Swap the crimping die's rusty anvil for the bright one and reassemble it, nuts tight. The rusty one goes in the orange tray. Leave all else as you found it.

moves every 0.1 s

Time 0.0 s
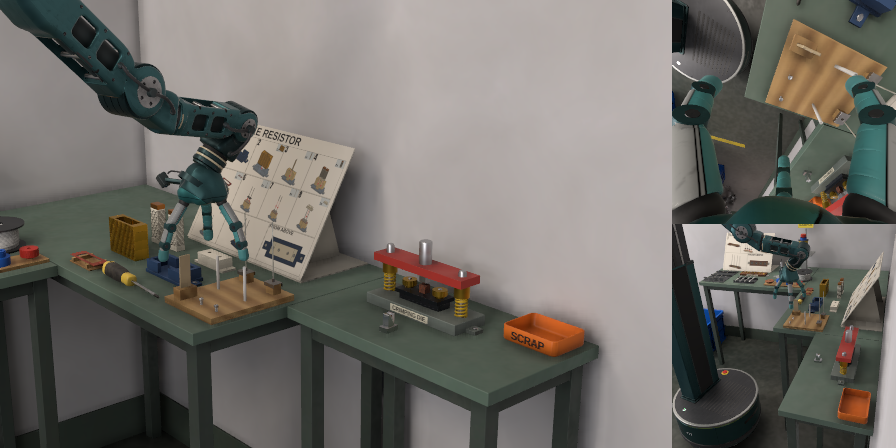C517 R437657727500600500583500556148t500416653i573542653m427542653e414576688

hold
R498501501500495500500t500506500i495497500m505497500
R494502504500488500500t500512500i490494500m510494500
R489503507500479500500t500511500i490494500m510494500
R485504509500469500500t500509500i491495500m509495500
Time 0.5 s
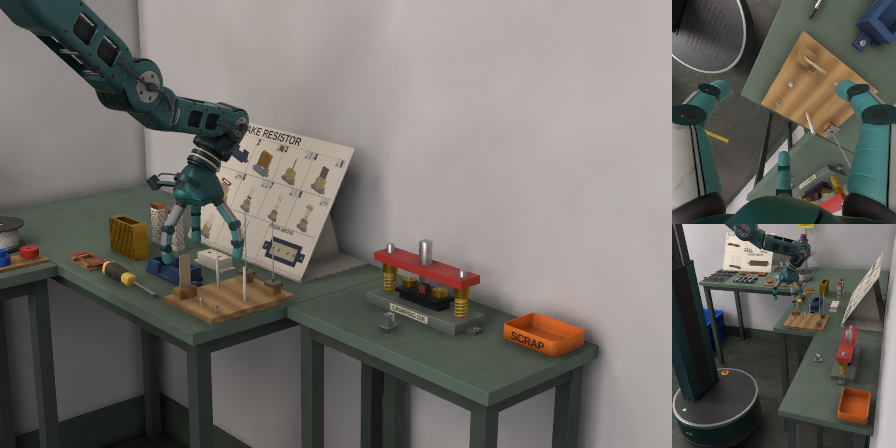C517 R434658729500600500567500574128t500428653i562536653m438536653e413575691

R483504508500463500500t500506500i491495500m509495500
R484504504500461500500t500505500i491495500m509495500
R487502502500460500500t500505500i491495500m509495500
R489500502500460500500t500507500i491495500m509495500
R489497502500460499500t500508500i491495500m509495500
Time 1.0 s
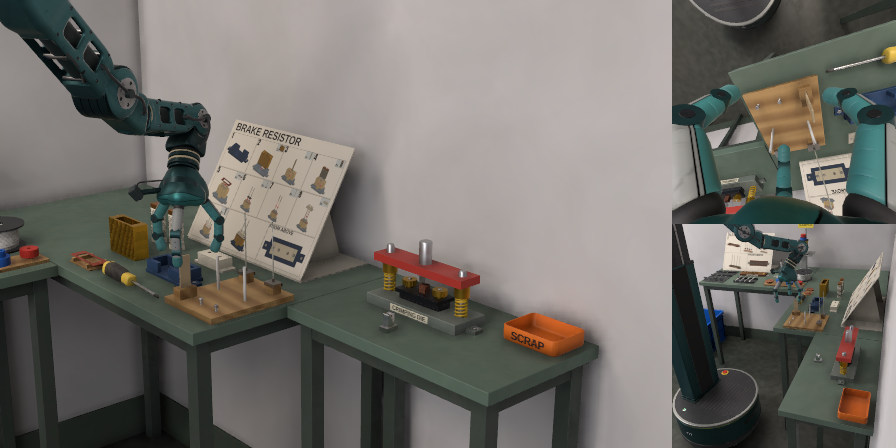C517 R426659732499600500498500600101t500437653i549528653m451528653e402578693

R489495500500460499500t500508500i490494500m510494500
R489490498500460500500t500508500i490494500m510494500
R488483496500460500500t500508500i490494500m510494500
R488478494500459500500t500508500i489494500m511494500
R487475492500459500500t500509500i490494500m510494500
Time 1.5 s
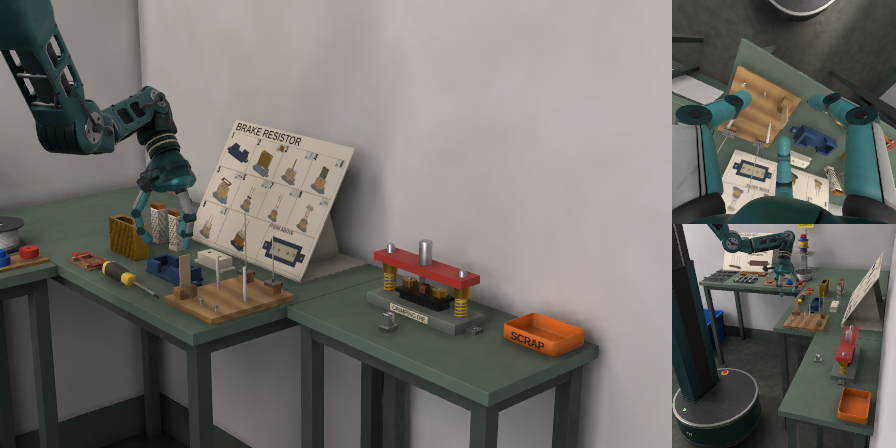C517 R420651730500600500428500570070t500450653i534520653m466520653e390590680

R488476490500462500500t500512500i495497500m505497500
R489478490500465500500t500512500i496498500m504498500
R491482492500471500500t500505499i498499499m502499499
R493488495500480500500t500510497i485491495m515491495
R496494497500489500500t500504500i499500500m501500500
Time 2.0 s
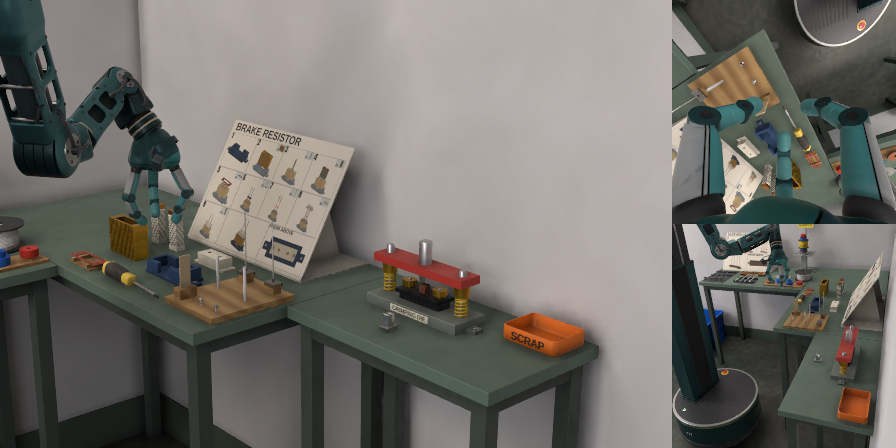C517 R415641725500600500403500524043t500465651i523513651m477513651e384597667

R499498499500496500500t500506499i494497498m506497498
Rt500500501i507504502m494504502
hold
hold
B500500498
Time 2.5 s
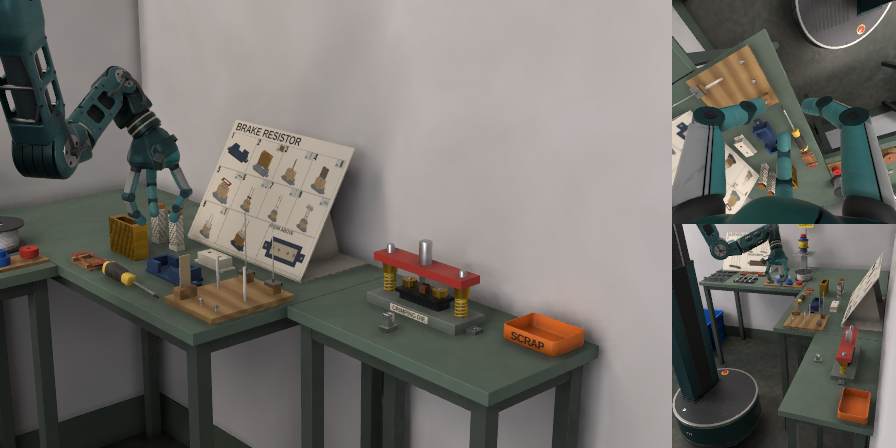C517 R415641725500600500402500522049t500467652i529517652m472516652e384597666

B500500492
B500500483
B500500474
R501500500 B500500466
B500500458
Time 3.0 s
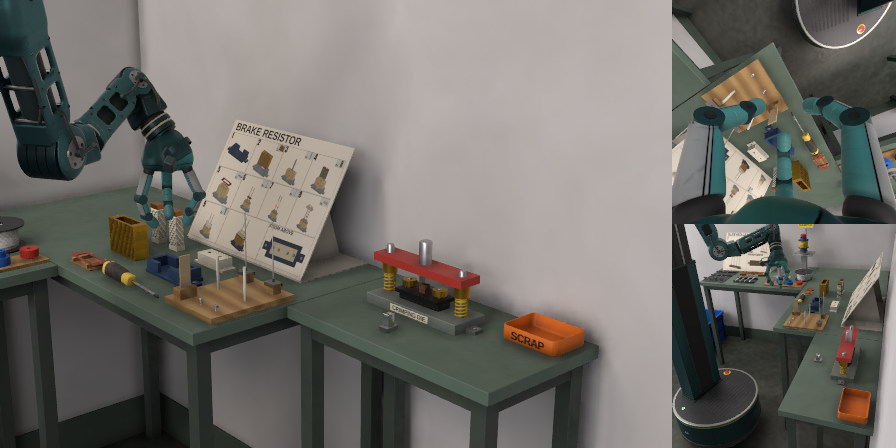C517 R424641720500600500405500531050t500466652i529517652m472516652e386597664

B500500451
B500500445
R500500499 B500500440
B500500434
B500500429
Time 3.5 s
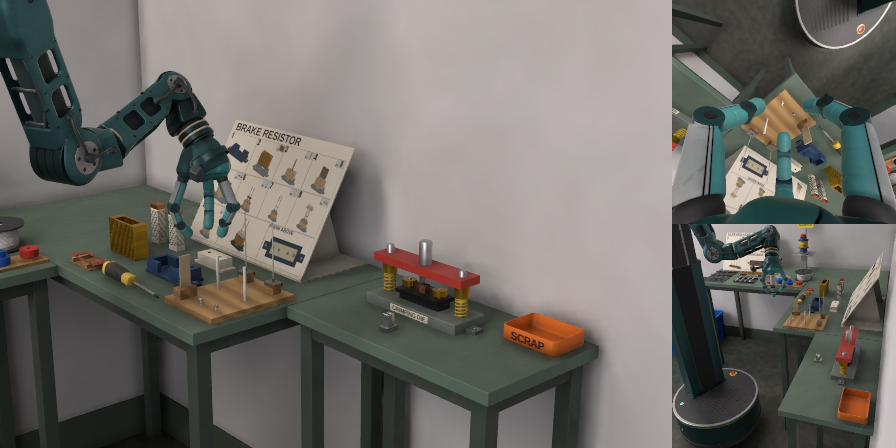C517 R443641703500600500414500552050t500466652i529517652m472516652e394597658

B500500426
B500500423
B500500420
B500500418
R501500499 B500500418
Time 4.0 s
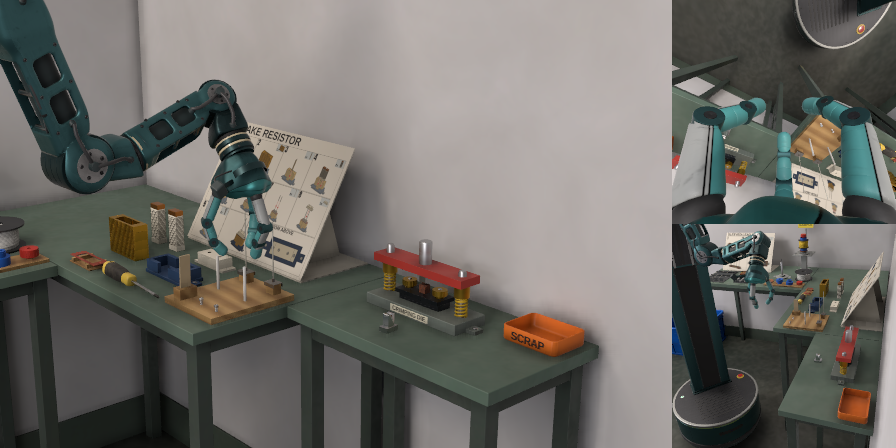C517 R462641675500600500434500575050t500466652i529517652m472516652e401597647

B500500419
R500500500 B500500420
B500500422
B500500425
B500500429
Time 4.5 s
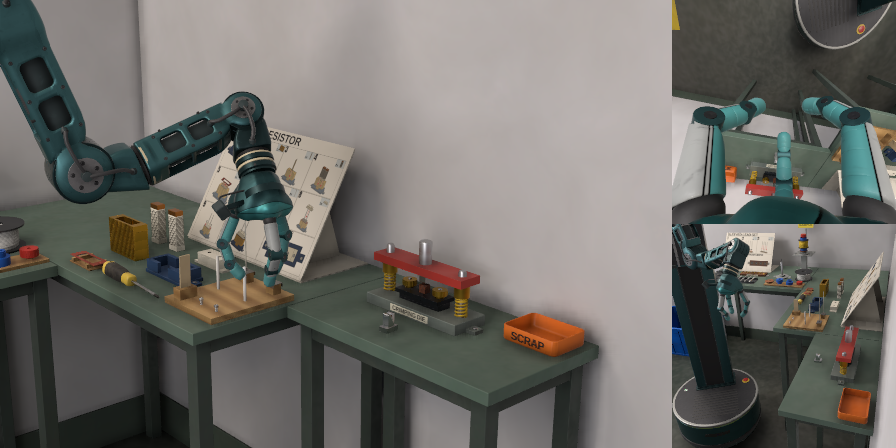C517 R471641643500600500459500591050t500466652i529517652m472516652e405597634

B500500434
B500500440
B500500446
R500500501 B500500452
B500500459
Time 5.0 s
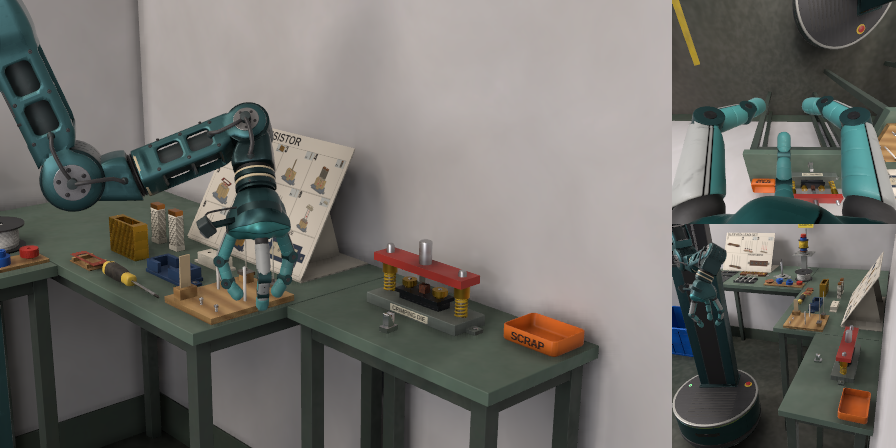C517 R472641620500600500479500598050t500466652i529517652m472516652e405597624

B500500467
B500500475
R500499501 B500500484
B500500492
R500500501 B502500500
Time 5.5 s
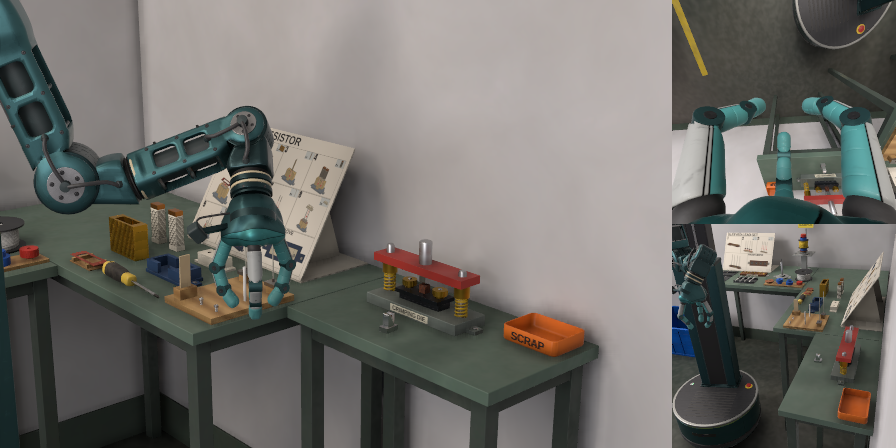C517 R471640612500600500486500599050t500466652i529517652m472516652e405597621

B506500509
B512500518
B518500526
R502501499 B524501534
B530501542
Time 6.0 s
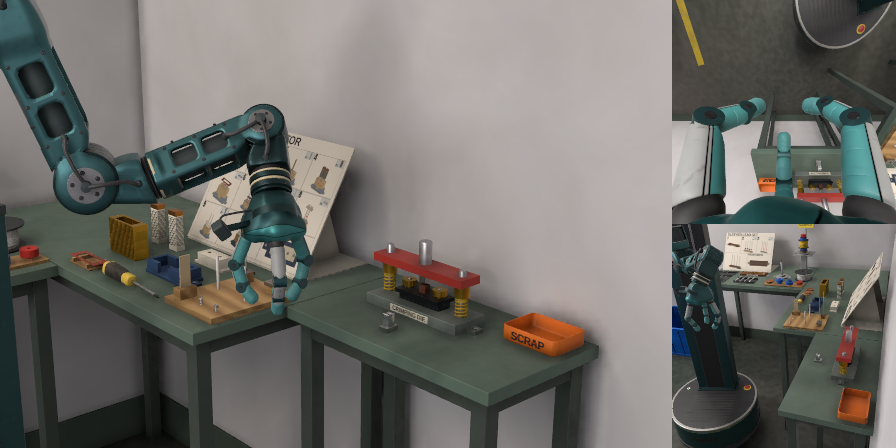C517 R479640618500600500477500597050t500466652i529517652m472516652e412597620

B535502548
B539502554
R501500501 B543502560
R501500501500499500500 B547503565
B551503571
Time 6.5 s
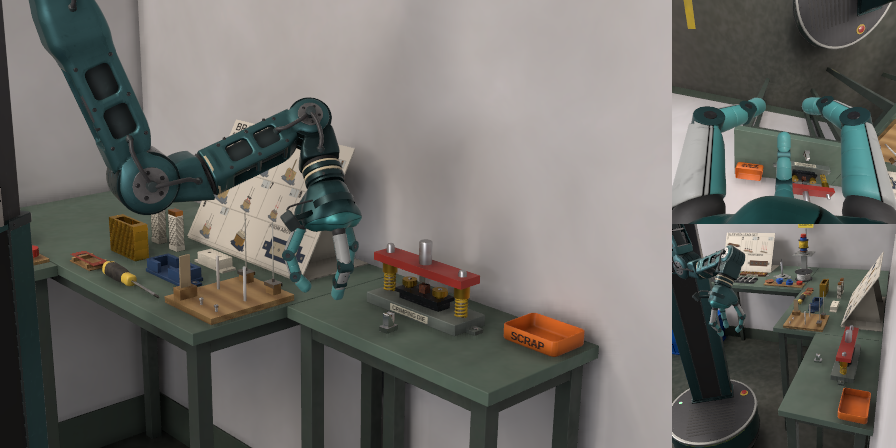C517 R499640634500600500455500589050t500466652i529517652m472516652e432597620

B554504574
B556504577
B557504578
B558505580
B558505582
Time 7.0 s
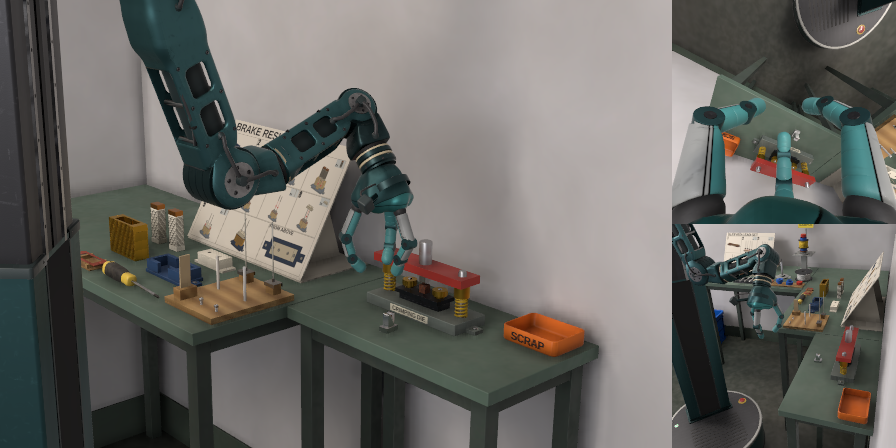C517 R520640661500600500430500571050t500466652i529517652m472516652e459597627

B558505579
B557505577
B556504576
B554504572
B551504569
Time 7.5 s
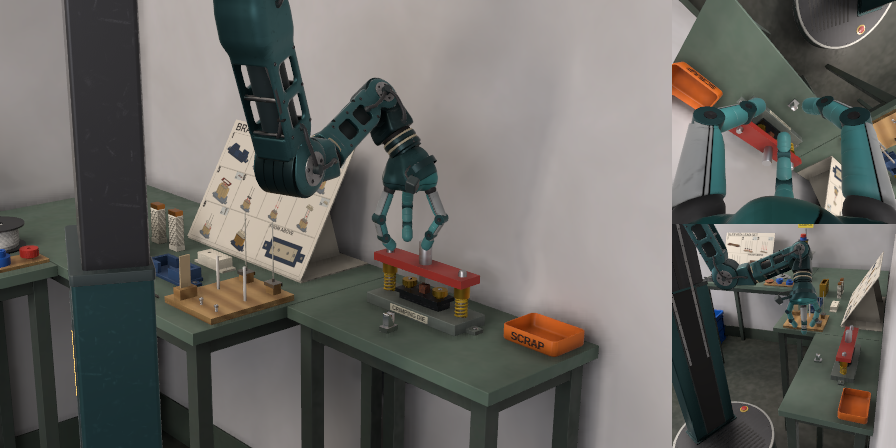C517 R531641692500600500412500548050t500466652i529517652m472516652e482597642

B547504565
B543503559
B539503552
B535502546
B529502539
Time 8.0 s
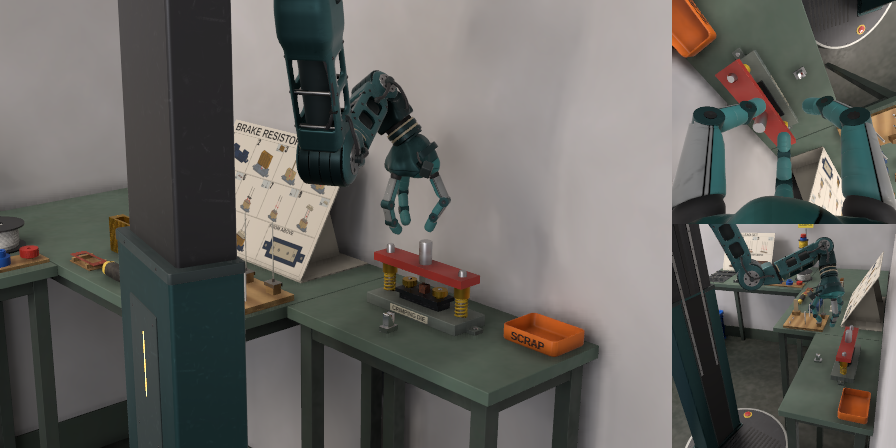C517 R533641716500600500404500528050t500466652i529517652m472516652e497597658

B524502532
B518501524
R499500499 B512501515
R500499498500501500500 B506501509
R500499498
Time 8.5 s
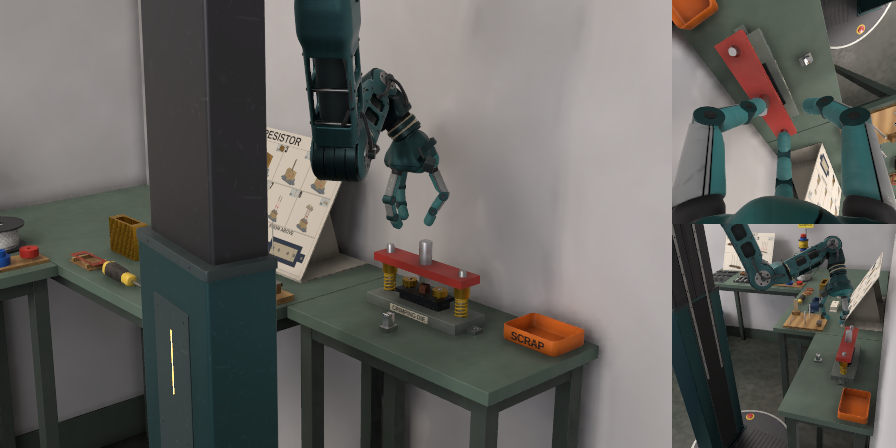C517 R533641724500600500402500522050t500466652i529517652m472516652e501597665

R499499499500500500500
hold
hold
hold
hold
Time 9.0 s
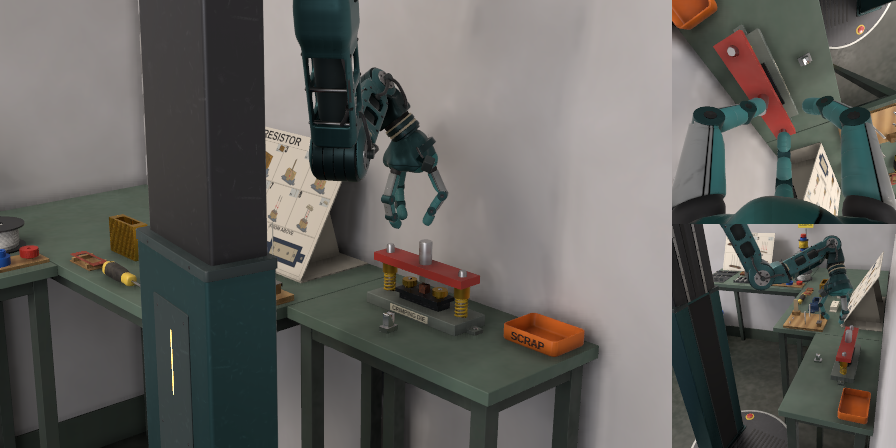C517 R532641724500600500402500522050t500466652i529517652m472516652e501597665

hold
hold
R505500491500503500500 B500500500
R510501483500506500500
R512508481500507500500
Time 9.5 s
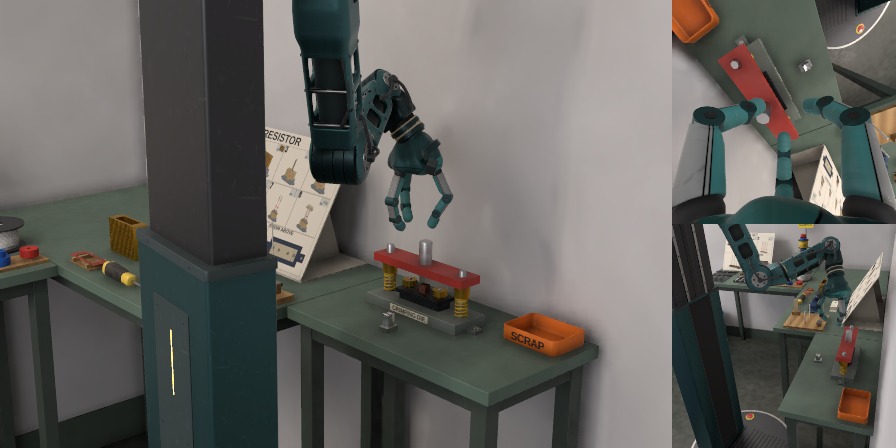C517 R535641719500600500404500527050t500466652i529517652m472516652e501598662

R512515482500506500500
R507518488
R502517497500501500500
R500511500
R500504500
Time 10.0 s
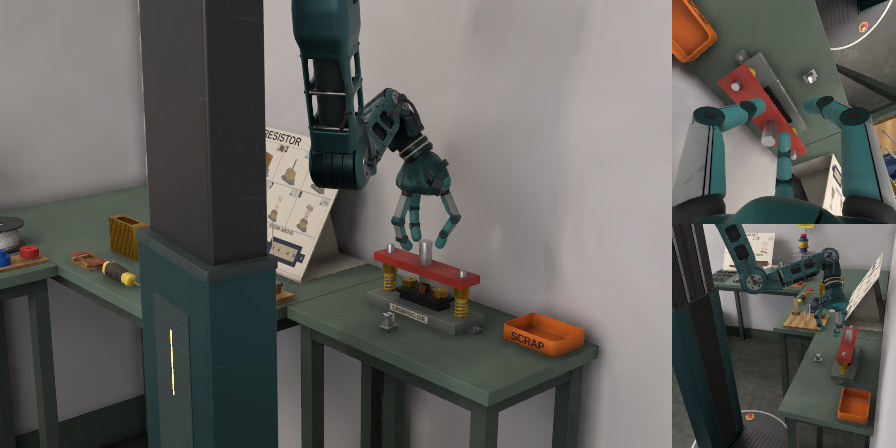C517 R538649715500600500405500531050t500466652i529517652m472516652e502599658

hold
hold
hold
hold
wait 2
R501500500 B500500502
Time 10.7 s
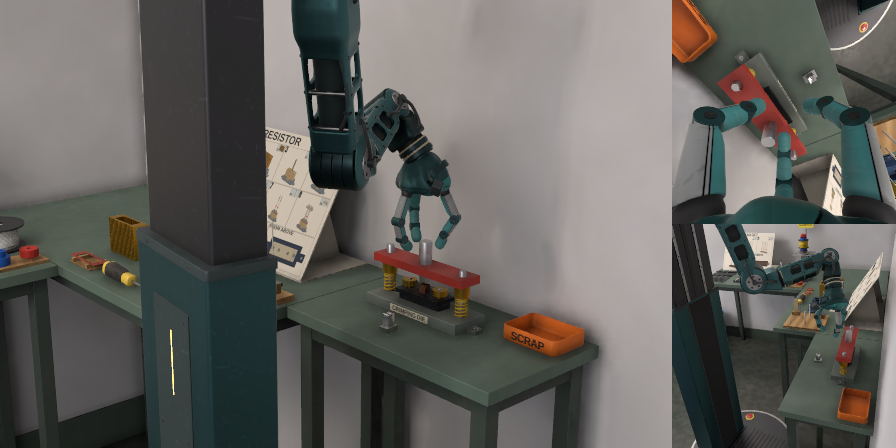C517 R538649715500600500405500531050t500466652i529517652m472516652e502599658

R501500499 B501500504
R501500498500501500500 B501500506
R502500498 B501500508
R503500497500501500500 B501500510
R503500496500502500500 B501500512
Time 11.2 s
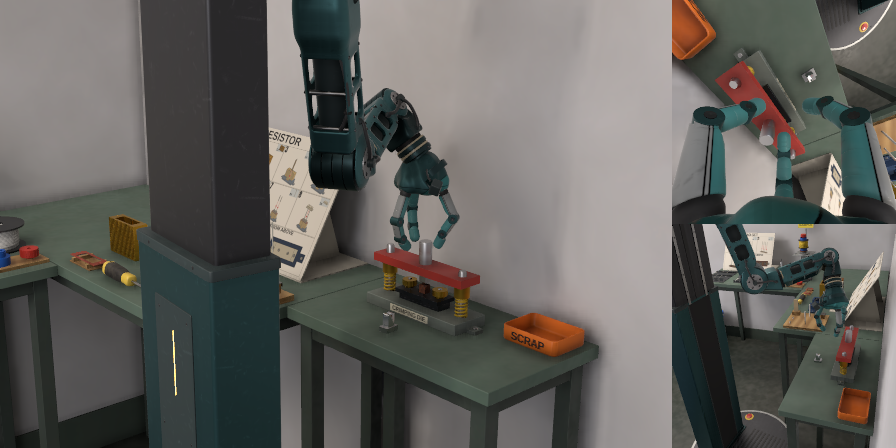C517 R537649716500600500405500530050t500466652i529517652m472516652e501599659

R504500495500502500500 B501500514
R505500494500502500500 B502500515
R506500494500502500500 B502500517
R508500493500503500500 B502500518
R508500492500504500500 B502500519
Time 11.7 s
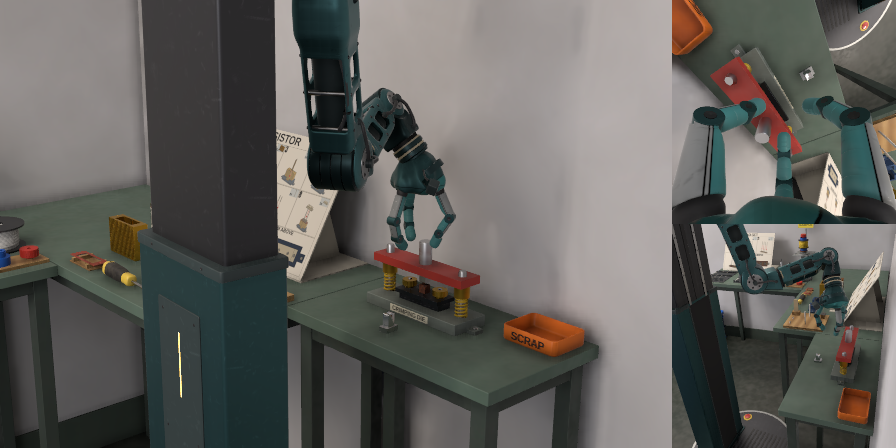C517 R535649717499600500404499529050t500466652i529517652m472516652e501599659

R508500491500504499500 B503500520
R509500490500504499500 B503500521
R510500490500504500500 B503500522
R511500490500504500500 B502500523
R511500490500504500500 B503500523
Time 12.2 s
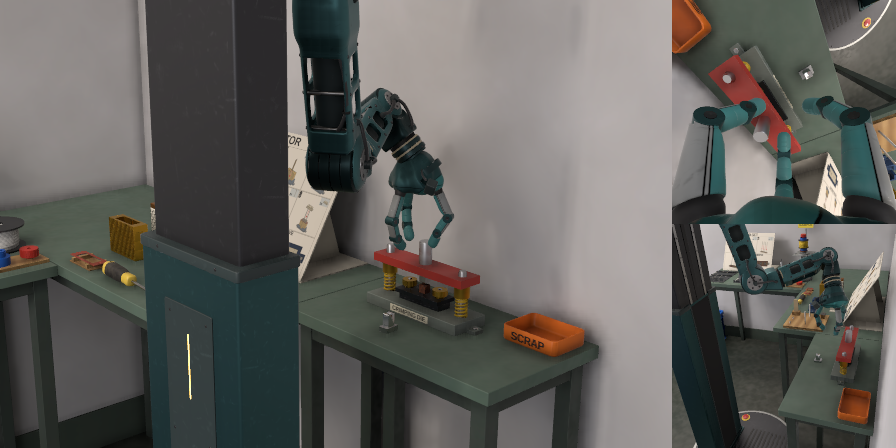C517 R534649717500600500404500528050t500466652i529517652m472516652e500600659

R511500489499504500500 B503500523
R511500489499504500500 B503500524
R512500489500505500500 B502500524
R512500489500505500500 B503500523
R512500489500504500500 B503500523
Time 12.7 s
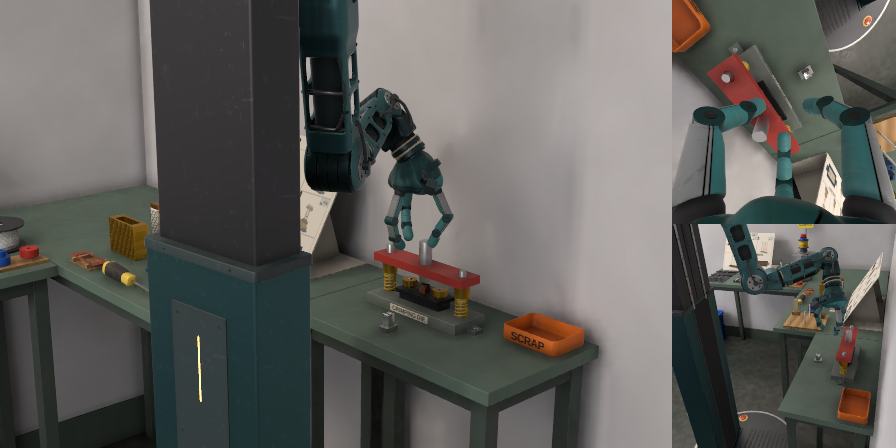C517 R534649717499600500404500528050t500466652i529517652m472516652e500600660

R512499490500504499500 B503500522
R511500490500505499500 B502500522
R511500489500505500500 B502500521
R511500489500504500500 B502500520
R510500490500504500500 B502500518
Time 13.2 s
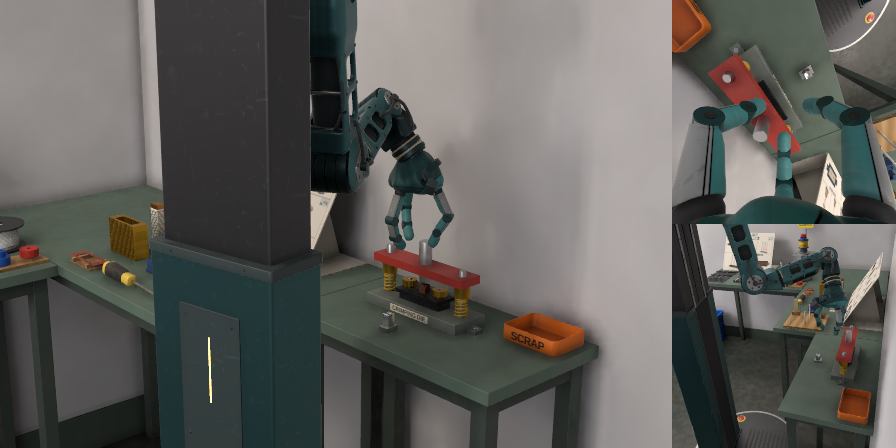C517 R534649717500600500404500528050t500466652i529517652m472516652e499601659

R510500491500504500500 B502500517
R510500492499503500500 B502500516
R509500493499503500500 B502500514
R508500494500503499500 B502500512
R507500494500503499500 B501500510
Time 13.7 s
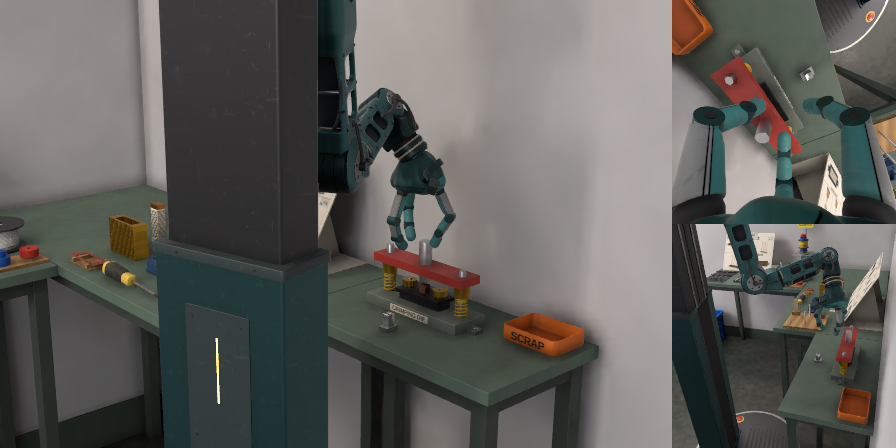C517 R535649717500600500404500529050t500466652i529517652m472516652e498601660

R507500494500503500500 B501500508
R506500495 B501500507
R504500496500501500500 B500500505
R503500497500502500500
R503500498
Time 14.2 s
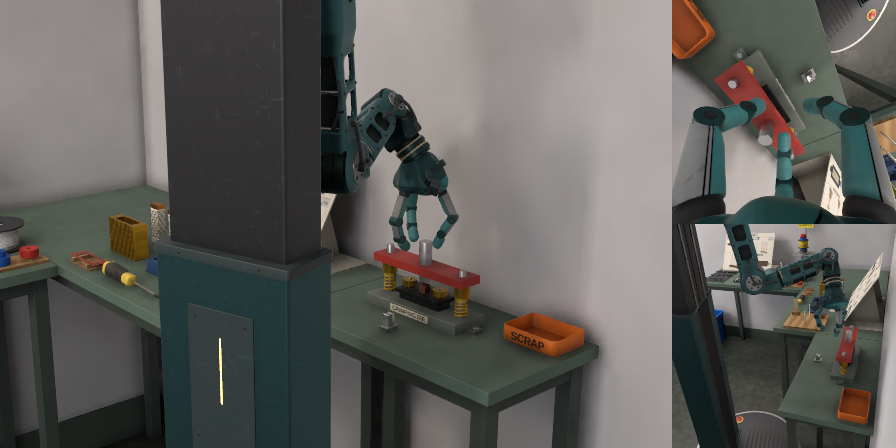C517 R537649716500600500405500530050t500466652i529517652m472516652e498601660

R502500499
R502500499
hold
hold
hold
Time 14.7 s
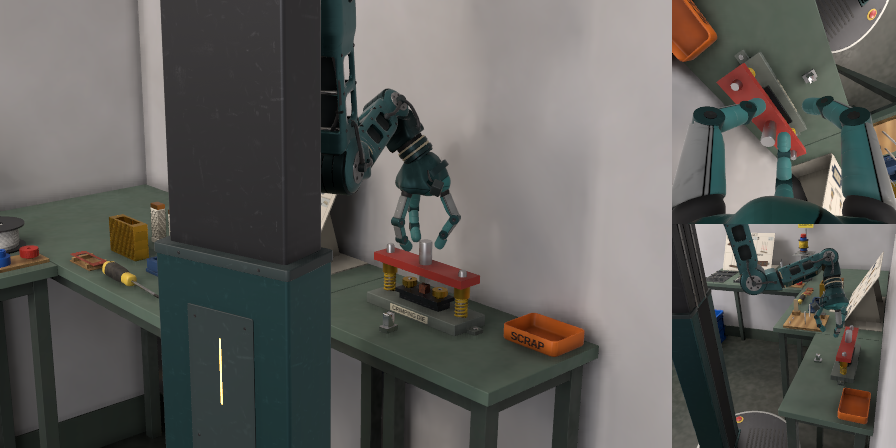C517 R537649715500600500405500531050t500466652i529517652m472516652e498601660

R502497510
R503495521
R504496528500499500500
R505500530
R505503526
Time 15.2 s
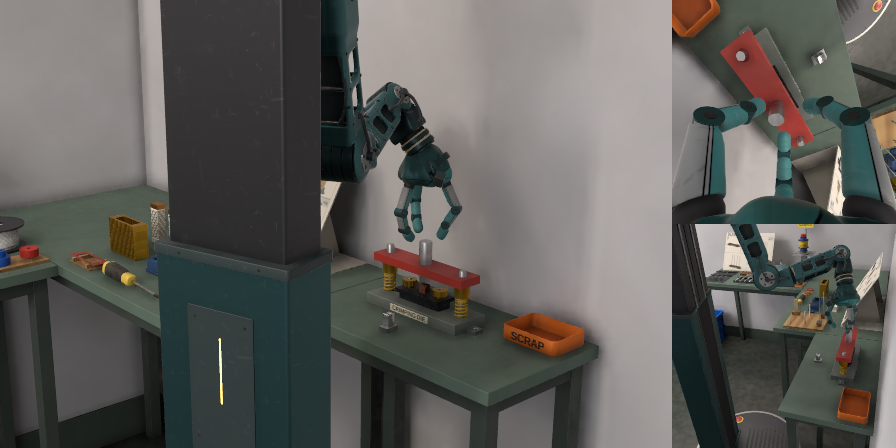C517 R539648728500600500405500530050t500466652i529517652m472516652e501599670

R503503520
R501502511
hold
hold
hold
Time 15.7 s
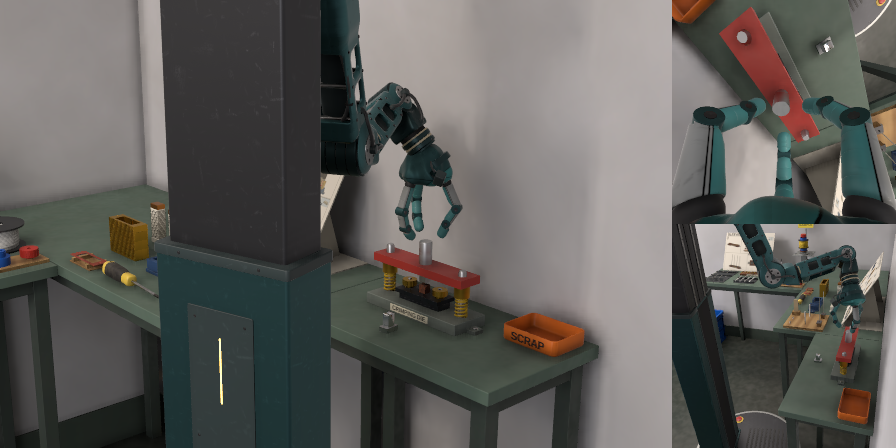C517 R540649732500600500405500530050t500466652i529517652m472516652e503597675

hold
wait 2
R502511499t500504500i496498500m504498500
R503522499
R503525499t500504500i496498500m504498500
R501522499t500504500i496498500m504498500
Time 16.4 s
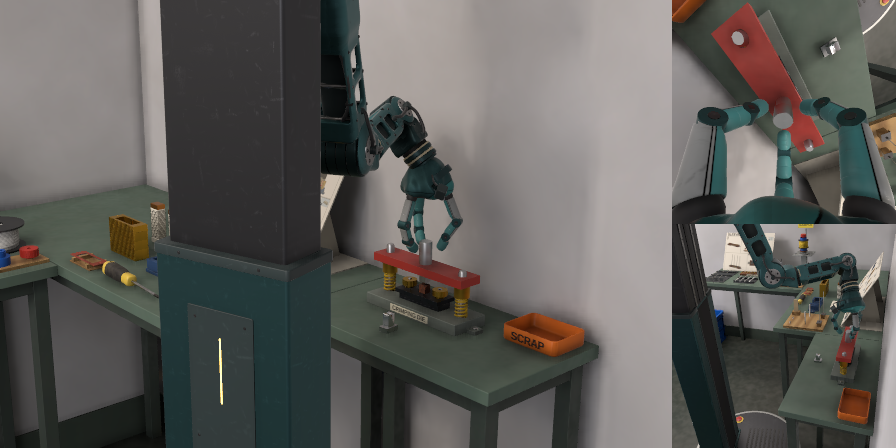C517 R541656732500600500405500530042t500470652i526515652m475514652e503597675

R500513500t500504500i496498500m504498500
Rt500504500i496498500m504498500
Rt500504500i496498500m504498500
Rt500504500i496498500m504498500
Rt500504500i496498500m504497500
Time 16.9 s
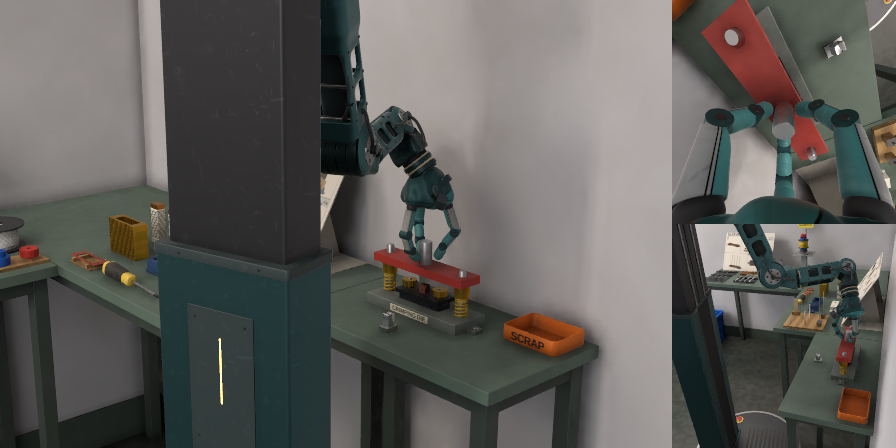C517 R541660732500600500405500530030t500477652i520512652m480511652e503597675

Rt500504500i496497500m504497500
Rt500504500i496497500m504497500
Rt500504500i496497500m505497500
Rt500505498i492495496m508495496
Rt500519490i476486484m524486484
Rt500530480i463479468m537479467
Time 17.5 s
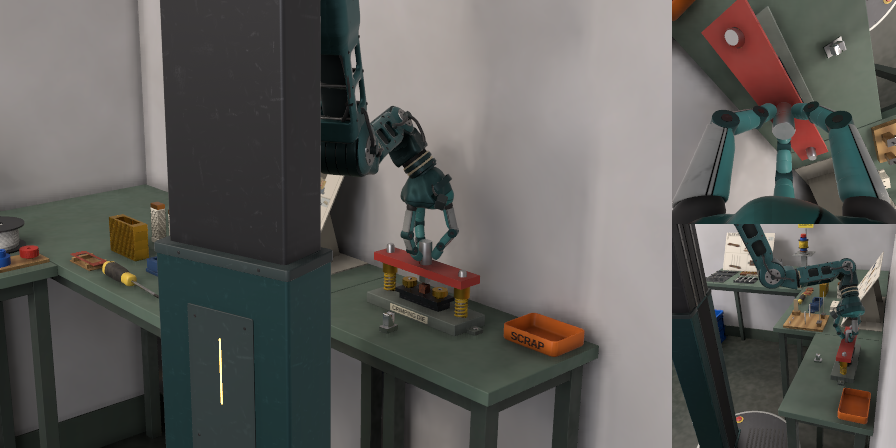C517 R541660732500600500405500530019t500481652i516509652m485509652e503597674

Rt500533477i460477463m539477462
Rt500532478m539478463
R500498499i461478464m538478464
R500494499
R500489500
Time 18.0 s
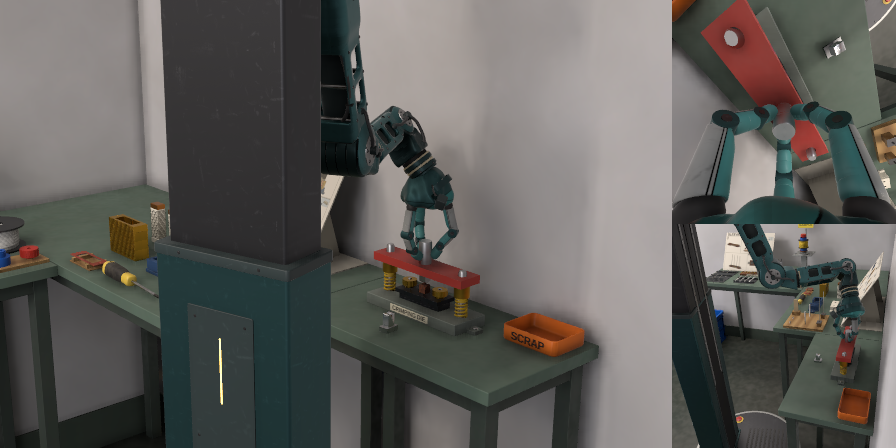C517 R541660731500600500405500530018t500483651i515509652m486508652e503597674

R500481500
R500475500
R500469499
R500469500
R500474500
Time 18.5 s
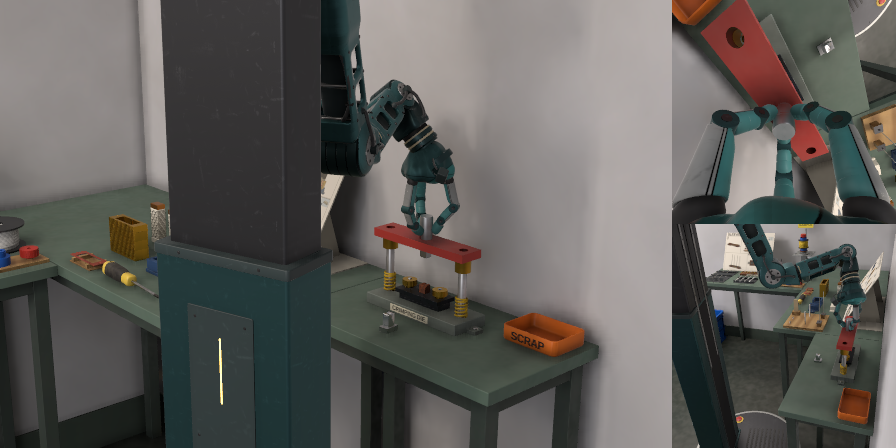C517 R541646732500600500405500530018t500483651i515509652m486508651e503597675

R500480500
R500488500
hold
hold
R503494503
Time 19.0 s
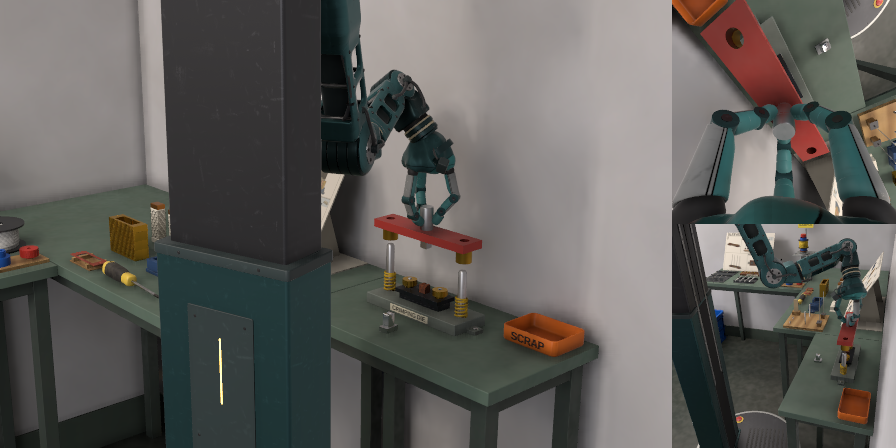C517 R541643732500600500405500530018t500483651i515509652m486508651e503597675

R508493507
R515499513
R521509518
R527522523
R529533525
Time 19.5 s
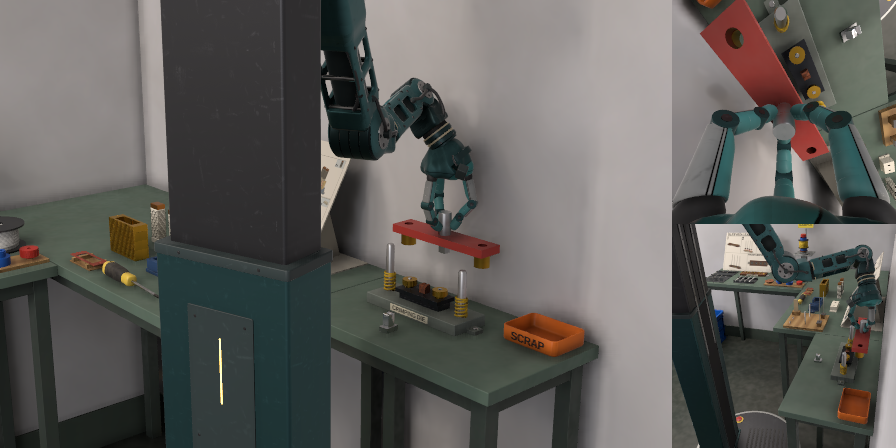C517 R552650741499600499405500530018t500483651i515509652m486508651e509593684

R520543517
R509547508
R501542501
R500531501501501499500
R499521500
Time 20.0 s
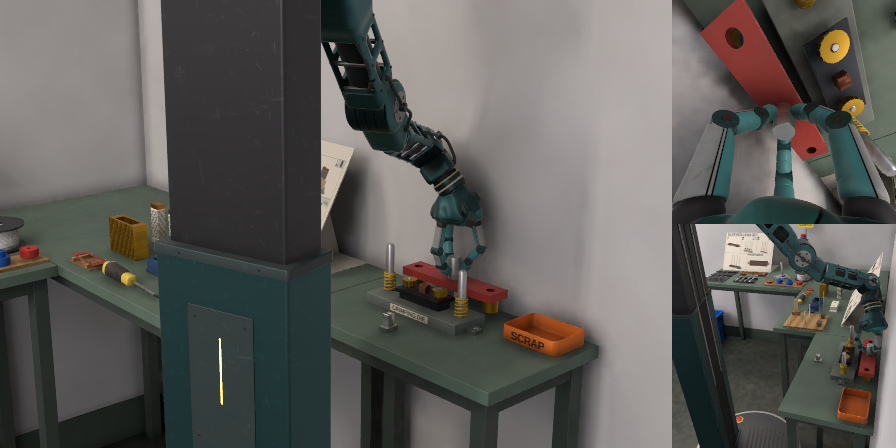C517 R556673745499600500405499531018t500483651i515509652m486508651e516584697

R499512500
R500505500
hold
hold
R500502500t500525485i469482476m531482476
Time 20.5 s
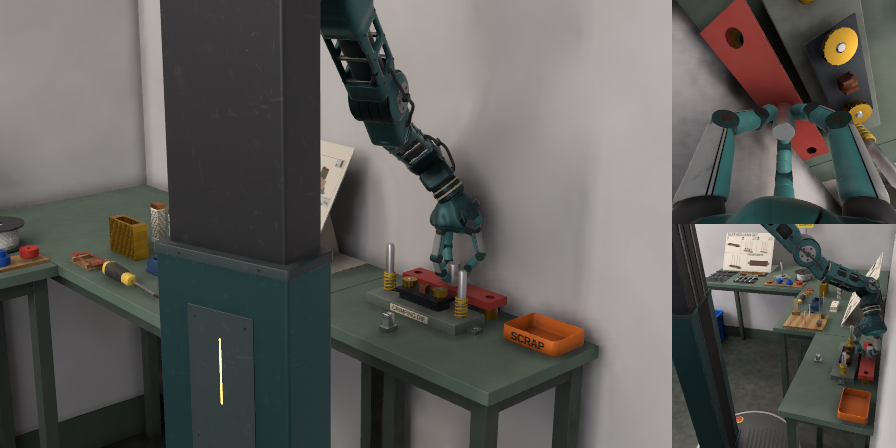C517 R556675745500600500405500531018t500483651i515509651m486508651e517580701

Rt500509496i488493494m512493494
Rt500499500i500500501m500500501
Rt500499500i501500500m499501500
Rt500499500i501501500m499501500
Rt500498499i501501499m498501499
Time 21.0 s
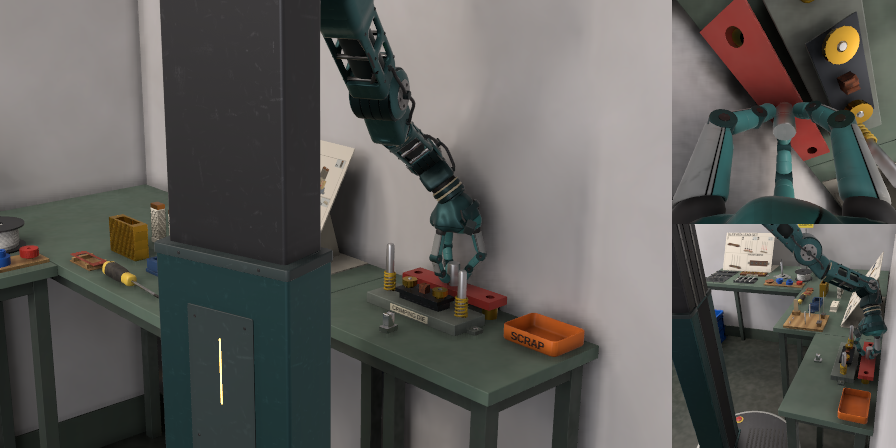C517 R556675745500600500405500531023t500480652i518511652m484509652e517579701

R499501499t500494500i504502500m494504500
Rt500492500i506503499m493504500
Rt500495501i505503500
hold
R500499500t500500501
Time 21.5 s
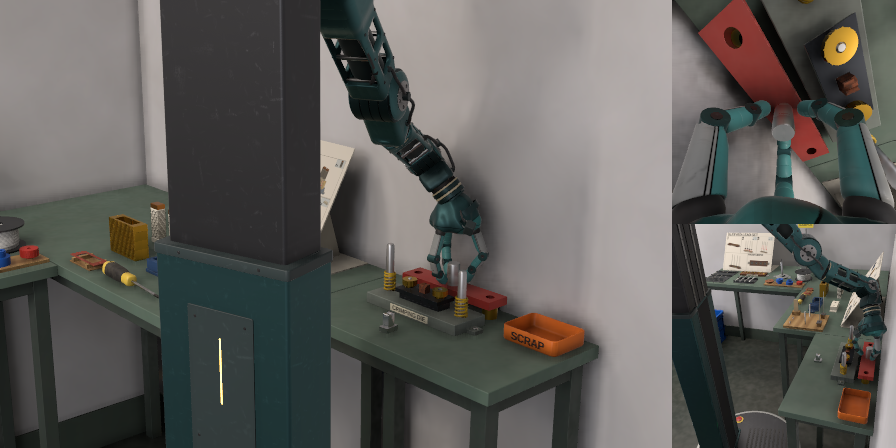C517 R555676745500600500405500531037t500473652i524514652m477513652e517580701

R501490500
R500479500
R499471498m499500500
R498469494
R494480484
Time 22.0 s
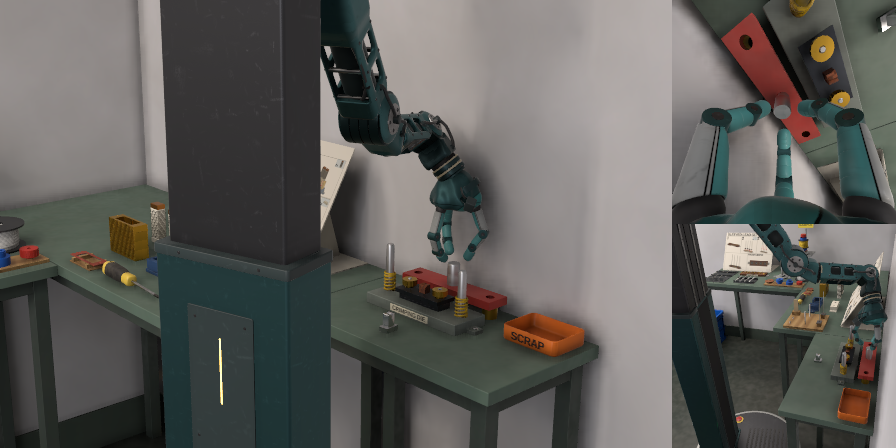C517 R555663743500600500405500531038t500473653i524514652m477514652e513588691

R490494474
R486504465
R485507461
R487507467
R491505477
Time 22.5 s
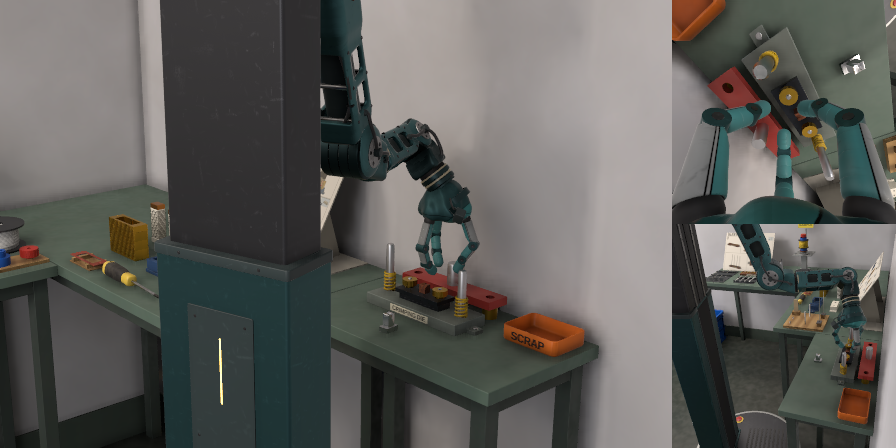C517 R548665725500600500405500531038t500473653i524514652m476514652e505598673

R496503489
R499502497
hold
hold
hold
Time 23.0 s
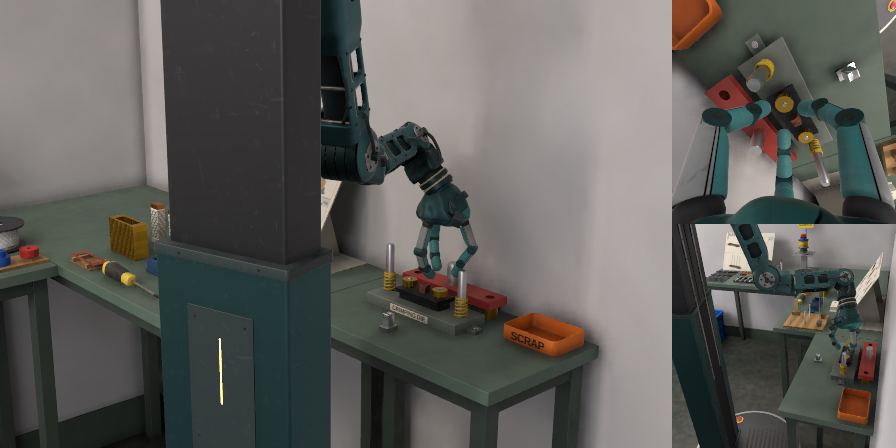C517 R548665724500600500405500531038t500473653i524514652m476514652e504598670

R500503500500501500500t500503500i498499500m502499500
R500506501500503500500t500509500i494496500m506496500
R500508501500504500500t500511500i490494500m510494500
R500509501500504500500t500505500i491495500
R500509500500504500500t500504500i496498500m504498500
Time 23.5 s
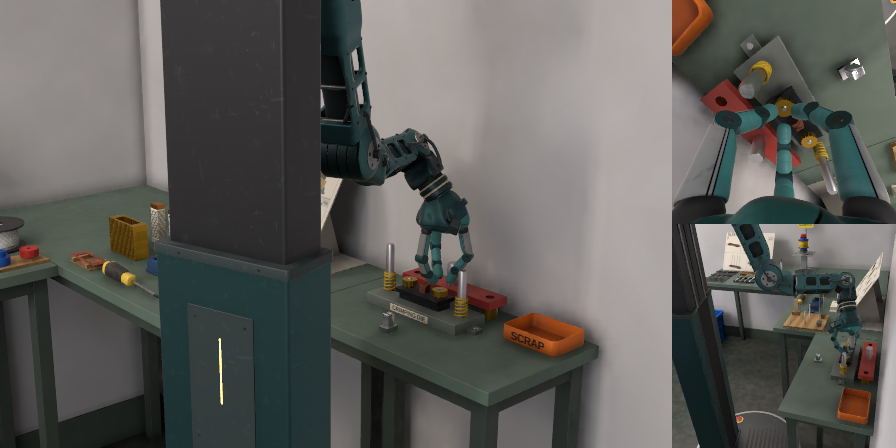C517 R548669724500600500407500537018t500482653i515509652m485508652e505598671

R500508500500504500500t500503499i498499499m502499499
R500508500500507500500t500511495i490494494m510494494
R500509500500506500500t500502499i497498499m503498499
R500510500500483500500t500506497i491495496m509495496
R500509500500456500500t500509495i487493492m513493492
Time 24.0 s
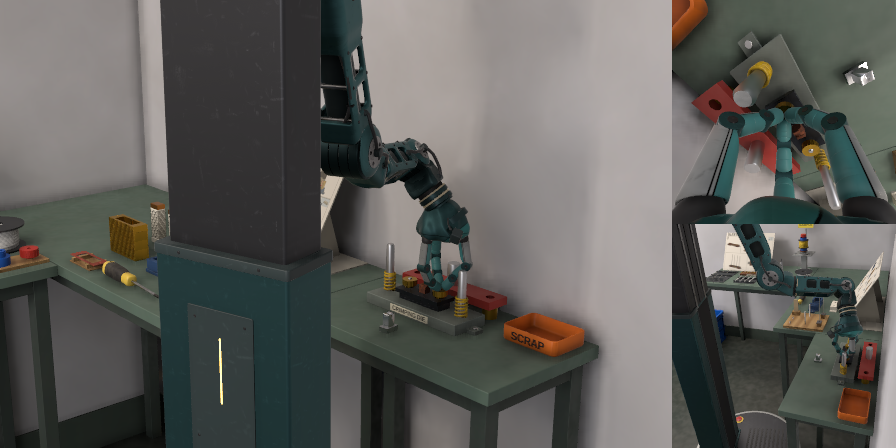C517 R548673724500600500403500524001t500491649i508504649m493504649e505598672

R499507499500445500500t500495503i503502502m497502502
R498506499500444501500t500498502i500500501m499500501
R499504499500449501500t500501500i495497498m504497498
R499503499500456500500t500503499i493496496m507496496
R499501500500463500500i495497497m505497497
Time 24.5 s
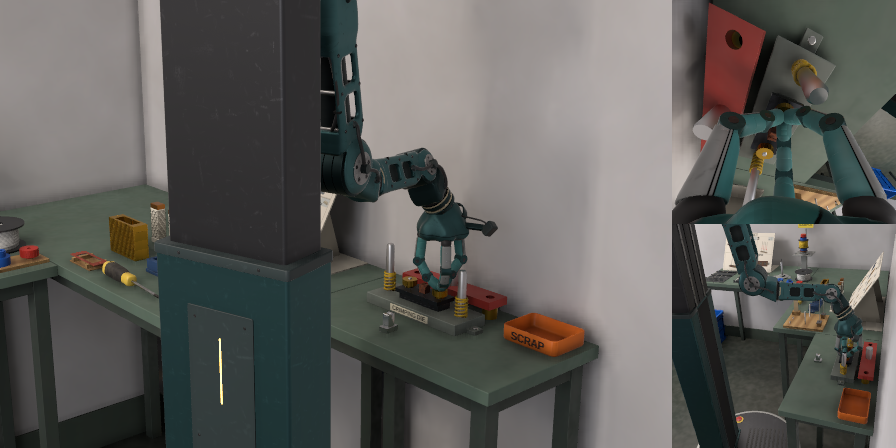C517 R548673724500600499419500442000t500492648i507504649m493504649e501601659

R499497500500491500500t500501501i497498499m503498499
R499493499501522500500t500500501i498499499m502499499
R499491500501538500500t500493504i506504504m494504504
R500494501500547500500t500494503
R501498501500553500500t500495502
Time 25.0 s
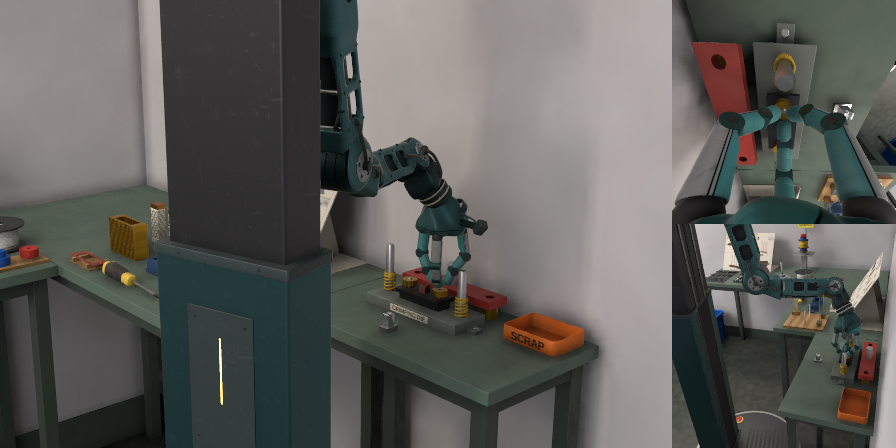C517 R547670724499600500401499485011t500486652i512507652m488507652e501600662

R501504501500557500500
R501509501499553500500
R500509501499514500500
R499508500499468500500
R499508499500447501500
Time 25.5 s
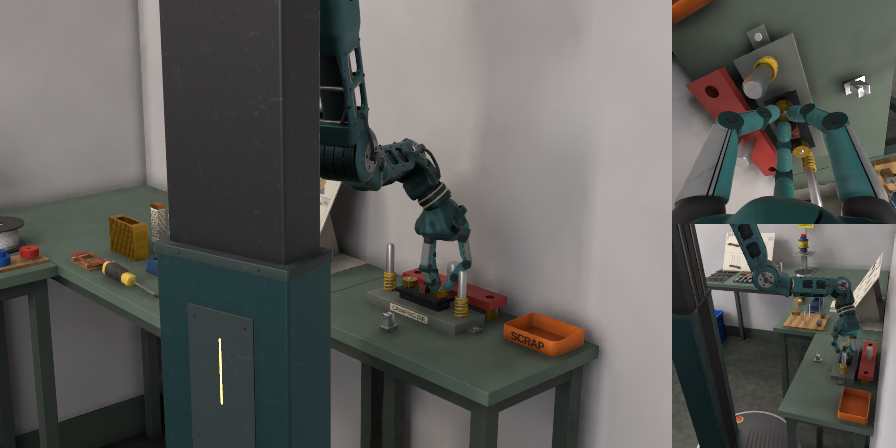C517 R547673724500600500400500505012t500485652i511507651m487507653e504598669

R500507498500443501500
R501506499500448500500i503501502
R501505499500455500500
R501504499501461500500i504502503
R501500499501487499500
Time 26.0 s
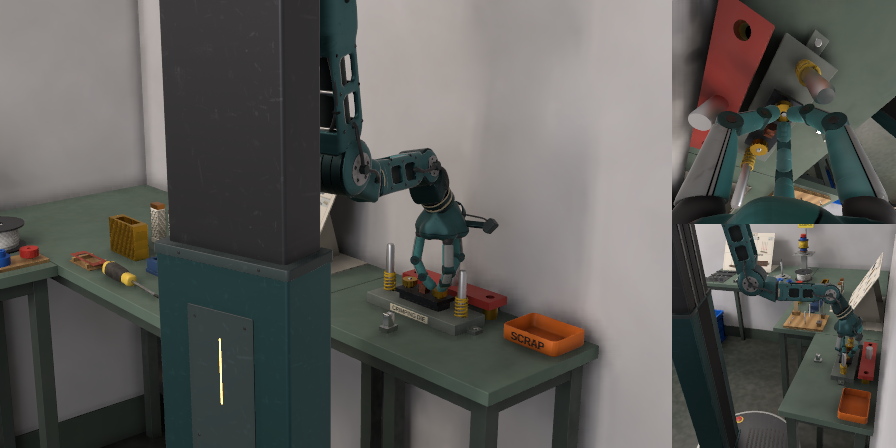C517 R547673724499600499428499431012t500485652i511506651m487507653e500601658

R501496499501519499500i504503503
R500493500500537500500
R500493502500546500500i501501500
R500497502501553500500i499499499
R500503501501557500500
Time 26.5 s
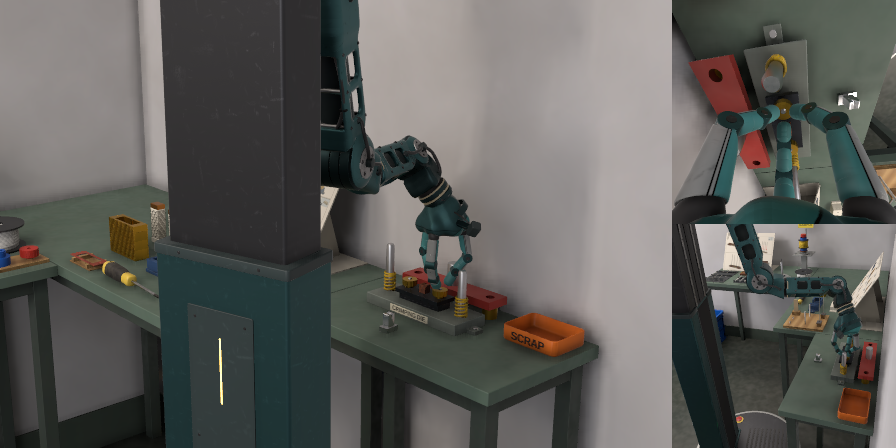C517 R547671724499600500400499504014t500485652i514508653m487507653e502600664

R501509501500555500500
R501510501499519500500
R500508501499472500500
R499508498499447500500i498499499
R499508497500442500500i497498499m497502501
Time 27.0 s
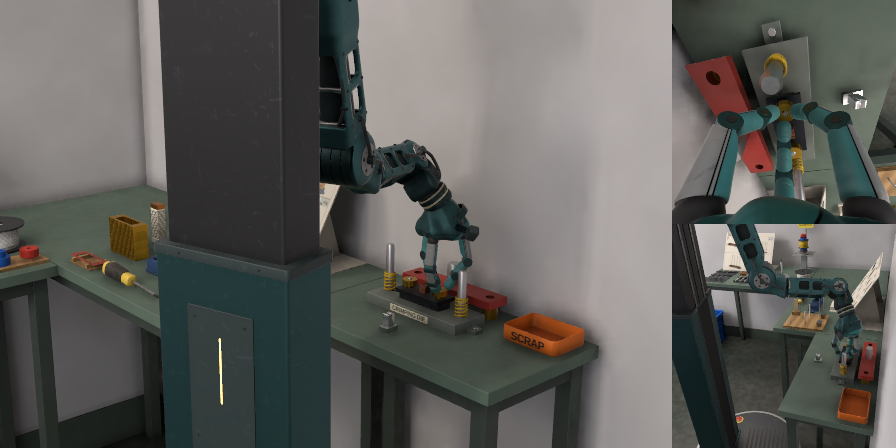C517 R547673725500600500401500486014t500485652i515509653m489506651e503599667

R500507498500448500500m497502502
R500505498500455500500i497498499m497502502
R500504498500459500500
R500500499500483500500i496498500m497502503
R500496499500516499500m496502503
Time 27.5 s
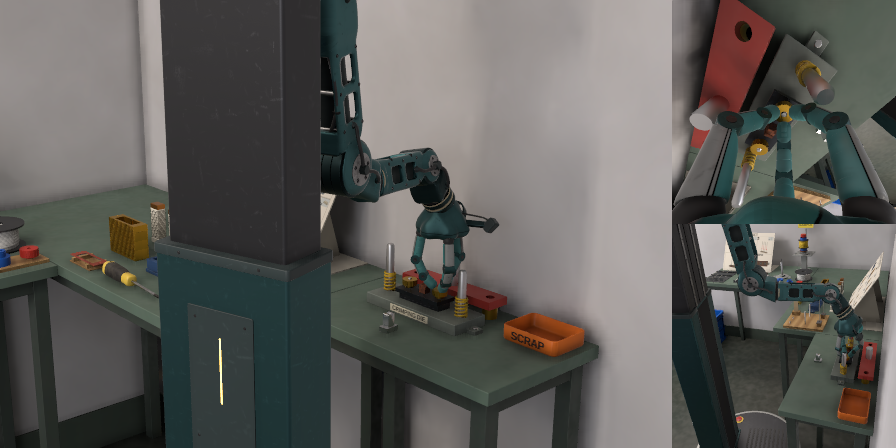C517 R547672724499600499424499436013t500485652i513507653m487507652e500601658

R500493500500536499500i497498499
R500493501501546499500i500500499m499501501
R500497501501552500500i501501500m501499499
R501503501500556500500m502499499
R501508502500557500500
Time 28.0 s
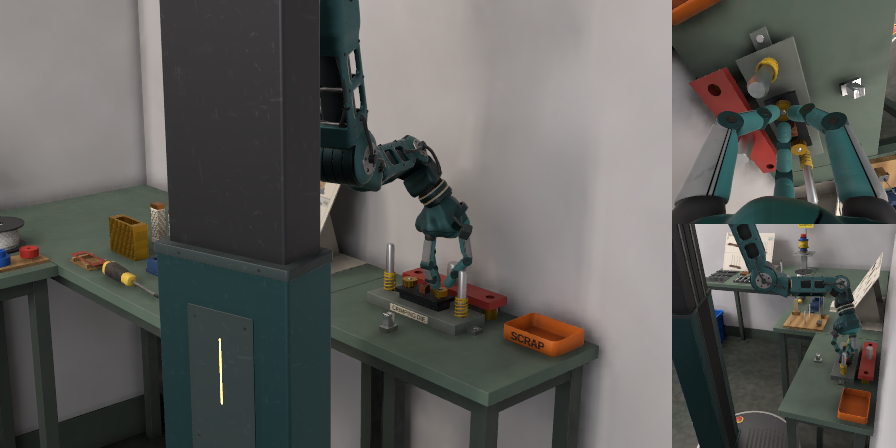C517 R547671724499600500403499524014t500485652i512507652m486508653e503599668

R501509502500523500500i501501500
R500508501499475500500
R499508499500449500500
R500507498500443500500
R500506499500447500500i501501502
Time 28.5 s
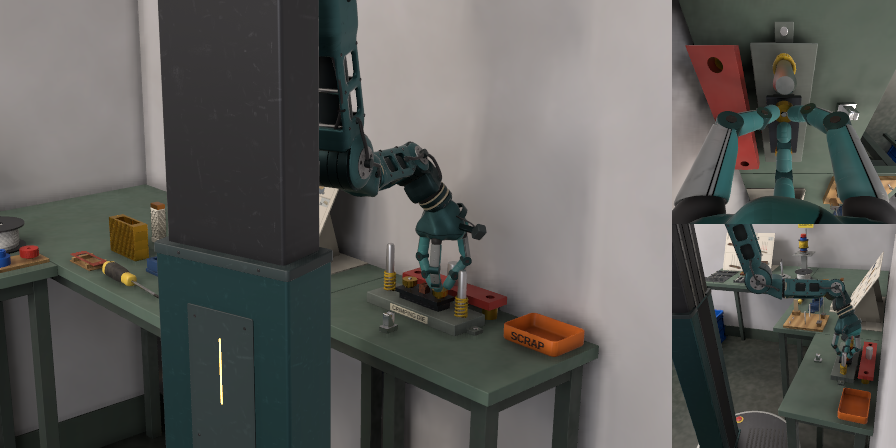C517 R547673724500600499405499469013t500485652i512507651m486508653e502600664

R500505499500454500500i502501503
R500504499501458500500
R501501499501480500500m501499499
R501497499501514500500
R501493501501534500500i504502503
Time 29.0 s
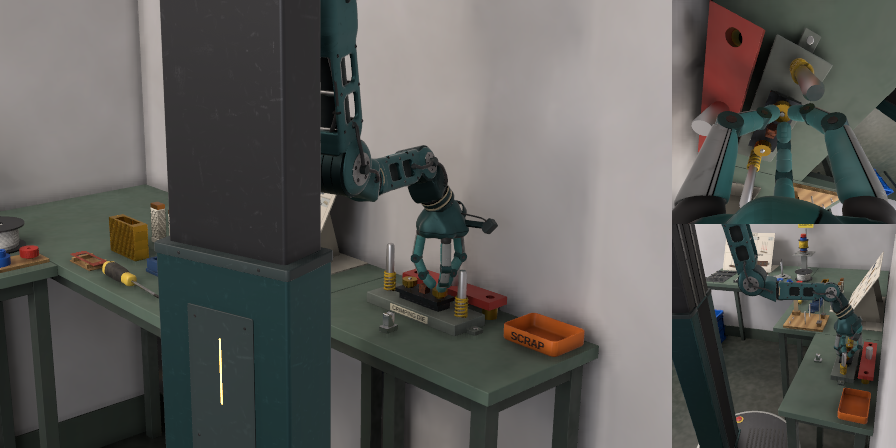C517 R547672723499600499416499446014t500485652i513508653m487507652e500601659

R501493502501544499500i502501501
R500496501500552499500i500500499
R500502501500556500500m500500501
R500508502500557500500
R500510501500528499500
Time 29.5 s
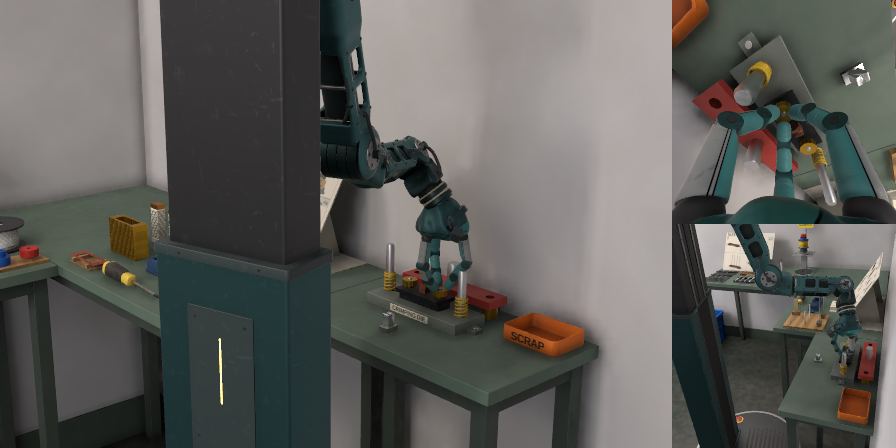C517 R548672724500600500407500537013t500485652i514508653m488507652e505598671

R500508501500480500500
R500508499499451501500m498501501
R499508497499443501500i498499499
R500507497500446500500i497498500m496502502
R501505498500453500500
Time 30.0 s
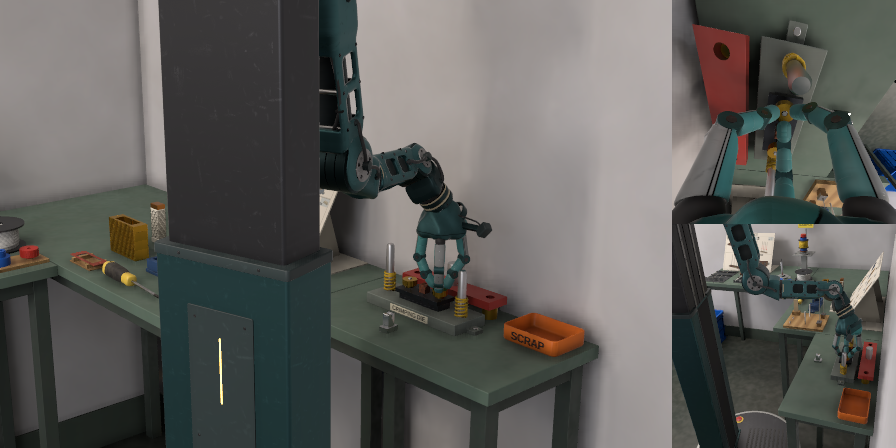C517 R547673724499600500411499454013t500485652i514508653m489506651e501600662

R500504498500458500500i497498500m496502503
R501501499501478499500m496502503
R501497499501510499500m495503503
R500494499500532500500i498499499
R500493501500544500500i500500499m498501500
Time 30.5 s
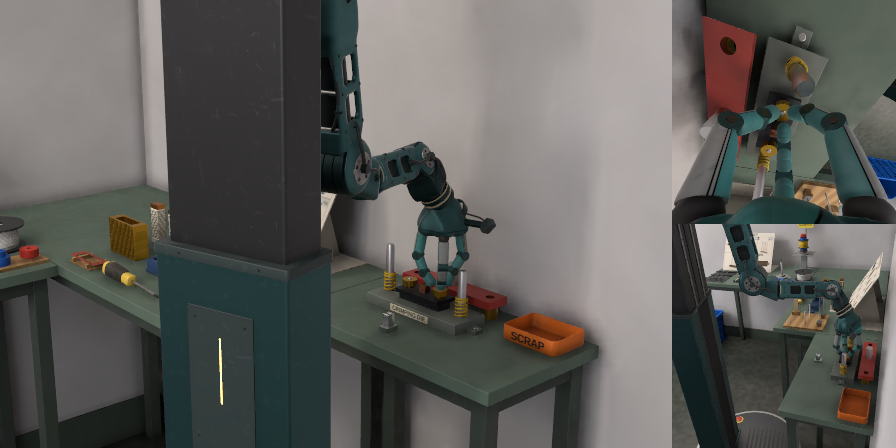C517 R547671724499600499413499451014t500485652i512507653m485509654e500601659

R500496502500551499500m502499499
R500499502501552499500i501501500
R501501501501549499500
R501501501500536500500
R500500501499517500500
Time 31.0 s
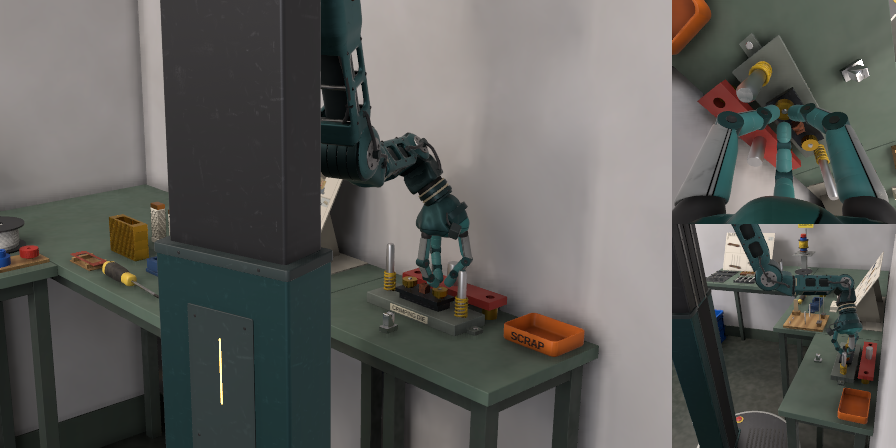C517 R548671724500600500407500538014t500485652i513507652m486508653e504598671

hold
hold
hold
hold
R500505500500506501500
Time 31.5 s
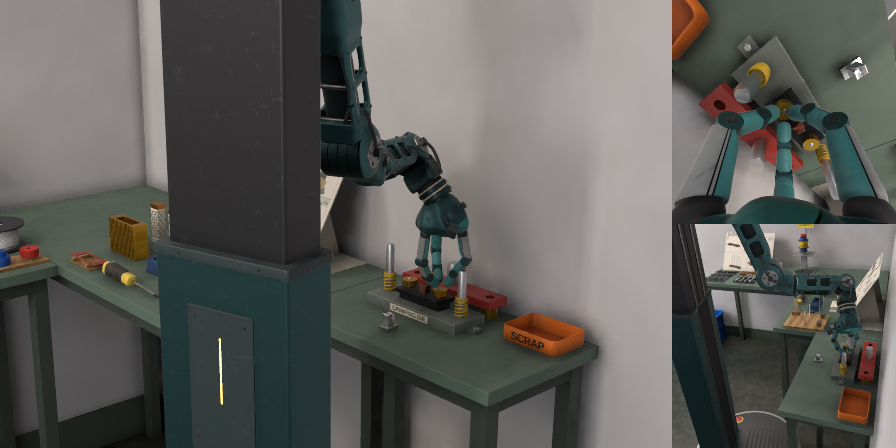C517 R547671724500600500408500540014t500485652i513507652m486508653e505598672

R500509500
R500509501500483500500
R500507500500456500500
R500507499501444500500
R500507498501444500500i501501502
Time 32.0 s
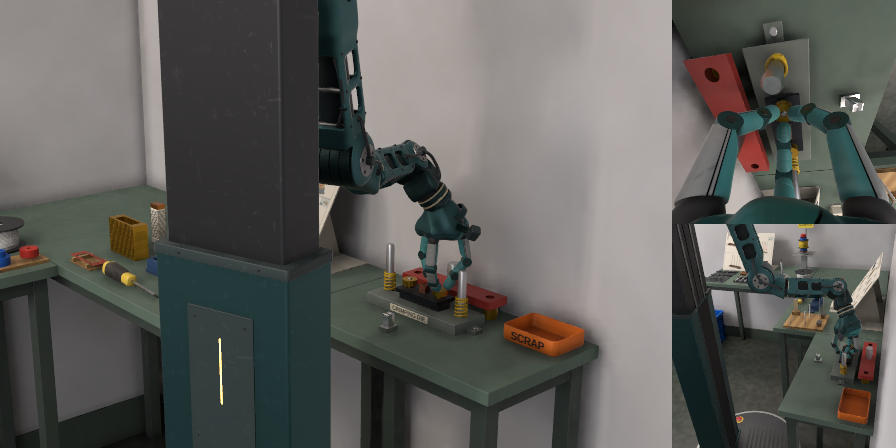C517 R547673724499600500402499482013t500485652i512507651m486508653e503599666

R501506499500449500500
R501505499500456500500i502501503
R501503499500463500500
R501499500501490499500
R501495500501522499500i503502503
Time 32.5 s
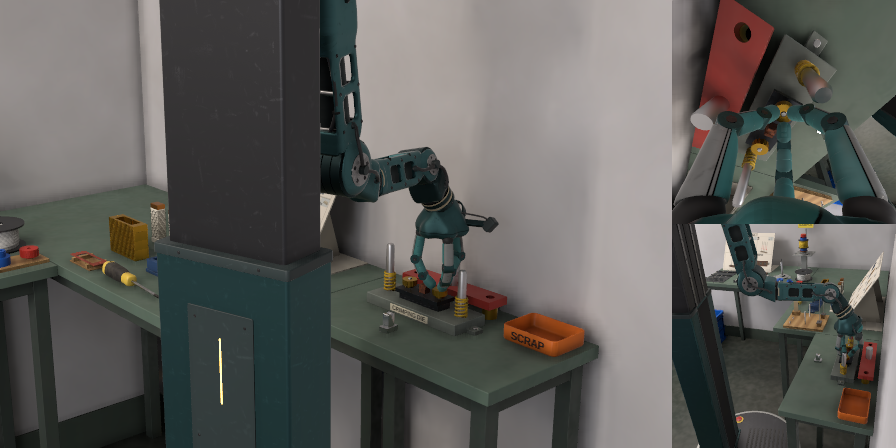C517 R547672724500600499422499437013t500485652i512507653m486508653e500601658

R500493500500538500500i503502502
R500494501501547500500i501501500
R500498501500553500500i499500499
R500504501500557500500
R500509501500553499500
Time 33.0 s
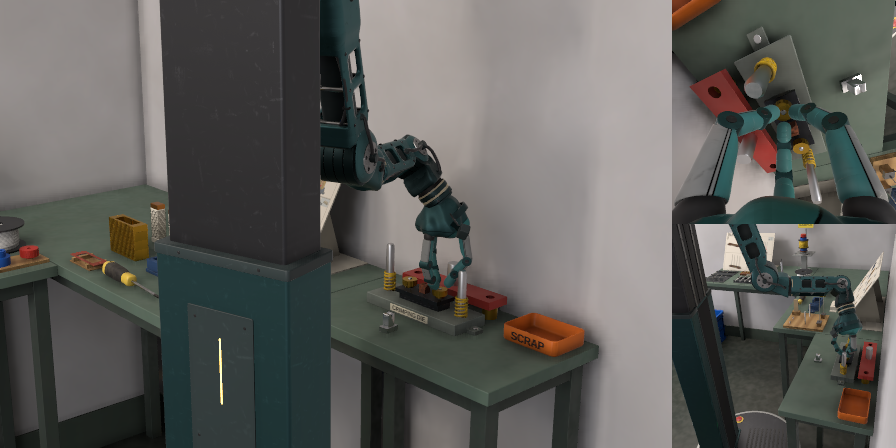C517 R547672724500600501404499527014t500485652i514508653m486508653e503599668

R501509501499514499500
R500507501499468500500
R499507499500447501500i499499499
R499507498500443501500
R500505498500448500500i498499499
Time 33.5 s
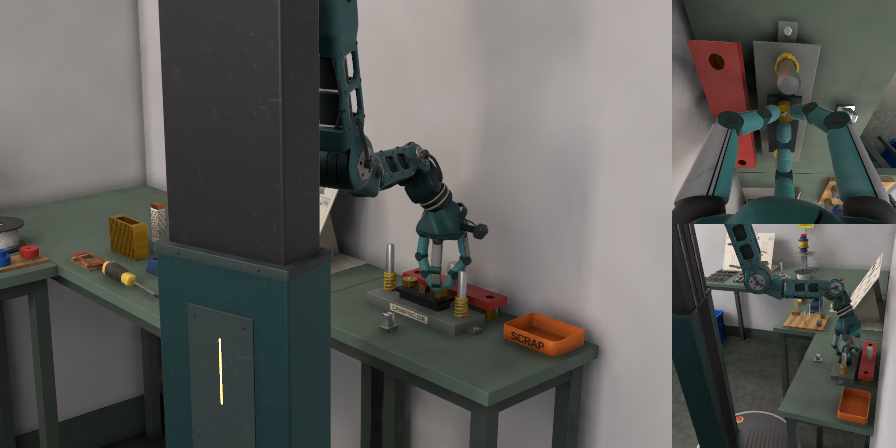C517 R547673724499600500406499465015t500485652i514508652m487507652e502600663

R500504498500455500500
R500503498500461500500i497498500
R500499499500487499500
R500495499501519499500
R500492500501536500500i499499500
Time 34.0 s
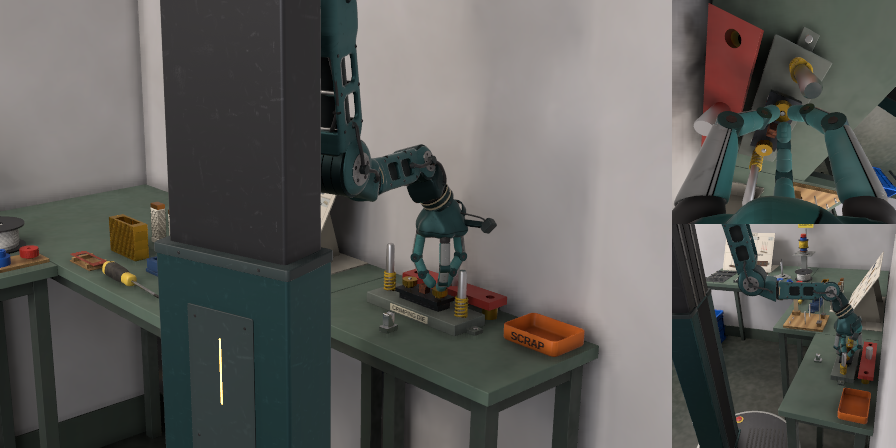C517 R547671724500600499414499448013t500485652i512507652m486508653e500601658

R501493501501546500500i501500500
R500497501500553500500
R500504502500557500500
R501509502500555500500
R501509501499518499500
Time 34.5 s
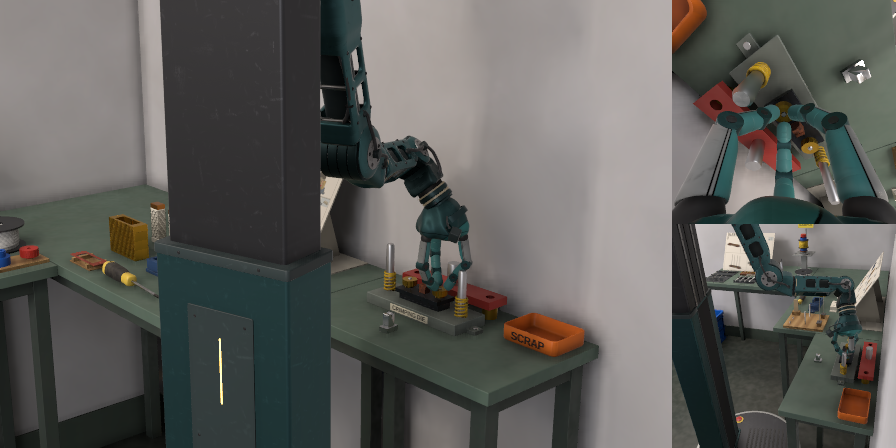C517 R548672724500600500407500538014t500485652i513507652m486508653e505598672

R500508501499471500500
R499508499500448501500
R500507498500443500500i501501502
R500506499500447500500
R500505499500454500500i503502503
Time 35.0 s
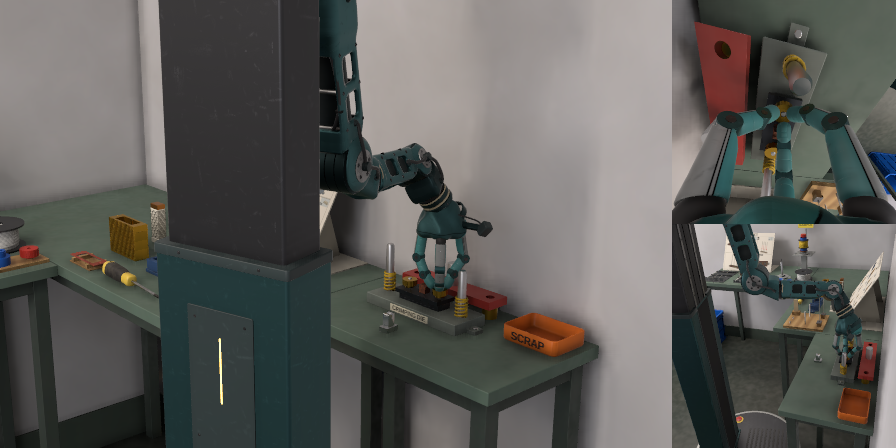C517 R547672724500600499413499451012t500485652i511506651m486508653e501600661

R500503499501459500500
R501500500501486500500i504502503m501500500
R501496500501519500500i505503503
R500492500501536500500
R500493501501546500500i502501500
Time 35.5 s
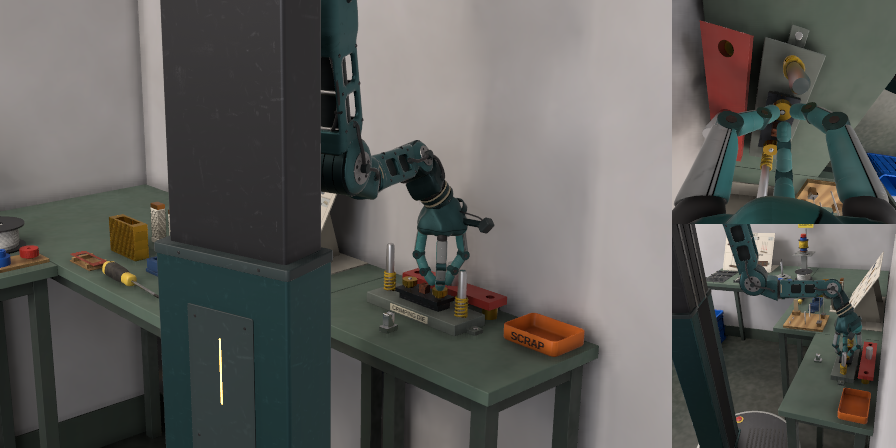C517 R547670723499600499407499463015t500485652i515509654m487507653e500601659

R500497502500553500500i499499499
R501504502500556499500
R501509502500555499500
R500509501500519500500
R500508500499472500500
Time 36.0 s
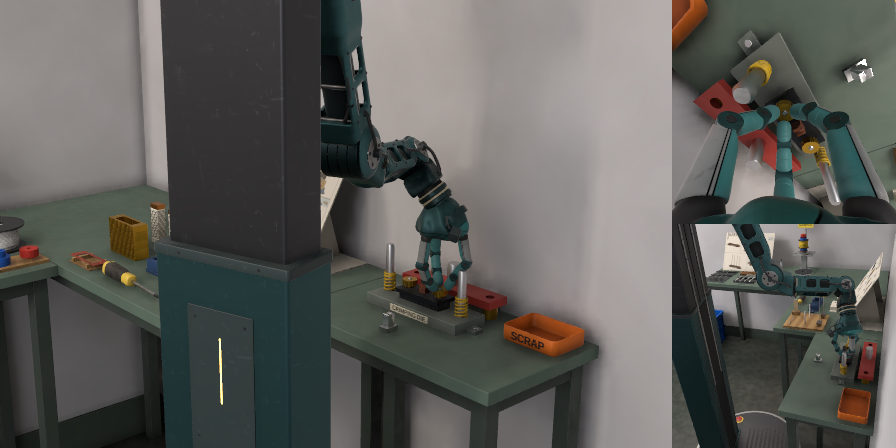C517 R548672725500600500404500528014t500485652i515509653m489506651e505598672

R499508498499448501500i498499499m498501501
R499507497500442501500
R500506498500447500500i497498499m497502502
R500505498500454500500
R500503498500459500500m496502502
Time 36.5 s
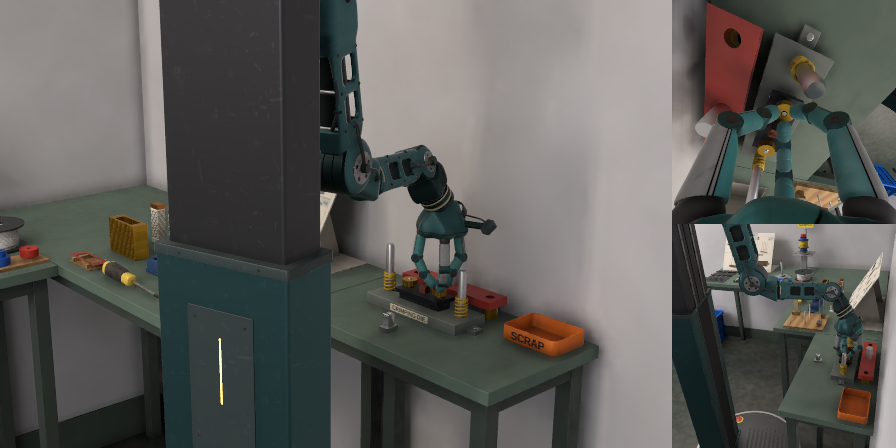C517 R547672724499600499422499438013t500485652i514508653m489507651e501601659

R501500499500486499500i497498499m496502503
R501496499501519499500m496503503
R500492500501536500500
R500493501500546500500i500500501m499500500
R500498502500553499500i501501501m501499499
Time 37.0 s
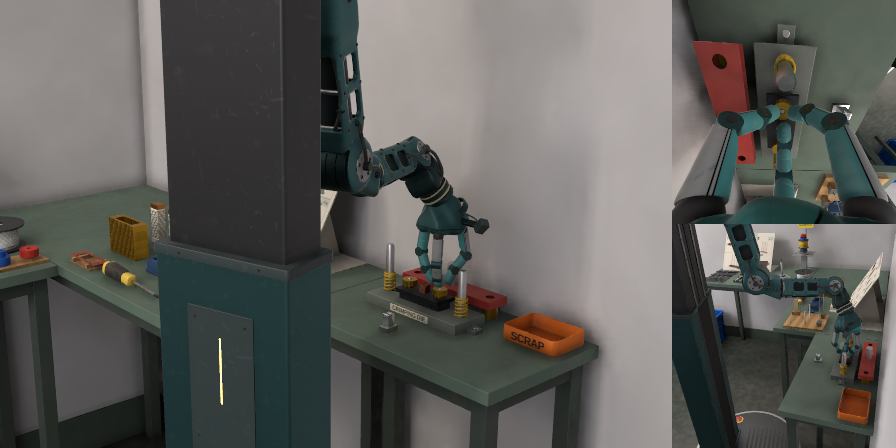C517 R547670724499600500401499483014t500485652i512507652m485509654e501600662

R500504502500556499500m502499499
R500508501500555500500
R501509501500519500500
R501508501500472500500
R499508498499448500500
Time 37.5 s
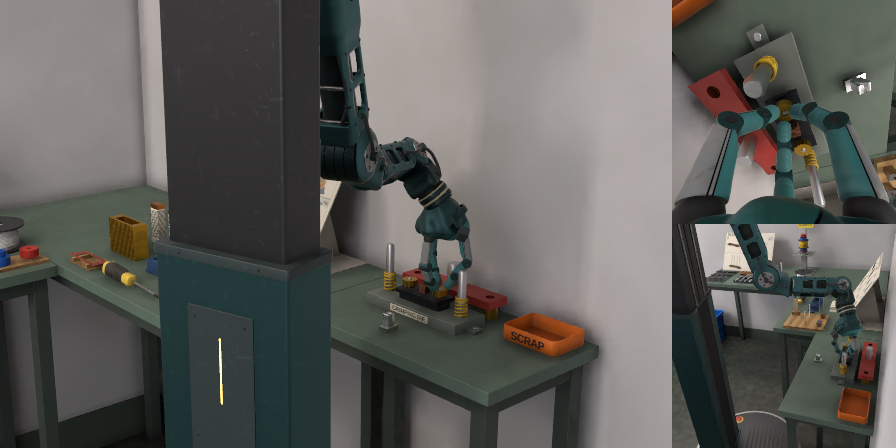C517 R548672725500600500402500518014t500485652i515508653m489507651e504598669

R499508497499443500500i498499499
R500507498499447500500
R500505498500453500500i498499499m498501502
R500504498500459500500
R501500498500486500500m497502502
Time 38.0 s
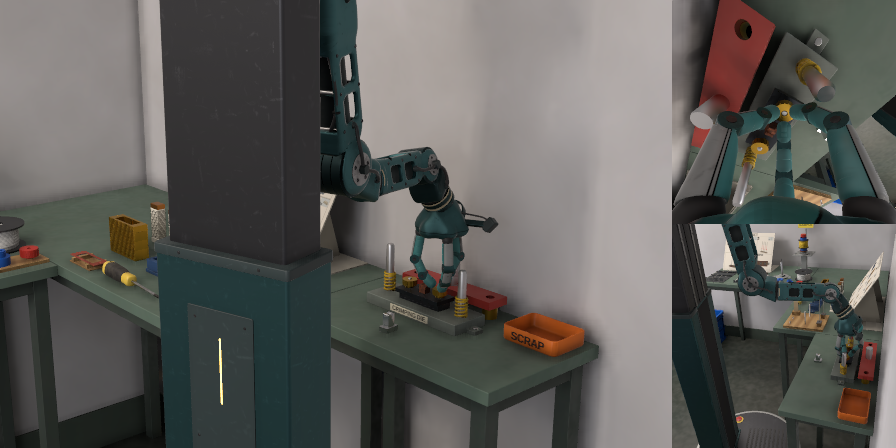C517 R547672724499600499427499431014t500485652i514508653m488507652e500601658

R501496498500519499500i497498499m497502503
R500493500501536499500i499499500
R500493502501546499500m499500500
R500497501500553500500i501501500m501499499
R501503502500556500500
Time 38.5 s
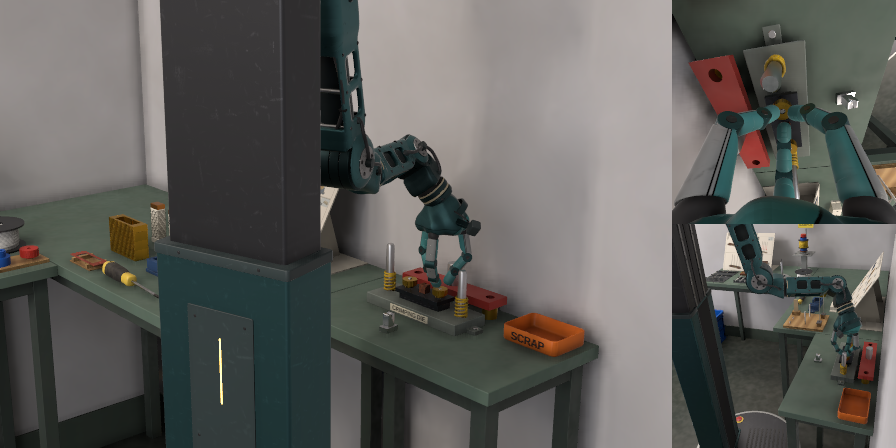C517 R547670724499600500400499504014t500485652i513507652m486508653e502600664

R501509502500555499500
R501510501500519499500
R500508500499472500500
R499506499500448501500
R499506499500443501500i499499501m501500500
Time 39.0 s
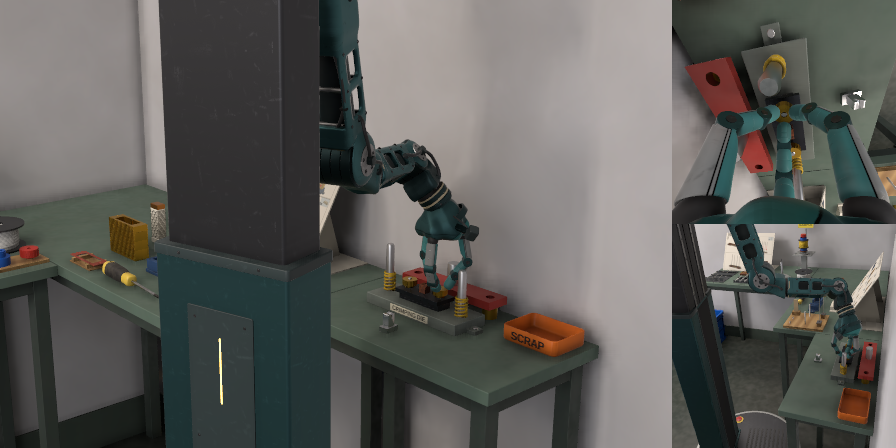C517 R547672724500600500401500486015t500485652i514508652m486508653e503599666

R500505499500447500500
R500504499500453500500i499499501
R500503499500459500500
R500499499501486500500m501499499
R500495500501519500500
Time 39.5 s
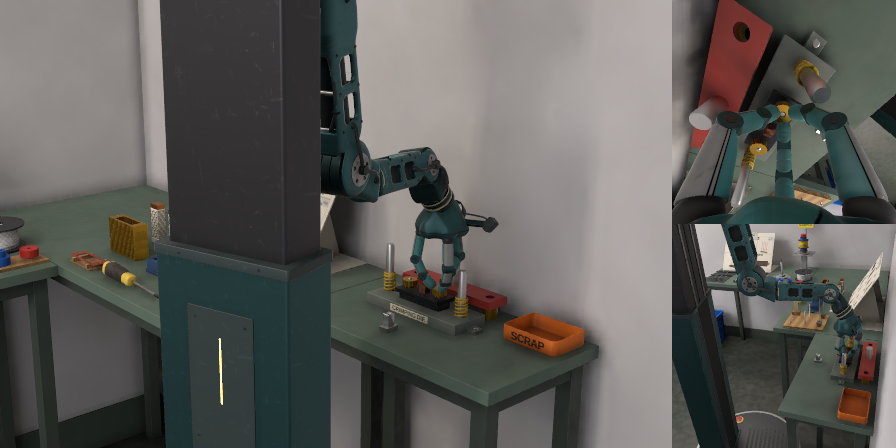C517 R547672723500600499423499436014t500485652i513507653m487507652e500601658

R500492501501537500500
R501493502501546500500
R500498501500553500500
R500502501500557500500
R501505502500557499500m499500501
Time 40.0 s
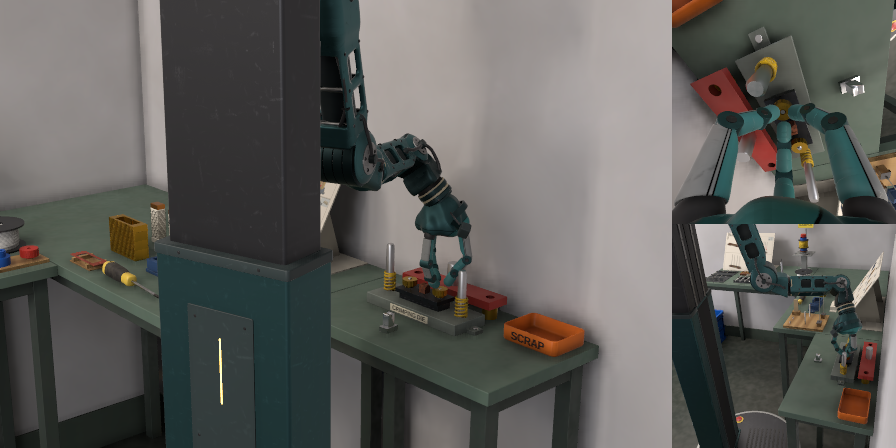C517 R547671724499600501403499526013t500485652i513507653m488507652e503599668

R501504501499539499500
R500501501499515500500
hold
hold
R500500499
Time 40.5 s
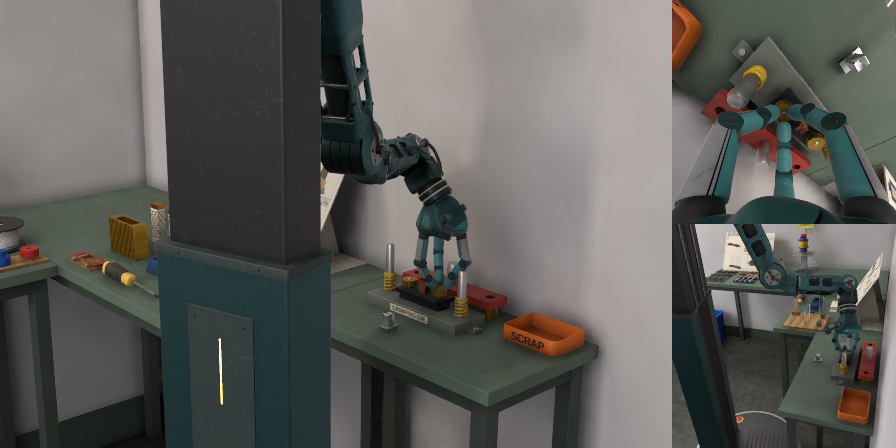C517 R547671724500600500412500548014t500485652i513507653m487508653e506597674

hold
R500502500500491501500
R500507501500468501500
R500509500500449500500
R500508499501443500500
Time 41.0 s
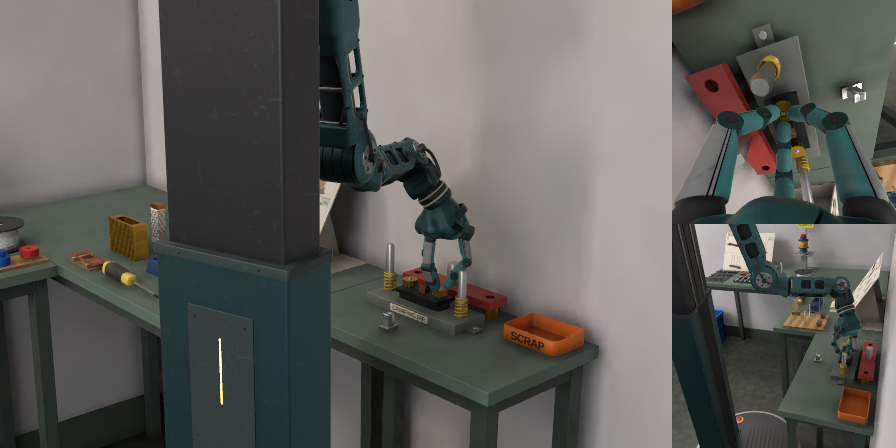C517 R547672724499600499400499496013t500485652i512507651m487508653e503599668

R501507499501445500500i501501501
R501506500501451500500
R501505500501457500500
R501502500501472500500i502501502
R501498500501503500500i502501502
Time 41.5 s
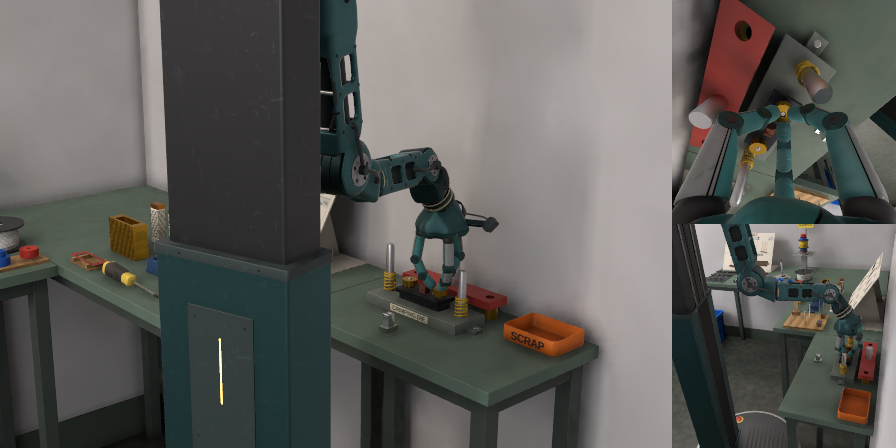C517 R547672724500600499426499432013t500485652i512507652m487508653e500601658

R500494501501529500500i503502502m500500499
R500492501500542499500
R500495501500550500500i500500499
R500500501500555500500i499499499
R500507501500558500500
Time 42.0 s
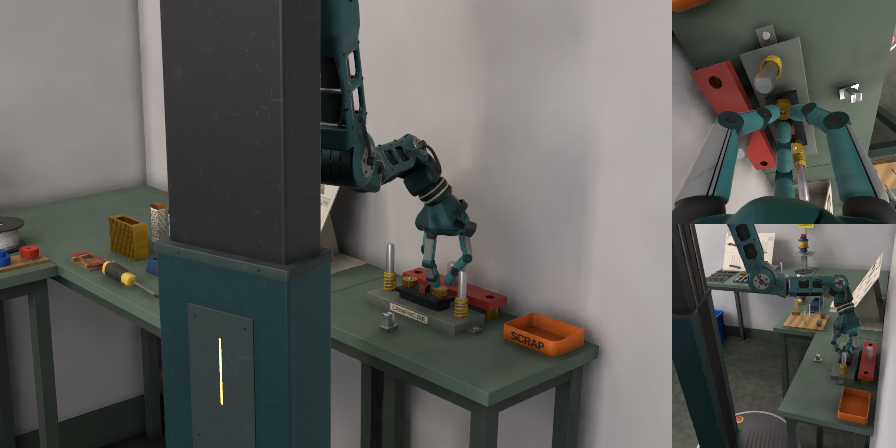C517 R547670724499600501401499515014t500485652i513508652m487508652e502599666

R501510501499540499500
R500509501499494500500
R499506500499457501500
R499506499500444501500i499499501m500500501
R500506498500445500500
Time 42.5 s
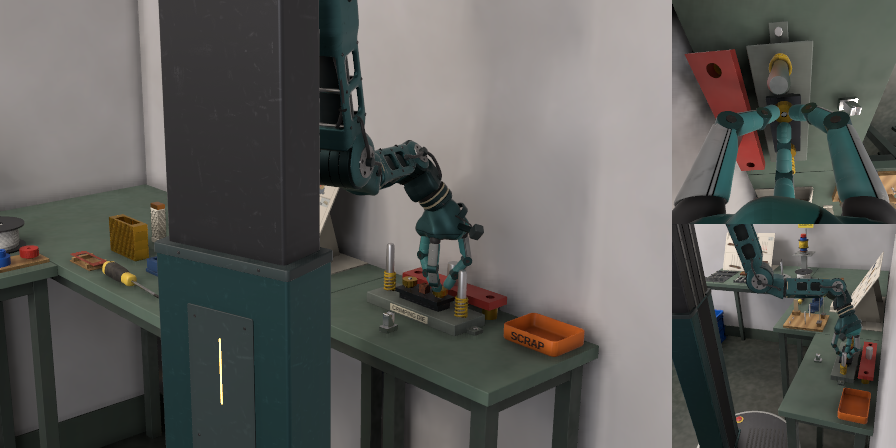C517 R547672724499600500403499476014t500485652i513508652m487508652e502600665

R500505499500451500500
R500504499500456500500
R500501499501471500500
R500497499501503500500
R501493499500529500500
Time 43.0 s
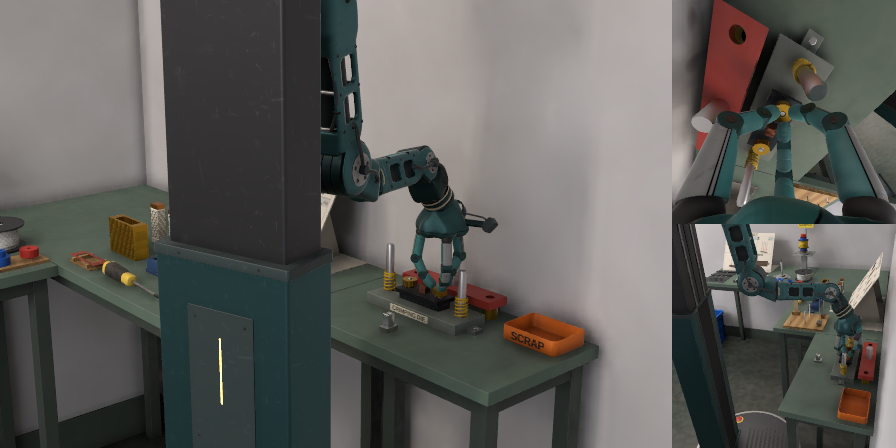C517 R547671724499600499418499442014t500485652i513507653m487508653e500601658

R501492501501541499500
R499496501501549499500
R499501502500555500500
R500506502500558500500
R501509501500540500500
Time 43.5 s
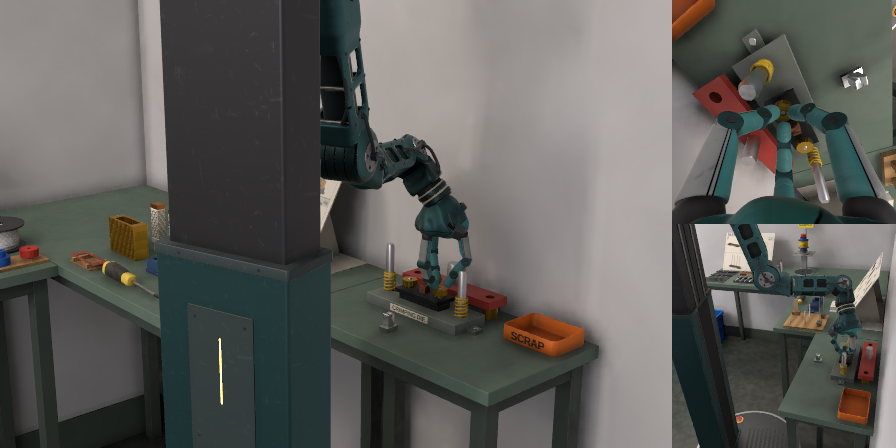C517 R547672724500600501406500533014t500485652i513507653m487508653e504598670

R501509500499495500500
R500508500499457501500
R500508499500444501500
R501507499501445500500
R501506500501451500500i502501502
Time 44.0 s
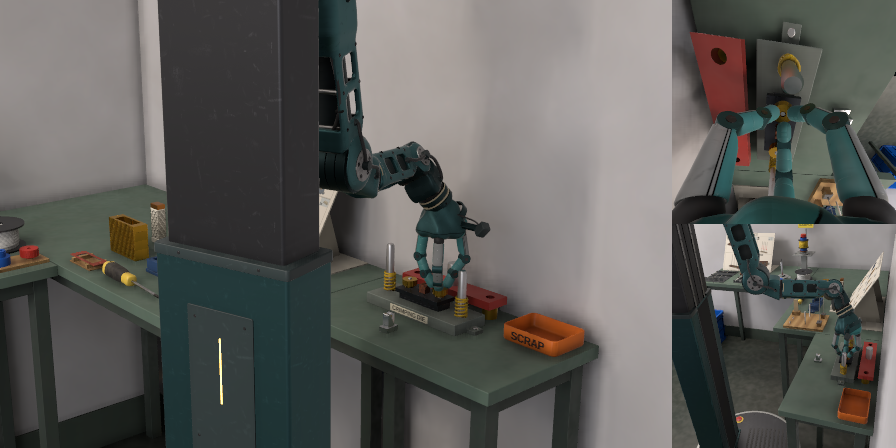C517 R547672724499600499409499458013t500485652i512507651m487508653e501600662

R501505500500456500500
R501502500501470500500
R501498500501502500500
R501494501501529500500i503502502
R500492501501542499500i502501501
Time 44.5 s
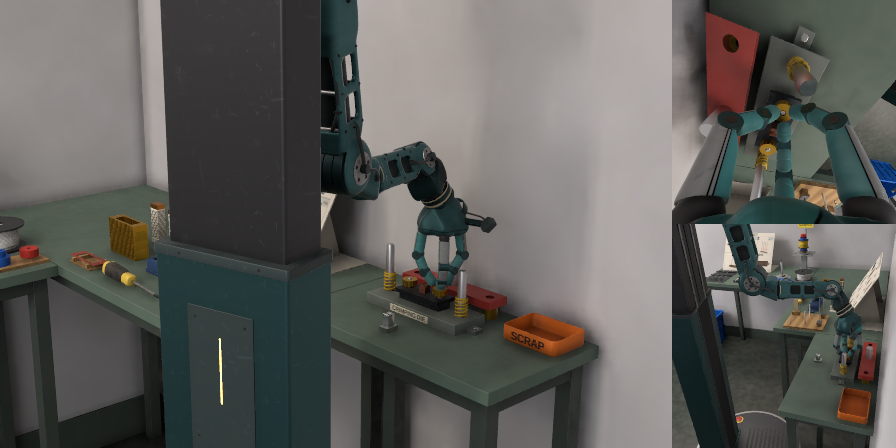C517 R547670724499600499411499455014t500485652i514508653m487508653e500601659

R500495501500550499500i500500499
R500500502500555500500i499499499
R500507502500558500500
R501510501500540500500
R501509501500494500500
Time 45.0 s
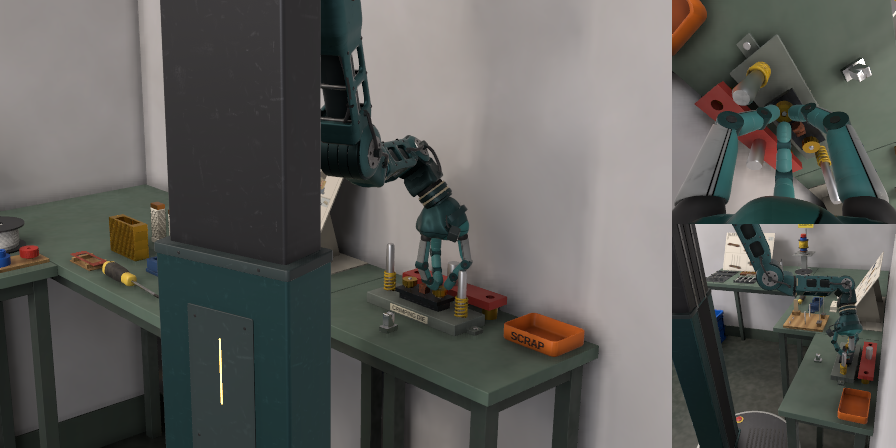C517 R548672724500600500406500534014t500485652i513508652m487508653e505598672

R499507500500457500500i500500501
R499507498500444500500
R501507499500445500500
R501505500500451500500
R501504500500456500500i502501503
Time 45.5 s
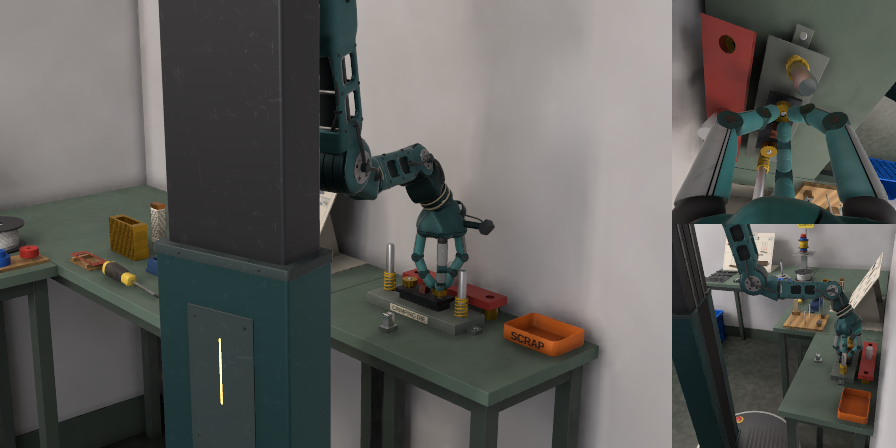C517 R547672724500600499417499444013t500485652i512507651m487508653e501601660

R501502500501471500500
R501498500501503500500i503502503
R501494500501529500500
R500493501501541500500
R500495502501549500500i500500499
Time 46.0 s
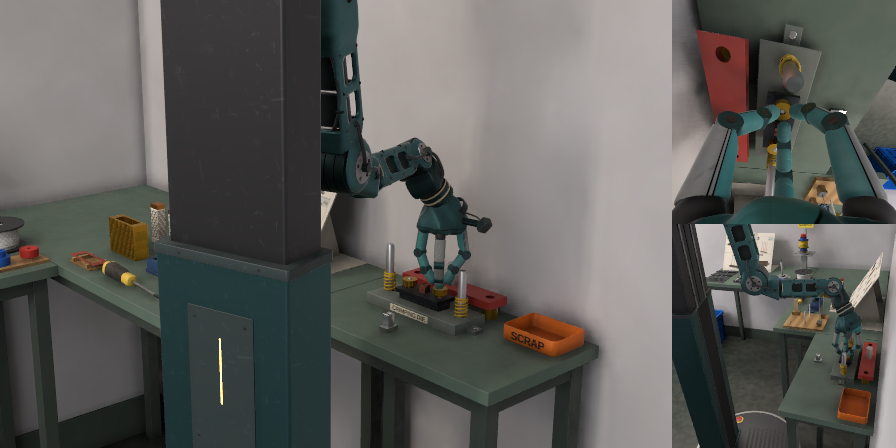C517 R547670724499600500404499472015t500485652i514508654m487508653e501601660

R500500502500555499500
R500506501500558500500
R501510501500540500500
R501509501499495500500
R499507500499457500500
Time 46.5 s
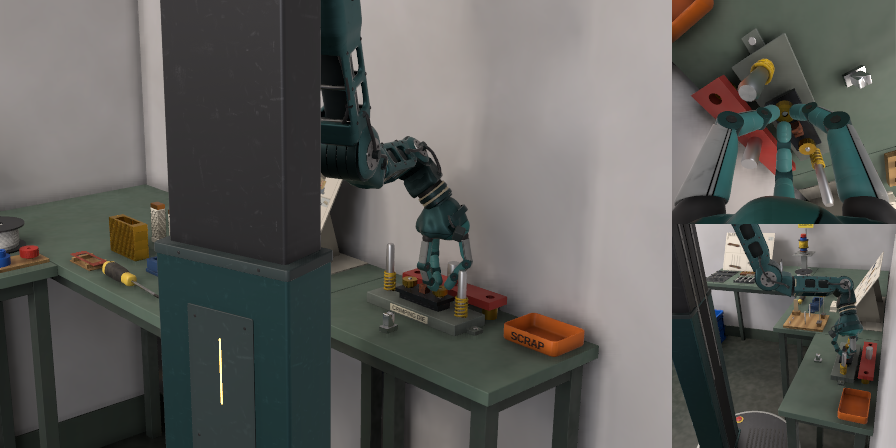C517 R548672724500600500402500518014t500485652i515508652m487507652e504598671

R499507498500444500500i498499500
R499506498500445501500
R500505498500450500500
R499504498500456500500
R500501499500471500500i498499500
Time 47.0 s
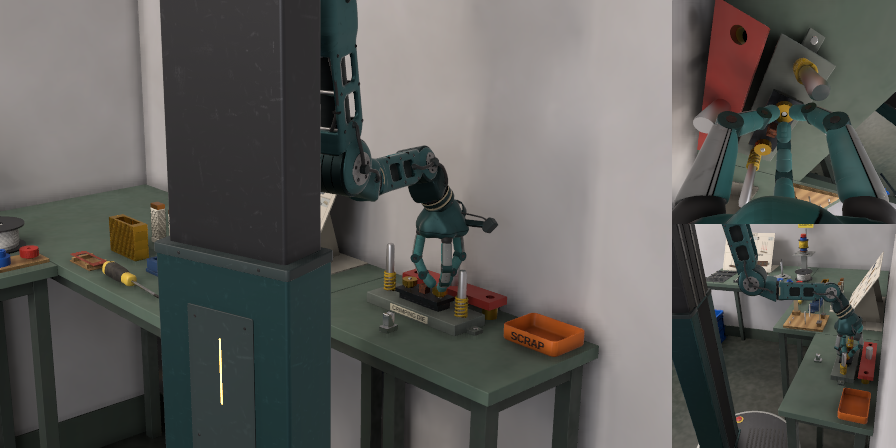C517 R547672724499600499422499438014t500485652i514508652m487508652e500601659

R500497499501503500500
R500493499501529499500
R500492500500542499500
R500496502500549500500i501500500
R500501502501555500500
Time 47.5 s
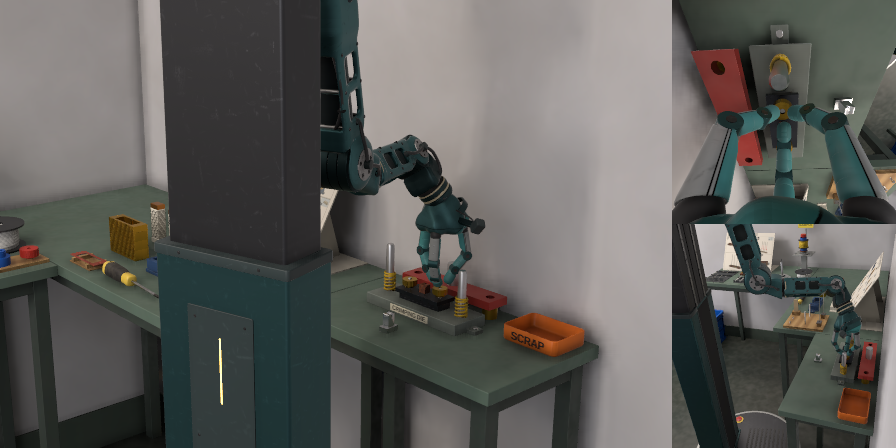C517 R547670724499600500400499493013t500485652i512507652m487508653e501600663

R501506502500558500500
R501509501499540500500
R500509501499494500500
R499508500500457500500
R500507499500444500500
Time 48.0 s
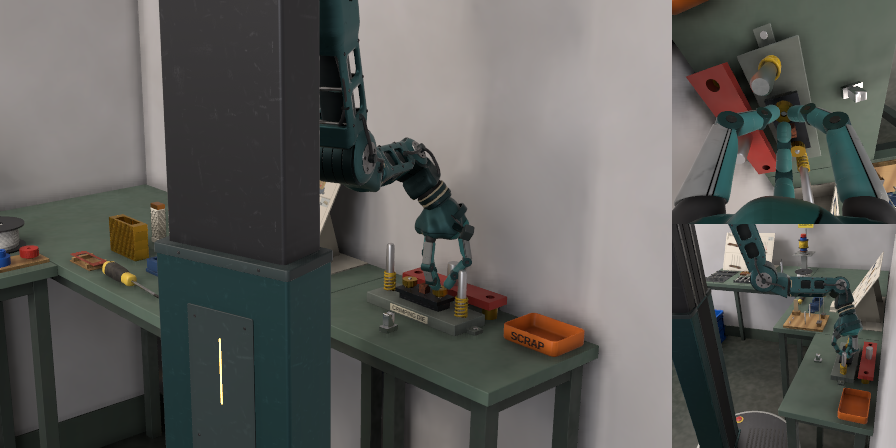C517 R547672724500600500400500507013t500485652i512507651m487508653e503599668

R500507499500445500500i501501502
R501505499500451500500
R500504499500456501500i503501503
R501502499501470500500m501500499
R501498500501503500500
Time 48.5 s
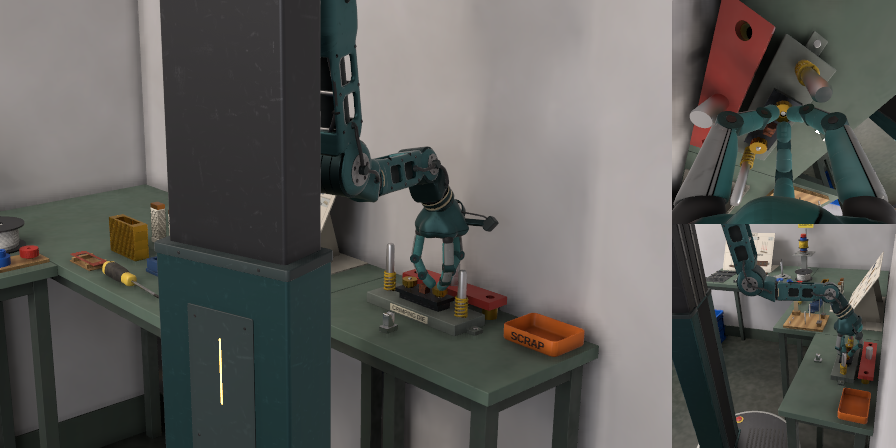C517 R547672724500600499427499432012t500485652i511506651m487508653e500601658

R501494500501529500500i504502503
R500492501501542500500
R500495501501550500500i500500499
R500500502500555499500
R500504502500557500500
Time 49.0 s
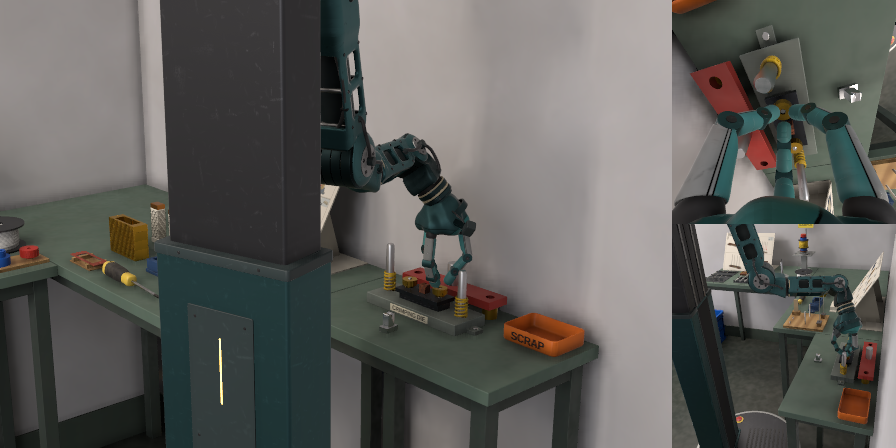C517 R547670724500600500401500515014t500485652i513508653m487507652e502600666

R501504501500549500500
R501503501499527500500
hold
hold
hold
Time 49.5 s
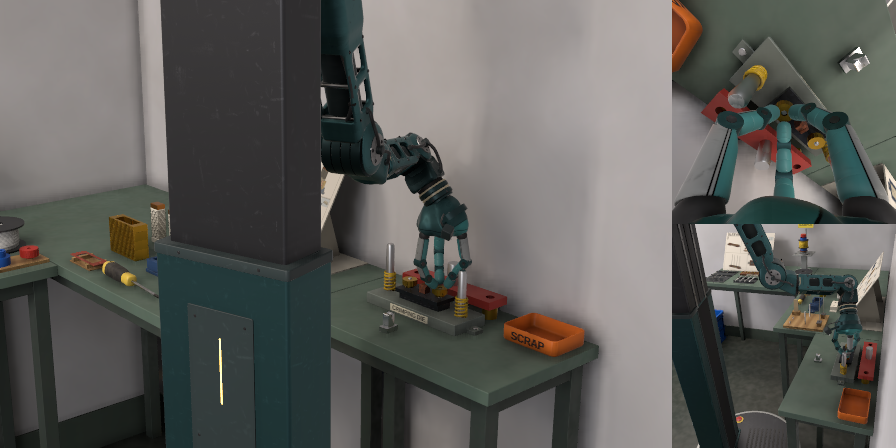C517 R548671724500600500412500548014t500485652i513508653m487507652e506597674

hold
R500505500500475500500
R500510500500450500500
R500508499500443500500
R500507498501444500500
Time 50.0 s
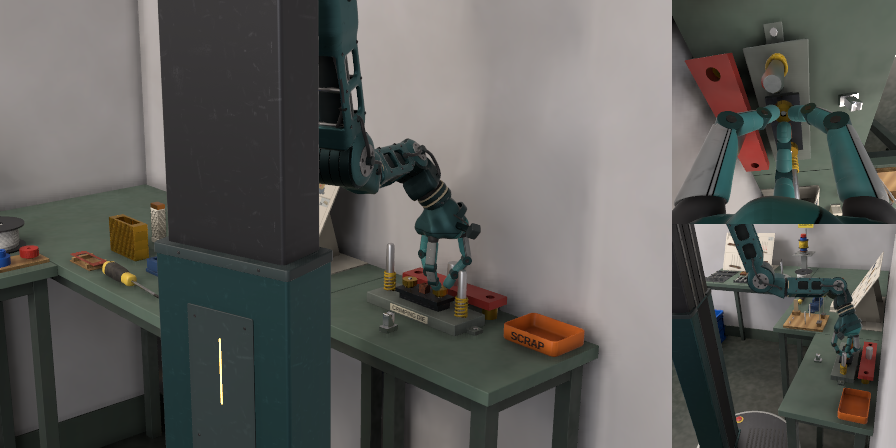C517 R547672724499600499402499481013t500485652i512507651m487507652e503599666

R501506499501449500500
R501505499500455500500i501501502
R501503500500464500500i502501503
R501499500501493500500
R501495500501524500500m500500501
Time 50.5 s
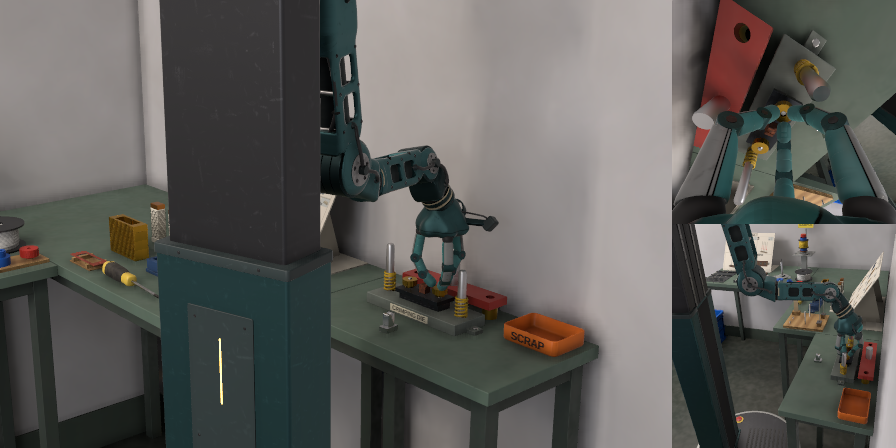C517 R547671724499600499421499438013t500485652i513507653m487507652e500601658

R500493500500539500500
R500494500500548500500
R500498501500554499500i500500499
R500505501500557499500
R500508501500549500500
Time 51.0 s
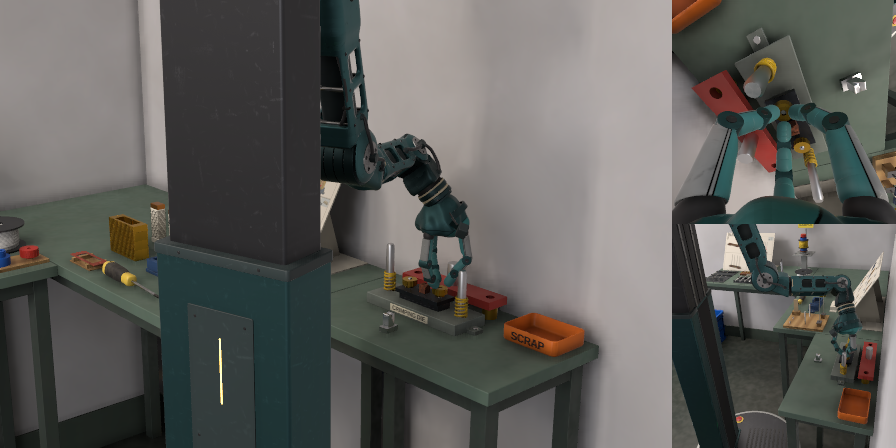C517 R547671724500600501404500528014t500485652i513508653m487507653e503599668

R500505501499526500500
hold
Rm498501500
R500500499500500500500
R500500500500503500500
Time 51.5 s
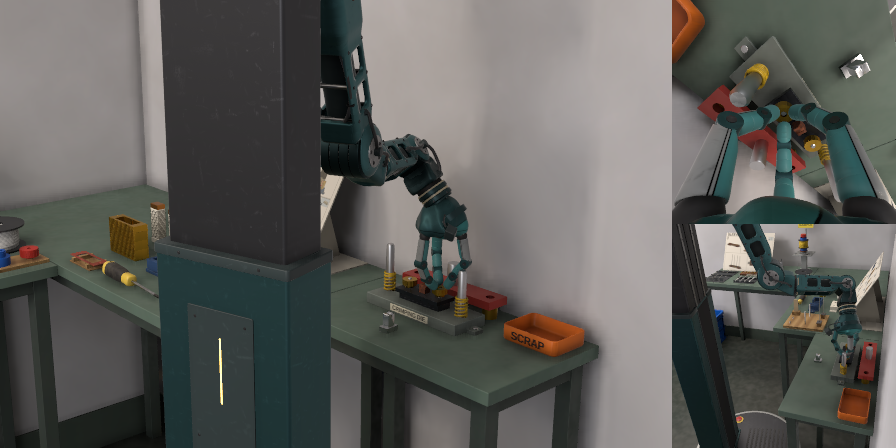C517 R547671724500600500409500542014t500485652i513508653m487508652e505597673

R500501500500506500500
R500503500500490500500
R500506499500463500500
R500506498500447500500
R500506498500444500500
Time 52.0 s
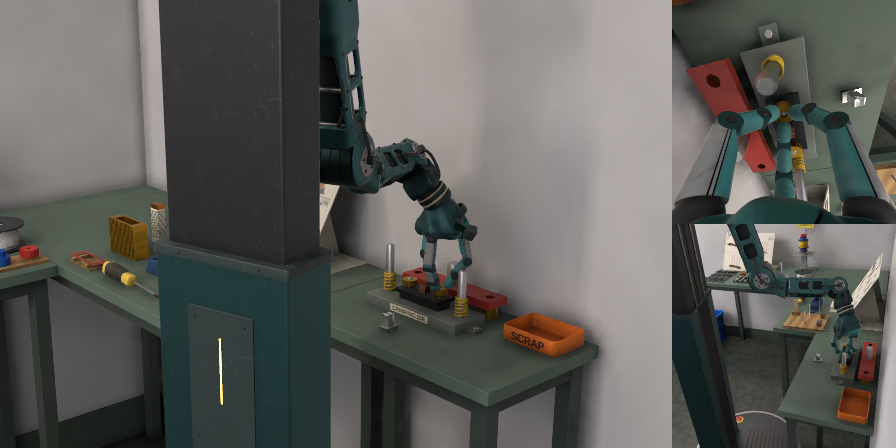C517 R547672724500600500401500490014t500485652i513508652m487508652e503599666

R500505498500447500500i500500501m500500501
R500504498500453500500
R500502498500458500500
R500499499500480500500
R500495499500513500500
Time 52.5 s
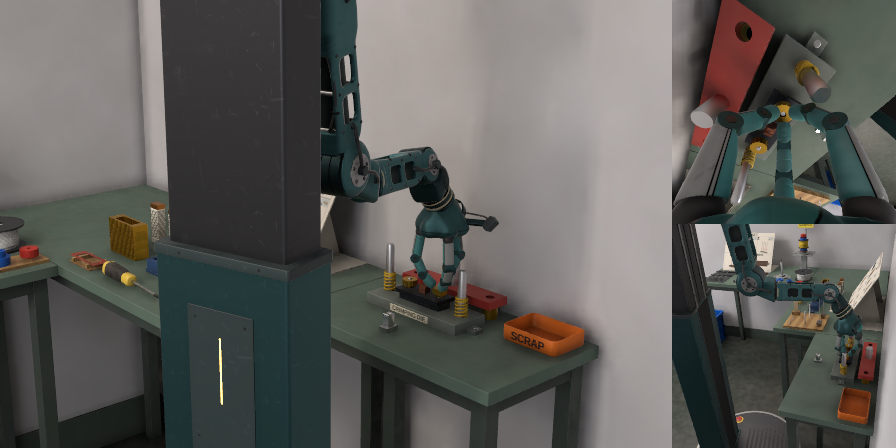C517 R547672724500600499424499435014t500485652i513508653m487508653e500601657

R500492500500534500500
R500493501500545500500
R500497501500552500500
R501502502500556499500
R500508502500557499500
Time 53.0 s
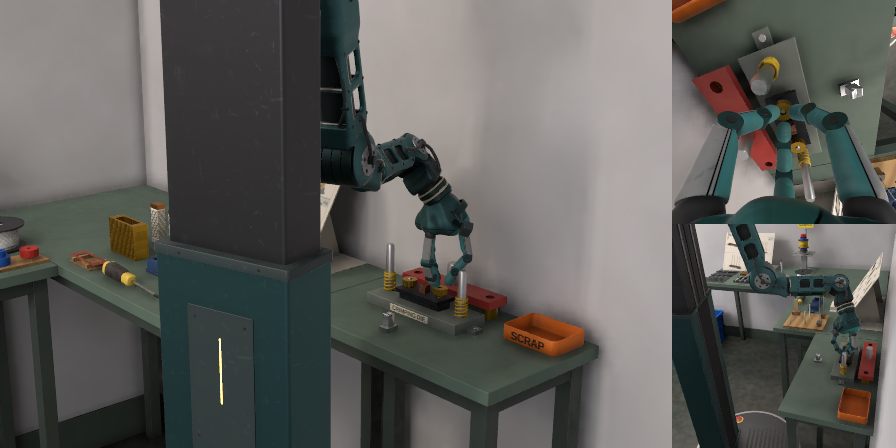C517 R547670724500600501402500522014t500485652i513508653m487508653e503599667

R500509501500528500500
R501508500499480500500
R500506499499451500500
R500506498500443500500i499499500
R500505498500446501500
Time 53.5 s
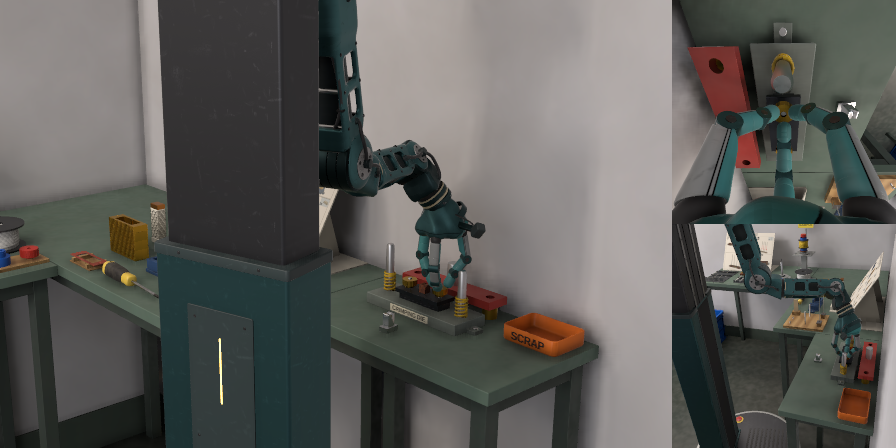C517 R547672724500600500405500470014t500485652i513508652m486508653e502600663

R500504499500453500500m501500499
R500503499500457500500
R500499499500479500500
R500495499501513500500
R500491500501534500500
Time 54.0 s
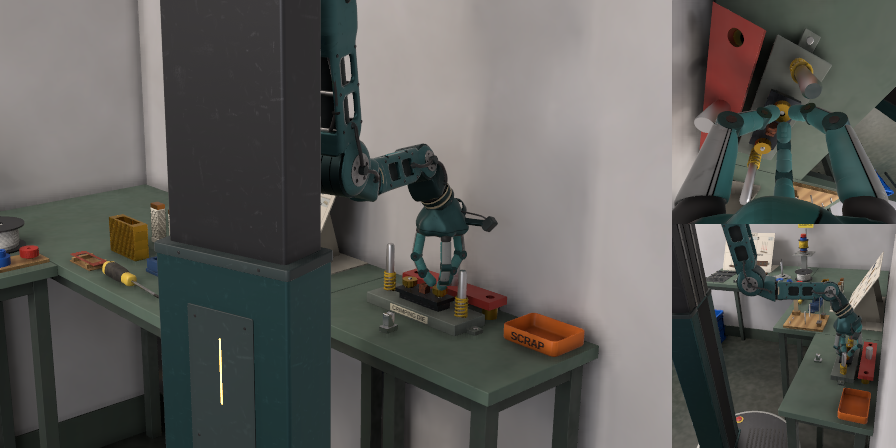C517 R547671723500600499420499440014t500485652i513507652m487508652e500601658

R500493501501545500500
R500497502500552500500
R500503502500556500500
R500508502500558500500
R501509501499527500500
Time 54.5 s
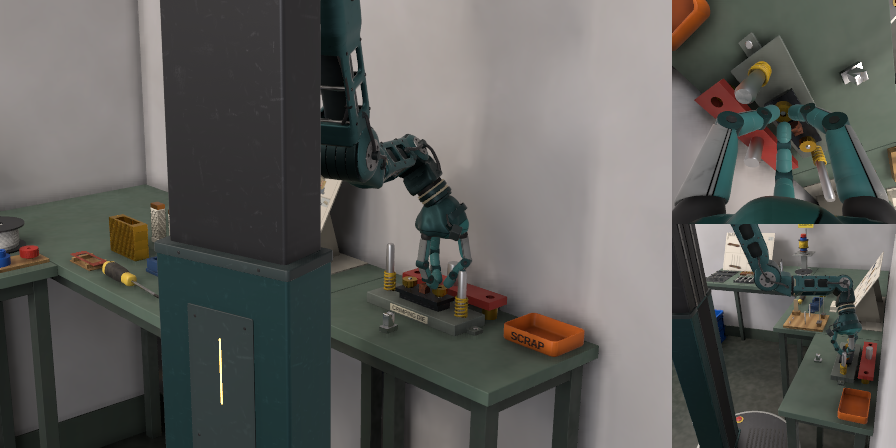C517 R548671724500600501407500537013t500485652i513507652m487508652e504598670

R501508501499480500500
R499507499500451500500
R500507498500443500500
R501506499500446500500
R501504499500453500500i502501502
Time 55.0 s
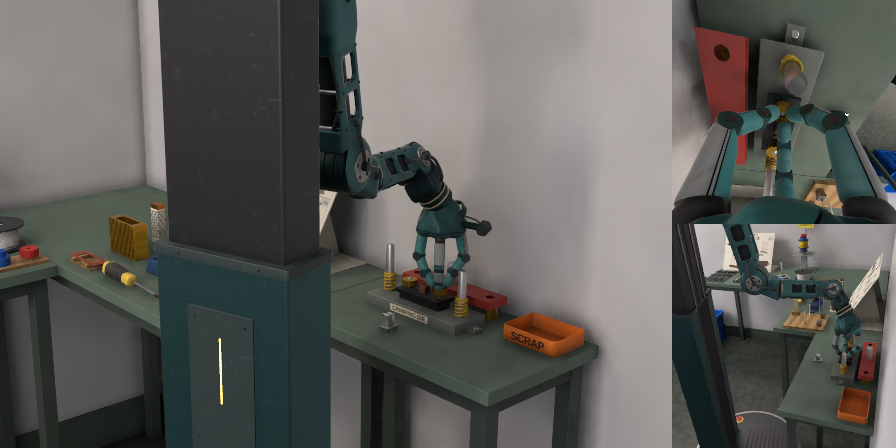C517 R547672724500600499411500454012t500485652i511506651m487507652e501600661

R500503500501457501500i503502503m500500501
R500500500501479500500i504502503
R500495500501513499500
R500492500501534500500i504503503
R501493501501545500500i501501500
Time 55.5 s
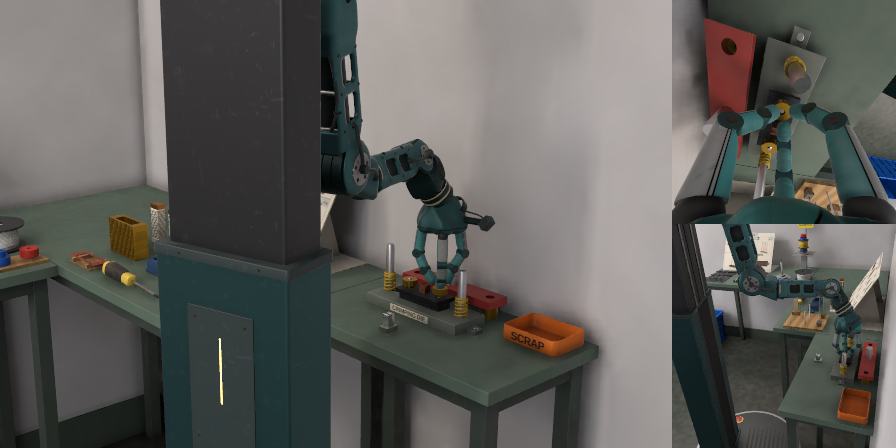C517 R547670723500600500408500460015t500485652i515508654m487508653e500601659

R500497501500552500500i499500499
R500502502500556500500
R500508502500557500500
R501510501500528500500
R500508501499480500500
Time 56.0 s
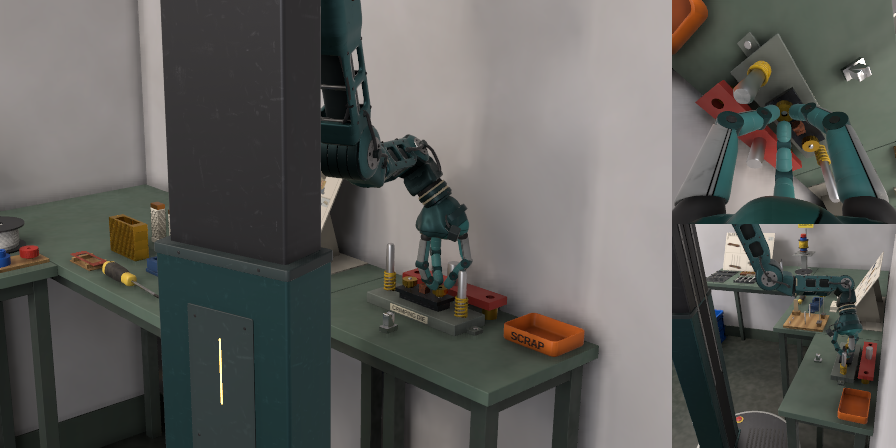C517 R548672724500600501405500531013t500485652i515508653m489506652e505598672

R499507498499451500500
R499507497500443500500i498499499m497501501
R499506497500446500500
R500505497499452500500i498499499m497502502
R500503498499457500500
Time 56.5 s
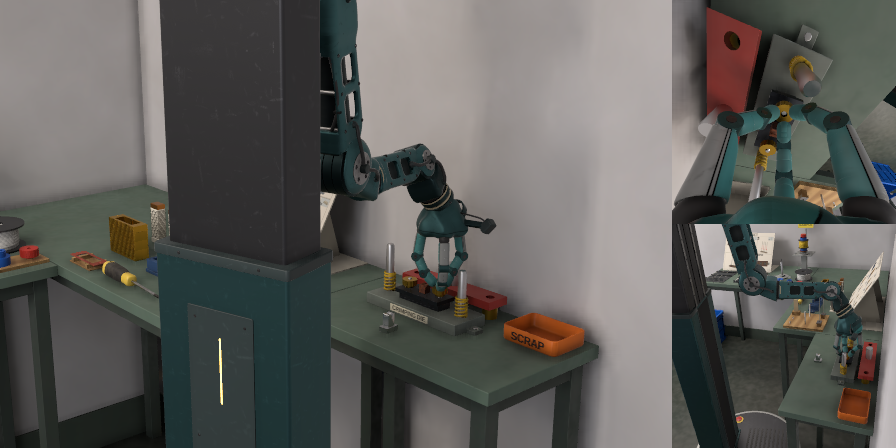C517 R547672724499600500416500446013t500485652i514508652m488507651e500601659

R500500498500480500500i498499500m497502503
R500496498501513499500
R500492499501534499500m497502502
R500492501500544500500i501500500m499501500
R500496502500551500500m501499499
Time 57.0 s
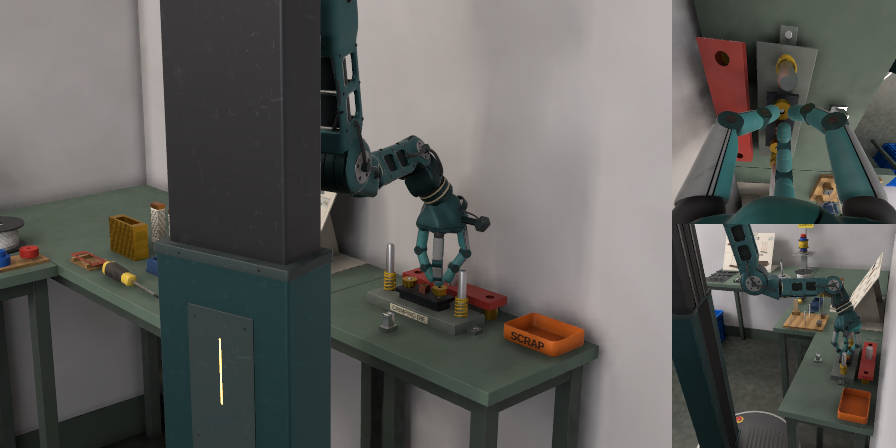C517 R547669723499600500402499478014t500485652i513507652m485508653e500601660

R500503502500556500500
R501509502500558500500
R501510501500528500500
R500508501499480500500
R499507498499451500500
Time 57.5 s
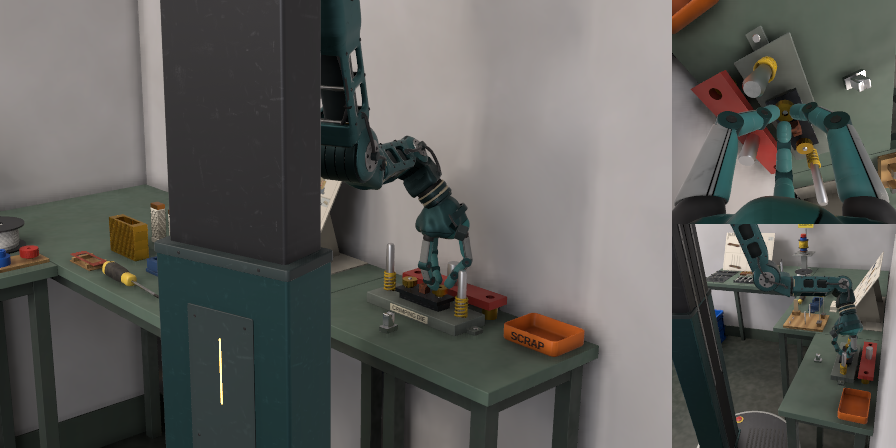C517 R548672725500600500401500512014t500485652i515509653m488507651e504598670

R499506497500443500500i498499500
R499506497500446500500i498499500m498501502
R500505497499453500500i498499500m498501502
R500503497499457500500
R500500498500479500500i498499499m498501502
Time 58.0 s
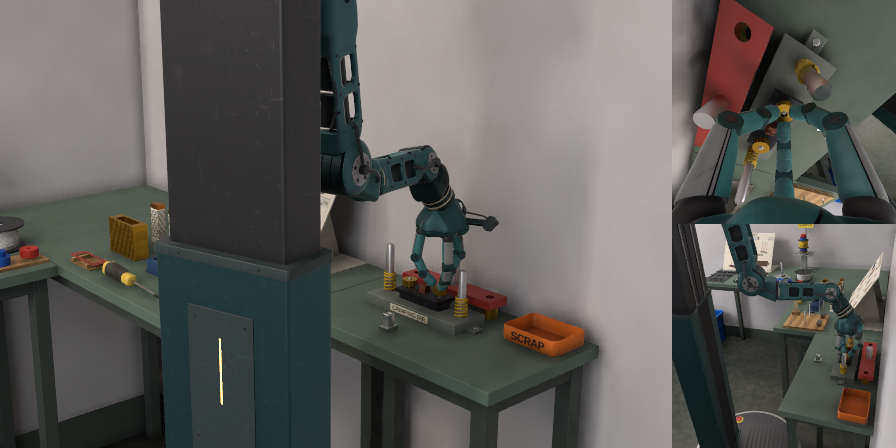C517 R547671724499600499427499432013t500485652i513508653m488507652e500601658

R500496498501513499500
R500492499501534499500m498501502
R500493501501545499500i501500500m499500500
R500497502500552500500m501500499
R500502502500556500500
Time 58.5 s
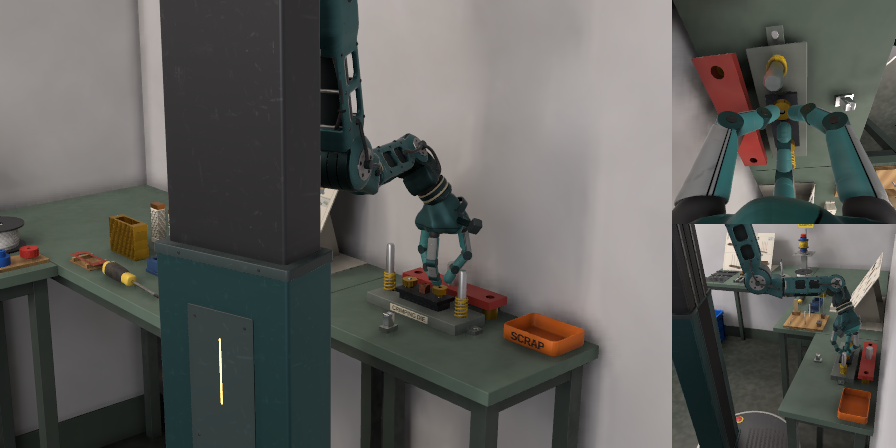C517 R547669723500600500400500500014t500485652i513507652m487508653e501600663

R501508502500557500500
R501510501500528500500
R500508501499480500500
R499507499499451500500
R499507498500443501500
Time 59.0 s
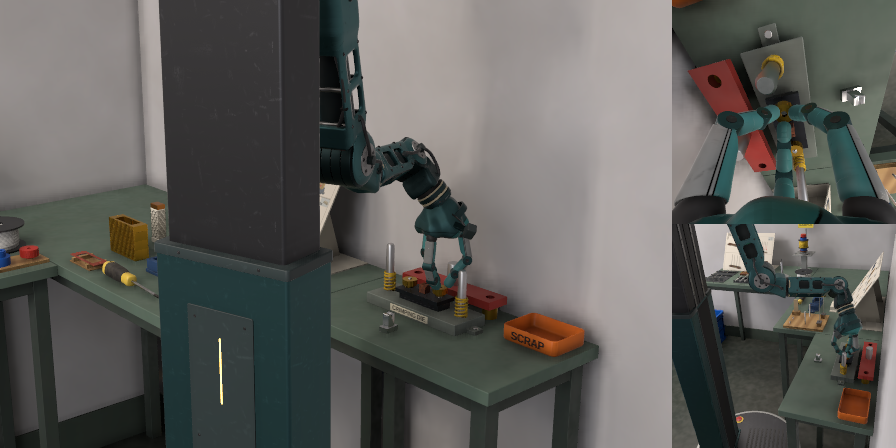C517 R547671724500600500400500491013t500485652i513507651m488507651e503599666

R500506498500446501500i500500501
R500505499500452500500i500500502m498501502
R500503499500457500500
R500500499501480500500m497502502
R501496500501513499500i501501502m497502502
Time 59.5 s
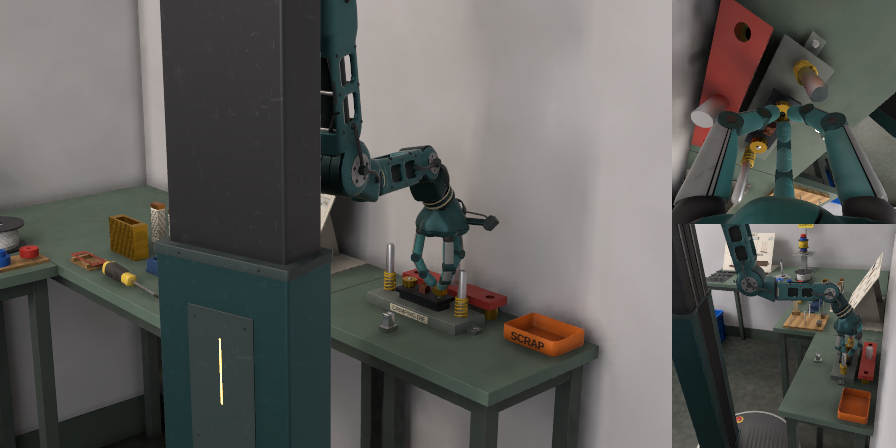C517 R547671723499600499424499435012t500485652i512507653m487507652e500601658

R500493501501533499500
R500493502501544499500i501501500
R500497501501552500500i500500499m501500499
R501501501500556500500
R501504501500558500500
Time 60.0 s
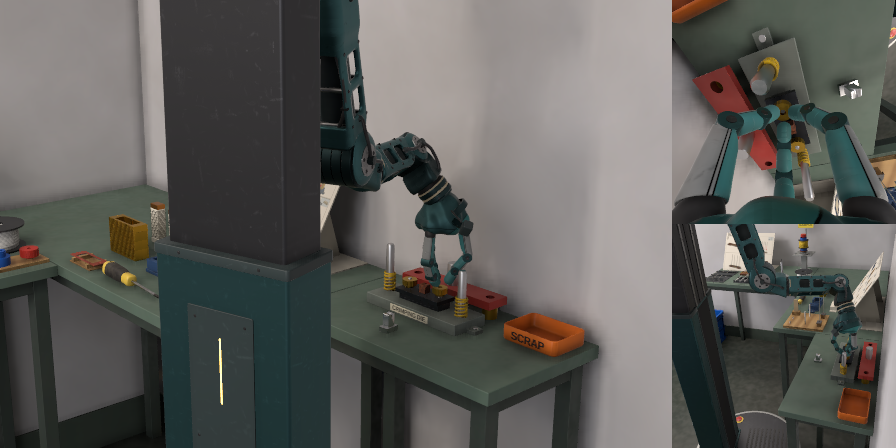C517 R547670723500600500402500521014t500485652i513507653m487508653e503599666

R501504501500543500500
R500502501499520500500
hold
hold
R500501499500495500500
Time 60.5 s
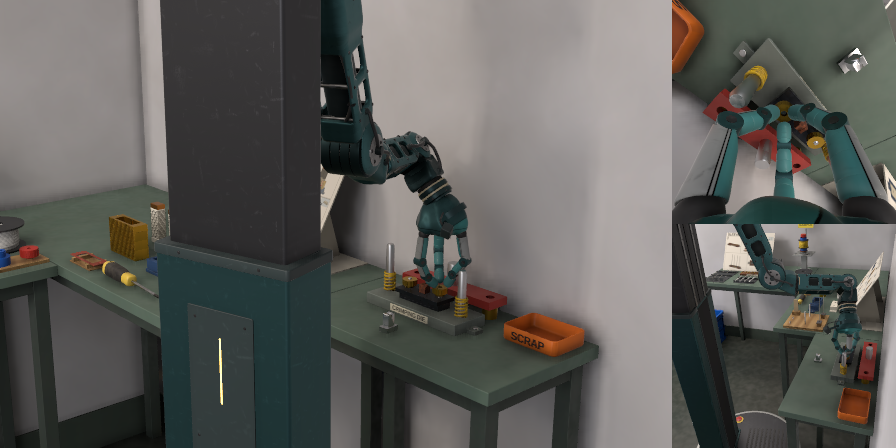C517 R547670724500600500412500547014t500485652i513507653m487508652e506597674

R500505500500475500500
R500509500500453501500
R499507499500444501500
R499506498500444500500
R499505498500449500500m498501502
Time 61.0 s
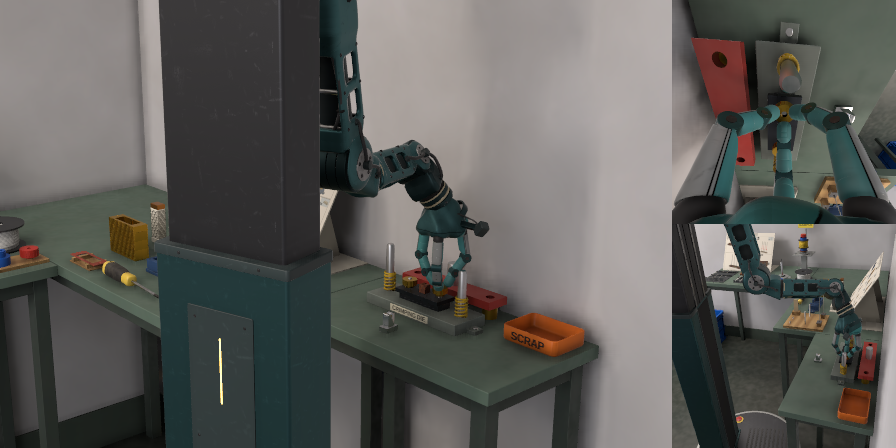C517 R547672724500600500407499462013t500485652i514508653m488507651e501600662

R499504498500455500500
R500502498500464500500
R500498498500494500500m497502503
R500494499500524500500i499499499
R500492500501539499500
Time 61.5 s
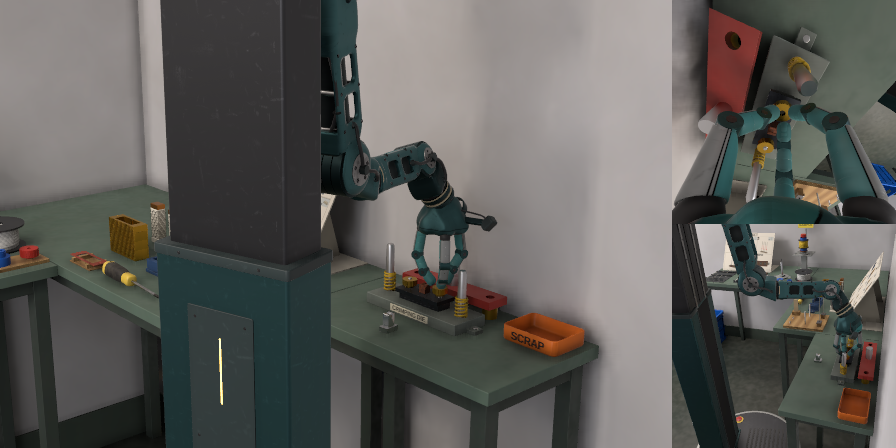C517 R547670724499600500413499451014t500485652i513507652m486508654e500601658

R500494501500548499500m500500499
R500498501500553500500m501499498
R501500502500551500500i501500501m501499499
R500502501500544500500
R500501501499527500500
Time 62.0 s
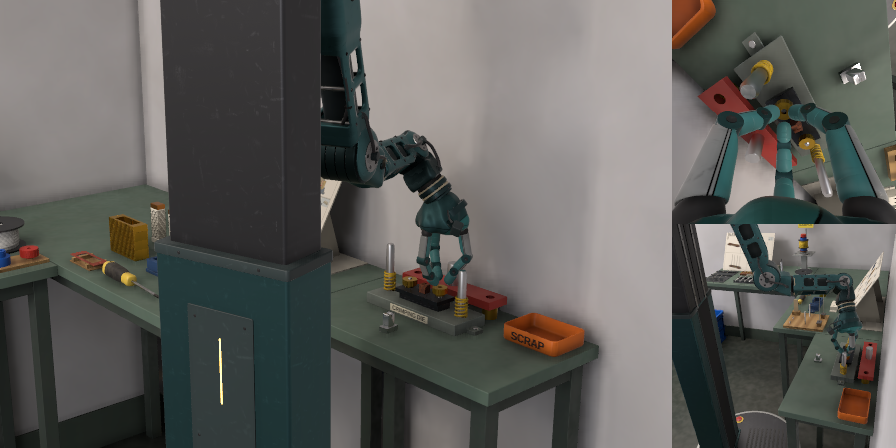C517 R547669724500600501406500535014t500485652i513508653m487508653e504598670

R500500500
R500500500500501500500
hold
hold
R500500500t500494500i504503500m495503500
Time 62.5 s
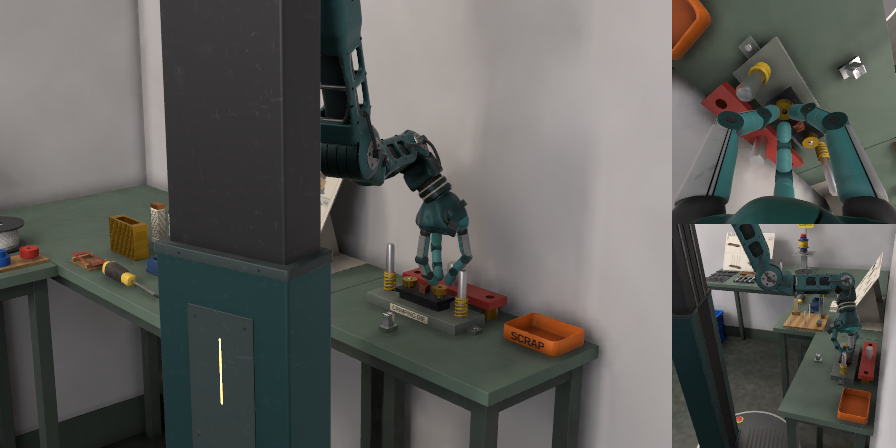C517 R548669724500600500408500538014t500485652i513508653m487508653e505598672

Rt500489500i509505500m491505500
hold
hold
hold
hold
R500502500500501500500
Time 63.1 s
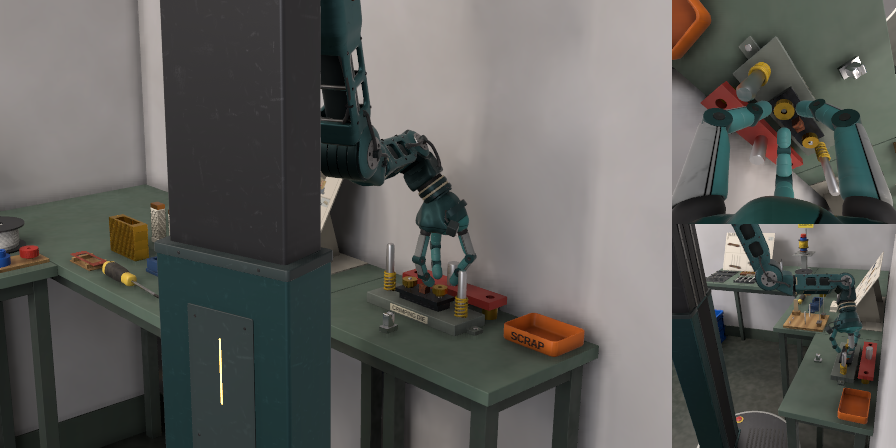C517 R548669724500600500408500538035t500474652i522513653m478513653e505598672

R500507500500502500500
R500510500500502500500
R500511501
R500509501
hold
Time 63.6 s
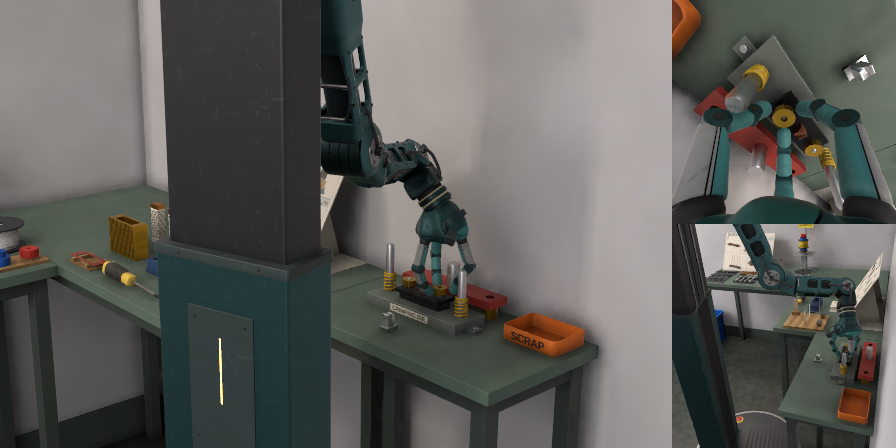C517 R547674724500600500409500541035t500474652i522513653m478513653e505597673

hold
hold
hold
R500501499t500505500i495497500m505497500
R500501500500501500500
Rt500505500i495497500m505497500
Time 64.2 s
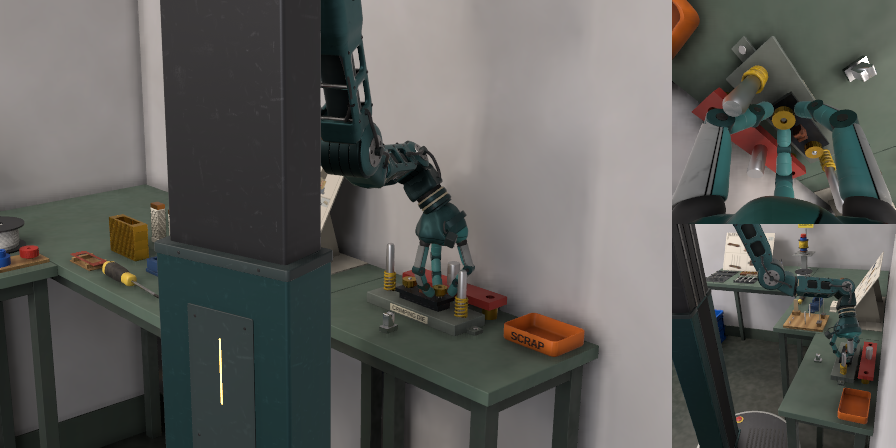C517 R547675724500600500409500541028t500478652i519511653m481511653e505597673

Rt500505500i495497499m505497499
Rt500505500i499499499m501499499
Rt500503498i494497497m506497497
Rt500507496i489494494m511494494
R500500500500496500500t500510494i485491492m515491492
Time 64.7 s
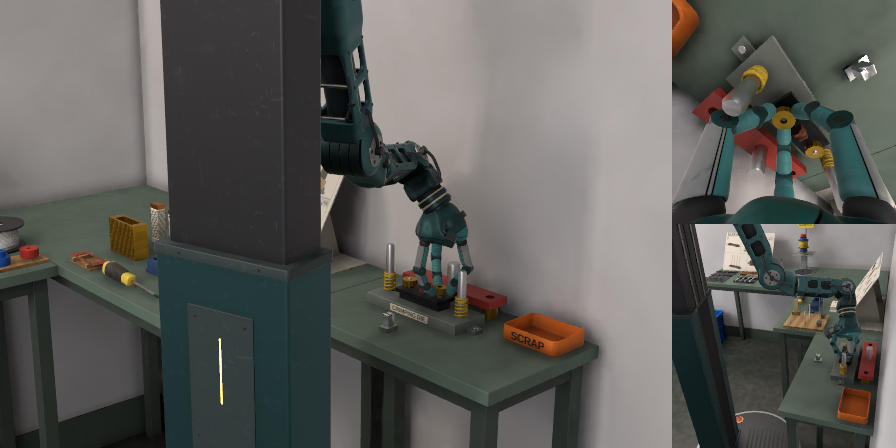C517 R547675724500600500409500541022t500481652i517510652m483510652e505597674

R500500500500478500500
R500500499500459500500t500509496i486492493
R500499499500450500500
R500499500500449500500
R500500500501452500500
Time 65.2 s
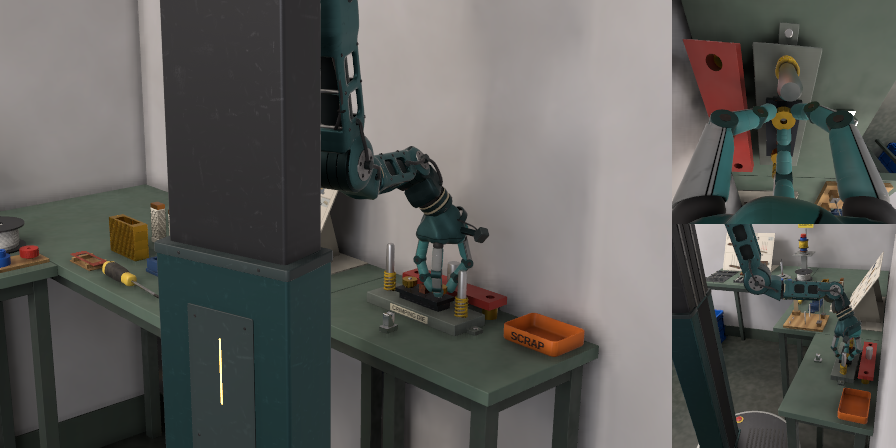C517 R547675724500600499407499463021t500481652i516509652m483510652e501600662

R499500499501456500500
R500498500501467500500
R500495500501485500500
R500492500
R499490500500500500500
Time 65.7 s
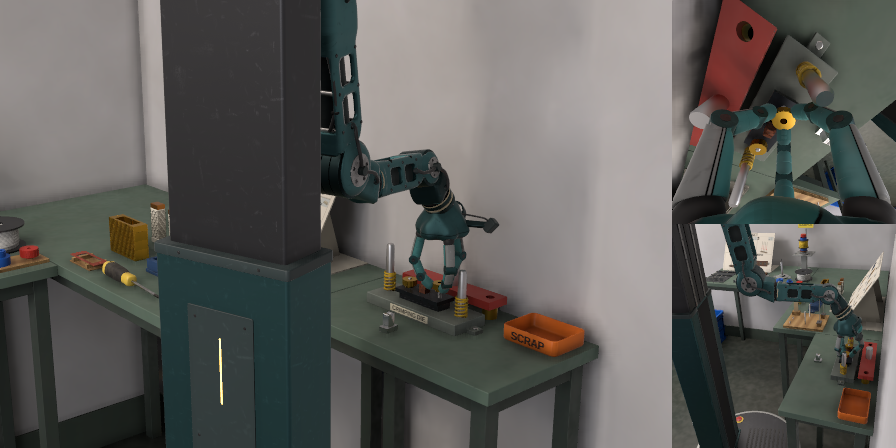C517 R548672724500600500428500431021t500481652i516509652m483510652e500601657

R500489500
R500489500
R498490500
R493491500500501501500
R486497500500503500500
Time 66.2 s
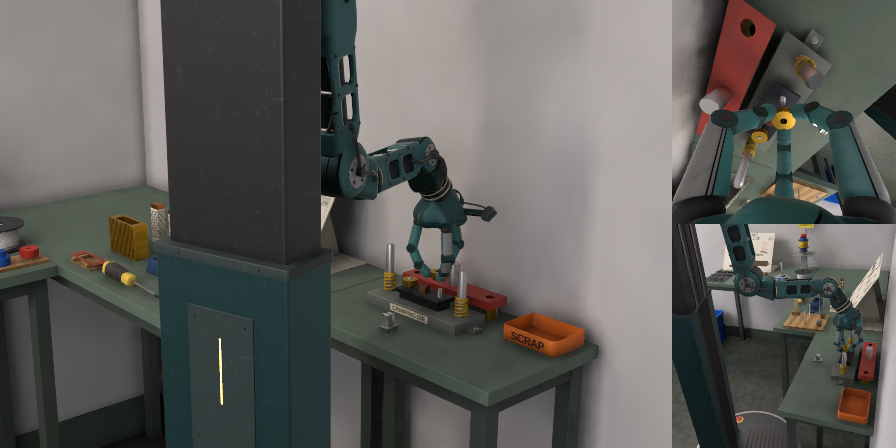C517 R546667724500600500427500431021t500481652i516509652m483510652e499601656

R477506500500504500500
R466513500500506500500i487493494
R456518501500508500500
R451521501500509500500
R453521500500509501500
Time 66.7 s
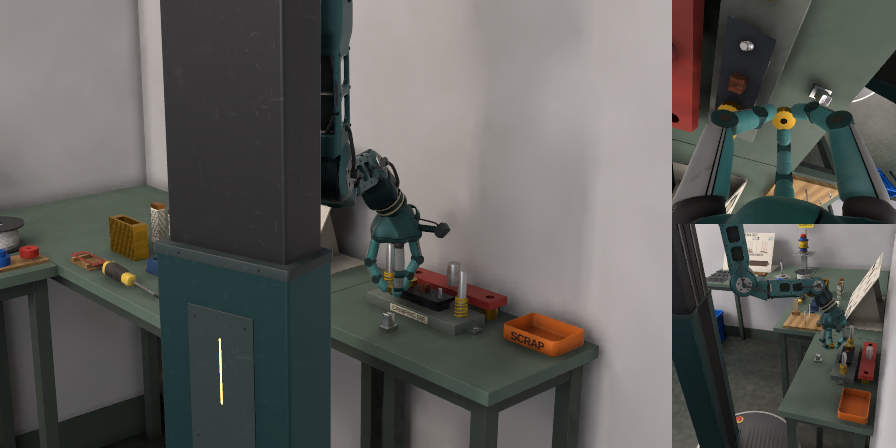C517 R524675723501600500418501442022t500481652i516509652m483510652e495602651

R462521500500507501500
R475524501500505501500
R487523501
R495517500
R499509500
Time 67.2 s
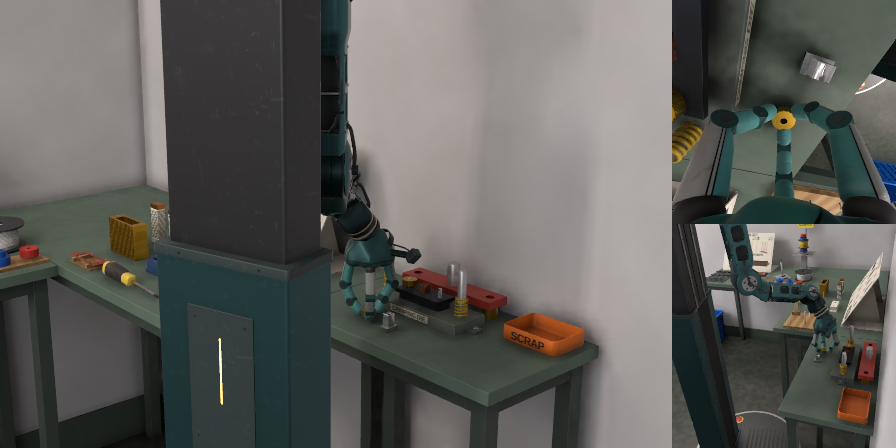C517 R514686723500600500415500447022t500481652i516509652m483510652e495601654

R500504500
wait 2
Rt500507497i490495495m511494495
Rt500502499i496498499m504498499
Rt500499500i501500500m499500500
Rt500499500i501501500
Rt500498500i501501500m499501500
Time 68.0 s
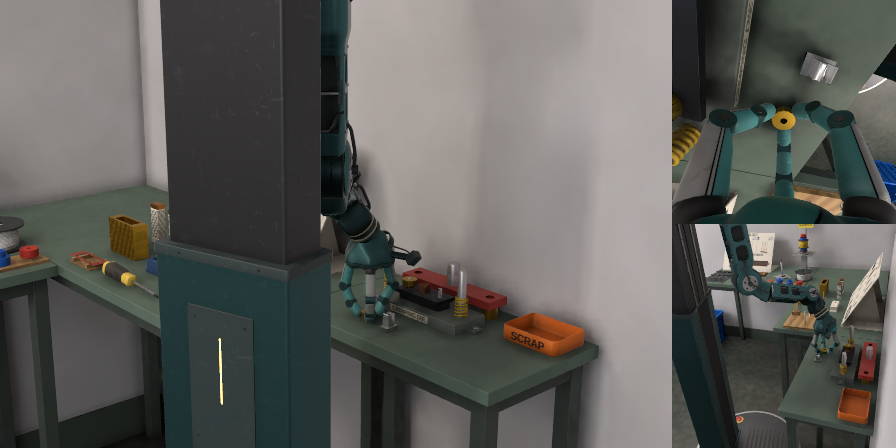C517 R514687723500600500415500447026t500479652i518510653m482511653e495601655

Rt500498500i502501500m498501500
Rt500494500i506503500m495503500
hold
hold
hold
R500498500
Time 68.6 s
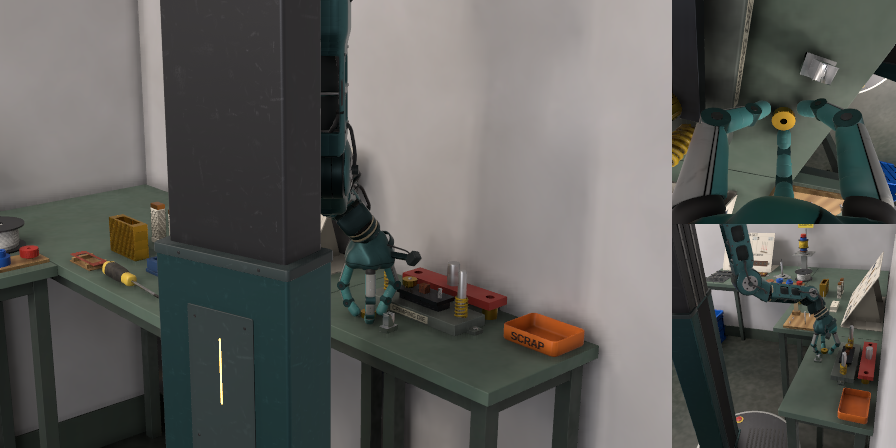C517 R514687723500600500415500447037t500473652i523513653m477513653e495601655

R500491500
R501482501500501500500
R505472504500506500500t500500501
R510467507500512500500
R520467514500522500500
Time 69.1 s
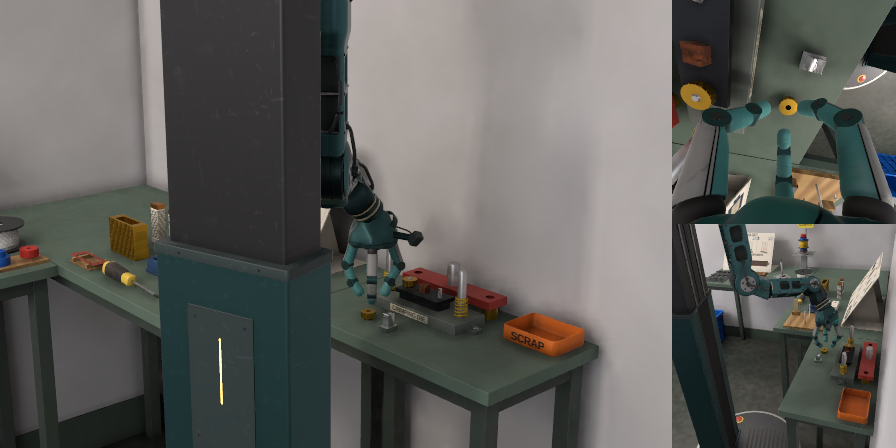C517 R516676725500600500411500455038t500473653i524514653m477514653e495601653

R528469521500530500500
R530472524499533500500
R529475522499532500500
R525484518499528499500
R520494514499522499500
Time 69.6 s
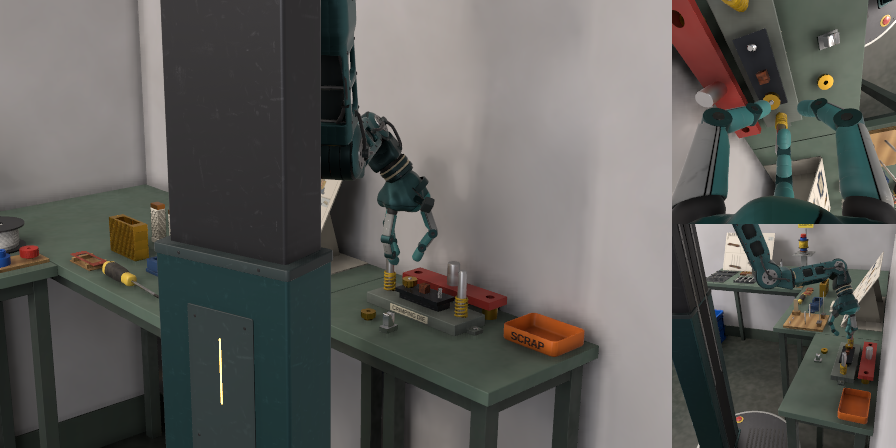C517 R531662736500600500401500511038t500473653i524514653m477514653e500598674

R511505508500513500500
R504512503500505500500
R501509501
hold
hold
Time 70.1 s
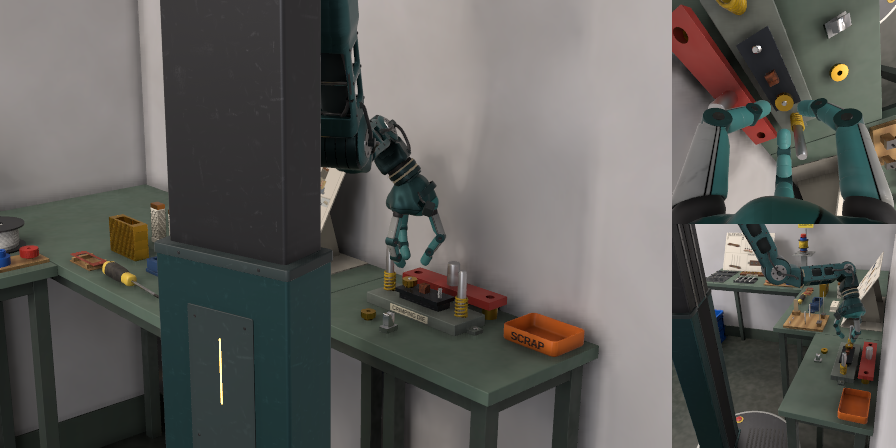C517 R534665739500600500403500523038t500473653i524514653m477514653e502595680

hold
hold
R500503500500512500500t500507500i495497500m505497500
R500505500500526500500t500512500i490494500m510494500
R500506500500535500500t500505498i493496498m506496498
R500507500500540500500t500516492i479488489m521488489
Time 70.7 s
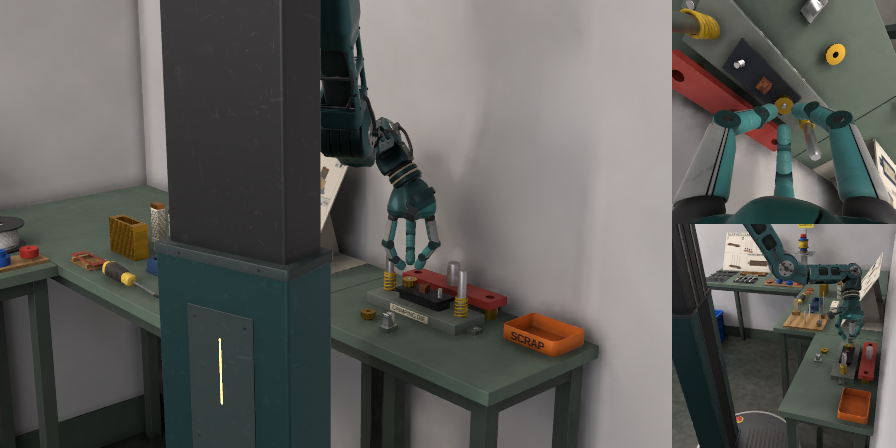C517 R534667739500600501420500560019t500482652i515509652m485509652e504593686

R501508501500543500500t500503500i497498500m503498500
R501507500500542500500t500508498i491495496m509495496
R501506500499537500500t500515492i481489487m518489487
R500506500499531500500t500499501i500500501m500500501
R500507500500523500500t500500501i498499500m502499500
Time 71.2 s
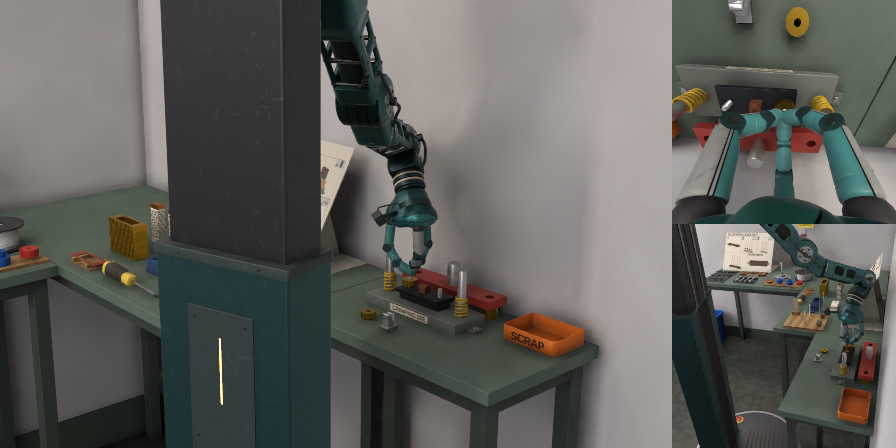C517 R534671739501600500477501597000t500490650i507504649m493504649e511582701

R500508500500511501500t500493504i507504505m493504505
R500508500500484501500i506503503
R500508501501457500500
R500509499501445500500t500495502i505503502
R500508499500443500500t500495503i505503503m495503503
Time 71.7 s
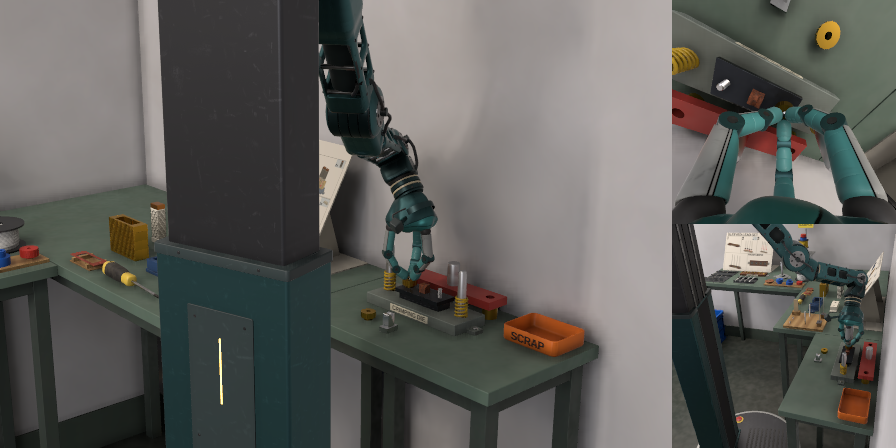C517 R534673739500600501429499570005t500489650i509505650m491505651e508586696

R500506499499442500500t500494503i506503503m494503503
R500503499499450500500t500493504i507504503m493504503
R500497499500490499500t500492504i507504503
R500492499500532499500t500492503i507504503m493504503
R500493500500551500500t500500499i503502502m497502502
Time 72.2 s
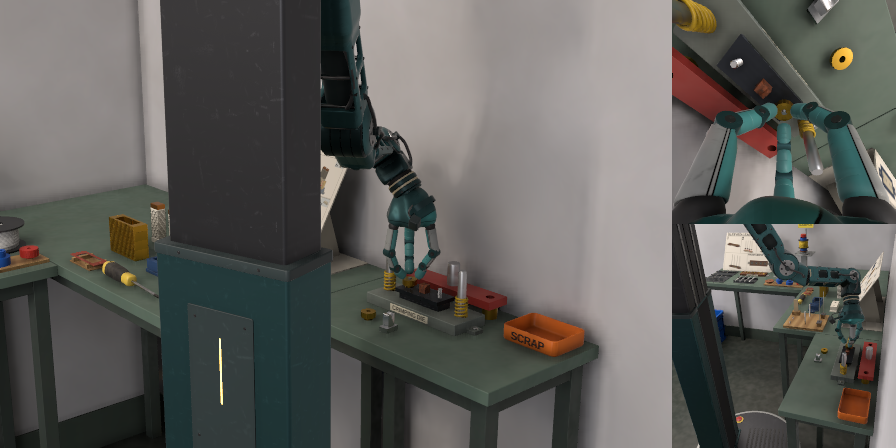C517 R534671739500600500418500557021t500481654i516509654m484509654e504592687

R500497500500554500500t500503499i498499500m501499500
R501502500500547500500i497498499m503498499
R501504499499537500500
R500506499499533500500i498499499m502499499
R500507500500512500500t500501499
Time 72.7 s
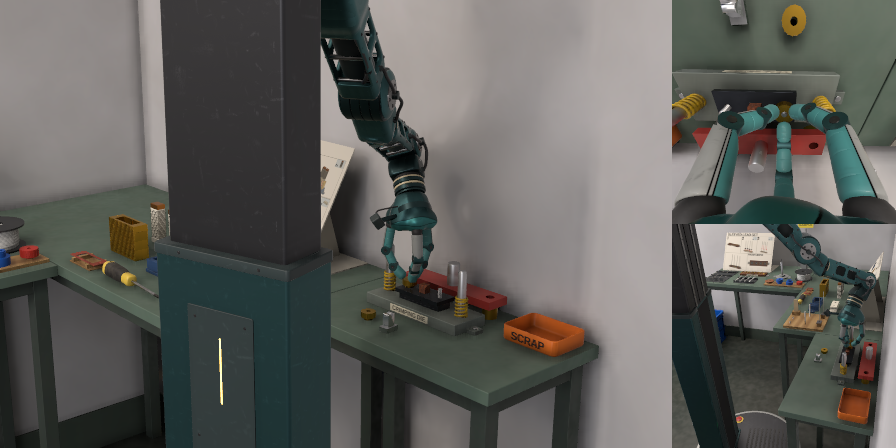C517 R534673739500600500479500598015t500484653i514508653m487508653e512580703

R500507500500476500500
R500508499500451500500
R500508498500443500500
R500507498500442500500
R500505498499442499500t500501500
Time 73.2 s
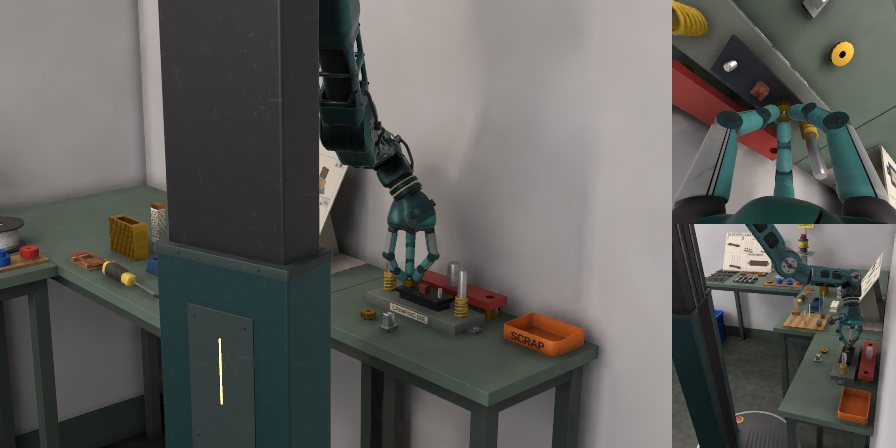C517 R534673739499600501410499544014t500484652i514508652m487508652e505591689

R501500498499467499500
R501494498500513499500
R500492499500545499500
R500494501500555500500
R501499500499551500500
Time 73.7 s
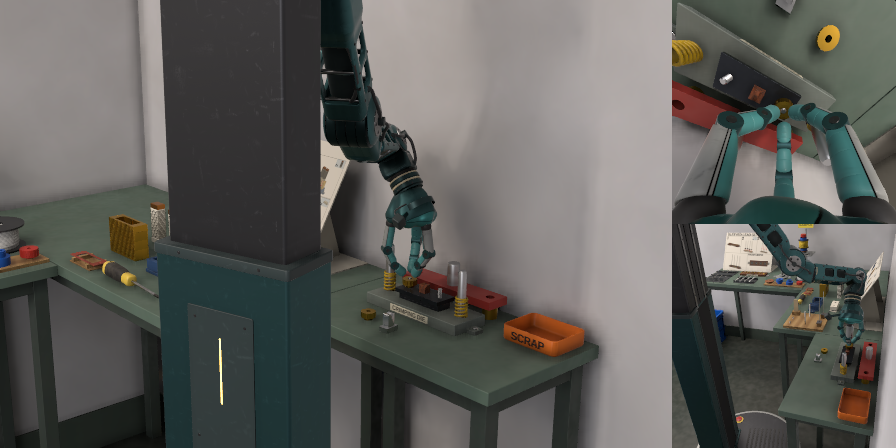C517 R534671739500600501432499574014t500485652i513508653m487508653e506589692

R501503499499542500500
R500506499499535500500
R500507499499524500500
R501506500500491500500
R501508499500459500500
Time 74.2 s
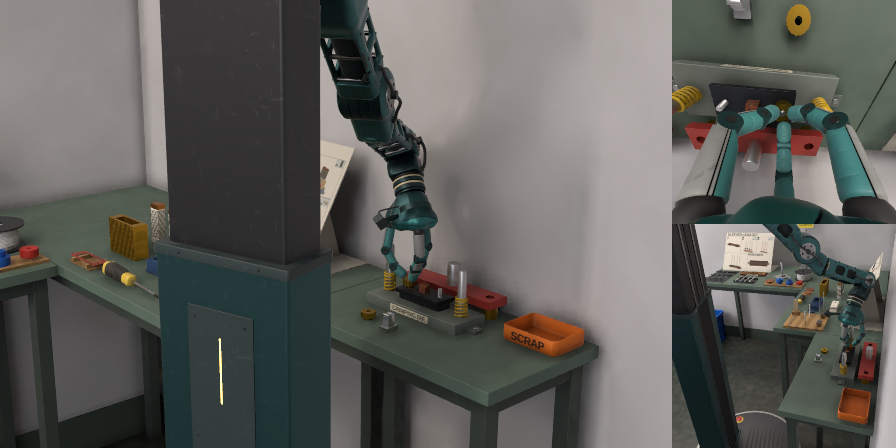C517 R534673739500600500470500595013t500485652i512507651m487508653e512580703

R500508498500446500500
R501507497500443499500i502501502
R501506497500442499500
R501503498499452499500
R502497498499494499500i502501503
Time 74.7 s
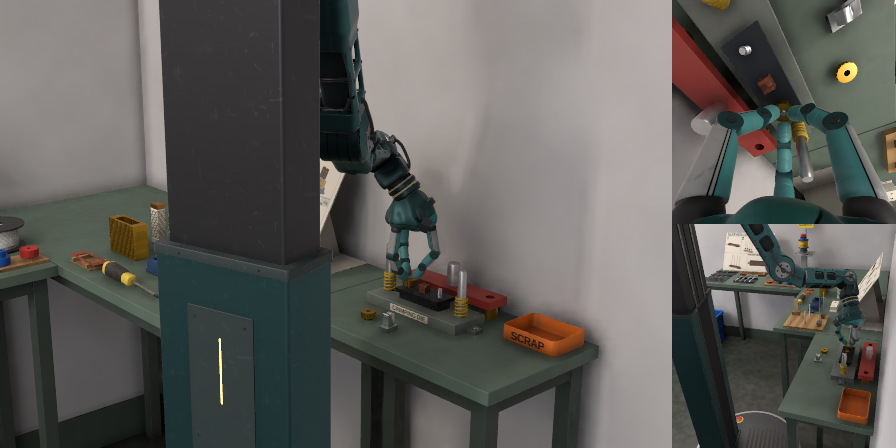C517 R534672739499600500404499528013t500485652i512507652m487508653e503594684

R502492498500535499500
R501493500501553499500i501501501
R500498500500554499500i499500499
R500502499499546500500
R501505499499537500500
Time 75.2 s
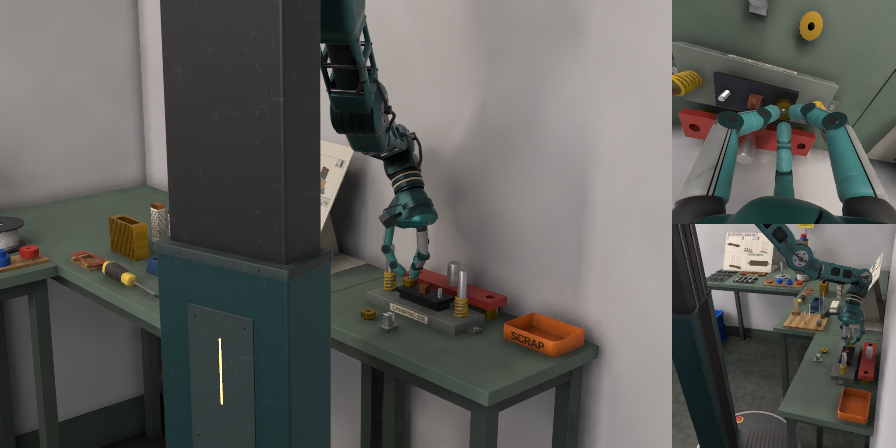C517 R534671739500600500461500592014t500485652i513508653m487508653e509585697

R501507499499532500500
R500506499500506500500
R501508500500469500500
R500508498500448500500
R500508498500443499500
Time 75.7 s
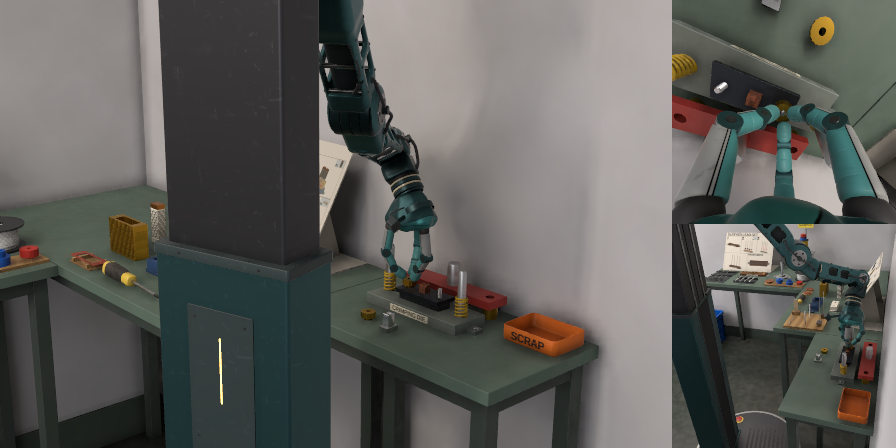C517 R534673739499600501434499575013t500485652i512507651m487508653e508585697

R501506498499442499500i502501502
R501504498499443499500
R502499498500476499500i503502503
R502493498500522499500
R501493499500548499500
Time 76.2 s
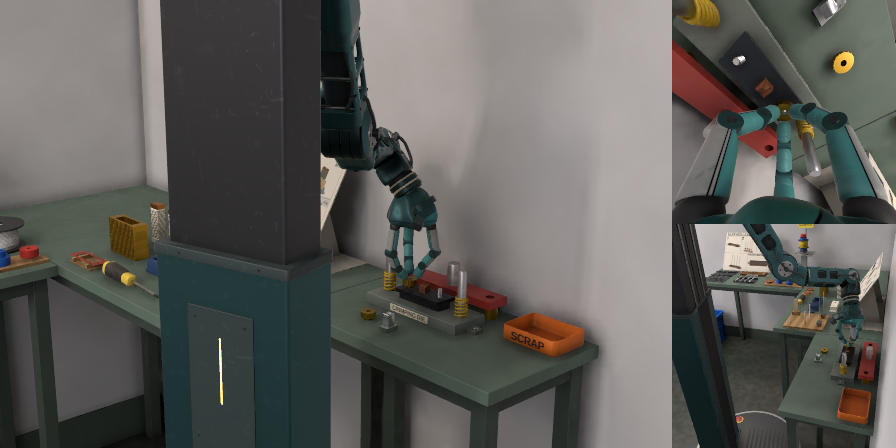C517 R534671739499600500415499552015t500485652i514508654m487508653e504593686

R500496500500555499500i500500499
R500500500499550500500i499499499
R501504499499541500500
R501506499500535500500
R500507499500516500500
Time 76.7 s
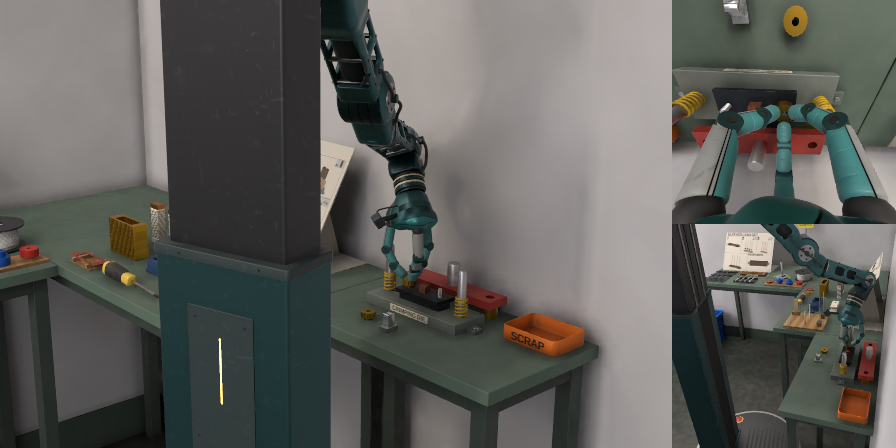C517 R534672739500600500478500598013t500485652i513507652m487508653e512581702

R500507500500480500500
R500508500500453500500
R500508498499444499500
R501507498500442499500i502501502
R501505498500442500500
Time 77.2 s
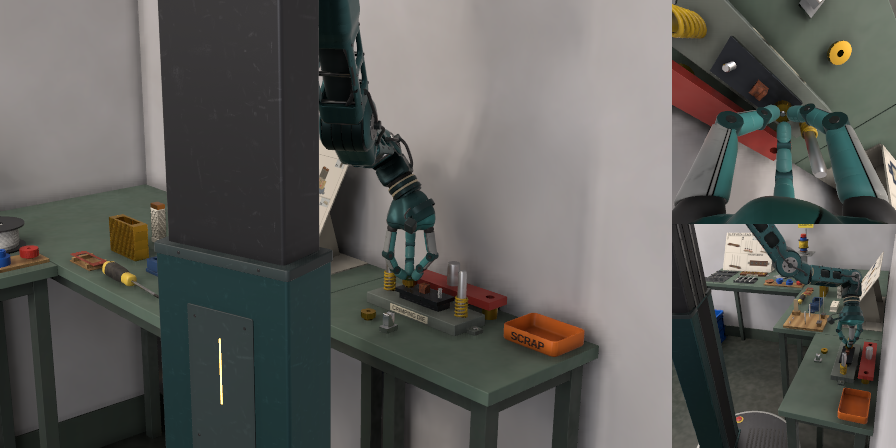C517 R534673739499600501411499546013t500485652i512507651m487508653e505590690

R502501498500464499500i503502503
R502495499500508498500
R501492499500542499500
R500494500500554499500
R500498500499554500500i499500499
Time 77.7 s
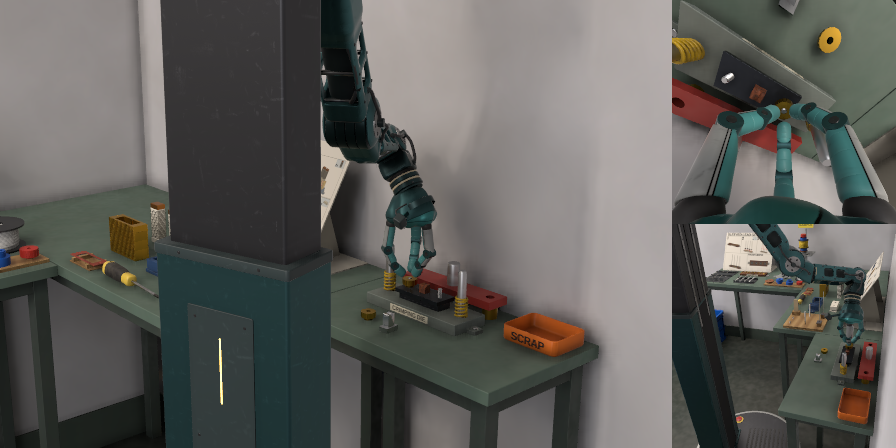C517 R534671739500600501438499579015t500485652i514508654m487508653e506589691

R501500499499548500500
R501500499499536500500
R501500499499518500500
hold
hold
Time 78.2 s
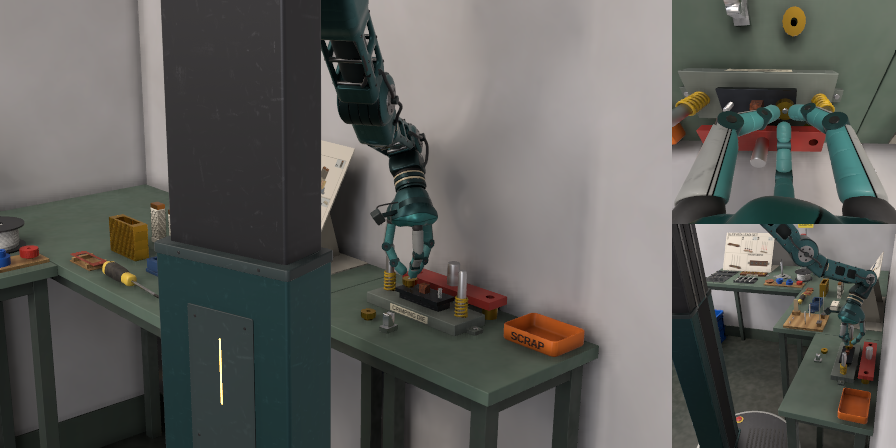C517 R534671739500600499477501597014t500485652i513508653m487508653e512582701

hold
hold
R499505500501507500500
R499508500501510500500
R500508501500486500500
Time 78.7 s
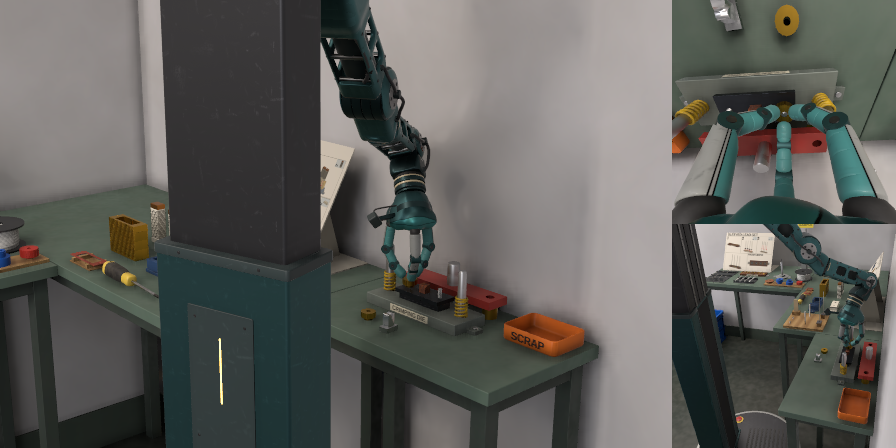C517 R534672739501600500482500598013t500485652i514508653m488507652e513579703

R499508501500457500500
R498507499500444500500
R498507498500441500500i498499500m497502502
R499505498499441500500m496502503
R499502498499449500500t500499501
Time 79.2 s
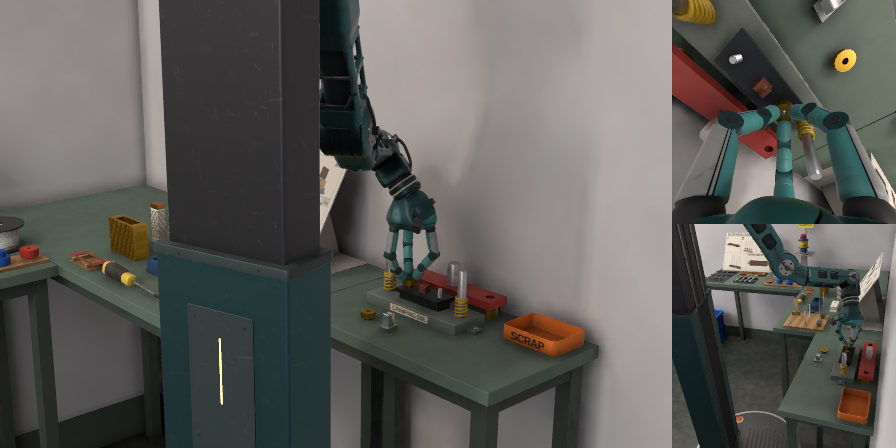C517 R534673739499600501407499536012t500485652i514508653m489506651e504592687

R500497498499490499500m495503503
R500492498500533499500
R500493501500553500500
R500497501499556500500m501500500
R500502500499549500500i501500500m502499499
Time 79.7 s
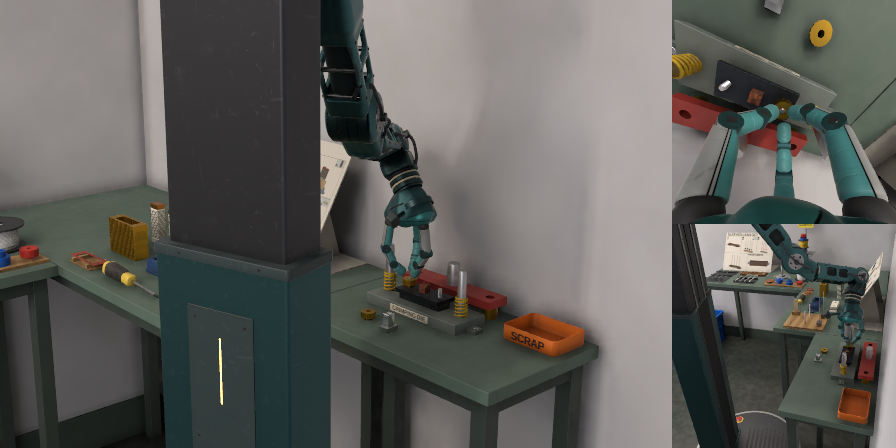C517 R534671739500600500449500586015t500484653i512507653m485508654e507588694

R501505499499541500500
R501506499500535501500t500501499
R500506500500504501500
R500506500500466500500
R499507499500446500500
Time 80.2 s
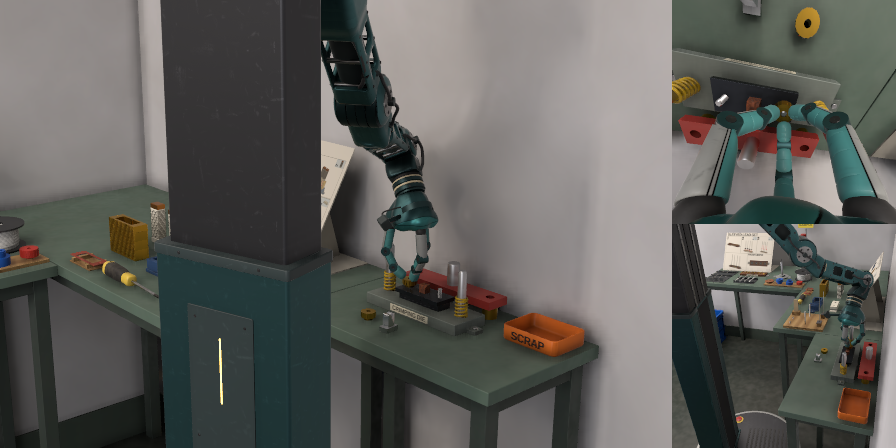C517 R534673739500600500460499592013t500485652i513508652m487507652e510582701

R498507499500441500500
R499505499499441500500
R499503498499444499500t500500501
R500498498500480499500
R500492498500526499500
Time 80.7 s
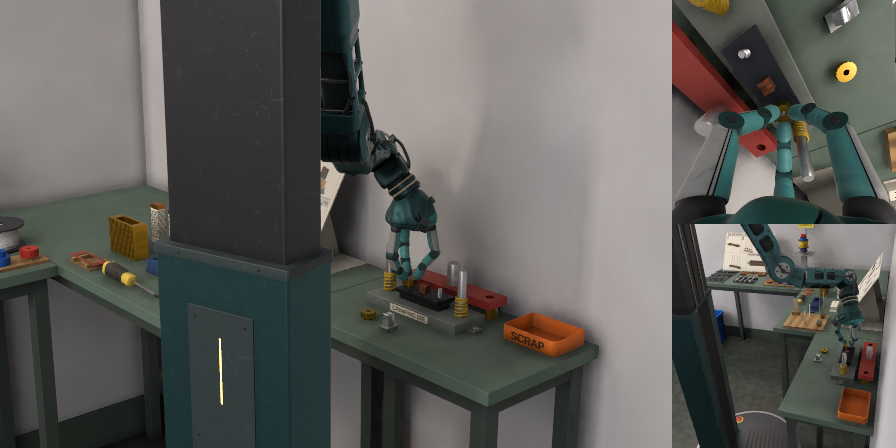C517 R534672739500600500407499537014t500485653i513508653m487508653e503594683

R500492500500551500500
R500496501500556500500
R501501500499551500500
R501504499499543500500
R500506499499537500500
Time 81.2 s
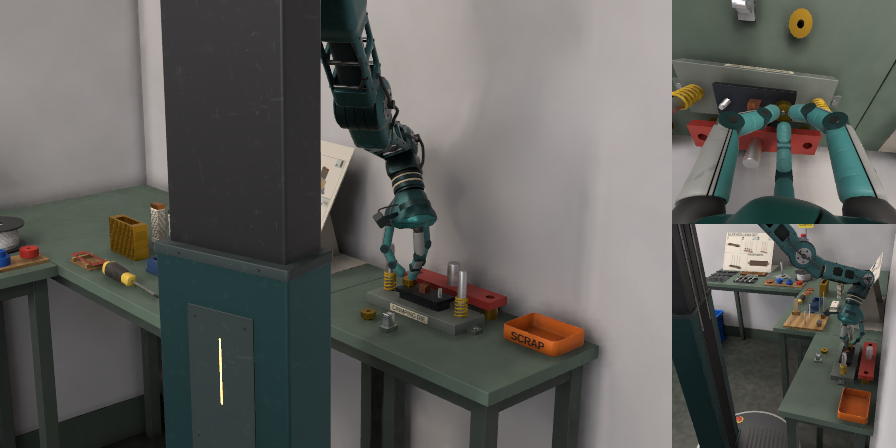C517 R534672739500600500474500597014t500485653i513508653m487508653e510583699

R500507500500508500500
R500507499500470501500
R499507498500448501500
R499507498500441500500
R499506498499440500500m497502502
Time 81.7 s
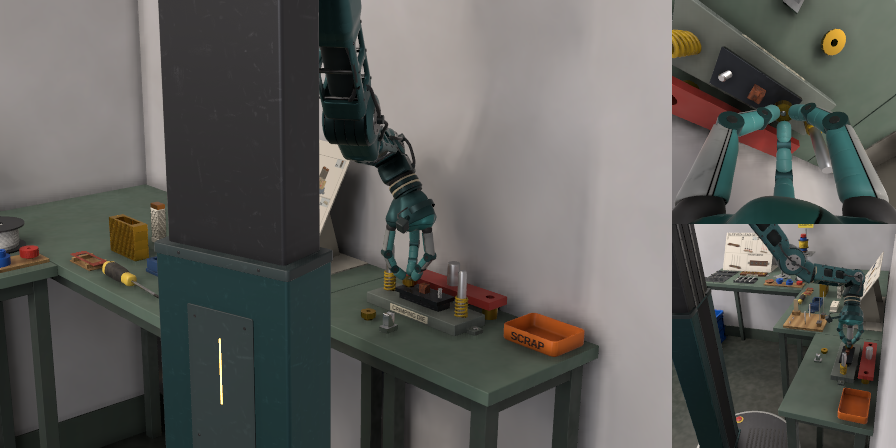C517 R534672739500600501420499560012t500485653i513508653m489507651e506589693

R499504498499442500500
R500499498499475499500t500499500
R500493499500522499500
R500492500500550500500
R500496500500557500500m500500499
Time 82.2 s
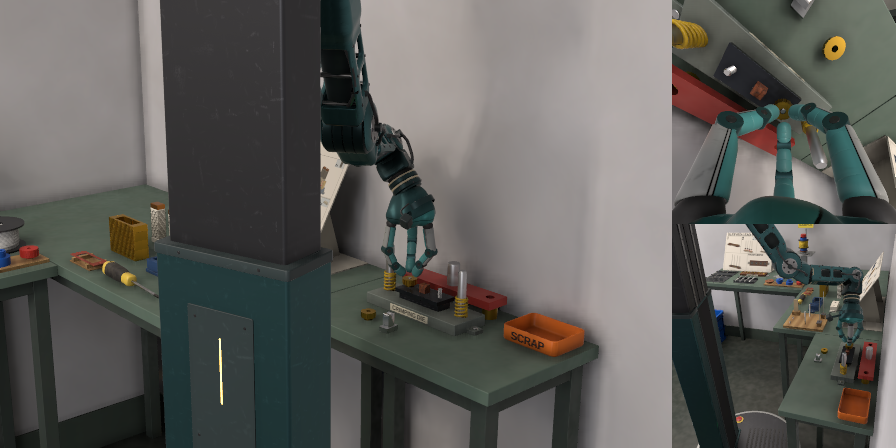C517 R534670739500600501429499570015t500484653i513508653m486508653e505591689

R501501500499552500500t500501500
R501504499499543500500m501499500
R501506499499538500500
R501507499500512500500
R500507499500473501500
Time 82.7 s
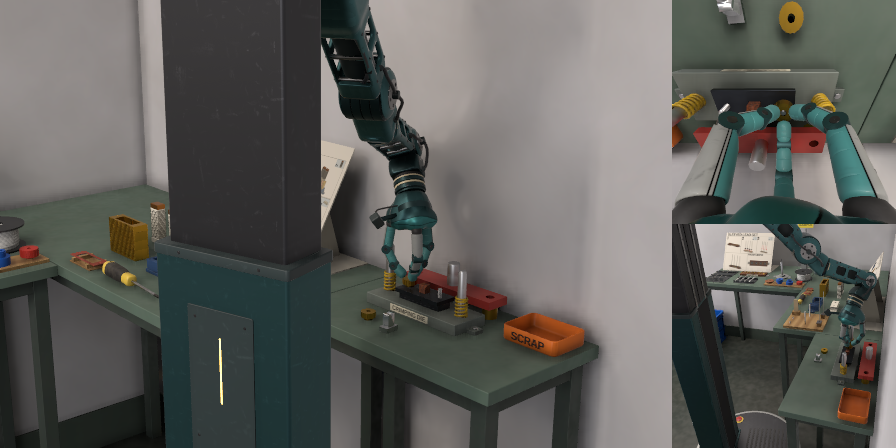C517 R534672739501600501473499596012t500485653i514508653m489506651e512580703

R498507498499449501500m498501501
R498507498499442500500t500499500
R498506498499440500500i498499499m497502502
R499504497499441500500m496502502
R499499497499471499500
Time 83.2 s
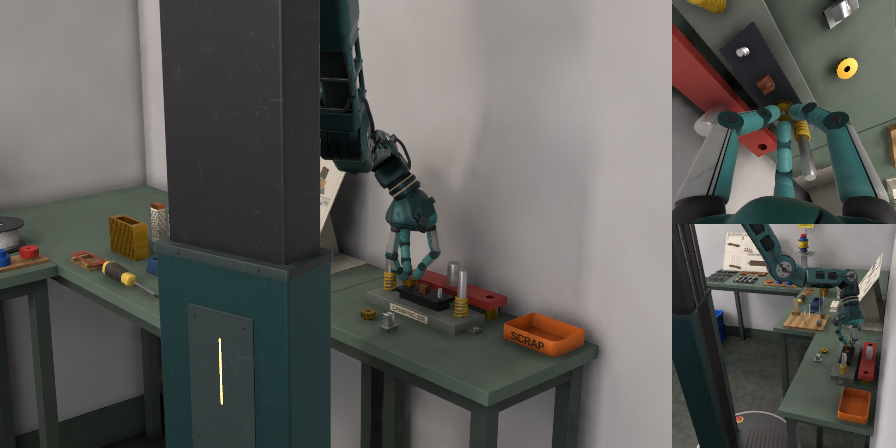C517 R534672739500600500404499528013t500485652i514508653m488507651e503593684

R500493497500518499500
R500492500500548500500m497502502
R501495501500557500500m501500500
R501500500499553500500i501500500
R501505499499545500500
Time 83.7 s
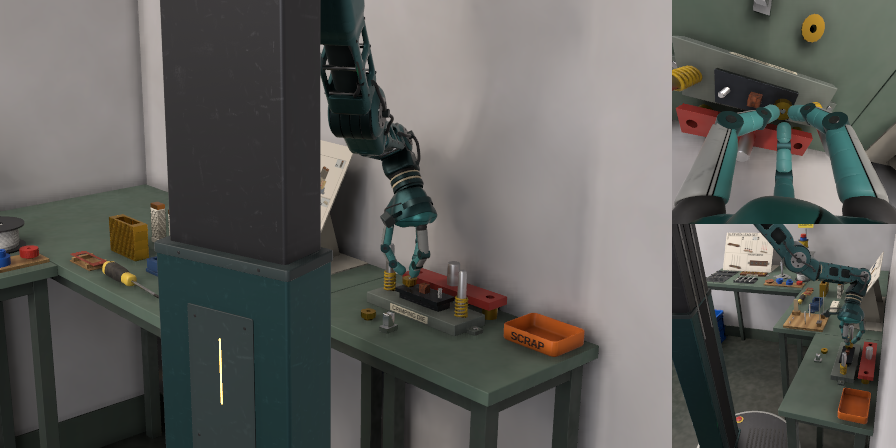C517 R534671739500600501458500591014t500485652i513507652m486508653e508586696

R501507499499539500500
R500507499499513500500
R500506499500474501500
R499506499500449501500
R499506499500442500500i500500501
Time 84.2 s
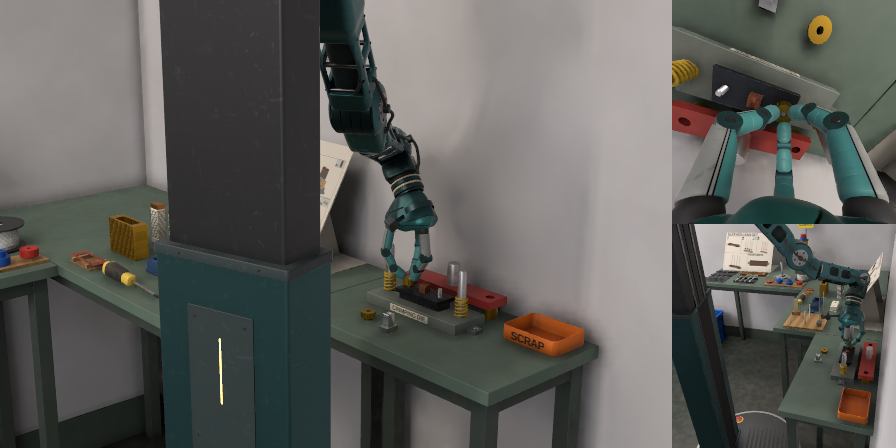C517 R534673739500600500437499577014t500485652i513508652m487508653e508585698

R499505499500440500500
R499503499500440500500t500500501
R500499499500471499500
R500493499500519499500
R500492500500548499500
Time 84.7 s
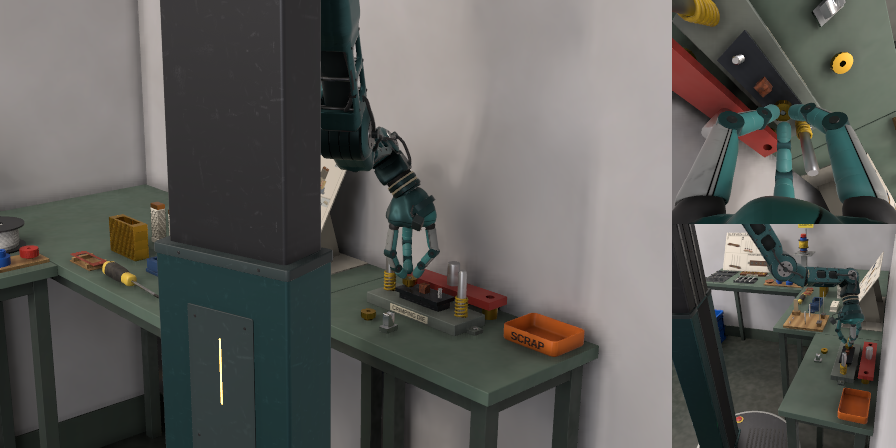C517 R534671739500600501414499551014t500485653i513508653m487508653e503593685

R500495500500556500500
R501500499499553500500
R501504499499545500500
R501507499499540500500
R501507499500513500500
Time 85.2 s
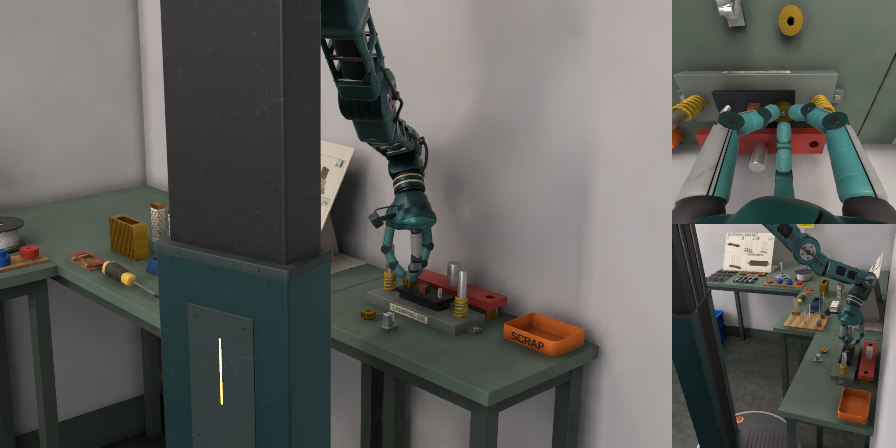C517 R534672739501600500482500598014t500485653i513508653m487508653e512580703

R500506499500473501500
R499507498500449501500
R499507498500442500500
R499506498500441499500
R499504498500441499500
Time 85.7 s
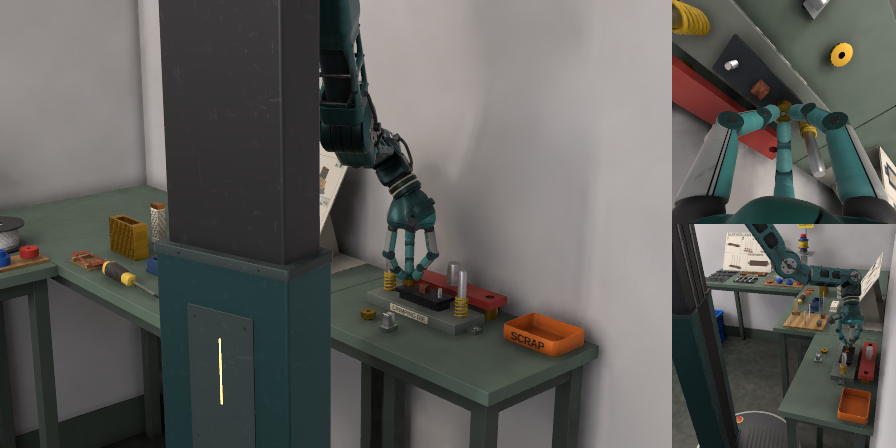C517 R534672739500600501410499543014t500485653i513508653m487508653e504591689

R500499498499471499500i499500500
R500493499500518499500
R500492500500547500500
R501496500500557500500
R501500500499558500500
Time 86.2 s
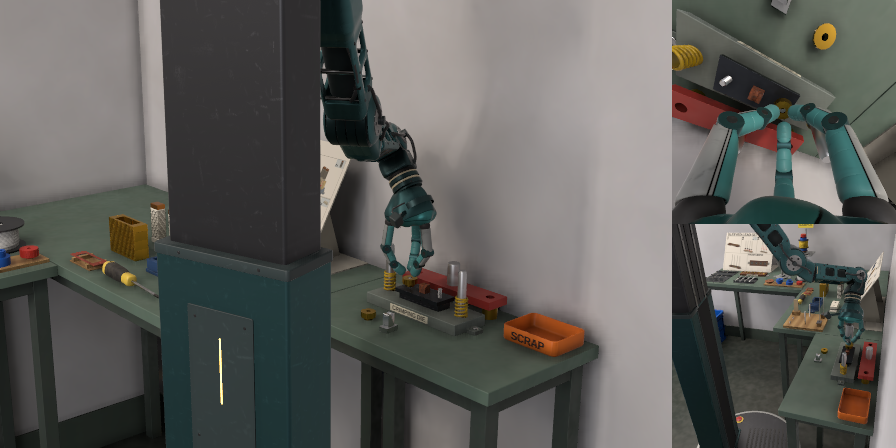C517 R534670739500600501444499583014t500485653i513507653m487508653e506589692

R501504499499558500500
R501503498499543500500
R500501498499519500500
R500500499500504501500
hold
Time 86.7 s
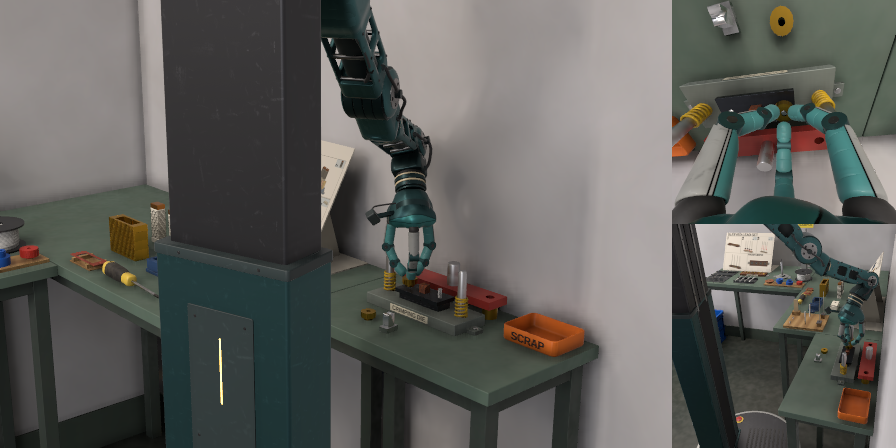C517 R534671739500600500491500600014t500485653i513507653m487508653e513579703

hold
R500504500500484500500
R500509500500461500500
R499508500500446500500
R499508498500442499500i501501501
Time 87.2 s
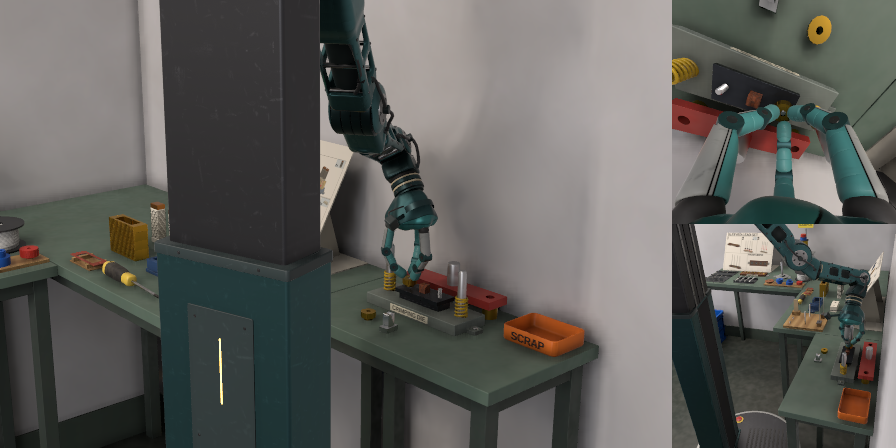C517 R534672739500600501436499577012t500485653i512507652m488507652e508585697

R499507498500441499500t500500499
R500505498499442500500m498501501
R500500498499472500500m497502502
R500494498500519499500i502501502
R500492500501549499500i501501501
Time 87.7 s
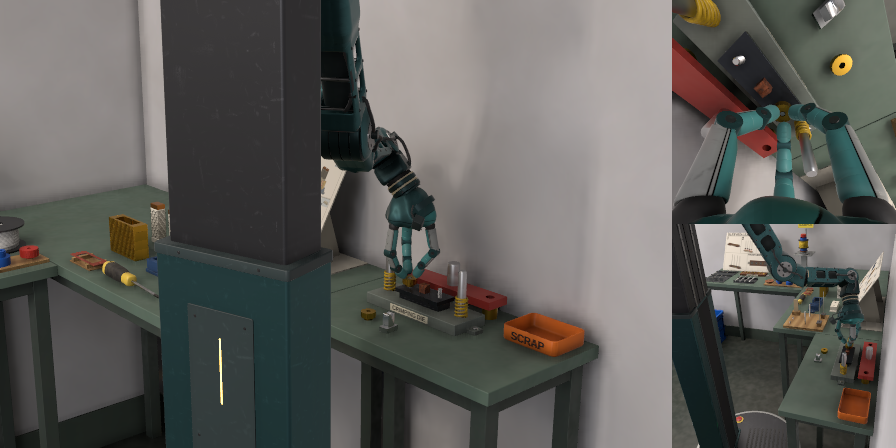C517 R534671739500600501414500550015t500485652i514508653m486508653e503593685

R501495502500558499500m500500499
R501500501499554500500i499500499
R501504500499546500500m501499499
R501507499500540501500
R501507499500511501500
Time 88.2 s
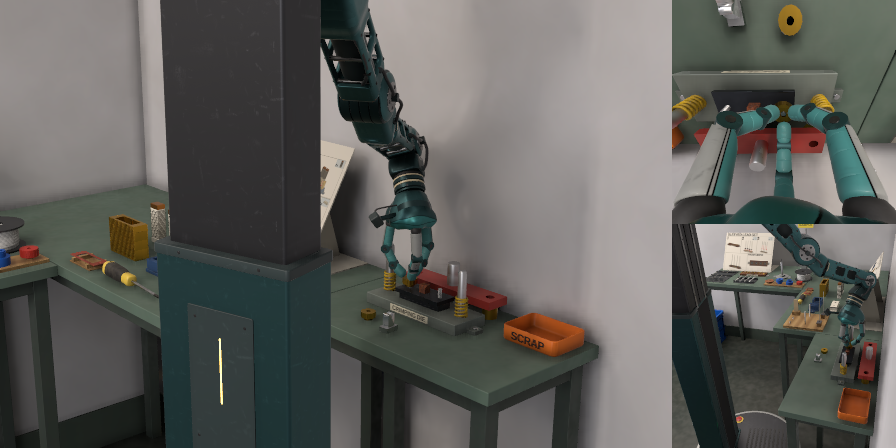C517 R534672739500600500479500598013t500485652i513507652m487507652e512581702

R500507499500471500500
R498507498500448500500m498501502
R498507498499441500500t500502499i495497498m502499500
R498505498499440500500t500507497i489494495m507496497
R499503497499442500500t500511495i484491491m513493493
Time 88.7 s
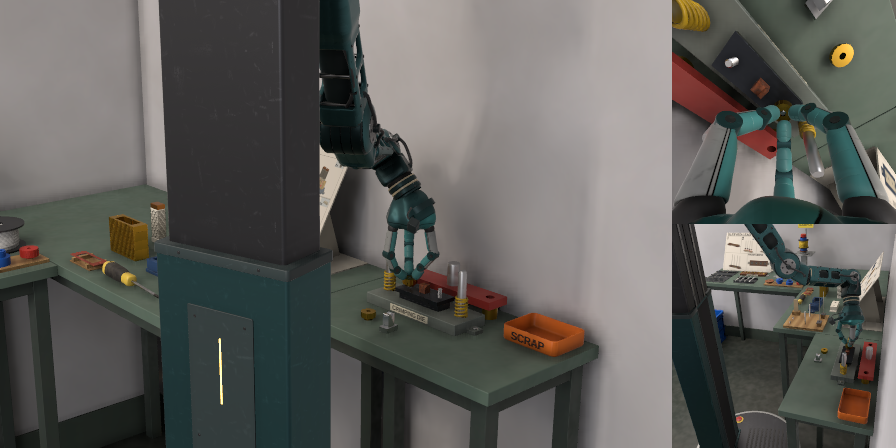C517 R534672739499600501409499541009t500485652i513508652m492504649e504591688

R500498497499476499500
R501492498499523499500t500510495i486492492m505497497
R501490501500549499500t500506497i491495495m497502502
R500495501500557500500t500496502i504502502m489506506
R500501501500553500500m489506506
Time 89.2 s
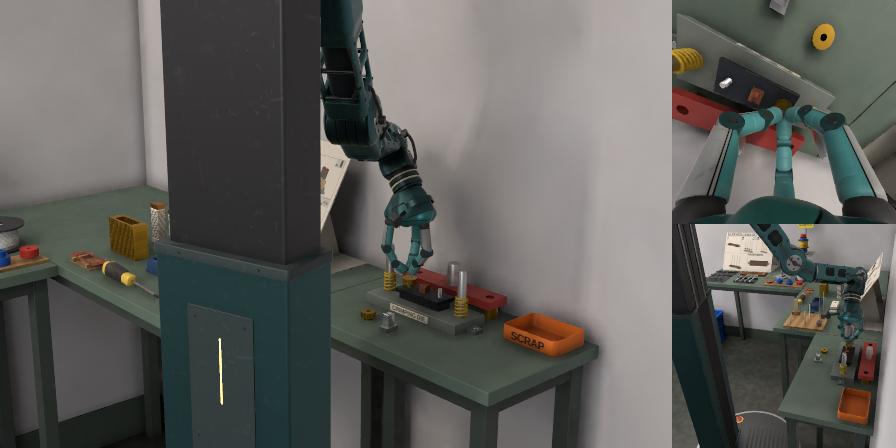C517 R534670739500600501445499583005t500488651i510506651m493504649e506589693

R501505500499546500500
R501507499499538500500
R501507499500504500500
R500507499500465501500
R499507498500445501500m498501502
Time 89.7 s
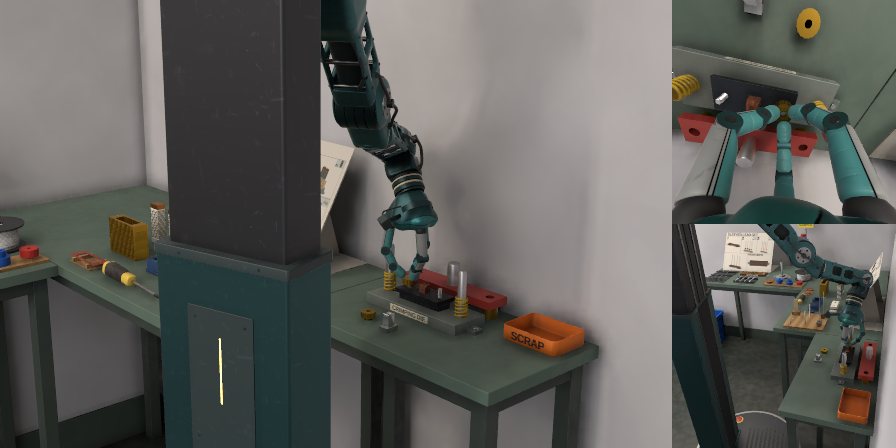C517 R534672739500600501449499586012t500485652i513508652m489507651e510583700

R499507498500441500500
R499505498499440499500m497502503
R500503498499446499500t500499501
R500497498499485500500m496502503
R500492498499530500500
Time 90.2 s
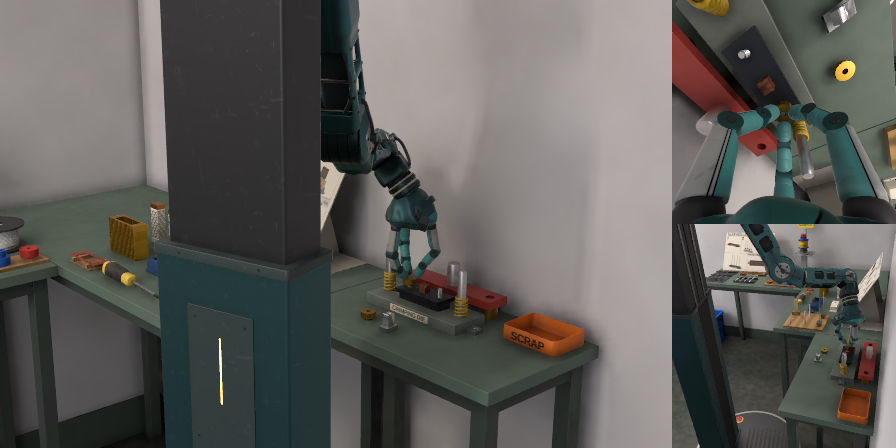C517 R534672739499600500405499531014t500485653i513508652m487507653e503594683

R500493500500552499500
R500497501500556499500m501500499
R501502500499551500500t500501500
R501505499499545501500
R501507499500533500500
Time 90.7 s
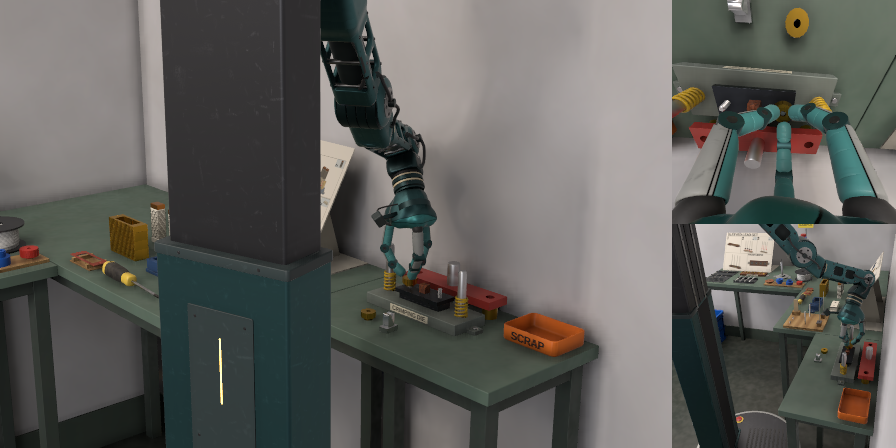C517 R534672739500600500477500597014t500485653i513508652m487508653e511583700

R501507499500495500500
R500506500500459501500
R499507500500444500500
R499506500500441499500t500499500
R500505500500440500500
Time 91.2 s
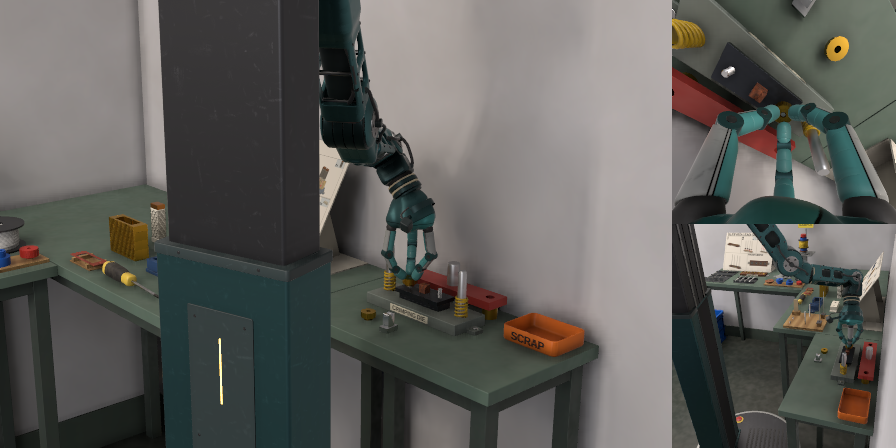C517 R534672739500600501415499552014t500485652i513507652m487508652e505590691

R500502499499451500500i500500501
R500496499500494499500
R500491500500536499500
R501492501500554499500
R501498500500556500500
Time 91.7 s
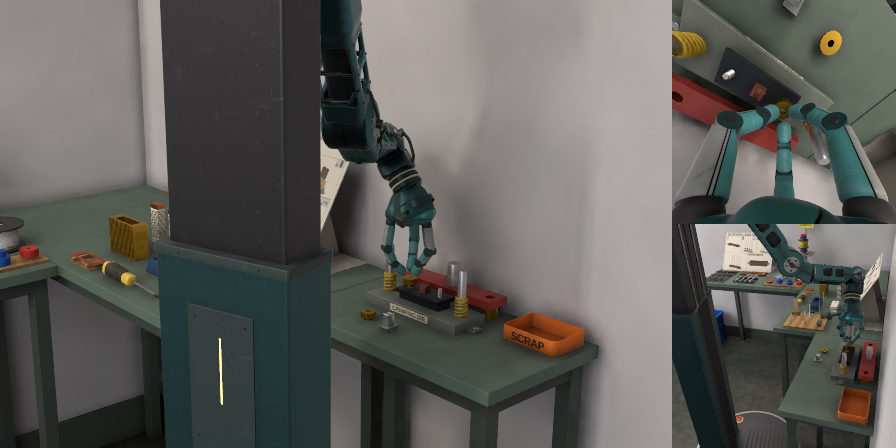C517 R534670739500600501435500576014t500485652i513508653m486508653e505590691

R501503499500550500500
R501506499499544500500
R500507499499526500500
R500507500500487500500
R500507499500455501500
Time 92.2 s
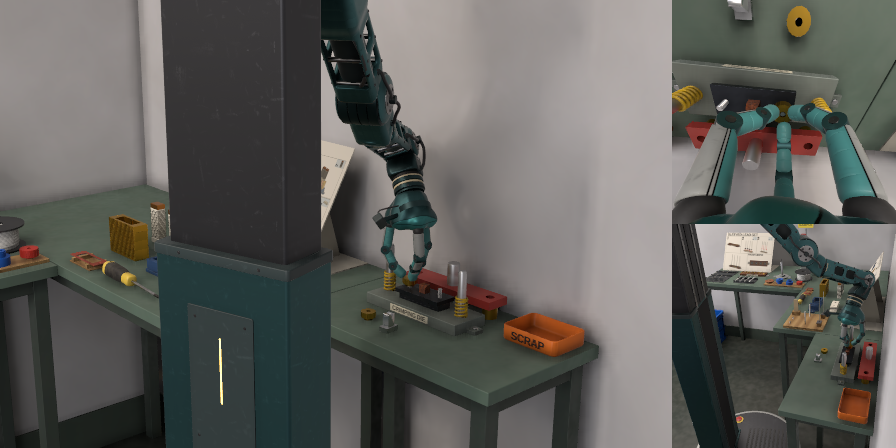C517 R534672739500600500460499592014t500484652i513507652m486508652e511581701

R500506498500443500500t500501500i501500500
R500506499500441499500m501500500
R500504499500440499500
R500500499500459499500
R500494499500504499500
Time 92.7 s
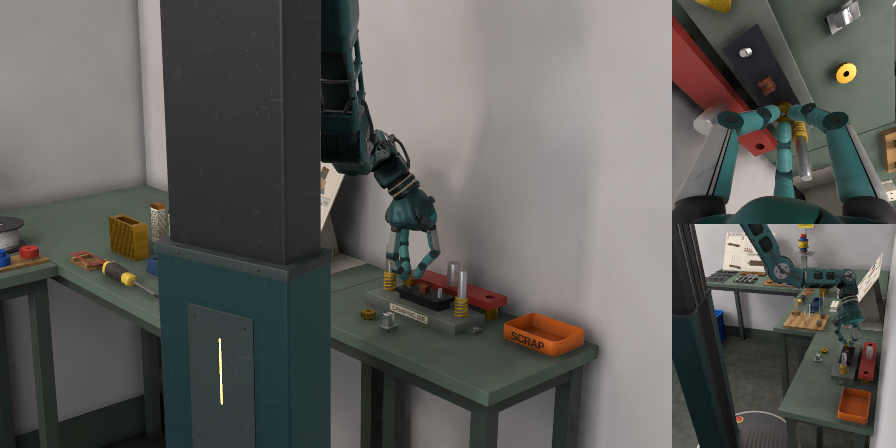C517 R534672739500600500404499528014t500485652i513508652m486508653e502594683

R500491500500541500500
R501494501500555500500
R501499500499556500500
R501504499499553500500
R501508499499545500500
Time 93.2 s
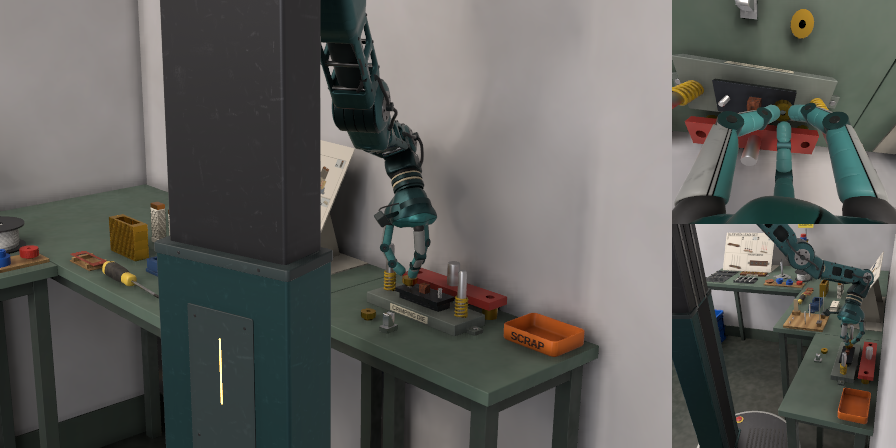C517 R534671739500600500472500596013t500485652i513508652m487508653e510584698

R501508499499508500500
R500507498500466501500
R498507497500445501500
R498507497499441500500m497502502
R499505498499440500500
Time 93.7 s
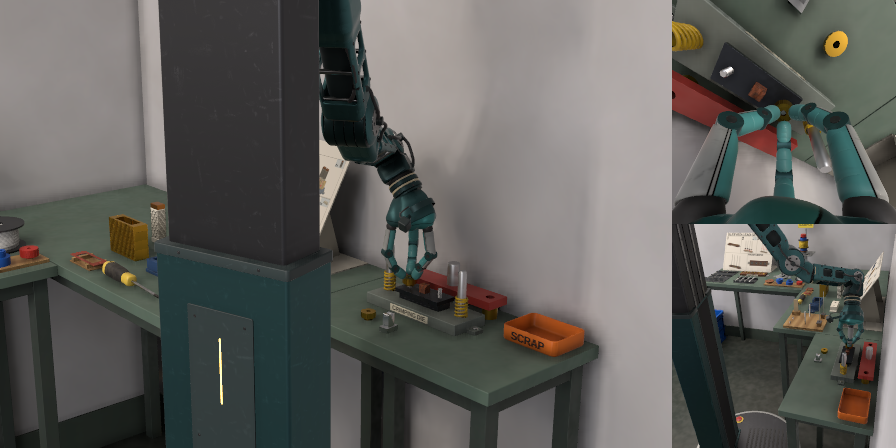C517 R534672739500600501417499556012t500486652i514508652m489506651e506589692

R499503497499446500500m496502502
R500497497499485499500t500499501i499499500m496502503
R500492498500530499500
R500493500500552500500
R500497500499557500500m501499499
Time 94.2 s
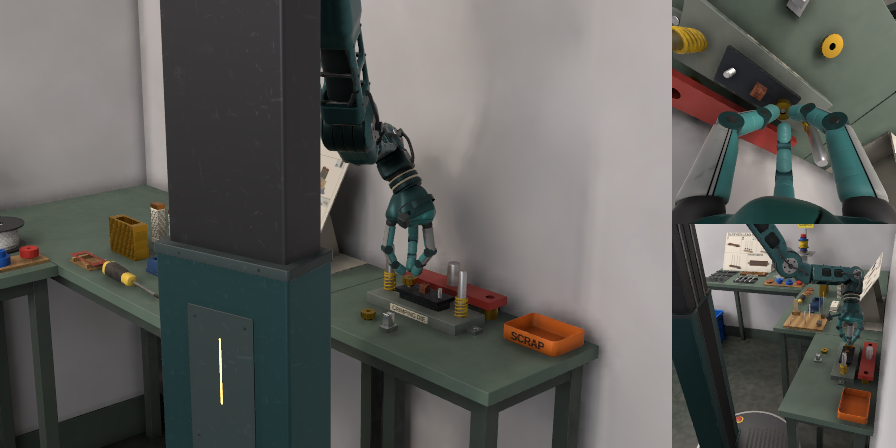C517 R534670739500600501432499573015t500485653i513507652m485509654e505591689

R501501500499558500500
R501504499499555500500
R501503499499536500500t500500499
R501500499i501500500
R500499499500502500500
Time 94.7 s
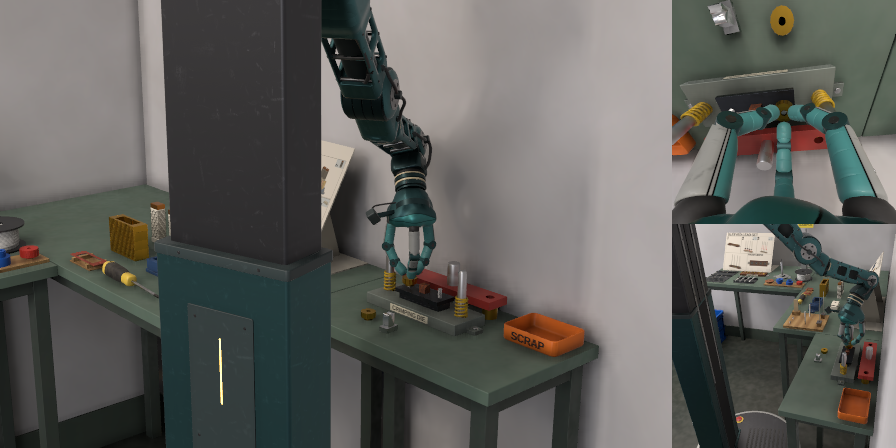C517 R534671739501600500490500600014t500485652i513507652m486508653e513580703

hold
hold
R500506500500475501500
R500510501500451501500
R500507500500443500500
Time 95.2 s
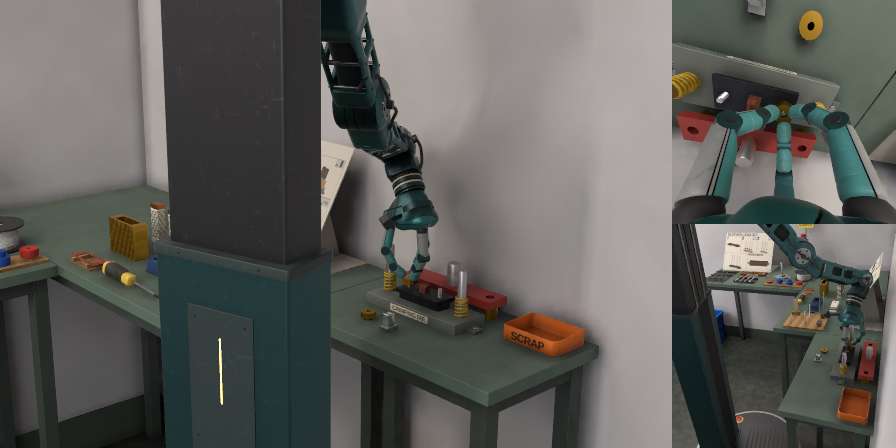C517 R534672739499600500447500585014t500485652i514508652m487507652e510583699

R499506499500442499500
R499504499500441499500t500500501m500500501
R499502499500449500500
R500496499500490500500
R500491499500534500500i499499501
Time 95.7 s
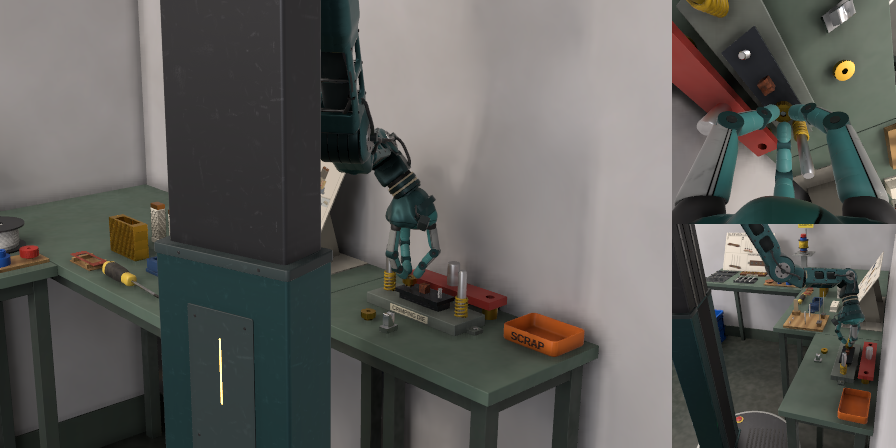C517 R534671739499600500408499540014t500485653i513508652m487508653e503594683

R500493501500554499500i499500500
R500498501499557499500
R500503500499554500500
R501507500500550501500
R501508499500520501500
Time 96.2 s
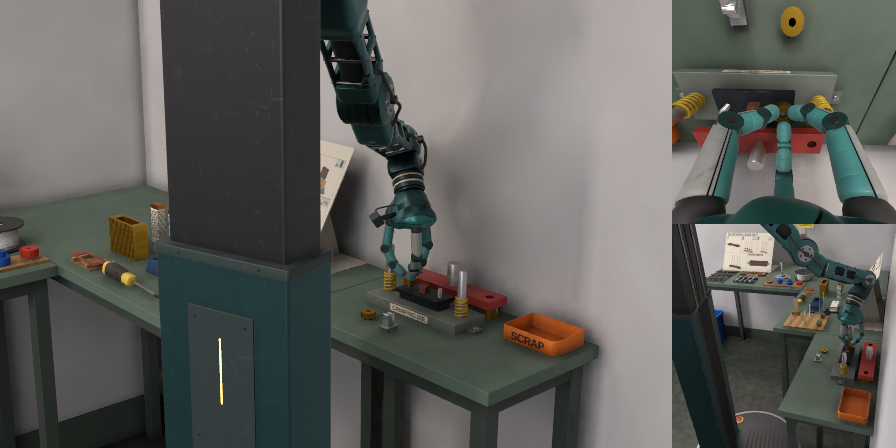C517 R534672739500600500480500598014t500485653i513507652m487507653e512581701

R501506499500477500500
R499507499500450500500
R499507499500442500500
R500506499500440500500
R500504499499440500500
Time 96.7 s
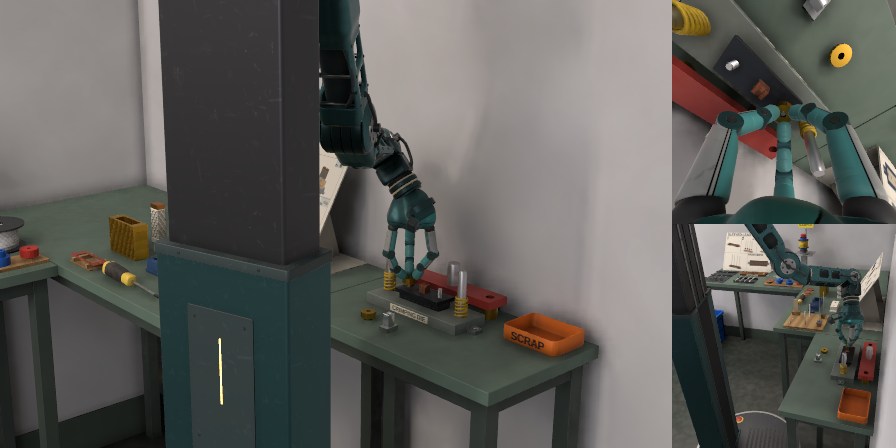C517 R534672739499600501415499552013t500485653i513508652m487507652e504591688

R500499499499471499500
R500493499500519499500
R500491501500548499500
R501495501500556500500
R501501500500555500500
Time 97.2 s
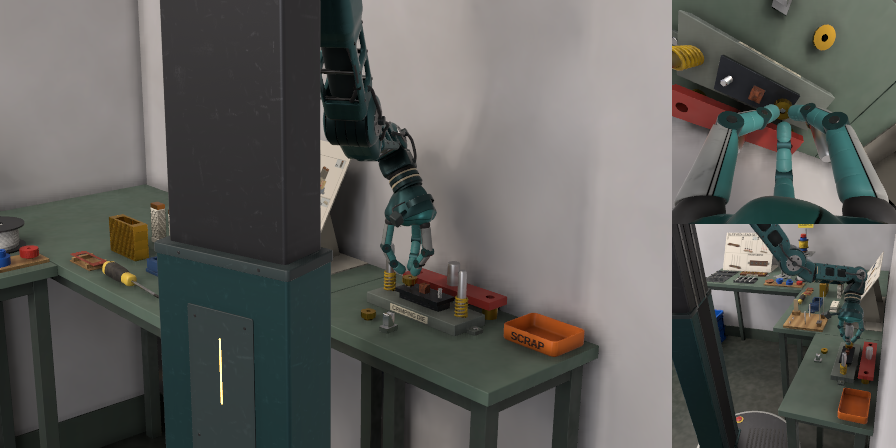C517 R534670739500600501443499582014t500485653i513507652m487508653e506589692

R501506499500552500500
R501507499499536500500
R501507499499494500500
R499508499500458501500
R498507498500443501500
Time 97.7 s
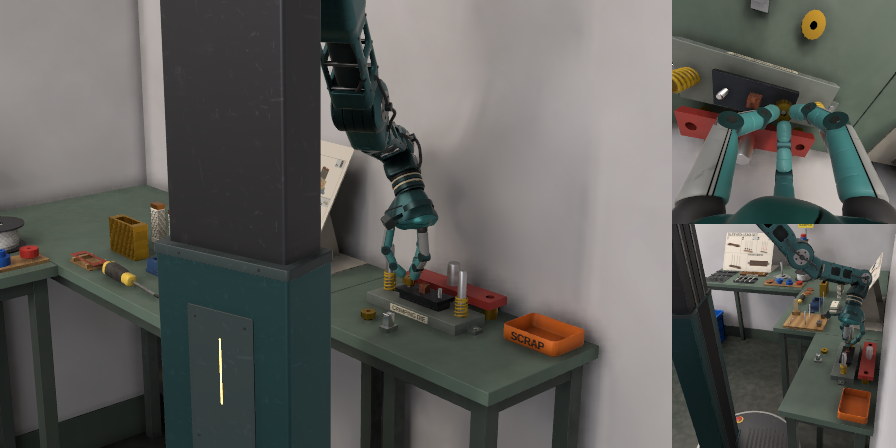C517 R534672739500600501444499583013t500485653i514508653m489506651e509584698

R498507498499441500500m497502502
R499505498499440499500
R499502497499455499500m496502502
R500496498499499500500
R500492499500538500500m496502503
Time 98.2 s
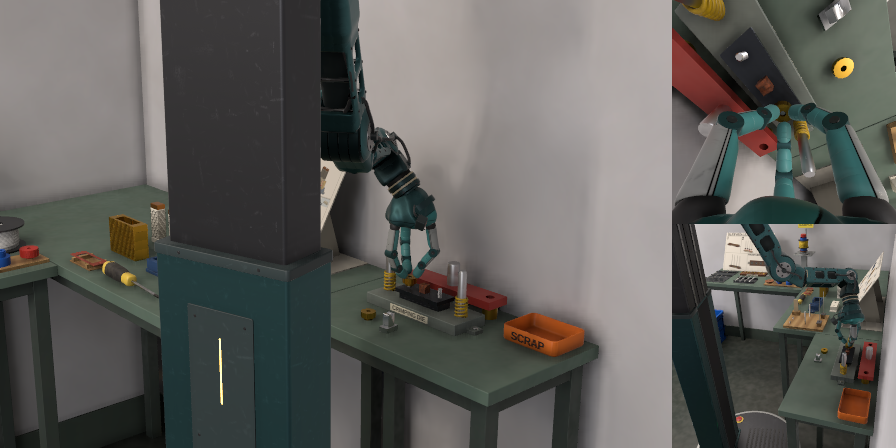C517 R534671739499600500407499536014t500485653i513508653m487508652e503594684

R501493500500554499500m499501501
R500498500499557500500m501499500
R501504500499554500500m502499499
R501508499499546500500
R501508499500509500500
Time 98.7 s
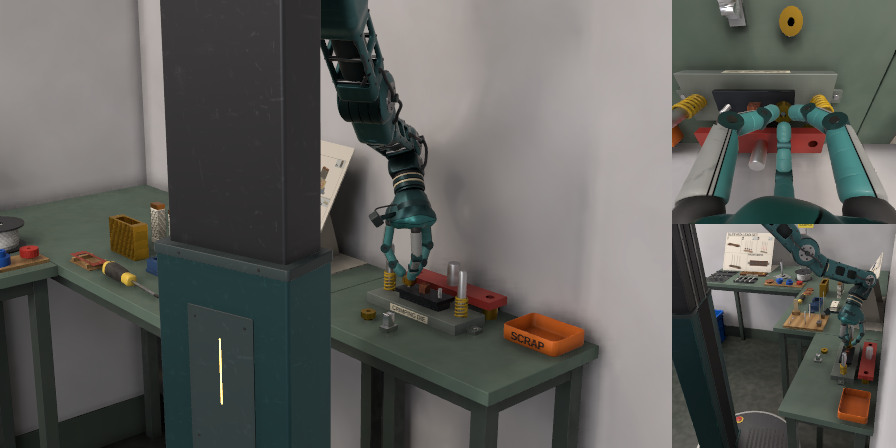C517 R534672739500600500479500598014t500485653i513508652m486508653e512581702

R500507499500467500500
R499507498500446500500
R499507499500441500500
R500505499499440500500
R500503499499446500500
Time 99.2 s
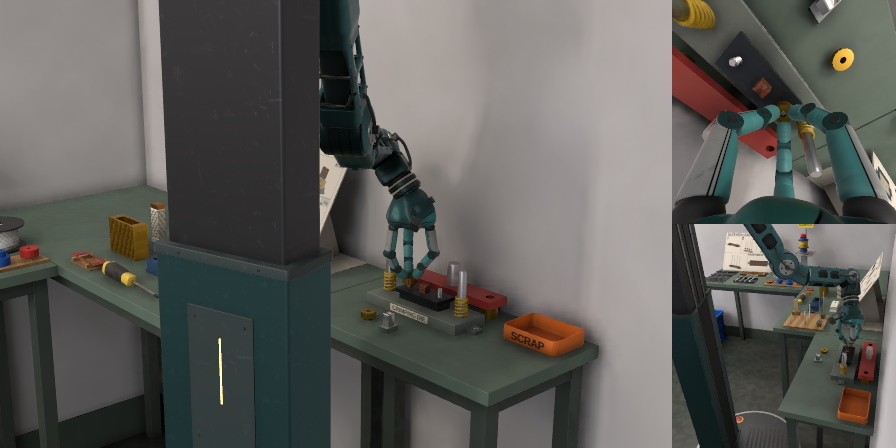C517 R534672739500600500407500538014t500485652i513507652m487508652e504592687

R500497499500485500500
R500492499500530499500
R500493500500552499500
R501497500500556500500
R501502500499554500500
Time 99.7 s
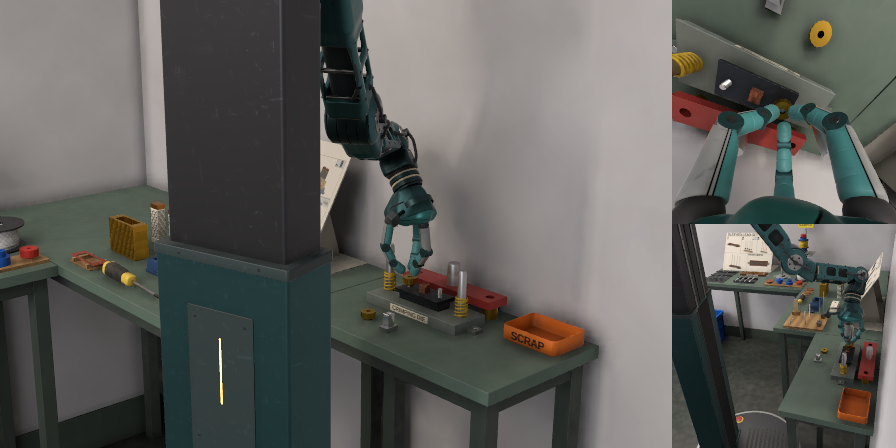C517 R534670739500600501449499586014t500485653i513507652m487508653e507588693

R501507499499552500500
R501508499500523500500
R501508499500478500500
R499507499500449500500
R499507499500441500500
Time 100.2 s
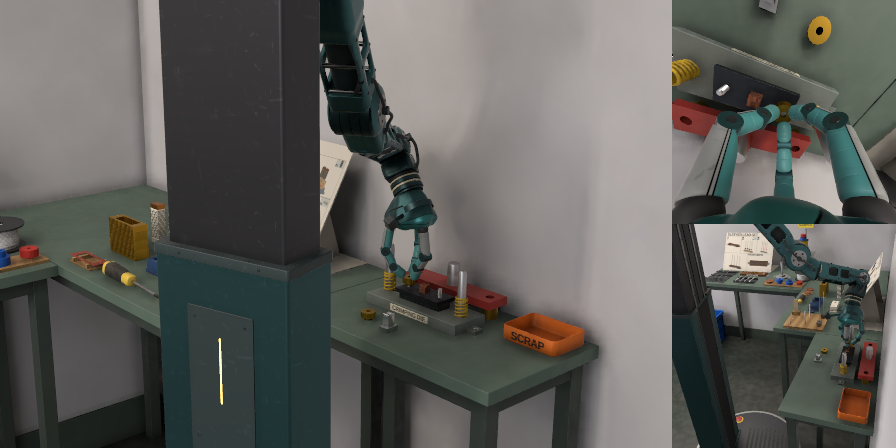C517 R534672739500600501436499577014t500485653i513508652m487508653e508585697

R500506499499441500500
R500504499499441500500
R500499499500471499500
R500493499500518499500
R500492500500548500500
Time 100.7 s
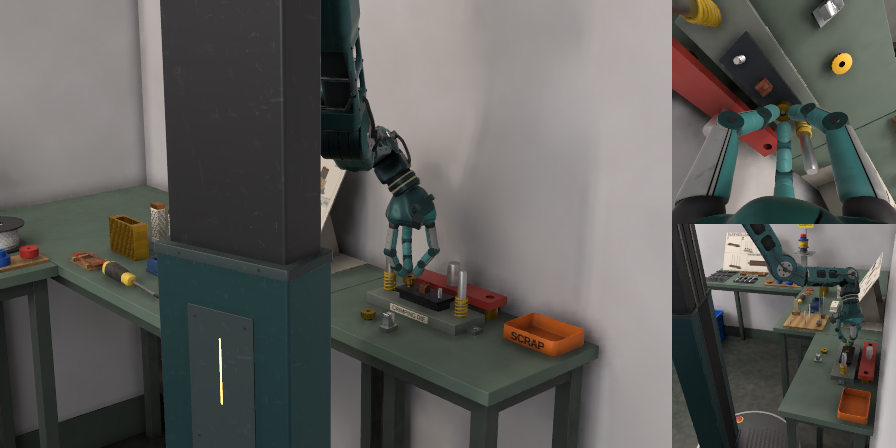C517 R534671739500600500409500542014t500485653i513507652m487508653e503593685

R500495501500557500500
R501501500500555500500
R501506499499553500500
R501508498499534500500
R501507499499491500500
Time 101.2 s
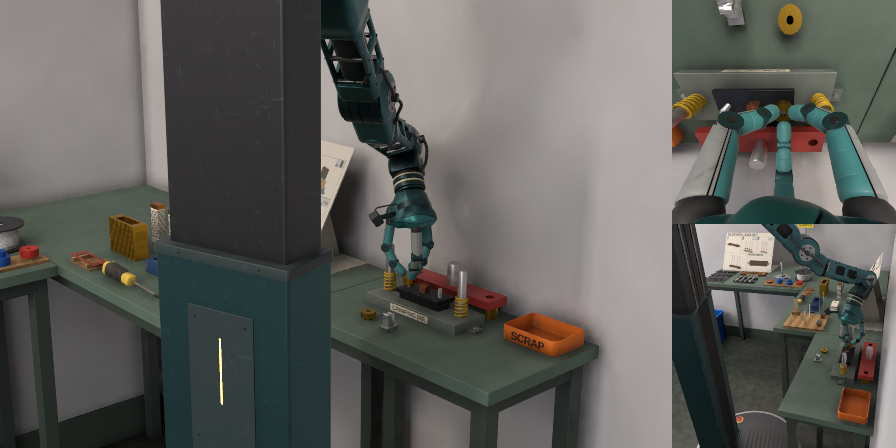C517 R534672739501600500477500597013t500485653i513508653m488507652e512581702

R499508498500456501500
R498507498500443500500
R499507497499441500500m497502502
R499505498499440500500
R500501497499458500500
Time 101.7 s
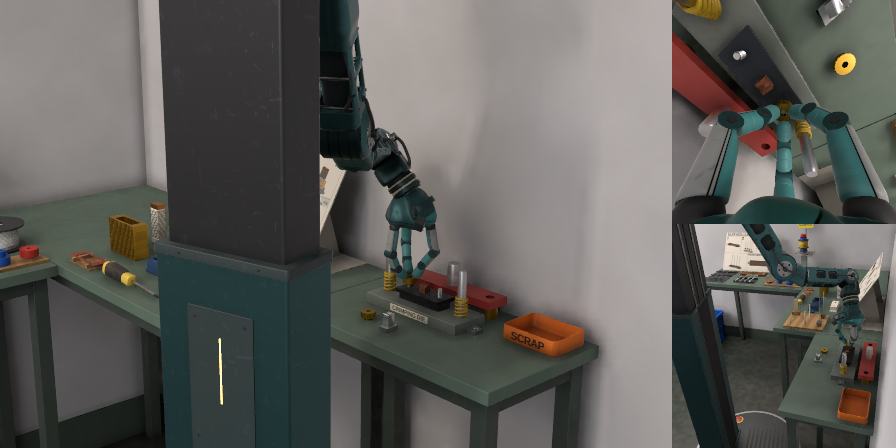C517 R534672739500600501405499532013t500485653i514508653m488507651e503593685

R500495498499504500500
R500492499500541500500m497502502
R500494500500555499500m499500501
R500499500499558500500m501500500
R501503500499558500500m501499499
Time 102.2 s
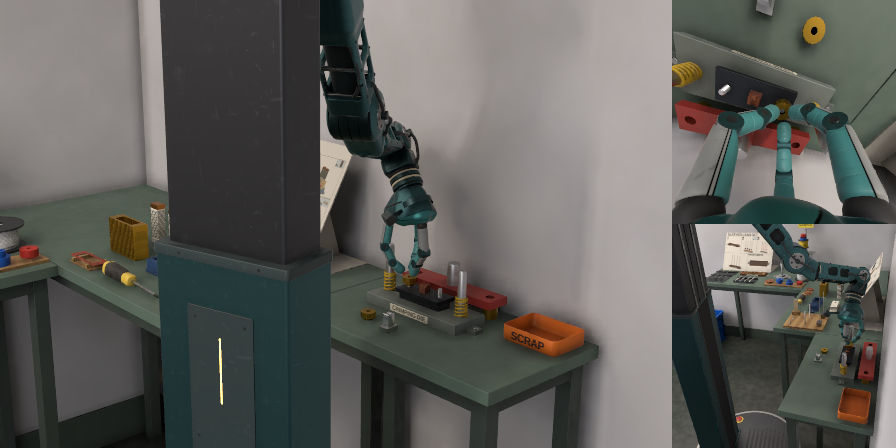C517 R534670739500600501458499591015t500485653i513508652m486508653e508587695

R502504499499549500500
R501501498499526500500
hold
hold
R500505500500475500500
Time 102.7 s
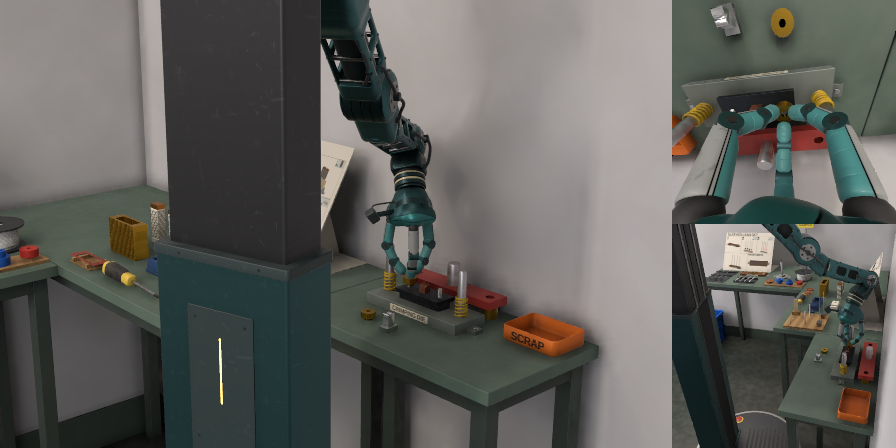C517 R534671739500600500490500600014t500485653i513508652m487508652e513580702

R500510501500451500500
R499508500500443501500
R498507498500441501500
R498505498500440500500m498501502
R499502498499449499500
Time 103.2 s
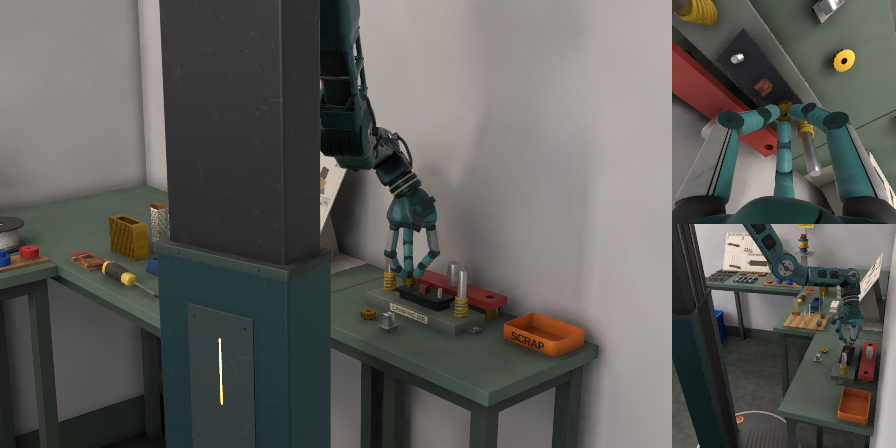C517 R534672739499600501406499535013t500485653i514508653m488507651e504592686

R499497498499490499500m497501503
R499492498500534500500t500500499
R500493500500554500500m499501501
R501498501499557500500m501500499
R501503501499555500500
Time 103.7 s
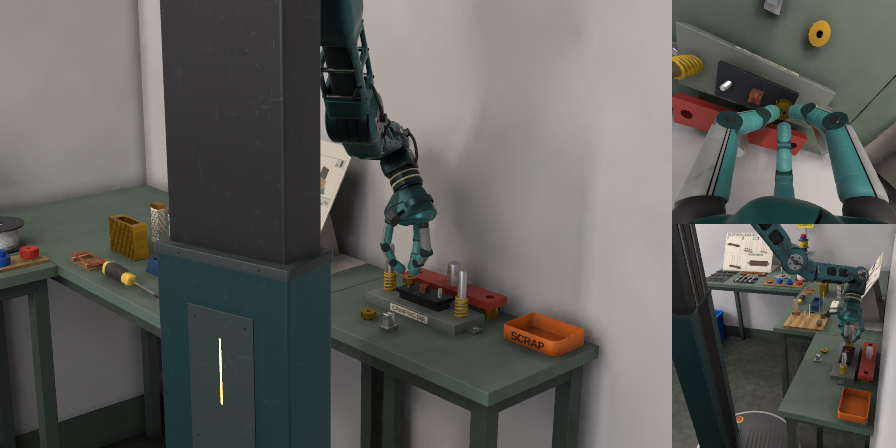C517 R534670739500600501450499587014t500485652i513508652m486508653e507588694

R501507500499551500500t500500501
R500508499499518500500
R500507499500473500500
R499507499500448501500
R499507499500442500500
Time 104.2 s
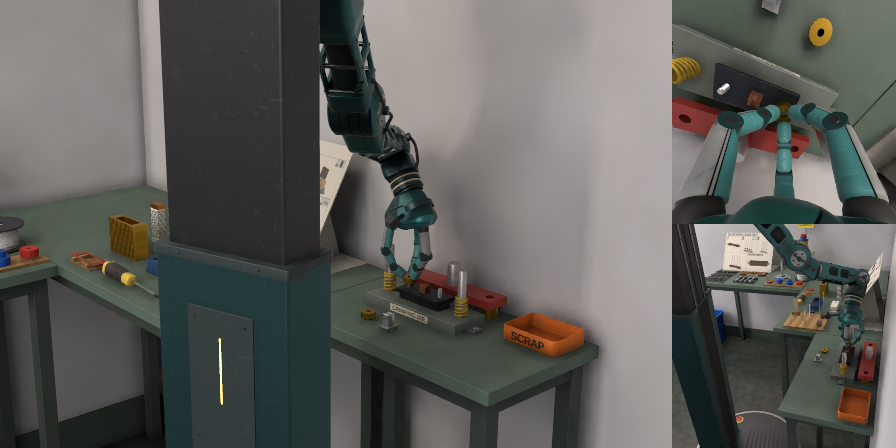C517 R534672739500600500435500576014t500485652i513507652m486508653e508585697

R500506499500441500500
R500503499500442500500
R500498499500475500500m501500500
R500493500500522500500
R500492501500550500500
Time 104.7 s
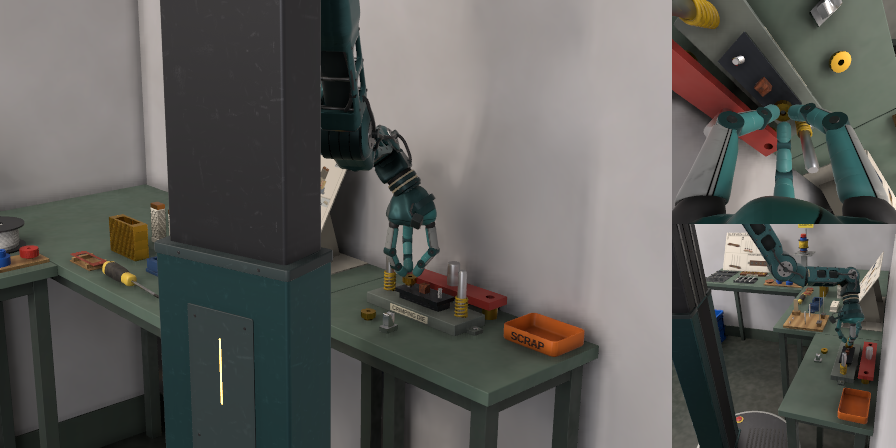C517 R534670739499600501415499553014t500485653i513507652m487508653e503593685

R500495501500557499500
R501502500499556500500
R501507499499554500500
R501508499499528500500
R501507499500483500500
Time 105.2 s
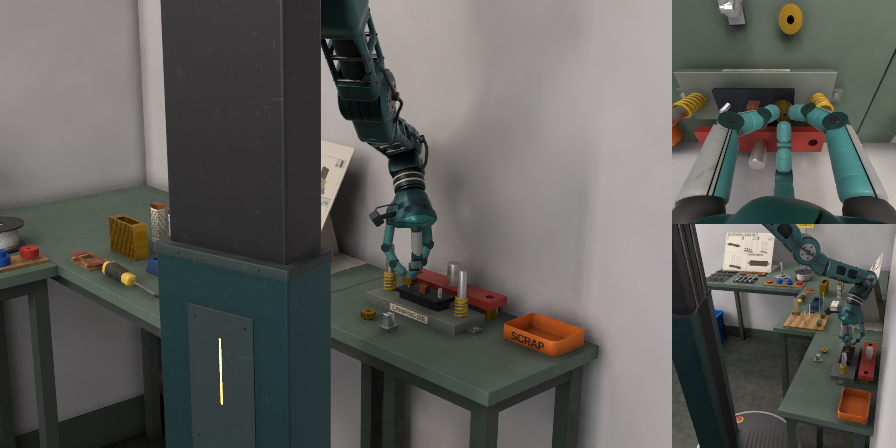C517 R534671739501600500479500598013t500485653i513508652m488507651e512580702

R499507498500452501500m498501501
R498507497500442500500
R499506498499440500500m497502502
R500504498499440500500
R500500498m496502503
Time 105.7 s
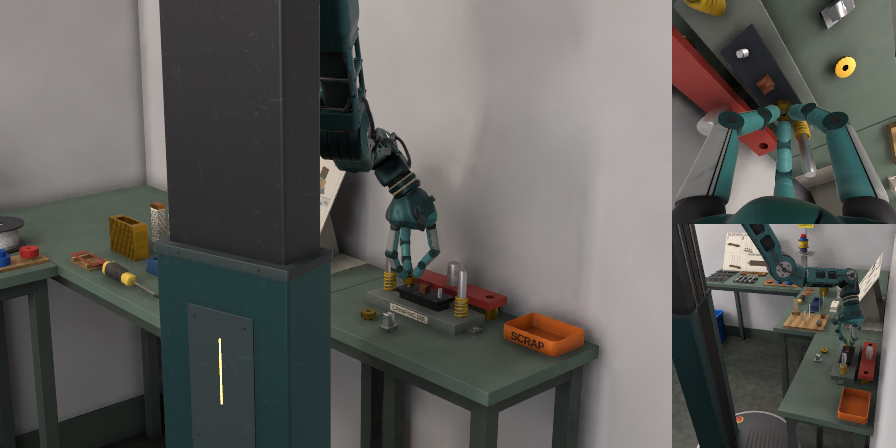C517 R534671739499600500404499529012t500485652i513508653m488507651e503593685

R500494498500514499500t500499500
R500492499500546499500
R501494501500556500500m499500500
R501498500499555500500m501499499
R501500499499549500500
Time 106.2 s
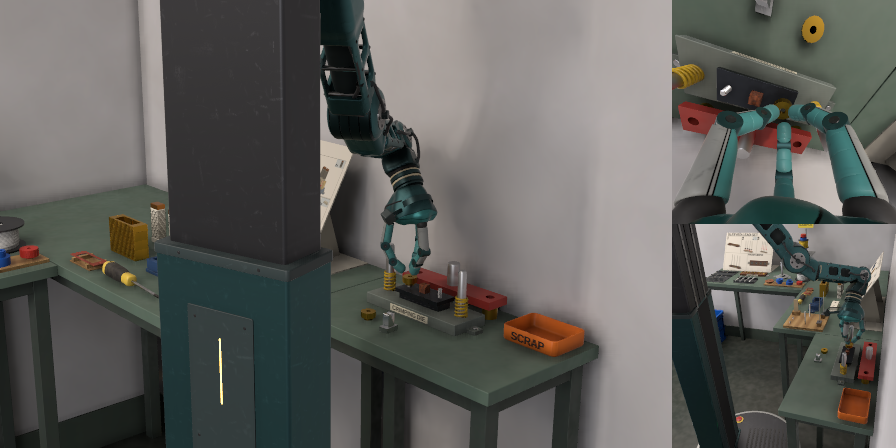C517 R534669739500600500458500591015t500484652i513508652m486508653e508587695

R501501499499535500500
R501500499499517500500
hold
hold
hold
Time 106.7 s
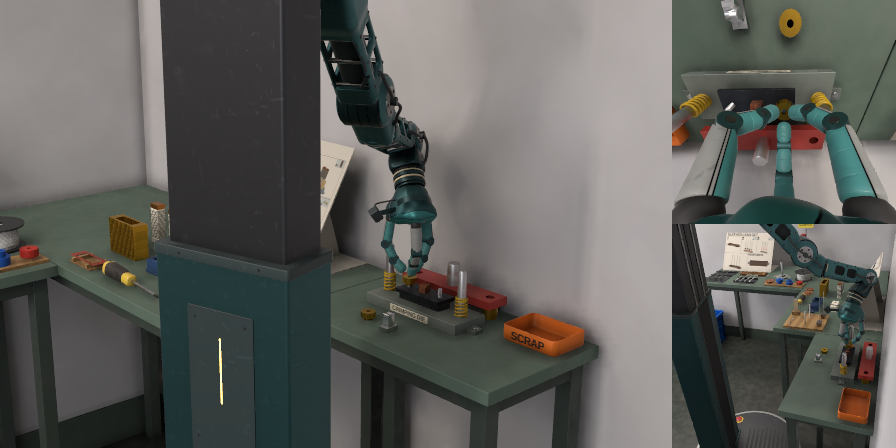C517 R534669739501600499481501598014t500484652i513508652m486508653e512582700

R500500500
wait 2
Rt500495500i505503500m496503499
Rt500490500i509505500m491505499
Rm492505500
hold
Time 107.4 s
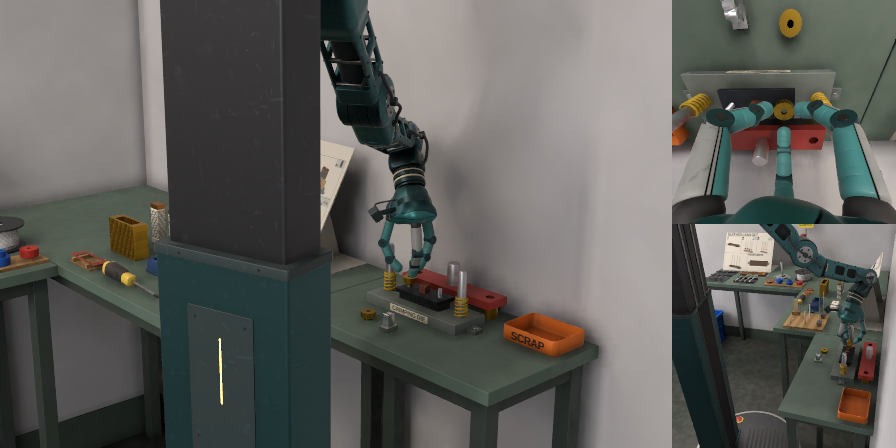C517 R534669739500600499480501598032t500475652i521512652m479512652e512582700

hold
hold
R500500500500496500500
R500501500500489500500
R500503500500487500500
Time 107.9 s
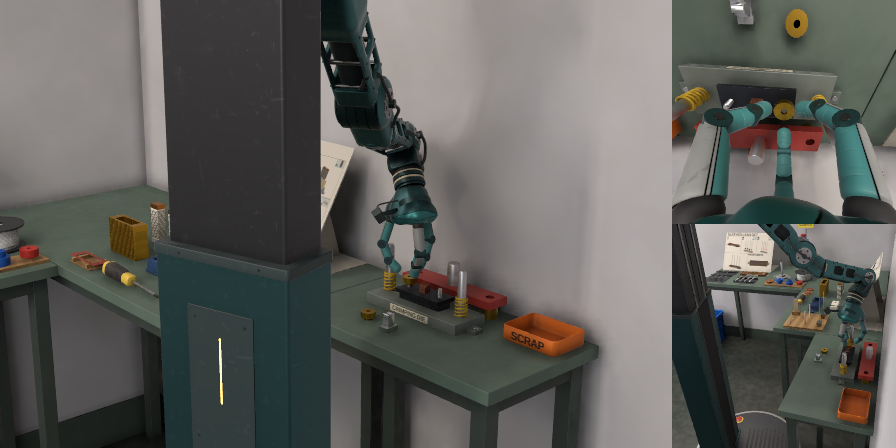C517 R534670739500600500470500595034t500475652i522513652m478513653e511583700

R500506500500490500500
R500509500500494500500
R500511500
R500510500
hold
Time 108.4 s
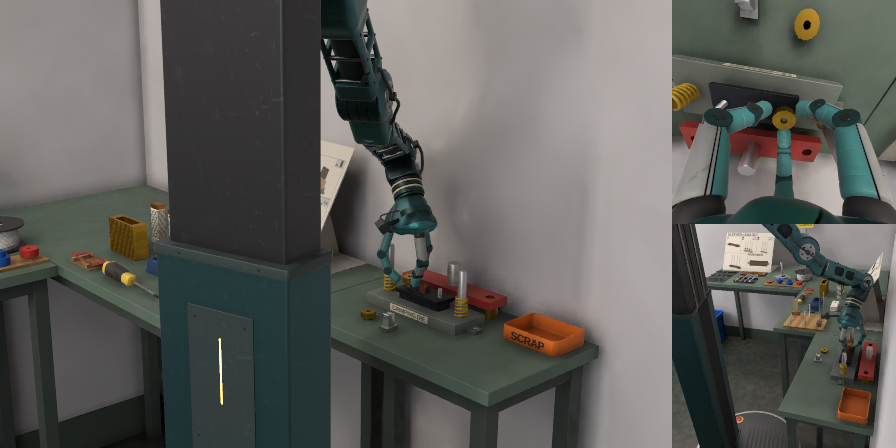C517 R534675739500600499463501593034t500475652i522513652m478513653e511580703

hold
hold
hold
Rt500505500i496497500m504497500
R500500501500501500500
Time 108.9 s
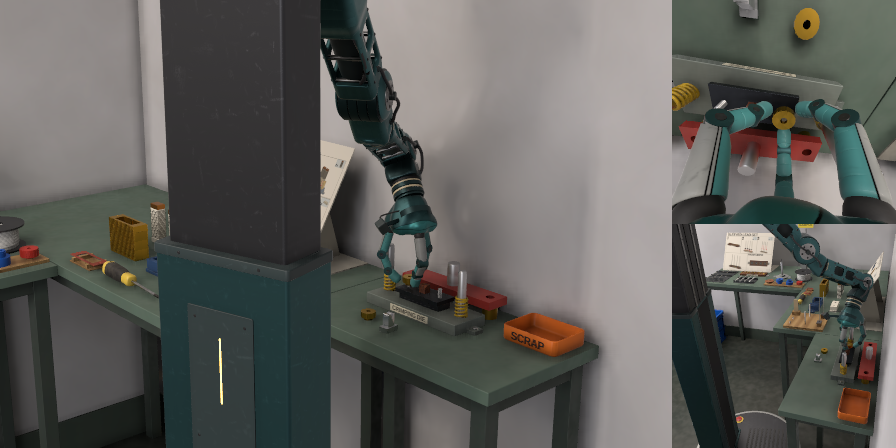C517 R534675739500600500463501593030t500477652i520512653m480512653e511580703

Rt500505500i496497500m505497500
Rt500505500i495497500m505497500
Rt500501500m505497500
R500500499t500503499i496498498m504498498
Rt500507497i491495495m509495495
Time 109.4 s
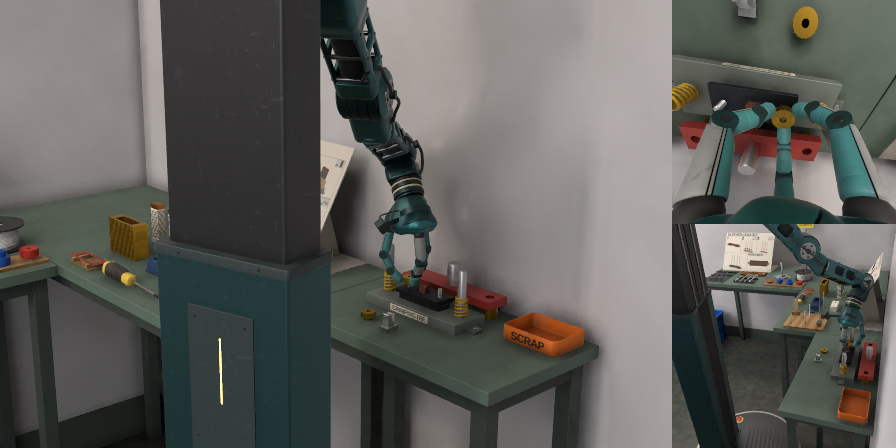C517 R534674739500600500464500593023t500480653i517510653m483510653e511580703

R500500499500497500500t500511495i487492492m513492492
R500500500500482500500t500511494m514492492
R500500500500467500500t500511495
R500499500500460500500
R500499500501458500500
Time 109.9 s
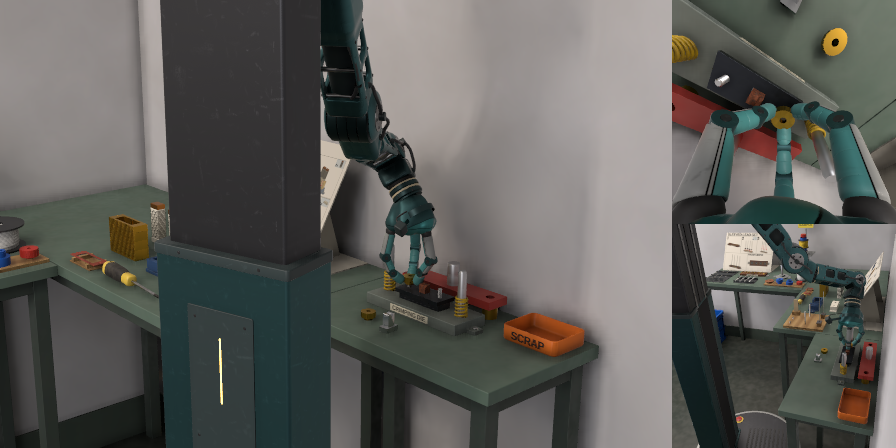C517 R534674739500600500429500570021t500480652i516509652m484509652e506587694

R500500499501458500500m512492493
R500500499500461500500
R500497500500476499500
R500494500
R500491500500499500500
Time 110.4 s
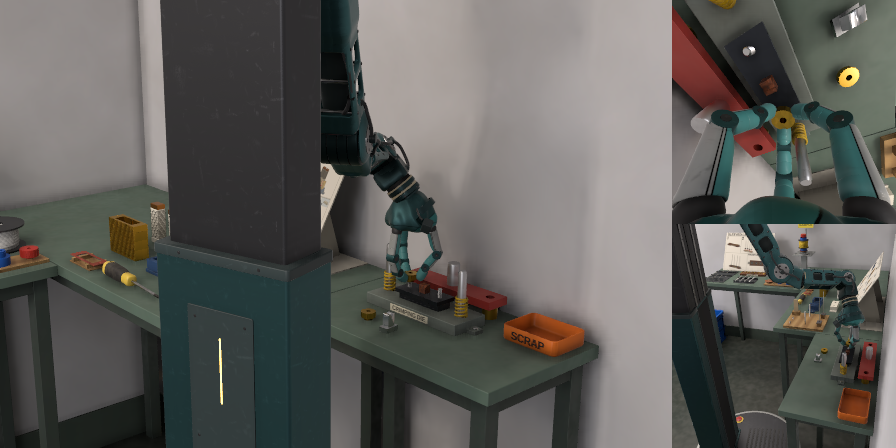C517 R534672739500600500403500524021t500480652i516509652m484509652e502594682

R500490500
R500489500
R500488500
R499484500
R497480499
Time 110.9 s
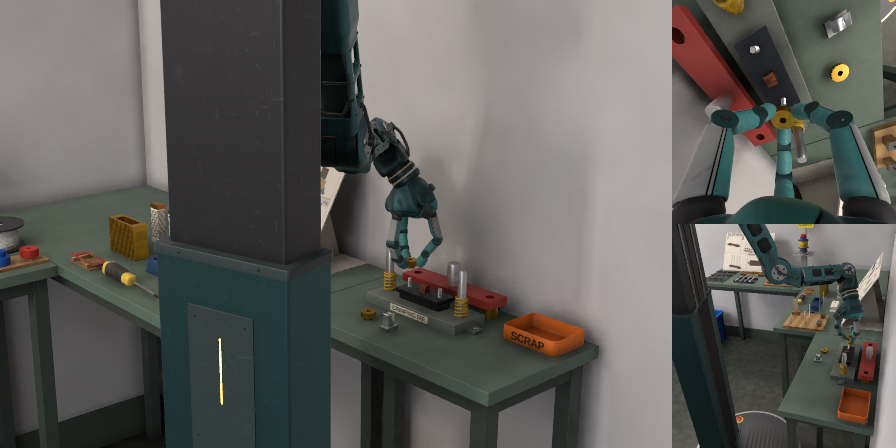C517 R534665739500600500403500524021t500480652i516509652m484509652e502595680

R488477499
R478478498
R470492497i489492494m512492494
R464508496500499500500t500511495i489492494m512492494
R459521496i489492494m512492494
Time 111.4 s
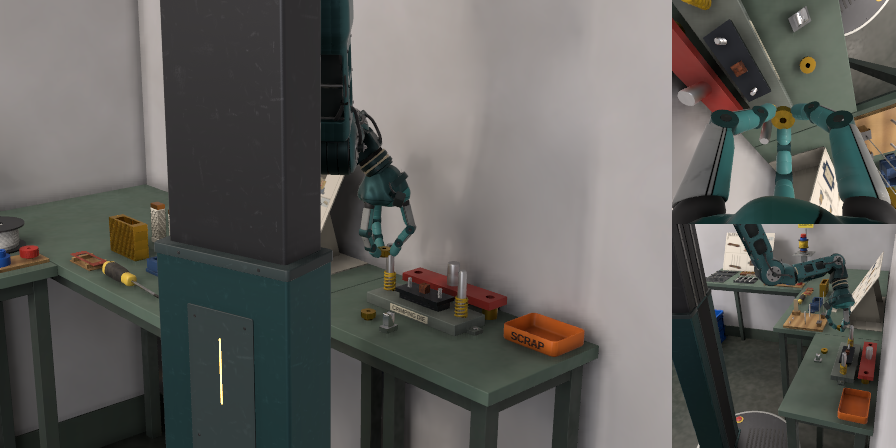C517 R519661737501600500403501523021t500480652i516509652m484509652e497597676

R458529496i489492494m512492494
R464537497i489492494m512491493
R472542498500499501500i489492494m512491493
R483539499i489492494m512491493
R493531500i489492494m512491494
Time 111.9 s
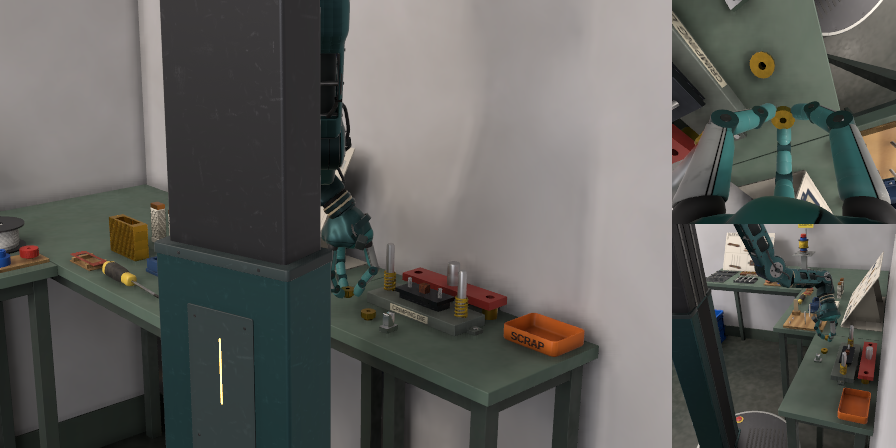C517 R504682735500600500402500522021t500480652i516509652m484509652e492596679

R498522500i489492494m512491494
R500513500i489492494m512491494
R500506500i489492494m512491493
Ri489492494m512491493
Ri489491494m512491493
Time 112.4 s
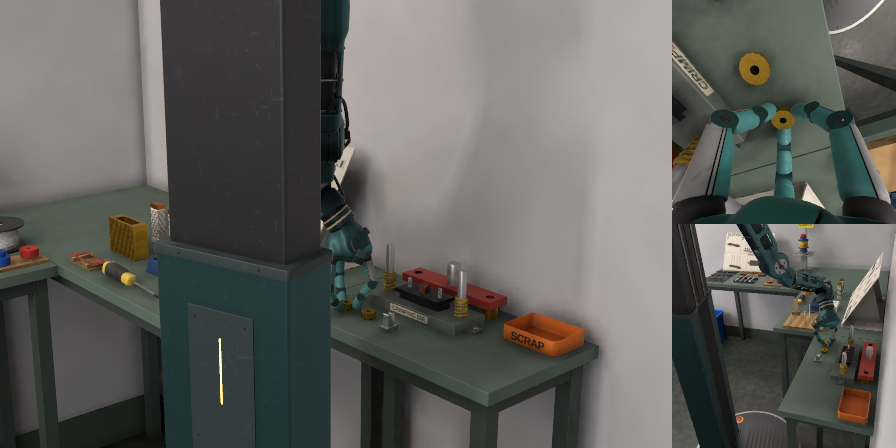C517 R503687735500600500402500522021t500480652i516509652m484509652e491594684

Ri489491494m511491493
Rt500508496i492493495m509493495
Rt500503499i497498499m503498499
Rt500499500i501500500m499500500
Rt500499500
Rt500498500i501501500m499501500
Rt500498500i502501500m498501500
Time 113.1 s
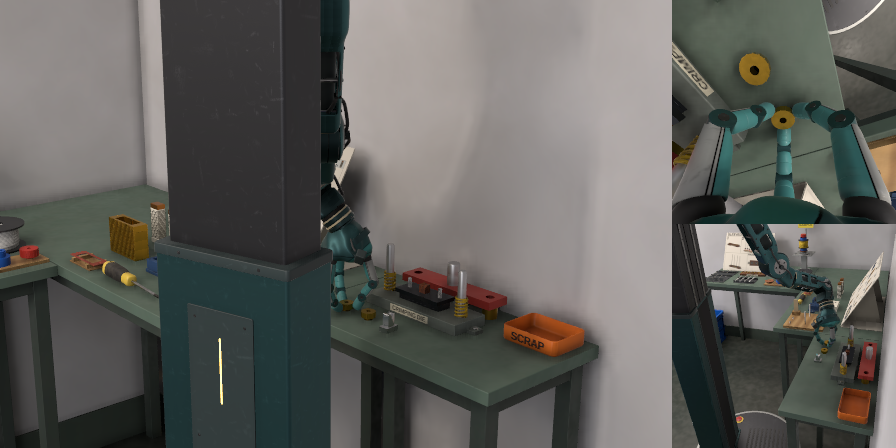C517 R503687735500600500402500522026t500478652i518510652m482510653e491594683

Rt500494500i505503500m494503500
Rt500489500i510506500m490506500
Rt500485500i514508500m486508500
Rt500483500i516509500m485509500
Rt500483500i516509500m484509500
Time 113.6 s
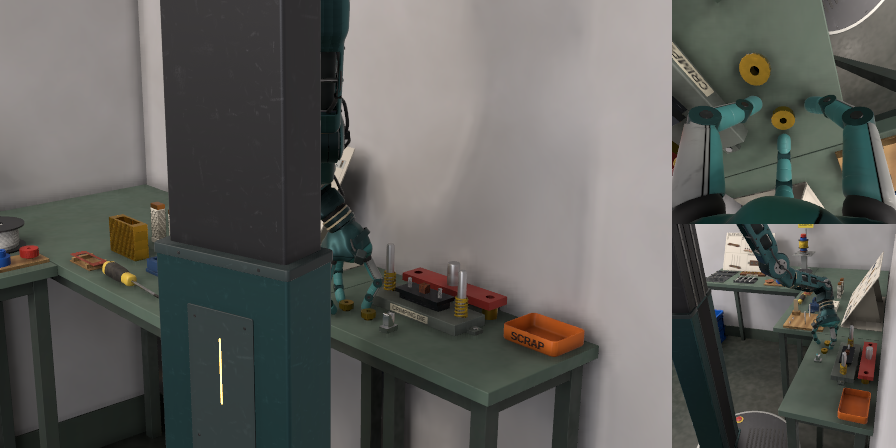C517 R503687735500600500402500522063t500459653i534520653m466520653e491594683

Rt500487500i513507500m487507500
hold
hold
hold
hold
R500498500
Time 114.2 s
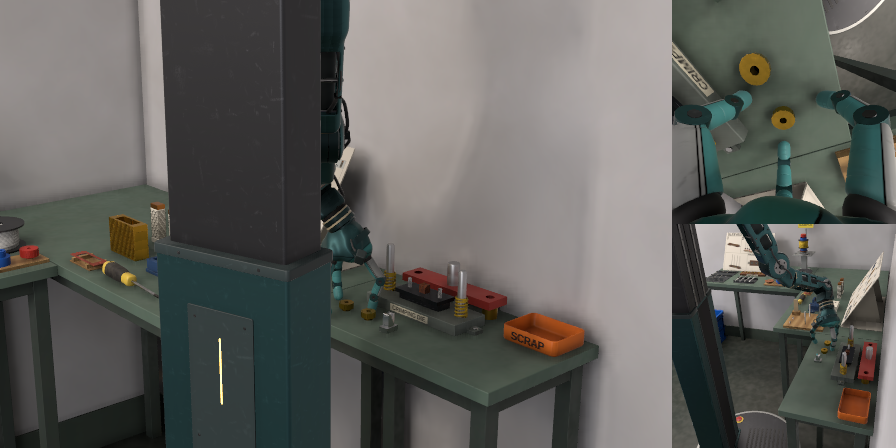C517 R503687735500600500402500522085t500449653i544525653m456525653e491594683

R500490500
R501479500
R502464500
R504453499
R516449498500501500500
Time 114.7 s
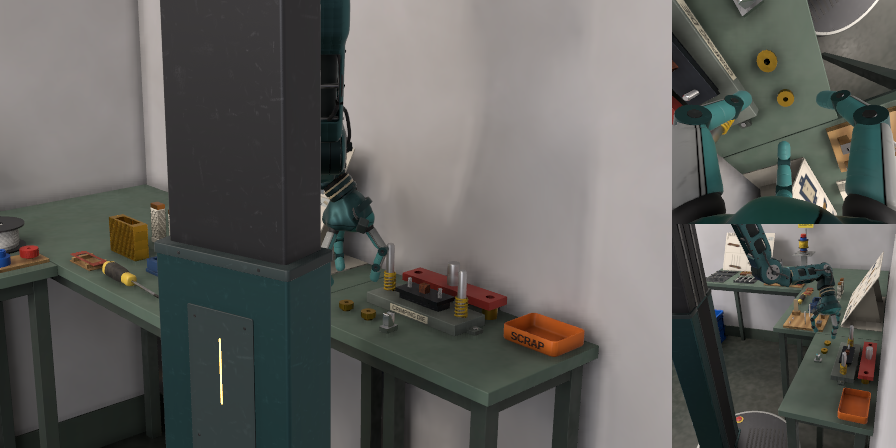C517 R505669735500600501402500522085t500449653i544525652m456526653e492597675

R531452497500502500500
R546466497499503500500
R556481497499504500500
R558492497500504500500
R554502496500503499500
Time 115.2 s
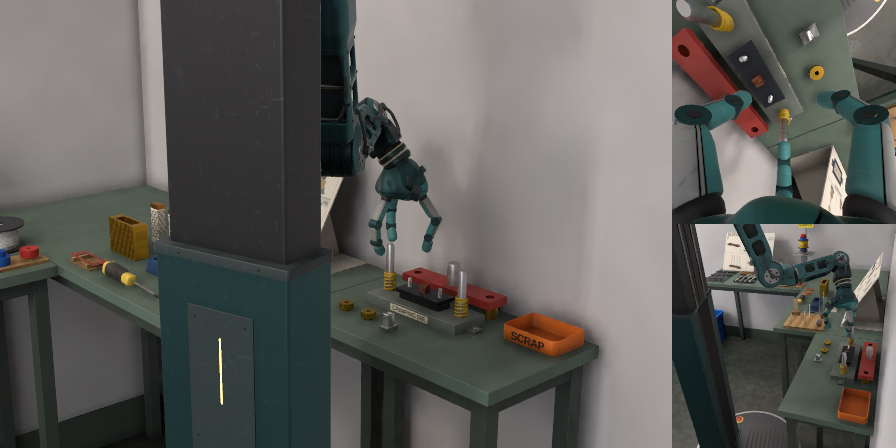C517 R532656734499600500404499528085t500449653i544525652m456526653e499598674

R543517497500503499500
R530529498
R516530499500501499500
R506522500
R501511500
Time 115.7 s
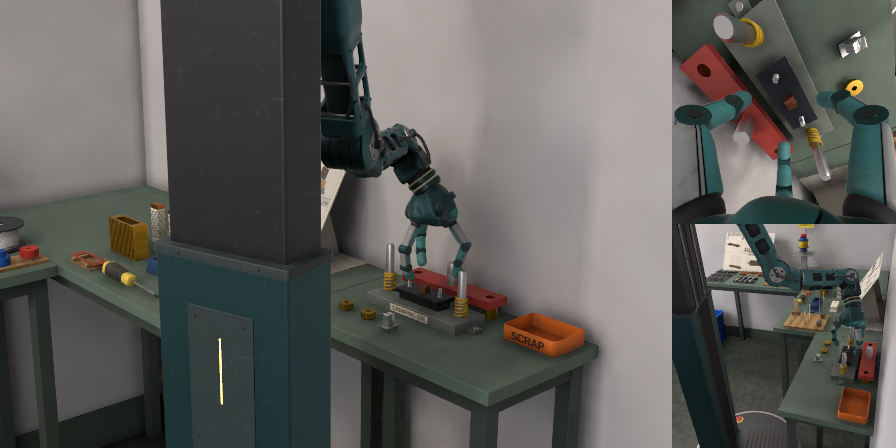C517 R543668733499600500405500531085t500449653i544525652m456526653e505596678

hold
R499501500
hold
hold
hold
R500506500
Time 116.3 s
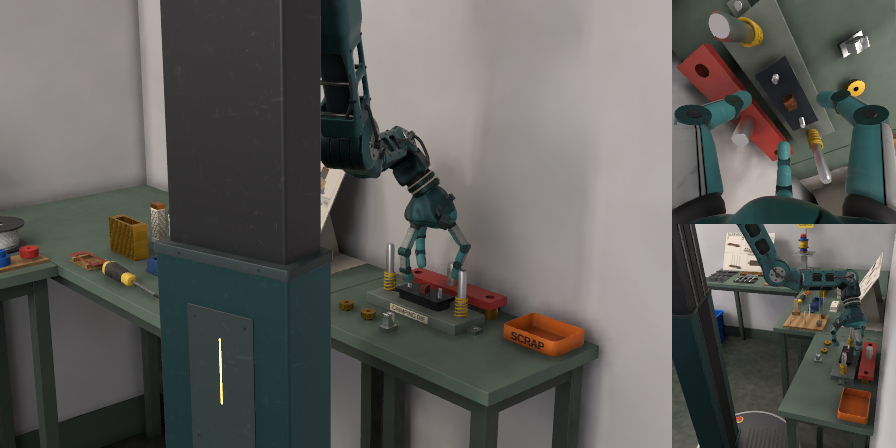C517 R543669733500600500405500531085t500449653i544525652m456526653e505596678

R500513500
R501518500
R501520500
R500517500
R500512500
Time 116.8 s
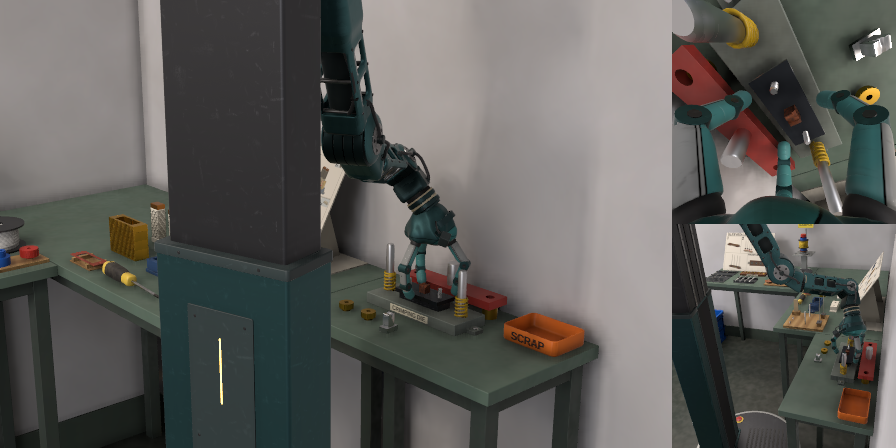C517 R543678733500600500405500531085t500449653i544525652m456526653e506594682

R499507500
hold
hold
hold
Rt500506500i495497500m505497500
Rt500511500i490494500m510494500
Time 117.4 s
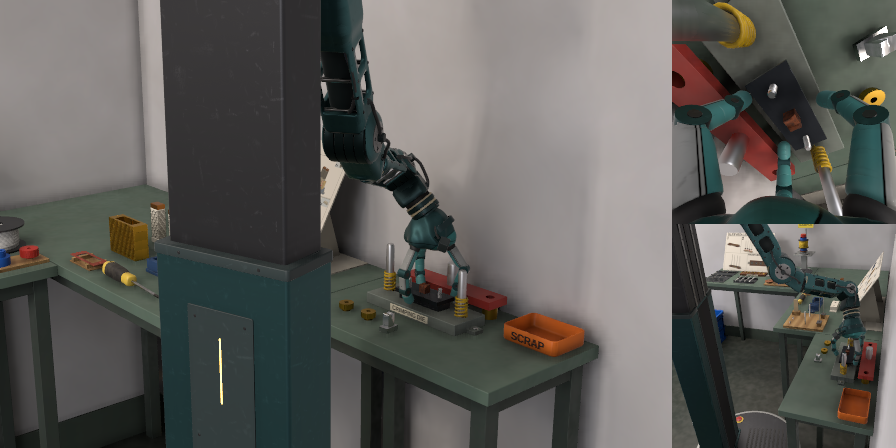C517 R543680733500600500405500531084t500450653i543525653m456525653e506594683

Rt500512500i490494500m510494500
Rt500511500i490494500m511494500
Rt500503499i496497499m504498499
Rt500506498i490494497m509495497
Rt500510497i484491495m514492495
Rt500511497
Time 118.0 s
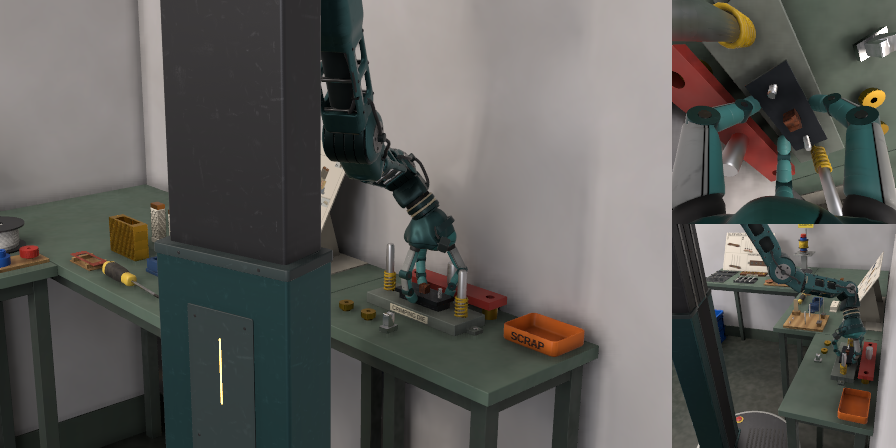C517 R543680733500600500405500531061t500462652i536521652m468518652e506594683

R501499500
R501499501t500508498
R501497501
R501492501
R500488500
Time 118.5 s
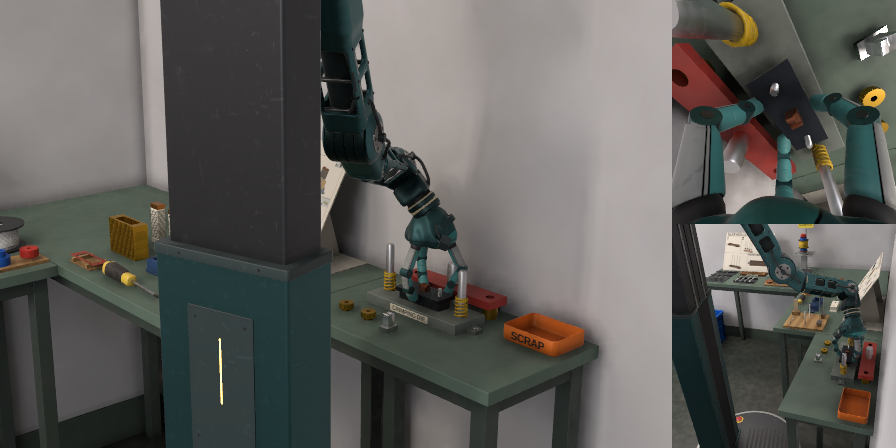C517 R543679734500600500405500531058t500465651i537521653m470517651e506594682

R500485500
R500483500m509495497
R500483499
R499482500
R498480500
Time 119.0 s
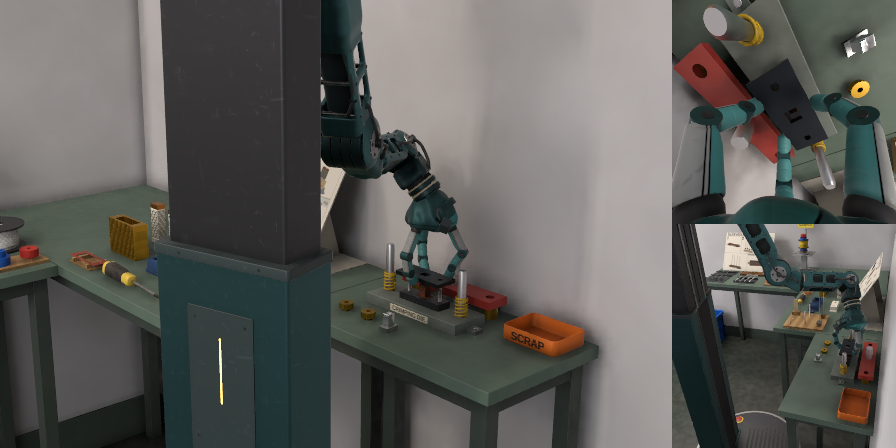C517 R543670734500600500405500531058t500465651i537521653m470517651e505595679

R491477499
R479474499
R467479498
R456490498
R451504498
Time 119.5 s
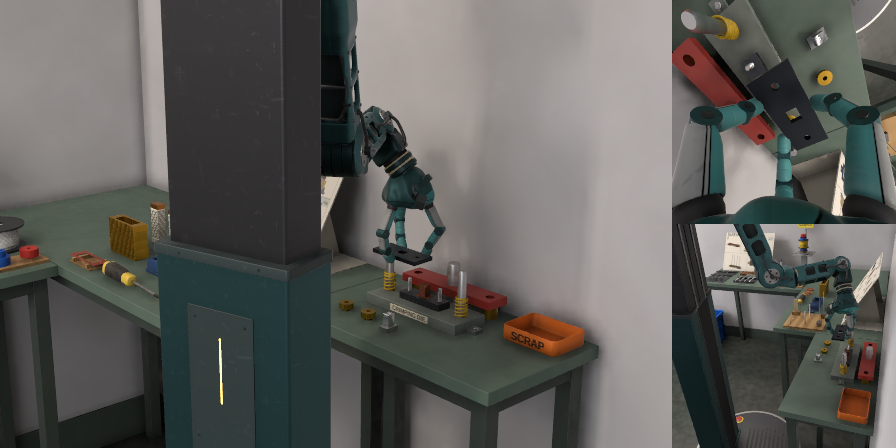C517 R529660733500600500405500531058t500465651i537521653m470517651e499598673

R451517498
R460530498
R475541499
R489542500
R497534500
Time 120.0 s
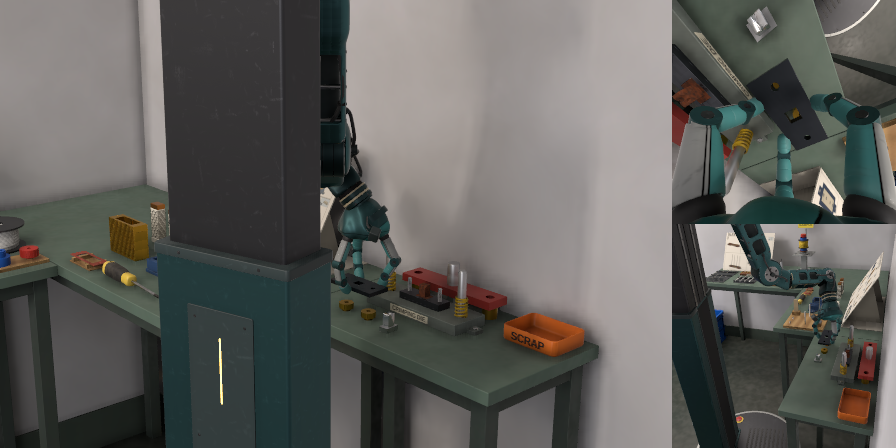C517 R511677731501600500405501531058t500465651i537521653m471517651e494598675

R499524500
R500515500
R500507500
hold
hold
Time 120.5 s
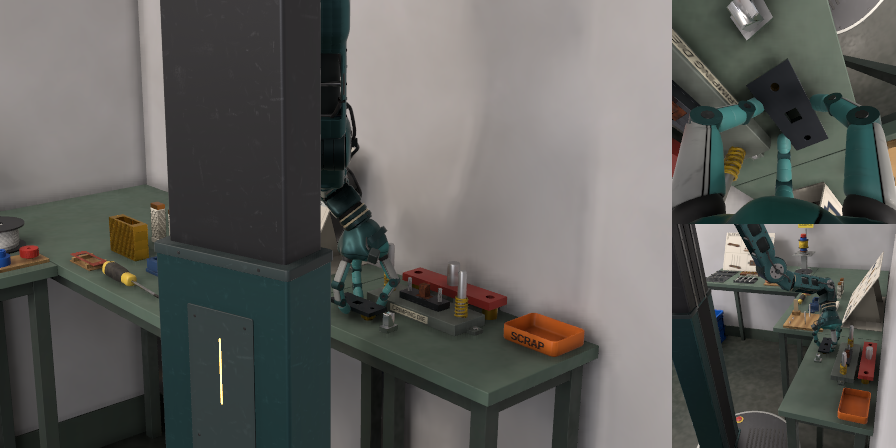C517 R511685732500600500405500531058t500465651i537521653m471517651e494596679

hold
hold
R500501499
Rt500500499i489494497m503498499
Rt500491501i500500499m493504501
Rt500484501i507504500m486508501
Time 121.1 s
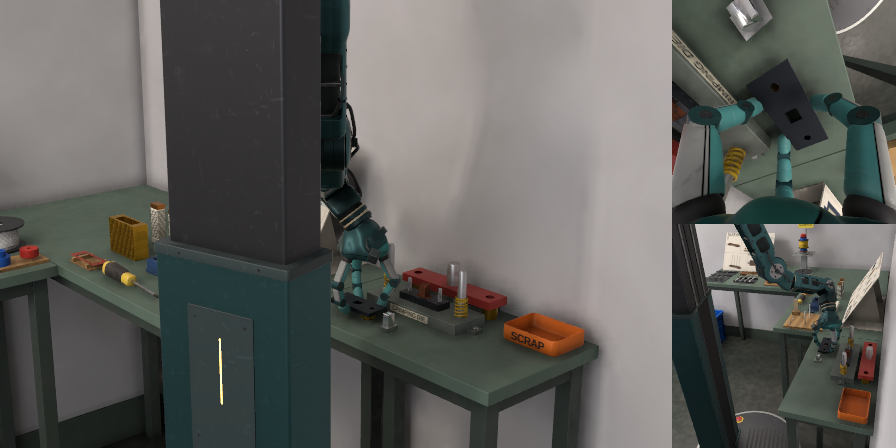C517 R511685732500600500405500531060t500463651i537521652m469518651e494596679

R500500500t500484501i508505500m485508501
Ri508504500m489506500
Rt500497500i503502500m496503500
hold
R500499500t500501500
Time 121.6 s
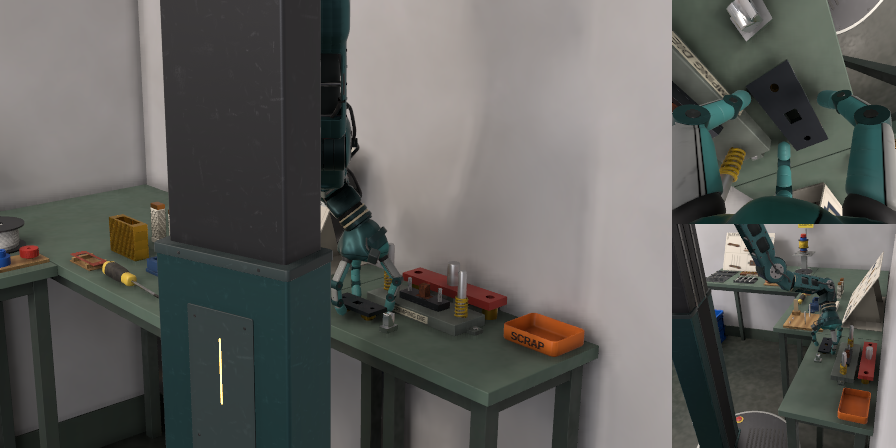C517 R511685732500600500405500531087t500448652i545526652m455526652e494596679

R500492500
R500486500
R500484500
R500486500
R500492499
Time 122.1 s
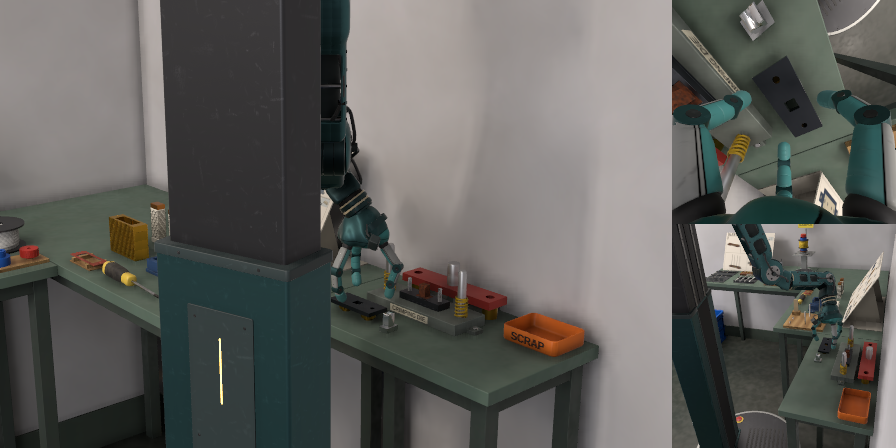C517 R511678732500600500405500531087t500449652i545526652m455526652e494597675

hold
hold
hold
R500490501t500506500i495497500m505497500
R501477500t500511500i490494500m510494500
R504464500t500512500i490494500m510494500
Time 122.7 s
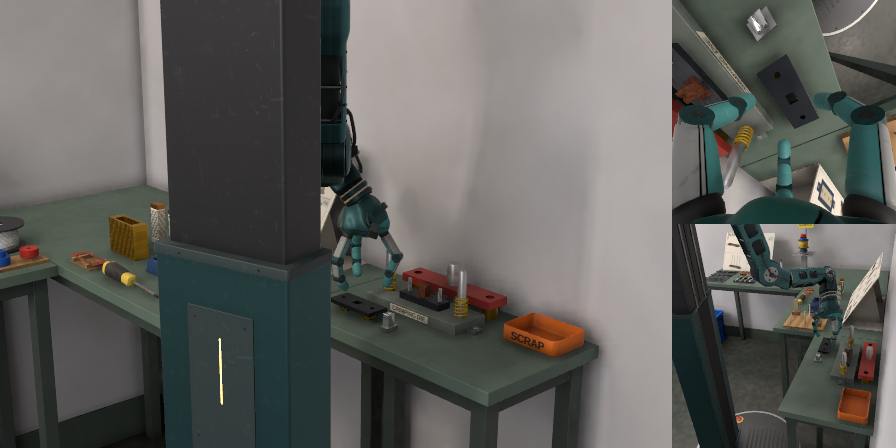C517 R512671732500600500405500531072t500456652i539522652m461522652e494598673

R510456499t500512500i490494500m510494500
R526461499t500512500i490494500m510494500
R542472499t500512500i490494500m510494500
R550487499t500501500i499499500m501499500
R550501499t500506498i491495497m508495497
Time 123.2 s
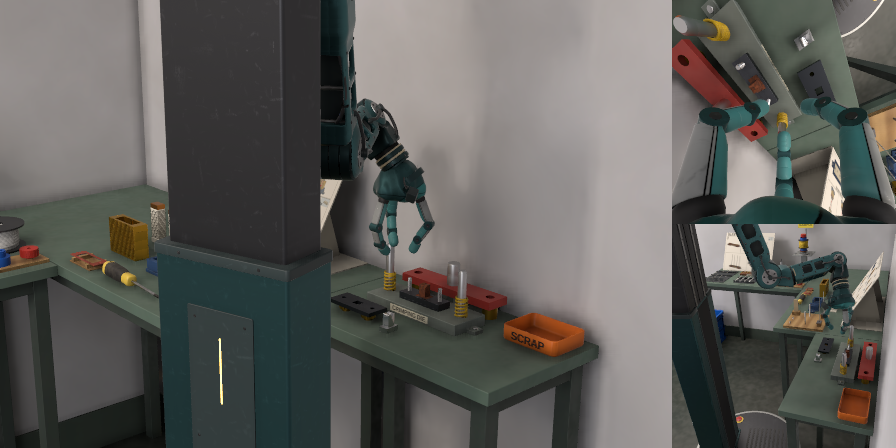C517 R530656731499600500405499531046t500470652i528516652m472516652e499598672

R540518499t500502500i498499500m502499500
R528530499t500504500i497498500m503498500
R514529500t500501501i499499501m502499501
R504522500t500507498i490494497m509495497
R500512500t500500501i499500500m501500500
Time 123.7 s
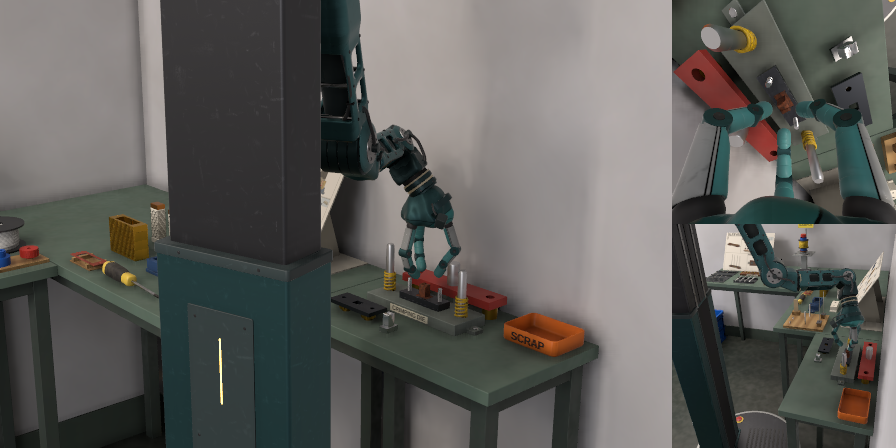C517 R541669731500600500405500531029t500477651i519511651m480512651e504597676

Rt500499501m499500501
hold
Ri502501501
Rt500499500
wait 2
R500509500t500506500i496498500m504498500
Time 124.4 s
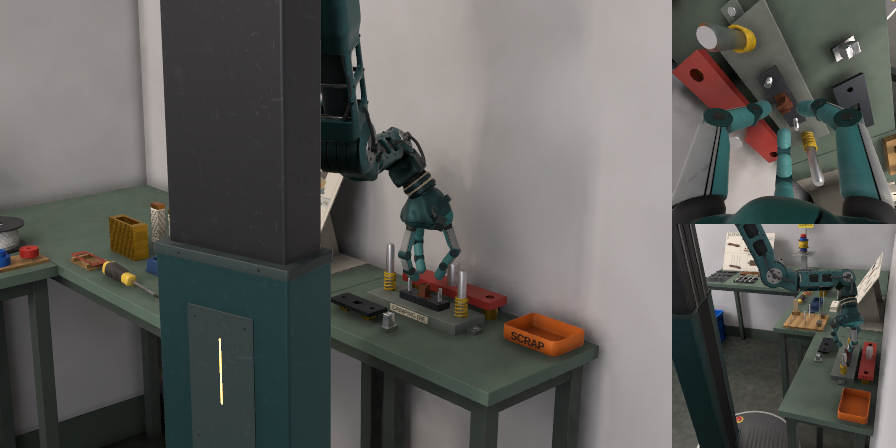C517 R541669731500600500405500531036t500474653i523513652m477513652e503597676

R500517500
R500518500t500506500i496498500m504498500
R500516500t500506500i496498500m504497500
R501509500t500506500i496498500m504498500
Rt500506500i496498500m504497500
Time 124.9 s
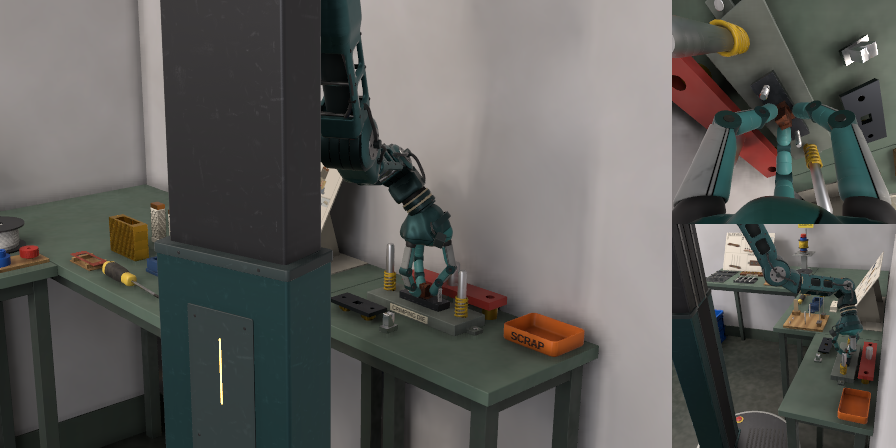C517 R541677731500600500405500531021t500483653i518510653m483510653e504596678

R500500500i496497500m504497500
Rt500500499i496497500m501500500
Ri496497500
Ri495497500
Ri495497500
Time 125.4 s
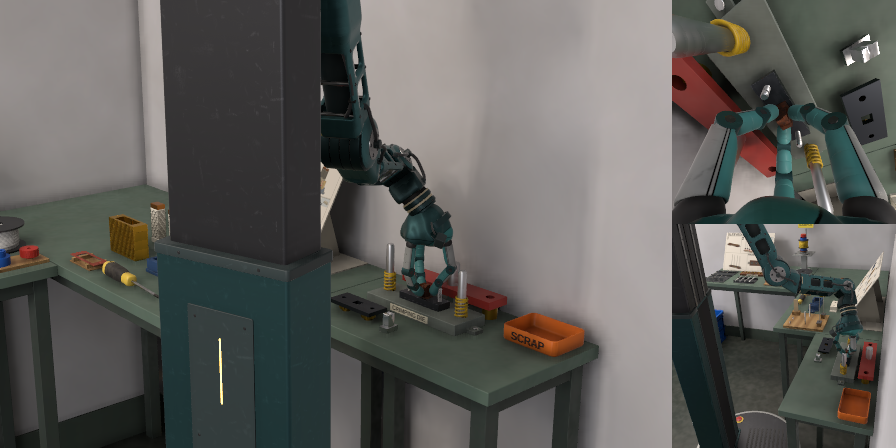C517 R541677731500600500405500531016t500483653i512507653m484509653e504596678

Rt500504498i496498497m506497497
R500496500t500509496i491495494m512493494
R500492501t500510496i490494493m513492493
R500489501
R500486500t500509496
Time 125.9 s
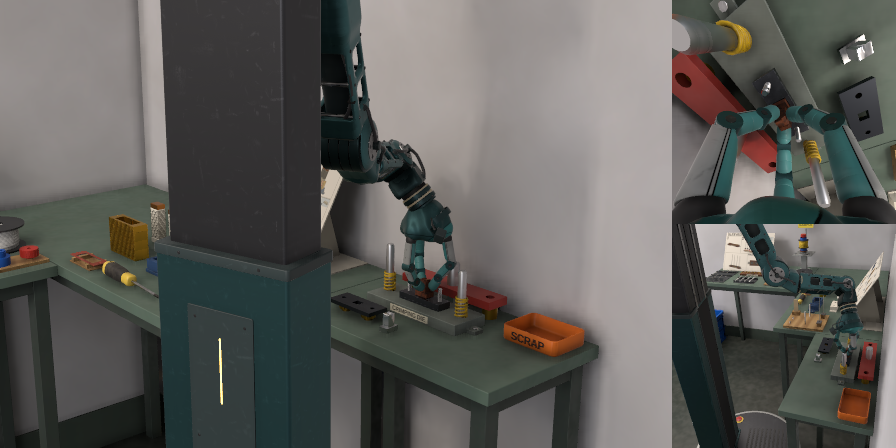C517 R541674731500600500405500531013t500485652i510506652m485509652e504596677

R500481499t500510495i489494493m514492492
R502476498t500512494i488493492m515491491
R510467493500497500500t500513494i487492492m516490491
R519460487500494500500m516490491
R532468477500491500500m516490491
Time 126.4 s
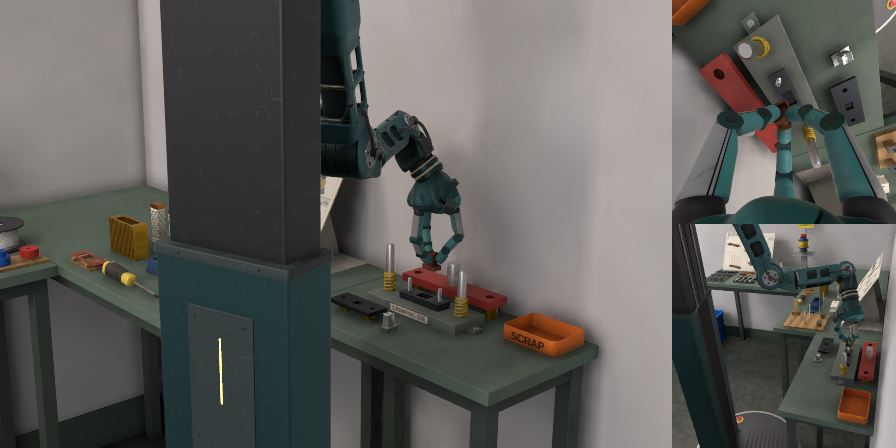C517 R544661729500600500404500528012t500485652i510506651m485508652e504598672

R543481469500487500500m516490491
R549492465499485500500
R551498465499485500500
R552500465500485499500m516489491
R551502465500485499500m516489491
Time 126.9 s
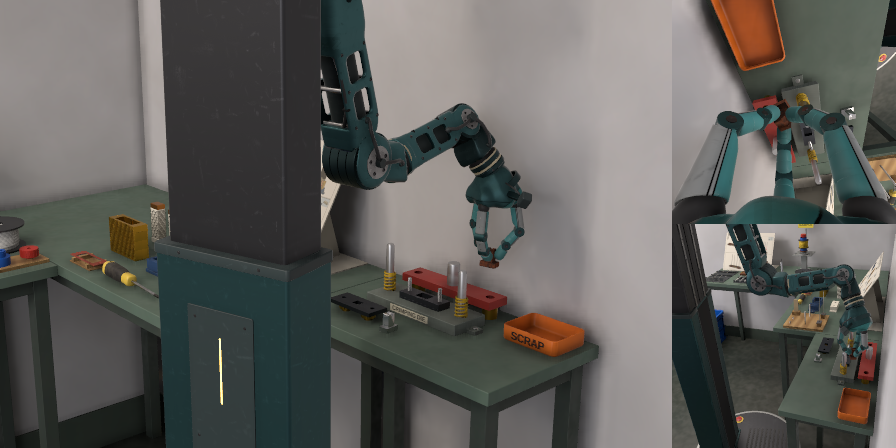C517 R572654711499600500400499500012t500485652i510506651m486508652e509599663

R548510466500485499500m516489491
R544522470500487499500m516489491
R531539478500491499500m515489491
R518550488500494499500m515489491
R507549496m515489490
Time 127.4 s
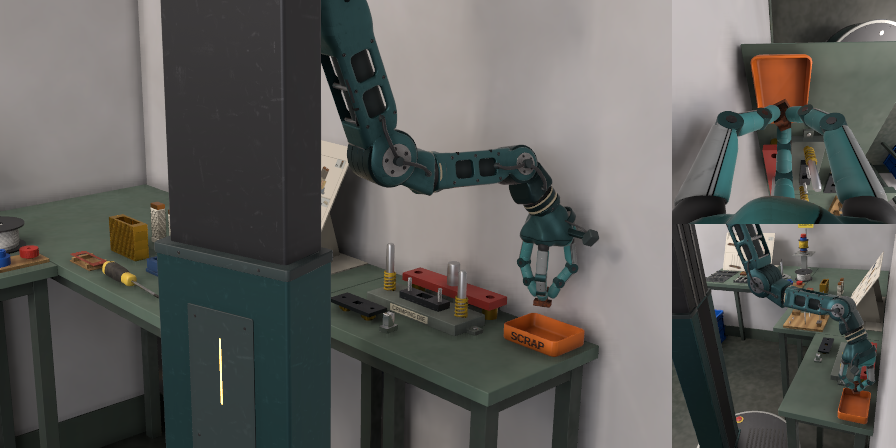C517 R592669697499600500402499479012t500485652i510506651m486508652e519597662

R501541500m515489490
R498528501m515489491
R498517501m515489491
R499508501m515489491
Ri488493493m515488491
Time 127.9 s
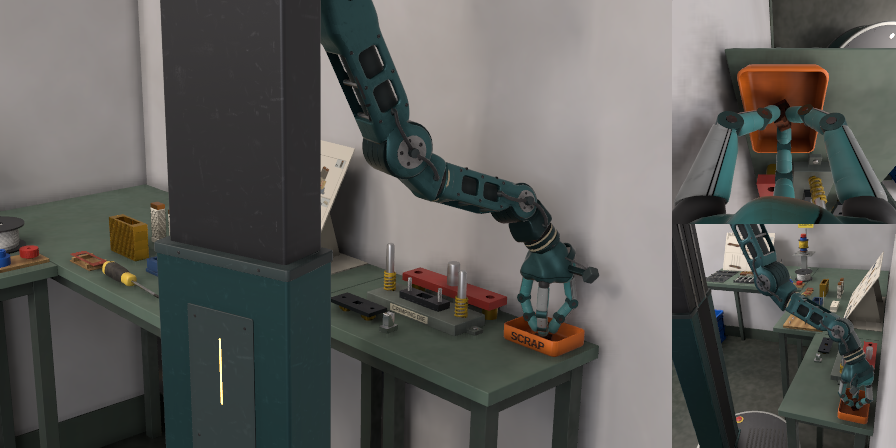C517 R592683697500600500402500479012t500485652i510506651m486508652e524595665

Rm515488491
Rm515488491
Rt500510495i491494494m511491493
Rt500503498i497498498m504497498
Rt500499500i501500500m499500500
Rt500499500i501501500
Rt500498500i502501500m499501500
Rt500498500i502501500m498501500
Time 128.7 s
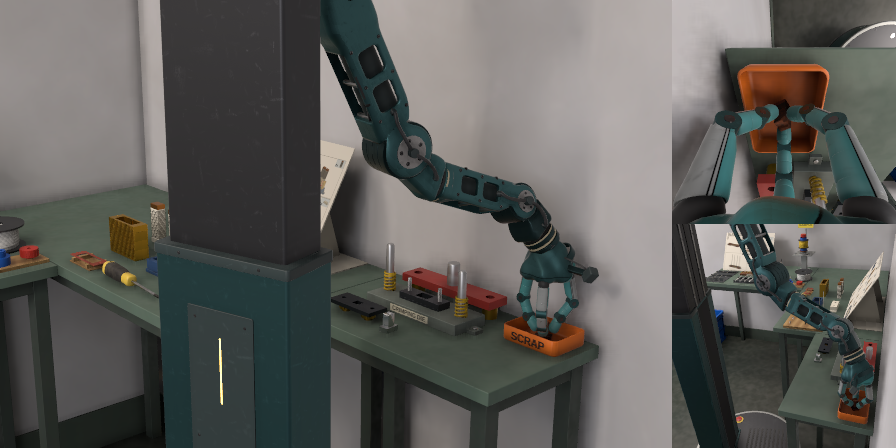C517 R592683697500600500402500479016t500483652i512507651m484509652e524595665

Rt500495500i506504500m495503500
Rt500491500i510506501m492505500
R500500500m495503500
Rt500496500
Rt500499500
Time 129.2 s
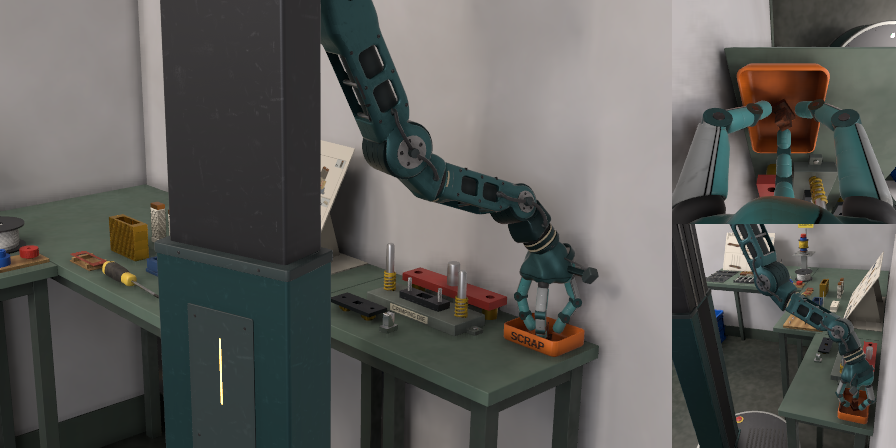C517 R592683697500600500402500479035t500474652i521512652m477513652e524595665

hold
R500498500
R500489500
R500478500
R498463500500501500500
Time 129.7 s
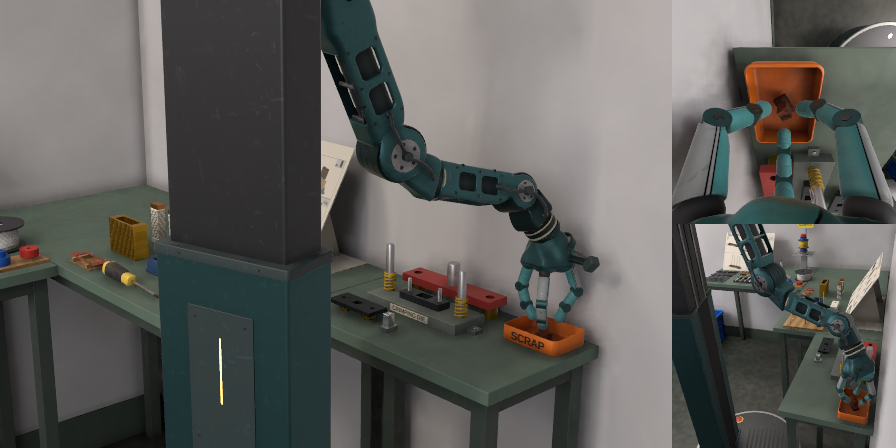C517 R592676697500600500402500479036t500474652i522513652m477513652e521596664

R492453501500503501500
R477453505500509501500
R461461508500516501500
R447478510500521500500
R440493512500525500500
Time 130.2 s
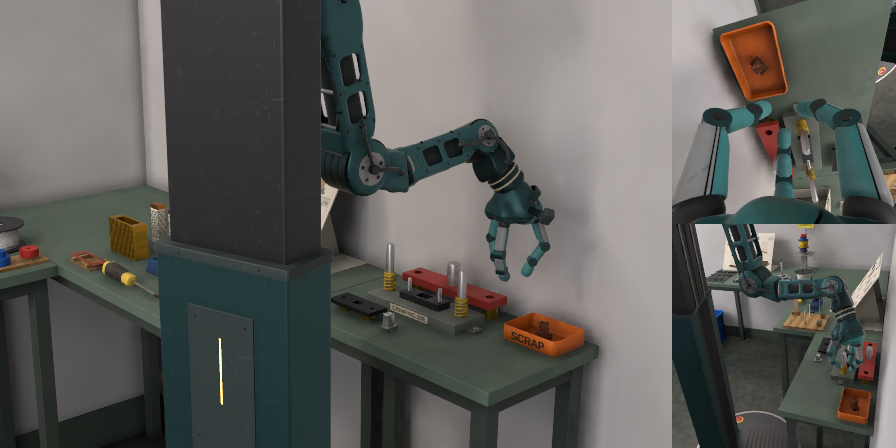C517 R573657700501600501400501505036t500474652i522513652m477513652e507600659

R438500512499526501500
R438502512499526501500
R437502513500526501500
R438503513500526501500
R440508512500525501500
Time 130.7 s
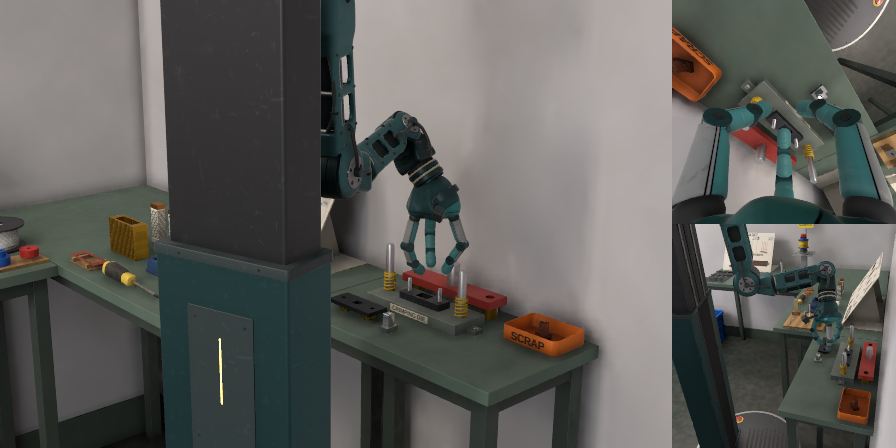C517 R539658707502600501414501552036t500474652i522513652m477513652e497601655

R445515511500523502500
R460529508500517502500
R476539505499511501500
R488535502
R496524501500502501500
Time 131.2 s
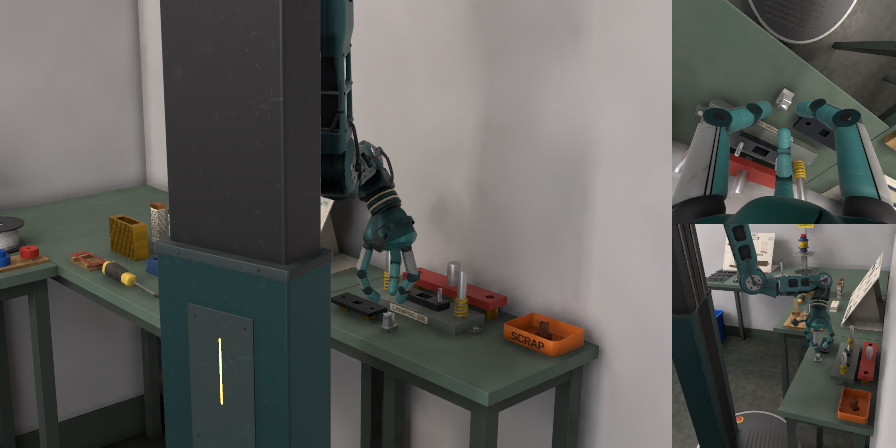C517 R523674709501600499428501570036t500474652i522513652m477513652e496601659

R500512500
hold
hold
hold
hold
R500509500t500505500i496497500m504498500
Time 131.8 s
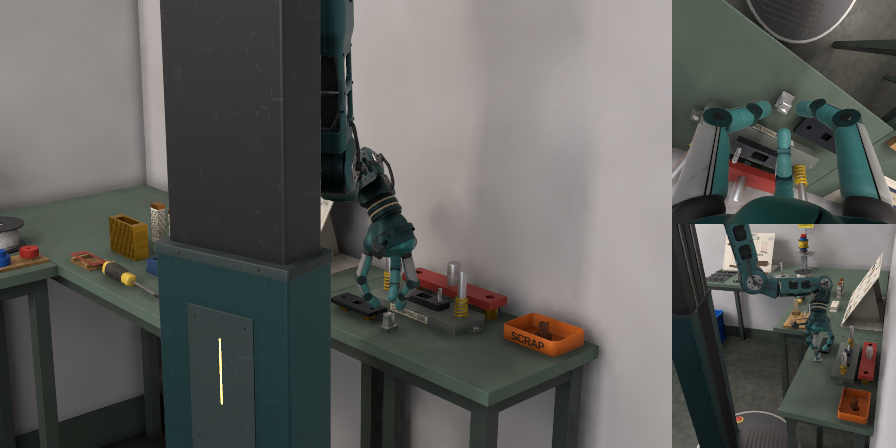C517 R523675709500600500429500570036t500474652i522513652m477513652e497601659

R499518500
R499520500t500505500i496497500m504497500
R500516500t500505500i495497500m504497500
R500509500t500505500m504497500
R500503500t500505500i495497500m504497500
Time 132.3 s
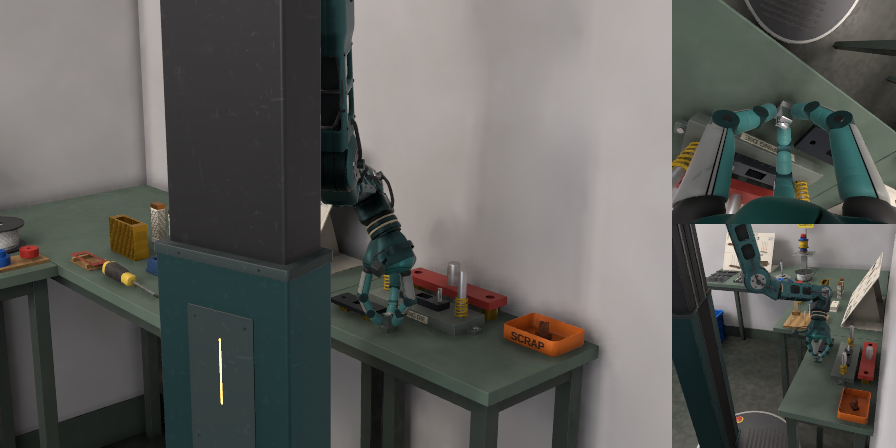C517 R523684709500600500429500570021t500482652i516509653m483510653e497600662

Rt500505500i495497500m505497500
Rt500505500i498499500m502499500
Rt500505500i500500499m500500499
Rt500502498i494497497m506497497
Rt500506496i487493494m513493494
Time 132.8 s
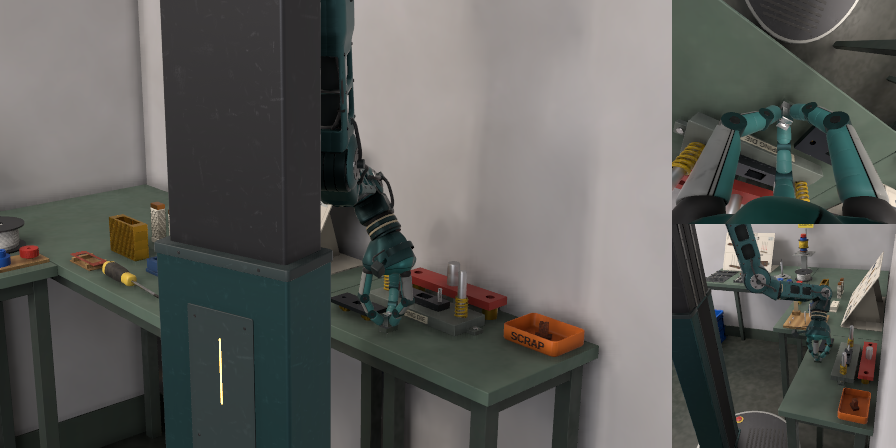C517 R523684709500600500429500570015t500487653i514508653m484509653e497600662

R500499500t500510494i481490490m519490490
R500492500t500511494i482490489m518490489
R501484501500498500500t500510495m518490490
R505479506500487500500i482490489
R510479512500476500500i482491490
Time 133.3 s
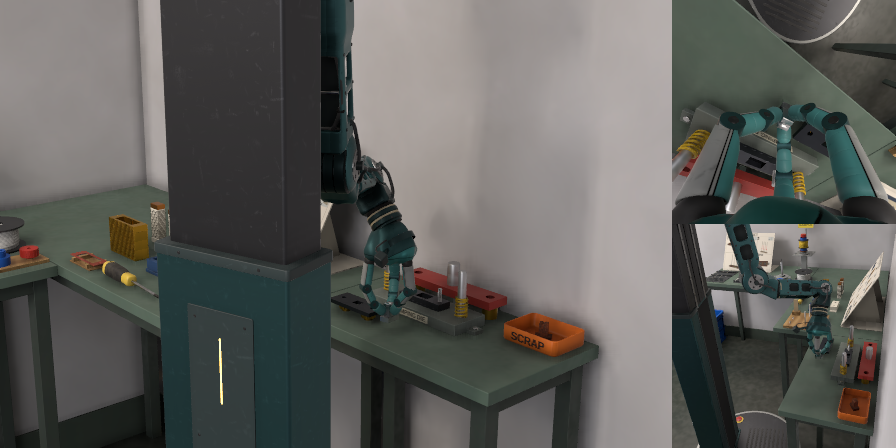C517 R524678710500600500423500564012t500489651i513507652m486508652e497601660

R514483517500466500500i482491490m518490490
R517488520500460500500i482491490
R518490521500457500500
R518490522501457500500i482491489m519490489
R518489522501457500500i482491489m519491489
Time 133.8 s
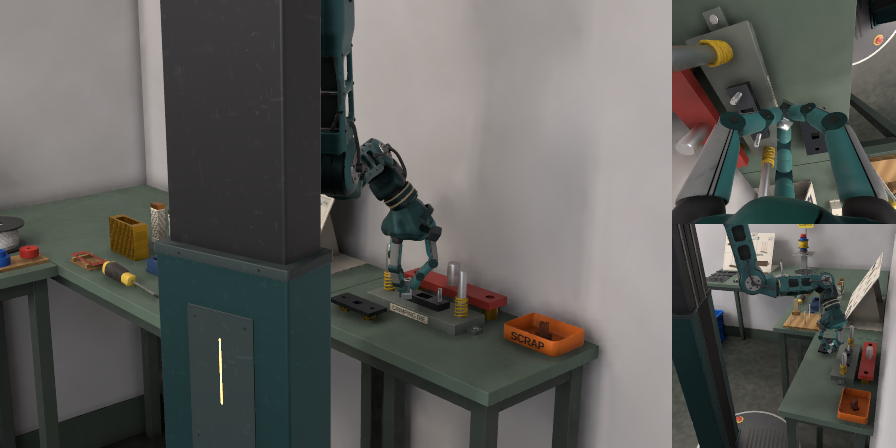C517 R533671721499600499400499495012t500489651i513507653m486508652e497601658

R518490521501457500500i482491489m519491489
R517494520501459499500i482491490m518491490
R515499518501464499500i482491490m519491490
R510508511501478500500i482492490m519491490
R504514504501491500500i481492489m519491489
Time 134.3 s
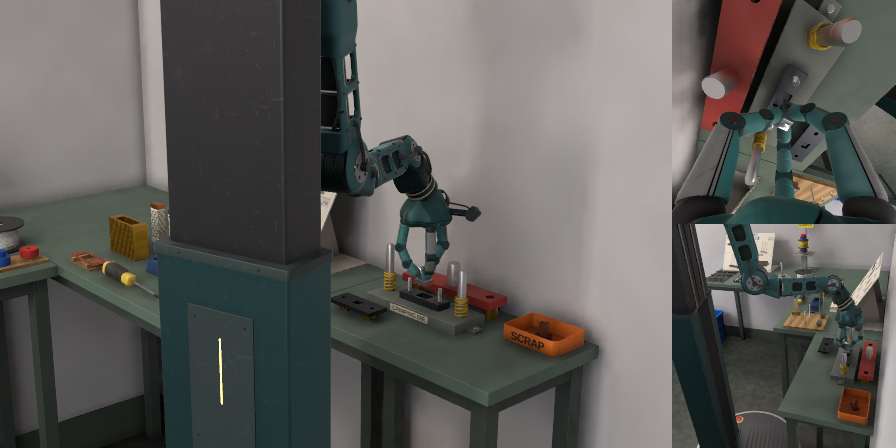C517 R541670731500600500425500434012t500489651i513507653m486508653e500601661

R500510501i481492489m519491489
Rt500509496i481492490m519491490
Ri481492490m519491490
R500500499i481492490m519492490
Ri481492489m519491489
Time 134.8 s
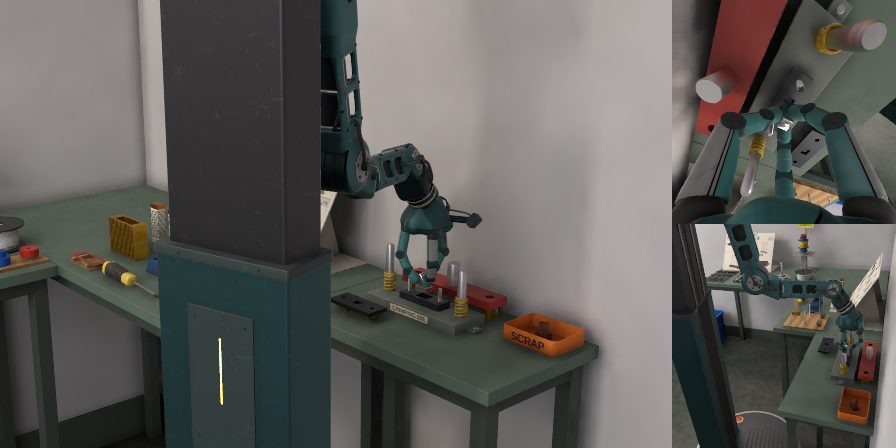C517 R541672731500600500426500433012t500489651i513507653m486508653e500600661

Ri481492489m519491489
Ri481492489m519492489
Ri481492489m519492489
R500500500501500500500i481492489m519492489
R500501500506499499500i481493489m519492489
R500502499510499498500i481493489m519492489
R500503498507499499500i481493489m519492489
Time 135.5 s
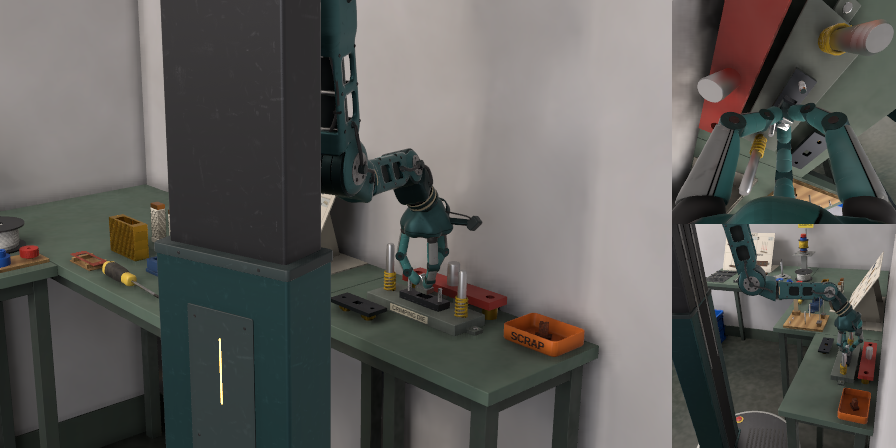C517 R541673731501600508427506432012t500489651i513507653m486508653e499601657

R500502499i481493489m519492489
R500503500i481493489m519493489
R500504501i481493489m519493489
R500503500i481493489m519493489
R500502499i481493490m519493490
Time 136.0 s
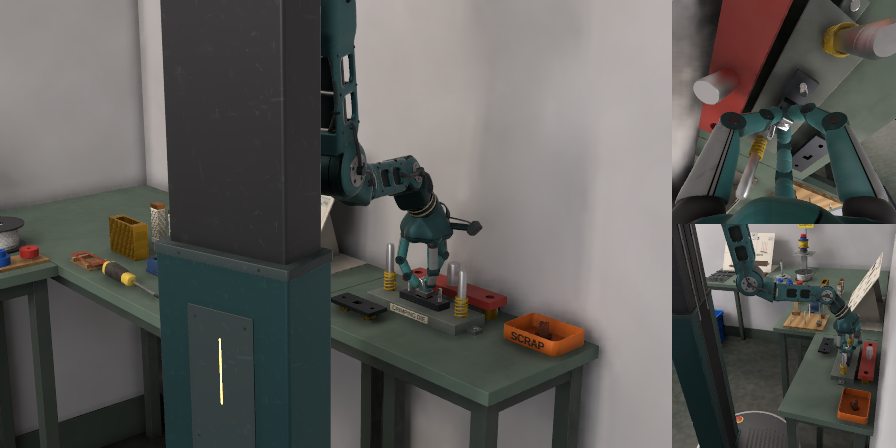C517 R541675731501599510427508432012t500489651i513507652m486508652e498601657

R500501496i480493490m519493490
R500500495t500508496i480493490m519493490
R500501496i480493489m520493489
R500502498498500501500i480493489m520493490
R500503499494500501500i480493489m520493490
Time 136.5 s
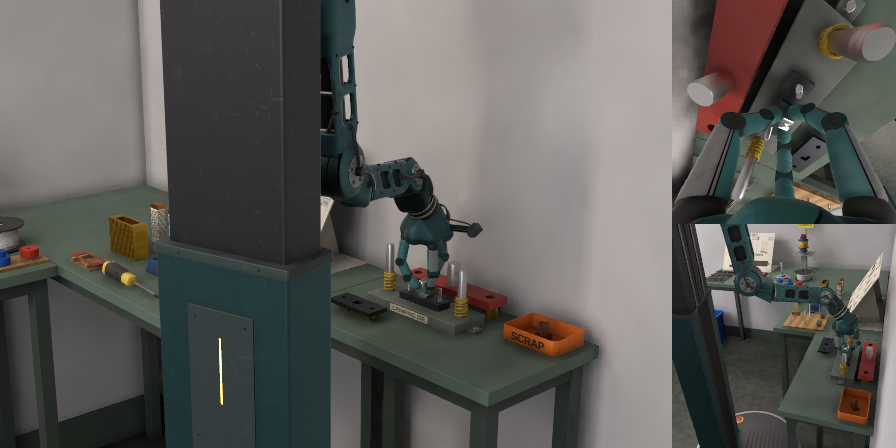C517 R541675730501600510427507432012t500489651i513507653m486508652e498601656

R500504501492500501500i480493489m520493490
R501505502492500502500i479493488m520493489
R501504503493500502500i479493488m520493489
R500503502495500501500i479493488m520493489
R500502502i480494489m520493490
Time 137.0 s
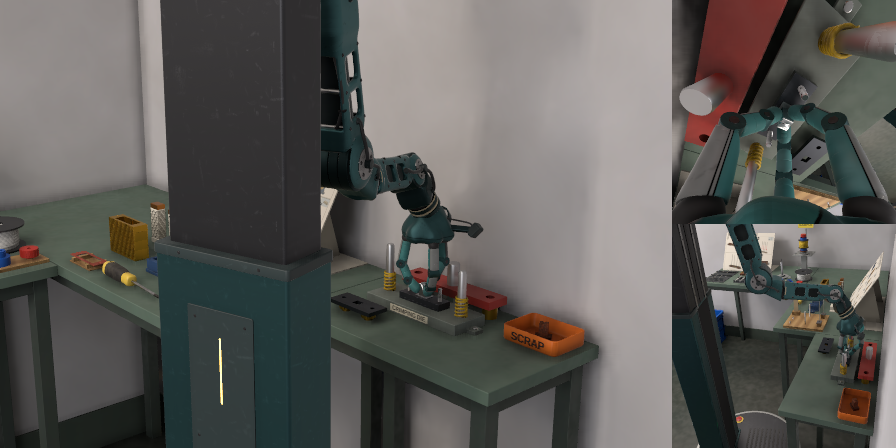C517 R541677731499600498427497432012t500489651i513507653m486508652e502600664

R500501501i480494489m520493490
Ri480494489m520493490
Ri480494489m520493489
Ri480494489m520493489
Rt500506497i485495492m515495492
Rt500502499i495498498m505498498
Rt500499500i501500500m499500500
Rt500499500
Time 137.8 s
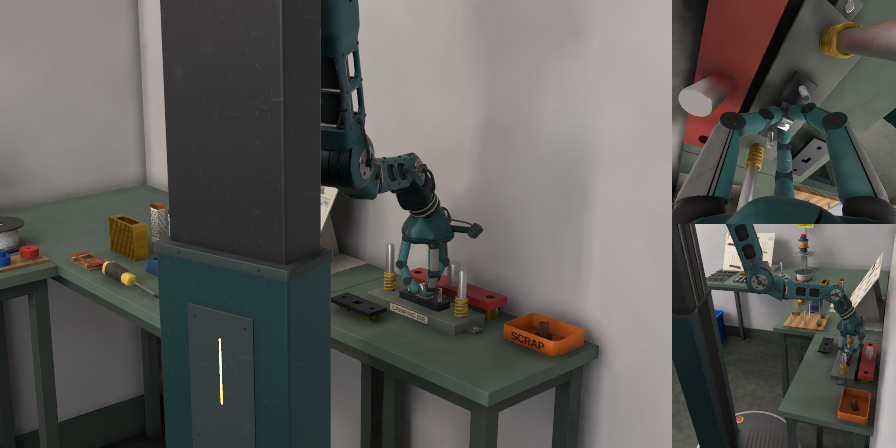C517 R541677732499600497427497432015t500487652i514508653m484509653e502600664

Rt500498500i501501500m499501500
Rt500498500i502501500m498501500
Rt500494500i505503499m495503499
Rt500489500i509505499m491505499
Rt500490501i507504500m494503500
hold
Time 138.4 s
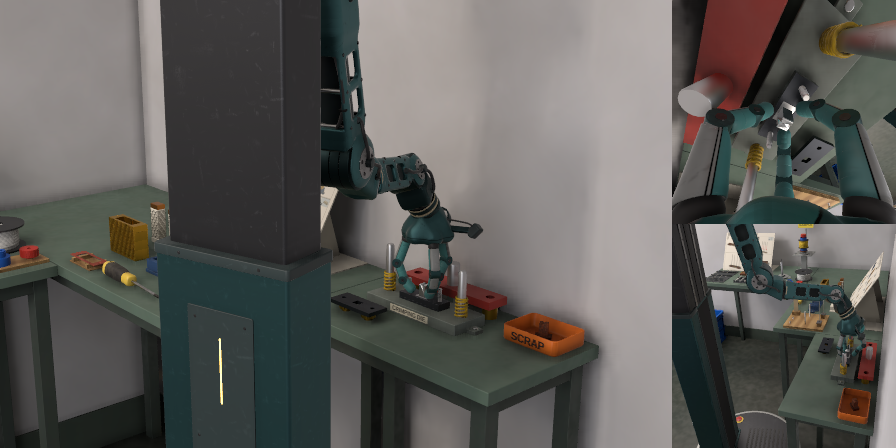C517 R541678732499600497427497432035t500476652i522513653m477513652e502600664

R500499500i501501500
R500493500t500499500
R500486500t500499500m501500500
R500485500
R500487499
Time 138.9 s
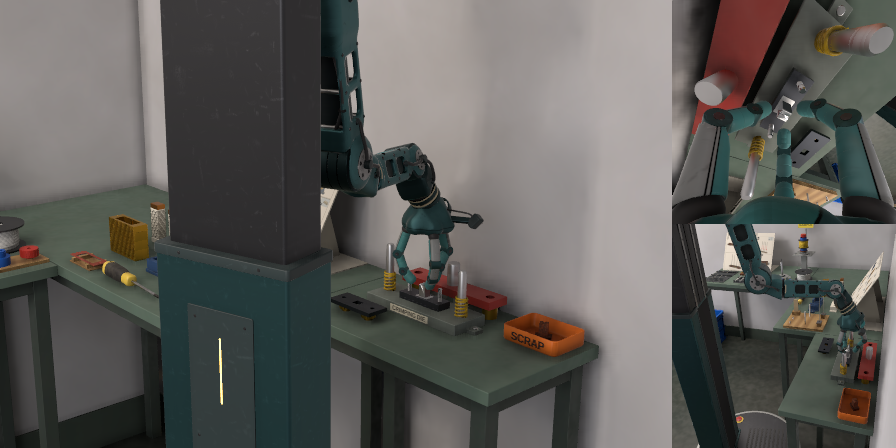C517 R541672731499600497427497432036t500474653i523513652m477513652e501600663

R500492500
hold
hold
R500500500
R499500500500501500500t500497500i502501500m498501500
R494499500500506500500t500492500i507504500m493504500
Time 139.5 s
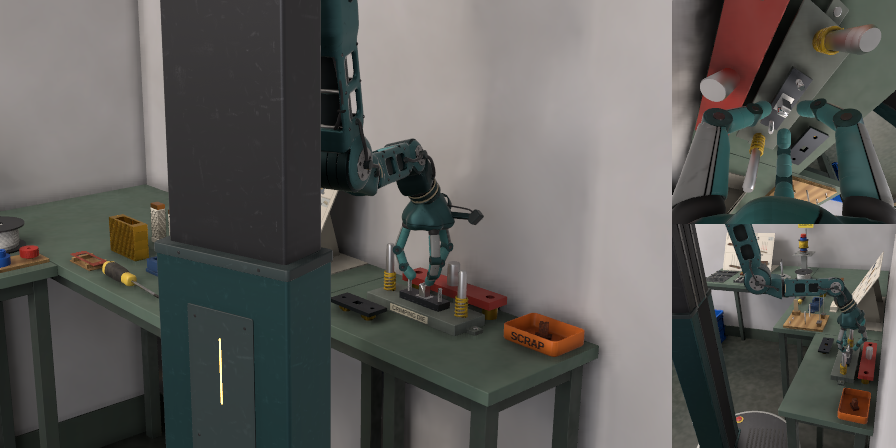C517 R541671732499600497427497432037t500473653i523513652m477513653e501600663

R487499500500512500500t500487500i512507500m488507500
R479499500500520499500t500484500i515509500m485509500
R472498501500528499500t500482500i516509500m484509500
R467497501501534499500
R464496501501537499500
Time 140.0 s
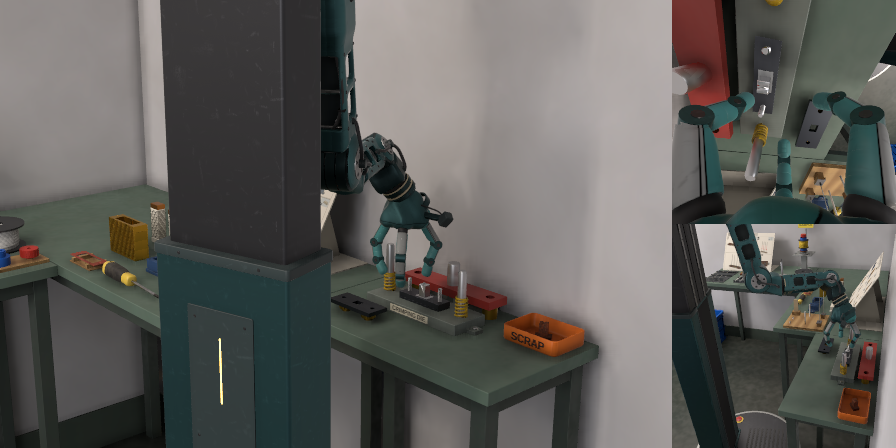C517 R530670731499600498407498462077t500452653i540523653m460523653e498600663

R463497501500538499500
R465498502500537500500
R471505501500529500500
R479513500500521500500
R489516500500511501500
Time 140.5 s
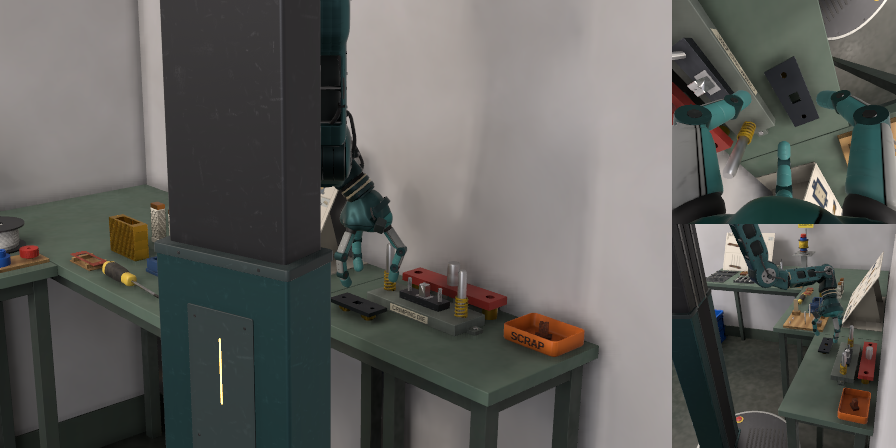C517 R513671731501600500403501524086t500449653i544525653m456525653e494598672

R497515500
R500509500
R500503500
hold
R500500500500501500500
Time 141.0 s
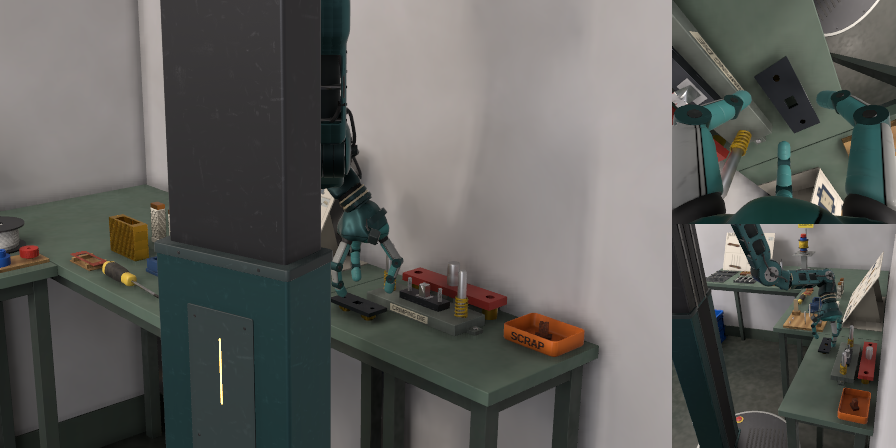C517 R511676731500600500405500530086t500449653i544525653m456525653e494598674

hold
hold
R500509500
R500518500500499500500
R500520500
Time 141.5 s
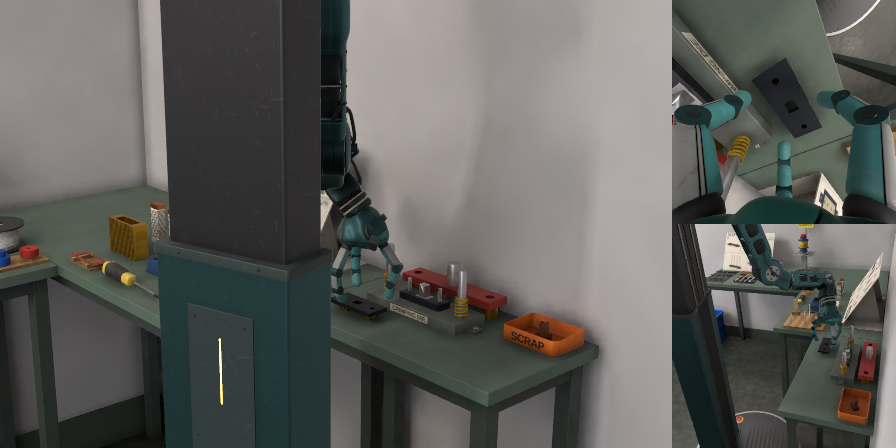C517 R511680731500600500405500531086t500449653i544525653m456525653e494597676

R500517500
R500510500
hold
hold
hold
Rt500503500i498499500m502499500
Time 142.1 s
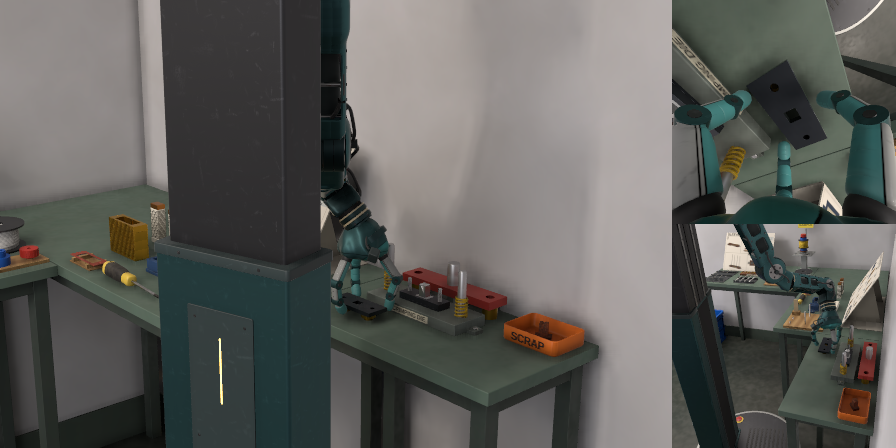C517 R511685731500600500405500530086t500449653i544525653m456525653e494596678

Rt500508500i493496500m507496500
Rt500512500i490494500m510494500
Rt500512500i490494500m510494500
Rt500501500i498499500m502499500
R500500500t500503499i494497499m505497499
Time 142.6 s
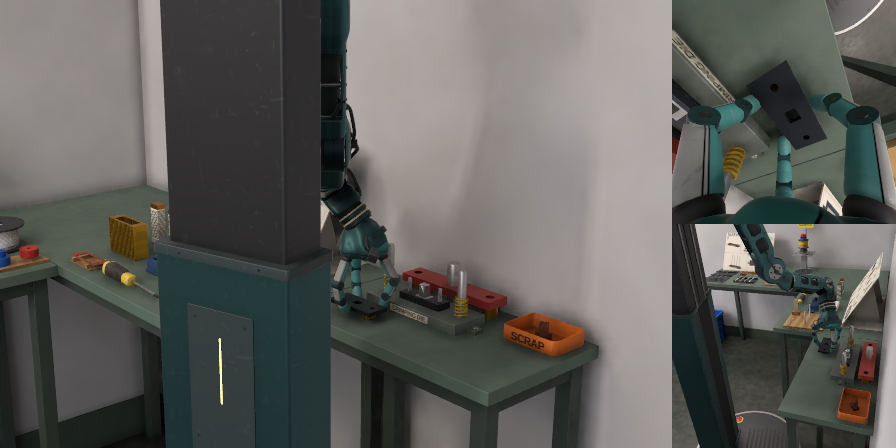C517 R511685731500600500405500530066t500459653i537521653m465520653e494596678

Rt500508498i488493497m510494497
Rt500512497i484491495m515492495
hold
hold
R500498500
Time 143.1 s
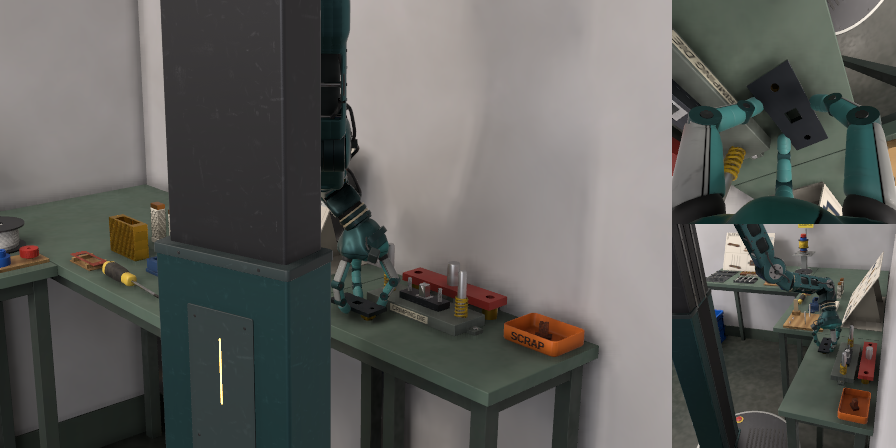C517 R511685731500600500405500530058t500464651i536521652m470517651e494596678

R500492500m509495497
R500484500
R500473500t500506498
R502463500
R511457500
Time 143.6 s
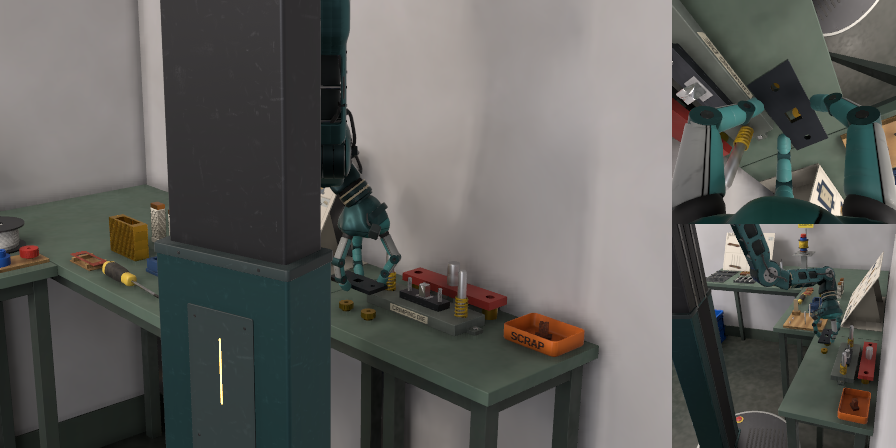C517 R512671731500600500405500530058t500465651i537521652m470517651e494598673

R523457501
R537468502
R547482503
R549494503
R546503503
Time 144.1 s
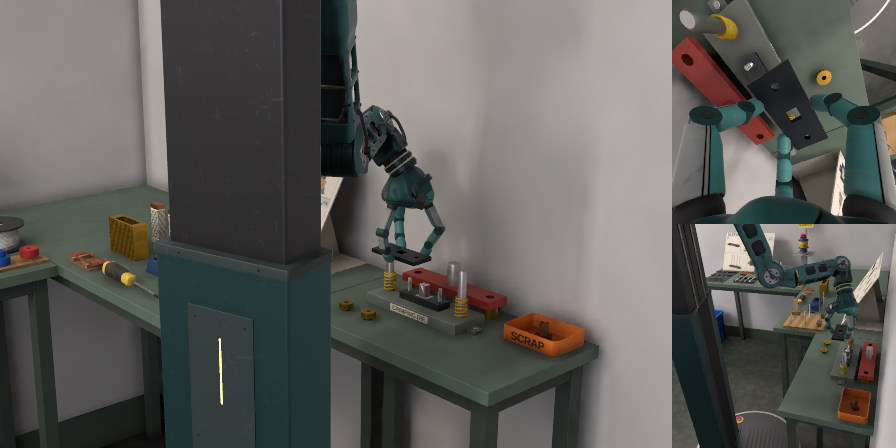C517 R534660733500600500405500530058t500465651i537521652m471517651e500598674

R535515502
R524525501
R512524501
R503518501
R500509501
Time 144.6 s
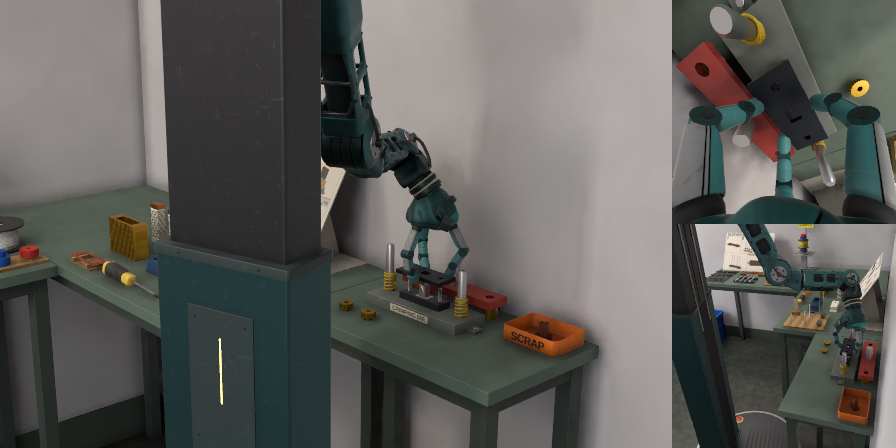C517 R543671734500600500405500530058t500465651i537521652m471517651e505595679

hold
hold
R499499499
hold
hold
hold
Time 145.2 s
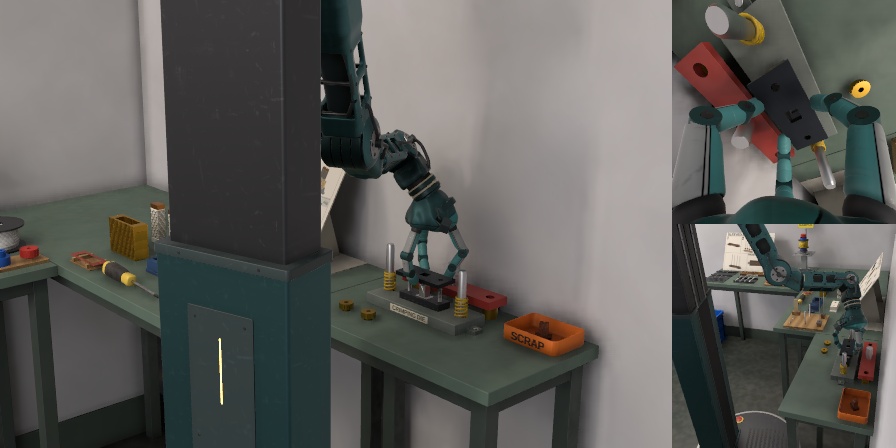C517 R543671734500600500405500530058t500465651i537521652m471517651e505595679

R499503499
R499506498
R500506499500501500500
R500505500
hold
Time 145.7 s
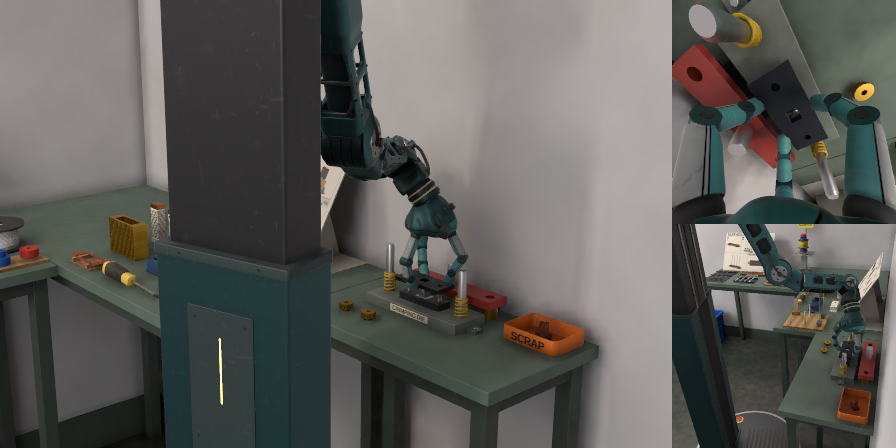C517 R543674733500600500405500531058t500465651i537521652m471517651e505595680

hold
hold
R500505500
R500511500
R500512500
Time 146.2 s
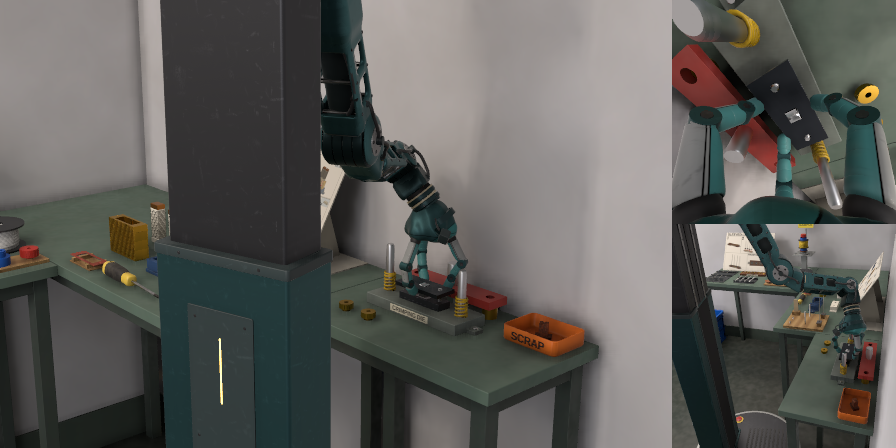C517 R543677733500600500405500531058t500465651i537521652m471517651e506594681

R500511500
R500506500
hold
hold
hold
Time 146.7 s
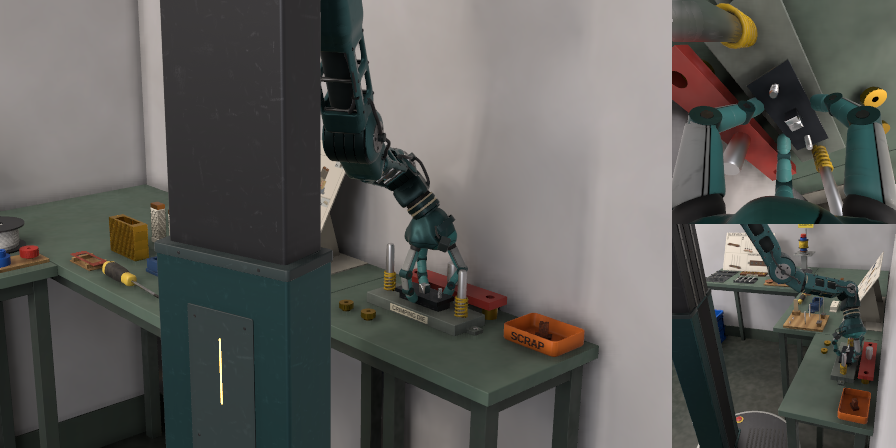C517 R543680733500600500405500531058t500465651i537521652m471517651e506594683

R500501500t500503499i486492496m506496498
Rt500496501i494497499m498501501
Rt500487501i504502500m488507502
Rt500484501i507504500m485508501
Rt500486501i508505500m486508501
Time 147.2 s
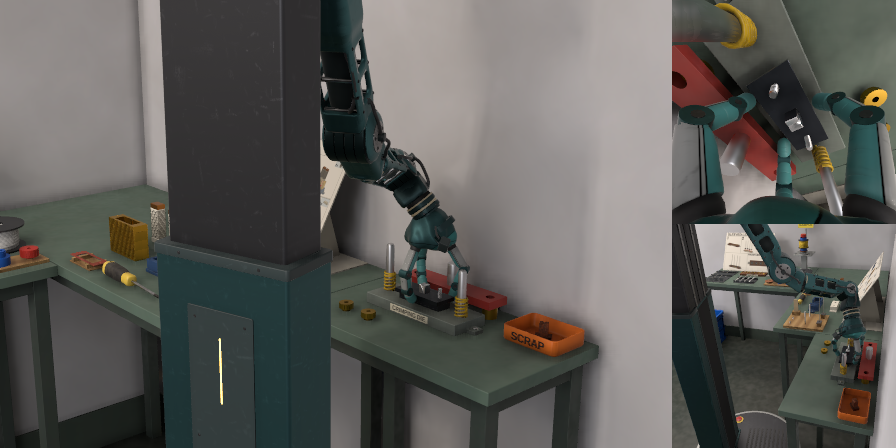C517 R543680733500600500405500531079t500452652i541524652m459523652e506594683

Rt500494500m493504500
Rt500499500i502501500m498501500
hold
R499495499
R499486500
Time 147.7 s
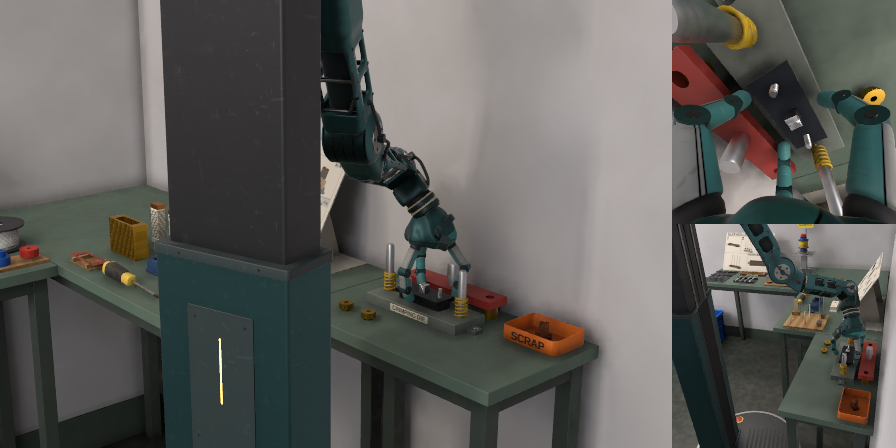C517 R543678733500600500405500531087t500448652i545526652m455526652e506594682

R500481500
R500482499
R500487500
R500494500
hold
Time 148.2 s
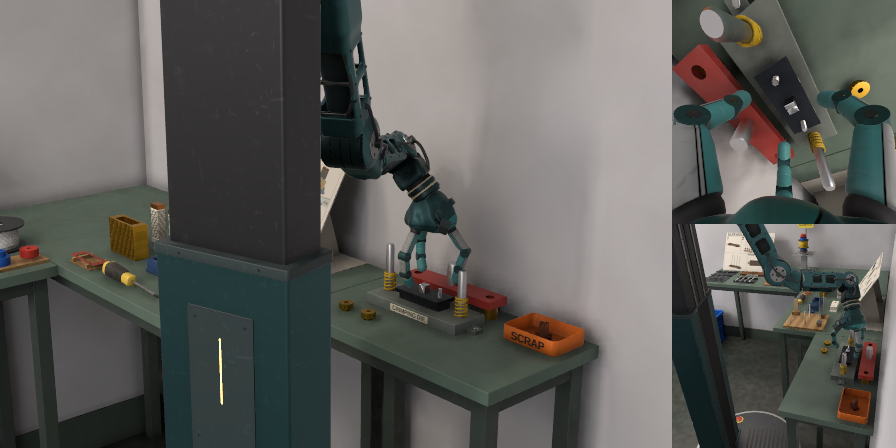C517 R543671733500600500405500531087t500448652i545526652m455526652e505595679

hold
R500491500t500503500i497499500m502499500
R497480501t500508500i493496500m507496500
R488470501500498500500t500512500i490494500m510494500
R477465501500496500500t500512500i490494500m510494500
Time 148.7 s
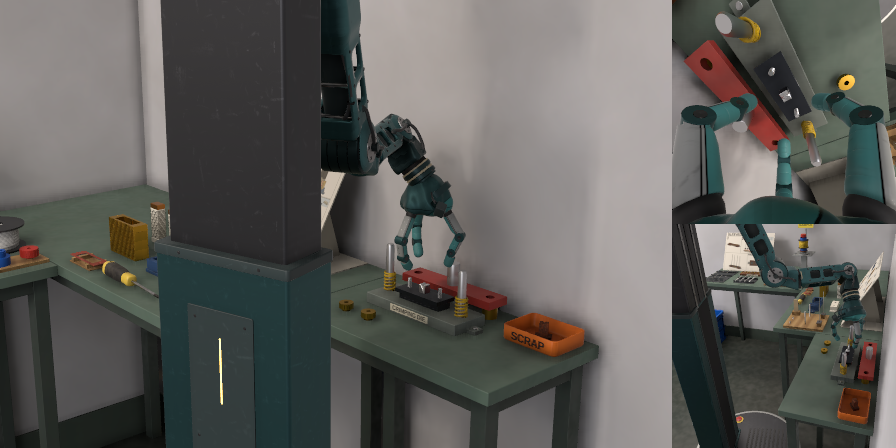C517 R539661734501600501404500529069t500458652i537522652m463522652e503596676

R462473502499495500500t500512500i490494500m510494500
R450485503499494501500t500507500
R444496504500493501500t500506498i492496498m508496498
R444504504500493500500t500502500i499499500m501499500
R451519503499494500500t500501500i499499500m501499500
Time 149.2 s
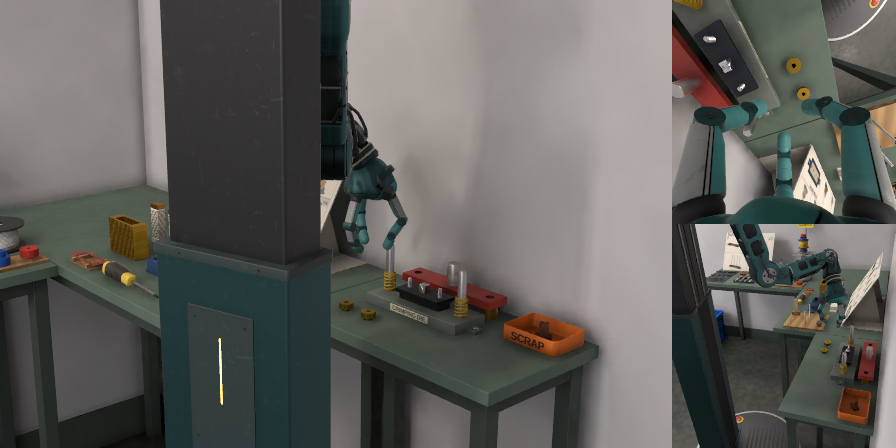C517 R512657735501600500402501518048t500468652i528516652m472516652e495598672

R462534502500495501500t500508498i490494497m510494497
R477543502500497501500t500501501i499500501m501500501
R490543501t500503499i496498499m504498499
R497533500t500497502i503502502m497502502
R500522500t500498501
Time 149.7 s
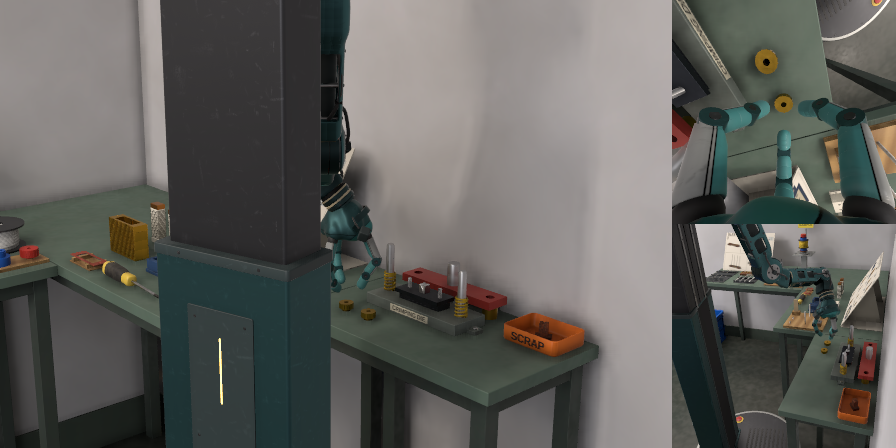C517 R503678735501600499401501514041t500471652i525514652m475514652e492597676

R500511500t500498501
hold
hold
hold
hold
R501508500500499500500t500505500i496498500m504497500
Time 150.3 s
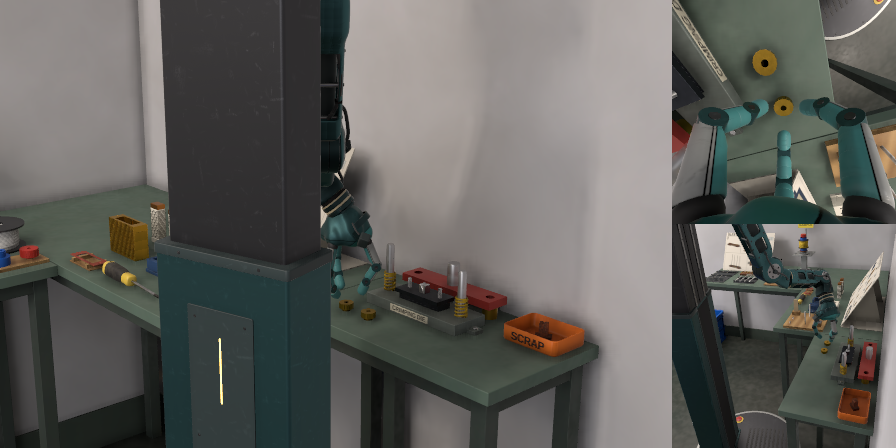C517 R503679735500600500401500514043t500470653i526515652m474515652e492597677

R501515500
R500517500t500505500i496497500m504497500
R500515500t500505500i496497500m504497500
R500508501t500505500i496497500m504497500
Rt500505500i496497500m505497500
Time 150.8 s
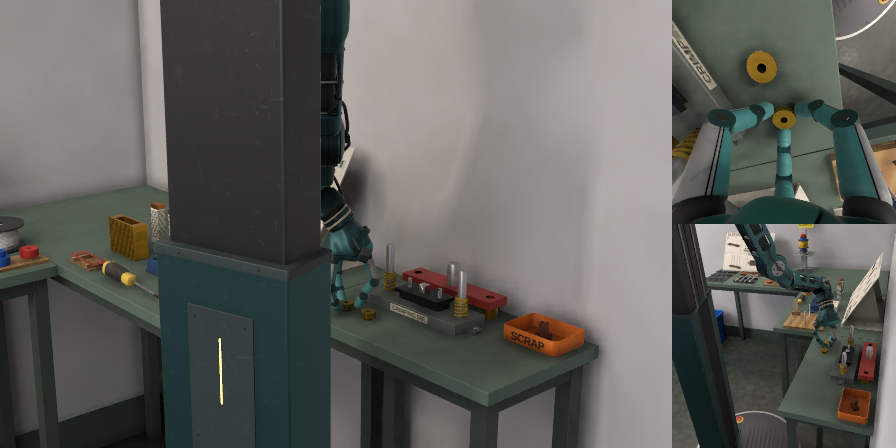C517 R503687735500600500401500513029t500478653i520511653m480511653e491595681

R500500500t500505500i495497500m505497500
Rt500505500i498499500m505497500
Rt500503499i496498498m504498498
R500499499t500507496i491495495m509495495
R500492499t500510494i486492492m514492492
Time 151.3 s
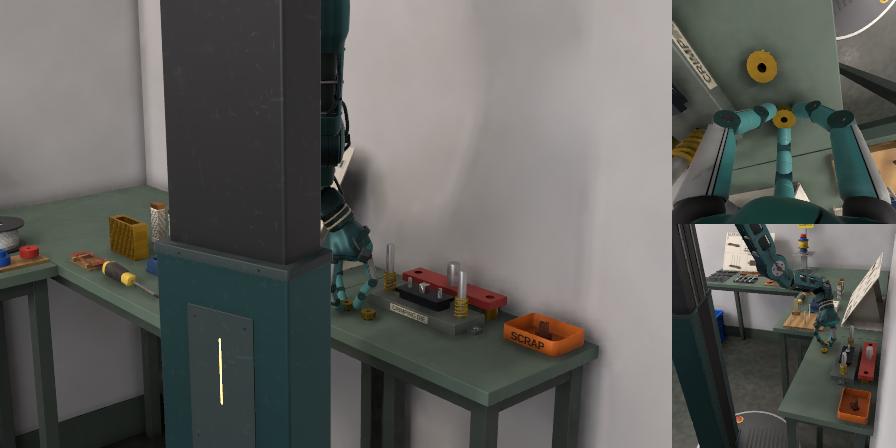C517 R504686735500600500401500513024t500481653i518510653m483510653e491595681

R500482500t500511494m514492492
R500470500t500510495
R502462500
R512463501500501500500
R525467502
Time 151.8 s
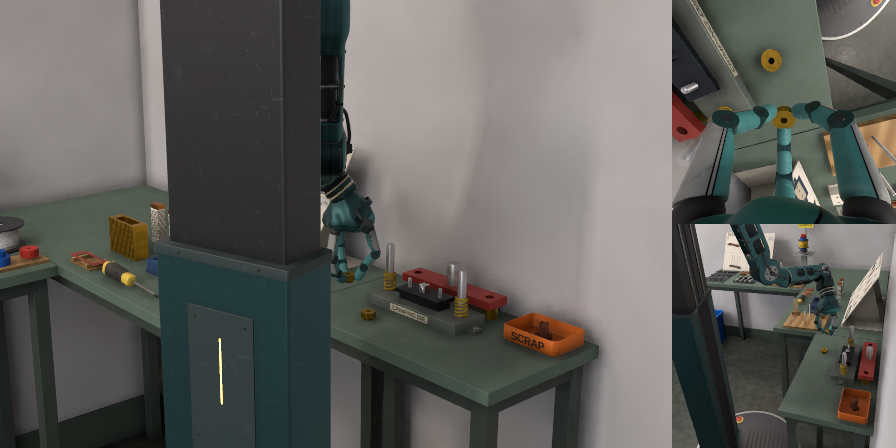C517 R506670735500600500401500514022t500481652i517510652m484509652e492598674

R539471504500502500500
R548474504500503500500
R547476504500503500500
R540481504500503500500
R530491503
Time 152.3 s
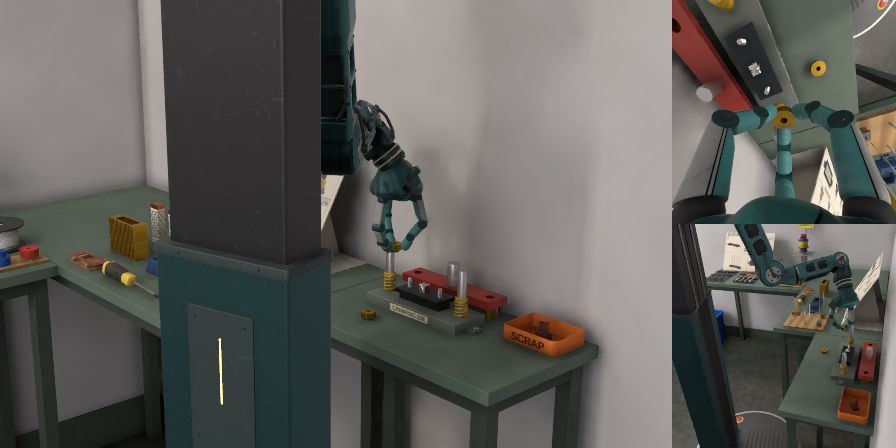C517 R528657738499600501402499518022t500481652i517510652m484509652e499597676

R521504502499502499500
R511518501
R503528500
R500527500
R500520500
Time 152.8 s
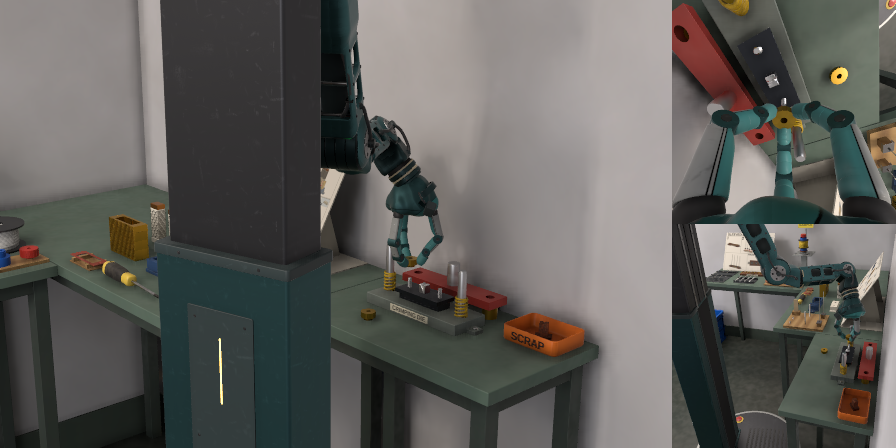C517 R534666738500600499402500520022t500481652i517510652m484509652e502596679

R500511500
hold
hold
hold
hold
R500504500
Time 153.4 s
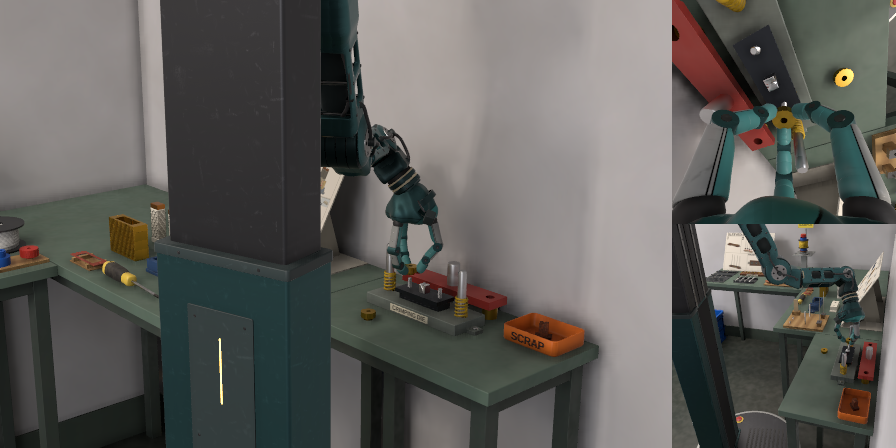C517 R534669738500600500402500520022t500481652i517510652m484509652e502595680

R500508500
R500507500
R500505500
R500503500
R500501500
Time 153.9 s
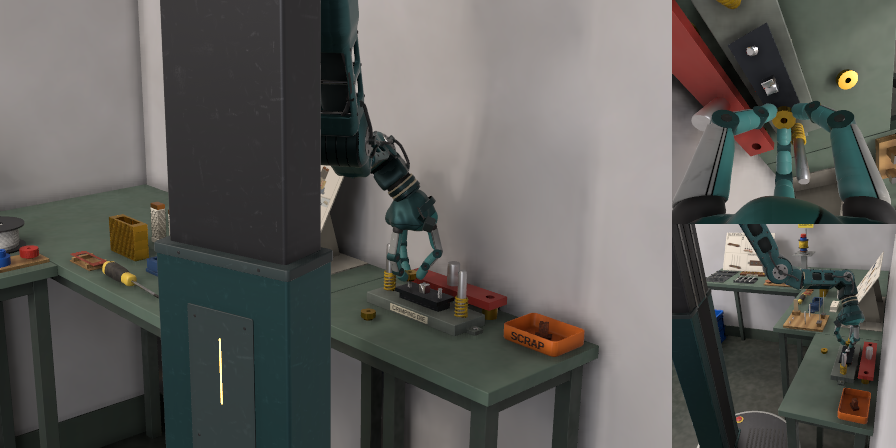C517 R534672739500600500402500520022t500481652i517510652m483510652e502595681

hold
hold
R500504500
R500508500500503500500
R500506500500519500500
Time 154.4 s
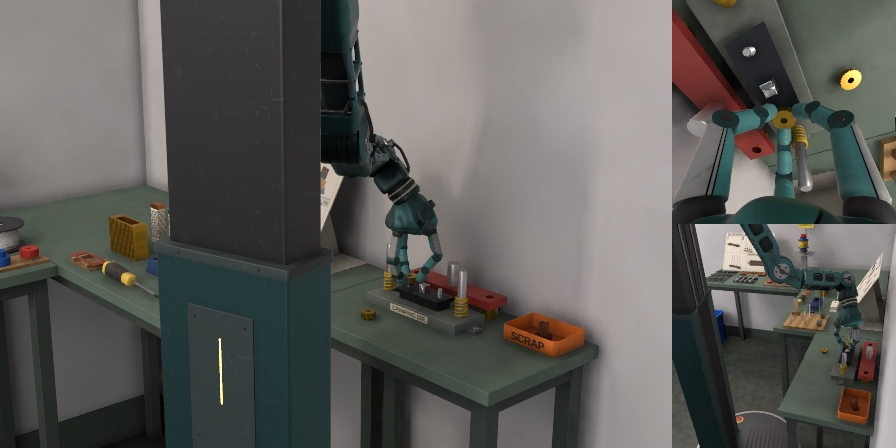C517 R534675739500600500403500526022t500481652i517510652m483510652e502594682

R500502500500536500500
R500500500500543500500
R500500500500545500500
R500500500500545500500
R501500500500542501500
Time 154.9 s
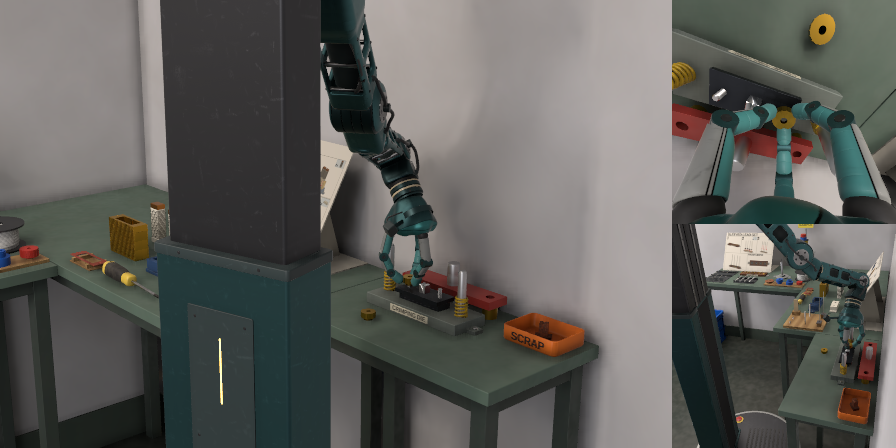C517 R534675739500600500453500588022t500481652i517510652m484509652e508584698

R501500500500526501500
hold
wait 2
Rt500505498i494496497m507496497
Rt500499500i499500500m501500500
Ri501500500m499500500
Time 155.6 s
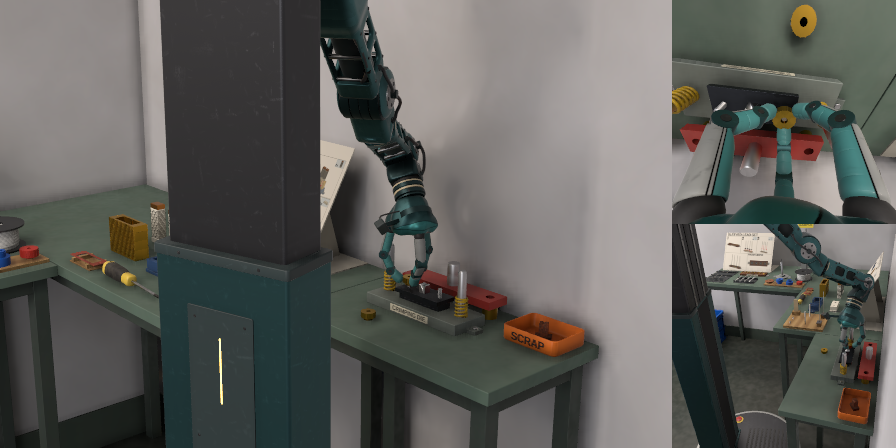C517 R534675739500600500467500594024t500480652i518510652m483510652e512580703

Rt500499500i501501500m499501500
Rt500498500i501501500m498501500
Rt500497500i502501500m498501500
Ri502501500m498501500
hold
Rt500499500m498501500
Rt500498500
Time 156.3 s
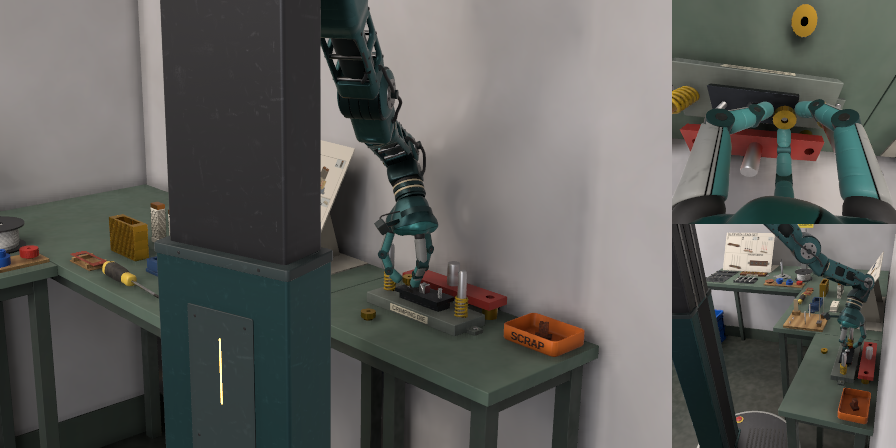C517 R534675739500600500466500594031t500476652i521512652m479512652e512580703

R500498500500498500500
R500494500500493500500i501500500
R499492500500485500500
R499491500500476500500
R500492499500475499500m499500500
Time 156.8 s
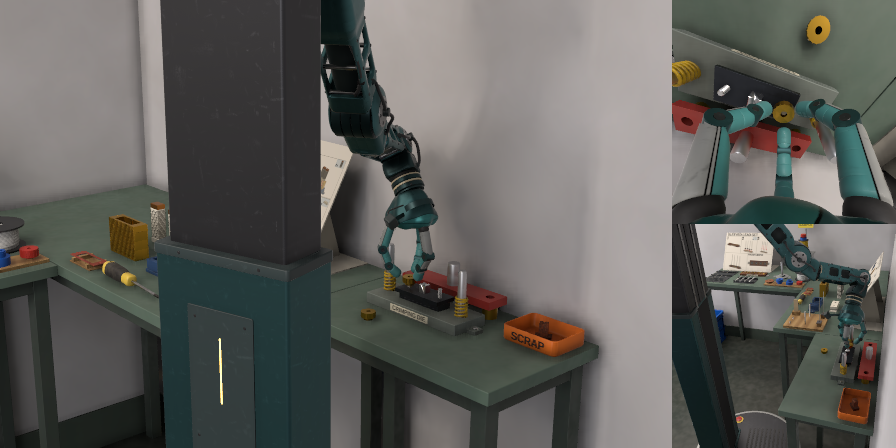C517 R534671739500600500442500582033t500475652i522512652m479512652e508586696

R500494499500480499500
R500497500500487500500
hold
hold
R500500500
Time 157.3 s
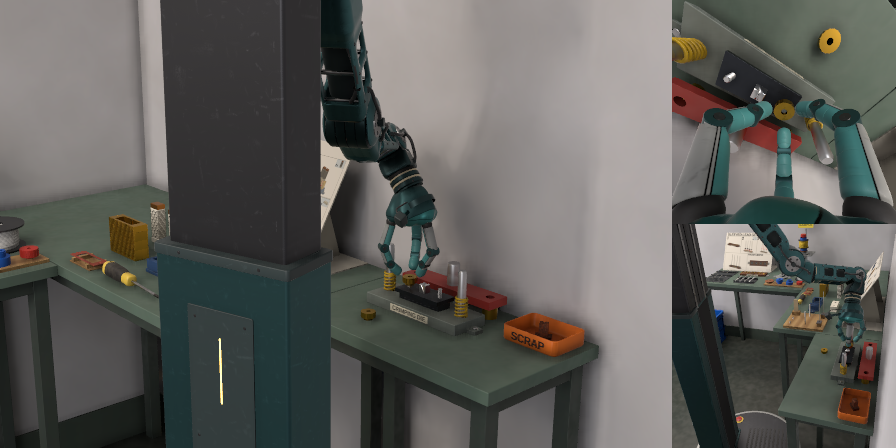C517 R534670739500600500430500571034t500475652i522512652m478513652e506589692

hold
R500500500500495500500t500505500i495497500m505497500
R500500500500487500500t500510500i491495500m509495500
R500500500500479500500t500508497i489494495m511494495
R500499500500474500500t500501500i499499500m501499500
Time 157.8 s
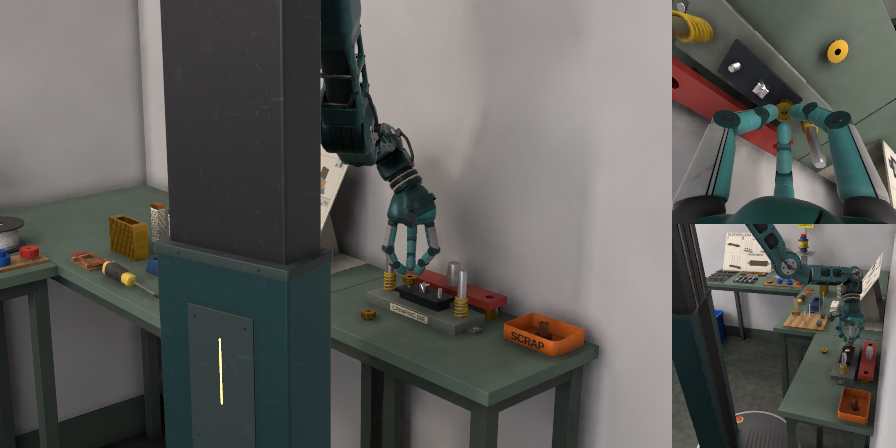C517 R534670739500600500415500553014t500484651i513507650m487507650e504591688

R500500500500474499500t500502501i499499501m501499501
R500500500500477499500t500511496i487493494m513492494
R500502500500481500500t500500501i500500501m500500501
R500506500501484500500t500503499i496498498m504498498
R500509500501502500500t500510495i487493492m513493492
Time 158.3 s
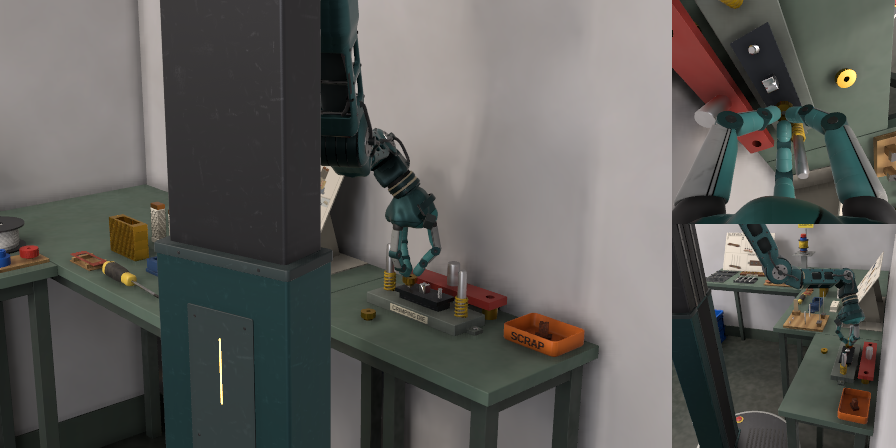C517 R534672739500600500402500520006t500487651i509505650m491505650e502595681

R500508500500531500500t500501499i498499499m502499499
R499507501500550501500t500496503i506504504m494504504
R498506500500556501500m493504504
R498504500500558501500t500494504
R498503499499558501500i507504504m494504504
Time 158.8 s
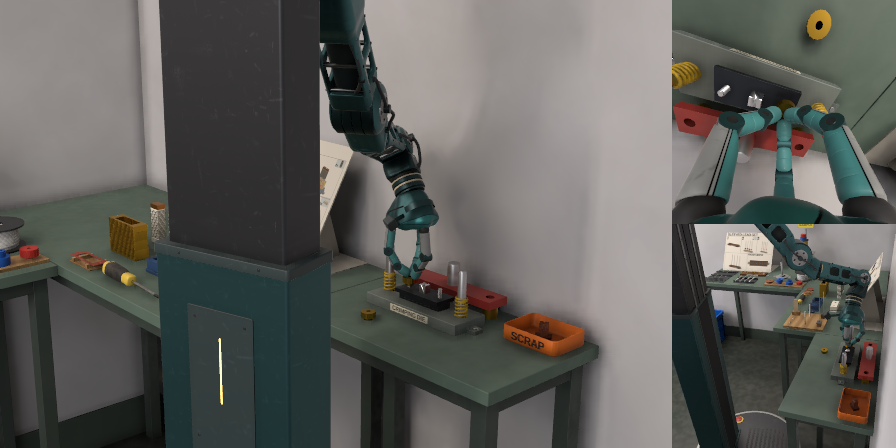C517 R535672739501600501459499591005t500487652i508505650m491505650e509585697

R498500498498536501500t500494503i507504504m494504504
R498496498499497501500i508504504m493504504
R499493498500471501500t500496502i507504503
R498493498500458500500t500501500i505503502m498501501
R499496499500449500500t500503499i499500500m501499499
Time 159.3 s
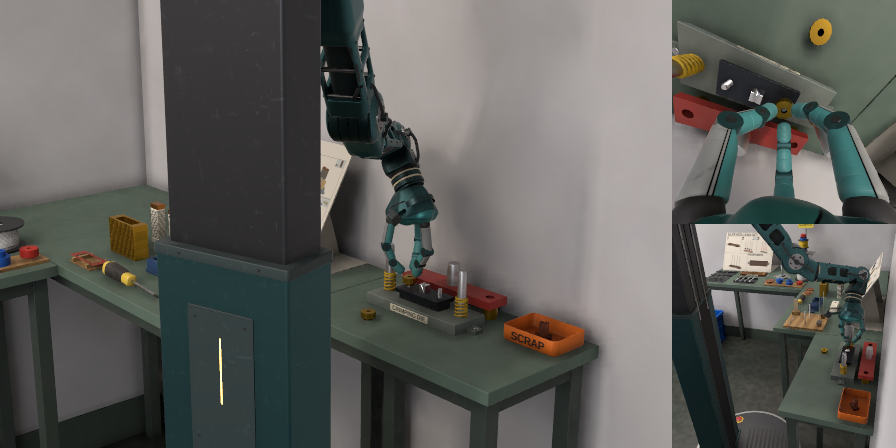C517 R534669739500600500434499575020t500482654i516510654m485509654e507588694

R500502499500445500500t500503498i497498498
R500509500500444499500
R500511500500473499500i498499499
R500509500500520500500
R500508500501549500500
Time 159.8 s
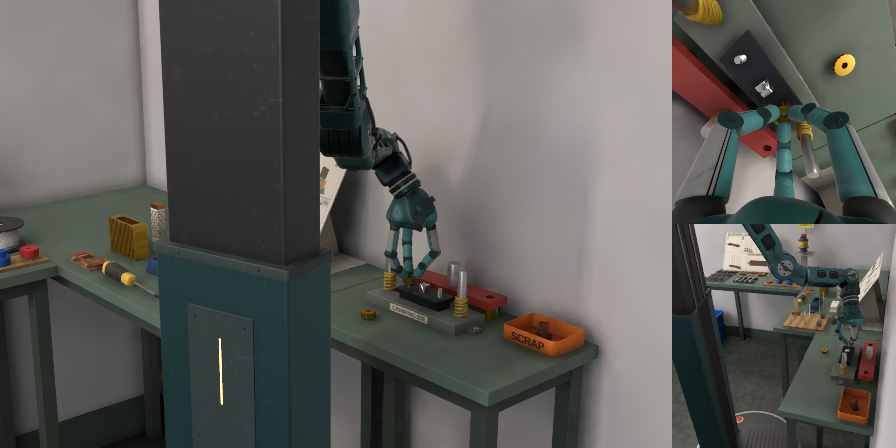C517 R534672739500600500413499550014t500485652i513507651m486508653e503592686

R500508501500557500500m501499499
R501506501499558500500
R501504501499558500500i501501502
R501500500t500501499m502499499
R501496499499494500500t500505498i497498499m506496497
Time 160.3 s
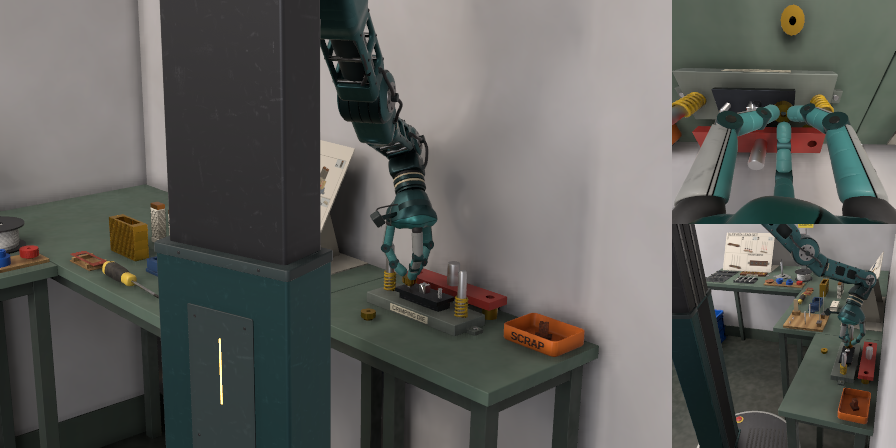C517 R534671739500600500474500597012t500485652i512507652m487507652e512581702

R501492499500469500500t500509496i493496496m510494495
R499493499500457500500t500499501i501501501m499501501
R498497498500449499500
R499503499500445499500
R500509499500446500500
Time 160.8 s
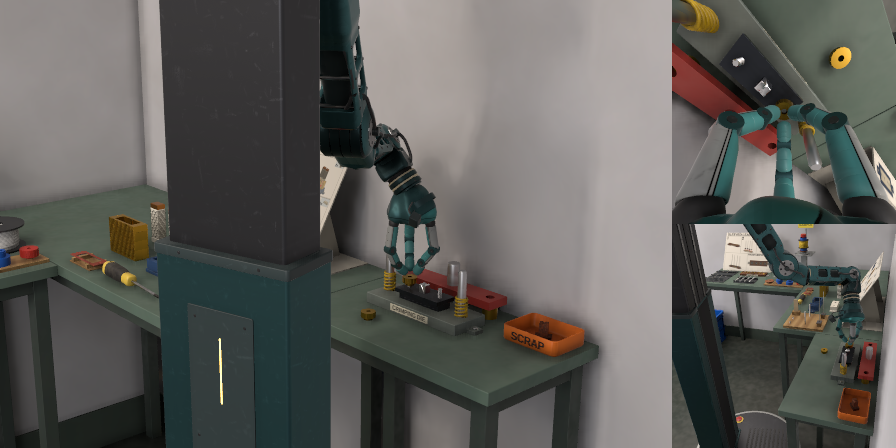C517 R534670739500600500408500539012t500485652i513507652m488507652e504592686

R500511500500478500500
R500509500500524500500
R500508500500550500500
R500508500500557500500m498501502
R500506500499558500500m497502502
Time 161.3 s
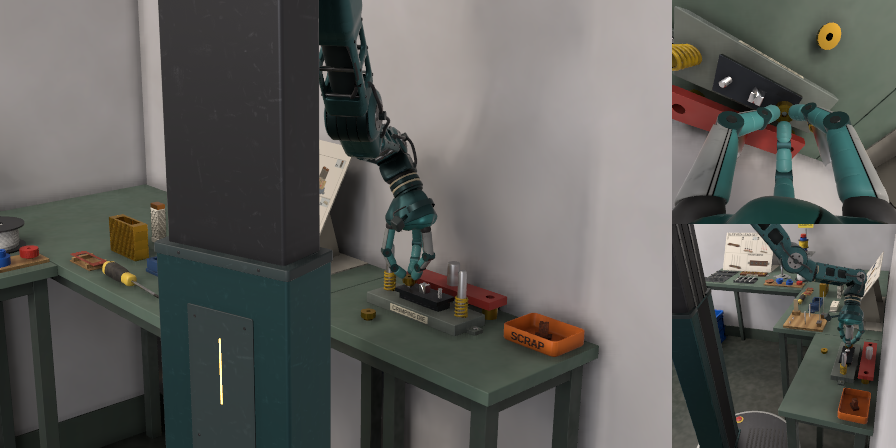C517 R534672739501600501443499582012t500485652i514508652m489506651e507587694

R500504500499557501500m497502503
R500500500499530501500t500499500m496502503
R500496500499492500500i499499500
R499492499500469500500m495503503
R498493498500458500500m498501501
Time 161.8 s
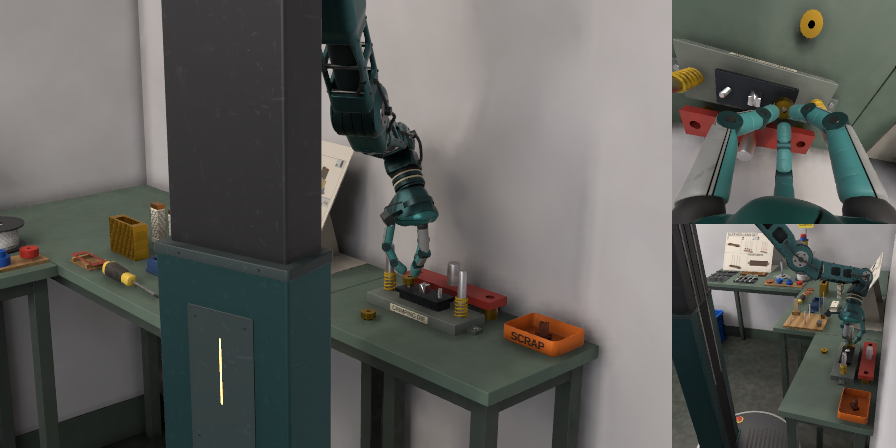C517 R534670739500600500447500585015t500484652i513508652m485508654e509586697

R499497498500450500500m501500499
R500503499500445500500
R500509499500446500500
R500511500500478500500
R500509500500524500500
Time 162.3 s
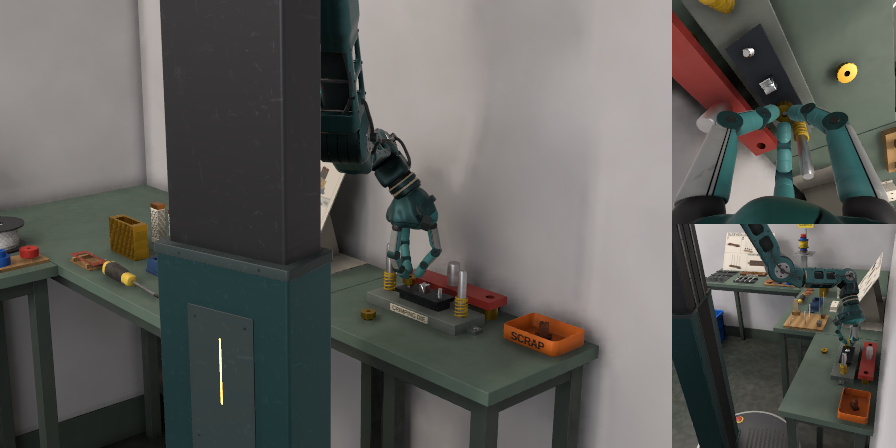C517 R534672739500600500406500534014t500484652i513507652m487507652e503594683

R499509500500550500500
R500508500500557500500i501500501m500500501
R500506500499558500500
R500504499499557501500t500501500
R500500498499530501500i503502503m498501503
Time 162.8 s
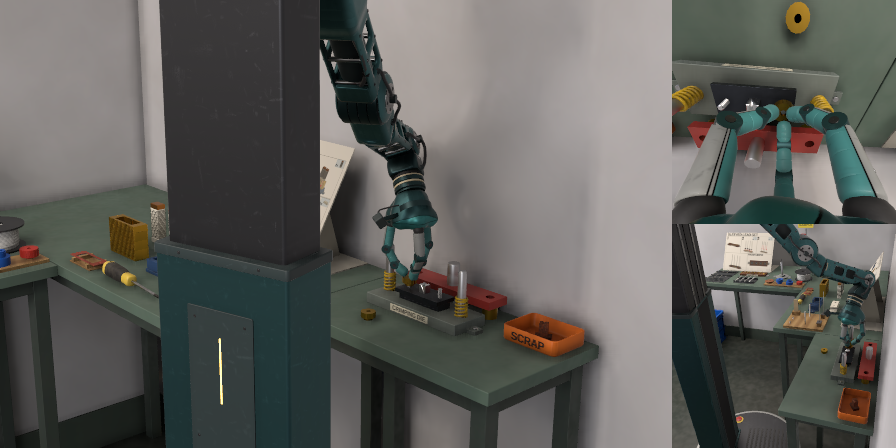C517 R534672739501600501476499597011t500484653i511506651m489506651e511581701

R499496498498492501500m497502503
R499492498499469500500i504502503
R498493498500458500500i502501501m499501500
R498497498500450500500i500500499m500500499
R500501499500456500500i499499499
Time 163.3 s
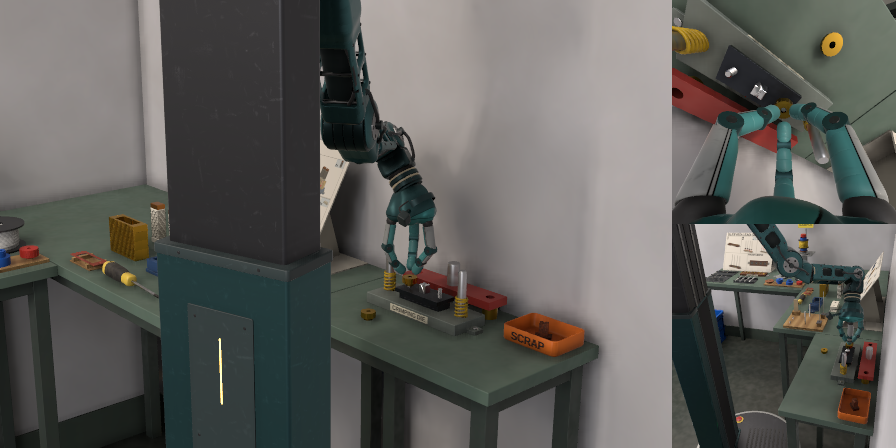C517 R534669739500600500420500559014t500485652i514508653m487508653e505590690

R501502499500478500500
hold
hold
R500505501500480500500
R500509501500466500500
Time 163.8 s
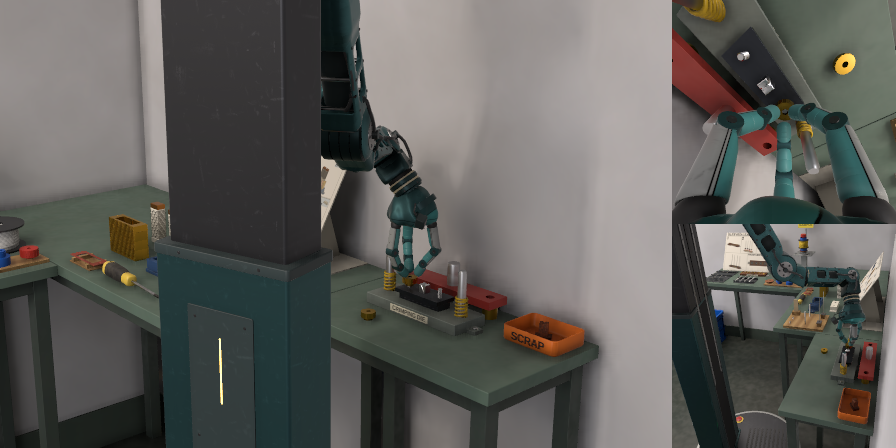C517 R534671739499600500405500532014t500485652i513508653m487508653e503593685

R499509499500496500500
R499509499501535500500
R501508501500554500500
R501508502499558500500
R501506501499558500500t500499500i503502503
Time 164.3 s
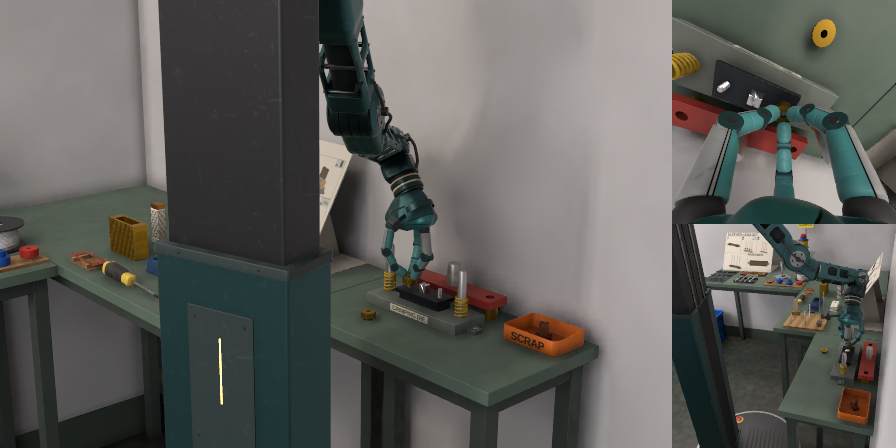C517 R534672739500600501449499586012t500485652i511506650m487508652e508586696

R501503500500551500500
R501499500500518500500i504502504
R501495500499484500500i505503504
R500493499499467500500i505503503
R499494499500456500500i502501501
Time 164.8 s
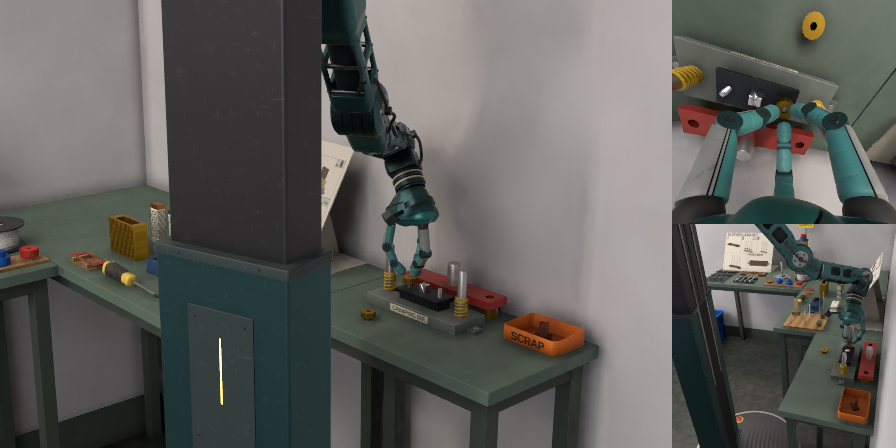C517 R534670739499600500445500583016t500485652i515509654m487508653e509585697

R499498499501448500500i499499499
R499505499500445500500i498499498
R500510499500449499500
R501510500500487499500
R500509500501531500500
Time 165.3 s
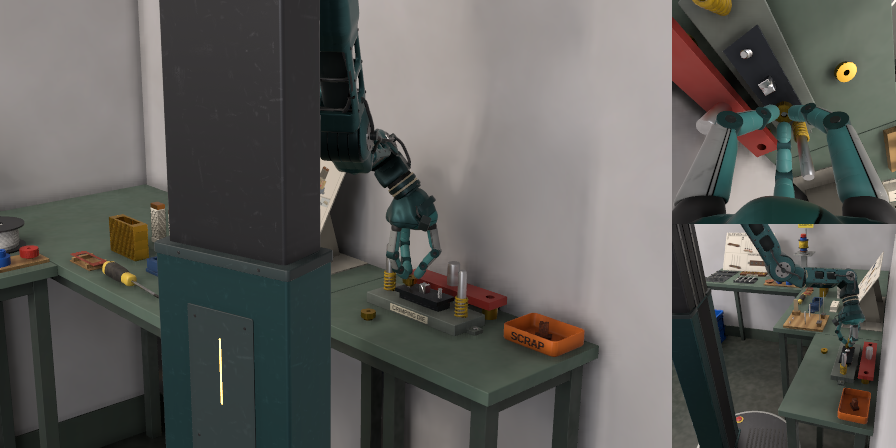C517 R534672739500600500407500537014t500484652i513507651m487508652e503594684

R500509501501552500500
R501508502500557500500
R501506502499558500500i501500503
R501503501499554500500t500501500
R501499500499523500500i502501504
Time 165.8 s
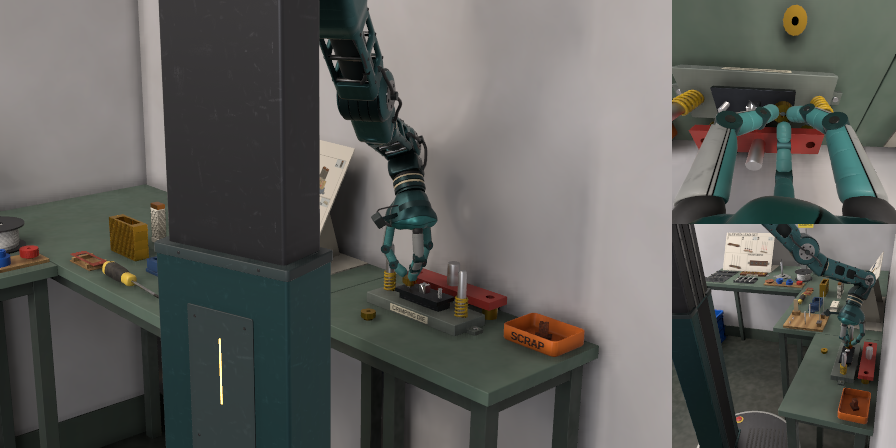C517 R534672739500600501477499597013t500484652i511506651m487508652e512580703

R501496500500487500500
R500493499500468500500i503502503
R499494498500458500500
R499498498500449500500i500500499
R499504499500445499500
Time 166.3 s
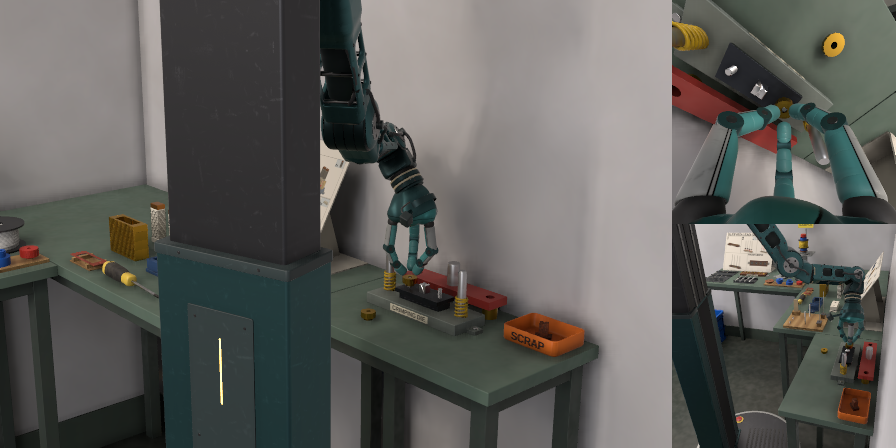C517 R534670739499600500417499556014t500485652i514508654m487508652e505590690

R500509500500447499500
R500511500500482500500i500500499
R500509500500528500500
R500509500501552500500
R500508501500557500500
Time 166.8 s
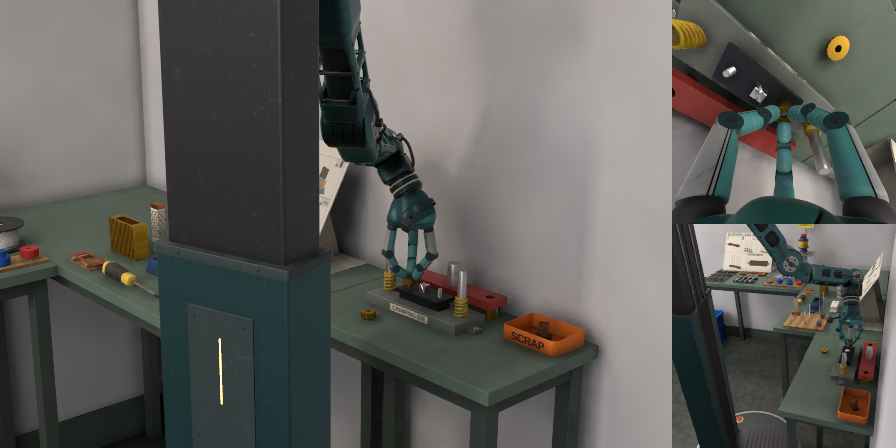C517 R534672739500600501428499570013t500485652i512507651m487508652e505590691

R501506501499558500500t500499500i502501502
R501504501499556500500i502501503
R501500500500527500500
R501496500500490500500t500500501i503502504
R499493498499471500500
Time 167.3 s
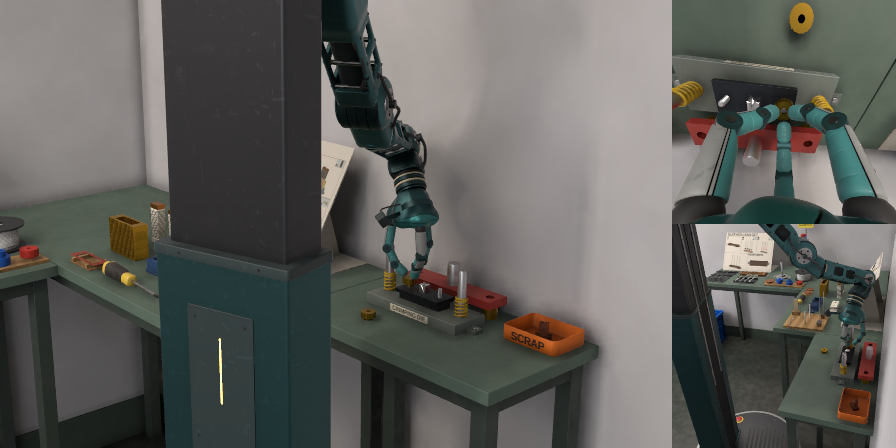C517 R535671739500600501461499592015t500485653i514508653m487508652e511583700

R498493498500461500500
R499497499500451500500i499500499
R499503499500445500500
R500509499500444500500
R500511500500474499500
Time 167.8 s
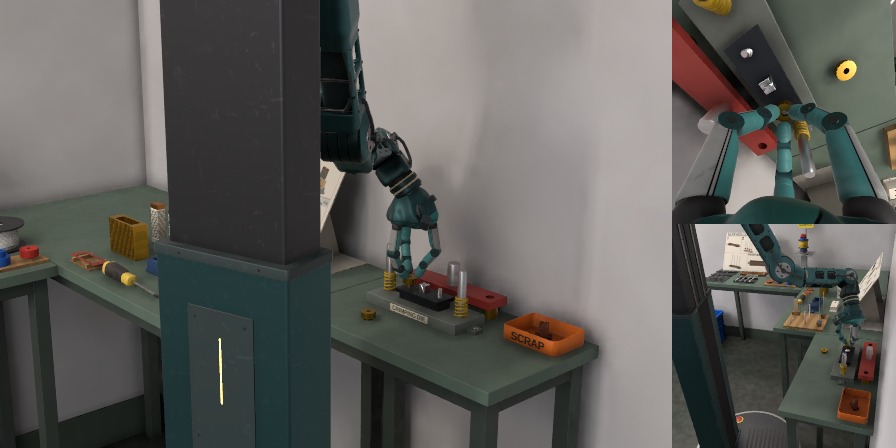C517 R534672739499600500404500526014t500485653i513507652m487508653e503594683

R500509500500520500500
R500509501501548500500
R500509502500557500500
R500507502500558500500
R501505501500558500500t500500499m501500500
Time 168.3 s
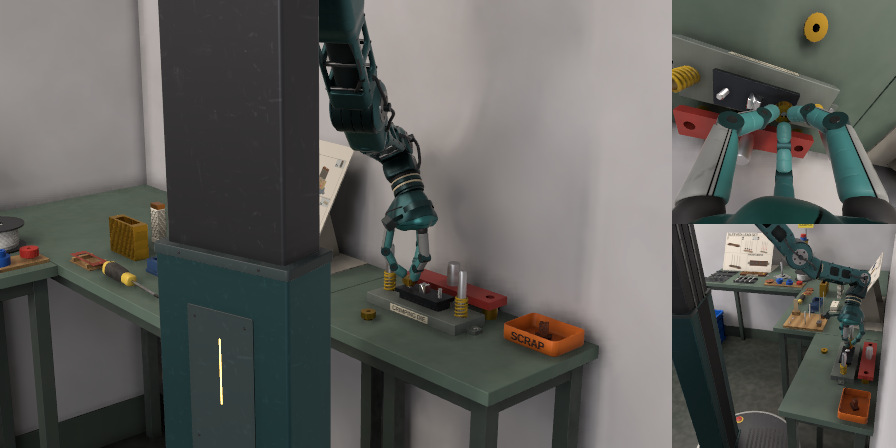C517 R534672739500600501460499591013t500484653i511507650m487508652e509584698

R501501501499534500500i502501503
R501497500499497500500t500501499i503502503
R500494500500473500500i503502503
R498493498500462501500i503502502
R499495498500453500500i500500499
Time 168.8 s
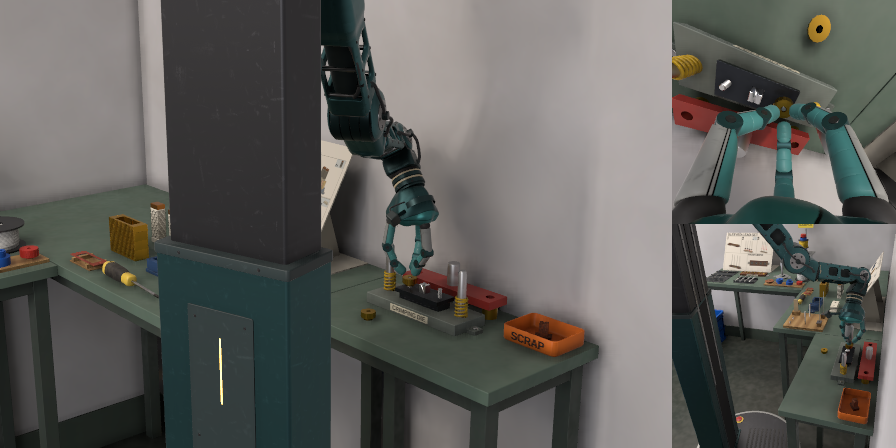C517 R534670739499600501437499577015t500485652i515508654m487507652e508587695

R499501498500447500500
R499508499500444500500
R500511500500466499500
R500510500500510499500
R500509500500544500500t500500501i499499500
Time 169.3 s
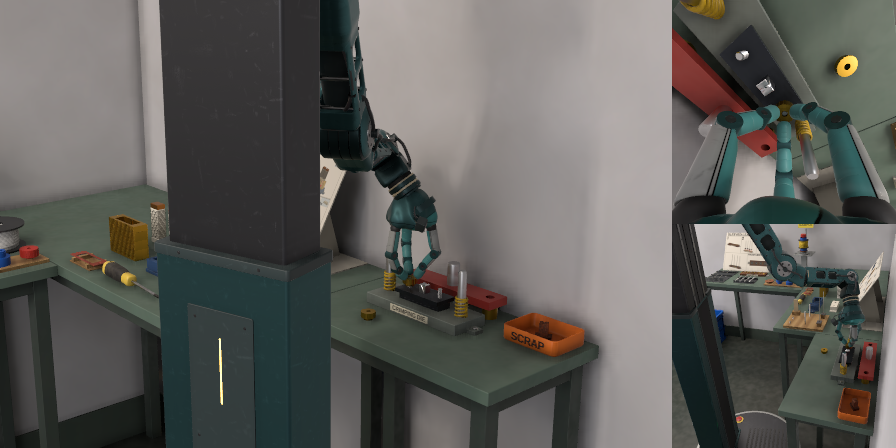C517 R534672739500600501411500546013t500485652i515509652m489506651e503593685

R500508500500557501500i498499500m498501502
R500507500499558501500
R500505500499558501500i497498500m497502503
R500502500499541500500m496502503
R499499500499505500500
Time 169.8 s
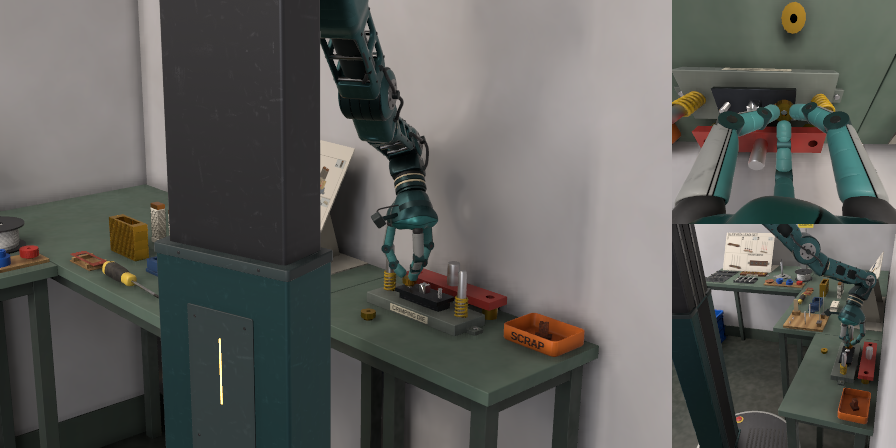C517 R534672739500600501476499597013t500485653i514508653m489506652e512580703

R499495499499478500500m495503503
R499492498500466500500i497498499m498501500
R499494498500456501500i498499499m501500499
R499500498500448500500i501500500
R500507499500444500500
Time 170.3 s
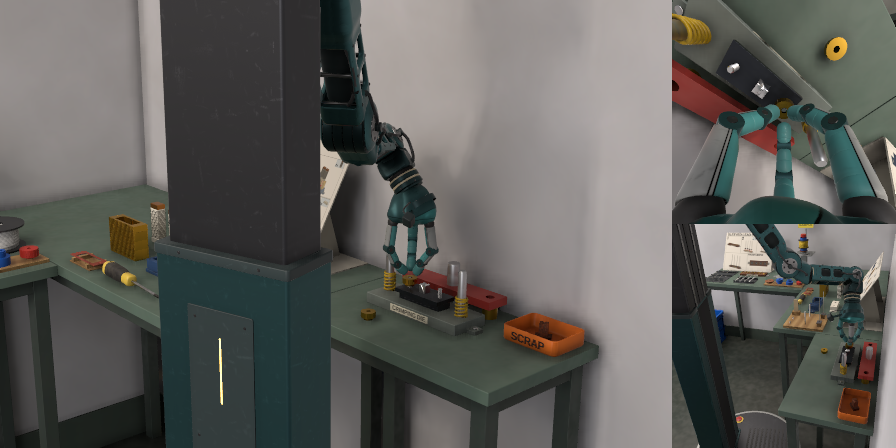C517 R534670739499600500414499551014t500485653i512507652m486508653e505591689

R500511500500454500500
R500510501500496499500
R500509500501537500500
R500509501501554500500
R500508501500558500500
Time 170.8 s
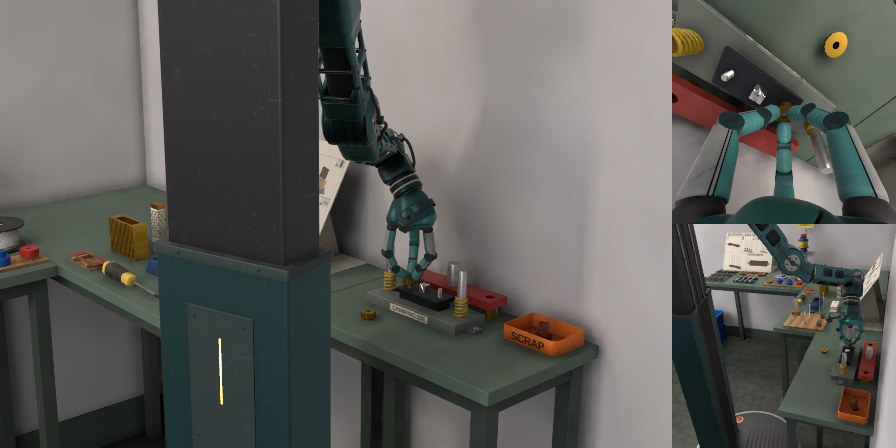C517 R534672739500600501433499574013t500485653i512507651m486508653e506589692

R501506501499559500500i502501503m501499500
R501503501499550501500
R501500501500517500500t500500499
R501496500500484500500t500500499i503502503
R499493499500470500500
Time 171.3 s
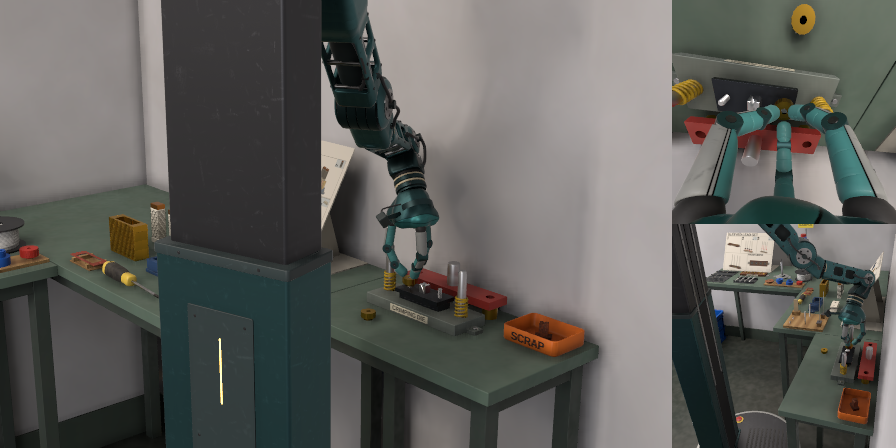C517 R535671739500600501460499591014t500485652i513508653m487507653e511583699

R498494499500461500500
R499498499500451500500i500500499
R499502499500445500500t500500501i499499499
R500506499500444500500
R500505499500461499500
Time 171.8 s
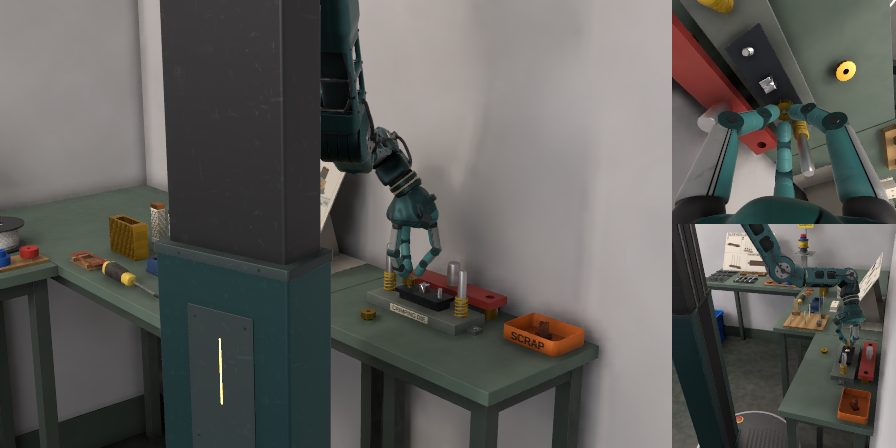C517 R534671739499600499402499522014t500485653i513508653m487507653e503594683

R500502499500484499500
R500501500
R500501501501500500500
hold
R500500499500501500500
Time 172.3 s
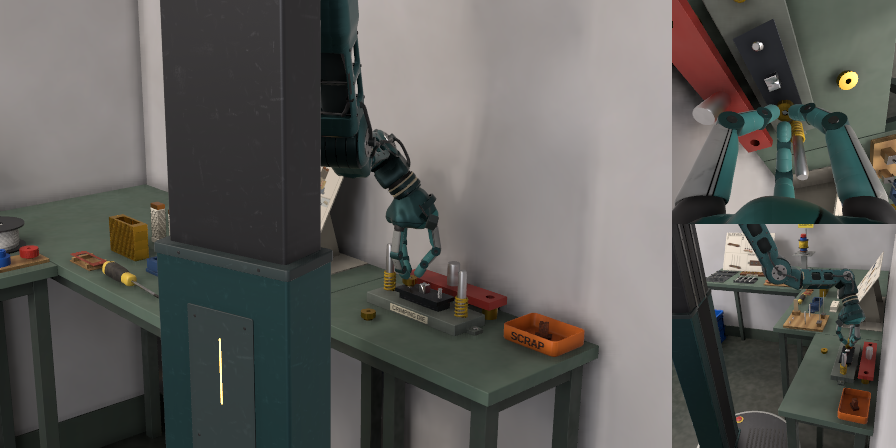C517 R534671739500600500401500515013t500485653i513508653m487507653e502595680

R500504499500517500500
R500509500500540500500
R500510501500553500500m499500500
R500509501500557501500
R500508501499558501500
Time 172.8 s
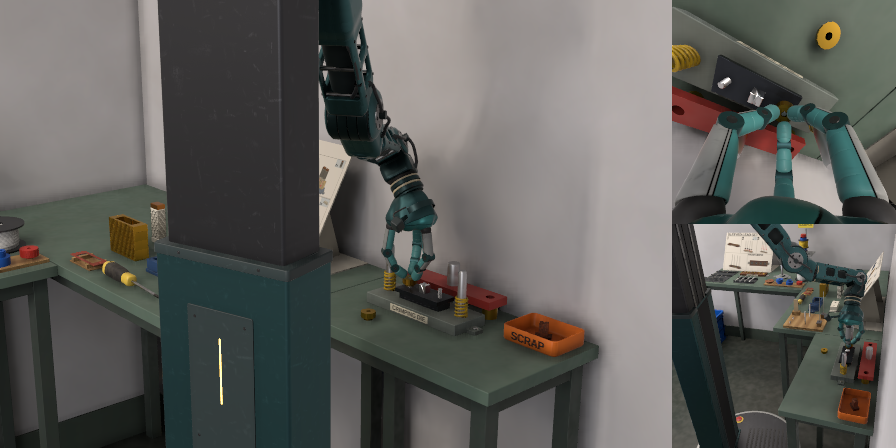C517 R534672739500600501444499583012t500485653i512507651m488507651e507587695

R500505501499556501500m498501502
R500501500499530500500i502501502
R500497500499494500500i503502503m497502503
R499494499500473500500t500501499
R499493499500463500500m499501500
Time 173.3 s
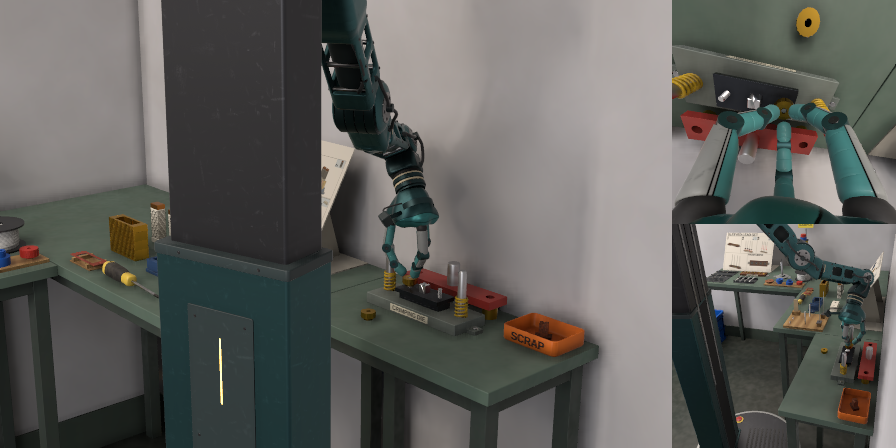C517 R534671739500600500452500588015t500485652i514508654m486508654e510584698

R499496499500454500500i500500499
R499501499500447500500m501500499
R500508499500444500500
R501511500500462500500
R500510500501505499500
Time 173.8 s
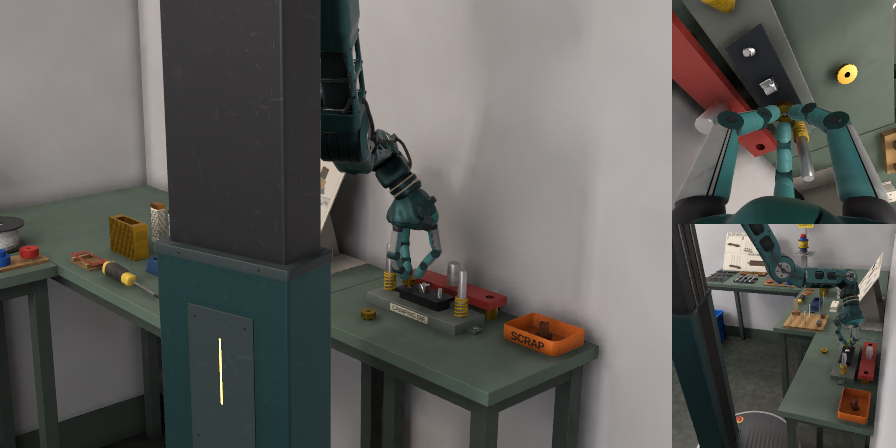C517 R534672739499600499404499529014t500485652i513508651m486508653e503594683

R499509501501542499500
R500508501501556500500i500500502
R501507502500558500500
R501505502499558500500
R501502501499544500500i501501503
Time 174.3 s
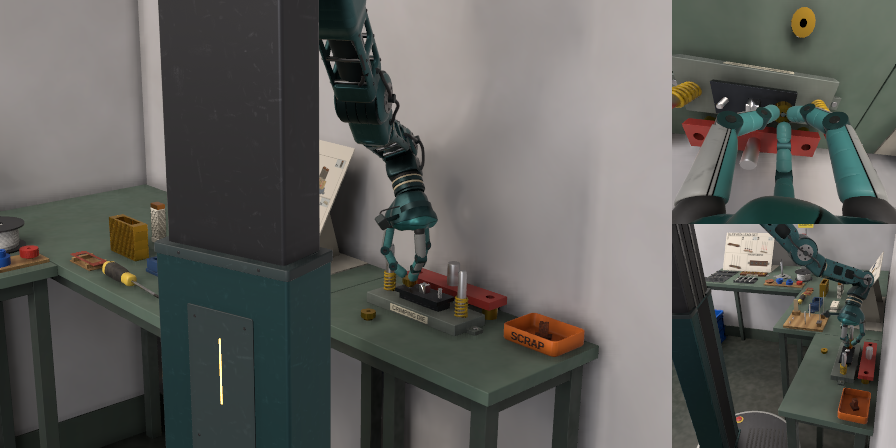C517 R534672739500600501472499596013t500485652i511507651m487508652e511581702

R501499500500509500500i502501504
R501495499500481500500i503502503
R500493498500470500500
R499495499500460500500
R499498499500450500500i500500499
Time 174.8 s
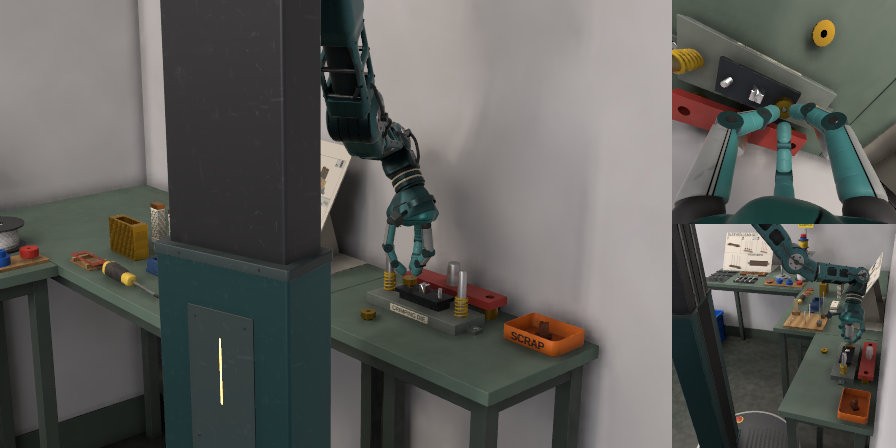C517 R534670739499600500431499572014t500485652i514508654m487508652e507588694

R499504499500445499500
R500510500500447499500
R500511500500482500500
R500509500501527500500
R500509501501552500500
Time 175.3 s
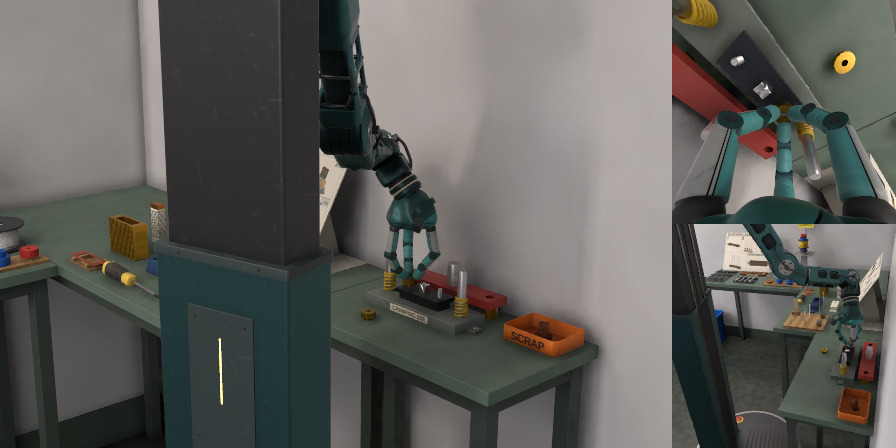C517 R534672739499600501415499553013t500485652i512507651m487508652e504592687

R501508501500558500500
R501506501499558500500
R501504501499556500500t500499501i502501503
R501501501500528500500
R501497500500493500500
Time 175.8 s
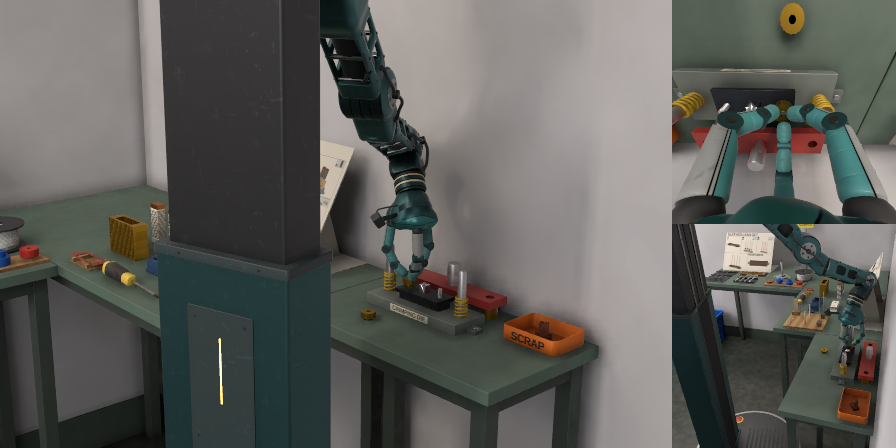C517 R534672739500600501474499597013t500484653i512507652m487508652e513580703

R500494499500475500500i503502503
R499493499500467500500
R499496499500456500500i500500499
R499501499500448500500t500501500
R499507499500445499500
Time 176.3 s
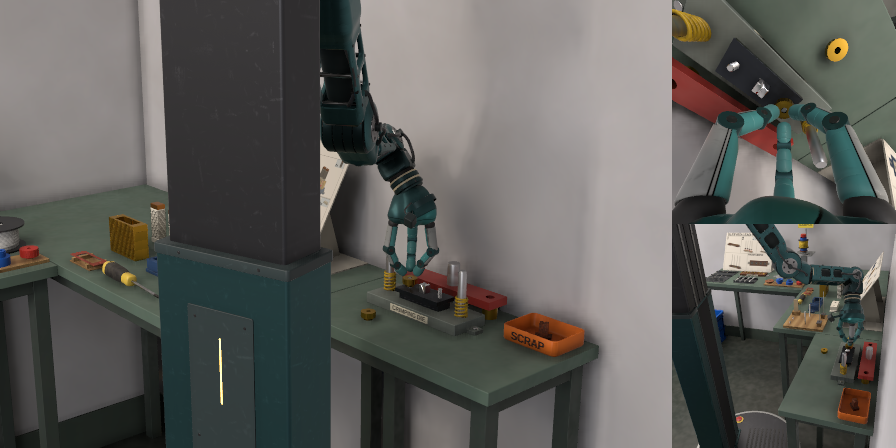C517 R534671739499600500413499549014t500485653i513508653m487508652e505591689

R500510499500458499500
R500510500500500500500
R500509500501539500500i499499500
R500508499500555500500
R500508499499558501500i498499500m498501502
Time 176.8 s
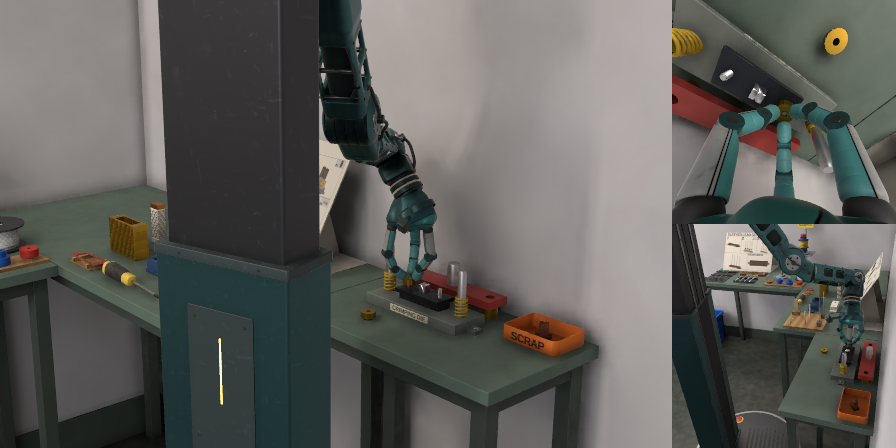C517 R534672739500600501434499575014t500485653i514508652m488507651e506588693

R500506500499558501500t500500499i498499500
R499503499499547500500
R499499499499514500500i497498500m497502503
R499496499499484501500
R499493498499472500500m499501501
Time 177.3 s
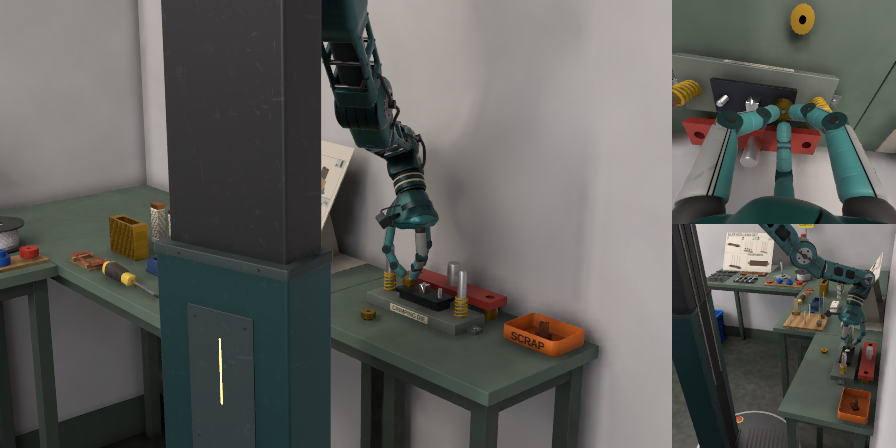C517 R534671740500600501460499592014t500485652i513507653m486508654e510583700

R499493498500463500500m501500499
R499497498500452500500i500500499
R500503499500446500500
R500509500500445500500i501501500
R500511500500473499500
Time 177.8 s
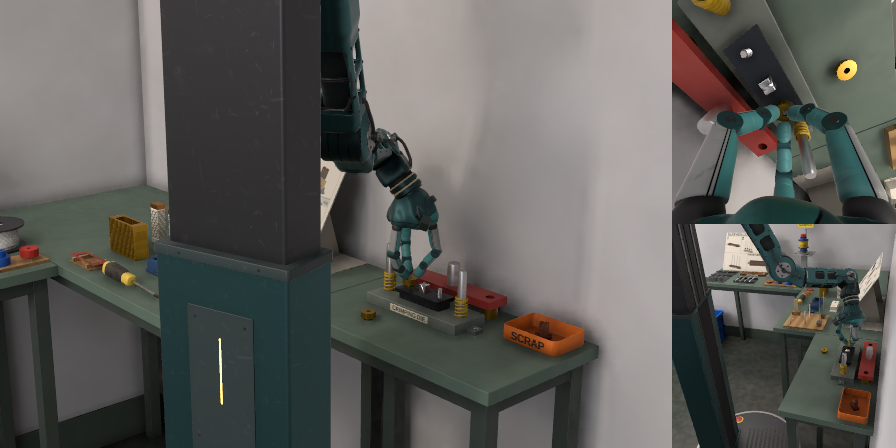C517 R534672739499600500405499531013t500485652i512507652m487508652e503594684

R499509500500519499500
R500508501501548500500
R500508501500557501500i502501502
R500507501500559501500i503502503
R500504501499558500500
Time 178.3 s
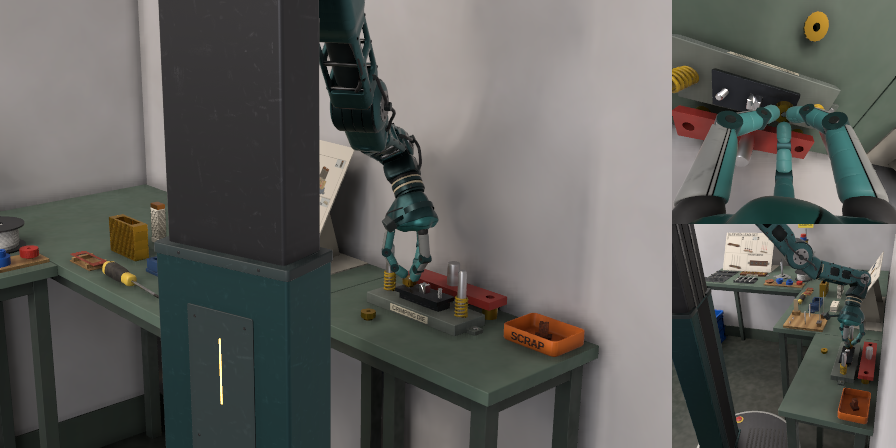C517 R534673739500600501460499592011t500485652i510506650m487507652e509584698

R500501500499535500500t500500501i504503504
R500498500499500500500i505503504
R500495499500478500500i506503504
R499493499500470500500i506503503
R498494498500460500500i501501500
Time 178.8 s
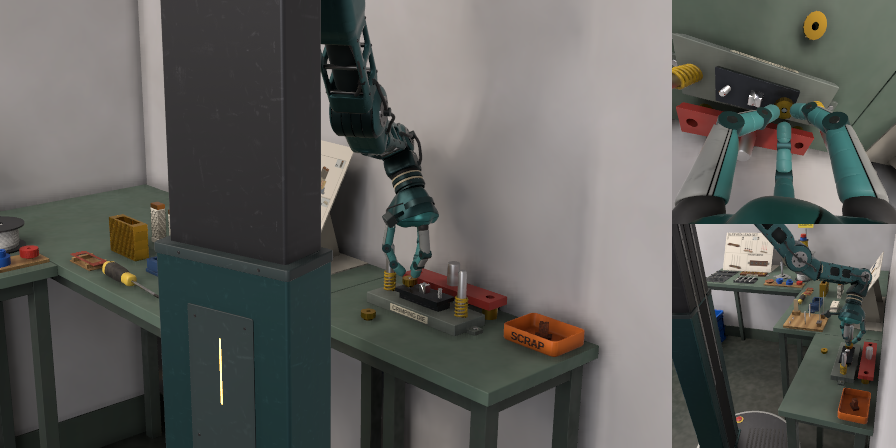C517 R534670739500600501444499583016t500485653i516509654m487508652e509586696

R499498499500450500500i498499498
R500505499500445500500
R500510500500449500500
R499511500500487500500
R499509500500531500500
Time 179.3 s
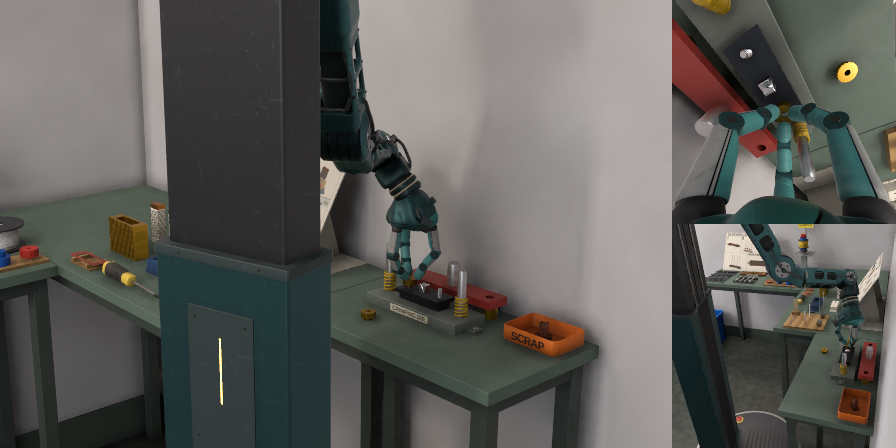C517 R534672739499600500407499537013t500485653i512507651m487508652e503594684

R500508501500553500500t500500499
R501508501500558500500i501500502
R501506501500558500500i501501503
R501504501499554500500
R501500501499526500500i502501504
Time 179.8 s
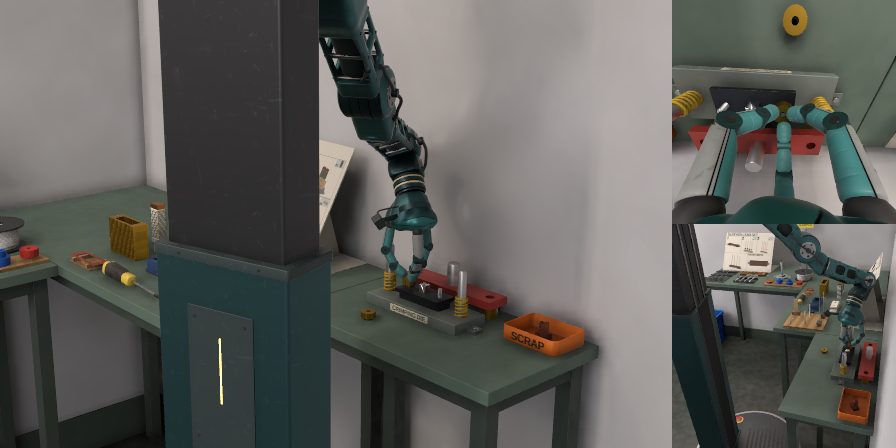C517 R534672739500600501478499597013t500484652i511507651m487508652e512579704

R501497500499492500500
R500495498499475500500i503502503
R499494497500469500500
R498495498500459500500i500500499
R499499499500449500500
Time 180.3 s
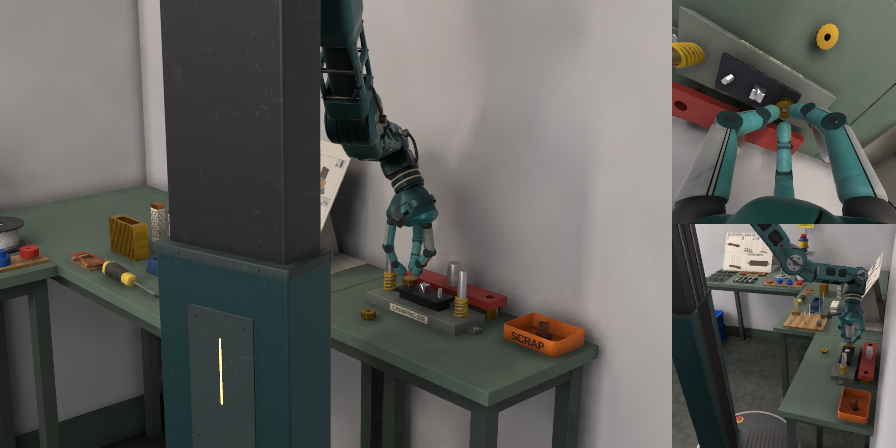C517 R534670739499600500426499568014t500485652i514508654m487508652e507588693

R500504500500444500500
R500506500500449499500i500500499
R500504499500470499500
hold
R500501500501499500500
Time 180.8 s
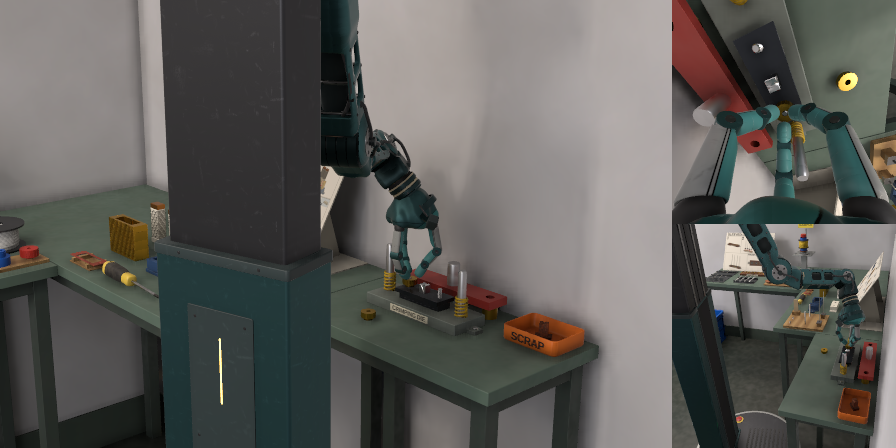C517 R534672739500600500401500515014t500485652i513508652m487508652e502595680

hold
hold
R500505500500524500500
R499510500500548500500
R500509501500556500500
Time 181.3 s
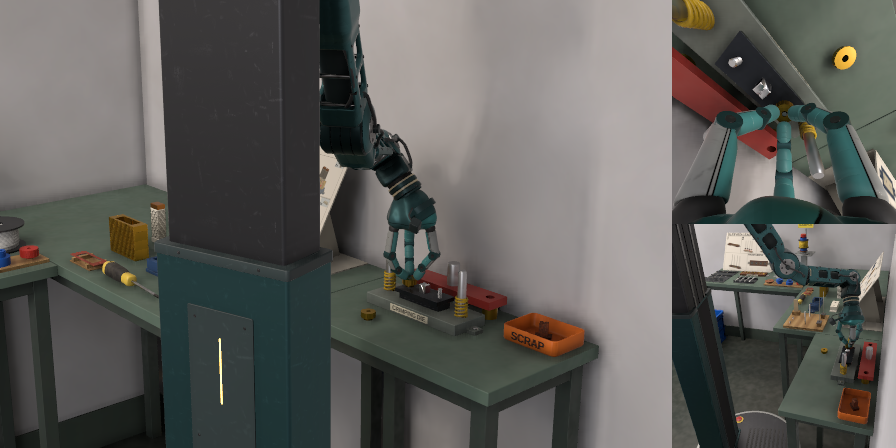C517 R534672739500600501418499557013t500485652i512507651m488507651e504591688

R500508500499557501500
R500506500499558501500i501501502
R500503499499552501500i502501503m498501503
R500500499499521501500m497502503
R499497499499489500500i503502503
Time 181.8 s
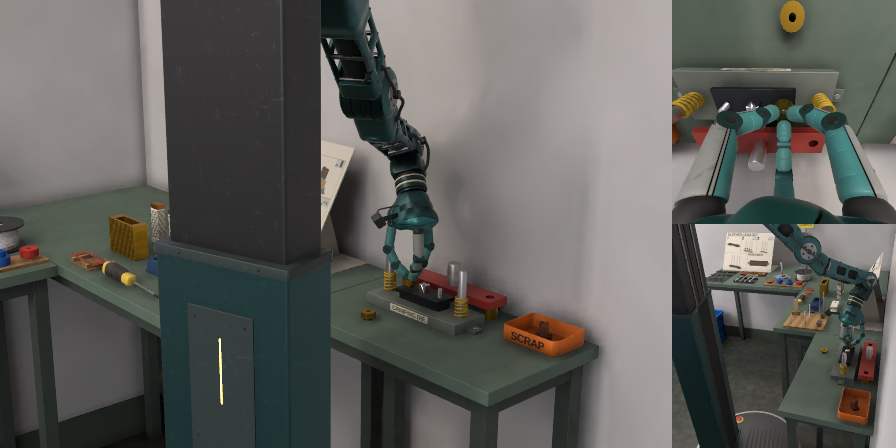C517 R535672739500600501474499597012t500485652i511507652m488507652e513580703

R499495498500474500500i504502503m496503503
R499493499500468500500m499500500
R499496499500458500500i500500499
R499500500500449500500
R500506500500445500500
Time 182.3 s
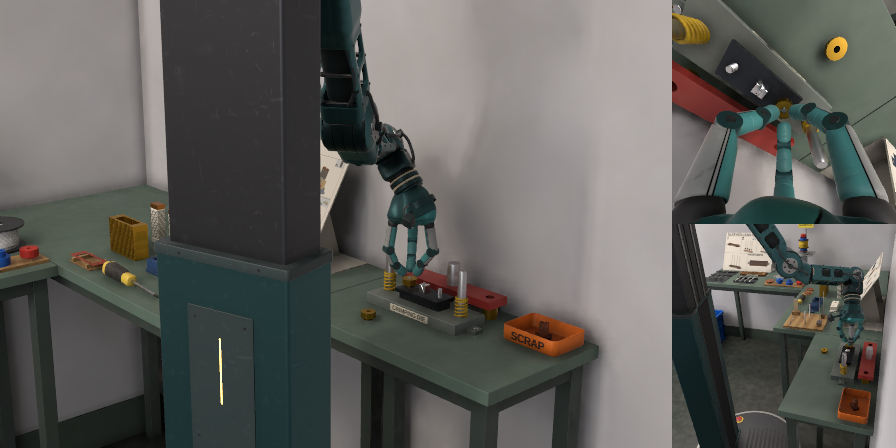C517 R534671739499600500414499551014t500485652i513508653m487508653e505591689

R500510500500454499500
R500511499500496499500
R500509500501537500500
R501508501501554500500
R501508501500557500500m501499499
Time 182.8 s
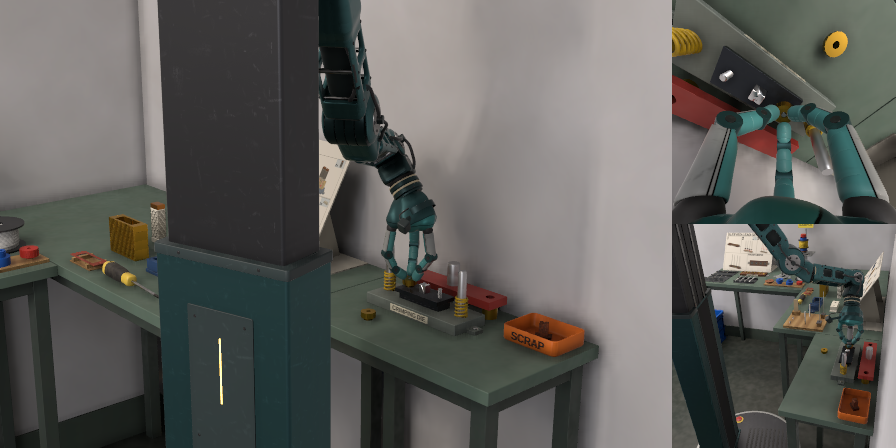C517 R534673739500600501433499574014t500485652i512507650m486508653e506589692

R501506501499558500500i501501503
R501503500499550500500
R501500500499520500500i503501504
R501497499499489500500t500501501
R500494499500475500500i504502503
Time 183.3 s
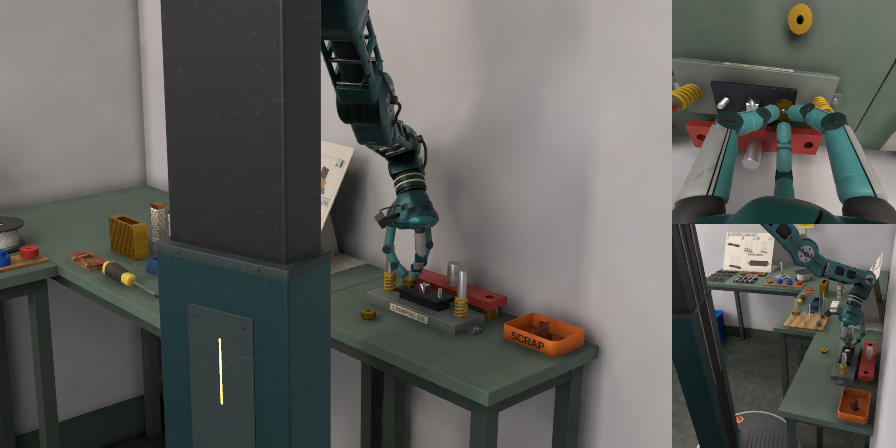C517 R534672739499600500464500593014t500485653i513508653m487507652e511582701

R499493498500470500500i503502502
R499496499500459500500i500500499m500500501
R499501499500449499500t500500499
R500506500500445499500
R500510500500455500500
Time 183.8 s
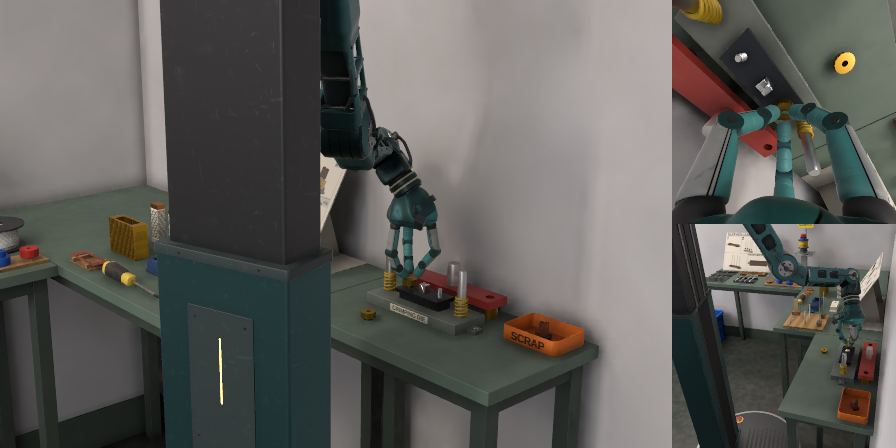C517 R534672739500600499406500533014t500485652i513508653m487508653e503593686

R500510500501496500500
R500509500501536500500
R501509501500554500500
R501508501500558500500
R501506501500559500500
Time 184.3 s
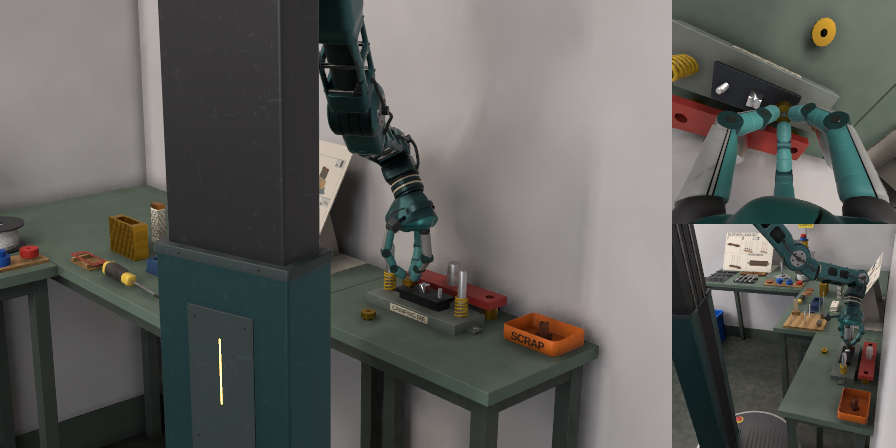C517 R534673739500600501450499587013t500485652i512507651m487507652e508585697

R501503501499550500500t500500501i501501503
R501500500499519500500
R500497500499489500500
R499495498499476500500i503502503
R499494498500472500500
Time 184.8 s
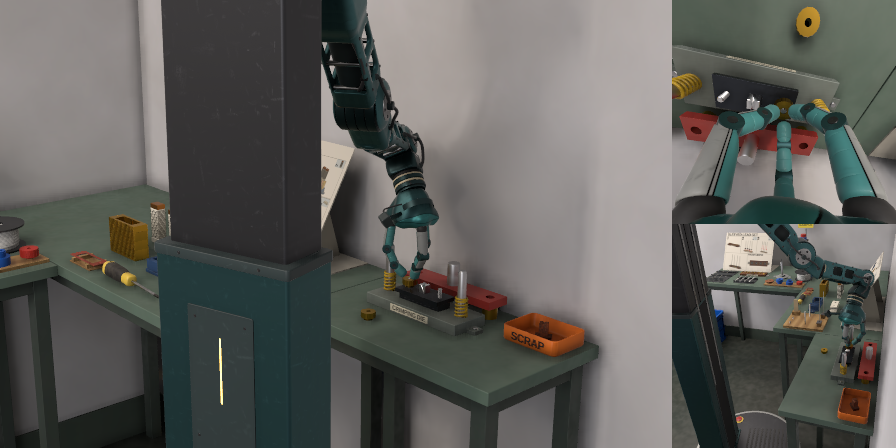C517 R534671739500600500454500589014t500485653i514508654m487507653e510584699

R499496498501461500500i500500499
R500499499500450500500
R500505500500445500500
R500510500500451499500
R499511499500491499500
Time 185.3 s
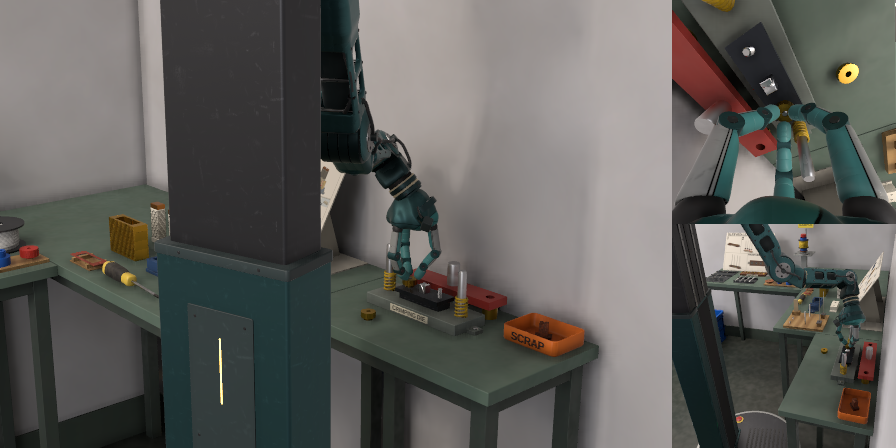C517 R534672739500600499403500526013t500485653i513507652m487508653e503594683

R499509500501534500500
R500509501501554500500
R500508501500557500500
R500506501499557501500t500500499
R501504501499553501500i501501502m500500499
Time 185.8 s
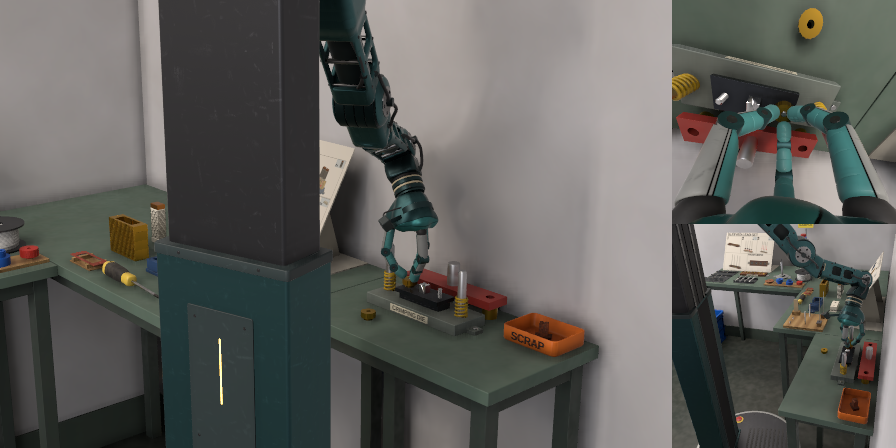C517 R534673739500600501466499594012t500485653i512507651m488507652e510582700

R500501500499525500500t500500499i502501503
R500498499500493500500
R499495498500478500500i503502503
R499493498499474500500i503502503m500500501
R499495499500465500500t500500501i501501501
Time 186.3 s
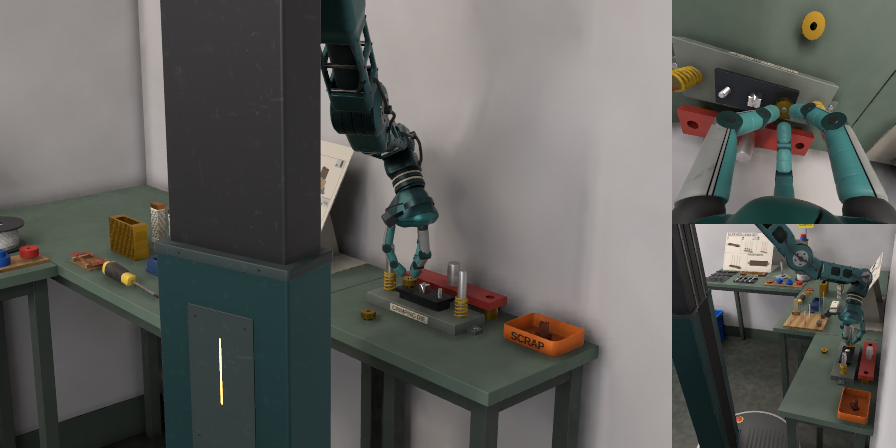C517 R534670739500600500446499584015t500485652i514508654m487508652e509585697

R499499499500453500500i499500499
R500504499500446500500
R500509500500445500500
R500510500500478499500i500500499
R499509499501524499500
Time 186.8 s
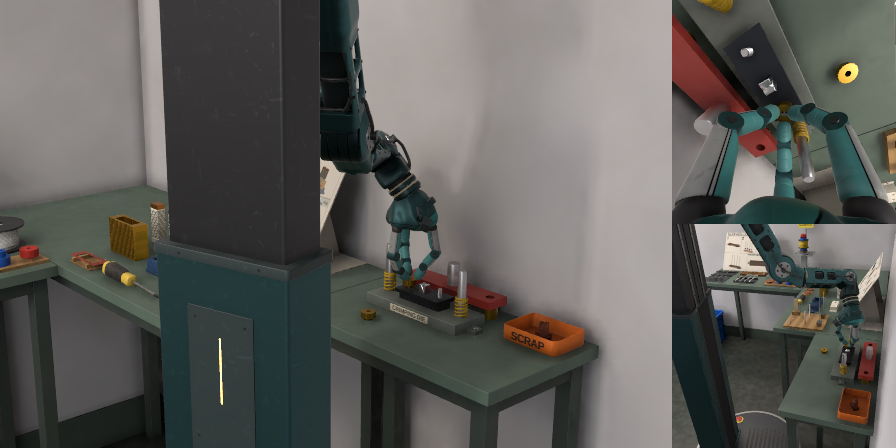C517 R534673739500600500406500534013t500485653i512507651m487508653e503594684

R500509500501550500500
R501508501500557501500i501501502
R501507501499557501500
R500504500499556500500i502501503
R500502500499535500500t500501499
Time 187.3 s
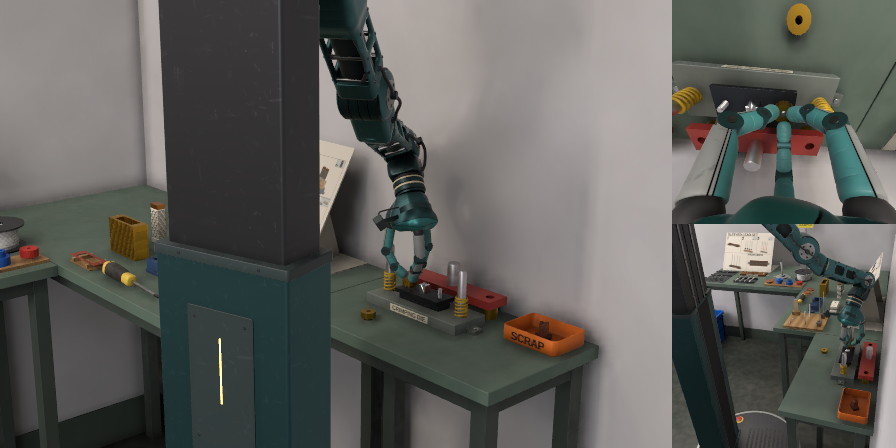C517 R534673739500600501470499595012t500484653i511506651m487507652e512580703

R500499500499502500500i504502503
R500496499500482500500i504502503
R499494498500475500500i504502503
R499494499500469500500i501501501
R500497499500458500500t500499501i499500499
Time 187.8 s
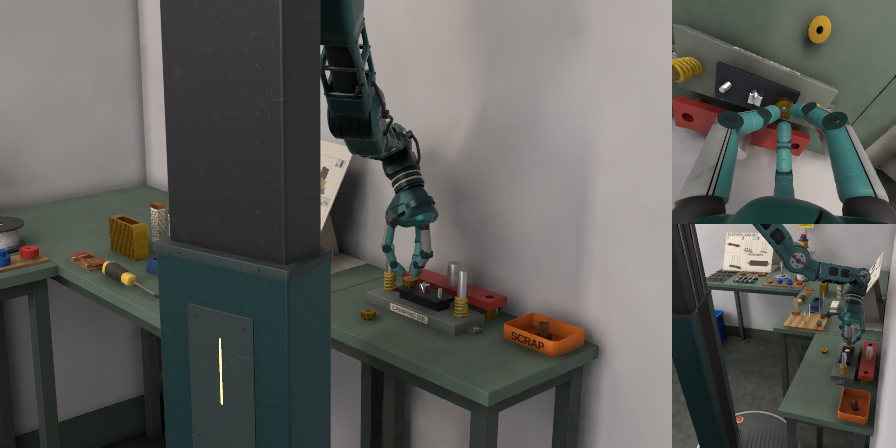C517 R534670739500600501438499578015t500486652i515509654m487507653e508587695

R500501500500449500500
R499507500500444500500i499499499
R500511499500461499500
R500510499500505499500
R500509500500542500500
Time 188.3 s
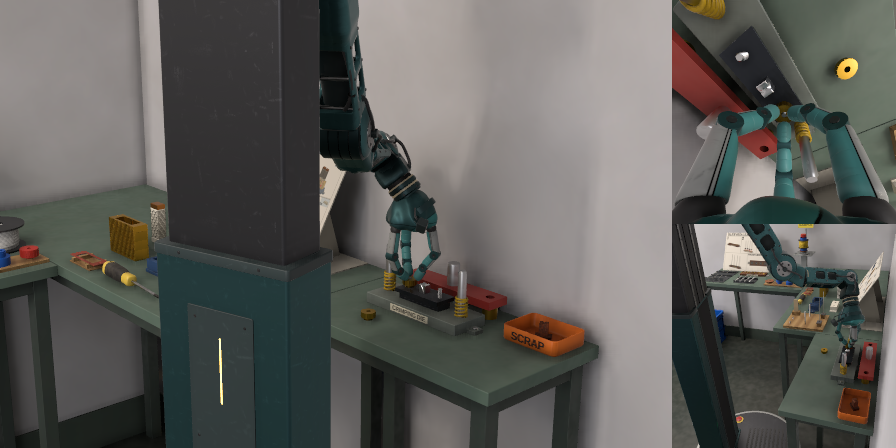C517 R534673739500600500410500544013t500484653i512507651m487508653e503593685

R500509501500556500500
R501508501500557500500
R501506501500555500500
R501503500499547500500t500501499i502501503
R501500500499518500500
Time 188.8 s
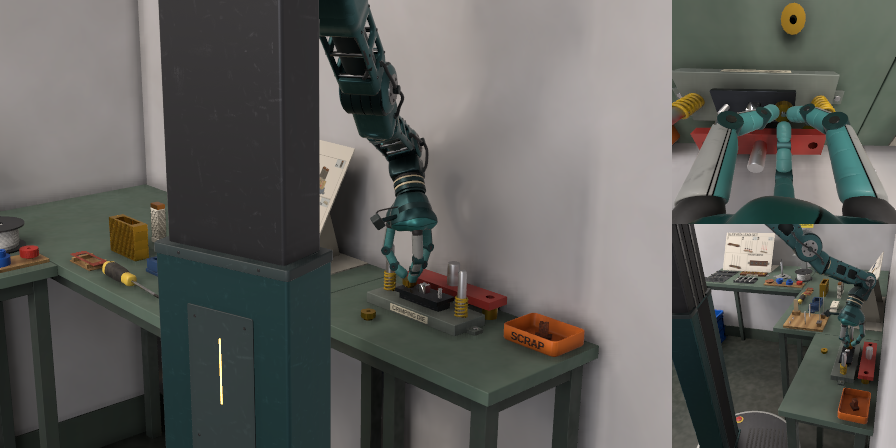C517 R534673739500600501479500598012t500485652i511507651m487507652e513578705

R500497500500490500500i504502504
R499495498500478500500
R499494498500476500500
R499495499500467500500i500500499
R499498500500454500500
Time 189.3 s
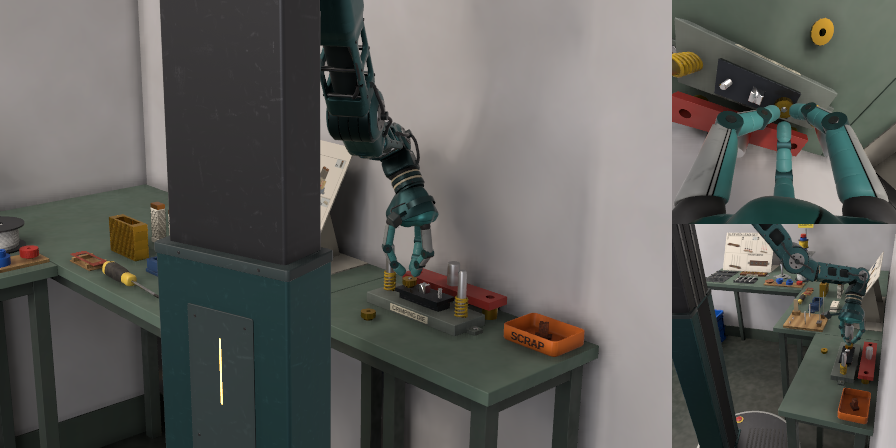C517 R534670739500600501441499581014t500485652i514508654m487507653e507587695

R500502500500447500500i499499499
R500506499500445500500t500500501
R500506499500458499500
R500503499500481499500
hold
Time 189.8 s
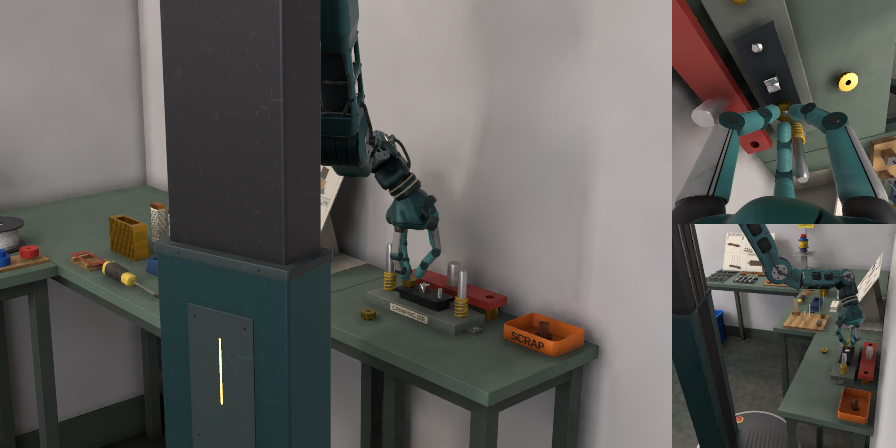C517 R534672739500600500401500515014t500485653i513508653m487507653e502595681

hold
hold
hold
R499505500501524500500
R499510500501548500500
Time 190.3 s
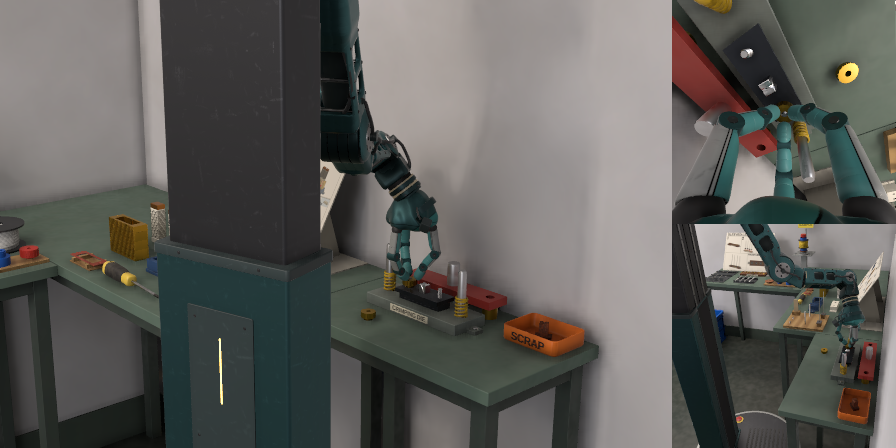C517 R534673739500600501408499539013t500485653i512507651m486508653e503594683

R500509501500556500500i501500500
R501508502499557501500
R501507501499555501500i502501502
R501504501499550500500t500499500
R501502500
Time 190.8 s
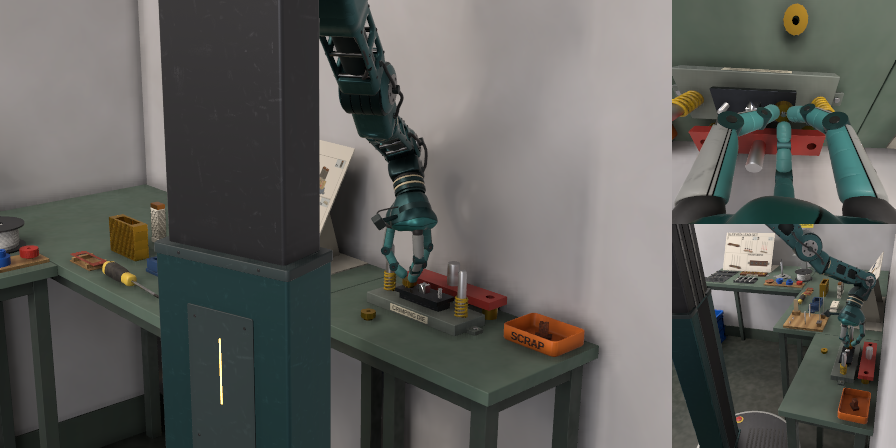C517 R534673739500600500479500598013t500484653i512507651m487507652e513578705

R501499500500498500500i503502503
R500496499500481500500t500500499i503502503
R499494499500476500500
R499494499500473500500
R499497499500461500500t500500501i499499499
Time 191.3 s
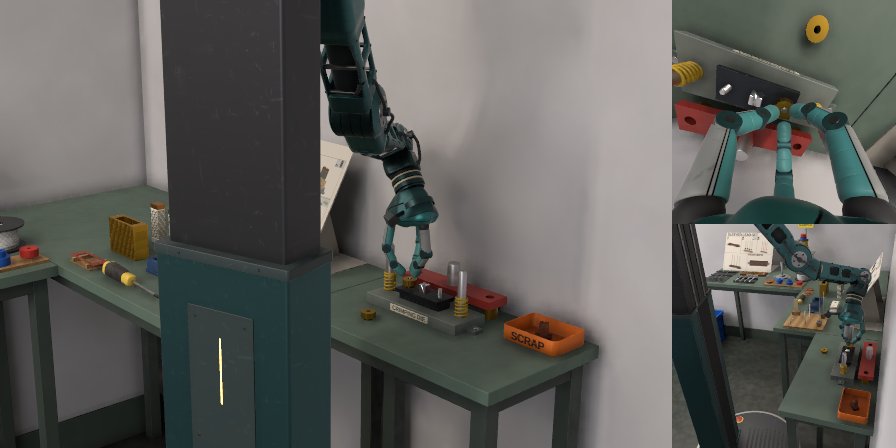C517 R534670739500600500441500581015t500485652i514508654m487508653e508586696

R500501500501449500500
R500506500501444500500
R500510499500455499500
R500510500500496499500
R499509500501536500500
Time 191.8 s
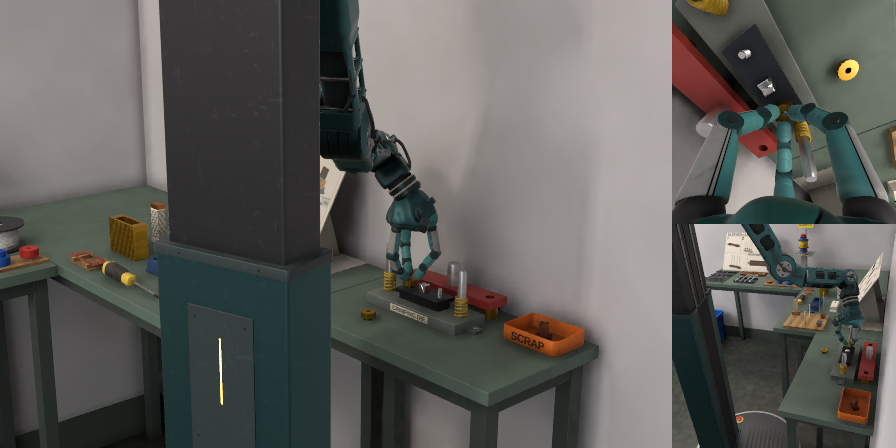C517 R534673739500600500408500540013t500485653i513507652m488507652e503593685

R500509500500554500500
R500509500499556501500m499501501
R500507500499548501500
R500505499499540500500t500501499i502501502
R500504499499535500500m497502502
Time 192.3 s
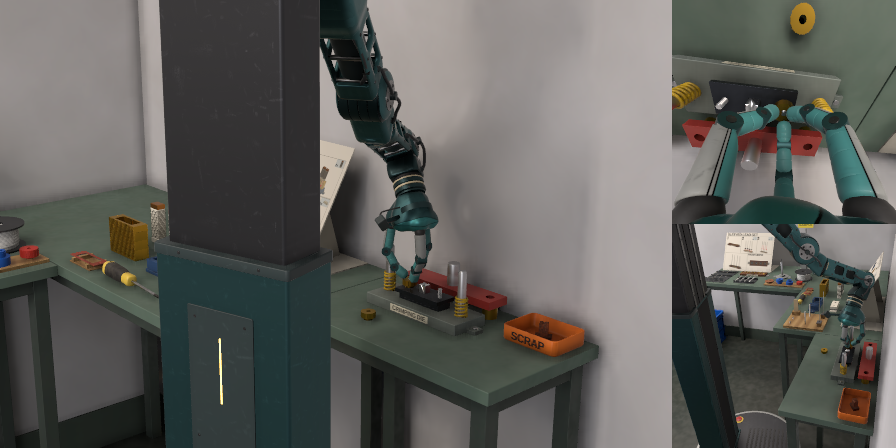C517 R534673739500600501472499596011t500484653i511506651m489506651e512580703

R499502499499517500500i503502503m496502503
R499500499500496501500i504502503
R499498498500485501500i505503503m495503503
R499496498500482500500i505503503m498501501
R499495498500481499500m501500499
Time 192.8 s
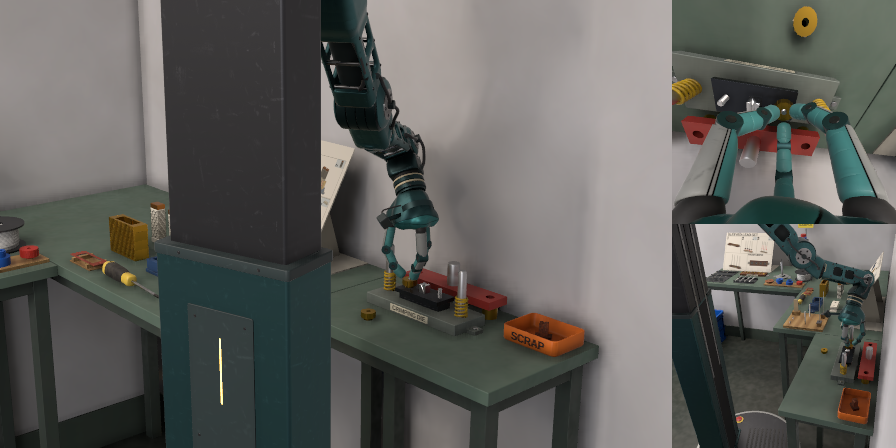C517 R534672739500600501459499591016t500485652i515509654m485509654e510583699

R500495499500478499500i499500500
R500497500500465500500i498499498
R500501501500452500500
R500506500500445500500
R500510499500451500500
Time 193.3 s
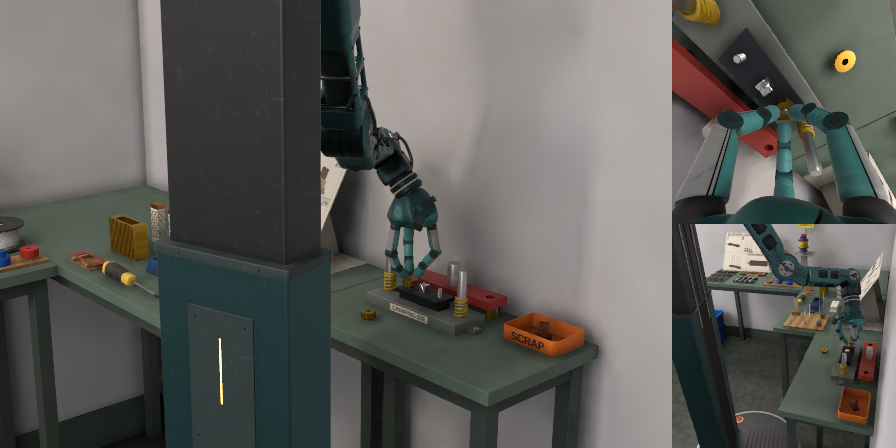C517 R534672739499600500406499534014t500485652i513508652m486508653e504592686

R499511499500491499500
R499510500501534499500
R500509501501554500500i501501502
R501509501500557501500
R501507501499549501500t500500501i502501504
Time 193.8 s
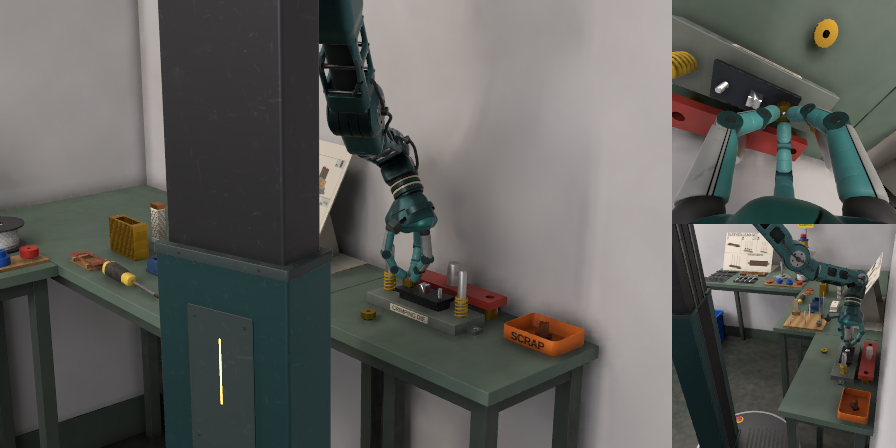C517 R534673739500600501446499584012t500485652i511506650m487508652e508586696

R501505500499540500500i503502504m501500501
R501504500499536500500t500500501
R500502500i505503504
R499500499500499500500
R499499499500486500500i506504504
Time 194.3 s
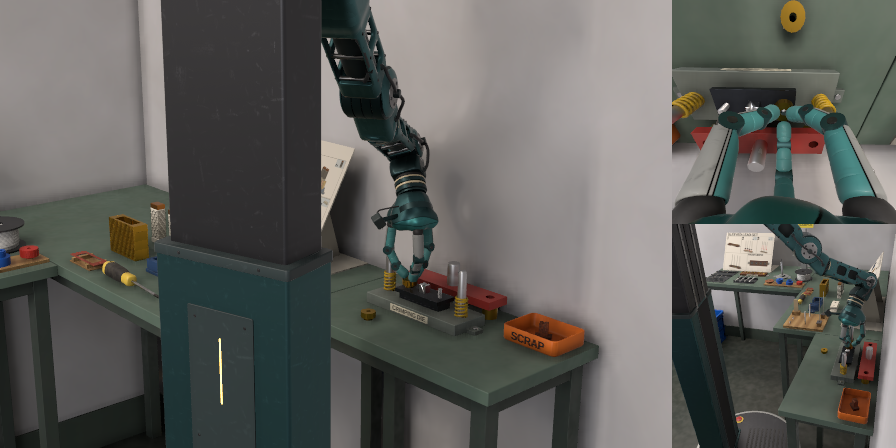C517 R535673739500600501474499597012t500485653i511506652m487507653e513579704

R499497498500483500500i507504504
R498496498500483500500
R499495499500482500500
R500496500500473500500i498499498
R500499500500458500500i497498497
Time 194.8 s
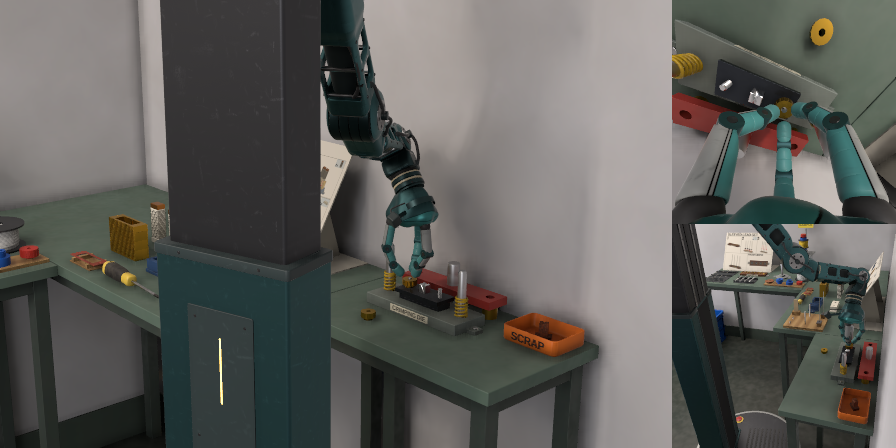C517 R534670739499600501435499576015t500485653i515509654m487507653e507587695

R500504500500448500500
R500508499500445500500i498499499
R500510499500470499500
R499510500501515499500
R500511501501546500500m500500499
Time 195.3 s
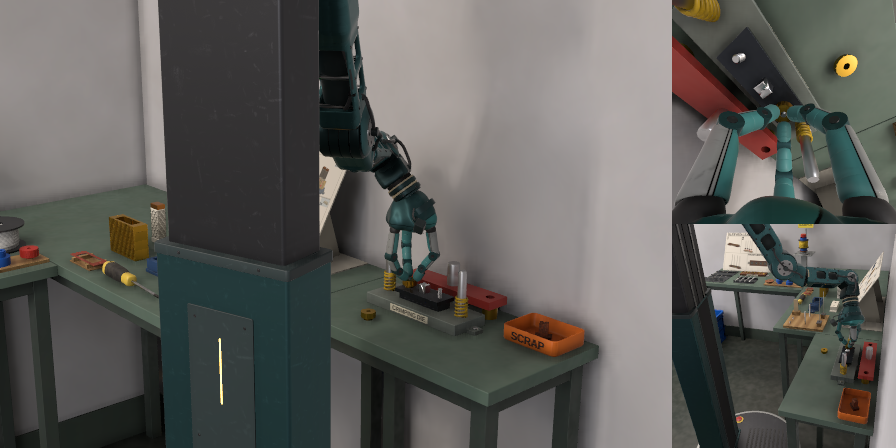C517 R534673739500600501412499548012t500485653i511506651m487507653e503592686

R501510501500556500500t500500499
R501508500499552501500i503502503
R499507499499542501500
R498505499499535501500i505503504
R498503499500531501500t500497502i506504505
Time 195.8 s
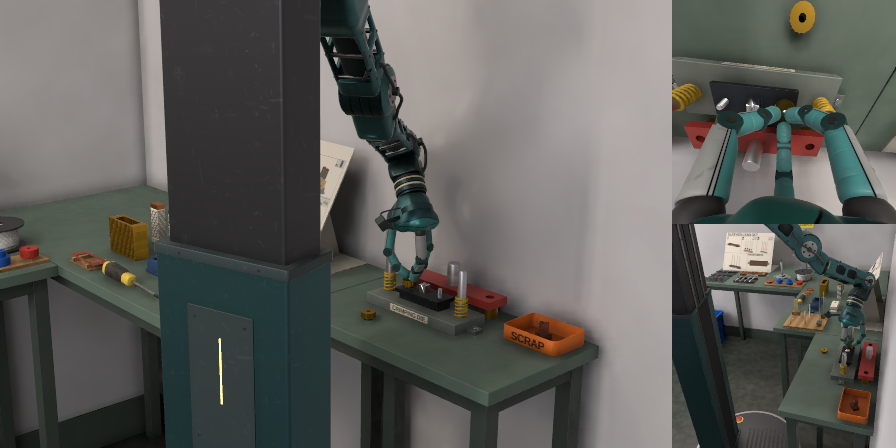C517 R535673739500600501474499596009t500486651i509505650m487507652e512578704

R498501499500516500500i508504505
R498500499499497500500t500497502i509505505
R498498498499486501500i509505505
R498497498500484501500i510506505
R498496498500484500500t500501500
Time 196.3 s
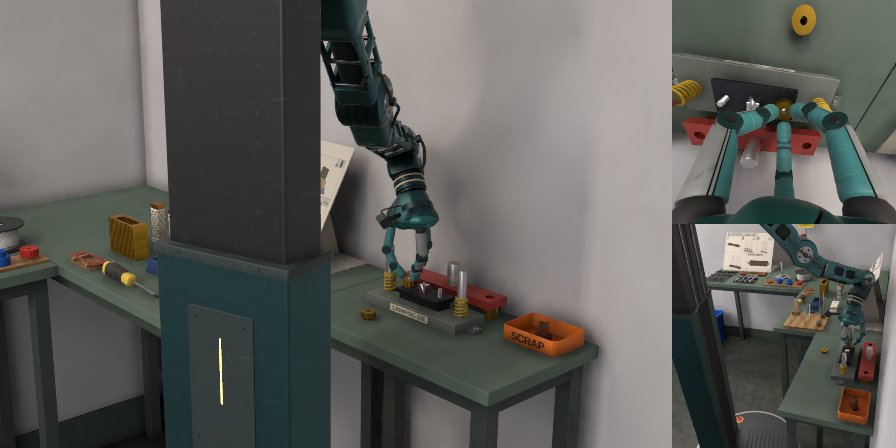C517 R534672739500600500462500592017t500484653i517510655m487507652e511582701

R499496499500483500500i502501500
R500497500500477500500i496498497
R500499500500462500500i495497497
R500500500500451500500
R499501499500452500500
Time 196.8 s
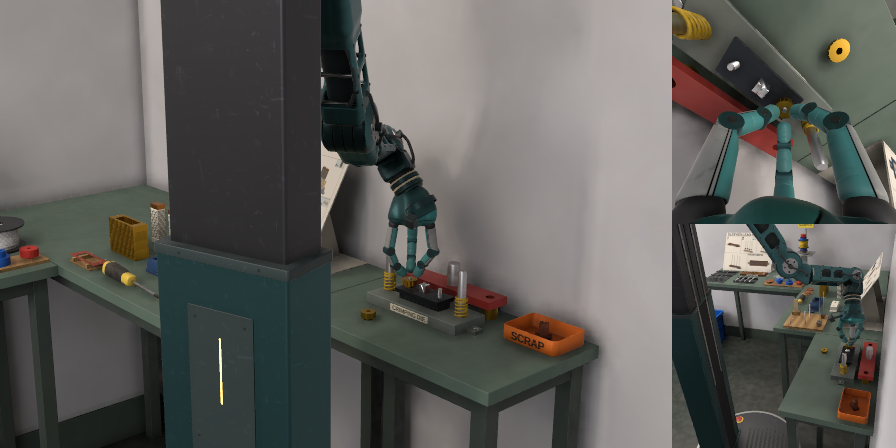C517 R534671739499600500413499549014t500485653i514508653m487508652e505591689

R499501499500463499500
R500501499501481499500
hold
R501501500500500500500
R500501500500500500500
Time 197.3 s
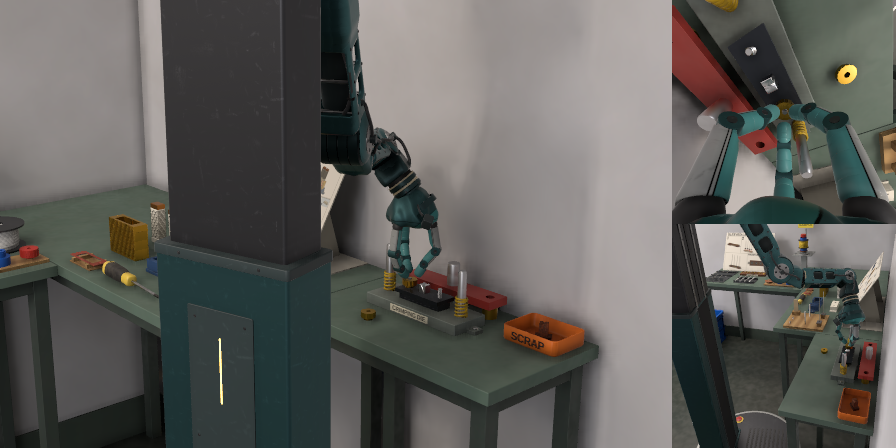C517 R534671739500600500403500525014t500485653i514508653m487508652e502594682

hold
hold
hold
Rt500496500i503502500m496502501
Rt500490500i508505500m491505501
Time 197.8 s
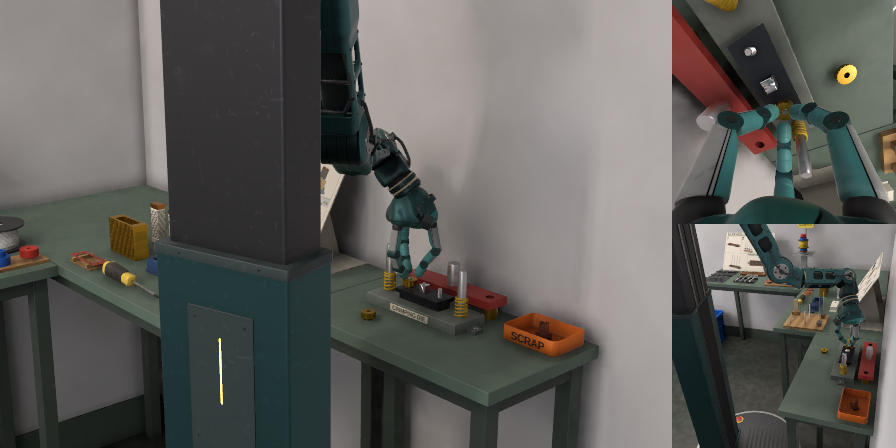C517 R534671739500600500403500525015t500484653i514508653m486508652e502595682

Rm491505500
hold
hold
hold
R500501500500499500500
R500503500500495500500
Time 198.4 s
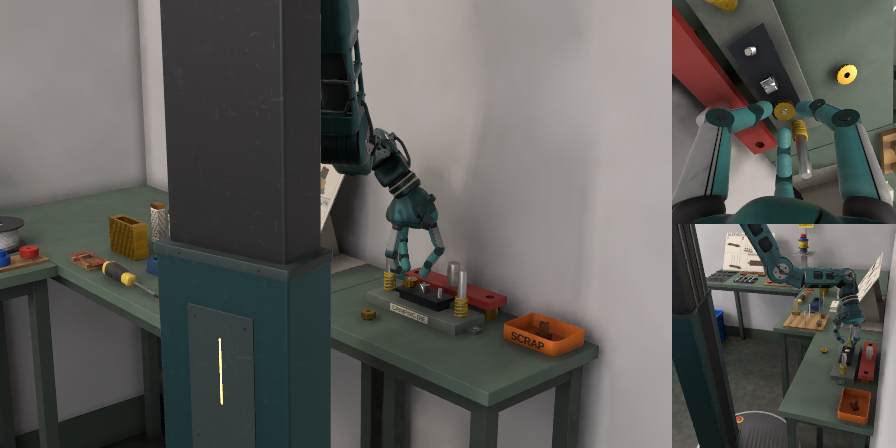C517 R534671739500600500403500525034t500475653i522513653m478513652e502595682

R499507500500493500500
R499510500
R500510500
R501506500
hold
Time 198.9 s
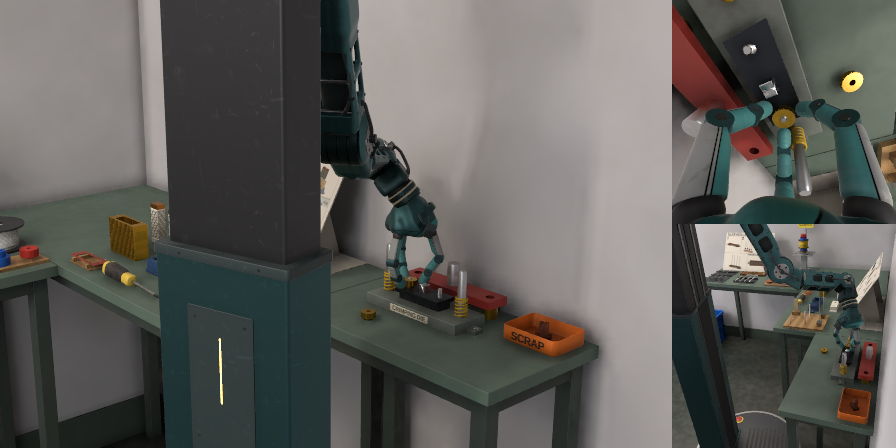C517 R534676739500600500402500519034t500475653i522513653m478513652e502594682

hold
hold
Rt500506500i496497500m504498500
Ri495497500
Rt500506500i495497500m504498500
Rt500506500i495497500m504497500
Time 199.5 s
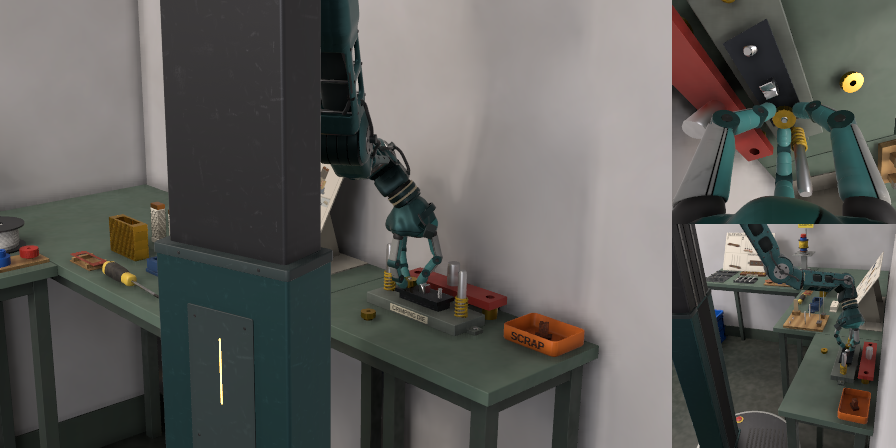C517 R534676739500600500402500519025t500480653i518510653m481511652e502594682

Rt500501499i499500499m504498500
Rm502499500
Rt500512495i486492493m511493494
Rt500522490i475485485m522487486
R499500500500506500500t500524488i472484483m525485483
R499499500500521500500t500525486i471483480m528484480
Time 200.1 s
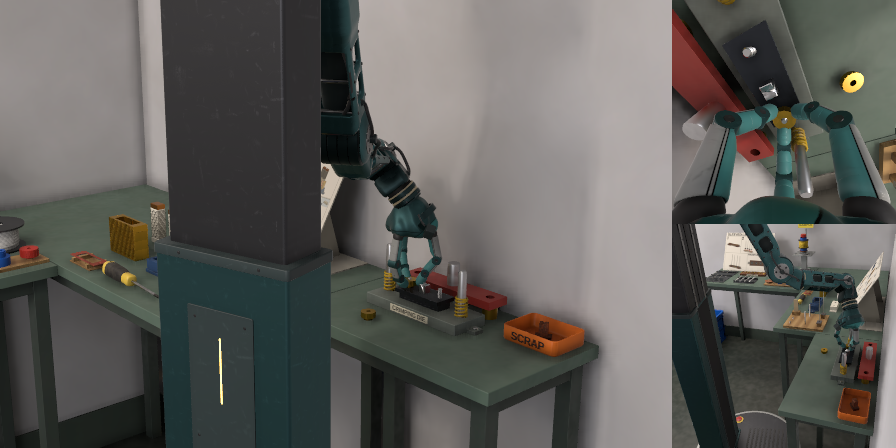C517 R534676738500600500403500523020t500483653i516509652m483510652e502594683

R498499501500534500500t500523487i473484482m527484482
R499499501500540500500t500526485i470483479m530483478
R499499501500540501500t500528483i467481475m533481475
R499499501500537500500t500529482i466480474m534480473
R500499501500533500500
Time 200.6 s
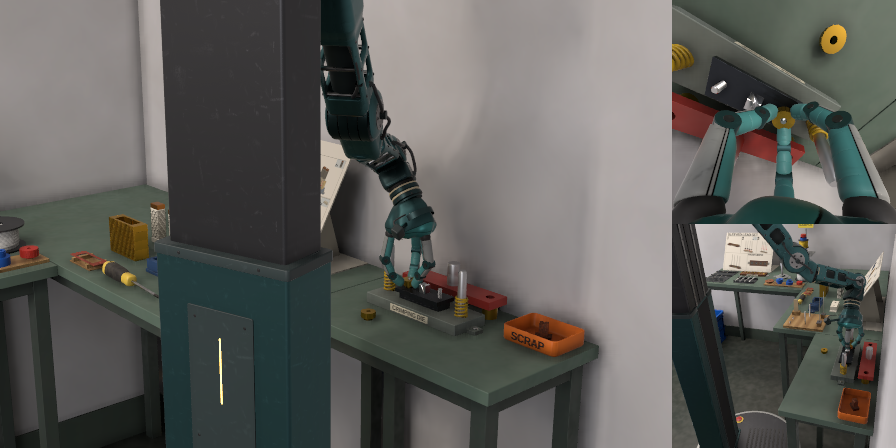C517 R534676739500600501438500578020t500482653i515509652m483510652e507586696

R500499501500527501500t500530481i467481474
R500499499499520501500
R500499498499511500500
R500499498i468481475m532481475
hold
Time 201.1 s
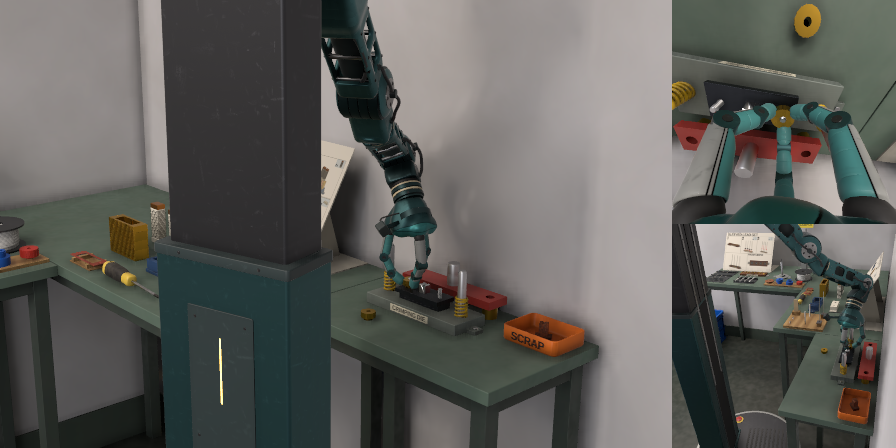C517 R534676739500600500462500592020t500481653i515508652m484509652e511579704

hold
Rt500520490i479488487m521487487
Rt500504498i496498498m504498498
Rt500499500i501500500m499500500
Rt500499500i501501500m499501500
Rt500498500i501501500m499500500
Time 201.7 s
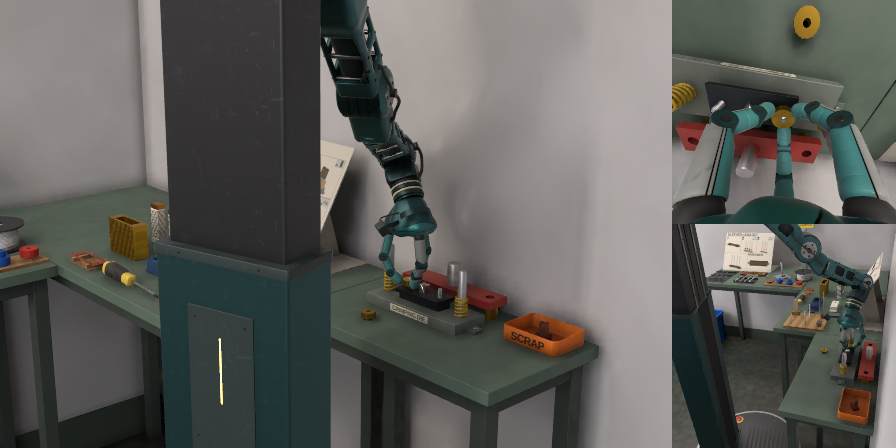C517 R534675739500600500463500593025t500479653i517510652m481511653e511579704

Ri501501499m499500499
Rt500493499i506504499m495503499
Rt500492499i510506500m491505499
Ri508505501
Rt500495501m496502501
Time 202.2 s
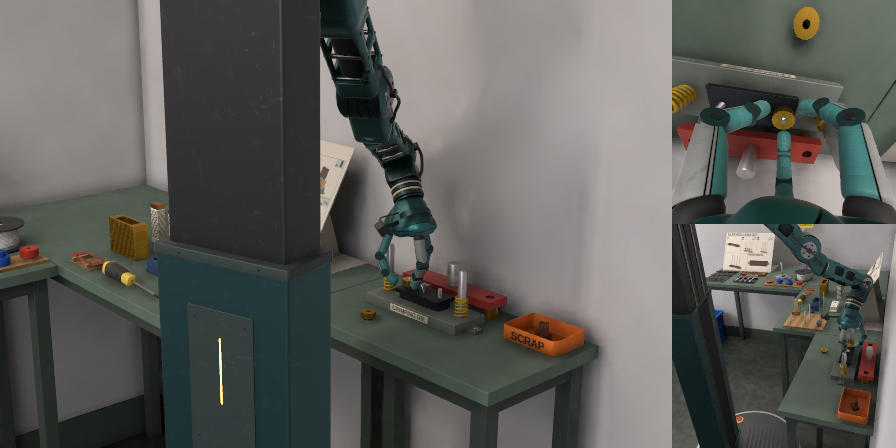C517 R534676739500600500463500593043t500472652i526515652m473515652e511579704

Rt500495501m500500501
hold
R501497501
R501489501
R500480500501498500500
R497472497501492500500
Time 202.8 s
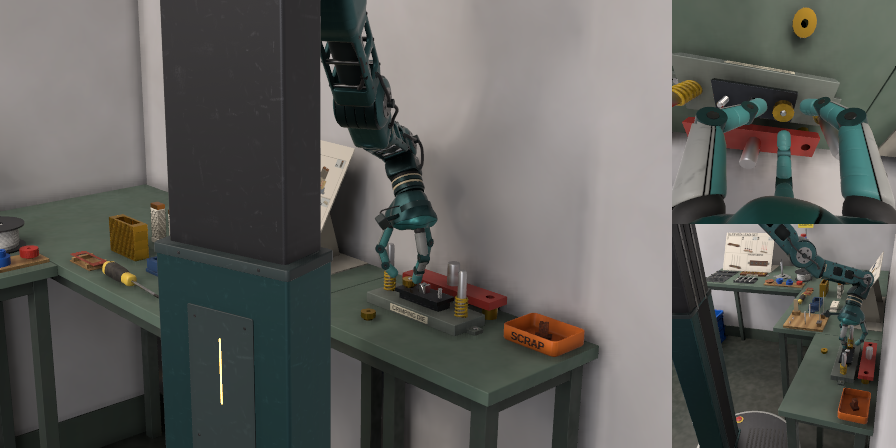C517 R534671739500600500463500593045t500468653i526515653m474515653e510584698

R493472494500483501500t500501500
R488484491499472500500t500502500
R484496489500463500500
R483501488500460500500
R483502487500460500500
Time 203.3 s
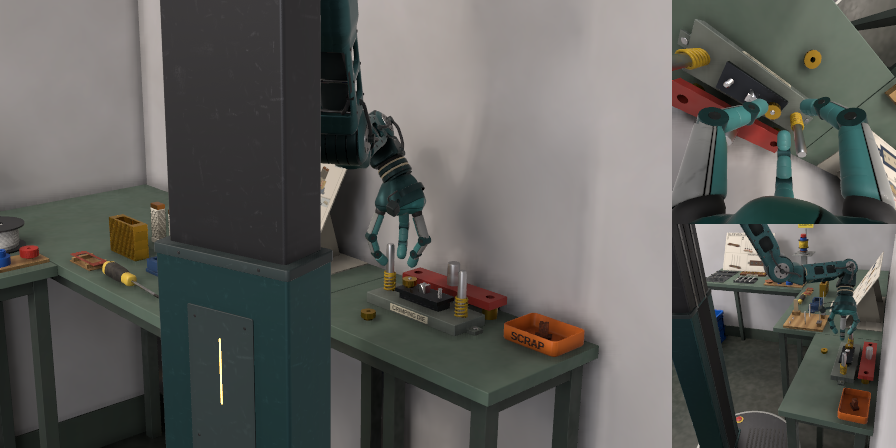C517 R528663734500600500420499560044t500470653i526515653m474515653e501595680

R484503487500460500500
R484503488500459500500
R484502488500460500500
R484504488500460500500
R484508488501460500500
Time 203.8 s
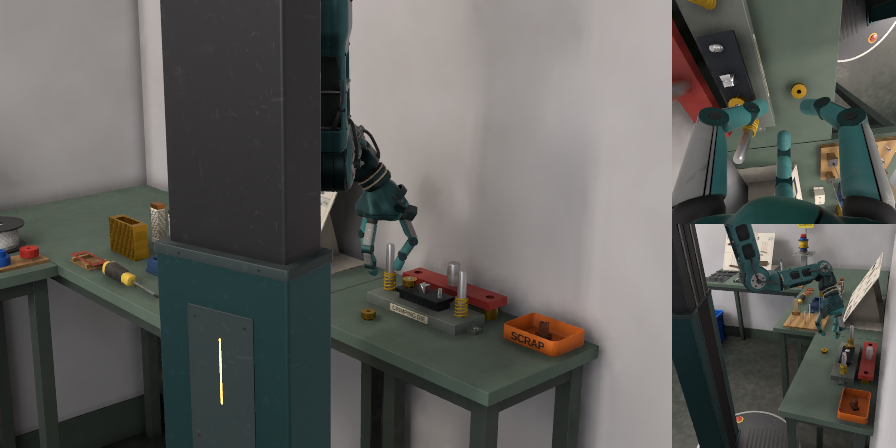C517 R519665727500600499401500486044t500470653i526515653m474515653e495601660

R486514489501464500500
R490525492500474500500
R494531495500484500500
R497527498
R499517500501499501500
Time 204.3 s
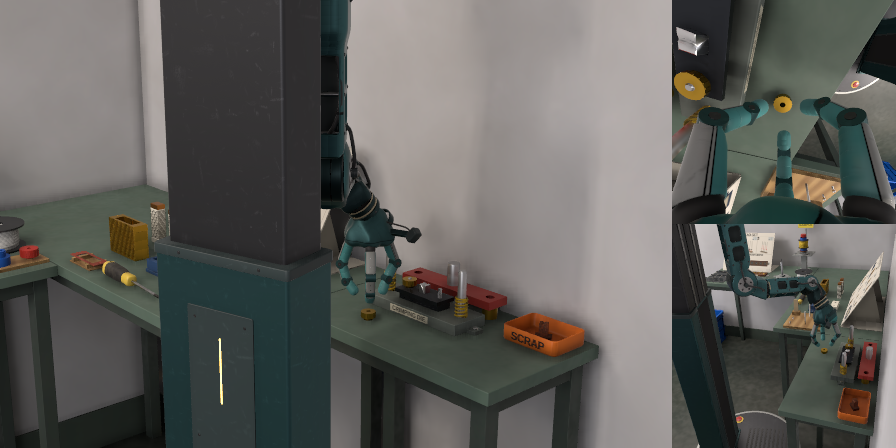C517 R514676723500600499416500446044t500470653i526515653m474515653e494602651

R500507501
hold
hold
hold
hold
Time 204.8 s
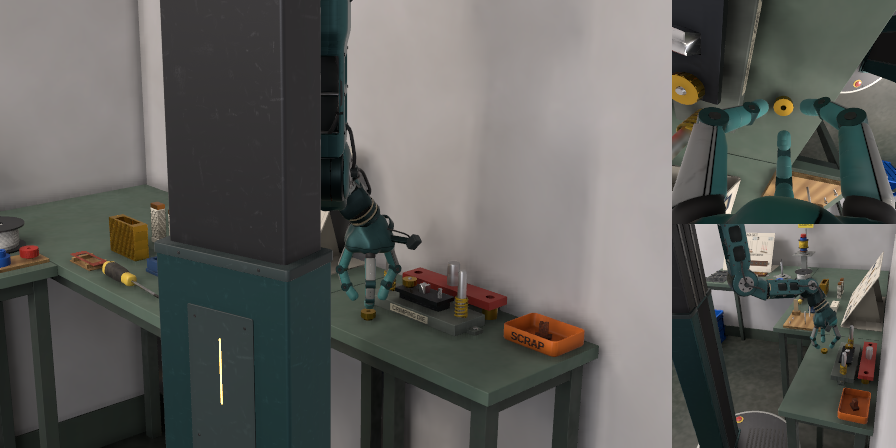C517 R514679723499600500416500447044t500470653i526515653m474515653e495602651

R500508500t500502500i498499500m502499500
R500516500t500506500i495497500m505497500
R500518500
R500515500t500506500i495497500m505497500
R500508500t500506500i495497500m505497500
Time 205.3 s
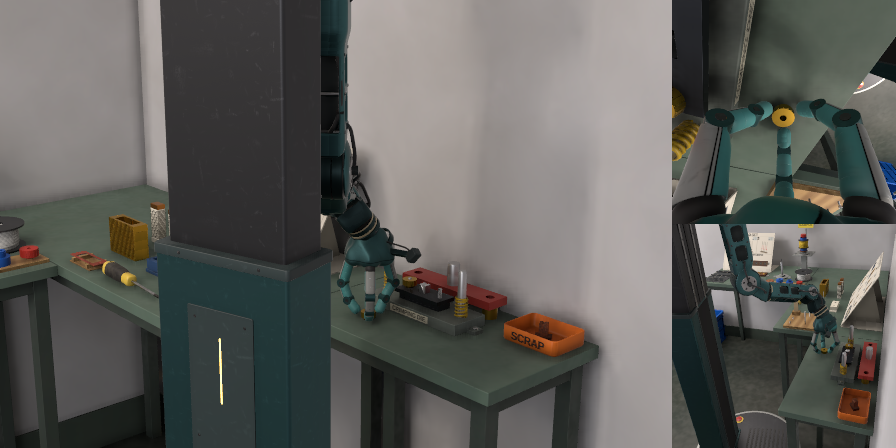C517 R514686723499600500415499447033t500476653i522512653m479512653e495601654

Rt500505500i495497500m505497500
R500500500t500506500i495497500m505497500
Rt500503500i495497500m505497500
Rt500503498i496498498m504498498
Rt500507496i491495495m509495495
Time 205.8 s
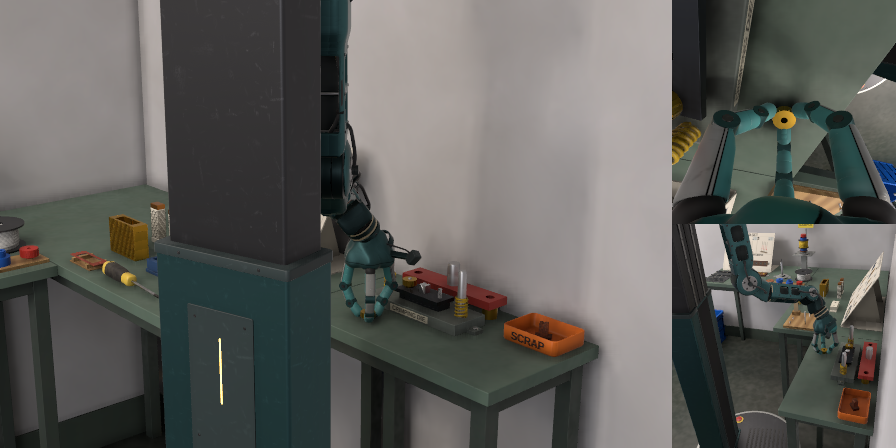C517 R514687723499600500415500447023t500480653i517510653m483510653e495601654

Rt500511494i486492492m514492491
R500499500t500511495m515492492
R501492500
R503484500500499500500
R511478500500498500500
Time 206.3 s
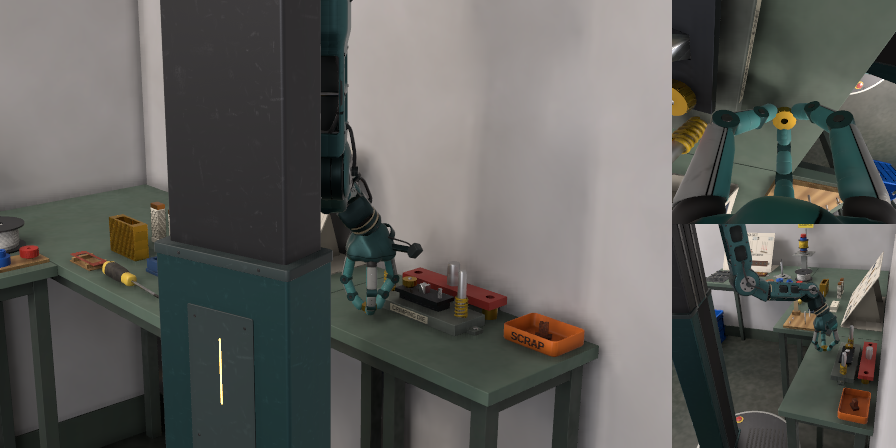C517 R515682723499600500416500446021t500482652i517510652m483510652e495601653

R522474500500496500500
R536474500500493500500
R546476500500491500500
R548477500500490499500
R545479500500491499500
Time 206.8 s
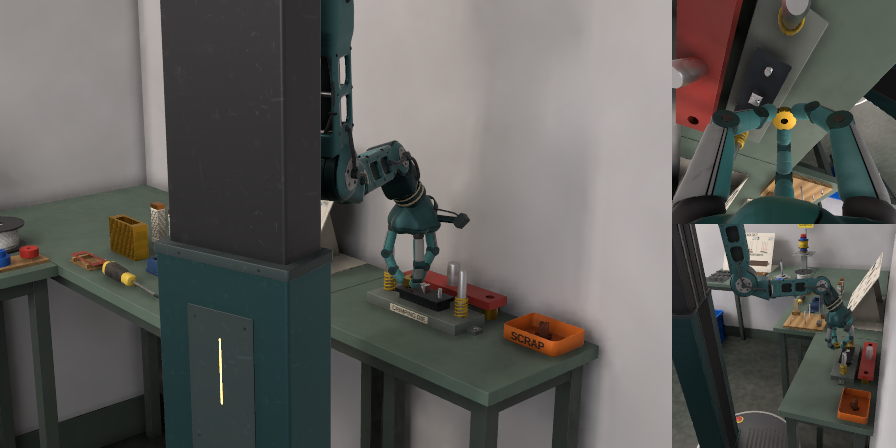C517 R534670724499600500424500435021t500482652i517510652m483510652e496601652

R537485500499493499500
R529493500499494499500
R517505499500496500500
R507511499
R502509500
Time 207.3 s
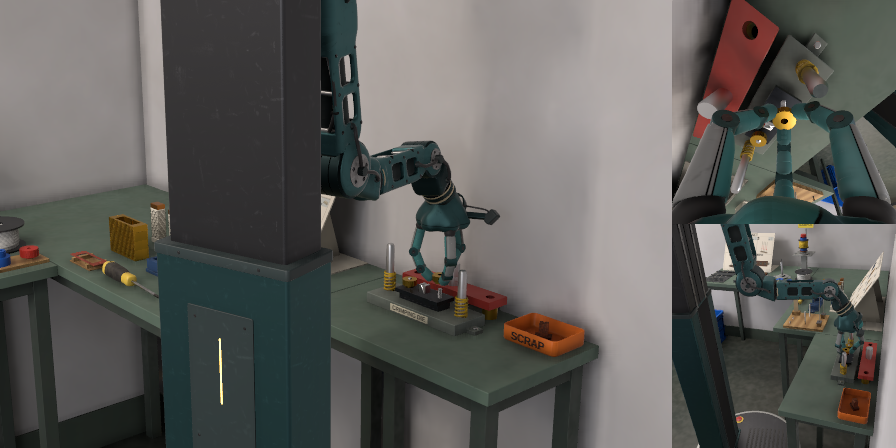C517 R547669724499600500430499429021t500482652i517510652m483510652e500601657

R500503500
hold
hold
hold
R501504501
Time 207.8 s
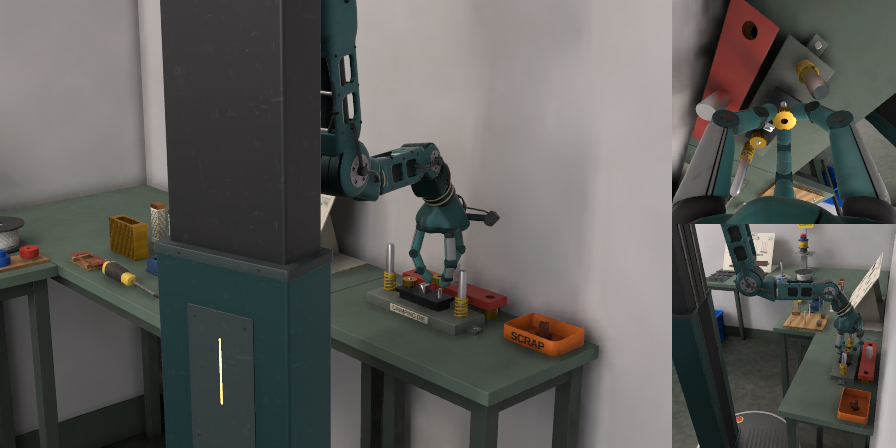C517 R547670724500600500430500429021t500482652i517510652m483510652e500601657

R501507501
R501507500
R501505500
R500503500
hold
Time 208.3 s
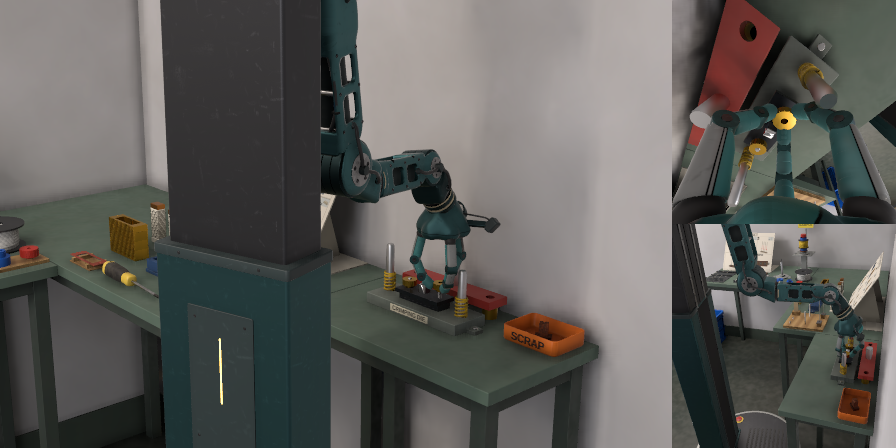C517 R548673724499600500430500429021t500482652i517510652m483510652e500601658

hold
R500504500
R500508500500502500500
R500506500499517500500
R499502500500533500500
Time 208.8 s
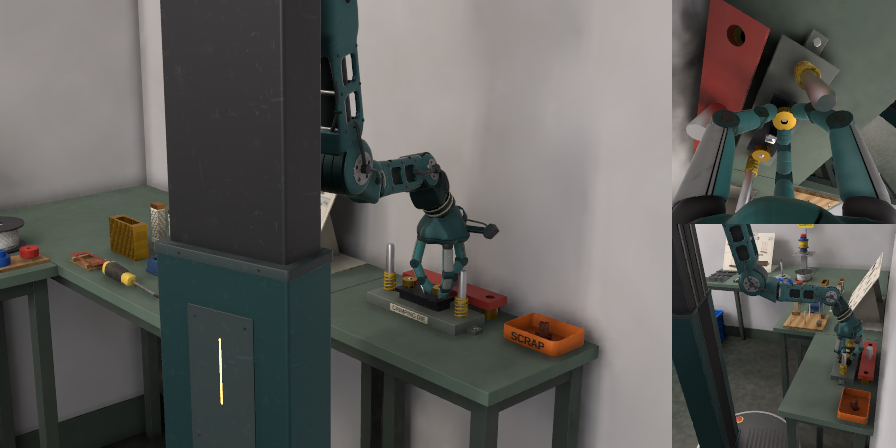C517 R548675724499600499418499442021t500482652i516510652m483510652e501601659

R500500500500542499500
R500500500500548500500
R499500500500552500500
R499500501500553500500
R500500501500543500500
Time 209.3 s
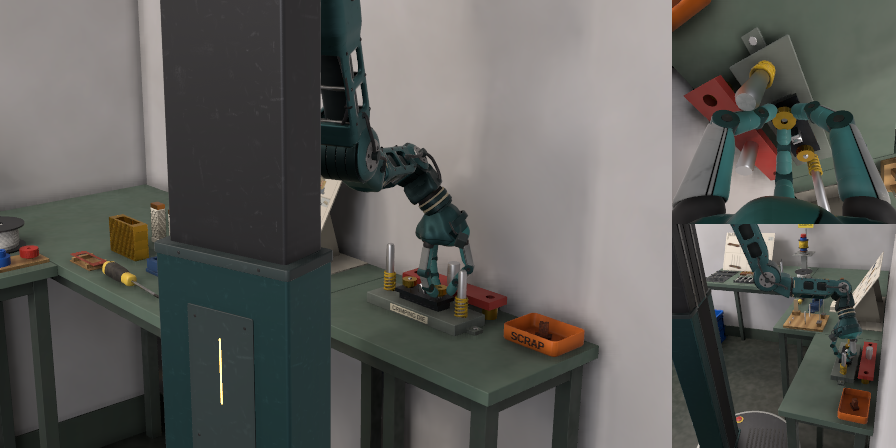C517 R548675724500600501405500530021t500482652i516510652m483510652e504598670

R500500501499521500500
hold
R500500501500500500500
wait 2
Rt500505498i492496496m508495496
Rt500501500i499500500m501500500
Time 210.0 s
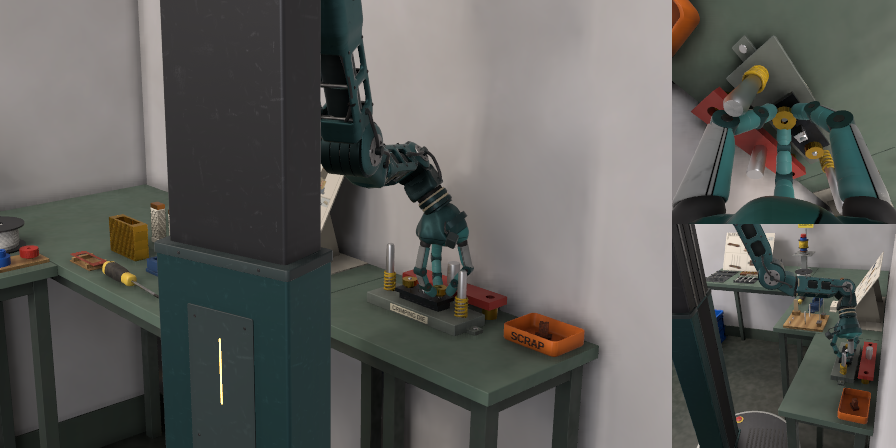C517 R548675724500600500408500540023t500481653i518510653m483510653e506597674

Rt500499500i501500500m499500500
Rt500499500i501501500m499501500
Rt500498500i501501500m498501500
Rt500498500i502501500m498501500
R500500500t500496500i503502500m497502500
Rt500497499i503502499
Ri502501500
Rt500499500
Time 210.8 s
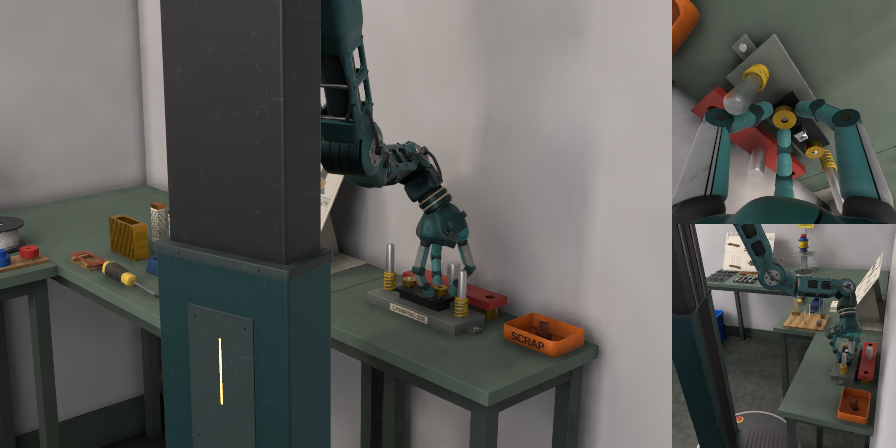C517 R548675724500600500408500540033t500476652i522513652m479512653e506597674

R500498500500498500500
R500495500500494500500
R500492500500486500500
R500490500500477500500
R500491499500474500500
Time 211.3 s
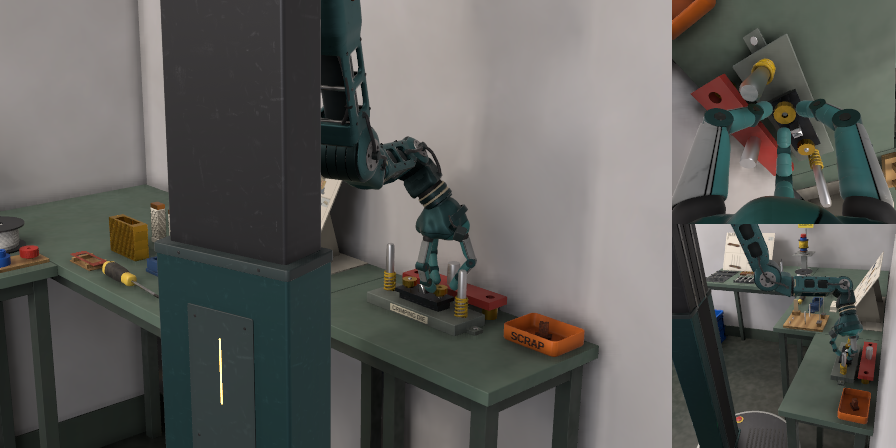C517 R548672724500600500402500520034t500475652i522513653m479512653e504599669

R500493499500479500500
R500496500500487500500
hold
hold
R500500500500488500500t500502500i498499500m502499500
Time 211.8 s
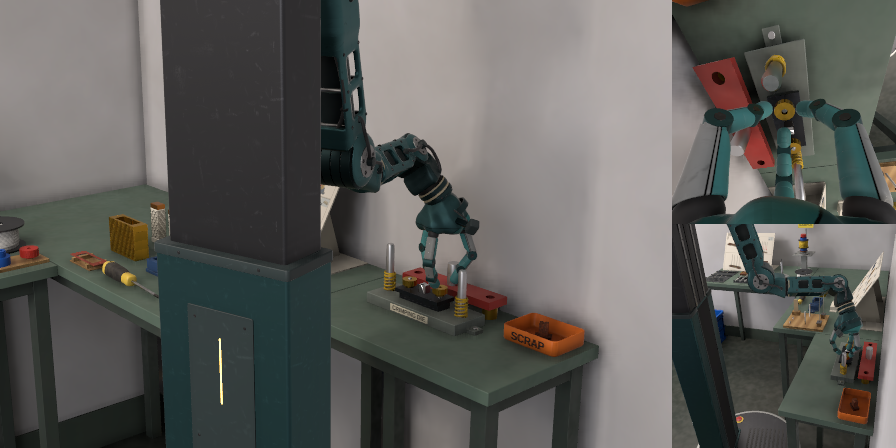C517 R548670724500600500400500498034t500475652i522513653m479512653e502600665

R499500500500475500500t500507500i493496500m505497500
R500500500501468500500t500505500i495497500
R500500500501465501500t500505500i495497500m505497500
R500499500500467500500t500505500i495497500m505497500
R500500500500471499500t500509496i488493494m511494494
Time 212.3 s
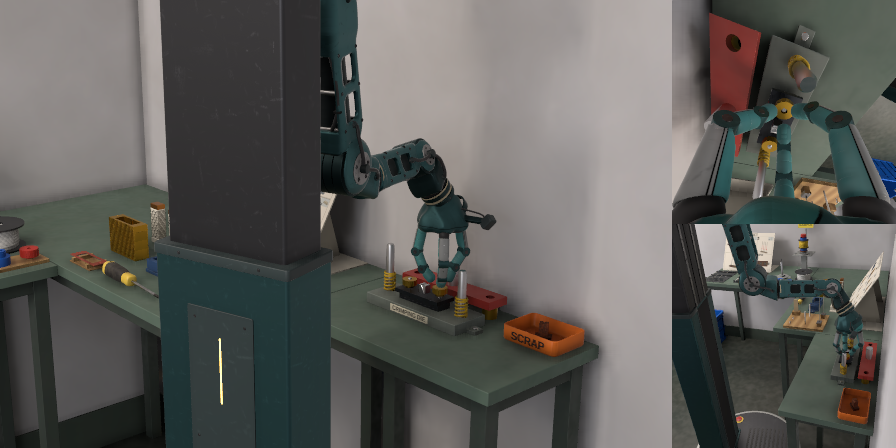C517 R548669724500600500417499444019t500482652i516509653m485509653e500601659

R500505500500478500500t500501500i498499500m502499500
R501508500500488500500t500506498i492495496m508495496
R500507499500509500500t500512494i485491490m516491490
R500506499500530500500t500500501i499500500m501500500
R499505499500540500500t500496502i507504504m493504504
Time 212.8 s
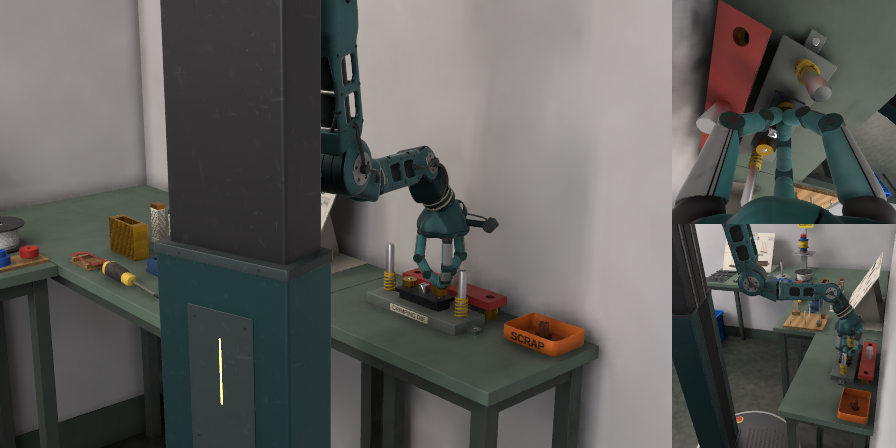C517 R548672725500600500417500444000t500490650i506504649m494504649e501601659

R498504498500548501500t500494503
R498505498499555501500t500494503
R499504498498558500500t500494503i507504504
R499501498498551500500t500494503i507504504m493504504
R499496498499510500500i508505504m493504504
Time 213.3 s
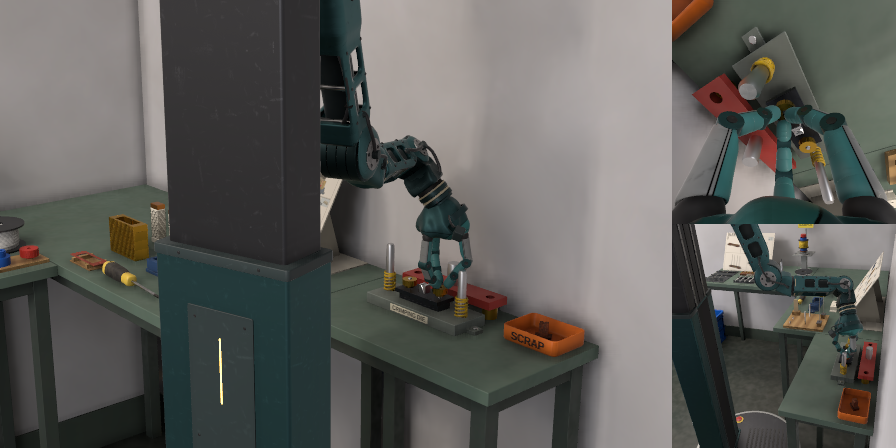C517 R548672725500600501406499535009t500485652i510506651m490506651e505598672

R499491498499466500500i508505503m493504503
R499492498499447500500t500501499m499501500
R500496498500445500500t500503499i499500500m502499499
R501502499500450500500t500503499i497498499
R501507500501456500500
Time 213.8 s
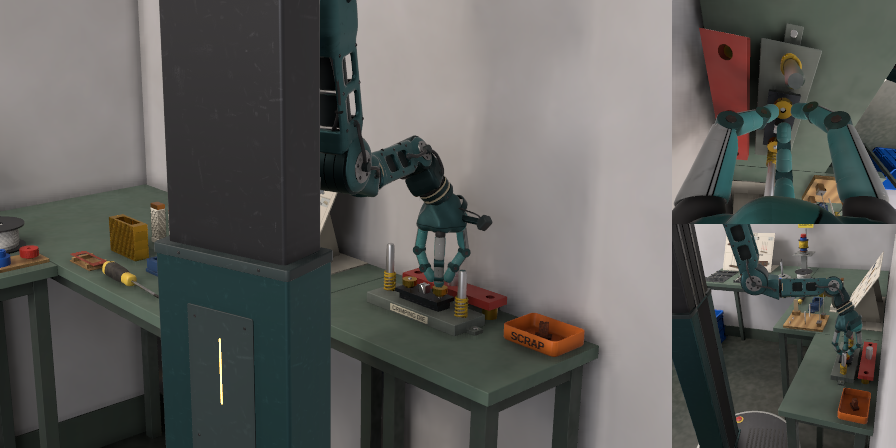C517 R547669724499600499407499462018t500484653i516509654m486508653e501601660

R501509501501464500500
R501507500500494499500
R500505499500525499500
R499507499500540500500i499500500
R499507499500548501500
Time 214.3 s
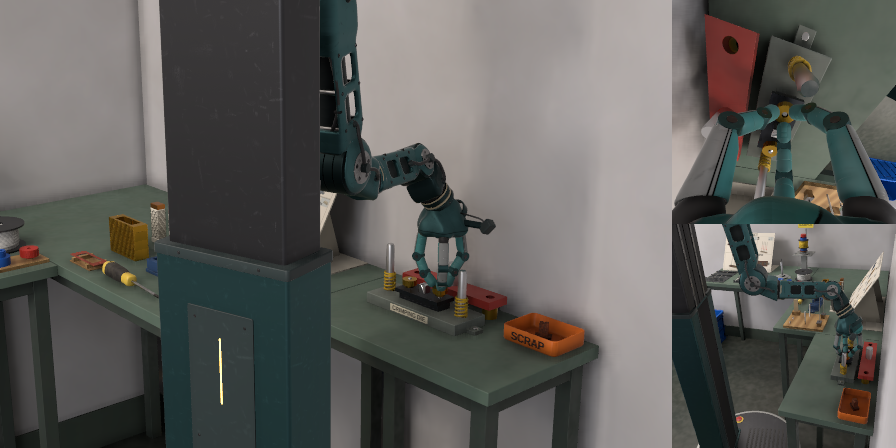C517 R548672724500600500409500458015t500485653i514508652m486508653e501600661

R499506500500554500500t500500499
R499504500499559500500
R499502500499552500500m501499499
R499496501499510499500
R499491501499466499500i499499500m502499499
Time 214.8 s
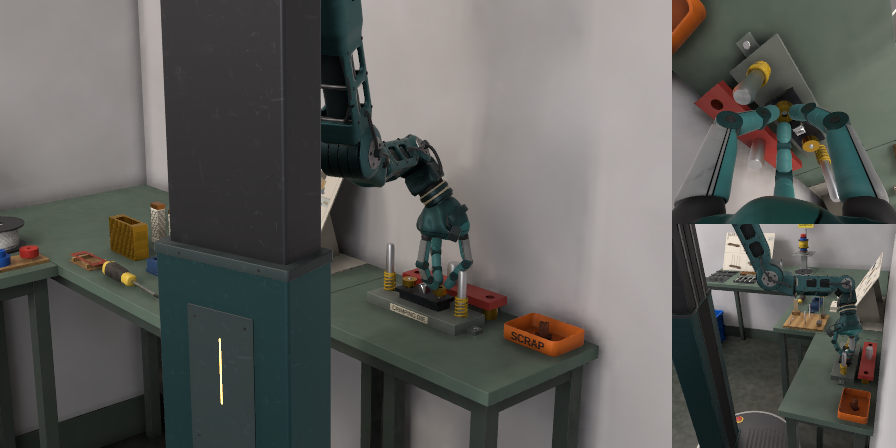C517 R547671724499600501405499531014t500485652i514508653m487508652e504598671

R500491499499447500500t500503499i495497497m505497498
R500496497500445500500t500500501i499500500m500500501
R501502498501450499500
R501507500501456499500t500499501
R501509501500465500500
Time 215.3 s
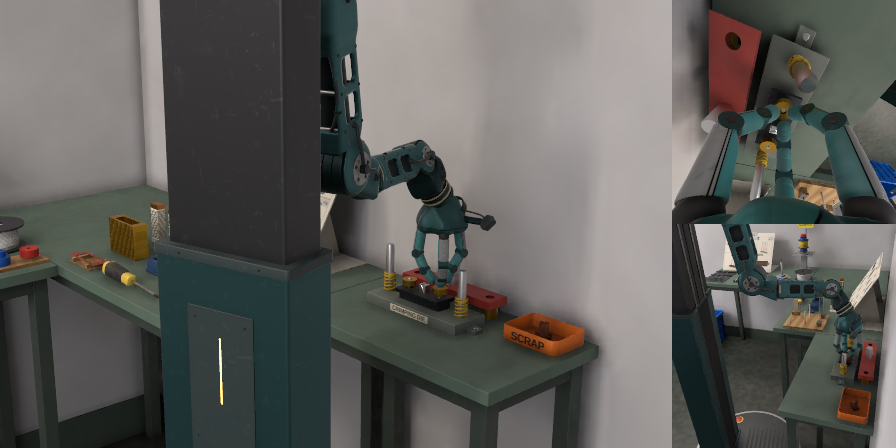C517 R547670724499600500420499441012t500485653i512507652m488507653e500601658

R501508500500494500500
R500506499500524500500
R499507499500540500500i502501501
R499507500500549500500
R499507500499555500500i503502502
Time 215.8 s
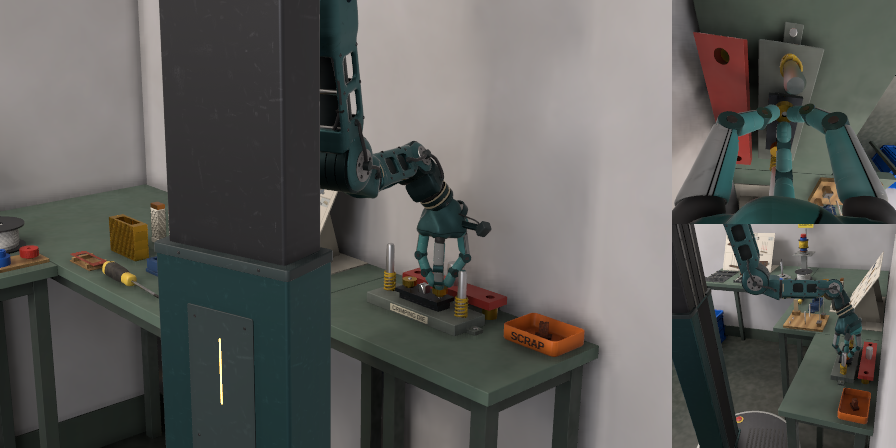C517 R548672724499600501403499476012t500485653i511506651m487507653e502600663

R500505500499558500500
R500502500499552500500i504502503
R500496500499510499500
R499491500499466499500i505503504m499500500
R499492498500447500500i503502502
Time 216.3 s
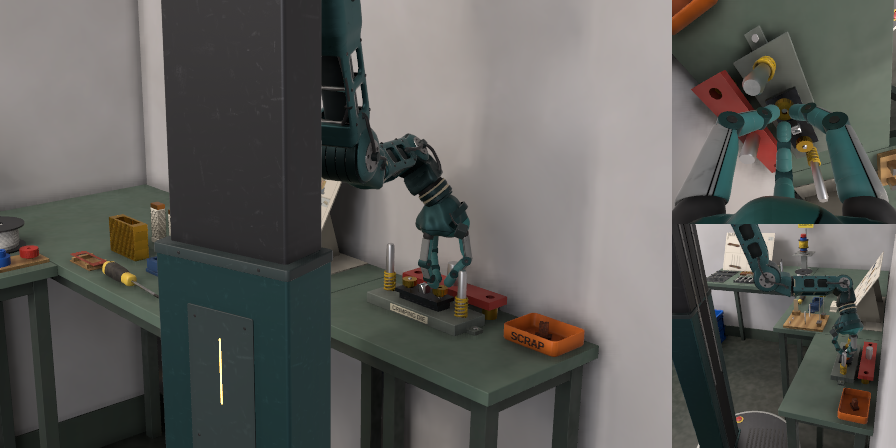C517 R547670725499600500401499513015t500485653i515508654m487507653e503599668

R500496497500445500500i499500500
R501502498500450499500i498499498
R502507501501456499500
R501509501501465500500
R501507500500494500500
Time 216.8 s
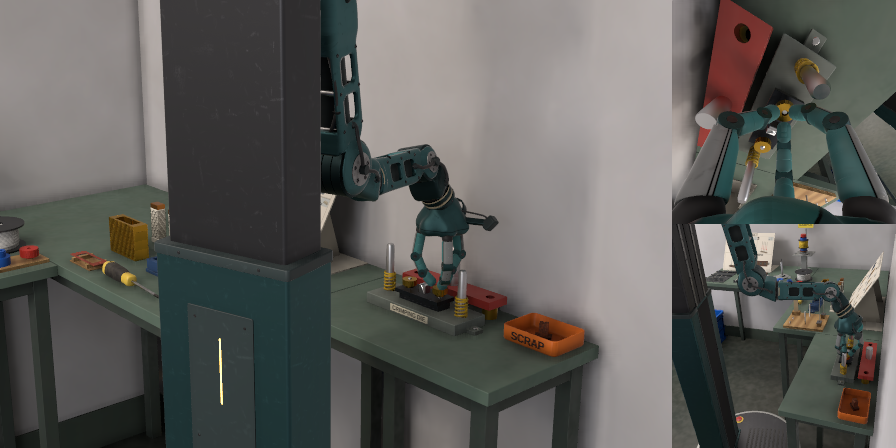C517 R547671724499600500427499432014t500485653i513508652m487508653e500601658

R500506499500524500500
R499507500500540500500
R499507500500549500500i501501502
R499506500499555500500
R499505501499558500500i502501503m501500500
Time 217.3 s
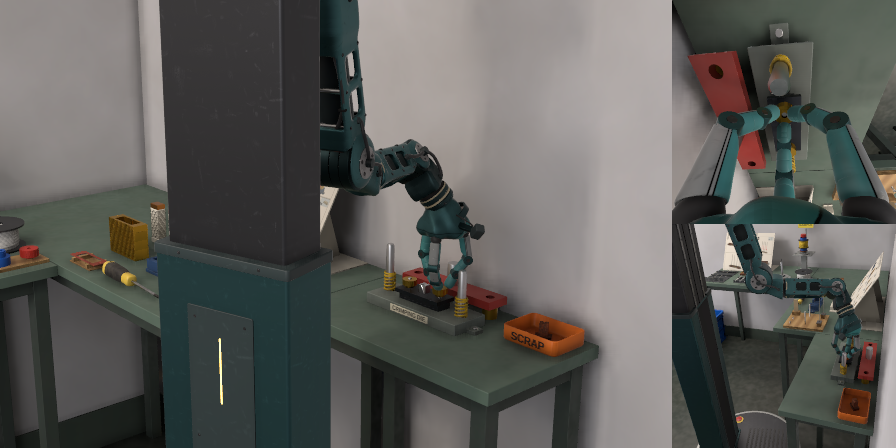C517 R548672724499600500400499497013t500485653i512507651m486508652e503599666

R499502501499551500500
R499496501500511499500
R500492501500467499500i503502503
R500492499499447500500
R500496498500444500500i500500499
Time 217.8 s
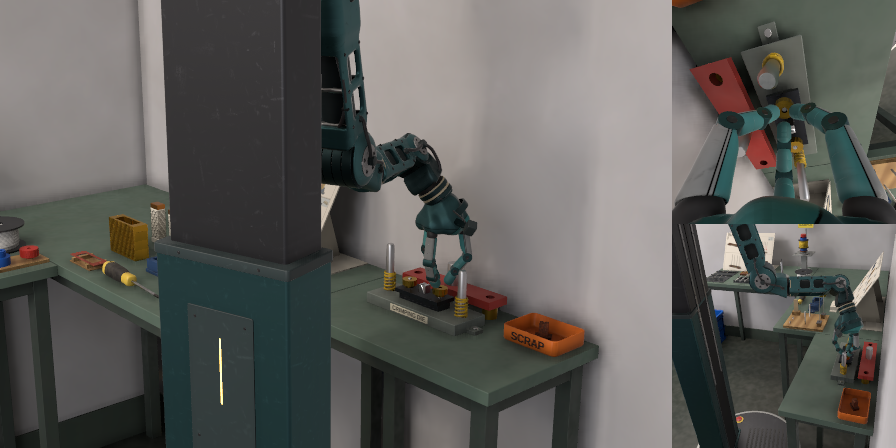C517 R547670725499600499400499492014t500485653i514508654m487507652e502600665

R501502498501450499500
R501506500501456499500
R501508501500464500500
R501508500500494500500
R500506499500525500500
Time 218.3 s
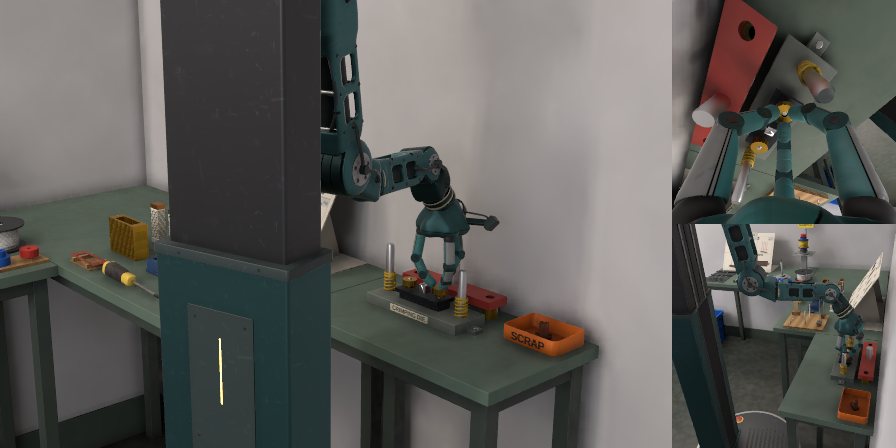C517 R548672724500600499425499434014t500485653i513507651m486508653e500601658

R499507500500540500500
R499507500500548500500
R499507500500555500500
R499505500499559500500i501501503
R499502501499552500500
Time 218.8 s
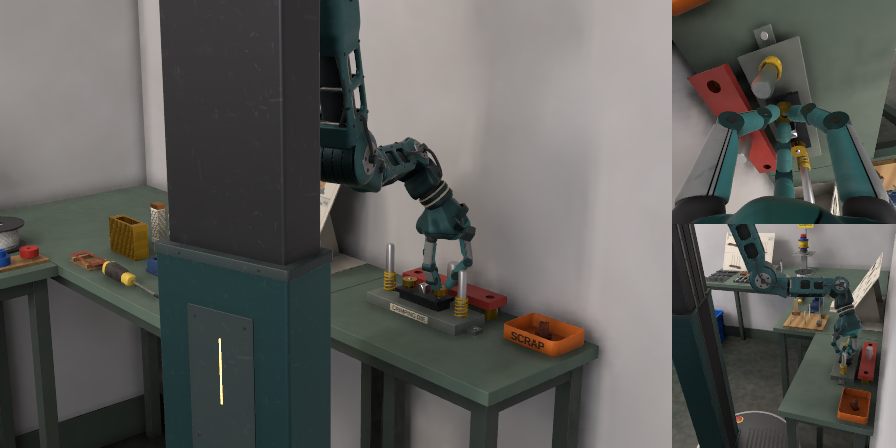C517 R548672724499600501402499519013t500485653i512507651m486508653e504598669

R499496501499510499500
R500492501500466500500
R500492499500447500500i502501501
R500496498500445499500i500500499
R501502498500450499500
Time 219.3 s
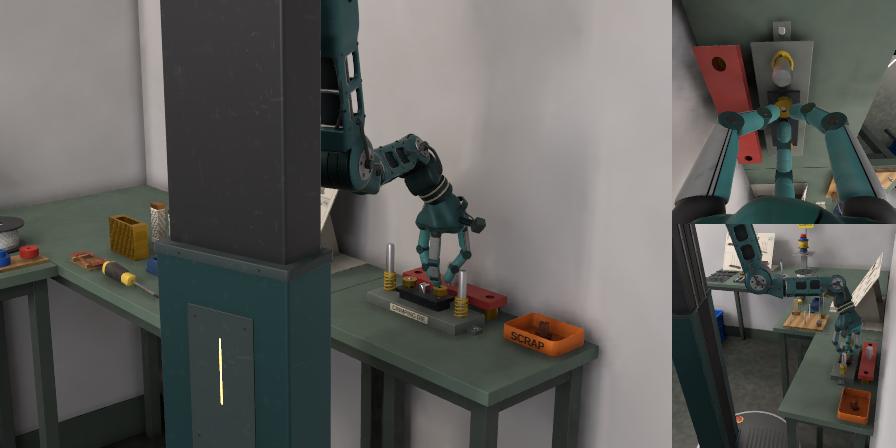C517 R547669724499600499404499471014t500485653i514508654m487508652e501600662

R501506500501456499500
R501508501501464500500
R501508500500494500500
R500506499500524500500
R499507499500539500500
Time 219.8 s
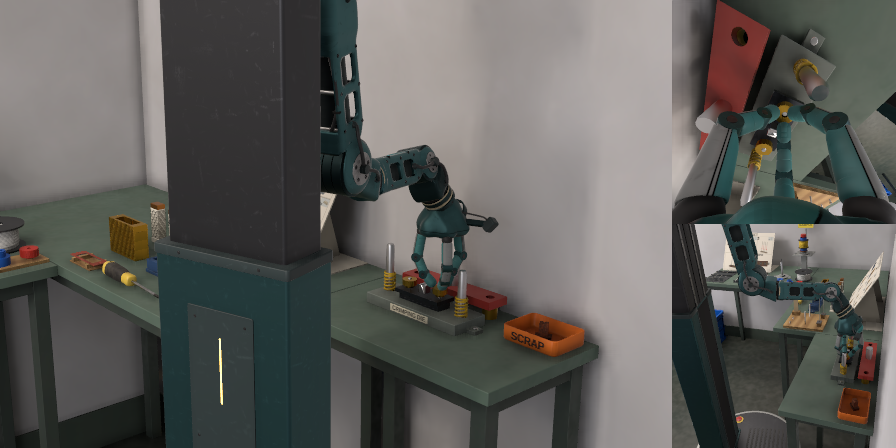C517 R548672724500600500417500444013t500485653i512507651m486508653e500601659

R499507500500549500500
R499507500500555500500i502501502
R499505500499558500500
R499502501499552500500
R500496501499511499500i503502503m501499500
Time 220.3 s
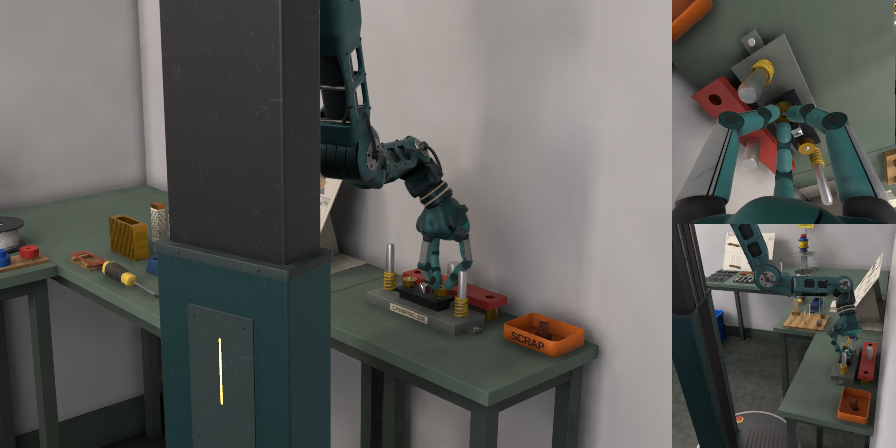C517 R548672724499600501406499535012t500485653i511506651m487508652e505598672

R500491501499467500500i504502503
R499492498500447500500
R500496497500444499500i500500499
R501501498500450499500i499499499
R501504500501456500500
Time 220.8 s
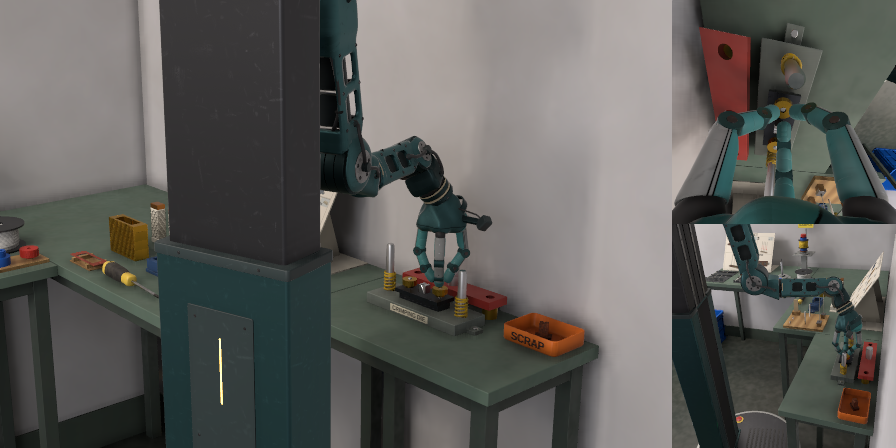C517 R547670724499600499411499454014t500485653i514508653m487507652e501601660

R501505501501462500500
R501503501500477499500m499500500
R500501500500492499500
hold
hold
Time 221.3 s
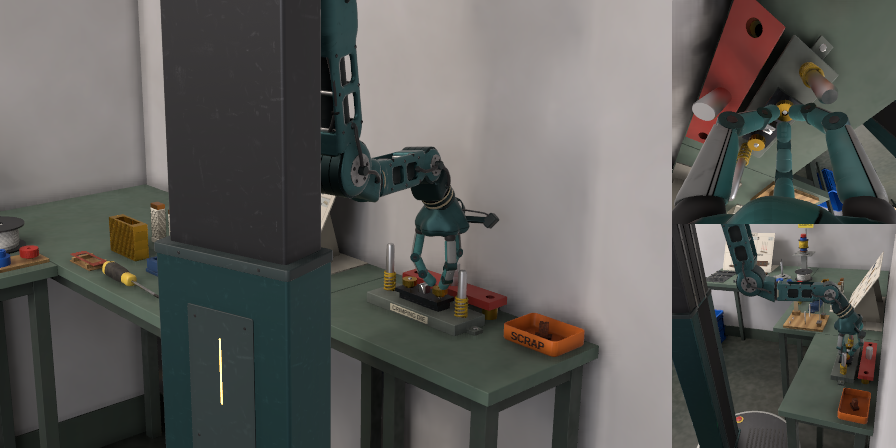C517 R547671724500600500433500425014t500485653i513508653m487508652e500601657

R500504499500517501500
R500507500500534501500
R501507501500542500500
R499507500500548500500t500499500
R499506501499554500500
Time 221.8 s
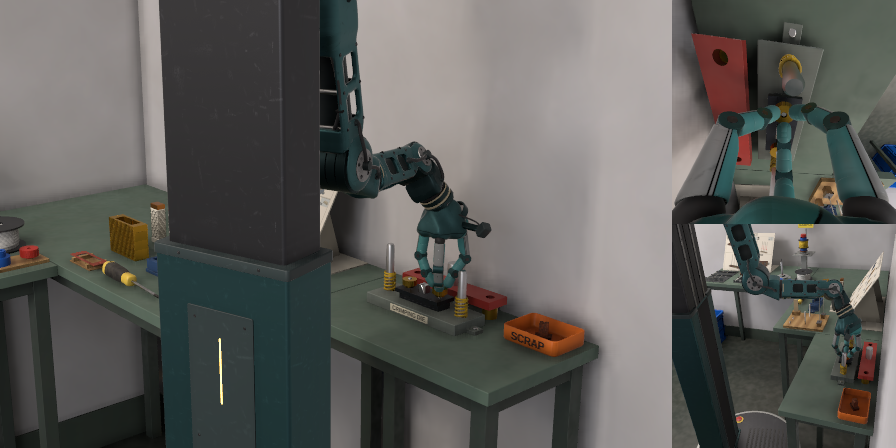C517 R548672724499600501403499477014t500486652i514508652m486508652e502600663

R500505501499557500500
R500502501499551500500i499499500
R500496501499510500500m501500500
R500491501499465500500
R500492499500446500500
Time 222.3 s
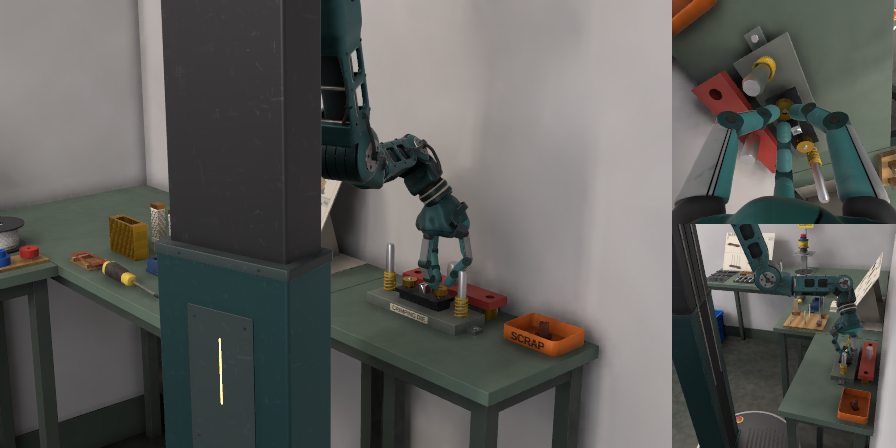C517 R548670725499600500401499513014t500485652i513508653m487508652e503599668

R499496497500444500500
R500502498501450500500
R501507501501456500500
R501509501501464500500
R500508500500494500500
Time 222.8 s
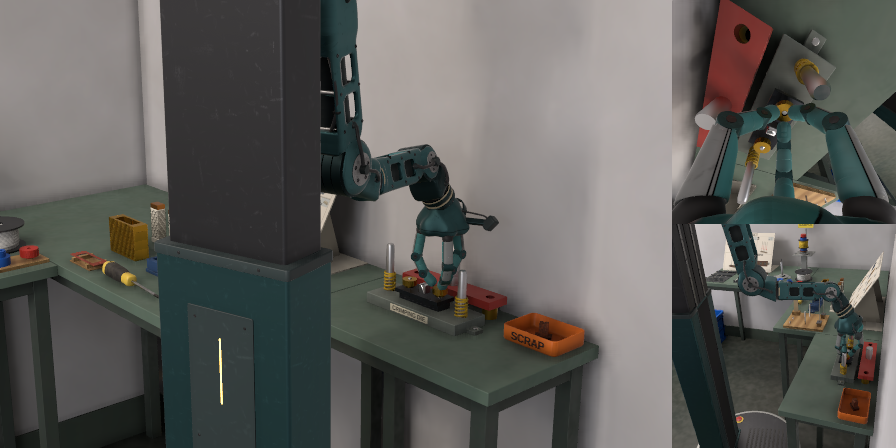C517 R548672724499600499427499431013t500485652i513507652m487507652e500601658

R499506499500525500500
R499508499500540500500i501501501
R499508499500548500500
R499507500499555500500m499501501
R500505500499558500500m499501502
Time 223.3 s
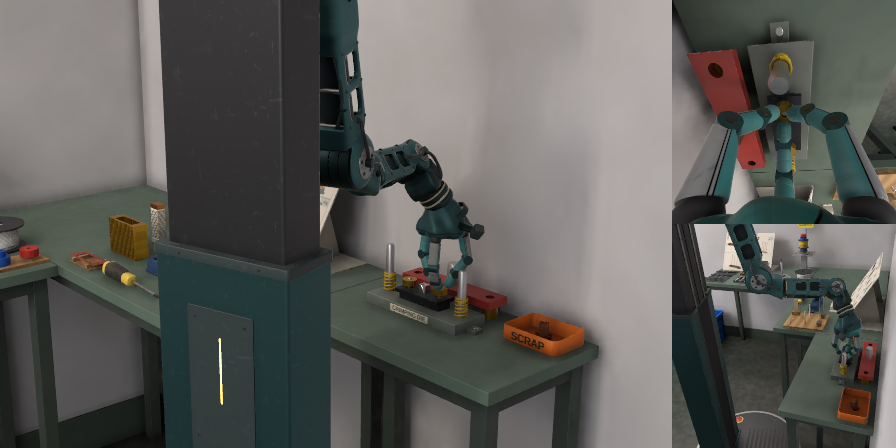C517 R548672724499600501400499497012t500485652i512507651m488507651e503599666

R500502500499551500500i503502502m498501502
R499497500499511499500
R499492500499467499500i503502502
R500492498499447500500
R500496497500444500500i499500500
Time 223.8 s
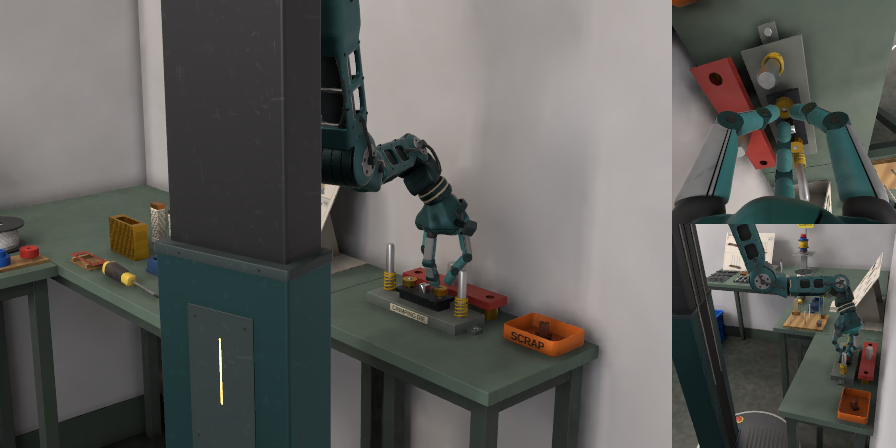C517 R547670724499600499400499492015t500485652i514508653m486508653e502600665

R501502499501450499500m500500499
R501506500501456499500
R501508501500465500500
R501508500500494500500
R500507499500524500500
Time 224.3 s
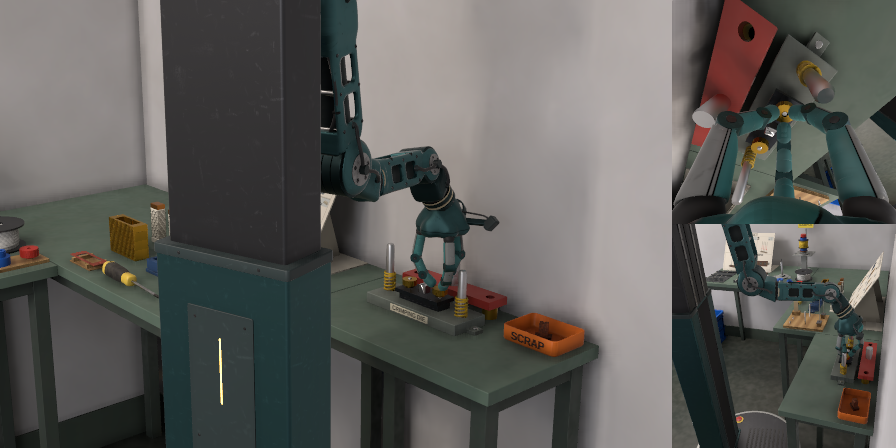C517 R548672724500600499425500434014t500485652i513507652m486508652e500601658

R499508500500539500500m501499500
R499507500500549500500
R499507501500555500500m502499500
R499505501500558500500
R499502501500552500500i502501502m502499500
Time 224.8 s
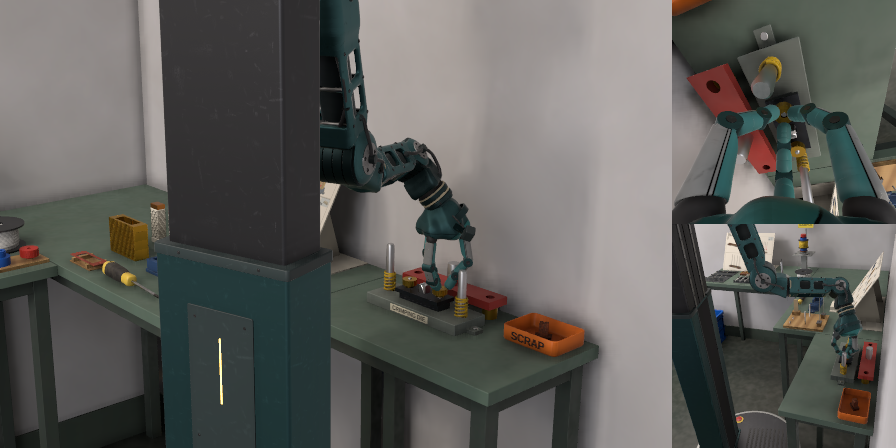C517 R548672724499600501402499518013t500485652i512507651m486508653e504599669

R500497501499511500500i502501503m502499500
R500492501499467500500i503502503
R500492499500447499500
R500495498500444499500i500500499m499500500
R500502498500449499500i499499499
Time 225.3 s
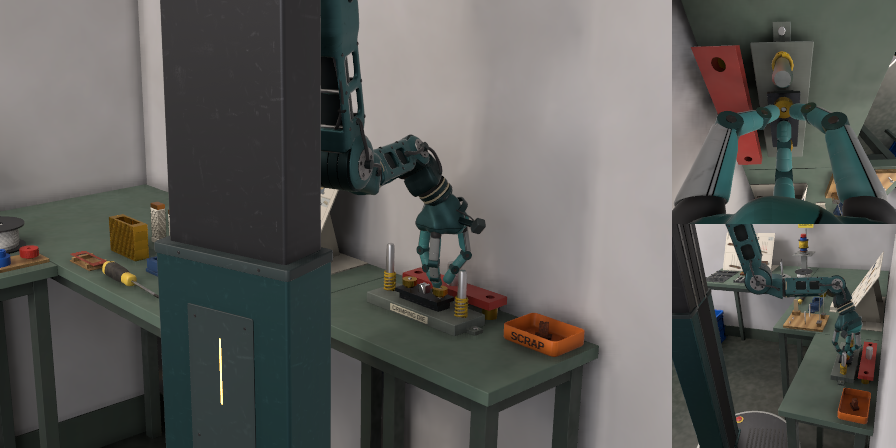C517 R547670724499600499404499471014t500485652i514508654m488507653e501600662

R501507500501455500500
R502509501501466500500
R502507500500496499500
R499507499500526500500
R499508499500541500500
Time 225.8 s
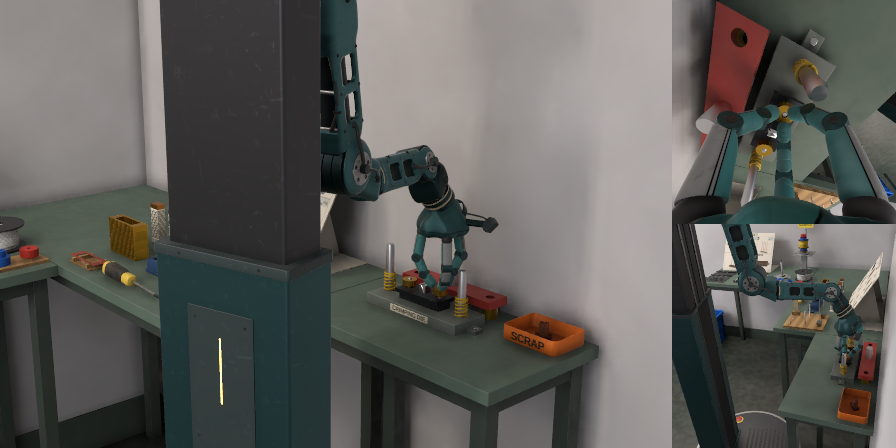C517 R548672724500600500417500445014t500485652i512507652m486508653e501601659

R499508500500549500500m501499499
R499507500500555500500
R499505501500559500500i502501502
R499502501499549500500i503502502m502499499
R499496501499506500500i504502503
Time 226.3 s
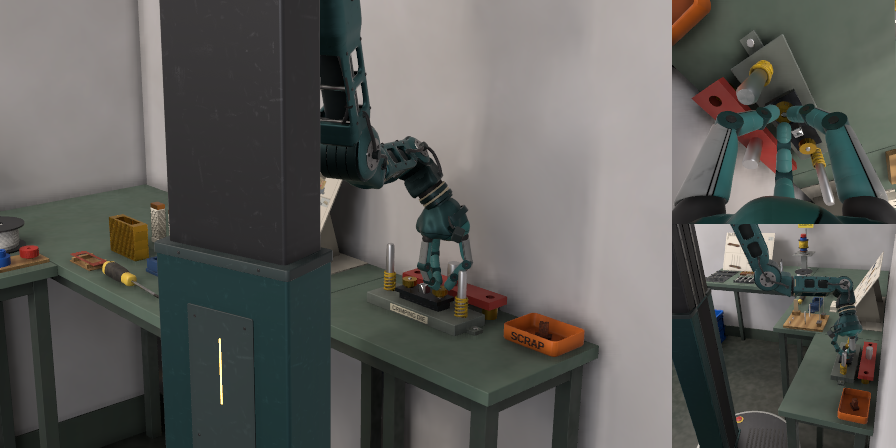C517 R548672724499600501407499536013t500485652i511506651m486508652e505598672

R500491501499464500500
R500492498500446499500i501501501m500500501
R500497497500445499500i499499499
R500503498500450499500
R501507501501455500500
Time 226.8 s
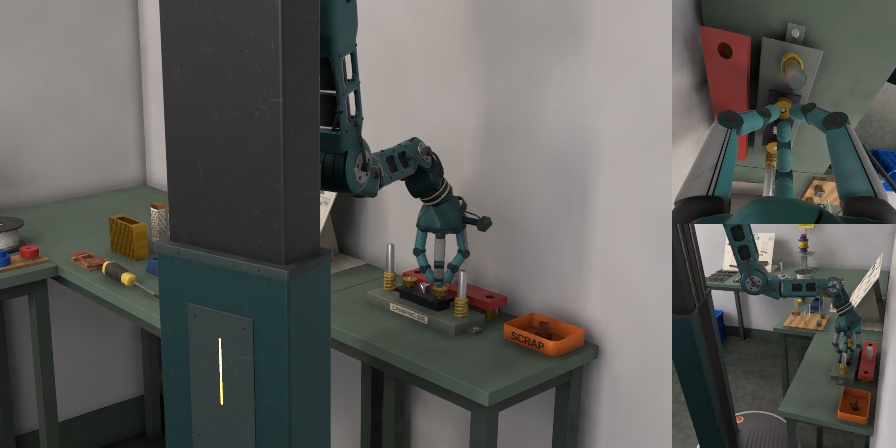C517 R547670724499600499412499453014t500485652i513508653m487508653e500601660

R502509501501468500500
R501507500500500500500
R499506499500528500500
R499507499500542500500
R499507500500550500500m500500499
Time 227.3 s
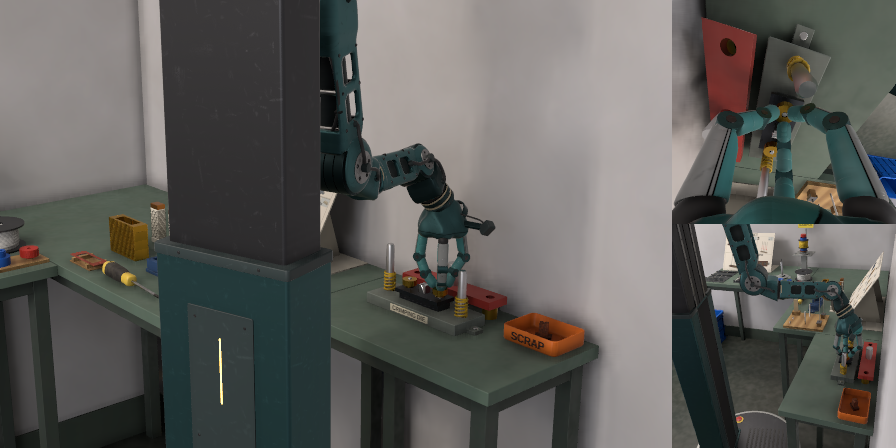C517 R548672724500600500412500453013t500485652i512507651m487508653e501600661

R499507500499556500500i502501502
R499504500499559500500
R499501501499545500500i503502503
R500495501499501500500
R500491501500461500500i504502503
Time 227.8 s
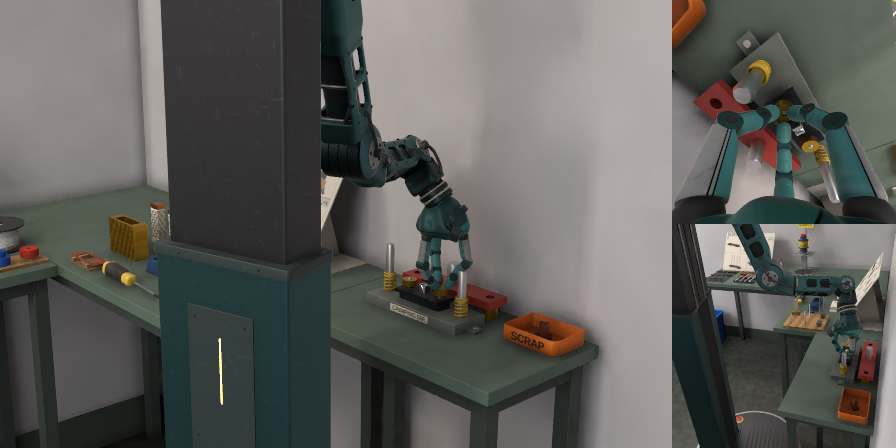C517 R548672725499600500404499528014t500485652i513508653m486508652e504598671

R499492498500446499500i501501501
R500497498500445499500i499500499
R501503499500450499500
R501508500501455500500
R501509501501471500500
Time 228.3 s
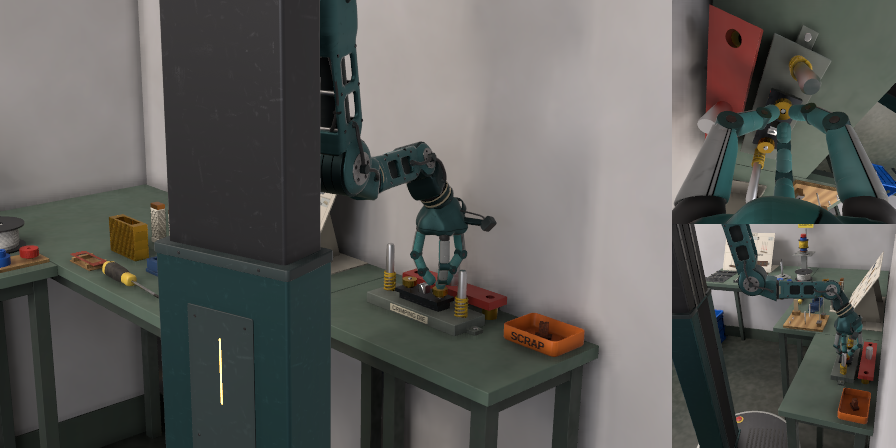C517 R547671724499600499422499437014t500485652i513508652m487508652e500601658

R501507500500503499500
R500506500500529500500
R499507500500543500500i500500501
R499507501500551500500
R500506501500556500500i501500502m501499500
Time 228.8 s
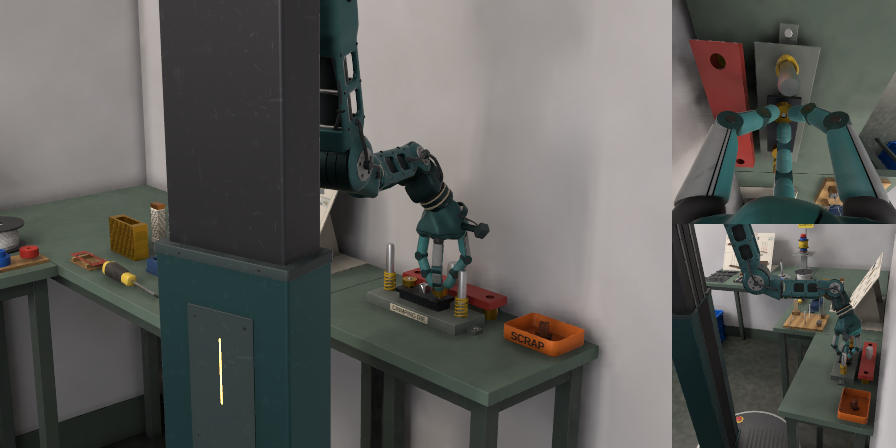C517 R548672724499600500402499482014t500485652i512507651m486508652e502600664

R500504502500559500500
R500500502499542499500i501501503
R500495502499496499500t500501500
R500492501500458500500
R500493498500445500500
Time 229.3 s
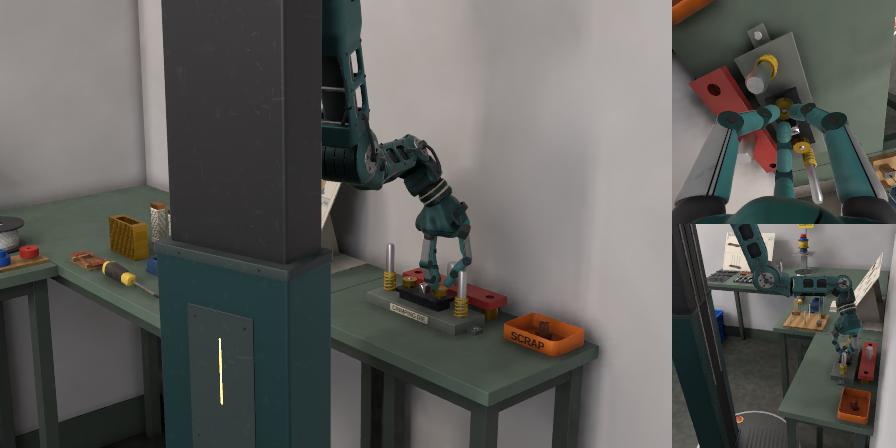C517 R547671725498600500400498506014t500485652i514508654m487507652e503599667

R500497497500446499500i500500499
R501501498501452499500
R501504500501457499500
R502505501500466499500t500499500
R501503500500482500500
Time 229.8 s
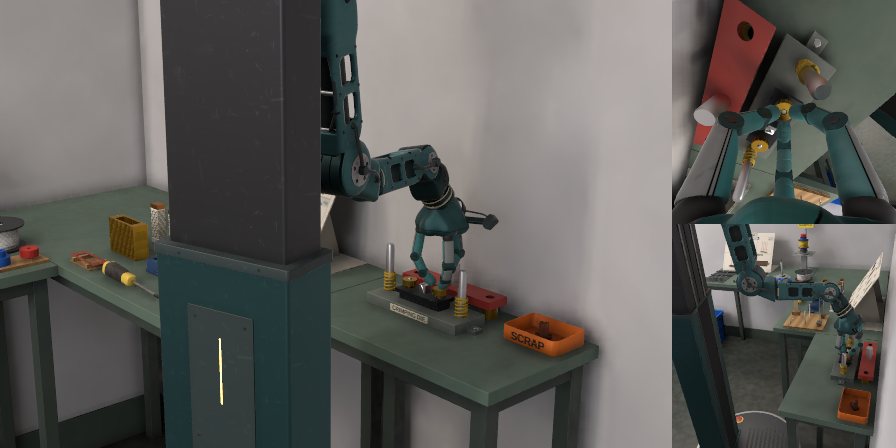C517 R547671724500600499430500429014t500485652i513508653m487507652e500601657

hold
hold
hold
R500504500500517500500
R500508500500534500500
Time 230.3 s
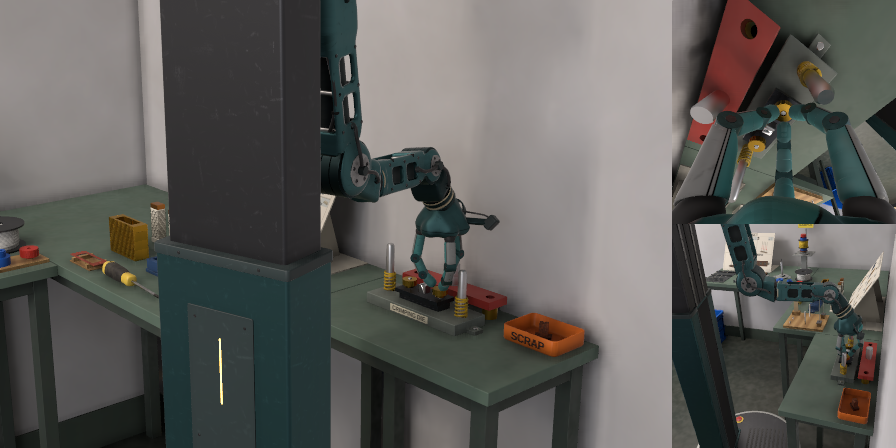C517 R547672724499600500426499433014t500485652i514508653m487507652e500601658

R500507501500542500500
R501507500499548500500m499501501
R501507500499554500500i499499500m498501502
R501505500499557500500
R501502500499551500500t500501500
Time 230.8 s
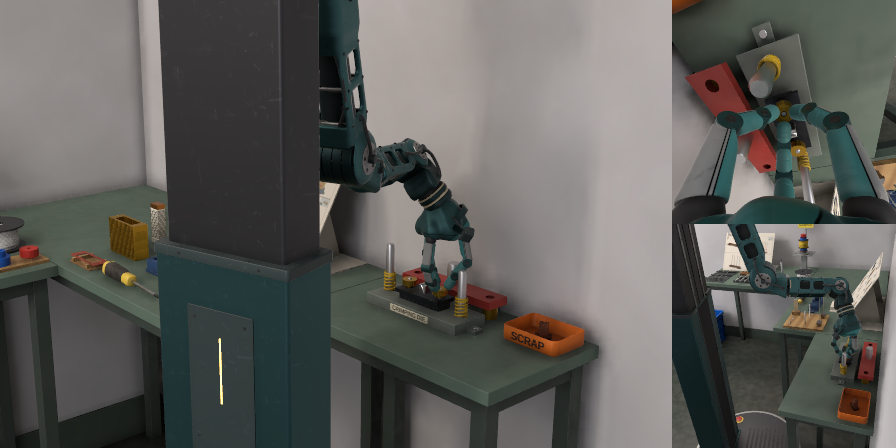C517 R547672724499600502402499519014t500485652i514508653m488507651e504599669

R500496500498510500500m498501503
R500492500498466500500
R500492499499446500500i498499499m499500500
R500496497500444500500m501500499
R500502498501449500500t500499500
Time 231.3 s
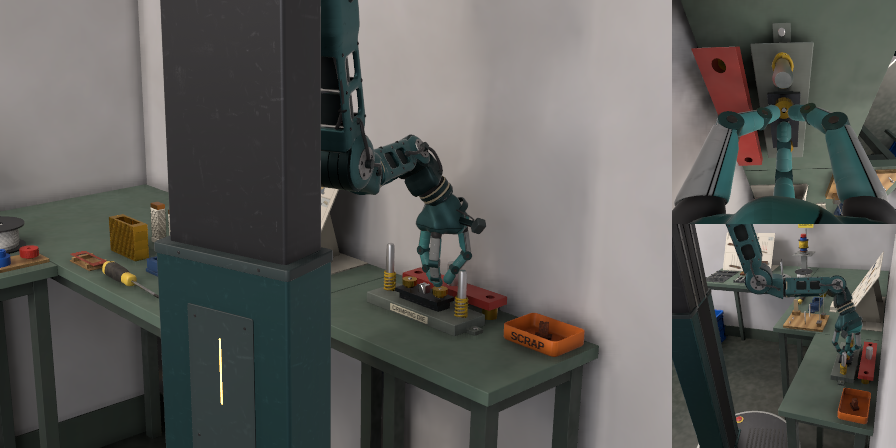C517 R547670724499600499402499481014t500485652i513507653m486508653e501600662

R500507500501454500500
R501509501501465499500
R501507501501497499500
R500506500501527500500i501500501
R499507500500541501500
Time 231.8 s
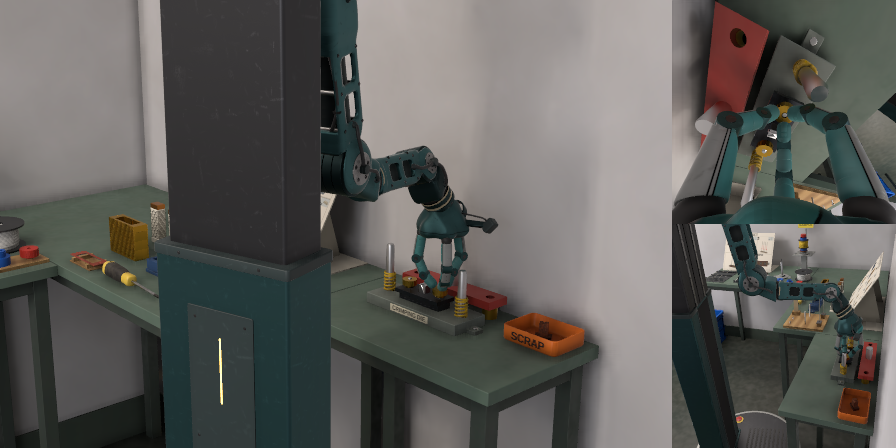C517 R548672724500600500416500445013t500485652i512507651m487508653e500601659

R499507500500549501500
R499507501500555500500i502501502
R499505501499559500500i503502502
R499502501499549500500
R499496501500506499500i503502503m501500500
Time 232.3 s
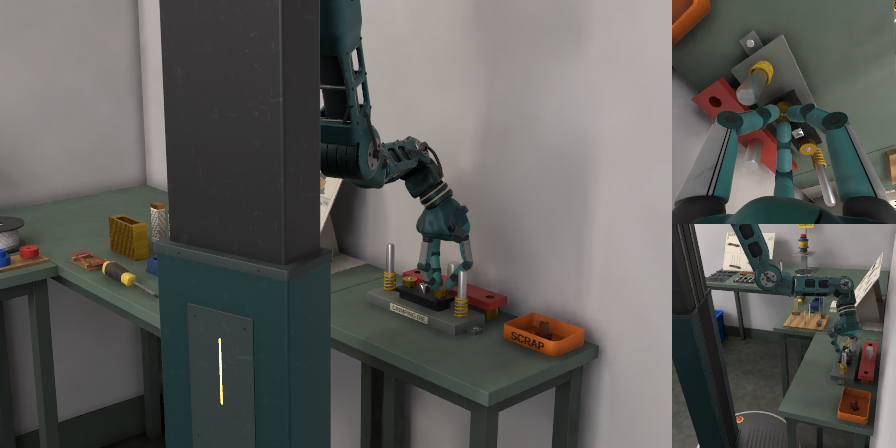C517 R548672724499600500407499536013t500485652i511507651m487508653e505598672

R499491501500463500500i504502503
R499492499500446500500i501501501
R500497497500445499500i499499499
R501503498500450499500
R501507500500455500500
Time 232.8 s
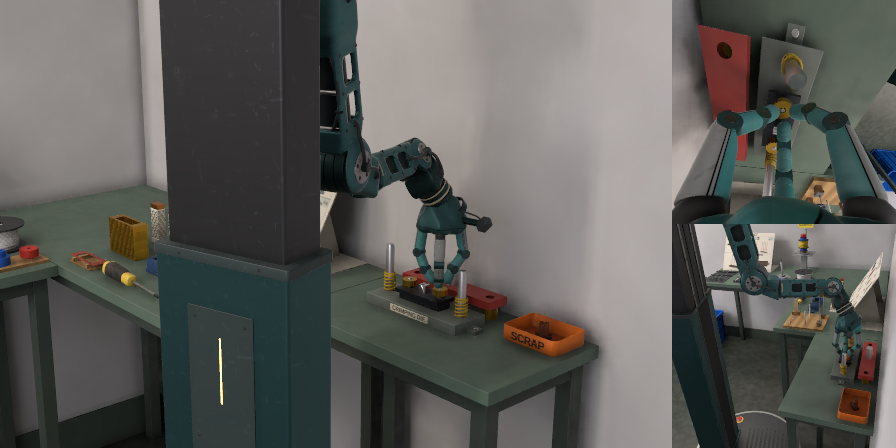C517 R547670724499600499412499452014t500485652i514508653m487507653e500601660

R501509501501468500500
R501507500501500500500
R500506499500528500500
R499507500500542500500
R499507500500550500500
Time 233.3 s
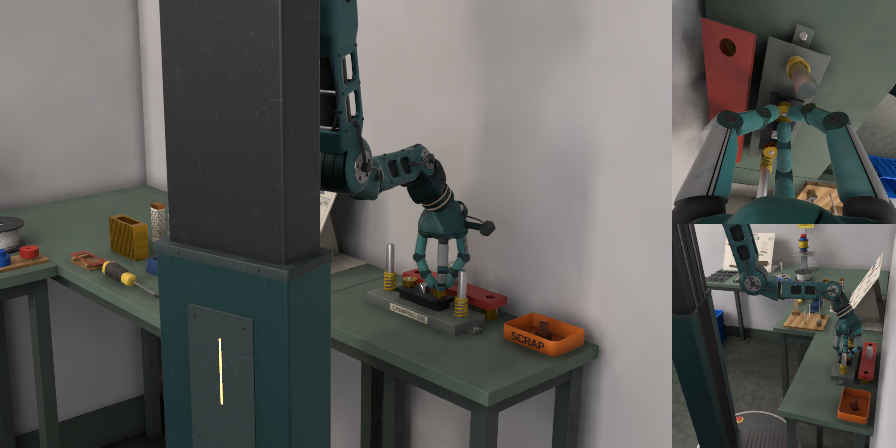C517 R548672724499600500408500461014t500485652i512507651m486508653e501600661

R499507500499556500500
R499505501499559500500i501501502
R499501501499545500500m501499499
R499495501499501500500i502501503
R500491500500461500500
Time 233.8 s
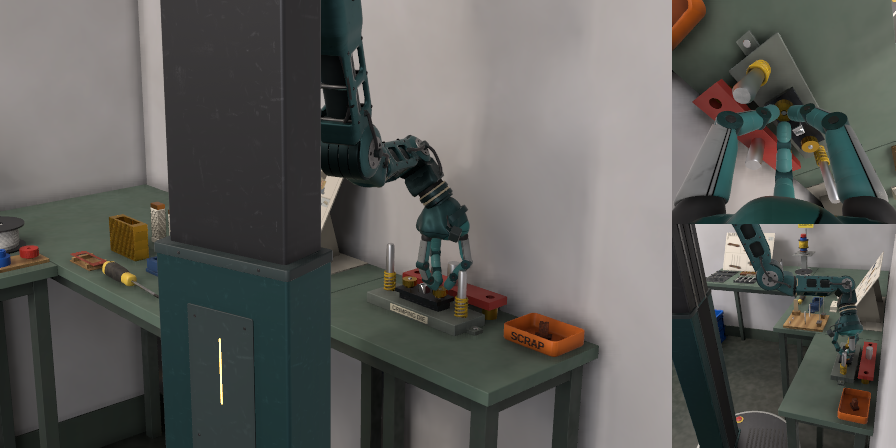C517 R547672725499600500404499528013t500485652i513507653m487507652e504598671

R500493498500446499500i501500500
R500497498500445499500m499500501
R501503499500450499500i499500499
R501508500501455500500
R501509500501471500500
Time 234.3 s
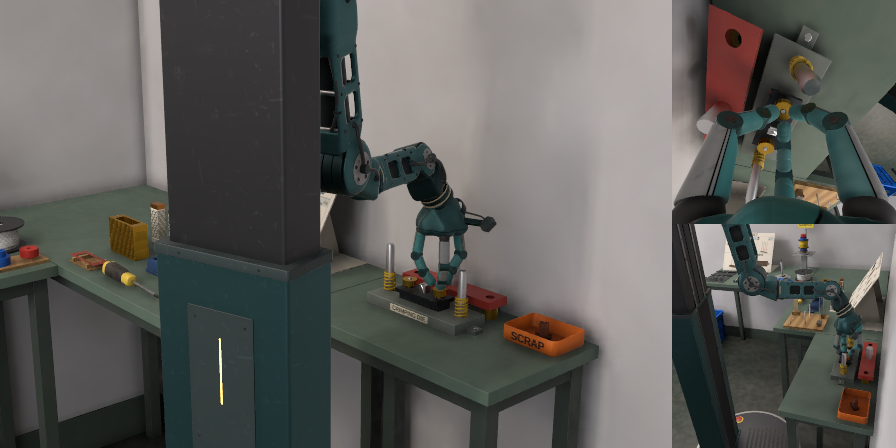C517 R547672724499600499422499437014t500485652i513508653m487508653e500601658

R501507500500504499500
R500507500500530500500
R499507500500543500500
R499507500500550500500m501500499
R499507501500556500500
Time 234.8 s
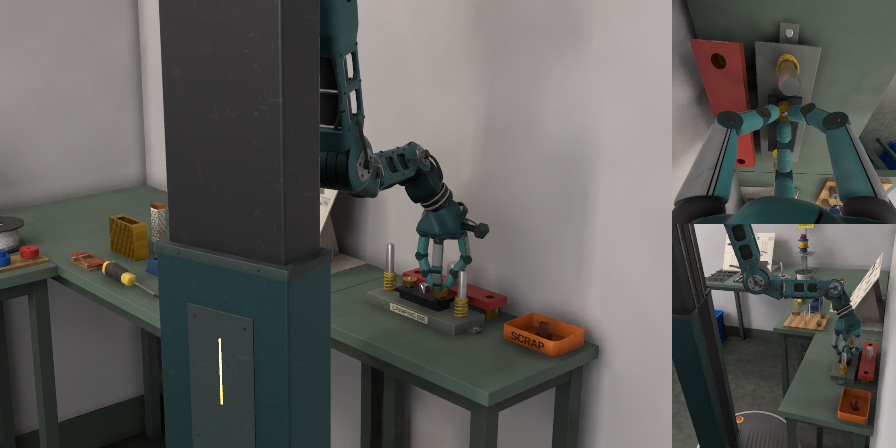C517 R548672724499600500402500482014t500485652i512507651m486508653e502600664

R500505501500559500500i502501502
R500500501499542500500
R500494501499496500500i502501503
R500491501499458500500i503502503
R500493498500445499500i501500500
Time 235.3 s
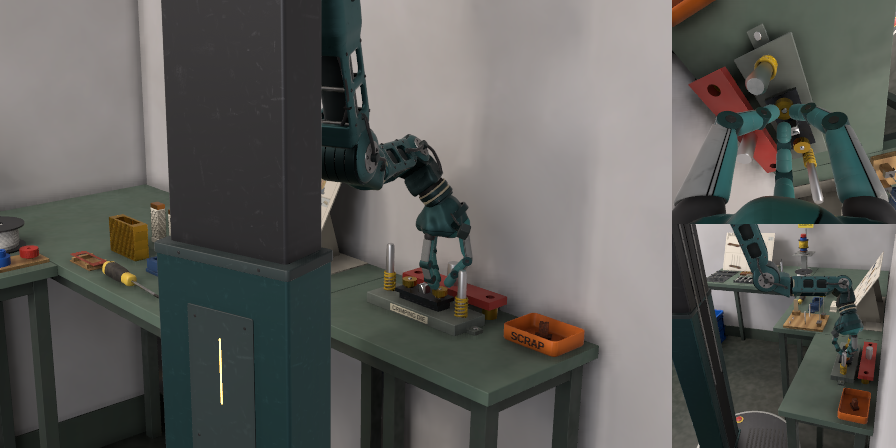C517 R547671725498600500400498507015t500485652i514508654m487508652e503599667

R500498497501446499500i499499499
R500504498501452499500
R501508500500457500500
R502508501500472500500
R501507500500504499500
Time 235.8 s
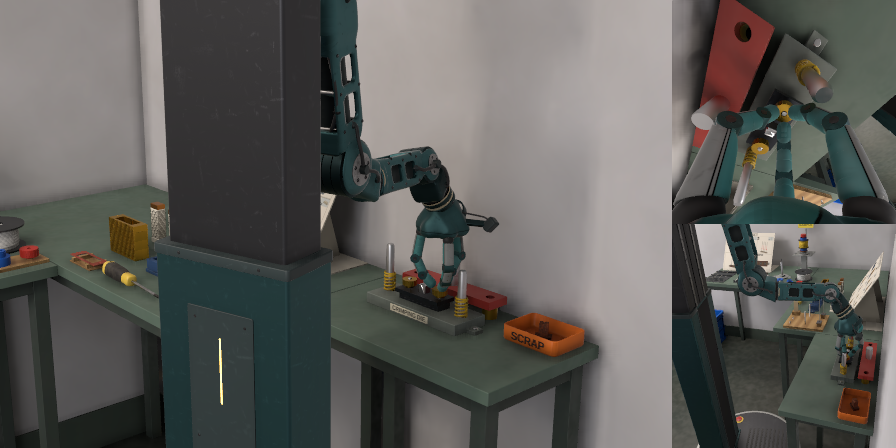C517 R548672724499600499427499431014t500485652i513507652m487508652e500601658

R499507500500530500500
R499508500500543500500m501499500
R499507501500551500500
R499506501500556500500
R499504501500559500500i502501502m502499500
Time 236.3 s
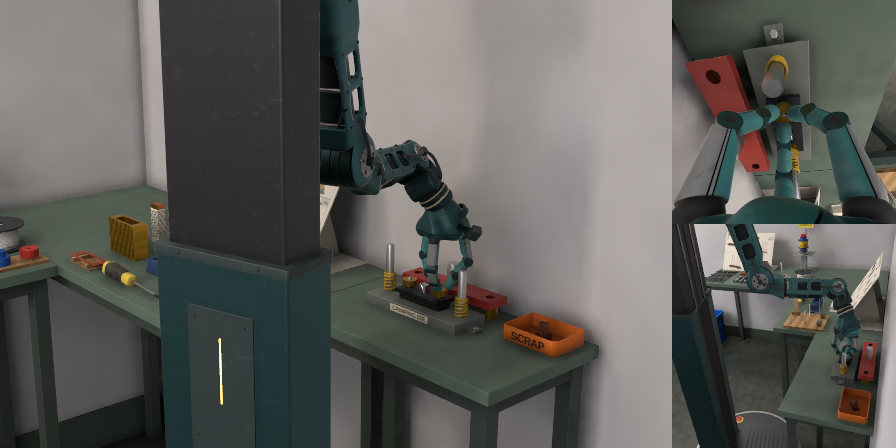C517 R548672724499600500400499492014t500485652i512507651m486508653e503599667

R500501501500542499500
R500495502499496499500i502501503
R500491501499458500500i502501502
R500493498500445500500
R500498497501446499500i499500499m499500500
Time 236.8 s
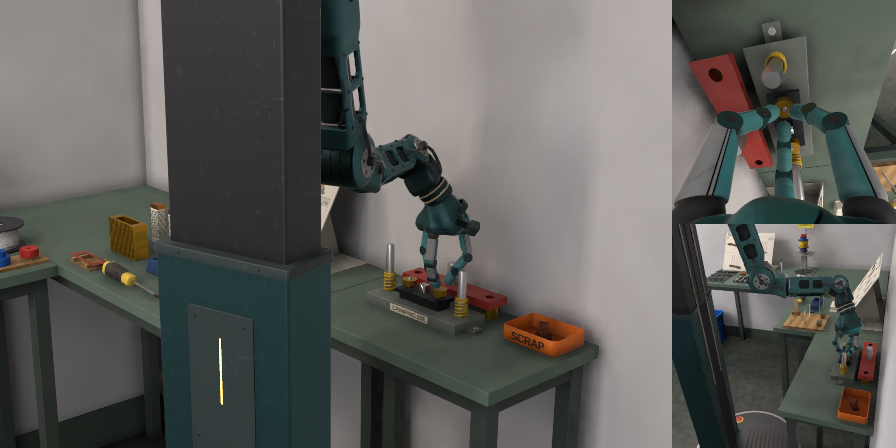C517 R547670724498600500401498485014t500485652i514508653m488507653e502600664

R501503499501452499500
R501507500500457500500
R501508501500472499500
R501507500500504499500
R500507499500530500500
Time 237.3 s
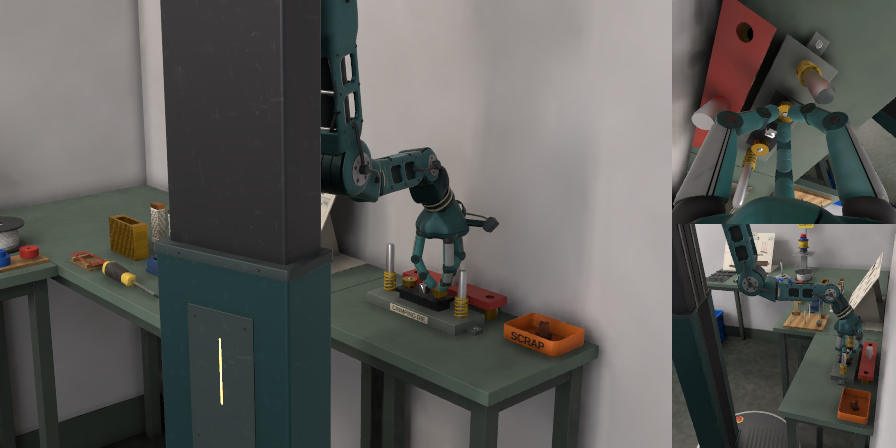C517 R548672724500600499423500436014t500485652i512507652m487508653e500601658

R499507499500543501500
R498507500500550501500
R499506500500556500500i502501502
R499504501499559500500
R499500501499542499500i503502503
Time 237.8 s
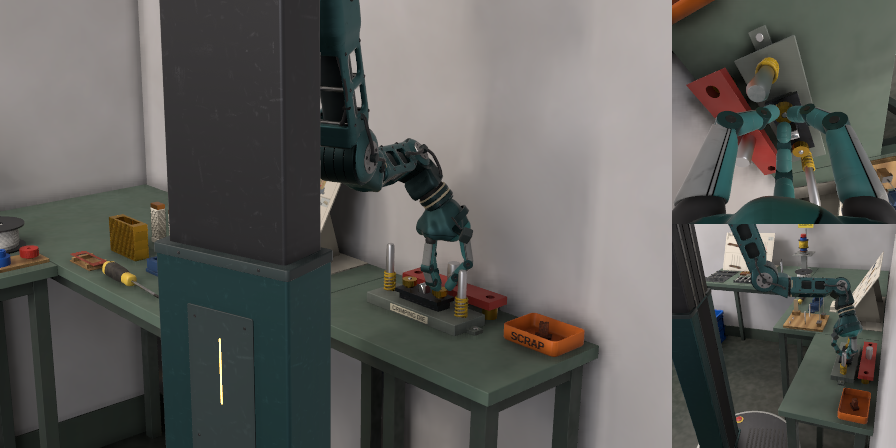C517 R548673724499600501403498525012t500484652i511506651m487508652e504598670

R499494501499496499500
R499491500499458500500i504502503
R500493498500445500500i501501500
R501497497500446499500i499500499
R501502499501452499500
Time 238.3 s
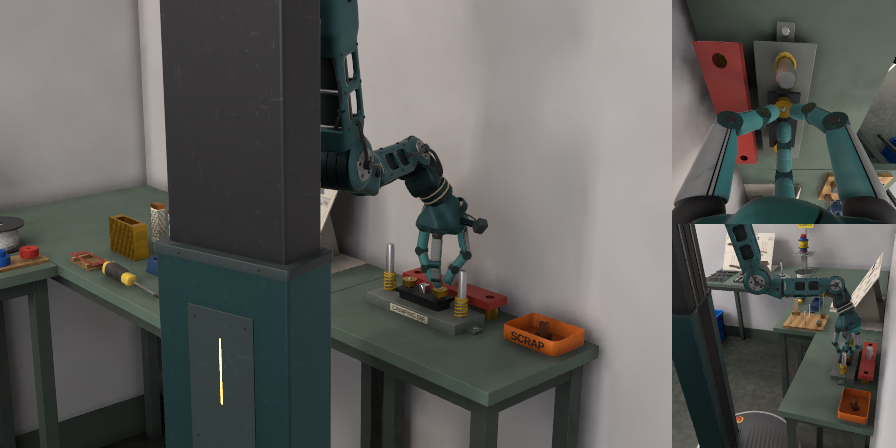C517 R547670724499600499406499466015t500484652i514508653m487508653e501600661

R501505501501457500500
R501505501500466500500
R501502500500482499500
hold
R500500498
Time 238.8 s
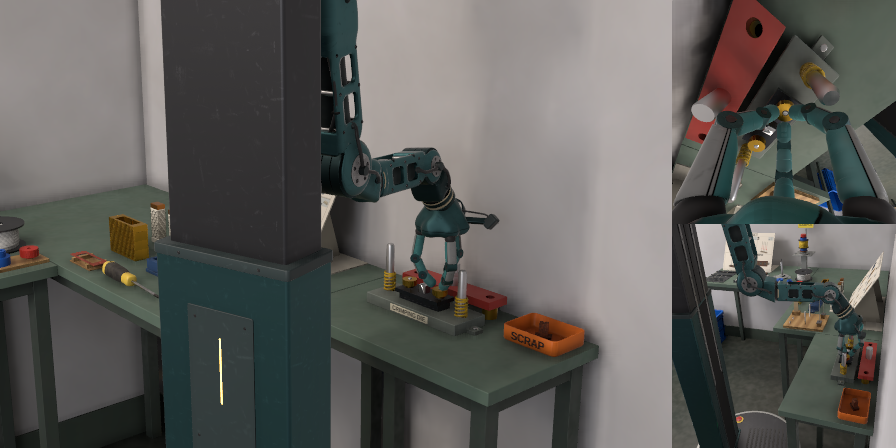C517 R548671724500600500433500425014t500484652i513508653m487508653e500601657

hold
R500502500500506500500
R500505501500522501500
R500507501500535500500
R500506500500543500500
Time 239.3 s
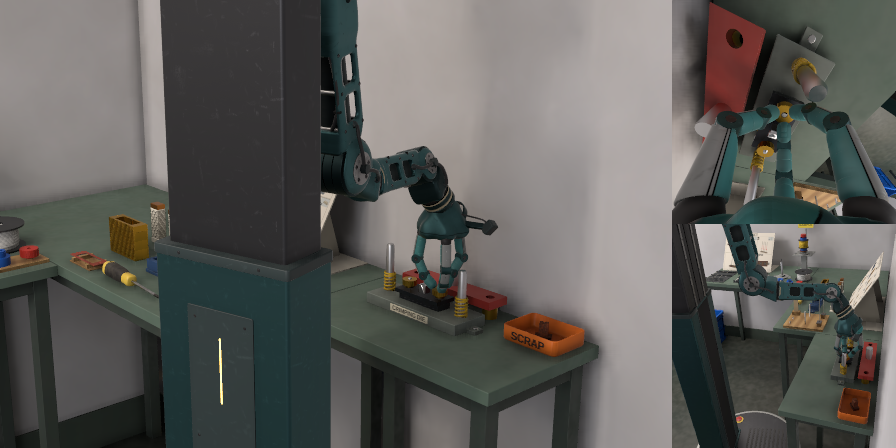C517 R548673724499600500414499448015t500485652i514508652m487508652e501601660

R499507500500550500500
R499506500499555500500
R499504501499558500500i499499500
R500500501499541500500
R500494501499494500500
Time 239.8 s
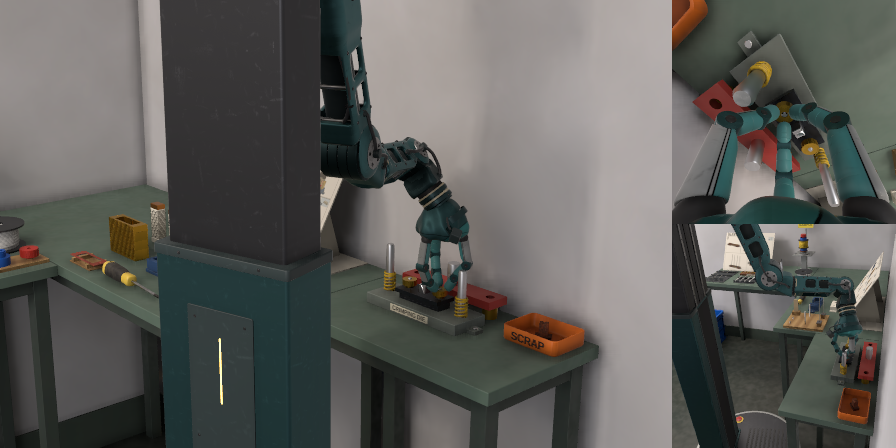C517 R548673724500600501406500533015t500485652i514508652m487508652e505598672

R499490500499457501500i498499500
R499493498500445500500
R499499498500446500500
R500504499500452500500i501500500
R501508500501457500500
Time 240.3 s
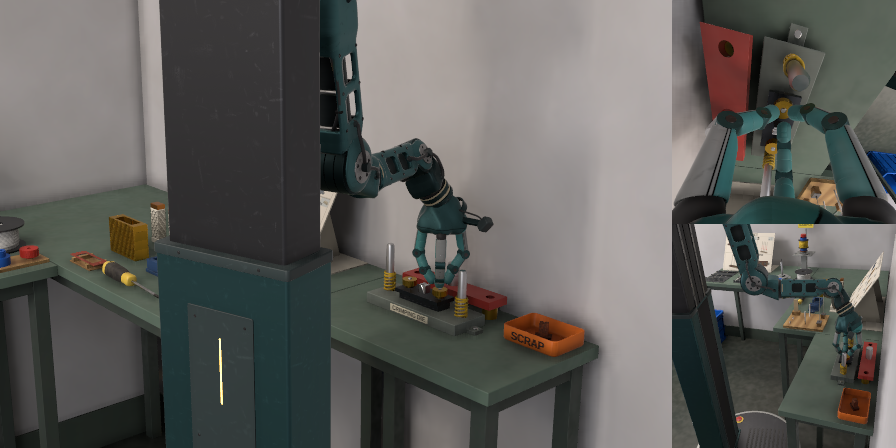C517 R547671724499600499413499450014t500485652i512507652m487508653e501601660

R501509500501472500500
R500507500500504500500
R499506499500530500500
R499507500500543500500
R499507500500551500500
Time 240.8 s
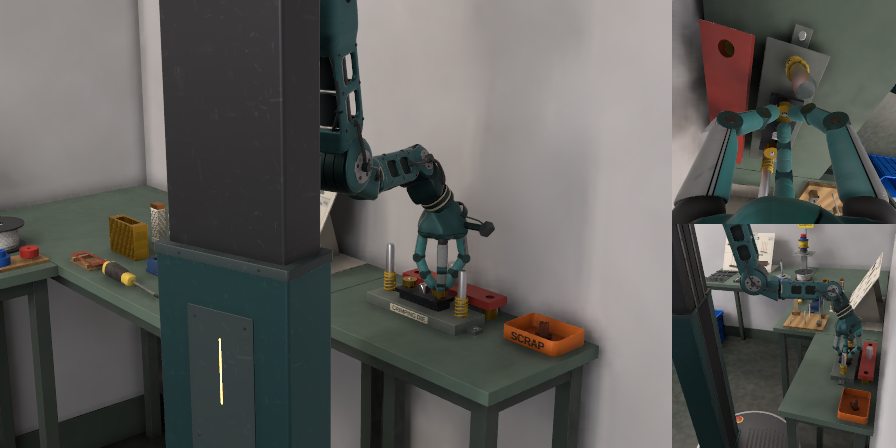C517 R548673724499600500407499463014t500485652i512507651m486508653e501600662

R499506500500556500500i501501502m501499500
R499504501500559500500
R500500501499541500500i502501503
R500495501499496500500
R499491500499459500500i503502503
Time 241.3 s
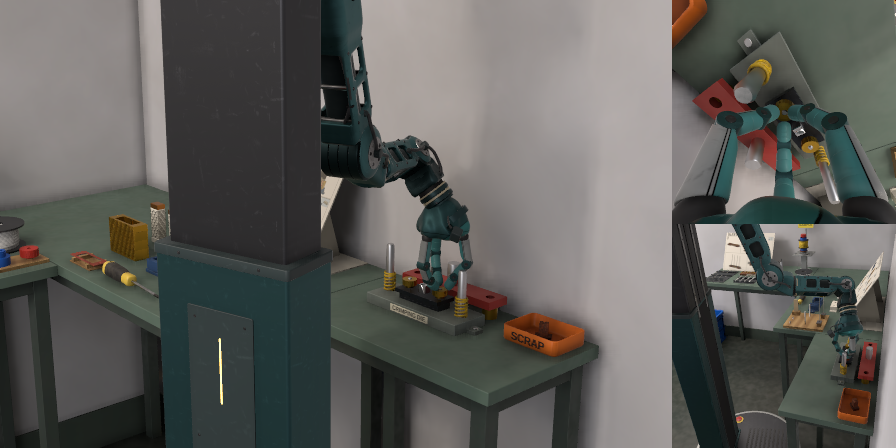C517 R548672725499600500404499526014t500485652i513508653m487507653e504598671

R499493498500446499500i501500500
R500498498501445499500i499500499
R501504498500451499500
R501508500500457500500
R501508501500472500500
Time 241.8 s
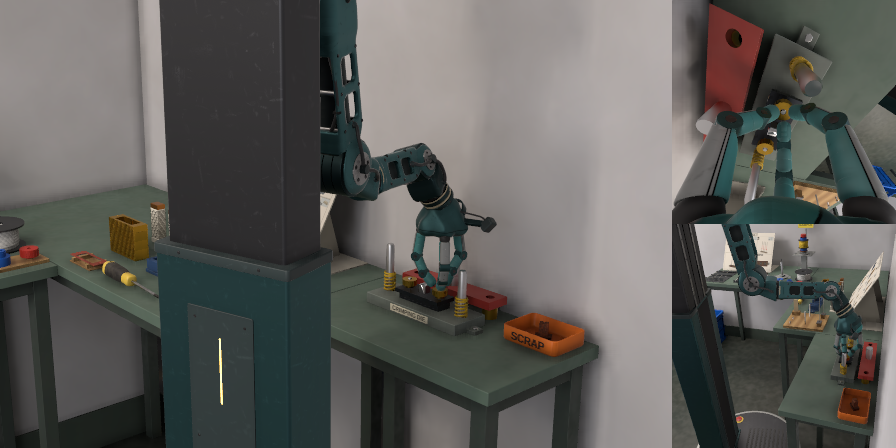C517 R547672724499600499423499437014t500485652i513508653m487507653e500601659

R501507500500504500500
R500507499500530500500
R499508499500543500500
R499508500500551500500
R499507500500556500500
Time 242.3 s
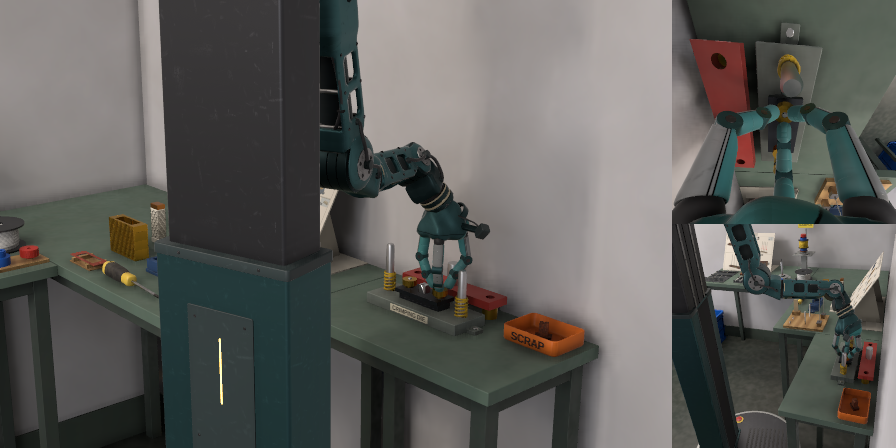C517 R548673724499600500404499471014t500485652i512507651m486508653e502600664

R499505500500559500500i502501502
R499501500499542500500
R499495501499496499500i503502503
R499491501499458499500i504502503
R500492498499446500500i501501501
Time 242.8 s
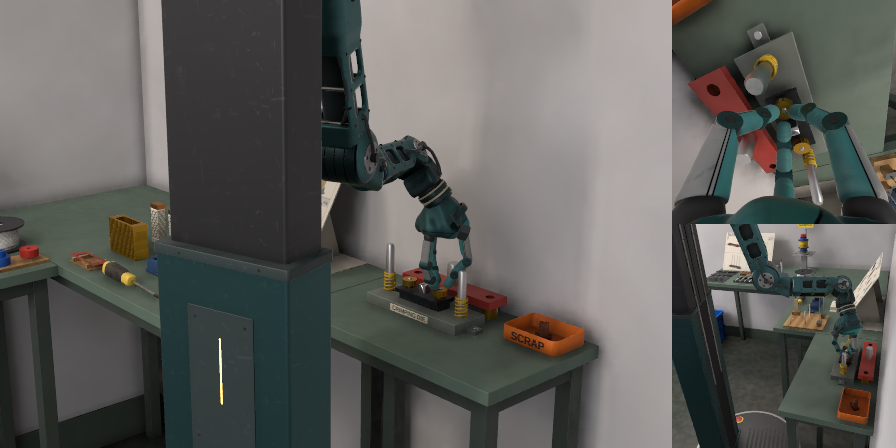C517 R547671725499600500400499506014t500485652i514508653m487507653e503599667

R501497497500446500500i499500499
R501504498501452499500
R501508500501457499500
R501509501500472500500
R501507500500504500500
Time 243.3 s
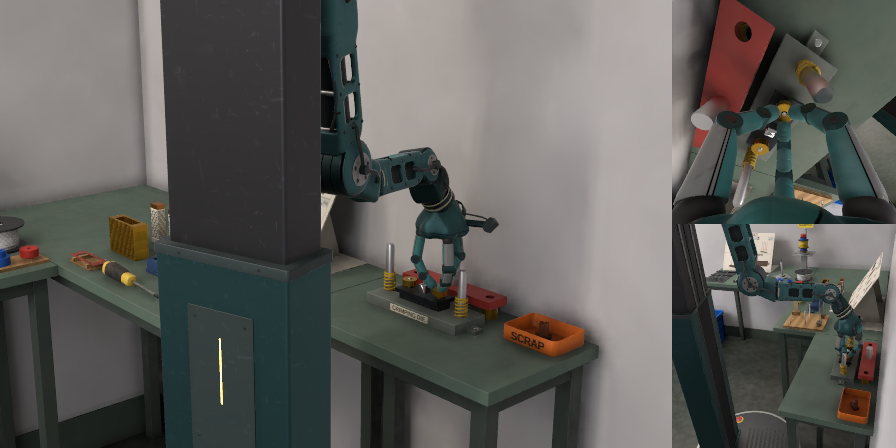C517 R548672724500600499427499431013t500485652i513507652m487507653e500601658

R500507499500530500500
R499507500500543500500
R499507500500551500500
R499506500500556500500i501501502
R499504501499559500500
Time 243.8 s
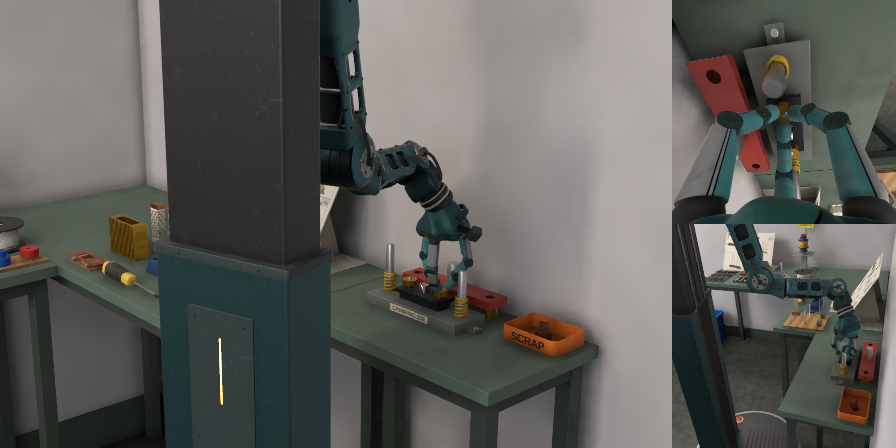C517 R548673724499600501400499503013t500485652i512507651m487508653e503599667

R499501501499541500500i502501503
R500495501499496499500
R500491500500459500500i503502503
R500493498500445500500i501501500
R500498498500445499500i500500499
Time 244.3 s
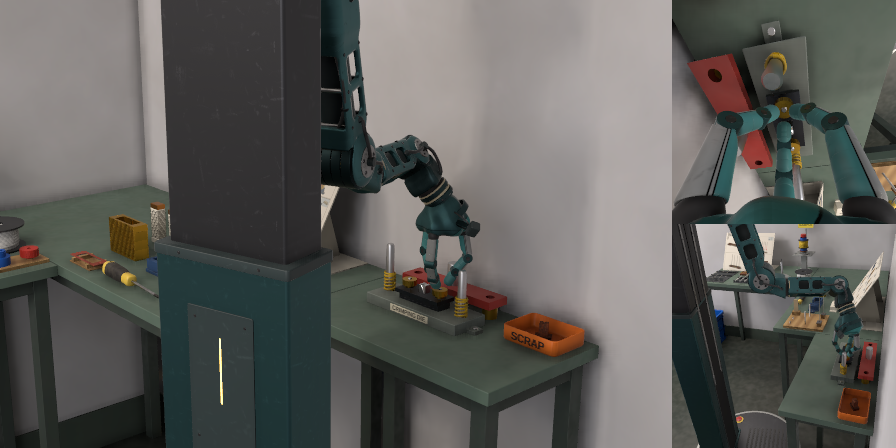C517 R547670724498600500401498485014t500485652i514508654m487507653e502600664

R501503499501452499500
R501507500501457500500i499500499
R501509500500472499500
R501507500500504499500
R500507499500530500500
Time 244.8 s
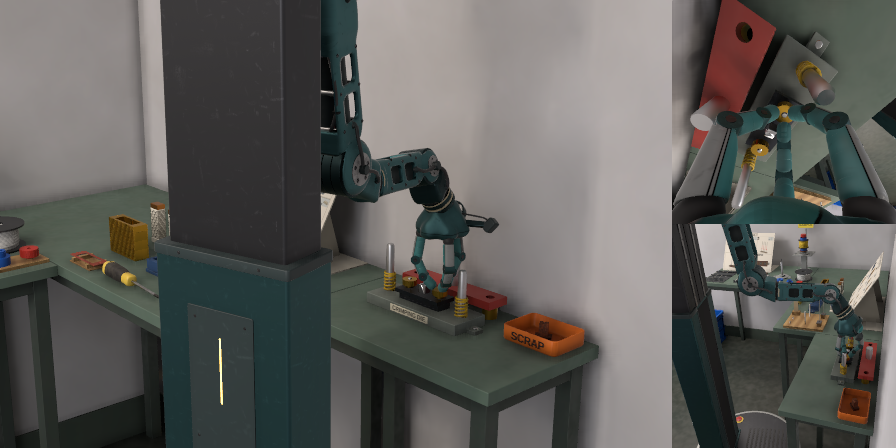C517 R548673724500600500423500436014t500485652i513507651m486508653e500601658

R499507500500543500500
R499507500500551500500
R499506500500556500500i501501502
R499504501499559500500i502501503
R500500501499542500500
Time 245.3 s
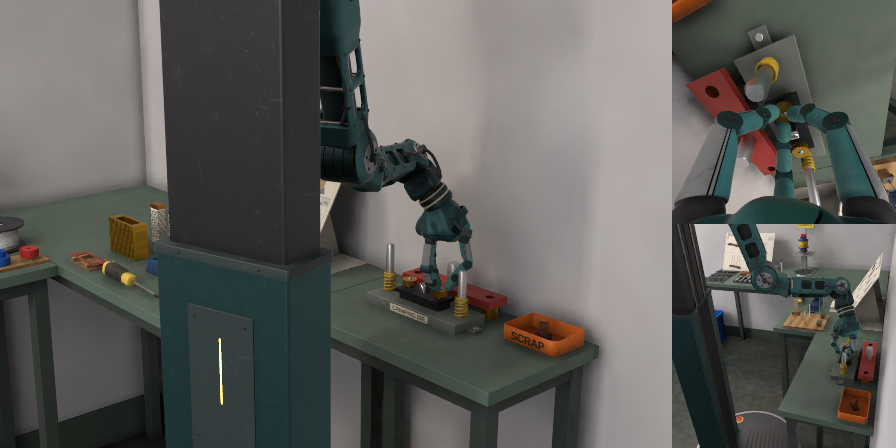C517 R548673724499600501403499525013t500484652i511507651m487508653e504598671

R500495501499496500500t500501500i503502503
R500491500500458500500
R500493498500445499500i501501500
R500498498500446499500i499500499
R500503499500452499500
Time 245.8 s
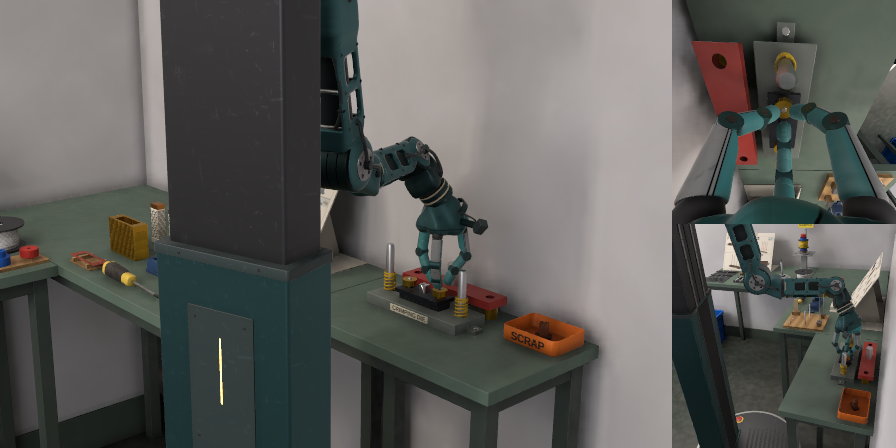C517 R547670724499600499406499466014t500485652i514508653m487507653e501600661

R501507500501457500500
R502509500501472500500
R501508500500504499500
R499508499500530500500
R499509499500543500500
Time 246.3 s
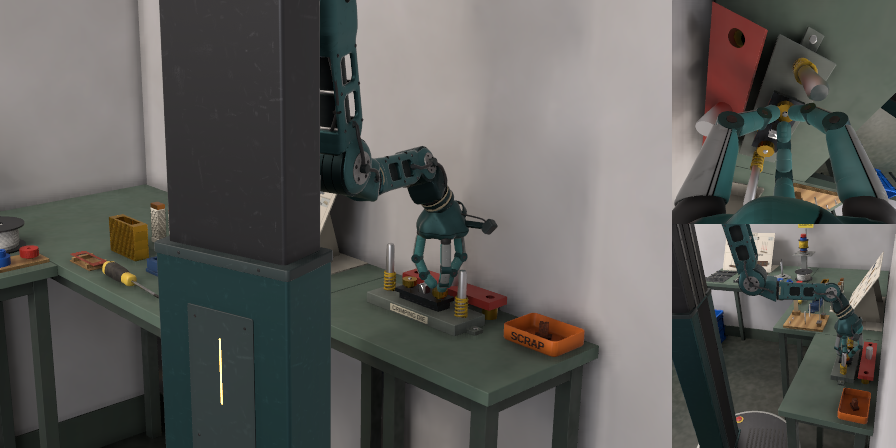C517 R548672724500600500415500448013t500485652i513507652m488507652e501601660

R499510499499551501500m499501501
R499508499499556501500
R499505500499559500500
R500501499498541499500i502501502
R500495499498496499500m497502502
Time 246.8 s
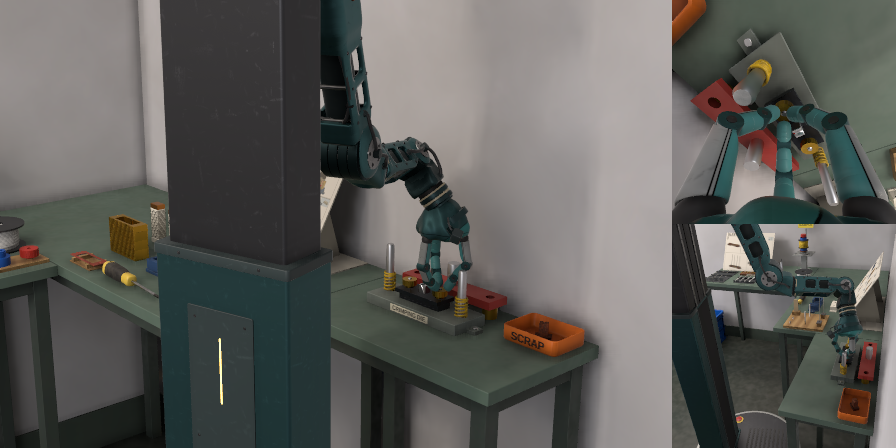C517 R548673724499600501407499536011t500485652i511506651m489507651e505598672

R500491499499459500500i503502502m497502502
R500493498500445500500m499500500
R500497498500445499500i500500499
R501502499501451499500i500500499
R501505501501456500500
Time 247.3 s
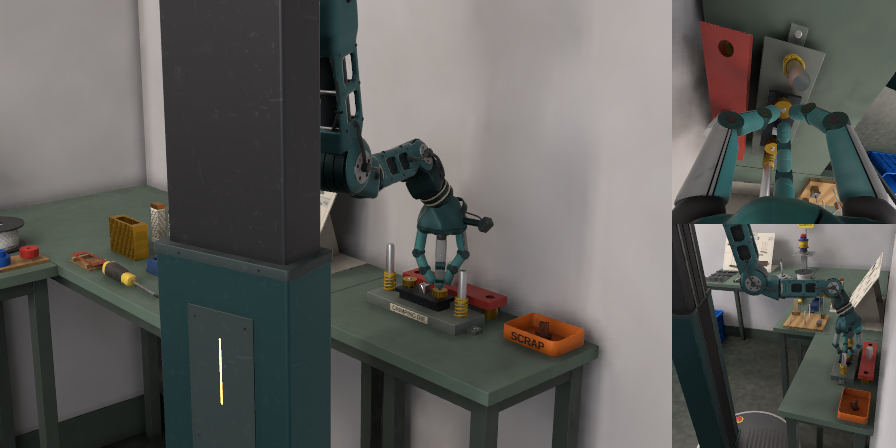C517 R547670724499600499410499457014t500485652i513508652m486508653e500601659

R501504501501466499500
R501502500501483499500
hold
hold
R500500500
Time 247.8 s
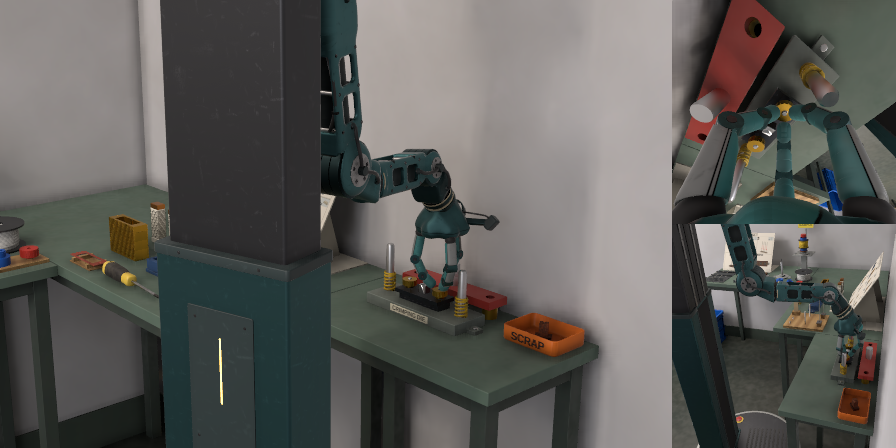C517 R547672724500600500433500425014t500485652i513508652m487508652e500601657

R500502500499508500500
R500506500499524500500
R500509500500536500500
R499509500500543500500i500500501
R499508501500550500500m501499500
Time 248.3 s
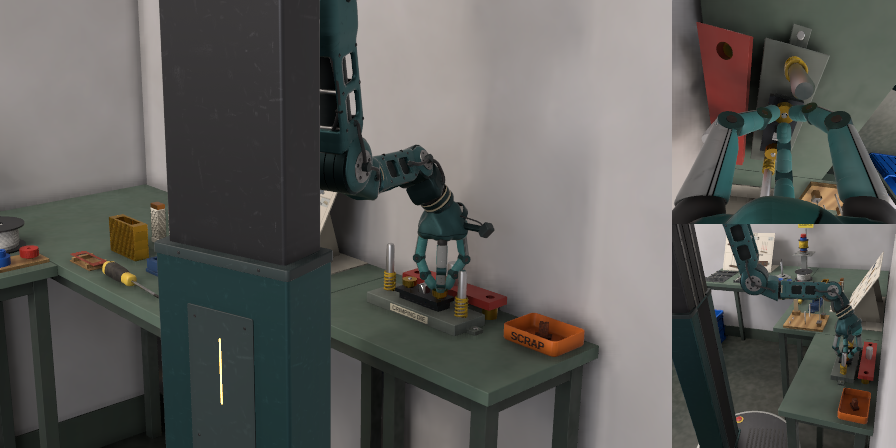C517 R548673724500600500406500465015t500485652i513508651m486508652e501600662

R499507501500556501500
R499505501500559501500i500500502m502499500
R499500501499537500500i500500503
R499494502499490500500
R499491501499455500500
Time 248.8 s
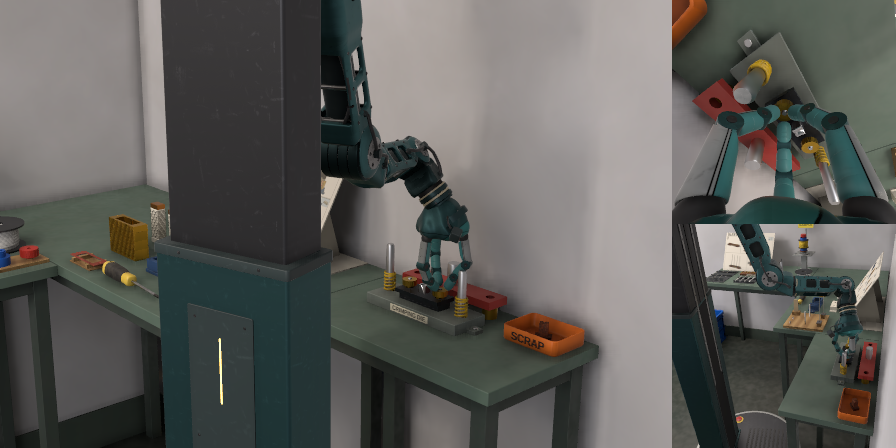C517 R548672725499600500403499525013t500485652i513508653m487507653e504598670

R499494497500444500500
R500498497501446500500i500500499
R501501499501451500500m499500500
R501502501501460499500
R501501501501478499500
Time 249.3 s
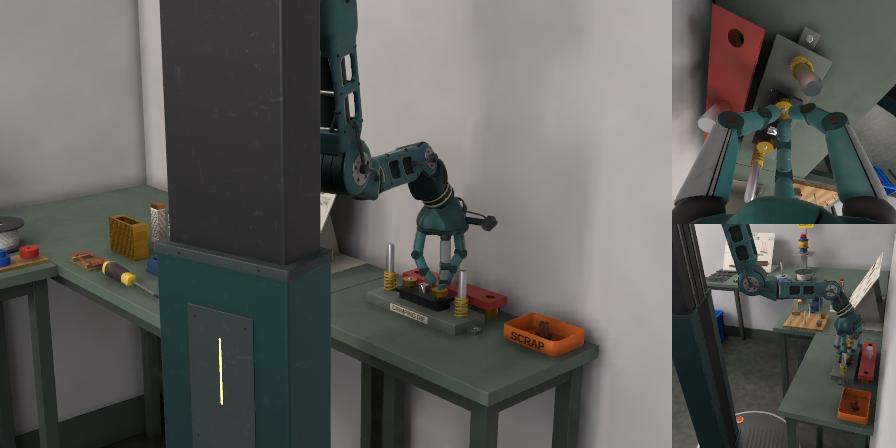C517 R547671724499600500422499437013t500485652i513508653m487507652e500601658

hold
hold
hold
R500500500
hold
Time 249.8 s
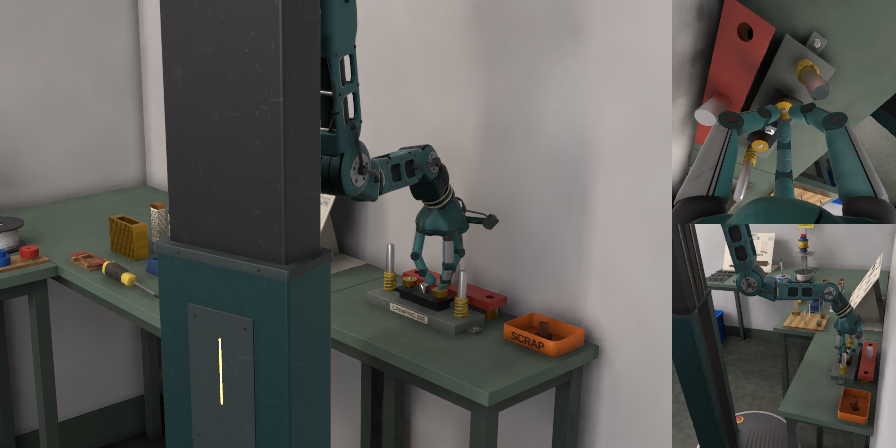C517 R547671724500600500426500433014t500485652i513508653m487508653e500601657

hold
Rt500496500i503502500m497502500
Rt500490500i508505500m492505500
Rt500490500i509505500m491505500
Rt500493500
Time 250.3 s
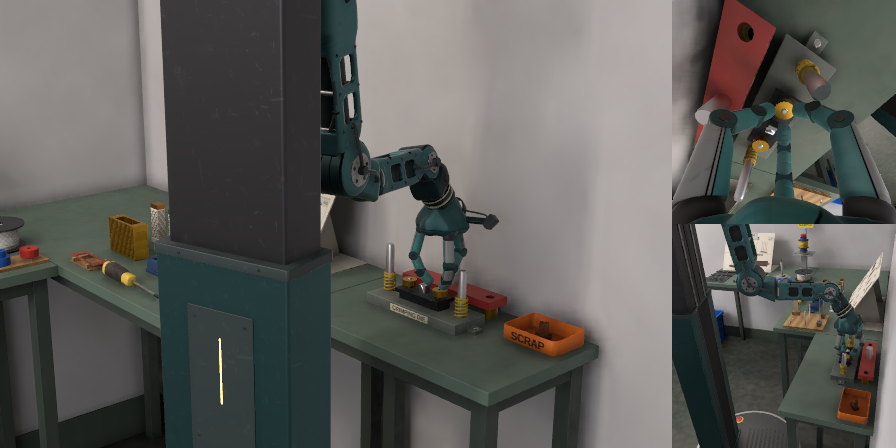C517 R547671724500600500426500433028t500477652i519511653m481511652e500601657

hold
hold
R500501500500499500500
R501503500500496500500
R501507499500494500500
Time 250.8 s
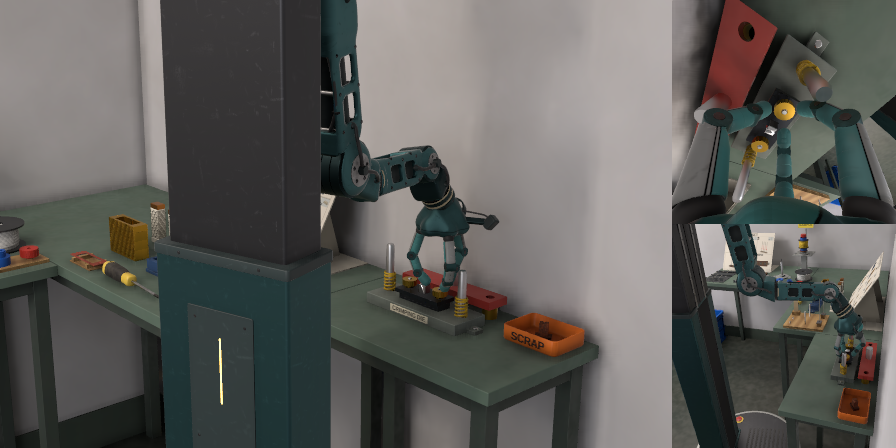C517 R548671724500600500428500431035t500474652i522513653m478513653e500601658

R501511499500496500500
R500511500
R500507500
hold
hold
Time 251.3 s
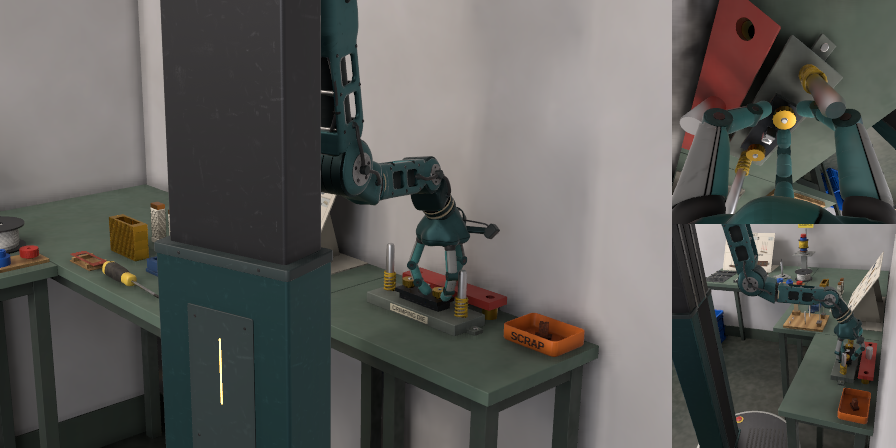C517 R548675724500600500430500428035t500474652i523513653m478513653e501601658

Rt500501500i498499500m501499500
Rt500505500i495497500m504497500
hold
Rt500505500i495497500m505497500
Rt500505500i495497500m505497500
Rt500505500i495497500m501500500
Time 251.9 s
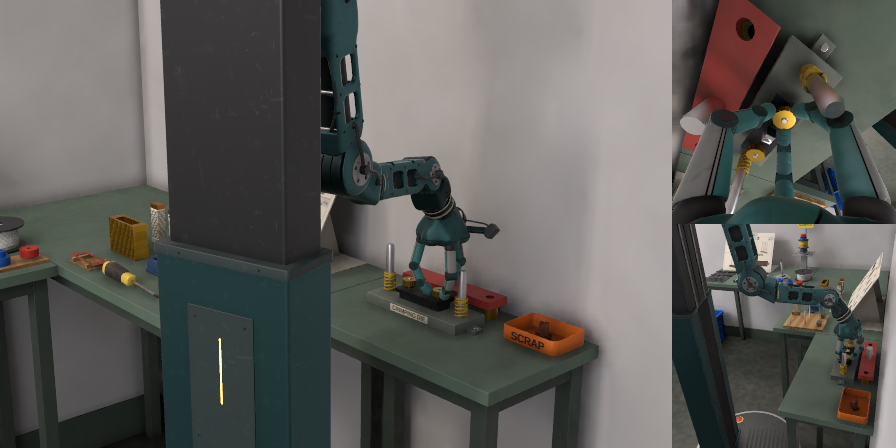C517 R548675724500600500430500428025t500480653i518510653m482511653e500601658

Rt500507497i489494495m510494495
Rt500517490i477486484m524486485
Rt500520488i474485481m527484482
R499499500500511500500
R499498500500527500500i476486483
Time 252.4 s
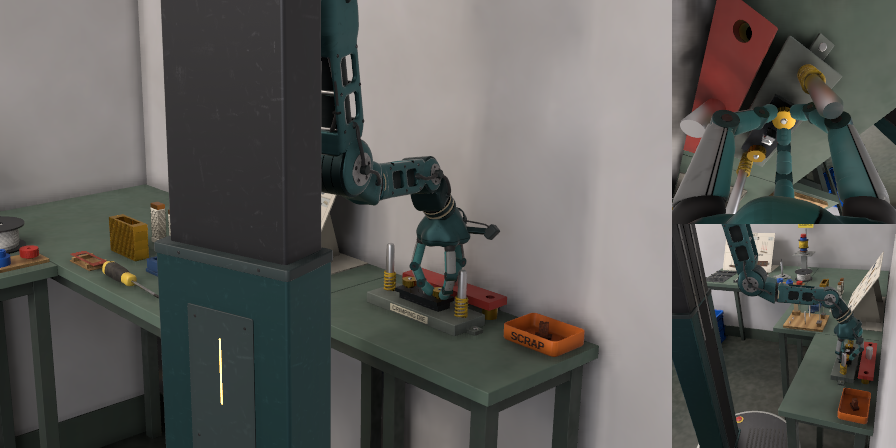C517 R548676724500600500426500433020t500482652i515509652m483510652e500601658

R498498500500538500500t500521488i473484480m529483479
R498498500500544500500t500524486i470483477m532481476
R499498501500545500500t500526484i467481473m534480473
R499498501500543499500
R499498502499539499500
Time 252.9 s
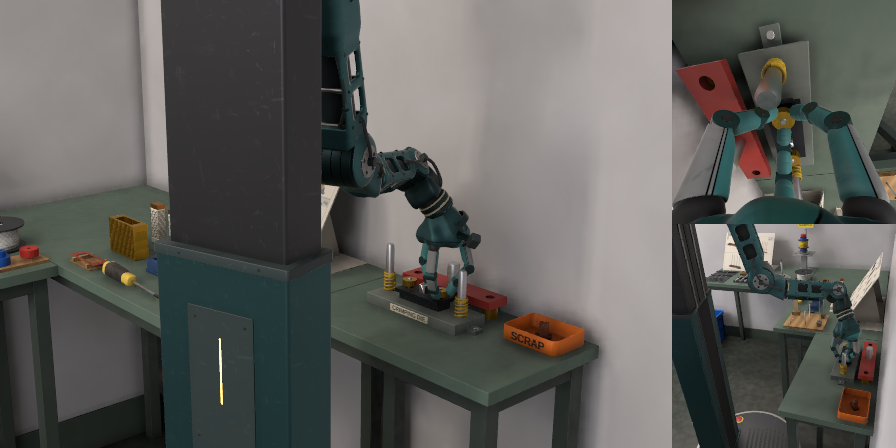C517 R548676723499600501400499503019t500483651i514508652m482510652e503599666

R500498502499533500500i468482474
R501498503500524500500
R502498501499513499500
hold
Rt500529483i469483475m532481475
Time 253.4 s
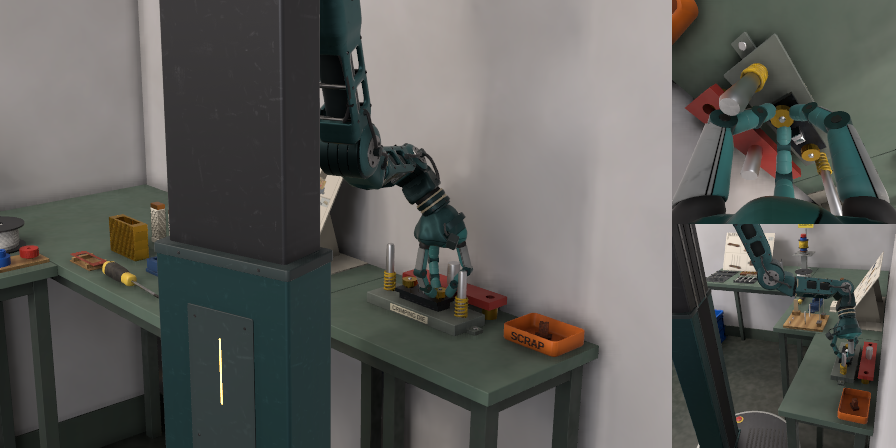C517 R547676724500600500406500535020t500480652i514508651m485509652e505597673

hold
Rt500518491i480489487m521487487
Rt500503499i496498499m504498499
Rt500499500i501500500m499500500
Rt500499500i501501500m499501500
Rt500498500i501500499m499500499
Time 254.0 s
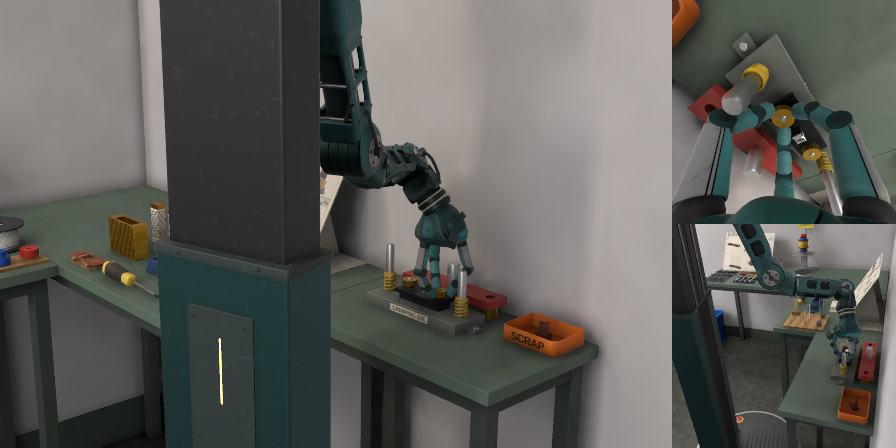C517 R547675724500600500407500536024t500478652i516509653m482510653e505597673

Rt500497500i501500499m499500499
Rt500492500i507504499m494503499
Rt500492500i511506499m491505499
Ri510506500m492505500
Ri505503501m496503501
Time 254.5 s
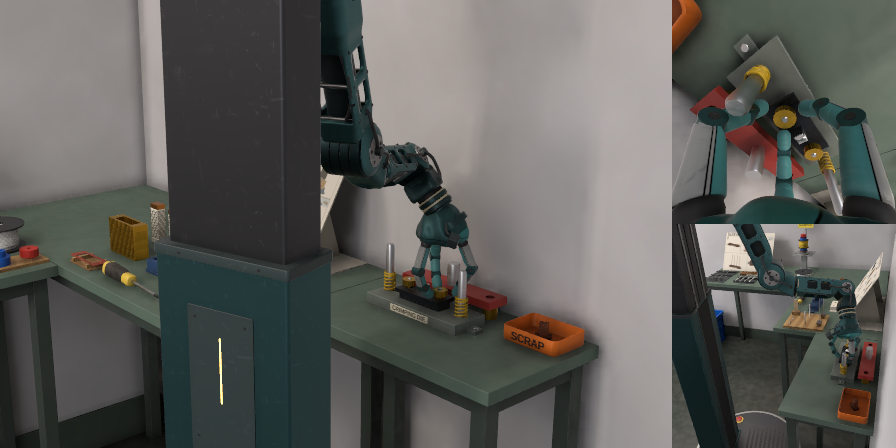C517 R548675724500600500407500537044t500470652i526515652m474515652e505597673

R500496500
R499486500
R501477503
R505472512500499501500
R509472522500498501500
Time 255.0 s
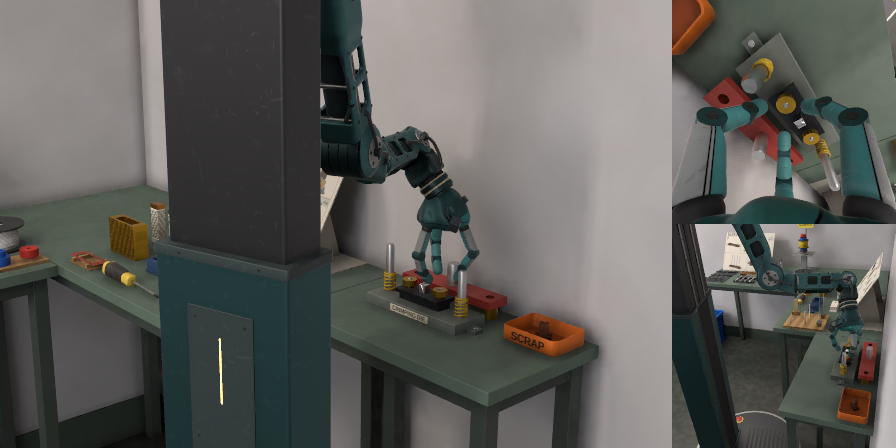C517 R549666726500600500407500537047t500469652i528516653m473516653e506597674

R514477533500497500500
R516483539500496500500
R514490535500496500500
R510498525
R505508513500499500500
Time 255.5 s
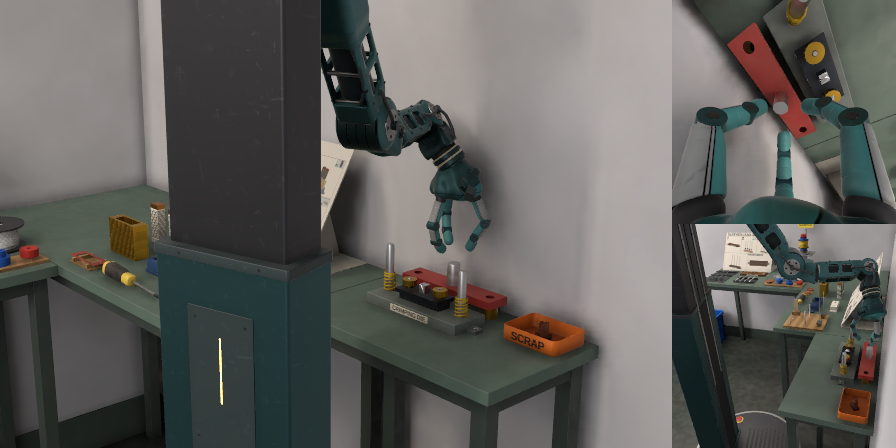C517 R555659743500600500405500531047t500469652i528516653m473516653e512589690

R502513505
R500508501
R500502500
hold
hold
hold
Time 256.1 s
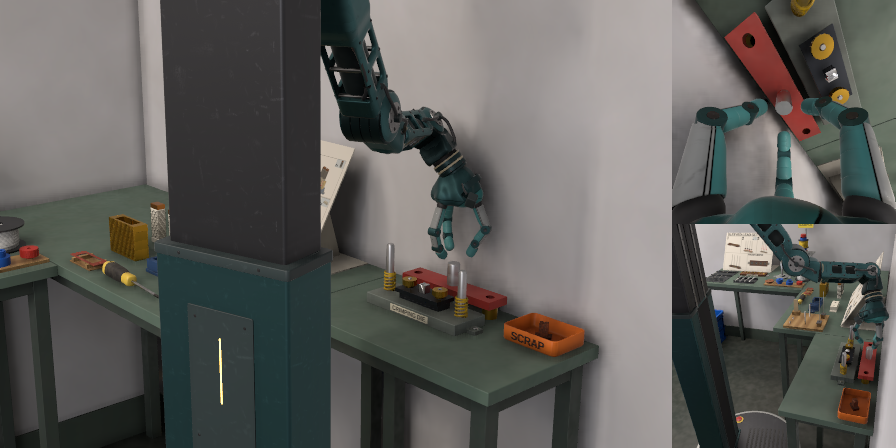C517 R556662745500600500405500531047t500469652i528516653m473516653e513587692

R500507500t500504500i496498500m504498500
R500515500m505497500
R501520500501499500500t500504500i496497500
R501523500t500504500i496497500m505497500
R501520500t500504500i496497500m505497500
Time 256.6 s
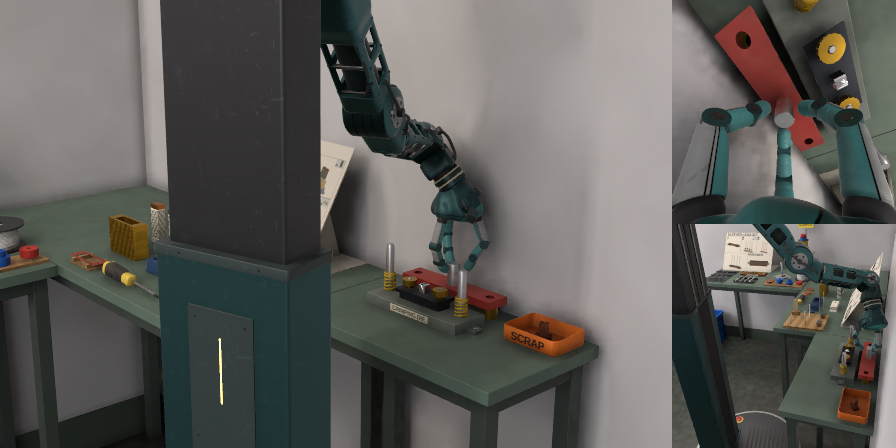C517 R556671745499600500405499530036t500474652i523513653m478513653e515585695

R500514500t500504500i496497500m505497500
R500507500t500504500i495497500m505497500
Rt500504500i495497500m505497500
R500500500t500504500i495497500m505497500
Rt500504500i499500499m500500499
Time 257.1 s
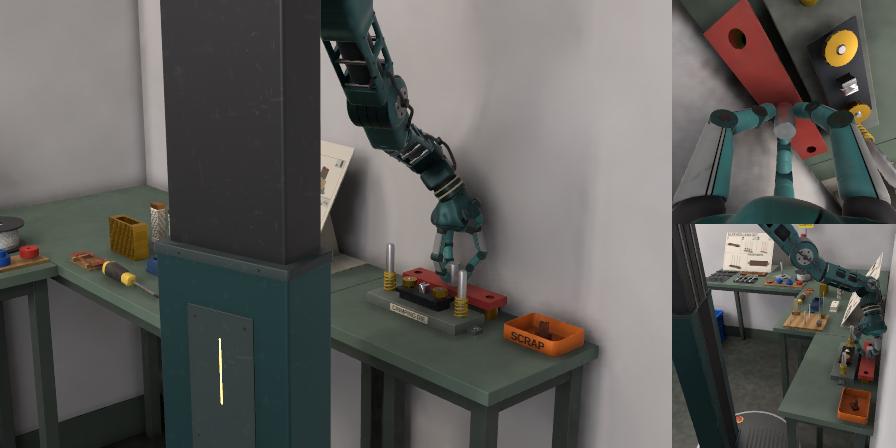C517 R556675745499600501405499530023t500480652i517510653m483510653e516582698

Rt500504500i500500499m500500499
Rt500501500i497498499m504498499
Rt500513494i480489490m521488489
Rt500525485i465480475m536480474
Rt500533477i458476462m543476460
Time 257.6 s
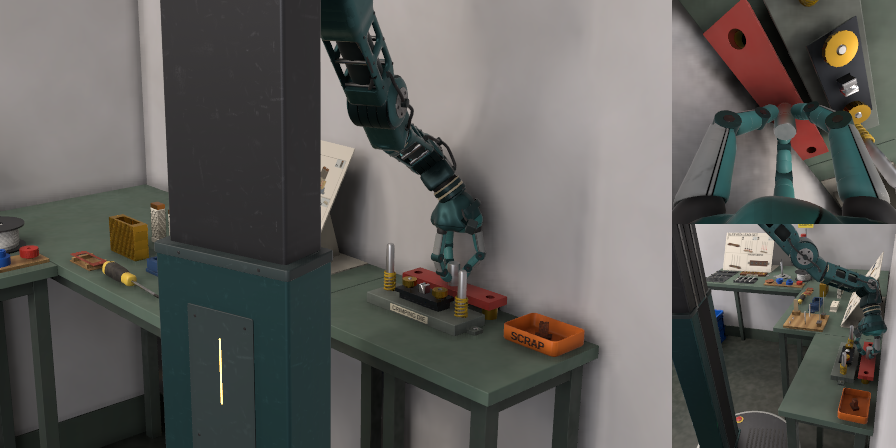C517 R556675745499600500405499530018t500484652i516509652m485509653e516582698

R500498500
R500491500t500531478
R500480500
R500465501500500499500
R499455500
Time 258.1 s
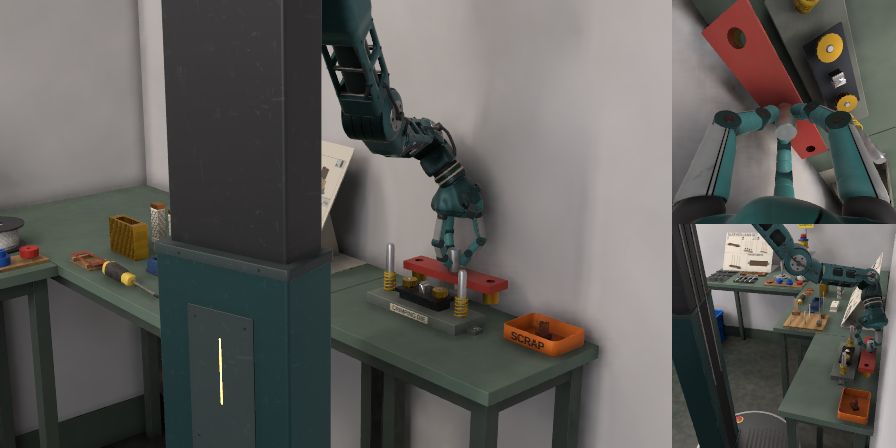C517 R556667745500600500405500530017t500485651i516509652m485509653e514587693

R495446496
R489445491
R480456483
R473468477
R473478477
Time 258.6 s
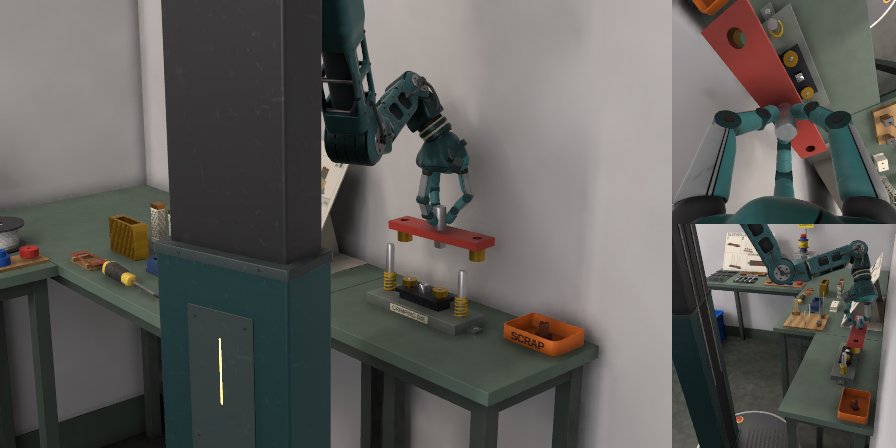C517 R546643736500600500405500530017t500485651i516509652m485509653e507594681

R479485482
R487495488
R493502494500501501500
R497503498
R499500500500500500500
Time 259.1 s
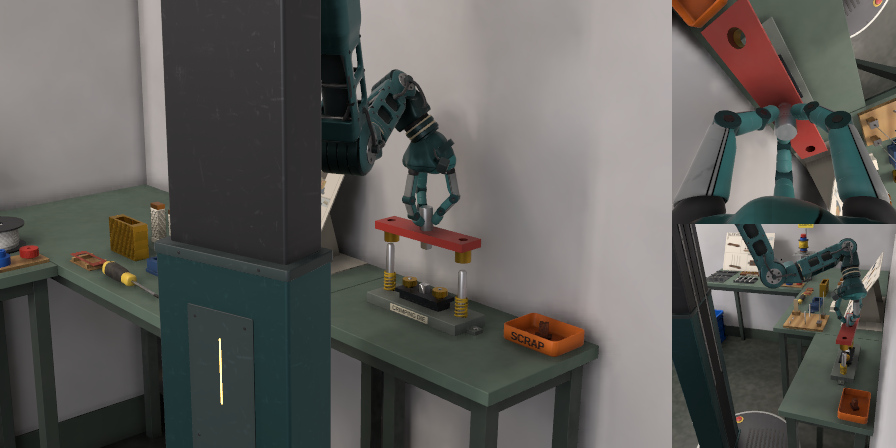C517 R541643731499600500405499531017t500485651i516509652m485509653e503597675

Rt500530479i459478462m542477460
Ri459478462m542477460
Ri459478462m542477460
Ri459478462m542477460
Ri458478462m542477460
Ri458478462m542477460
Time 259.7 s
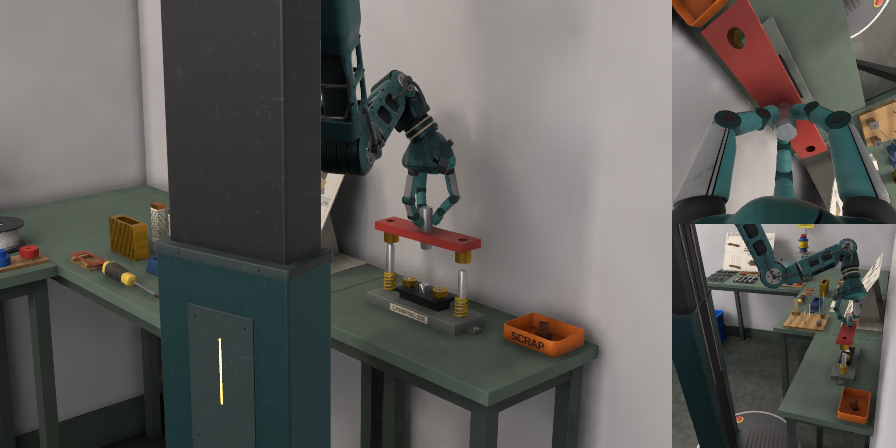C517 R541643731500600500405500530017t500485651i516509652m485509653e503597675

Ri458478462m542477460
R500501500i458478462m543477460
R500506500500499500500i458478462m543477460
R500506500i458478462m543477460
R500505500i458478462m543477460
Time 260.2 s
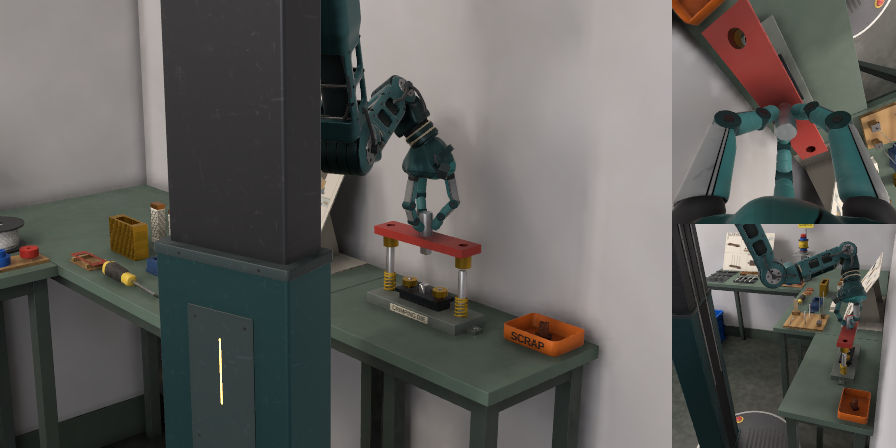C517 R541646732499600500404499530017t500485651i516509652m485509653e503597675

R500505500i458478462m543477460
R500504499i458478462m543477460
Ri458479462m543478460
Ri458479462m543478460
R500497500i458479462m543478460
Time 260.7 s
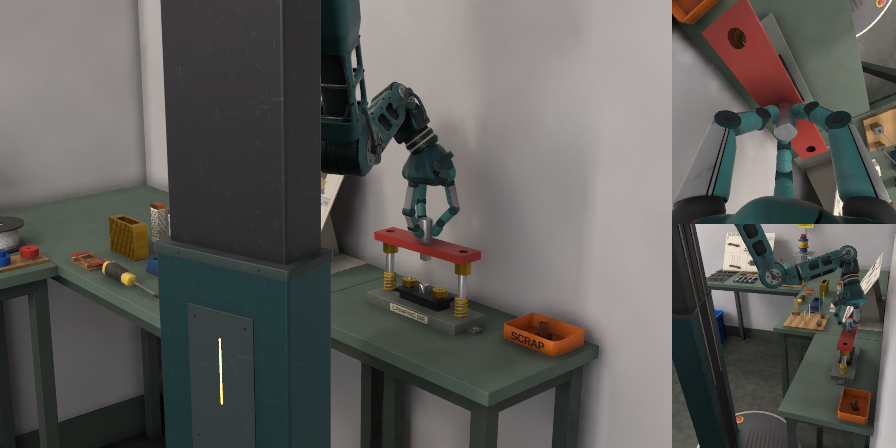C517 R541649732499600500404499530017t500485651i516509652m485509653e503597675

Ri458479462m543478460
R500498500i458479462m543478460
R500505500i458479462m543478460
R500512500i458479462m543478460
R499517499i458479462m543478460
R500518500i458479462m543478460
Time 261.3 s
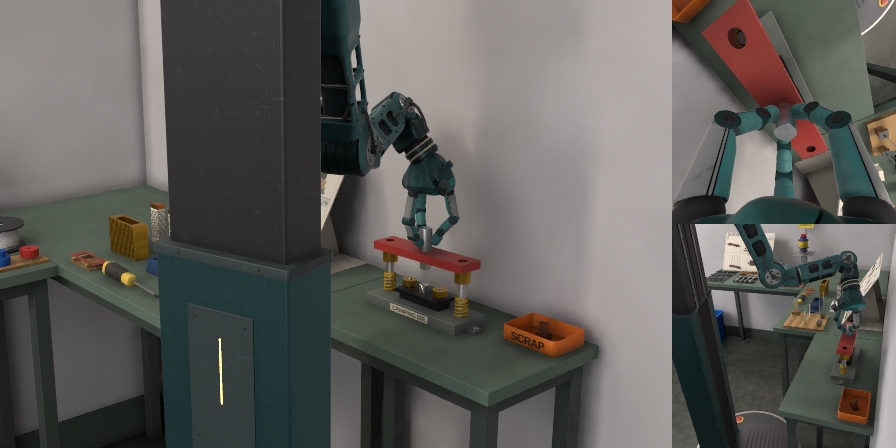C517 R541654732499600500404499530017t500485651i516509652m485509653e503597675

R500515500i458479462m543478460
R500510500i458479462m543478460
Ri458479462m543478460
R499499500i458479462m543478460
Ri458479462m543478460
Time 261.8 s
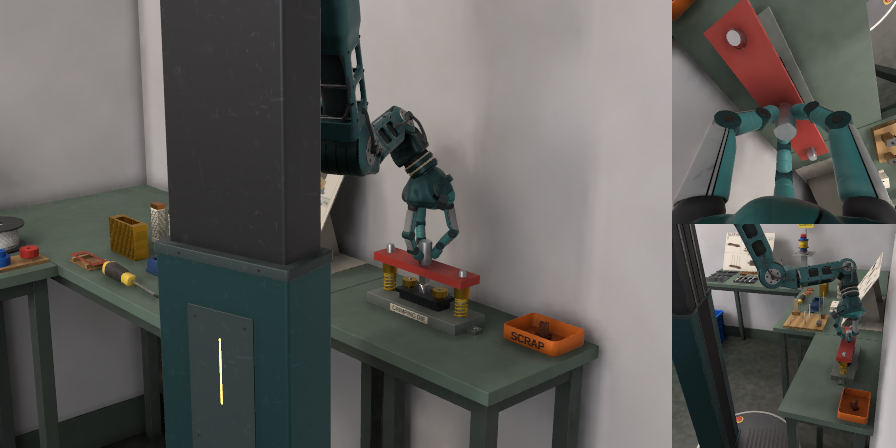C517 R541660731499600500404499530017t500484651i516509652m485509652e503597675

Ri458479462m543478460
R499502500t500524486i465483475m535482473
Rt500508496i487494494m514493493
Rt500499500i500500501m500500501
Rt500499500i501500500m499500500
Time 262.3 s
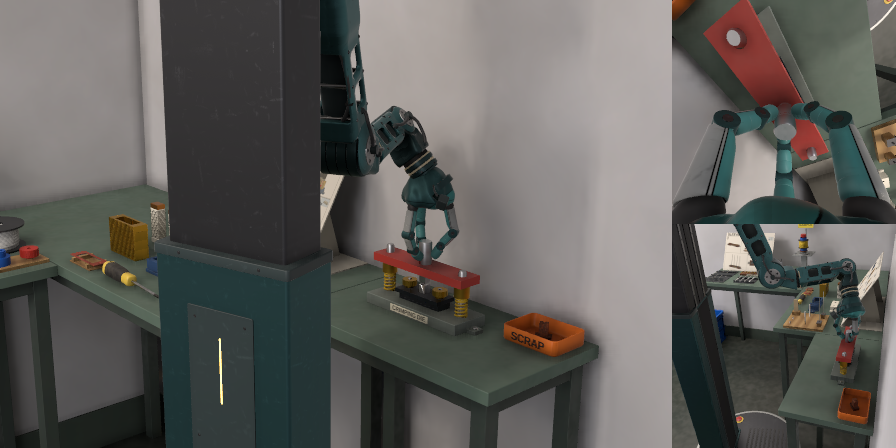C517 R541659732500600500404500530020t500483651i517510653m484509653e503597675

Rt500499500i501501500m499501500
Rt500499499i501501499m499501499
Rt500495499i504502499m494503499
Rt500487500i510506499m490506499
Rt500481501i514508500m486508500
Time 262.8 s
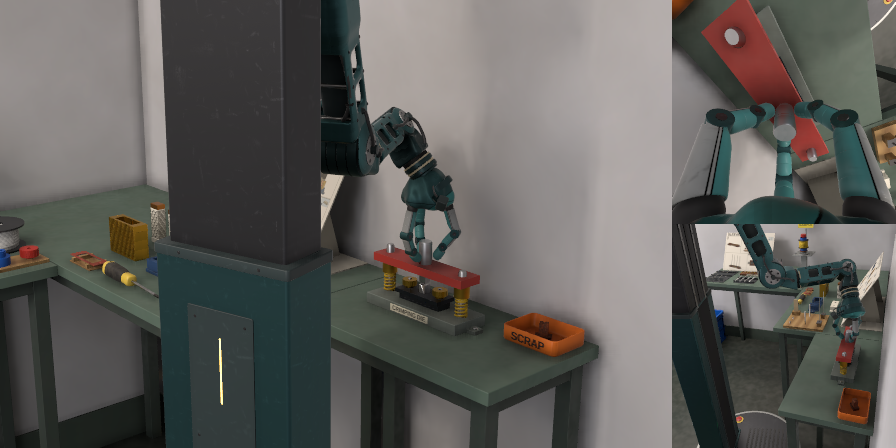C517 R541660732500600500404500530032t500476651i522512652m479512652e503597675

Rt500481501i515509500m485509500
Ri511506500m488507500
hold
hold
hold
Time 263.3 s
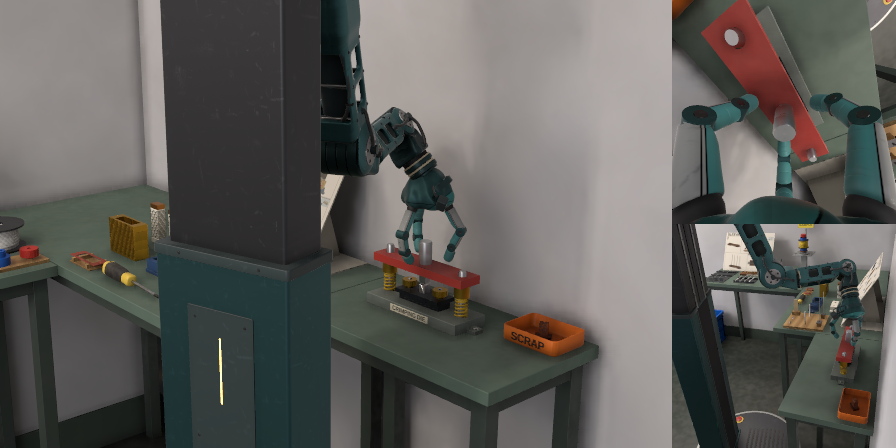C517 R541660732500600500404500530069t500457652i537521652m463521652e503597675

R500498500
R500489500
R500478500
R498469497500499500500
R495464491500498500500
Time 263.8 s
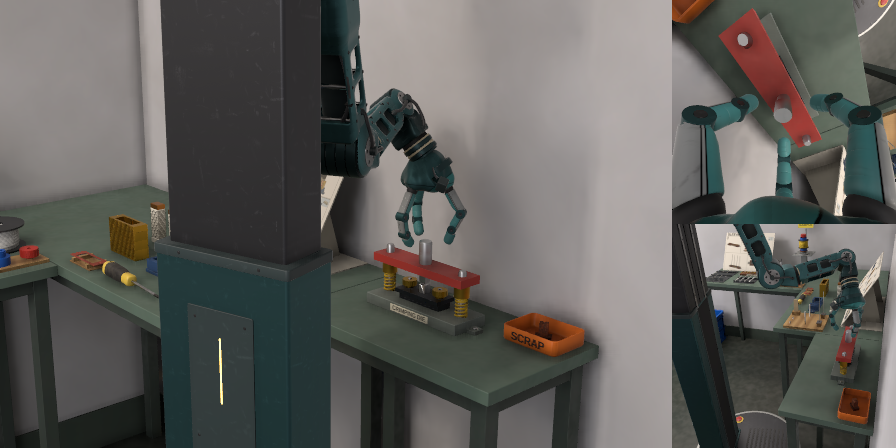C517 R540649731500600500404500529070t500457652i537521652m463522652e503597674

R487471479500497500500
R480480468500495500500
R477486462500494500500
R477489462499494500500
R481492470499495501500
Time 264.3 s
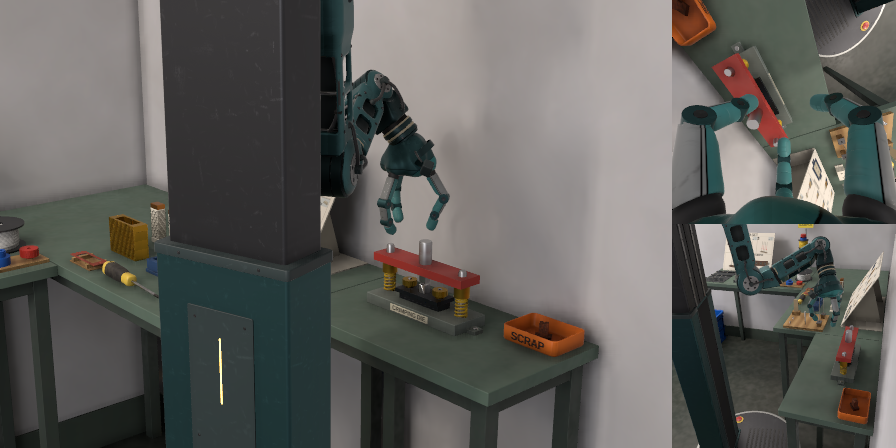C517 R530640713500600500402500519070t500457652i537521652m463522652e497601657

R487495480500497501500
R494498490
R499500498499499500500
hold
hold
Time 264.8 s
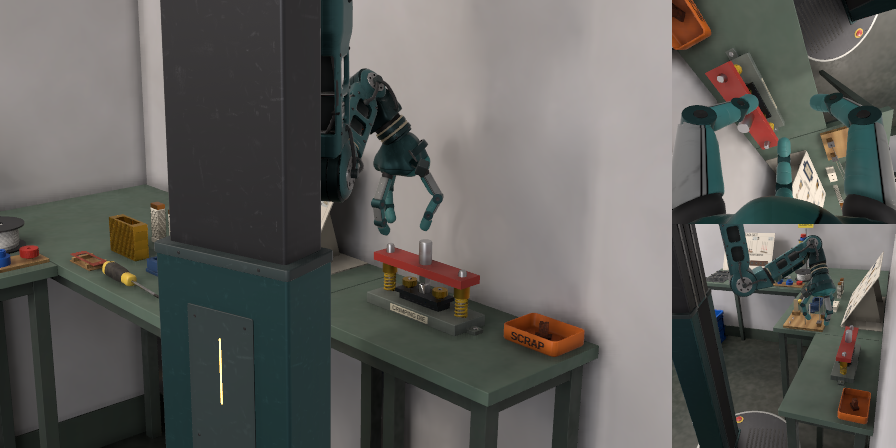C517 R528639709500600500401500517070t500457652i537521652m463522652e495602651

hold
hold
hold
hold
R500500500
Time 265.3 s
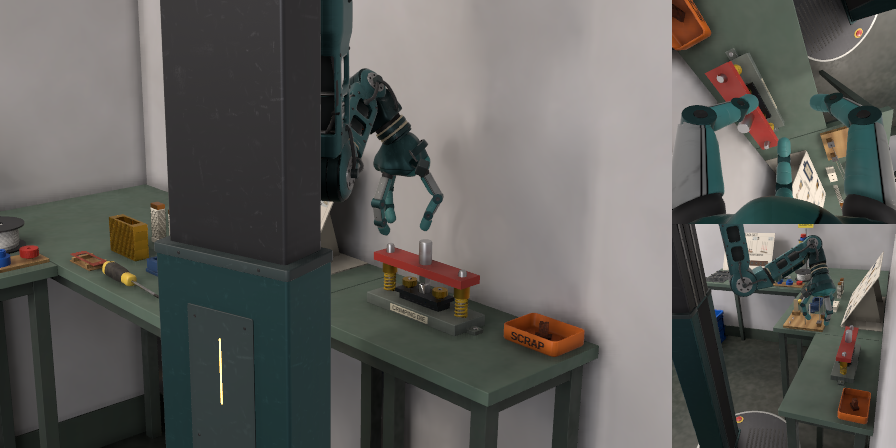C517 R528639709500600500401500517070t500457652i537521652m463522652e495602651

hold
hold
hold
hold
hold
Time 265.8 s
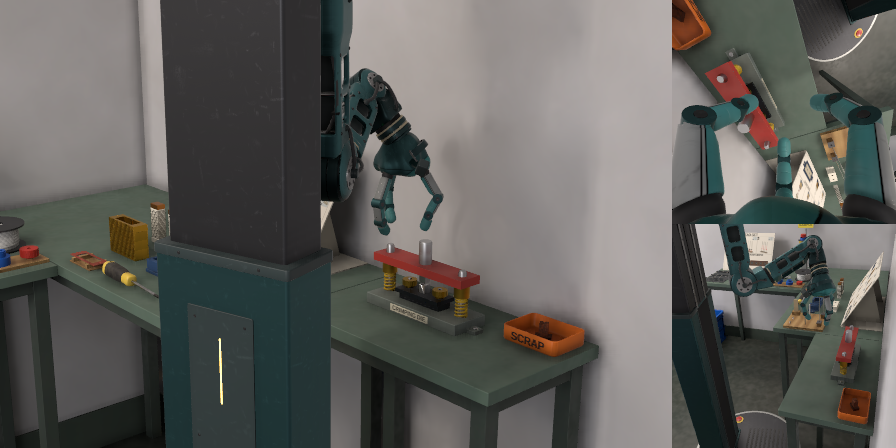C517 R528639709500600500401500517070t500457652i537521652m463522652e495602651

done
